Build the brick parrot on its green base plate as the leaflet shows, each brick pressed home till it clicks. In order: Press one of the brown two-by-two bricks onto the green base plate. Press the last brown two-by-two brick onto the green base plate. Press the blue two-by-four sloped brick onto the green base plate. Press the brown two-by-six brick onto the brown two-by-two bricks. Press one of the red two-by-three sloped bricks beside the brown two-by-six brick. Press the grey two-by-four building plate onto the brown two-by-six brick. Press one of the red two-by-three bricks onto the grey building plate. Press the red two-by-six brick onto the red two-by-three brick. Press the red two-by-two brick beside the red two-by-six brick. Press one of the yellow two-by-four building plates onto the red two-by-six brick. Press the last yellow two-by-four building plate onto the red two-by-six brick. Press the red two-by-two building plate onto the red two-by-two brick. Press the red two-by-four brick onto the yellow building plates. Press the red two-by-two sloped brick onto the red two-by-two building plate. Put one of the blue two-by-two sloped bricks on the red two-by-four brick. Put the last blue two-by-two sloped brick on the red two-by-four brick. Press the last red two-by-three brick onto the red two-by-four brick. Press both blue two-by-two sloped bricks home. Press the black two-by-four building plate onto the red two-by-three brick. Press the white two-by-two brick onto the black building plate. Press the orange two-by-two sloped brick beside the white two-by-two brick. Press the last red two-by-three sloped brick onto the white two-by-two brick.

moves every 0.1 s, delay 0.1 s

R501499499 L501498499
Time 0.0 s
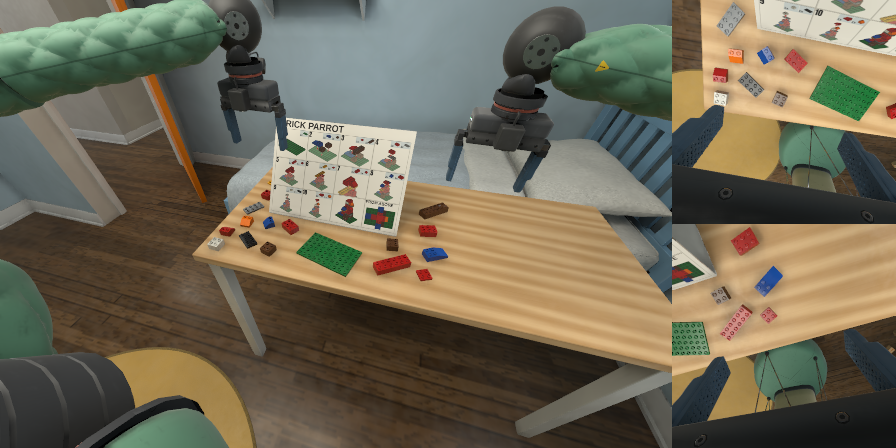C541 R570567358500600500595500468110e671531286 L456563391500600500595500468110e343528338 E519541

L506497504
L514496512
L525495522
L534495531
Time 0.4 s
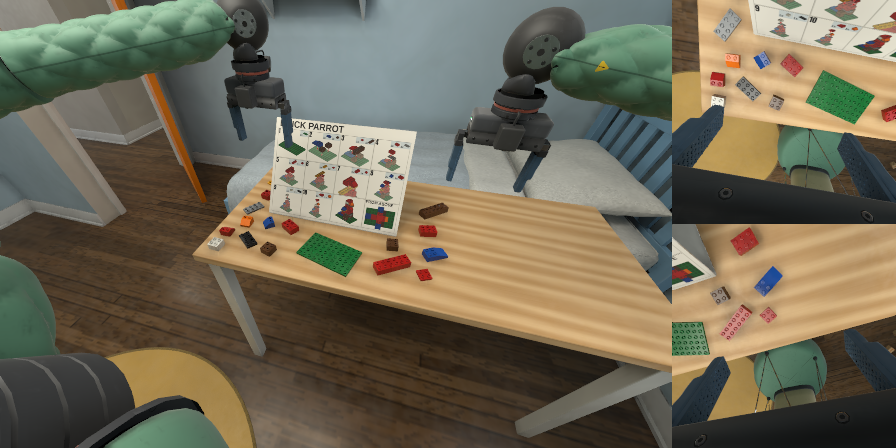C541 R570567358500600500595500468110e672531286 L461562397500600500595500468110e349525344 E519541

L539495536e542484534
L541494538e545485534
L541493538e547487533
L540495537e548489531
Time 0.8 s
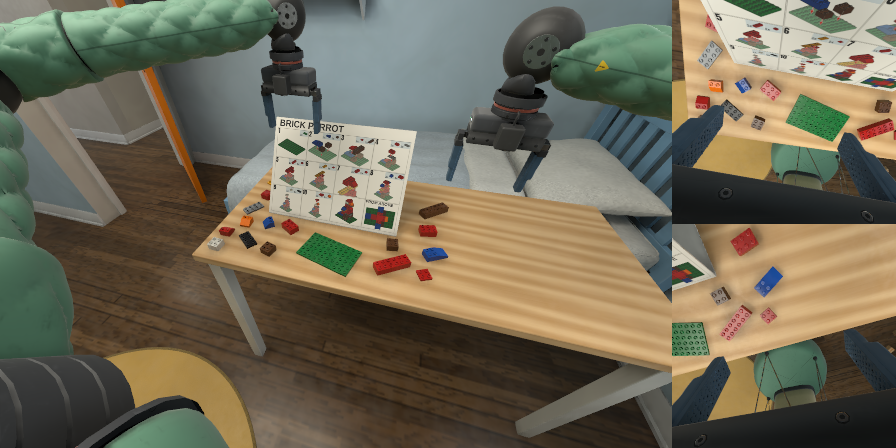C541 R570568358500600500595500468110e671531286 L477560413500600499595500468110e365519356 E519541

L541495538
R500498498 L541495538
L541494538
L540495538e555495525
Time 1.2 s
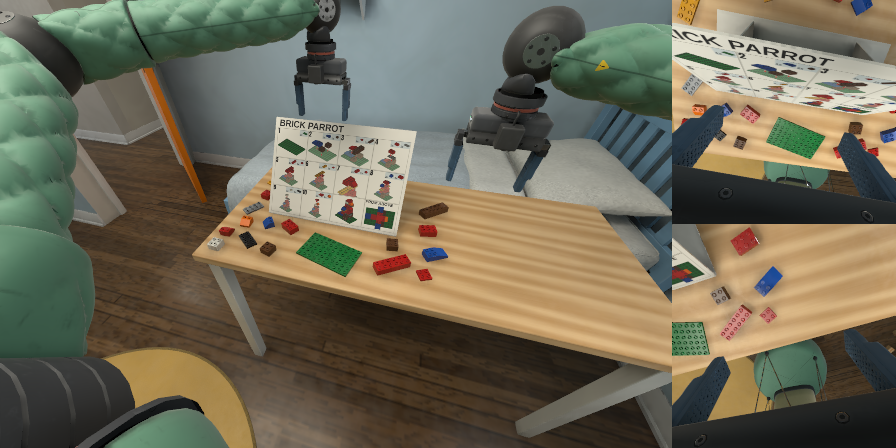C541 R570567358500600500595500468110e671531286 L494559429500600499595500468110e384516367 E519541

L541494538e557495523
L540494537e557498521
L534495531e551501518
L526497524
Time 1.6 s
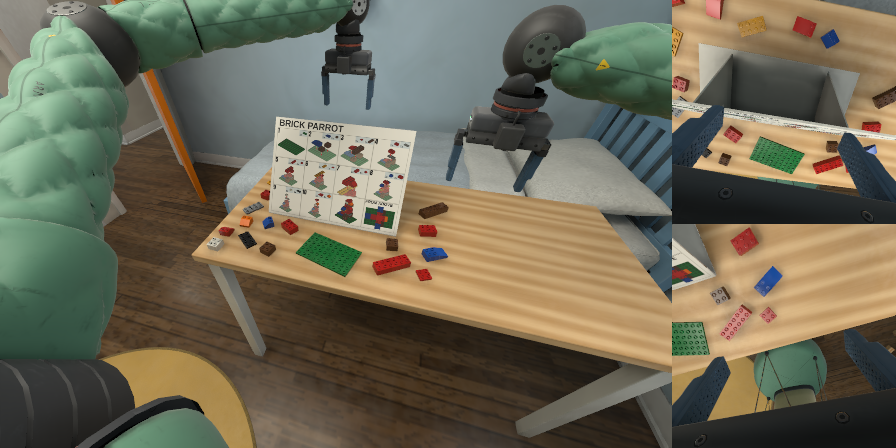C541 R569567358500600500595500468110e671531285 L510558445500600499595500468110e405513375 E519541

L515498515
L507499508
L503498503
hold
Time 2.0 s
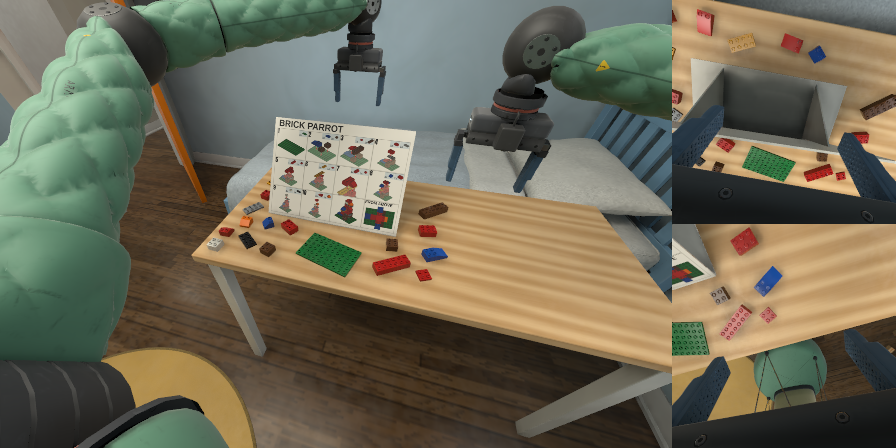C541 R569568357500600500595500468110e671531285 L515558450500600500595500468110e411514377 E519541

hold
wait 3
L499498498
L499497498
L499497498
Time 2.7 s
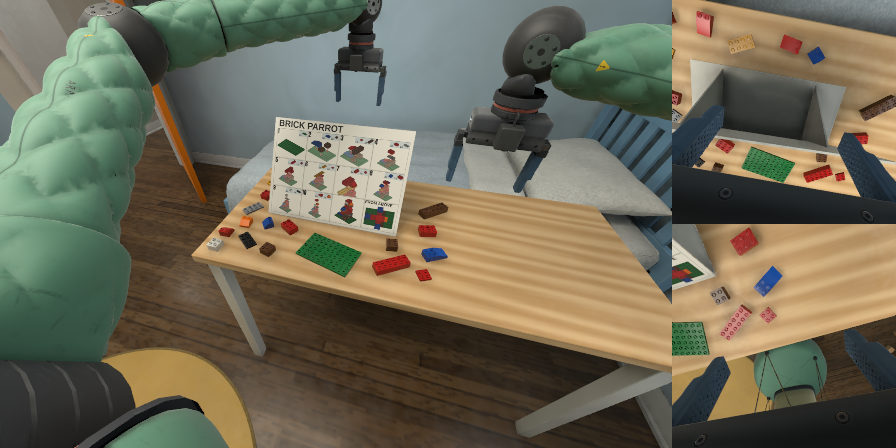C541 R569568358500600500595500468110e671531285 L514558449500600500595500468110e410514377 E519541

hold
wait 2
R500498499 L500497499
R500495499e499500503 L500494499e509499503
R500490499e499495503 L500490498e509494503
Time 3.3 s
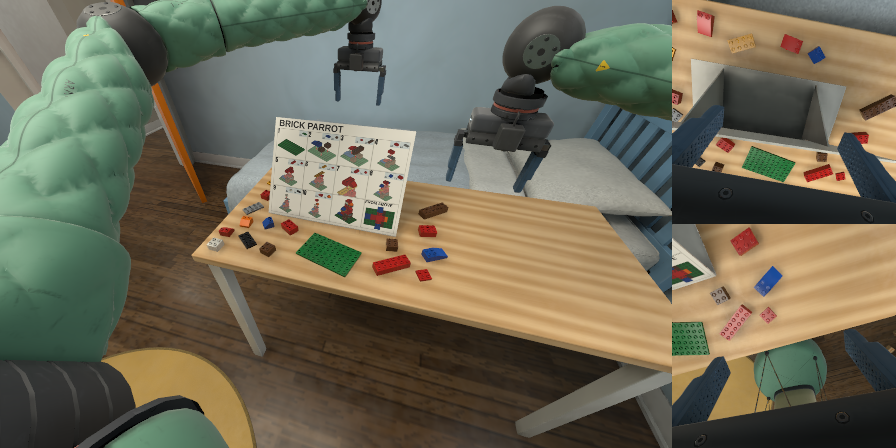C541 R569567358500600500595500468110e671530285 L514557449500600500595500468110e411513377 E519541

R499485499e499491503 L500485498e508490503
R499482498e499488503 L499482498e508488503
R499479499e499485503 L500478499e509485503
R500475499e498482503 L500475499e510484503
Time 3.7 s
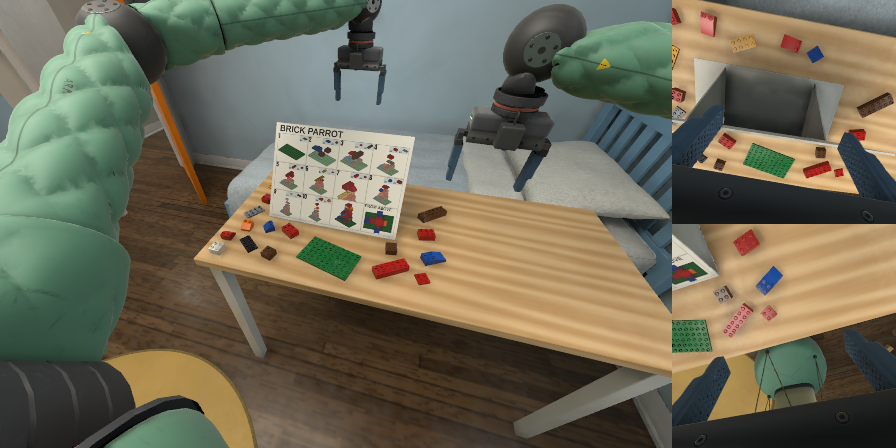C541 R569567357500600500595500468110e671529285 L514557449500600500595500468110e410512376 E519541

R500475499e498483503 L500475499e510484503
R500479499e499486503 L500479499e509486504
R500480499e499485504 L500480499e509486504
R500478499e499483503 L500478499e508484504
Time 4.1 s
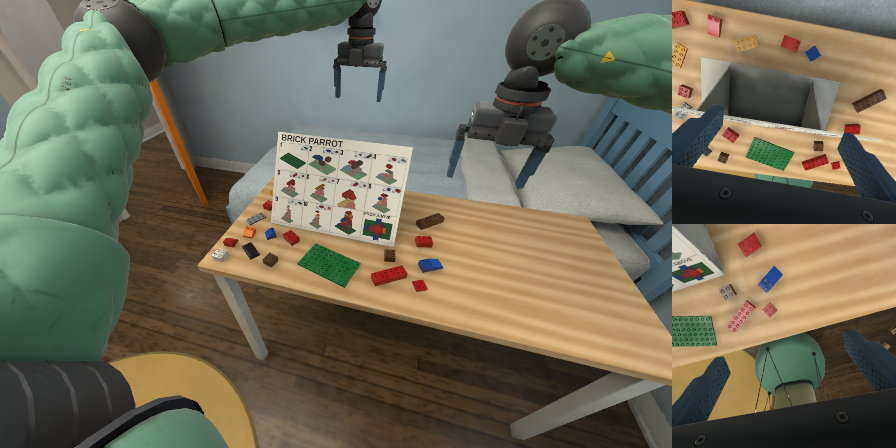C541 R569566358500600500595500468110e671529285 L514555449500600500595500468110e411511376 E519541

R500476498e499481503 L499475498e508482503
R499477498e499482503 L499477498e509483503
R499479499e498485504 L500479499e509485504
R500478499e499484504 L500478499e510484504
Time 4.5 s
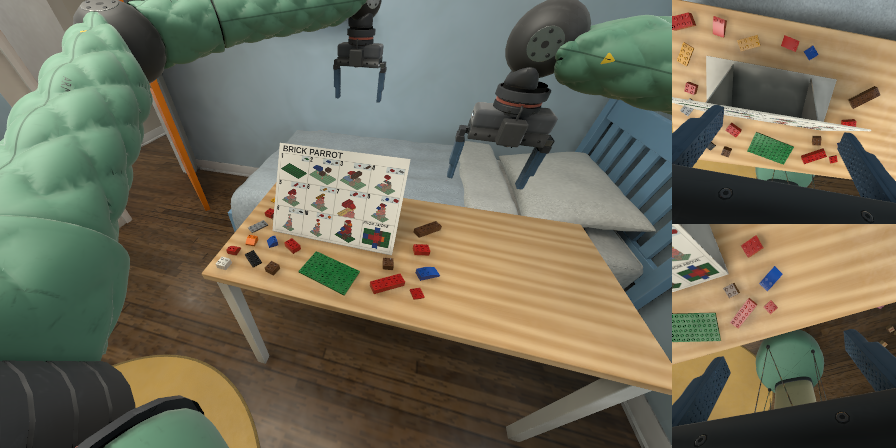C541 R569565357500600500595500468110e670529285 L514555449500600500595500468110e410511376 E519541

R500478499e499482503 L500478499e509483504
R500478499e499482503 L500477498e509483504
R499476499e498481504 L500475498e509482504
R499475499e498481503 L500475499e510481504
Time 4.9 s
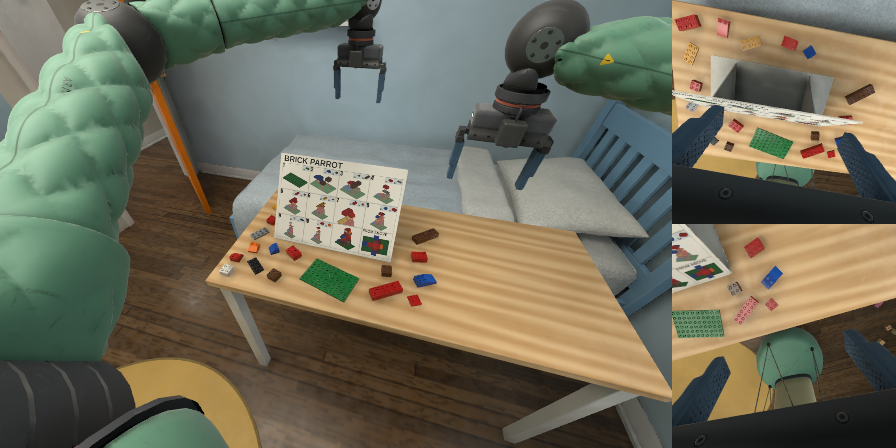C541 R569566357500600500595500468110e670529285 L514555449500600500595500468110e410512376 E519541

R500476498e499482503 L499476499e510482504
R500477498e499483503 L500477498e510483504
R500477499e499482503 L500477498e509483504
R500477499e498481504 L500477499e510482504
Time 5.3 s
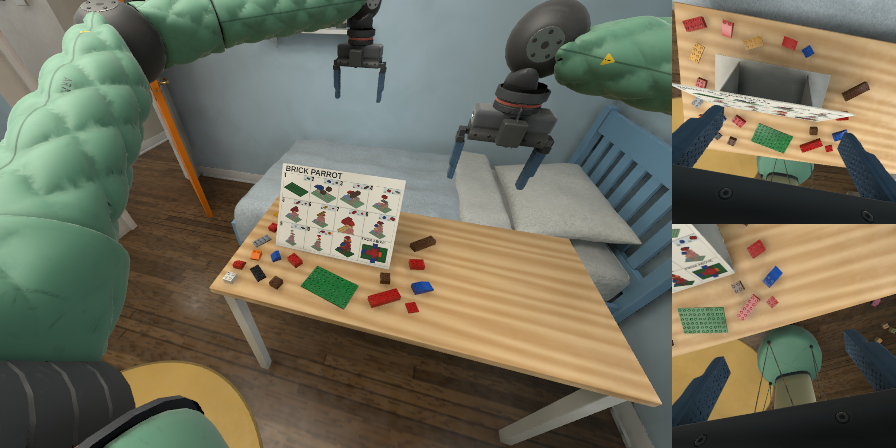C541 R569566357500600500595500468110e670529285 L514555449500600500595500468110e410511376 E519541

R500477499e498482504 L499476499e510482504
R499477499e498482504 L500476498e510483504
R499476499e498482504 L500476498e510482504
R500477498e499482503 L500477499e510482504
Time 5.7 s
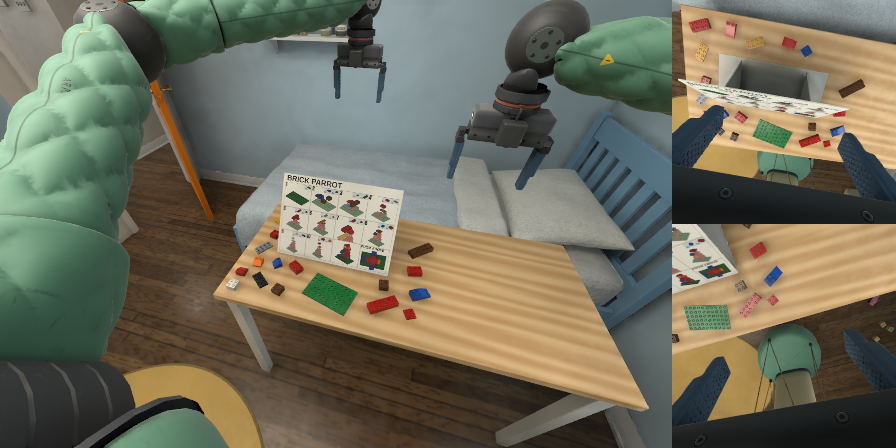C541 R569566357500600500595500468110e670529285 L514555449500600500595500468110e410511376 E519541

R500477498e499482503 L500476499e510482504
R500475499e498480504 L500475499e510481504
R499474499e498480504 L499475498e510481504
R499476498e498481504 L499476498e510482504
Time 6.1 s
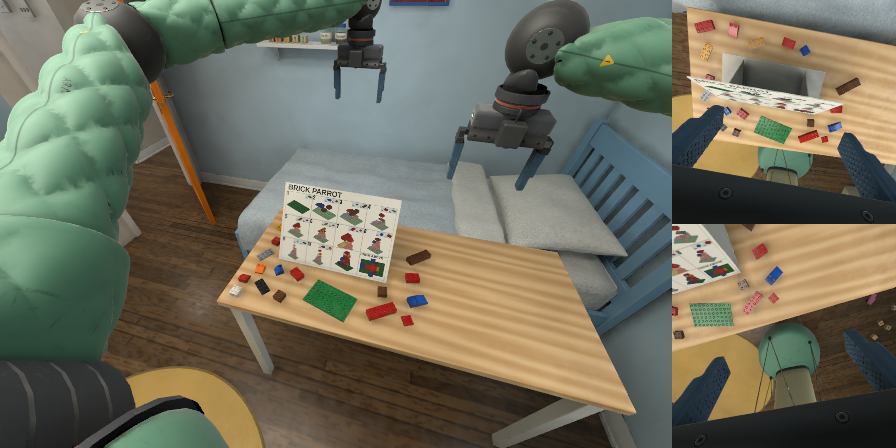C541 R569566357500600500595500468110e670529285 L514556449500600500595500468110e410512376 E519541

R499476498e498481503 L500475498e511482504
R500478499e499483503 L500477499e511484504
R500480499e499485504 L500480499e510485504
R500484499e499486504 L500484499e510486505
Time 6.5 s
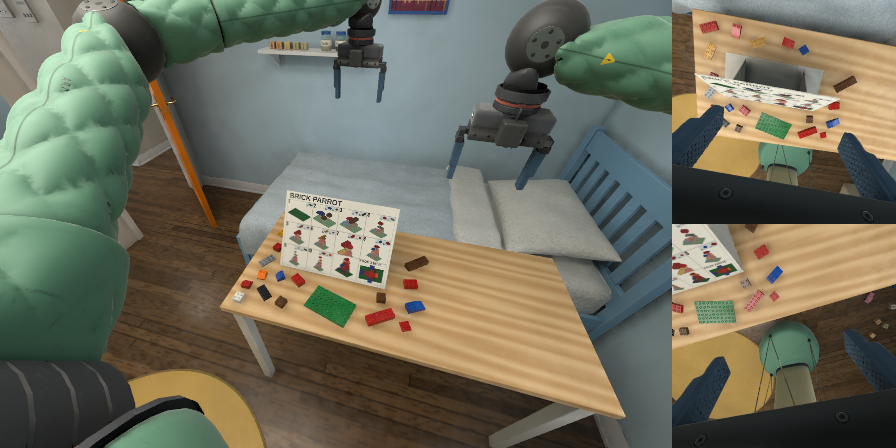C541 R569566357500600500595500468110e670529284 L514555449500600500595500468110e410512376 E519541

R500488499e499490504 L500488498e510490504
R500493498 L499493498
hold
hold
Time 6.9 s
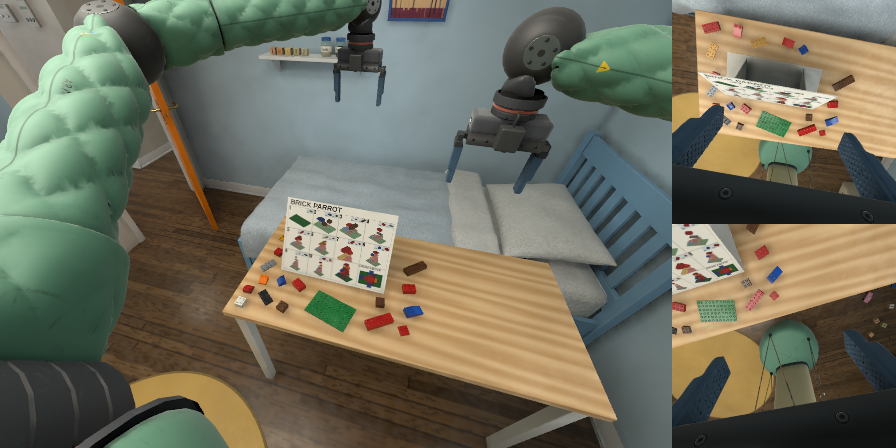C541 R569567357500600500595500468110e671531284 L514557449500600500595500468110e410513376 E519541

hold
hold
hold
B501500502
B504500508
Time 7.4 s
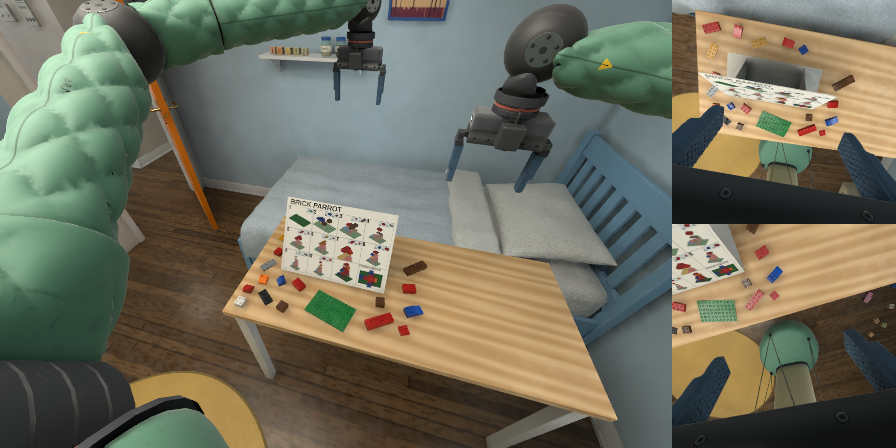C541 R569567357500600500595500468110e670530285 L514557449500600500595500468110e409513375 E519541

B508501515
B512501521
B515501526
R498499501 B518502532
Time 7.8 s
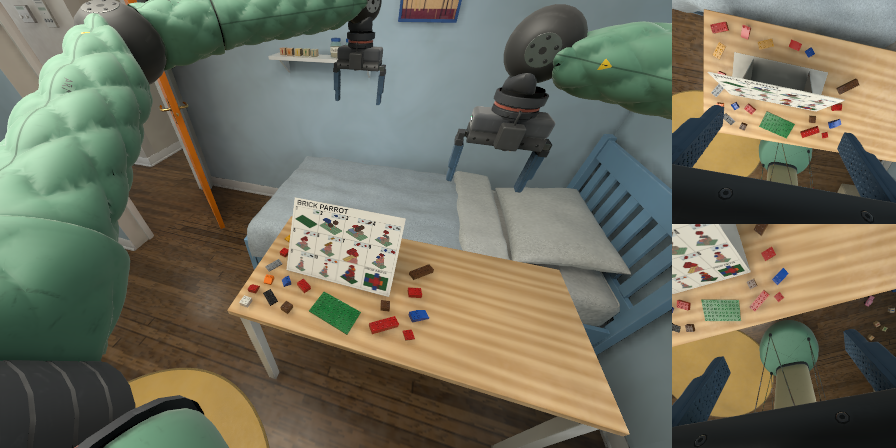C541 R569567357500600500595500468110e670531288 L514557449500600500595500468110e409513376 E519541

B521503538
B523503542
B525503545
B526503547
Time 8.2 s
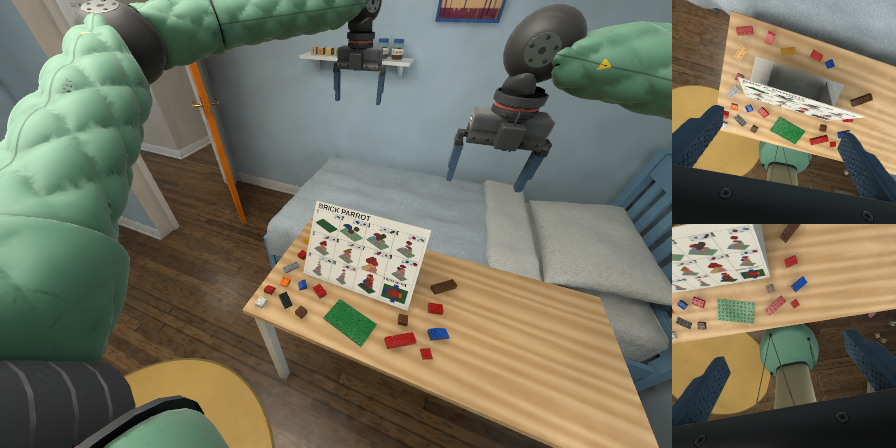C541 R569567357500600500595500468110e669530289 L514557449500600500595500468110e407513375 E519541

B527503548
B527503549
B526503548
B525503546
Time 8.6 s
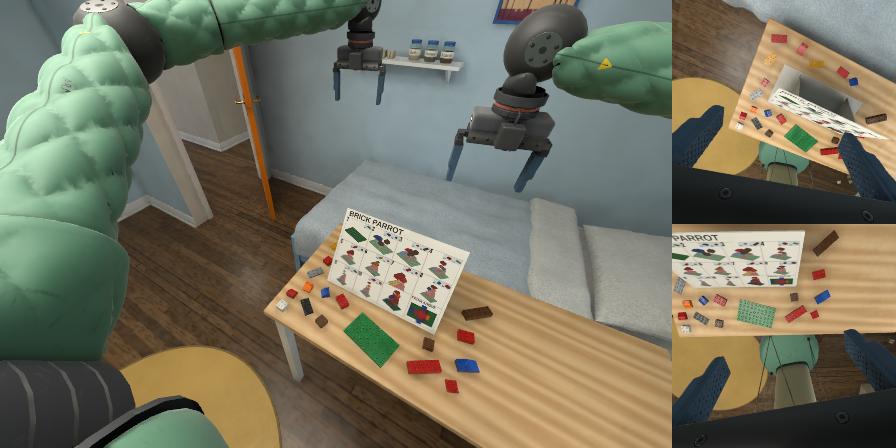C541 R569567357500600500595500468110e669530288 L514557449500600500595500468110e407513375 E519541

B524503543
B523502541
B520502536
B517502531
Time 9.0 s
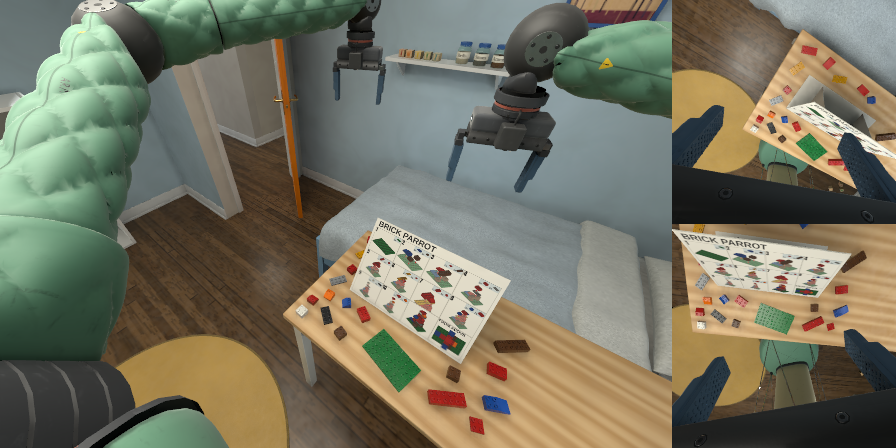C541 R569567357500600500595500468110e670530287 L514557448500600500595500468110e408513375 E519541

B514502526
B511501519
B507500513
hold
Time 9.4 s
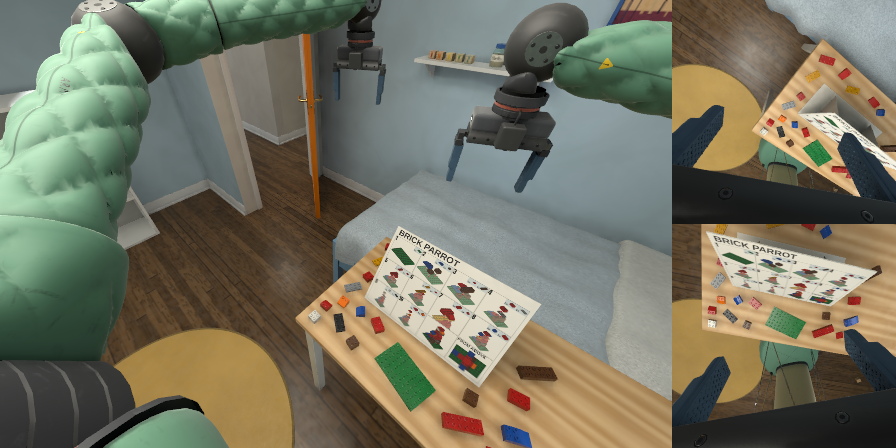C541 R569567356500600500595500468110e671530284 L514557448500600500595500468110e409513374 E519541

hold
hold
hold
hold
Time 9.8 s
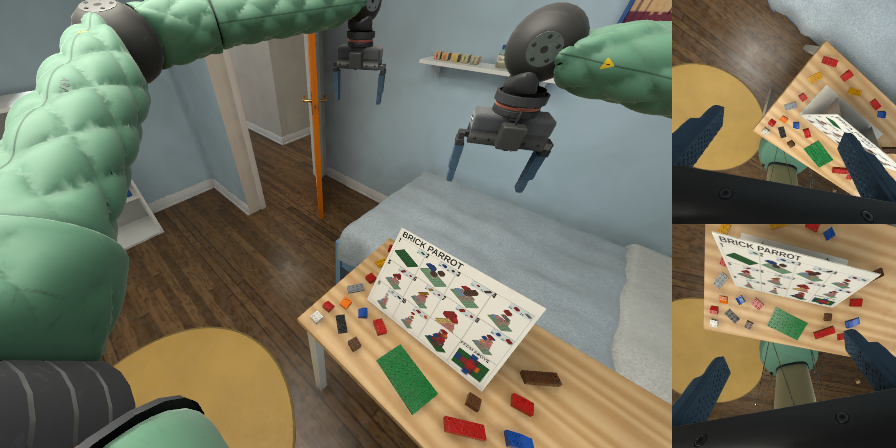C541 R569567357500600500595500468110e670530284 L514556448500600500595500468110e409513376 E519541

hold
hold
hold
hold
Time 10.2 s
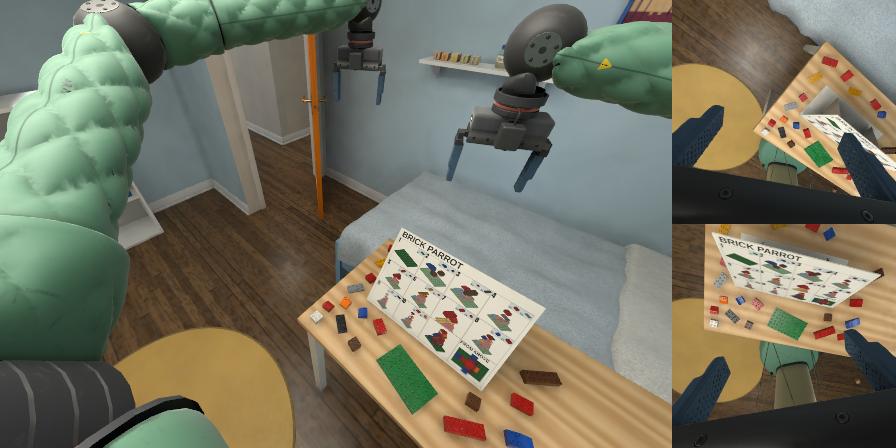C541 R569567357500600500595500468110e671530284 L514557449500600500595500468110e410513375 E519541

hold
R500499498e497491501
Re497479497 L500499499
Re496472495
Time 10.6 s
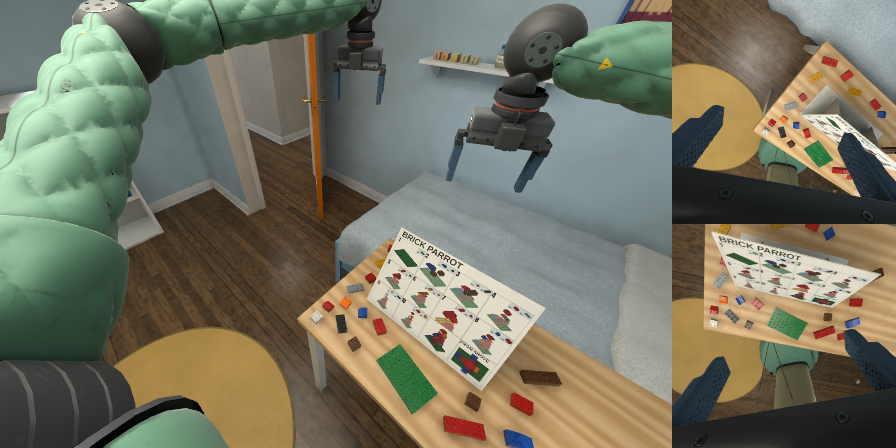C541 R569567357500600500595500468110e670525283 L514557449500600500595500468110e410513375 E519541

Re495471495
Re493471496
Re493472496
Re492472496
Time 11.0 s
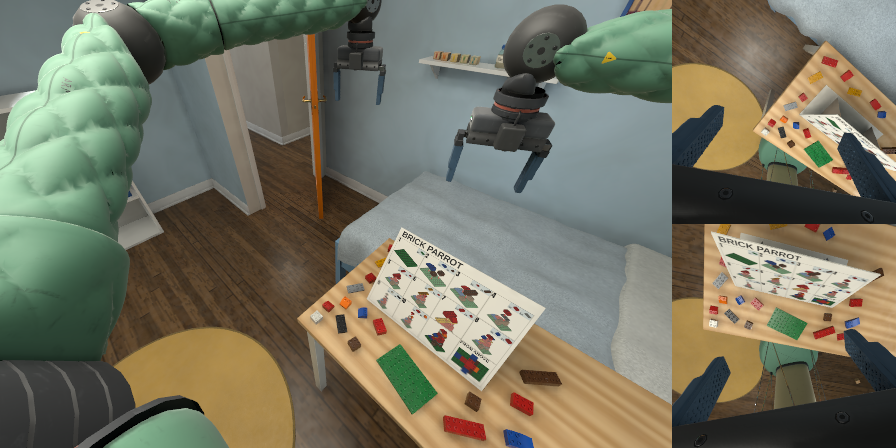C541 R569567357500600500595500468110e669512279 L514557449500600500595500468110e410513375 E519541

Re490472497
Re489472497
Re488472498
Re487472498
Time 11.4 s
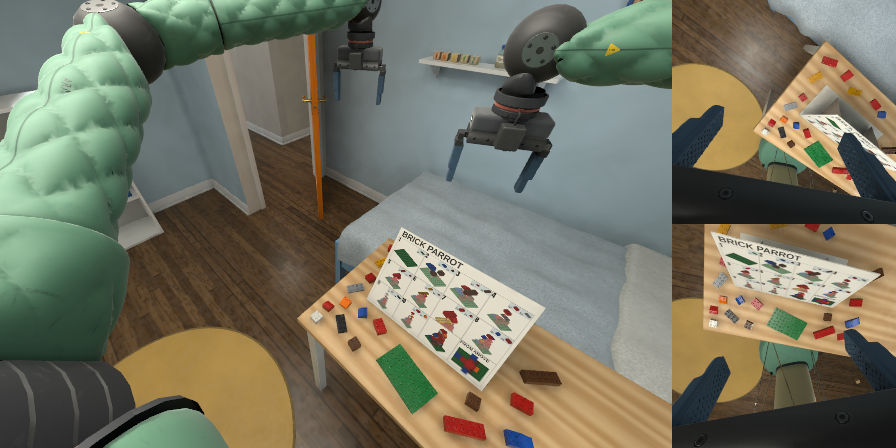C541 R569567357500600500595500468110e665498275 L514557449500600500595500468110e410513376 E519541

Re486472498
Re484473499
Re483472499
Re481473500
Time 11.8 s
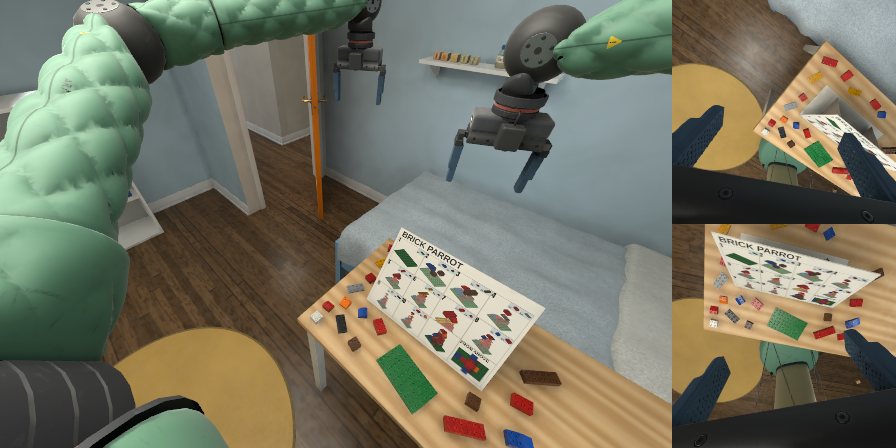C541 R569567357500600500595500468110e659485271 L514557449500600500595500468110e410513376 E519541

Re480473500
Re479473501
Re478474501
Re476474502
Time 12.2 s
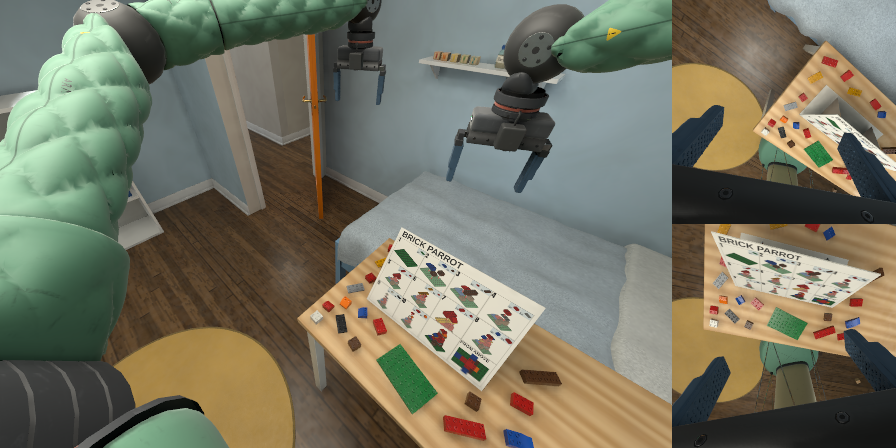C541 R569567357500600500595500468110e651471268 L514557449500600500595500468110e410513376 E519541

Re475476502
Re481483504
hold
hold
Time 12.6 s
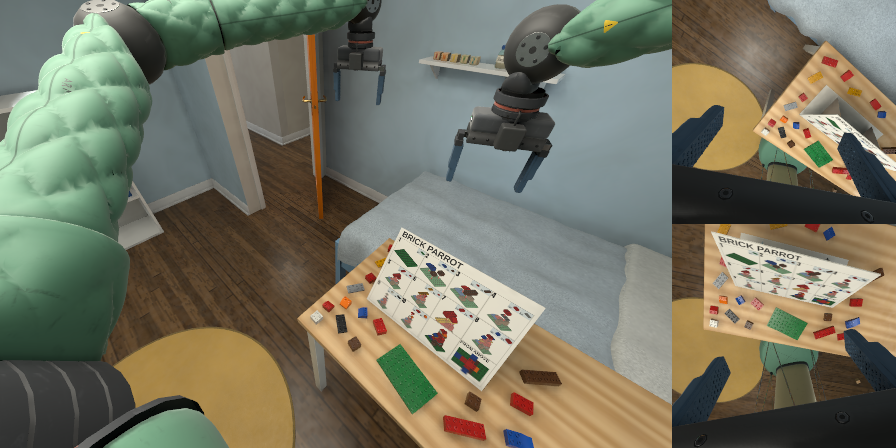C541 R569567357500600500595500468110e644463266 L514557449500600500595500468110e410513376 E519541

hold
hold
hold
E495504
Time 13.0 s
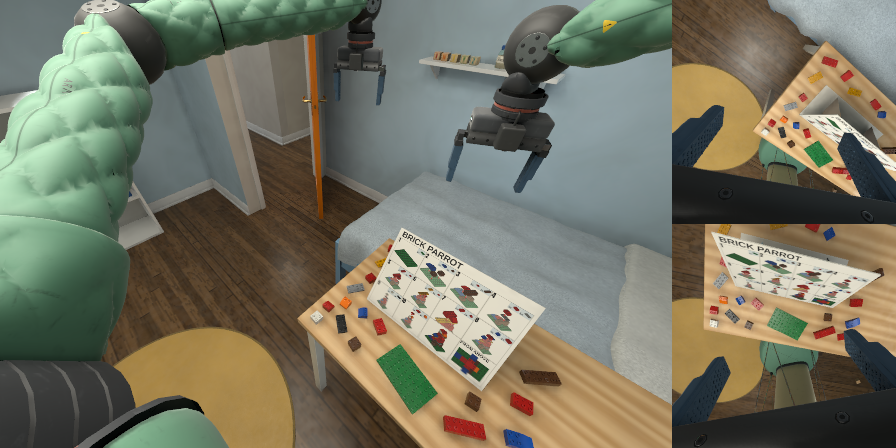C541 R569567357500600500595500468110e644463266 L514557449500600500595500468110e410513376 E519541

E474517
E442538
E410559
E392571
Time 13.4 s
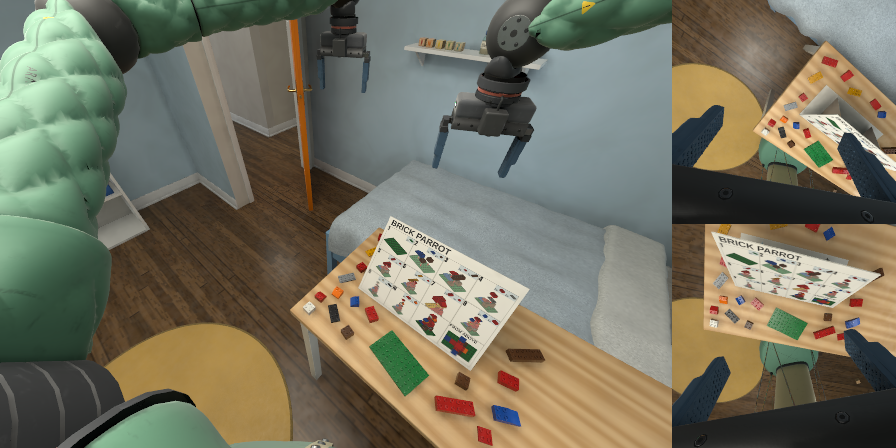C546 R552566366500600500598500481110e638461286 L485555450500600500598500481110e392511364 E511546

E394570
E418554
hold
hold
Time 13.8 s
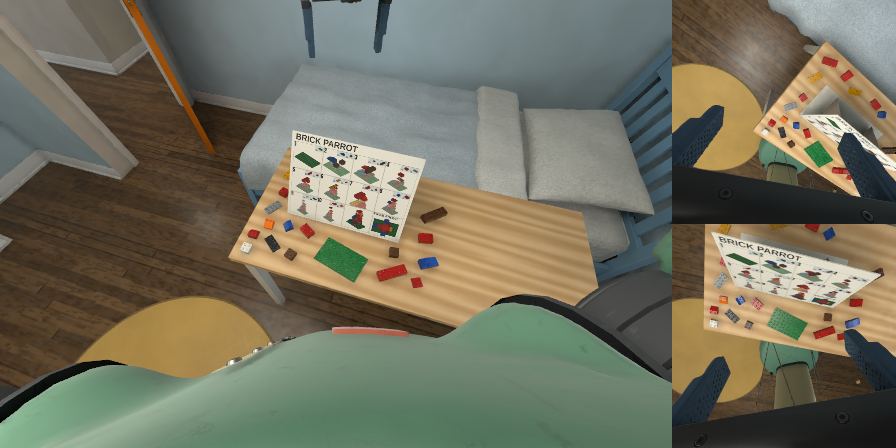C562 R493561380500600500597500522110e604457341 L398551429500600500597500522110e347507313 E488562

hold
hold
hold
hold
hold
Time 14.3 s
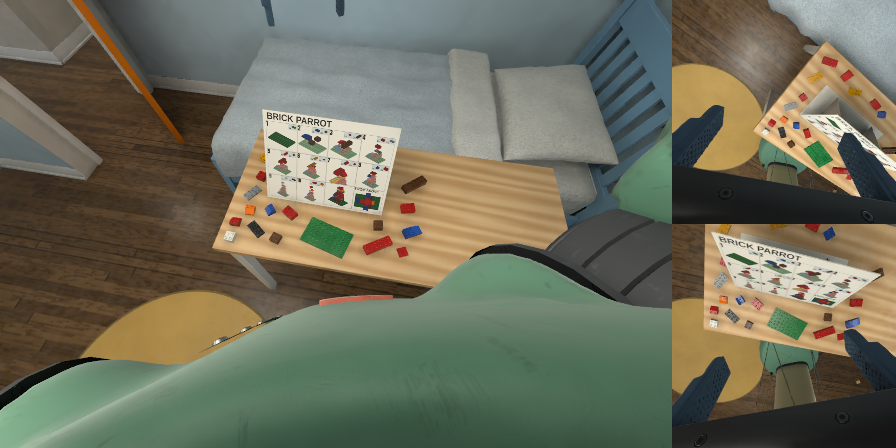C564 R487561380500600500596500527110e600456346 L389550425500600500596500527110e344506306 E485564

R505509496500501500460e502516514
R510522493500501500460e510530522
R517536490500502500460e519546530
R520544488500503500465e523556533
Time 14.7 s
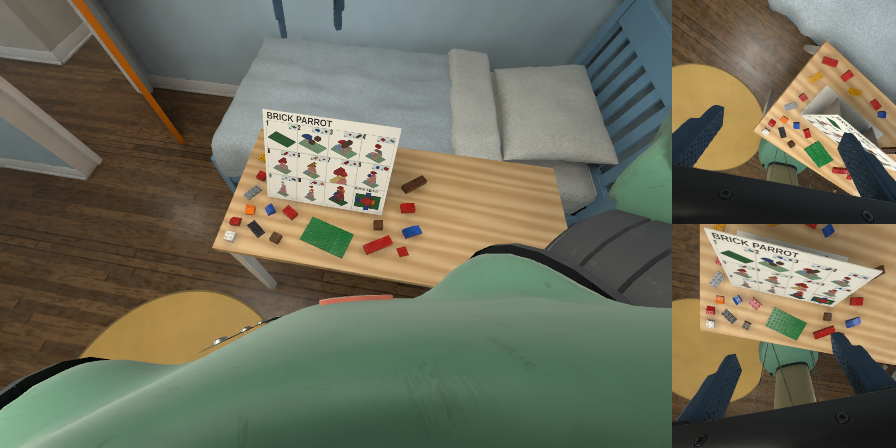C564 R490569378501600500597499525069e605465352 L390550425500600500596500527110e345506307 E485564

R522550486500504500500e524560532
R522551486500504500500e519554526
R521551485500503501500e518551521
R520550485500503501500e516549518 L500498497
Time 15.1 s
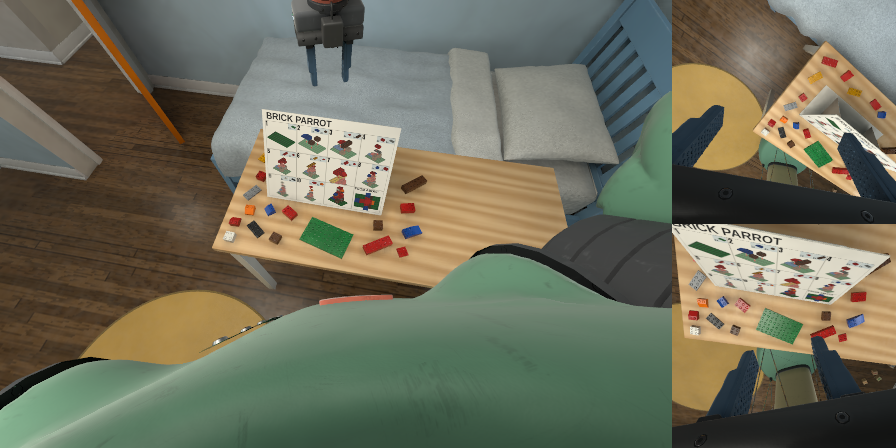C564 R498591372500600500598500520052e615487361 L390550425500600500596500527110e344506306 E485564

R520551484500503500500e513547516
R520549486500503500500e514549513
R520550486500504500500e513548511
R521551486500504500500e508541509
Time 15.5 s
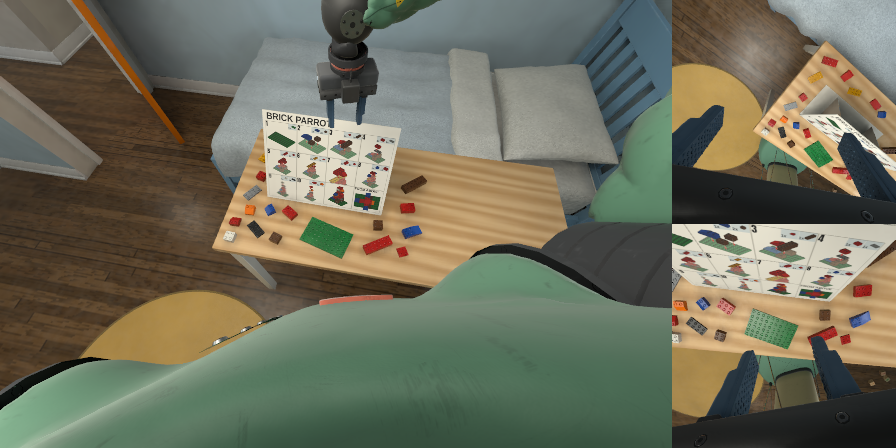C564 R507613367500600499599500515052e623506366 L389550425500600500596500527110e344506306 E485564

R520550486501503500500e506532507
R521551485501503500500e504531506
R520549486500503500500e503531506
R520551486500504500500e503532506
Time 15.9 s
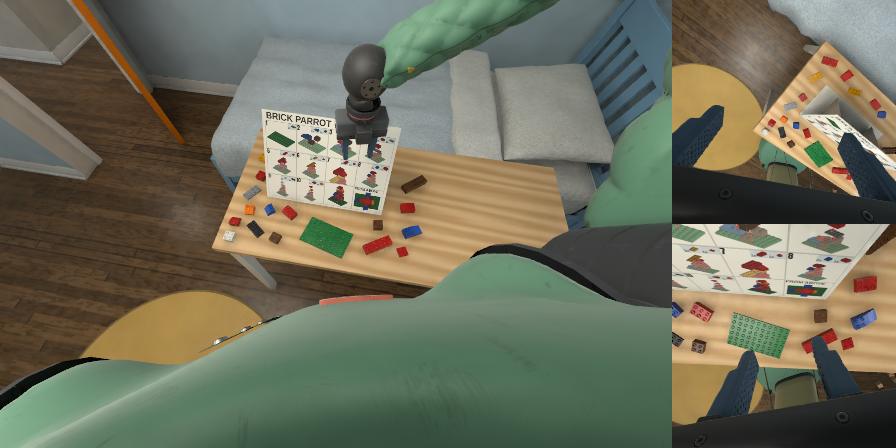C564 R516635361500600500599500510052e626519367 L389550425500600500596500527110e344506306 E485564

R520550486500504500500e502532505
R521552485500503500500
R520549486501503500500
R521551486501503500500
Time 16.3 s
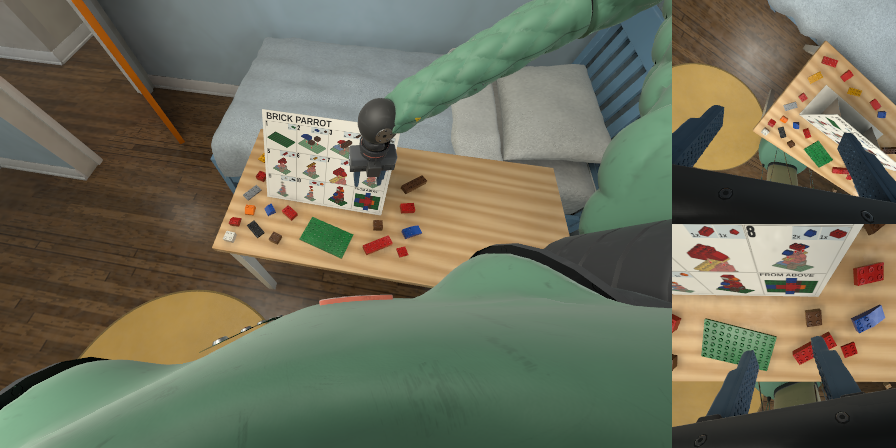C564 R524657356500600500600500505052e629533368 L389550425500600500596500527110e344506306 E485564

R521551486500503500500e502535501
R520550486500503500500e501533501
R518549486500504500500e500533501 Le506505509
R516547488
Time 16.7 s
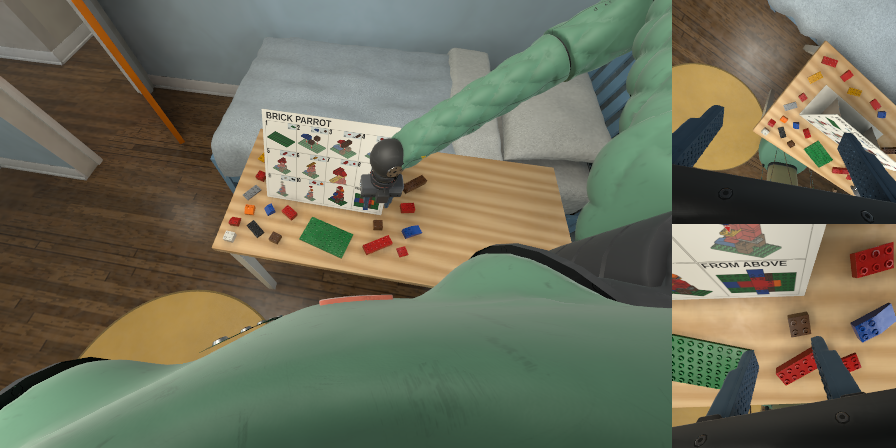C564 R533678351500600500600500500052e631547367 L389550425500600500596500527110e344506306 E485564

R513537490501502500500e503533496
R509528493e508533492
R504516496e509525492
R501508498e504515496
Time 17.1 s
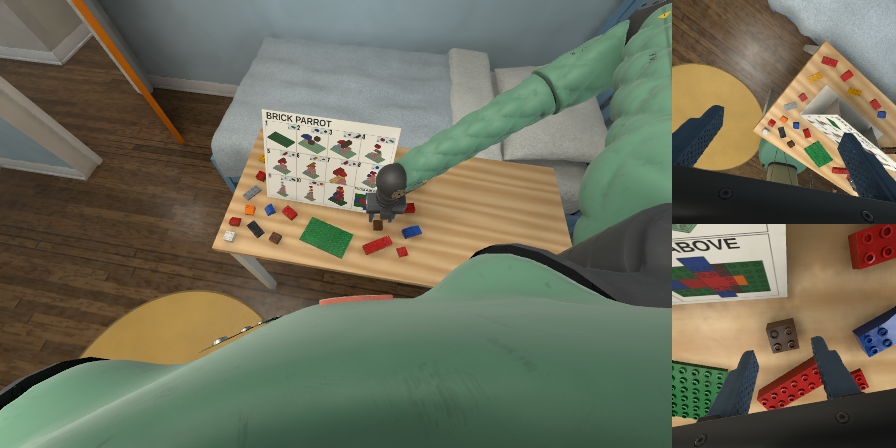C564 R537692348500600500600500499052e635560364 L389550425500600500596500527110e344507306 E485564

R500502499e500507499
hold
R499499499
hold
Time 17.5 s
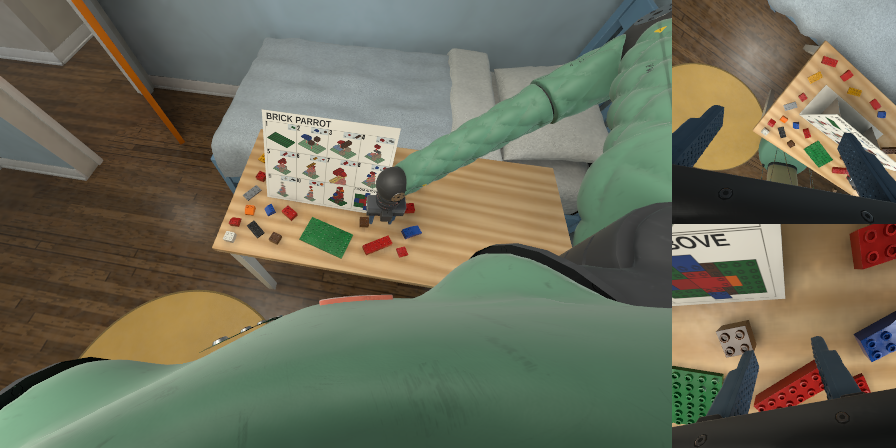C564 R537693348500600500600500499052e636562363 L389550425500600500596500527110e344507306 E485564

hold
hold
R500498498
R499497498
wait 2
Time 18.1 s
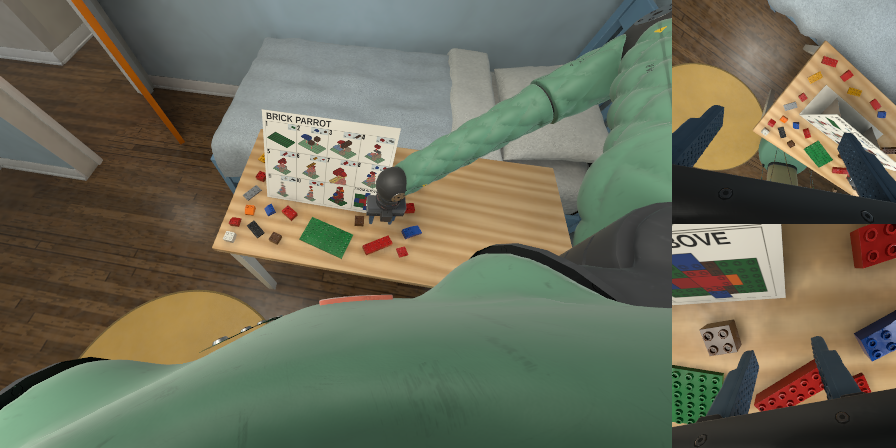C564 R537693348500600500600500499052e636562363 L389550425500600500596500527110e343507306 E485564

hold
R491498501500501500500e495508503
R481497504500503500500e493517503
R472498506500503500500e488526504
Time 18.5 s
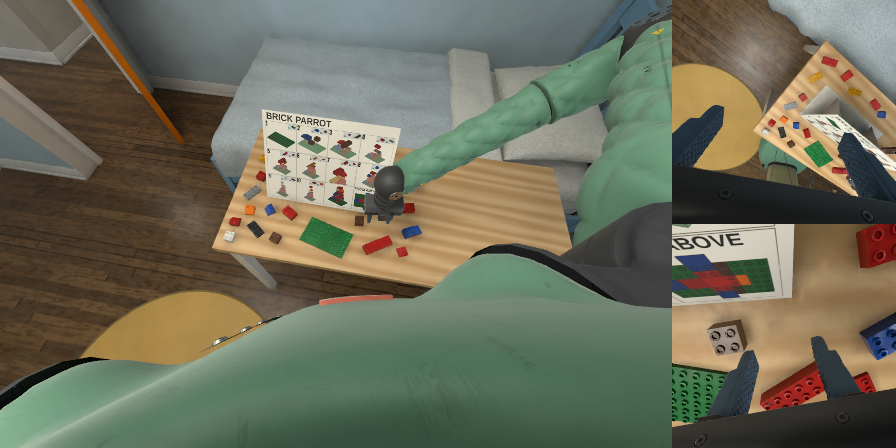C564 R533692349500600500600500497052e635565363 L389550425500600500596500527110e344507306 E485564

R468498507500503500500e481524508
R474499505500503500500e480516510
R481499504
R489500501500501500500
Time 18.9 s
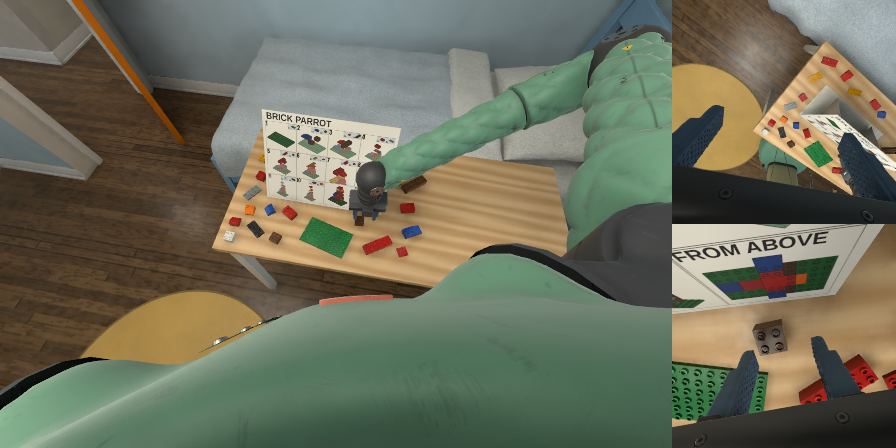C564 R522692351500600500600500493052e629572366 L389550425500600500596500527110e344507306 E485564

R493499501
hold
hold
R500499499
hold
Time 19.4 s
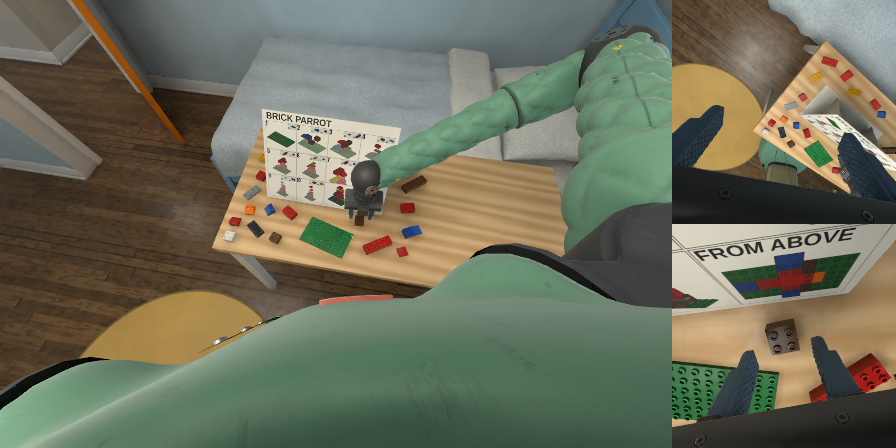C564 R521692352500600500600500492052e628572367 L389550425500600500596500527110e344507306 E485564

R500501499
R500509500
R499518500501500501500
R499520500
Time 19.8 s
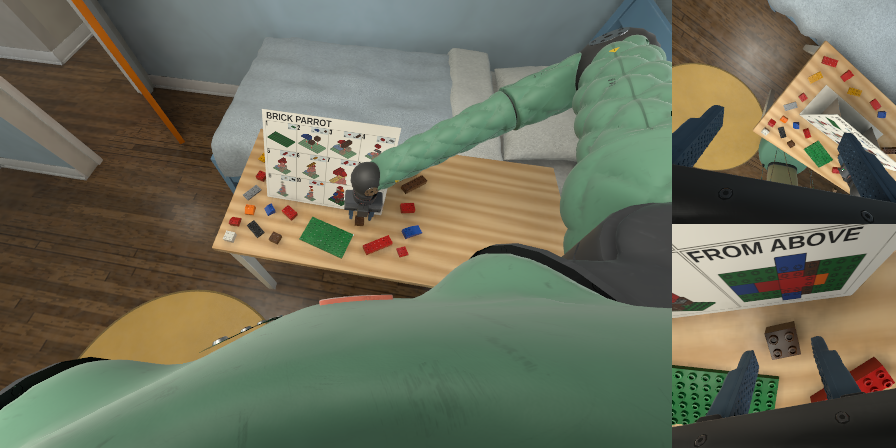C564 R520696352500600500600500492052e627575367 L389550425500600500596500527110e344507306 E485564

R500516499
R500508499
hold
hold
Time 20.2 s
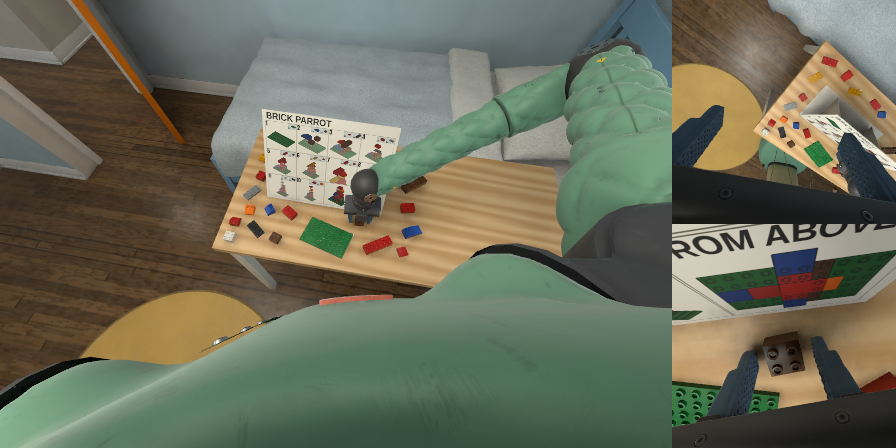C564 R520701352499600500600501492052e626578367 L389550425500600500596500527110e344507306 E485564

R500499499500500500460
R500499499500500500460
R500499499500500500460
R500499499500500500469
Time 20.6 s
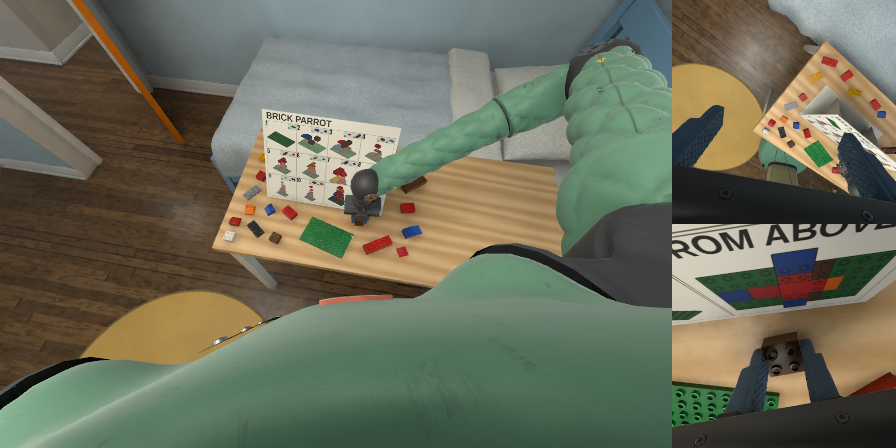C564 R520701352499600500600501492031e626578367 L389550425500600500596500527110e344507306 E485564

hold
hold
R499489499
R497480498500501500500e498489504
R484476495500507499500e487494509
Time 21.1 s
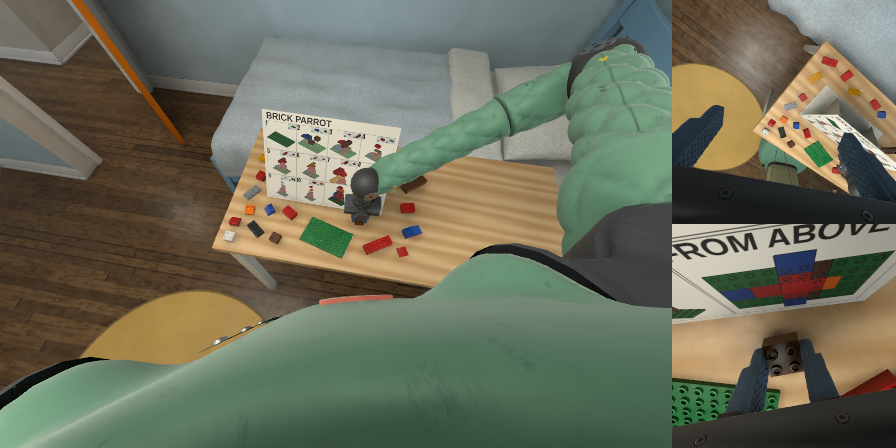C564 R520697352499600500600501492030e626576367 L389550425500600500596500527110e344507306 E485564

R470479492500512499500e475504513
R458485490500515500500e464512516
R454492490500516500500
R455497489500516500500
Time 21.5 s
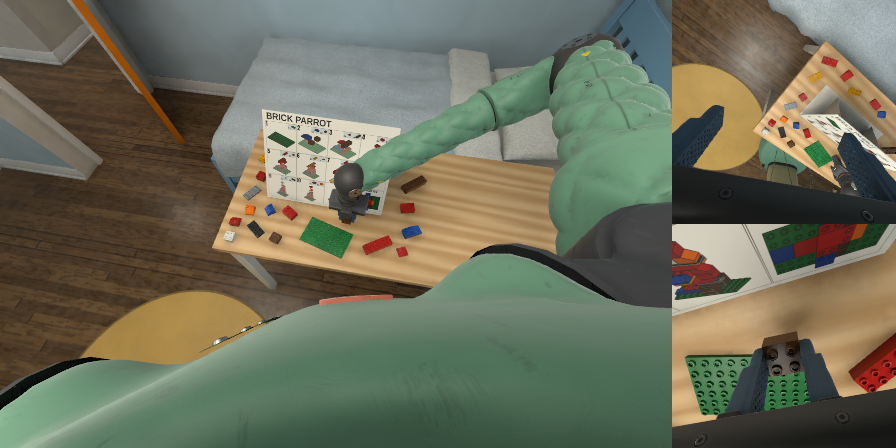C564 R504691349500600500596500472030e614579372 L389550425500600500596500527110e344507306 E485564

R460501489500514500500
R474506493500509501500
R487510496500505501500
R497509498
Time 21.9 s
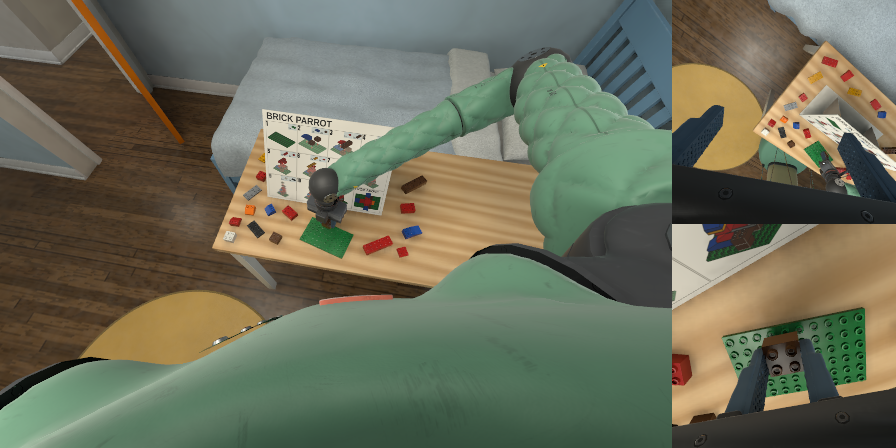C564 R493694346500600500591500458030e604587374 L390550425500600500596500527110e344507306 E485564

R500506499
hold
hold
hold
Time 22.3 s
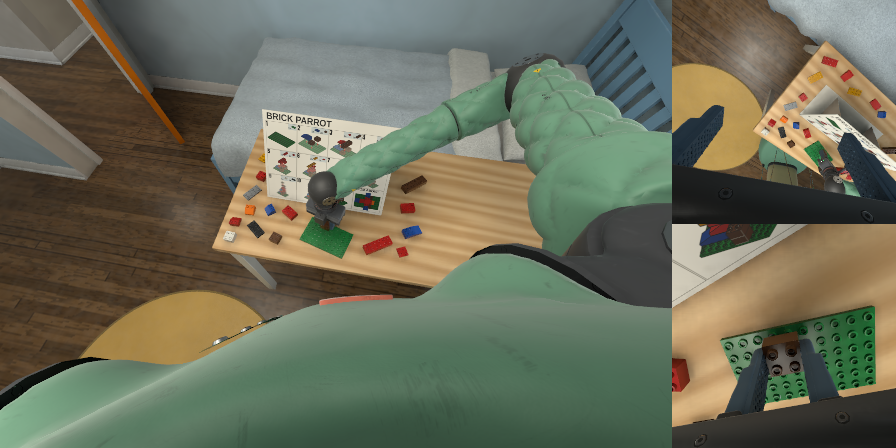C564 R492696346500600500591500458030e603588374 L389550425500600500596500527110e344507306 E485564

hold
hold
R502499499
hold
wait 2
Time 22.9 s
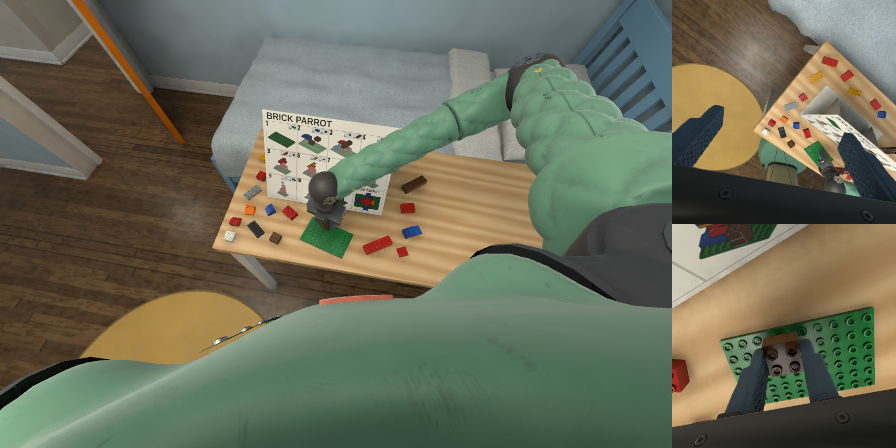C564 R493696346500600500591500458030e604588374 L390550425500600500596500527110e344507306 E485564

R499503500501500499500
R498507500
R499508500
R500506500
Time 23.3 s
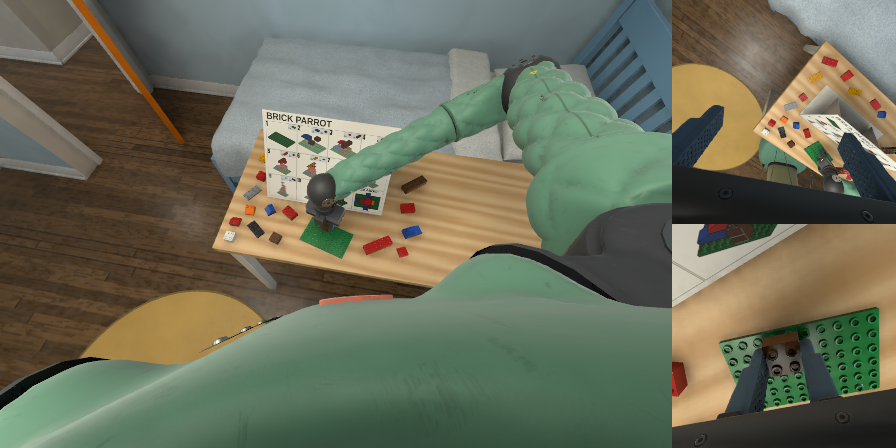C564 R492698346501600501591500458030e602590374 L390550425500600500596500527110e344507306 E485564

hold
hold
hold
R501504499
R501508499e496503501
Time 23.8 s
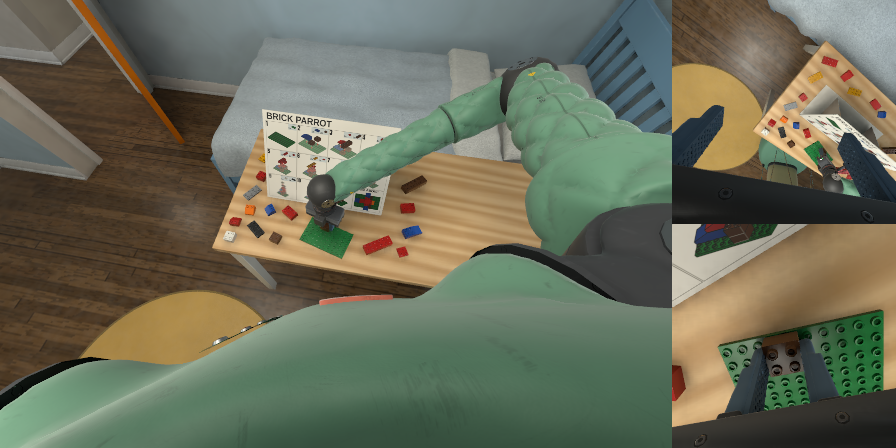C564 R492699346501600501591500458030e602590374 L389550425500600500596500527110e344507306 E485564

R501510499e495504501
R501510499
hold
hold
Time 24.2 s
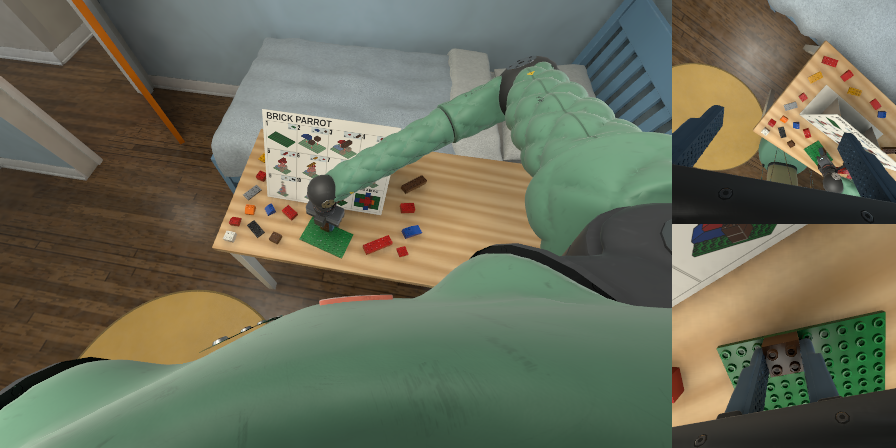C564 R492700347500600501591500458030e601590375 L389550425500600500596500527110e344507307 E485564

R501506499
R501502499
R501501499
hold
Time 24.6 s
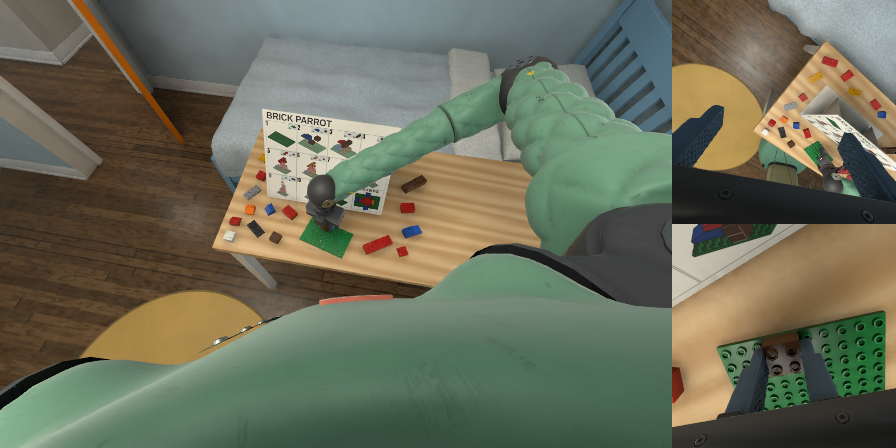C564 R492699347500600501591500458030e602590375 L389550426500600500596500527110e344507307 E485564

hold
hold
R501501499500500500512
hold
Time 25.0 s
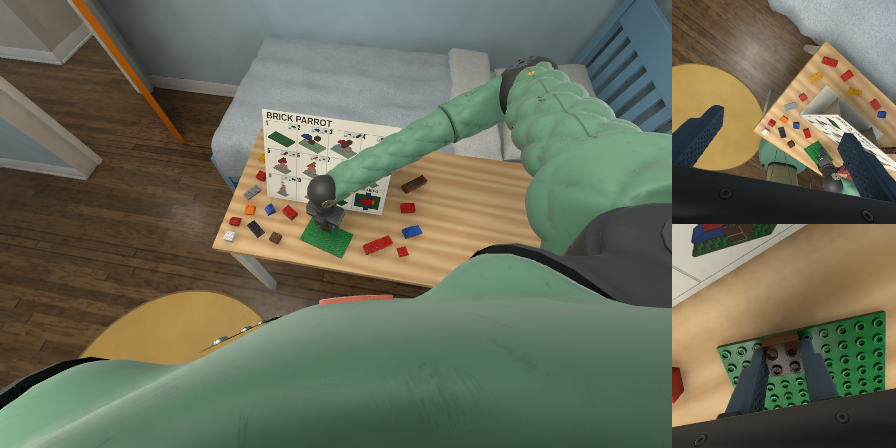C564 R492699346500600501591500458030e602590374 L389550425500600500596500527110e344506306 E485564

hold
hold
R500496499
R500488499
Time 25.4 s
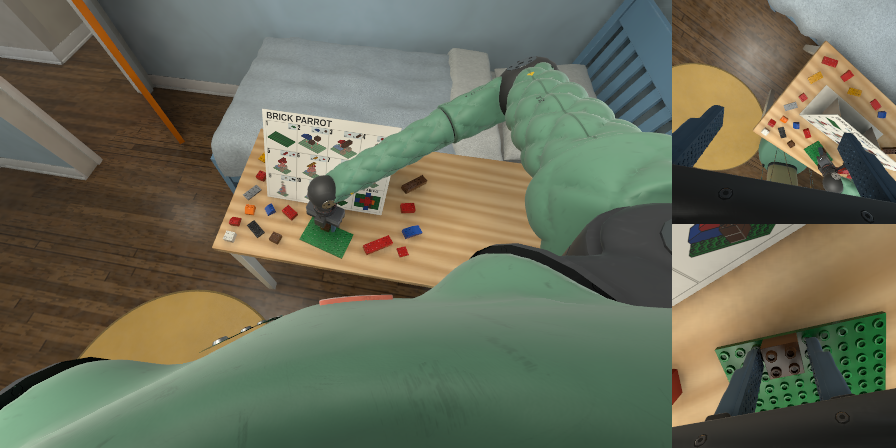C564 R492700346500600501591500458042e602590374 L390550425500600500596500527110e344506306 E485564

R498478499
R487474496
R473476491
R460483488e459501512
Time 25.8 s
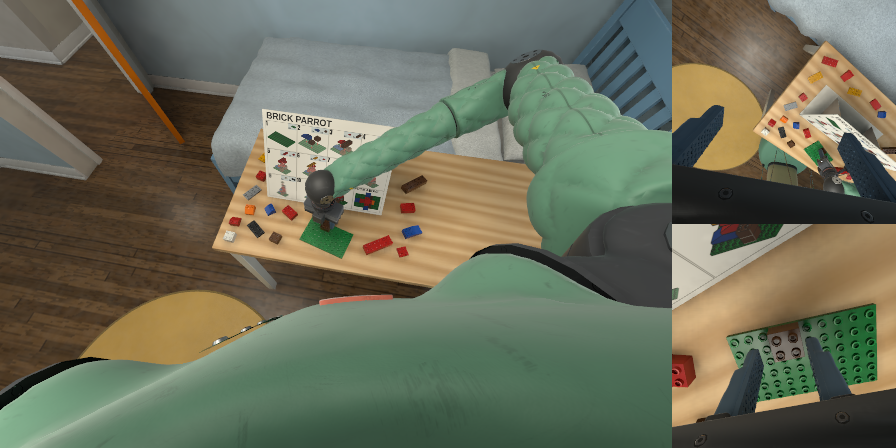C564 R488691345500600501591500458042e598587377 L389550425500600500596500527110e344506306 E485564

R452490487500500500509e450507511
R449496486e447512508
R449499485e448513506
R452500486e450512503
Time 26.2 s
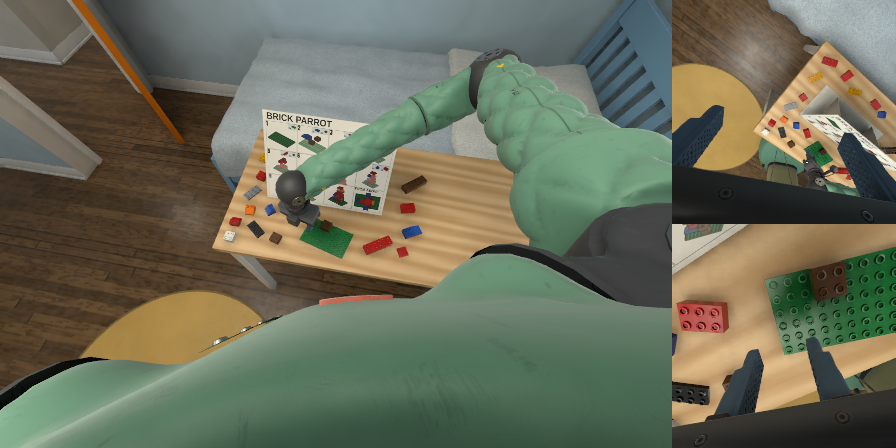C564 R469688340501600501591500458051e577591380 L390550425500600500596500527110e344507306 E485564

R456503487500500501500e454513500
R467505490
R479506493
R491505497
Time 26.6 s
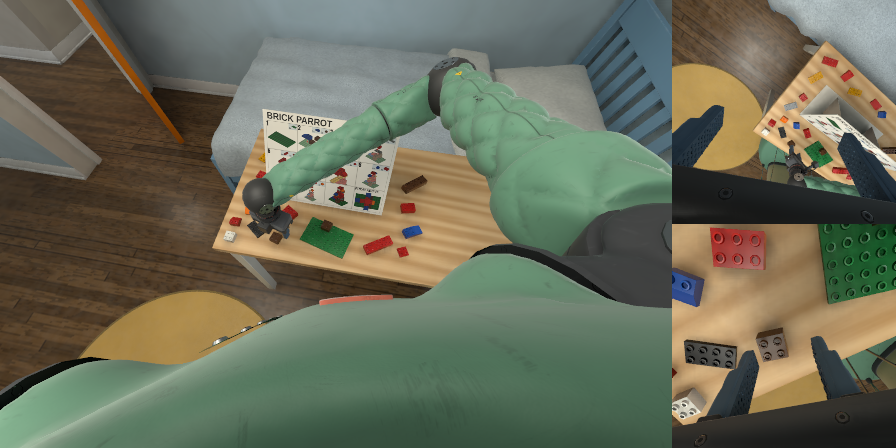C564 R452690335500600500590500457051e562595380 L390550425500600500596500527110e345506306 E485564

R497504499
hold
hold
R501499499
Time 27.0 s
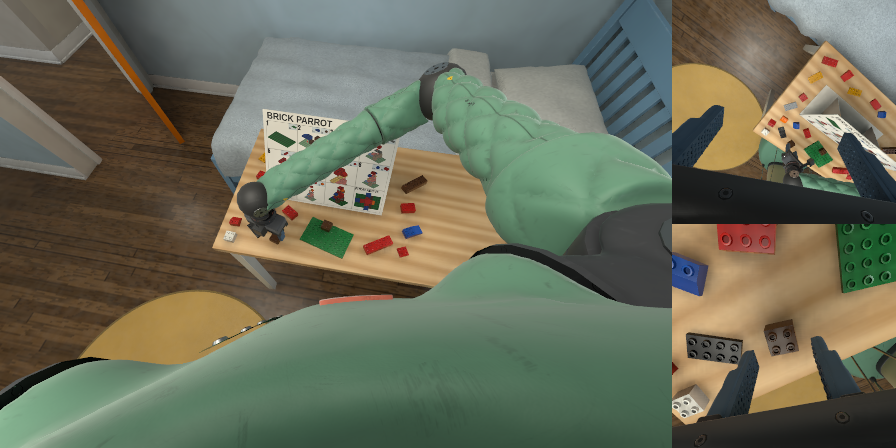C564 R450692335500600500591500457051e561596379 L390550425500600500596500527110e345506306 E485564

hold
R501501499
R500509500499500500500
R499518501
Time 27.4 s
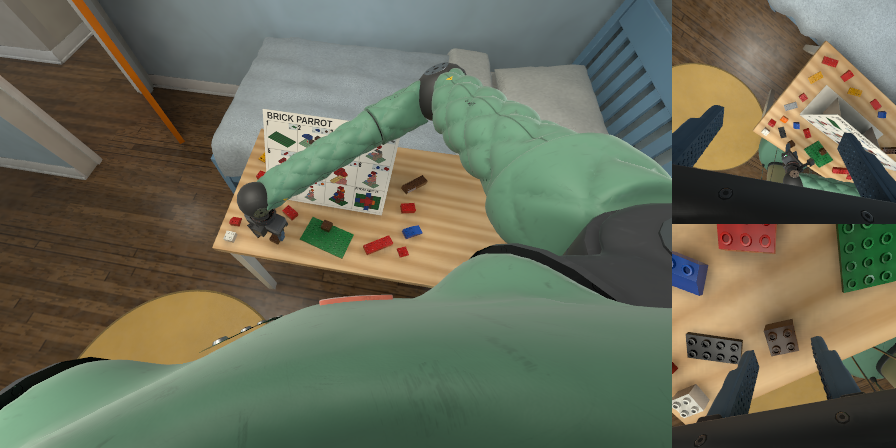C564 R450693335500600500591500458051e561597379 L390550425500600500596500527110e345506306 E485564

R500520501
R501517500
R501510499
hold
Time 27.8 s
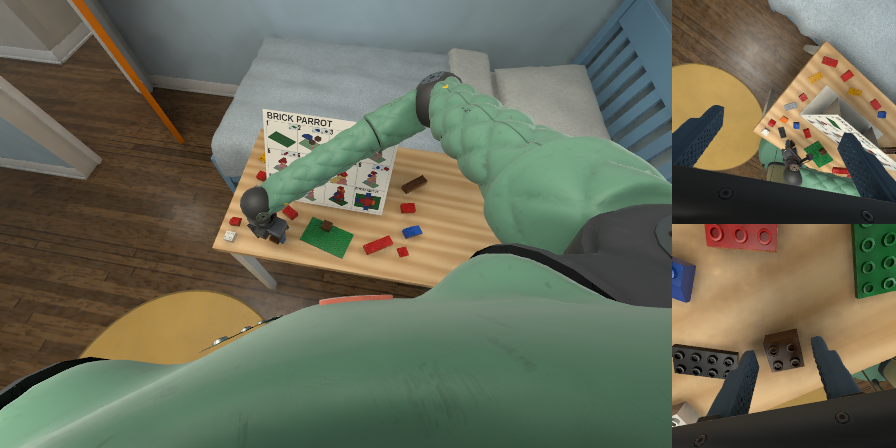C564 R450701335500600499591500457051e560601377 L390550425500600500596500527110e345506306 E485564

hold
R501498499500500500460
R501498499500500500460
R501499499500500500460
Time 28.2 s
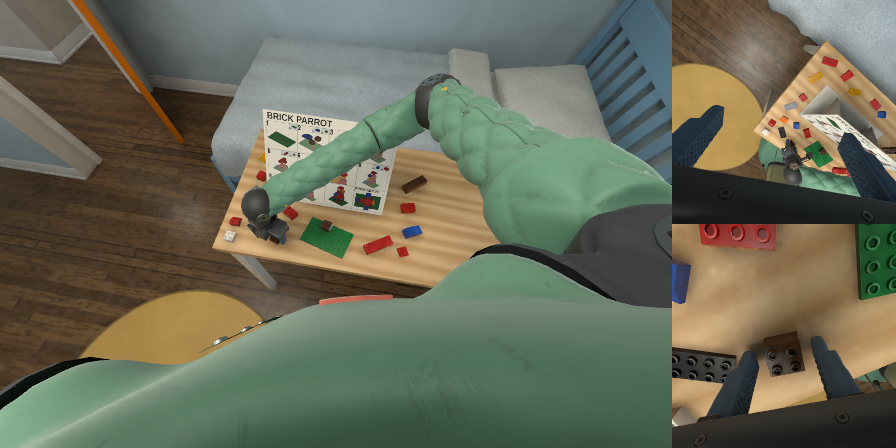C564 R450701335500600499591500457037e560601377 L390550425500600500596500527110e345506306 E485564

R501499499500500500463
hold
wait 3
R503488499
R507478499
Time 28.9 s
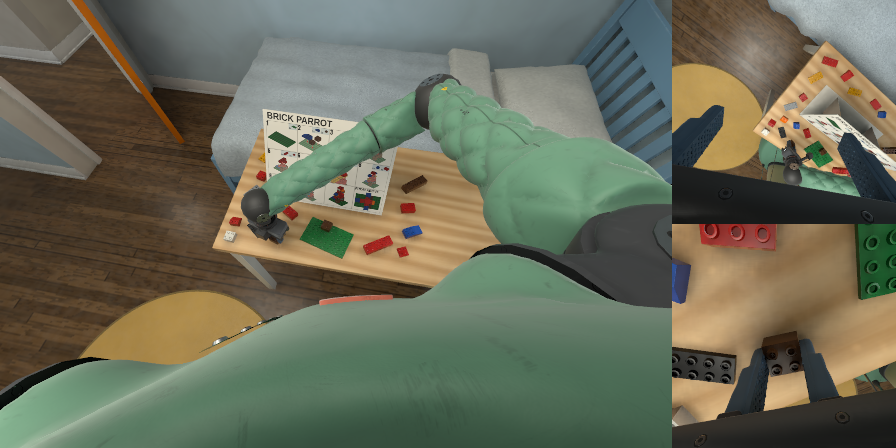C564 R450700335500600499591500458030e560600378 L390550425500600500596500527110e345506306 E485564

R522476498
R539482495
R552489494
R556495493
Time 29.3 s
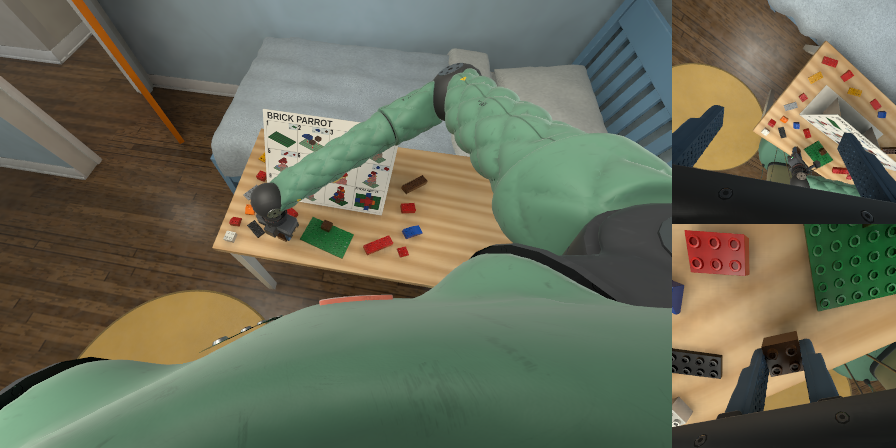C564 R464692334500600500590500457030e574595379 L390550425500600500596500527110e345506306 E485564

R554499493e545490496
R549502494
R535507495
R521511497
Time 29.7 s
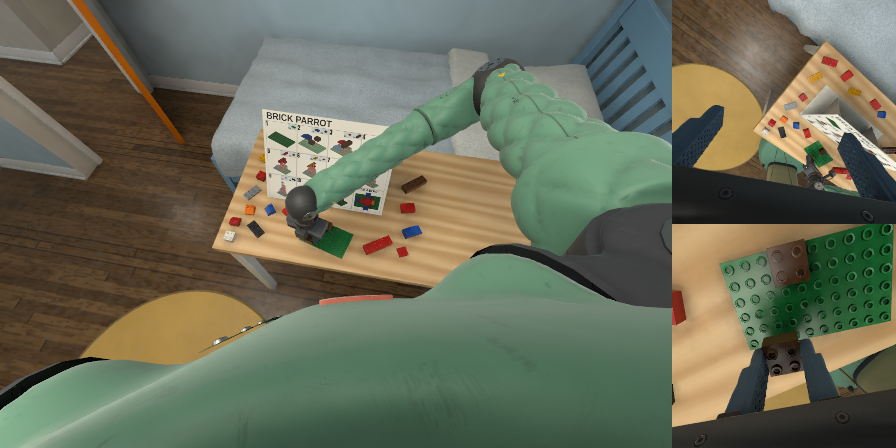C564 R483693332500600499590500457030e591593376 L389550425500600500596500527110e344507306 E485564

R509510499
R503507499
hold
R500500499
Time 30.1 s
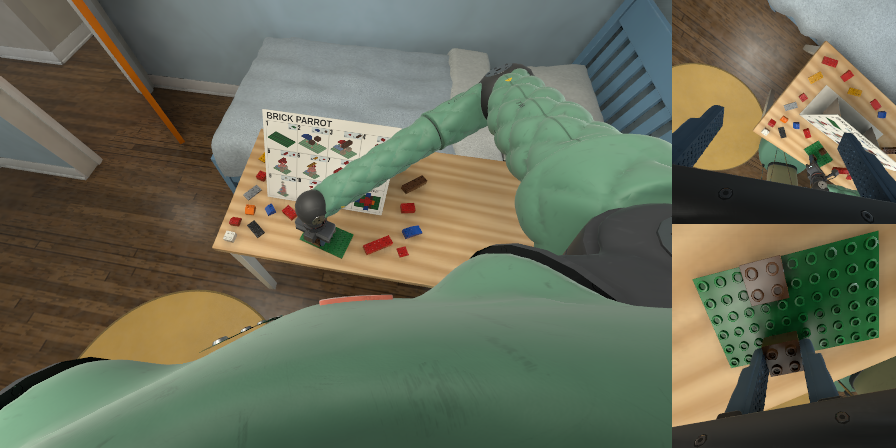C564 R485697332500600499591500457030e593594375 L390550425500600500596500527110e344507306 E485564

hold
hold
R501501499
R501503499501499501500
R501504499
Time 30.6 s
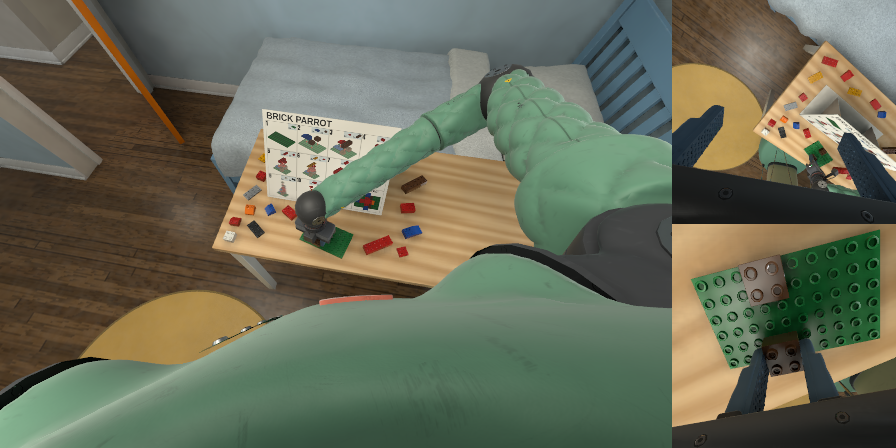C564 R485698332500600500591500458030e593595375 L390550425500600500596500527110e344507306 E485564

R501503499
R501502499
hold
hold
R501504499
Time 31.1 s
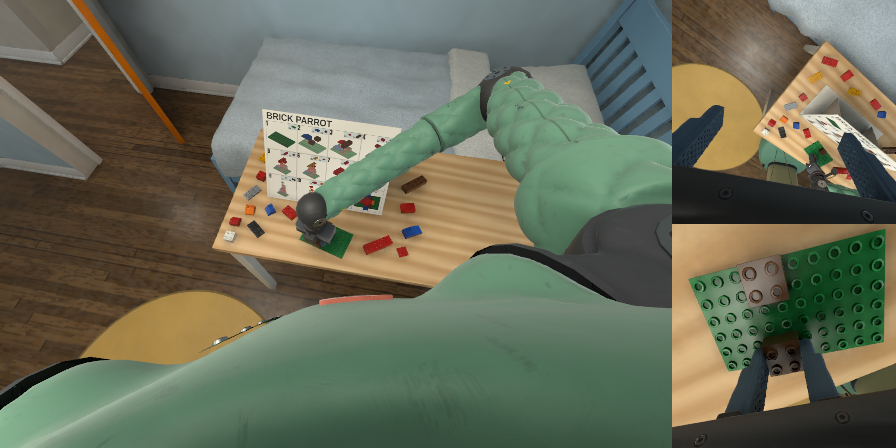C564 R485699332499600500591501458030e593595375 L390550425500600500596500527110e344507306 E485564

R501508499
R501510499
R501510499
R501510499500500500500
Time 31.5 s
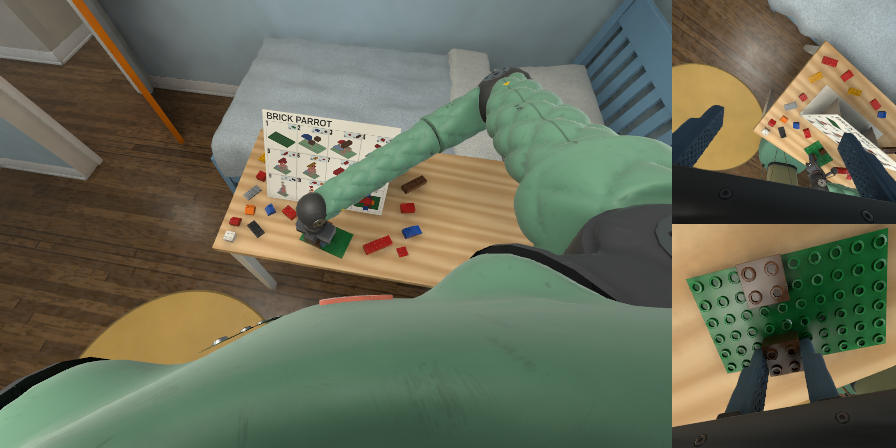C564 R485700332499600500591501458031e593596375 L389550425500600500596500527110e344507307 E485564

hold
R501506499
R501502499
R501501499
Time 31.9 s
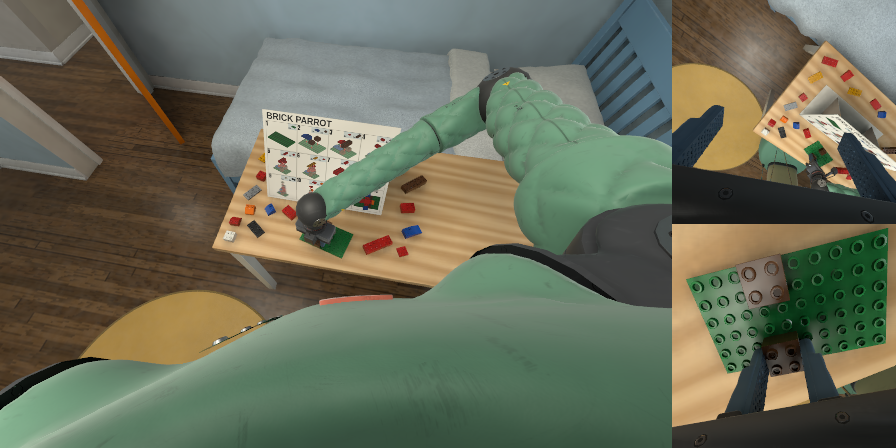C564 R485699332499600500591500458030e593596375 L389550426500600500596500527110e344507307 E485564

hold
hold
R501501499500500500512
hold
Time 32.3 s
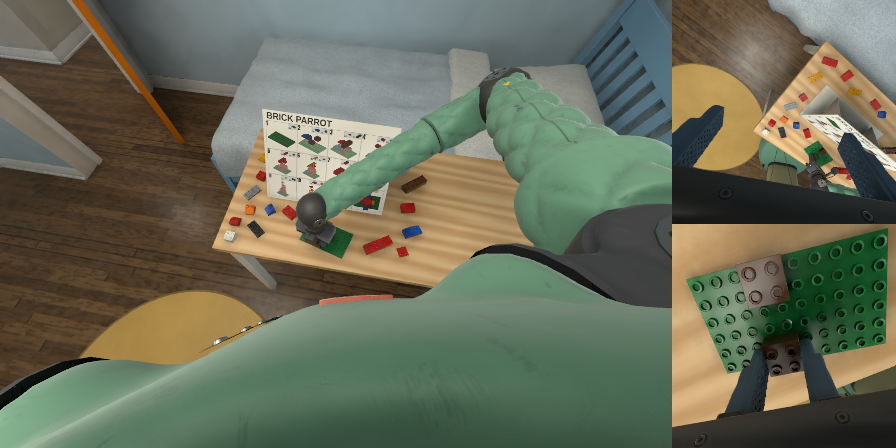C564 R485699332499600500591500458030e593596375 L390550425500600500596500527110e344507306 E485564

hold
hold
R501493499
R501482499
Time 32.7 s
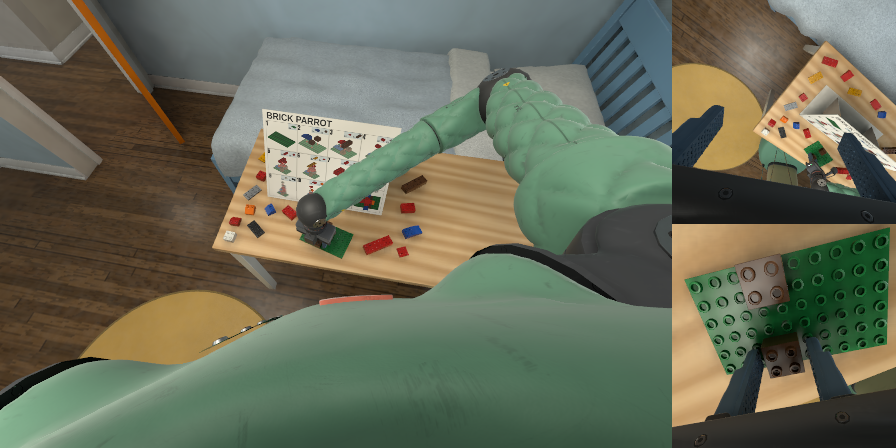C564 R485699331500600500591500458042e593596375 L390550425500600500596500527110e344507306 E485564

R509475500500503500500
R524473502500508500500e527482498
R540479504500512500500e544482491
R549488505500514500500e553486484
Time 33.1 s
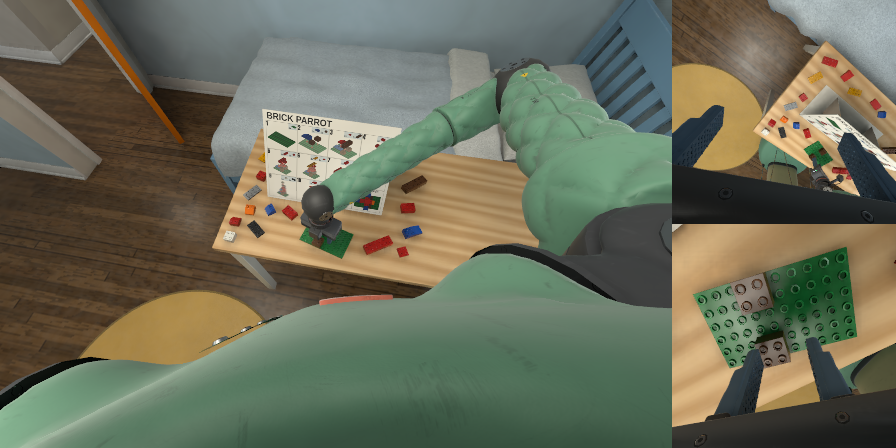C564 R494689333499600500586500449042e605589374 L390550425500600500596500527110e344506306 E485564

R553494506500515500509e556488478
R555497506500515500500e557488474
R555499505500515500500e556487471
R555500505500516499500e554487469
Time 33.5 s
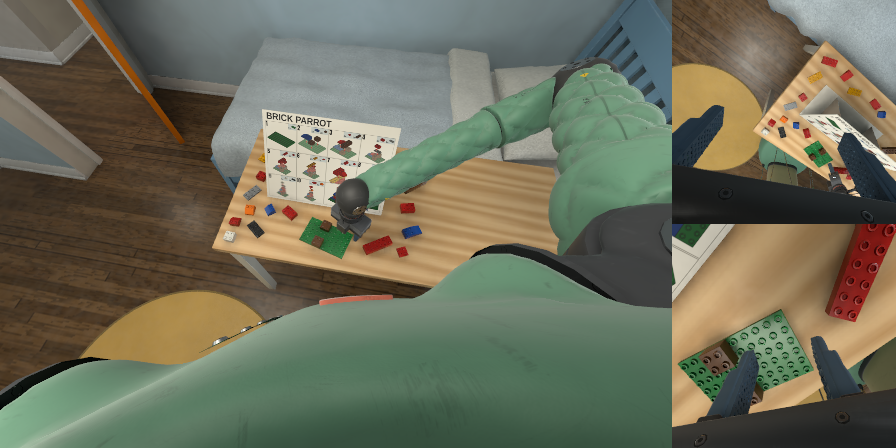C564 R516688336499600500573501432051e629584363 L389550425500600500596500527110e344507306 E485564

R554499506500516499500e551485467
R554499506500516500500e550483464
R554499505500515500500e547482462
R554500505500515499500e545482461
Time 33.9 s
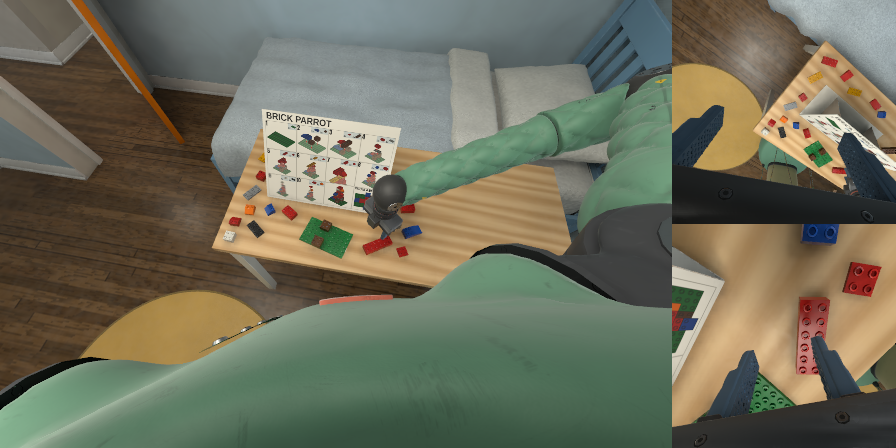C564 R539688339499600500555500417051e652577347 L389550425500600500596500527110e344507306 E485564

R552501505500515499500e538482463
R551502506500515500500e535481463
R542503505500512500500
R530505503500507500500
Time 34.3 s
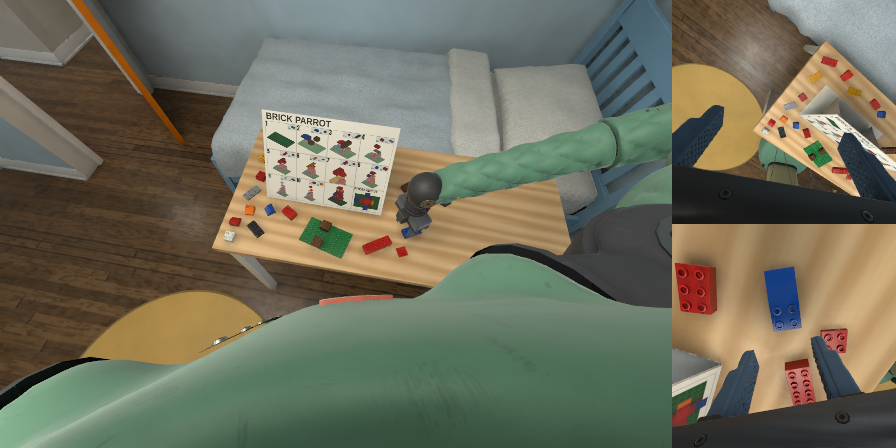C564 R559689342499600500537500407051e667569330 L389550425500600500596500527110e343507307 E485564

R517506501501503499500
R508506500
R502504499
R500501499500500500500
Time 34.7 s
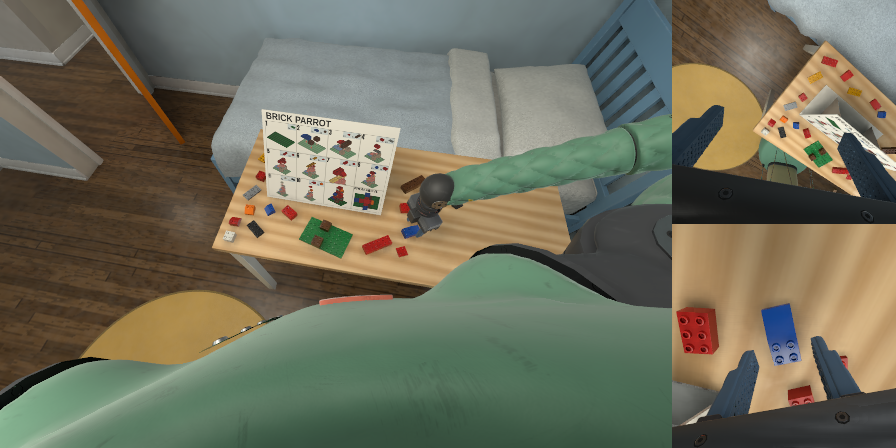C564 R564692342500600500535500406051e669569327 L389550426500600500596500527110e343507307 E485564

hold
hold
hold
hold
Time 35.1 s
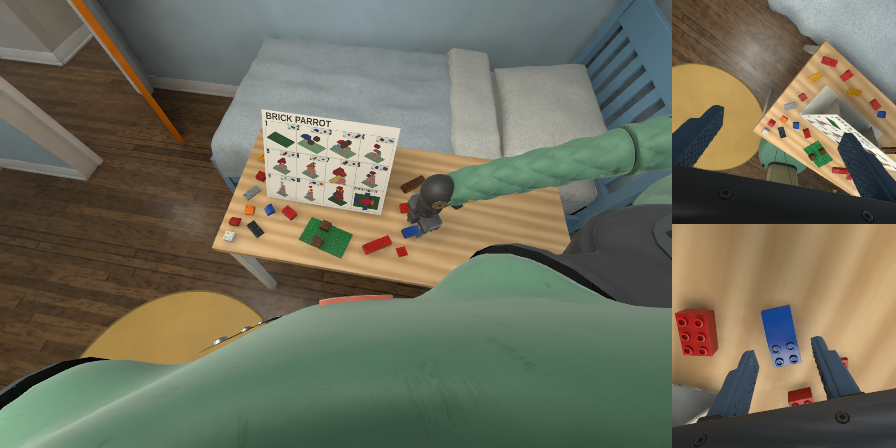C564 R564692342500600500535500406051e669569327 L389550426500600500596500527110e343507307 E485564

hold
R498499499
hold
hold
hold
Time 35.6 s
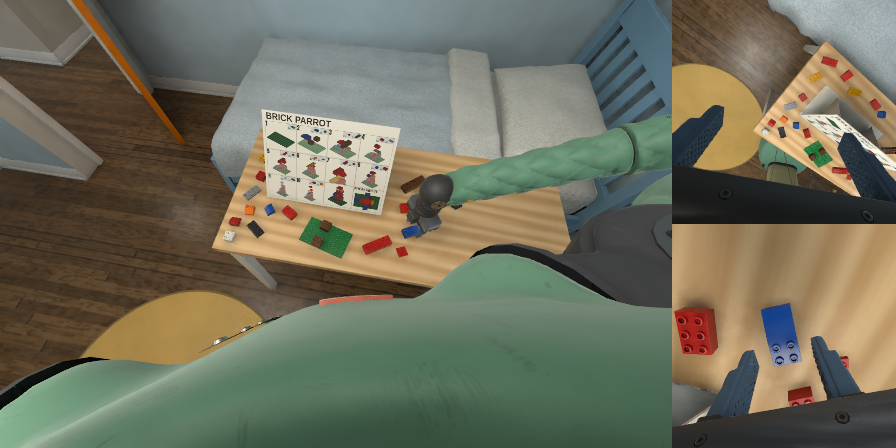C564 R564692342500600500535500406051e669569327 L389550426500600500596500527110e343507307 E485564

R498508499500501500500
R498518500
R498521500
R499516499
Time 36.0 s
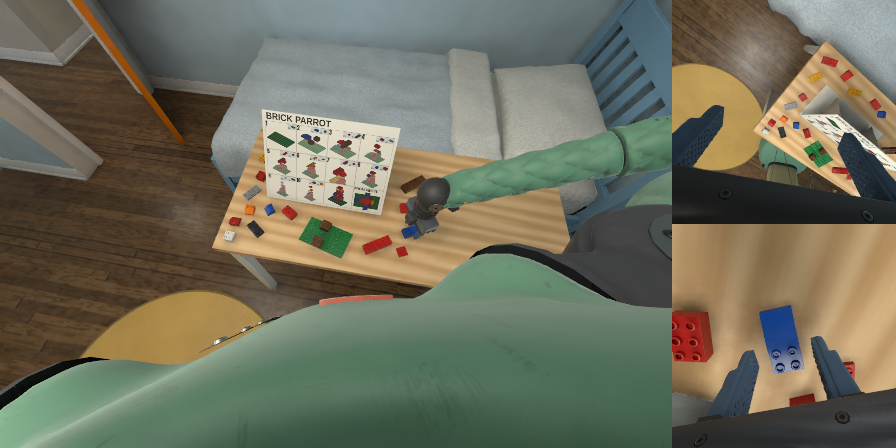C564 R564698342500600500534500406051e667572330 L389550426500600500596500527110e343507307 E485564

R499509499
hold
hold
R500498499500500500460
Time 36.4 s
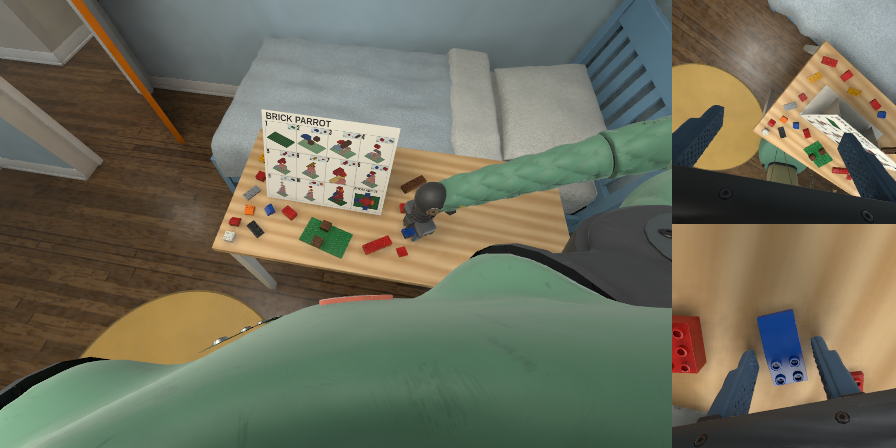C564 R563701342500600500534500406051e666574330 L389550425500600500596500527110e343507307 E485564

R500499499500500500460
R500499499500500500460
R499499499500500500469
hold
hold
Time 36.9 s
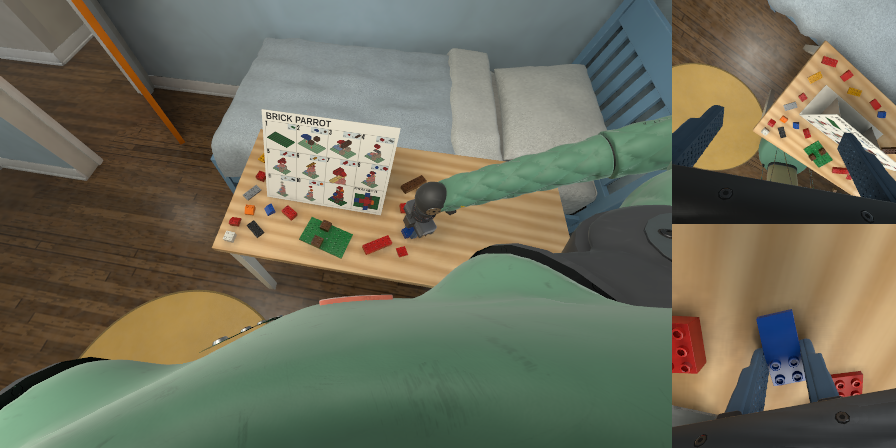C564 R563701343500600500534500406030e666574331 L389550426500600500596500527110e343507307 E485564

hold
R499487498
R496475498500501500500e502490501
R482471497500504500500
R467476495500507500500
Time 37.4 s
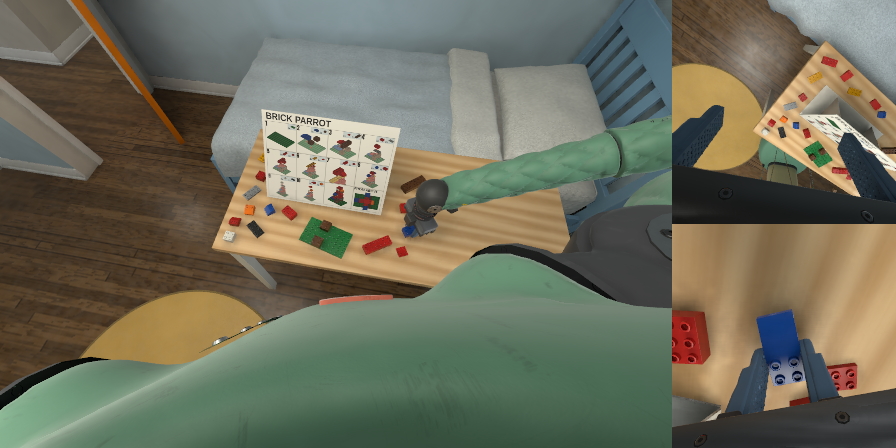C564 R562695342500600500532500405030e667571330 L389550425500600500596500527110e343507307 E485564

R456484493500512500500
R452492492500517500500e466521535
R452498492500520500500
R453500492500520500500
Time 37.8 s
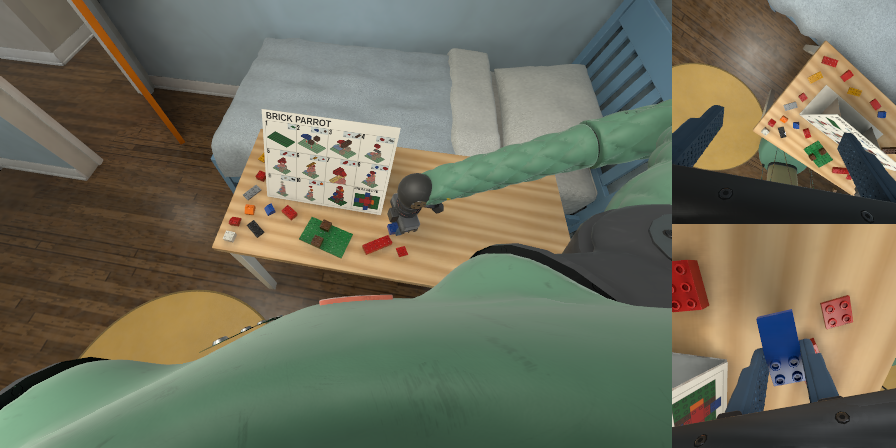C564 R544689340500600500513500401030e655579343 L389550426500600500596500527110e344507307 E485564

R452501492500520500500
R452501492500519500500e458529527
R451501492501519500500e456529526
R452502492501519500500e456529522
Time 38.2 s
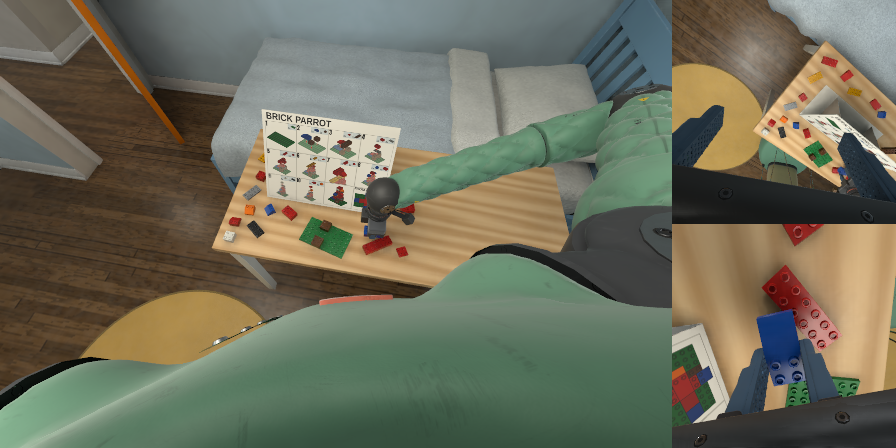C564 R524690336500600500484500401030e638592353 L389550425500600500596500527110e344507306 E485564

R453504492500519501500e456529518
R455505493500517501500
R466508494500511500500
R478511496
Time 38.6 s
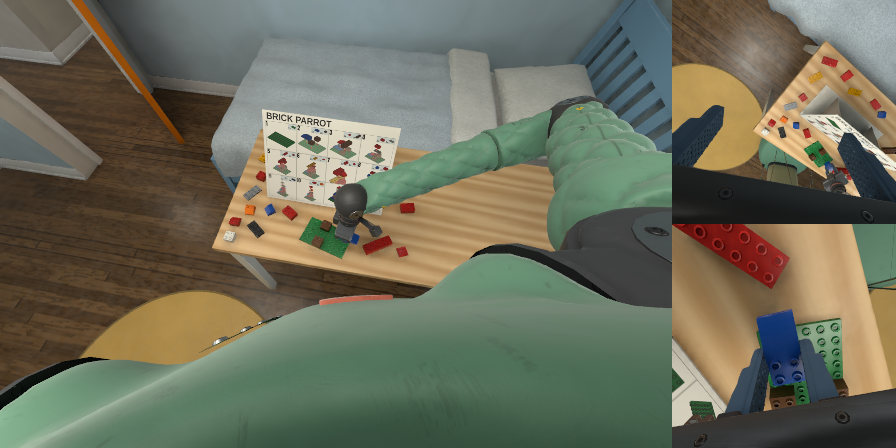C564 R505693334499600500459500409030e622603359 L389550425500600500596500527110e344507306 E485564

R490510497
R498507499
R501503499
hold
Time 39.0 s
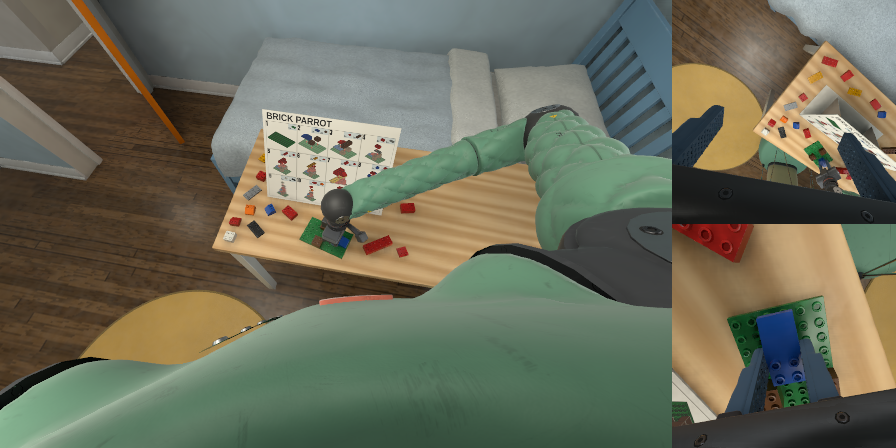C564 R501697333500600500458500409030e619606359 L389550425500600500596500527110e344507306 E485564

hold
hold
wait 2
R501499499
R502499499
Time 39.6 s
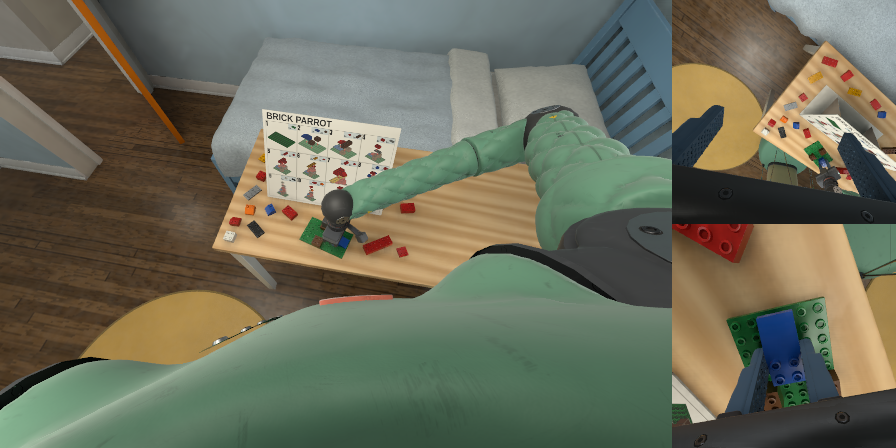C564 R501697333500600500458500409030e619606359 L389550425500600500596500527110e344507306 E485564

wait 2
R500499499
hold
R500501499501500500500
R500503499
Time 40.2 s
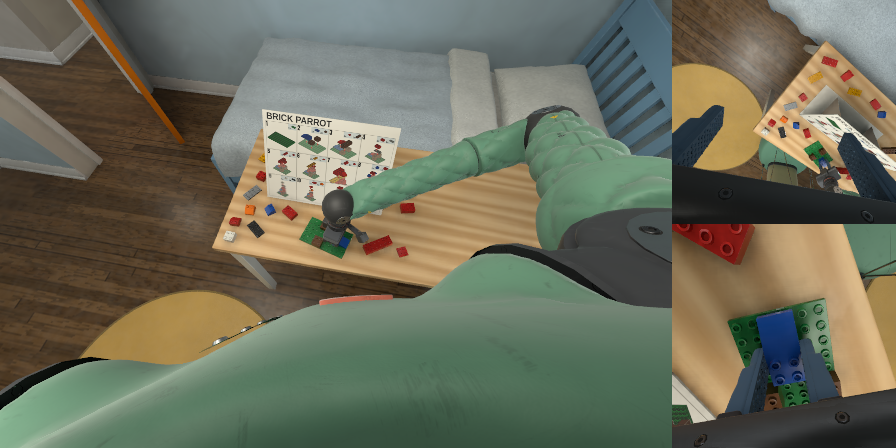C564 R502697333500600500458500409030e619606359 L389550425500600500596500527110e344507306 E485564

R500504499
R500504499
hold
hold
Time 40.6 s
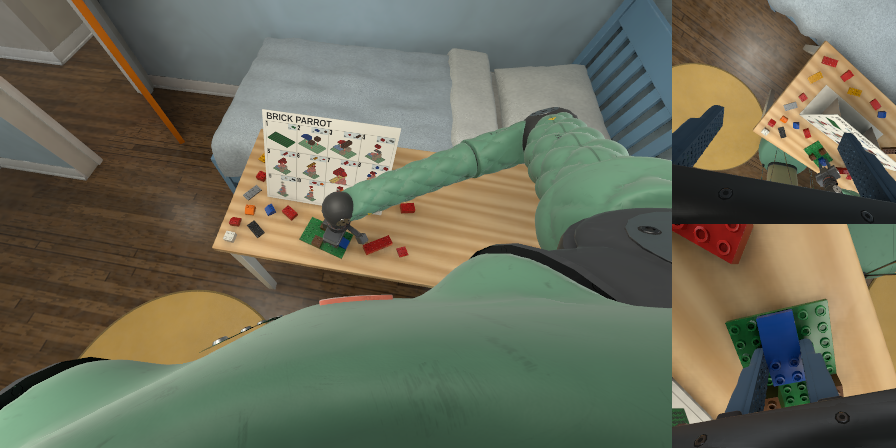C564 R502699333500600501458501409030e619607358 L389550425500600500596500527110e344507306 E485564

R500506499
R500510499
R501513499
R501514499500500501500
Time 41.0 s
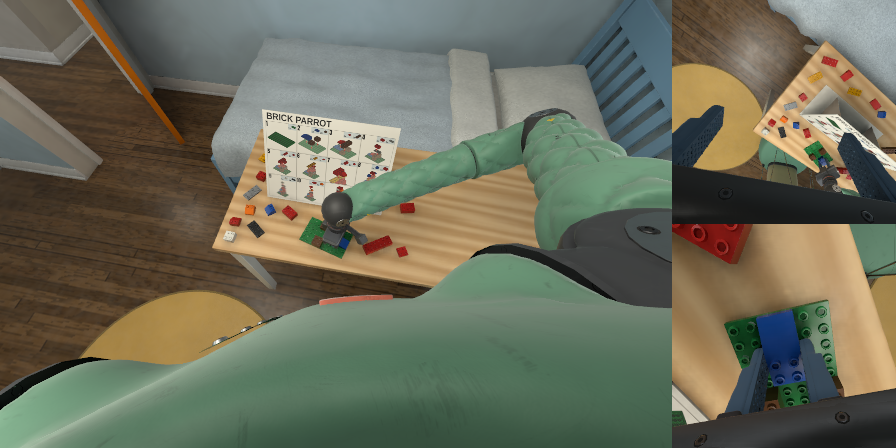C564 R501700333500600501458501409031e619608359 L389550425500600500596500527110e344507307 E485564

hold
R501512498
R501506499
R501500499e497498503
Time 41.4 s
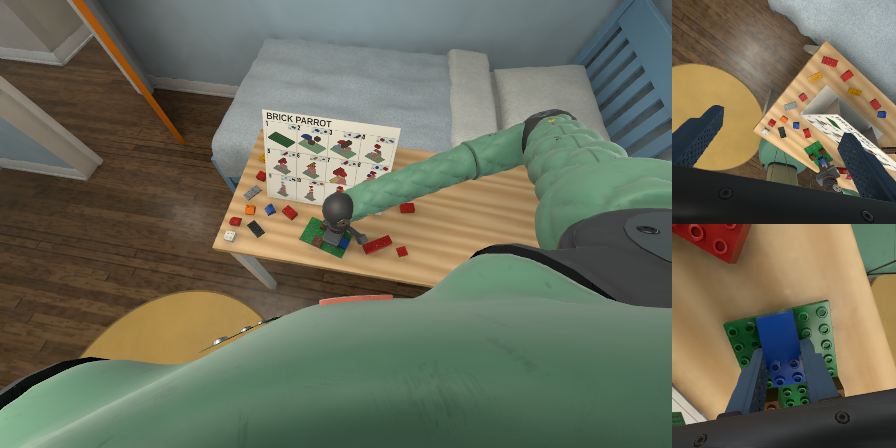C564 R501700334499600501458501409031e619608358 L389551426500600500596500527110e344507307 E485564

R501499499
hold
hold
hold
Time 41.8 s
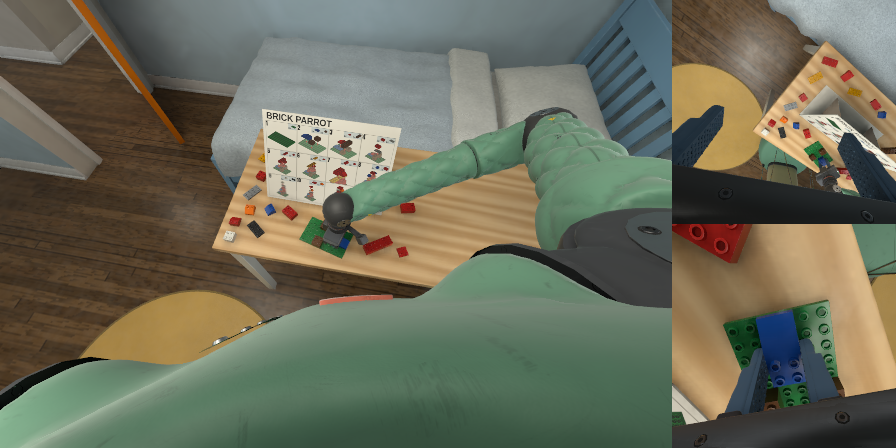C564 R502700333499600501458500409030e619607358 L389550425500600500596500527110e344507306 E485564

hold
R500499499
R500499499500500500512
hold
hold
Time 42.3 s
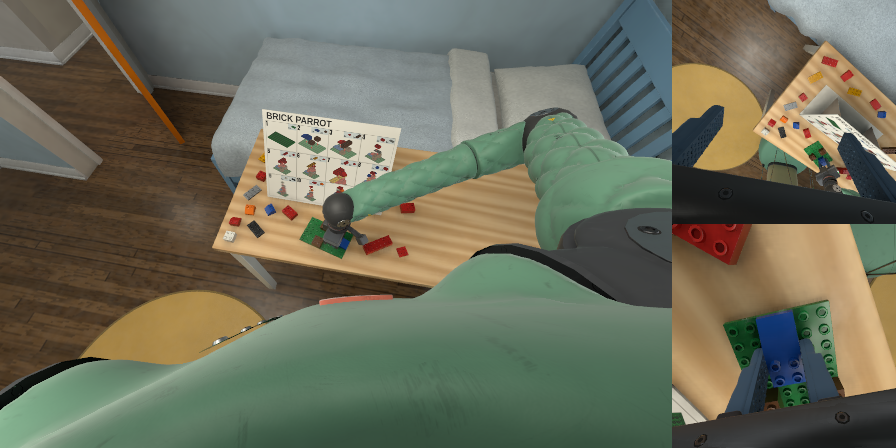C564 R502700333499600501458500409036e619607358 L389550425500600500596500527110e344507306 E485564

hold
R500497499
R500488499
R501477500
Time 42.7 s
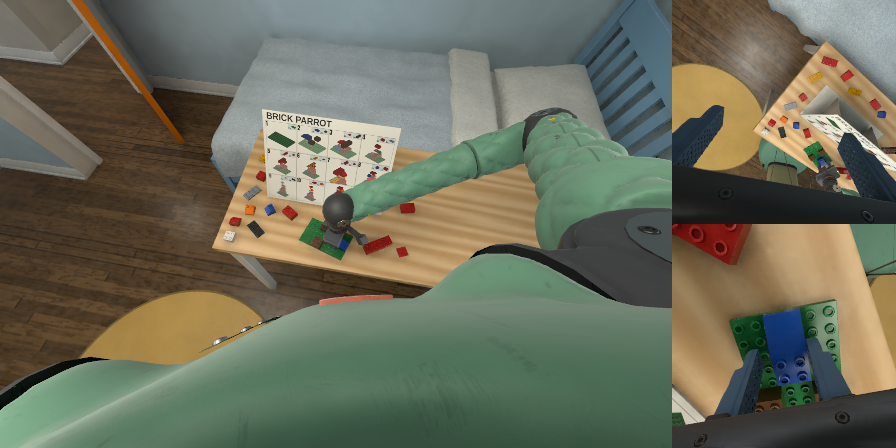C564 R502699333499600501458500409042e619607358 L389550425500600500596500527110e344507306 E485564

R507469505500501500500
R514467510500503500500
R517470513500509500500e520478499
R518477513500515500509
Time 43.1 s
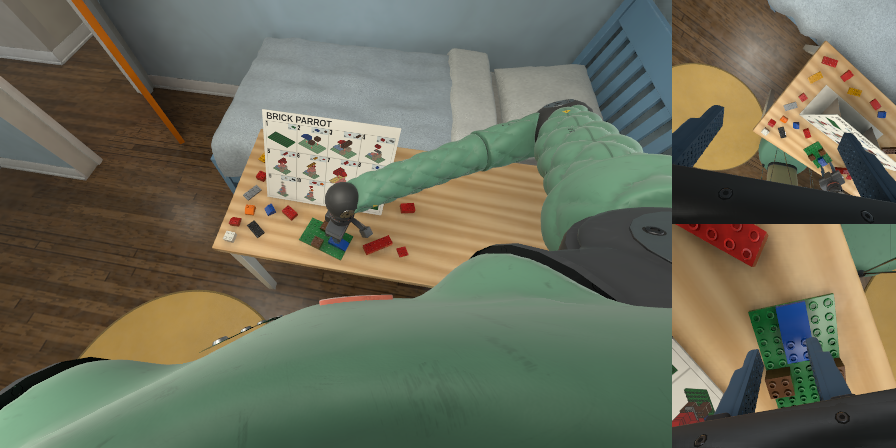C564 R505687336499600501455500411042e626599358 L389550425500600500596500527110e344507306 E485564

R519479514500519500500
R520481515500520499500
R520482514500520499500
R520482515500519500500
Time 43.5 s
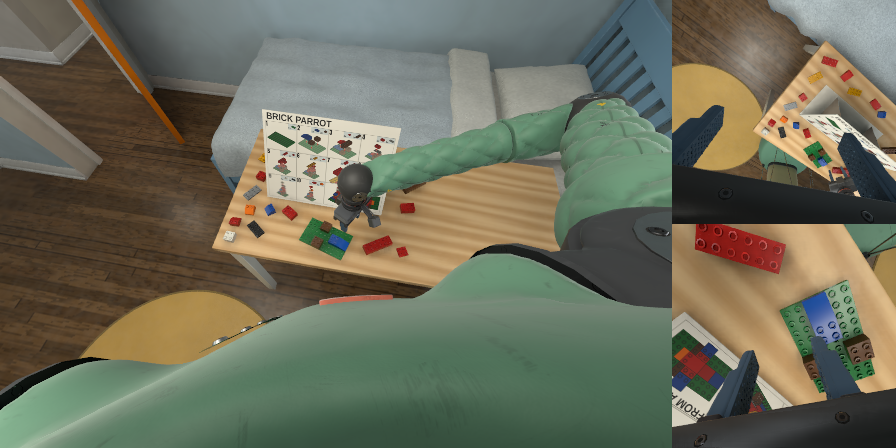C564 R513679342500600501432500426051e636594354 L389550425500600500596500527110e344507306 E485564

R520482515500519500500
R520483515500520500500
R520483515500520500500e518485491
R520482515500519500500e516484492
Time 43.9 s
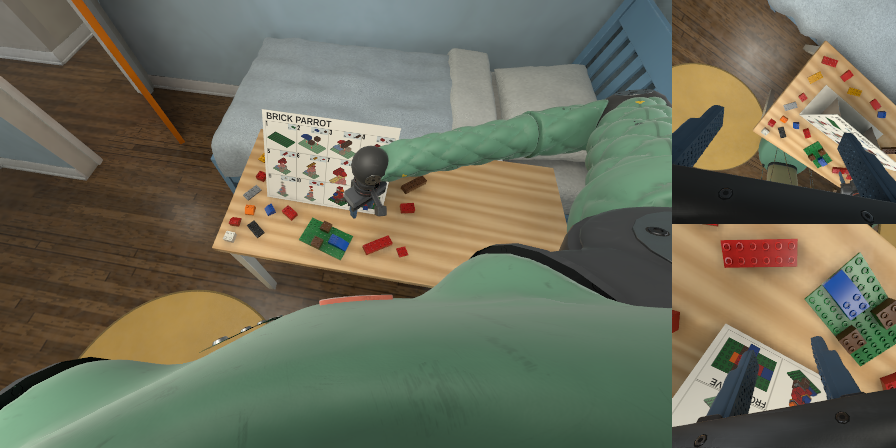C564 R521672349500600501414500449051e646588348 L389550425500600500596500527110e344507306 E485564

R520482515500519500500
R520483514500519499500
R519482514500519499500
R519482514500519500500
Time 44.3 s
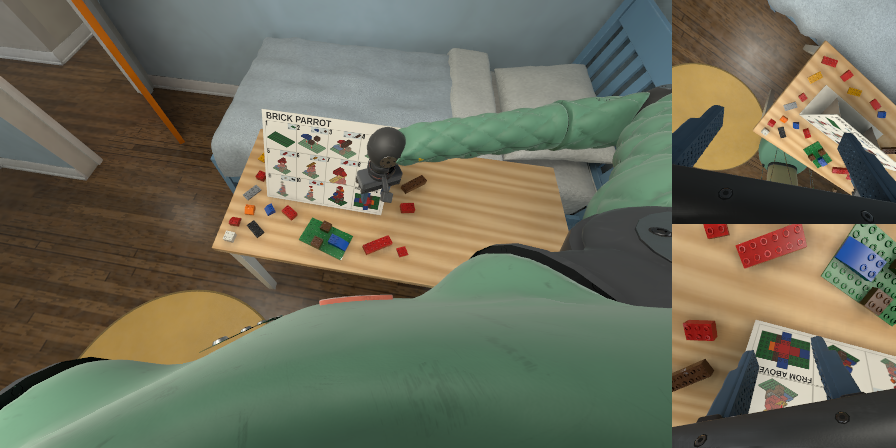C564 R530664356500600501403500474051e653582343 L389550425500600500596500527110e344507306 E485564

R520482516500520500500
R519482515500519500500
R519482515500519500500
R520482515500519500500
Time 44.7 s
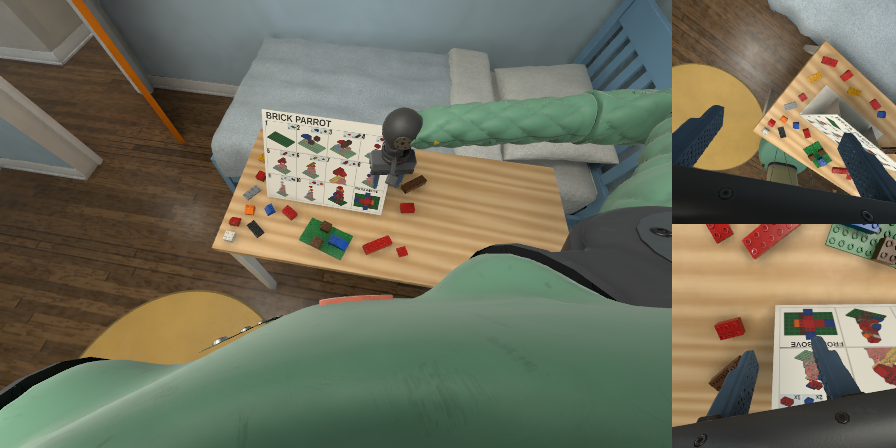C564 R538657362500600500400500502051e660576337 L389550425500600500596500527110e343507306 E485564

R520482515500520500500e510485492
R519482515500519499500
R520482515500519499500
R519482514500519500500
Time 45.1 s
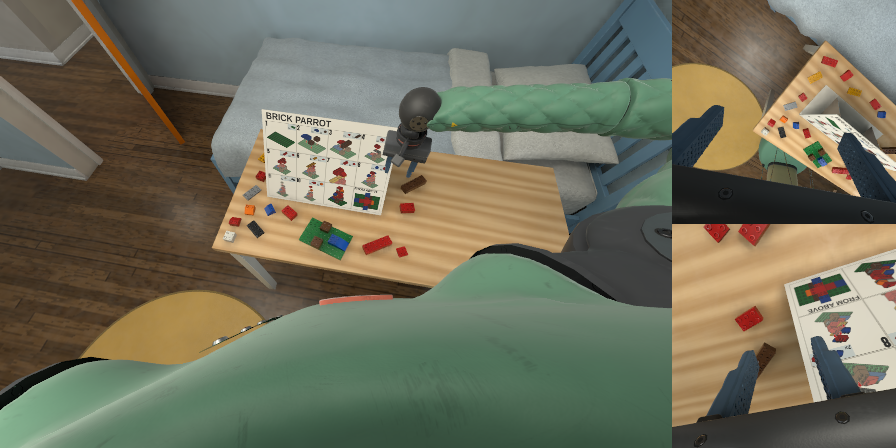C564 R547651370500600500405500531051e666570332 L389550425500600500596500527110e343507307 E485564

R519482514500519500500
R519482515500519500500
R520482515500520500500
R520483515500519500500
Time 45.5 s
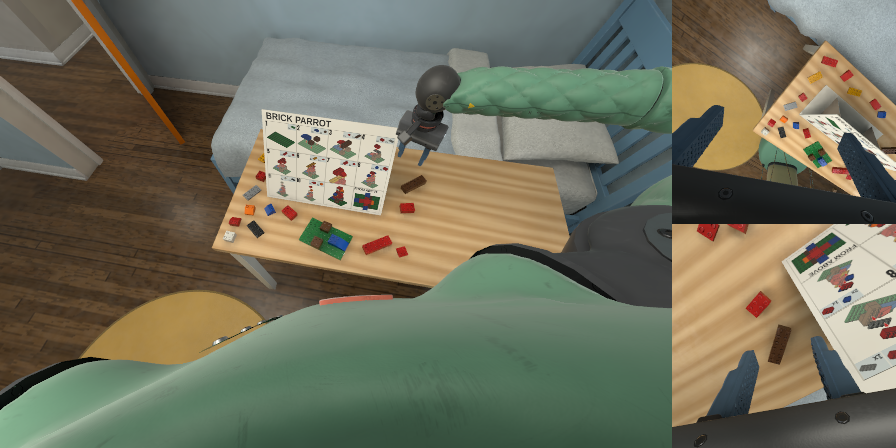C564 R555644376500600500417500556051e670565327 L389550425500600500596500527110e343507306 E485564

R521486515500519500500
R521491516500520500500
R521501516500520500500
R519512514500518499500
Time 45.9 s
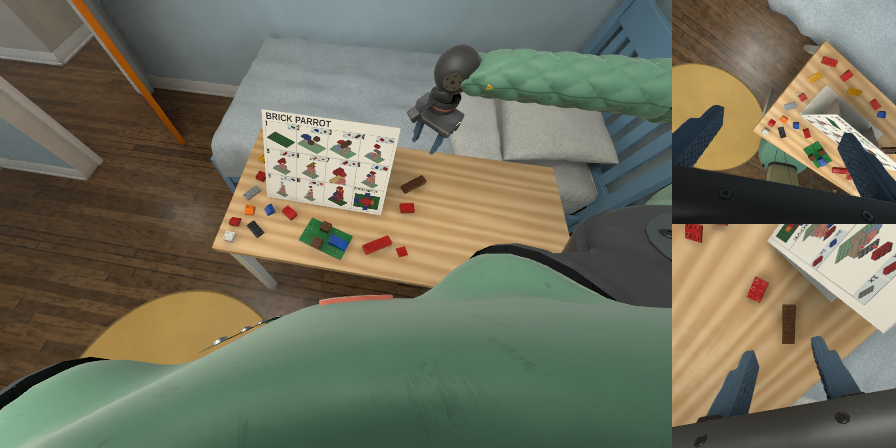C564 R564639383499600500437500578051e674562322 L389550425500600500596500527110e343507307 E485564

R516525512501512499500
R513536510501506500500
R510546508e493512509
R507550505
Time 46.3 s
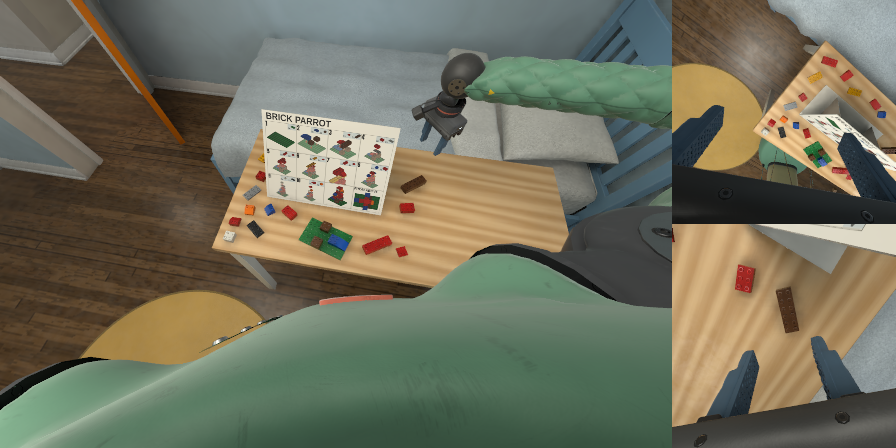C564 R571652389500600500449500586051e673565322 L389550425500600500596500527110e343507307 E485564

R505552503
R504554501
R501553501
R501551500
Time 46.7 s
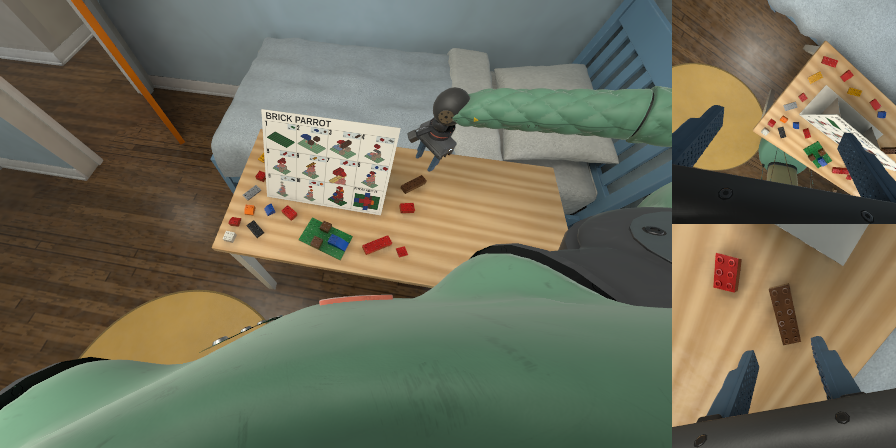C564 R573675391500600500449500586051e670573325 L389550425500600500596500527110e343507306 E485564

R500539499
R500527498
R499514499e491509509
R499507498e493505508
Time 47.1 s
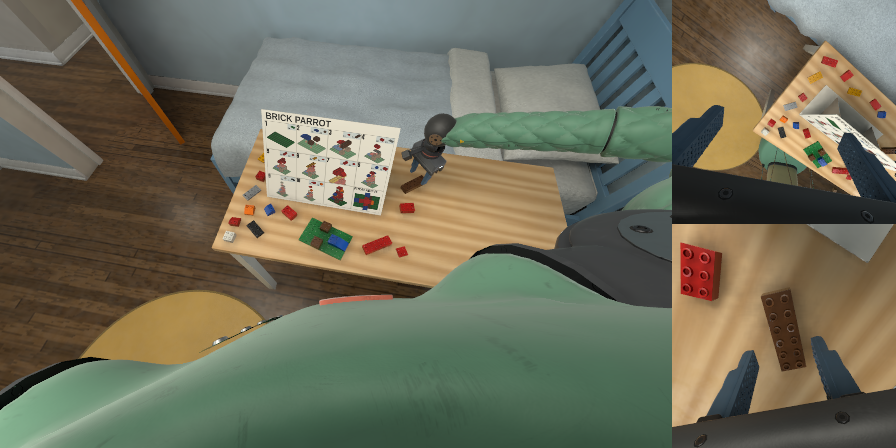C564 R573691390500600500449500586051e667578327 L389550425500600500596500527110e343507306 E485564

R500502499
R500500499
hold
hold
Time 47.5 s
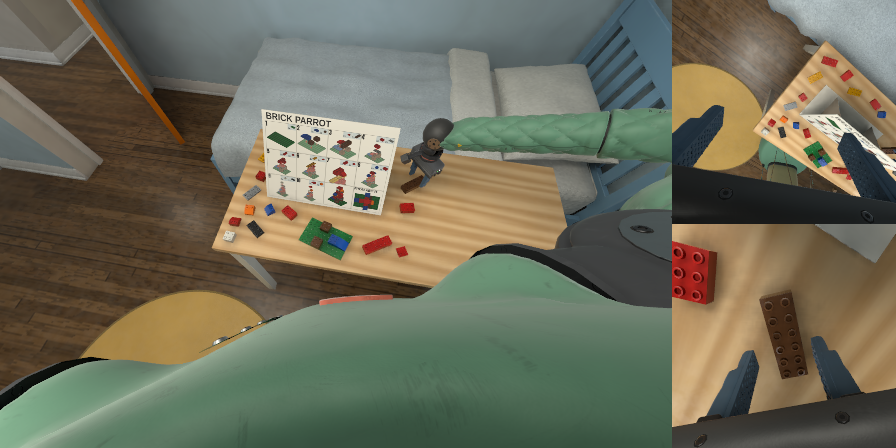C564 R573692391500600500449500586051e667578328 L389550425500600500596500527110e343507306 E485564

hold
hold
R499497499
hold
R499498499
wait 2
R498508499500501499500
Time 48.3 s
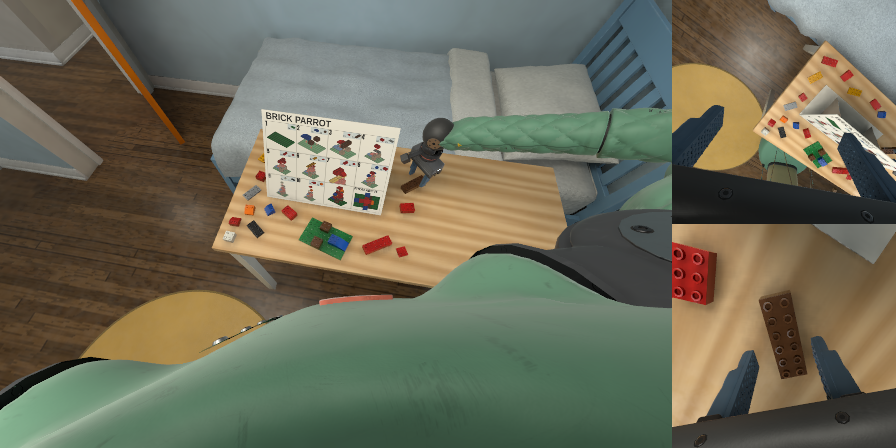C564 R573692391500600500449500586051e667578328 L389550425500600500596500527110e343507306 E485564

R498518500
R498521500
R499517500
R500509499
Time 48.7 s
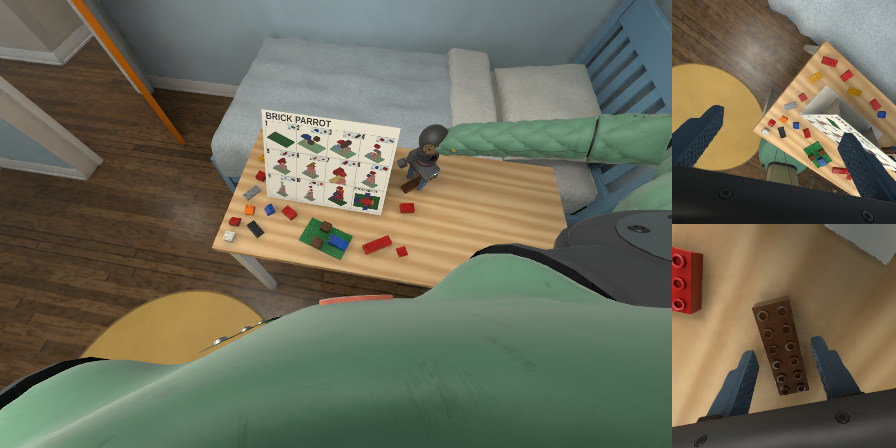C564 R572700391500600500450500587051e664583329 L389550425500600500596500527110e343507306 E485564

hold
R499498498
R499498498500500500460
R499498499500500500460
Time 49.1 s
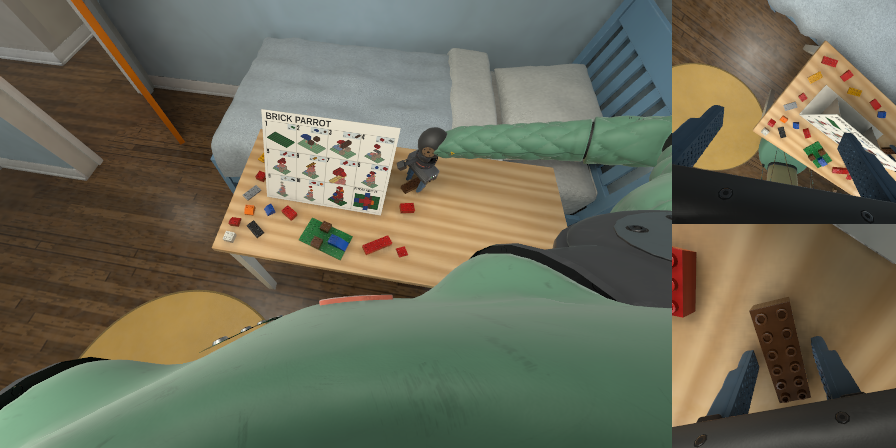C564 R572701391500600500450500587051e664583330 L389550425500600500596500527110e343507306 E485564

R499499499500500500460
R499499499500500500468
hold
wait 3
R500488499
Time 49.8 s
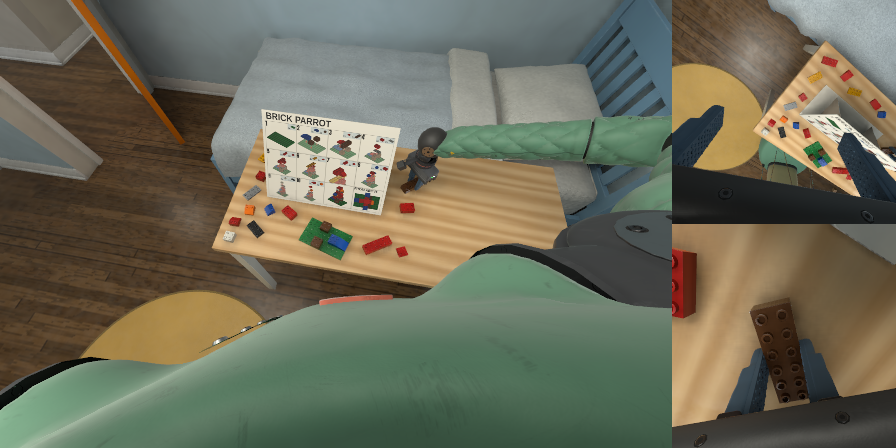C564 R572701391500600500450500587030e664583330 L389550425500600500596500527110e343507306 E485564

R500476499
R500463499
R500453499
R499446499e507480498
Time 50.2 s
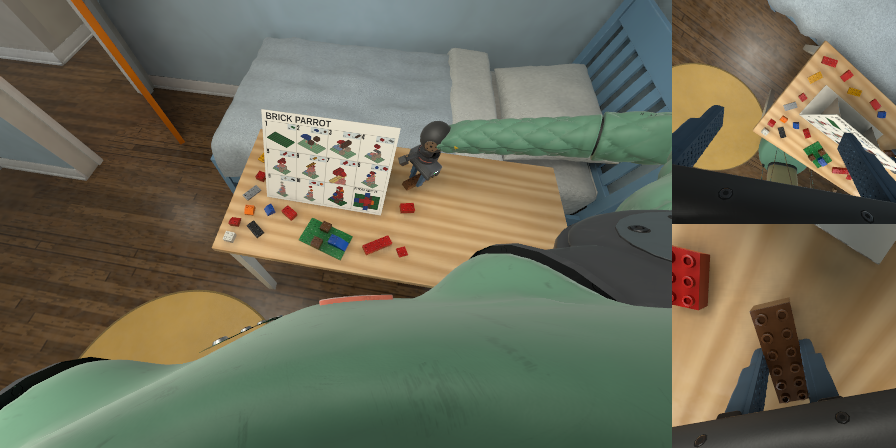C564 R572690391500600500450500587030e667577327 L389550425500600500596500527110e343507306 E485564

R499446499e506480499
R498444499
R498443498
R496444497
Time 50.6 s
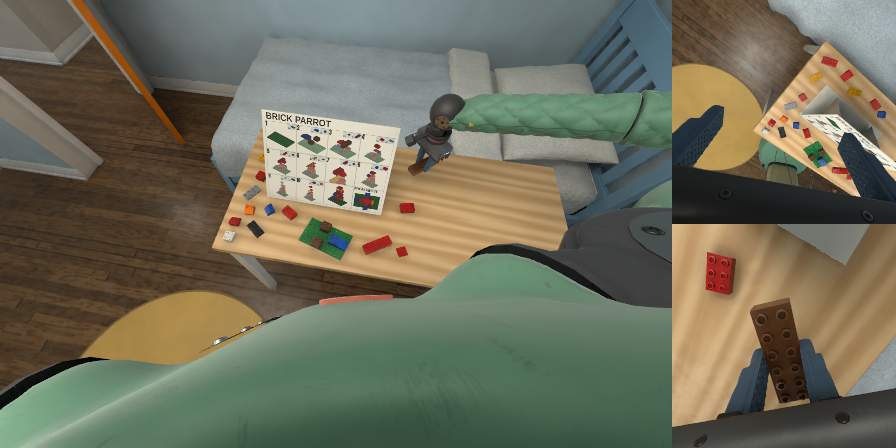C564 R572667391500600500450500587030e672568324 L389550425500600500596500527110e343507306 E485564

R495445496
R492445494
R489446493
R481450488e495493510
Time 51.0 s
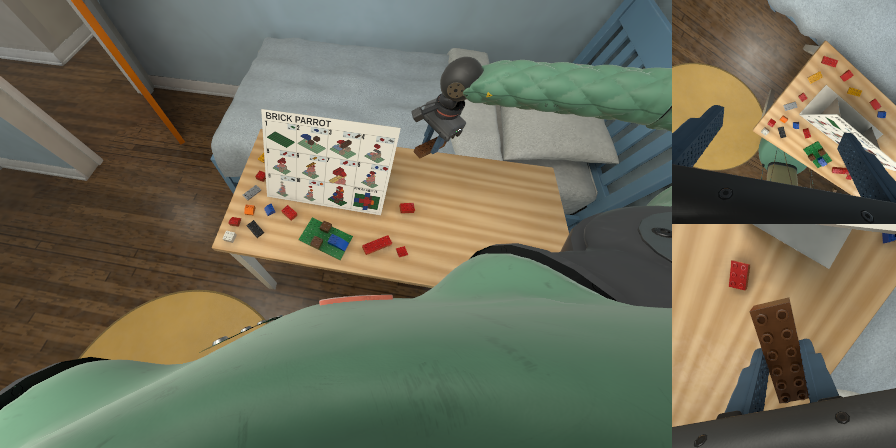C564 R569645389500600500450500587030e674562322 L389550425500600500596500527110e343507306 E485564

R474459484e491496516
R466482479
R459505475
R459522474
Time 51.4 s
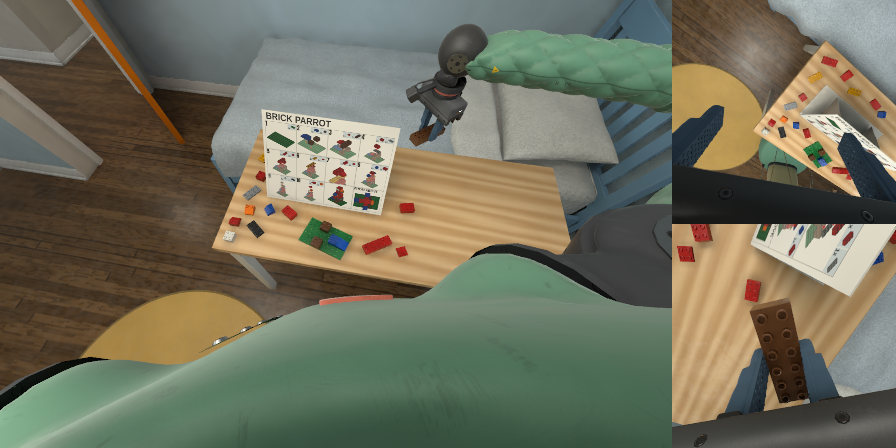C564 R558632382501600500450500587030e670563328 L389550425500600500596500527110e343507307 E485564

R460527475
R461529475500497500500
R461529475500494500500e471525529
R461529475500491500500
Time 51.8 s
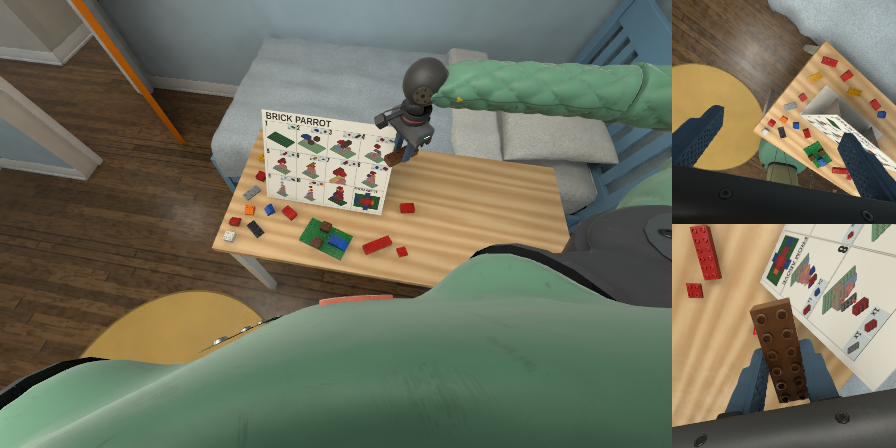C564 R541645372501600500448501585030e660573339 L389550425500600500596500527110e343507306 E485564

R460528475500488500500
R461529475500487501500
R461529475500488501500
R461529475500488500500e462529523
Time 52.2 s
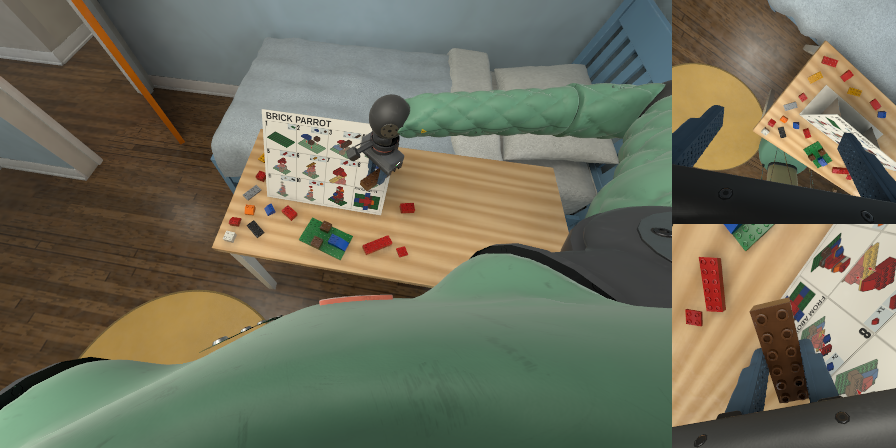C564 R525658362500600500434501575030e647586348 L389550425500600500596500527110e344507306 E485564

R461528475501488500500e459528523
R460529475501488500500e458529521
R460529475500488500500
R461529476500488500500
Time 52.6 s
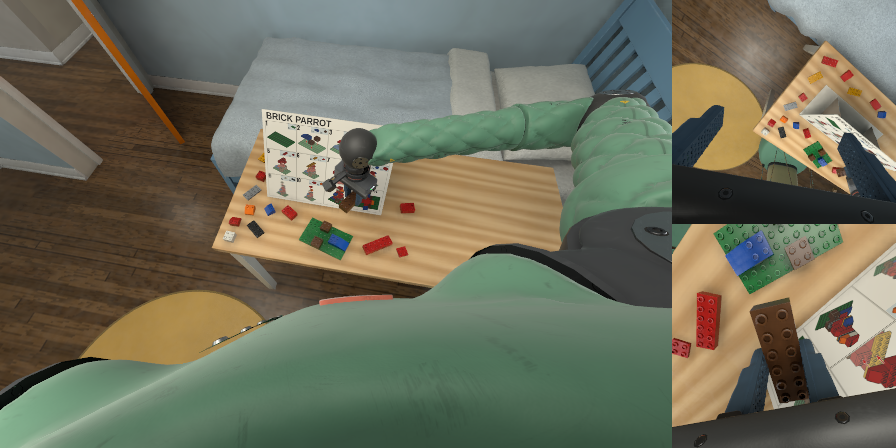C564 R509670352501600500422500563030e631597356 L389550425500600500596500527110e344507306 E485564

R461531475500487500500
R464530477500488500500e458526511
R467530478500489501500e460523509
R477525485501492501500
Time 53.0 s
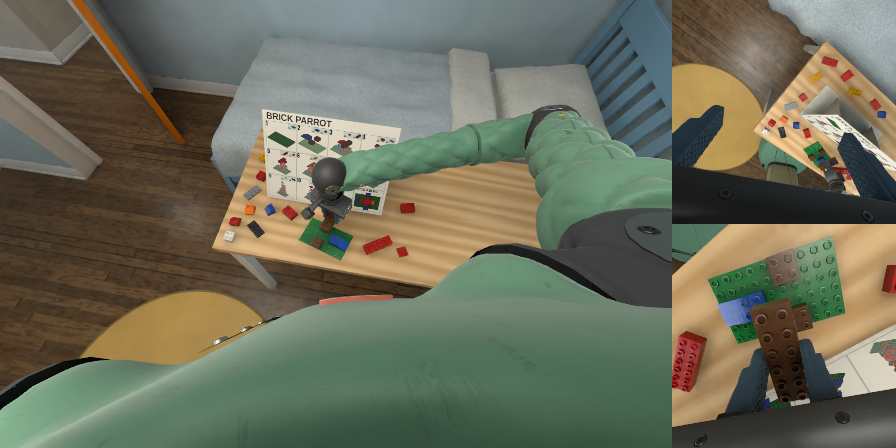C564 R493684342501600500412501548030e613609360 L389550425500600500596500527110e344507306 E485564

R488519492
R496513496500498500500
R499508498
hold
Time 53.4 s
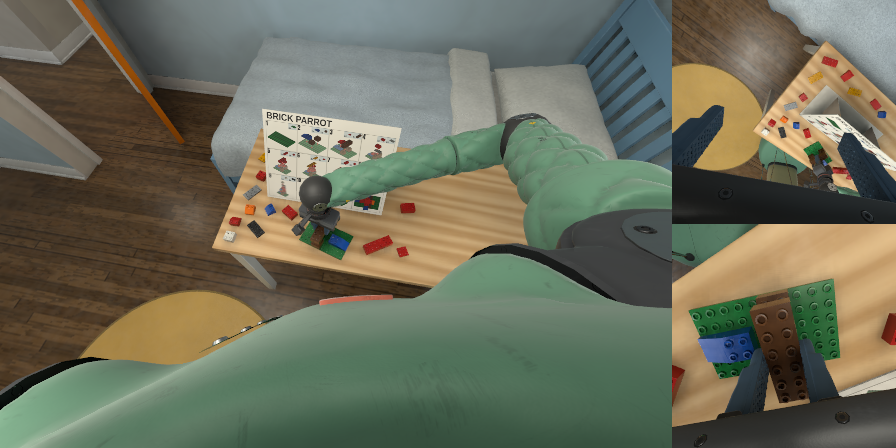C564 R488691339501600500409501542030e609613360 L390550425500600500596500527110e344506306 E485564

hold
hold
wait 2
R502499499
hold
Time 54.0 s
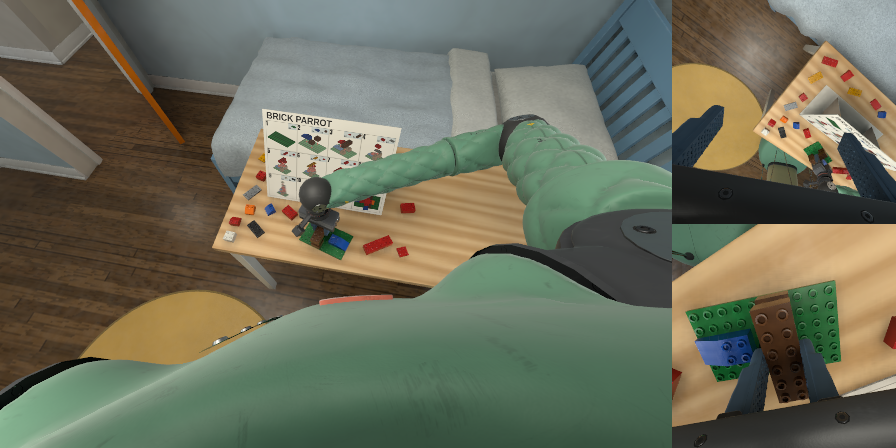C564 R488692339501600500409501542030e610613360 L389550425500600500596500527110e344507306 E485564

hold
hold
R500501498500502500500
R500503497501503501500
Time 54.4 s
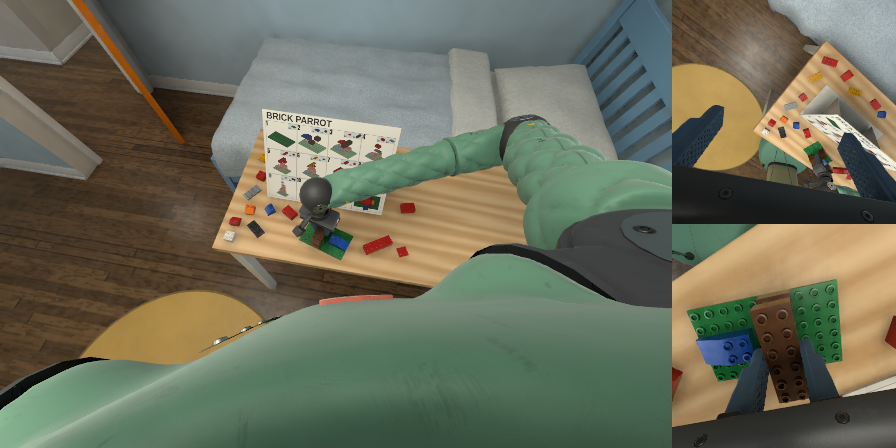C564 R488692339501600500410501543030e610613360 L389550425500600500596500527110e344507306 E485564

R500504497501502501500
R501504498
hold
hold
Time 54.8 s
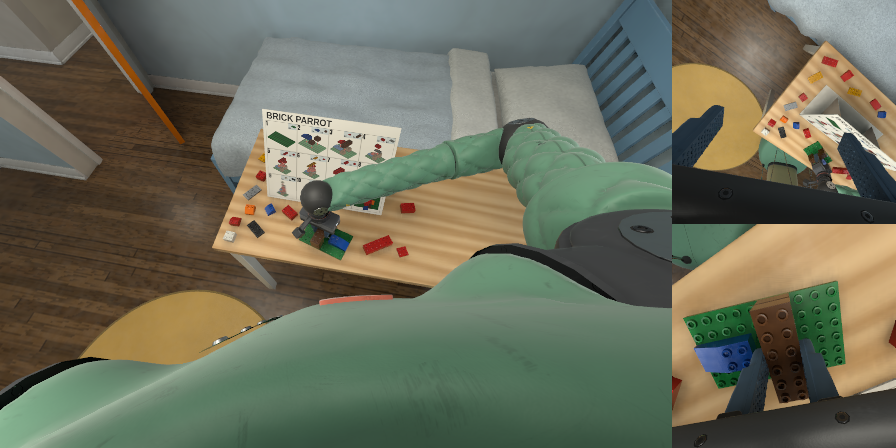C564 R488694338500600501411499545030e610615359 L389550425500600500596500527110e344507306 E485564

R501505499
R501510499
R501513499
R501514499
R502514499
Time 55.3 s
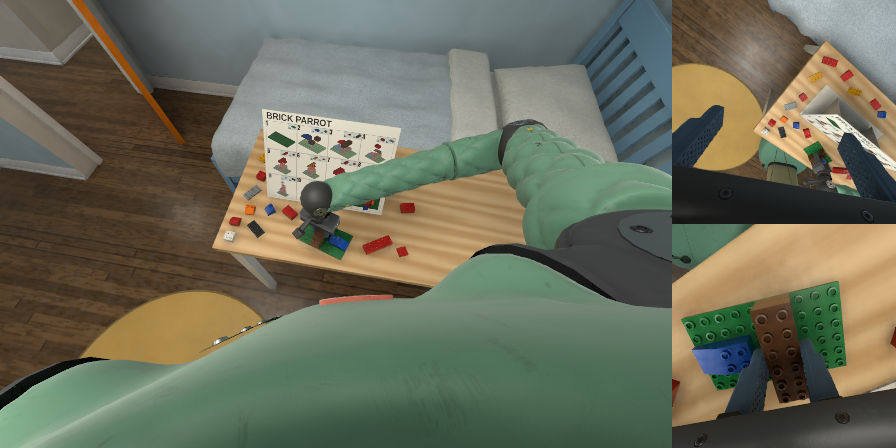C564 R488695339500600501411499545031e610615359 L389550425500600500596500527110e344507307 E485564

R502512499
R501506499e498500501
R501500499
R501499499
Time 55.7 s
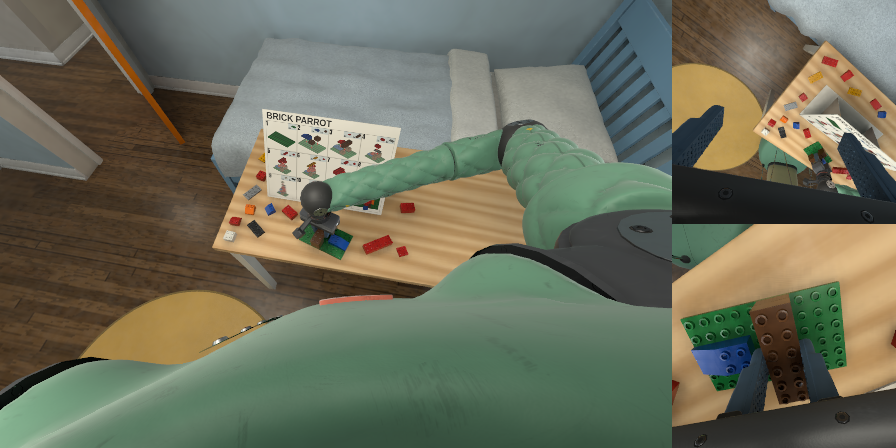C564 R488695339500600501411499545031e610615359 L389550426500600500596500527110e344507307 E485564

hold
hold
hold
hold
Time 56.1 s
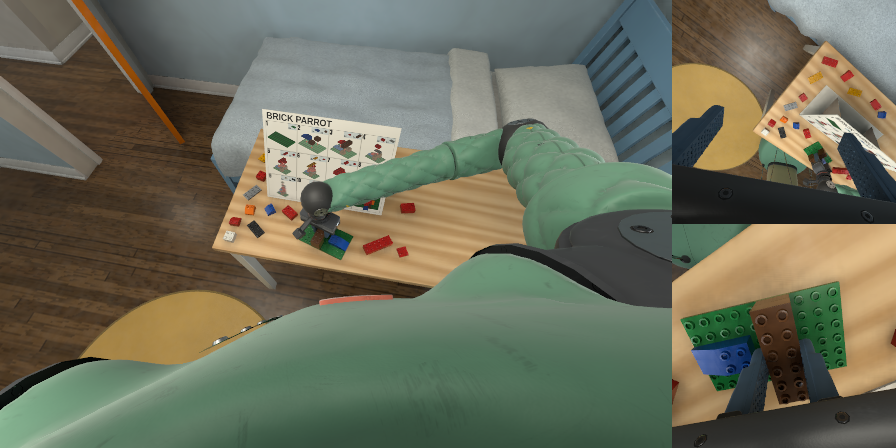C564 R488695338500600501411499545030e610615358 L389550425500600500596500527110e344507306 E485564

hold
hold
R501499499500500500512
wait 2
R500499499
hold
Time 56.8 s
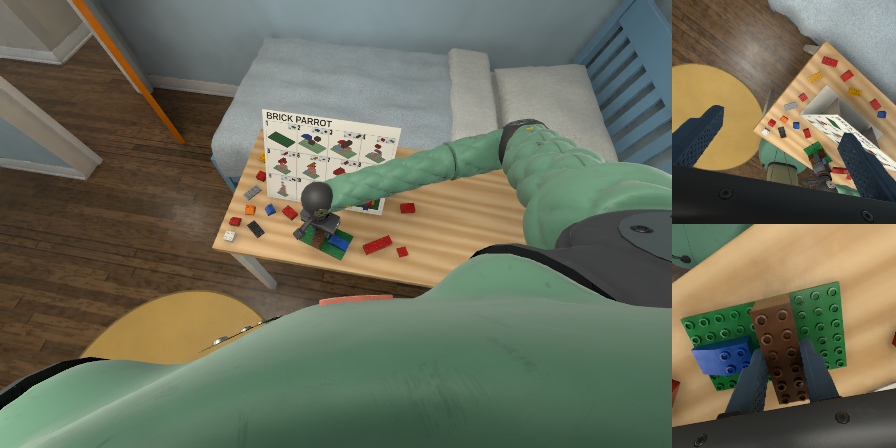C564 R489695338500600501411499545030e610615358 L389550425500600500596500527110e344507306 E485564

hold
hold
hold
R501493500
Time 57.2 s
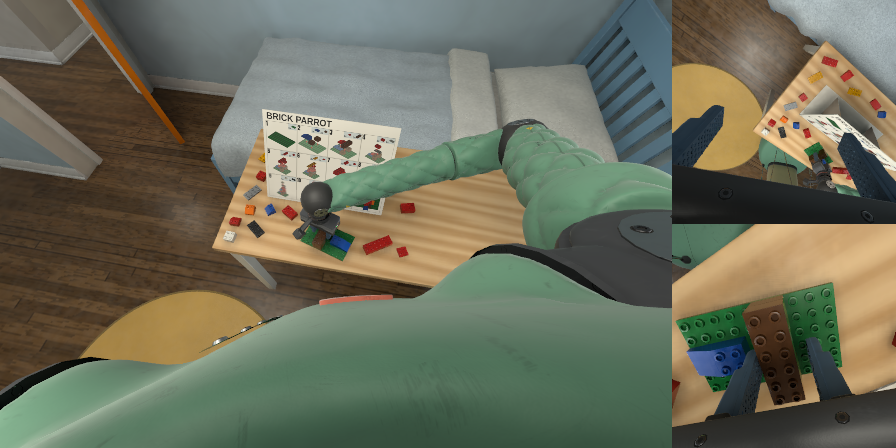C564 R488695338500600501411500545043e610615359 L389550425500600500596500527110e344507306 E485564

R501483500
R500469500
R500457499e499482511
R499448502e499477514
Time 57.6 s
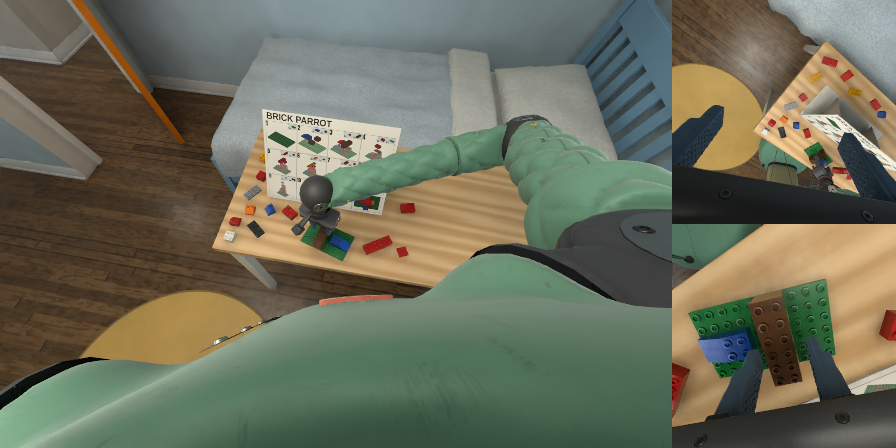C564 R488684338500600501411499545042e611611361 L389550425500600500596500527110e344507306 E485564

R498446508e498475515
R497448516499499499509e497475515
R495451525e497474515
R494457533500499500500e496474514
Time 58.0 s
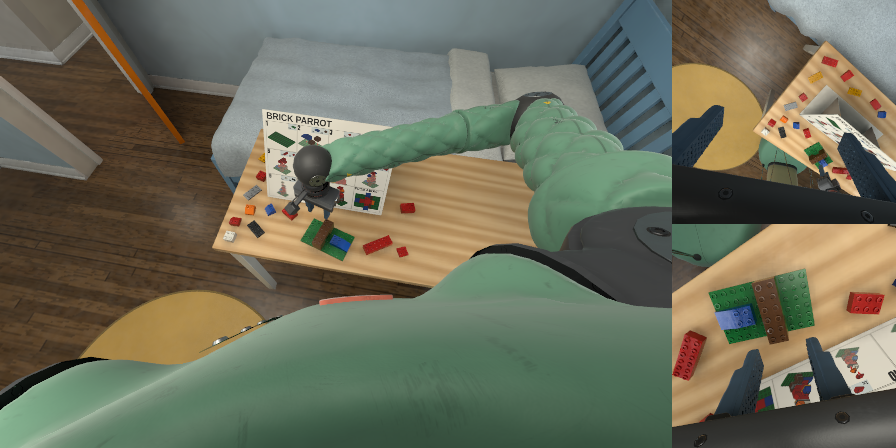C564 R487662345500600501410500544052e610600367 L389550425500600500596500527110e344507306 E485564

R492462540500499500500e495476513
R491468544500498500500e494478512
R490472546e492480511
R491474547500499500500e491483510
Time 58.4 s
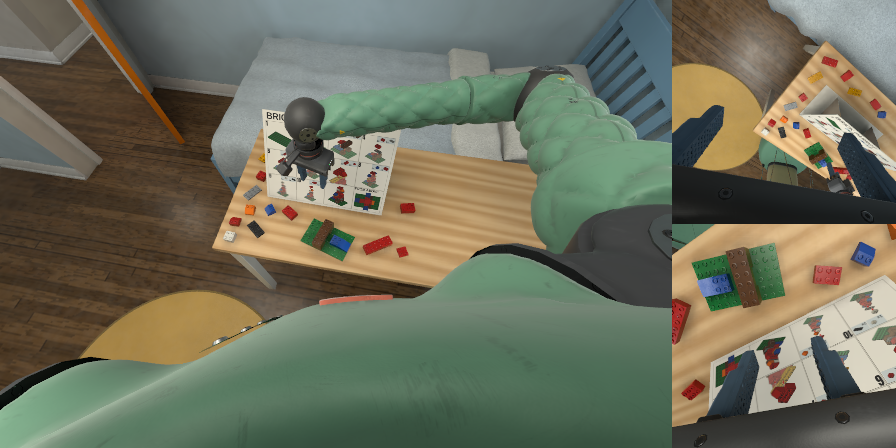C564 R483649363500600501409500542051e608590372 L390550425500600500596500527110e344507306 E485564

R491474548500499500500e490484510
R490474549500498500500e487483511
R490474549
R490474548501499500500
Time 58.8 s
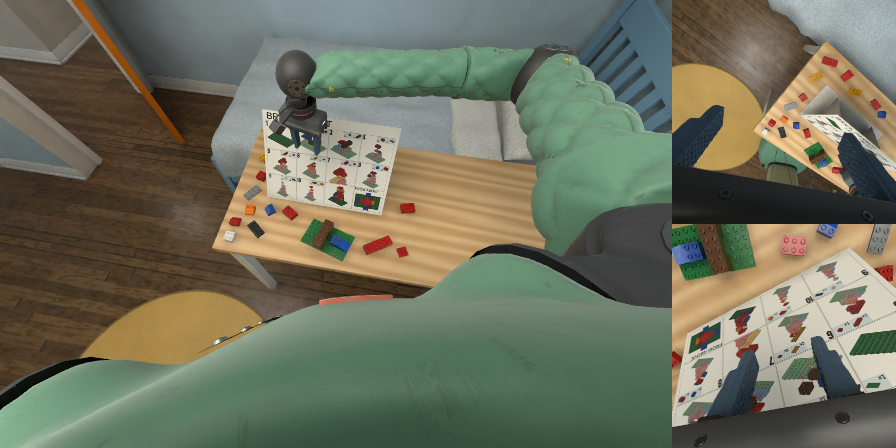C564 R479638384500600500408500540051e604582376 L390550425500600500596500527110e344507306 E485564

R491475548501499500500
R490474548501498501500
R490474547
R491474547500499500500
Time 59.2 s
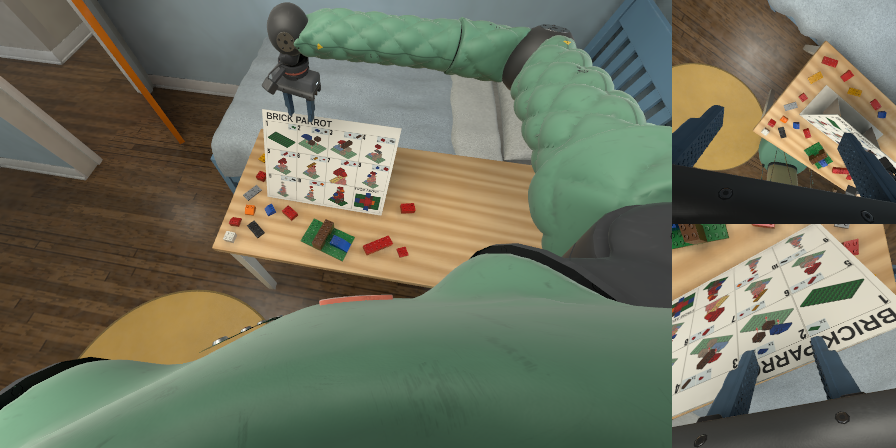C564 R474628404500600500408500538051e599576379 L390550425500600500596500527110e344506306 E485564

R491475547500499500500
R490474549501498500500e472484511
R490475548e470483511
R490473548501499500500
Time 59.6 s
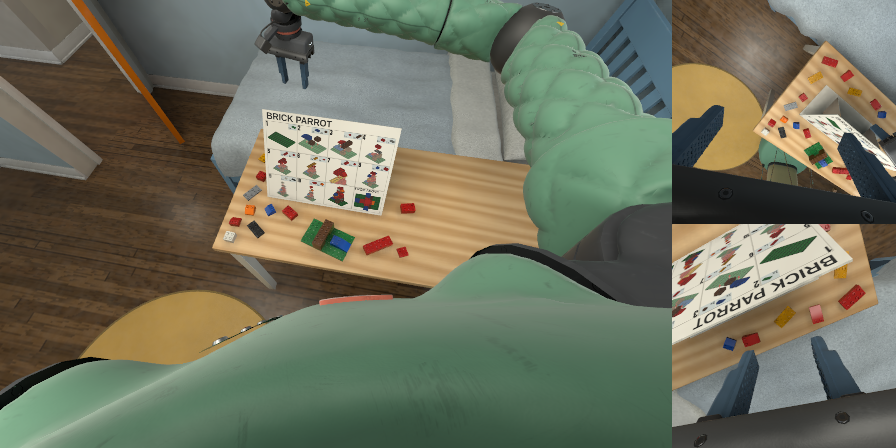C564 R470617425500600500407500536051e590569383 L390550425500600500596500527110e344506305 E485564

R491475547500499500500
R491487546500498500500
R490509541
R491531531501499500500
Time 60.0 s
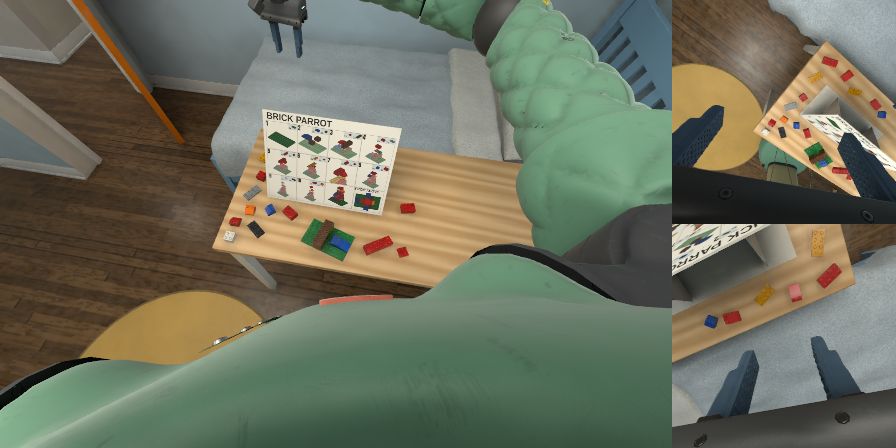C564 R465613444500600499406501534051e578565386 L390550424500600500596500527110e344506305 E485564

R494546518501499500500
R496555507501498501500
R497556500
R497556497501499500500
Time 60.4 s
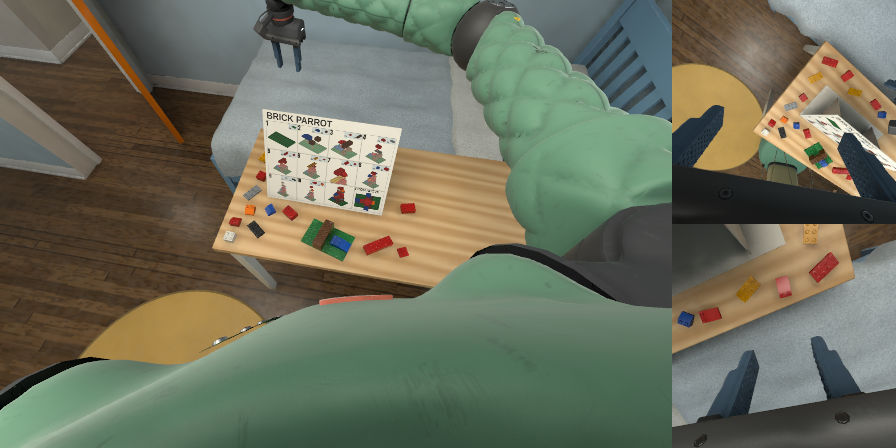C564 R463634449500600499405500532051e573574385 L390550424500600500596500527110e344506305 E485564

R498555495
R499555494
R499554494
R499556493
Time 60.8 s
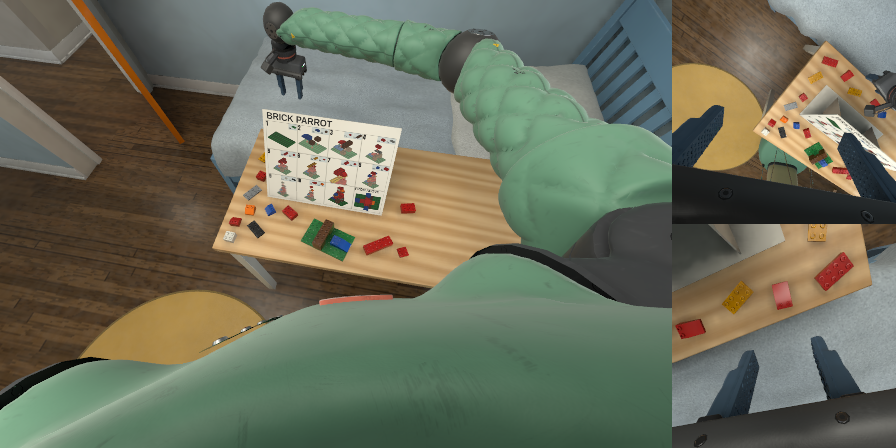C564 R461659448500600500405501532051e570585382 L390550424500600500596500527110e344506305 E485564

R499553492
R499552491
R499551491
R499543492
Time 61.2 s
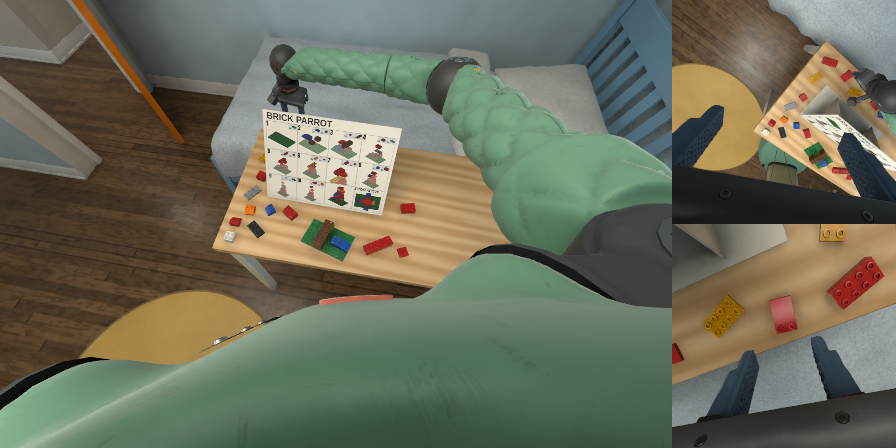C564 R461682444500600500405501532051e566596379 L390550424500600500596500527110e344506305 E485564

R500531494
R501519496
R501511497
R501505497
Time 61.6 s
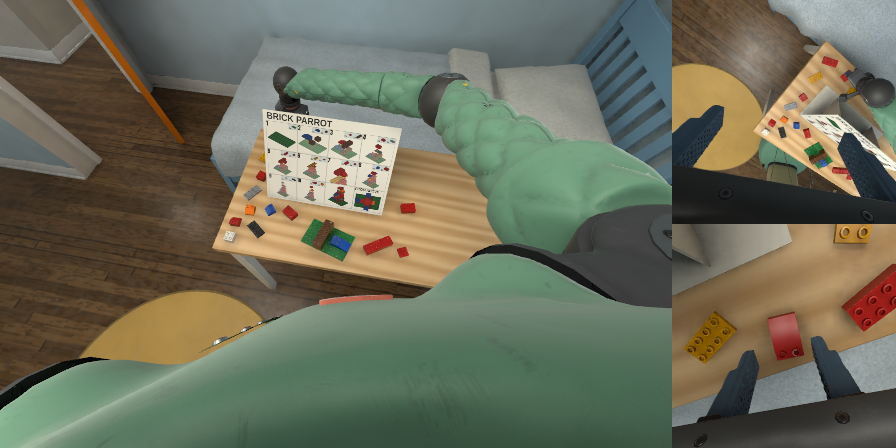C564 R460692443500600500405500532051e564601377 L390550424500600500596500527110e344506305 E485564

R501501498
hold
hold
hold
Re487496502
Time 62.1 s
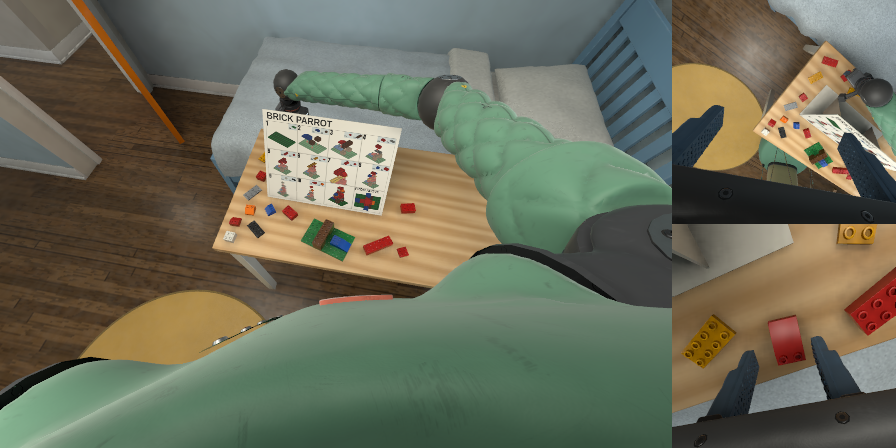C564 R460693443500600500405500532051e564601377 L390550424500600500596500527110e344506305 E485564

Re486485507
Re485477510
Re483476510
Re482476509
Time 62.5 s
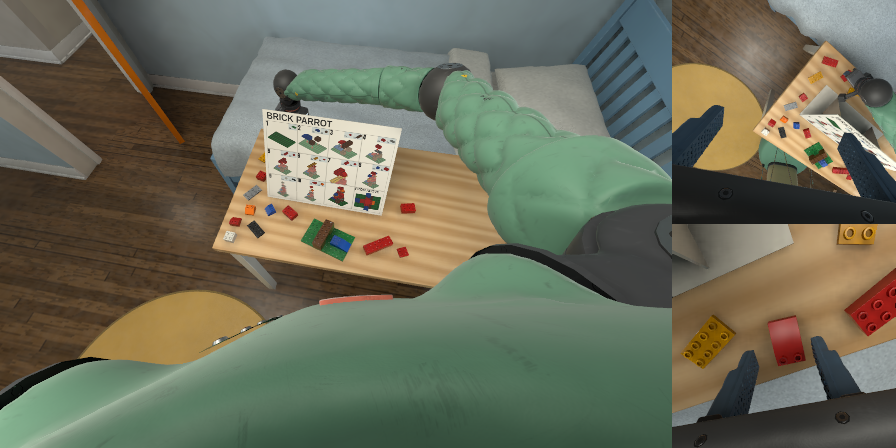C564 R460693443500600500405500532051e562591381 L390550424500600500596500527110e344506305 E485564

Re480477508
Re480479506
Re478480505
Re476481505
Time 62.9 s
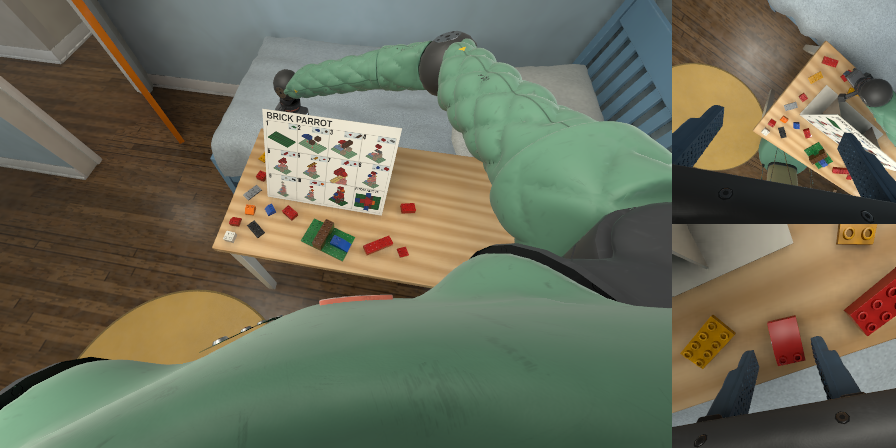C564 R460693443500600500405500532051e559579384 L390550424500600500596500527110e344506305 E485564

Re480489502
hold
hold
hold
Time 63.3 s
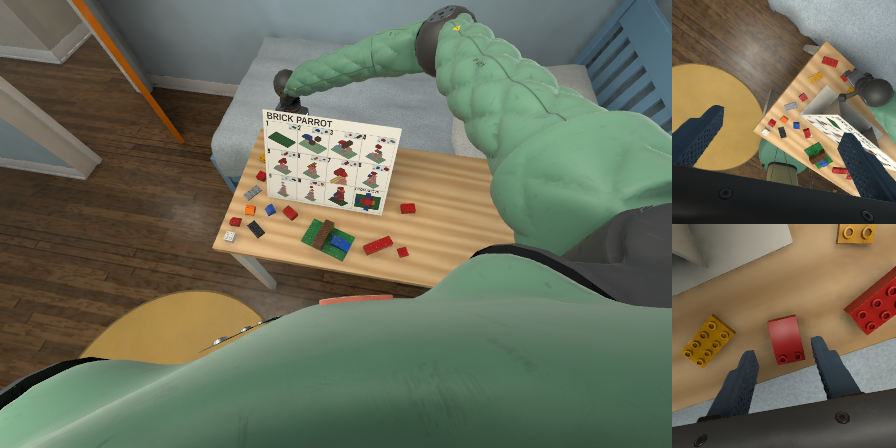C564 R460693443500600500405500532051e556574385 L390550424500600500596500527110e344506305 E485564

R500509499500499500500
R499518500
R499521499500499501500
R500515500
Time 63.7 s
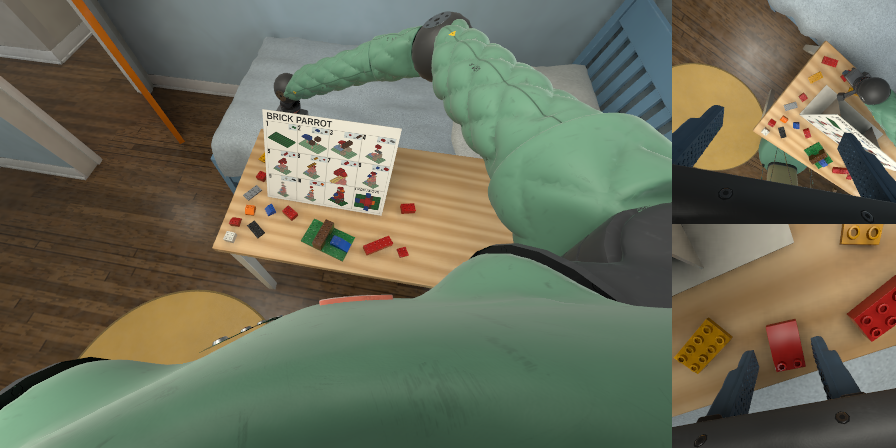C564 R460698443500600500405500531051e554579384 L390550424500600500596500527110e344506305 E485564

R501509499
R501502499
hold
R501498499501500500460
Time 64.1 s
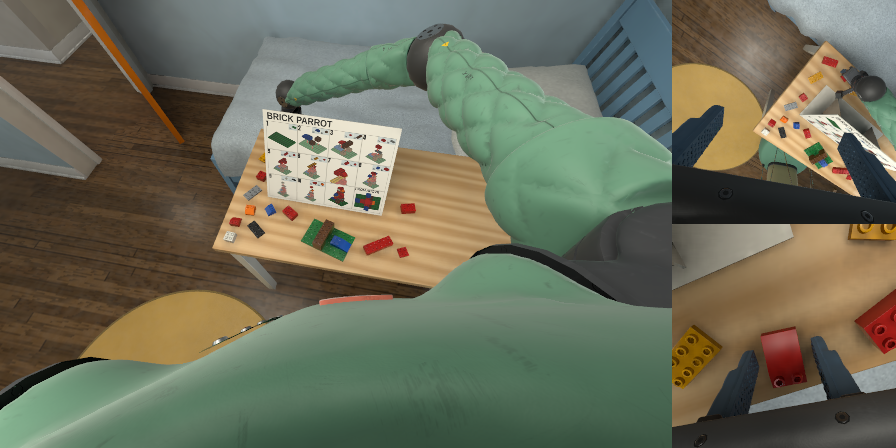C564 R460702443499600500405500531051e553581384 L390550424500600500596500527110e344506305 E485564

R501498499501500500460
R501498499500500500460
R501498499500500500469
hold
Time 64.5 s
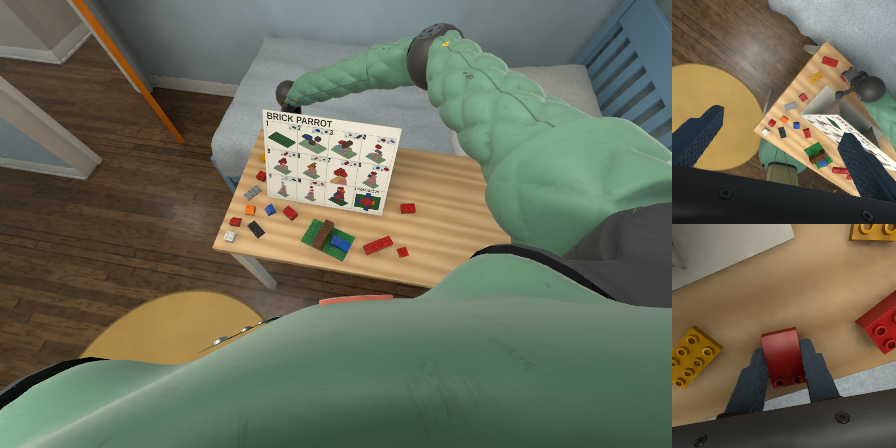C564 R460702443500600500405500531031e553580384 L390550424500600500596500527110e344506305 E485564

hold
hold
R502487501
R502475503
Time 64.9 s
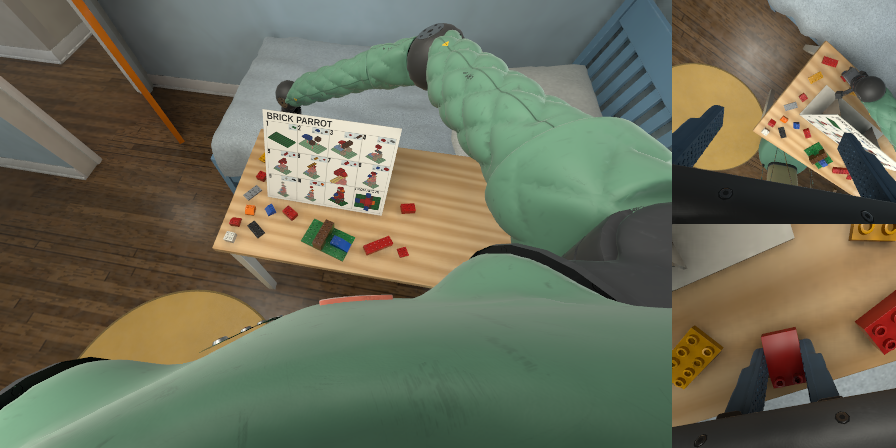C564 R460701443500600500405500531031e554579384 L390550424500600500596500527110e344506305 E485564

R502461506
R503453505
R503445507
R503443507e499475505
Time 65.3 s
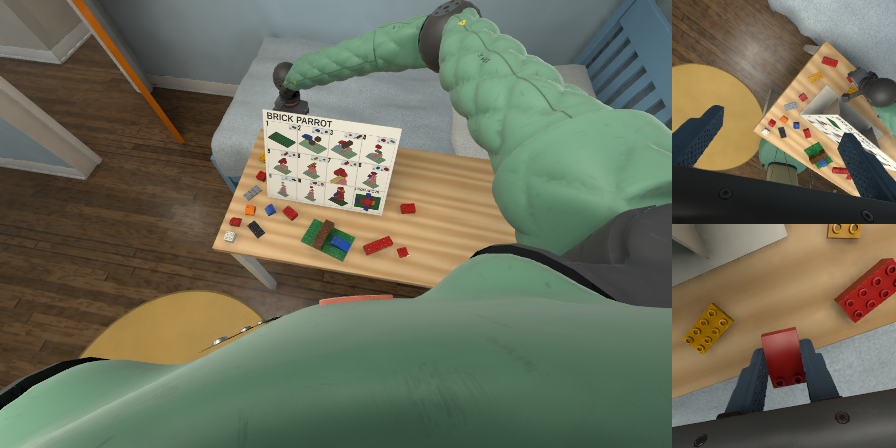C564 R460682446499600501405499531031e559568386 L390550424500600500596500527110e344506305 E485564

R503443507
R503440508
R503443505
R504442505500499500500
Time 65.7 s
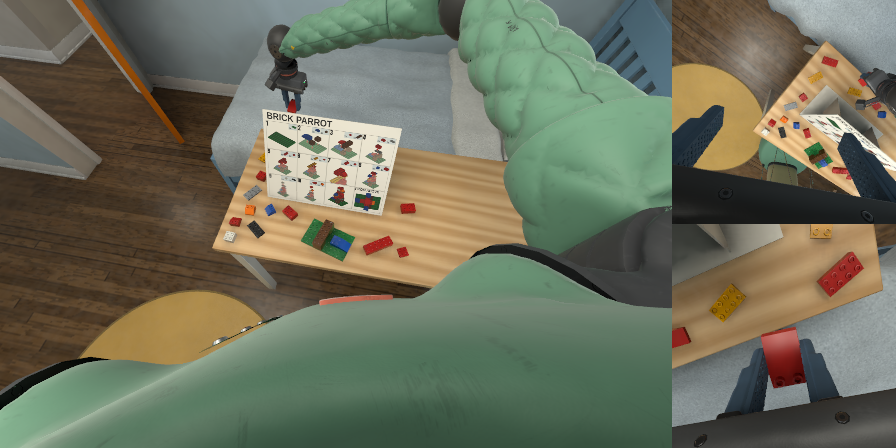C564 R461658449499600501405499531031e564554388 L390550424500600500596500527110e344506305 E485564

R505442503500496500500
R505442501499493500500
R505441500499490500500
R506442497500488499500e501477499
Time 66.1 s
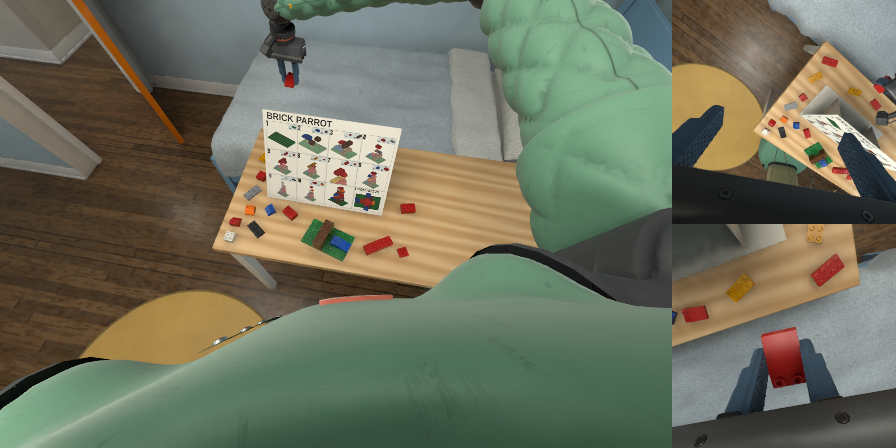C564 R463635450499600500402499522031e569542388 L390550424500600500596500527110e344506305 E485564

R508443490500486499500e505475498
R511448482500486500500e512478497
R514466469500487500500e519487496
R517485457499487500500e522495496
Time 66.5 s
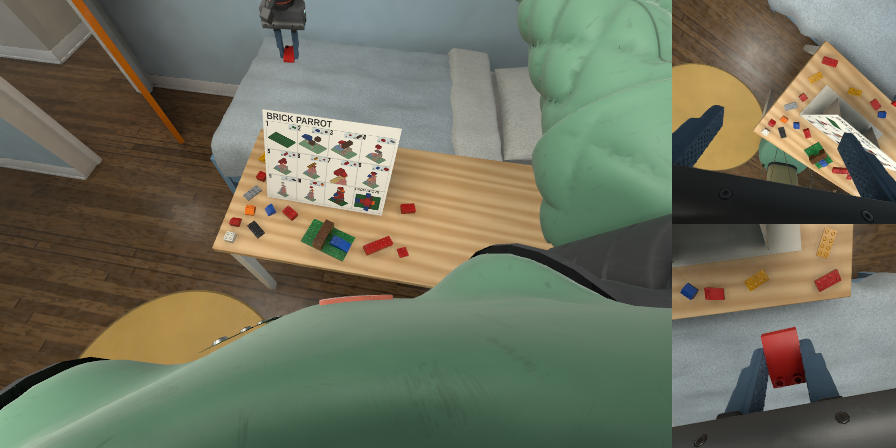C564 R467615443500600501400500502031e579530386 L390550424500600500596500527110e344506305 E485564

R517503450499486500500e521504497
R517514449499486500500e520508497
R516520448500486500500
R516519448500487500500
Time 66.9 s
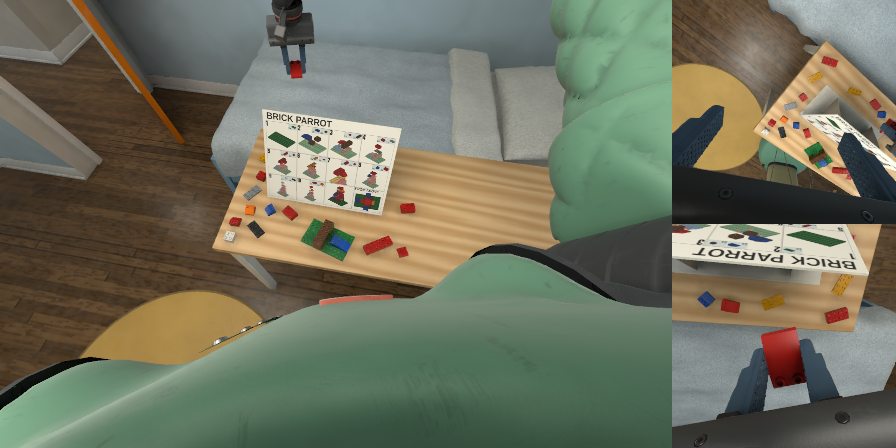C564 R473619422500600501402500482031e591529384 L390550425500600500596500527110e344506305 E485564

R516519447499487500500
R516518448499487500500e514509497
R516519447500486500500
R516518448500486500500
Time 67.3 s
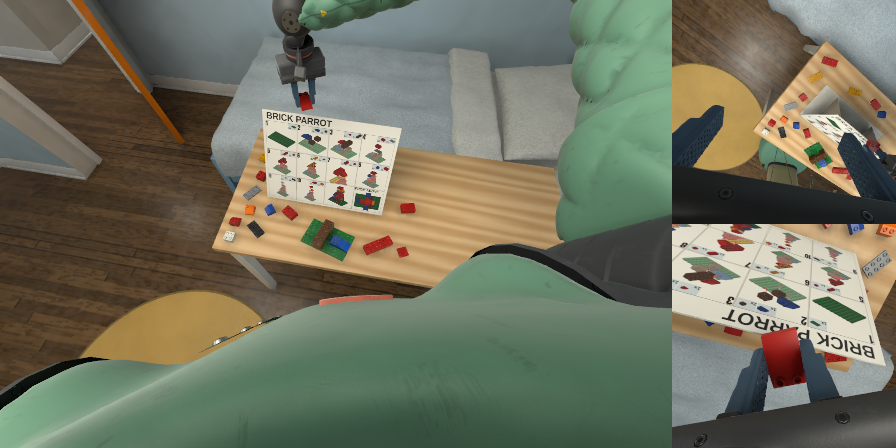C564 R480626400499600501407500463031e599531381 L390550425500600500596500527110e344506305 E485564

R516519448499487499500
R516518449499487500500e508511498
R515517449500486500500e506509499
R516518448500486500500e505511499
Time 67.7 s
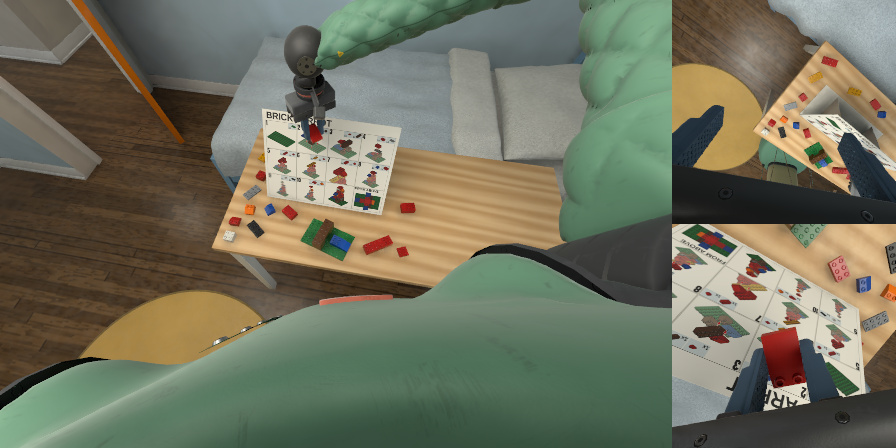C564 R486635379499600501417500445031e605535380 L390550425500600500596500527110e344506306 E485564

R515517449500487500500e504514499
R516520446500487500500e503516500 Le508505511
R515517449500487500500e502513501
R515518449500486500500e498514501
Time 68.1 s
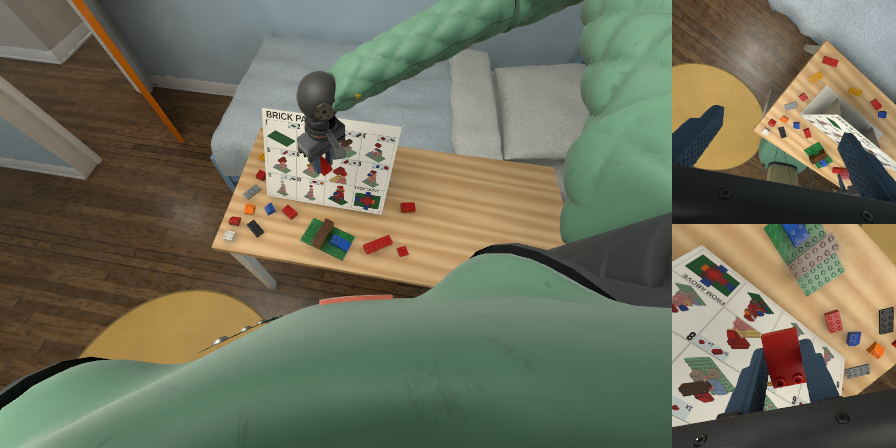C564 R493643358499600501429500430031e607540380 L390550425500600500596500527110e344506306 E485564

R515525449499486500500e496520502
R514529453499487499500e493524503 Le507506510
R511534462500487500500e490527503
R509544468500487500500e488532504
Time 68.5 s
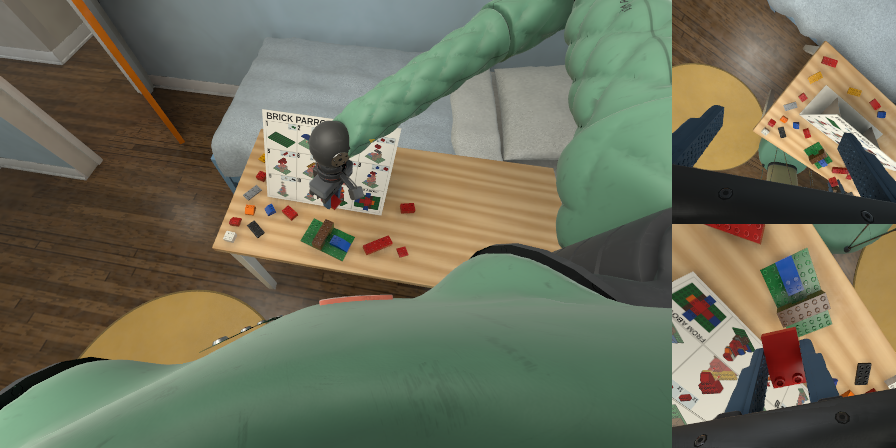C564 R498656339499600501444500417031e605549381 L390551425500600500596500527110e344507306 E485564

R506550478500489500500e486535503
R503554487500492500500e486537502
R501553494500495500500e488536500
R500550498e491536498
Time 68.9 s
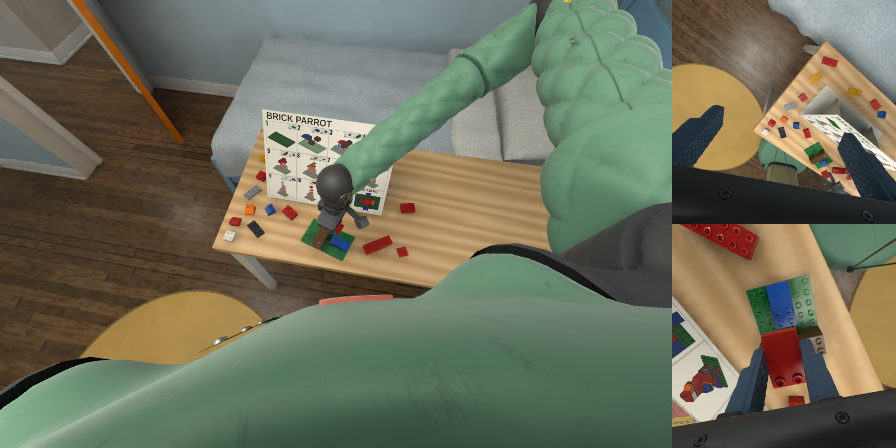C564 R500678333500600500455500411031e599564381 L390550425500600500596500527110e344506306 E485564

R499540499e499537494
R500529499e507534491
R501517499e506522493
R501510499
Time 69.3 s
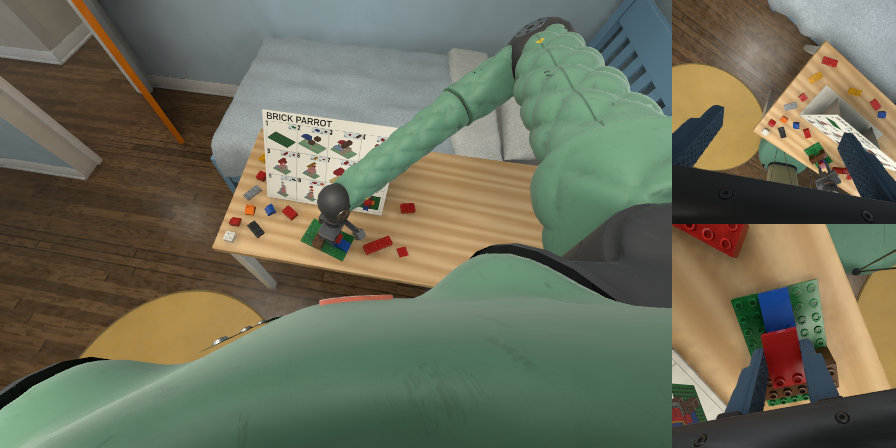C564 R500692332500600500455500410031e600577378 L390550425500600500596500527110e344506306 E485564

R500503499
hold
hold
hold
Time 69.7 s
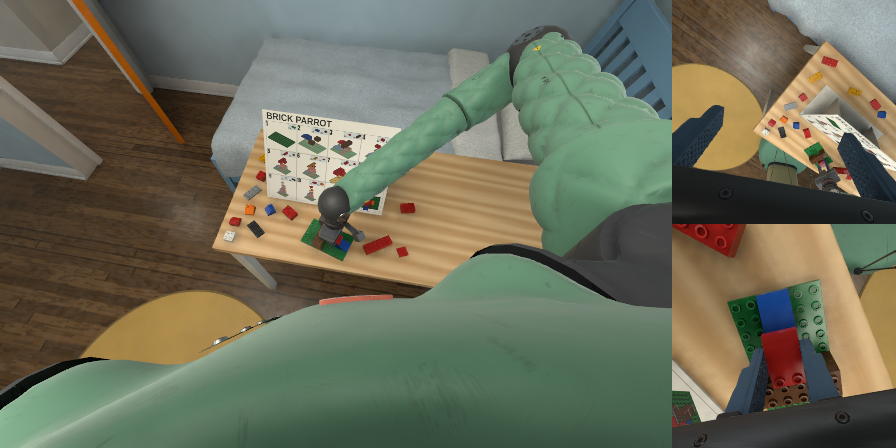C564 R499693333499600500455500410031e600578378 L389550425500600500596500527110e344506306 E485564

R500501500
R499503500501500501500
R500504499
R501504499
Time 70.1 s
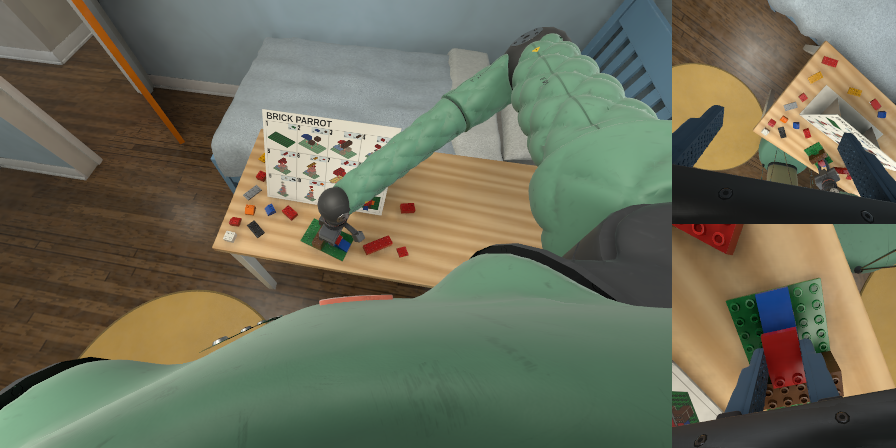C564 R499694333499600501455500410031e600579378 L390550425500600500596500527110e344506306 E485564

R501503499
hold
hold
R501504499
R501508499
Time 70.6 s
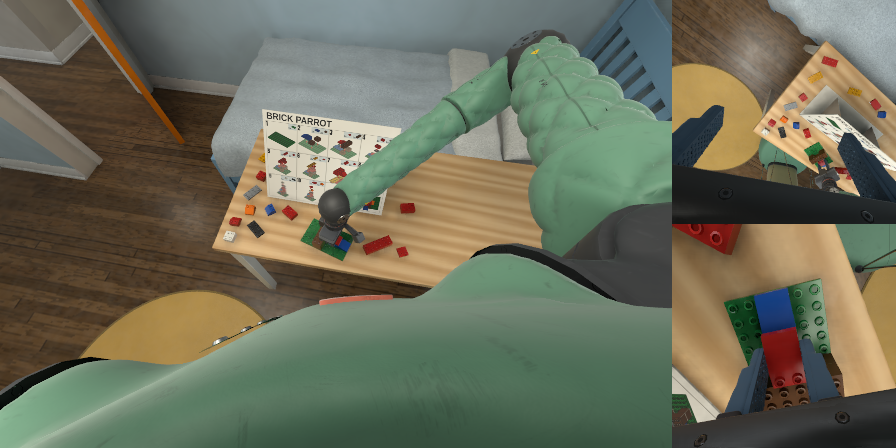C564 R499695333499600501456500410031e600580378 L389550425500600500596500527110e344506306 E485564

R501510499
R501510499500500500500
hold
hold
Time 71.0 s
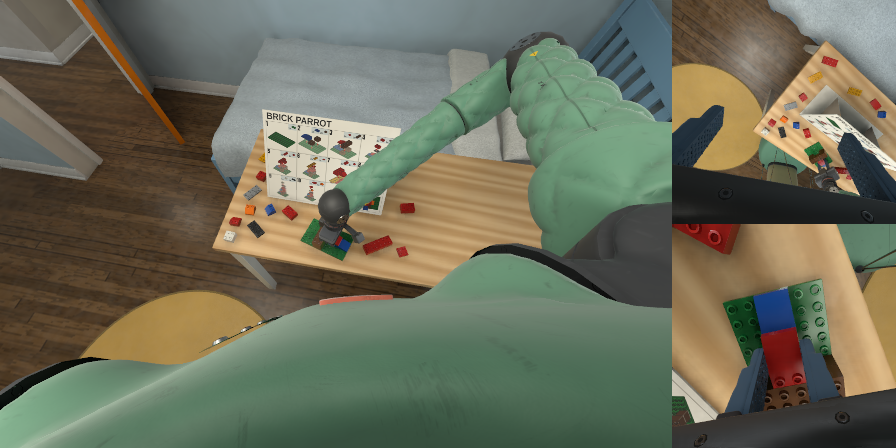C564 R499696333499600501455501410031e600581379 L389550425500600500596500527110e344507307 E485564

R501505499
R501501499e497498502
hold
hold
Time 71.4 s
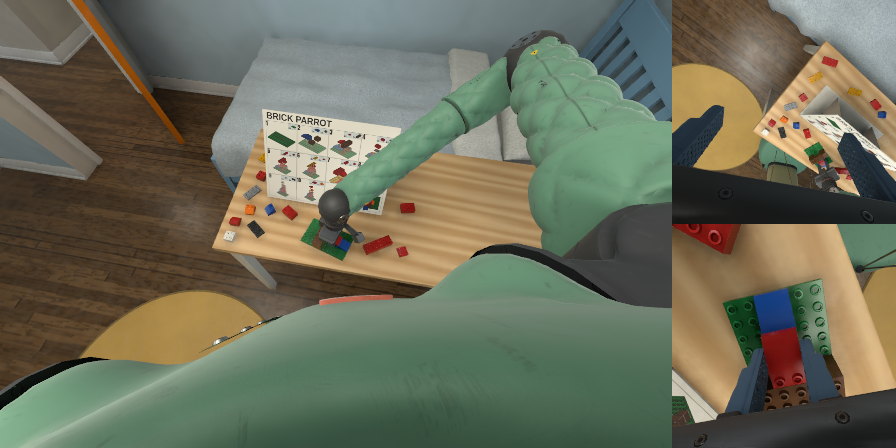C564 R499695333499600501456500410031e600580378 L389550425500600500596500527110e344506306 E485564

hold
hold
R501500498500500500512
hold
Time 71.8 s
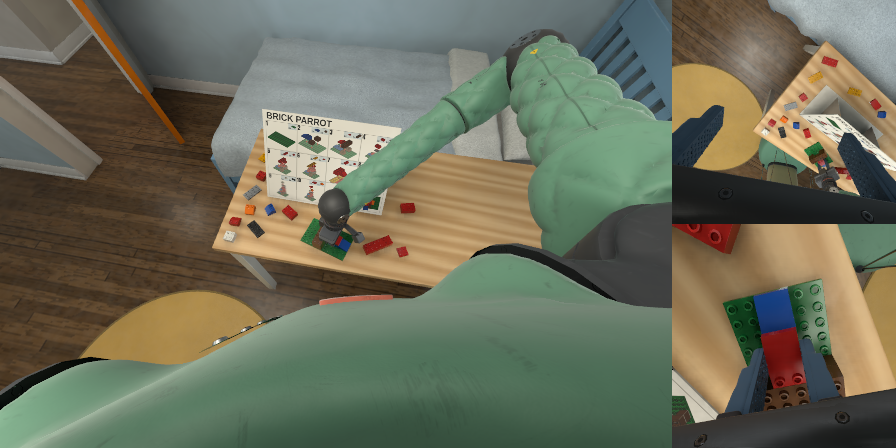C564 R499695333499600501456500410034e600580378 L389550425500600500596500527110e344506306 E485564

hold
hold
R501497499 L502500498500500500474
R501488499 L504509495500499500500
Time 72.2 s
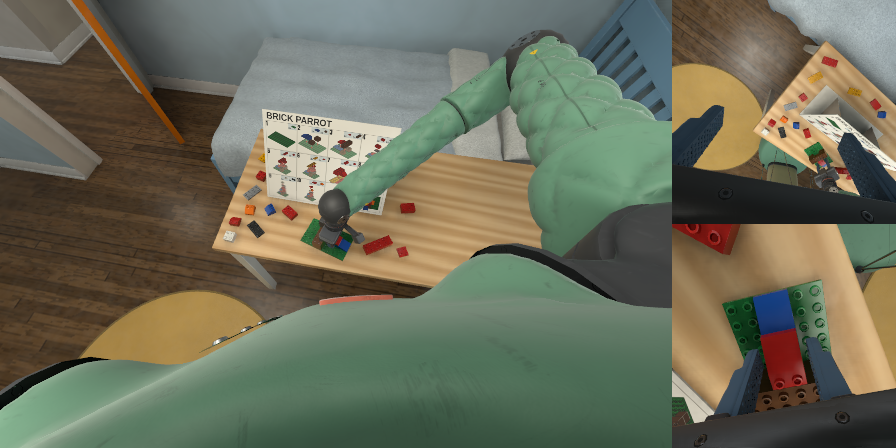C564 R499695333499600501456500410043e600580378 L390550425500600500596500527110e344506306 E485564

R500475500 L506521491499497500500
R500461502e505475504 L509534487499496500500
R500450505500499500500e507464505 L511544484499495500500e496520504
R500448514500496500500e509458504 L512548483499495499500e495521502
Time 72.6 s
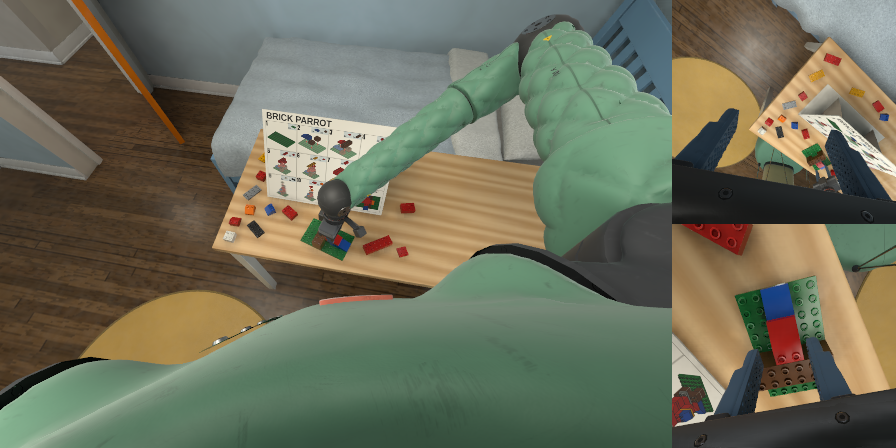C564 R499681334498600501456500410043e602570379 L393564421500600498595501532084e341512305 E485564

R500449524500494499500e511456503 L513550482499494499500e496523504
R501455532500493499500e512457500 L513551482499494499500e497525505
R501458539499493500500e513459498 L513551483498494499500e498525506
R501462543499493500500e512463497 L513551483498495499500e499525506
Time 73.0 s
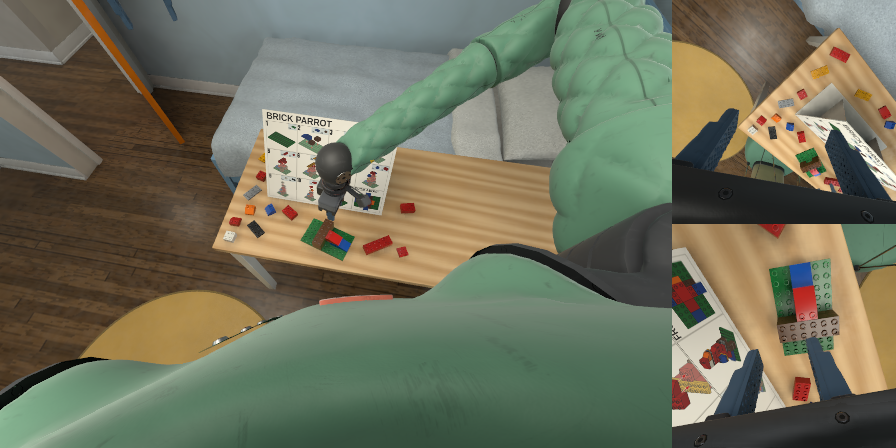C564 R499662347499600501465500406043e608552379 L398586414502600497592500540084e337520303 E485564

R500464547500493500500e511467496 L513552482499495499500e500525507
R500466546500493500500 L513550482499494499500
R500464547500493500500 L513550482499494499500
R501466546500493499500 L512550483499494499500
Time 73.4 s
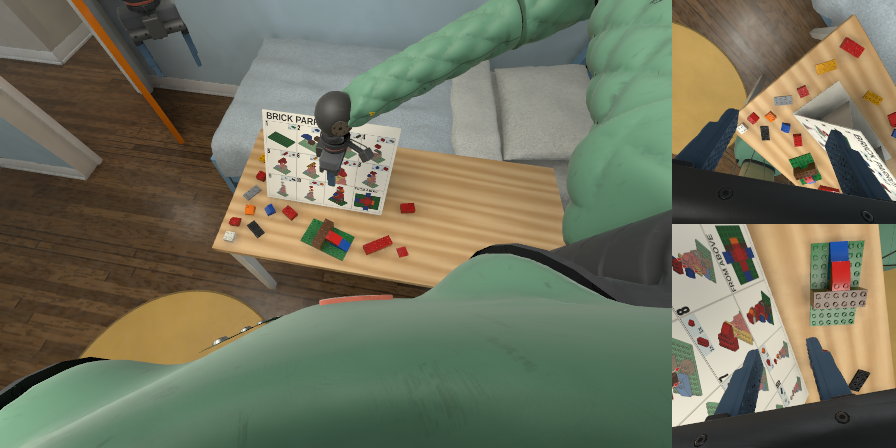C564 R499647367499600500474500403043e614539377 L403608407503600495588500547084e335529303 E485564

R500466547501493499500e502479498 L512551482499494499500e503526508
R500467545500493500500e499481499 L513550483499495499500e505523508
R500466546500493500500 L513550483499495500500e505525509
R501465546500493500500 L513551482499494499500e506530510
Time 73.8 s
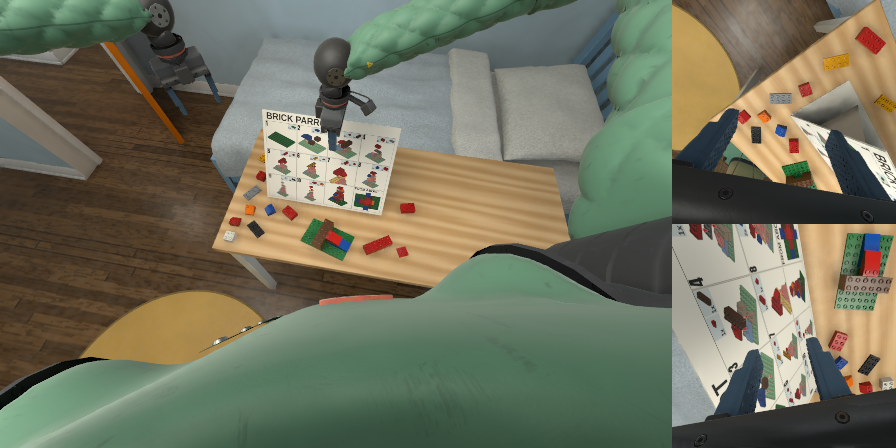C564 R499633387499600500485500401043e616530375 L409630400504600493584500554084e335539304 E485564

R500466546501493500500 L513550482499494499500e506530508
R500465547501493500500 L512551482499494499500e507530509
R500467545500493499500 L512549483499495499500e507529508
R500463547500493500500 L513551482499494499500e510530511
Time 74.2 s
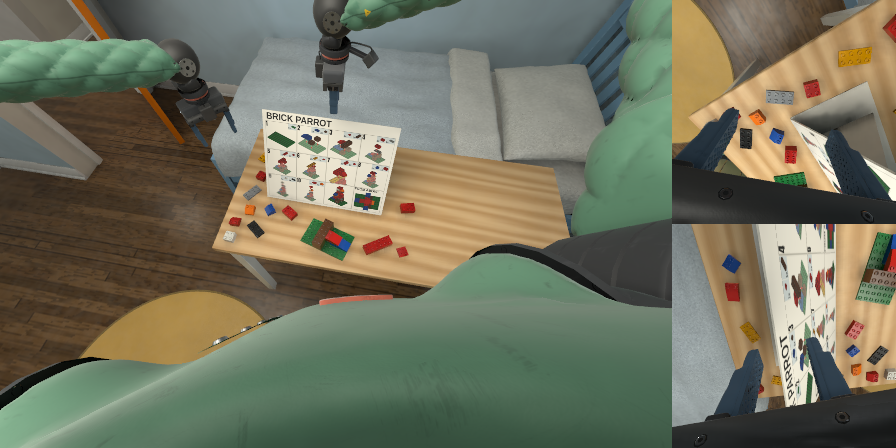C564 R498619407499600500495500400043e615524374 L414653393506599492579500561084e336550306 E485564

R500467544500493500500 L512551483499494499500e510530510
R500466545501493500500 L512549484499494499500
R500465546501493499500 L512549483499494499500
R500469547501493499500 L512550483499495499500e512533508
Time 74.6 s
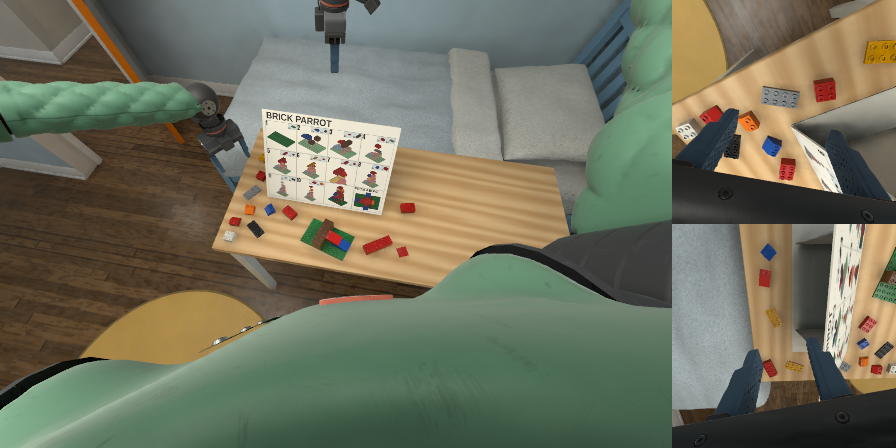C564 R498605426500600500506500400043e612520375 L419674386508599491573500568084e338560308 E485564

R499475547500493500500 L511548485500495499500e512532507
R499502539500493500500 L508538489e511526506
R498532528501493500500 L504527492500498499500e509521505
R498550514501493500500 L502514497
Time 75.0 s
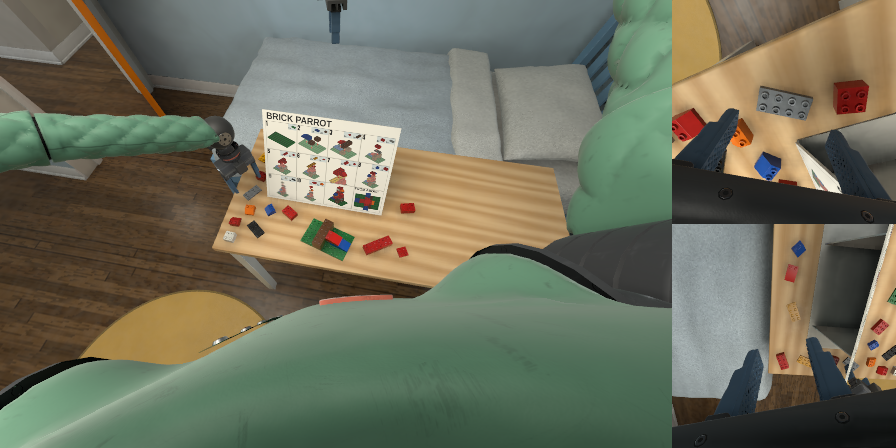C564 R498605443500600499516499401043e605523378 L422691382510599490570500572084e341570309 E485564

R498556504501493500500e482531511 L501508498
R499557498501495500500e483530510
R498556494501497500500 L501499498
R498556493
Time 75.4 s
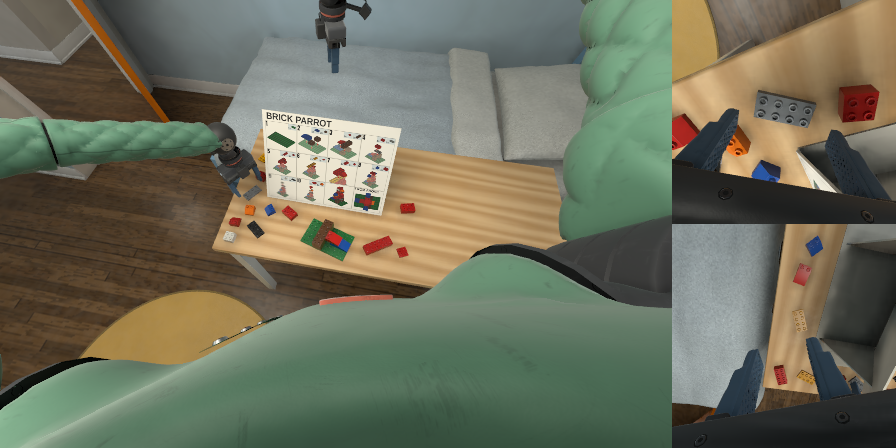C564 R497630444500600500523500403043e601534381 L423694381510599490570500572084e342571309 E485564

R498557492
R499556492e482533507
R499556491e482533506
R498553490e482532505
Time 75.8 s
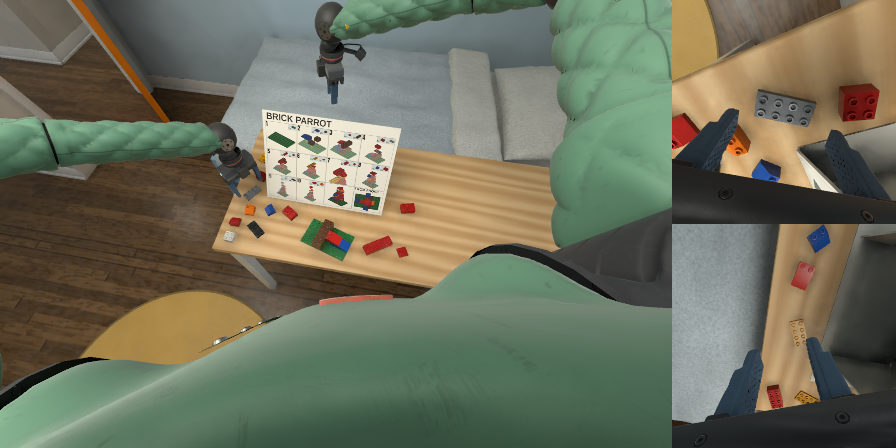C564 R496653441500600500524500403043e597545383 L423693381510599491570500572084e342571309 E485564

R498553489
R498541492
R500534492
R500516496
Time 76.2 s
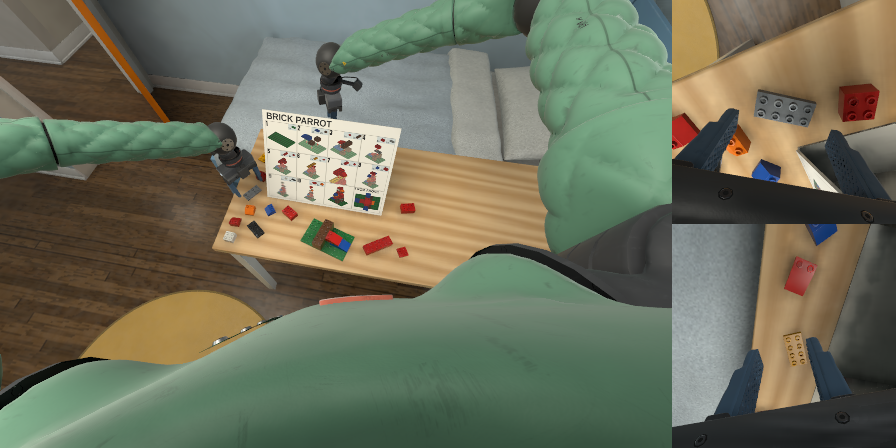C564 R496673438500600500524500403043e594556384 L423693381510599490570500572084e342571309 E485564

hold
R500498499
hold
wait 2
L500509499500500501500
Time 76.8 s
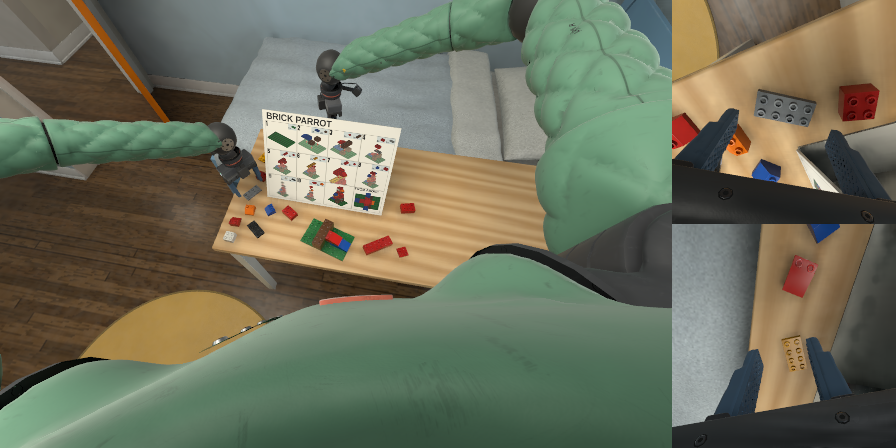C564 R495675438500600500524500403043e593557384 L423693381510599490570500572084e342571309 E485564

L499518499
L499521499
L499516500
L500508499
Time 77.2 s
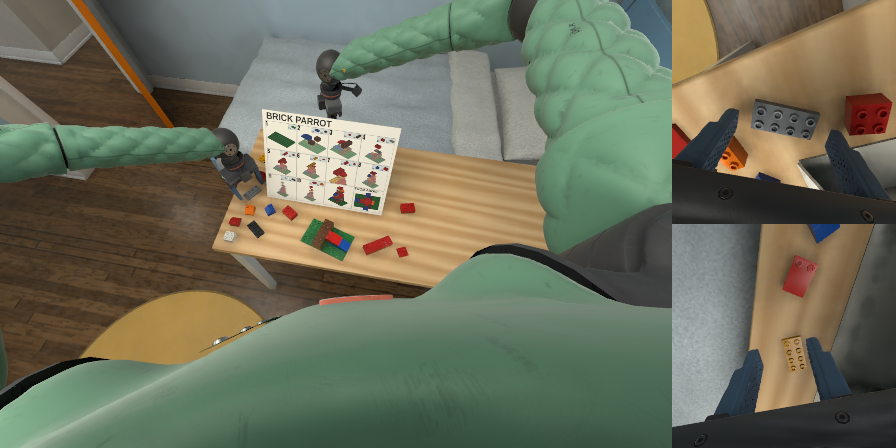C564 R495675438500600500524500403043e593557384 L422701381510599490570500572084e344576310 E485564

L500502499
hold
L500498499500500500460
L500498499500500500460
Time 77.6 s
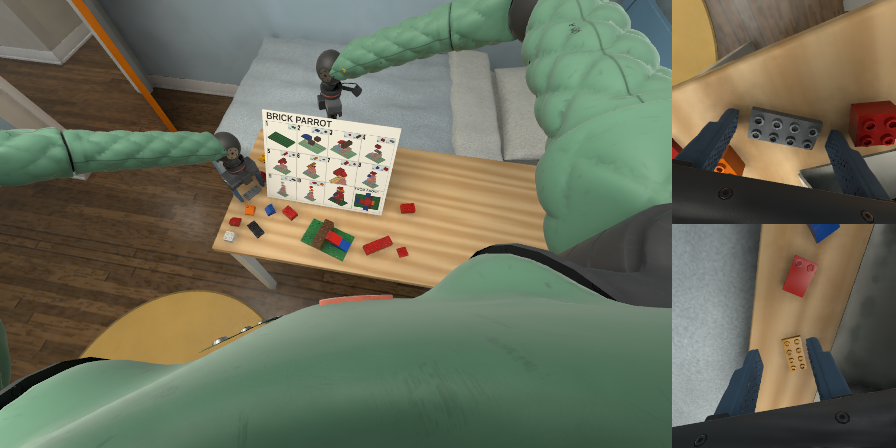C564 R496675438500600500524500403043e593557384 L422702381510599490570500572084e344577310 E485564

L500498499500500500460
L500499499500500500460
L500499499500500500490
L500499499500500500490
L500499499500500500490
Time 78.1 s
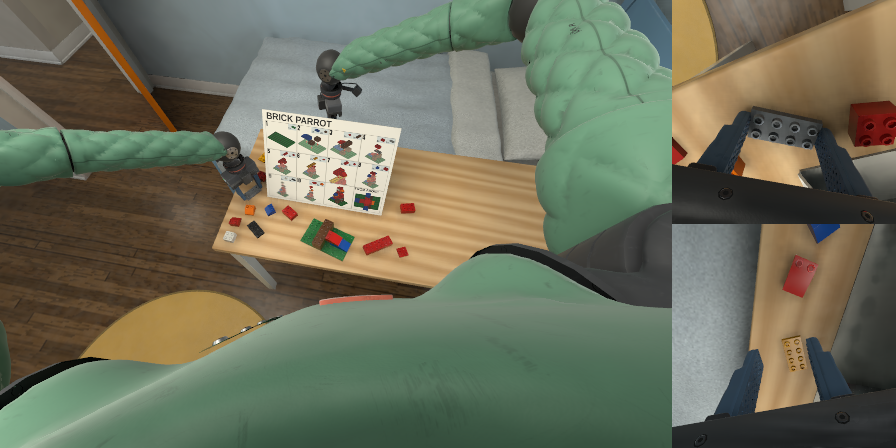C564 R495675438500600500524500403043e593557384 L422702381510599490569500572063e344577310 E485564

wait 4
L501487499e502497503
L501475498500501500500e499488503
L505464492501505500500
L511463483500509500500
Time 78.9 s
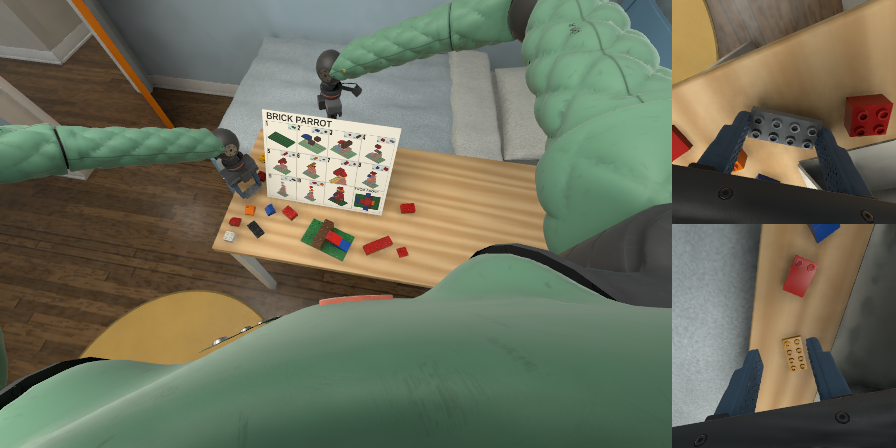C564 R496675438500600500524500403043e593556383 L423696381510599490570500571063e342571309 E485564

L518469474500514500500
L524480468499517500500e503490506
L527488463499519500500
L528493462499520500500
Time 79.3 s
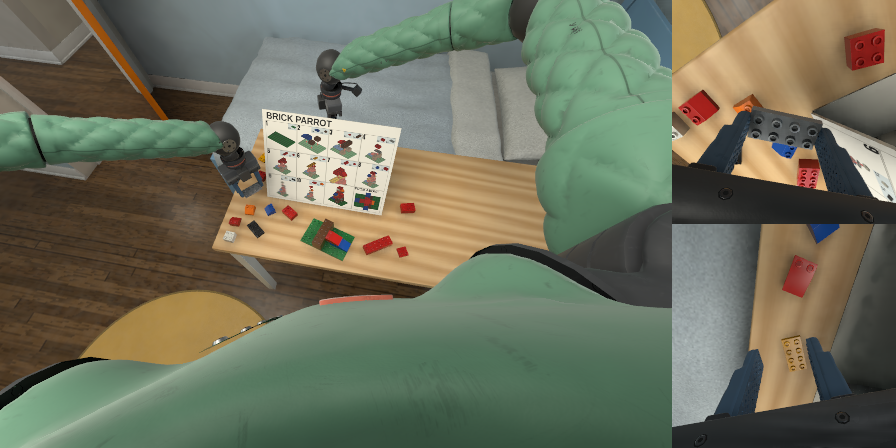C564 R496674438500600500524500403043e593556384 L431684370508599489584500554063e341565309 E485564

L528496464500519500500
L530497465500519500500e514503514
L533497467500519500500e518502518
L535498471500519500500e522504521
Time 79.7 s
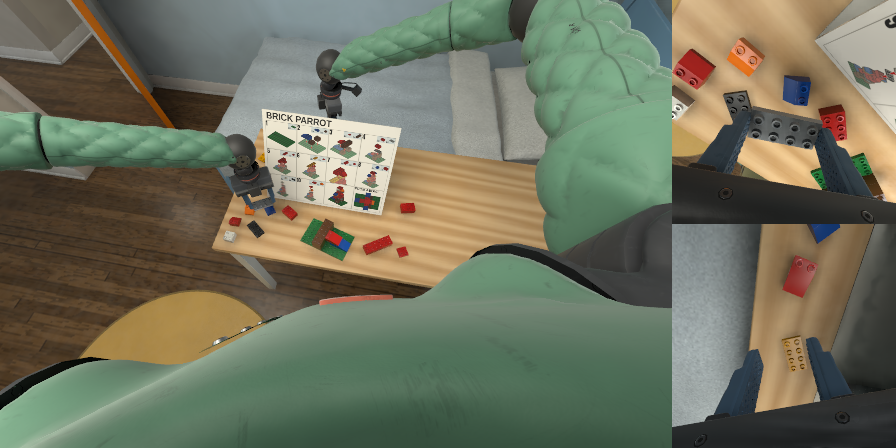C564 R495674438500600500524500403043e593556384 L443683355504599487596500528063e345565313 E485564

L538498474500519500500e526505524
L539497477500519500500
L541497481499519500500
L543498483499519500500
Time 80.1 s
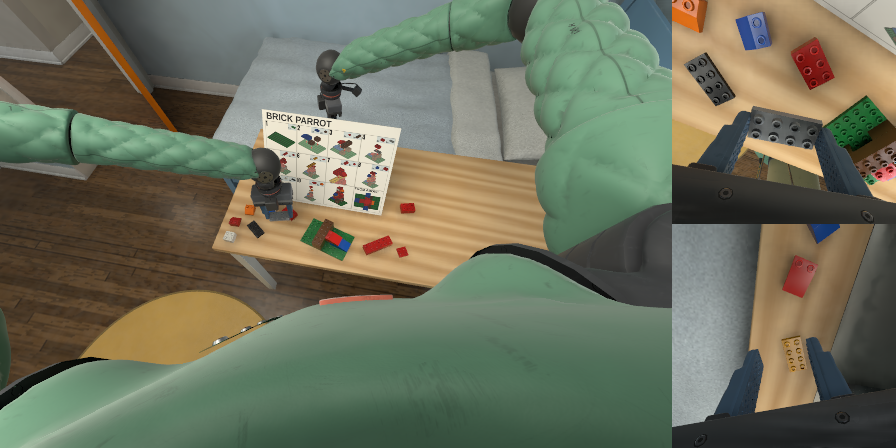C564 R495675438500600500524500403043e593557384 L459683345500599487600500500063e355567323 E485564

L543498486500519500500e540505529
L543498488500519500500
L543499489500519500500
L542501489500519500500
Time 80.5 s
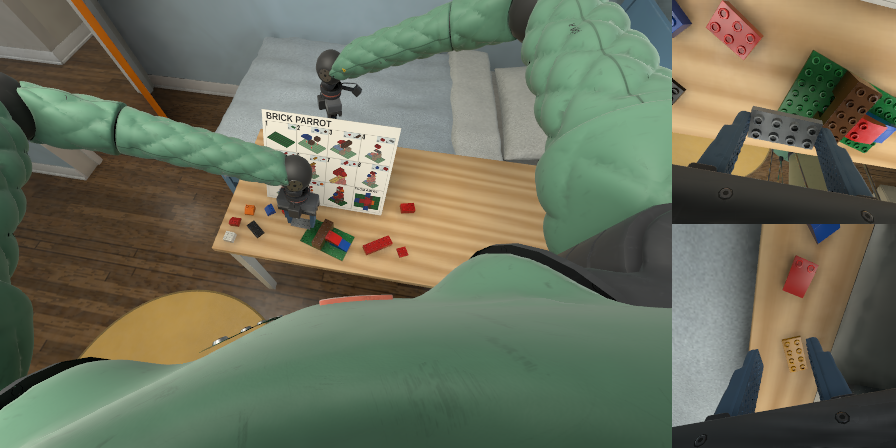C564 R495675438500600500524500403043e593557384 L477682340496599486596500473063e372568335 E485564

L532506492501514500500
L520510494500508500500e523510510
L507509497500503499500e511506504
L502506498e505505501
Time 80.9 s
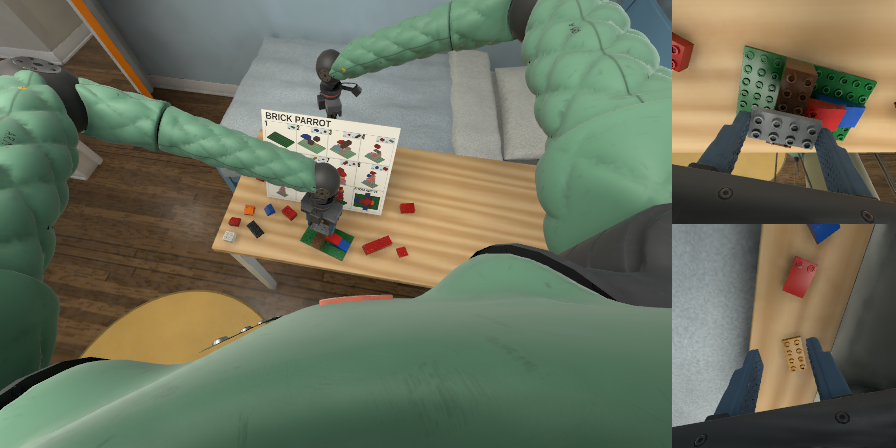C564 R495675438500600500524500403043e592556384 L489686337493599487590500456063e382571340 E485564

Le501505499
hold
L499499499
hold
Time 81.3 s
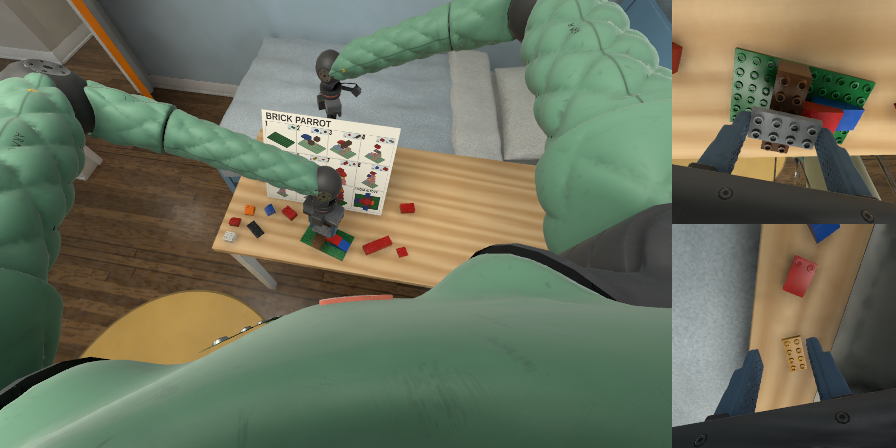C564 R495675438500600500524500403043e592557384 L489687337494599488590500456063e383572340 E485564

hold
hold
L499499499
hold
L499499499
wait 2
L499502499500501500500
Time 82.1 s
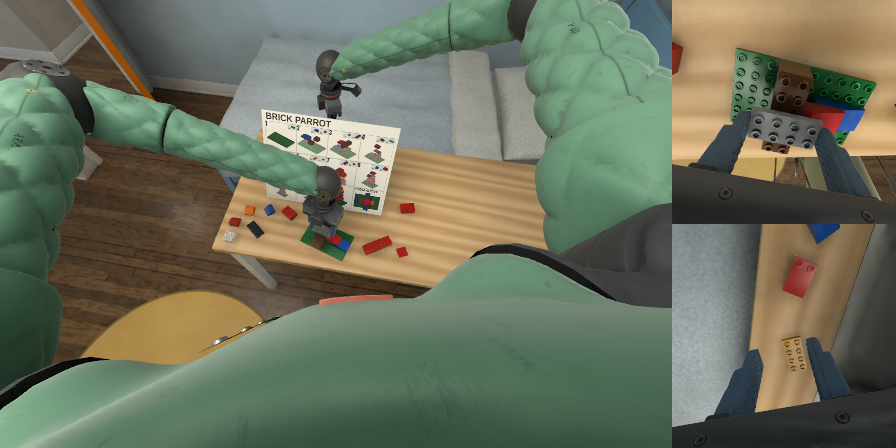C564 R495675438500600500524500403043e592557384 L489687337494599488590500456063e382572340 E485564

L498506499
L499507499
L499505499
hold
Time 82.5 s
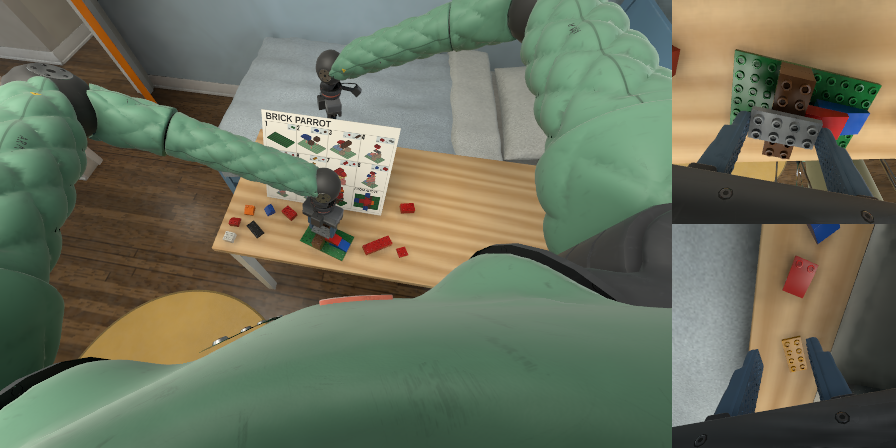C564 R495675438500600500524500403043e592557384 L489690337494599487590500455063e383574340 E485564

hold
L500500498
L500499498
L500500498
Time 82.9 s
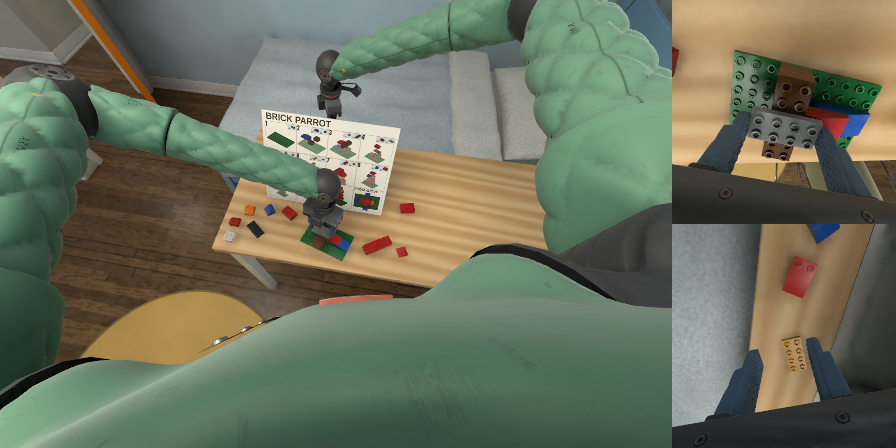C564 R495675438500600500524500403043e592557384 L489690337494599488589500455063e383574340 E485564

L499500498
hold
L499500498
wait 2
L499505498
L499509498
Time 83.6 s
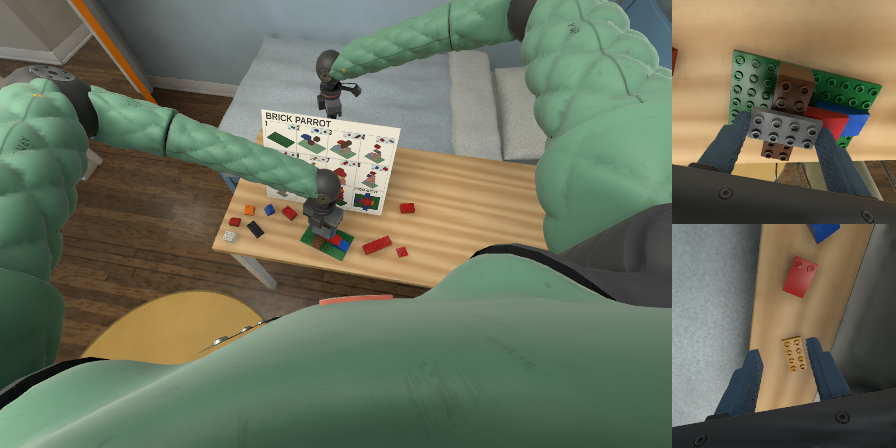C564 R495675438500600500524500403043e592557384 L489690337494599488589500455063e383574340 E485564

L499511498
L499512498
hold
L499510498
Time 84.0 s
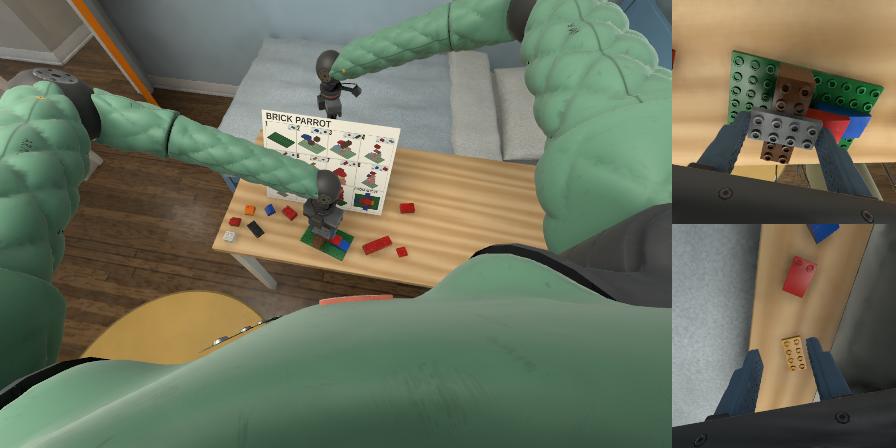C564 R495675438500600500524500403043e592557384 L489692338494599488589500455063e383575340 E485564

L499505498
L499500498
L499499498
hold
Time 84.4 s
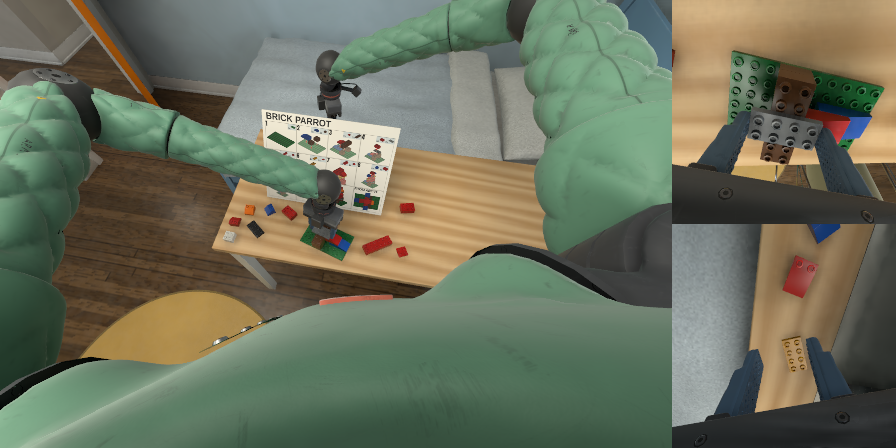C564 R495675438500600500524500403043e592557384 L489691337494599488589500455063e383575340 E485564

hold
L500499498500500500512
L500499498
hold
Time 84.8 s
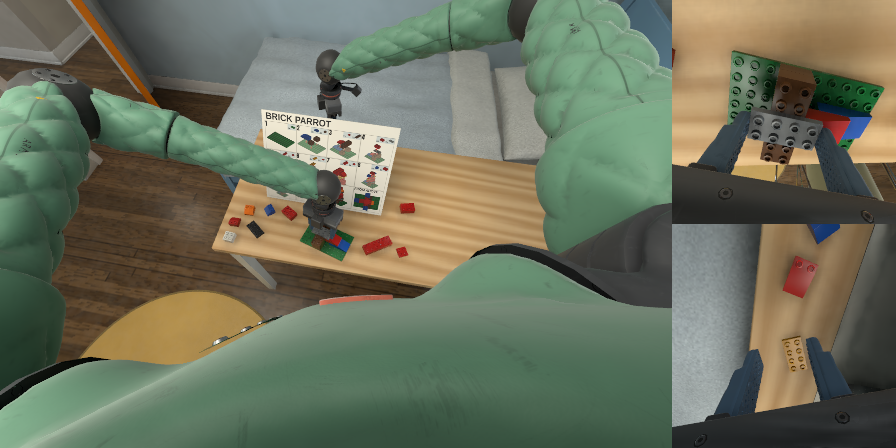C564 R495675438500600500524500403043e592557384 L489691337494599488589500455071e383575340 E485564

hold
L499493499
L499481499e499488502
L508473499501504500500e505484506
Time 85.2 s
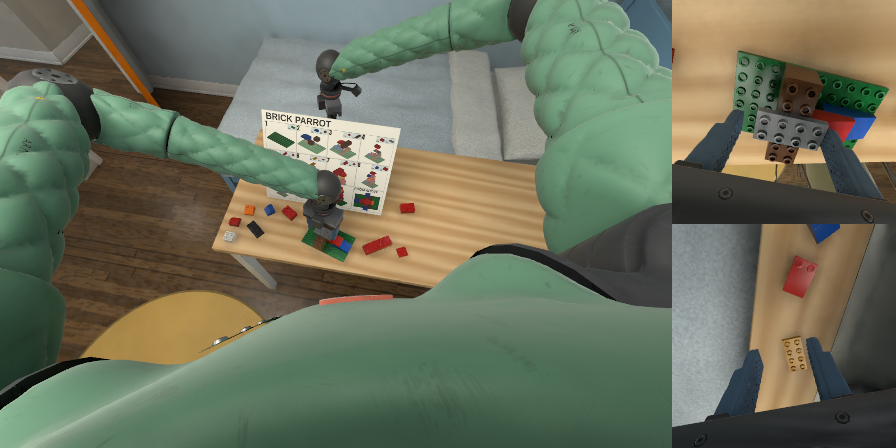C564 R495675438500600500524500403043e592557384 L489690337494599487590500455075e382573340 E485564

L524471499502510499500e519484512
L540477499503516498500e534489517
L549484499504518497500e542494518
L552491500504519497477
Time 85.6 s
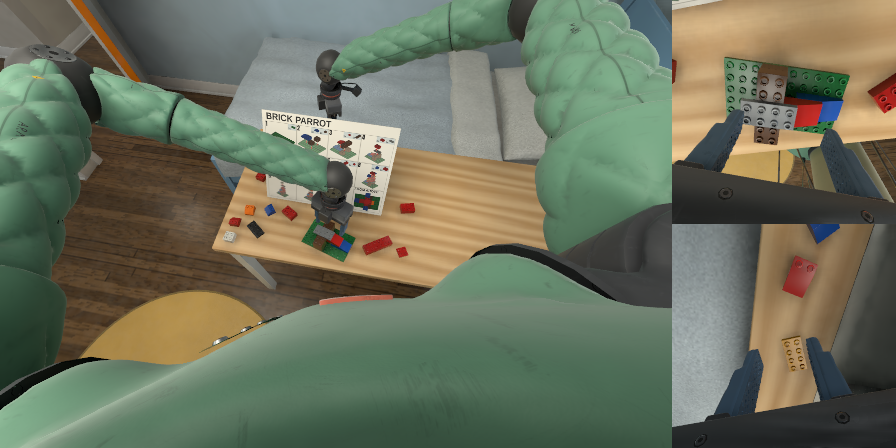C564 R495675438500600500524500403043e593557384 L501679337494599492581500441075e395567346 E485564

L552494501504519496500
L552494504504519496500e542503511
L552494509504519495500e543500510
L551494515504519495500e540500508
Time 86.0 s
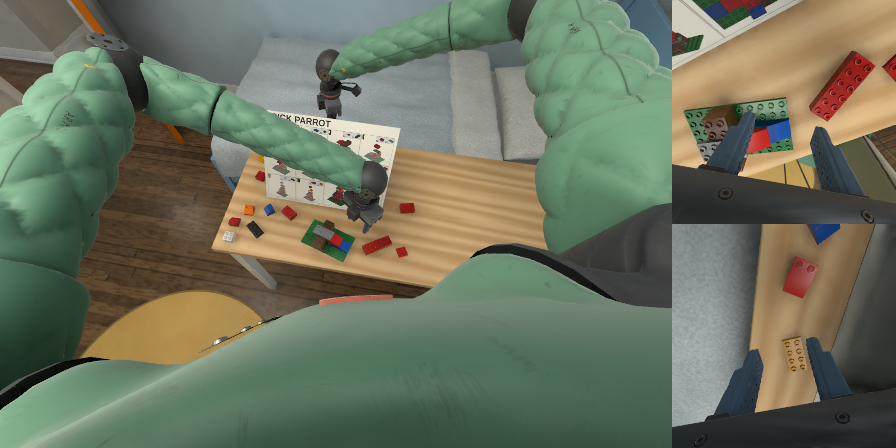C564 R495675438500600500524500403043e592557384 L522677339498600498562500421052e413567352 E485564

L550495519503519495500e537501506
L548494524503519495500e534503504
L544494529503519495500e531502503
L541498531502518494500e526507501
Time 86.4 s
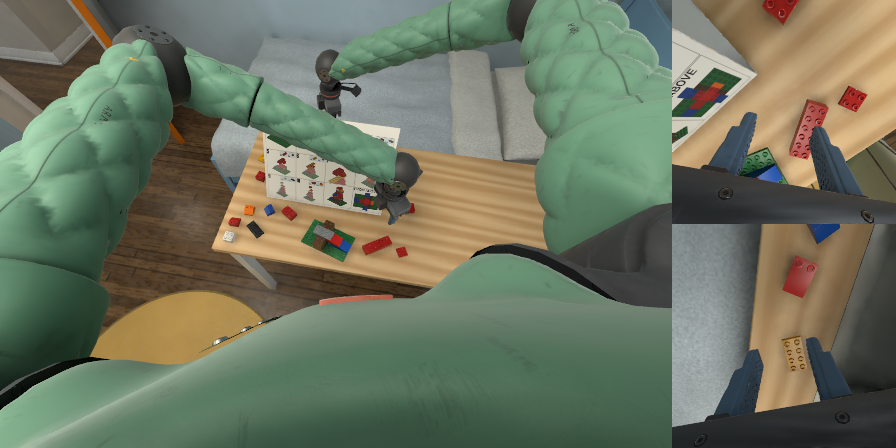C564 R494675438500600500524500403043e591557384 L543675348505600502537500407052e429567354 E485564

L539504532502518494500e527511500
L535515529501517495500
L529527524501515495500
L519533516501510496500
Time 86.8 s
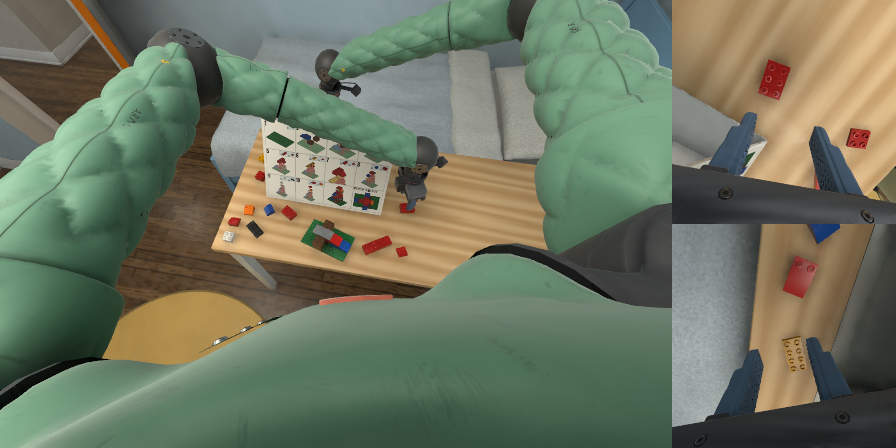C564 R494674437500600500524500403043e591556384 L559679361512599501512500401052e439572353 E485564

L509530507
L502522502e509518495
L499512499
L499505498
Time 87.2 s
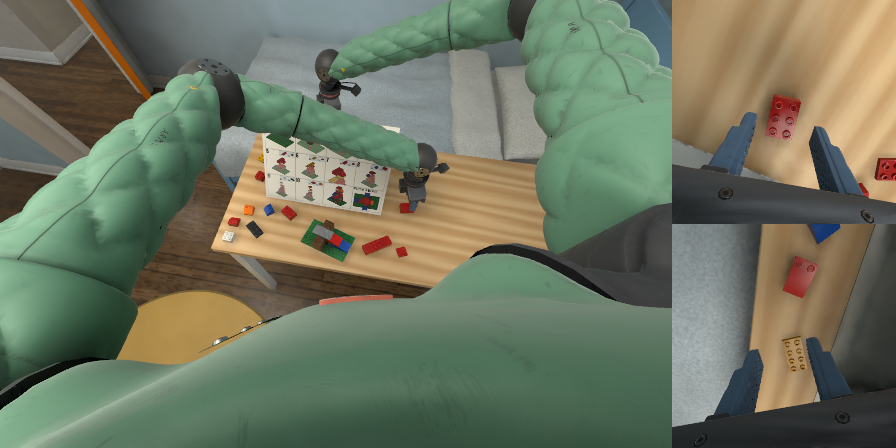C564 R494675437500600500524500403043e591556383 L563691365515599501506500400052e443579352 E485564

hold
hold
hold
L499509499
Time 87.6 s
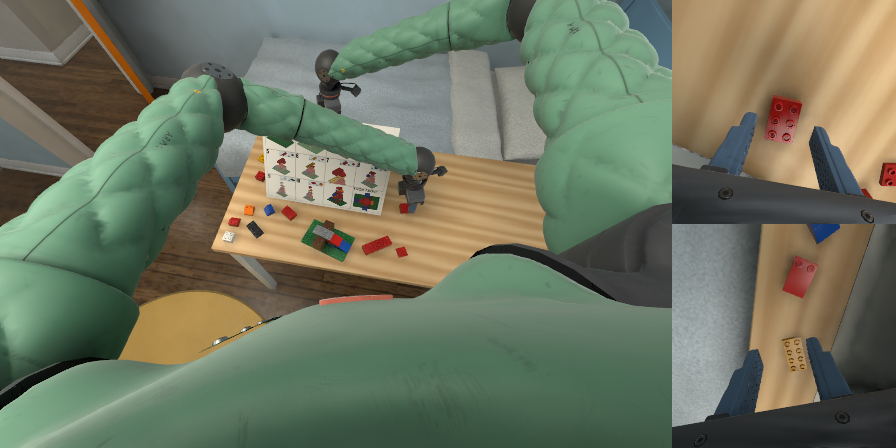C564 R494675437500600500524500403043e591557384 L563692365515599501506500400052e443580352 E485564

L498518499e499528492
L498520499e497537489
L498516499e498531490
L499508499
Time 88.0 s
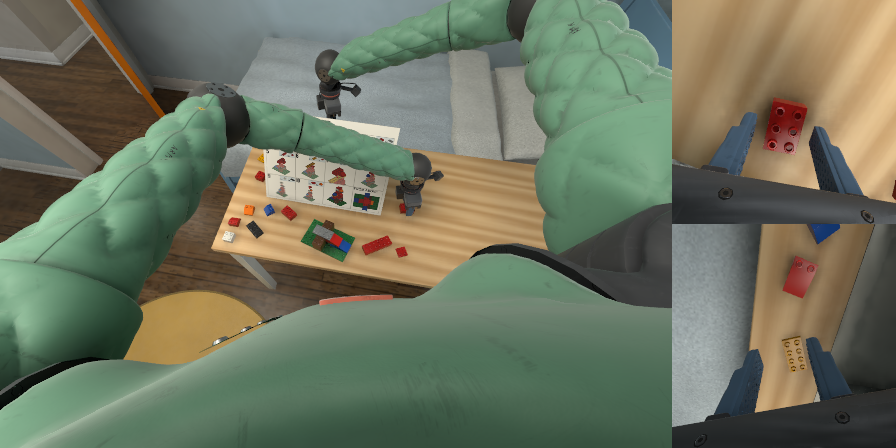C564 R494675437500600500524500403043e591556383 L563700365515599501506500400052e442590349 E485564

hold
hold
L500498498500501500460
L499498499500501500460
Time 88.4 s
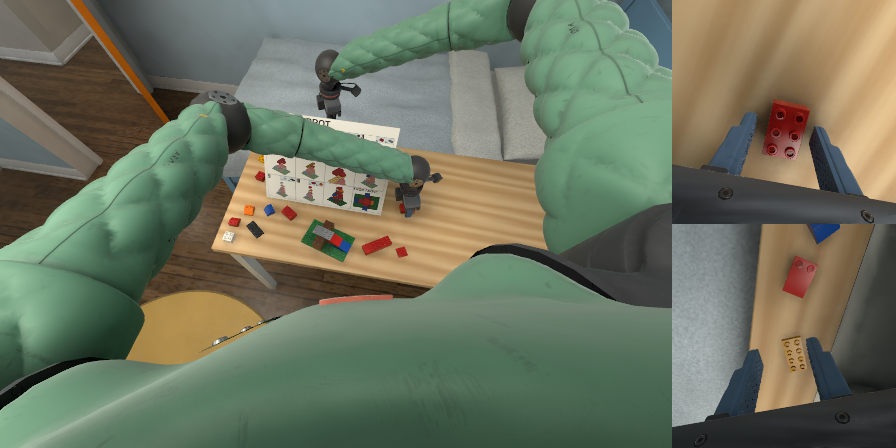C564 R494675437500600500524500403043e591557384 L563701365515599501506500400048e442591348 E485564

L499498499500500500460
L499499499500500500469
hold
hold
L500487499
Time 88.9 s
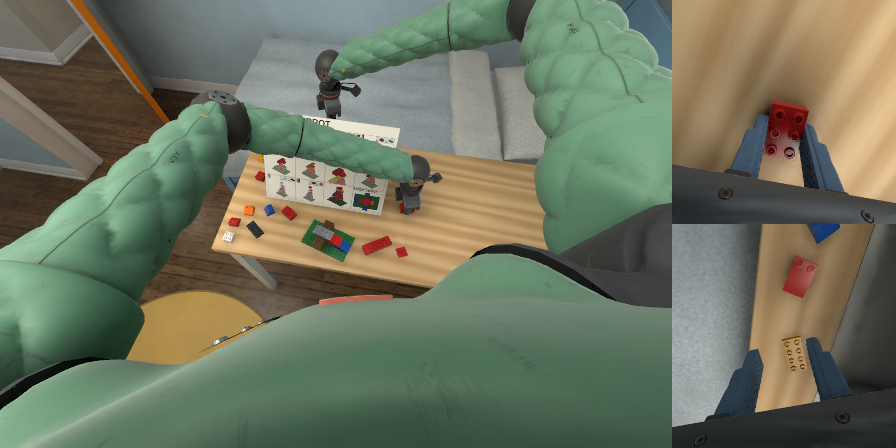C564 R494675438500600500524500403043e591557384 L563701365515599501505500400031e442591348 E485564

L499475498
L496463496500501500500e493479507
L492456492500503500500
L482458483500508500500
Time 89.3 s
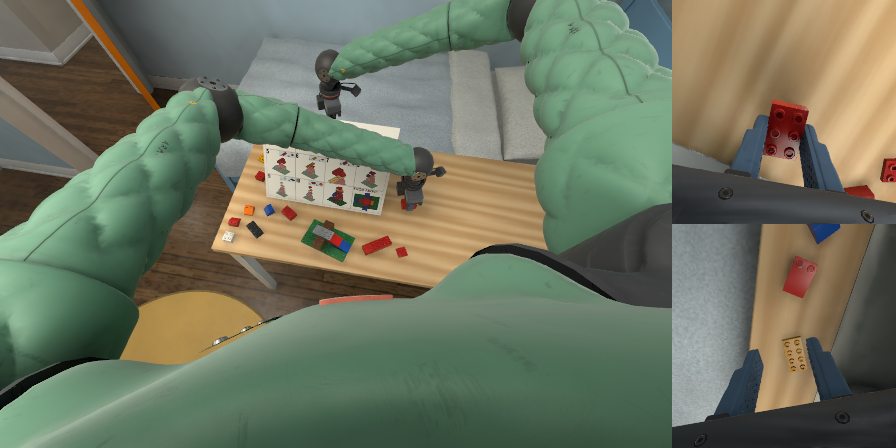C564 R494675437500600500524500403043e591556383 L561687363515599501504500400031e438582351 E485564

L472466473500512500500
L464479467500515500500
L460490464500515501500e466489499
L458498465500515501500e467490498
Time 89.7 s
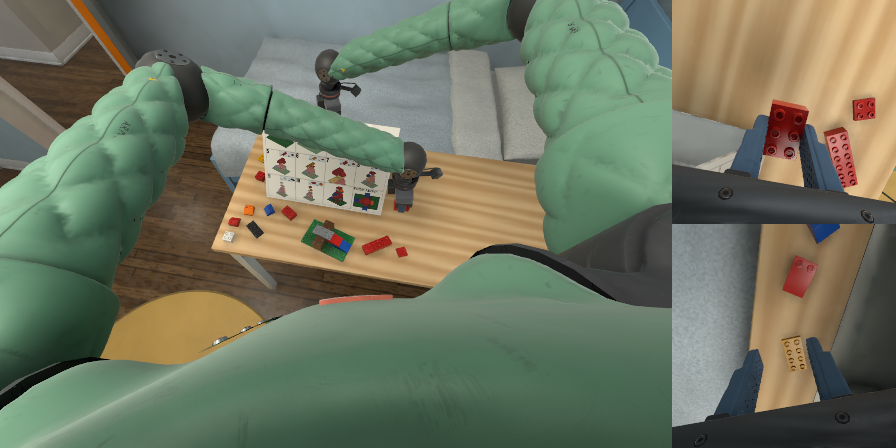C564 R494675437500600500524500403043e591556384 L547678351515599499484501401031e424574352 E485564

L456501467500515501500e465493496
L452502471499515500500e460493494
L448502476499515500500e459490493
L447501483500513500500
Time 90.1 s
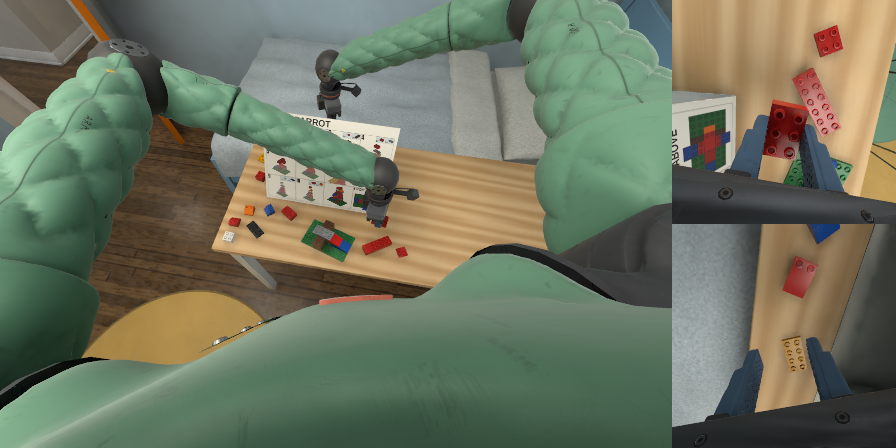C564 R494675438500600500524500403043e592557384 L528679339514599495463501407031e408569350 E485564

L446501488500510501500
L445501493
L445502496e454491484
L447504499500501500500e456490483
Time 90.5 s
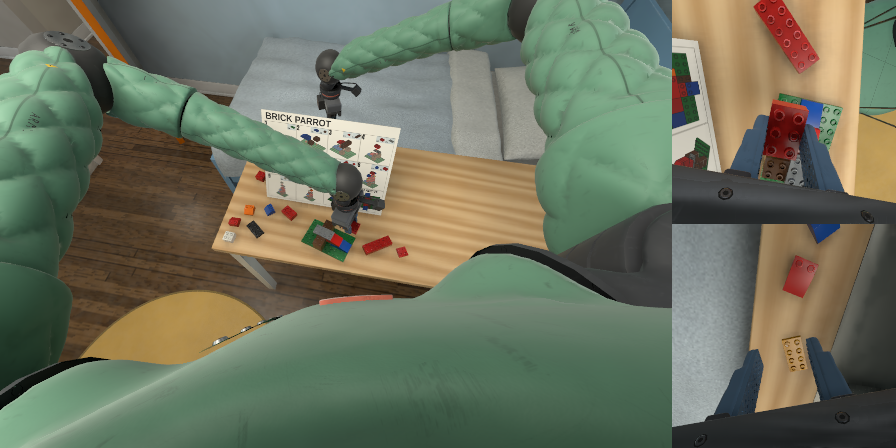C564 R495675438500600500524500403043e592556384 L506680336513599494455501411031e389564344 E485564

L452506499
L465509499
L481511499
L492510499
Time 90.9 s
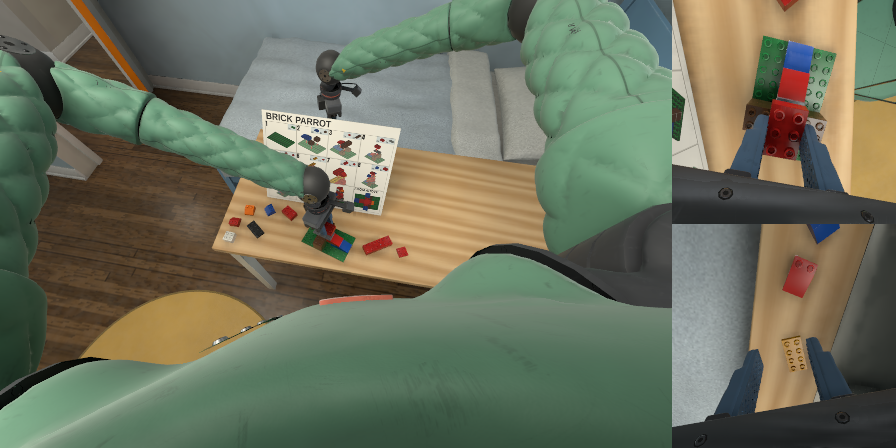C564 R495675438500600500524500403043e593557384 L492684337513599494455501411031e377564339 E485564

L497507499
L499503499
hold
hold
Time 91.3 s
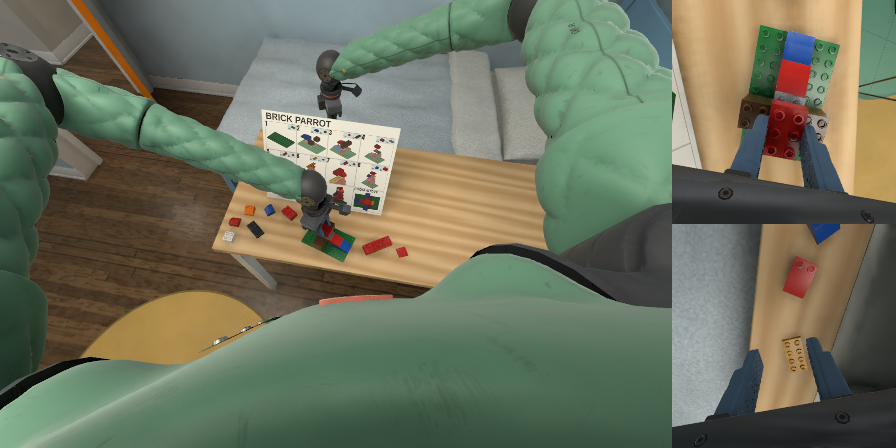C564 R495675438500600500524500403043e592557384 L491686336513599494455501411031e377565338 E485564

L501499497
L503500496499499500500
L503501496
L502501498
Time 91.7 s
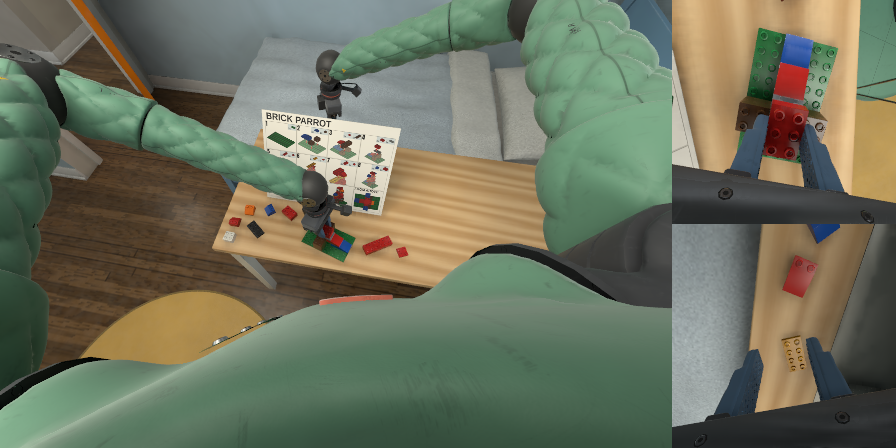C564 R495675438500600500524500403043e592557384 L492686336513599493455500411031e378566339 E485564

L500502499
L500503499
L499503498
hold
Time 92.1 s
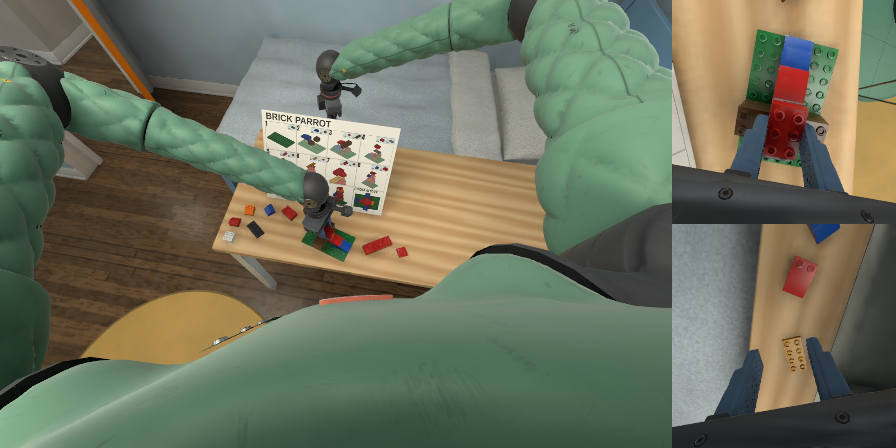C564 R495675438500600500524500403043e592557384 L492687336513599493455500411031e378567339 E485564

hold
L499505498
L499509498
L499511497
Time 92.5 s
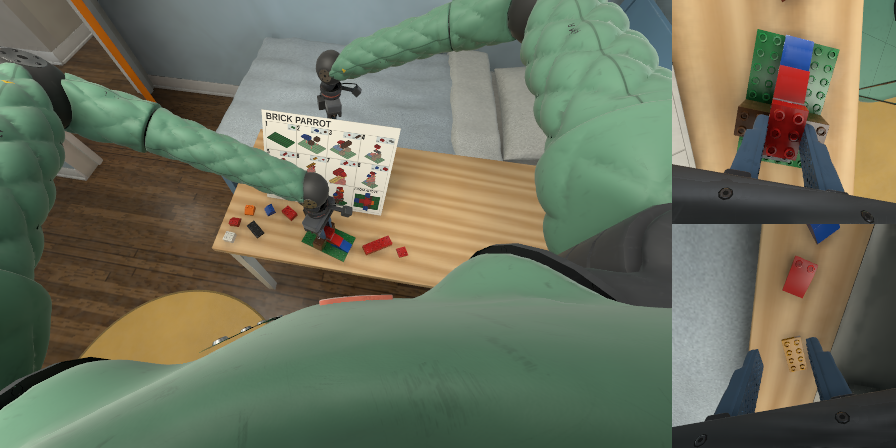C564 R495675438500600500524500403043e592557384 L492688336513599493455500411031e378568339 E485564

L499512497
hold
L499511497
L499506497
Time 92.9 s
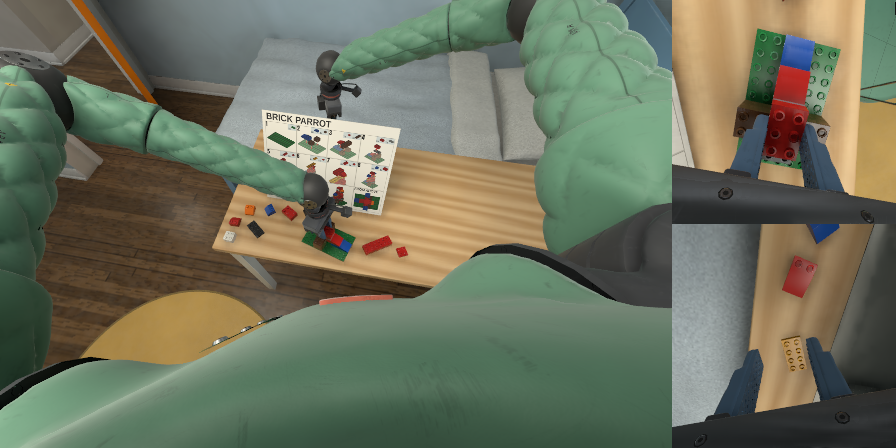C564 R495675438500600500524500403043e592557384 L492689336513599494455500410031e378568339 E485564

L499501498e501500501
L499500498e503498502
hold
hold
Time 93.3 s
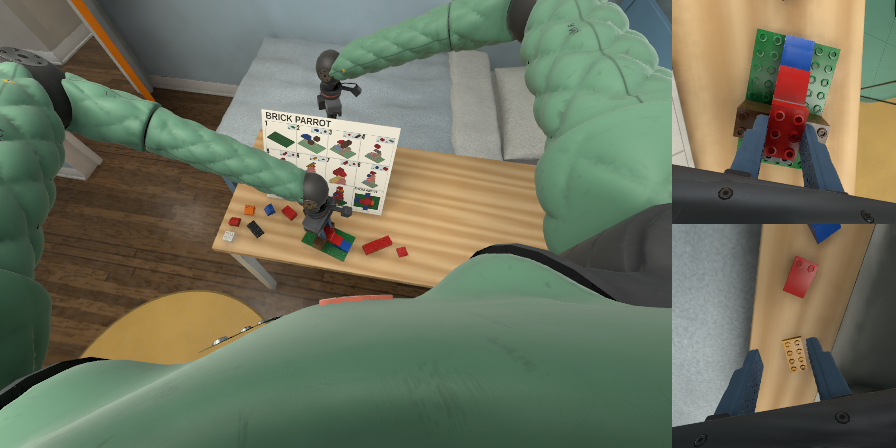C564 R495675438500600500524500403043e592557384 L492688336513599493455500411031e378567339 E485564

hold
L499500497500500500512
hold
L500500498
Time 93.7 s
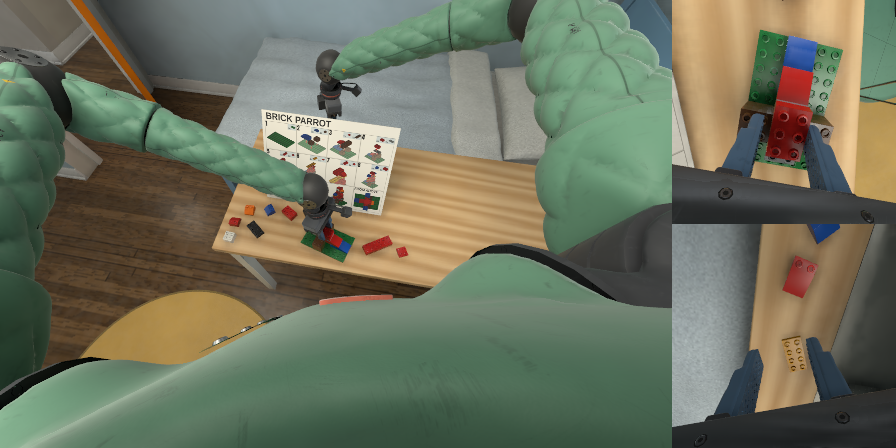C564 R495675438500600500524500403043e592557384 L492688335513599493455500411043e378567339 E485564

hold
L500496499
L500487498
L501478498
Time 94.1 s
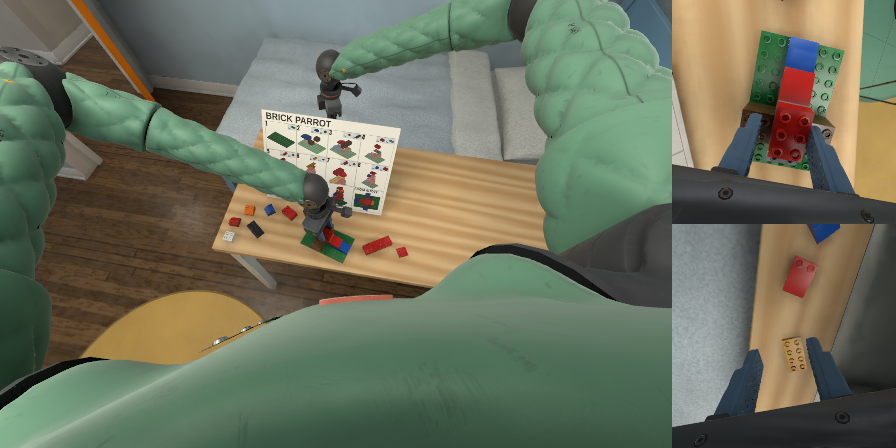C564 R495675438500600500524500403043e592557384 L492687335513599493455500411043e378566339 E485564

L510477497501494501500
L520482496501487502500
L529492495501483503500
L530500495501482503509
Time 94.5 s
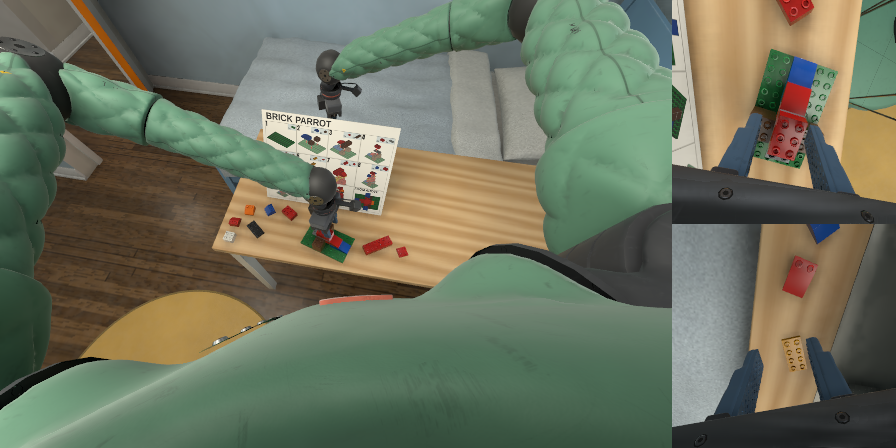C564 R495675438500600500524500403043e593557384 L499680335511599496470500405043e383566342 E485564

L532504495501481503500e530522509
L532506494501481503500e531521509
L532507494501481503500
L531508493500481503500
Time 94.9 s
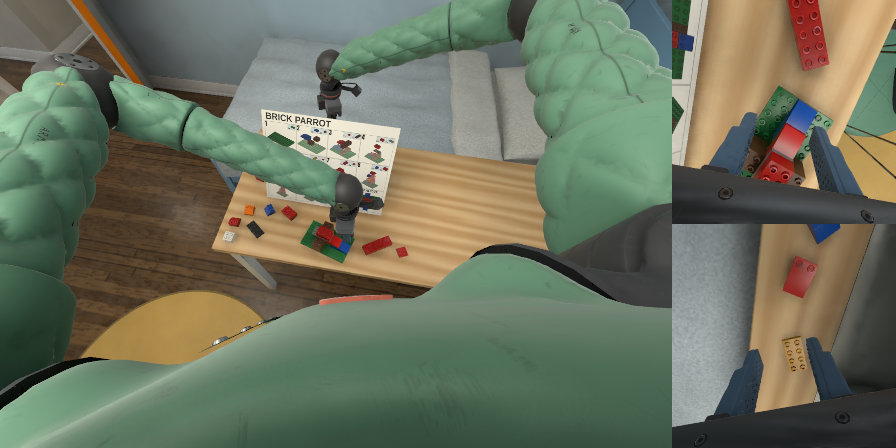C564 R495675438500600500524500403043e592557384 L513682333507600500497500400052e396575345 E485564

L531508493500481503500
L530508495500481503500
L530510493500481503500
L529511494500482503500e531523500
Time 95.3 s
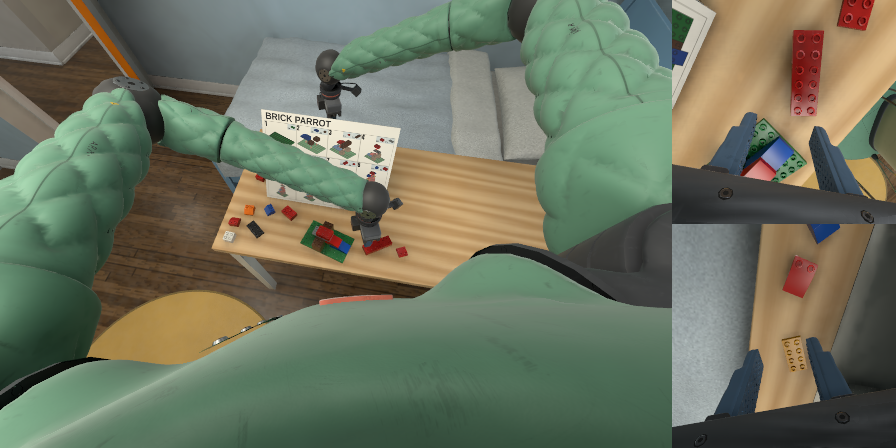C564 R495675438500600500524500403043e592557384 L526687330502600500525500403052e409586346 E485564

L525511495500487502500e527520499
L519511496500491501500e520517498
L510509497
L504506498
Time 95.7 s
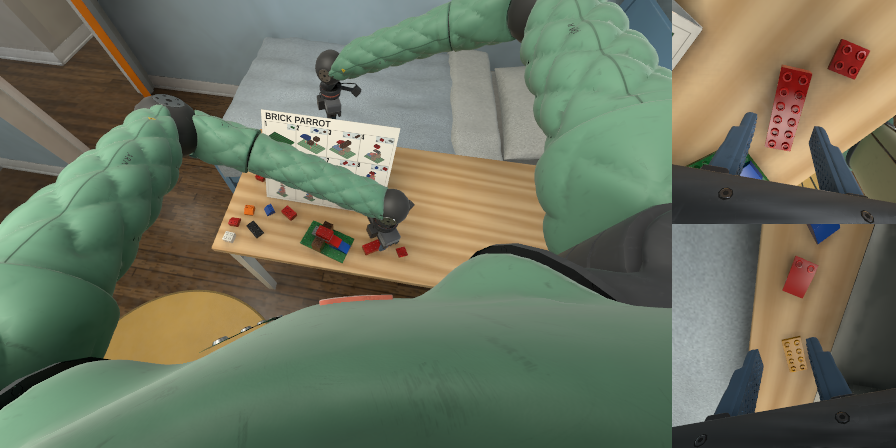C564 R494675438500600500524500403043e591557384 L534692329500600500539500408052e418593346 E485564

hold
L500500499500500500500
hold
hold
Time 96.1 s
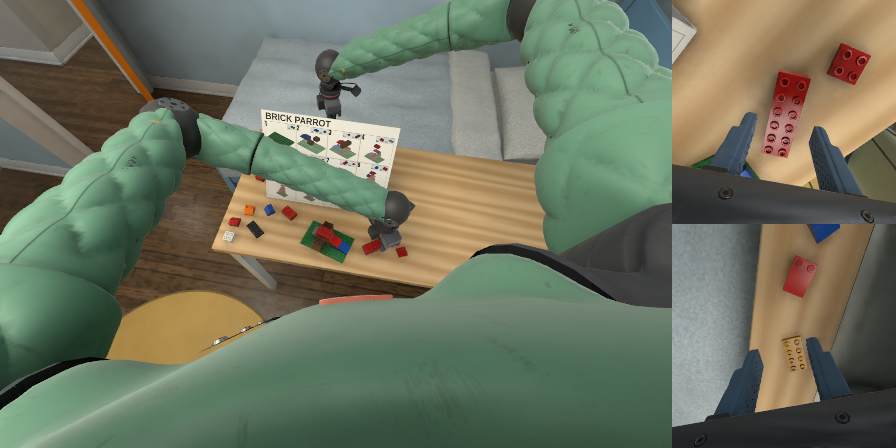C564 R495675438500600500524500403043e592557384 L534693329500600500539500408052e419593346 E485564

L499508498
L498517498
L498520498
L498516499
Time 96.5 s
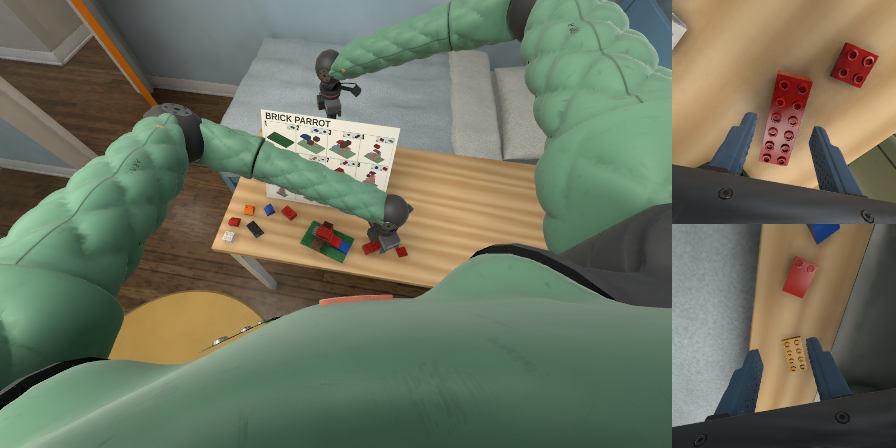C564 R494675438500600500524500403043e591557384 L534698329500600500539500408052e419597345 E485564

L499508499
L499502499
hold
L500499498500500500460
L500499499500500500460
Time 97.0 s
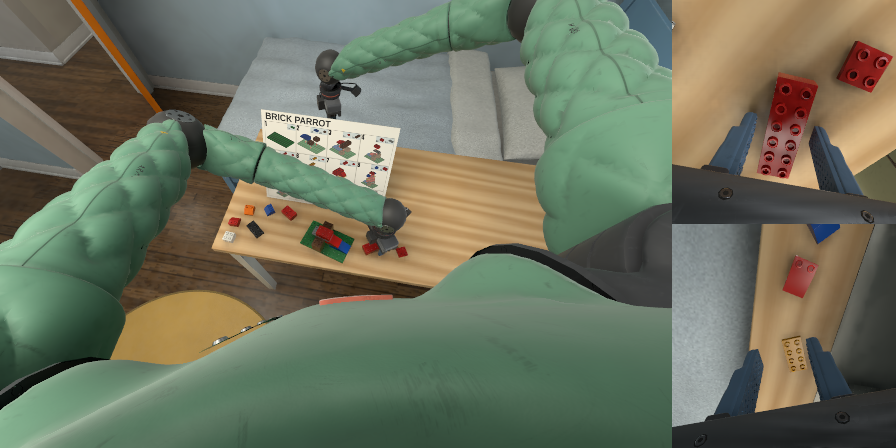C564 R494675438500600500524500403043e592557384 L534701329500600500539500408052e419598344 E485564

L500499499500500500460
L499498499500500500469
hold
hold
hold
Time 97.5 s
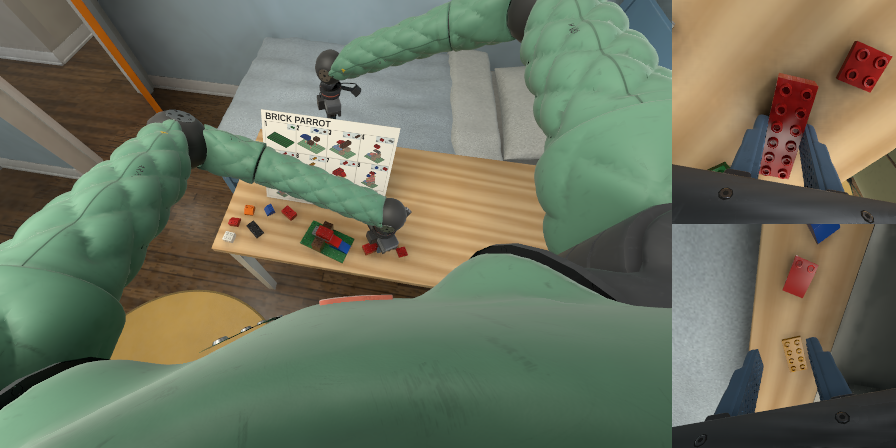C564 R494675438500600500524500403043e592557384 L534701329500600500539500408031e419598344 E485564

L500499499
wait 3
L498488499e497492503
L495476499500498500500e492486504
L485471501500492500500e480485502
L473472502500485500500
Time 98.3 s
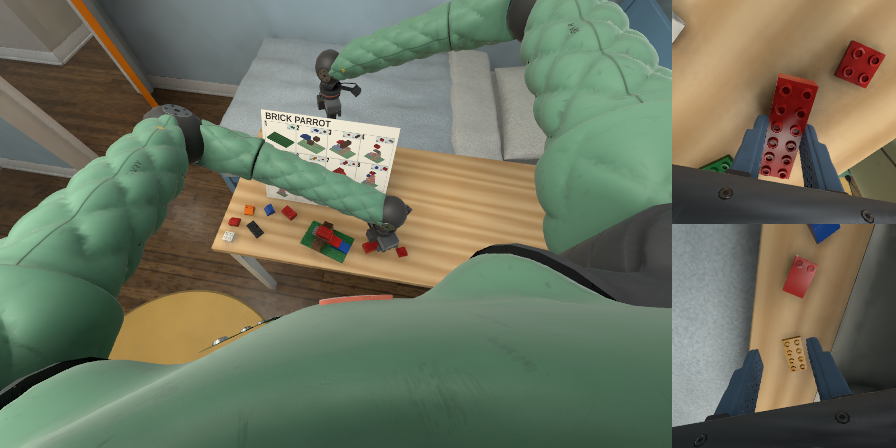C564 R494675438500600500524500403043e591557384 L532695329500600500541500409031e415594345 E485564

L466474504500482500500
L462475505500481500500
L462478504500481500500
L461479504500481501500e458490489
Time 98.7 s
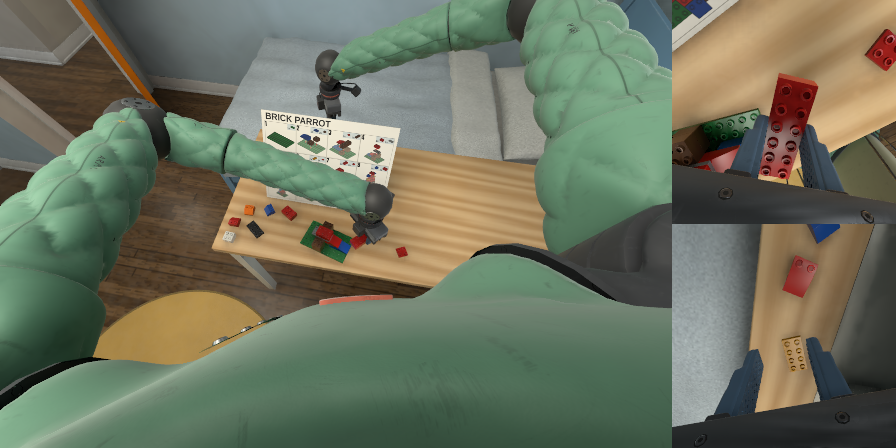C564 R495675438500600500524500403043e592557384 L519685331500600500563500422031e398590341 E485564

L461480505500481501500e459489488
L462482505500481500500e459491485
L460486504500481500500e458495481
L462491504500483500500e461495481
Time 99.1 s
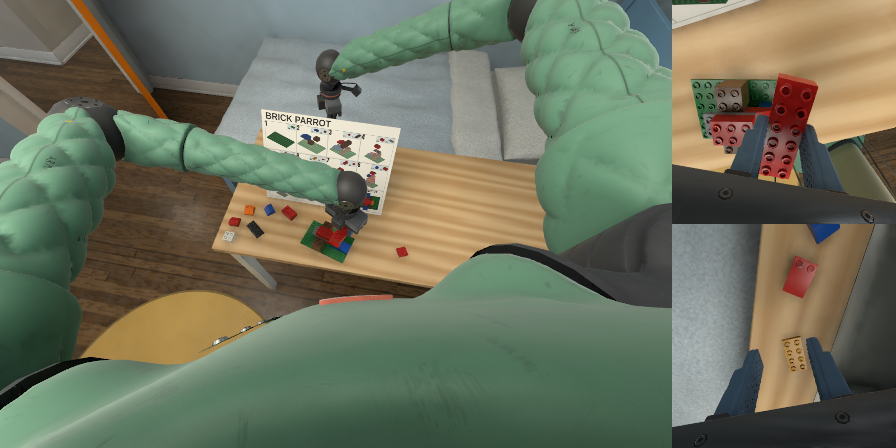C564 R495675438500600500524500403043e592557384 L502677334500600500582500443031e380586335 E485564

L474503503500489500500
L488513501500495501500
L497513499
L500507499
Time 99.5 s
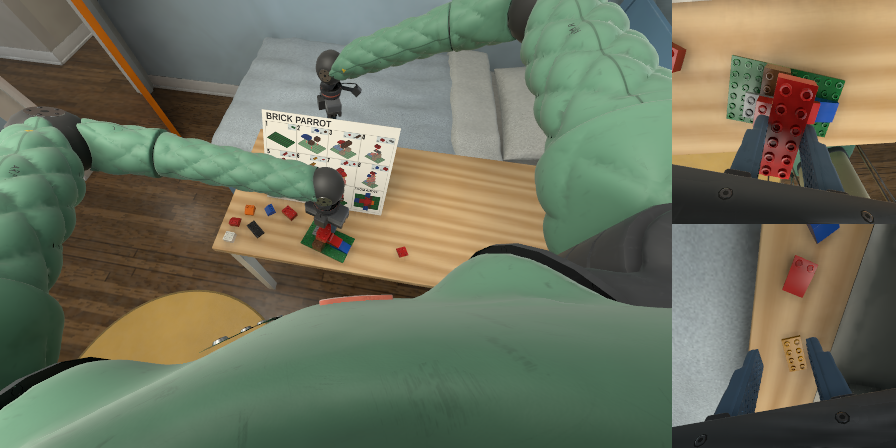C564 R495675438500600500524500403043e593557384 L494679335499600500590501456031e375588331 E485564

L500503499
hold
hold
hold
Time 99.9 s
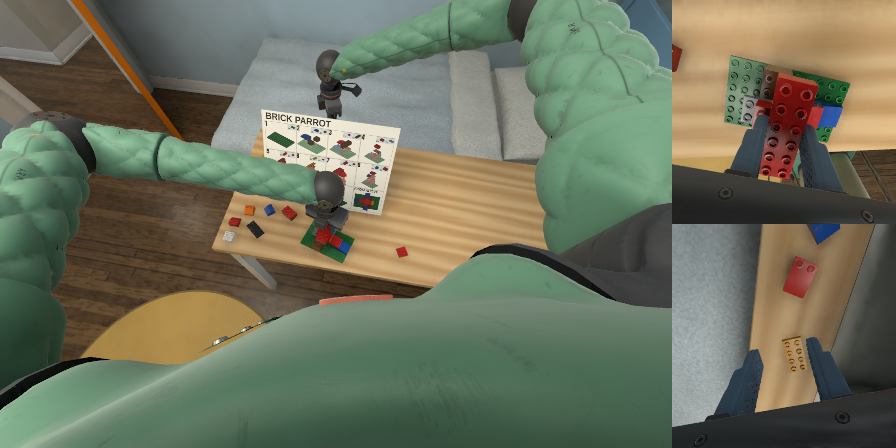C564 R495675438500600500524500403043e592557384 L493681335499600500590501455031e374588331 E485564

L499499497500499499500
L498500495
L498501495
L498502496
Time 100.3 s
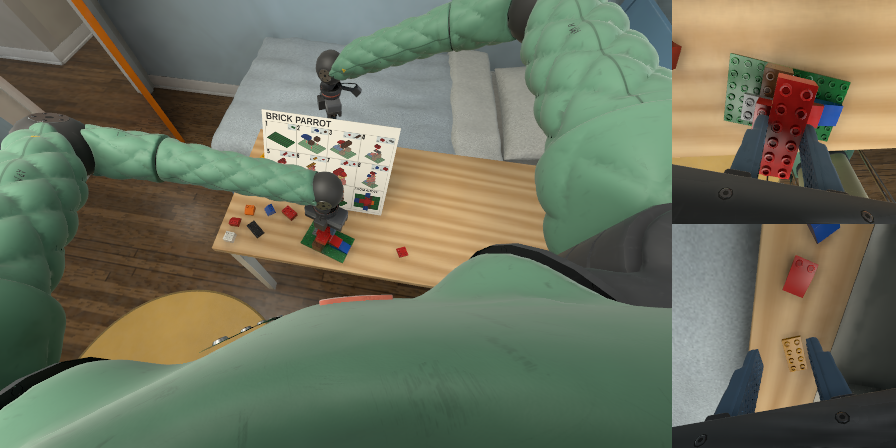C564 R495675438500600500524500403043e592557384 L493681334500600500590500456031e374589330 E485564

L499503497
L499503498
L500502499
hold
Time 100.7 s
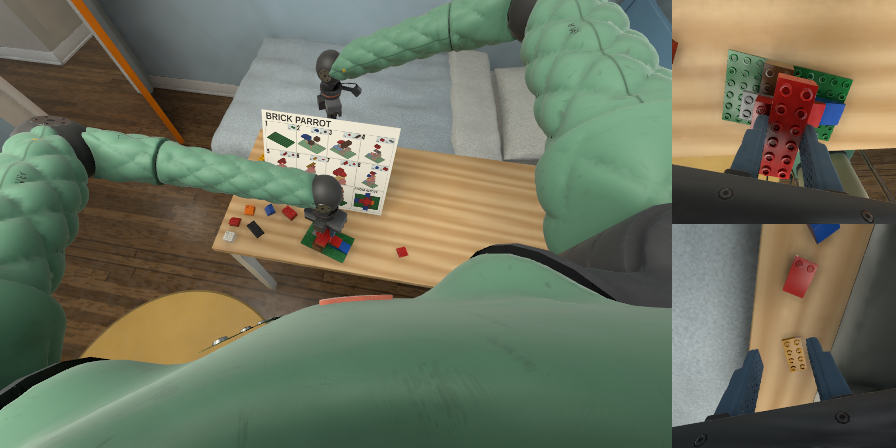C564 R495675438500600500524500403043e592557384 L493683333500600500590500456031e374590330 E485564

hold
L499504499
L499507499
L499509499
L499509499
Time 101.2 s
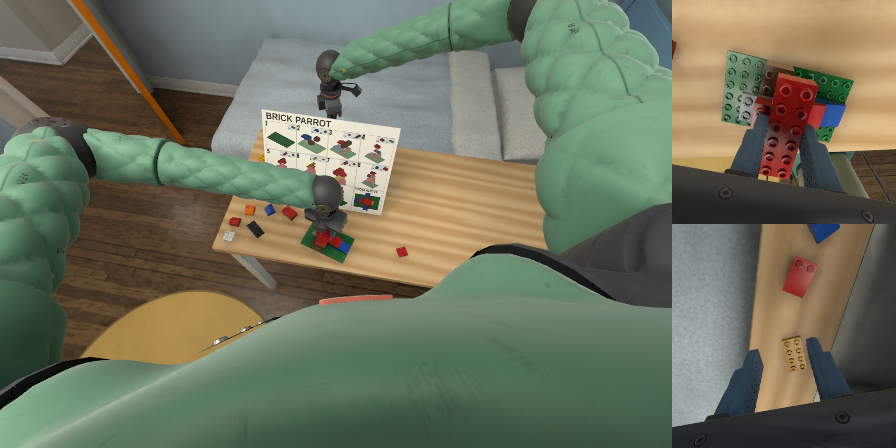C564 R495675438500600500524500403043e592557384 L493684334500600500590500456031e374591330 E485564

L499510498
L499509499
L499505499
L499501499
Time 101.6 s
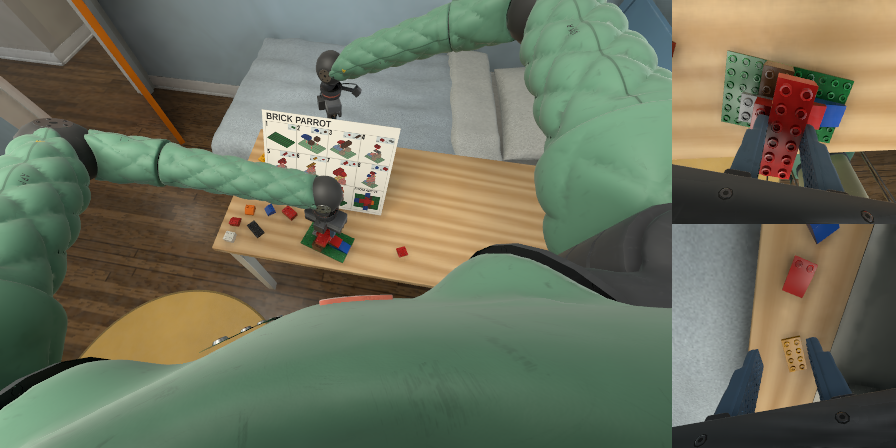C564 R495675438500600500524500403043e592557384 L493684334500600500590500456031e374591330 E485564

L499500499
hold
hold
L499500499500500500512
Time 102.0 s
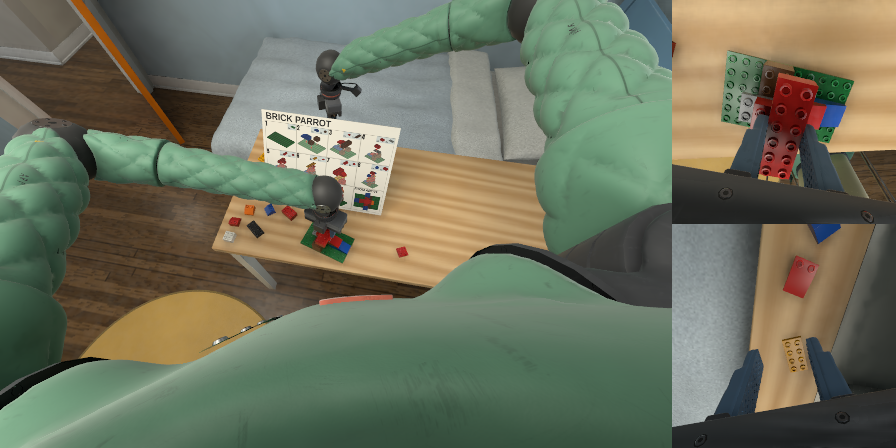C564 R495675438500600500524500403043e592557384 L493683333500600500590500456031e373591329 E485564

hold
hold
hold
R500492500500500500509 L500493499
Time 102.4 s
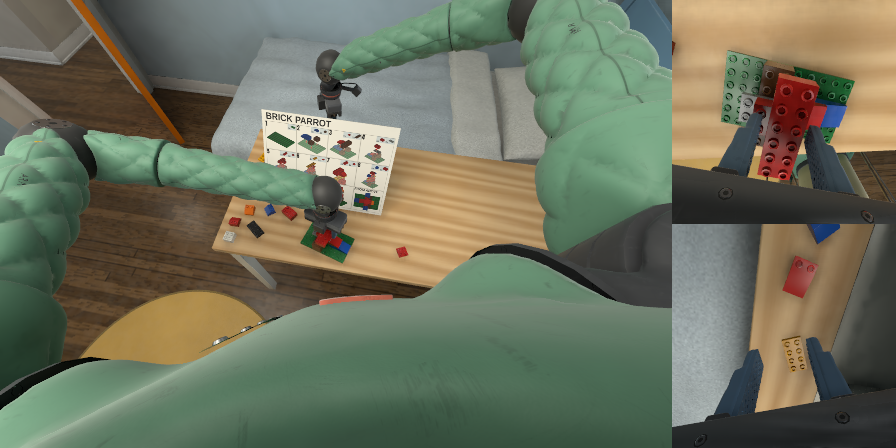C564 R495675438500600500524500403043e592557384 L493684333500600500590500456043e373591329 E485564

R500482501 L500483498e497489503
R498468503 L493474499e490482501
R495456504500501499500 L481470501500501500500e479477495
R488450503500503498500 L467475504e467476487
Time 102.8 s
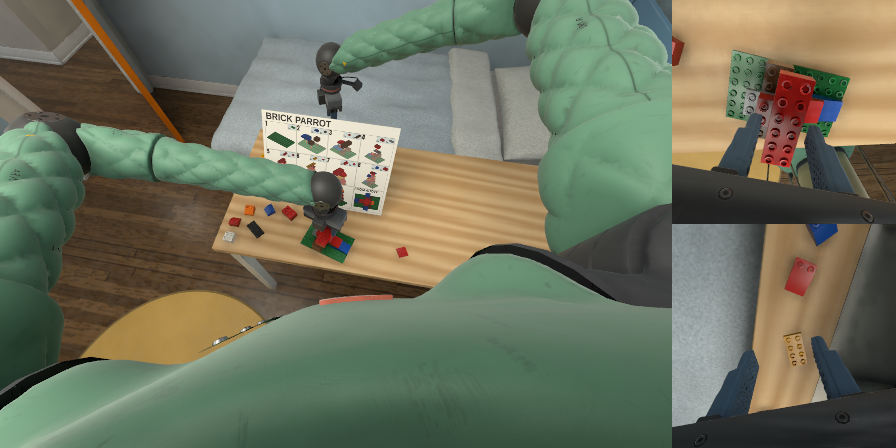C564 R495666439500600500524500403052e594551383 L491676333500600500590500456043e369584329 E485564

R478449500501506497500 L455485506500502500500e460478479
R469454496501508496500 L448495507500502500500e457481473
R462458494500509496500 L446499507500502500500e458483470
R459463492500509496500 L447501508500502500500e461485469
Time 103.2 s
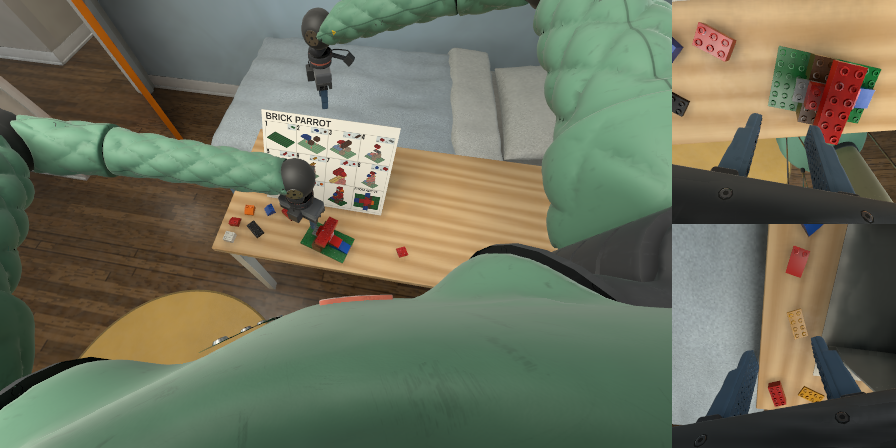C564 R485646439504600501514500401052e586540386 L472671336500600500589500454043e352576319 E485564

R458466490500508496500 L448502508500502500500e463485468
R456466487501508496500 L447502507
R457468483500509497500 L447501507500502500500
R460468480500509497500e456489503 L449501507
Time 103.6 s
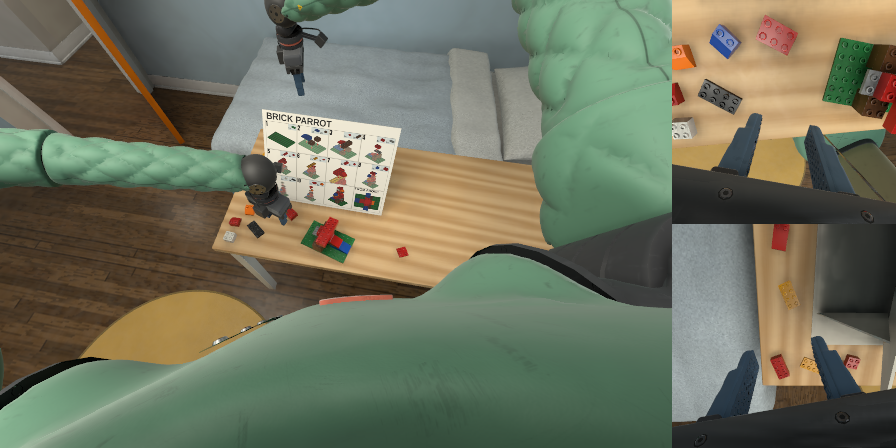C564 R468632435510600500502500400052e572533387 L451672340501600500588499452043e337570304 E485564

R461467476500509496500e456487501 L448502508500502501500e474486469
R462467473500508496500e458487500 L448502507500502501500e477487470
R465468470499508496500e461489499 L448501508500502501500e477488469
R469469468499509497500e465489498 L450501508500502500500e480490470
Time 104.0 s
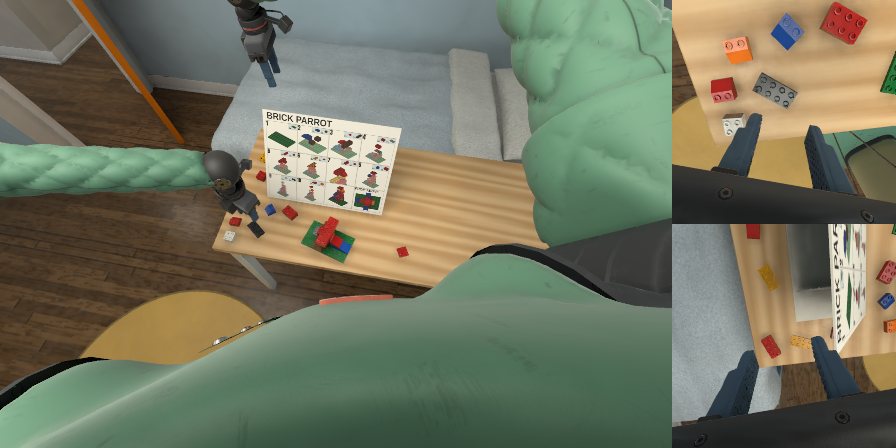C564 R452619425515599499489500401052e557525387 L429674343500600500586499449043e326564289 E485564

R472470464499509497500 L452501508501502500500e484491473
R473482463499509497500 L455502507
R474503463499508496500 L463502505500501501500
R479526469499508496500 L476501503
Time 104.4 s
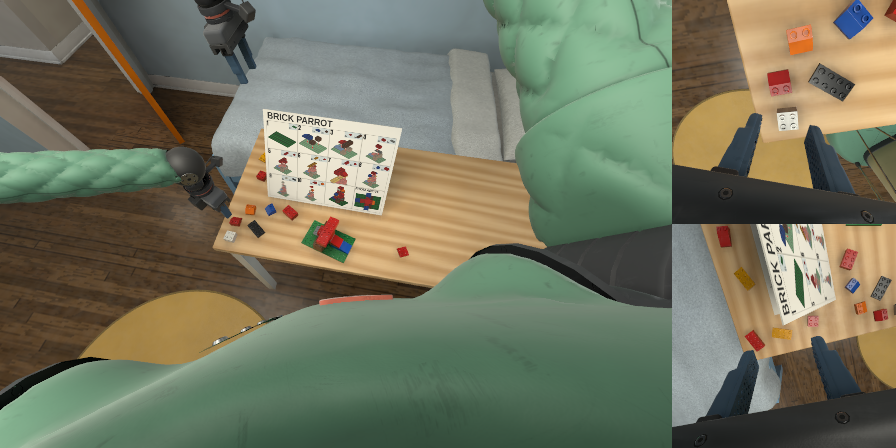C564 R439610410519598495476500403052e546520386 L409675347501600500585500447043e320560277 E485564

R486541478499509496500 L490500502
R492550486499509497500
R496553490499508497500
R497553491499507498500e476539500
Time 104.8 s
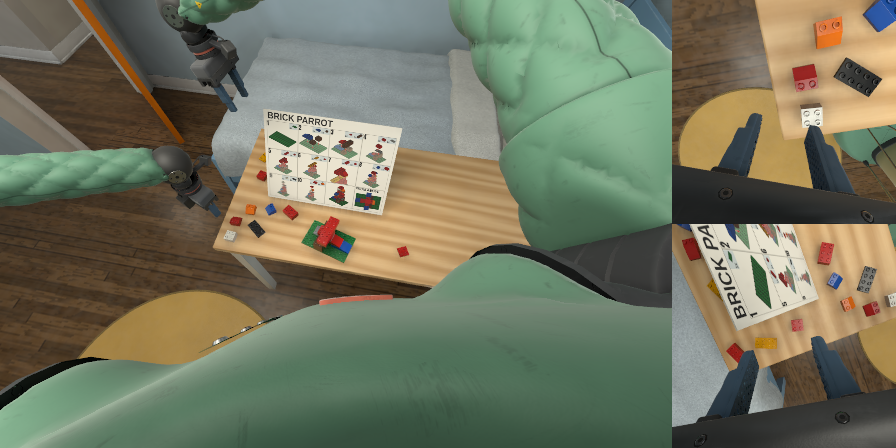C564 R433628402524597491465500406052e537532387 L405675348500600500584500446043e320560276 E485564

R498553493499505499500e478539499
R498554494e479540498
R500555496e479542497
R499553497
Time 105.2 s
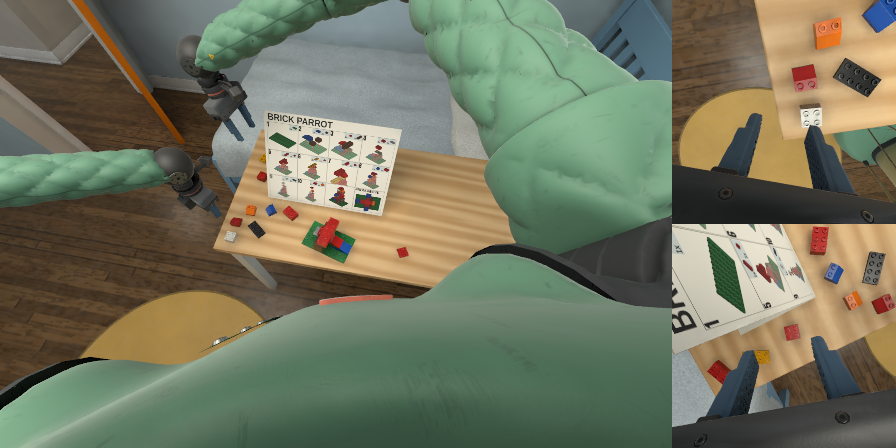C564 R432653399526596488459500409052e531546386 L404676347500600500584500446043e320561276 E485564

R500555497
R501552499
R502553498
R501544499
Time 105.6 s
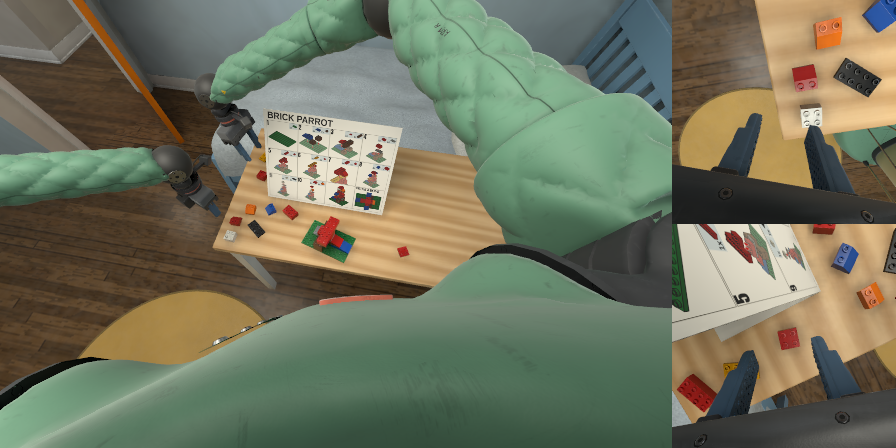C564 R432675399525596488459499409052e526560384 L405675348500600500584500446043e320560276 E485564

R501534499501500500500
R501520500
R501511499
R501505499
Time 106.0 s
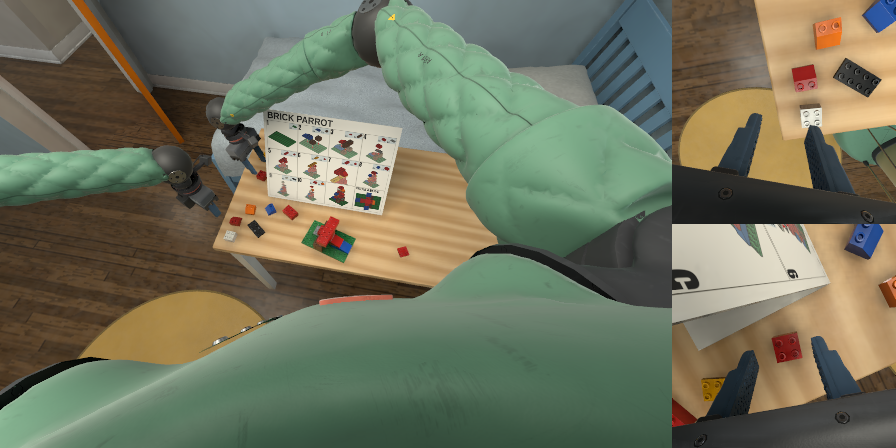C564 R432688399526596489459500409052e524568382 L405675347500600500584500446043e320560276 E485564

hold
hold
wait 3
L503499499
hold
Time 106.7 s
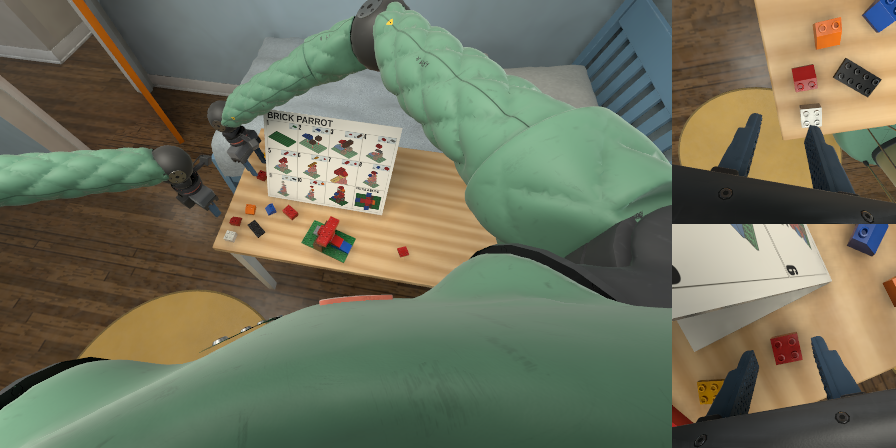C564 R431689399525596489459500409052e524568382 L405675348500600500584500446043e320560276 E485564

hold
hold
Re489499496
Re480490496
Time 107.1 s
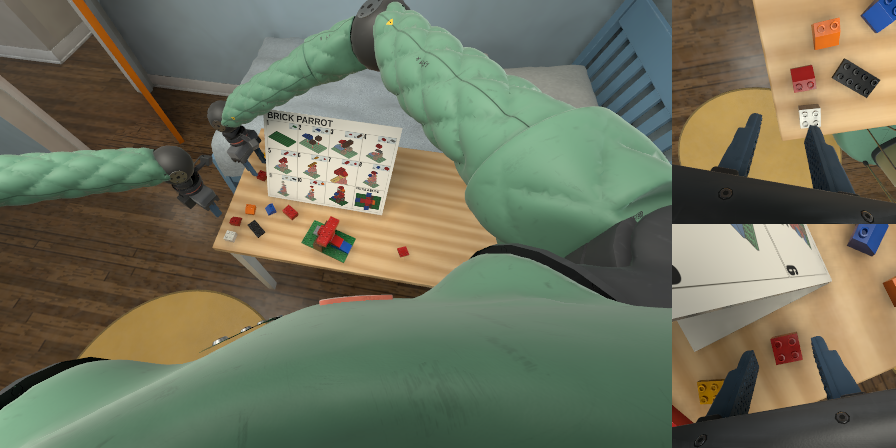C564 R431689399525596489459500409052e523567382 L405675348500600500584500446043e320560276 E485564

Re474482495
Re474482494
Re472480492
Re473484491
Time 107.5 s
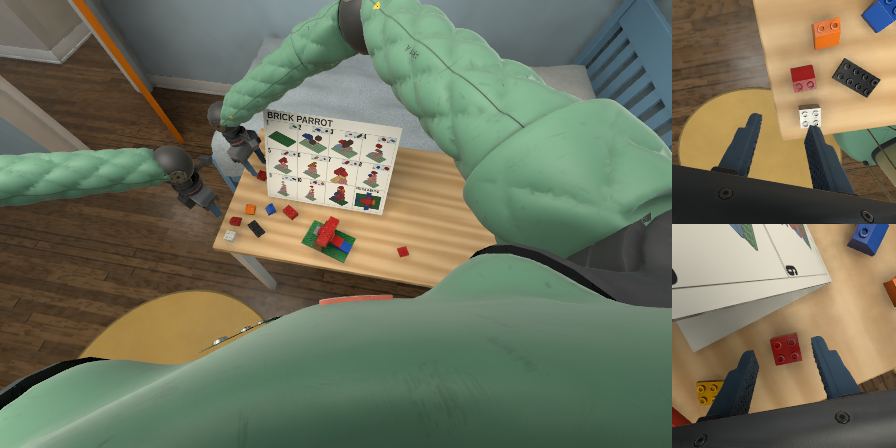C564 R432689399525596489459500409052e514555381 L405675348500600500584500446043e320560276 E485564

L502498500
hold
hold
hold
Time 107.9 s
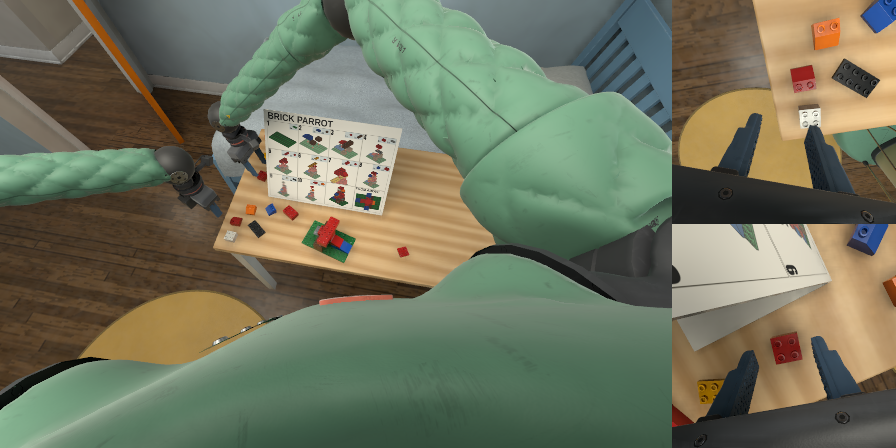C564 R432689399525596489459500409052e511552380 L405675348500600500584500446043e320560277 E485564

hold
R501505499e497522498
R500513499e503534498
R501520500e504543497
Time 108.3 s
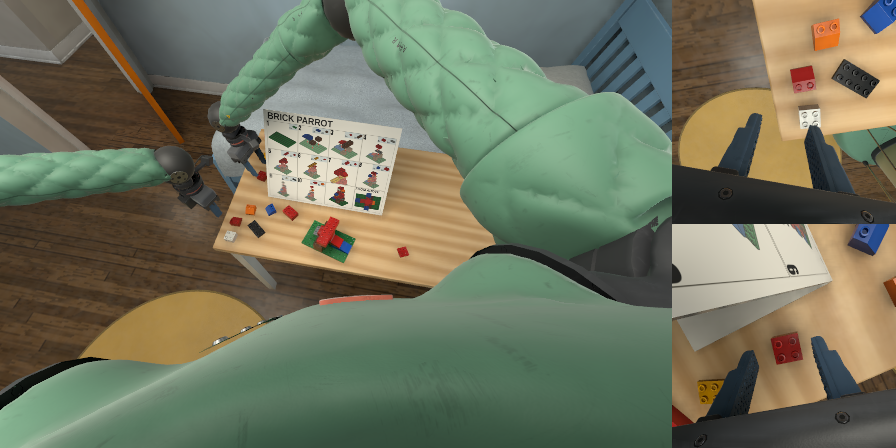C564 R431691399526596489459500409052e512557380 L405675348500600500584500446043e320560277 E485564

R500521501e503543495
R501519499e500537494
R501513499e499528494
R501504499e497518495
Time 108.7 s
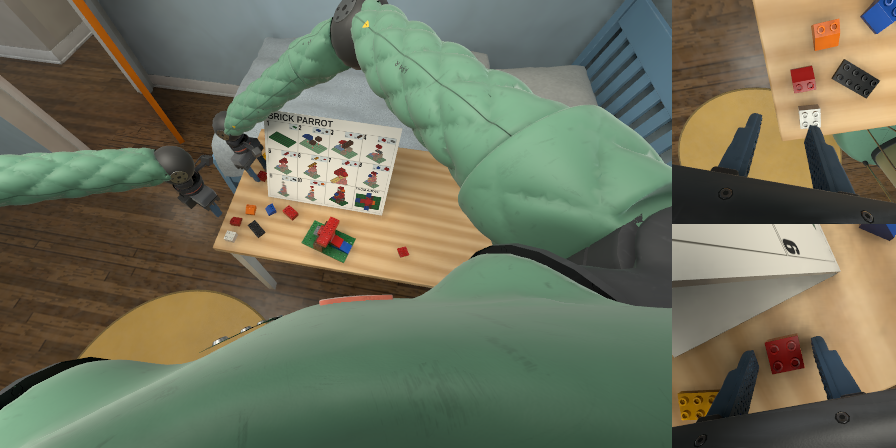C564 R431700399526596488459500409052e515568379 L405675348500600500584500446043e320560276 E485564

hold
hold
R501499500500500501460
R501499500500500501460
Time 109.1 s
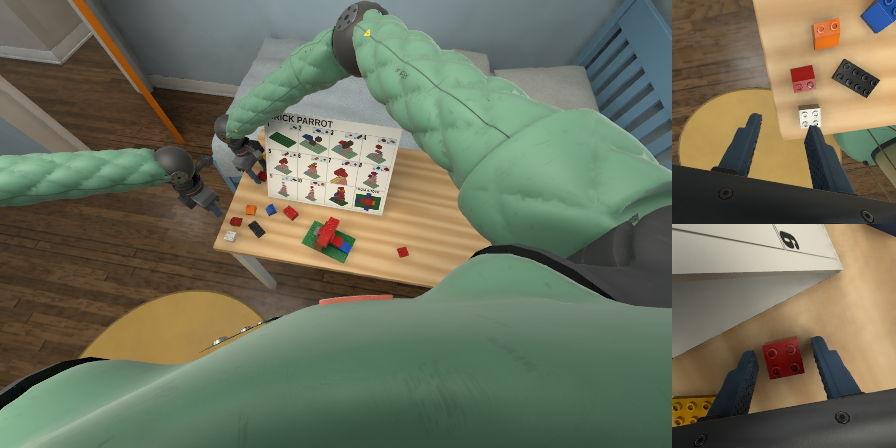C564 R431701399525596489459500409052e515570380 L405676348500600500584500446043e320560277 E485564

R501498500500500500460
R501498499500500500467
hold
hold
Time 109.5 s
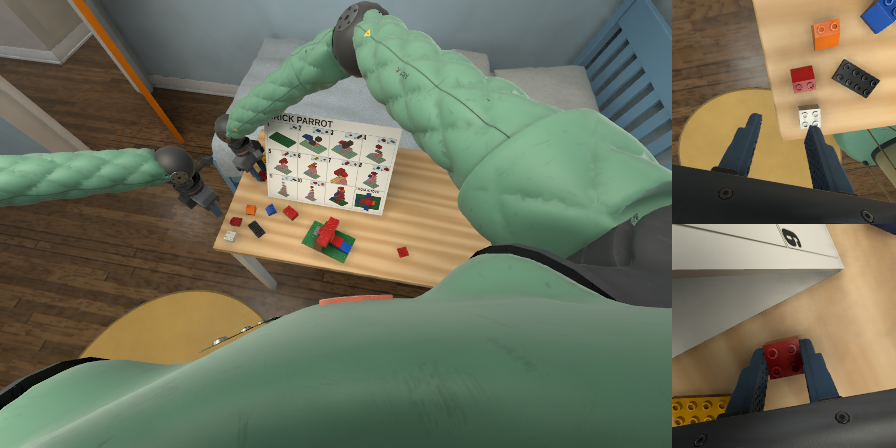C564 R431701399525596489459500409031e515570379 L405676348500600500584500446043e320560277 E485564

hold
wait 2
R500486500e501506499
R499473500e507502502
R497459501e507492504
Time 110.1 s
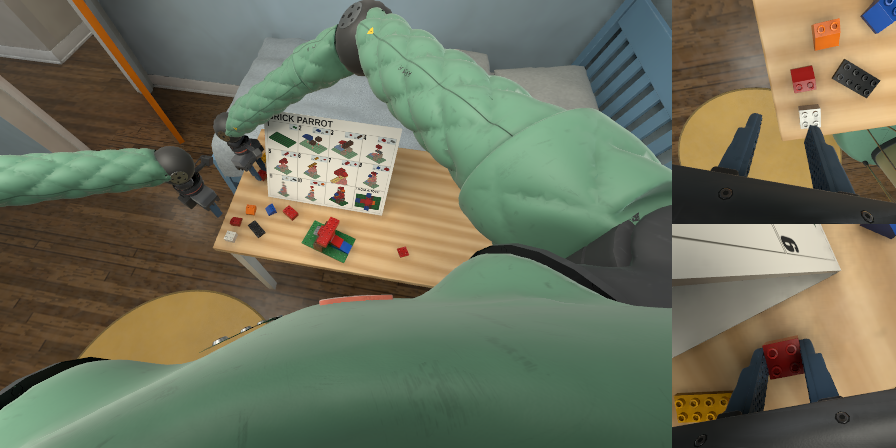C564 R431696399525596489459500409031e518568381 L405676348500600500584500446043e320560276 E485564

R495451500
R494443501
R495442500
R496441500
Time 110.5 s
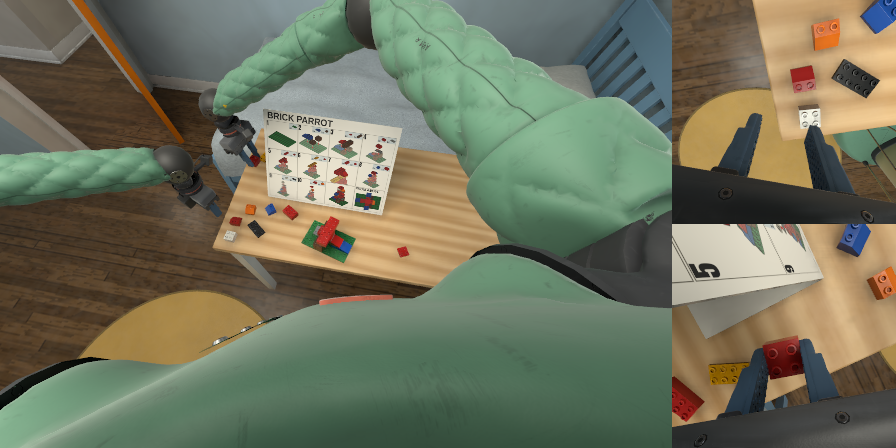C564 R428674400525596489459500409031e522555383 L405675348500600500584500446043e320560276 E485564

R498441500
R500443499
R501442499e502472500
R502443499e501471499
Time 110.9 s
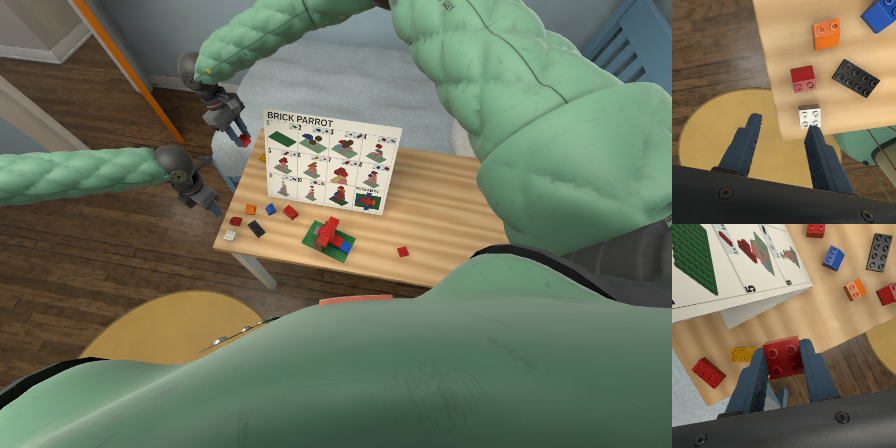C564 R427650400525596489459500409031e526539385 L405675348500600500584500446043e320560276 E485564

R503442497
R505444491
R508446484
R513452474
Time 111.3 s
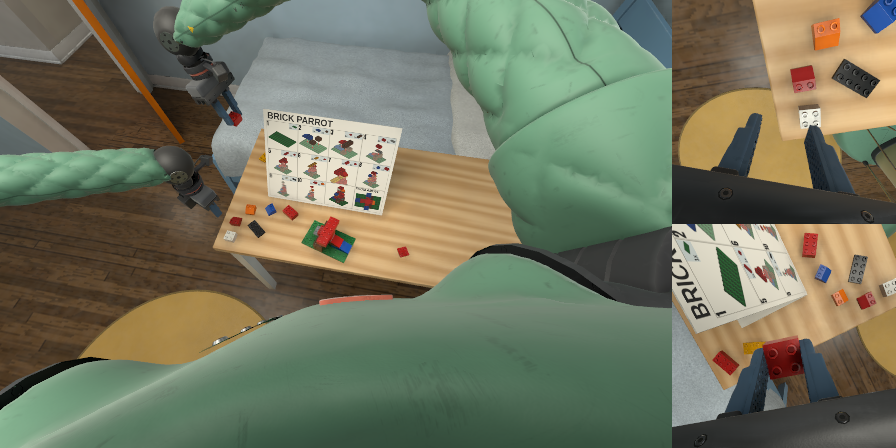C564 R429627396525596489459500409031e532524384 L405675348500600500584500446043e320560276 E485564

R517464464
R521477455e513483499
R524490450e512487499
R526501448500501500500e511494500
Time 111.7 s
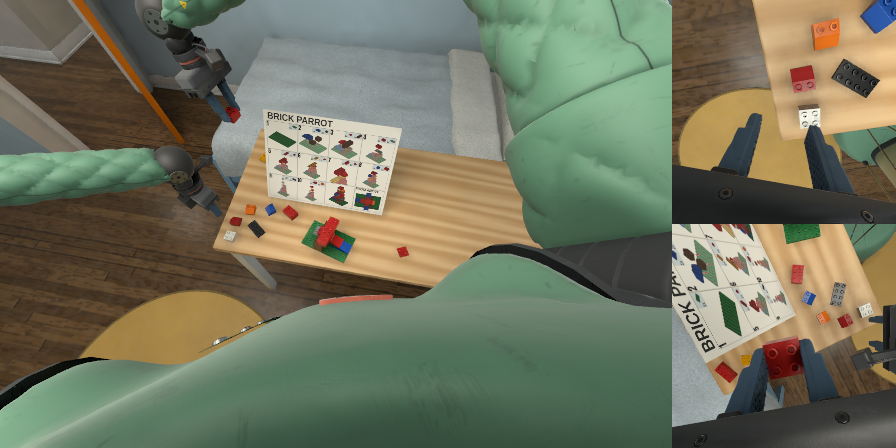C564 R437617379525596489459500409030e540514384 L405675348500600500584500446043e320560277 E485564

R526508450
R529514453
R532518455499501500500
R534521460
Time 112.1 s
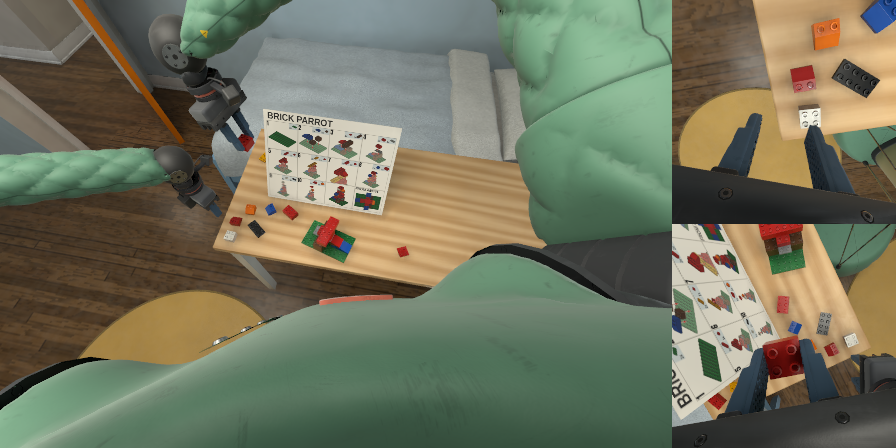C564 R449622360524596489458500409030e548512385 L405675348500600500584500446043e320560277 E485564

R537525464
R540529469e514514504
R540531475
R540533480500501499500
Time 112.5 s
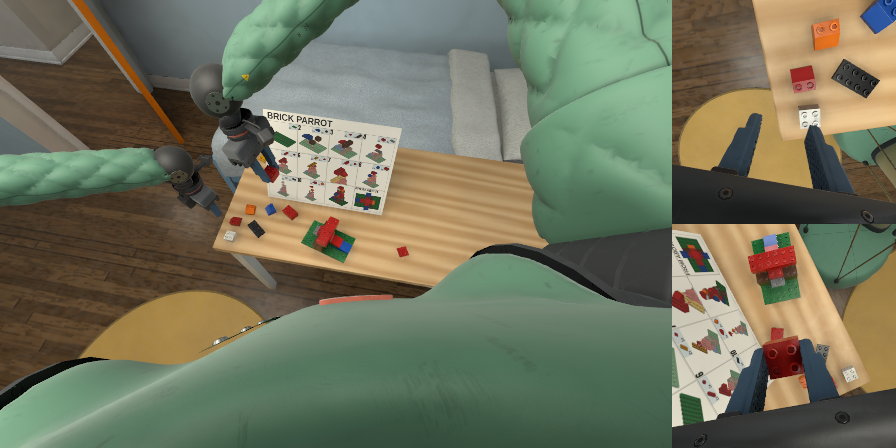C564 R464634347524596489458500409030e554516386 L405675348500600500584500446043e319560277 E485564

R541535482
R540537484
R536539487e513526504
R529544489e510534505
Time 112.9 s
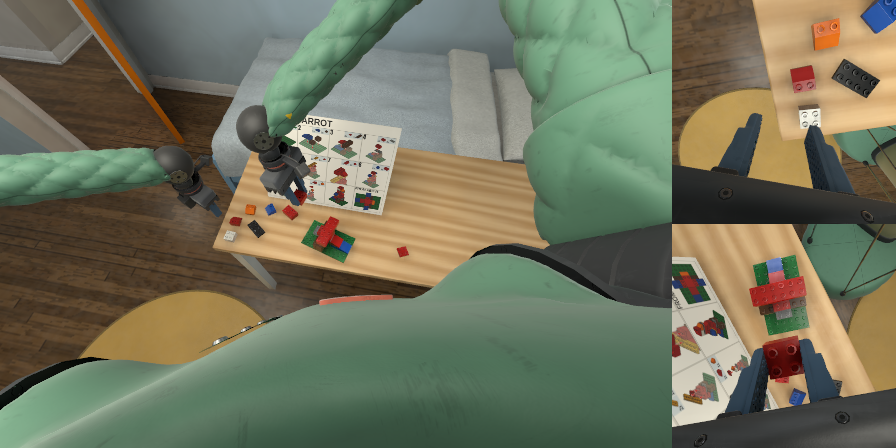C564 R480650341525596488457500410030e561525388 L405675348500600500584500446043e319560277 E485564

R521549491500501500500e516554506
R512552494e508559504
R506551498e506558501 Le501503503
R503539499e510552499
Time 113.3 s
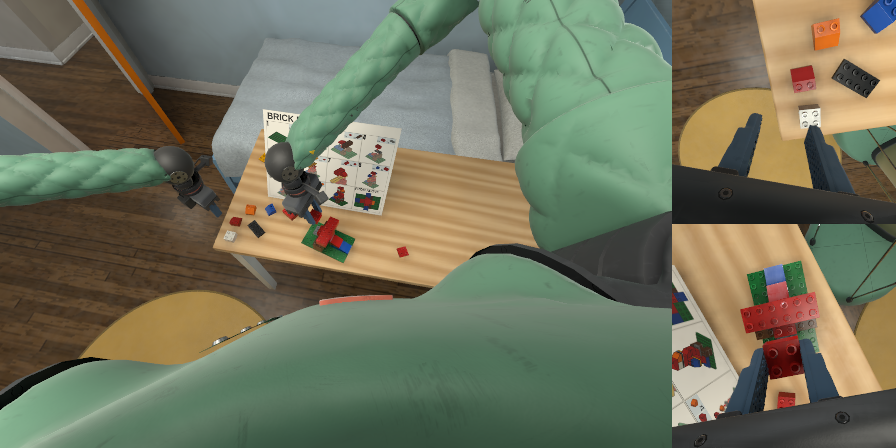C564 R485671338525596488456500410030e565546389 L404675348500600500584500446043e319560276 E485564

R504528498
R504517497
R502509498
hold
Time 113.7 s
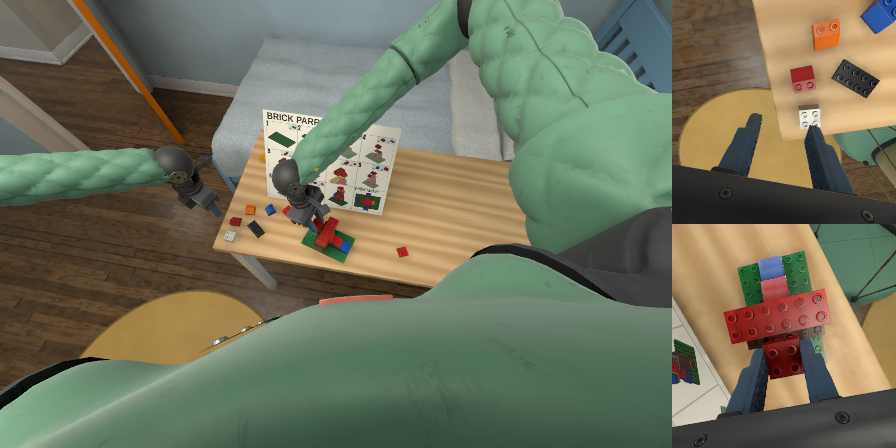C564 R487681338525596488456500410030e567557389 L404675348500600500584500446043e319560276 E485564

R501500500
hold
hold
R503499498500500501500
R504500498
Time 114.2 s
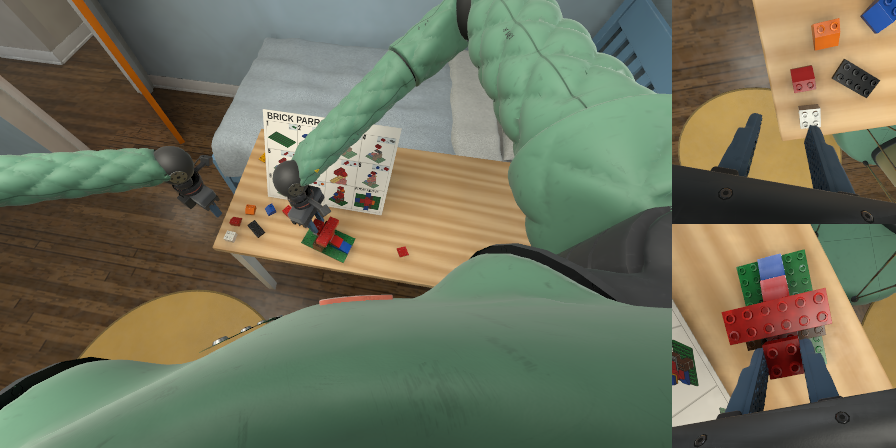C564 R487681338525596488456500410030e568557389 L405676348500600500584500446043e319560277 E485564

R504501498
R503501498
R502503499
R501504499
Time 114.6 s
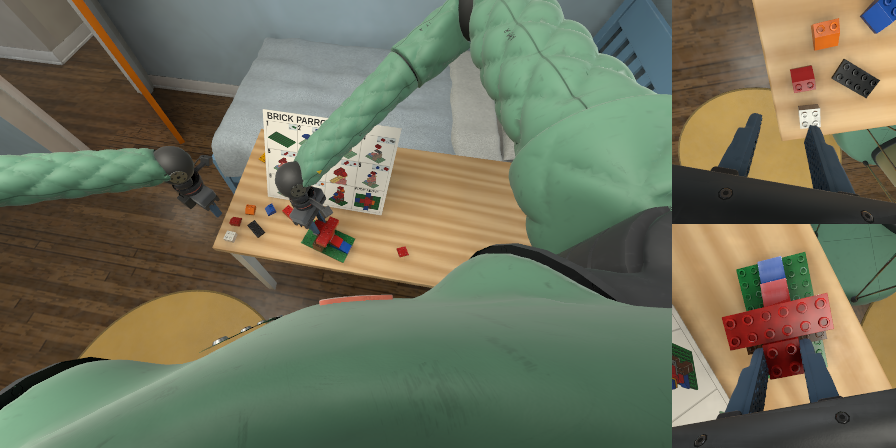C564 R488682337524596488456500410030e568558389 L404675348500600500584500446043e319560277 E485564

hold
hold
R501503499
R501506499
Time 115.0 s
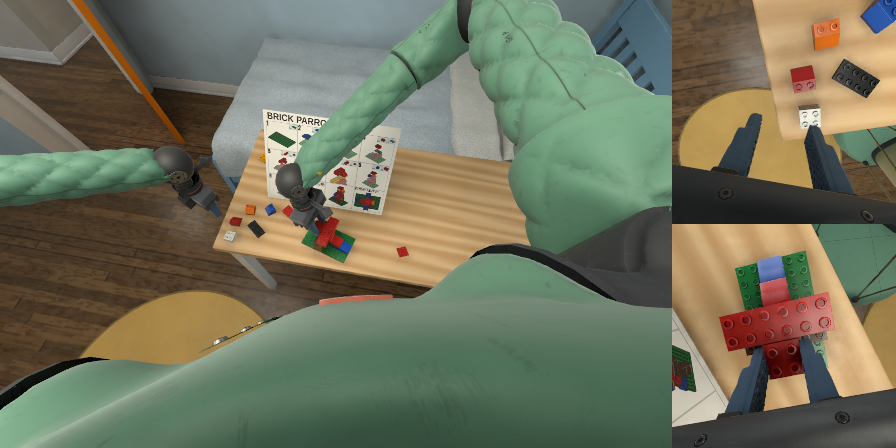C564 R488683337525596488456500410030e568559389 L404676348500600500584500446043e319560277 E485564

R501507499
R501507499
R501508499
R501507499
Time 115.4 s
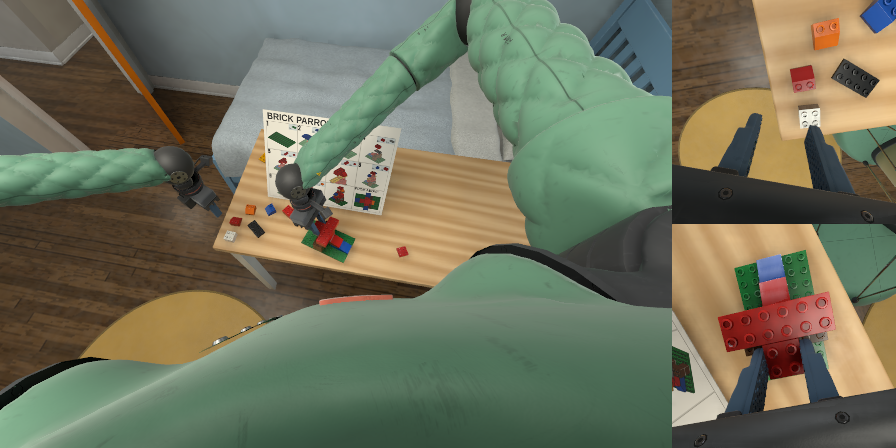C564 R488684338525596488456500410030e568560389 L404676348500600500584500446043e319560277 E485564

R501504499
R501501499
hold
hold
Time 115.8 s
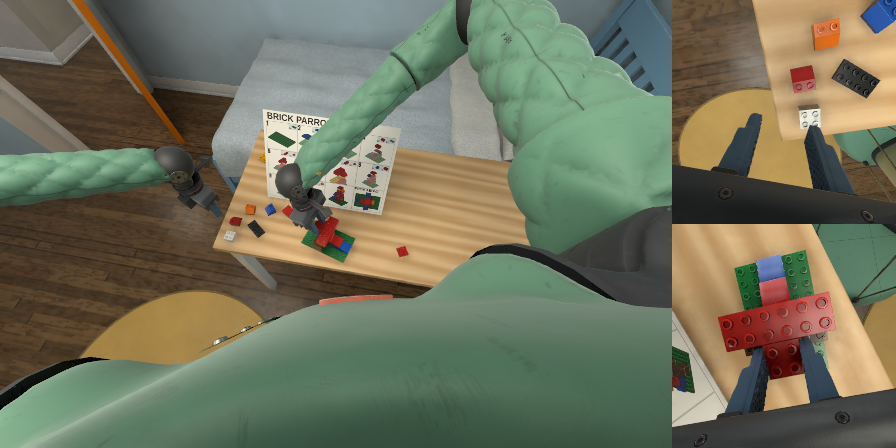C564 R488683338525596488456500410030e568559389 L404676348500600500584500446043e319560277 E485564

R501500499500500501512
hold
hold
hold
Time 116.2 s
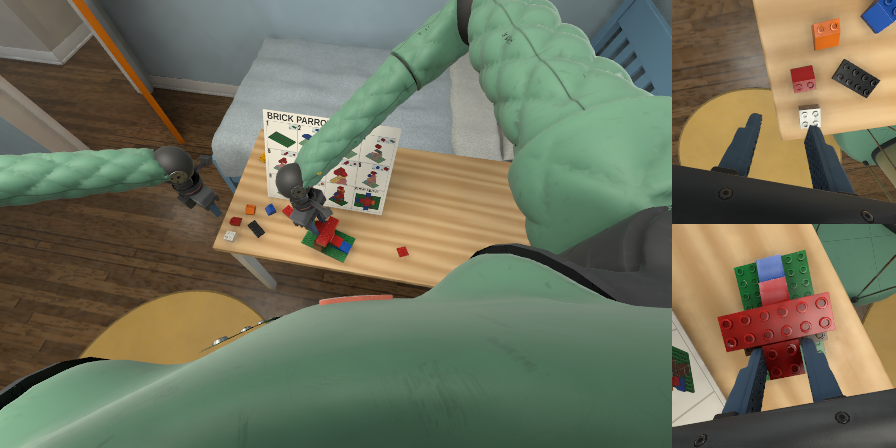C564 R488684338524596488456499410042e568560389 L404675348500600500584500446043e319560277 E485564

R501497499
R501488499
R501476499
R501462499e504475501
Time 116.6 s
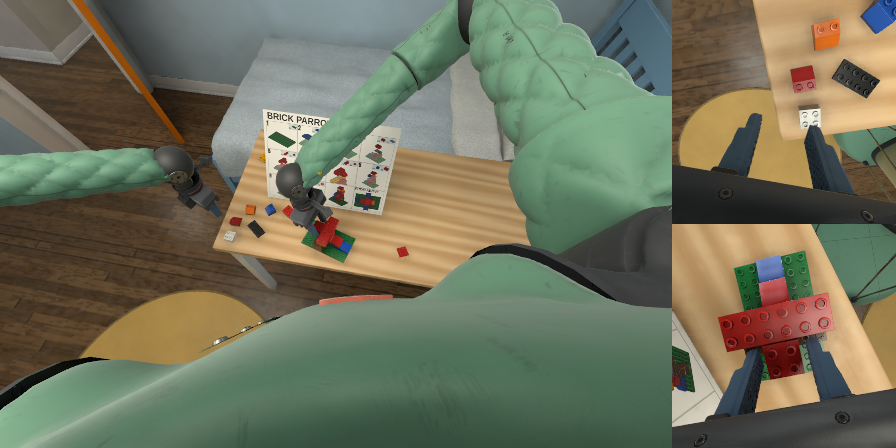C564 R488681337524596488456499410042e570557388 L405675348500600500584500446043e319560276 E485564

R501451500e507466501
R501445502501499500500e510463500 Le502500505
R501444506501498501509e514463498
R501444514500495501500e516464496
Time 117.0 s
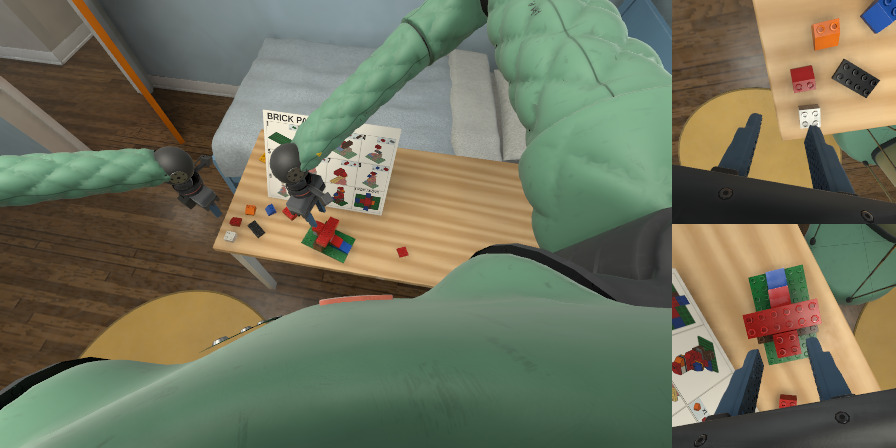C564 R488661338524597489457500410042e574541388 L405676348500600500584500446043e319560277 E485564

R501447522500493502500e520463495 L501498499
R500455533501492503500
R500463542501491503500
R500474548501491503500
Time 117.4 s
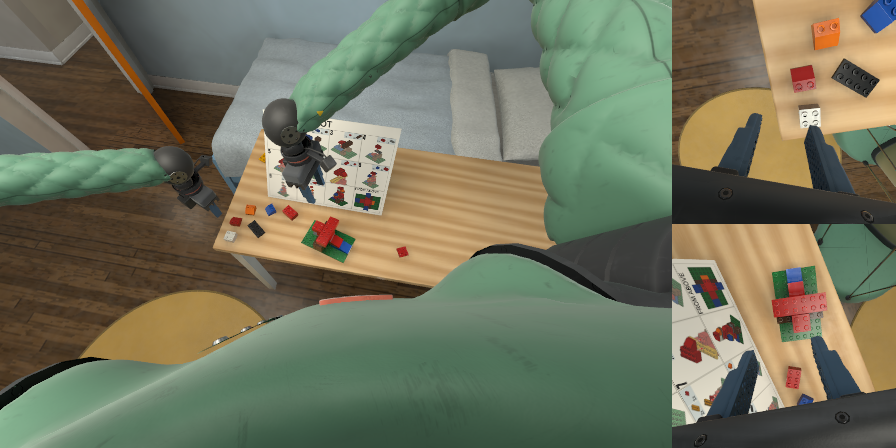C564 R487640350521597492467500406051e584527386 L404676348500600500584500446043e319560277 E485564

R500481553501492503500e517491495
R500486556501492503500e513494496
R500487557501492503500e510497497
R500487555502492503500e508500498
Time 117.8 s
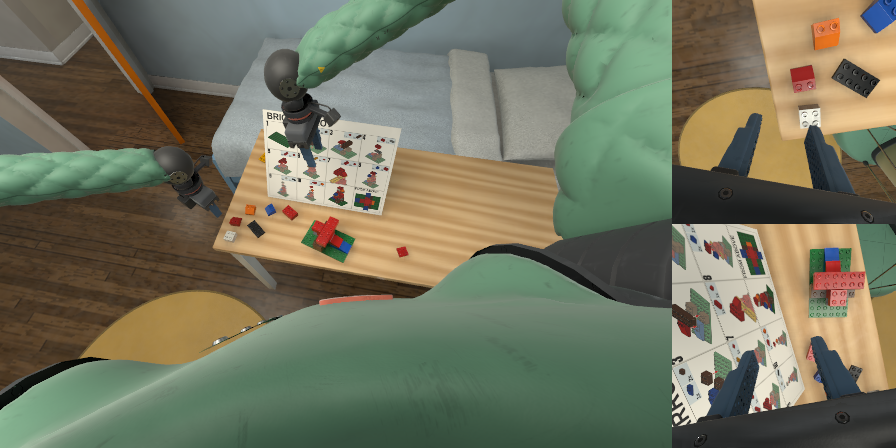C564 R486633372517598495479499402051e591523383 L404675348500600500584500446043e319560277 E485564

R500487555502491503500e505502499
R500487555501491504500e502504500
R500487555501492504500e500505501
R500487555501492503500e497507502
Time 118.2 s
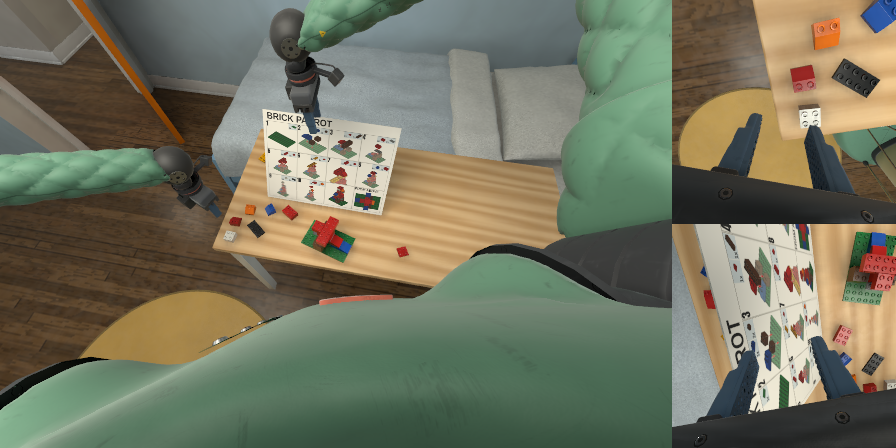C564 R486628396513599498491499400051e595522382 L404676348500600500584500446043e319560277 E485564

R500487556501491503500e496506502
R500487555501492504500e493507503
R500489555501492504500e491509504
R500503550500492503500e485518507
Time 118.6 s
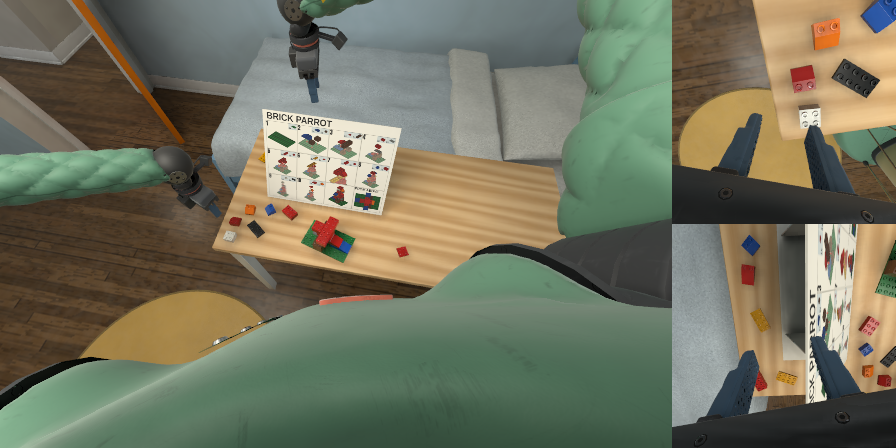C564 R485622420508600500503500400051e594523382 L404675348500600500584500446043e319560276 E485564

R499520545500491503500e481527509
R499538531500491504500e482534509
R498550519501492504500e483537508
R498556508501492503500
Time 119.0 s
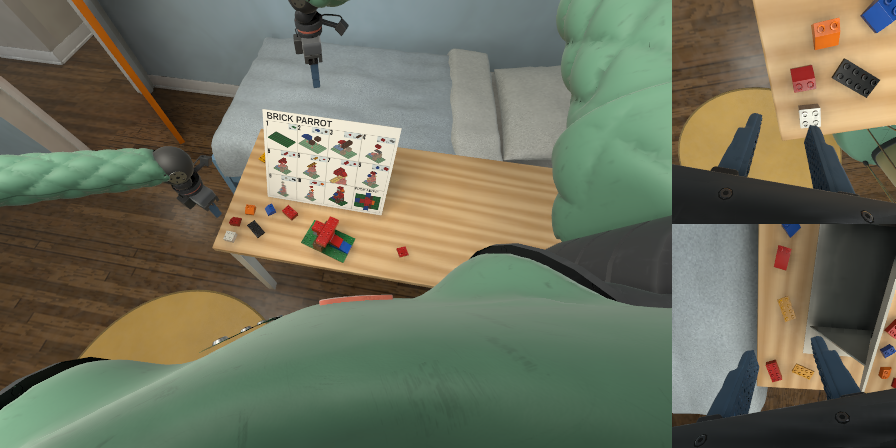C564 R484633437503600500516499401051e589534385 L404675348500600500584500446043e319560276 E485564

R499556502500493503500
R499557497500496502500
R499557495
R499555494e480537503
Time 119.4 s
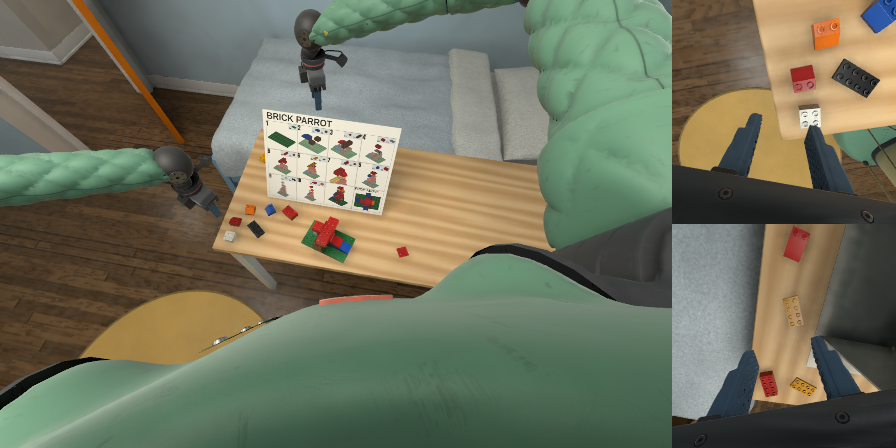C564 R483657438501600499524499403051e585549386 L404675347500600500584500446043e319560276 E485564

R499556492e479536502
R500555492e479537501
R499553491e480537499
R500542492e482532499
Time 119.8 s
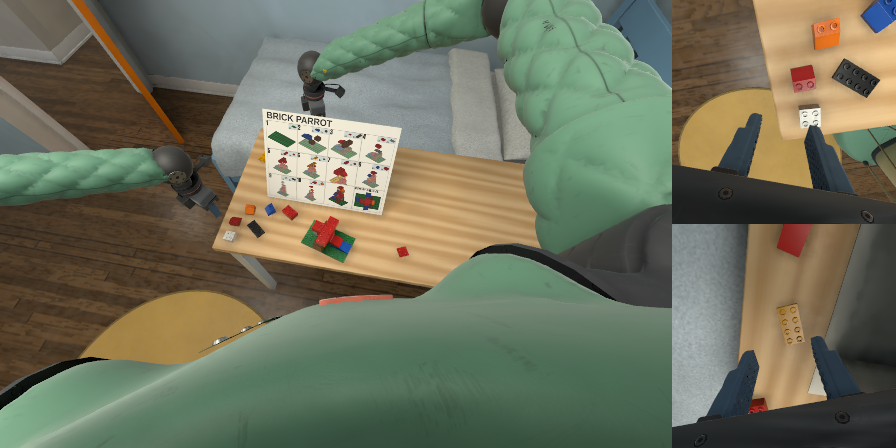C564 R482681436501600500524499403051e579561387 L404675347500600500584500446043e319559276 E485564

R501528494
R501517496
R500508498
R501502499
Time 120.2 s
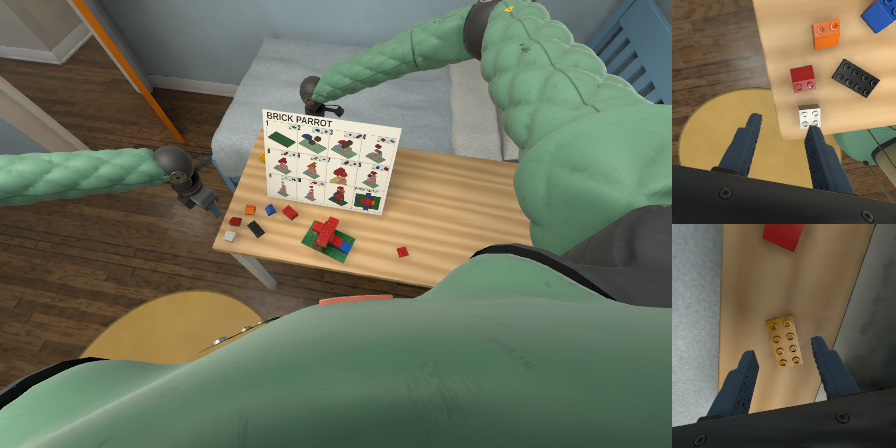C564 R482693434501600500524500403051e577567386 L404675347500600500584500446043e319560276 E485564

R501500499
hold
hold
R500508500
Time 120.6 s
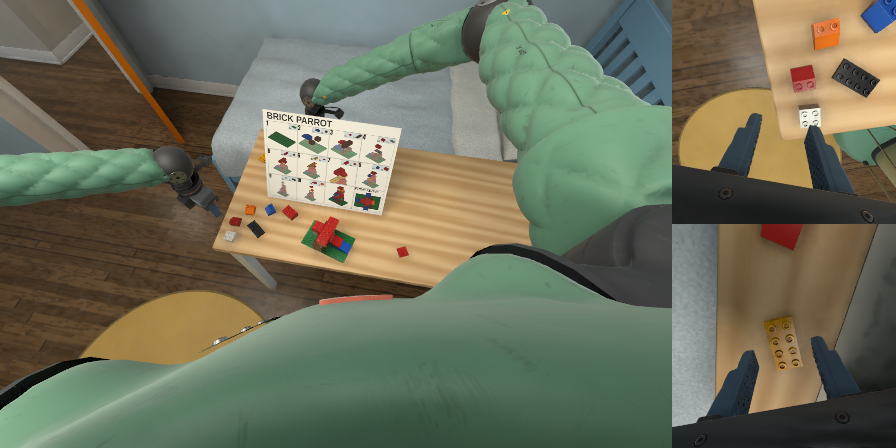C564 R482693434500600500524500403051e577567386 L404675347500600500584500446043e319560276 E485564

R498518500501499501500
R499521499
R501516500
R501509499
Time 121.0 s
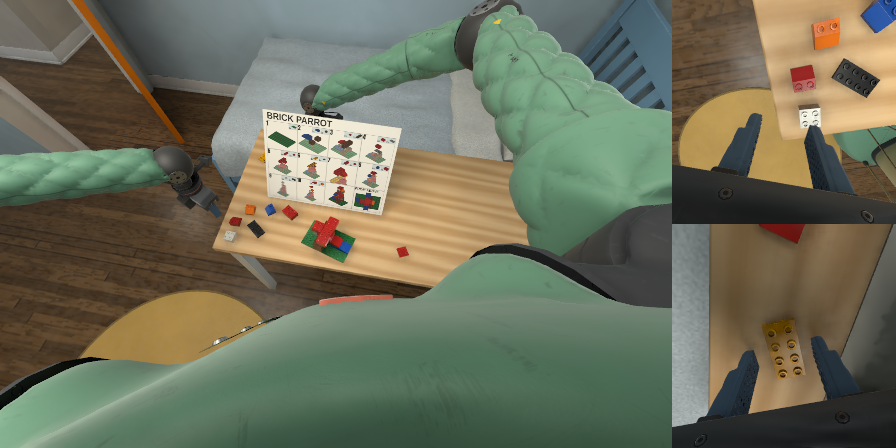C564 R482700434500600500525500403051e575573385 L404675347500600500584500446043e319560276 E485564

hold
hold
R501498499500500500460
R501499499500500500460
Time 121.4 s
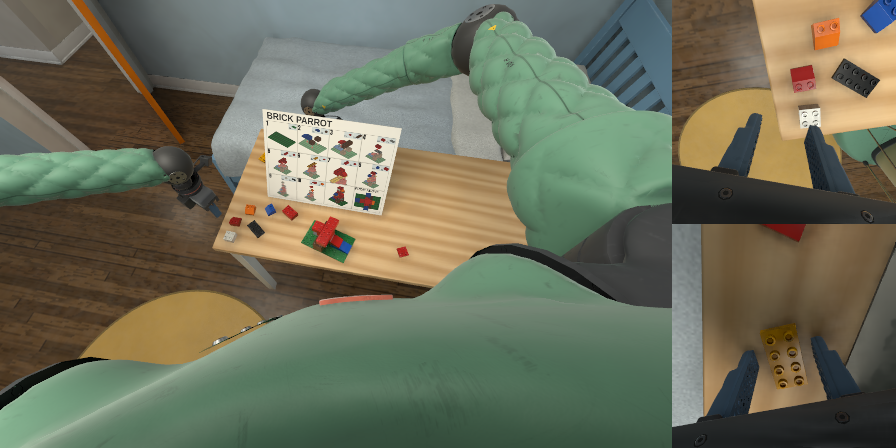C564 R481702434500600501525501403051e574573385 L404675347500600500584500446043e319560276 E485564

R501499500500500500460
R501499500500500500460
R501498499500500500469
hold
hold
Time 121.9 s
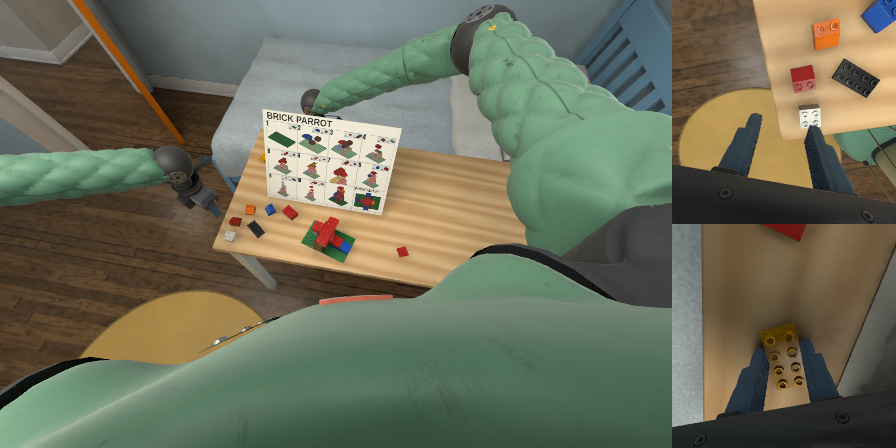C564 R481702434500600500525500403031e574573385 L404675347500600500584500446043e319560276 E485564

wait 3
R501488501
R501475503
R502461505
R503452506e504477503
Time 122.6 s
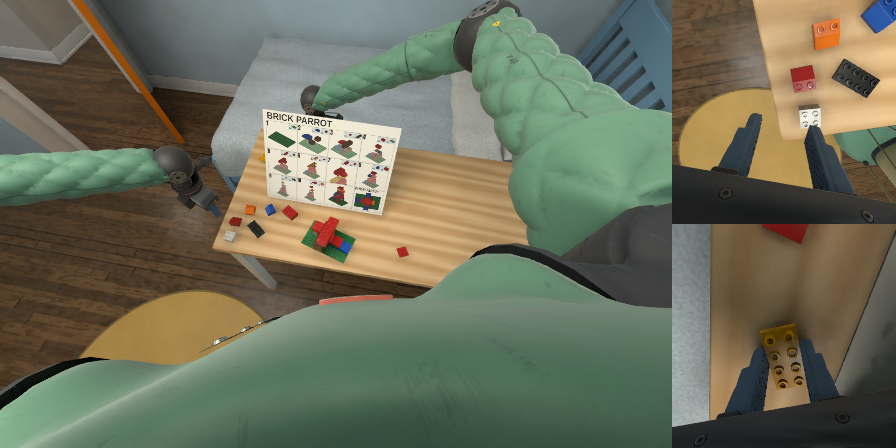C564 R481696435500600501525501403031e577568386 L404675347500600500584500446043e319560276 E485564

R503445507e505473503
R502442507e505473502
R502442506e506476501
R503442505e507476500
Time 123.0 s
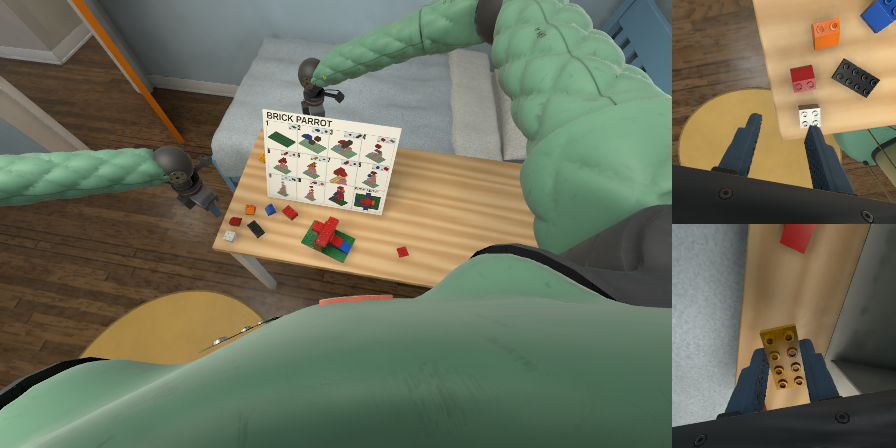C564 R482674438500600501525501403031e582554387 L404675347500600500584500446043e319560276 E485564

R503443503499499500500e505477500
R503442501500497500500e506476499
R503441498500493500500e507476498
R504443494500491500500e505474498
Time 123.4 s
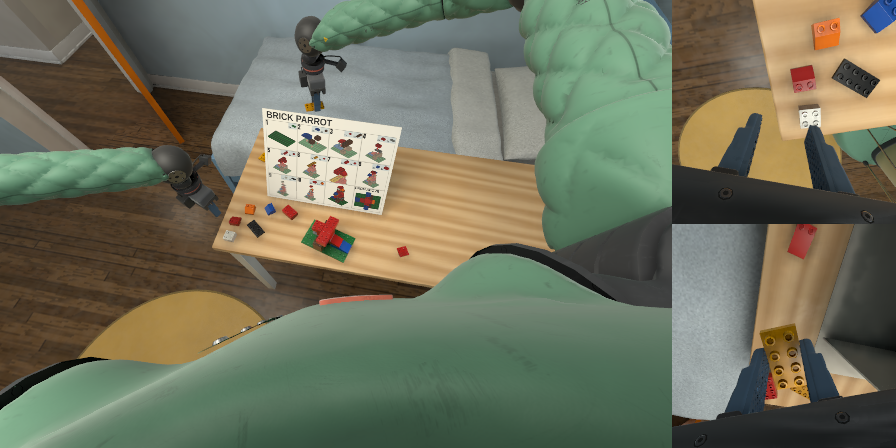C564 R483650439500600501528501404031e588541386 L404675347500600500584500446043e319560276 E485564

R505445487499490500500
R504449478499490500500
R505465464500490500500
R505478453500490500500
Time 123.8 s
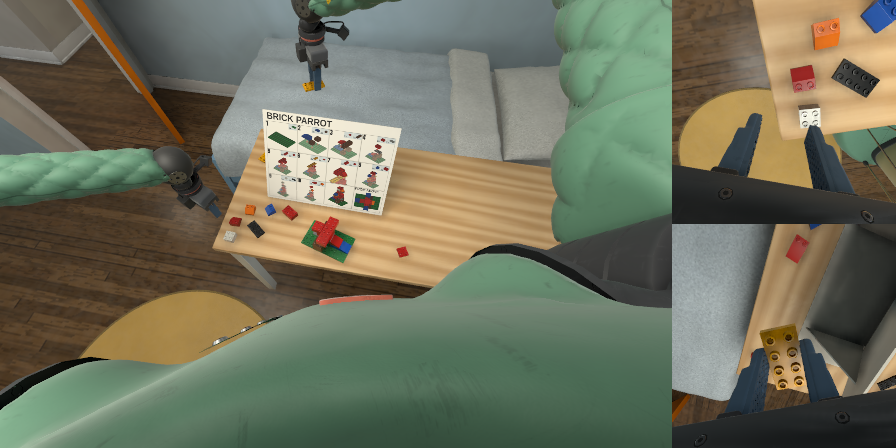C564 R484628432499600501541501409031e596530383 L404675347500600500584500446043e319560276 E485564

R505495446499491499500e511495496
R504503444499491500500e506500498
R504509444499490500500e505505499
R505509443499490500500e504505499
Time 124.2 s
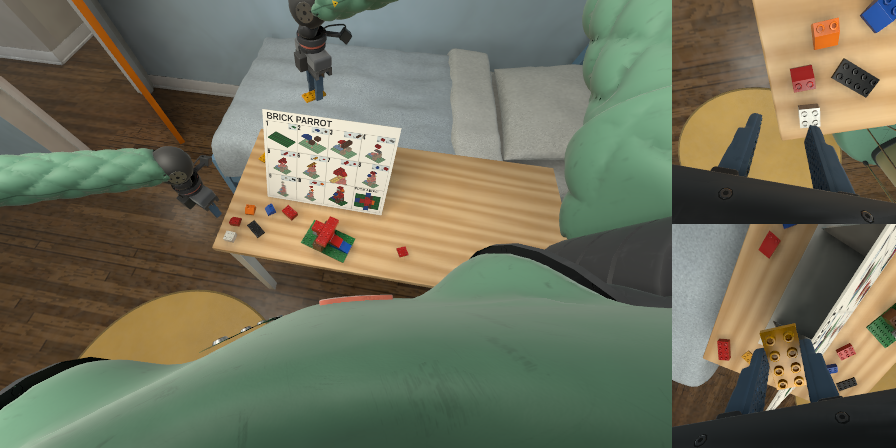C564 R485626410499600501554501416031e602528381 L404675348500600500584500446043e319560276 E485564

R505509443500490500500e504504499
R504508441500490500500e502505500
R504507442499490500500e500506501
R504507444499490500500e497506502
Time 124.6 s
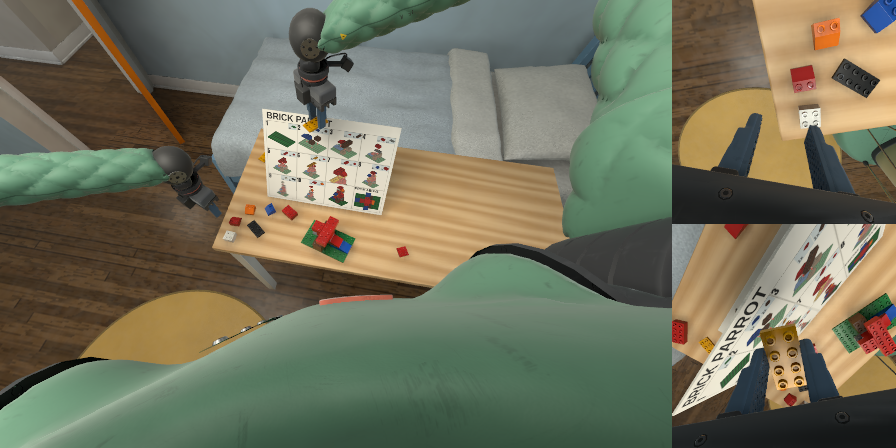C564 R487630386500600501566501425031e605528380 L404675348500600500584500446043e319559276 E485564

R505508444500490500500e495507503
R505508444500491500500e493507503
R505509443499491500500e490508504
R504509443499490500500e486510505
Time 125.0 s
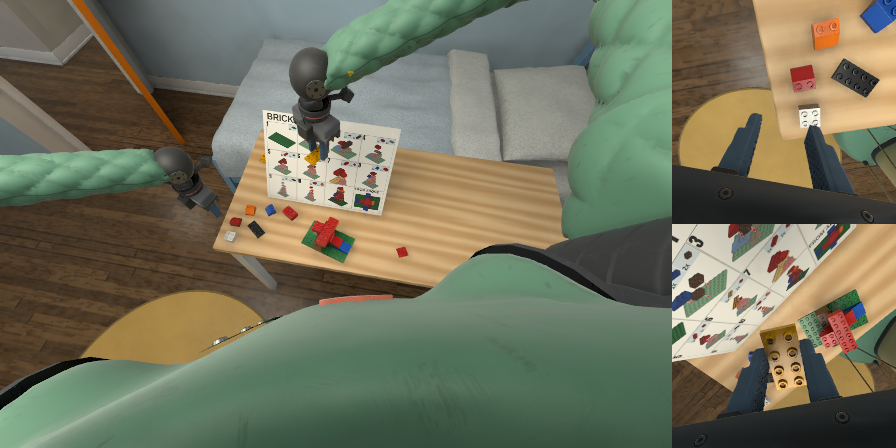C564 R489634363500600501576501435031e603529381 L404675348500600500584500446043e319560277 E485564

R503510444500490500500e482511507
R504516445500490500500e479517508
R504524452499490500500e480521509
R504534458499490500500
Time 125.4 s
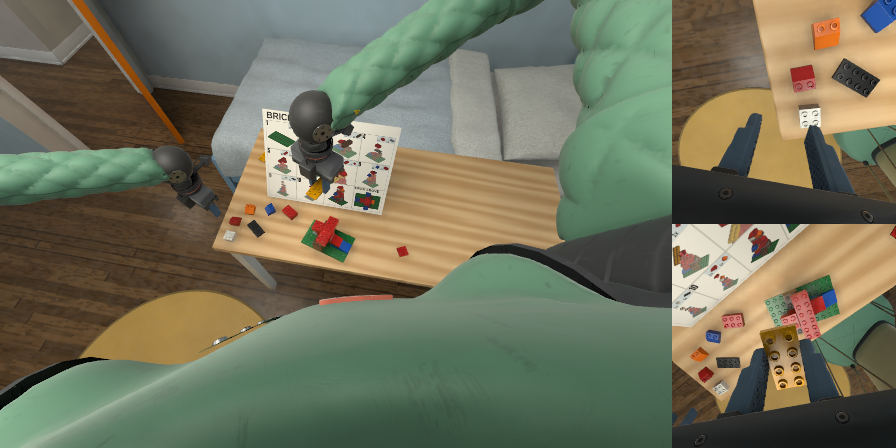C564 R490640340500600501584501446031e595535384 L404675348500600500584500446043e319560277 E485564

R504545469500492500500
R503551481500494500500e482540505 Le502503504
R502552491500496500500e485537503
R501551496e490538501
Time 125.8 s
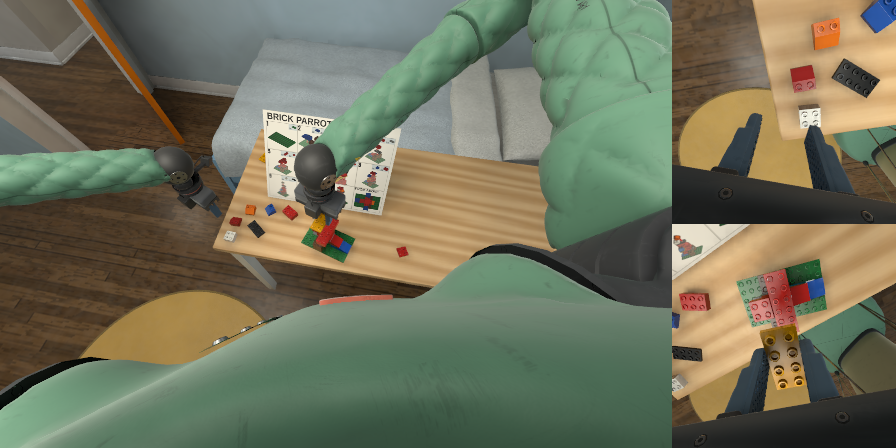C564 R491659329500600500590500456031e587551386 L404675348500600500584500446043e319560277 E485564

R501541499e494532499
R502529499e496521499
R501517499
R501510499
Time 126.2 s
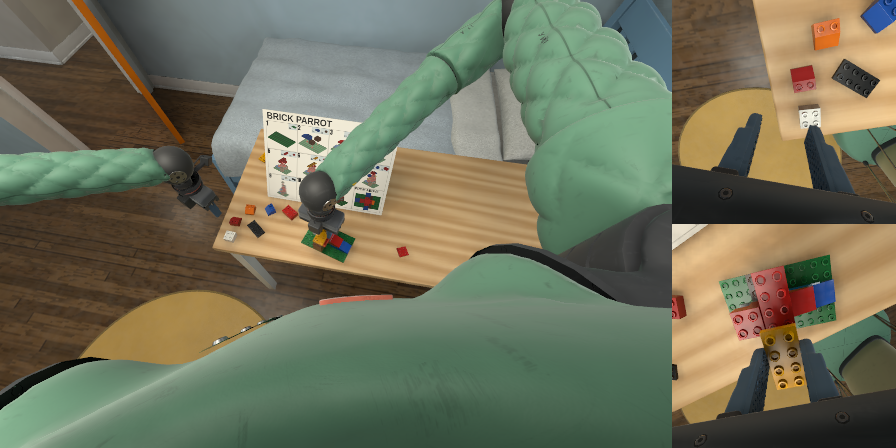C564 R491676329500600500590500457031e585561386 L404675348500600500584500446043e319560277 E485564

hold
hold
hold
R501501499
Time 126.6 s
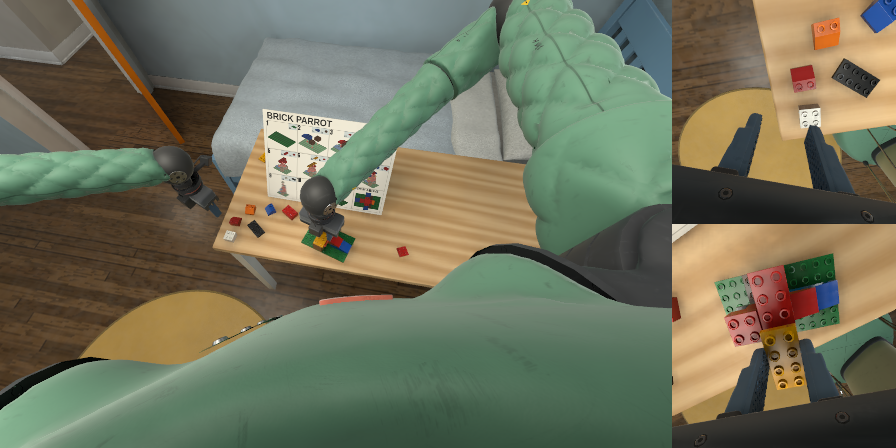C564 R491677329500600500590500457031e585562386 L404675348500600500584500446043e319560277 E485564

R501504499
R501505499500501500500
R501504500
R501502500
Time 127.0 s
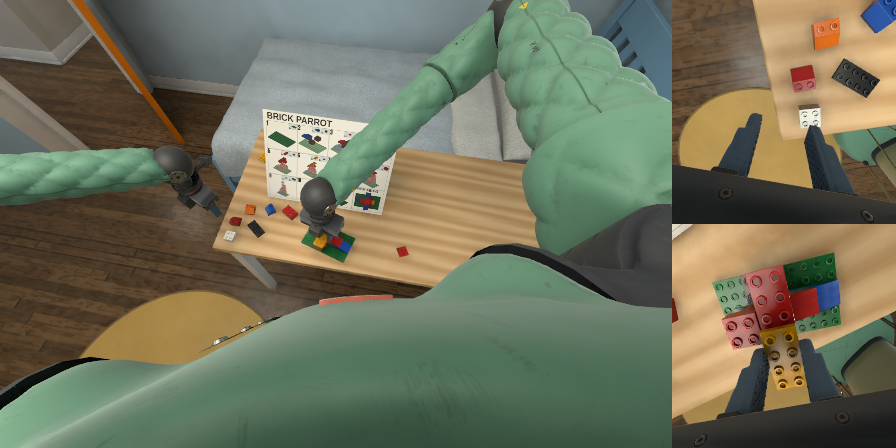C564 R491679329500600500590500456031e585564386 L404675348500600500584500446043e319560277 E485564

hold
hold
R501504499
R501508499
R501510499499500501500e503510498
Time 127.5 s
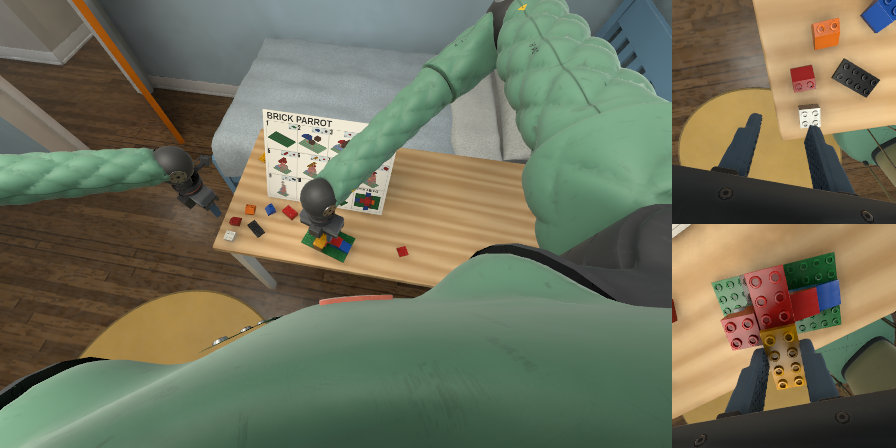C564 R491680329500600500590500456031e585564386 L404675348500600500584500446043e319560277 E485564

R502510500e508514496
R502509500e507512497
R502508500e502509498
R502504500e502508498
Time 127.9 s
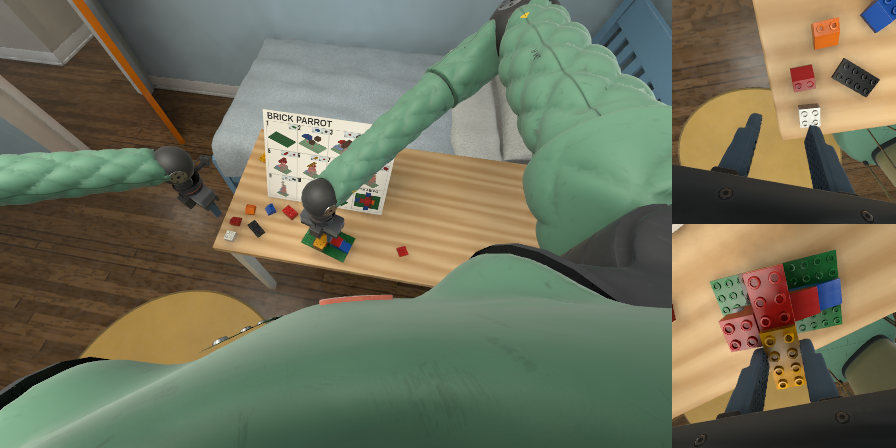C564 R491680329499600499590500456031e587567386 L404676349500600500584500446043e319560278 E485564

R502501500501500499500e504511497
R502500500
hold
hold
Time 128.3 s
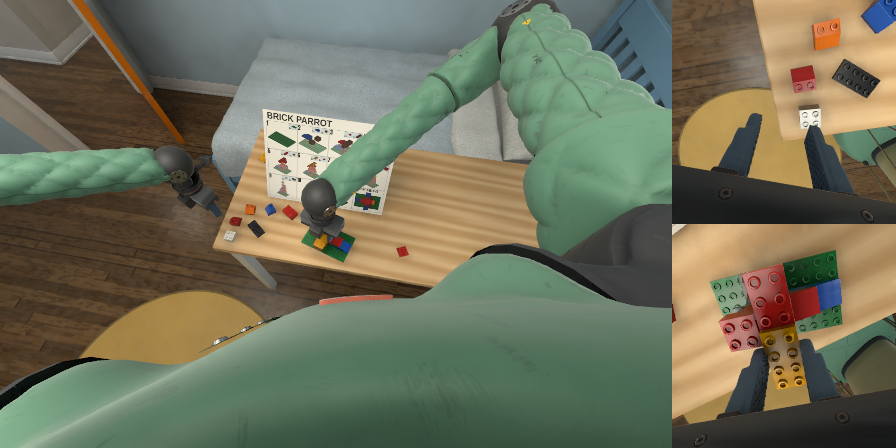C564 R491680329500600499590500456031e589569384 L404675348500600500584500446043e319560277 E485564

hold
R501500500500500500512
hold
hold
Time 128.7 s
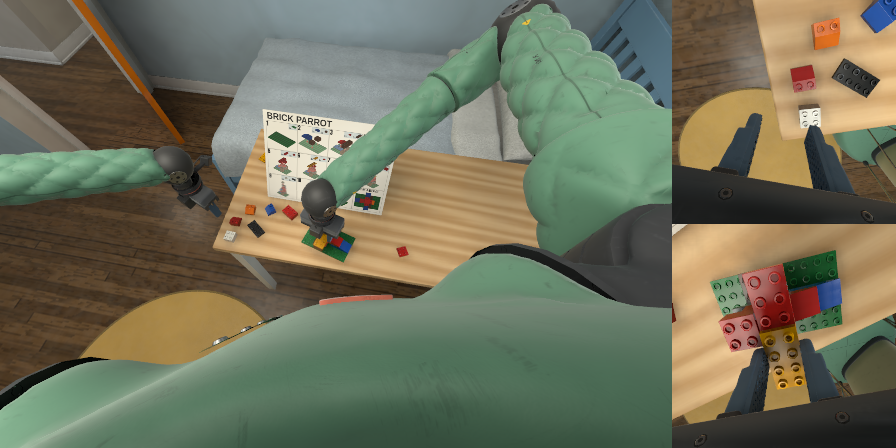C564 R491680329499600499590500456037e589569384 L404675348500600500584500446043e319560277 E485564

hold
R501497499 L501499501500501500540
R501487499 L501499510500506500540
R501475499 L501500521500512500540
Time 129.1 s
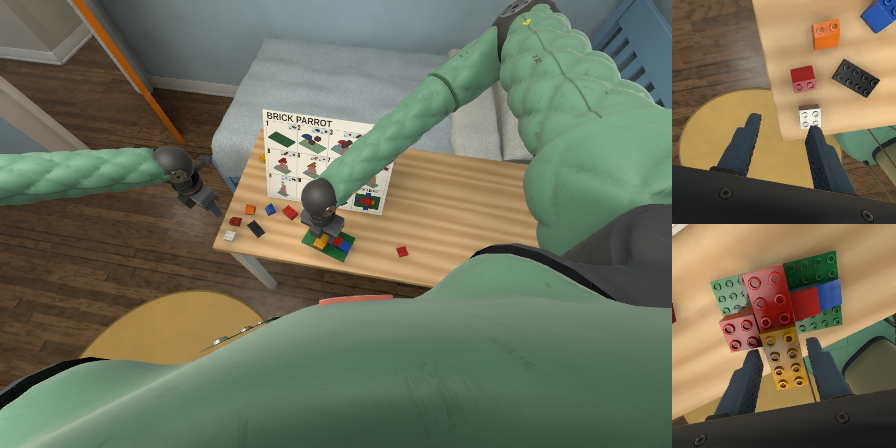C564 R491679329500600499590500456043e590568384 L404676350500600500583500444066e320560278 E485564

R501461500 L501502531500516500500
R502451502e507466502 L501504535500518500500
R504447509500502500500e512460500 L500504535501519501500
R506448517500504499500e519461497 L500504534501519501500
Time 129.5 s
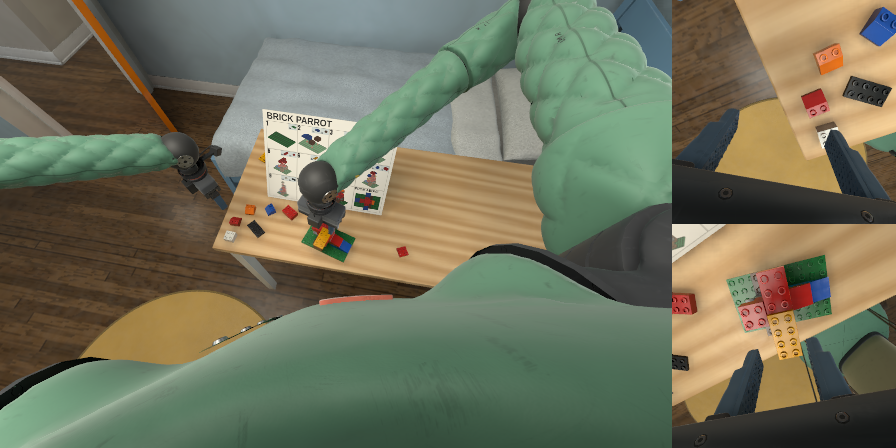C564 R492660330500600500589500455043e594555384 L404677363500600500566500425084e324559287 E485564

R510453528500505500500e529463493 L501505535501519500500
R513461537500506500500e532466489 L502505534500519500500
R515470545500506500500 L504505535500519500500
R516476550500506500500 L506504536501520500500
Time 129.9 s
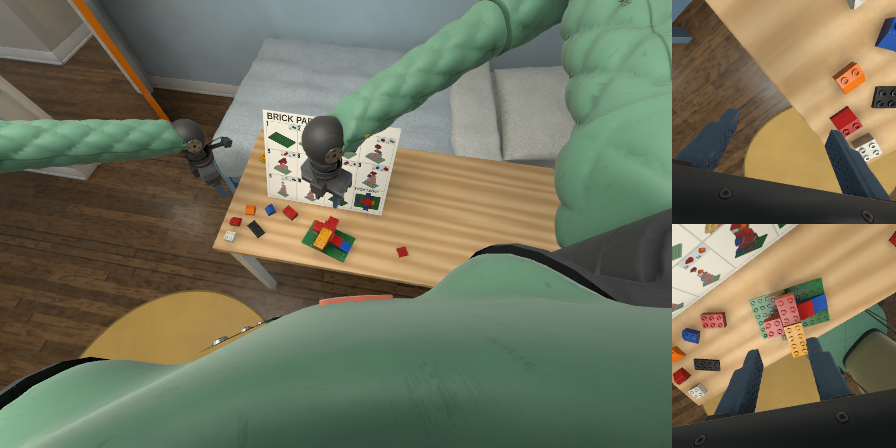C564 R496643346500600500585500448043e607541380 L404680379500600500542500409084e331560298 E485564

R517482551500506500500 L508505534501519500500e524507531
R517483552500506500500 L510505533501519501500
R516484551501506500500e521490489 L512504532500519501500
R516483551501506500500e515488491 L514504531500519500500
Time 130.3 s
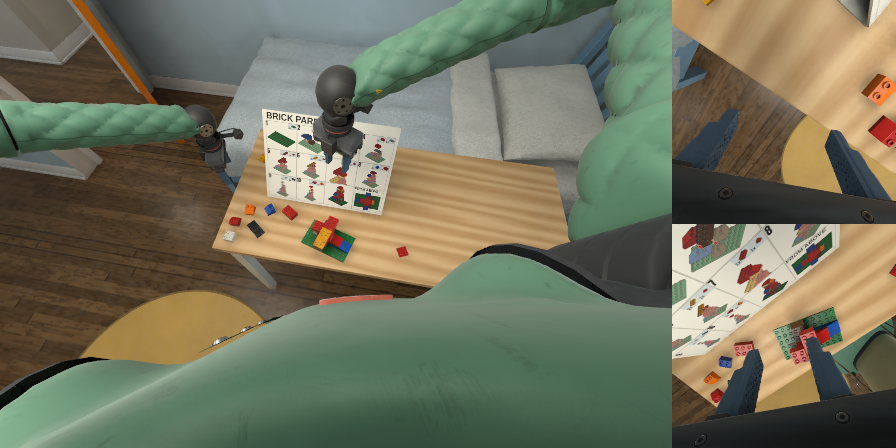C564 R502636367499600499581500441043e620535374 L407683393500600500515500401084e339561308 E485564

R516483552501507499500 L517504531501519500500
R516483551500506499500 L518505530501519500500
R516483551500506500500 L520506528500519500500
R516483551501506500500 L521505527500519500500
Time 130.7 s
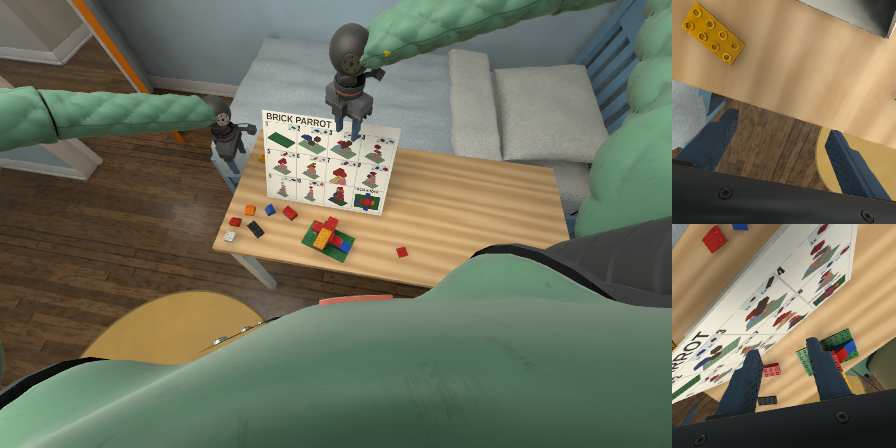C564 R509630389500600499575500434043e627532369 L415686406500600499487500401084e349565318 E485564

R516483552501506500500e500496499 L522505527501519500500
R516483550500506500500e497495501 L521505526501519500500e533513525
R515482551501506500500e496497502 L521506525501519500500
R515483552501506500500e492501505 L522507526501518500500
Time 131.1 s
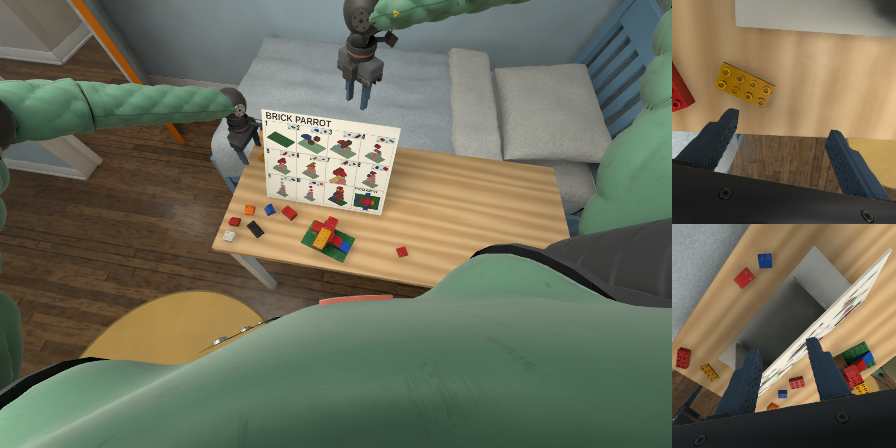C564 R516623412499600500568500427043e629529367 L424688418500600500459500409084e361568327 E485564

R515491550501506499500e488504508 L518509521501513500500
R515500549501507499500e485507510 L514510515500509500500
R511520538500506500500e483515512 L506507508500504500500
R508539527501506500500e482522513 L502505503501502500500
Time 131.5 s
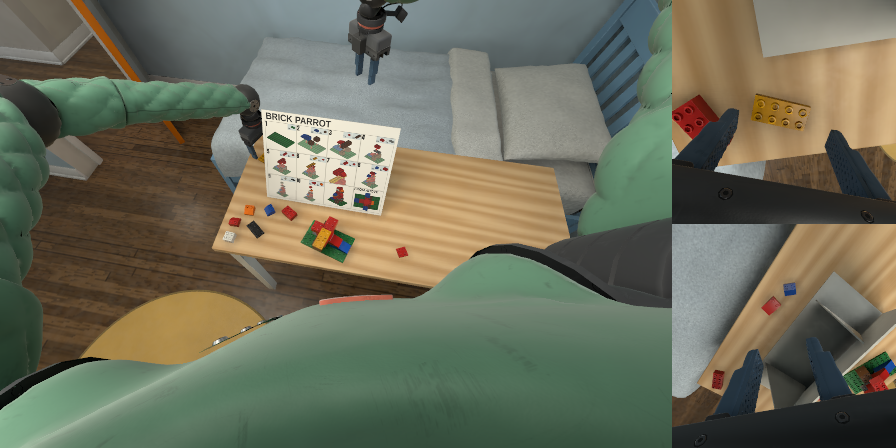C564 R521624432500600499561499421043e626531369 L430693425500600499446500416084e369573332 E485564

R505551513501505500500e482528513
R502556504501504500500e481530513
R500556497 L500498498
R500557494501501500500
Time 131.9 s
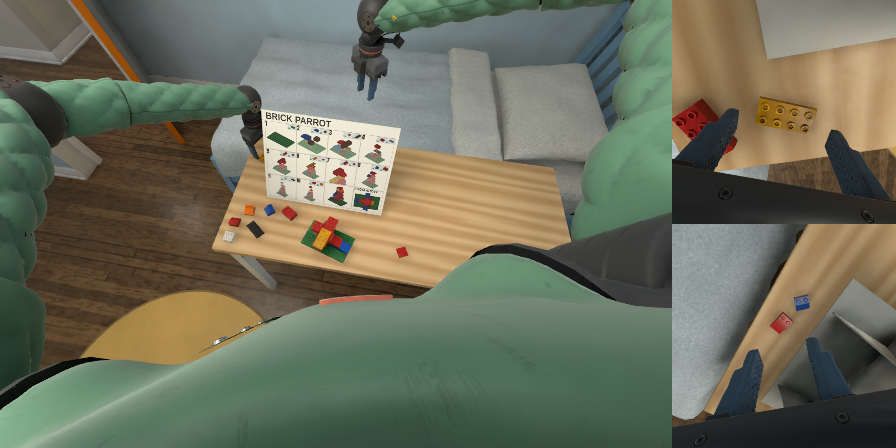C564 R523647436500600500557500418043e622541372 L430694425500600500446500416084e370573332 E485564

R499555492
R498553491e480531510
R498544492e482525508
R498532493e484521507
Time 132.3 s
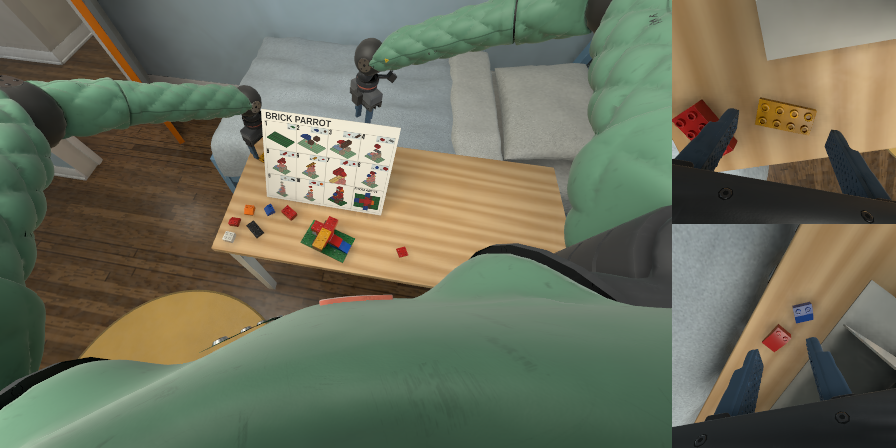C564 R523670433500600500557500418043e617551374 L430694425500600500446500416084e369573332 E485564

R499516495
hold
hold
hold
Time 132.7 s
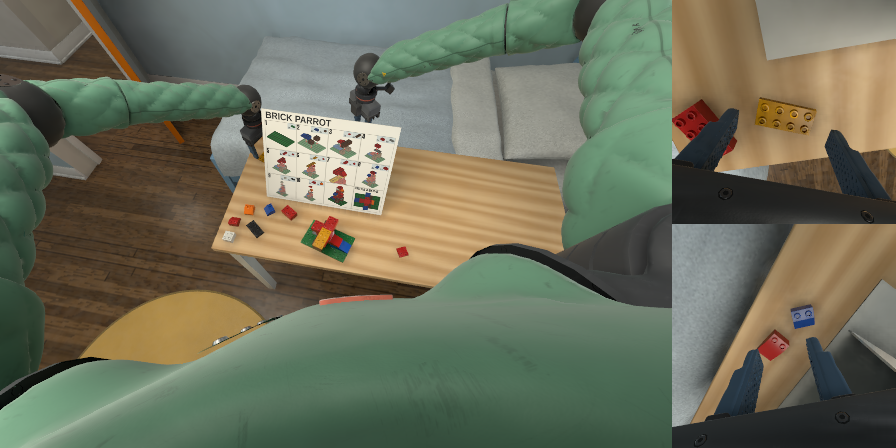C564 R523674432500600500557500418043e616553375 L430693425500600500446500416084e369573332 E485564

hold
hold
R498499499 L499499499
L498499499
hold
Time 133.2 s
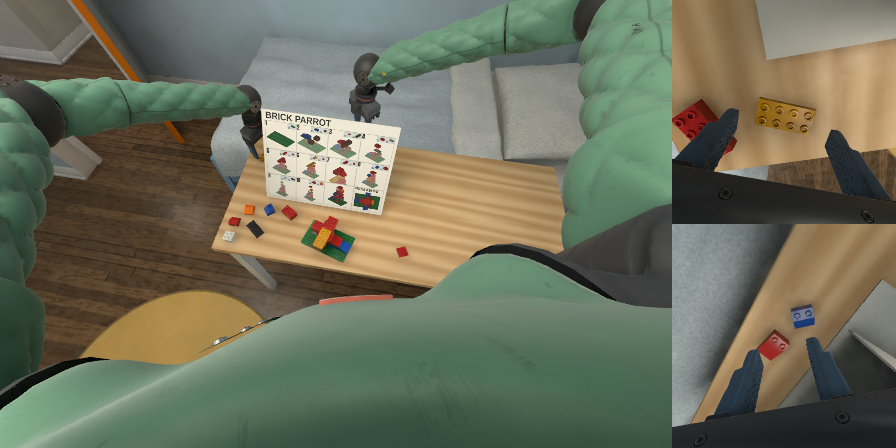C564 R522674432500600500557500418043e616553375 L430693425500600500446500416084e369573332 E485564

hold
hold
L498507498
L498517498
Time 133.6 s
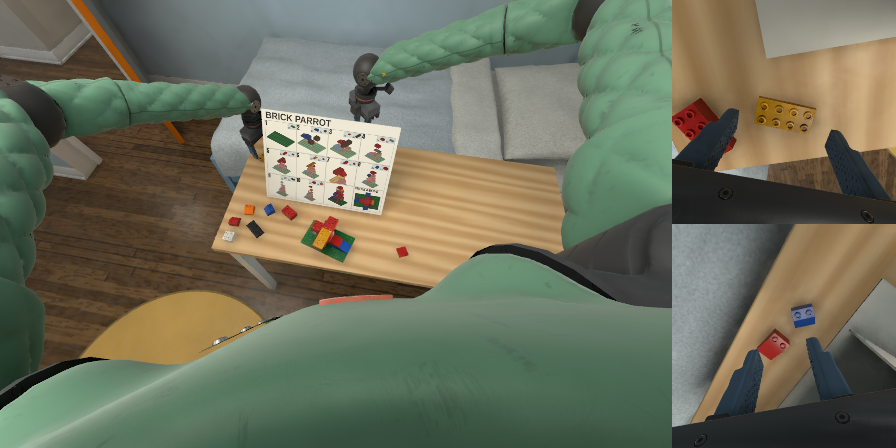C564 R522674432500600500557500418043e616553375 L429694425500600500446500416084e369574332 E485564

R499498499 L498520498
L499515500
L499508499
hold
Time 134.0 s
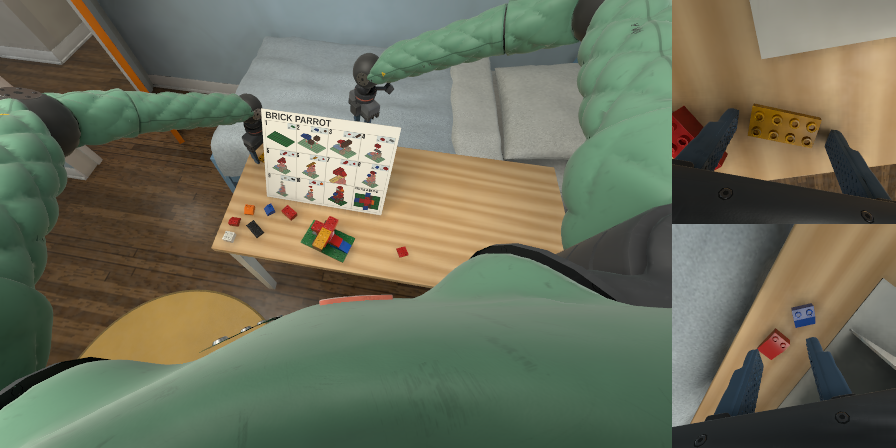C564 R522674432500600500557500418043e616553375 L429702424500600500446500416084e372579332 E485564

L499497499
L500498499500499500460
L500498499500499500460
L500498499500500500460
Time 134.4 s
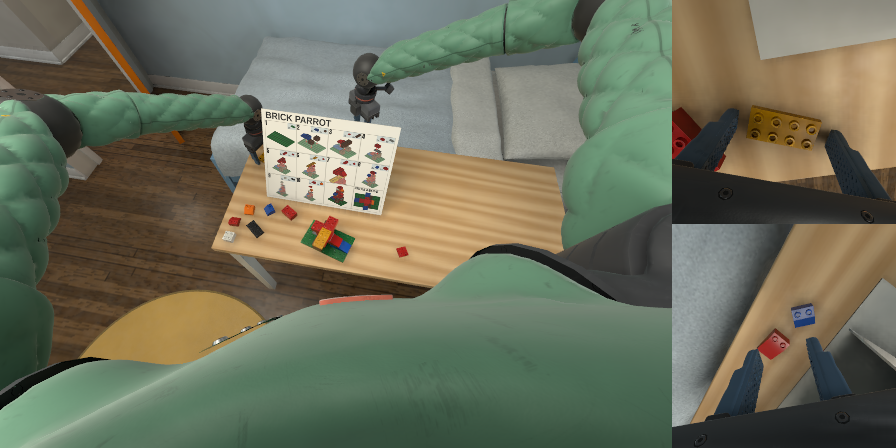C564 R522674432500600500557500418043e616553375 L429702425500600500447500415069e372579332 E485564

L499498499500501500460
L499499499500500500490
L499498499500500500490
L500498499500500500490
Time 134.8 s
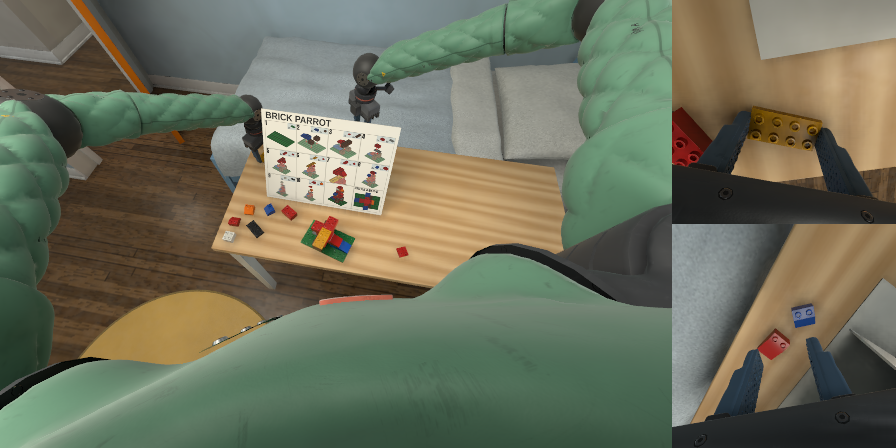C564 R522674432500600500557500418043e616553375 L429702425500600500446500416063e372579332 E485564

hold
hold
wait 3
L497489499e506499503
L494482499e502494502
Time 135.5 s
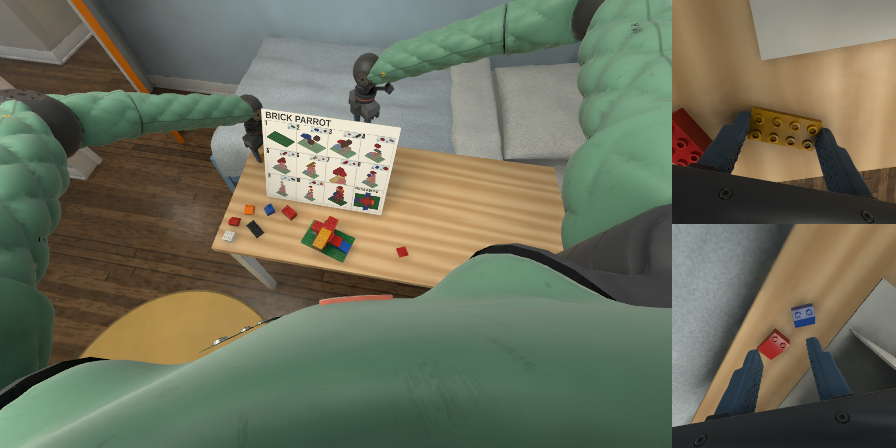C564 R522674432500600500557500418043e616553375 L429701425500600500446500416063e371578332 E485564

L491487500
L490501499500500500500
L492505500
L496504500
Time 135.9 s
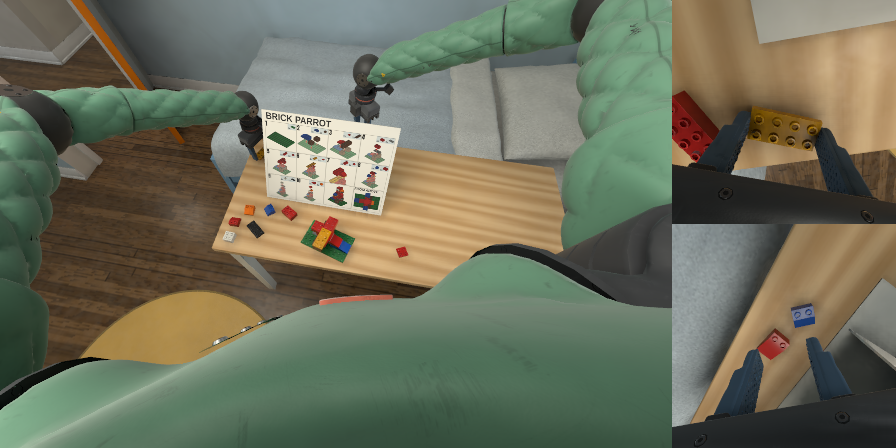C564 R522674432500600500557500418043e616553375 L425699425500600500446500416063e370577331 E485564

L499502499
hold
hold
hold
L500501499
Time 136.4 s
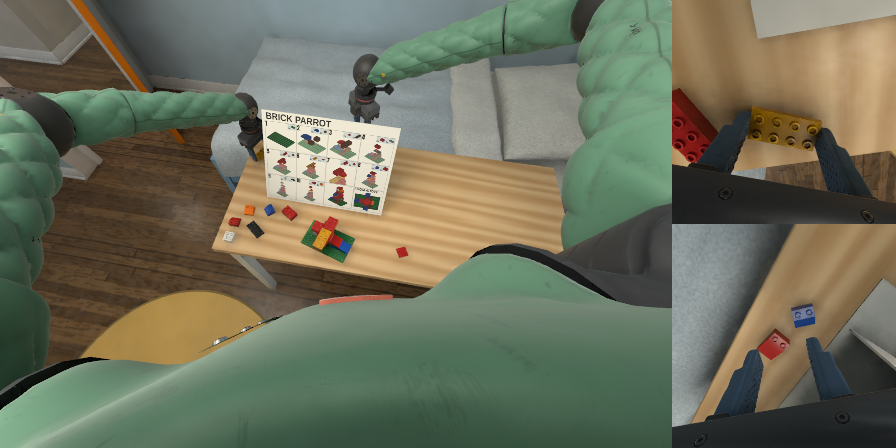C564 R522674432500600500557500418043e616553375 L425700425500600500446500416063e370578331 E485564

L500504499
L500504499
L500502499
hold
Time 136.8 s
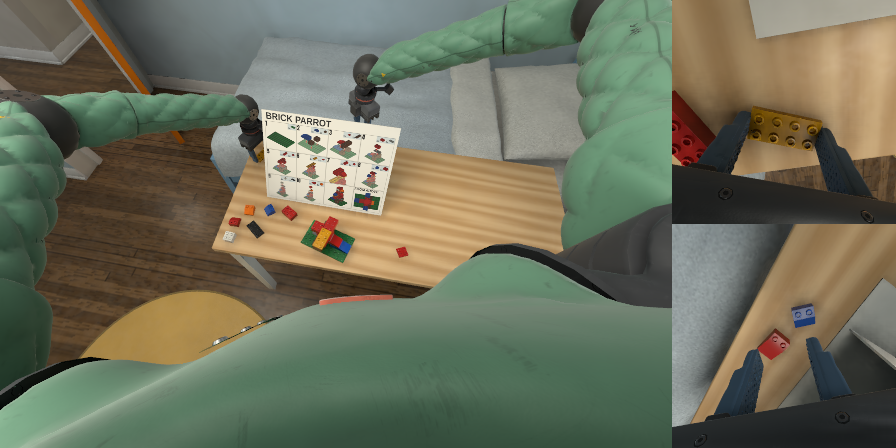C564 R522675432500600500557500418043e616553375 L425702425500600500447500415063e371579331 E485564

hold
hold
L500498499500500500512
hold
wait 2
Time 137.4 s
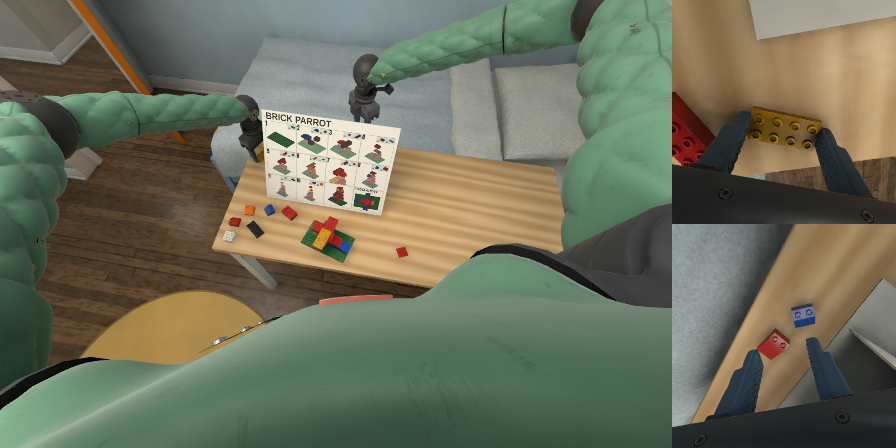C564 R522674432500600500557500418043e616553375 L426702425500600500447500415073e371579331 E485564

hold
hold
L499493499
L499483499
L499479499500497500500
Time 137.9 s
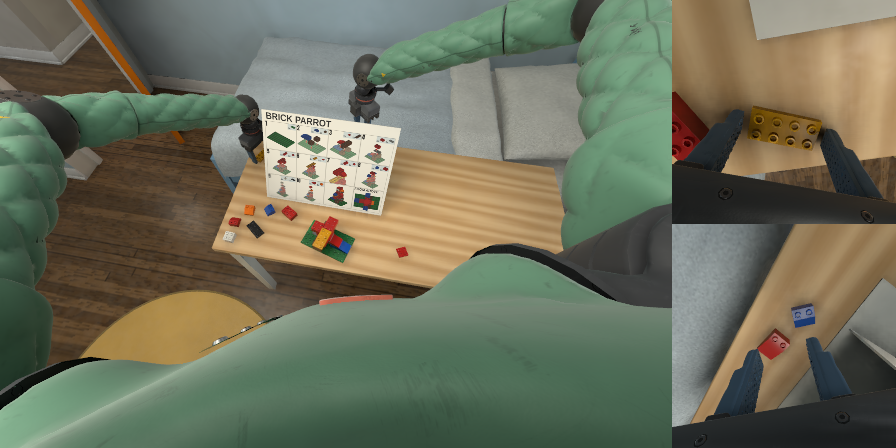C564 R522674432500600500557500418043e616553375 L425701425500600500447500415075e369577331 E485564

L500483498500492500500e504496503
L500489498500487500500e507499505
L500493499500483500500
L499496499500481500477
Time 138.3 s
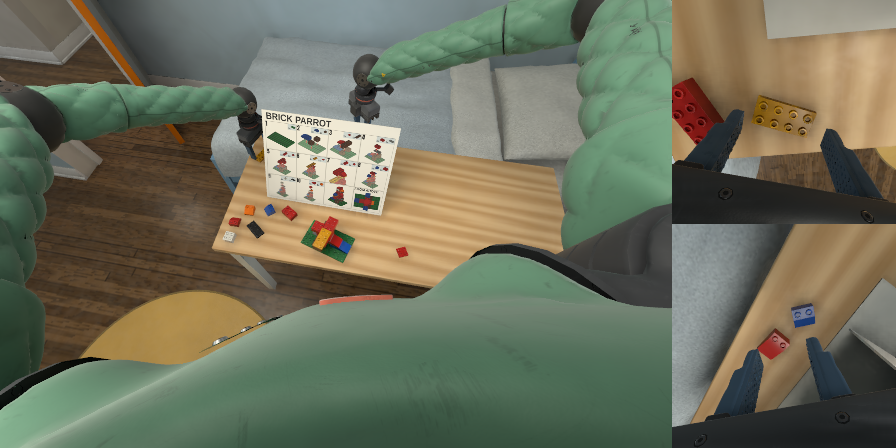C564 R522674432500600500557500418043e616553375 L426694426500600500459500409075e368574331 E485564

L499497499500481500500
L499496498500480500500
L499496498500480500500e507505502
L499496499500481500500e508504503
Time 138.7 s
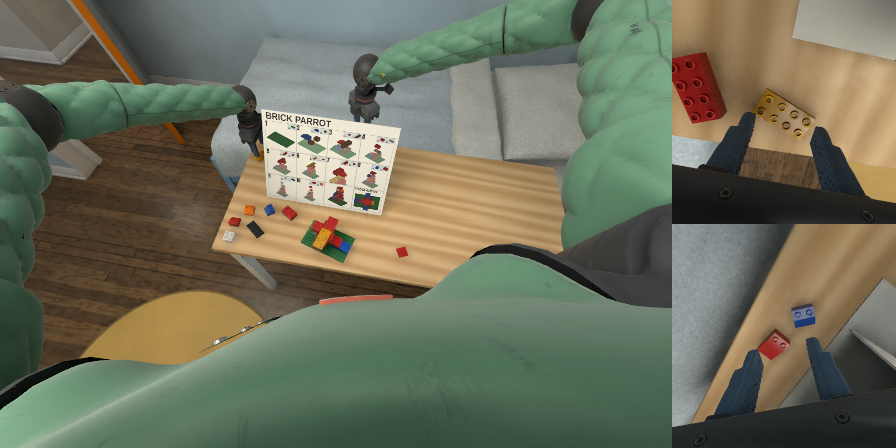C564 R522674432500600500557500418043e616553375 L425694425500600500486500401052e368574331 E485564

L500496499500481500500e508505503
L500496498500480500500e508507504
L499496499500480500500e507506502
L500496499500481500500e508507503
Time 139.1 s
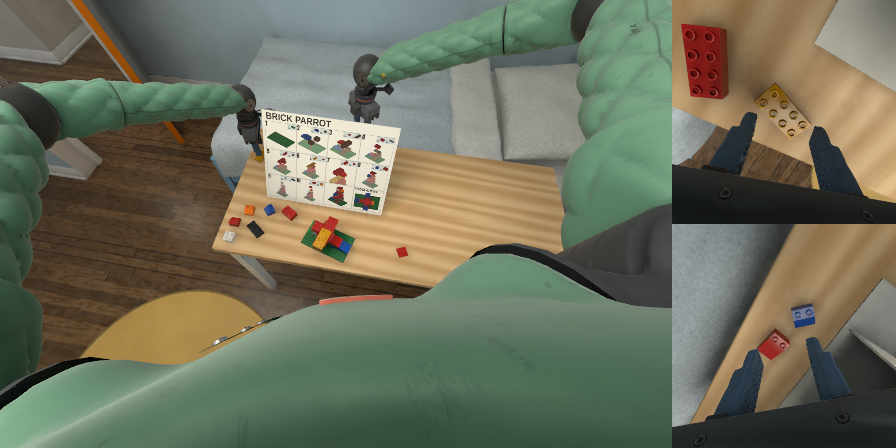C564 R522674432500600500557500418043e616553375 L425692425500600500515500401052e367573331 E485564

L500496498500481500500e507507502
L500496498500480500500e508506504
L499496499500480500500
L500496499501480500500
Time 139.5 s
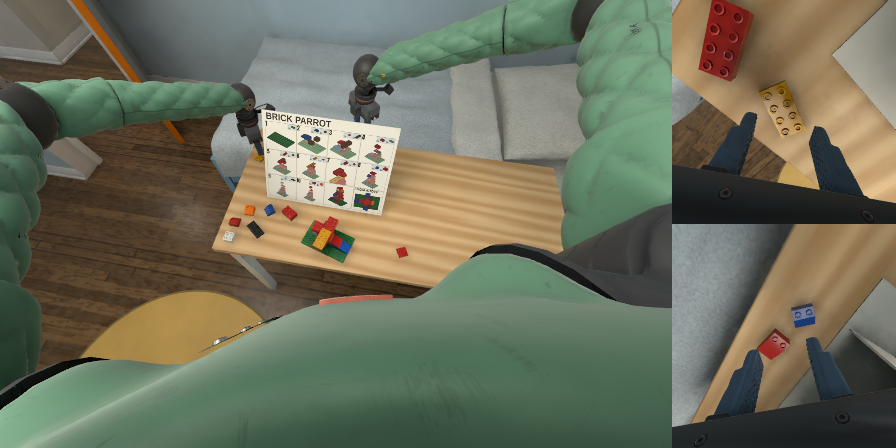C564 R522674432500600500557500418043e616553375 L425692425500600500543500410052e367572331 E485564

L499496498501480500500
L499496498500481500500
L499496498500481500500e508506504
L499496498500480500500e508504504
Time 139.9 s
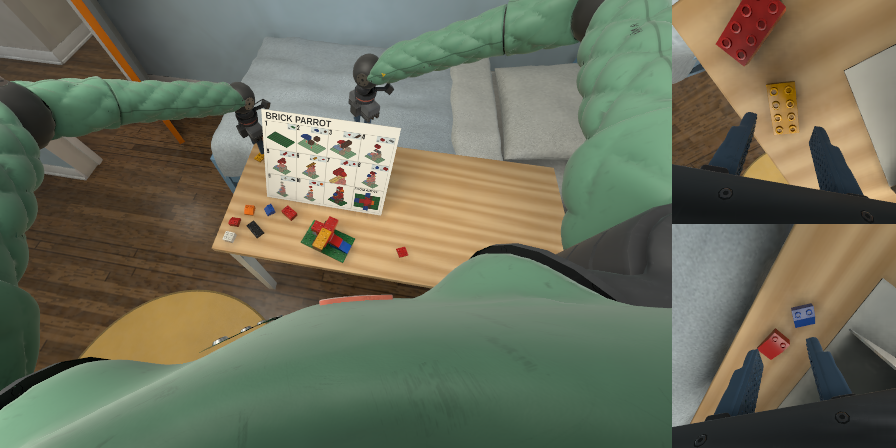C564 R522674432500600500557500418043e616553375 L425691425500600500567500426052e366572331 E485564

L499496498500480500500e507505503
L498499498500484499500e507508503
L498504497500491499500
L498507497500496500500
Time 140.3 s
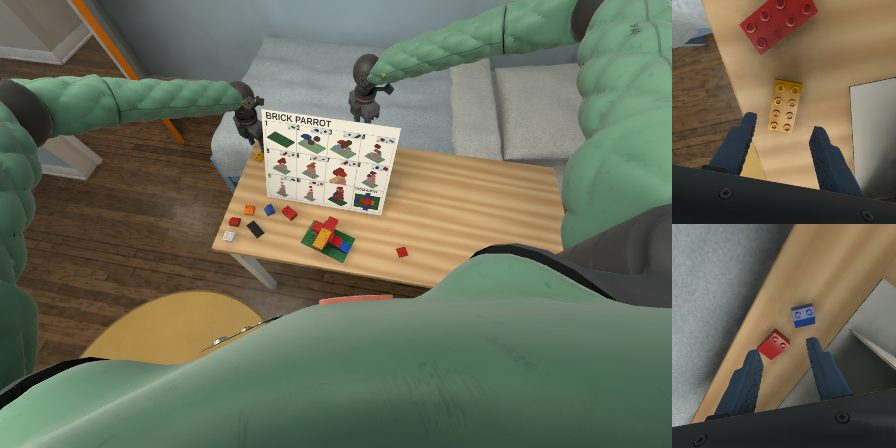C564 R522674432500600500557500418043e616553375 L425690425500600500583500445052e366571330 E485564

L499507498
L499504499
hold
hold
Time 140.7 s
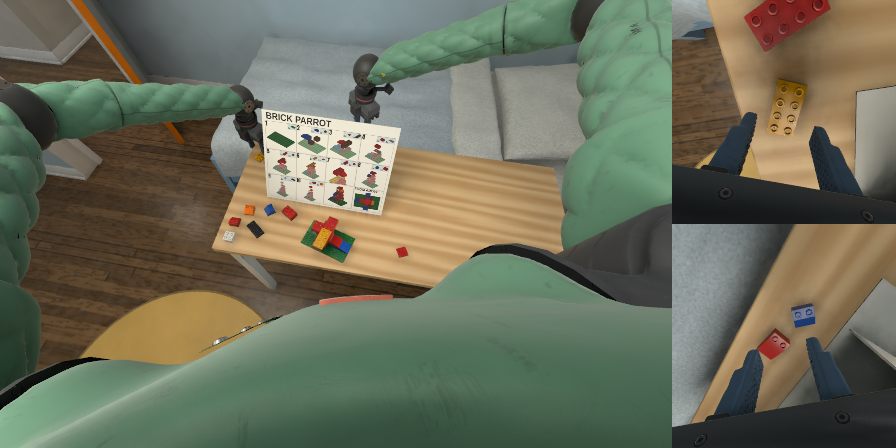C564 R522674432500600500557500418043e616553375 L425693424500600500584500446052e367573330 E485564

L500499498
hold
hold
L500508498
L500518498
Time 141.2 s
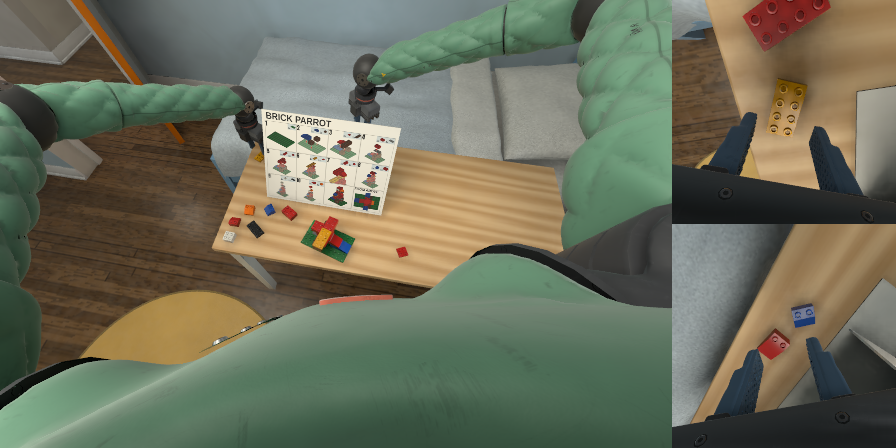C564 R522674432500600500557500418043e616553375 L425695424500600500584500446052e367574330 E485564

L500521498
L499515499
L499509498
hold
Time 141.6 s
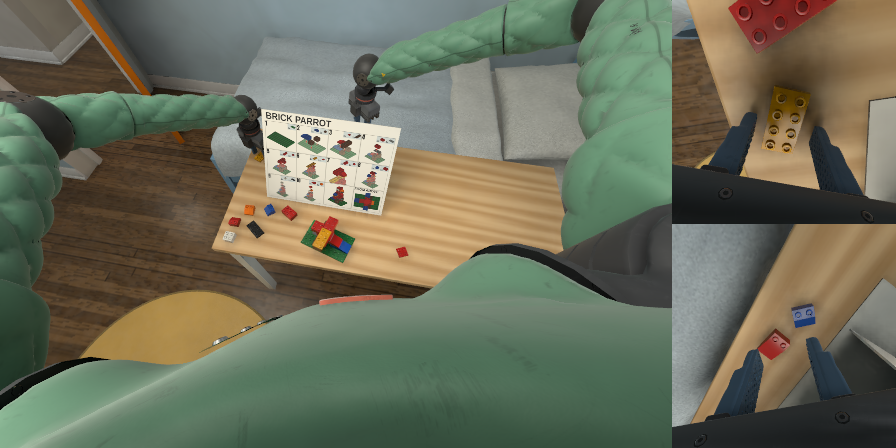C564 R522674432500600500557500418043e616553375 L425702424500600500584500446052e369579330 E485564

hold
L499497499501500500460
L499498499500500500460
L499498499500500500460
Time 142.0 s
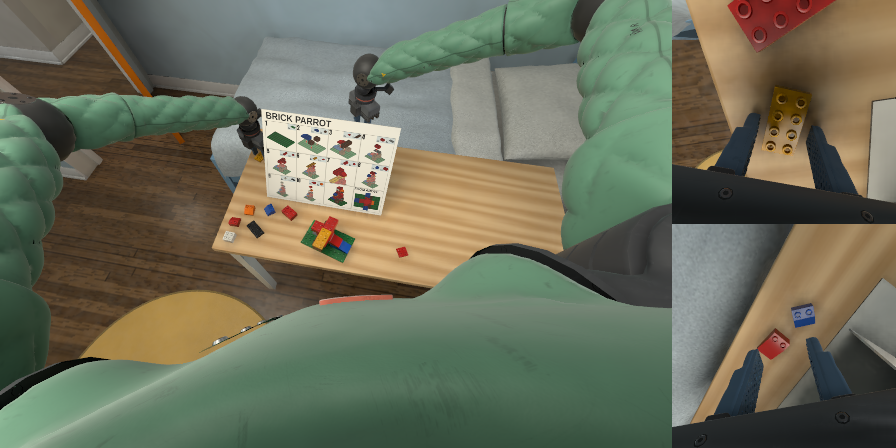C564 R522674432500600500557500418043e616553375 L425702424500600500584500446031e369579330 E485564

L500499499500500500490
L500499499500500500490
L500499499500500500490
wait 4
L498488499e506498504
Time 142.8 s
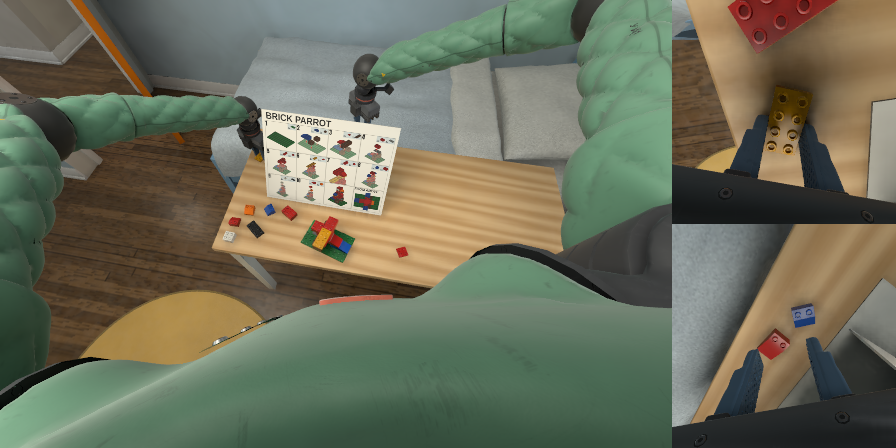C564 R522674432500600500557500418043e616553375 L425702424500600500584500446031e369579330 E485564

L496475499
L494460500
L493452499e492479500
L493444500e492474501
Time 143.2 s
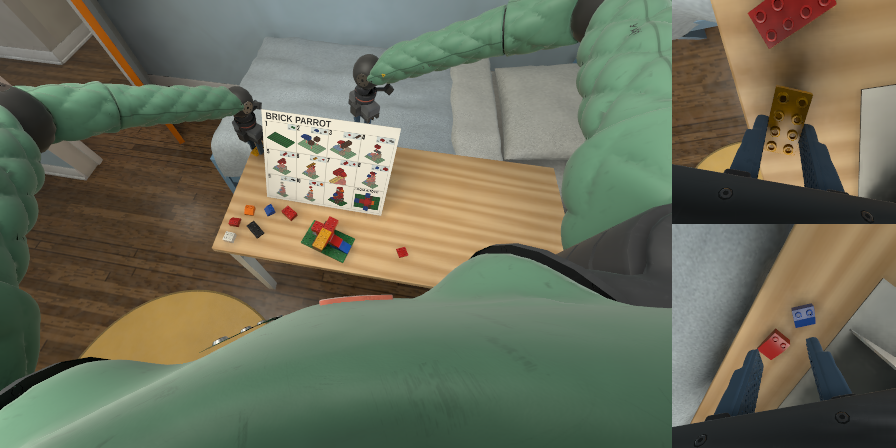C564 R522675432500600500557500418043e616553375 L423688424500600500584500446031e364570329 E485564

L492441500e490473497
L492442499e491476497
L491441499e492475497
L493442498e494475498
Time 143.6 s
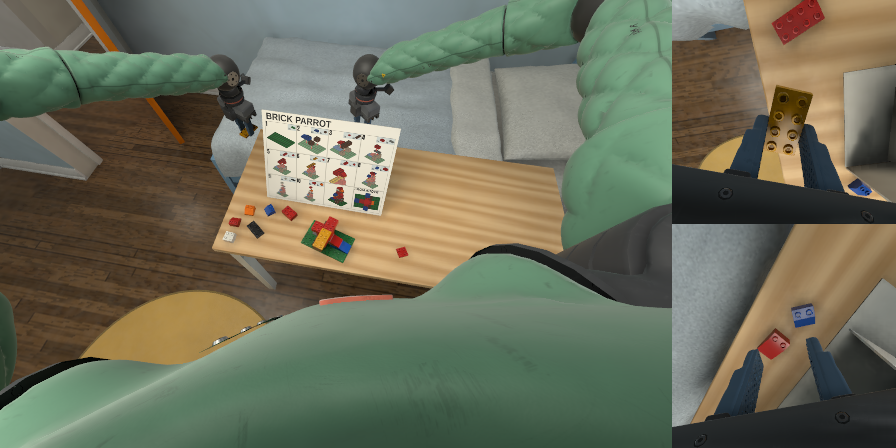C564 R522675432500600500557500418043e616553375 L420664424500600501584500446031e357556326 E485564

L493442497e494477497
L493441495e493477495
L492440493500499500500e493475494
L494441491e494475494
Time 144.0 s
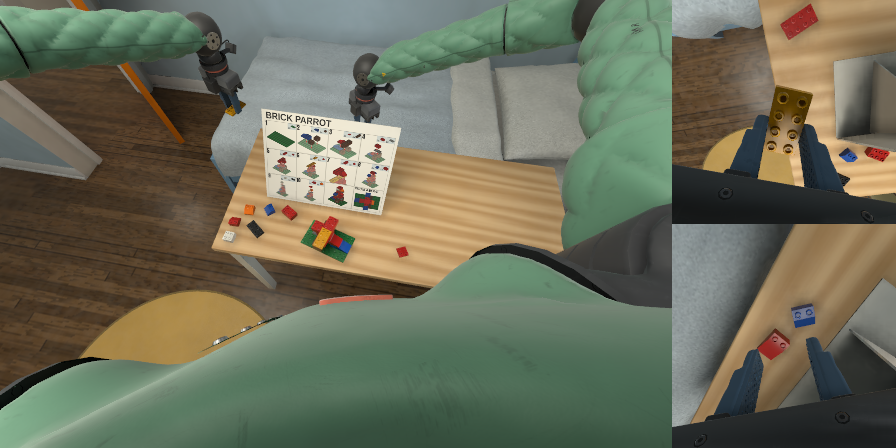C564 R522674432500600500557500418043e616553375 L417640423500600501585500447031e351542321 E485564

L495445487499499500500e494478493
L497445481500499500500e491476489
L499454472500499500500
L504471460500499500500
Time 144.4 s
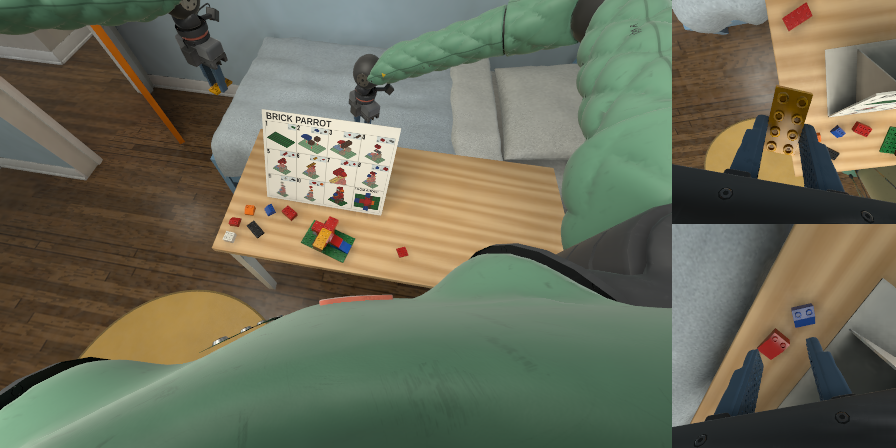C564 R522674432500600500557500418043e616553375 L416618416500600501585501448031e345530314 E485564

L508493450499499500500e485498484
L512511448499499500500e488506488
L514519448499498500500e490508490
L516524448e492511492
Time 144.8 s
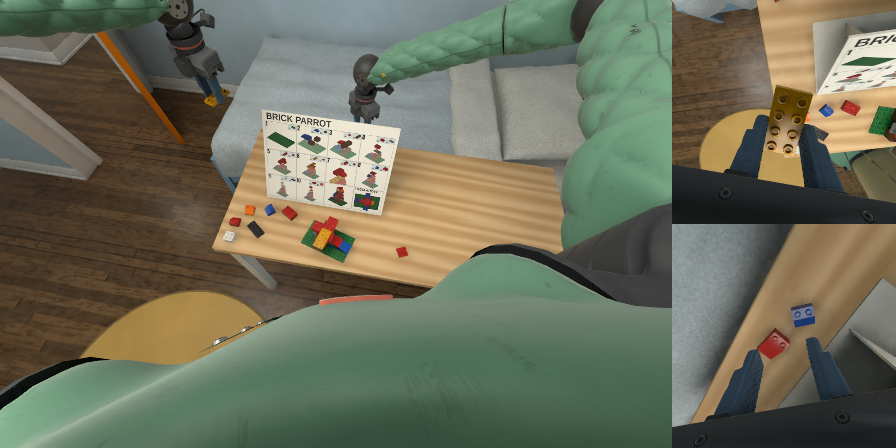C564 R522674433500600500557500418043e616553376 L421620395499600501586501450031e337529306 E485564

L519523450e494512495
L523523453500499499500e498514500
L527523455500499499500e501514504
R500499498 L531525457e506516510
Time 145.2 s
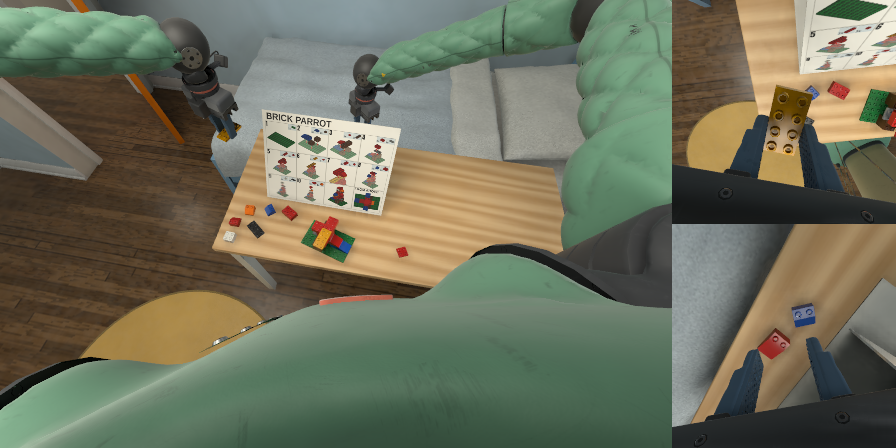C564 R522675433500600500557500418043e616554376 L431631375500600501587500451031e335533304 E485564

L534524461499499500500e511515516
L538523465
L542523467500499500500
L545522471500499500500
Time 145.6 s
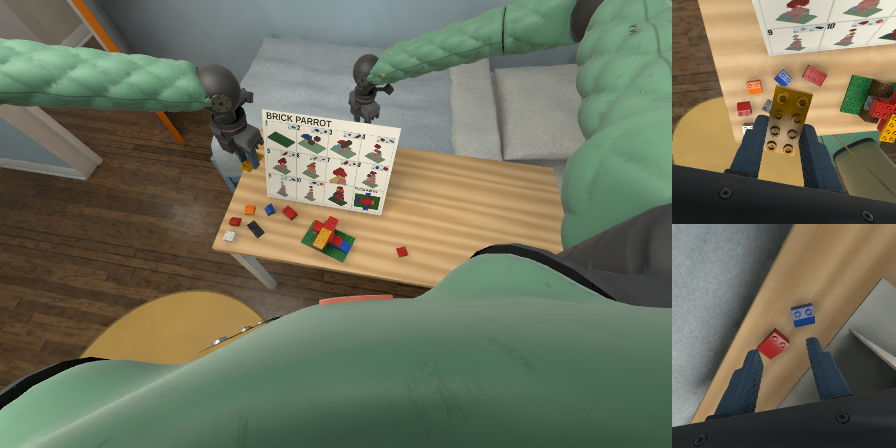C564 R522674433500600500557500418043e616553376 L447641361500600500588500452031e340539311 E485564

L546522475500499500500e530520532
L548521478500499500500e534520534
Re493504503 L550521480500499499500e537523533
L551520482500499499500e540526532
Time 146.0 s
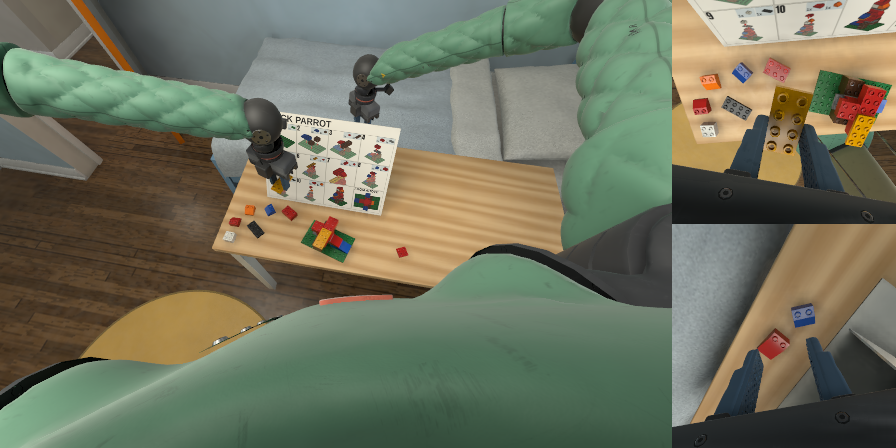C564 R522675433500600500557500418043e616553376 L467650351500600500589500454031e354547325 E485564

L549520483500499500500e541526530
L548522483500499500500e543527528
L547526482e544531525
L540531484501499499500e538535518
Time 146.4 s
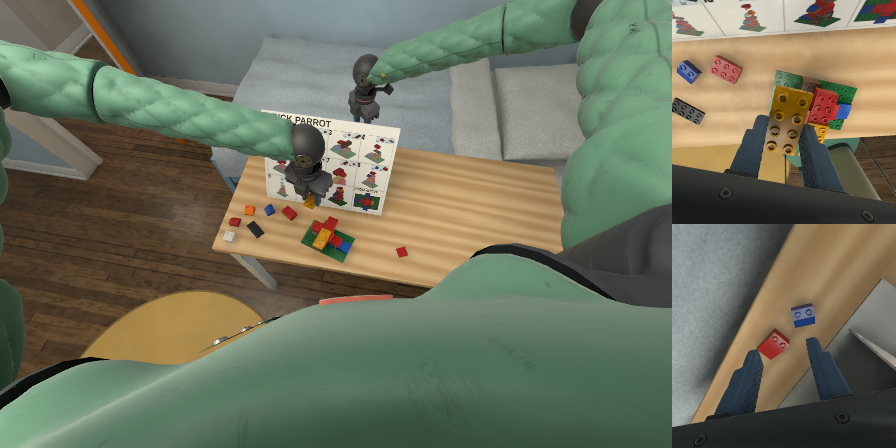C564 R522675432500600500557500418043e615553376 L487661345499600500589501455031e372558337 E485564

L532536486e533535513
L516532491500499499500
L505527494
L498517497
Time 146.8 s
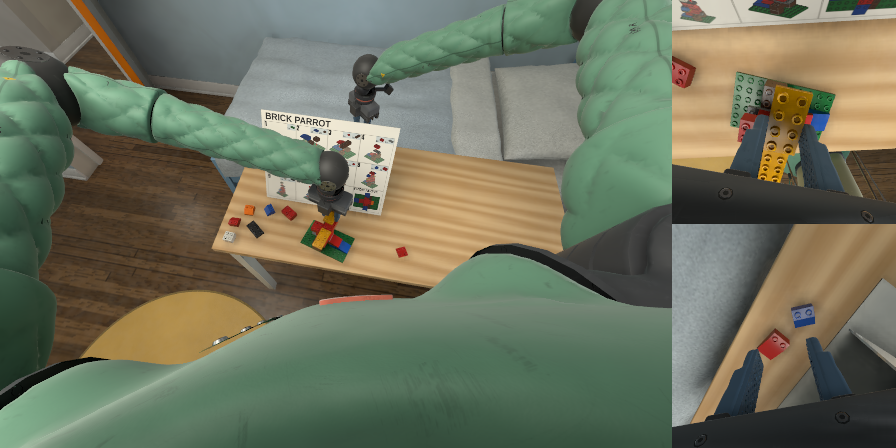C564 R521675432500600500557500418043e615553376 L496675341500600499590500456031e380570340 E485564

L498509498
hold
L500500499
hold
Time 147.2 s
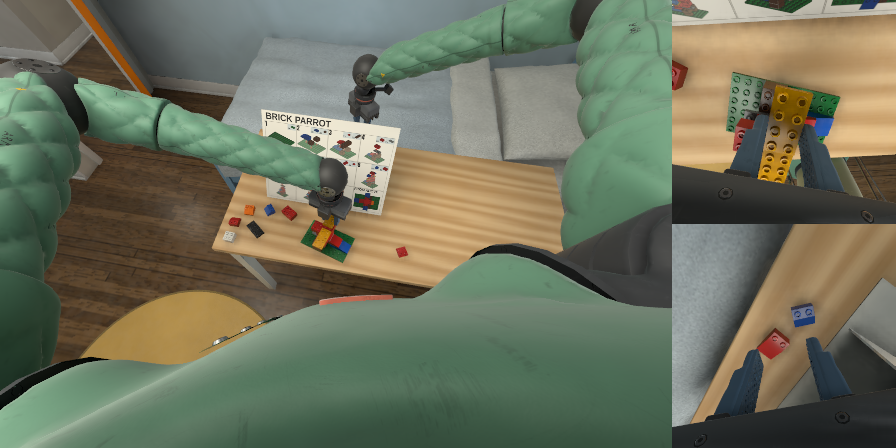C564 R522675432500600500557500418043e615553376 L496677341500600500590500456031e381572340 E485564

hold
L499499497
L499500495
L499501495
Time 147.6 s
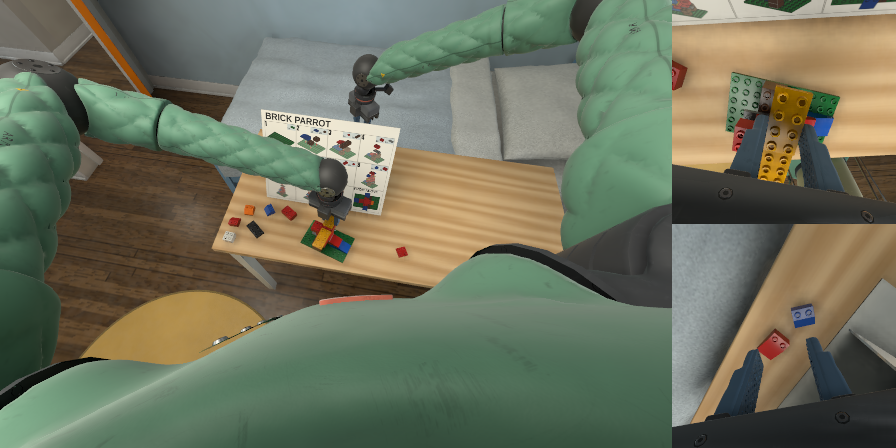C564 R522675432500600500557500418043e615553376 L496678340500600500590500456031e381572339 E485564

L499502496
L499503498
L499503499
L499502498
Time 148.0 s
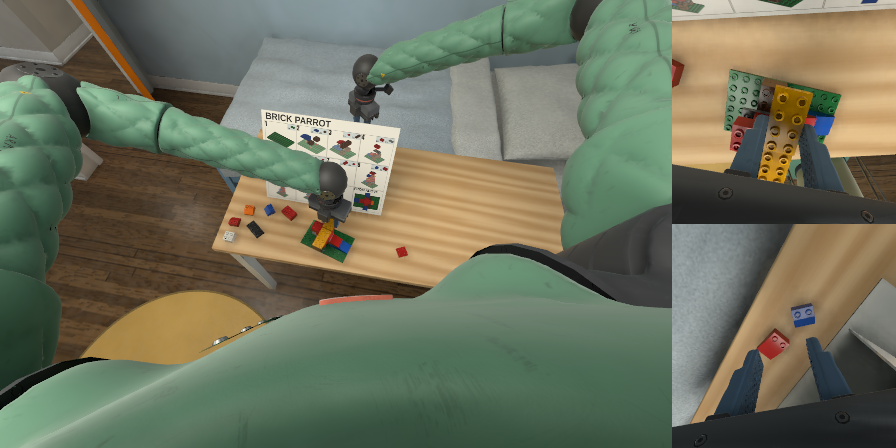C564 R522675433500600500557500418043e615553376 L496679340500600500590500456031e381573339 E485564

L499501498
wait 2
L499500498
L498499497
L498500498
L499501498
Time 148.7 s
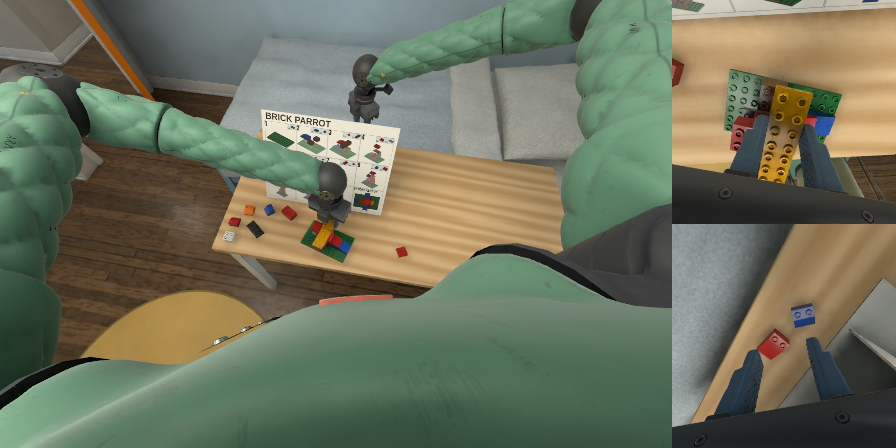C564 R522675433500600500557500418043e615553376 L495679339500600500590500456031e380573339 E485564

hold
hold
L500504498
L499507498
L499509498e503506500
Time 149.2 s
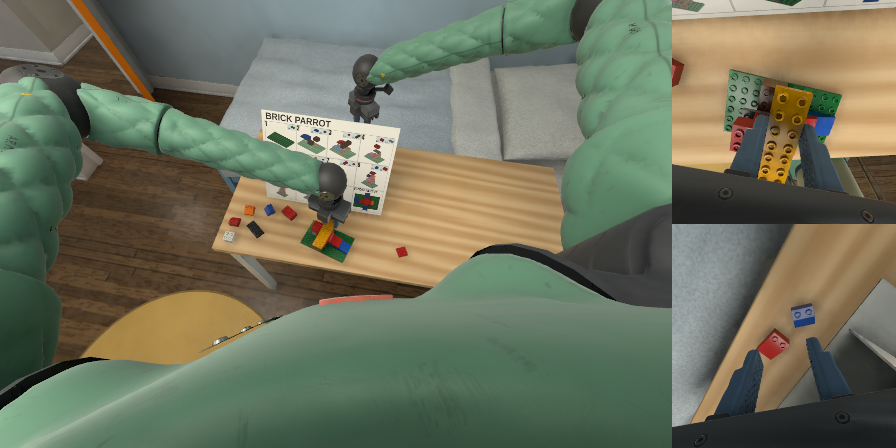C564 R522675433500600500557500418043e615553376 L495679340500600500590500456031e381574339 E485564

L499511498501500500500e502506500
hold
hold
L499504498499500500500
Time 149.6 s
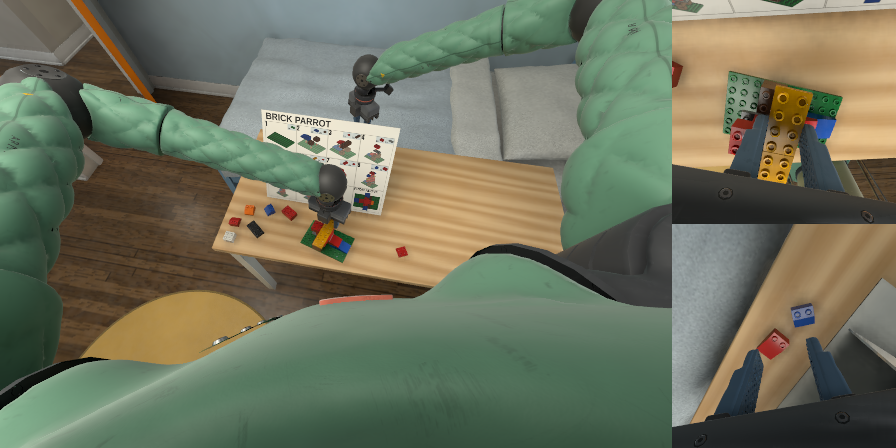C564 R522675433500600500557500418043e615553376 L495680340500600501590500456031e381574340 E485564

L499500498
hold
L499499498
hold
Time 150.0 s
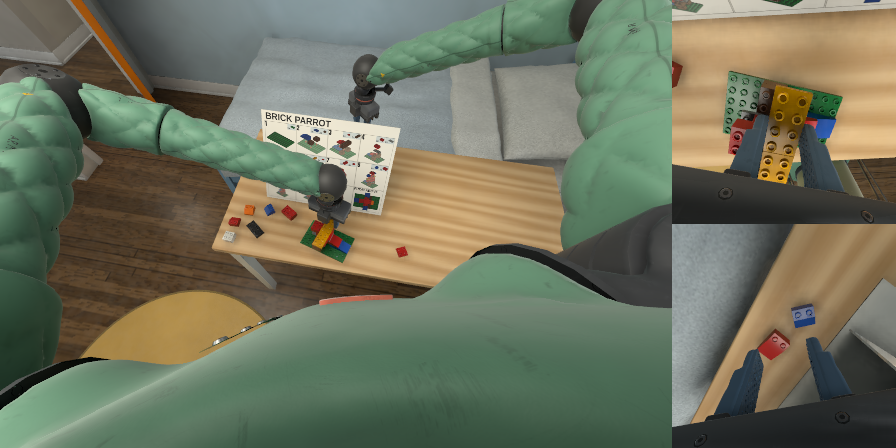C564 R522675433500600500557500418043e615553376 L495680340500600500590500456031e381573339 E485564

hold
L499499498499500501512
hold
L500499498500500500500
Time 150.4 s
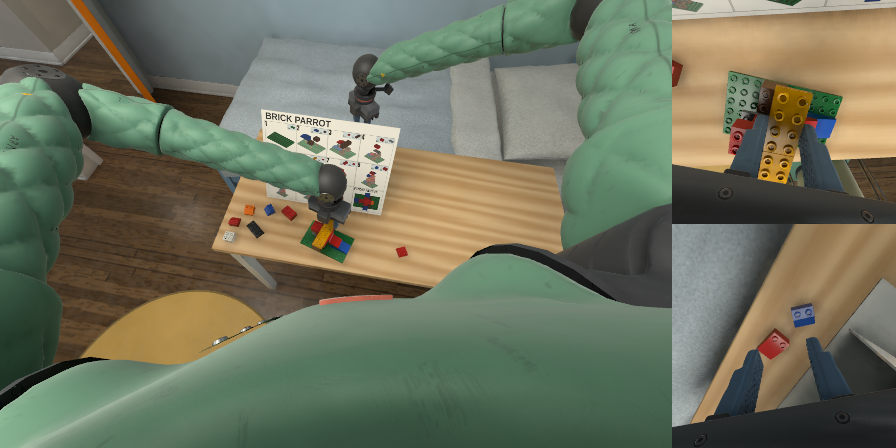C564 R522674433500600500557500418043e615553376 L495680339500600500590500456042e381573340 E485564

hold
L499497499
L499488499
L502479498500501500500
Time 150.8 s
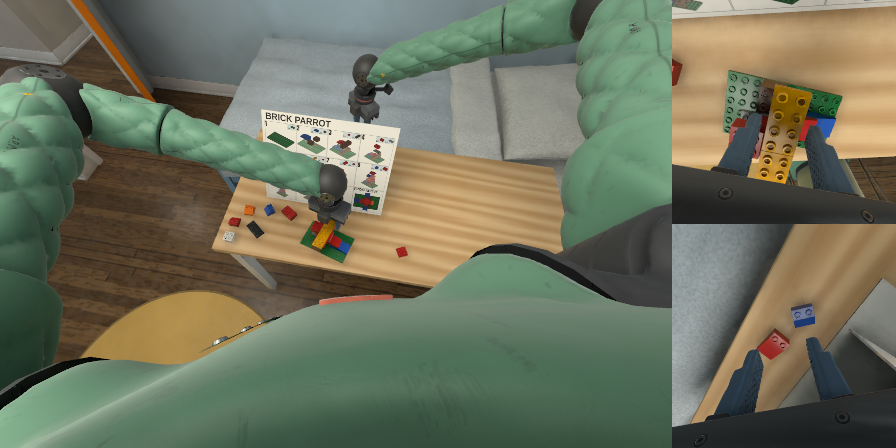C564 R522675432500600500557500418043e615553376 L495680339500600500590500456043e381572339 E485564

L516479495500507500500e514489509
L531486491500513500500e531492516
L541498488500517500500e543501518
L545507487500518500509e547509516
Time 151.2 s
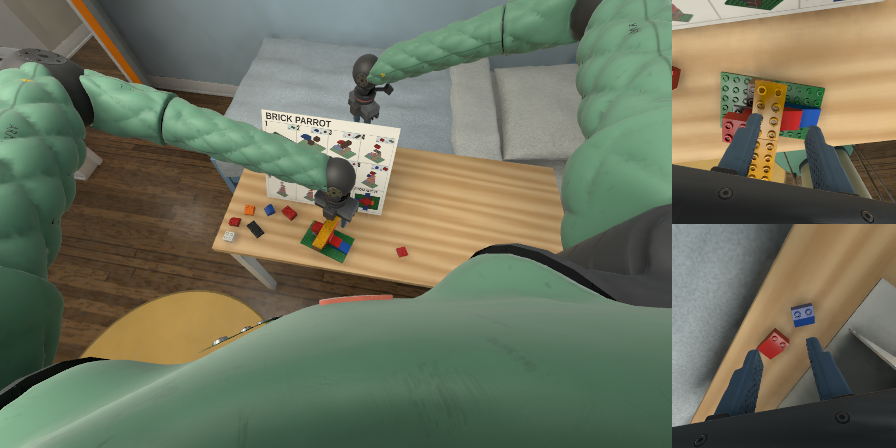C564 R522674433500600500557500418043e615553376 L504673337500600500583500445043e392569345 E485564

L546512487500519500500e550512514
L545514487500519500500e550512512
L545515487500519500500
L545515487501519499500
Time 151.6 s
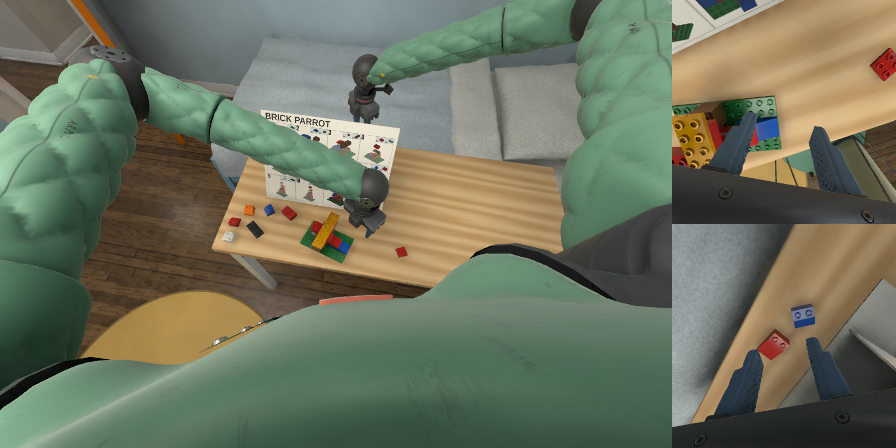C564 R521675432500600500557500418043e614553376 L523679332499600500565500424052e413574350 E485564

L545515487501519499500
L545515487500519500500e550512503
L544516487500519500500e551511501
L541517489500518499500e539522496
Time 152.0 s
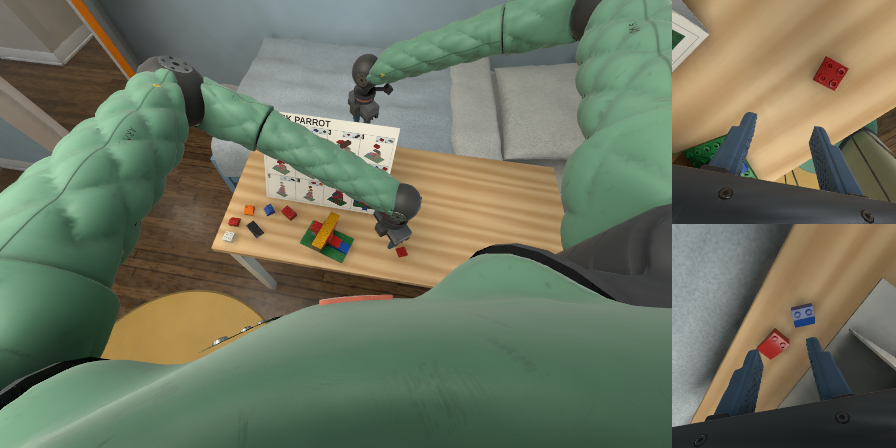C564 R521674432500600500557500418043e614553376 L542686328499600500541500409052e434578352 E485564

L532516491500513499500e523534491
L520513494501507500500e513531491
L509509496e505524492
L503506497e499518494
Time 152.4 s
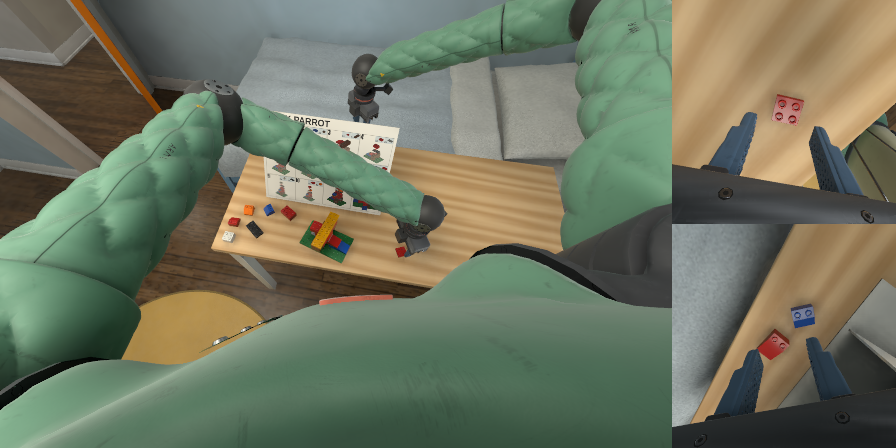C564 R521674432500600500557500418043e613553376 L554692325499600500526500403052e441590349 E485564

Le497511496
L500500499
hold
hold
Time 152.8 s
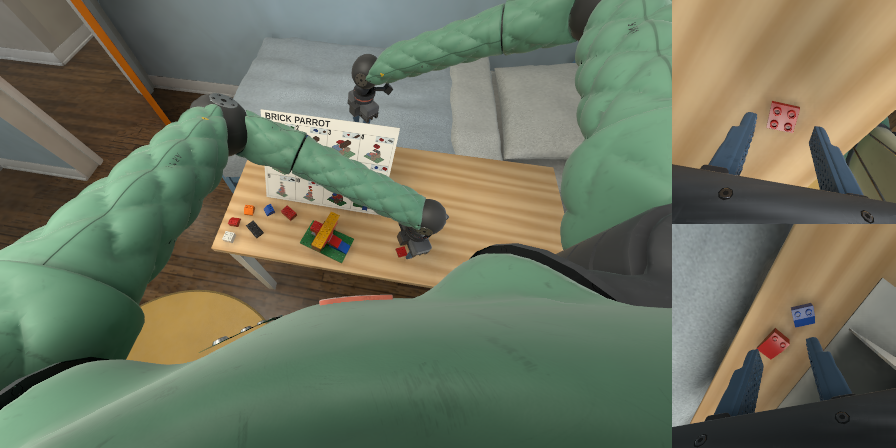C564 R521674433500600500557500418043e614553376 L555694324500600500526501403052e441593348 E485564

L498509499500500499500
L497518499
L497520499
L499515498e498519492
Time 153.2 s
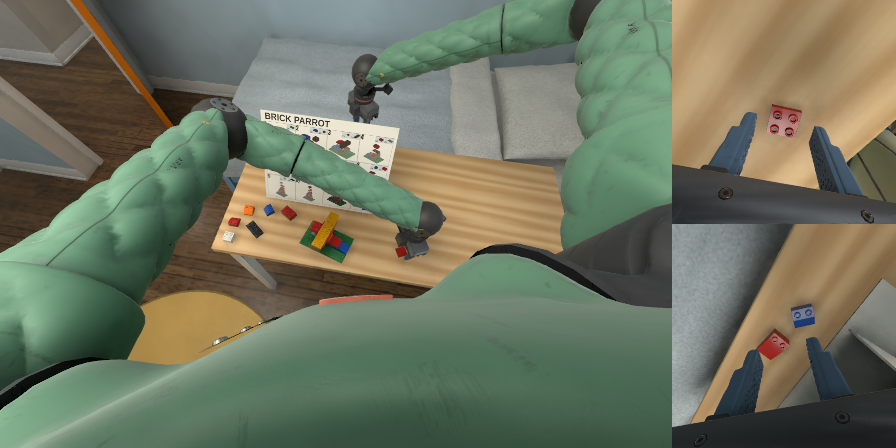C564 R521675433500600500557500418043e614553376 L554699324500600500526500403052e440596347 E485564

L499509499e497517493
L500503498500500500500
L500498499
L500498499500500500460
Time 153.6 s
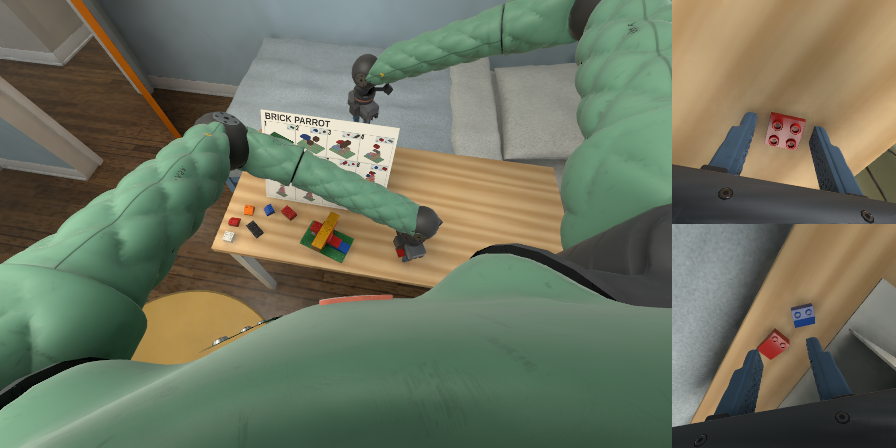C564 R521674432500600500557500418043e614553376 L554703324500600500526500403052e440600345 E485564

L500498499500500500460
L500499499500500500460
L499498499500500500467
hold
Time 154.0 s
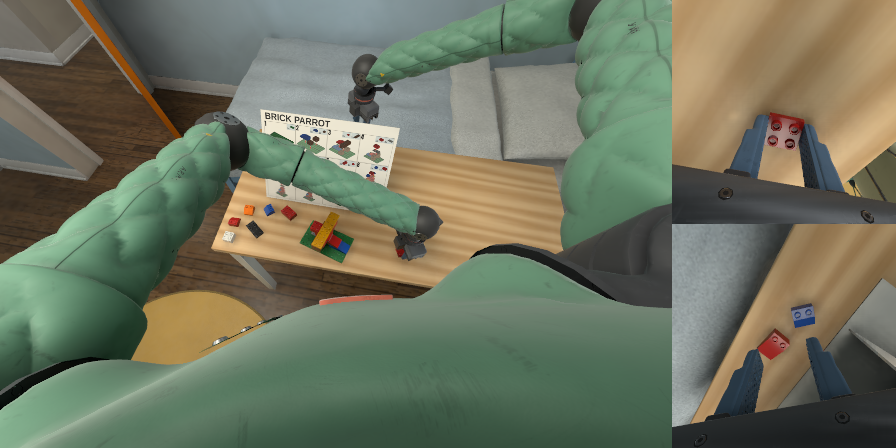C564 R521674433500600500557500418043e614553376 L554702324500600500526500403031e440600345 E485564

hold
L500499499
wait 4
L498487499
L494476500500501500500
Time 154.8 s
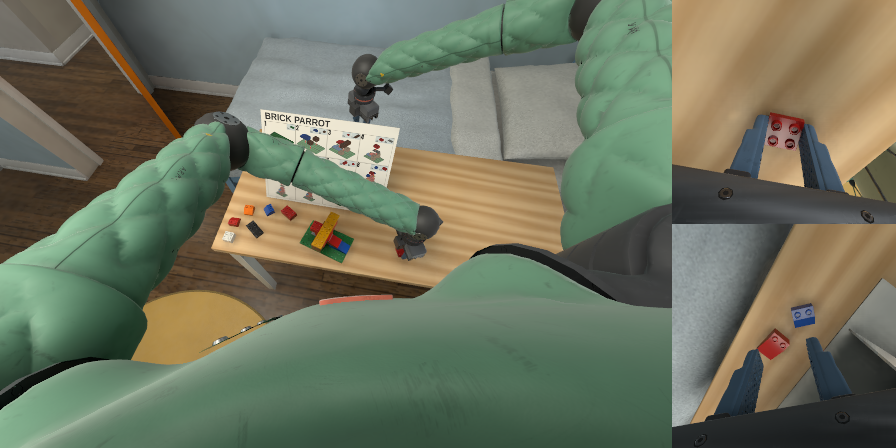C564 R521674433500600500557500418043e614553376 L554702324500600500526500403031e439599345 E485564

L481470503500506500500
L465470505500511500500
L455472508500513500500e460466509
L451474508500515500500
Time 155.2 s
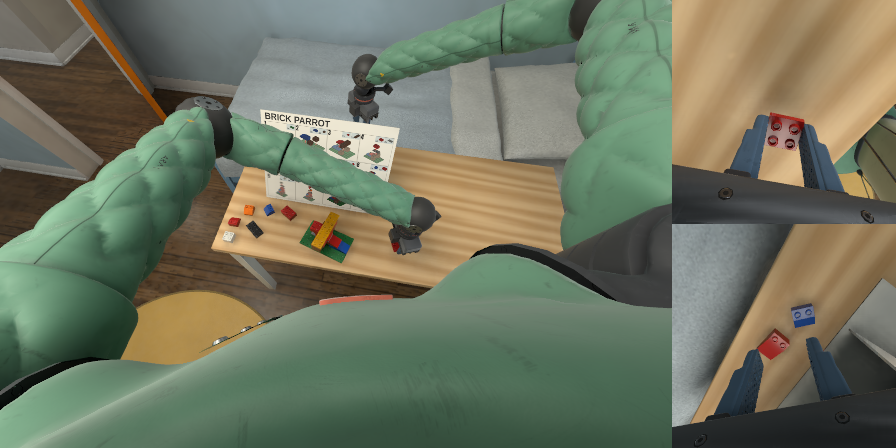C564 R521674432500600500557500418043e613553376 L544690326501600500516500401031e427588349 E485564

L450476509500515501500
L450477509500514501500
L450478509500514501500
L448478509500515500500e452463496
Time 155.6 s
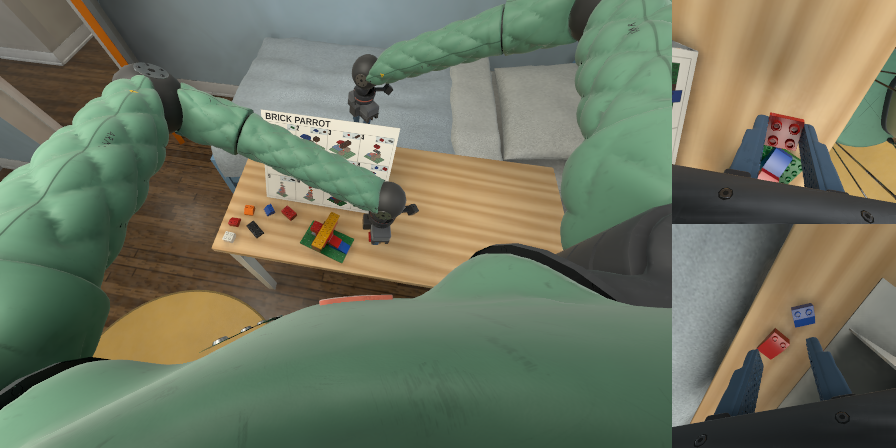C564 R521675432500600500557500418043e614553376 L524680330500600500494500400031e408574349 E485564

L449478508500514500500
L450477509500514501500
L449479509500515501500
L450483509500514501500
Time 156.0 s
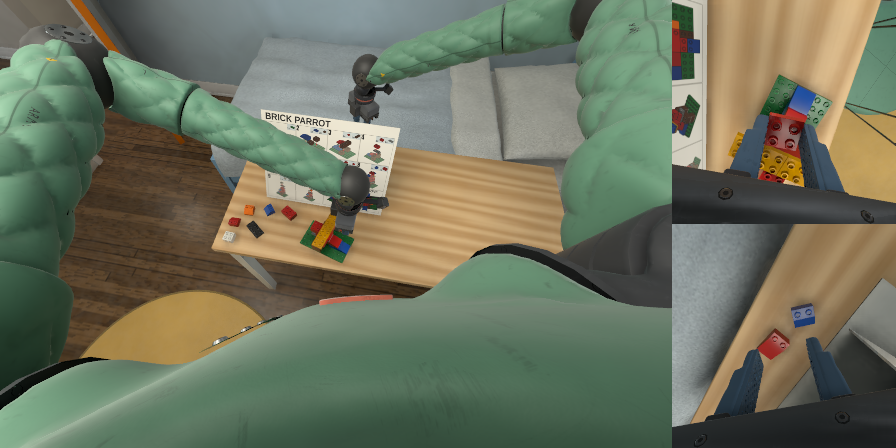C564 R521674432500600500557500418043e615553376 L503671334500600501473501404031e389558345 E485564

L453495508500513500500
L460508506500511500500e472492486
L477517502e488504493
Re493508503 L493519500500502501500
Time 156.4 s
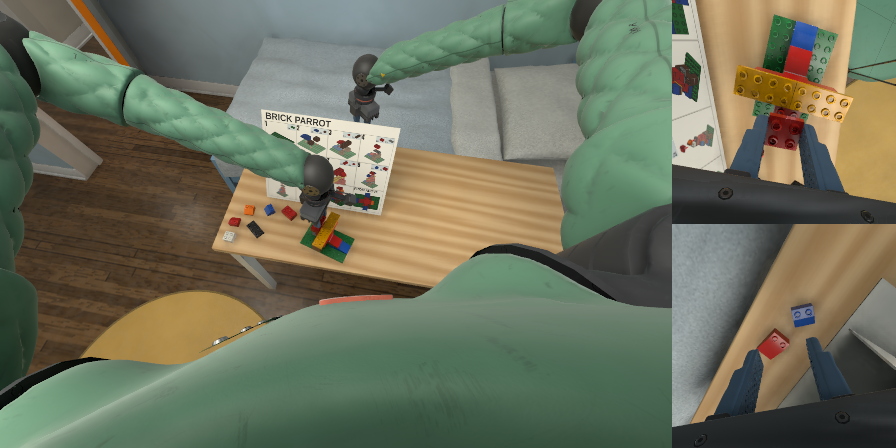C564 R522675433500600500557500418043e615553376 L485672338500600501457501410031e377554340 E485564

L501516498
L501509499500500500500
hold
L499500498
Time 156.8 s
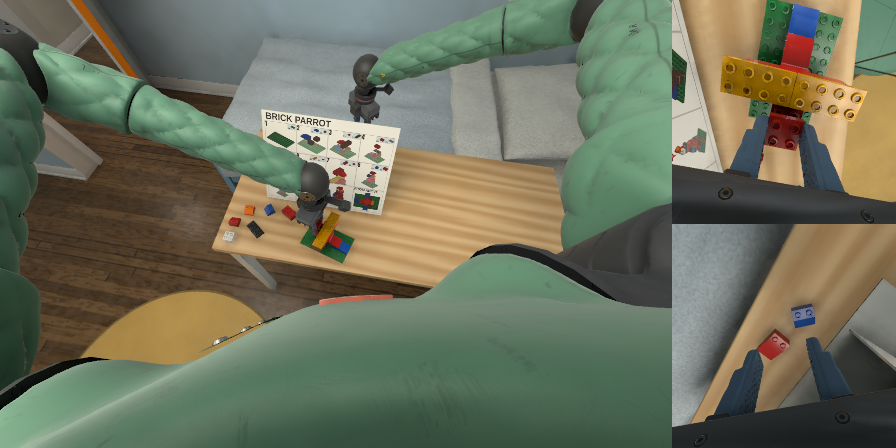C564 R522675432500600500557500418043e615553375 L485677338500600500456500410031e377557340 E485564

hold
hold
L501500498
L503501497
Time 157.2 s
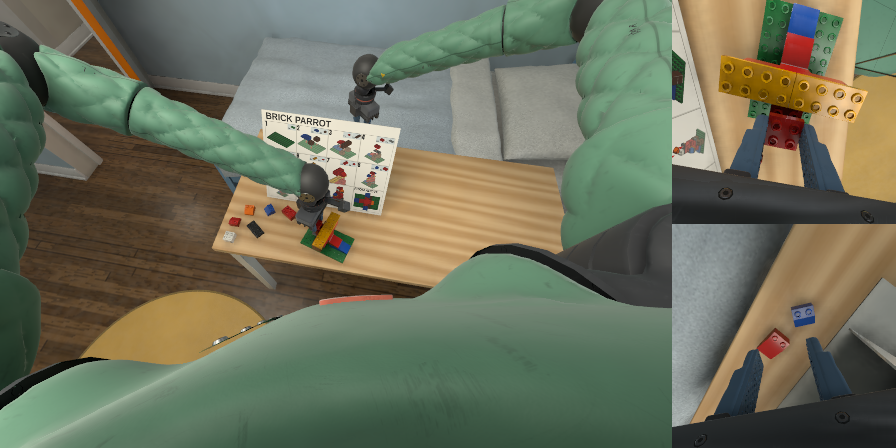C564 R522674433500600500557500418043e615553376 L485677338500600500456500410031e378557340 E485564

L503502496
L501502497
L500503498
L500503498
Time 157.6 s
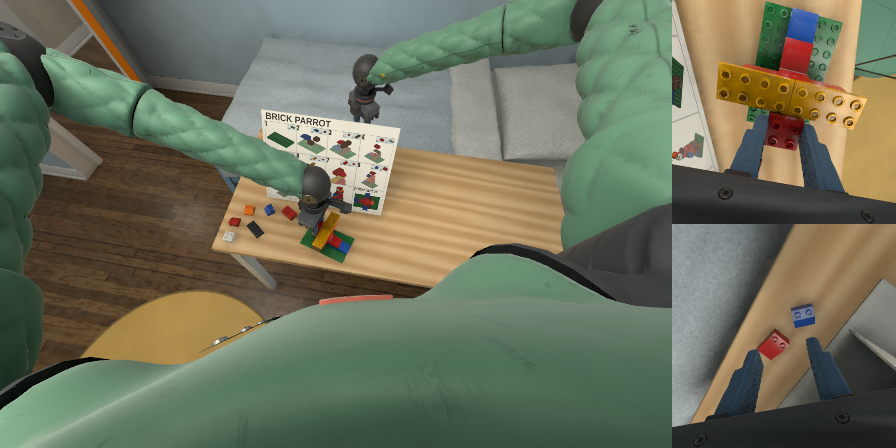C564 R522675432500600500557500418043e615553375 L486679337500600500456500410031e378559340 E485564

L500502498
hold
hold
L499501499
L499500499
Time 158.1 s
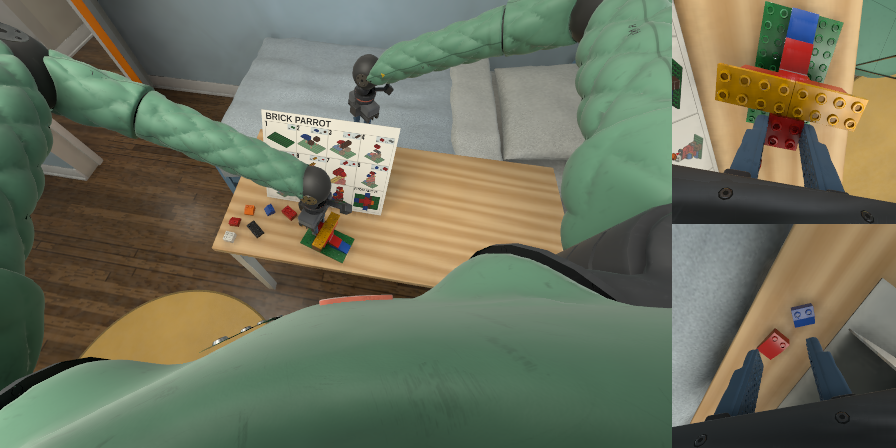C564 R522675433500600500557500418043e615554376 L486679337500600500456500410031e379559341 E485564

hold
L499501498
hold
hold
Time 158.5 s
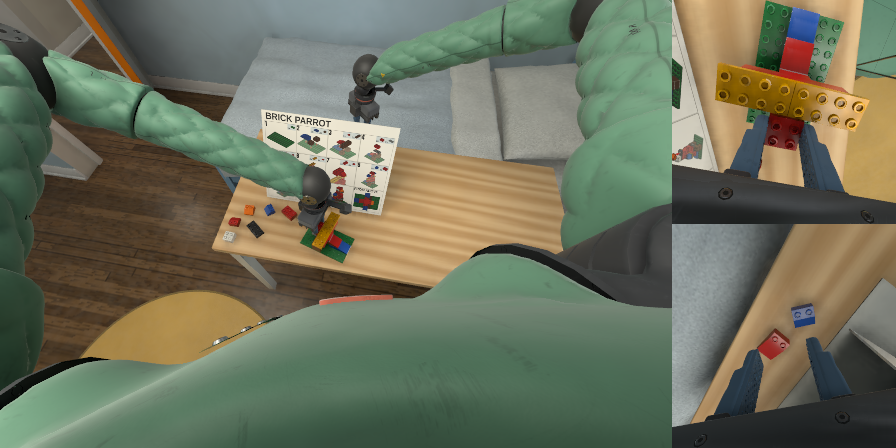C564 R522675433500600500557500418043e615553376 L486679337500600500456500410031e378559340 E485564

L499505498
L499508498
L499509498
L499510498
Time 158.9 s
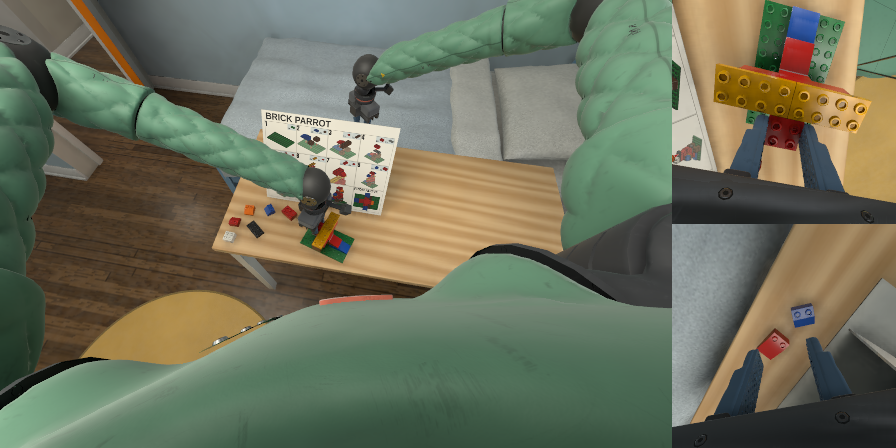C564 R522675433500600500557500418043e615554376 L486680337500600500456500410031e379560341 E485564

hold
hold
L499505498
L499501498
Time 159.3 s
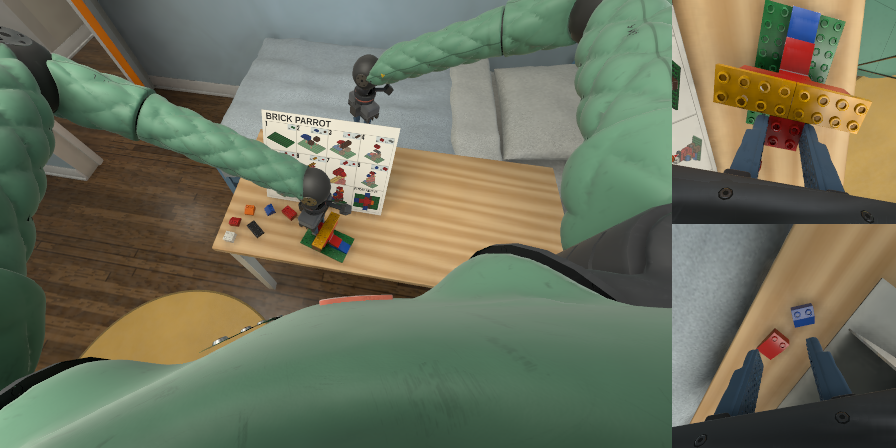C564 R522675433500600500557500418043e615554376 L486680337500600501456500410031e379560341 E485564

L499500498
hold
hold
L499500498500500500512
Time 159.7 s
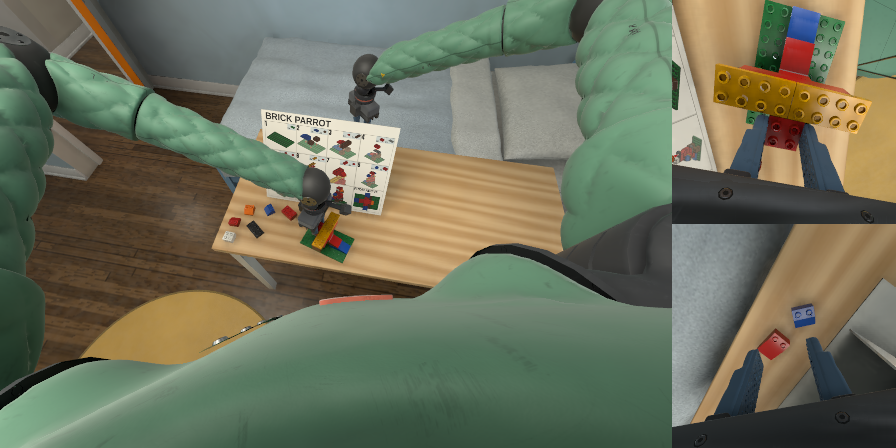C564 R522674433500600500557500418043e615553375 L486680337500600500456500410031e378560340 E485564

hold
hold
hold
hold
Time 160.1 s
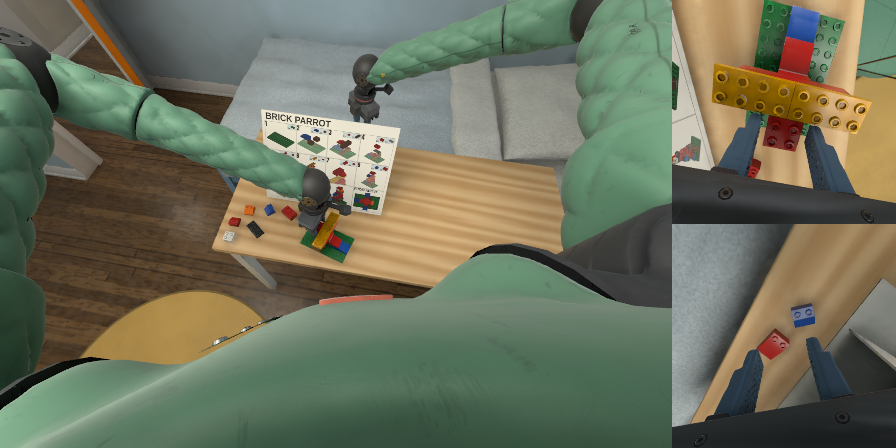C564 R522674433500600500557500418043e615553375 L486681337500600500456500410043e378560340 E485564

hold
L500493499
L500482499e499487501
L493473503500499500500e493478498
L481469512500497500500
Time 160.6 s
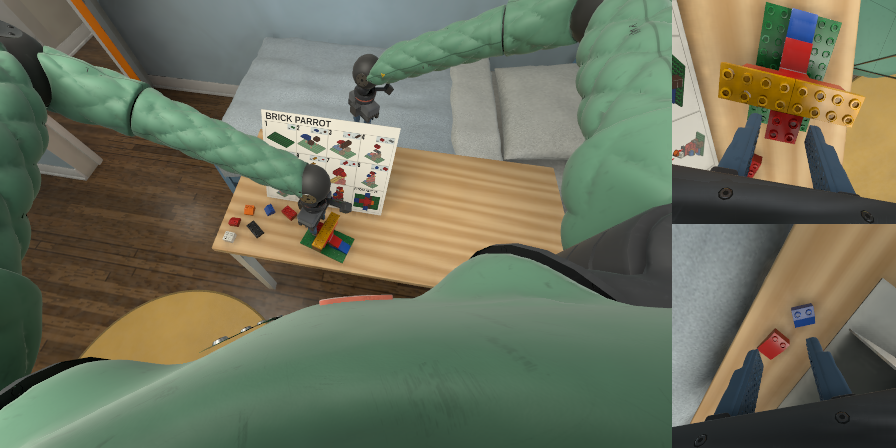C564 R522675432500600500557500418043e615553375 L485675337500600500457500410043e377555340 E485564

L469472521500495500500
L460478526500493500500
L457484528500493500509
L456487530500493500500e470484479
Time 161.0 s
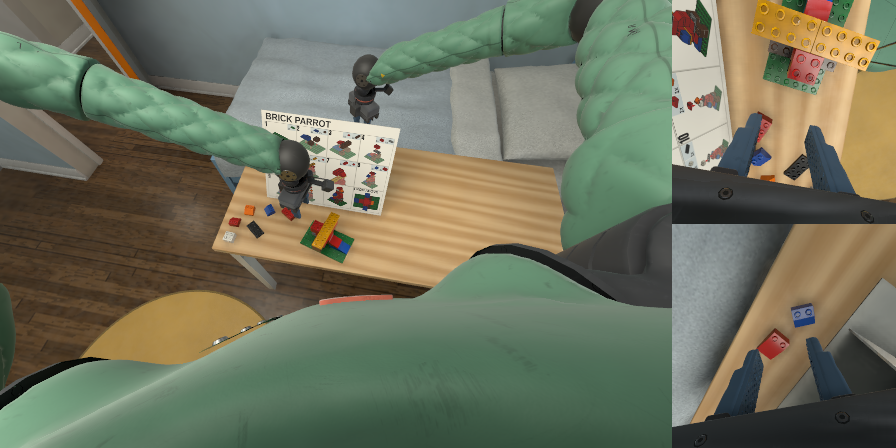C564 R522675433500600500557500418043e615554376 L470665348500600500465500406044e363545332 E485564

L456488531500493500500
L457488531500493500500
L457489532500493500500
L458488535500493500500e481493483
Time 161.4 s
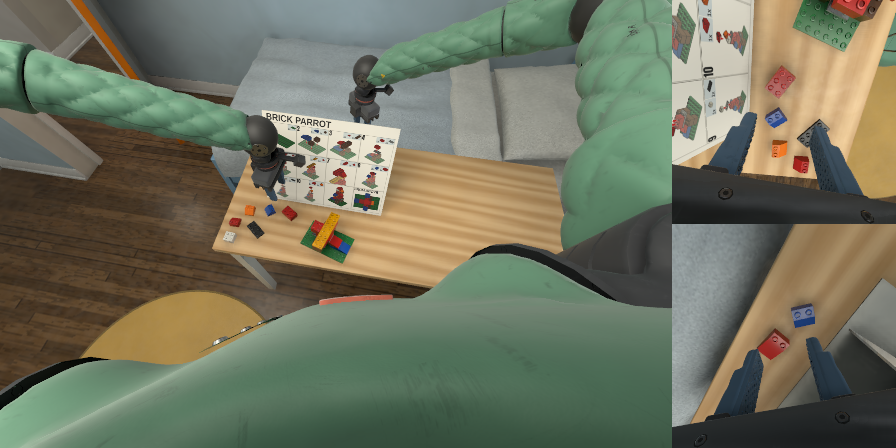C564 R522675433500600500557500418043e616554375 L452661361500600500474500403052e351540322 E485564

L461488537500493500500e489493489
L465487540501493500500
L469486542501493500500
L472487545500493501500e503501503
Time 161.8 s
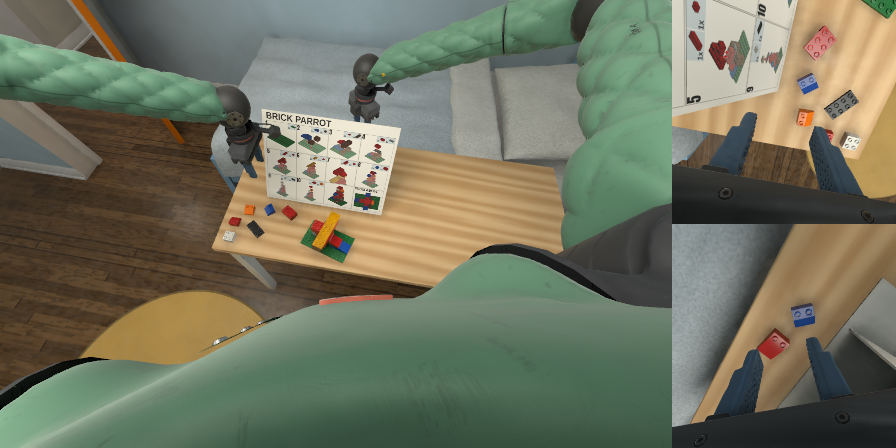C564 R522674433500600500557500418043e616553375 L437655379501600500484500401052e346536317 E485564

L477488547500493501500e508502508
L481486550501493500500e511504511
L485488549500493500500e515508515
L490487551500493500500e521509520
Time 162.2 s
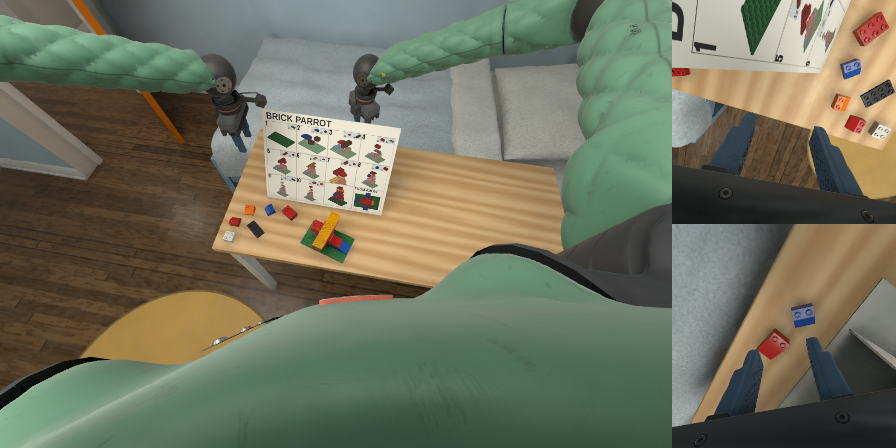C564 R522675432500600500557500418043e616554375 L428651400500600500495500400052e349536319 E485564

L494488552501493500500e526508523
L497487552501493500500
L500487554501493500500
L500492552501493501500e536516527
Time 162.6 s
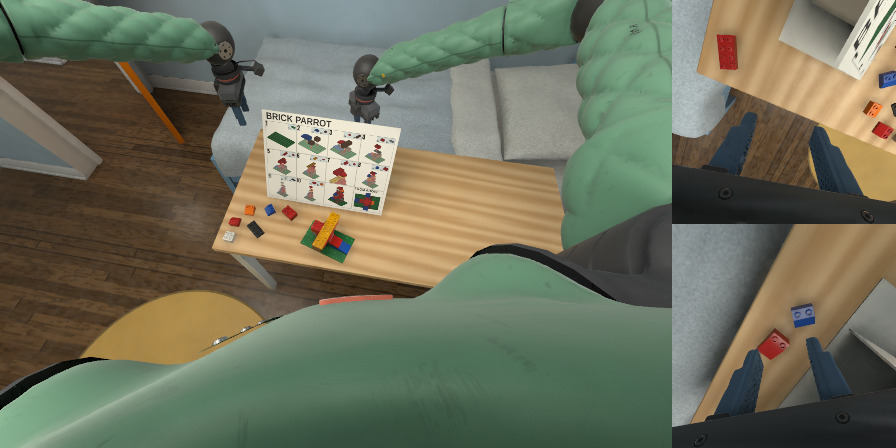C564 R522675432500600500557500418043e616553375 L427646422500600499505499400052e359538328 E485564

L501503548501493501500e541522530
L504518543501493500500e542532529
L505533535501493500500e542539525
L506546524501493500500e541547523
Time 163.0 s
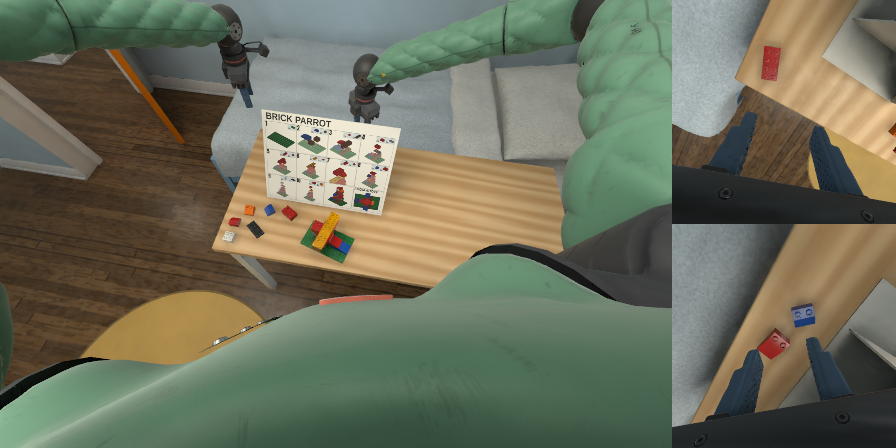C564 R522675432500600500557500418043e616553375 L428653442500600500515500401052e373547337 E485564

L507550515501495500500e537548517
L507554508501497500500e535551514
L507553504e535549512
L507553500e534548508
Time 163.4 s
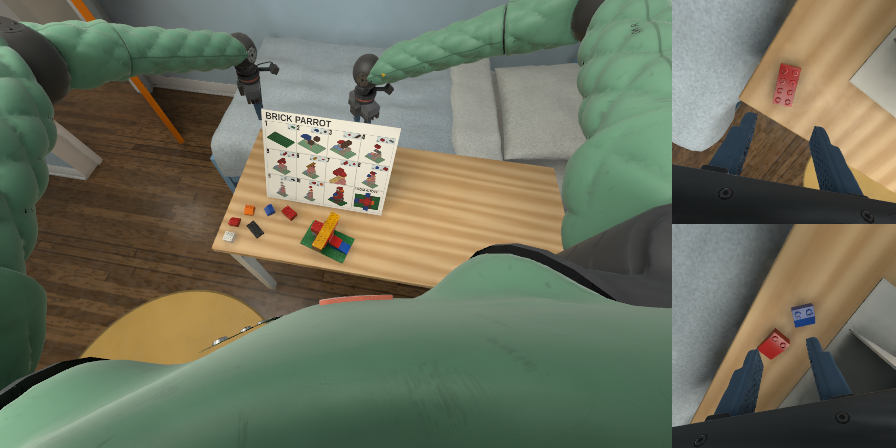C564 R522674432500600500557500418043e616553375 L431675447501600500520499402052e384562342 E485564

L506545498e531543506
L505535497
L502521498
L502512497
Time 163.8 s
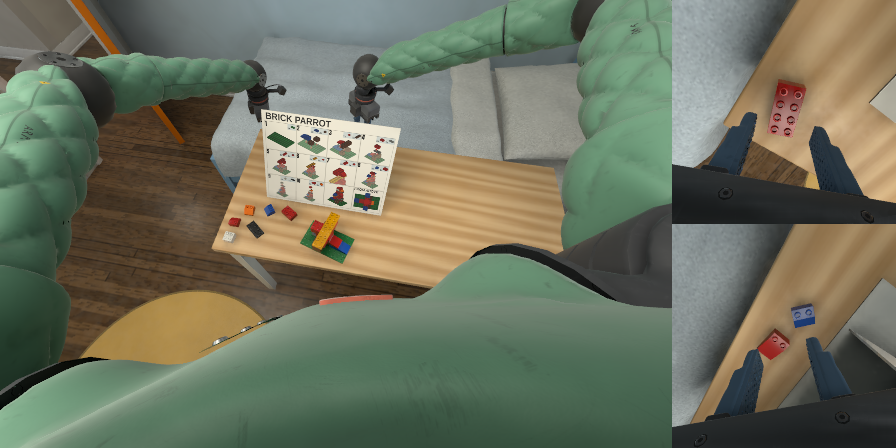C564 R522675432500600500557500418043e616553375 L433691447500600500520500402052e390573343 E485564

L501505498
hold
hold
hold
L498508498500500501500
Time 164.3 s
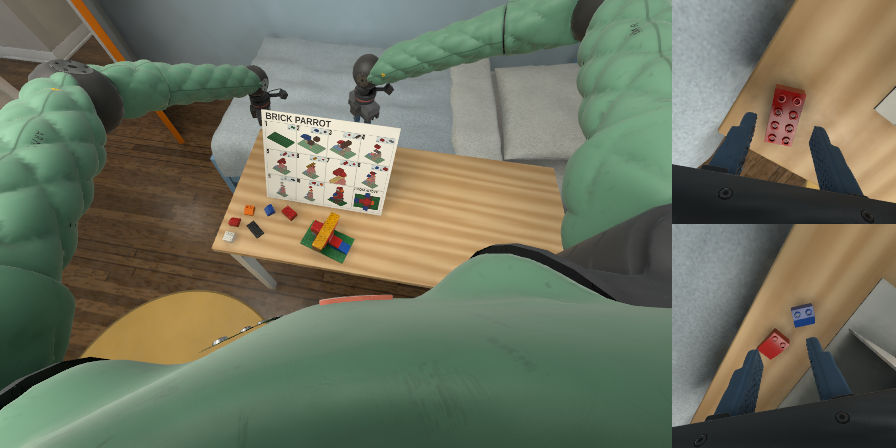C564 R522674432500600500557500418043e616553375 L433692447500600500520500402052e390574343 E485564

L498518497
L499521497
L499515499
L499508498
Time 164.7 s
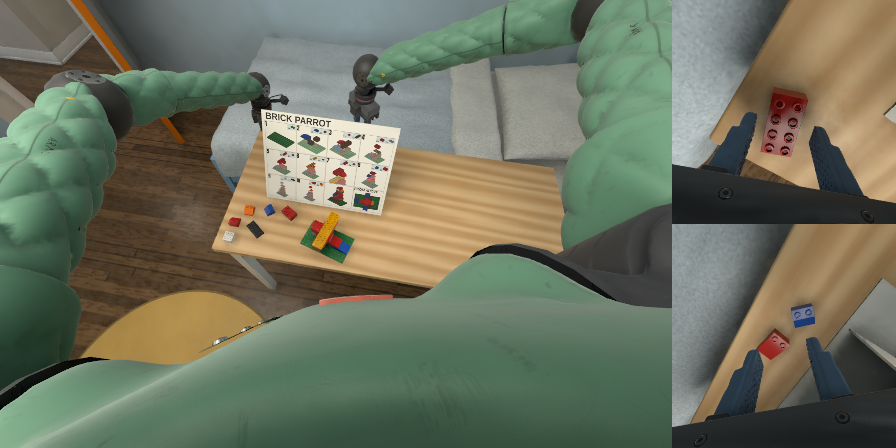C564 R522675432500600500557500418043e616553375 L433699447500600500520500402052e393580342 E485564

hold
L499497499
L500498499500500500460
L500498499500500500460
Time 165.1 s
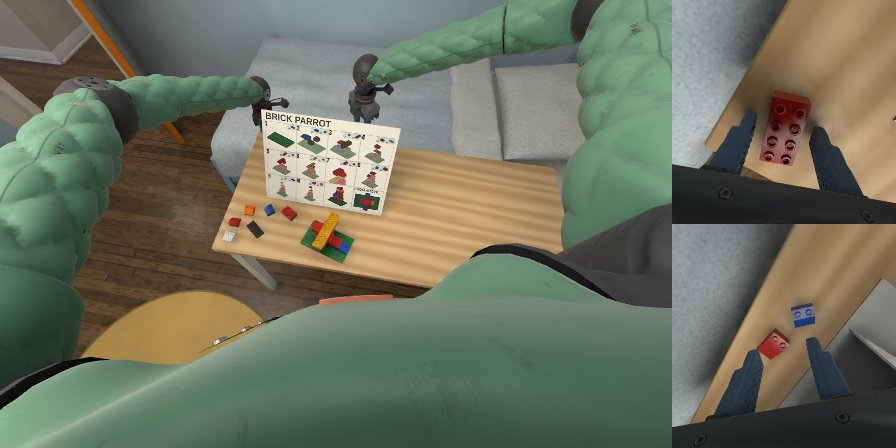C564 R522674432500600500557500418043e616553375 L433701446500600500520500402052e394581342 E485564

L499498499500500500460
L499498498500500500460
L500498498500500500469e516508503
hold
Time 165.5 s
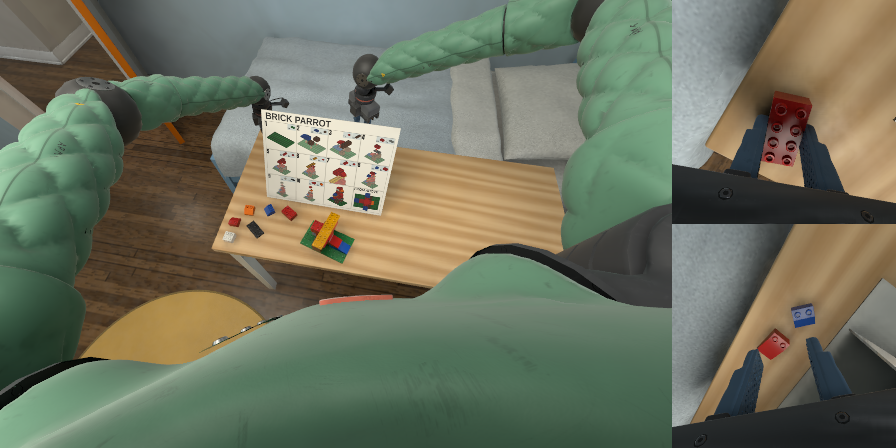C564 R522674432500600500557500418043e616553375 L433701446500600500520500402031e394580343 E485564

hold
hold
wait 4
L499497498
hold
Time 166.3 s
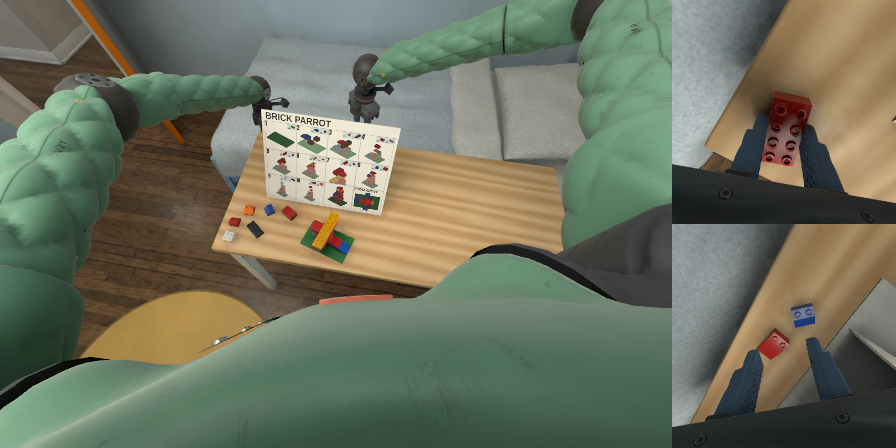C564 R522674432500600500557500418043e616553375 L433701446500600500520500402031e394580343 E485564

hold
hold
L498488499
L497476499
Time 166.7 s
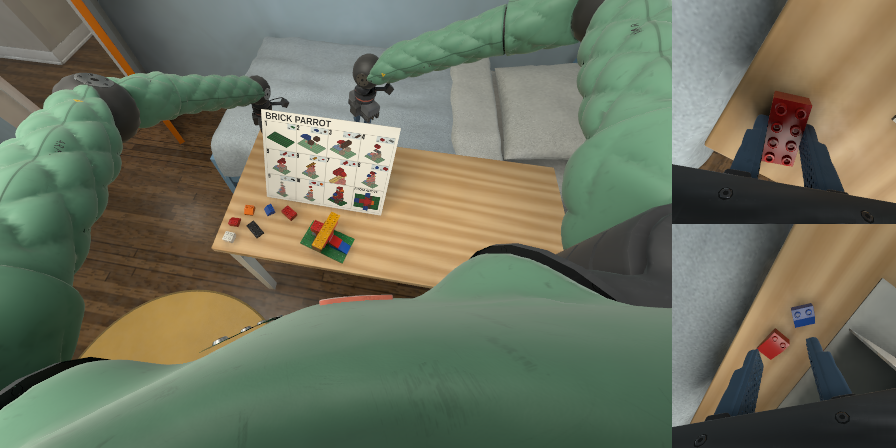C564 R522674432500600500557500418043e616553375 L432699446500600500520500402031e393579343 E485564

L495461500
L494452499e493478501
L492446500e493475502
L493444500500500500500e493473500
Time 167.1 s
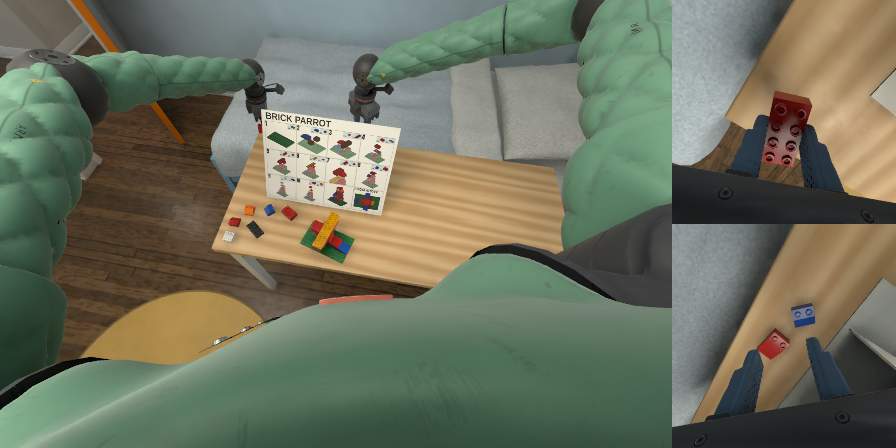C564 R522674432500600500557500418043e616553375 L430681447499600500520500402031e385566342 E485564

L492444499e492477499
L492442498e492474498
L492443496500503500500e492476498
L493443494500507500500e492476497
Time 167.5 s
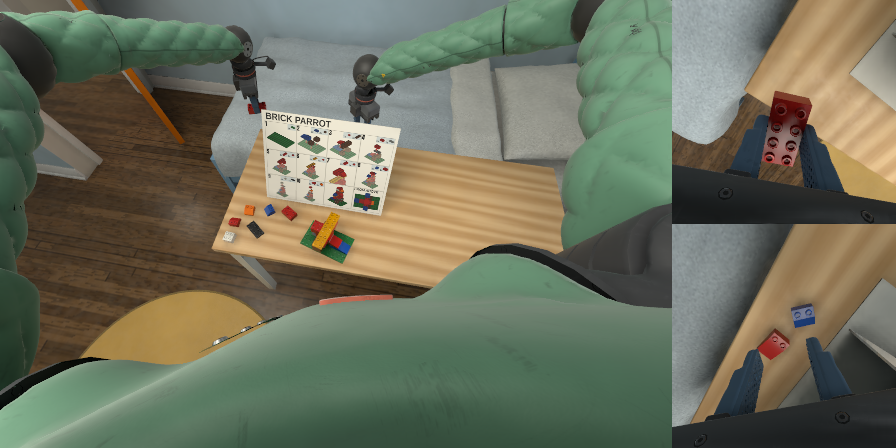C564 R522675432500600500557500418043e616553375 L427658446499600501519501402031e377550340 E485564

Re493506503 L493446491499512500500e492479496
L493446488499517500500e490478493
L494451483499519500500e488483492
L494454478500519500500e485483490
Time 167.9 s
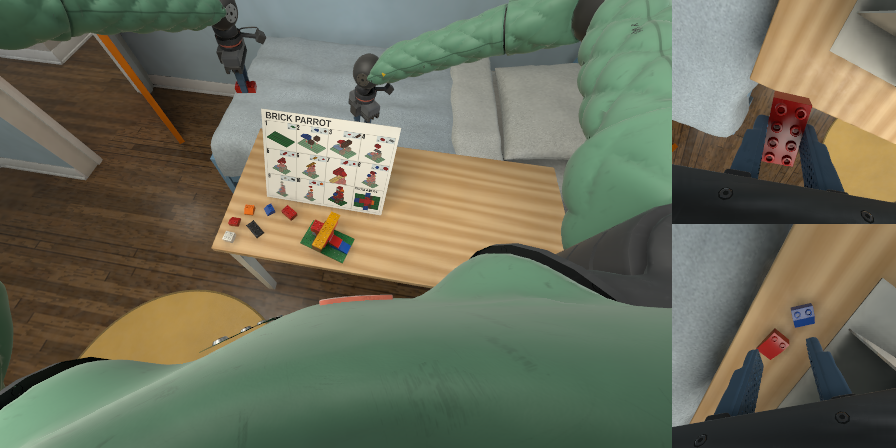C564 R522674432500600500557500418043e616553375 L425636442499600500497500400031e369537334 E485564

L496466467500520500500e482484487
L498479457500520500500e479491485
L500495452499519500500e478498483
L502508450499519500500e480505485
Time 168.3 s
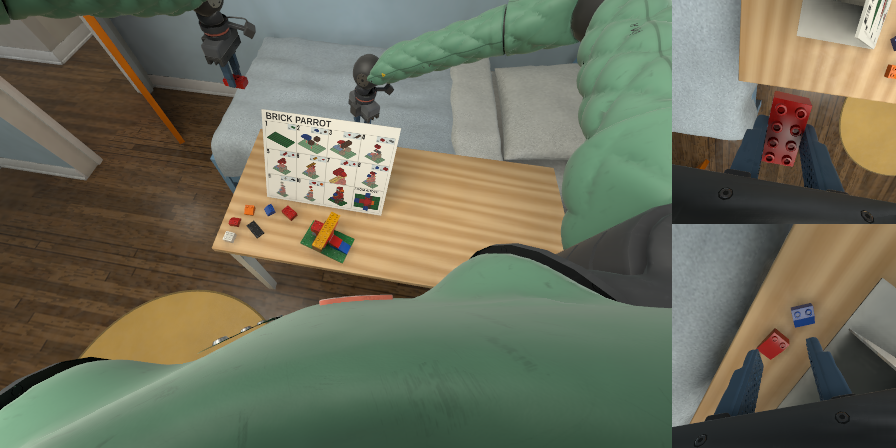C564 R522674432500600500557500418043e616553375 L424627426499600501469501405031e357529325 E485564

L504516449499520500500e482508486
L504516451500520500500e484507487
L506517450500520500500e485510488
L507515450499519500500e486511489
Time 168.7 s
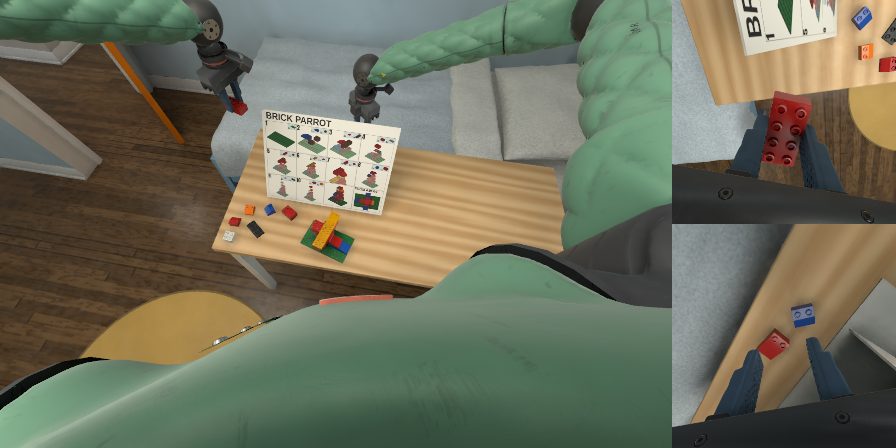C564 R522674432500600500557500418043e616553375 L427634406499600502443501418031e348529317 E485564

L510516450499519500500e490510492
L513517452499519499500e495509496
L517517454500519500500
L520516455500519500500
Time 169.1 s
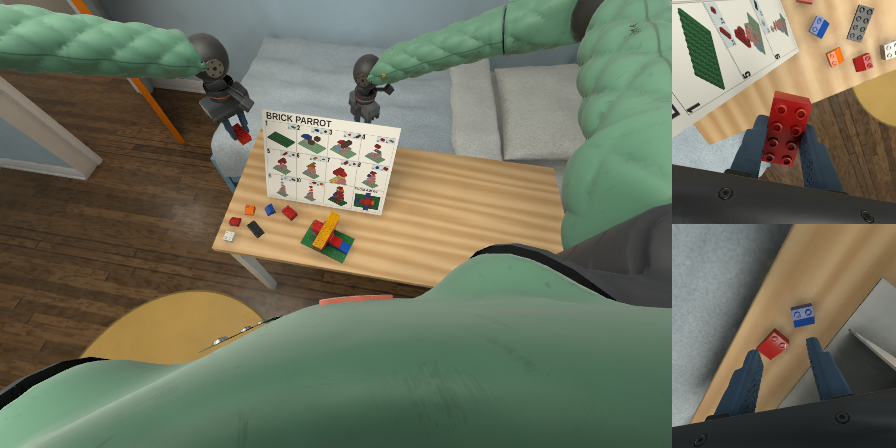C564 R522674432500600500557500418043e616553375 L432641386499600501422500437031e343531313 E485564

L524516457500519500500e503511505
L526516459499519500500e507511509
L530516461500520500500e513511514
L532516464500519500500e516512517
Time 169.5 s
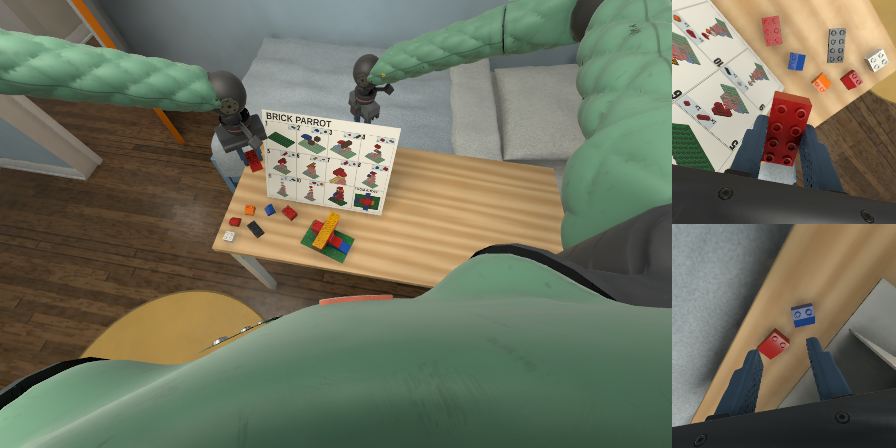C564 R522674433500600500557500418043e616553376 L444649369499600501407500462031e345534316 E485564

L534515466500519500500e518512519
L536515468500519500500e521514521
L538516469500519499500e526516523
L540515470499519499500
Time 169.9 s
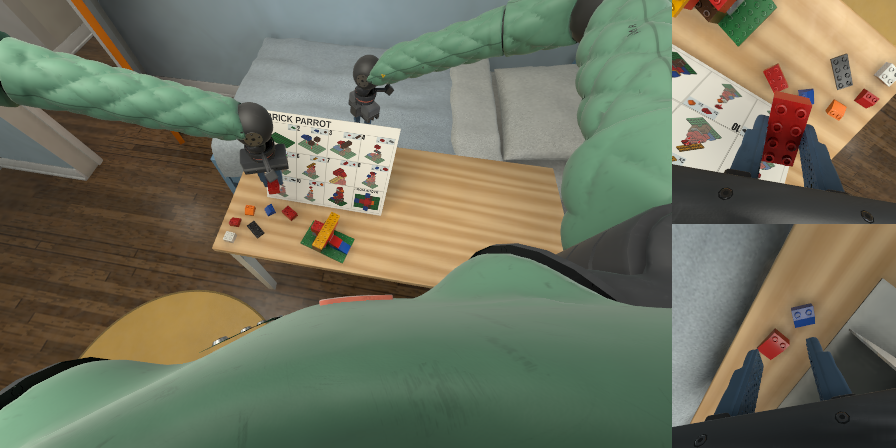C564 R522675433500600500557500418043e616553376 L459656356500600502401500489031e354539324 E485564

L540514471500519500500
L541514471500520500500
L540514472500519500500
L539515472500519500500
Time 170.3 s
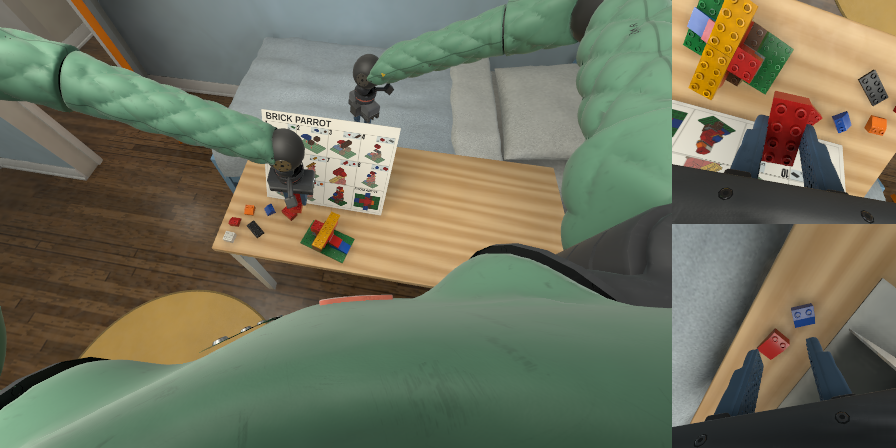C564 R522674433500600500557500418043e615553375 L476662344500600501402500518031e368545335 E485564

L538517472500519500500e539516523
L536518473500518499500e541515521
L527517480500513499500e529517514
L516515488500508500500
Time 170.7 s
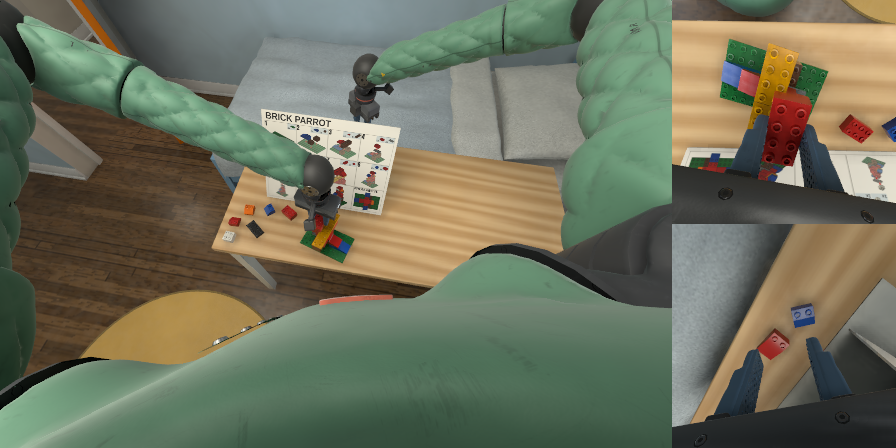C564 R522674432500600500557500418043e615553375 L490670335500600501409500541031e383551343 E485564

L506513494
L501507498
hold
L499500498
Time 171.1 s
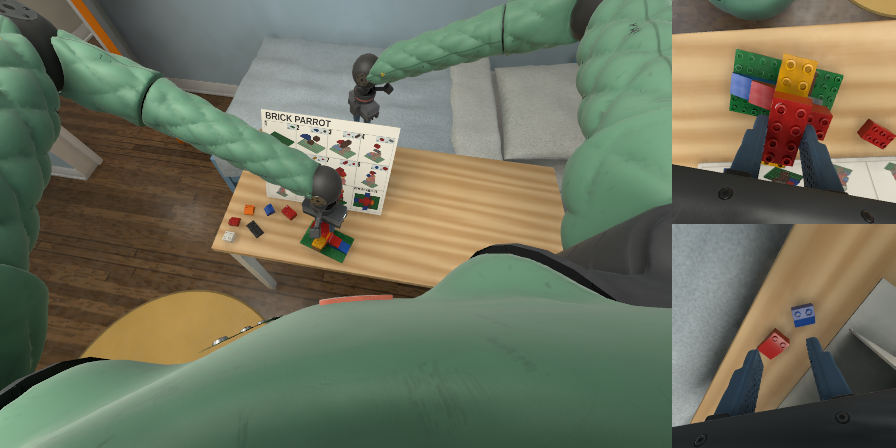C564 R522674432500600500557500418043e615553376 L492674333500600501410500544031e386554344 E485564

hold
hold
hold
hold
L499499499
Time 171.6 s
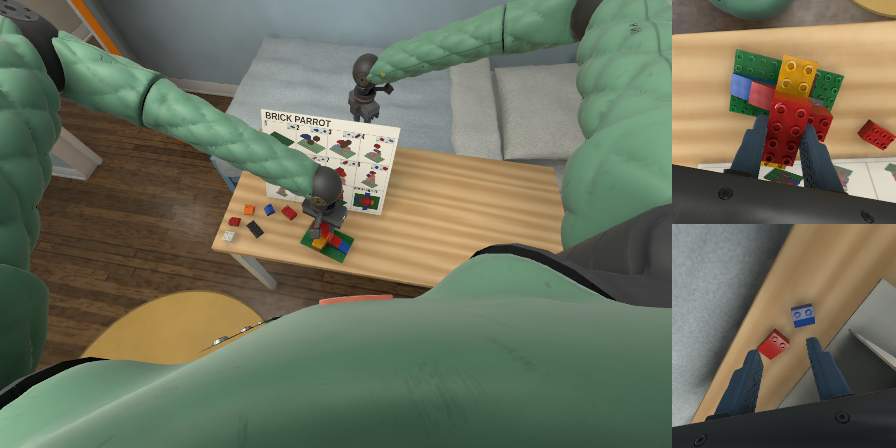C564 R522674432500600500557500418043e615553376 L492674333500600501410500544031e386554344 E485564

hold
L499499499
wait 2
L499501499500501499500
L499503500
L499505500
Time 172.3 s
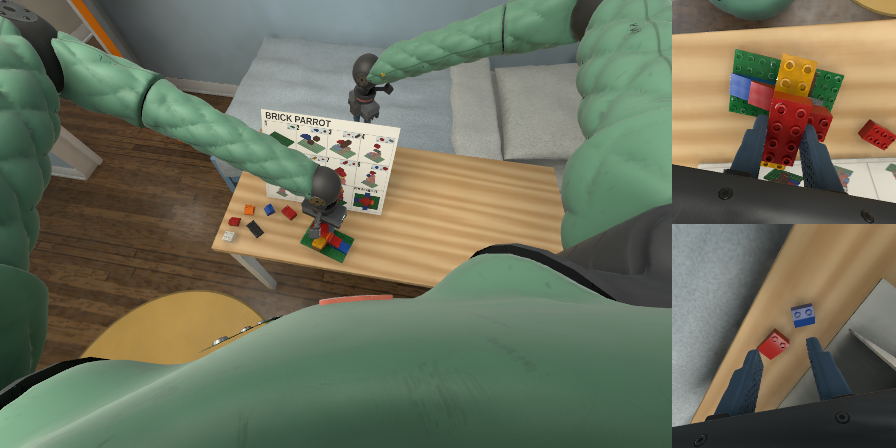C564 R522674432500600500557500418043e615553376 L492675334501600501410501544031e385555344 E485564

L500504499
L500502498
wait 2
L500500498
hold
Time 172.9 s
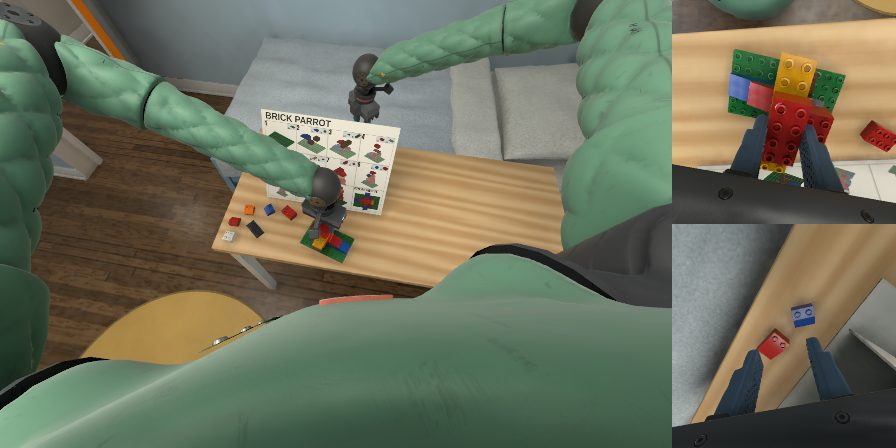C564 R522674433500600500557500418043e615553376 L492676334501600501410501544031e385555344 E485564

hold
L500501499
hold
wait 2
L500506498
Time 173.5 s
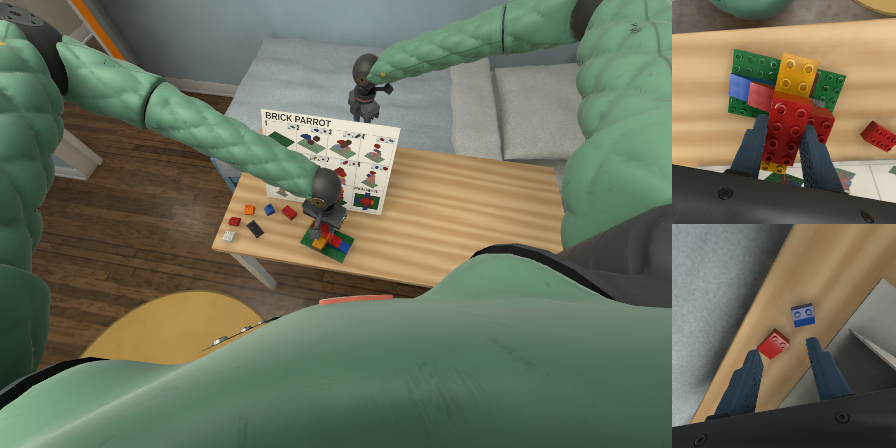C564 R522674433500600500557500418043e615553376 L492676334501600501410500544031e386556344 E485564

L499510498
L499513498
L499514498
hold
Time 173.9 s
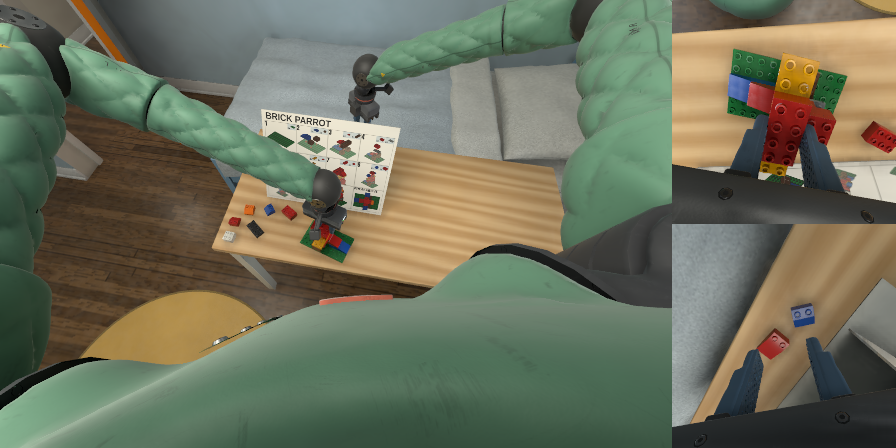C564 R522674433500600500557500418043e615553376 L492677334501600501410500544031e386557345 E485564

L499512498
L499506498
L499501498
L500499498
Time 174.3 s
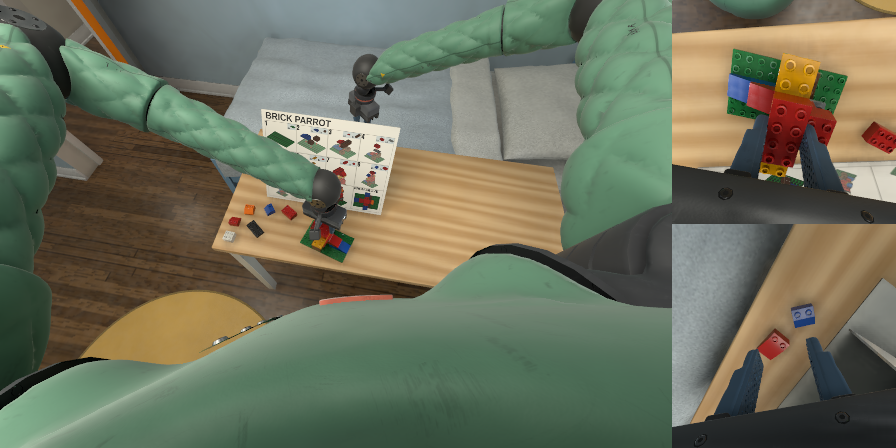C564 R522674433500600500557500418043e615553376 L492677334501600501410500544031e385556344 E485564

hold
hold
L499499498
hold
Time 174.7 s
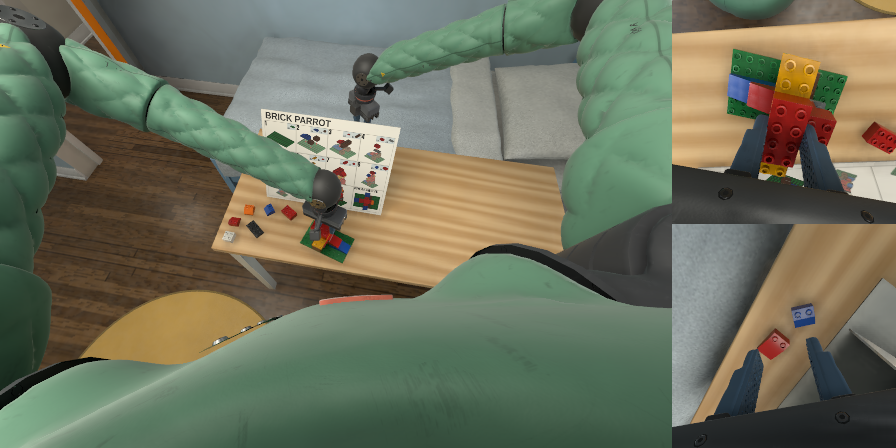C564 R522674432500600500557500418043e615553375 L492677333501600501410500545031e386557344 E485564

hold
L499499499500500500512
hold
hold
hold
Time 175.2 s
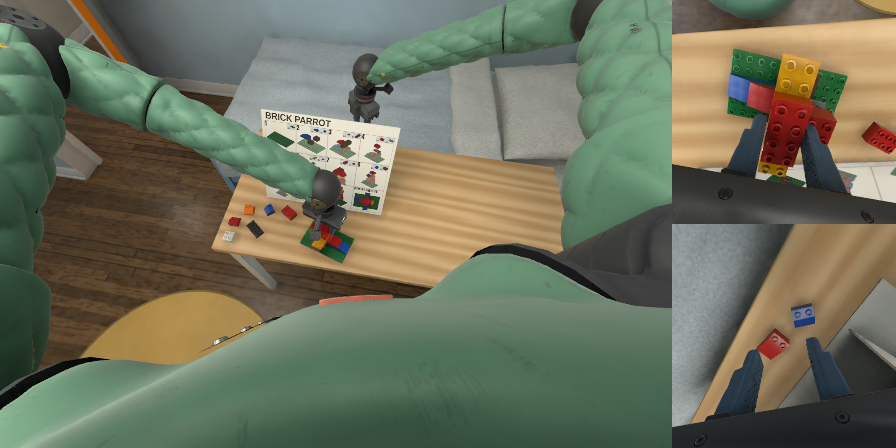C564 R522674433500600500557500418043e615553376 L492677334501600501410500545043e385556344 E485564

L500498499
L500489499
L498478499
L488471500500499500500
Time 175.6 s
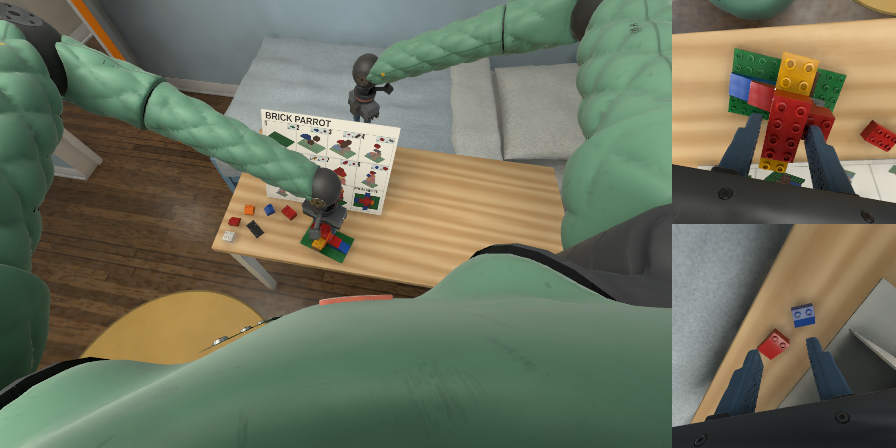C564 R522674432500600500557500418043e615553375 L492673334501600501410500544043e385553344 E485564

L477473503500497500500
L463485507500496500500
L453500509500495500509
L448510509500494500500
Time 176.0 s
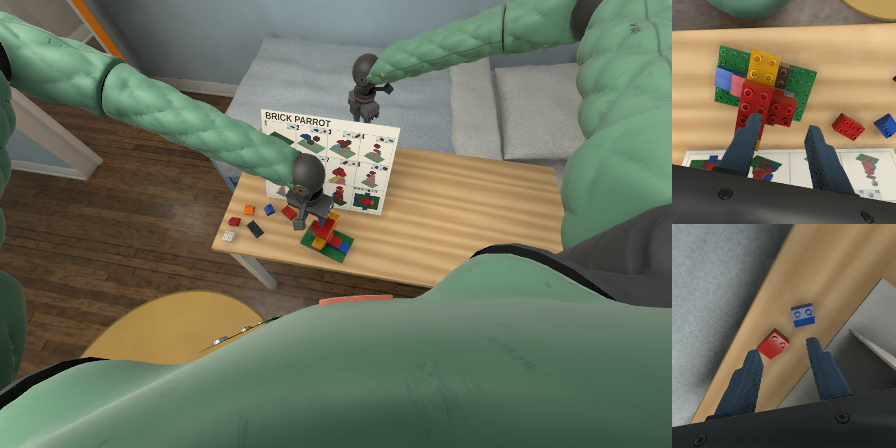C564 R521674433500600500557500418043e615553376 L478667337501600501408500540043e370546337 E485564

L450514509500494500500
L452515509500494500500e457518468
L451516509500495501500e457520466
L450516509500495501500e457524462
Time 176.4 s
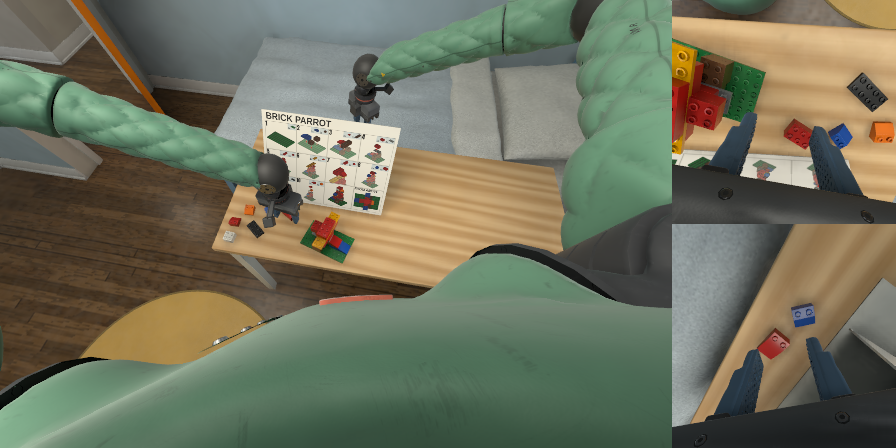C564 R522675433500600500557500418043e616553376 L458674341501600501405500532052e352551323 E485564

L450516510500495500500e460524460
L450516509500494500500e466516464
L450515509500494500500e474510469
L451516510500494501500e473518465
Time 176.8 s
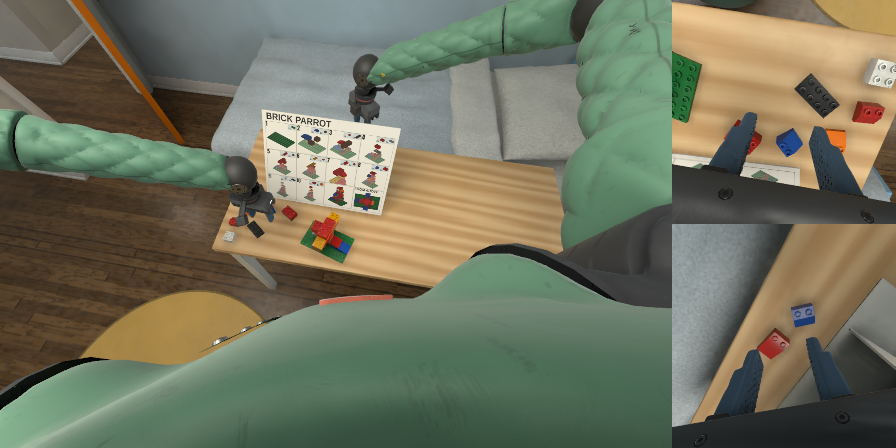C564 R522674433500600500557500418043e616553376 L437681345501600500403501524052e338558307 E485564

L452516509500495501500e476519466
L454517508500495500500e483512474
L458517508501495500500e488504482
L468515506e494504490
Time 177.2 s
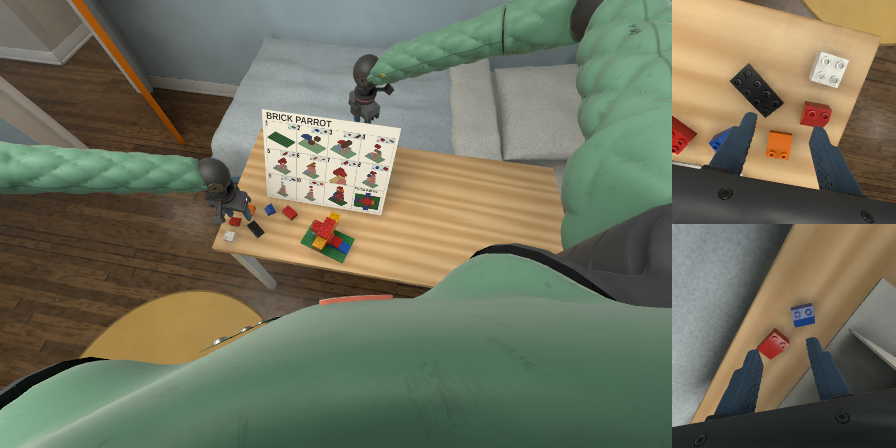C564 R522674433500600500557500418043e616553376 L418688349500600500401500516052e329562294 E485564

L479513504500498500500e498508495
L491508502e502508501
L497505500e503504504
L500502499e504504505
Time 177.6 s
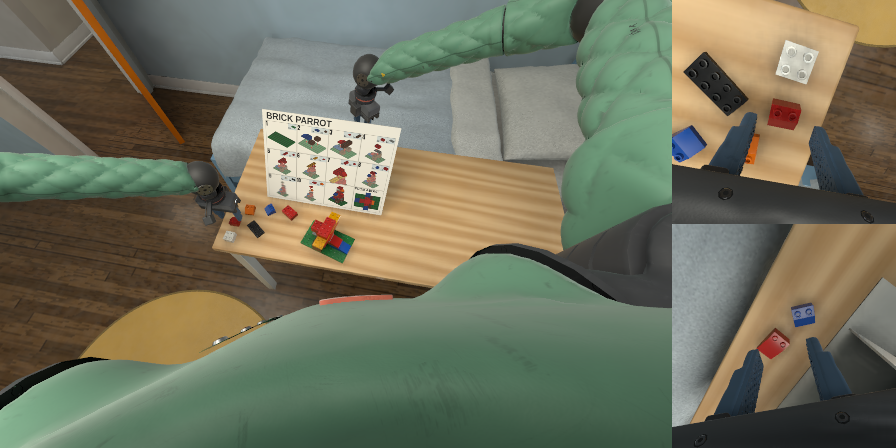C564 R522674433500600500557500418043e616553376 L412693350500600500401501515052e327564292 E485564

Le504503505
hold
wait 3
L501499499
hold
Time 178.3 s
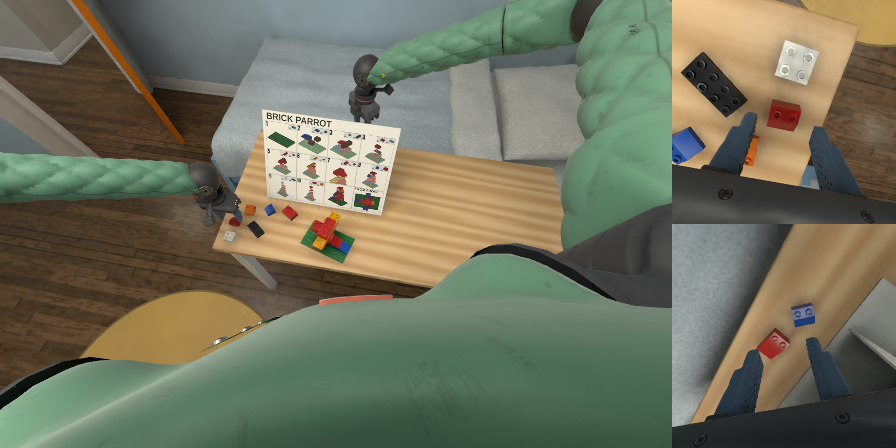C564 R522675433500600500557500418043e616553376 L412693351500600500401500515052e328564292 E485564

L501499499
hold
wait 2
L500508499501500501500
L500517499
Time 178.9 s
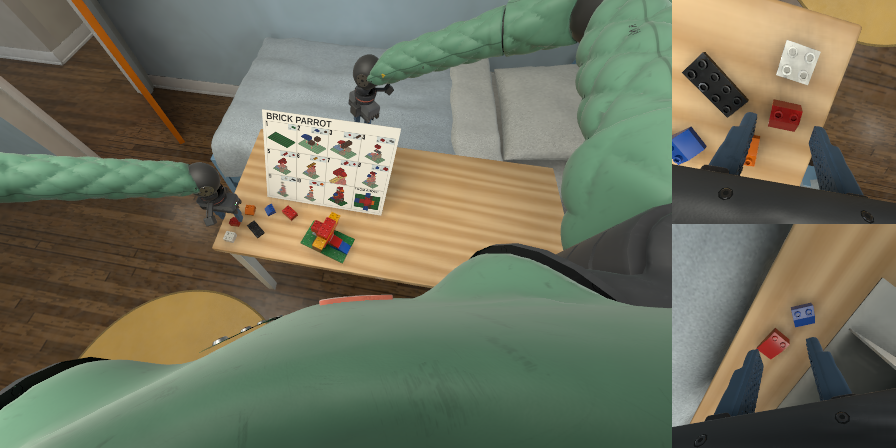C564 R522675433500600500557500418043e616553376 L412695351500600501401500515052e328565293 E485564

L500520499
L499516499
L499508499
L500502499
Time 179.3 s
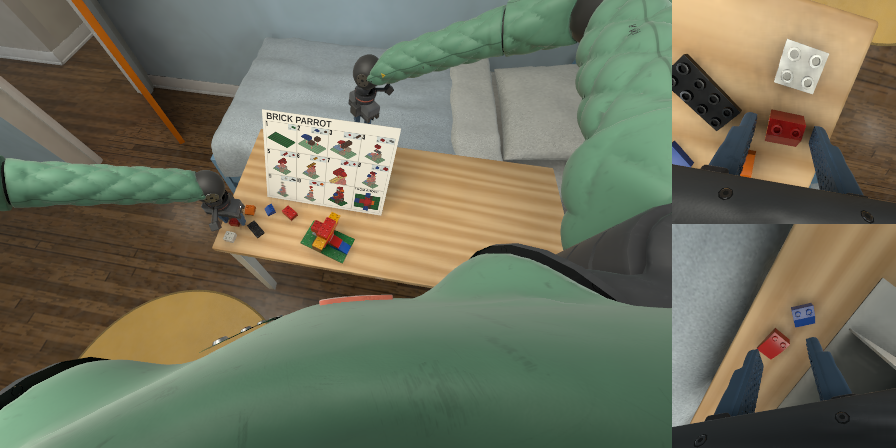C564 R522675433500600500557500418043e616553376 L412702351499600501401499515052e330569294 E485564

hold
L500499498500500500460
L500499499500500500460
L500499499500500500460
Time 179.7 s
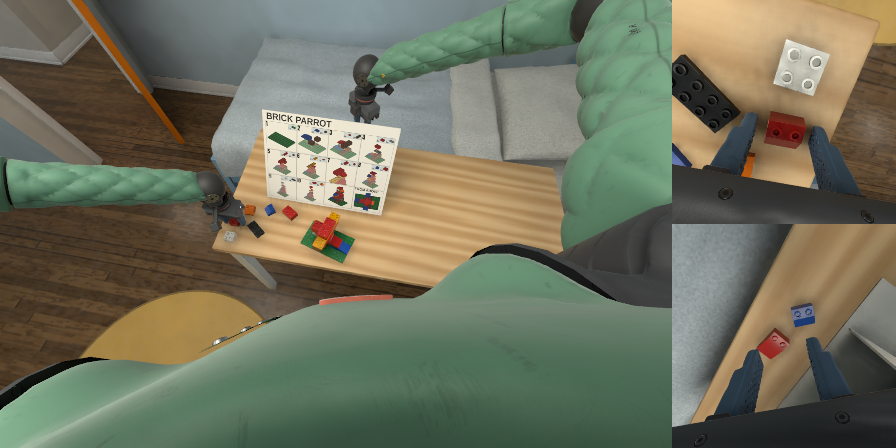C564 R522675433500600500557500418043e616553376 L412702351499600501401499515031e330569294 E485564

L500499499500500500469
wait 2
L501488499
L504477498500498500500
L515472496500492500500
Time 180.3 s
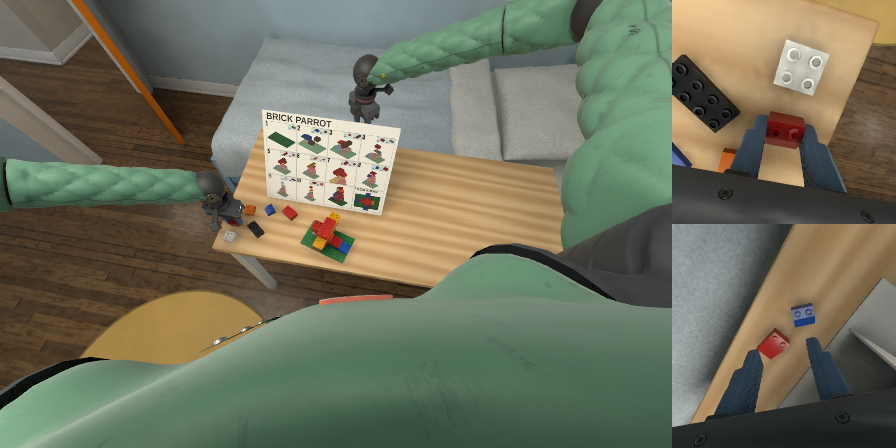C564 R522675433500600500557500418043e616553376 L413699351500600501401499514031e329567293 E485564

L526476494500486500500
L534479493500482500500e511502516
L537482493500481500500
L537484492500481500500
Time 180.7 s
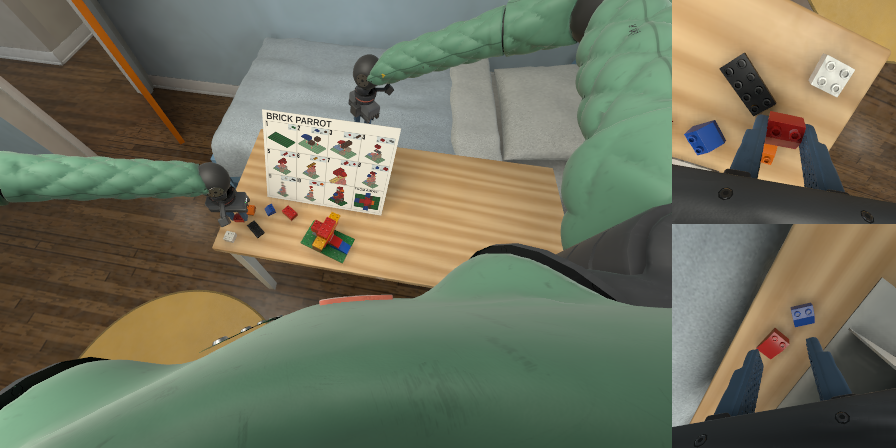C564 R522675433500600500557500418043e616553376 L423689349499600501400500493031e331567297 E485564

L538485492500481500500
L537485492500482500500
L538485492500482499500
L537486492500482499500
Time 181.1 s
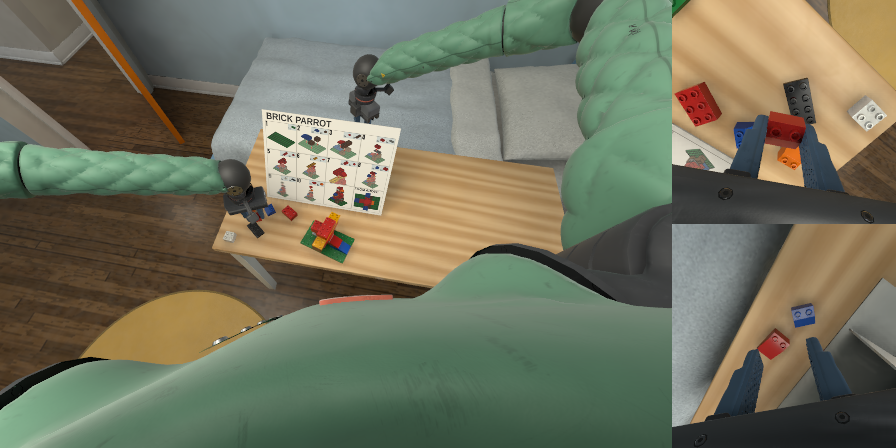C564 R522675433500600500557500418043e616553376 L439683346499600500406499467031e337572303 E485564

L537486492500481500500
L537486492500481500500e521510521
L537487492500482500500
L538486493500482500500
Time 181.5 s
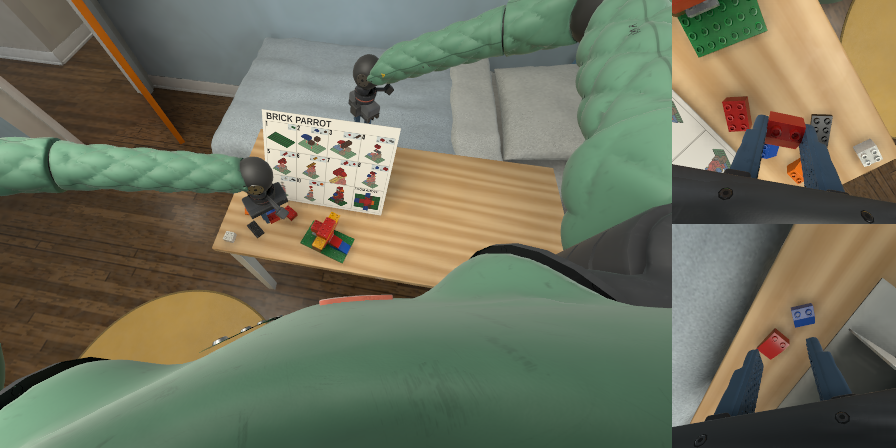C564 R522675433500600500557500418043e616553376 L455678343499600500419500442031e345576311 E485564

L537486492500482500500
L537486492501481499500
L537488491501481499500
L538490491500481500500
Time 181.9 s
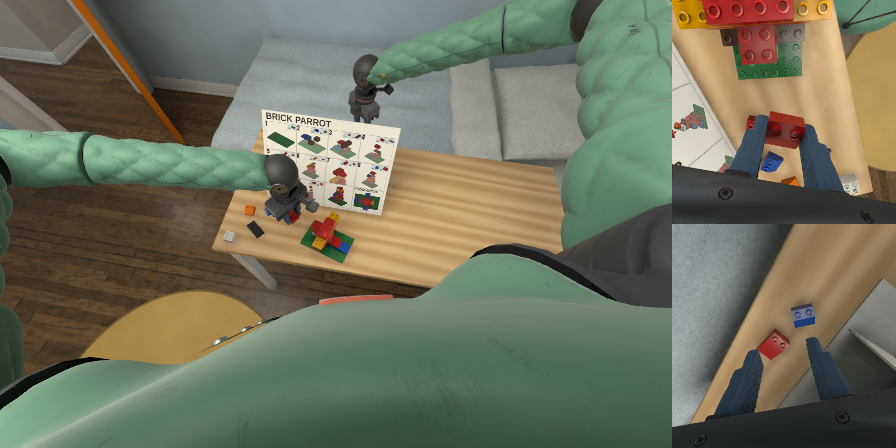C564 R522675433500600500557500418043e615553376 L471672340500600501437500422031e354582318 E485564

L537495491500483500500
L526504494500489500500
L514510496500494500500
L505510497
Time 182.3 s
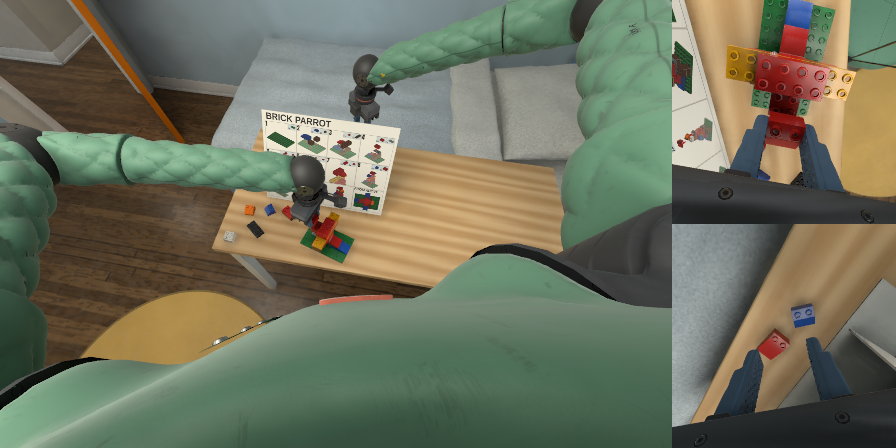C564 R522675433500600500557500418043e615553376 L484672338499600500454500411031e363590323 E485564

L501506498
L500503498
hold
hold
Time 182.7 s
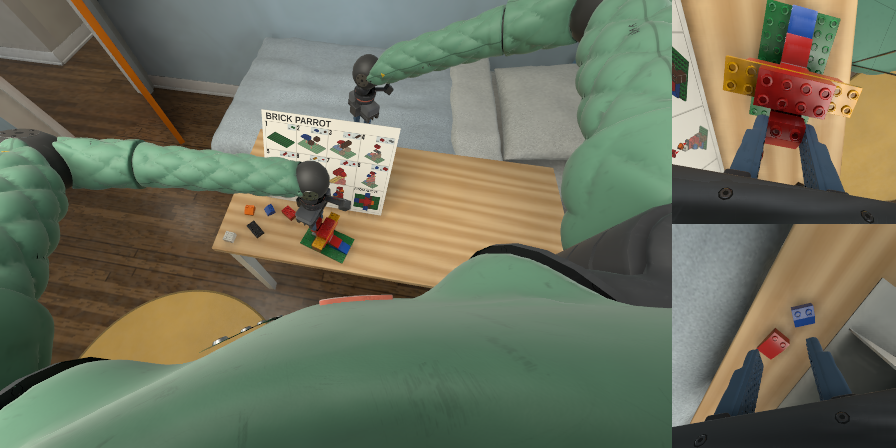C564 R522675433500600500557500418043e615553376 L485675337499600500456500410031e364591323 E485564

hold
hold
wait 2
L498499499
hold
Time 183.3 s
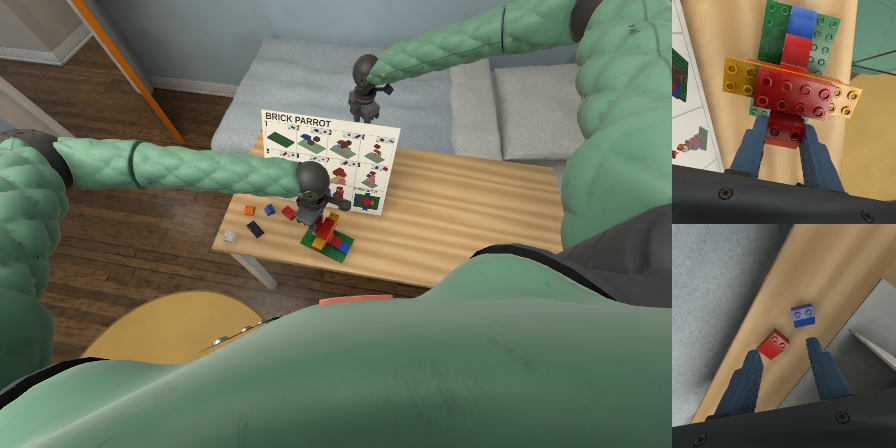C564 R522675433500600500557500418043e615553376 L485675337499600500455500410031e364591323 E485564

hold
hold
L502499497
L503500496
L503501497500500499500
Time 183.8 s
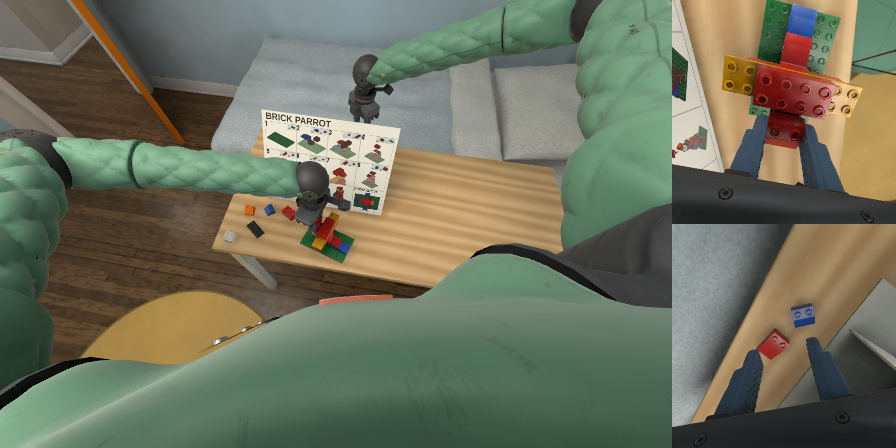C564 R522675433500600500557500418043e615553376 L485675337499600500455500410031e364591323 E485564

L502502498
L500503498e501500501
L500504498
hold
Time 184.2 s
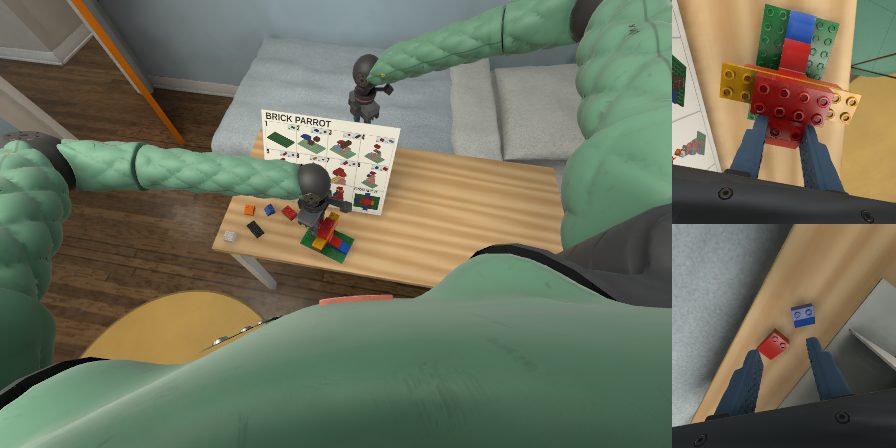C564 R522675433500600500557500418043e615553376 L486677337500600500455500410031e365592323 E485564

hold
L500500499
L500499500
L500500500
L499501499
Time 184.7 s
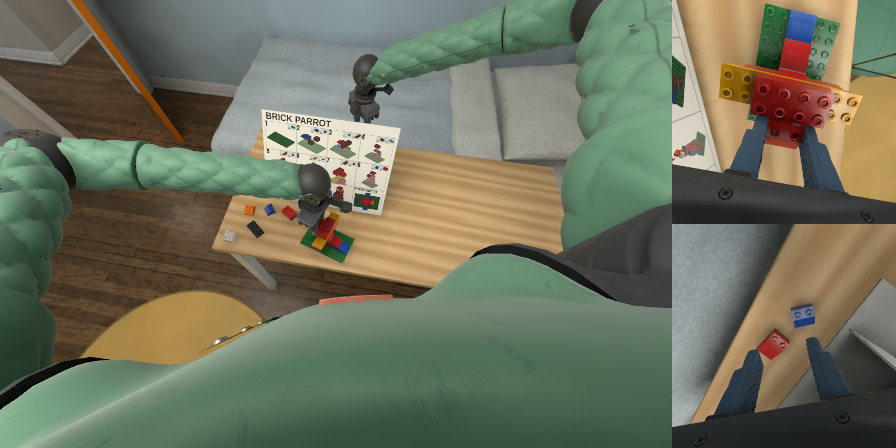C564 R522675433500600500557500418043e615553376 L486677337500600500455500410031e365592324 E485564

hold
hold
L499504498
L499508498
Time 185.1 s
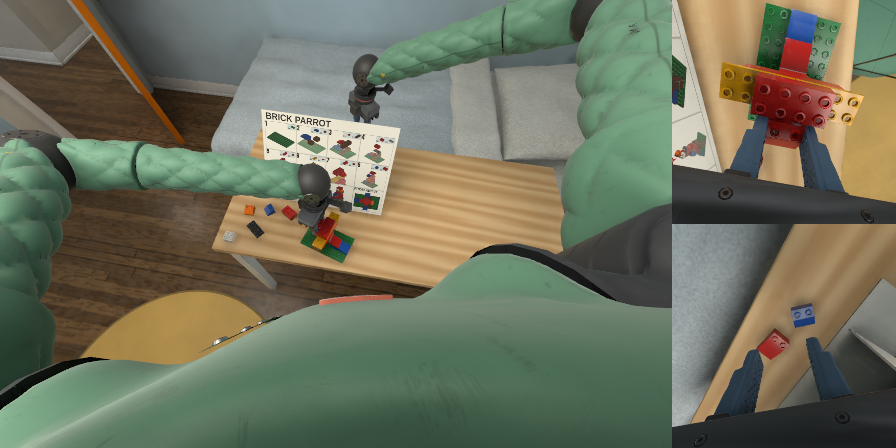C564 R522674433500600500557500418043e615553376 L486677337500600500455500410031e365592324 E485564

L499510498
L499510498
hold
hold
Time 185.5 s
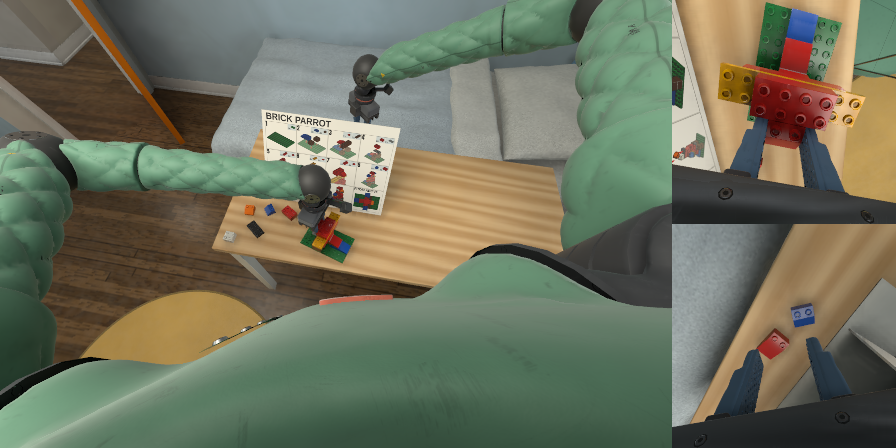C564 R522675433500600500557500418043e615554376 L486678338500600500455500410031e365592324 E485564

L499505498
L499501498
L499500498
hold
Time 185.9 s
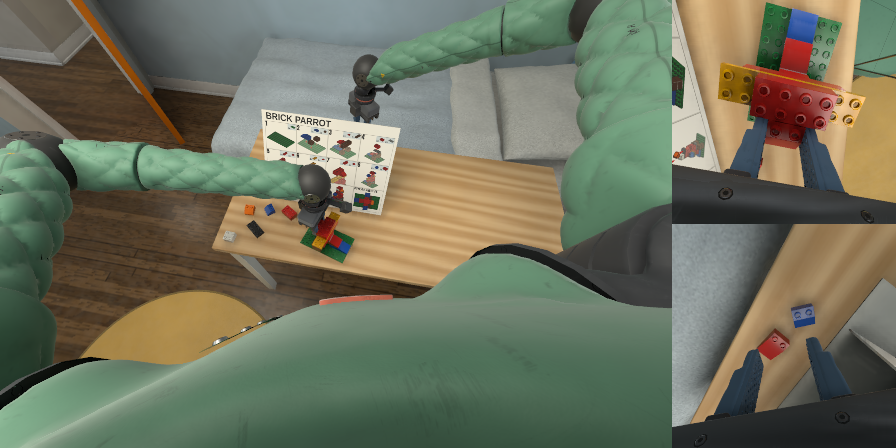C564 R522675433500600500557500418043e615553376 L486678337500600500455500410031e365592323 E485564

hold
L499500498500499500512
hold
hold
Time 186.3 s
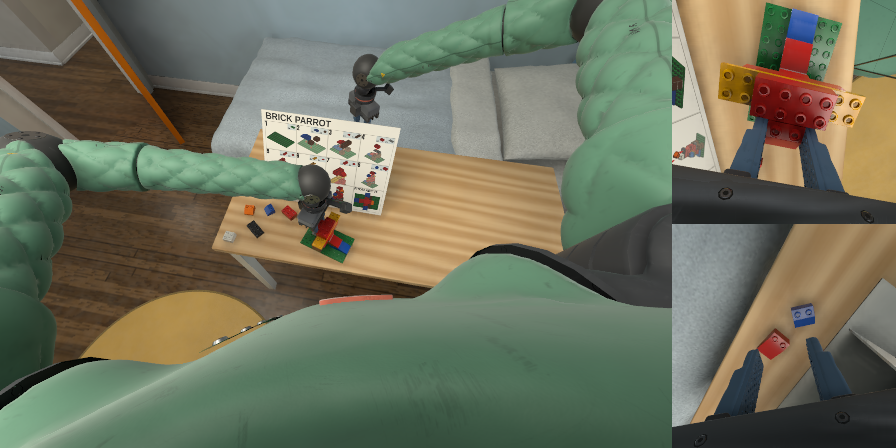C564 R522674433500600500557500418043e615553376 L486678337500600500456500410042e365593323 E485564

hold
L499493499
L499483499
L494478502500497500500
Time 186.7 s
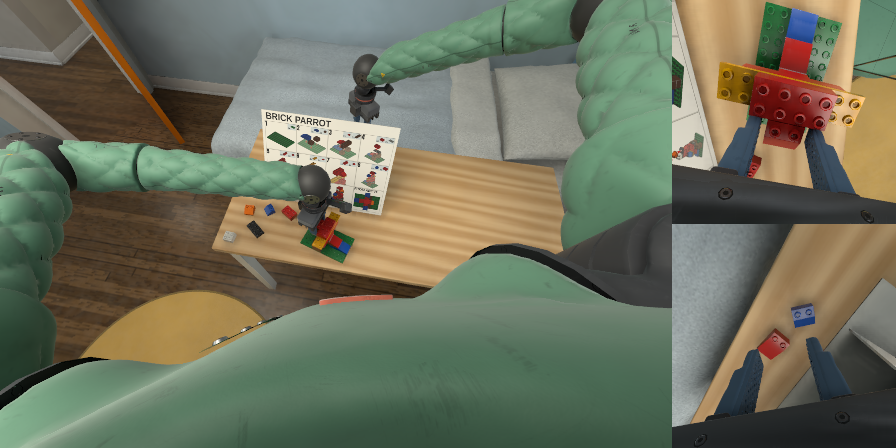C564 R522674433500600500557500418043e615553376 L486676337500600500456500410043e364591323 E485564

L485482507500491500500
L476492512500486500500
L470501516500482500500
L469508517500481500509
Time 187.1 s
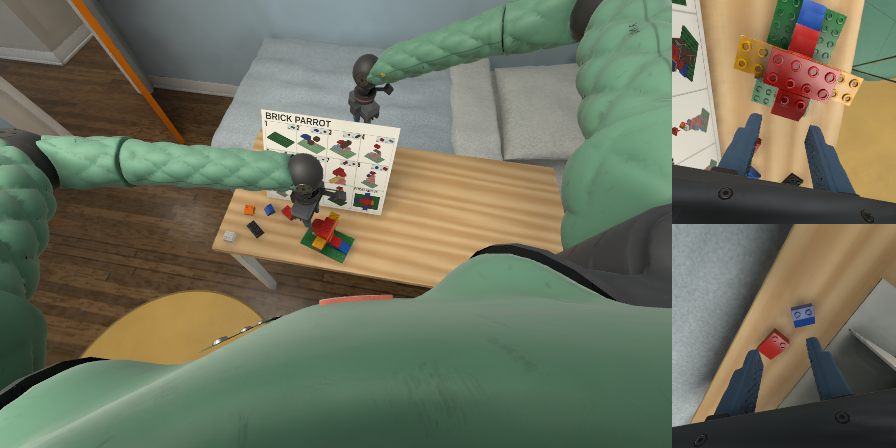C564 R522674433500600500557500418043e615553376 L479671341500600500470500405043e356589318 E485564

L471512516500481500500
L471514516500481500500e485504484
L471513516501482500500
L471513516501482500500
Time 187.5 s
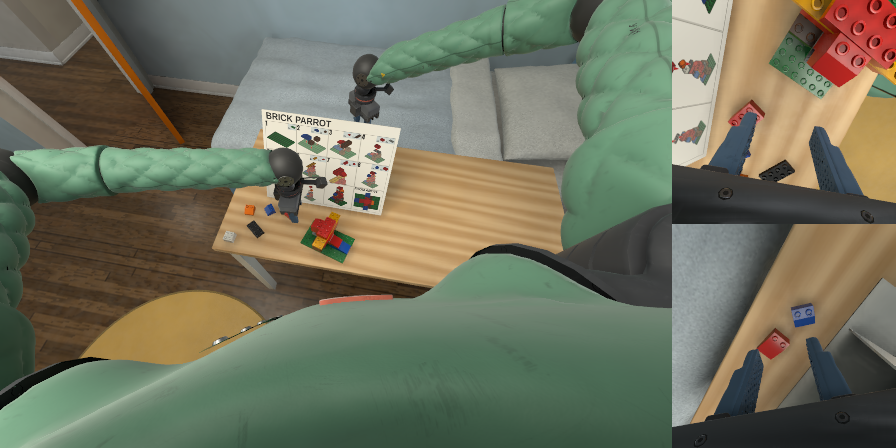C564 R522674433500600500557500418043e616553376 L467676348500600500497500400052e350590311 E485564

L471513515500481500500
L470514516500481500500
L470515516500482500500
L471515516501481500500
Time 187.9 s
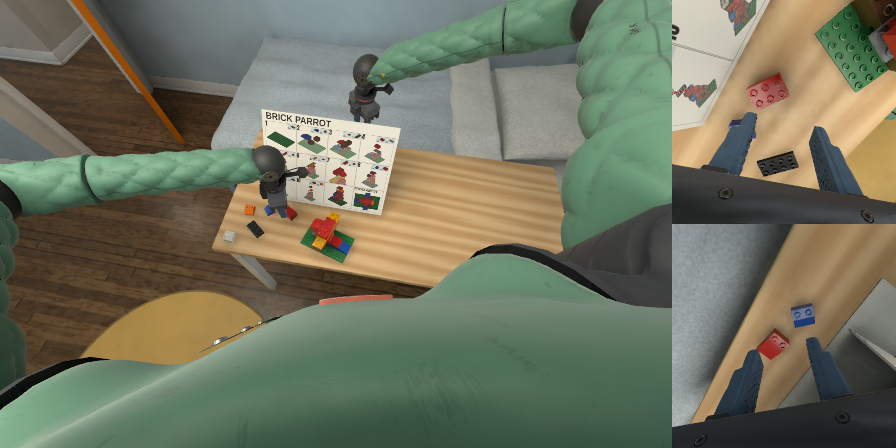C564 R522674433500600500557500418043e616553376 L454683355500600500525500403052e344593303 E485564

L473516515501481500500
L475516513500484500500
L481515510500490500500e499504496
L488511506
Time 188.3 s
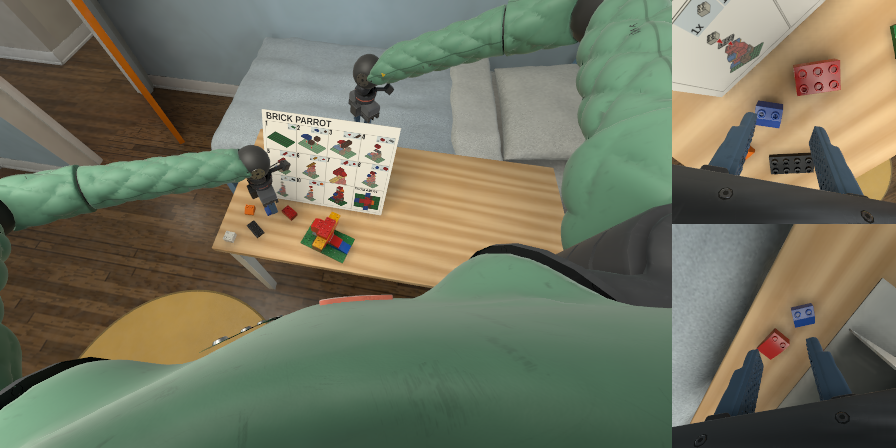C564 R522674433500600500557500418043e616553376 L444690362500600500547500412052e341596298 E485564

L495507503501499500500
L498504500
hold
hold
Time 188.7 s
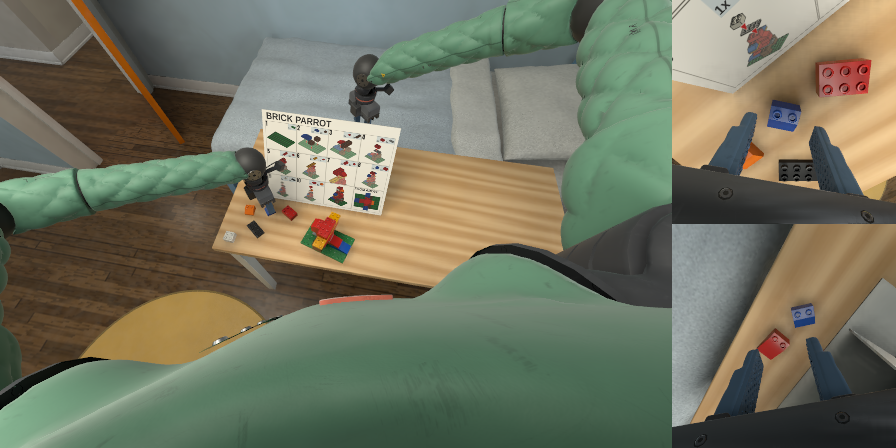C564 R522675433500600500557500418043e616553376 L441693363500600500549500413052e341596297 E485564

hold
L500509499
L500518499500499501500
L500521498
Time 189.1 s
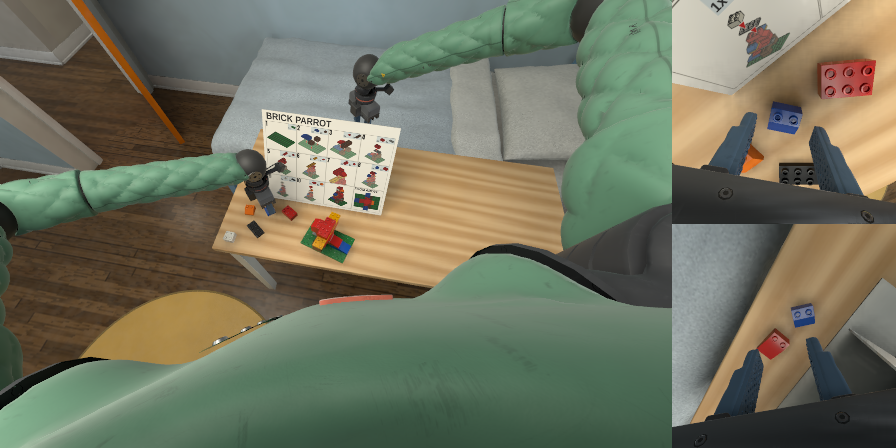C564 R522674433500600500557500418043e616553376 L441697363500600500550500413052e342598298 E485564

L500516499
L499509499
hold
hold
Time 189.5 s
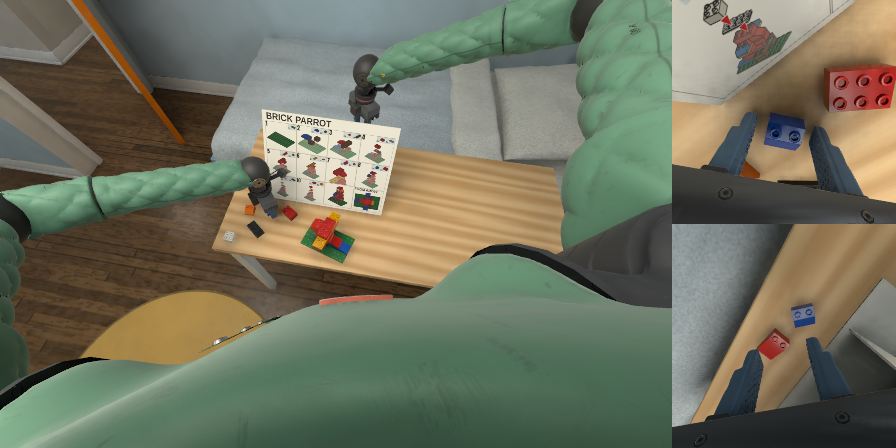C564 R522675433500600500557500418043e616553376 L441702363499600500550501413052e344601298 E485564

L500498498500500500460
L500499499500500500460
L499499499500500500460
hold
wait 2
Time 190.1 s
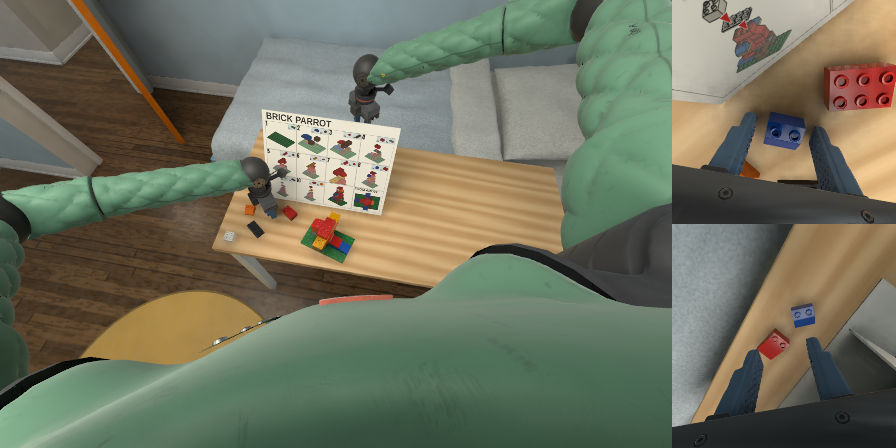C564 R522675433500600500557500418043e616553376 L441702363499600500550500413052e344601297 E485564

hold
L500499499500500500460
L500499499500500500490
L500499499500500500490
L500499499500500500490
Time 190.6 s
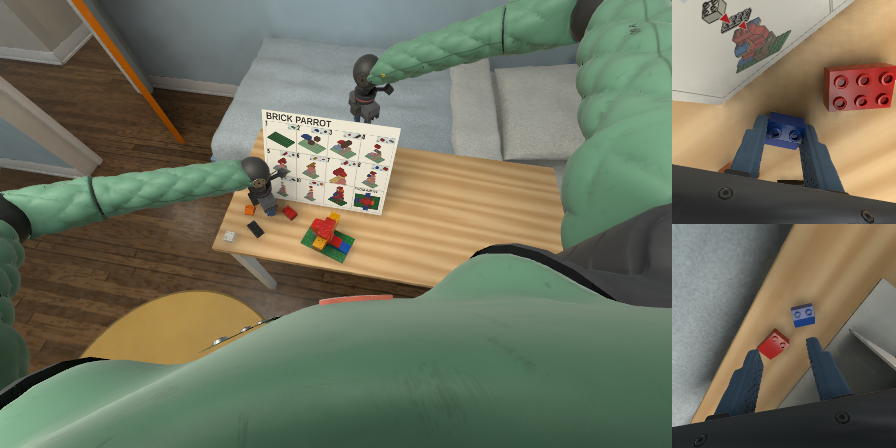C564 R522675433500600500557500418043e616553376 L442702363499600500550500413031e344601298 E485564

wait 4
L500487498
L503474495500499499500
L514466486500494499500e498492503
L525465475500489500500e502496505
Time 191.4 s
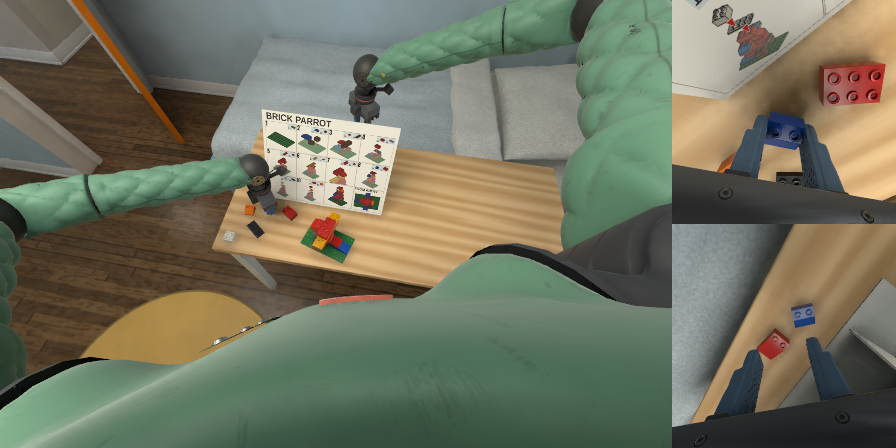C564 R522675433500600500557500418043e616553376 L443695362500600500551500414031e342598297 E485564

L533466468500487500500e506501507
L535469466500487500500
L536470464500486500500
L536471464499486500500
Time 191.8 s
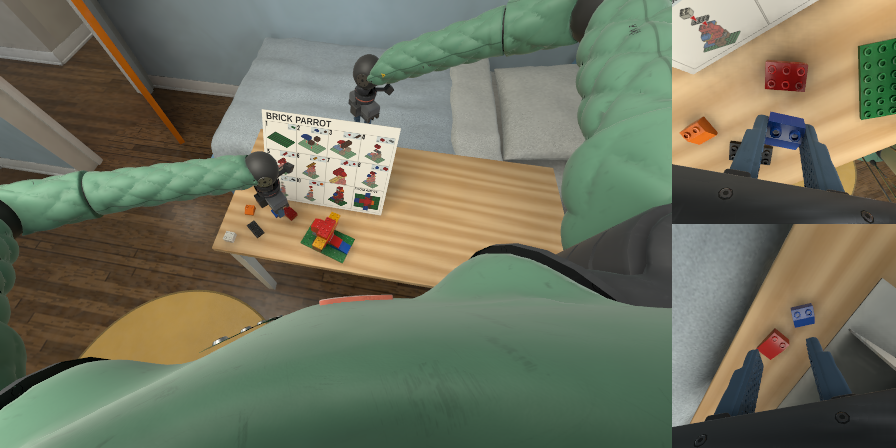C564 R522675433500600500557500418043e616553376 L457682349500600501567501426031e345600300 E485564

L537472464499487500500
L538472463500486500500e520511515
L538472463500486500500
L537476464500487500500
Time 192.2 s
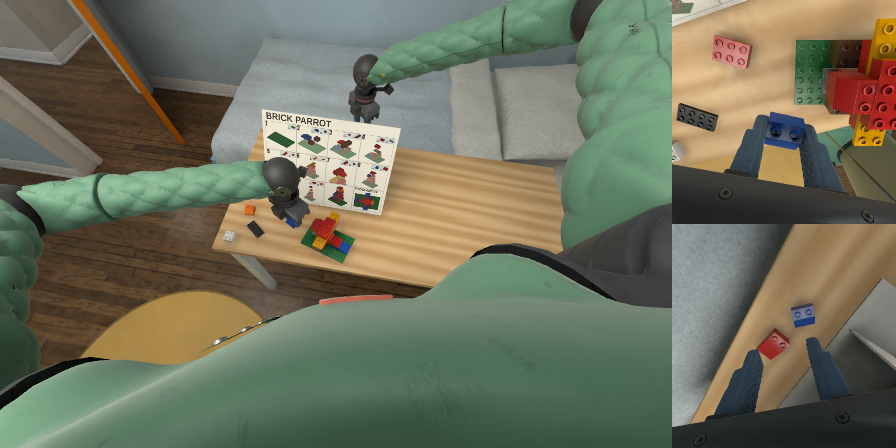C564 R522675433500600500557500418043e616553376 L472670334499600500581501441031e353605305 E485564

L535492468500488500500
L531507473500490499500
L518519484499494499500
L506522495
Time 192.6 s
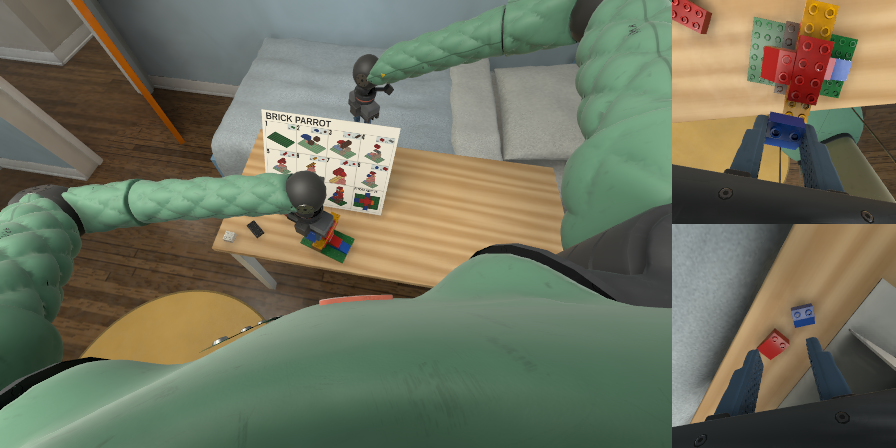C564 R522675433500600500557500418043e615553376 L486668322500600500589500454031e362615308 E485564

L500518499
L499510500
hold
L500500499
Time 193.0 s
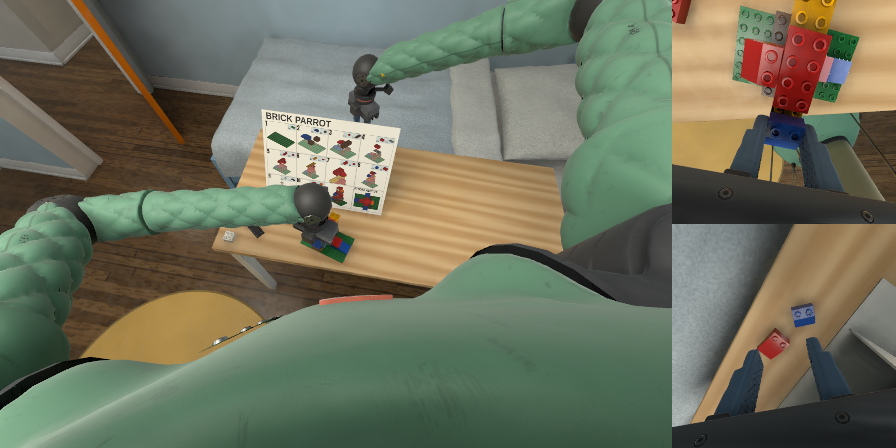C564 R522675433500600500557500418043e615553376 L487675322500600499590500455031e363617306 E485564

hold
hold
L501499501
L502500503501500500500e502497505
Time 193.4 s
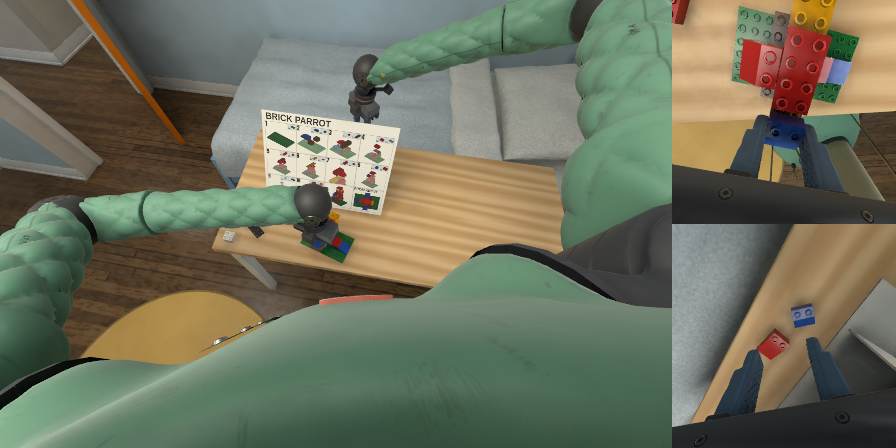C564 R522675433500600500557500418043e615553376 L487675322500600499589500455031e363617306 E485564

L502501503
L500502501
L499502500
L499503499
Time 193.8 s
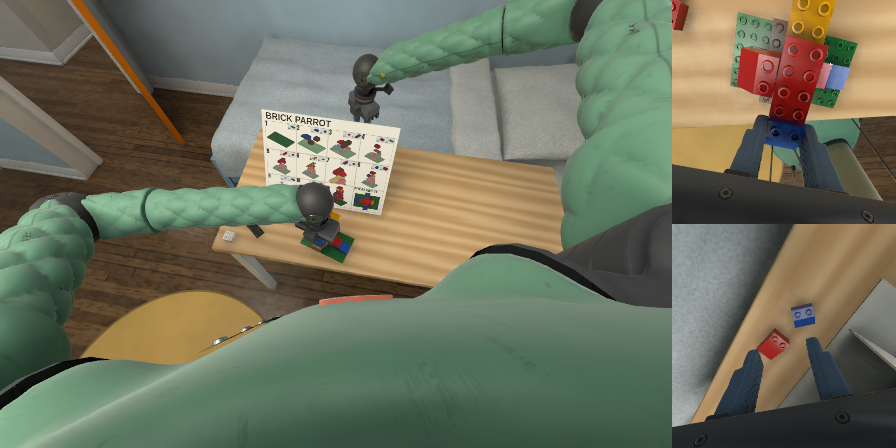C564 R522674433500600500557500418043e615553376 L488676324500600500589500455031e363617307 E485564

hold
hold
hold
hold
L500500499500500500512
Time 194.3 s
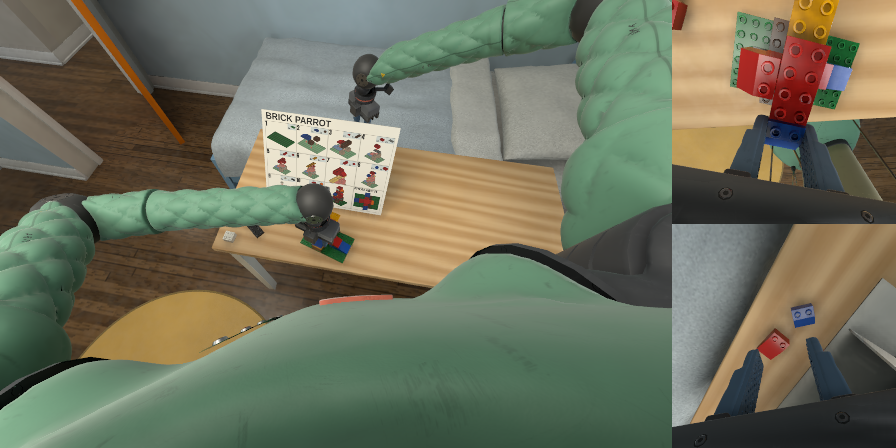C564 R522674433500600500557500418043e615553376 L488677324500600500589500455031e364617307 E485564

hold
hold
hold
R500499498500500499509 L499496499
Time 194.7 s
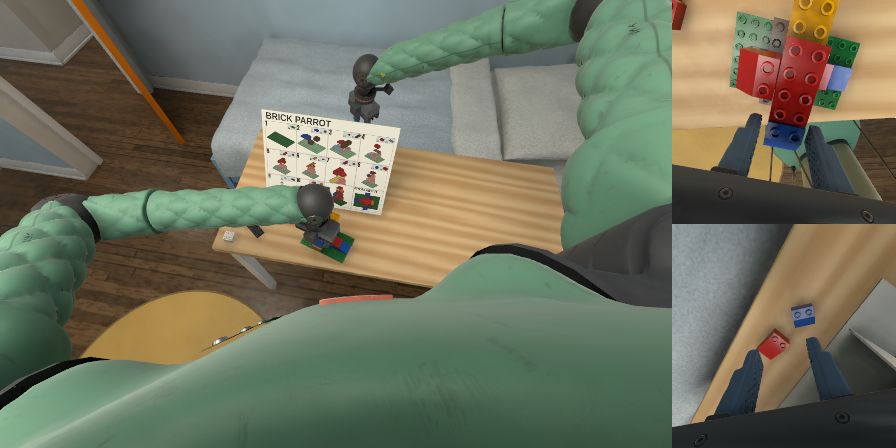C564 R522674433500600500557500418043e615553376 L488677324500600500590500455043e364617307 E485564

R503507494 L499486499
R506516490500500500500 L497476498
R509527487 L484471493
R510532486 L468473489
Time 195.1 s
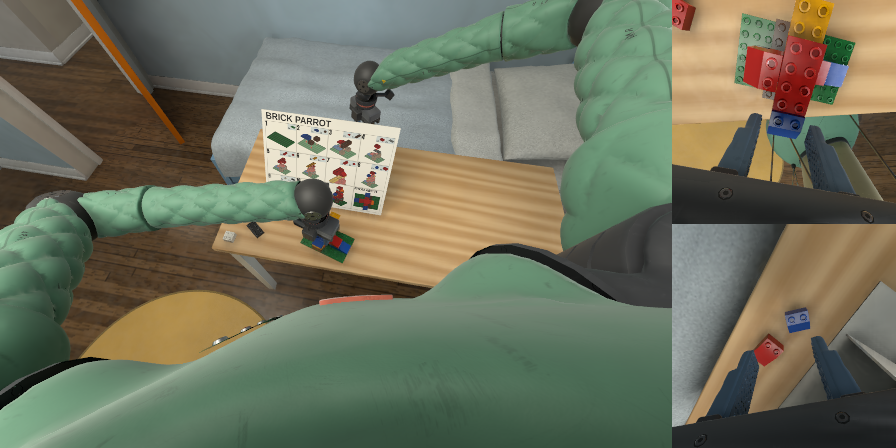C564 R524681430500600500557500418052e616557375 L485669323500600500589500455043e361614307 E485564

R507529488 L453484485e456477473
R503521492 L446495482e451477463
R501512496 L443501481e451478455
R501506498 L444504482e454479451
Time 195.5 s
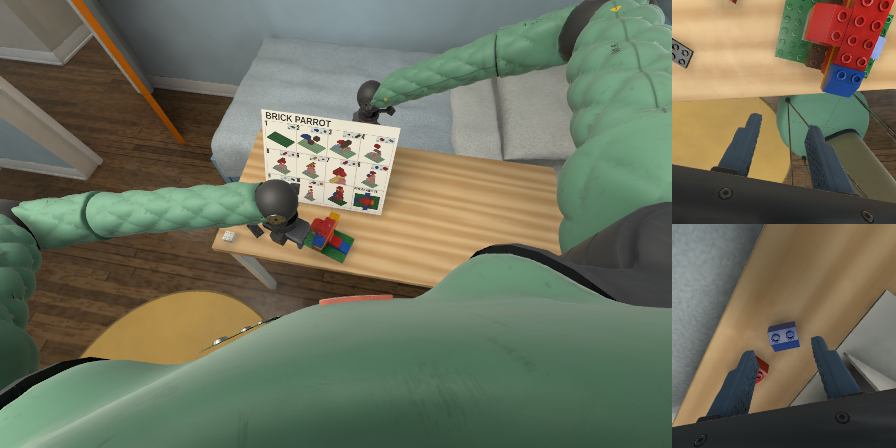C564 R527692427500600500557500418052e616562375 L464666316500600500589500455043e341605292 E485564

R501502499 L446505482e456477449
L446505482e459475447
L446505482e463474446
L445505482e465472443
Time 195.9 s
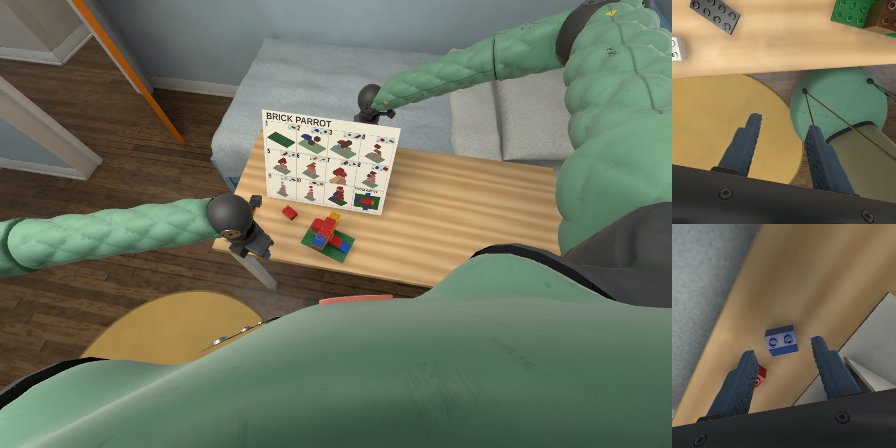C564 R527693427500600500557500418052e616563375 L442668309500600500589500455043e324595269 E485564

L445505482e469470442
L446505482
L446505482
L445505482
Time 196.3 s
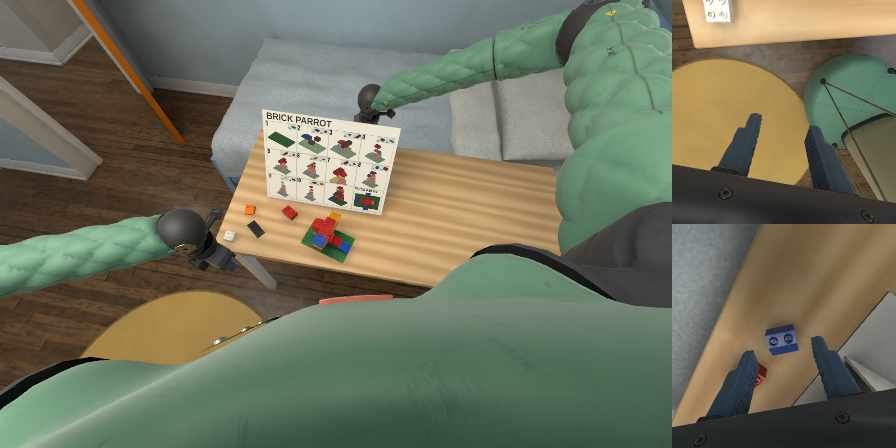C564 R527693427500600500557500418052e616563375 L419671302500600500589500455043e313582243 E485564

L446505482
L446505482
L447504483
L449504484
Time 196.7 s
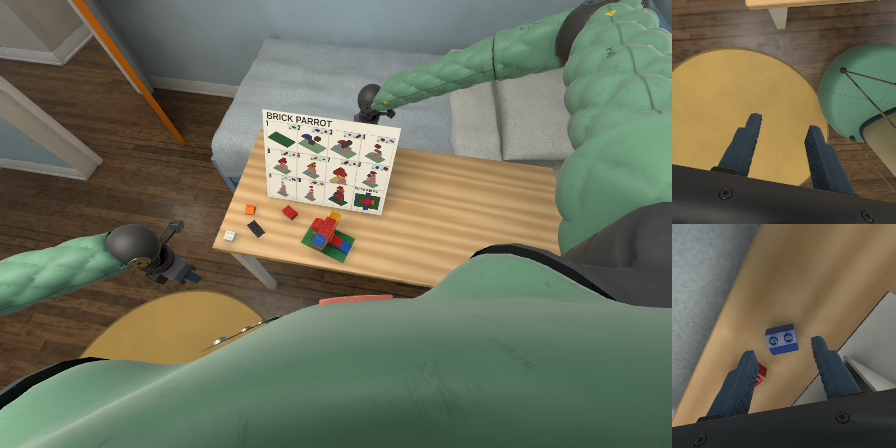C564 R527692427500600500557500418052e617563376 L396674295500600500589500455043e308569219 E485564

L455505485
L467504488
L481502493
hold
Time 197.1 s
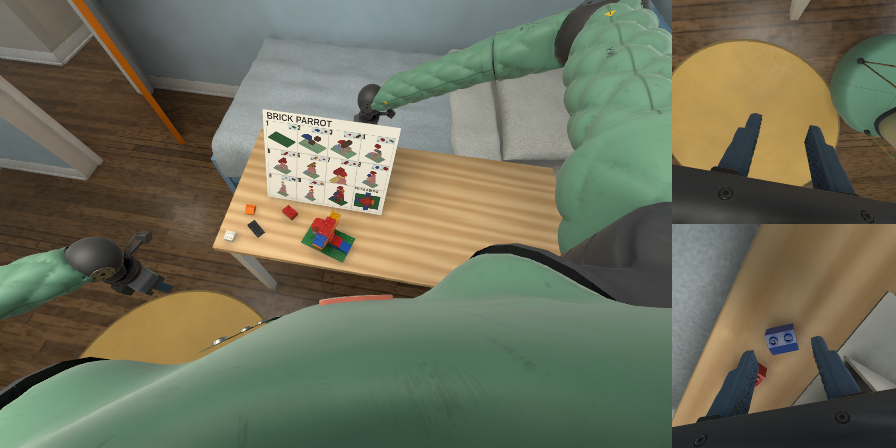C564 R527693428500600500557500418052e617563376 L381676290500600500590500455043e308561206 E485564

hold
hold
hold
hold
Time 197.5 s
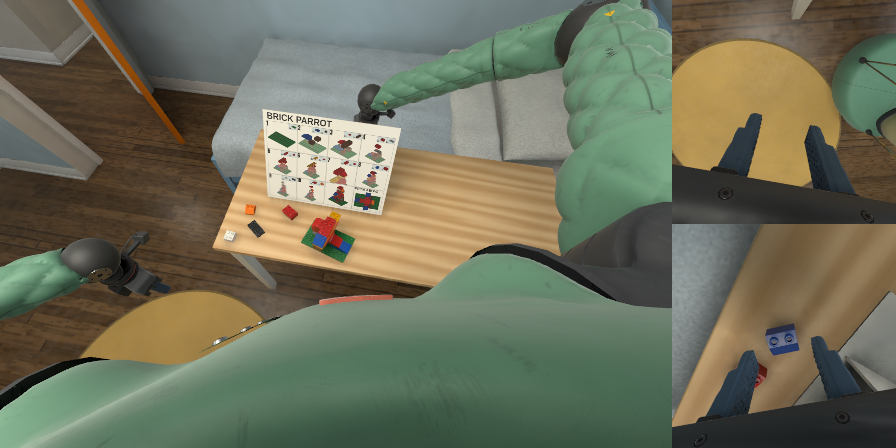C564 R527693427500600500557500418052e616563376 L381676290500600500589500455043e308561205 E485564

R502498499 L502498499
L503498500
R502499499
hold
hold
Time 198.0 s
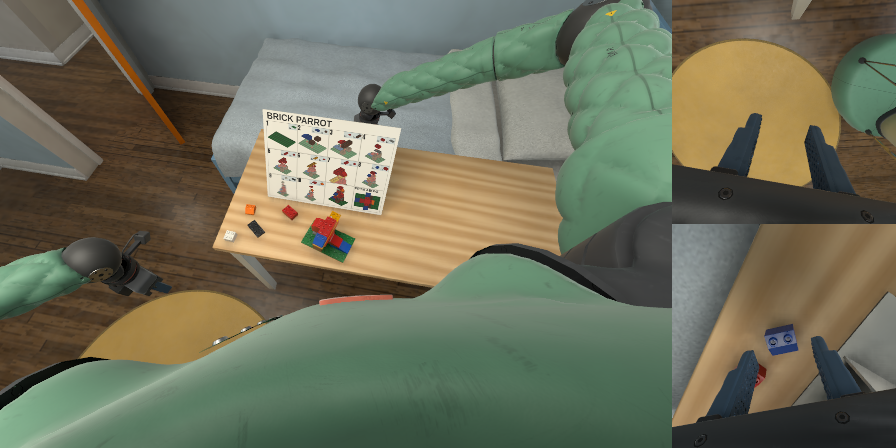C564 R528693427500600500557500418052e617563376 L381676290500600500589500455043e308562206 E485564

hold
R500509500
R499518501
R499521500
R499517500
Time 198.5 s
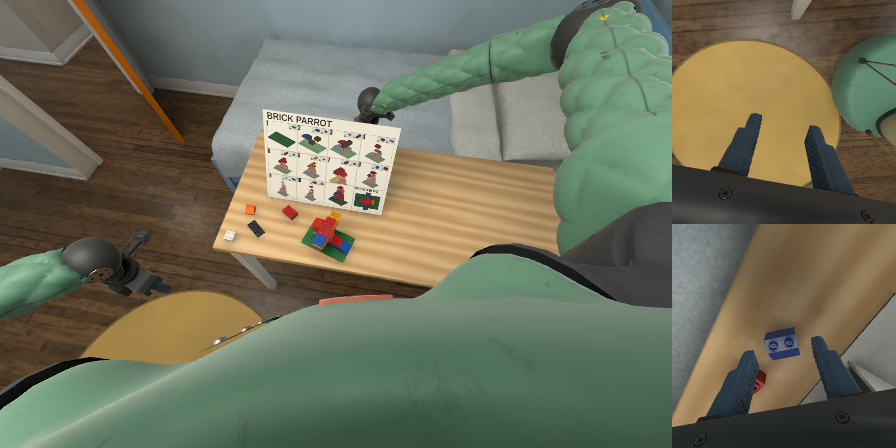C564 R527698428500600500557500418052e614567377 L381676290500600500590500455043e308562206 E485564

R500510499
hold
hold
R501498499501500500460
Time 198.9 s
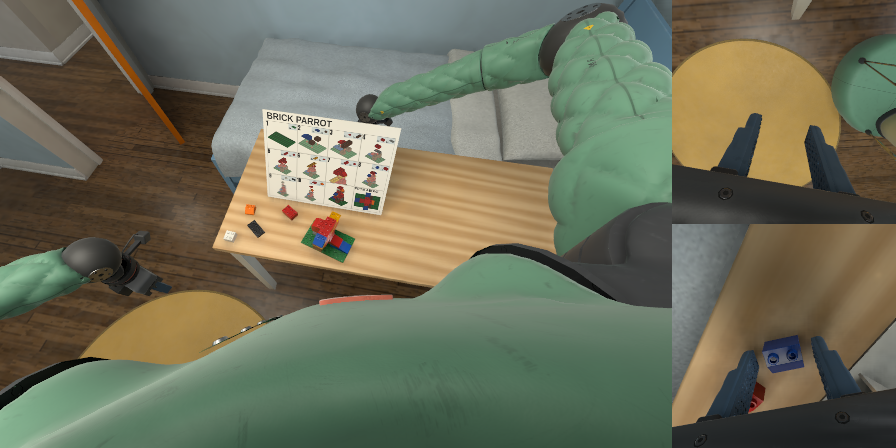C564 R527702428500600500557500418052e613568376 L381676290500600500589500455043e308562206 E485564

R501498500501500500460
R501499500500500500460
hold
R501499499500500501469
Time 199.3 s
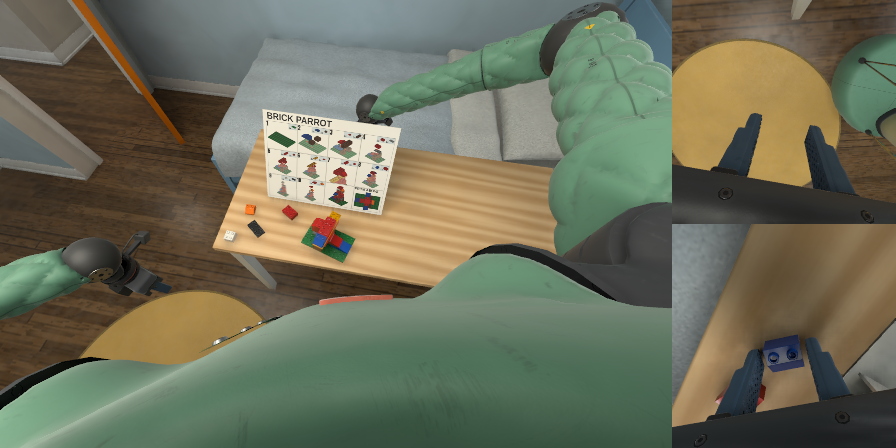C564 R527701428500600500557500418031e613568377 L381676290500600500590500455043e308562206 E485564

hold
R502499499500500500500
hold
hold
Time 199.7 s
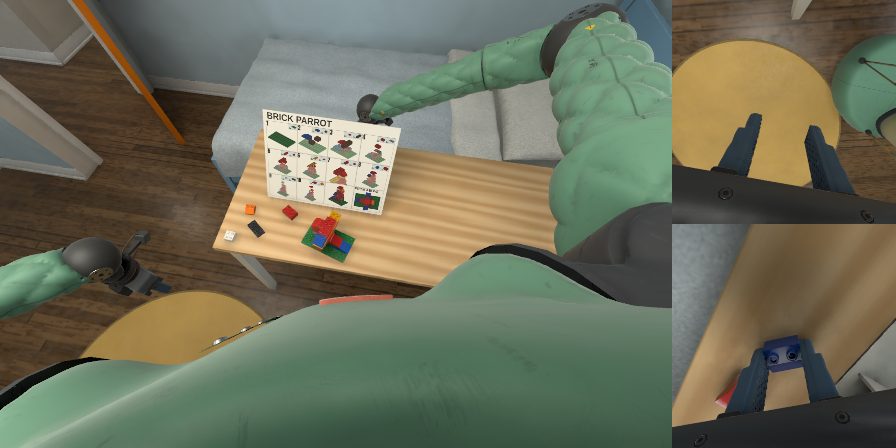C564 R527701428500600500557500418030e614568376 L381676290500600500589500455043e308562206 E485564

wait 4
R501500500
hold
hold
R501489501
R501476503
R502460505e505480501
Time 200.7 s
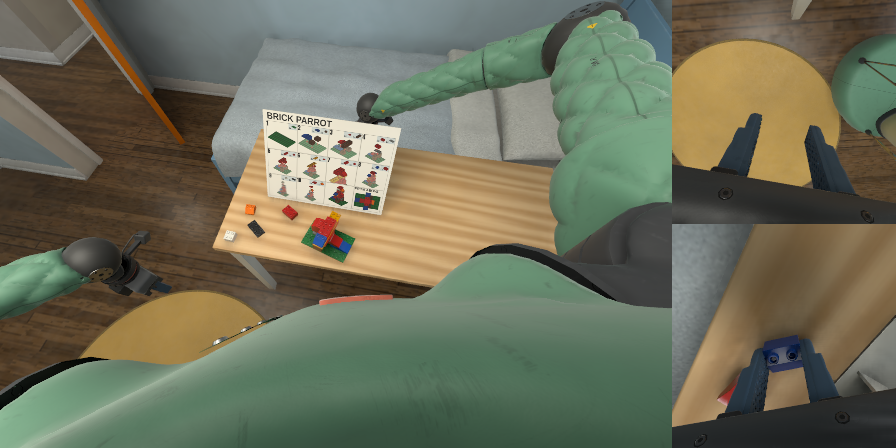C564 R527697429500600501557500418030e615566376 L381676290500600500589500455043e308562206 E485564

R502452505e507475500
R502444507e508475499
R502443507e508476498
R501441507e507476498
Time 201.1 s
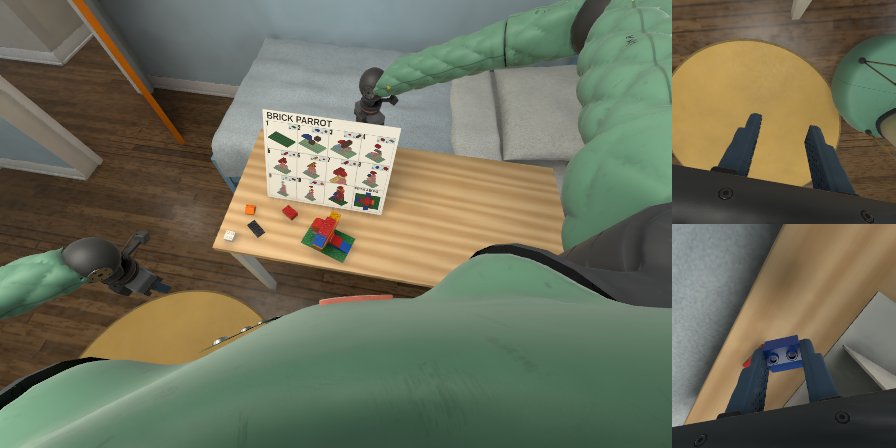C564 R527676432500600501557501418030e621554375 L381676290500600500590500455043e308562206 E485564

R502442506500501500500e506476498
R501447503499504500500e506478498
R501450502500509500500e504480498 Le500503505
R501457499500514500500e503485498
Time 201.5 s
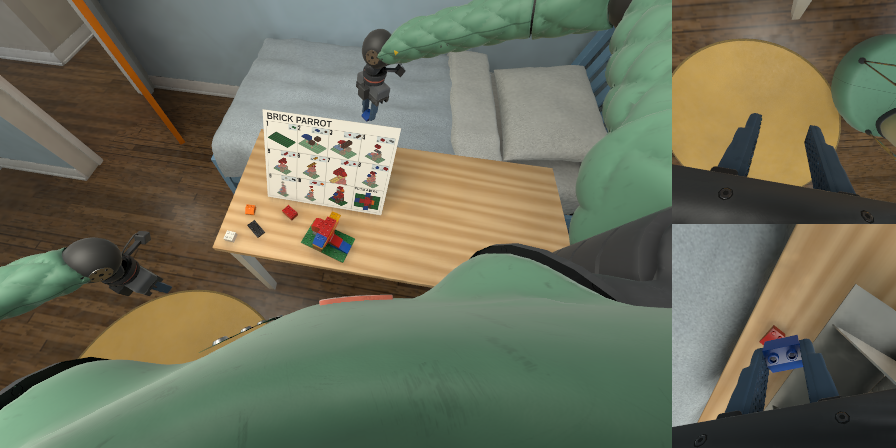C564 R528654434500600500551501414030e625544372 L381676290500600500590500455043e308562206 E485564

R500462498500518500500e501487499
R499466497499519500500e499487500
R499468496500520500500
R499468493500520500500
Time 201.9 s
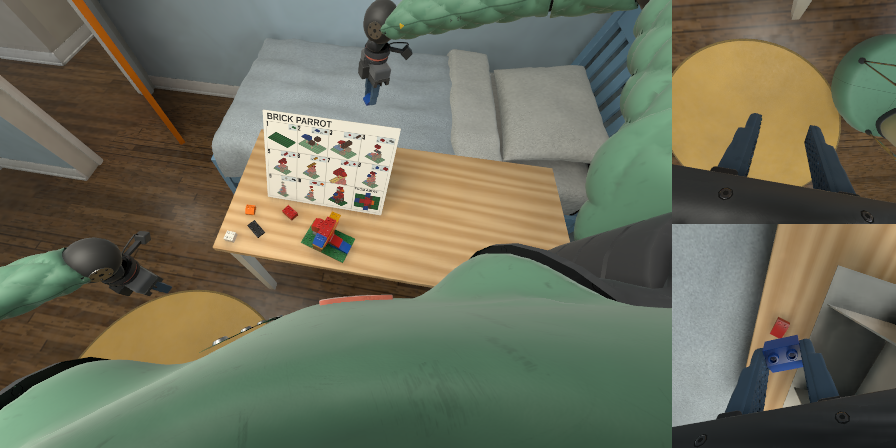C564 R527639433500600501526501404030e628538371 L381676290500600500590500455043e308562206 E485564

R498468489500520500500
R496469486500520500500
R495474481500520500500
R494481476500520500500e499490499
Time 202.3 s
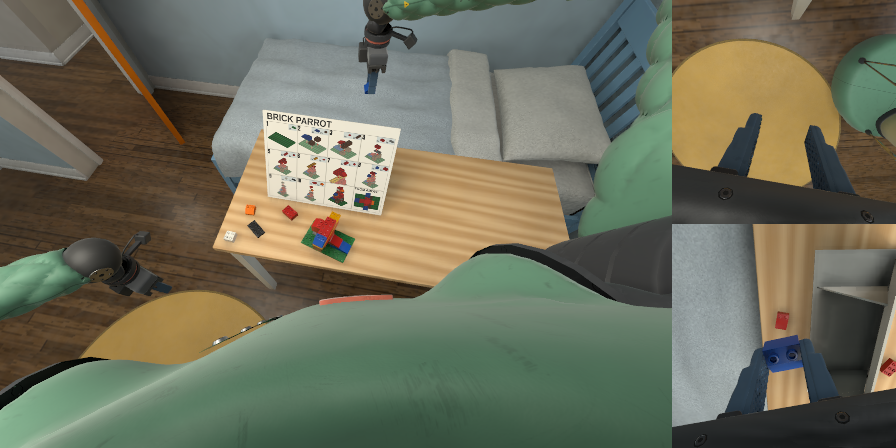C564 R525627427500600501497501400030e631533368 L381676290500600500590500455043e308562206 E485564

R492489471499520500500
R491496469499520500500
R491501469500520500500
R492503469500519500500
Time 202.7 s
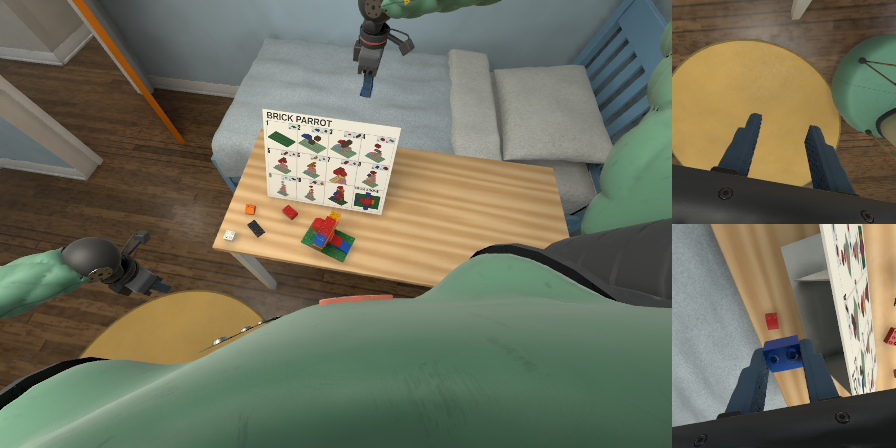C564 R521624415501600501468501405030e632530367 L381675291500600500589500455043e308562206 E485564

R492504467500520500500
R492504468500520500500e494501504
R491504468500520501500e493498504
R491504469499520501500e493501505 Le499500507
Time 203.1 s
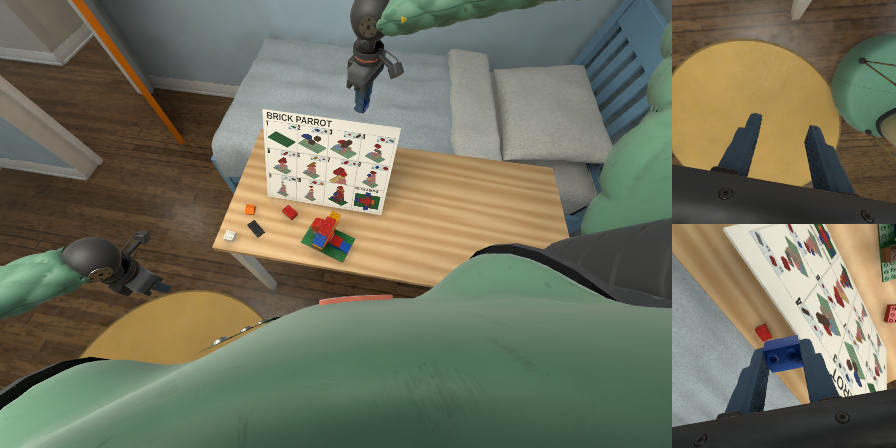C564 R517626402500600501442501418030e632529367 L381675291500600500590500455043e308562206 E485564

R491504469499520500500
R491503469500519500500
R492504468500519500500
R492504467500520500500
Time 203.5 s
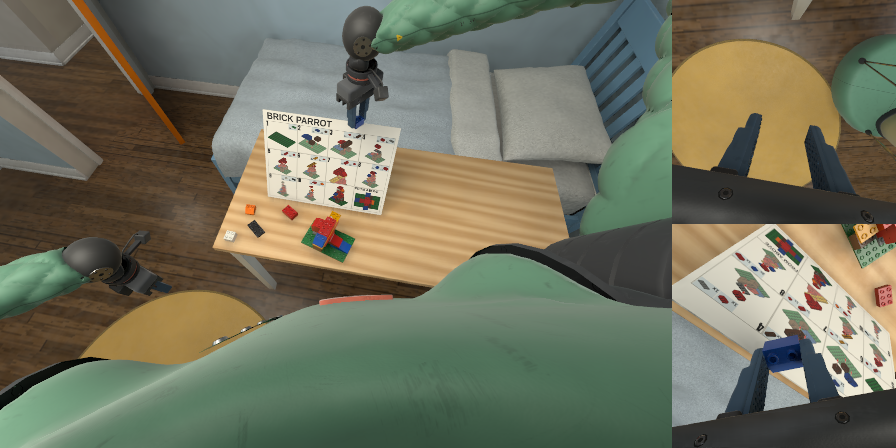C564 R513628389501600500421501438030e630531369 L381676291500600500590500455043e308561207 E485564

R491504468500520500500e490503507
R491504468500520500500e490502507
R491504468499520501500e488503507
R491504468499520501500
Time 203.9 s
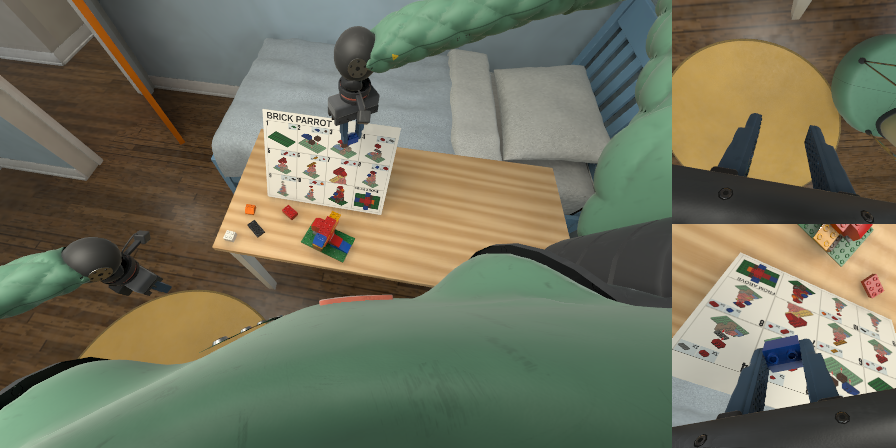C564 R509630376500600500407500464030e627531371 L381675291500600500589500455043e308561207 E485564

R492503469500520500500
R492505469500519500500
R491507469500520500500
R492511470500520500500
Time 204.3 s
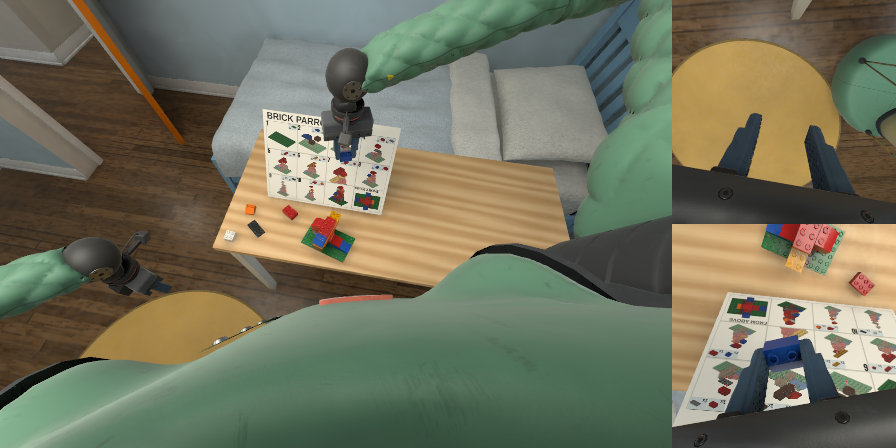C564 R505633363500600500400500492030e623534374 L381676291500600500590500455043e308561207 E485564

R493513472499520500500e482511510
R493517474499520500500
R494521477500520501500
R496526481500519501500
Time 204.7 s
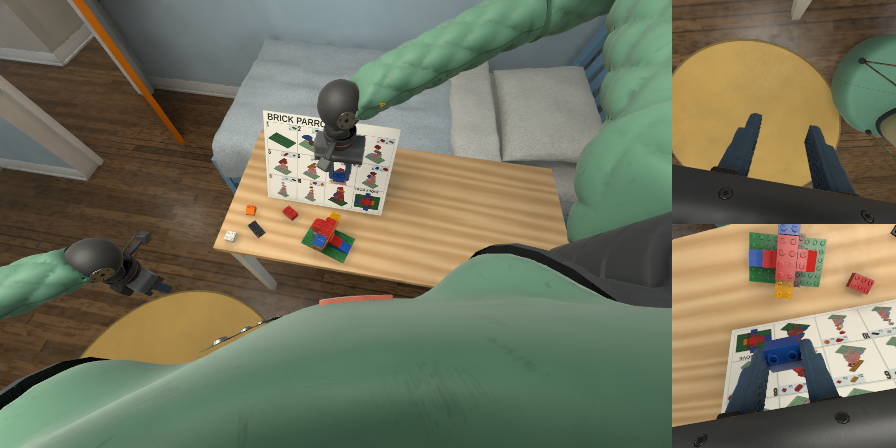C564 R502642352500600499402500521030e617542377 L382677291500600500590500455043e308562207 E485564

R497528484500519500500
R498532488500516500500e485525506
R498537492500511500500e486527505
R499544495500506500500e488531504
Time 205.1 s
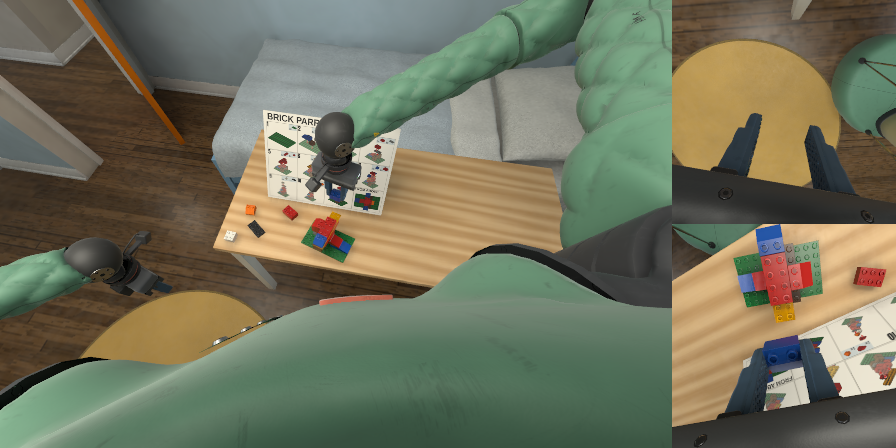C564 R500655348500600499410501543030e612552379 L382676291500600500590500455043e308562207 E485564

R501548497e488533502
R501542498e490526502
R501530498e491520501
R501518498e494512501
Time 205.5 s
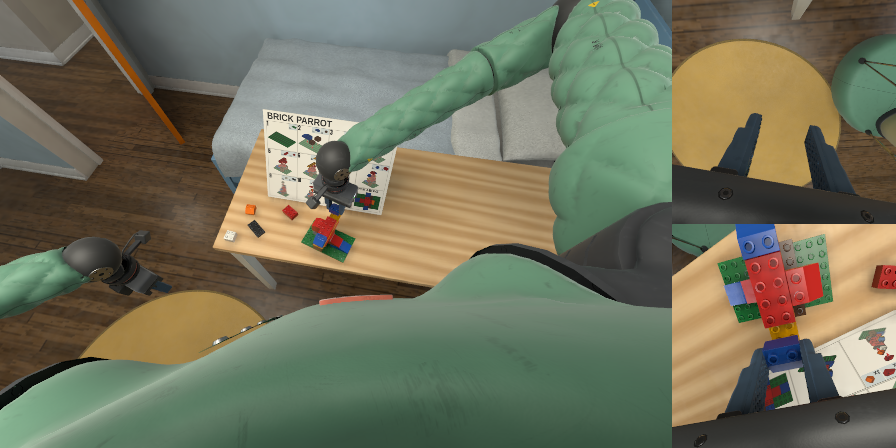C564 R500672346500600499411501545030e609563380 L382676291500600500590500455043e308561207 E485564

R501509499
hold
R501501499
hold
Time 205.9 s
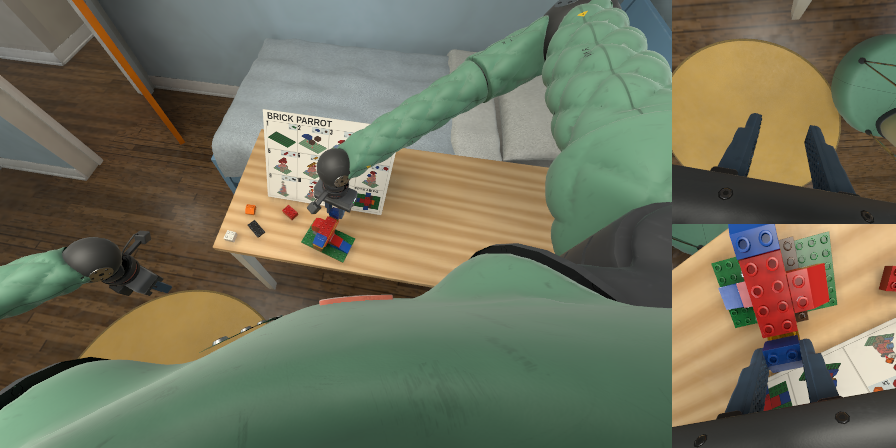C564 R500675347500600499411501545030e608565380 L382676291500600500590500455043e308561207 E485564

hold
R499499497501500500500
R498500496
R498501496
R499501498500499501500
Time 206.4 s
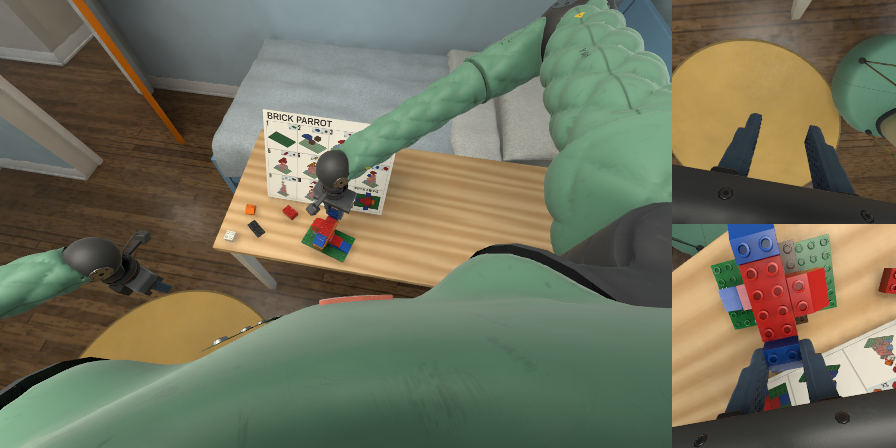C564 R499675346500600500411500545030e607566380 L382676291500600500590500455043e308561207 E485564

R501502499
R502503499
R501502499
hold
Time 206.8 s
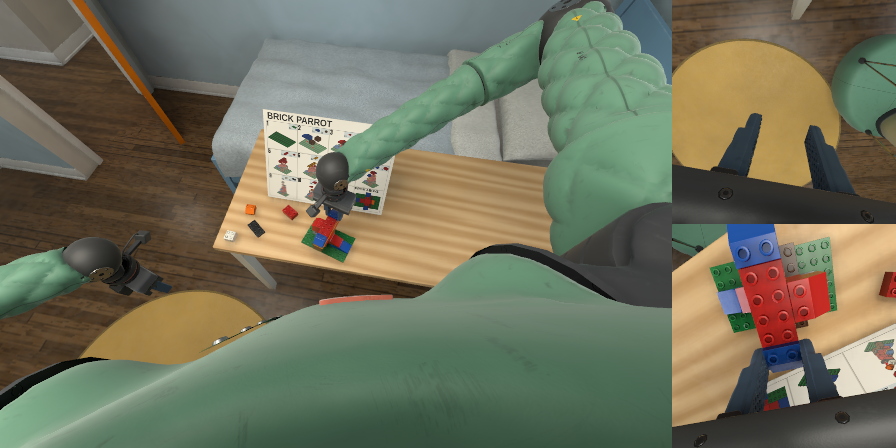C564 R499677345500600500410500544030e607566380 L382676291500600500590500455043e308561207 E485564

hold
R501500499500500500512
hold
hold
hold
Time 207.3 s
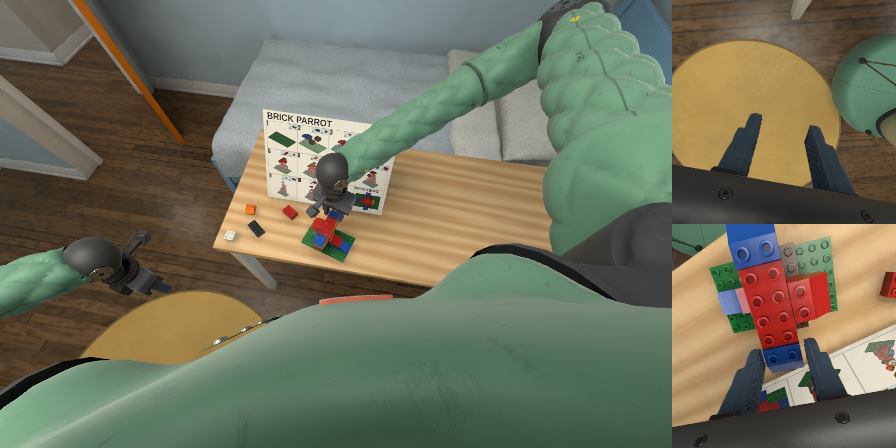C564 R499677345500600500410500544042e607567380 L382676291500600500590500455043e308561207 E485564

R501493499
R501483499
R500473500e500484502
R499468500500498500500e499479503
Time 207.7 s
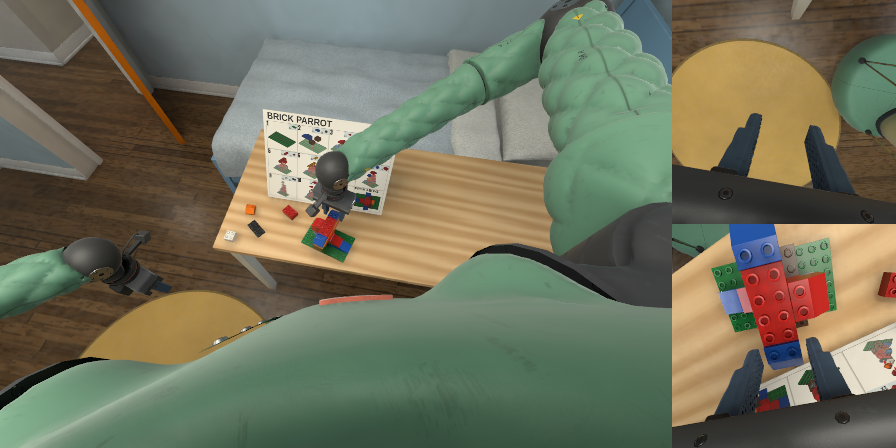C564 R499673345500600500410500544042e608563380 L382676291500600500590500455043e308561207 E485564

R494472501500493500500e493480505
R487482505500487500500e483483508
R482493508500483500509
R480502508500482500500
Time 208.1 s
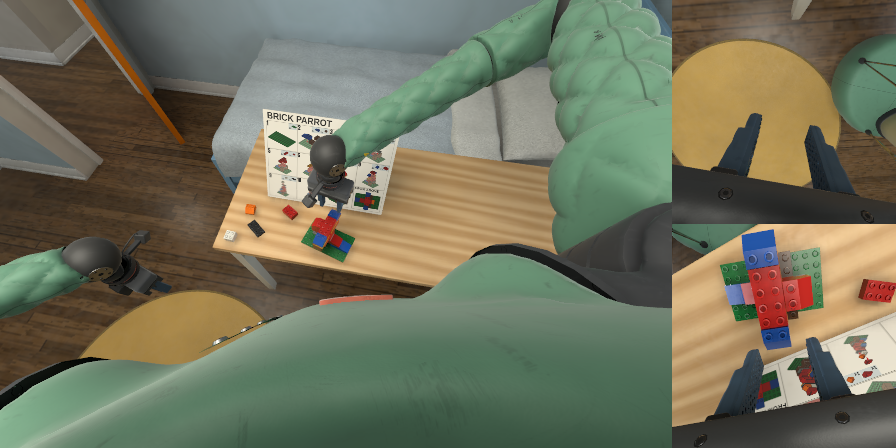C564 R494663347500600500405500532042e602556383 L381675291500600500590500455043e308561207 E485564

R481508508500482500500
R482511508500482500500
R482512507500482500500e472500508
R483512507500481500500e470500507
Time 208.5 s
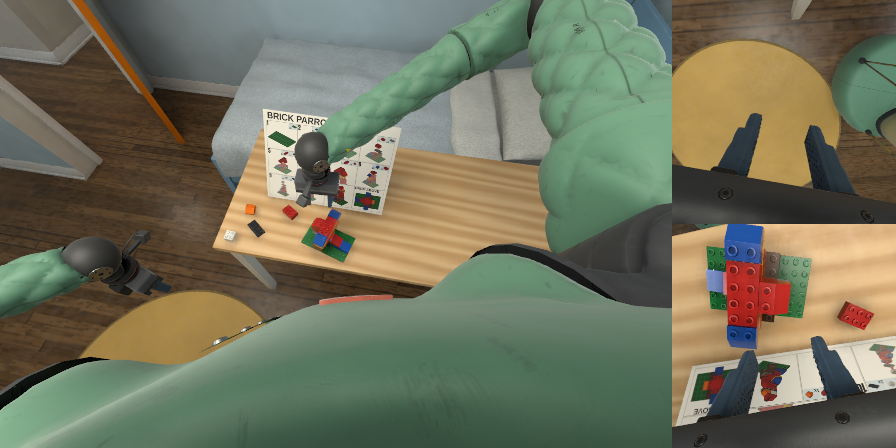C564 R486667350500600500400500506051e592556386 L382675291500600500590500455043e309561207 E485564

R482512507501481500500e472503506
R483513506500482501500e474503505
R483514506500482501500e474502505
R483514507500482500500e473506504
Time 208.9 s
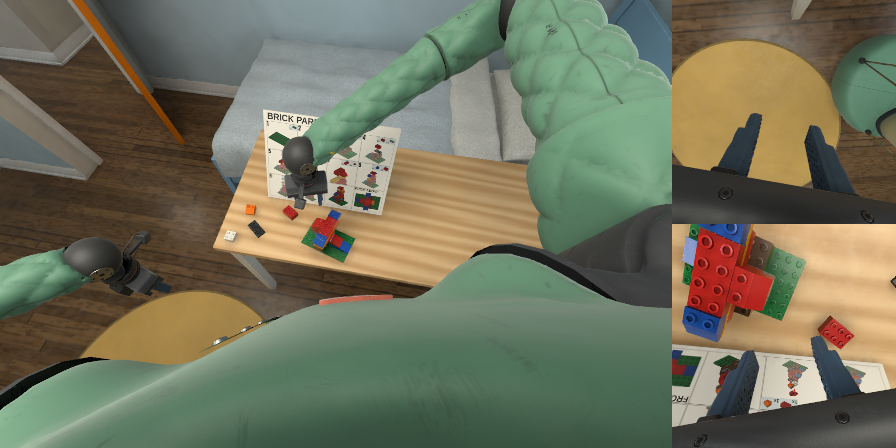C564 R478673354500600499402500478051e582556388 L382676291500600500590500455043e309562207 E485564

R483513507500481500500e473507503
R484513507501481501500e476504503
R483514507501481501500
R483514506500482500500
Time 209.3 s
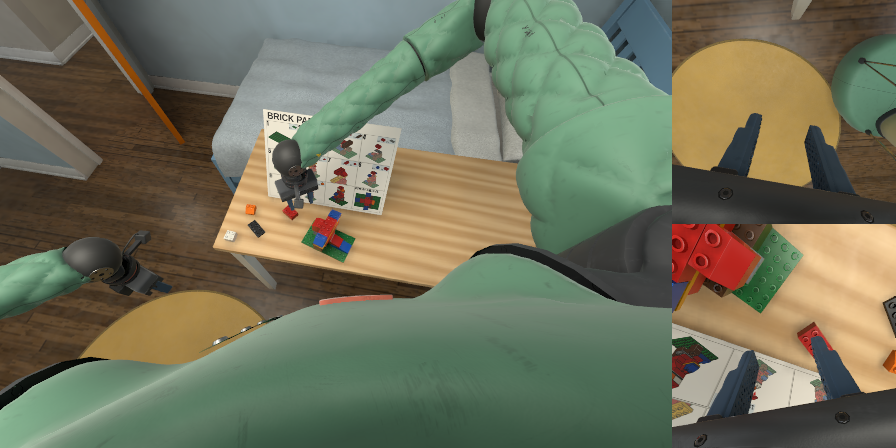C564 R471679357500600500412500452051e572558389 L382676291500600500590500455043e309561207 E485564

R484514507500482500500
R485515506500482500500
R486516505500484501500e476508500
R488515504500489501500
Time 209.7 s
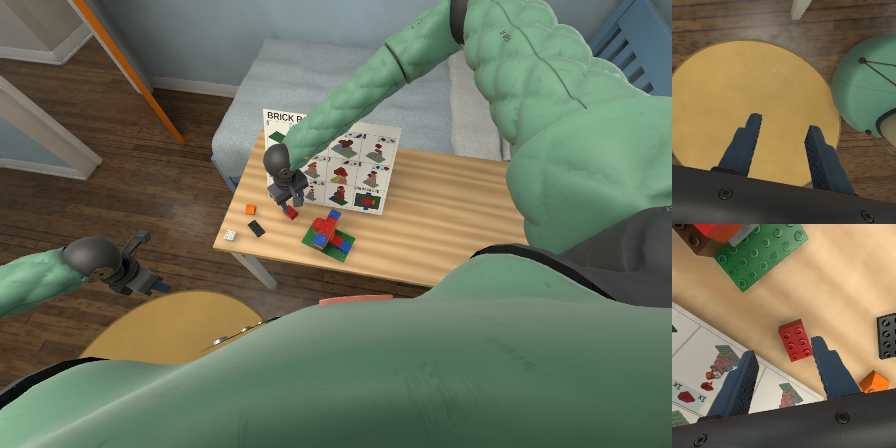C564 R464686359501600500428500431051e563560389 L382675291500600500590500455043e309561207 E485564

R492512504
R497508501501498500500
R500504500
hold
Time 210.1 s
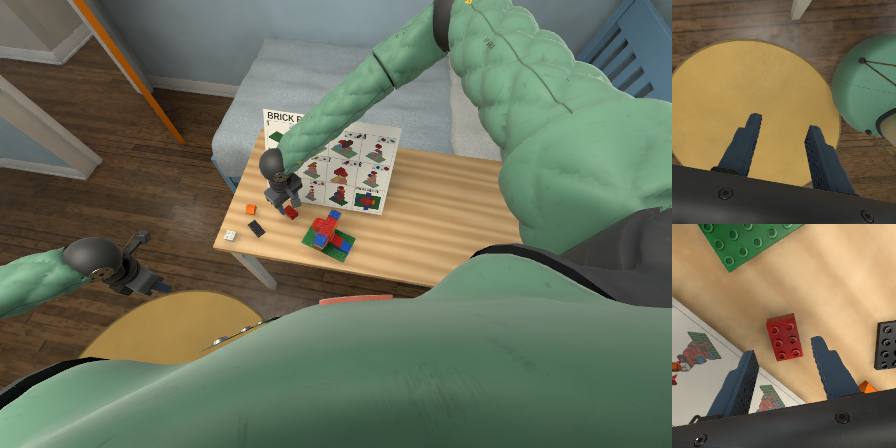C564 R461691361500600500433500425051e559563389 L382676291500600500590500455043e309561207 E485564

hold
hold
R500509500500501501500
R499519500
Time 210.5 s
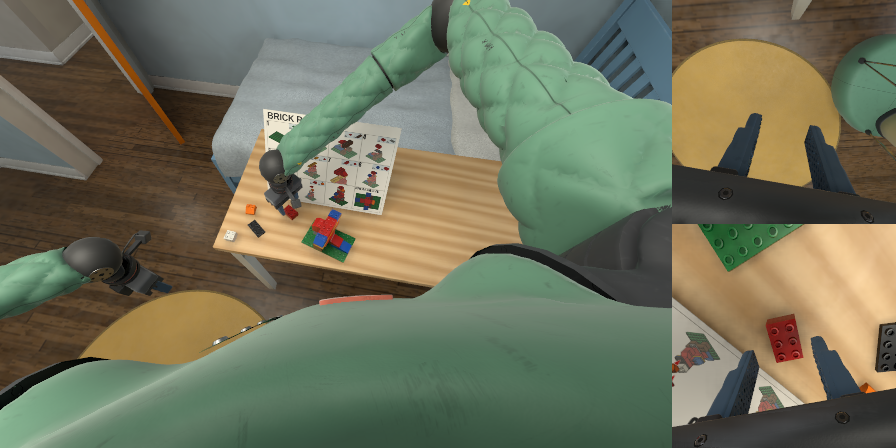C564 R460693361500600500433500426051e559564389 L382676291500600500590500455043e309561207 E485564

R500521499
R500516500500500500500e491513498
R501509500e493506499
hold
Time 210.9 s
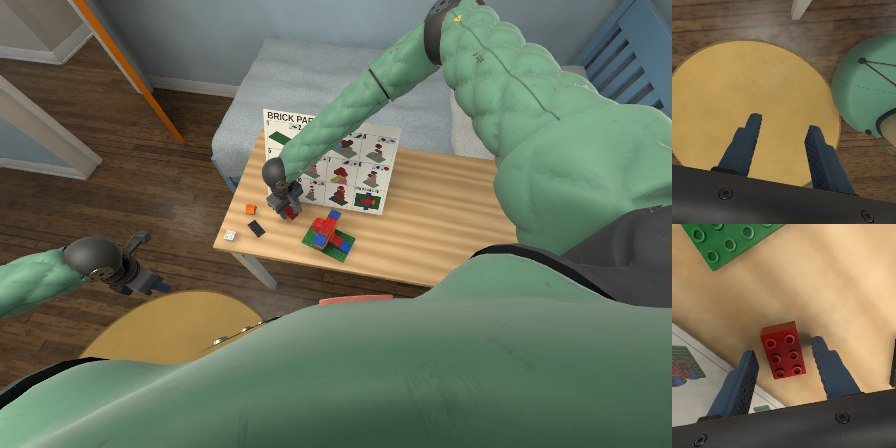C564 R460700361500600500433500426051e557569388 L382675291500600500589500455043e309561207 E485564

hold
R501499499500500500460
R501499499500500500460
R501499499500500500460
R501498499500500500460
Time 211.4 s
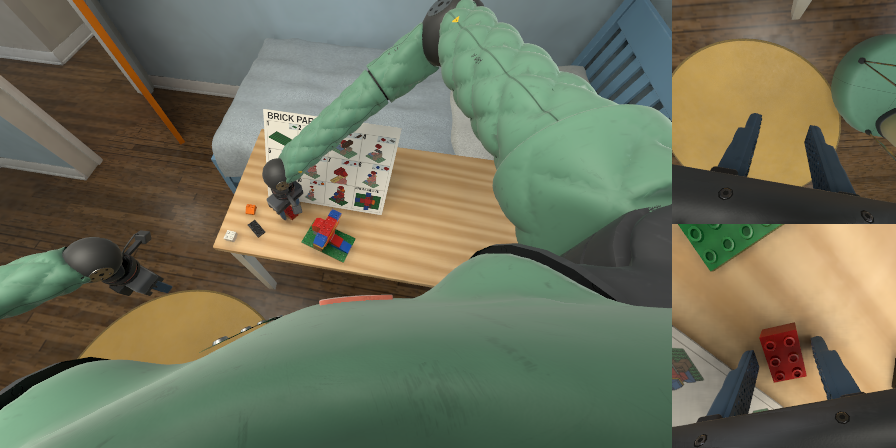C564 R460701361500600500433500426033e557569388 L382676291500600500590500455043e309561207 E485564

R501498499500500500490
R501498500500500500490
R501499500500500500490
hold
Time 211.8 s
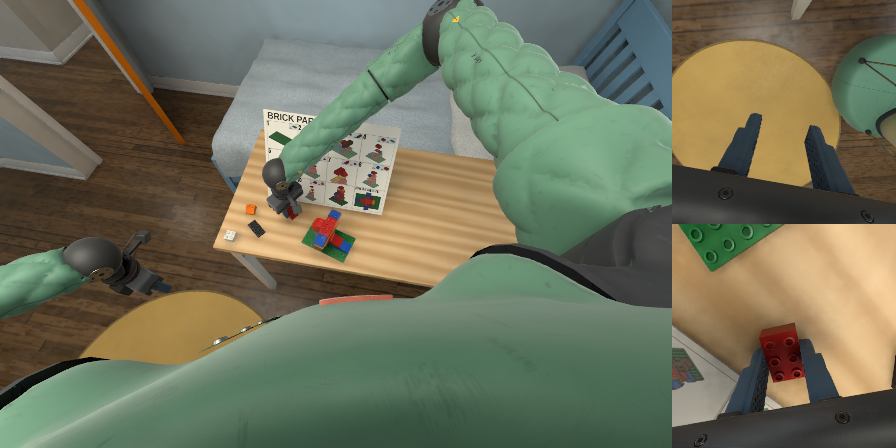C564 R460701361500600500433500426030e557569388 L382676291500600500590500455043e309561207 E485564

hold
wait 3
R501487499
R503474498
R509462492500497501500
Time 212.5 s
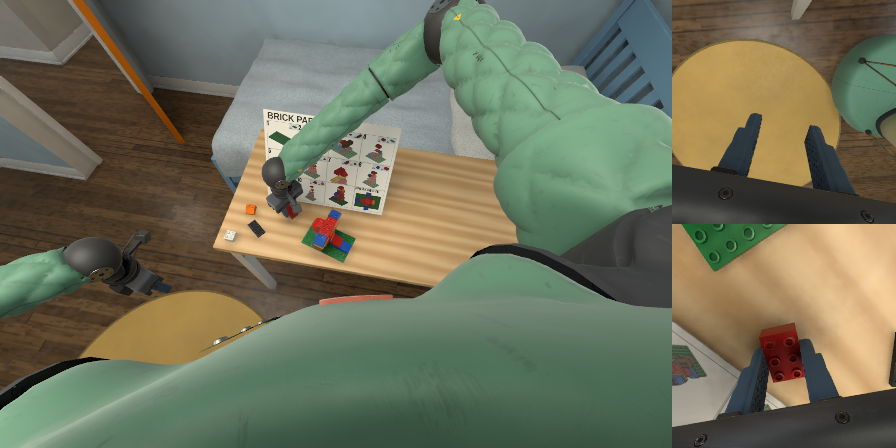C564 R460696361500600500433500426030e559566389 L382676291500600500590500455043e309561207 E485564

R518458485500495500500e514472503
R526457480500493500500e520467503
R530460477500492500500e522470501
R534462475500491499500e525471500
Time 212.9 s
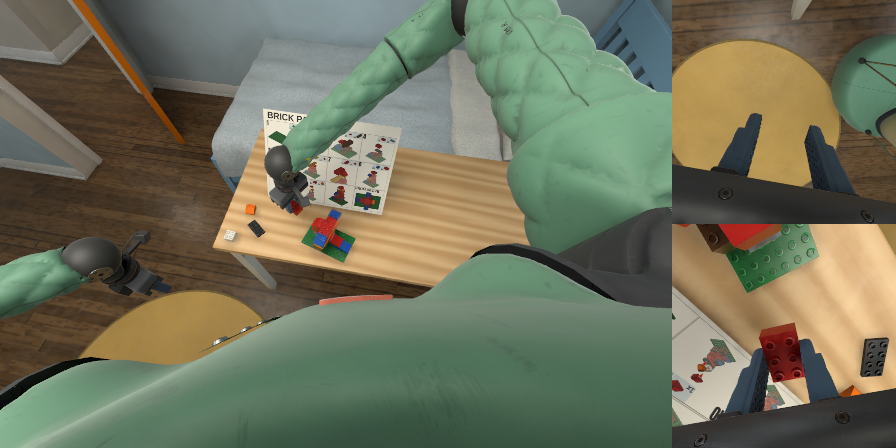C564 R470678353499600500440500420030e569552390 L382675291500600500589500455043e309561207 E485564

R534463474500492499500e524474499
R536465471499491499500e529478497
R536469472499492500500e539495494
R535482473500493500500e537507494
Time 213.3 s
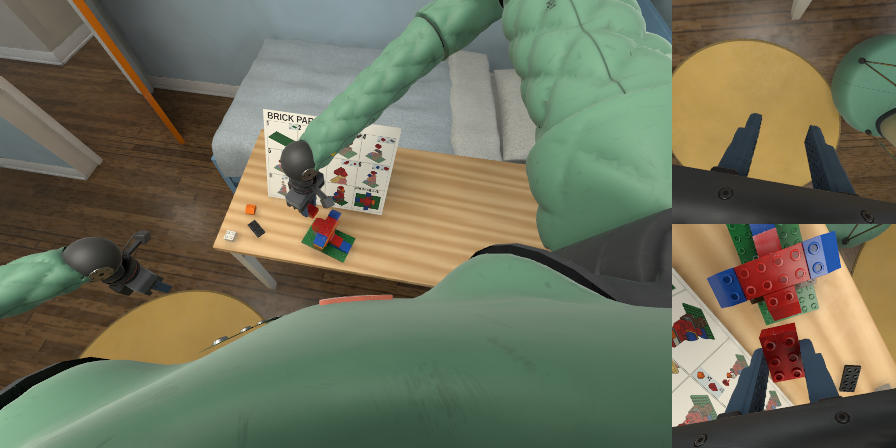C564 R484664343499600500450500413030e583545388 L382676291500600500590500455043e309561207 E485564

R532496476500494500500
R520510485500496499500
R507517494
R501516498e497518500
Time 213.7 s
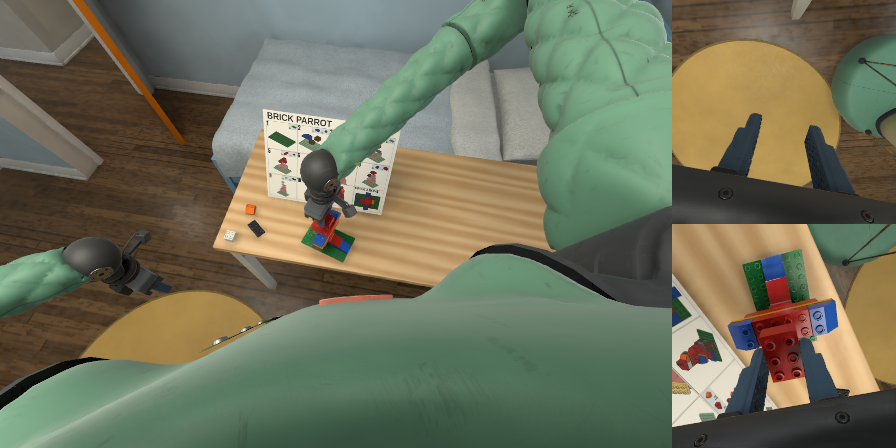C564 R492667336500600500456500410030e588549387 L381675291500600500589500455043e308561207 E485564

R501509500e503517498
R502504500
hold
hold
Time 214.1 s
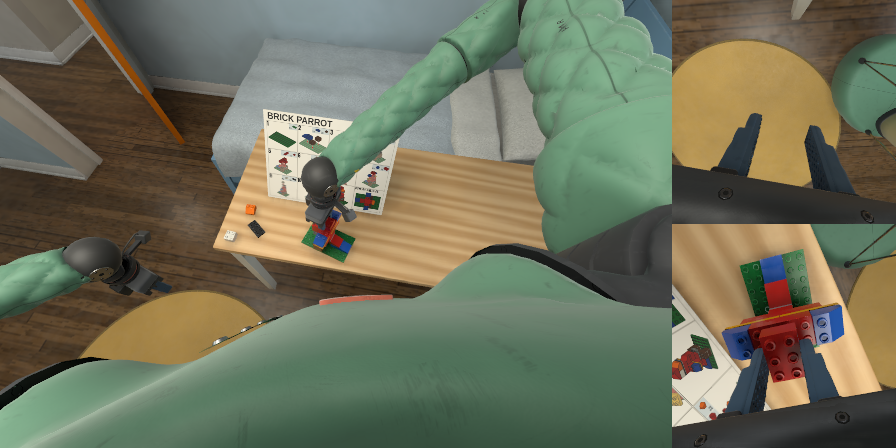C564 R492670336500600500456500410030e590554386 L382676291500600500590500455043e308561207 E485564

hold
R500500499
R500502499499500501500
R501503499
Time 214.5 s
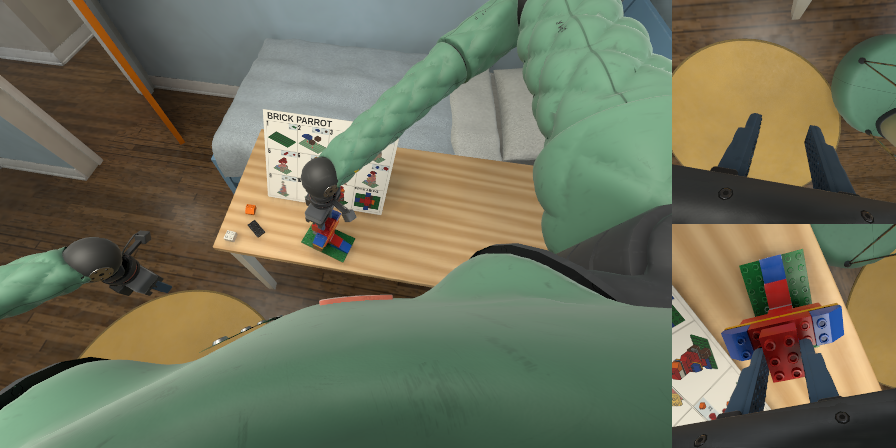C564 R492670336500600500456500410030e590554386 L382676291500600500590500455043e309561207 E485564

R501504499
hold
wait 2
R502504499
R502509499
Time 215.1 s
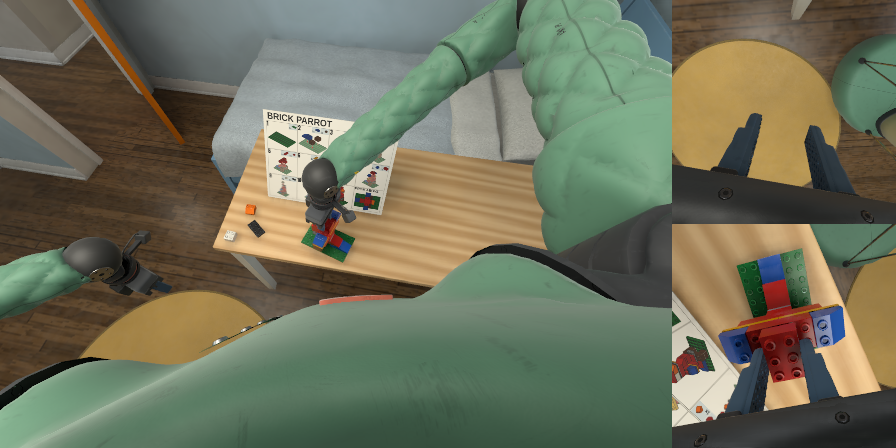C564 R492671336499600499456499410030e591555386 L382676291500600500589500455043e308561207 E485564

R502512499
R502512498
hold
R502511499
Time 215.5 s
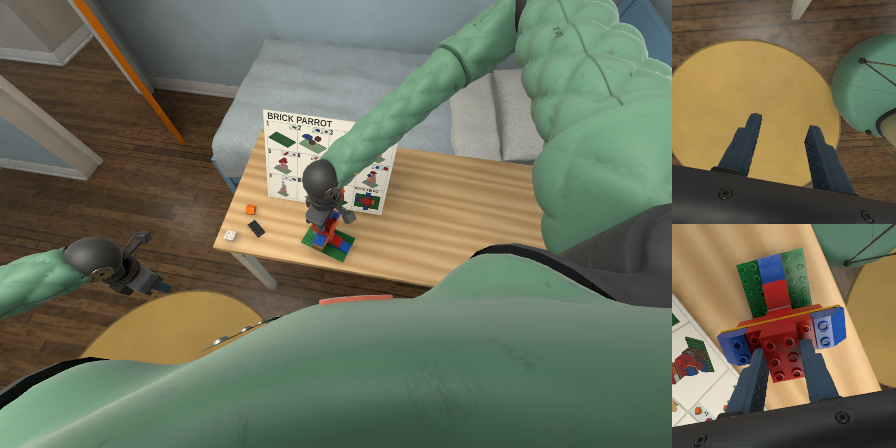C563 R492673337499600500456500410031e590557387 L382676291500600500590500455043e308562208 E485564

R502505499
R502500499
R502499499
hold
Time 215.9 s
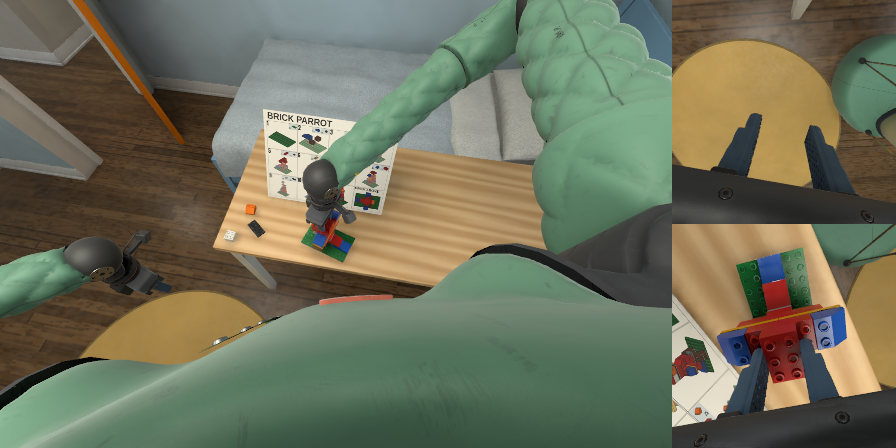C564 R492672336499600500456499410030e591557386 L382676291500600500589500455043e309562207 E485564

hold
hold
R501499499500500499512
Re493497502
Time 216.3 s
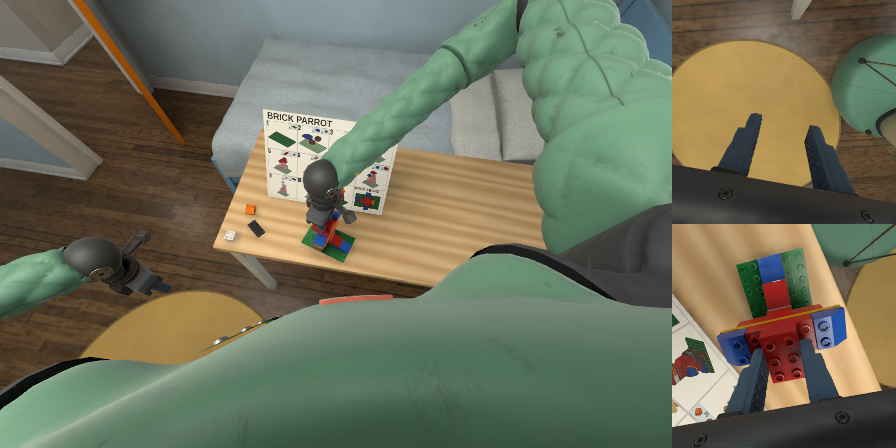C564 R492672336499600500456499410030e591557386 L382676291500600500590500455043e308561207 E485564

hold
hold
hold
R502496498
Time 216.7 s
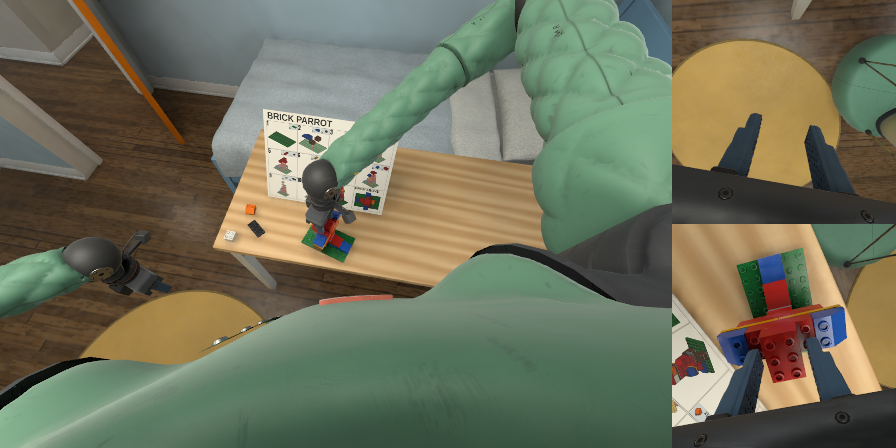C564 R492672336500600500456500410042e590556386 L382676291500600500590500455043e309561207 E485564

R504494497500500500540
R505495497500500500540
R506498496500500500535
hold
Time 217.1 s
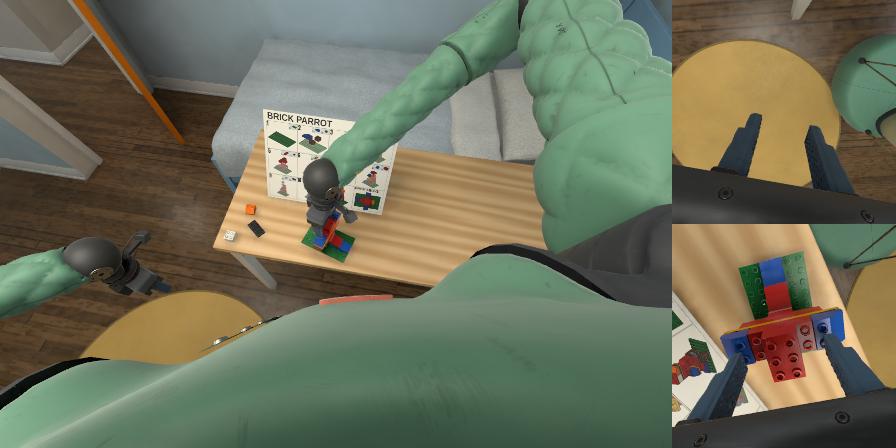C564 R493671335500600500456500410093e592555386 L382676291500600500590500455043e308561207 E485564

R503501498
hold
R501502499
R501505499
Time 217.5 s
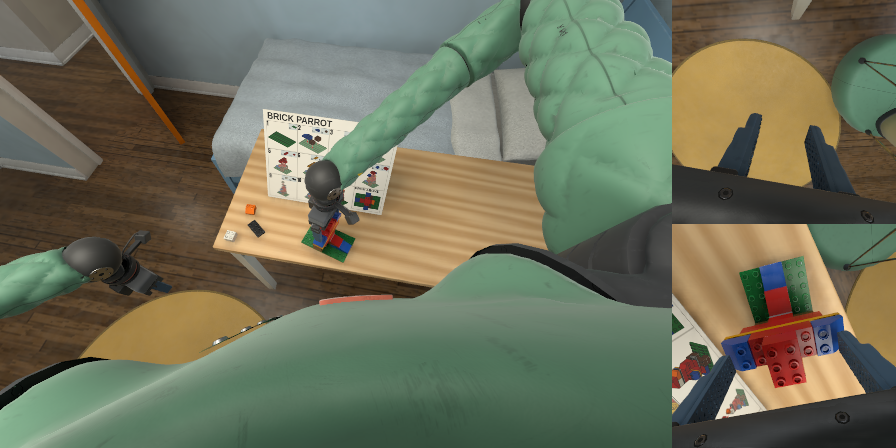C564 R494671335500600500456500410099e592556386 L382676291500600500590500455043e308561207 E485564

R501509499
R501511499
R501512499e502517498
R502514499e505522496
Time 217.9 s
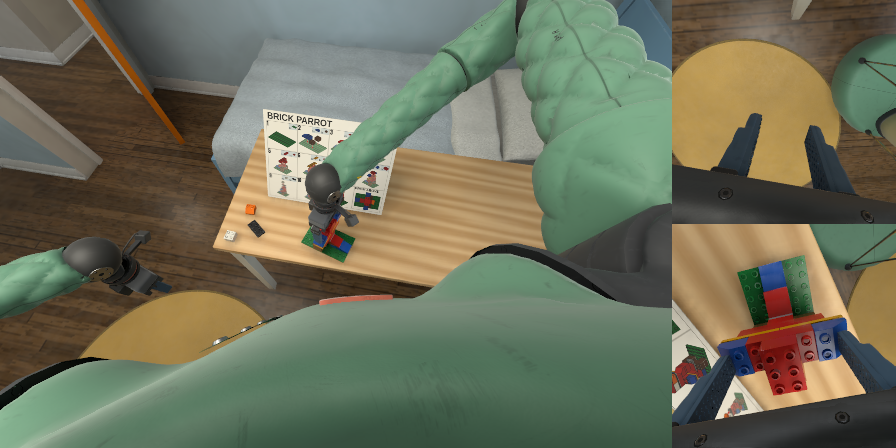C564 R494674335500600500456500410099e592560386 L382676291500600500590500455043e308561207 E485564

R502515499e504524495
R502515499e502519496
R502514499
R502507499
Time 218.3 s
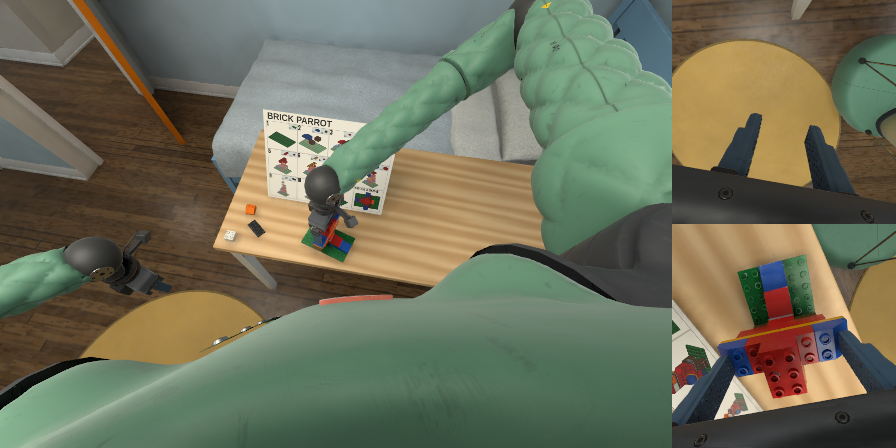C563 R494675336501600501456501410100e594563386 L382676292500600500590500455043e308562208 E485564

R502501499
R502499499
hold
hold
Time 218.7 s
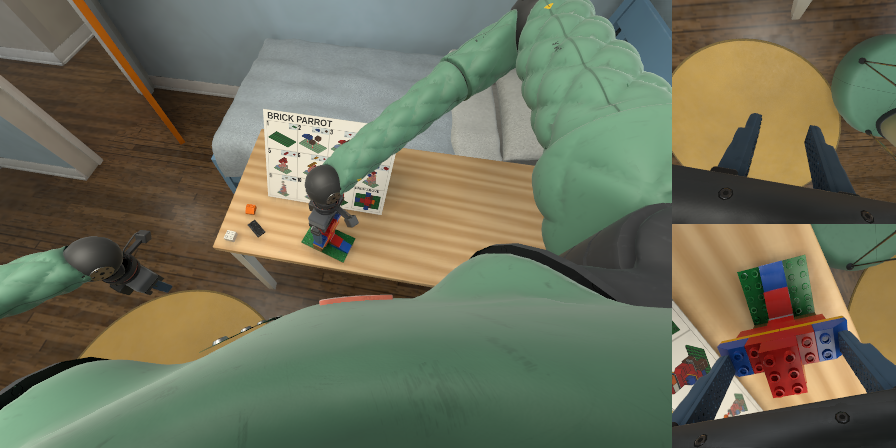C564 R494674335500600500456500410100e595563384 L382676291500600500589500455043e309561207 E485564

hold
R501489498
R498480499500500500500 L501499499
R485480502500502500500e485490505
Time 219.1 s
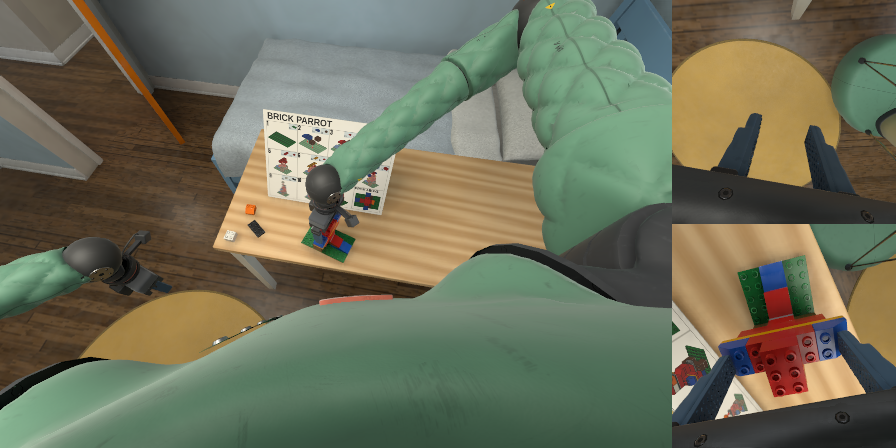C564 R494672335500600500456500410099e595561385 L382676291500600500590500455043e308561207 E485564

R470488505500505500500e468496508
R458500507500508500500e458506509
R453511507500508500500e454517507
R452518507500508500500e454522505
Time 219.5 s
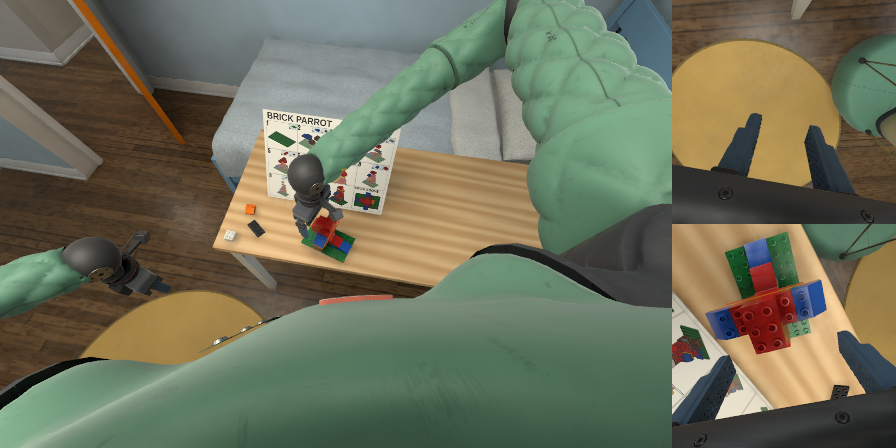C564 R480669337501600500449500414099e580563388 L382676291500600500590500455043e308561207 E485564

R453520507500509500500e453524502
R453520507501509501500e454523500
R454520507501509501460e456524498
R454519507501509501460e458524496
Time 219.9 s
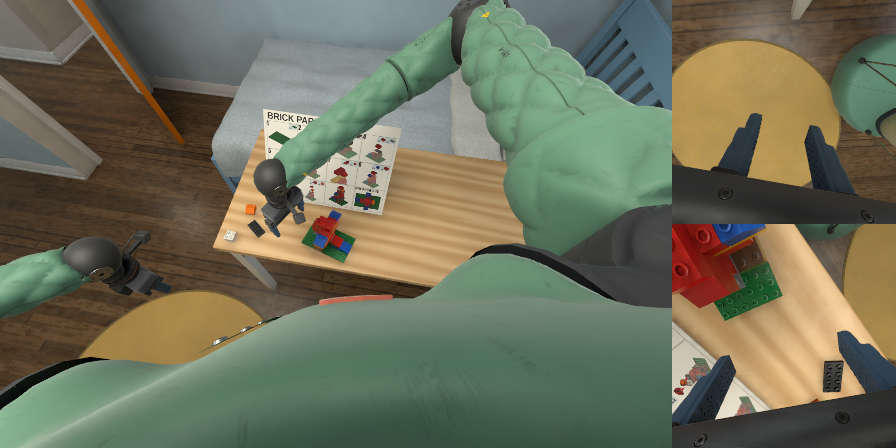C564 R460678340501600500438500421099e562572388 L382675291500600500590500455043e309561207 E485564

R454520507500508501460e458524494
R455521507500508501472e459522493
R460521507501507501500
R471519504501505501500
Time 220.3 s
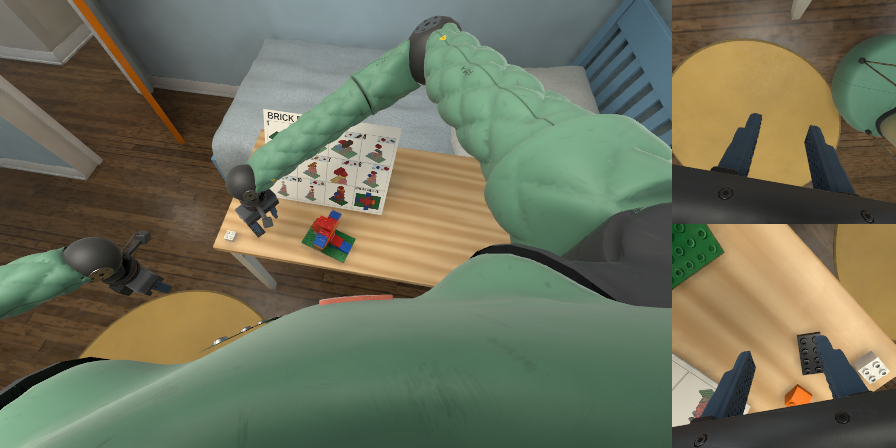C564 R441687343501600500429500430057e546581385 L382676291500600500590500455043e309561207 E485564

R482515502500503500500
R492509501
R498505500
R501502500501500501500
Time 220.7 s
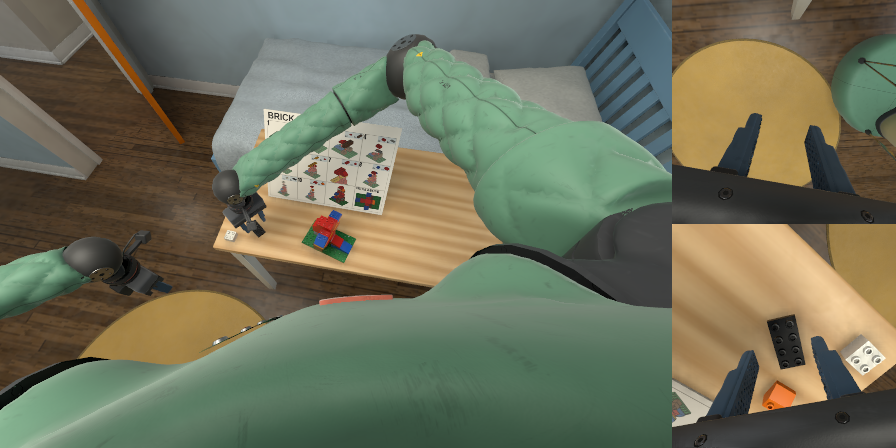C564 R434693344501600499426500432052e541585383 L383675291500600500590500455043e309561207 E485564

hold
hold
hold
R500509500
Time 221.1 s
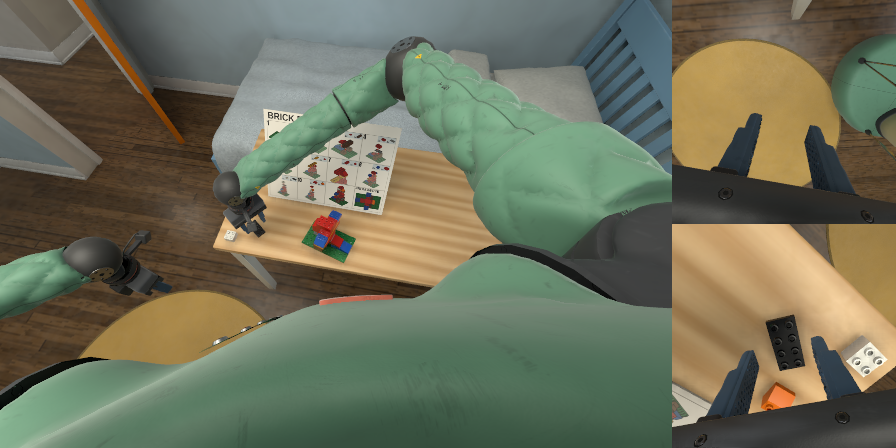C564 R434694344500600500426500432052e541585383 L382675291500600500590500455043e309561207 E485564

R499518501500499501500
R499521500
R501517500
R501510500
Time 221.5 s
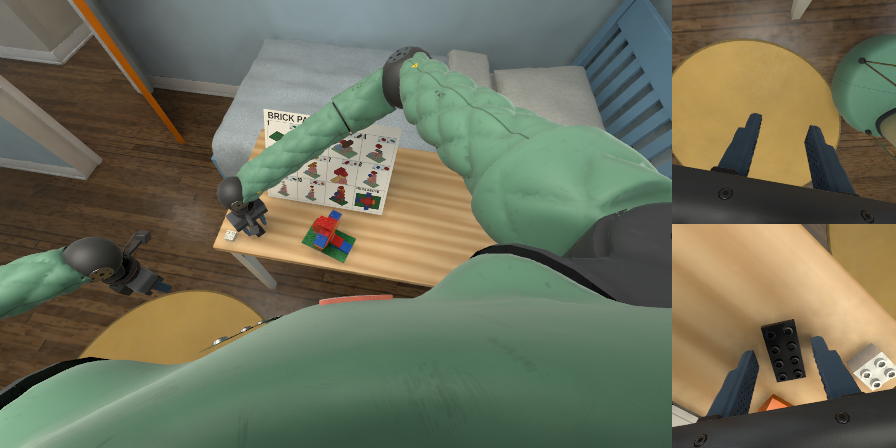C564 R433702345500600500427500432052e540590382 L382675291500600500590500455043e309561207 E485564

hold
hold
R501498499500500500460
R501498499500500500460
R501498499500500500460
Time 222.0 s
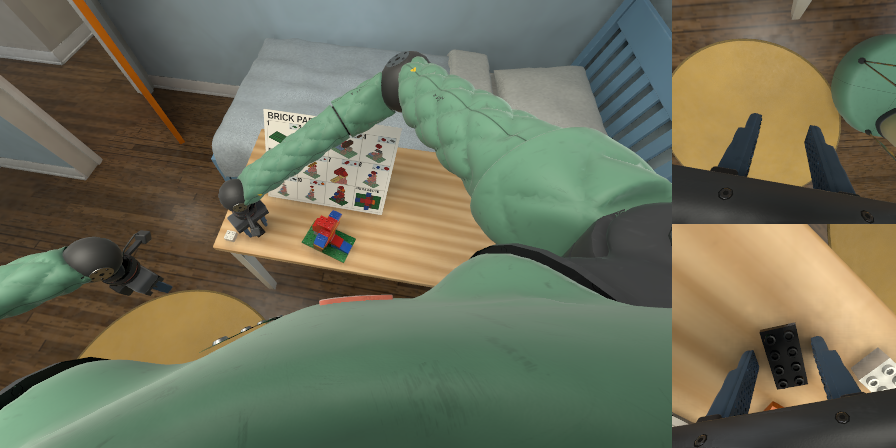C564 R433702345500600500427500432043e540591381 L382675291500600500590500455043e309561207 E485564

R501499499500500500467
hold
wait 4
R501487500
R503473499e500484505
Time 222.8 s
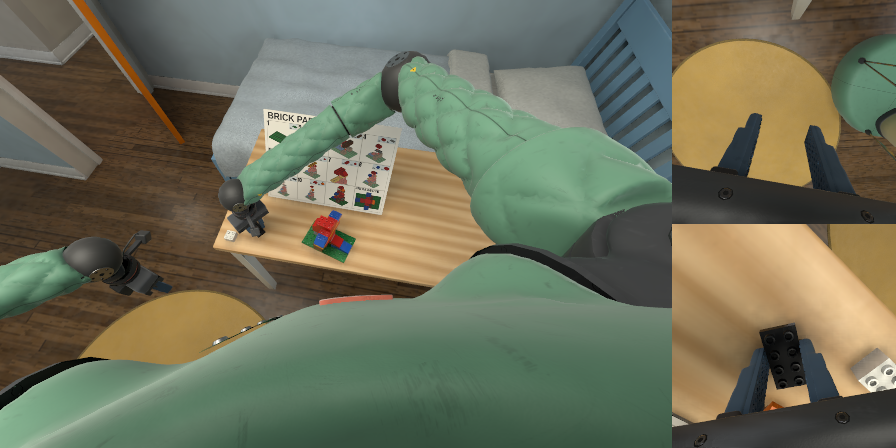C564 R433702345500600500427500432031e540590382 L382675291500600500590500455043e309561207 E485564

R510460498501498500500e507474509
R520455497500496500500e517470511
R532457495500494500500
R542461493500492500500
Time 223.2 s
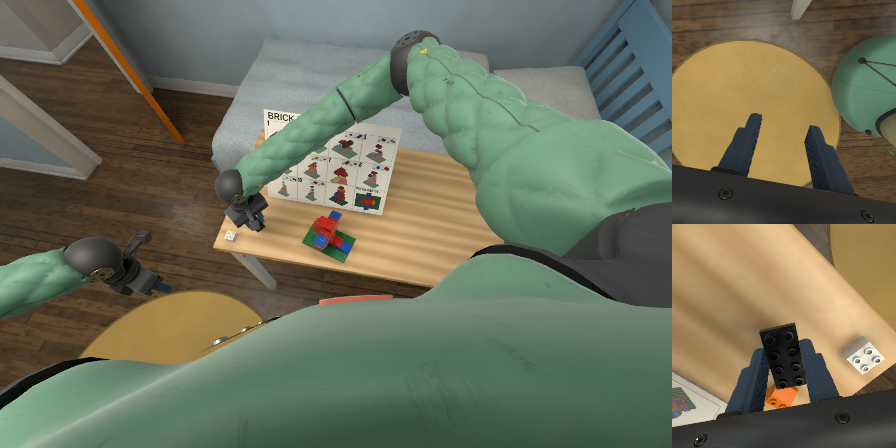C564 R439686344499600500430500429031e549578386 L383676291500600500590500455043e309561207 E485564

R548468492500491500500
R551472492500491499500e540476505
R552475492499491499500e541476503
R553475492499491499500e544476501
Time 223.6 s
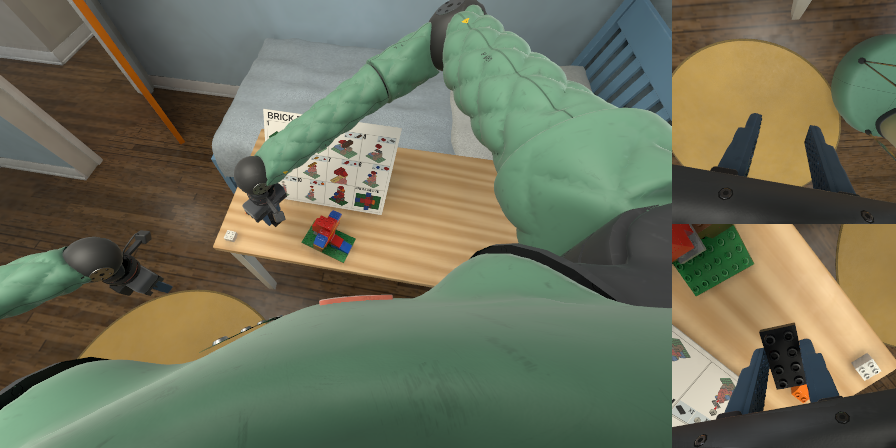C564 R458673341499600501439500421031e566567389 L382676291500600500589500455043e309561207 E485564

R553476492500491499500e546477499
R554477491500491500500e547476496
R553480491500491500500
R550486492500492499500
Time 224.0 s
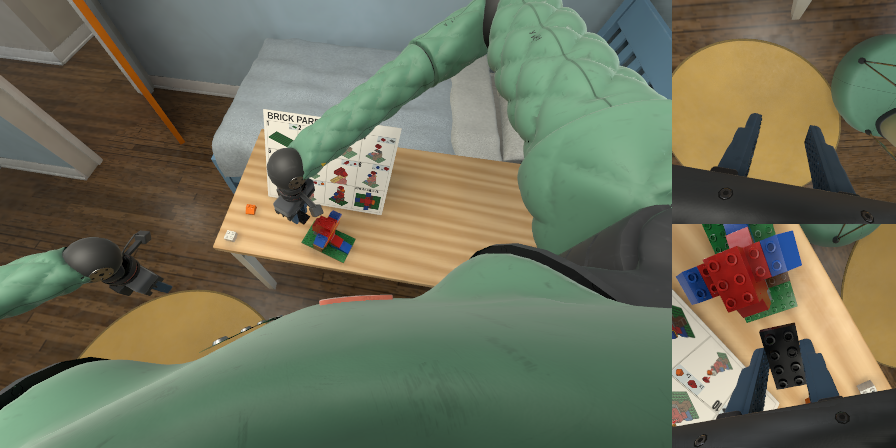C564 R480663338499600501450500413031e587557387 L382676291500600500590500455043e309561207 E485564

R536500494500495499500
R519513497
R506515499500499500500e499506500
R501509500e496503501
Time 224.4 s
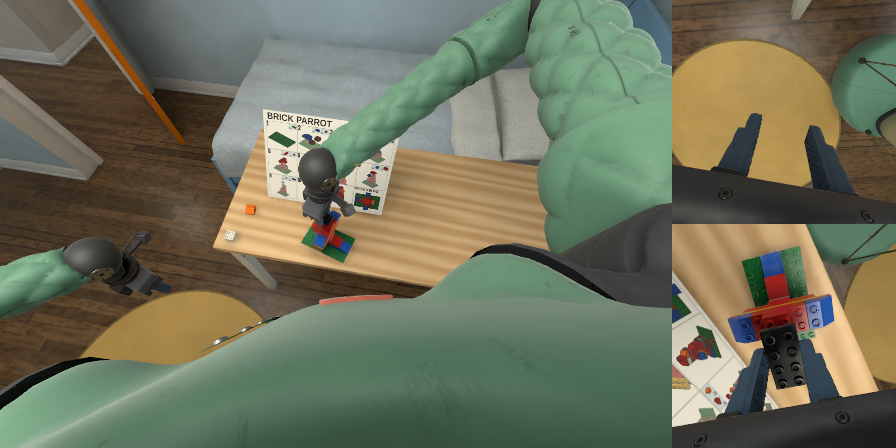C564 R491665336499600501456500410031e595558385 L381676291500600500589500455043e308561207 E485564

Re499501501
hold
R502499499500500500500
hold
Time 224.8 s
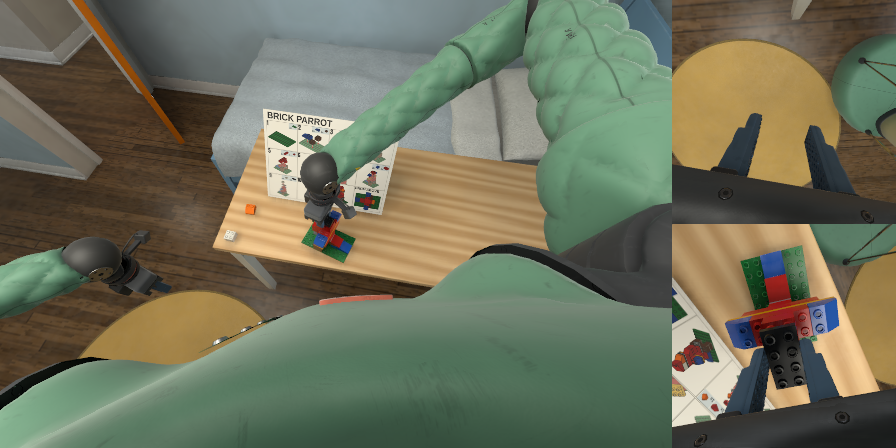C564 R492666336499600501456500410031e595558385 L382675291500600500590500455043e309561207 E485564

hold
R501501499499500500500
R501503498
R502504498
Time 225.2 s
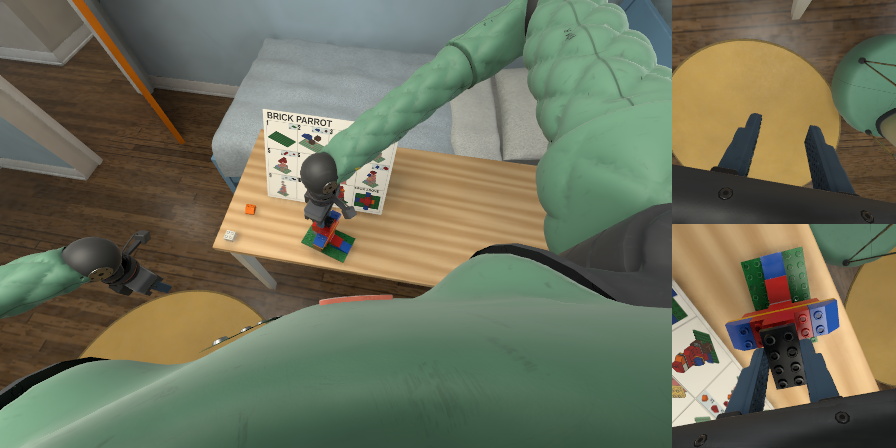C564 R492667336499600500456499410031e595558385 L382675291500600500590500455043e308561207 E485564

R502504499
hold
hold
hold
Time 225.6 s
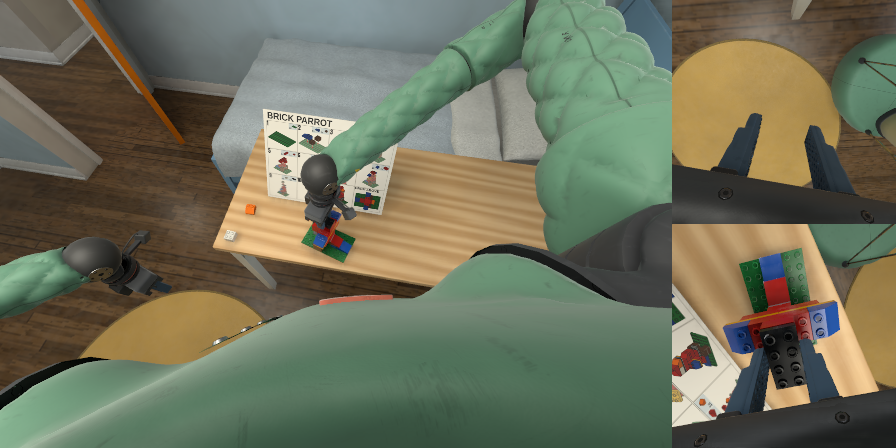C564 R492668336500600500456500410031e595559385 L382675291500600500590500455043e308561207 E485564

R501501500
R501500500
R501501500500500500500
R501502500
hold
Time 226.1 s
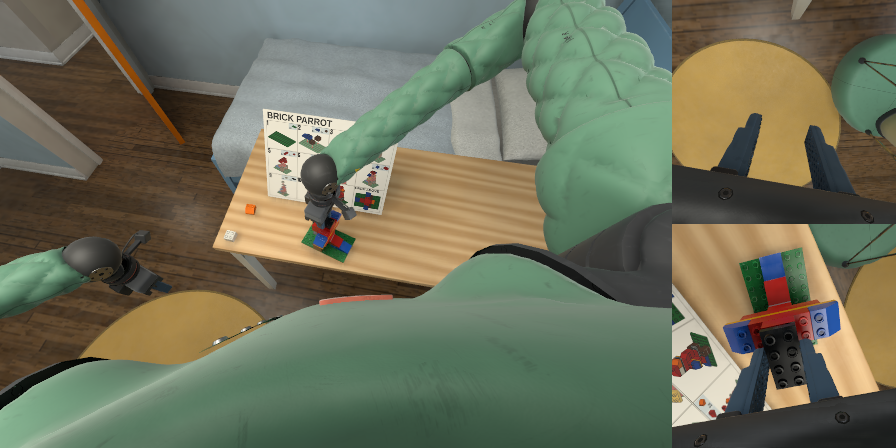C564 R492668336500600499456499410031e595559385 L382675291500600500589500455043e308561207 E485564

hold
R501506499
R501510499
R502512499
R502512499
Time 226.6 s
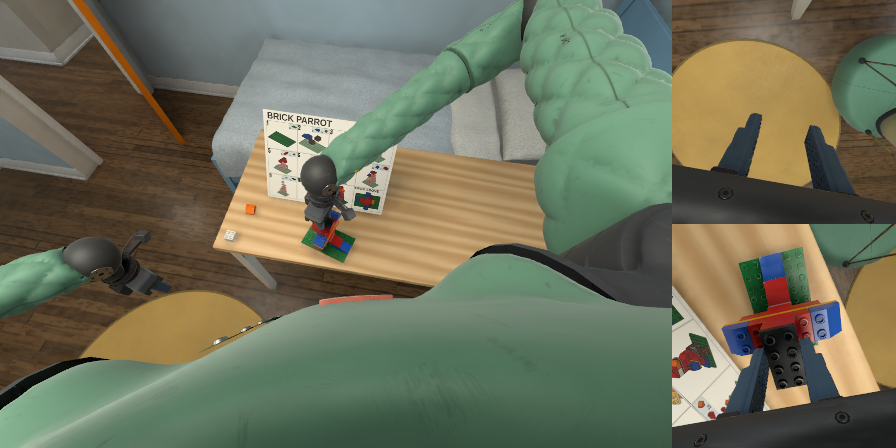C563 R492669337500600500456500410031e595560385 L382675291500600500590500455043e308561207 E485564

R502513499
R502511499
R502505499
R502500499
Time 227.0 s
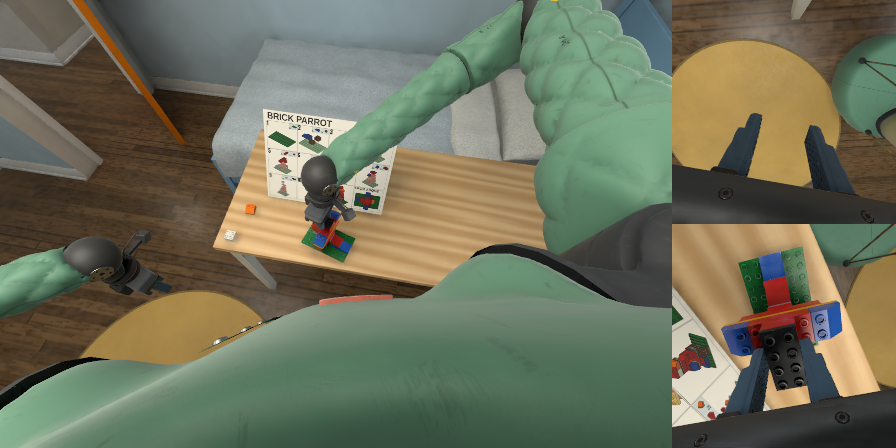C563 R492669337499600500456500410031e595561385 L382676291500600500590500455043e308562208 E485564

R502499499
hold
hold
hold
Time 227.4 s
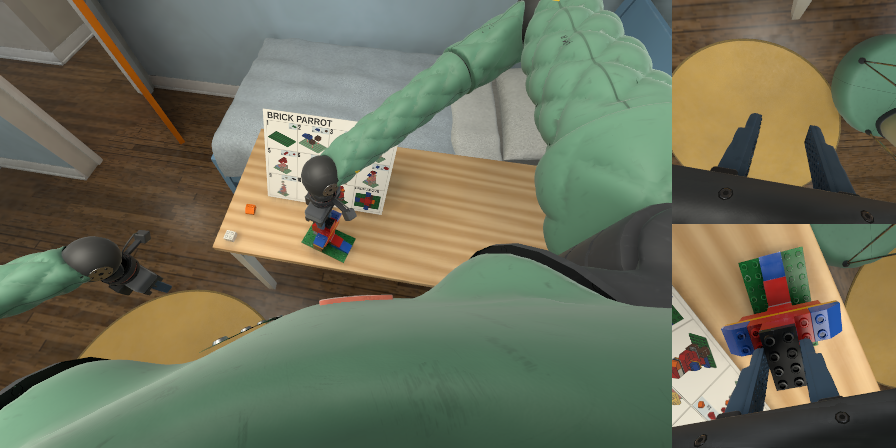C564 R492669336499600500456500410031e596561384 L382675291500600500589500455043e308561207 E485564

hold
hold
R501499499500500500512
hold
hold
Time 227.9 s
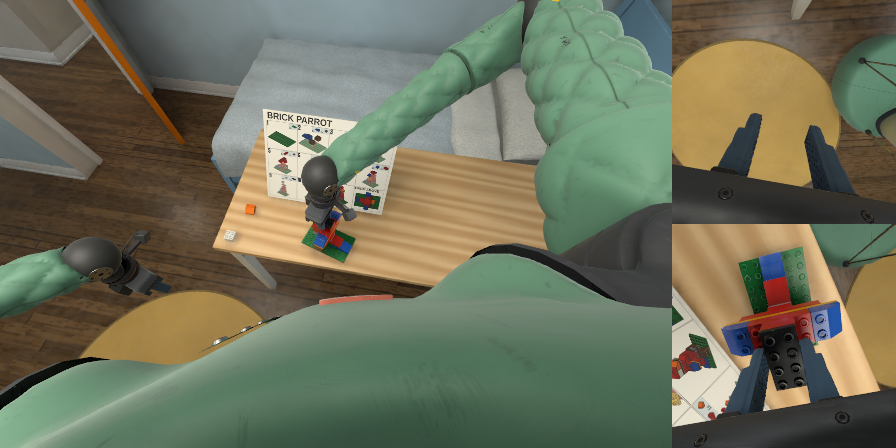C564 R492669336499600500456500410043e595561385 L382675291500600500590500455043e308561207 E485564

hold
R501494500e497492502
R501483500
R494475500500499500500
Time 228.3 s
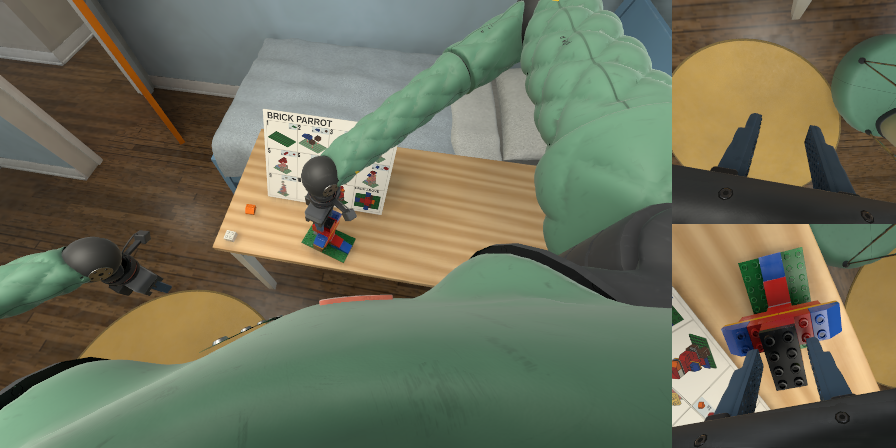C564 R492668336500600500456499410043e595558385 L382675291500600500590500455043e308561207 E485564

R483473499500498500500
R470481499500497500509
R458497500500497500500e453502510
R453512501500497499500e443511509
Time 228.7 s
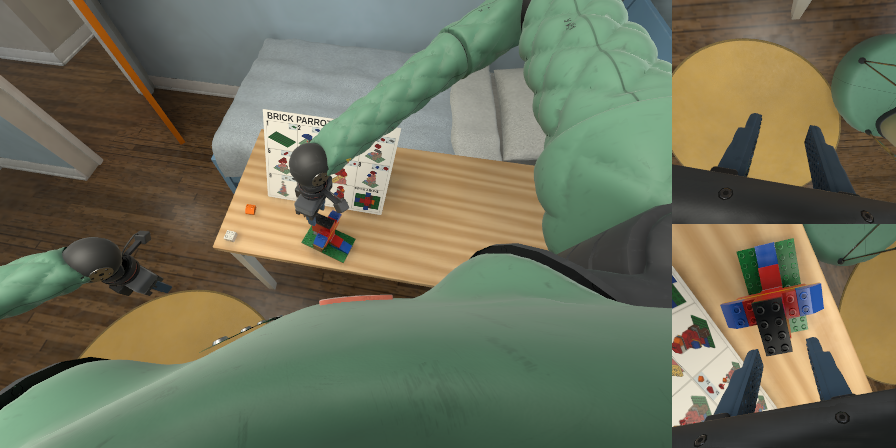C564 R482659336500600500459500409047e583555388 L382676291500600500590500455043e308561207 E485564

R452517501500496500500e444515506
R453519501500496501500e448517503
R453519500500496501500
R454518500500496501500
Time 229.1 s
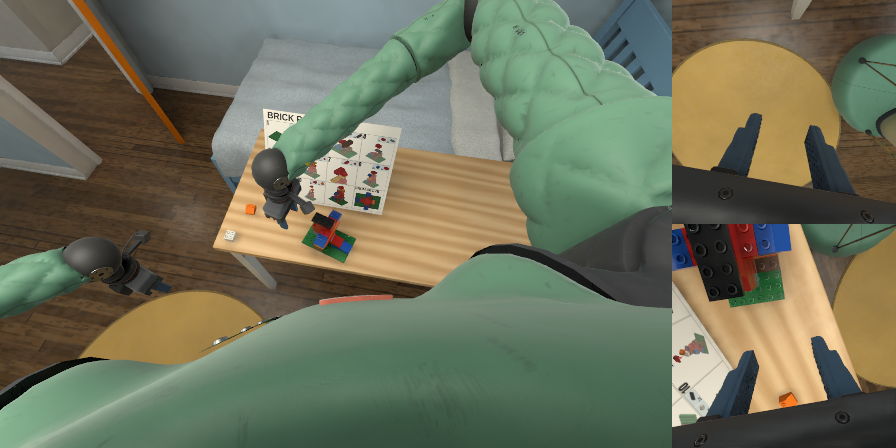C564 R462667337500600499464499407052e562561389 L382675291500600500590500455043e309561207 E485564

R453519500501496501500
R452520500501496500500e448519494
R453519500500496500500e451515493
R453520500500496501500
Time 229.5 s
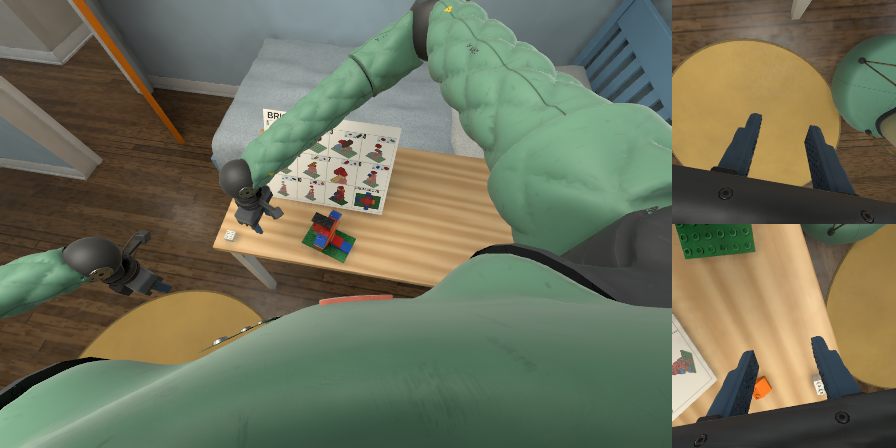C564 R442676337501600500470500405052e541568387 L382675291500600500590500455043e309561207 E485564

R454520501501496501500
R455520501501496501500
R457520500501496501500
R465519500
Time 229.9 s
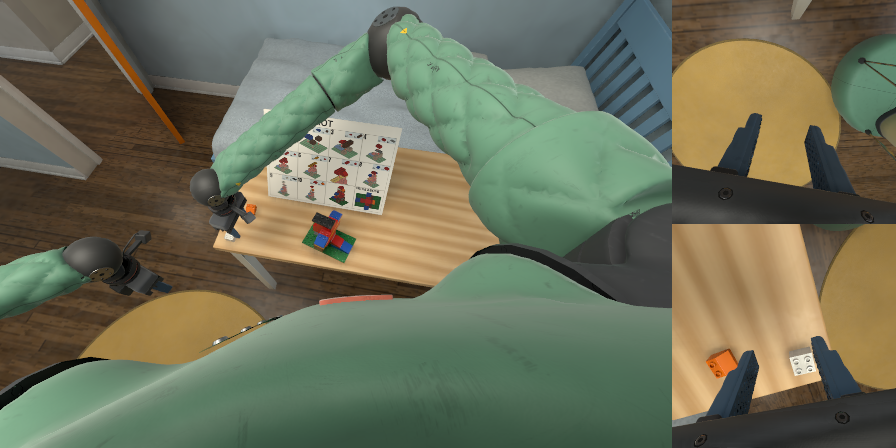C564 R422685337501600500475500403052e525576382 L383675291500600500590500455043e309561207 E485564

R477516500500499500500
R487511501
R495507500e490506495
R500503500
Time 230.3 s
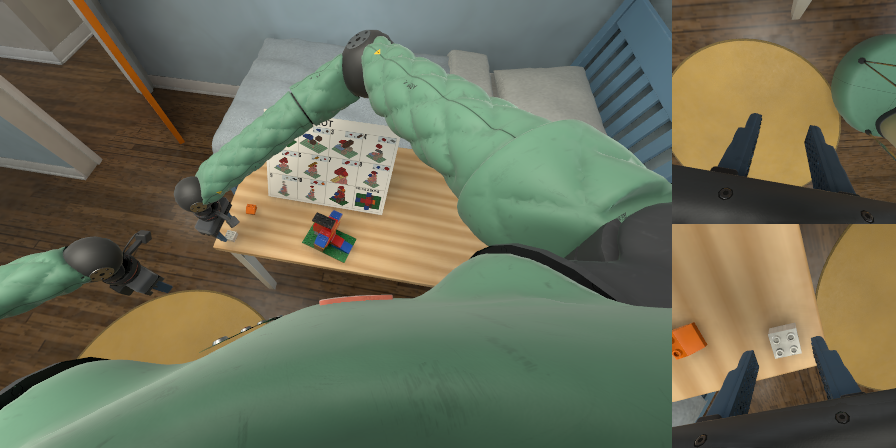C564 R413692337501600500477500403052e518581379 L383675291500600500590500455043e310561207 E485564

hold
R501500499
R501499499
hold
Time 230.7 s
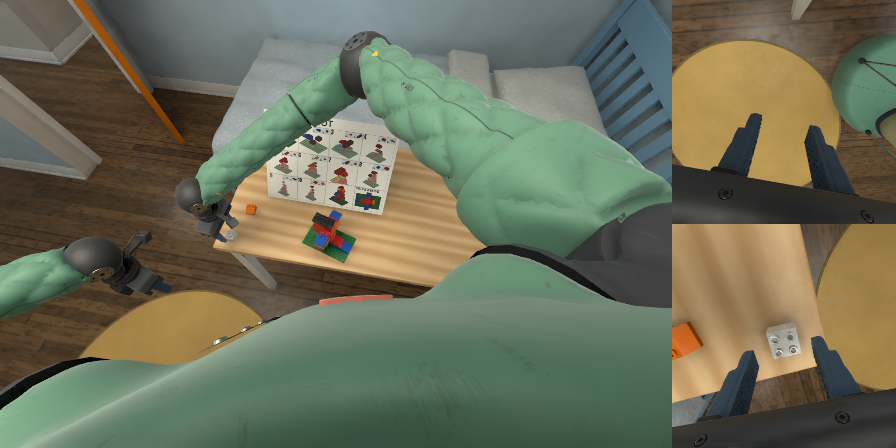C564 R412693338501600500477500403052e518581379 L383675291500600500590500455043e309562207 E485564

R501504500501499501500
R500514500
R499519500
R500518500
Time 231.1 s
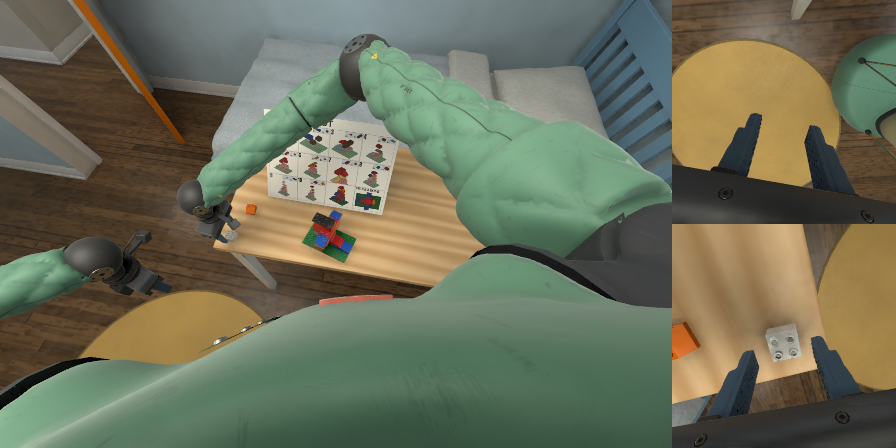C564 R412697338500600501478500403052e517584378 L383675291500600500590500455043e309562207 E485564

R501512499500500501500
R501505499
hold
hold
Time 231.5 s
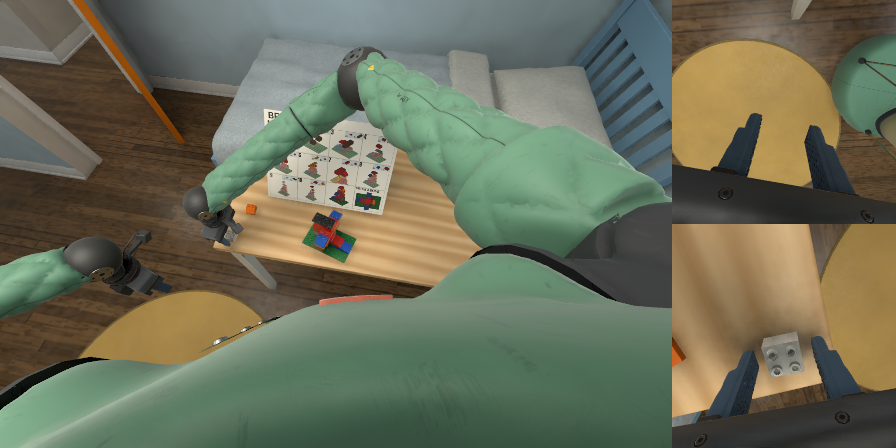C564 R412701338499600500478500403052e517586377 L383675291500600500590500455043e309561207 E485564

R501499499500500500460
R501499500500500500460
R501498500500500500460
R501498499500500500465
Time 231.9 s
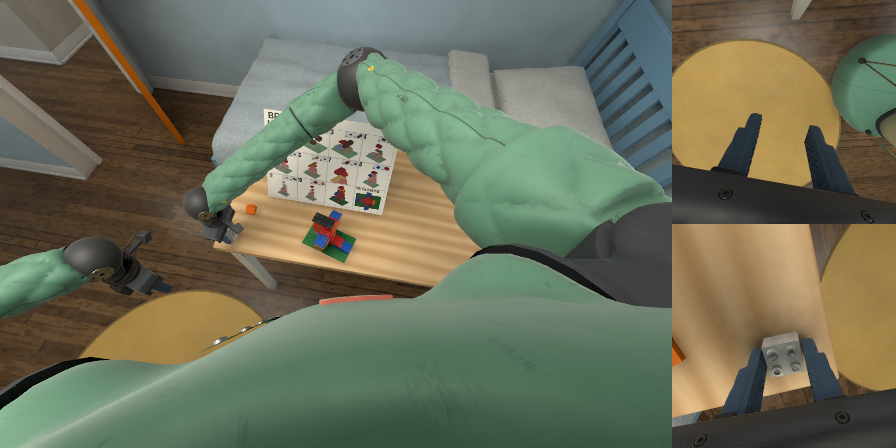C564 R412701338499600500478500403031e517586377 L383676291500600500590500455043e309562207 E485564

hold
hold
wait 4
R502488500
R505476500500498500500
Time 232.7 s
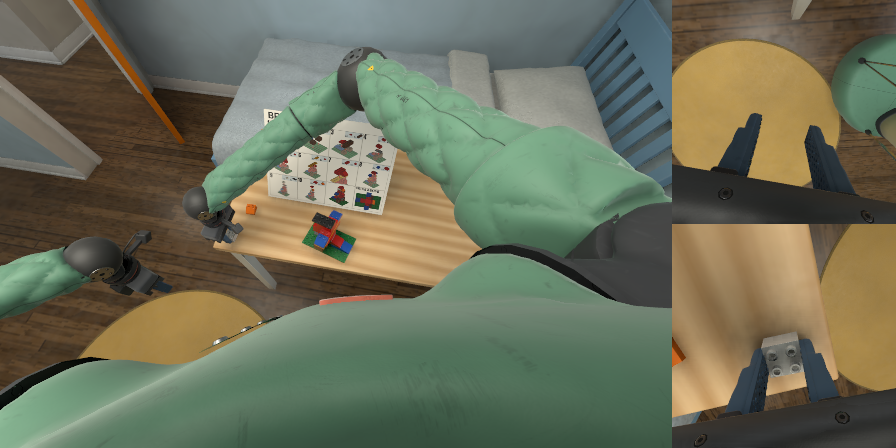C564 R412701338500600500478500403030e517586377 L383675291500600500590500455043e309562207 E485564

R516469499500492500500
R529470498500486500500
R538472498500482500500e524472514
R540475497500481500500e524474512
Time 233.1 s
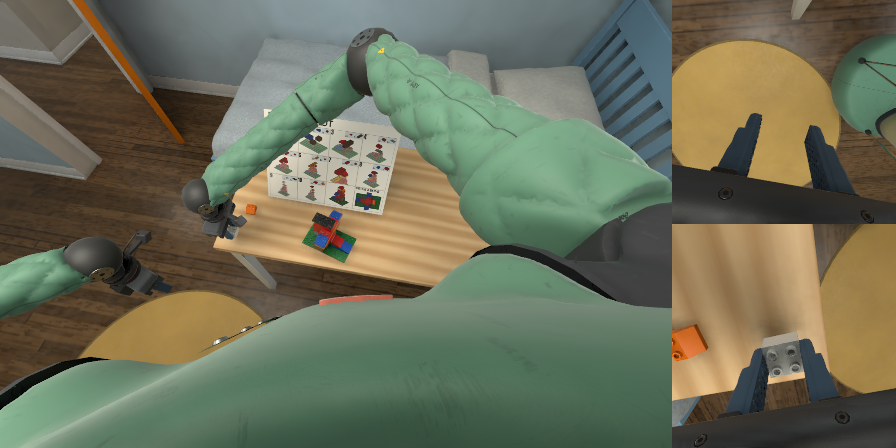C564 R420689338499600501492500400030e526575383 L383676291500600500590500455043e310562207 E485564

R540477498500482500500e526475511
R541477498500481500500
R541478498499481499500
R542478497499481499500
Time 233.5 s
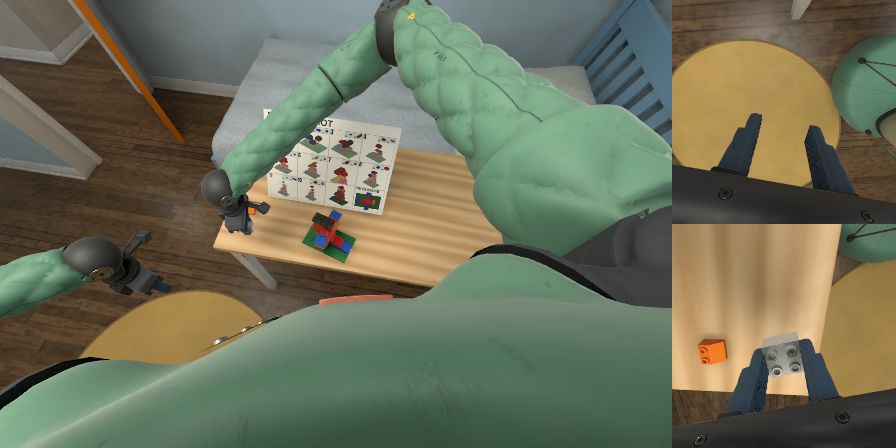C564 R436680337498600500519501402030e538563387 L383675291500600500589500455043e309561207 E485564

R543478498500482499500
R543478498500482500500e530474505
R543478498500481500500e529470504
R541478497500481500500
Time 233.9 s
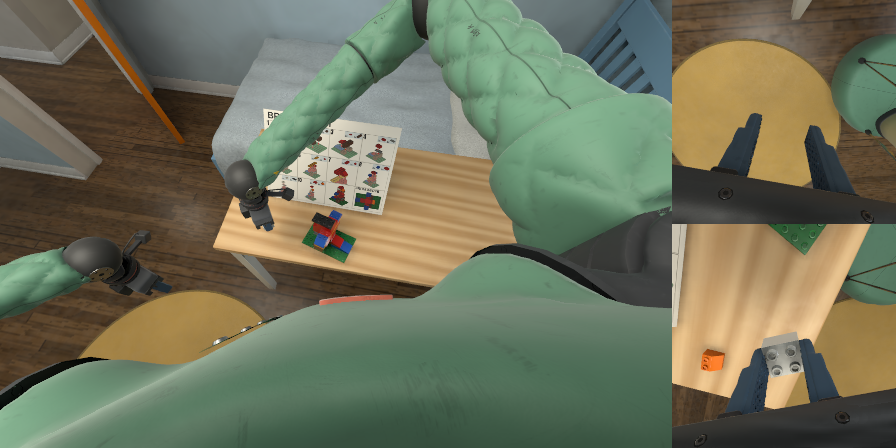C564 R454671336498600500545501411030e552552390 L382675291500600500590500455043e309561207 E485564

R542478498500481499500
R542478498499481499500
R541479497499482499500
R542479497500482500500e533471497
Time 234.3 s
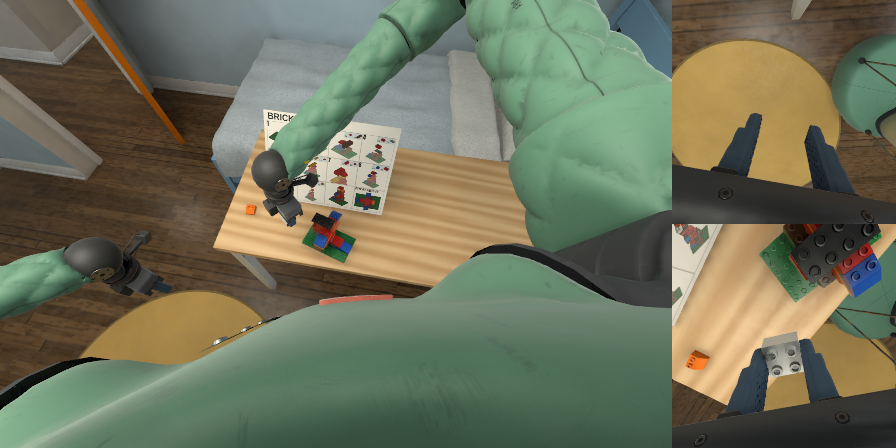C564 R471662336499600499568500427030e567541390 L382676291500600500590500455043e309562207 E485564

R543481497500482500500e535475495
R542484498500482499500e548495494
R539496498500483499500e550516493
R534510498500486500500e544530492
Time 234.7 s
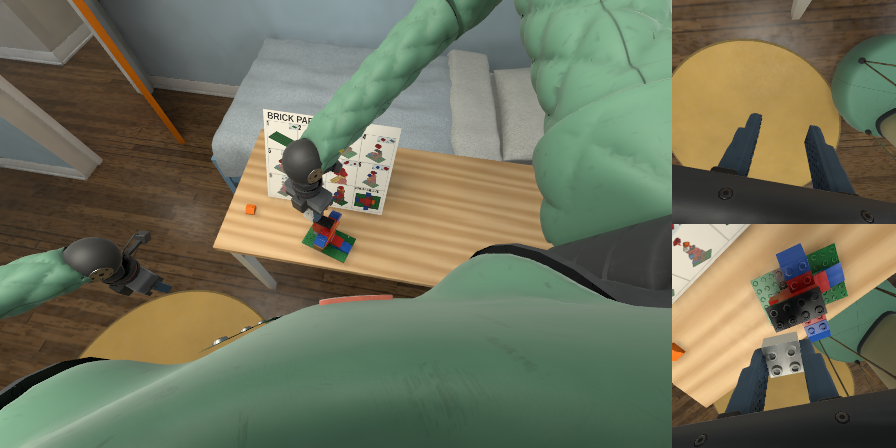C564 R488655335499600499585500447030e586537388 L382675291500600500590500455043e309561207 E485564

R521518499500492500500e524529495
R508519499
R501514499
R500508499
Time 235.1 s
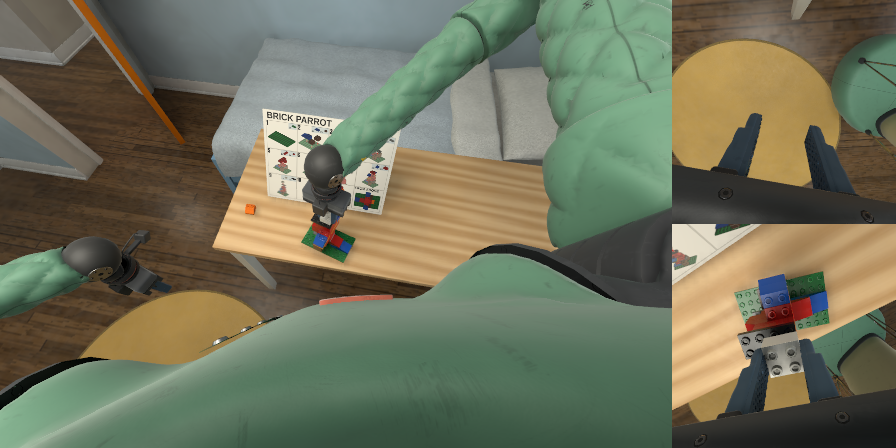C564 R494662335499600499590500456030e592546386 L381675291500600500589500455043e308561207 E485564

R500503500
hold
R502499499
hold
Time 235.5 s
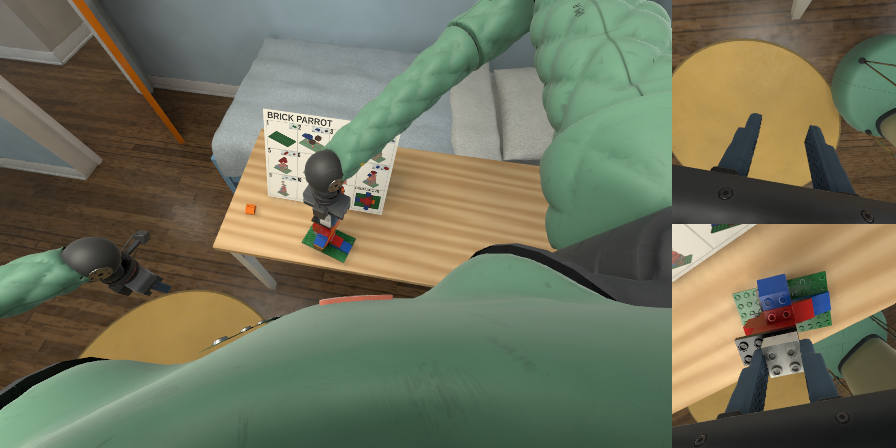C564 R495664335499600499590500456030e592547386 L382675291500600500590500455043e309561207 E485564

hold
R501500500
R501502500
R501504500499500500500
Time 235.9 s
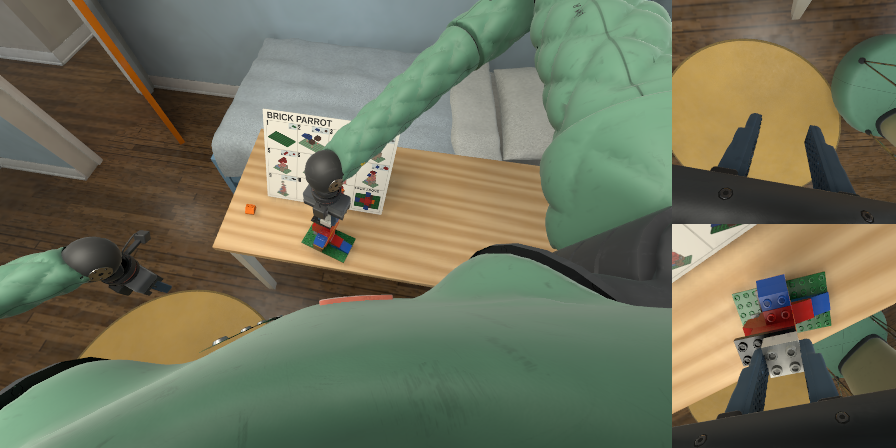C564 R494664335499600499590500456030e592547386 L382675291500600500589500455043e308561207 E485564

R501504499
hold
hold
hold
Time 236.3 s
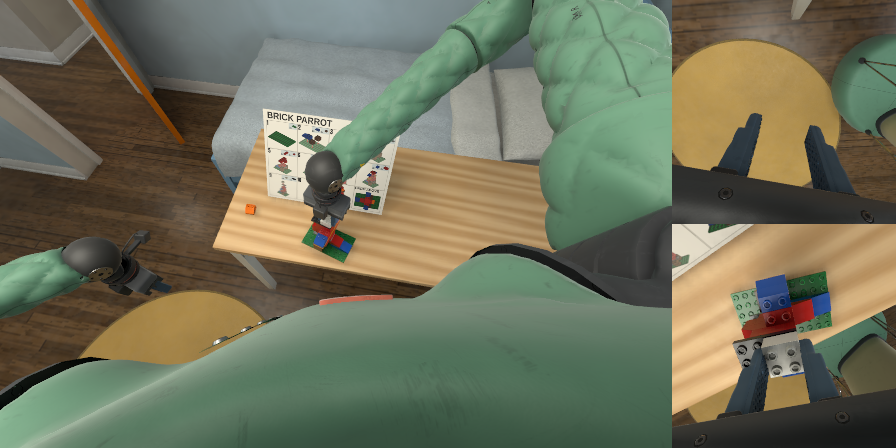C564 R494665335500600498590500456030e592548386 L382675291500600500590500455043e308561207 E485564

hold
R501504499e499507500
R502508499e502516498
R502509498e505521497
R502509498e506521497
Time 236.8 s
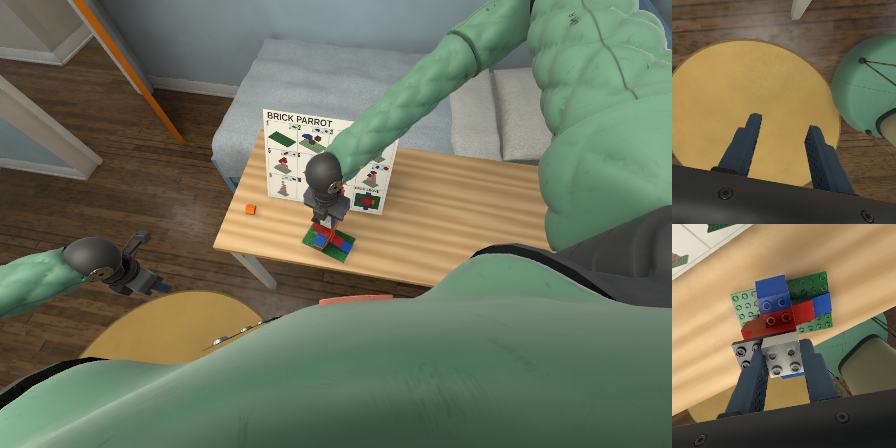C564 R494667335499600499590500456030e594553386 L382676291500600500590500455043e308562207 E485564

R502510499e503517498
R502509499e499511499
R502505499e499505500
R502501499e498502500
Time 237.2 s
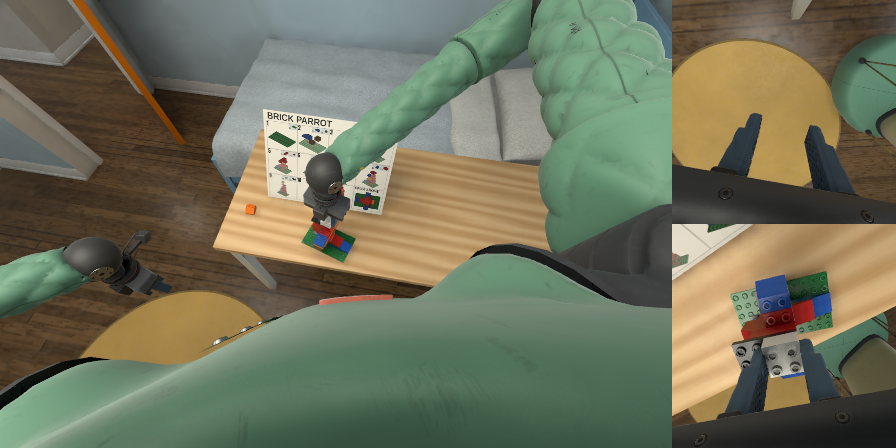C563 R494666336499600499590500456030e596555386 L382676291500600500590500455043e308562208 E485564

R502500499e497501500
Re498499501
hold
hold
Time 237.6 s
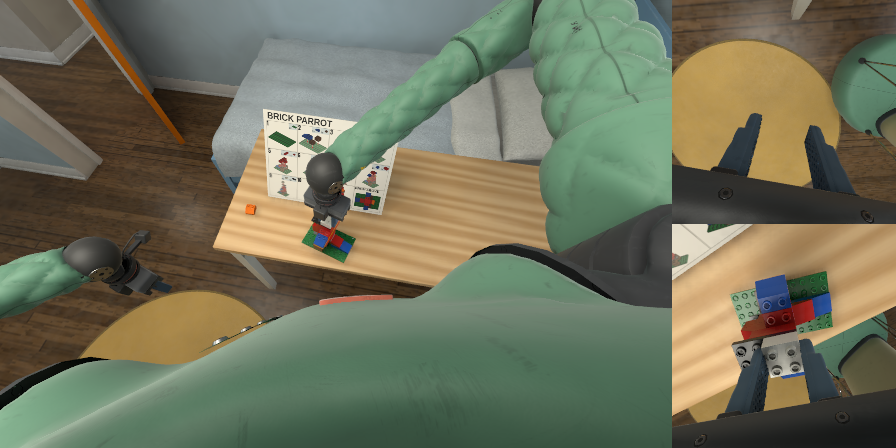C564 R495666335499600498590500456030e596554385 L382676291500600500590500455043e308561207 E485564

R501500499500500500512
hold
hold
hold
R501497499
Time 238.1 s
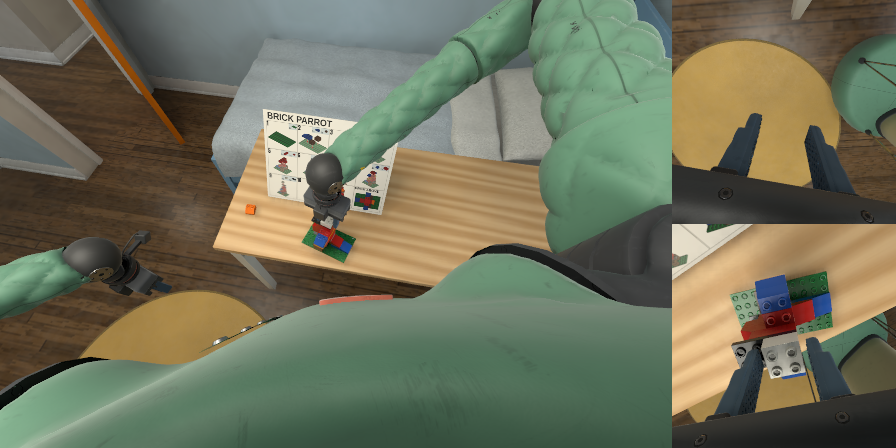C564 R494667335499600498590500456042e596554385 L382676291500600500590500455043e308561207 E485564

R501487499
R499477500
R487474505500498500500
R473478511500496500500
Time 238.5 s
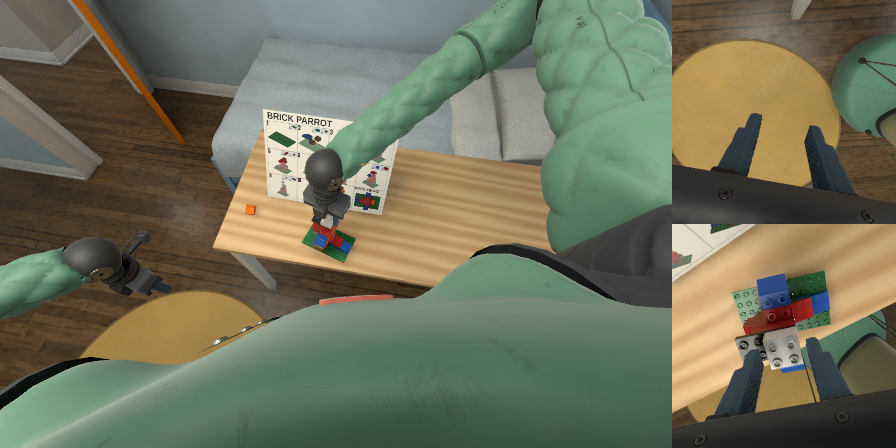C564 R494660335499600498590500456042e595550385 L382676291500600500589500455043e308561207 E485564

R460494517501495500500e458492510
R453509520501494500509
R451519521500493500500
R452522520500493500500
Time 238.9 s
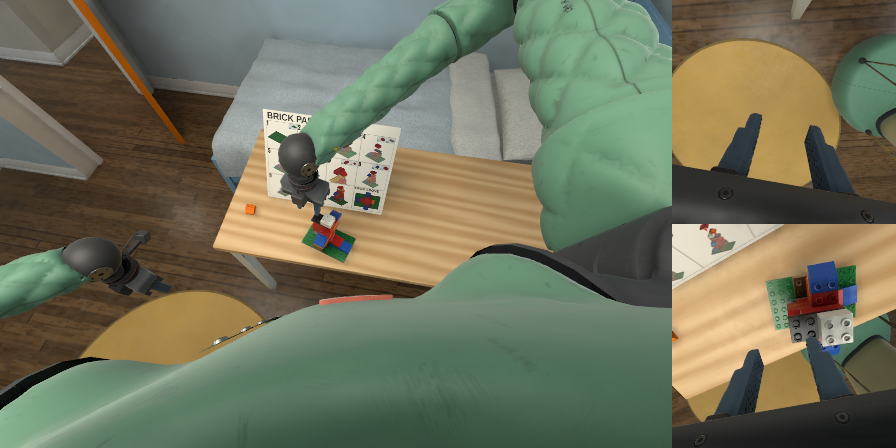C564 R476660343500600499593499463052e577549389 L382675291500600500590500455043e309561207 E485564

R454522520501494500500
R454523520501494501500e452516502
R454522520501493501500
R452522520501493501500
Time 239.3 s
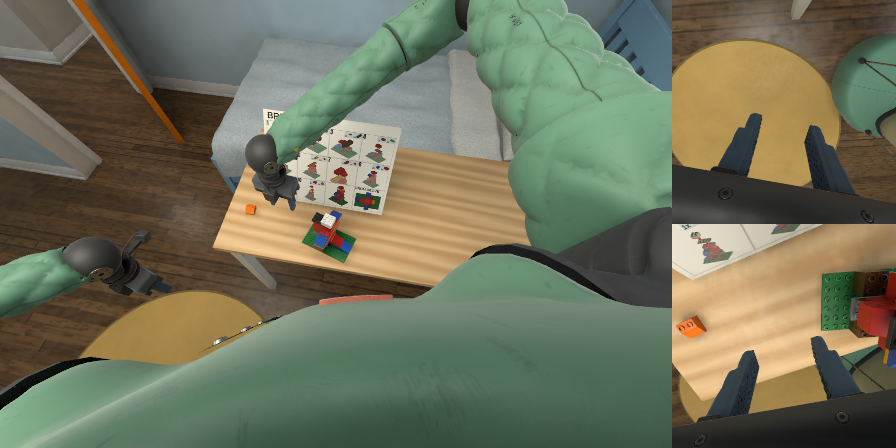C564 R456670351500600499596499472051e558555390 L382675290500600500590500455043e309561207 E485564

R453523519501494501500
R453524520501494501500
R456527519501493500500
R461528518501494500500
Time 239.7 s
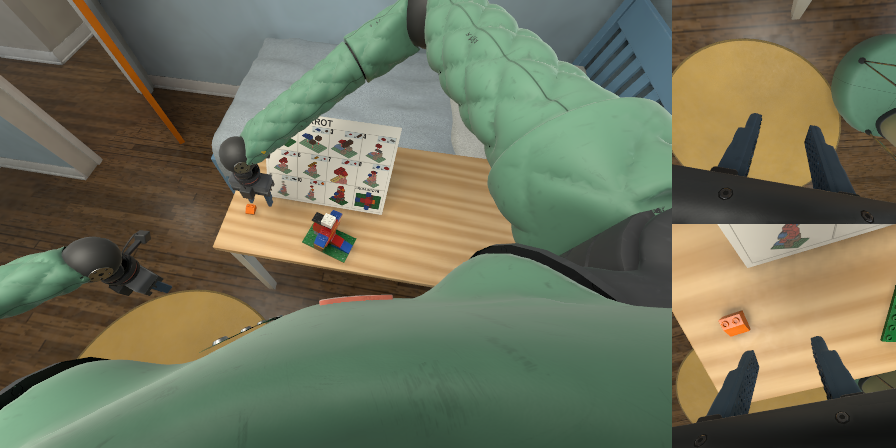C564 R436680360501600500598499481051e540564388 L382675291500600500590500455043e309561207 E485564

R472527512501496501500
R485522507
R495516503
R500508500
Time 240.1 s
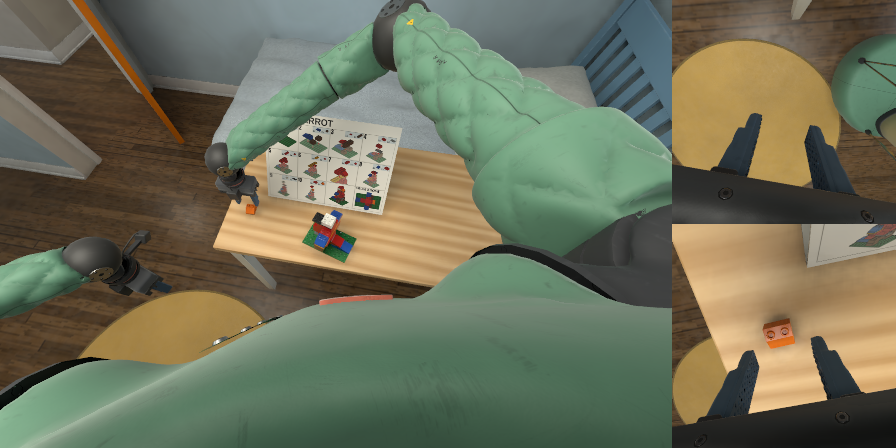C564 R426691364500600500599500486051e533572385 L383675290500600500590500455043e310561207 E485564

R501503499500500500500
hold
hold
hold
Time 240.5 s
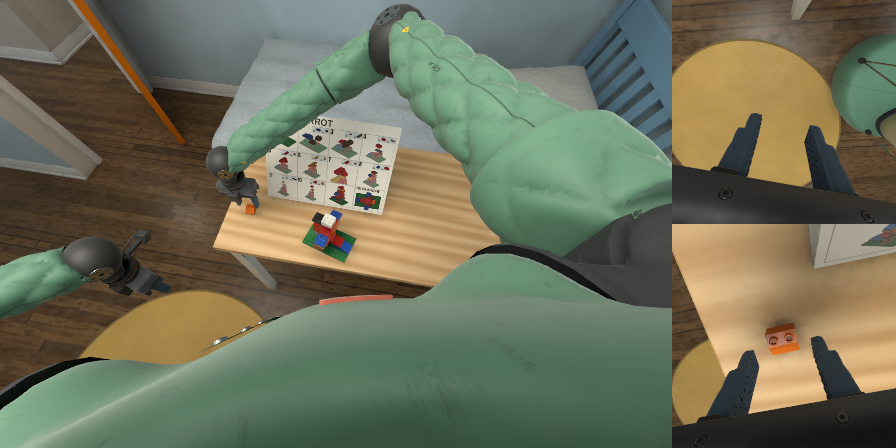C564 R425693364501600500599499486051e532573385 L383675291500600500589500455043e309561207 E485564

R501508500500499501500
R501518500e492514495
R501521499
R500516500
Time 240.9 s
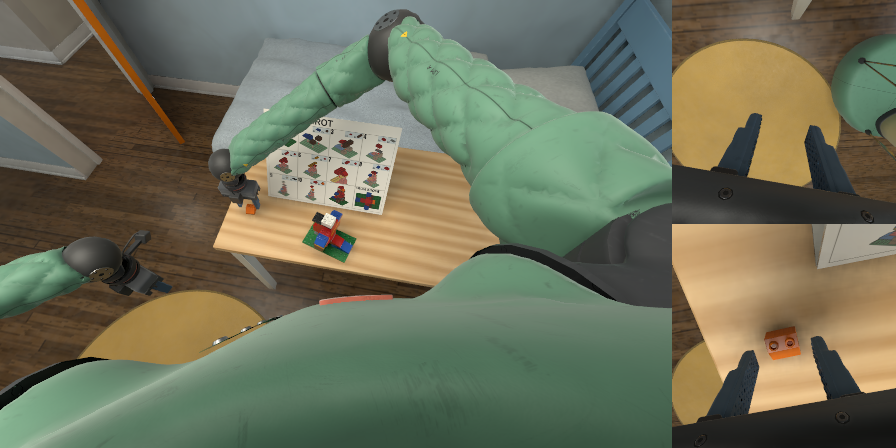C564 R425698364500600500599500487051e531576384 L383675291500600500590500455043e309561207 E485564

R501509499
R501502500
hold
R501498500500500500460
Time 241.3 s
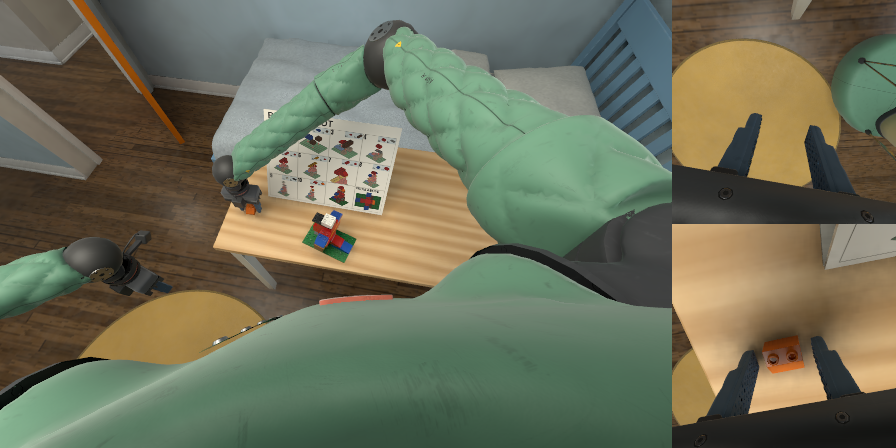C564 R425702364500600500599500487051e530578383 L383676291500600500590500455043e309561207 E485564

R501498499500500500460
R501498499500500500460
R501499499501500500460
R501499500501500500490
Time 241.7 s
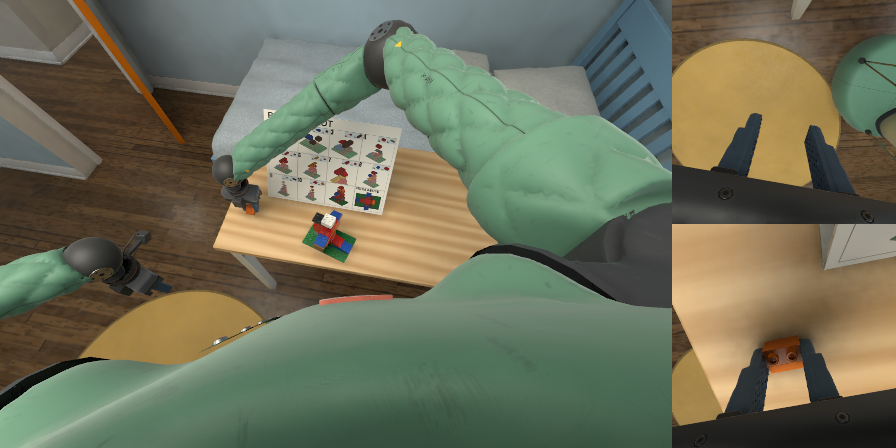C564 R425702364500600500599500487031e530578383 L383676291500600500590500455043e309561207 E485564

R501499499500499501490
R501499499500500501490
R501499499500500500500
hold
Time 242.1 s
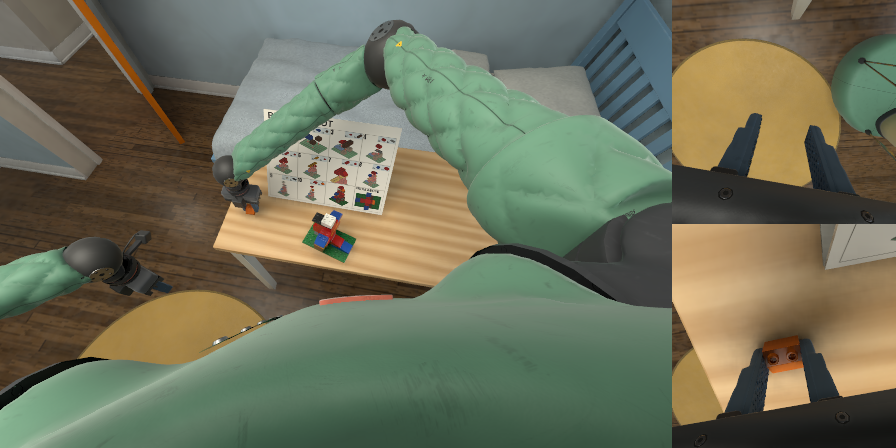C564 R425702364500600500599500488031e530578383 L383676291500600500590500455043e309561207 E485564

R501499500
hold
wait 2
R502488499
R504477498500502500500
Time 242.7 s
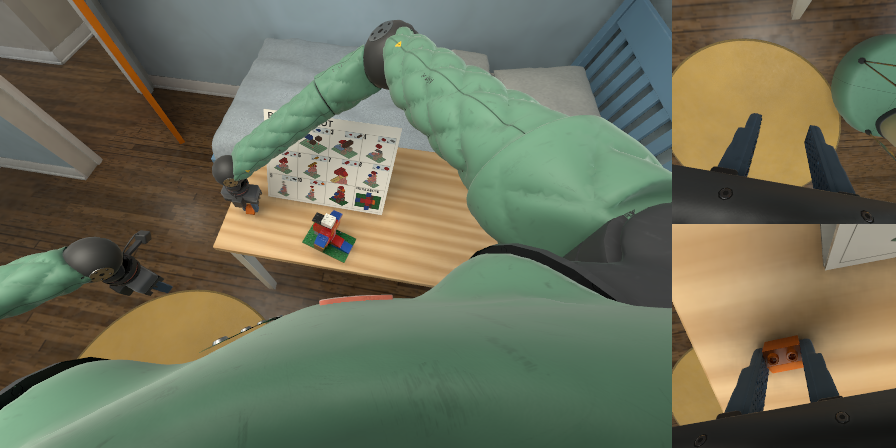C564 R425702364500600500599500488031e531577383 L383676291500600500590500455043e309561207 E485564

R509473496500509500500
R516478493500515500500
R519480492500519500500
R521482491500520500500
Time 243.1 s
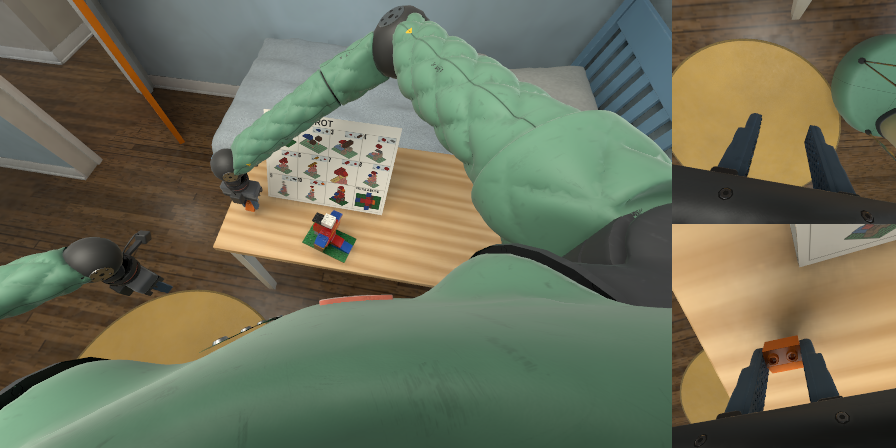C564 R429692363500600500596501473031e537572386 L383675291500600500590500455043e309561207 E485564

R522484490500520500500
R522485490500519500500
R522484490500519500500e517494503
R522485491500519500500
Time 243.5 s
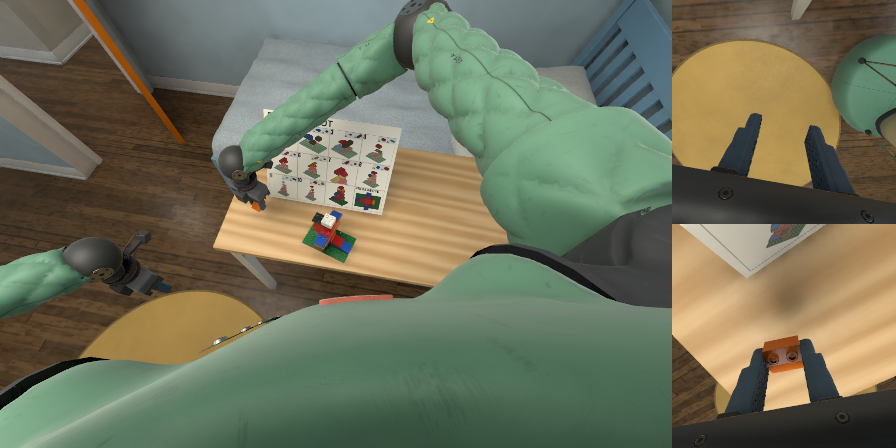C564 R438685359499600501584501446031e546569388 L382675291500600500590500455043e309561207 E485564

R523485490500519500500
R524486490499520500500
R523486490499519500500
R523486490500519499500
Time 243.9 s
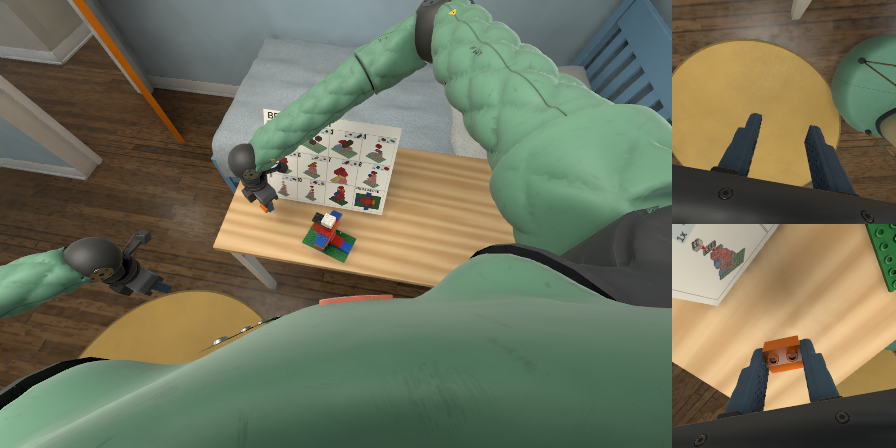C564 R447680355499600500566501425031e557567389 L382675291500600500590500455043e309561207 E485564

R523486490500519499500
R522486490500520500500
R523486490500520500500e519500499
R523486490500519500500e520499499
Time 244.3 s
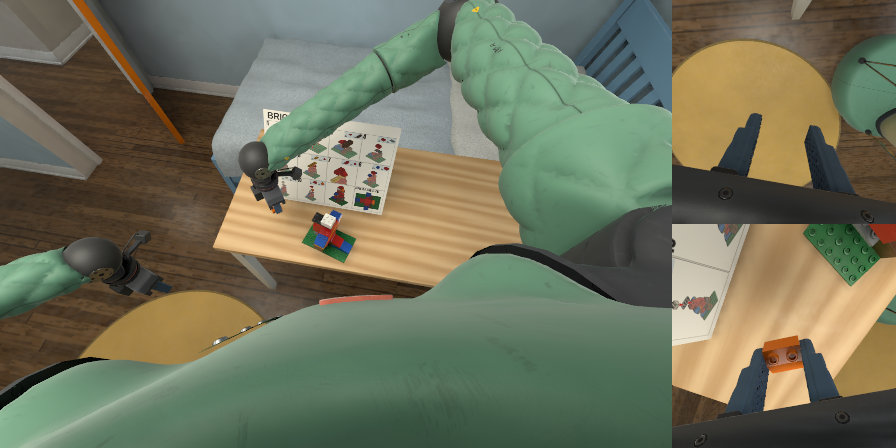C564 R456674351500600500542500409031e566567389 L382675291500600500590500455043e309561207 E485564

R523486490500519500500e521498499
R523486490500519500500
R523486490500520500500
R524486490499520500500
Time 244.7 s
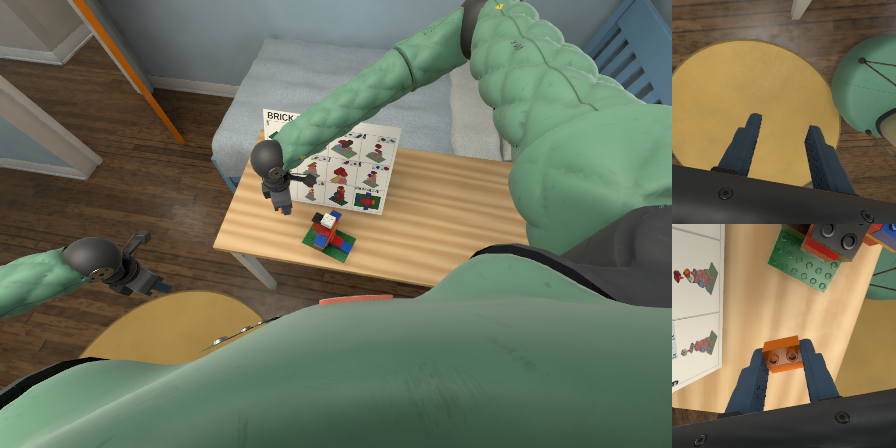C564 R465668348500600501515501401031e576566388 L382675291500600500590500455043e309561207 E485564

R523487490499519500500
R523486490500519500500
R523487490500519499500e519500496
R524488490500520500500e520499495
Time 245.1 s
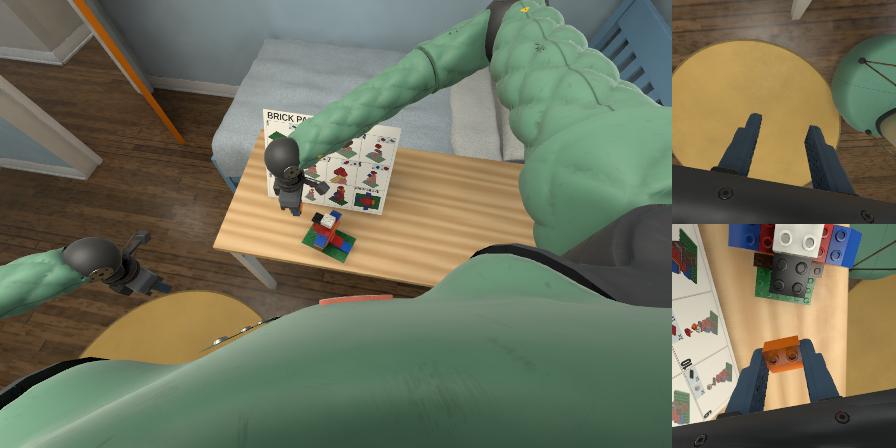C564 R475663344500600500486500401031e587566386 L382675291500600500589500455043e309561207 E485564

R524489489500520500500
R524493490500518500500
R520501492500513500500
R513509494500507500500
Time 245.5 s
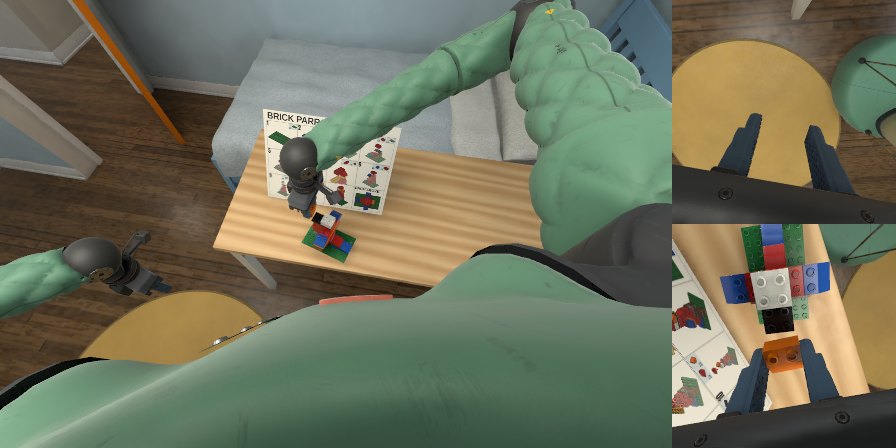C564 R484660340500600500460500408031e597568383 L382675291500600500590500455043e308561207 E485564

R507510496
R503507498500501500500
R501503499
hold
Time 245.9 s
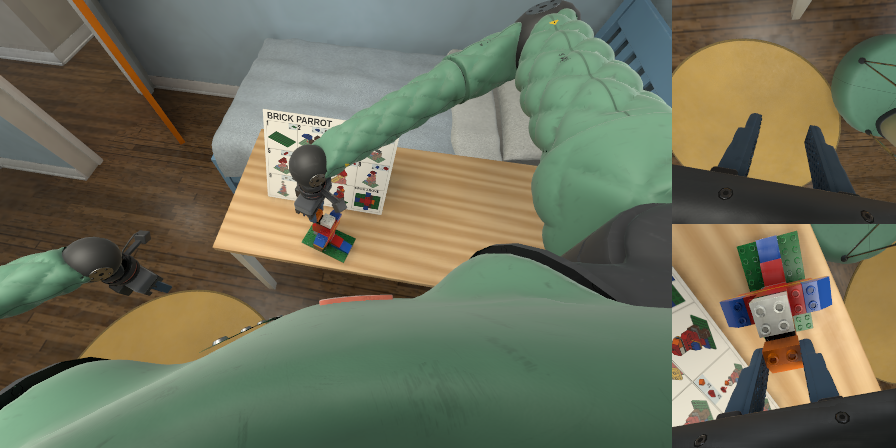C564 R486664339500600500456500410031e598570382 L382676291500600500589500455043e308561207 E485564

hold
R504500499
R506501498
R506501498
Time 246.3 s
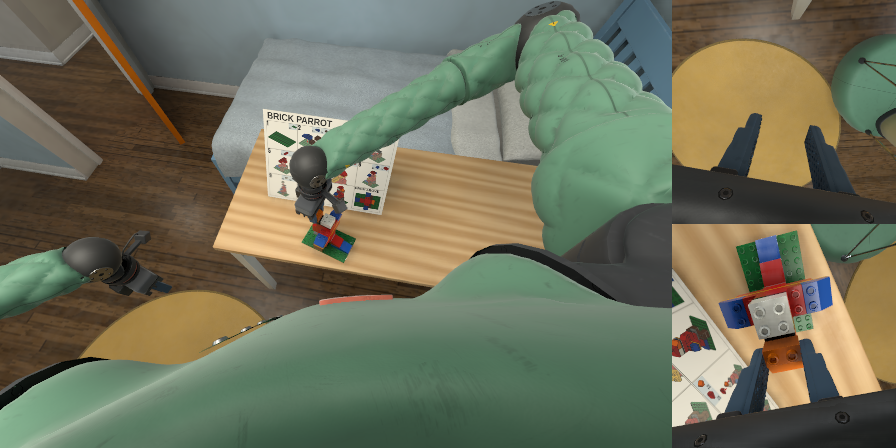C564 R487664339500600500456500410031e599571382 L382675291500600500590500455043e308561207 E485564

R504501499
R502503499
R501504499
R501502499
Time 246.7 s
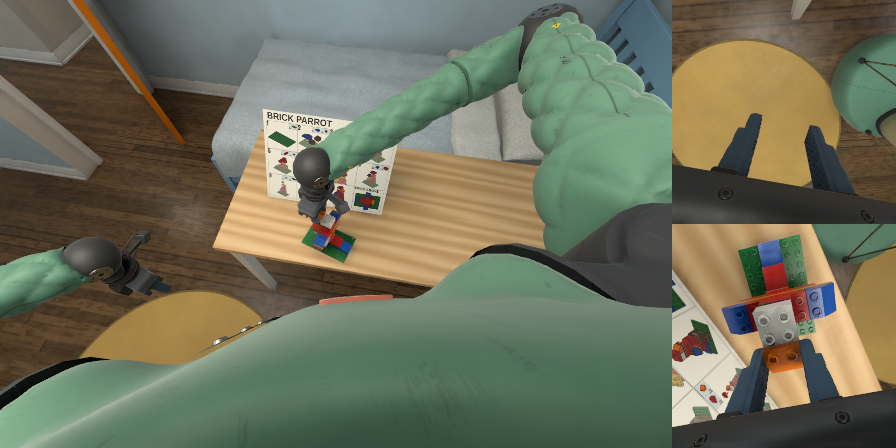C564 R488666338500600500456500410031e599571382 L382675291500600500589500455043e308561207 E485564

hold
hold
R502504499
R502508499
R502510499
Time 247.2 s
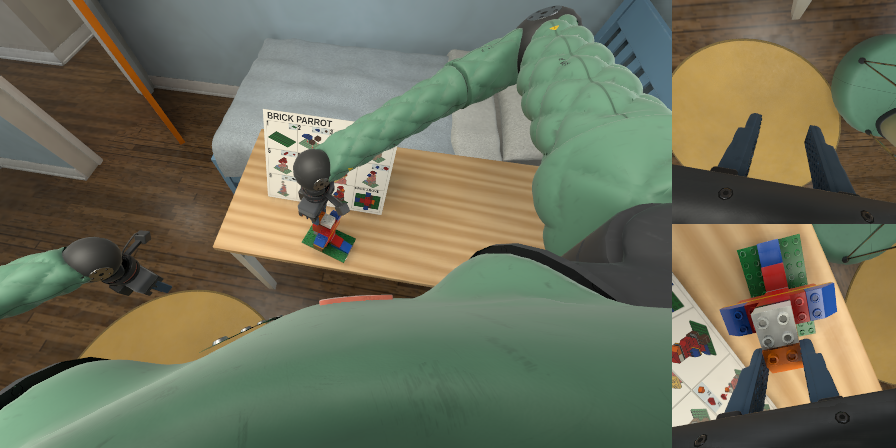C564 R488667339500600500456500410031e600572382 L382676291500600500590500455043e308561207 E485564

R502510499
hold
hold
R502505499e495501501
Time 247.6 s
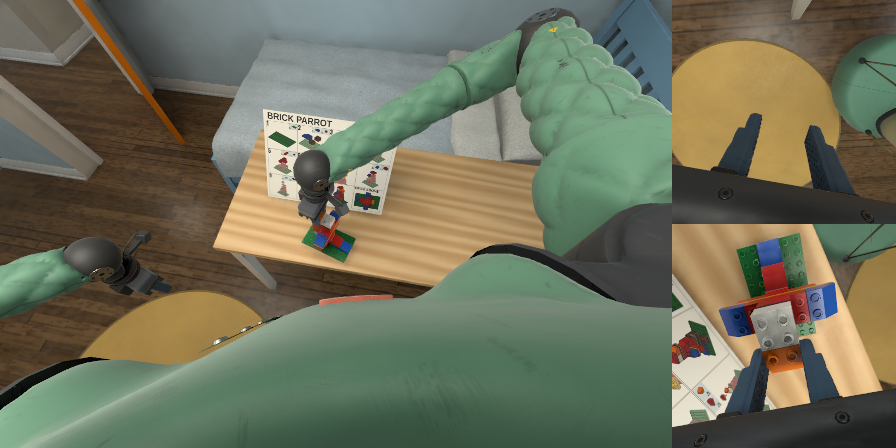C563 R488667339500600500456500410031e599572382 L382676291500600500590500455043e308562208 E485564

R502501499e496497502
Re497500501
hold
hold
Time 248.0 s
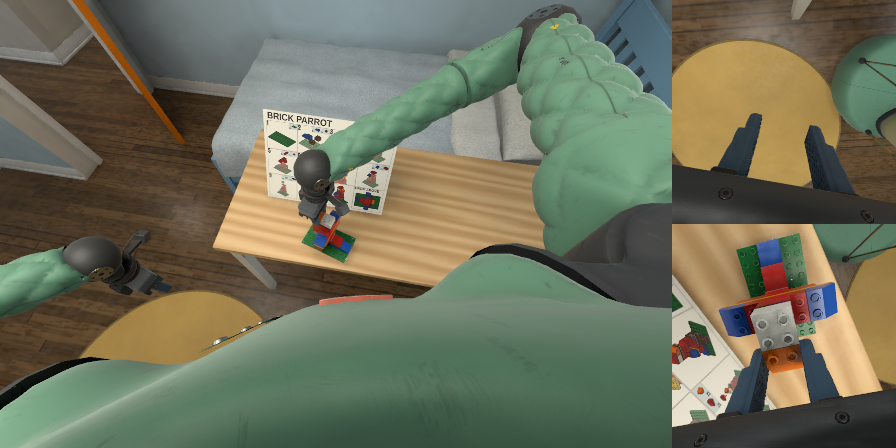C564 R488666338500600500456500410031e600571382 L382675291500600500589500455043e308561207 E485564

hold
R502501499499500499512
hold
hold
R501500499
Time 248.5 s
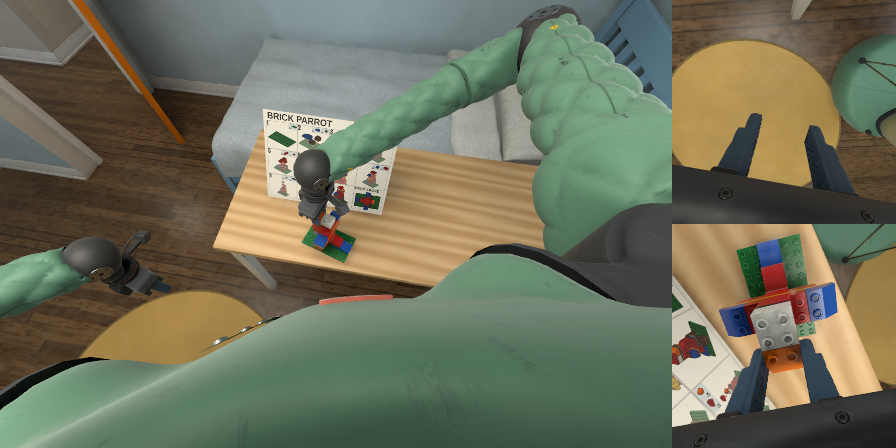C564 R488667338500600499456500410043e599572382 L382675291500600500590500455043e308561207 E485564

R501497499
R501487499
R501475500
R501461502e502476503
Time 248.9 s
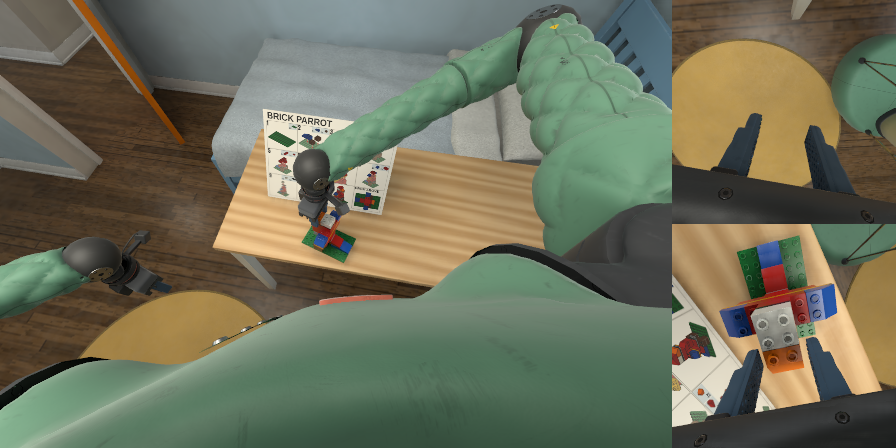C564 R488664338500600499456500410043e600569382 L382675291500600500590500455043e308561207 E485564

R502452505500500500509e505469503
R505451516501499500500e512467500
R509455528e520468496
R512465540500499500500e524471493
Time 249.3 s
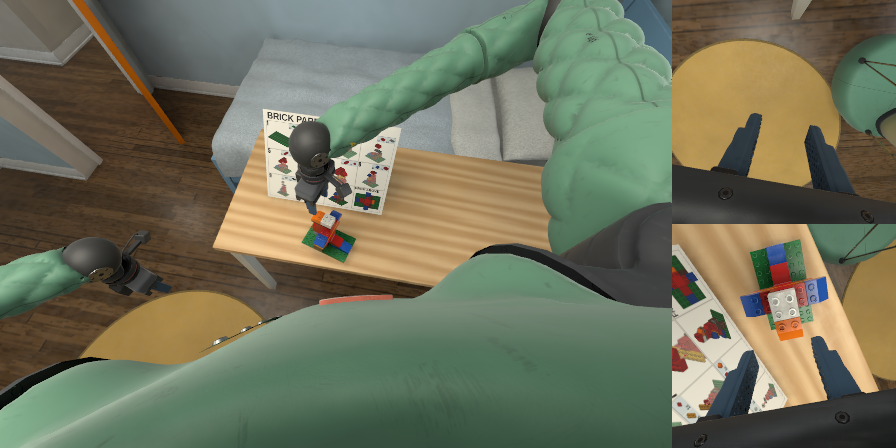C564 R489645343500600500457500410052e606555382 L382676291500600500590500455043e309561207 E485564

R514473548e525478491
R514481551500499500500e523485491
R514484554500499500500e519486492
R514486554500499500500
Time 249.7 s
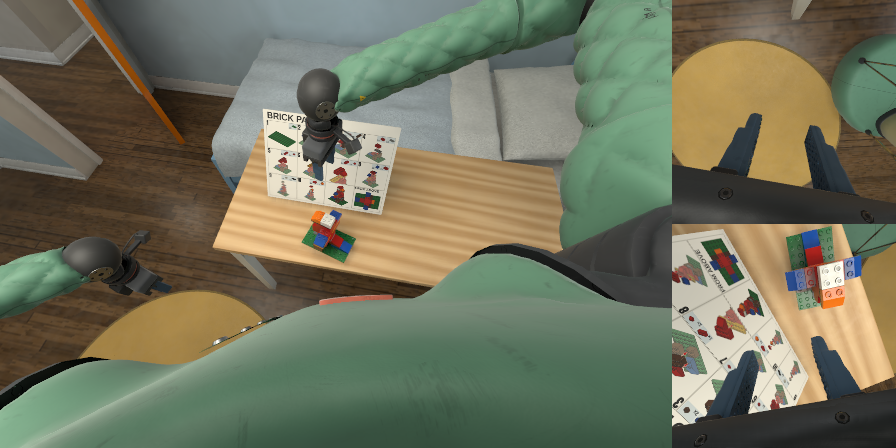C564 R494635364500600500458500409052e616547378 L382675291500600500590500455043e308561207 E485564

R514487553500499500500
R514487552
R515487554501499500500e508494496
R515487553501498500500e504492498
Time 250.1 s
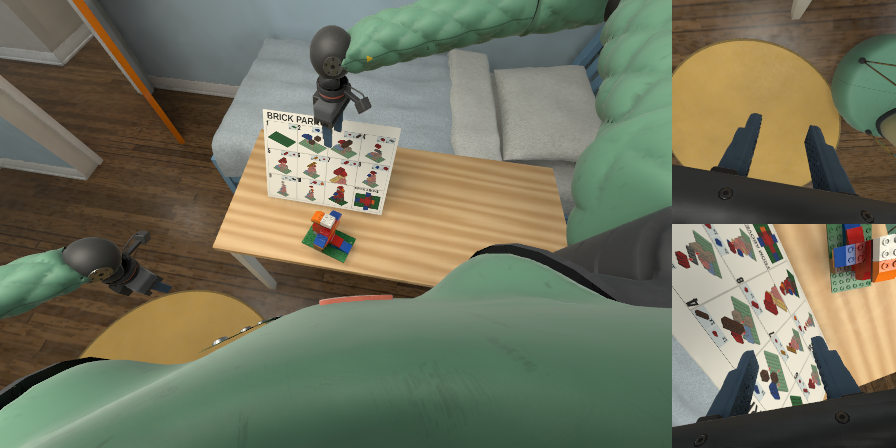C564 R499629386500600499459499409052e622544374 L382675291500600500590500455043e308561206 E485564

R515486554e502494499
R515486553e498494501
R515488553501499500500
R514486554
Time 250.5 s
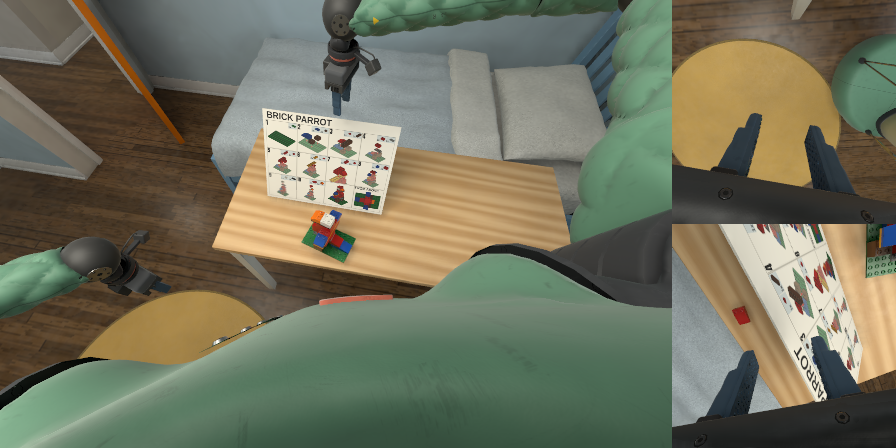C564 R505624409500600499461499408052e623540374 L381675290500600500589500455043e308561206 E485564

R515491553501499500500
R514503550500499500500
R512520542500499500500
R509538530501499500500e484518509
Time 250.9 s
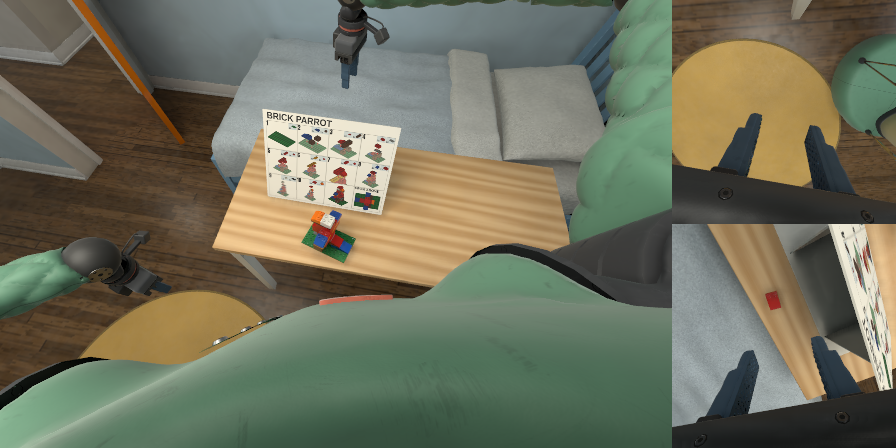C564 R510623431500600499462499407052e621543375 L381675290500600500590500455043e308561206 E485564

R507550518501499500500e484522508
R504555507501499500500e485525507
R502556501501499500500
R501556498501499500500
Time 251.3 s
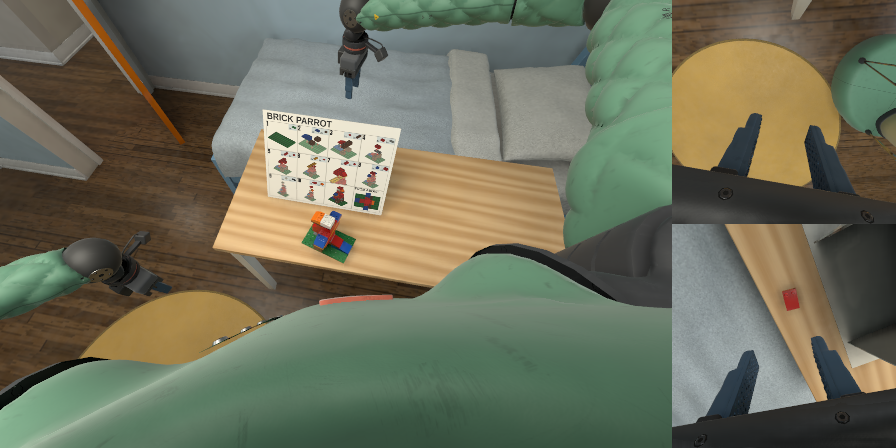C564 R512644438500600499464500407052e616552377 L381675290500600500590500455043e308561206 E485564

R501556496
R501557494
R500557493e482530504
R500556492e482529503
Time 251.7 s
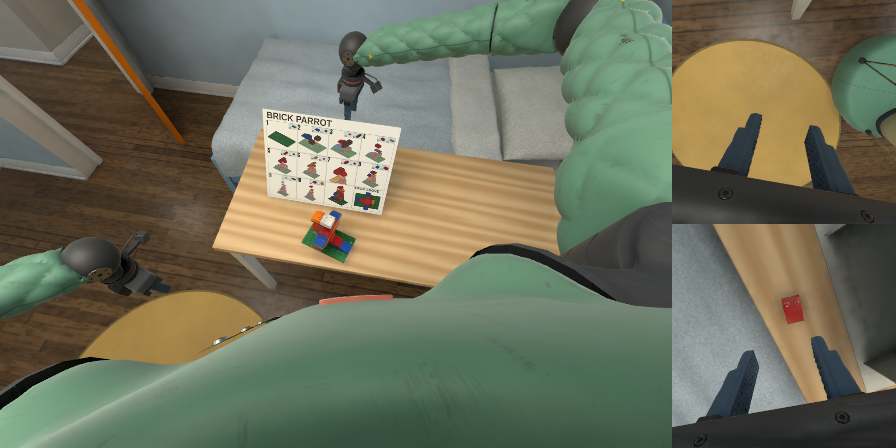C564 R512668437501600500464500407052e612564378 L382675290500600500589500455043e308561206 E485564

R500551492e483528502
R500542492e486524501
R500528494
R501516496
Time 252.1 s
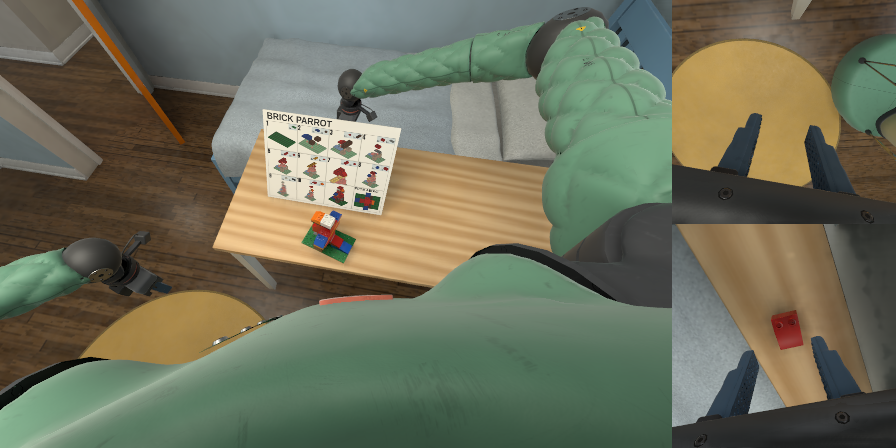C564 R512689434500600500464500407052e608573378 L382676290500600500590500455043e308561206 E485564

R500509497
R500503499
R501500499
hold
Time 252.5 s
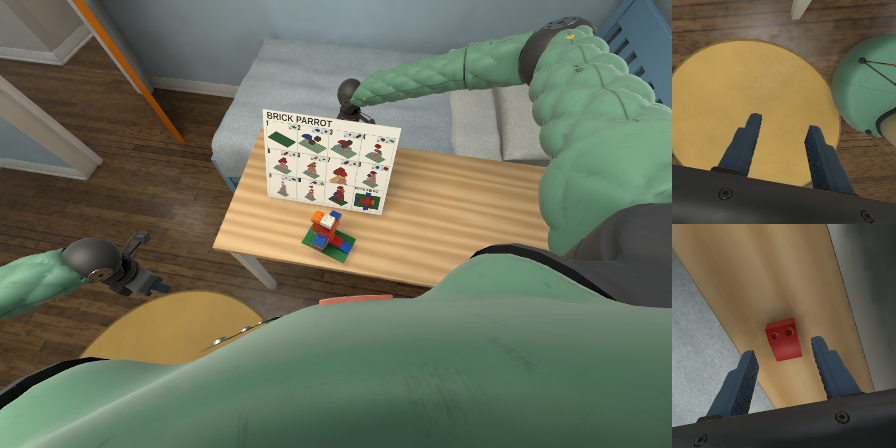C564 R512693434500600500464500407052e607574378 L382675290500600500590500455043e308561206 E485564

hold
R499509500
R498518501500499501500
R498521500
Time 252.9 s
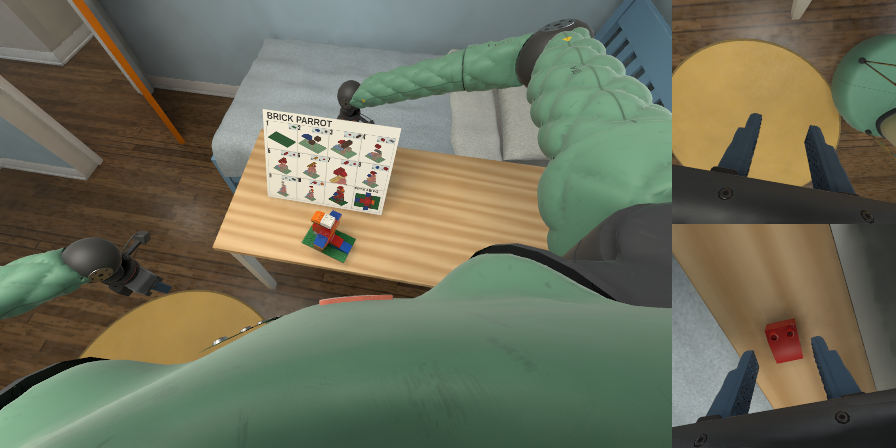C564 R511697434500600500465500406052e605577378 L382675290500600500590500455043e308561206 E485564

R501517500
R501510499
hold
hold
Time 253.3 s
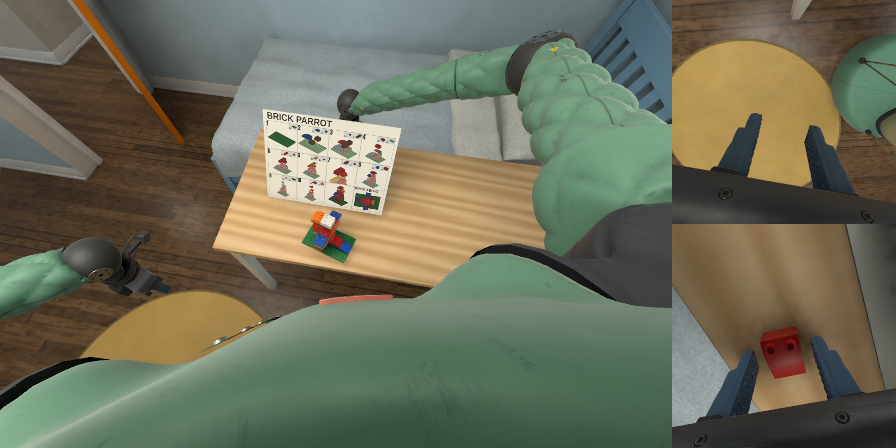C564 R511702434500600500465500406052e604580378 L382675290500600500590500455043e308561206 E485564

R501498499501500500460
R501499499500500500460
R501499499500500500460
R501499500500500500460
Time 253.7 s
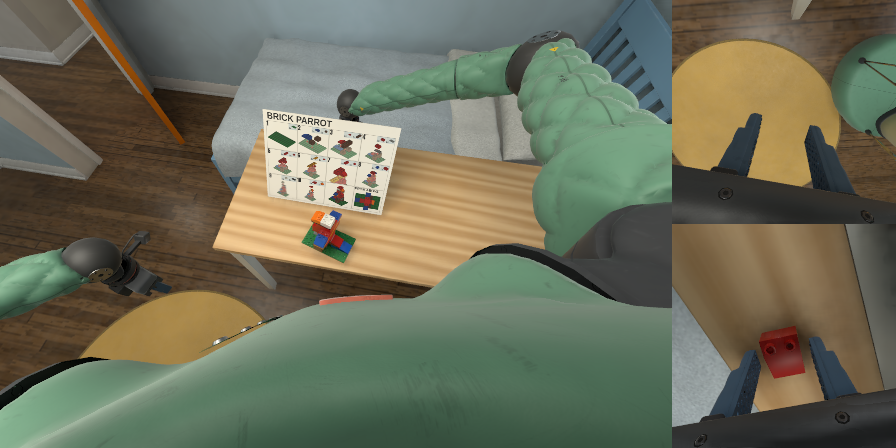C564 R511702434500600500465500406031e604580378 L382676290500600500590500455043e308561206 E485564

R501498500500500500469
hold
R501499499
hold
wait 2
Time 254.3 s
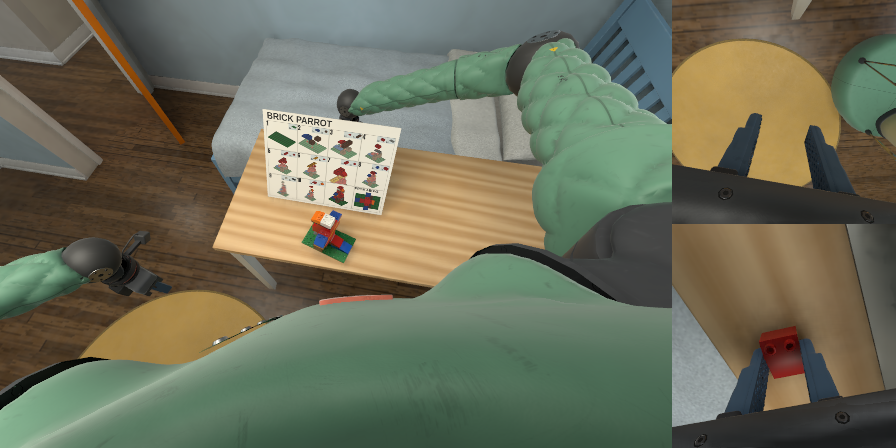C564 R511702434500600500465500406031e604580378 L382675290500600500590500455043e308561206 E485564

R501488501
R502476502
R502462505
R503453506e505478503
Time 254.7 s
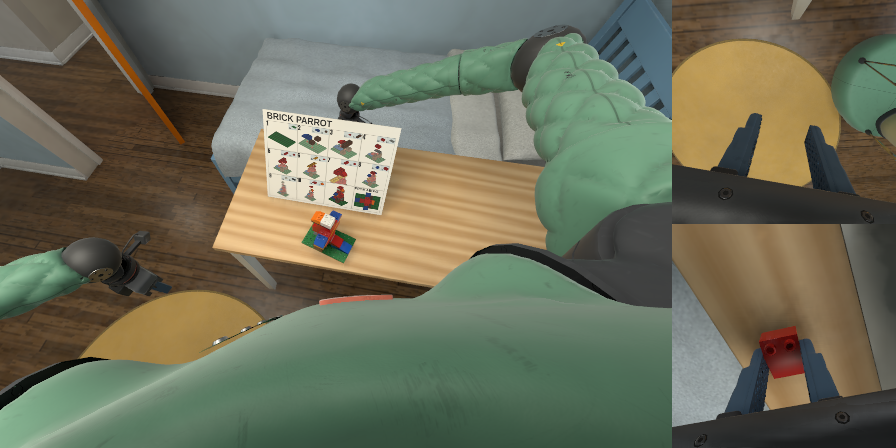C564 R511693435500600500465500406031e606575378 L382676290500600500590500455043e308561206 E485564

R502446507e506474503
R502444507e506475502
R503442508e505475502
R502441507
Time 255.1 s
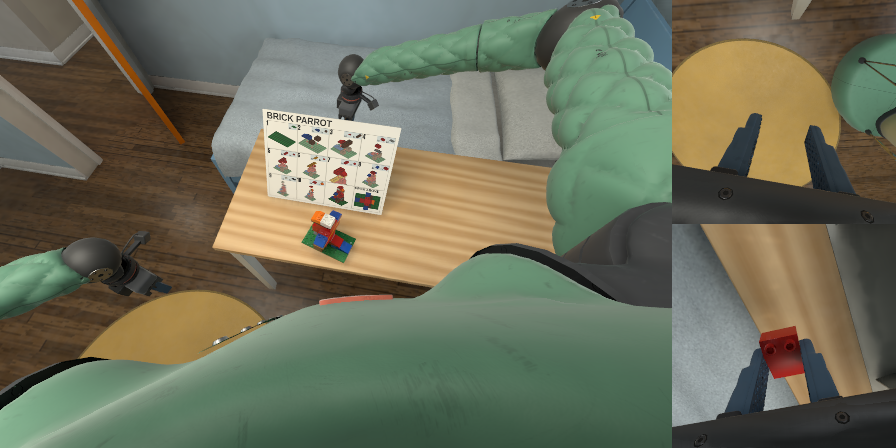C564 R512671439500600500465500406031e612563378 L382676290500600500590500455043e308561206 E485564

R502443506
R502445505500499500500
R502448503500495500500
R502454501500489500500
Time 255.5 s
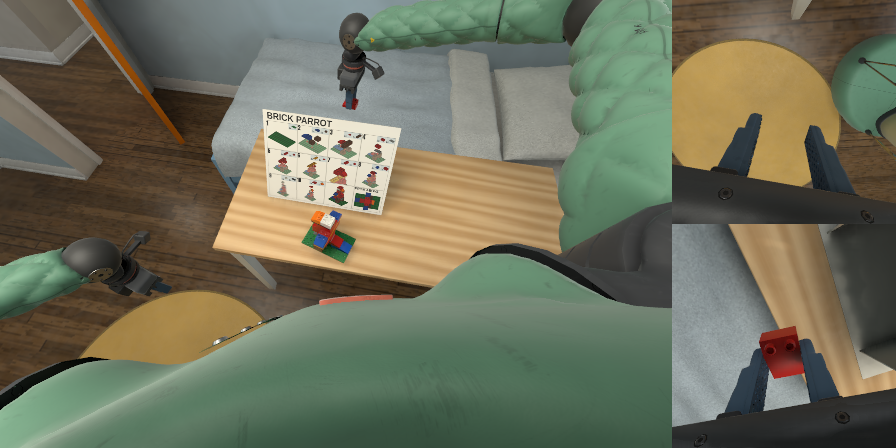C564 R512648441500600501468500405031e616553377 L382675290500600500590500455043e308561206 E485564

R502460501500484500500e499483501
R501464500500482500500e497484502
R500467499499481500500
R500468497499480500500
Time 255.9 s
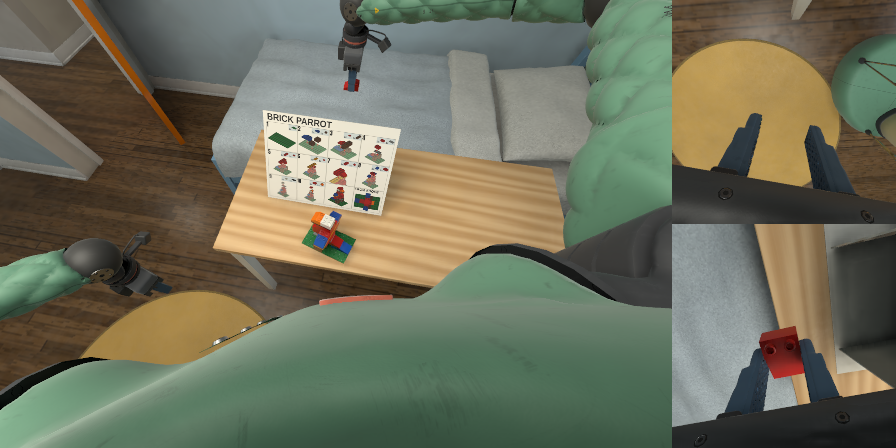C564 R512633441500600500492500400031e618546376 L381676290500600500590500455043e308561206 E485564

R500466495500480500500
R501468493500480500500
R500468489500480500500
R498472485500481500500
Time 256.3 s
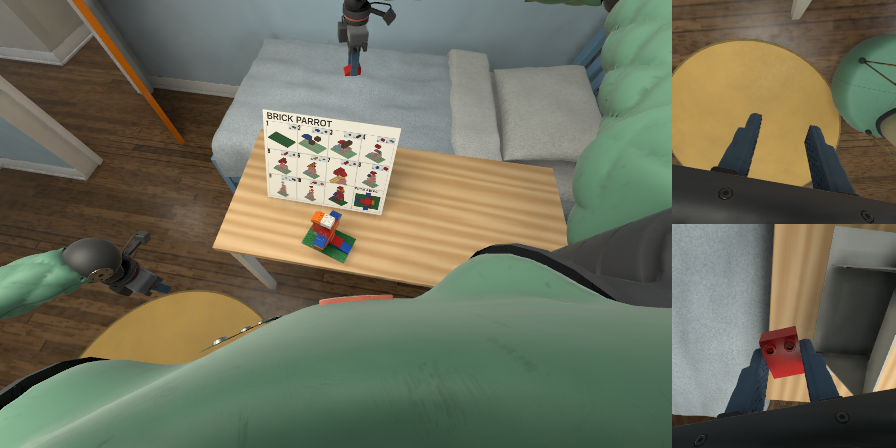C564 R512619439500600500522500402031e620541375 L381676290500600500590500455043e308561206 E485564

R497480478500481500500
R496489473500481500500e501494499
R495500470499480500500
R495507470499480500500
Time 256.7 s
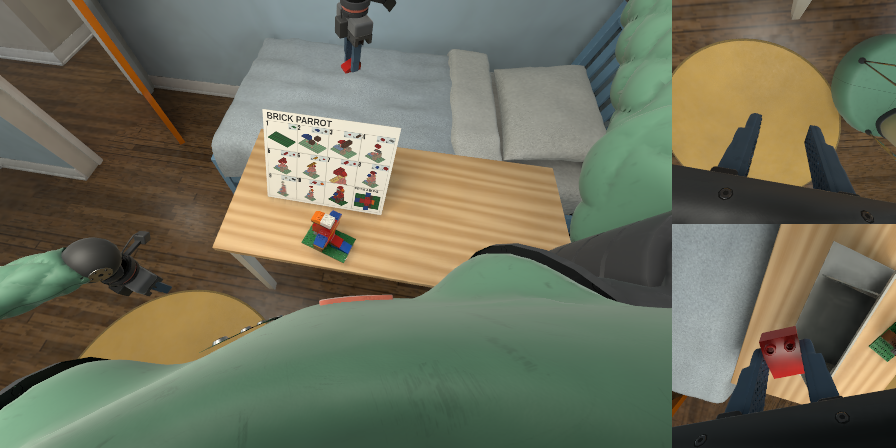C564 R510614428500600500548500412031e623537374 L381675290500600500589500455043e308561206 E485564

R496511469500480500500
R496511470500481500500
R496512470500481500500
R495512469499480500500
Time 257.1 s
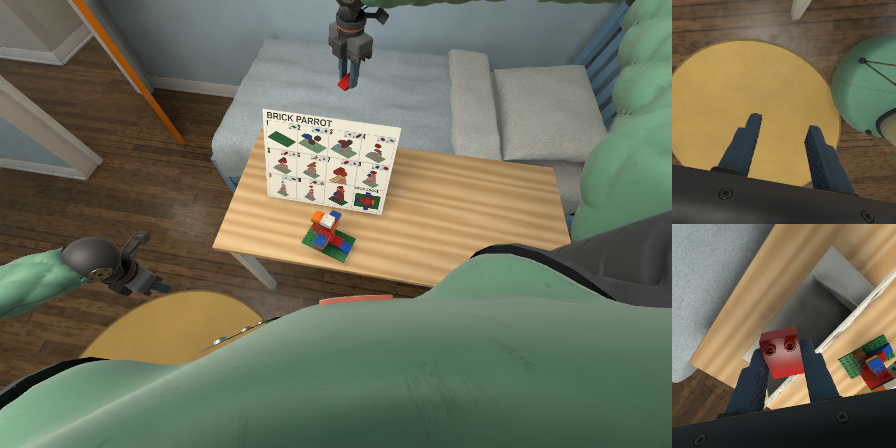C564 R507619416500600500571500430031e624540373 L381675290500600500590500455043e308561206 E485564

R496511470499481500500
R495511471500480500500e495504503
R495511470500480500500e495503503
R495511470500481500500e495506503
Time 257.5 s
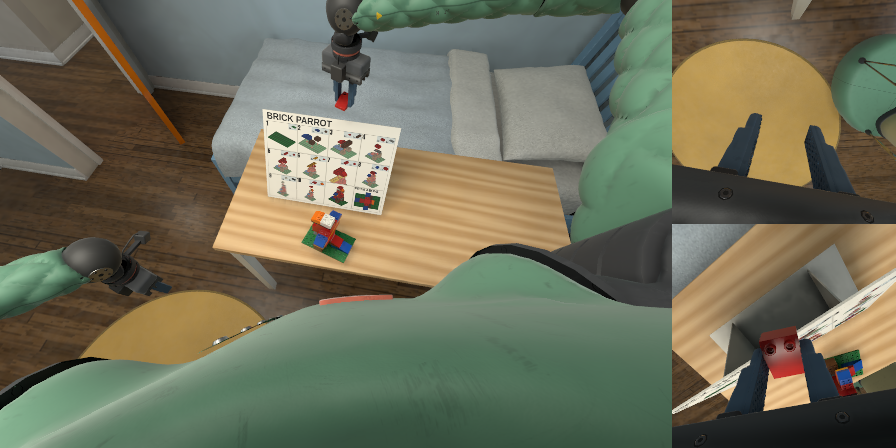C564 R505625404500600500588500453031e624542373 L381676290500600500590500455043e308561206 E485564

R496512469500481500500e495507503
R496510471500481501500
R496511471499481501500
R496513469499480500500
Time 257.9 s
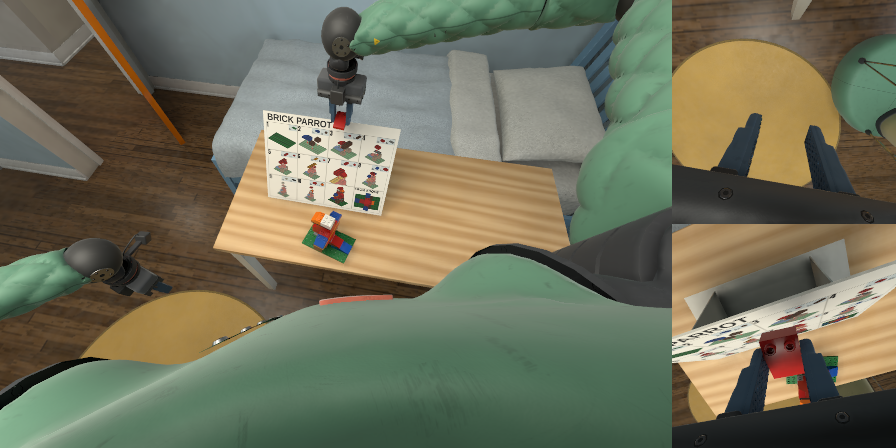C564 R503631391500600500598500480031e624545373 L381677290500600500590500455043e308562207 E485564

R495511470500480500500
R495511470500480500500
R496511471500481500500
R496511471500481500500e489503506
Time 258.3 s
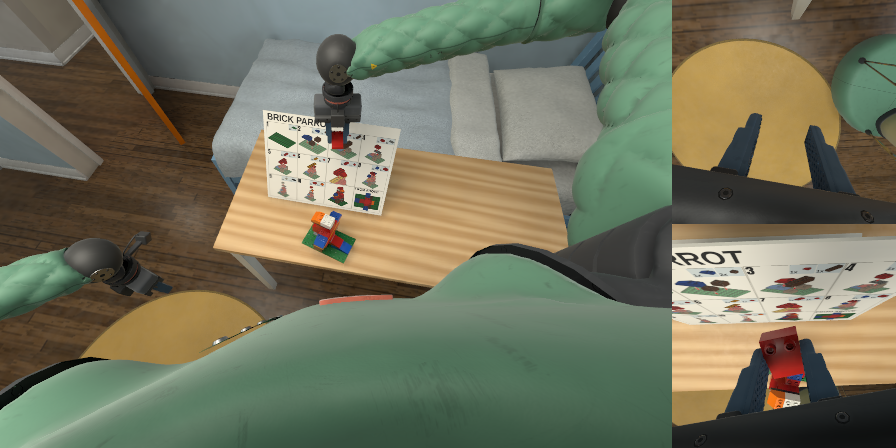C564 R500636379500600500600500509031e622548374 L381676291500600500590500455043e308562207 E485564

R496511470500480500500
R496511470500481500500
R495511470500481500500
R495512470499480500500
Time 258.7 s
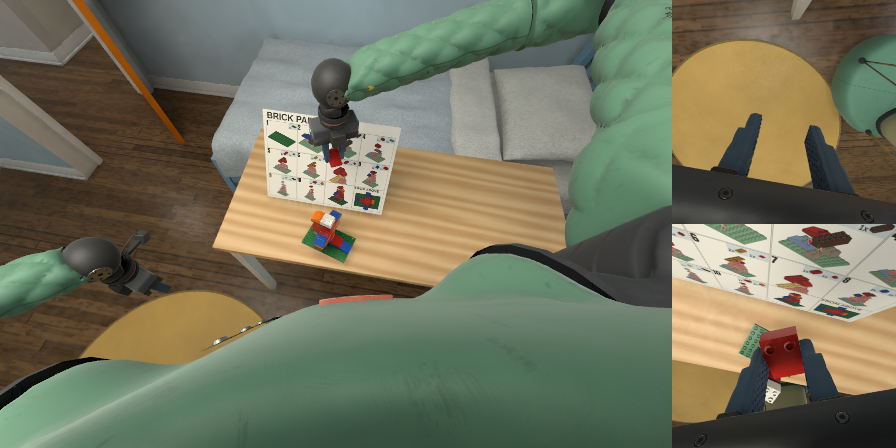C564 R498640367501600500593499536031e618548377 L382675291500600500589500455043e308561207 E485564

R495511470499480500500
R496512469500480500500
R496512470500480500500e484507507
R496512470500480501500e483505507
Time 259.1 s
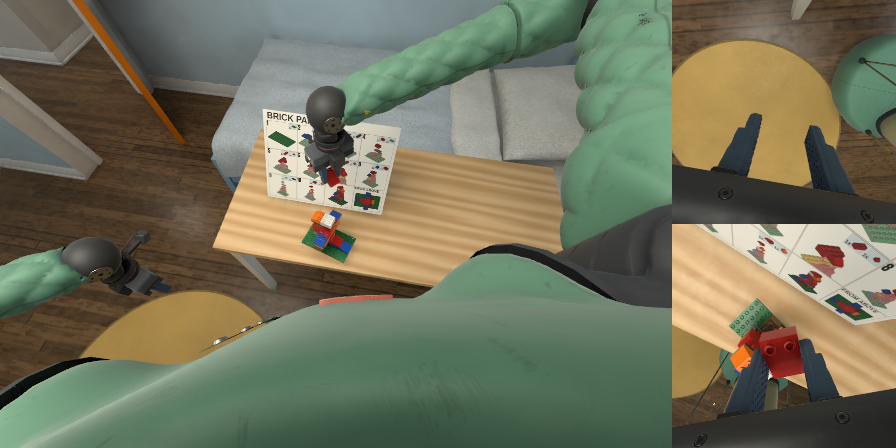C564 R496646355501600500578499562031e613552379 L382676291500600500590500455043e308561207 E485564

R496511471500481501500
R496513470500481500500
R495512471500481500500
R496515473500482500500
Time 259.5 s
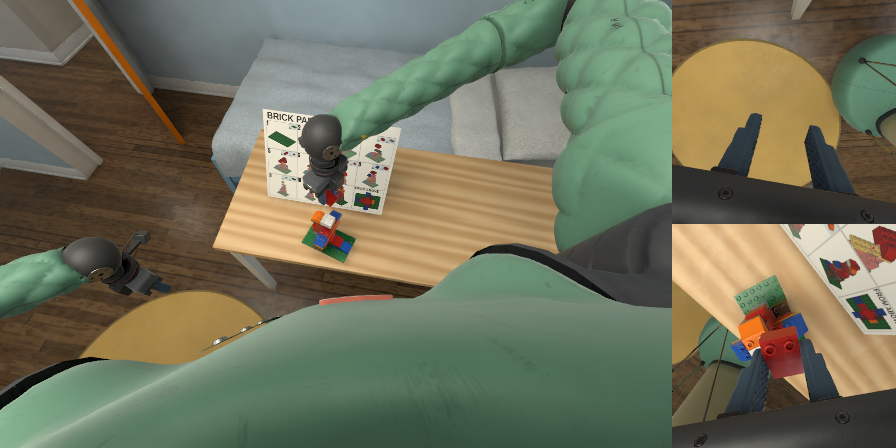C564 R494652342500600500558500582031e605555382 L382675291500600500590500455043e308561207 E485564

R497516479500485500500
R498515485500490500500
R500512492500495500500
R501508497
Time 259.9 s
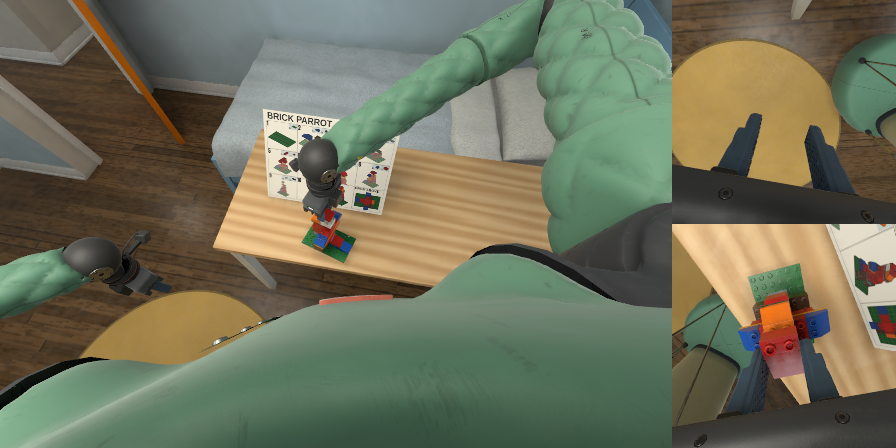C564 R492658336501600500544500590031e600559383 L382676291500600500590500455043e308561207 E485564

R502503499
hold
hold
hold
R500500501
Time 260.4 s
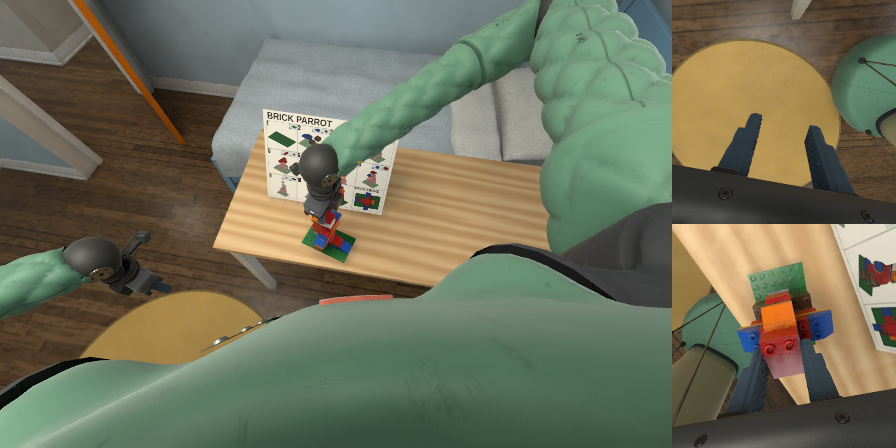C564 R493659336501600500544500590031e600560383 L382676291500600500589500455043e308561207 E485564

R500502501499501501500
R501503500
R502504499500500501500
hold
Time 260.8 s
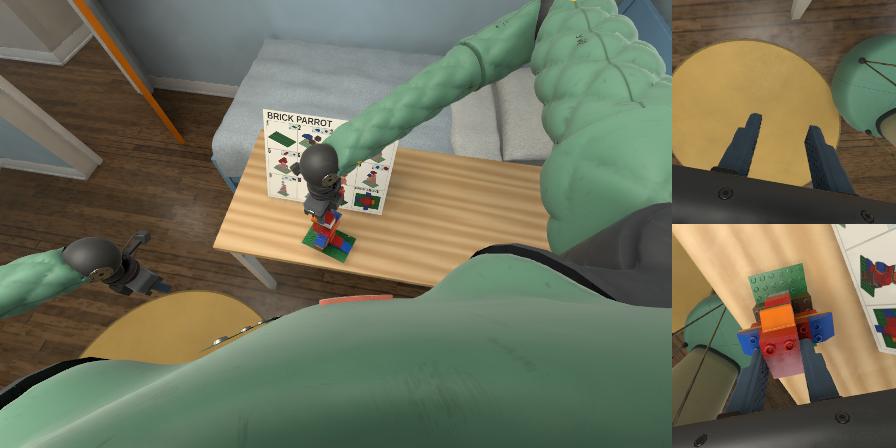C564 R492661336500600499544501590031e601561383 L382676291500600500590500455043e308561207 E485564

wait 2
R501504500
R501509499
R501511499
R501511499
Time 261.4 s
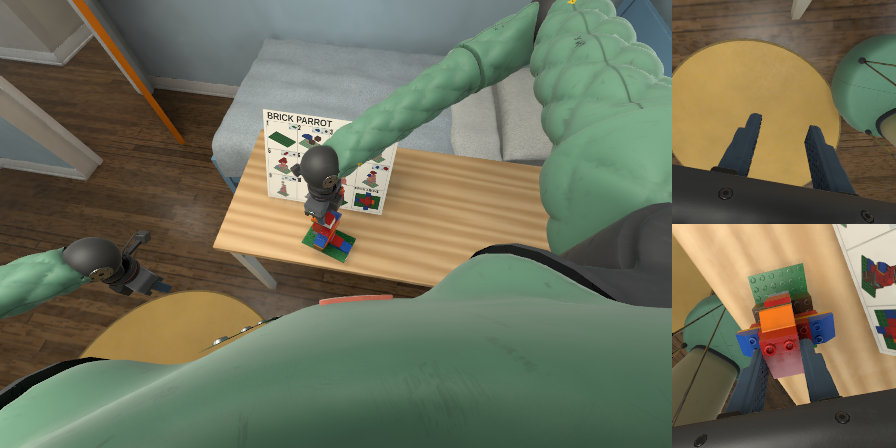C563 R492662337500600500544500590031e600562383 L382676291500600500590500455043e308561207 E485564

R501512499
R501511499
R501505499
R501500499
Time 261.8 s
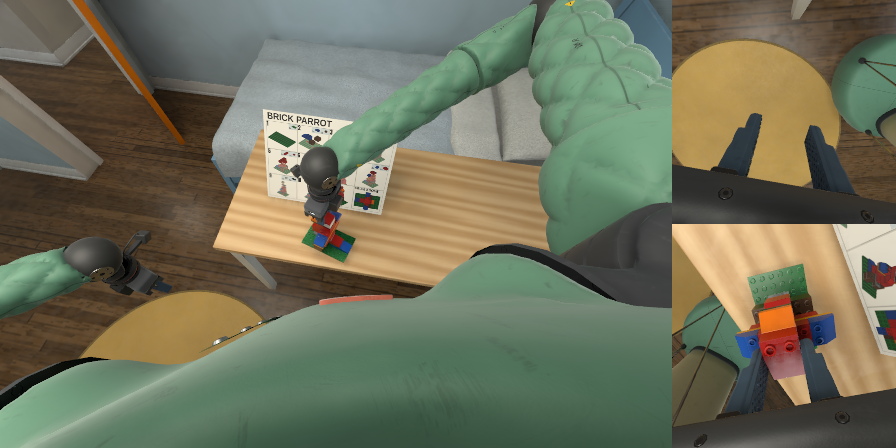C563 R492662337500600500544500590031e600562384 L382676291500600500590500455043e308562208 E485564

R501499499
hold
hold
hold
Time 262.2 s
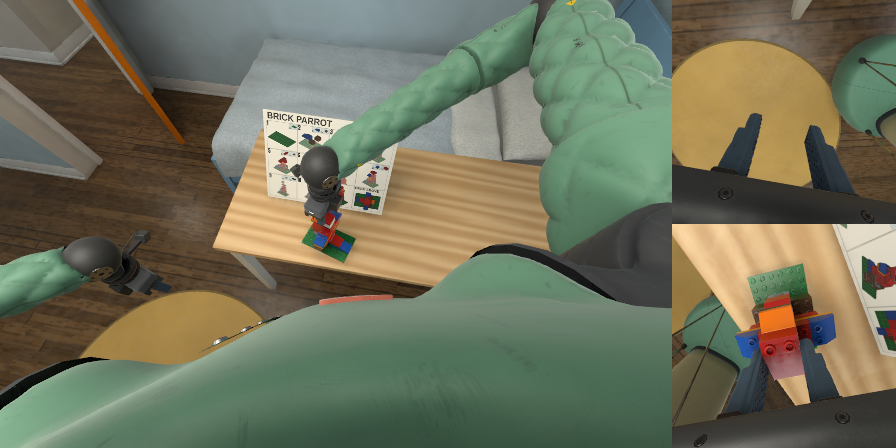C564 R492662336499600500544500590031e601562383 L382675291500600500589500455043e308561207 E485564

R501498499500500500512
hold
hold
hold
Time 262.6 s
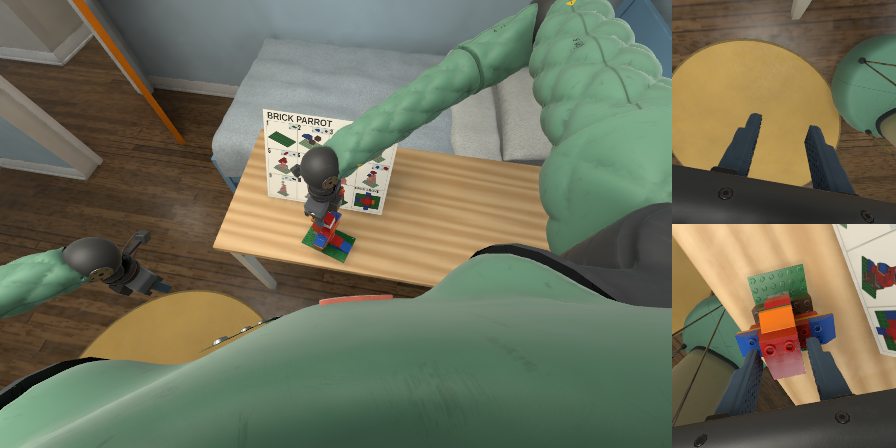C564 R492662336500600500544500590043e600562383 L382675291500600500590500455043e308561207 E485564

R502498499
R502490499e499490502
R503480500e501485501
R511473502e513481497
R523471505
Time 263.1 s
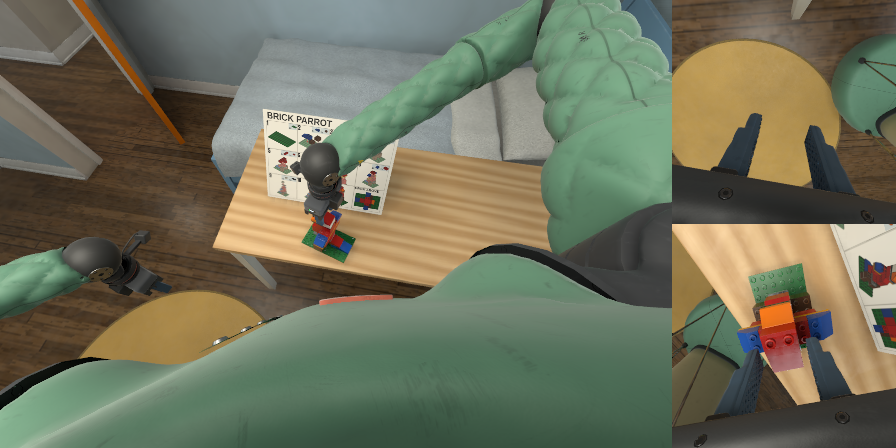C564 R493656336499600500544500590043e603556382 L382675291500600500589500455043e308561207 E485564

R536477508
R545483511500500500527
R548488512
R548490513e553485470
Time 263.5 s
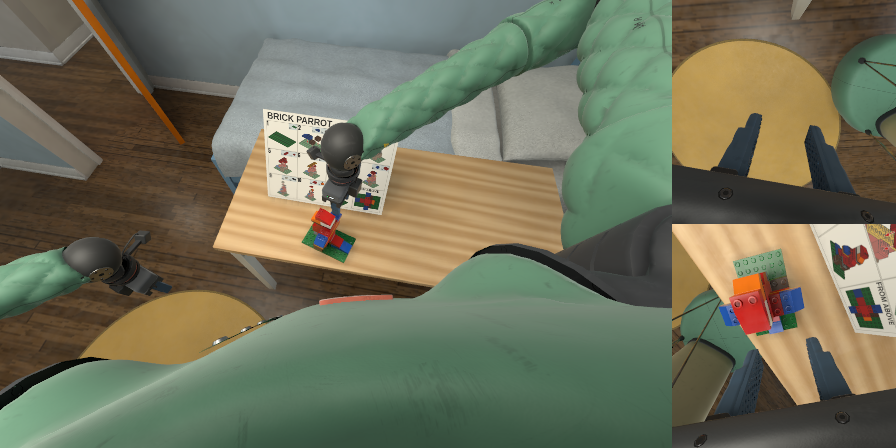C564 R508648341499600500544500590060e625549373 L382675291500600500589500455043e308561207 E485564

R546492512
R541493510
R534495508
R524497506
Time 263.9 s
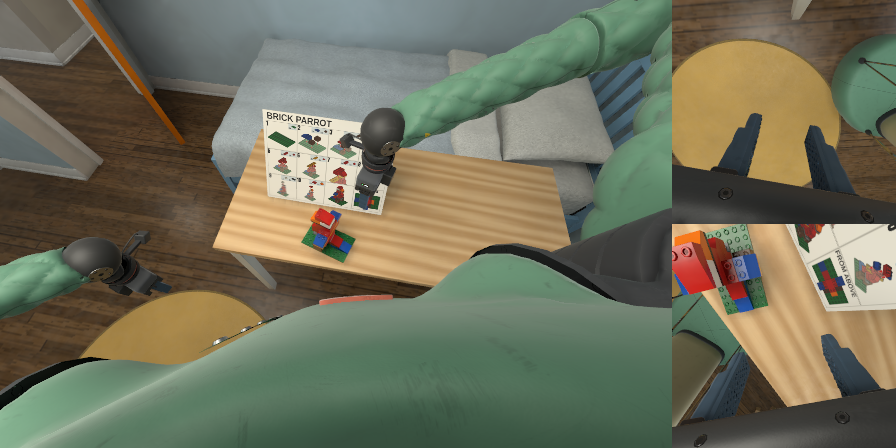C564 R526645346499600500544501590070e645546359 L381676291500600500589500455043e308561207 E485564

R513498503
R505499501
hold
hold
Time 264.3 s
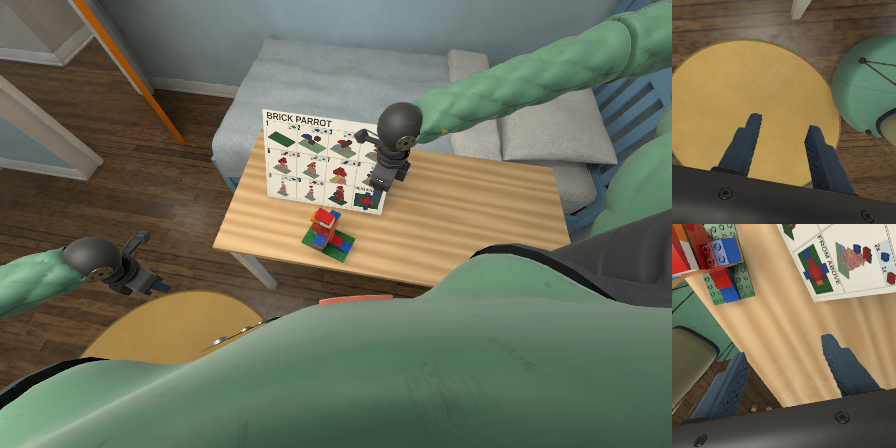C564 R530644347499600500544500590070e648545357 L381676291500600500590500455043e308561207 E485564

hold
hold
hold
hold
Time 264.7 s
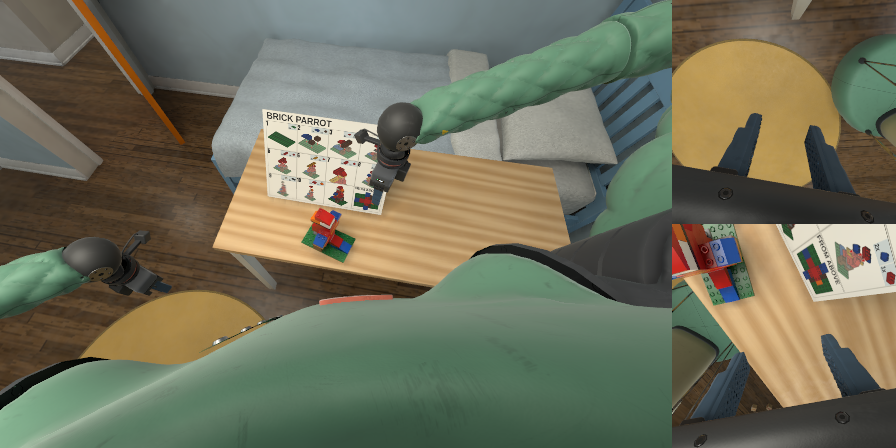C564 R530644347500600500544500590070e648545356 L381676291500600500590500455043e308561207 E485564

hold
hold
hold
hold
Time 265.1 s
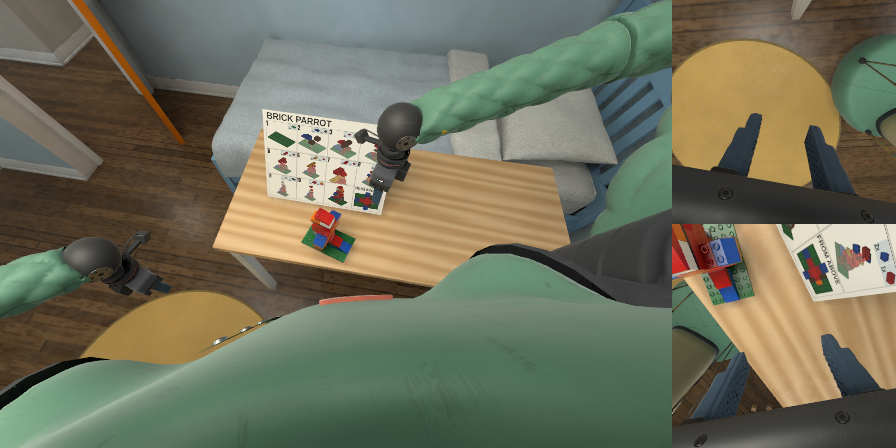C564 R530644347500600500544500590070e648545357 L381676291500600500590500455043e308561207 E485564

done
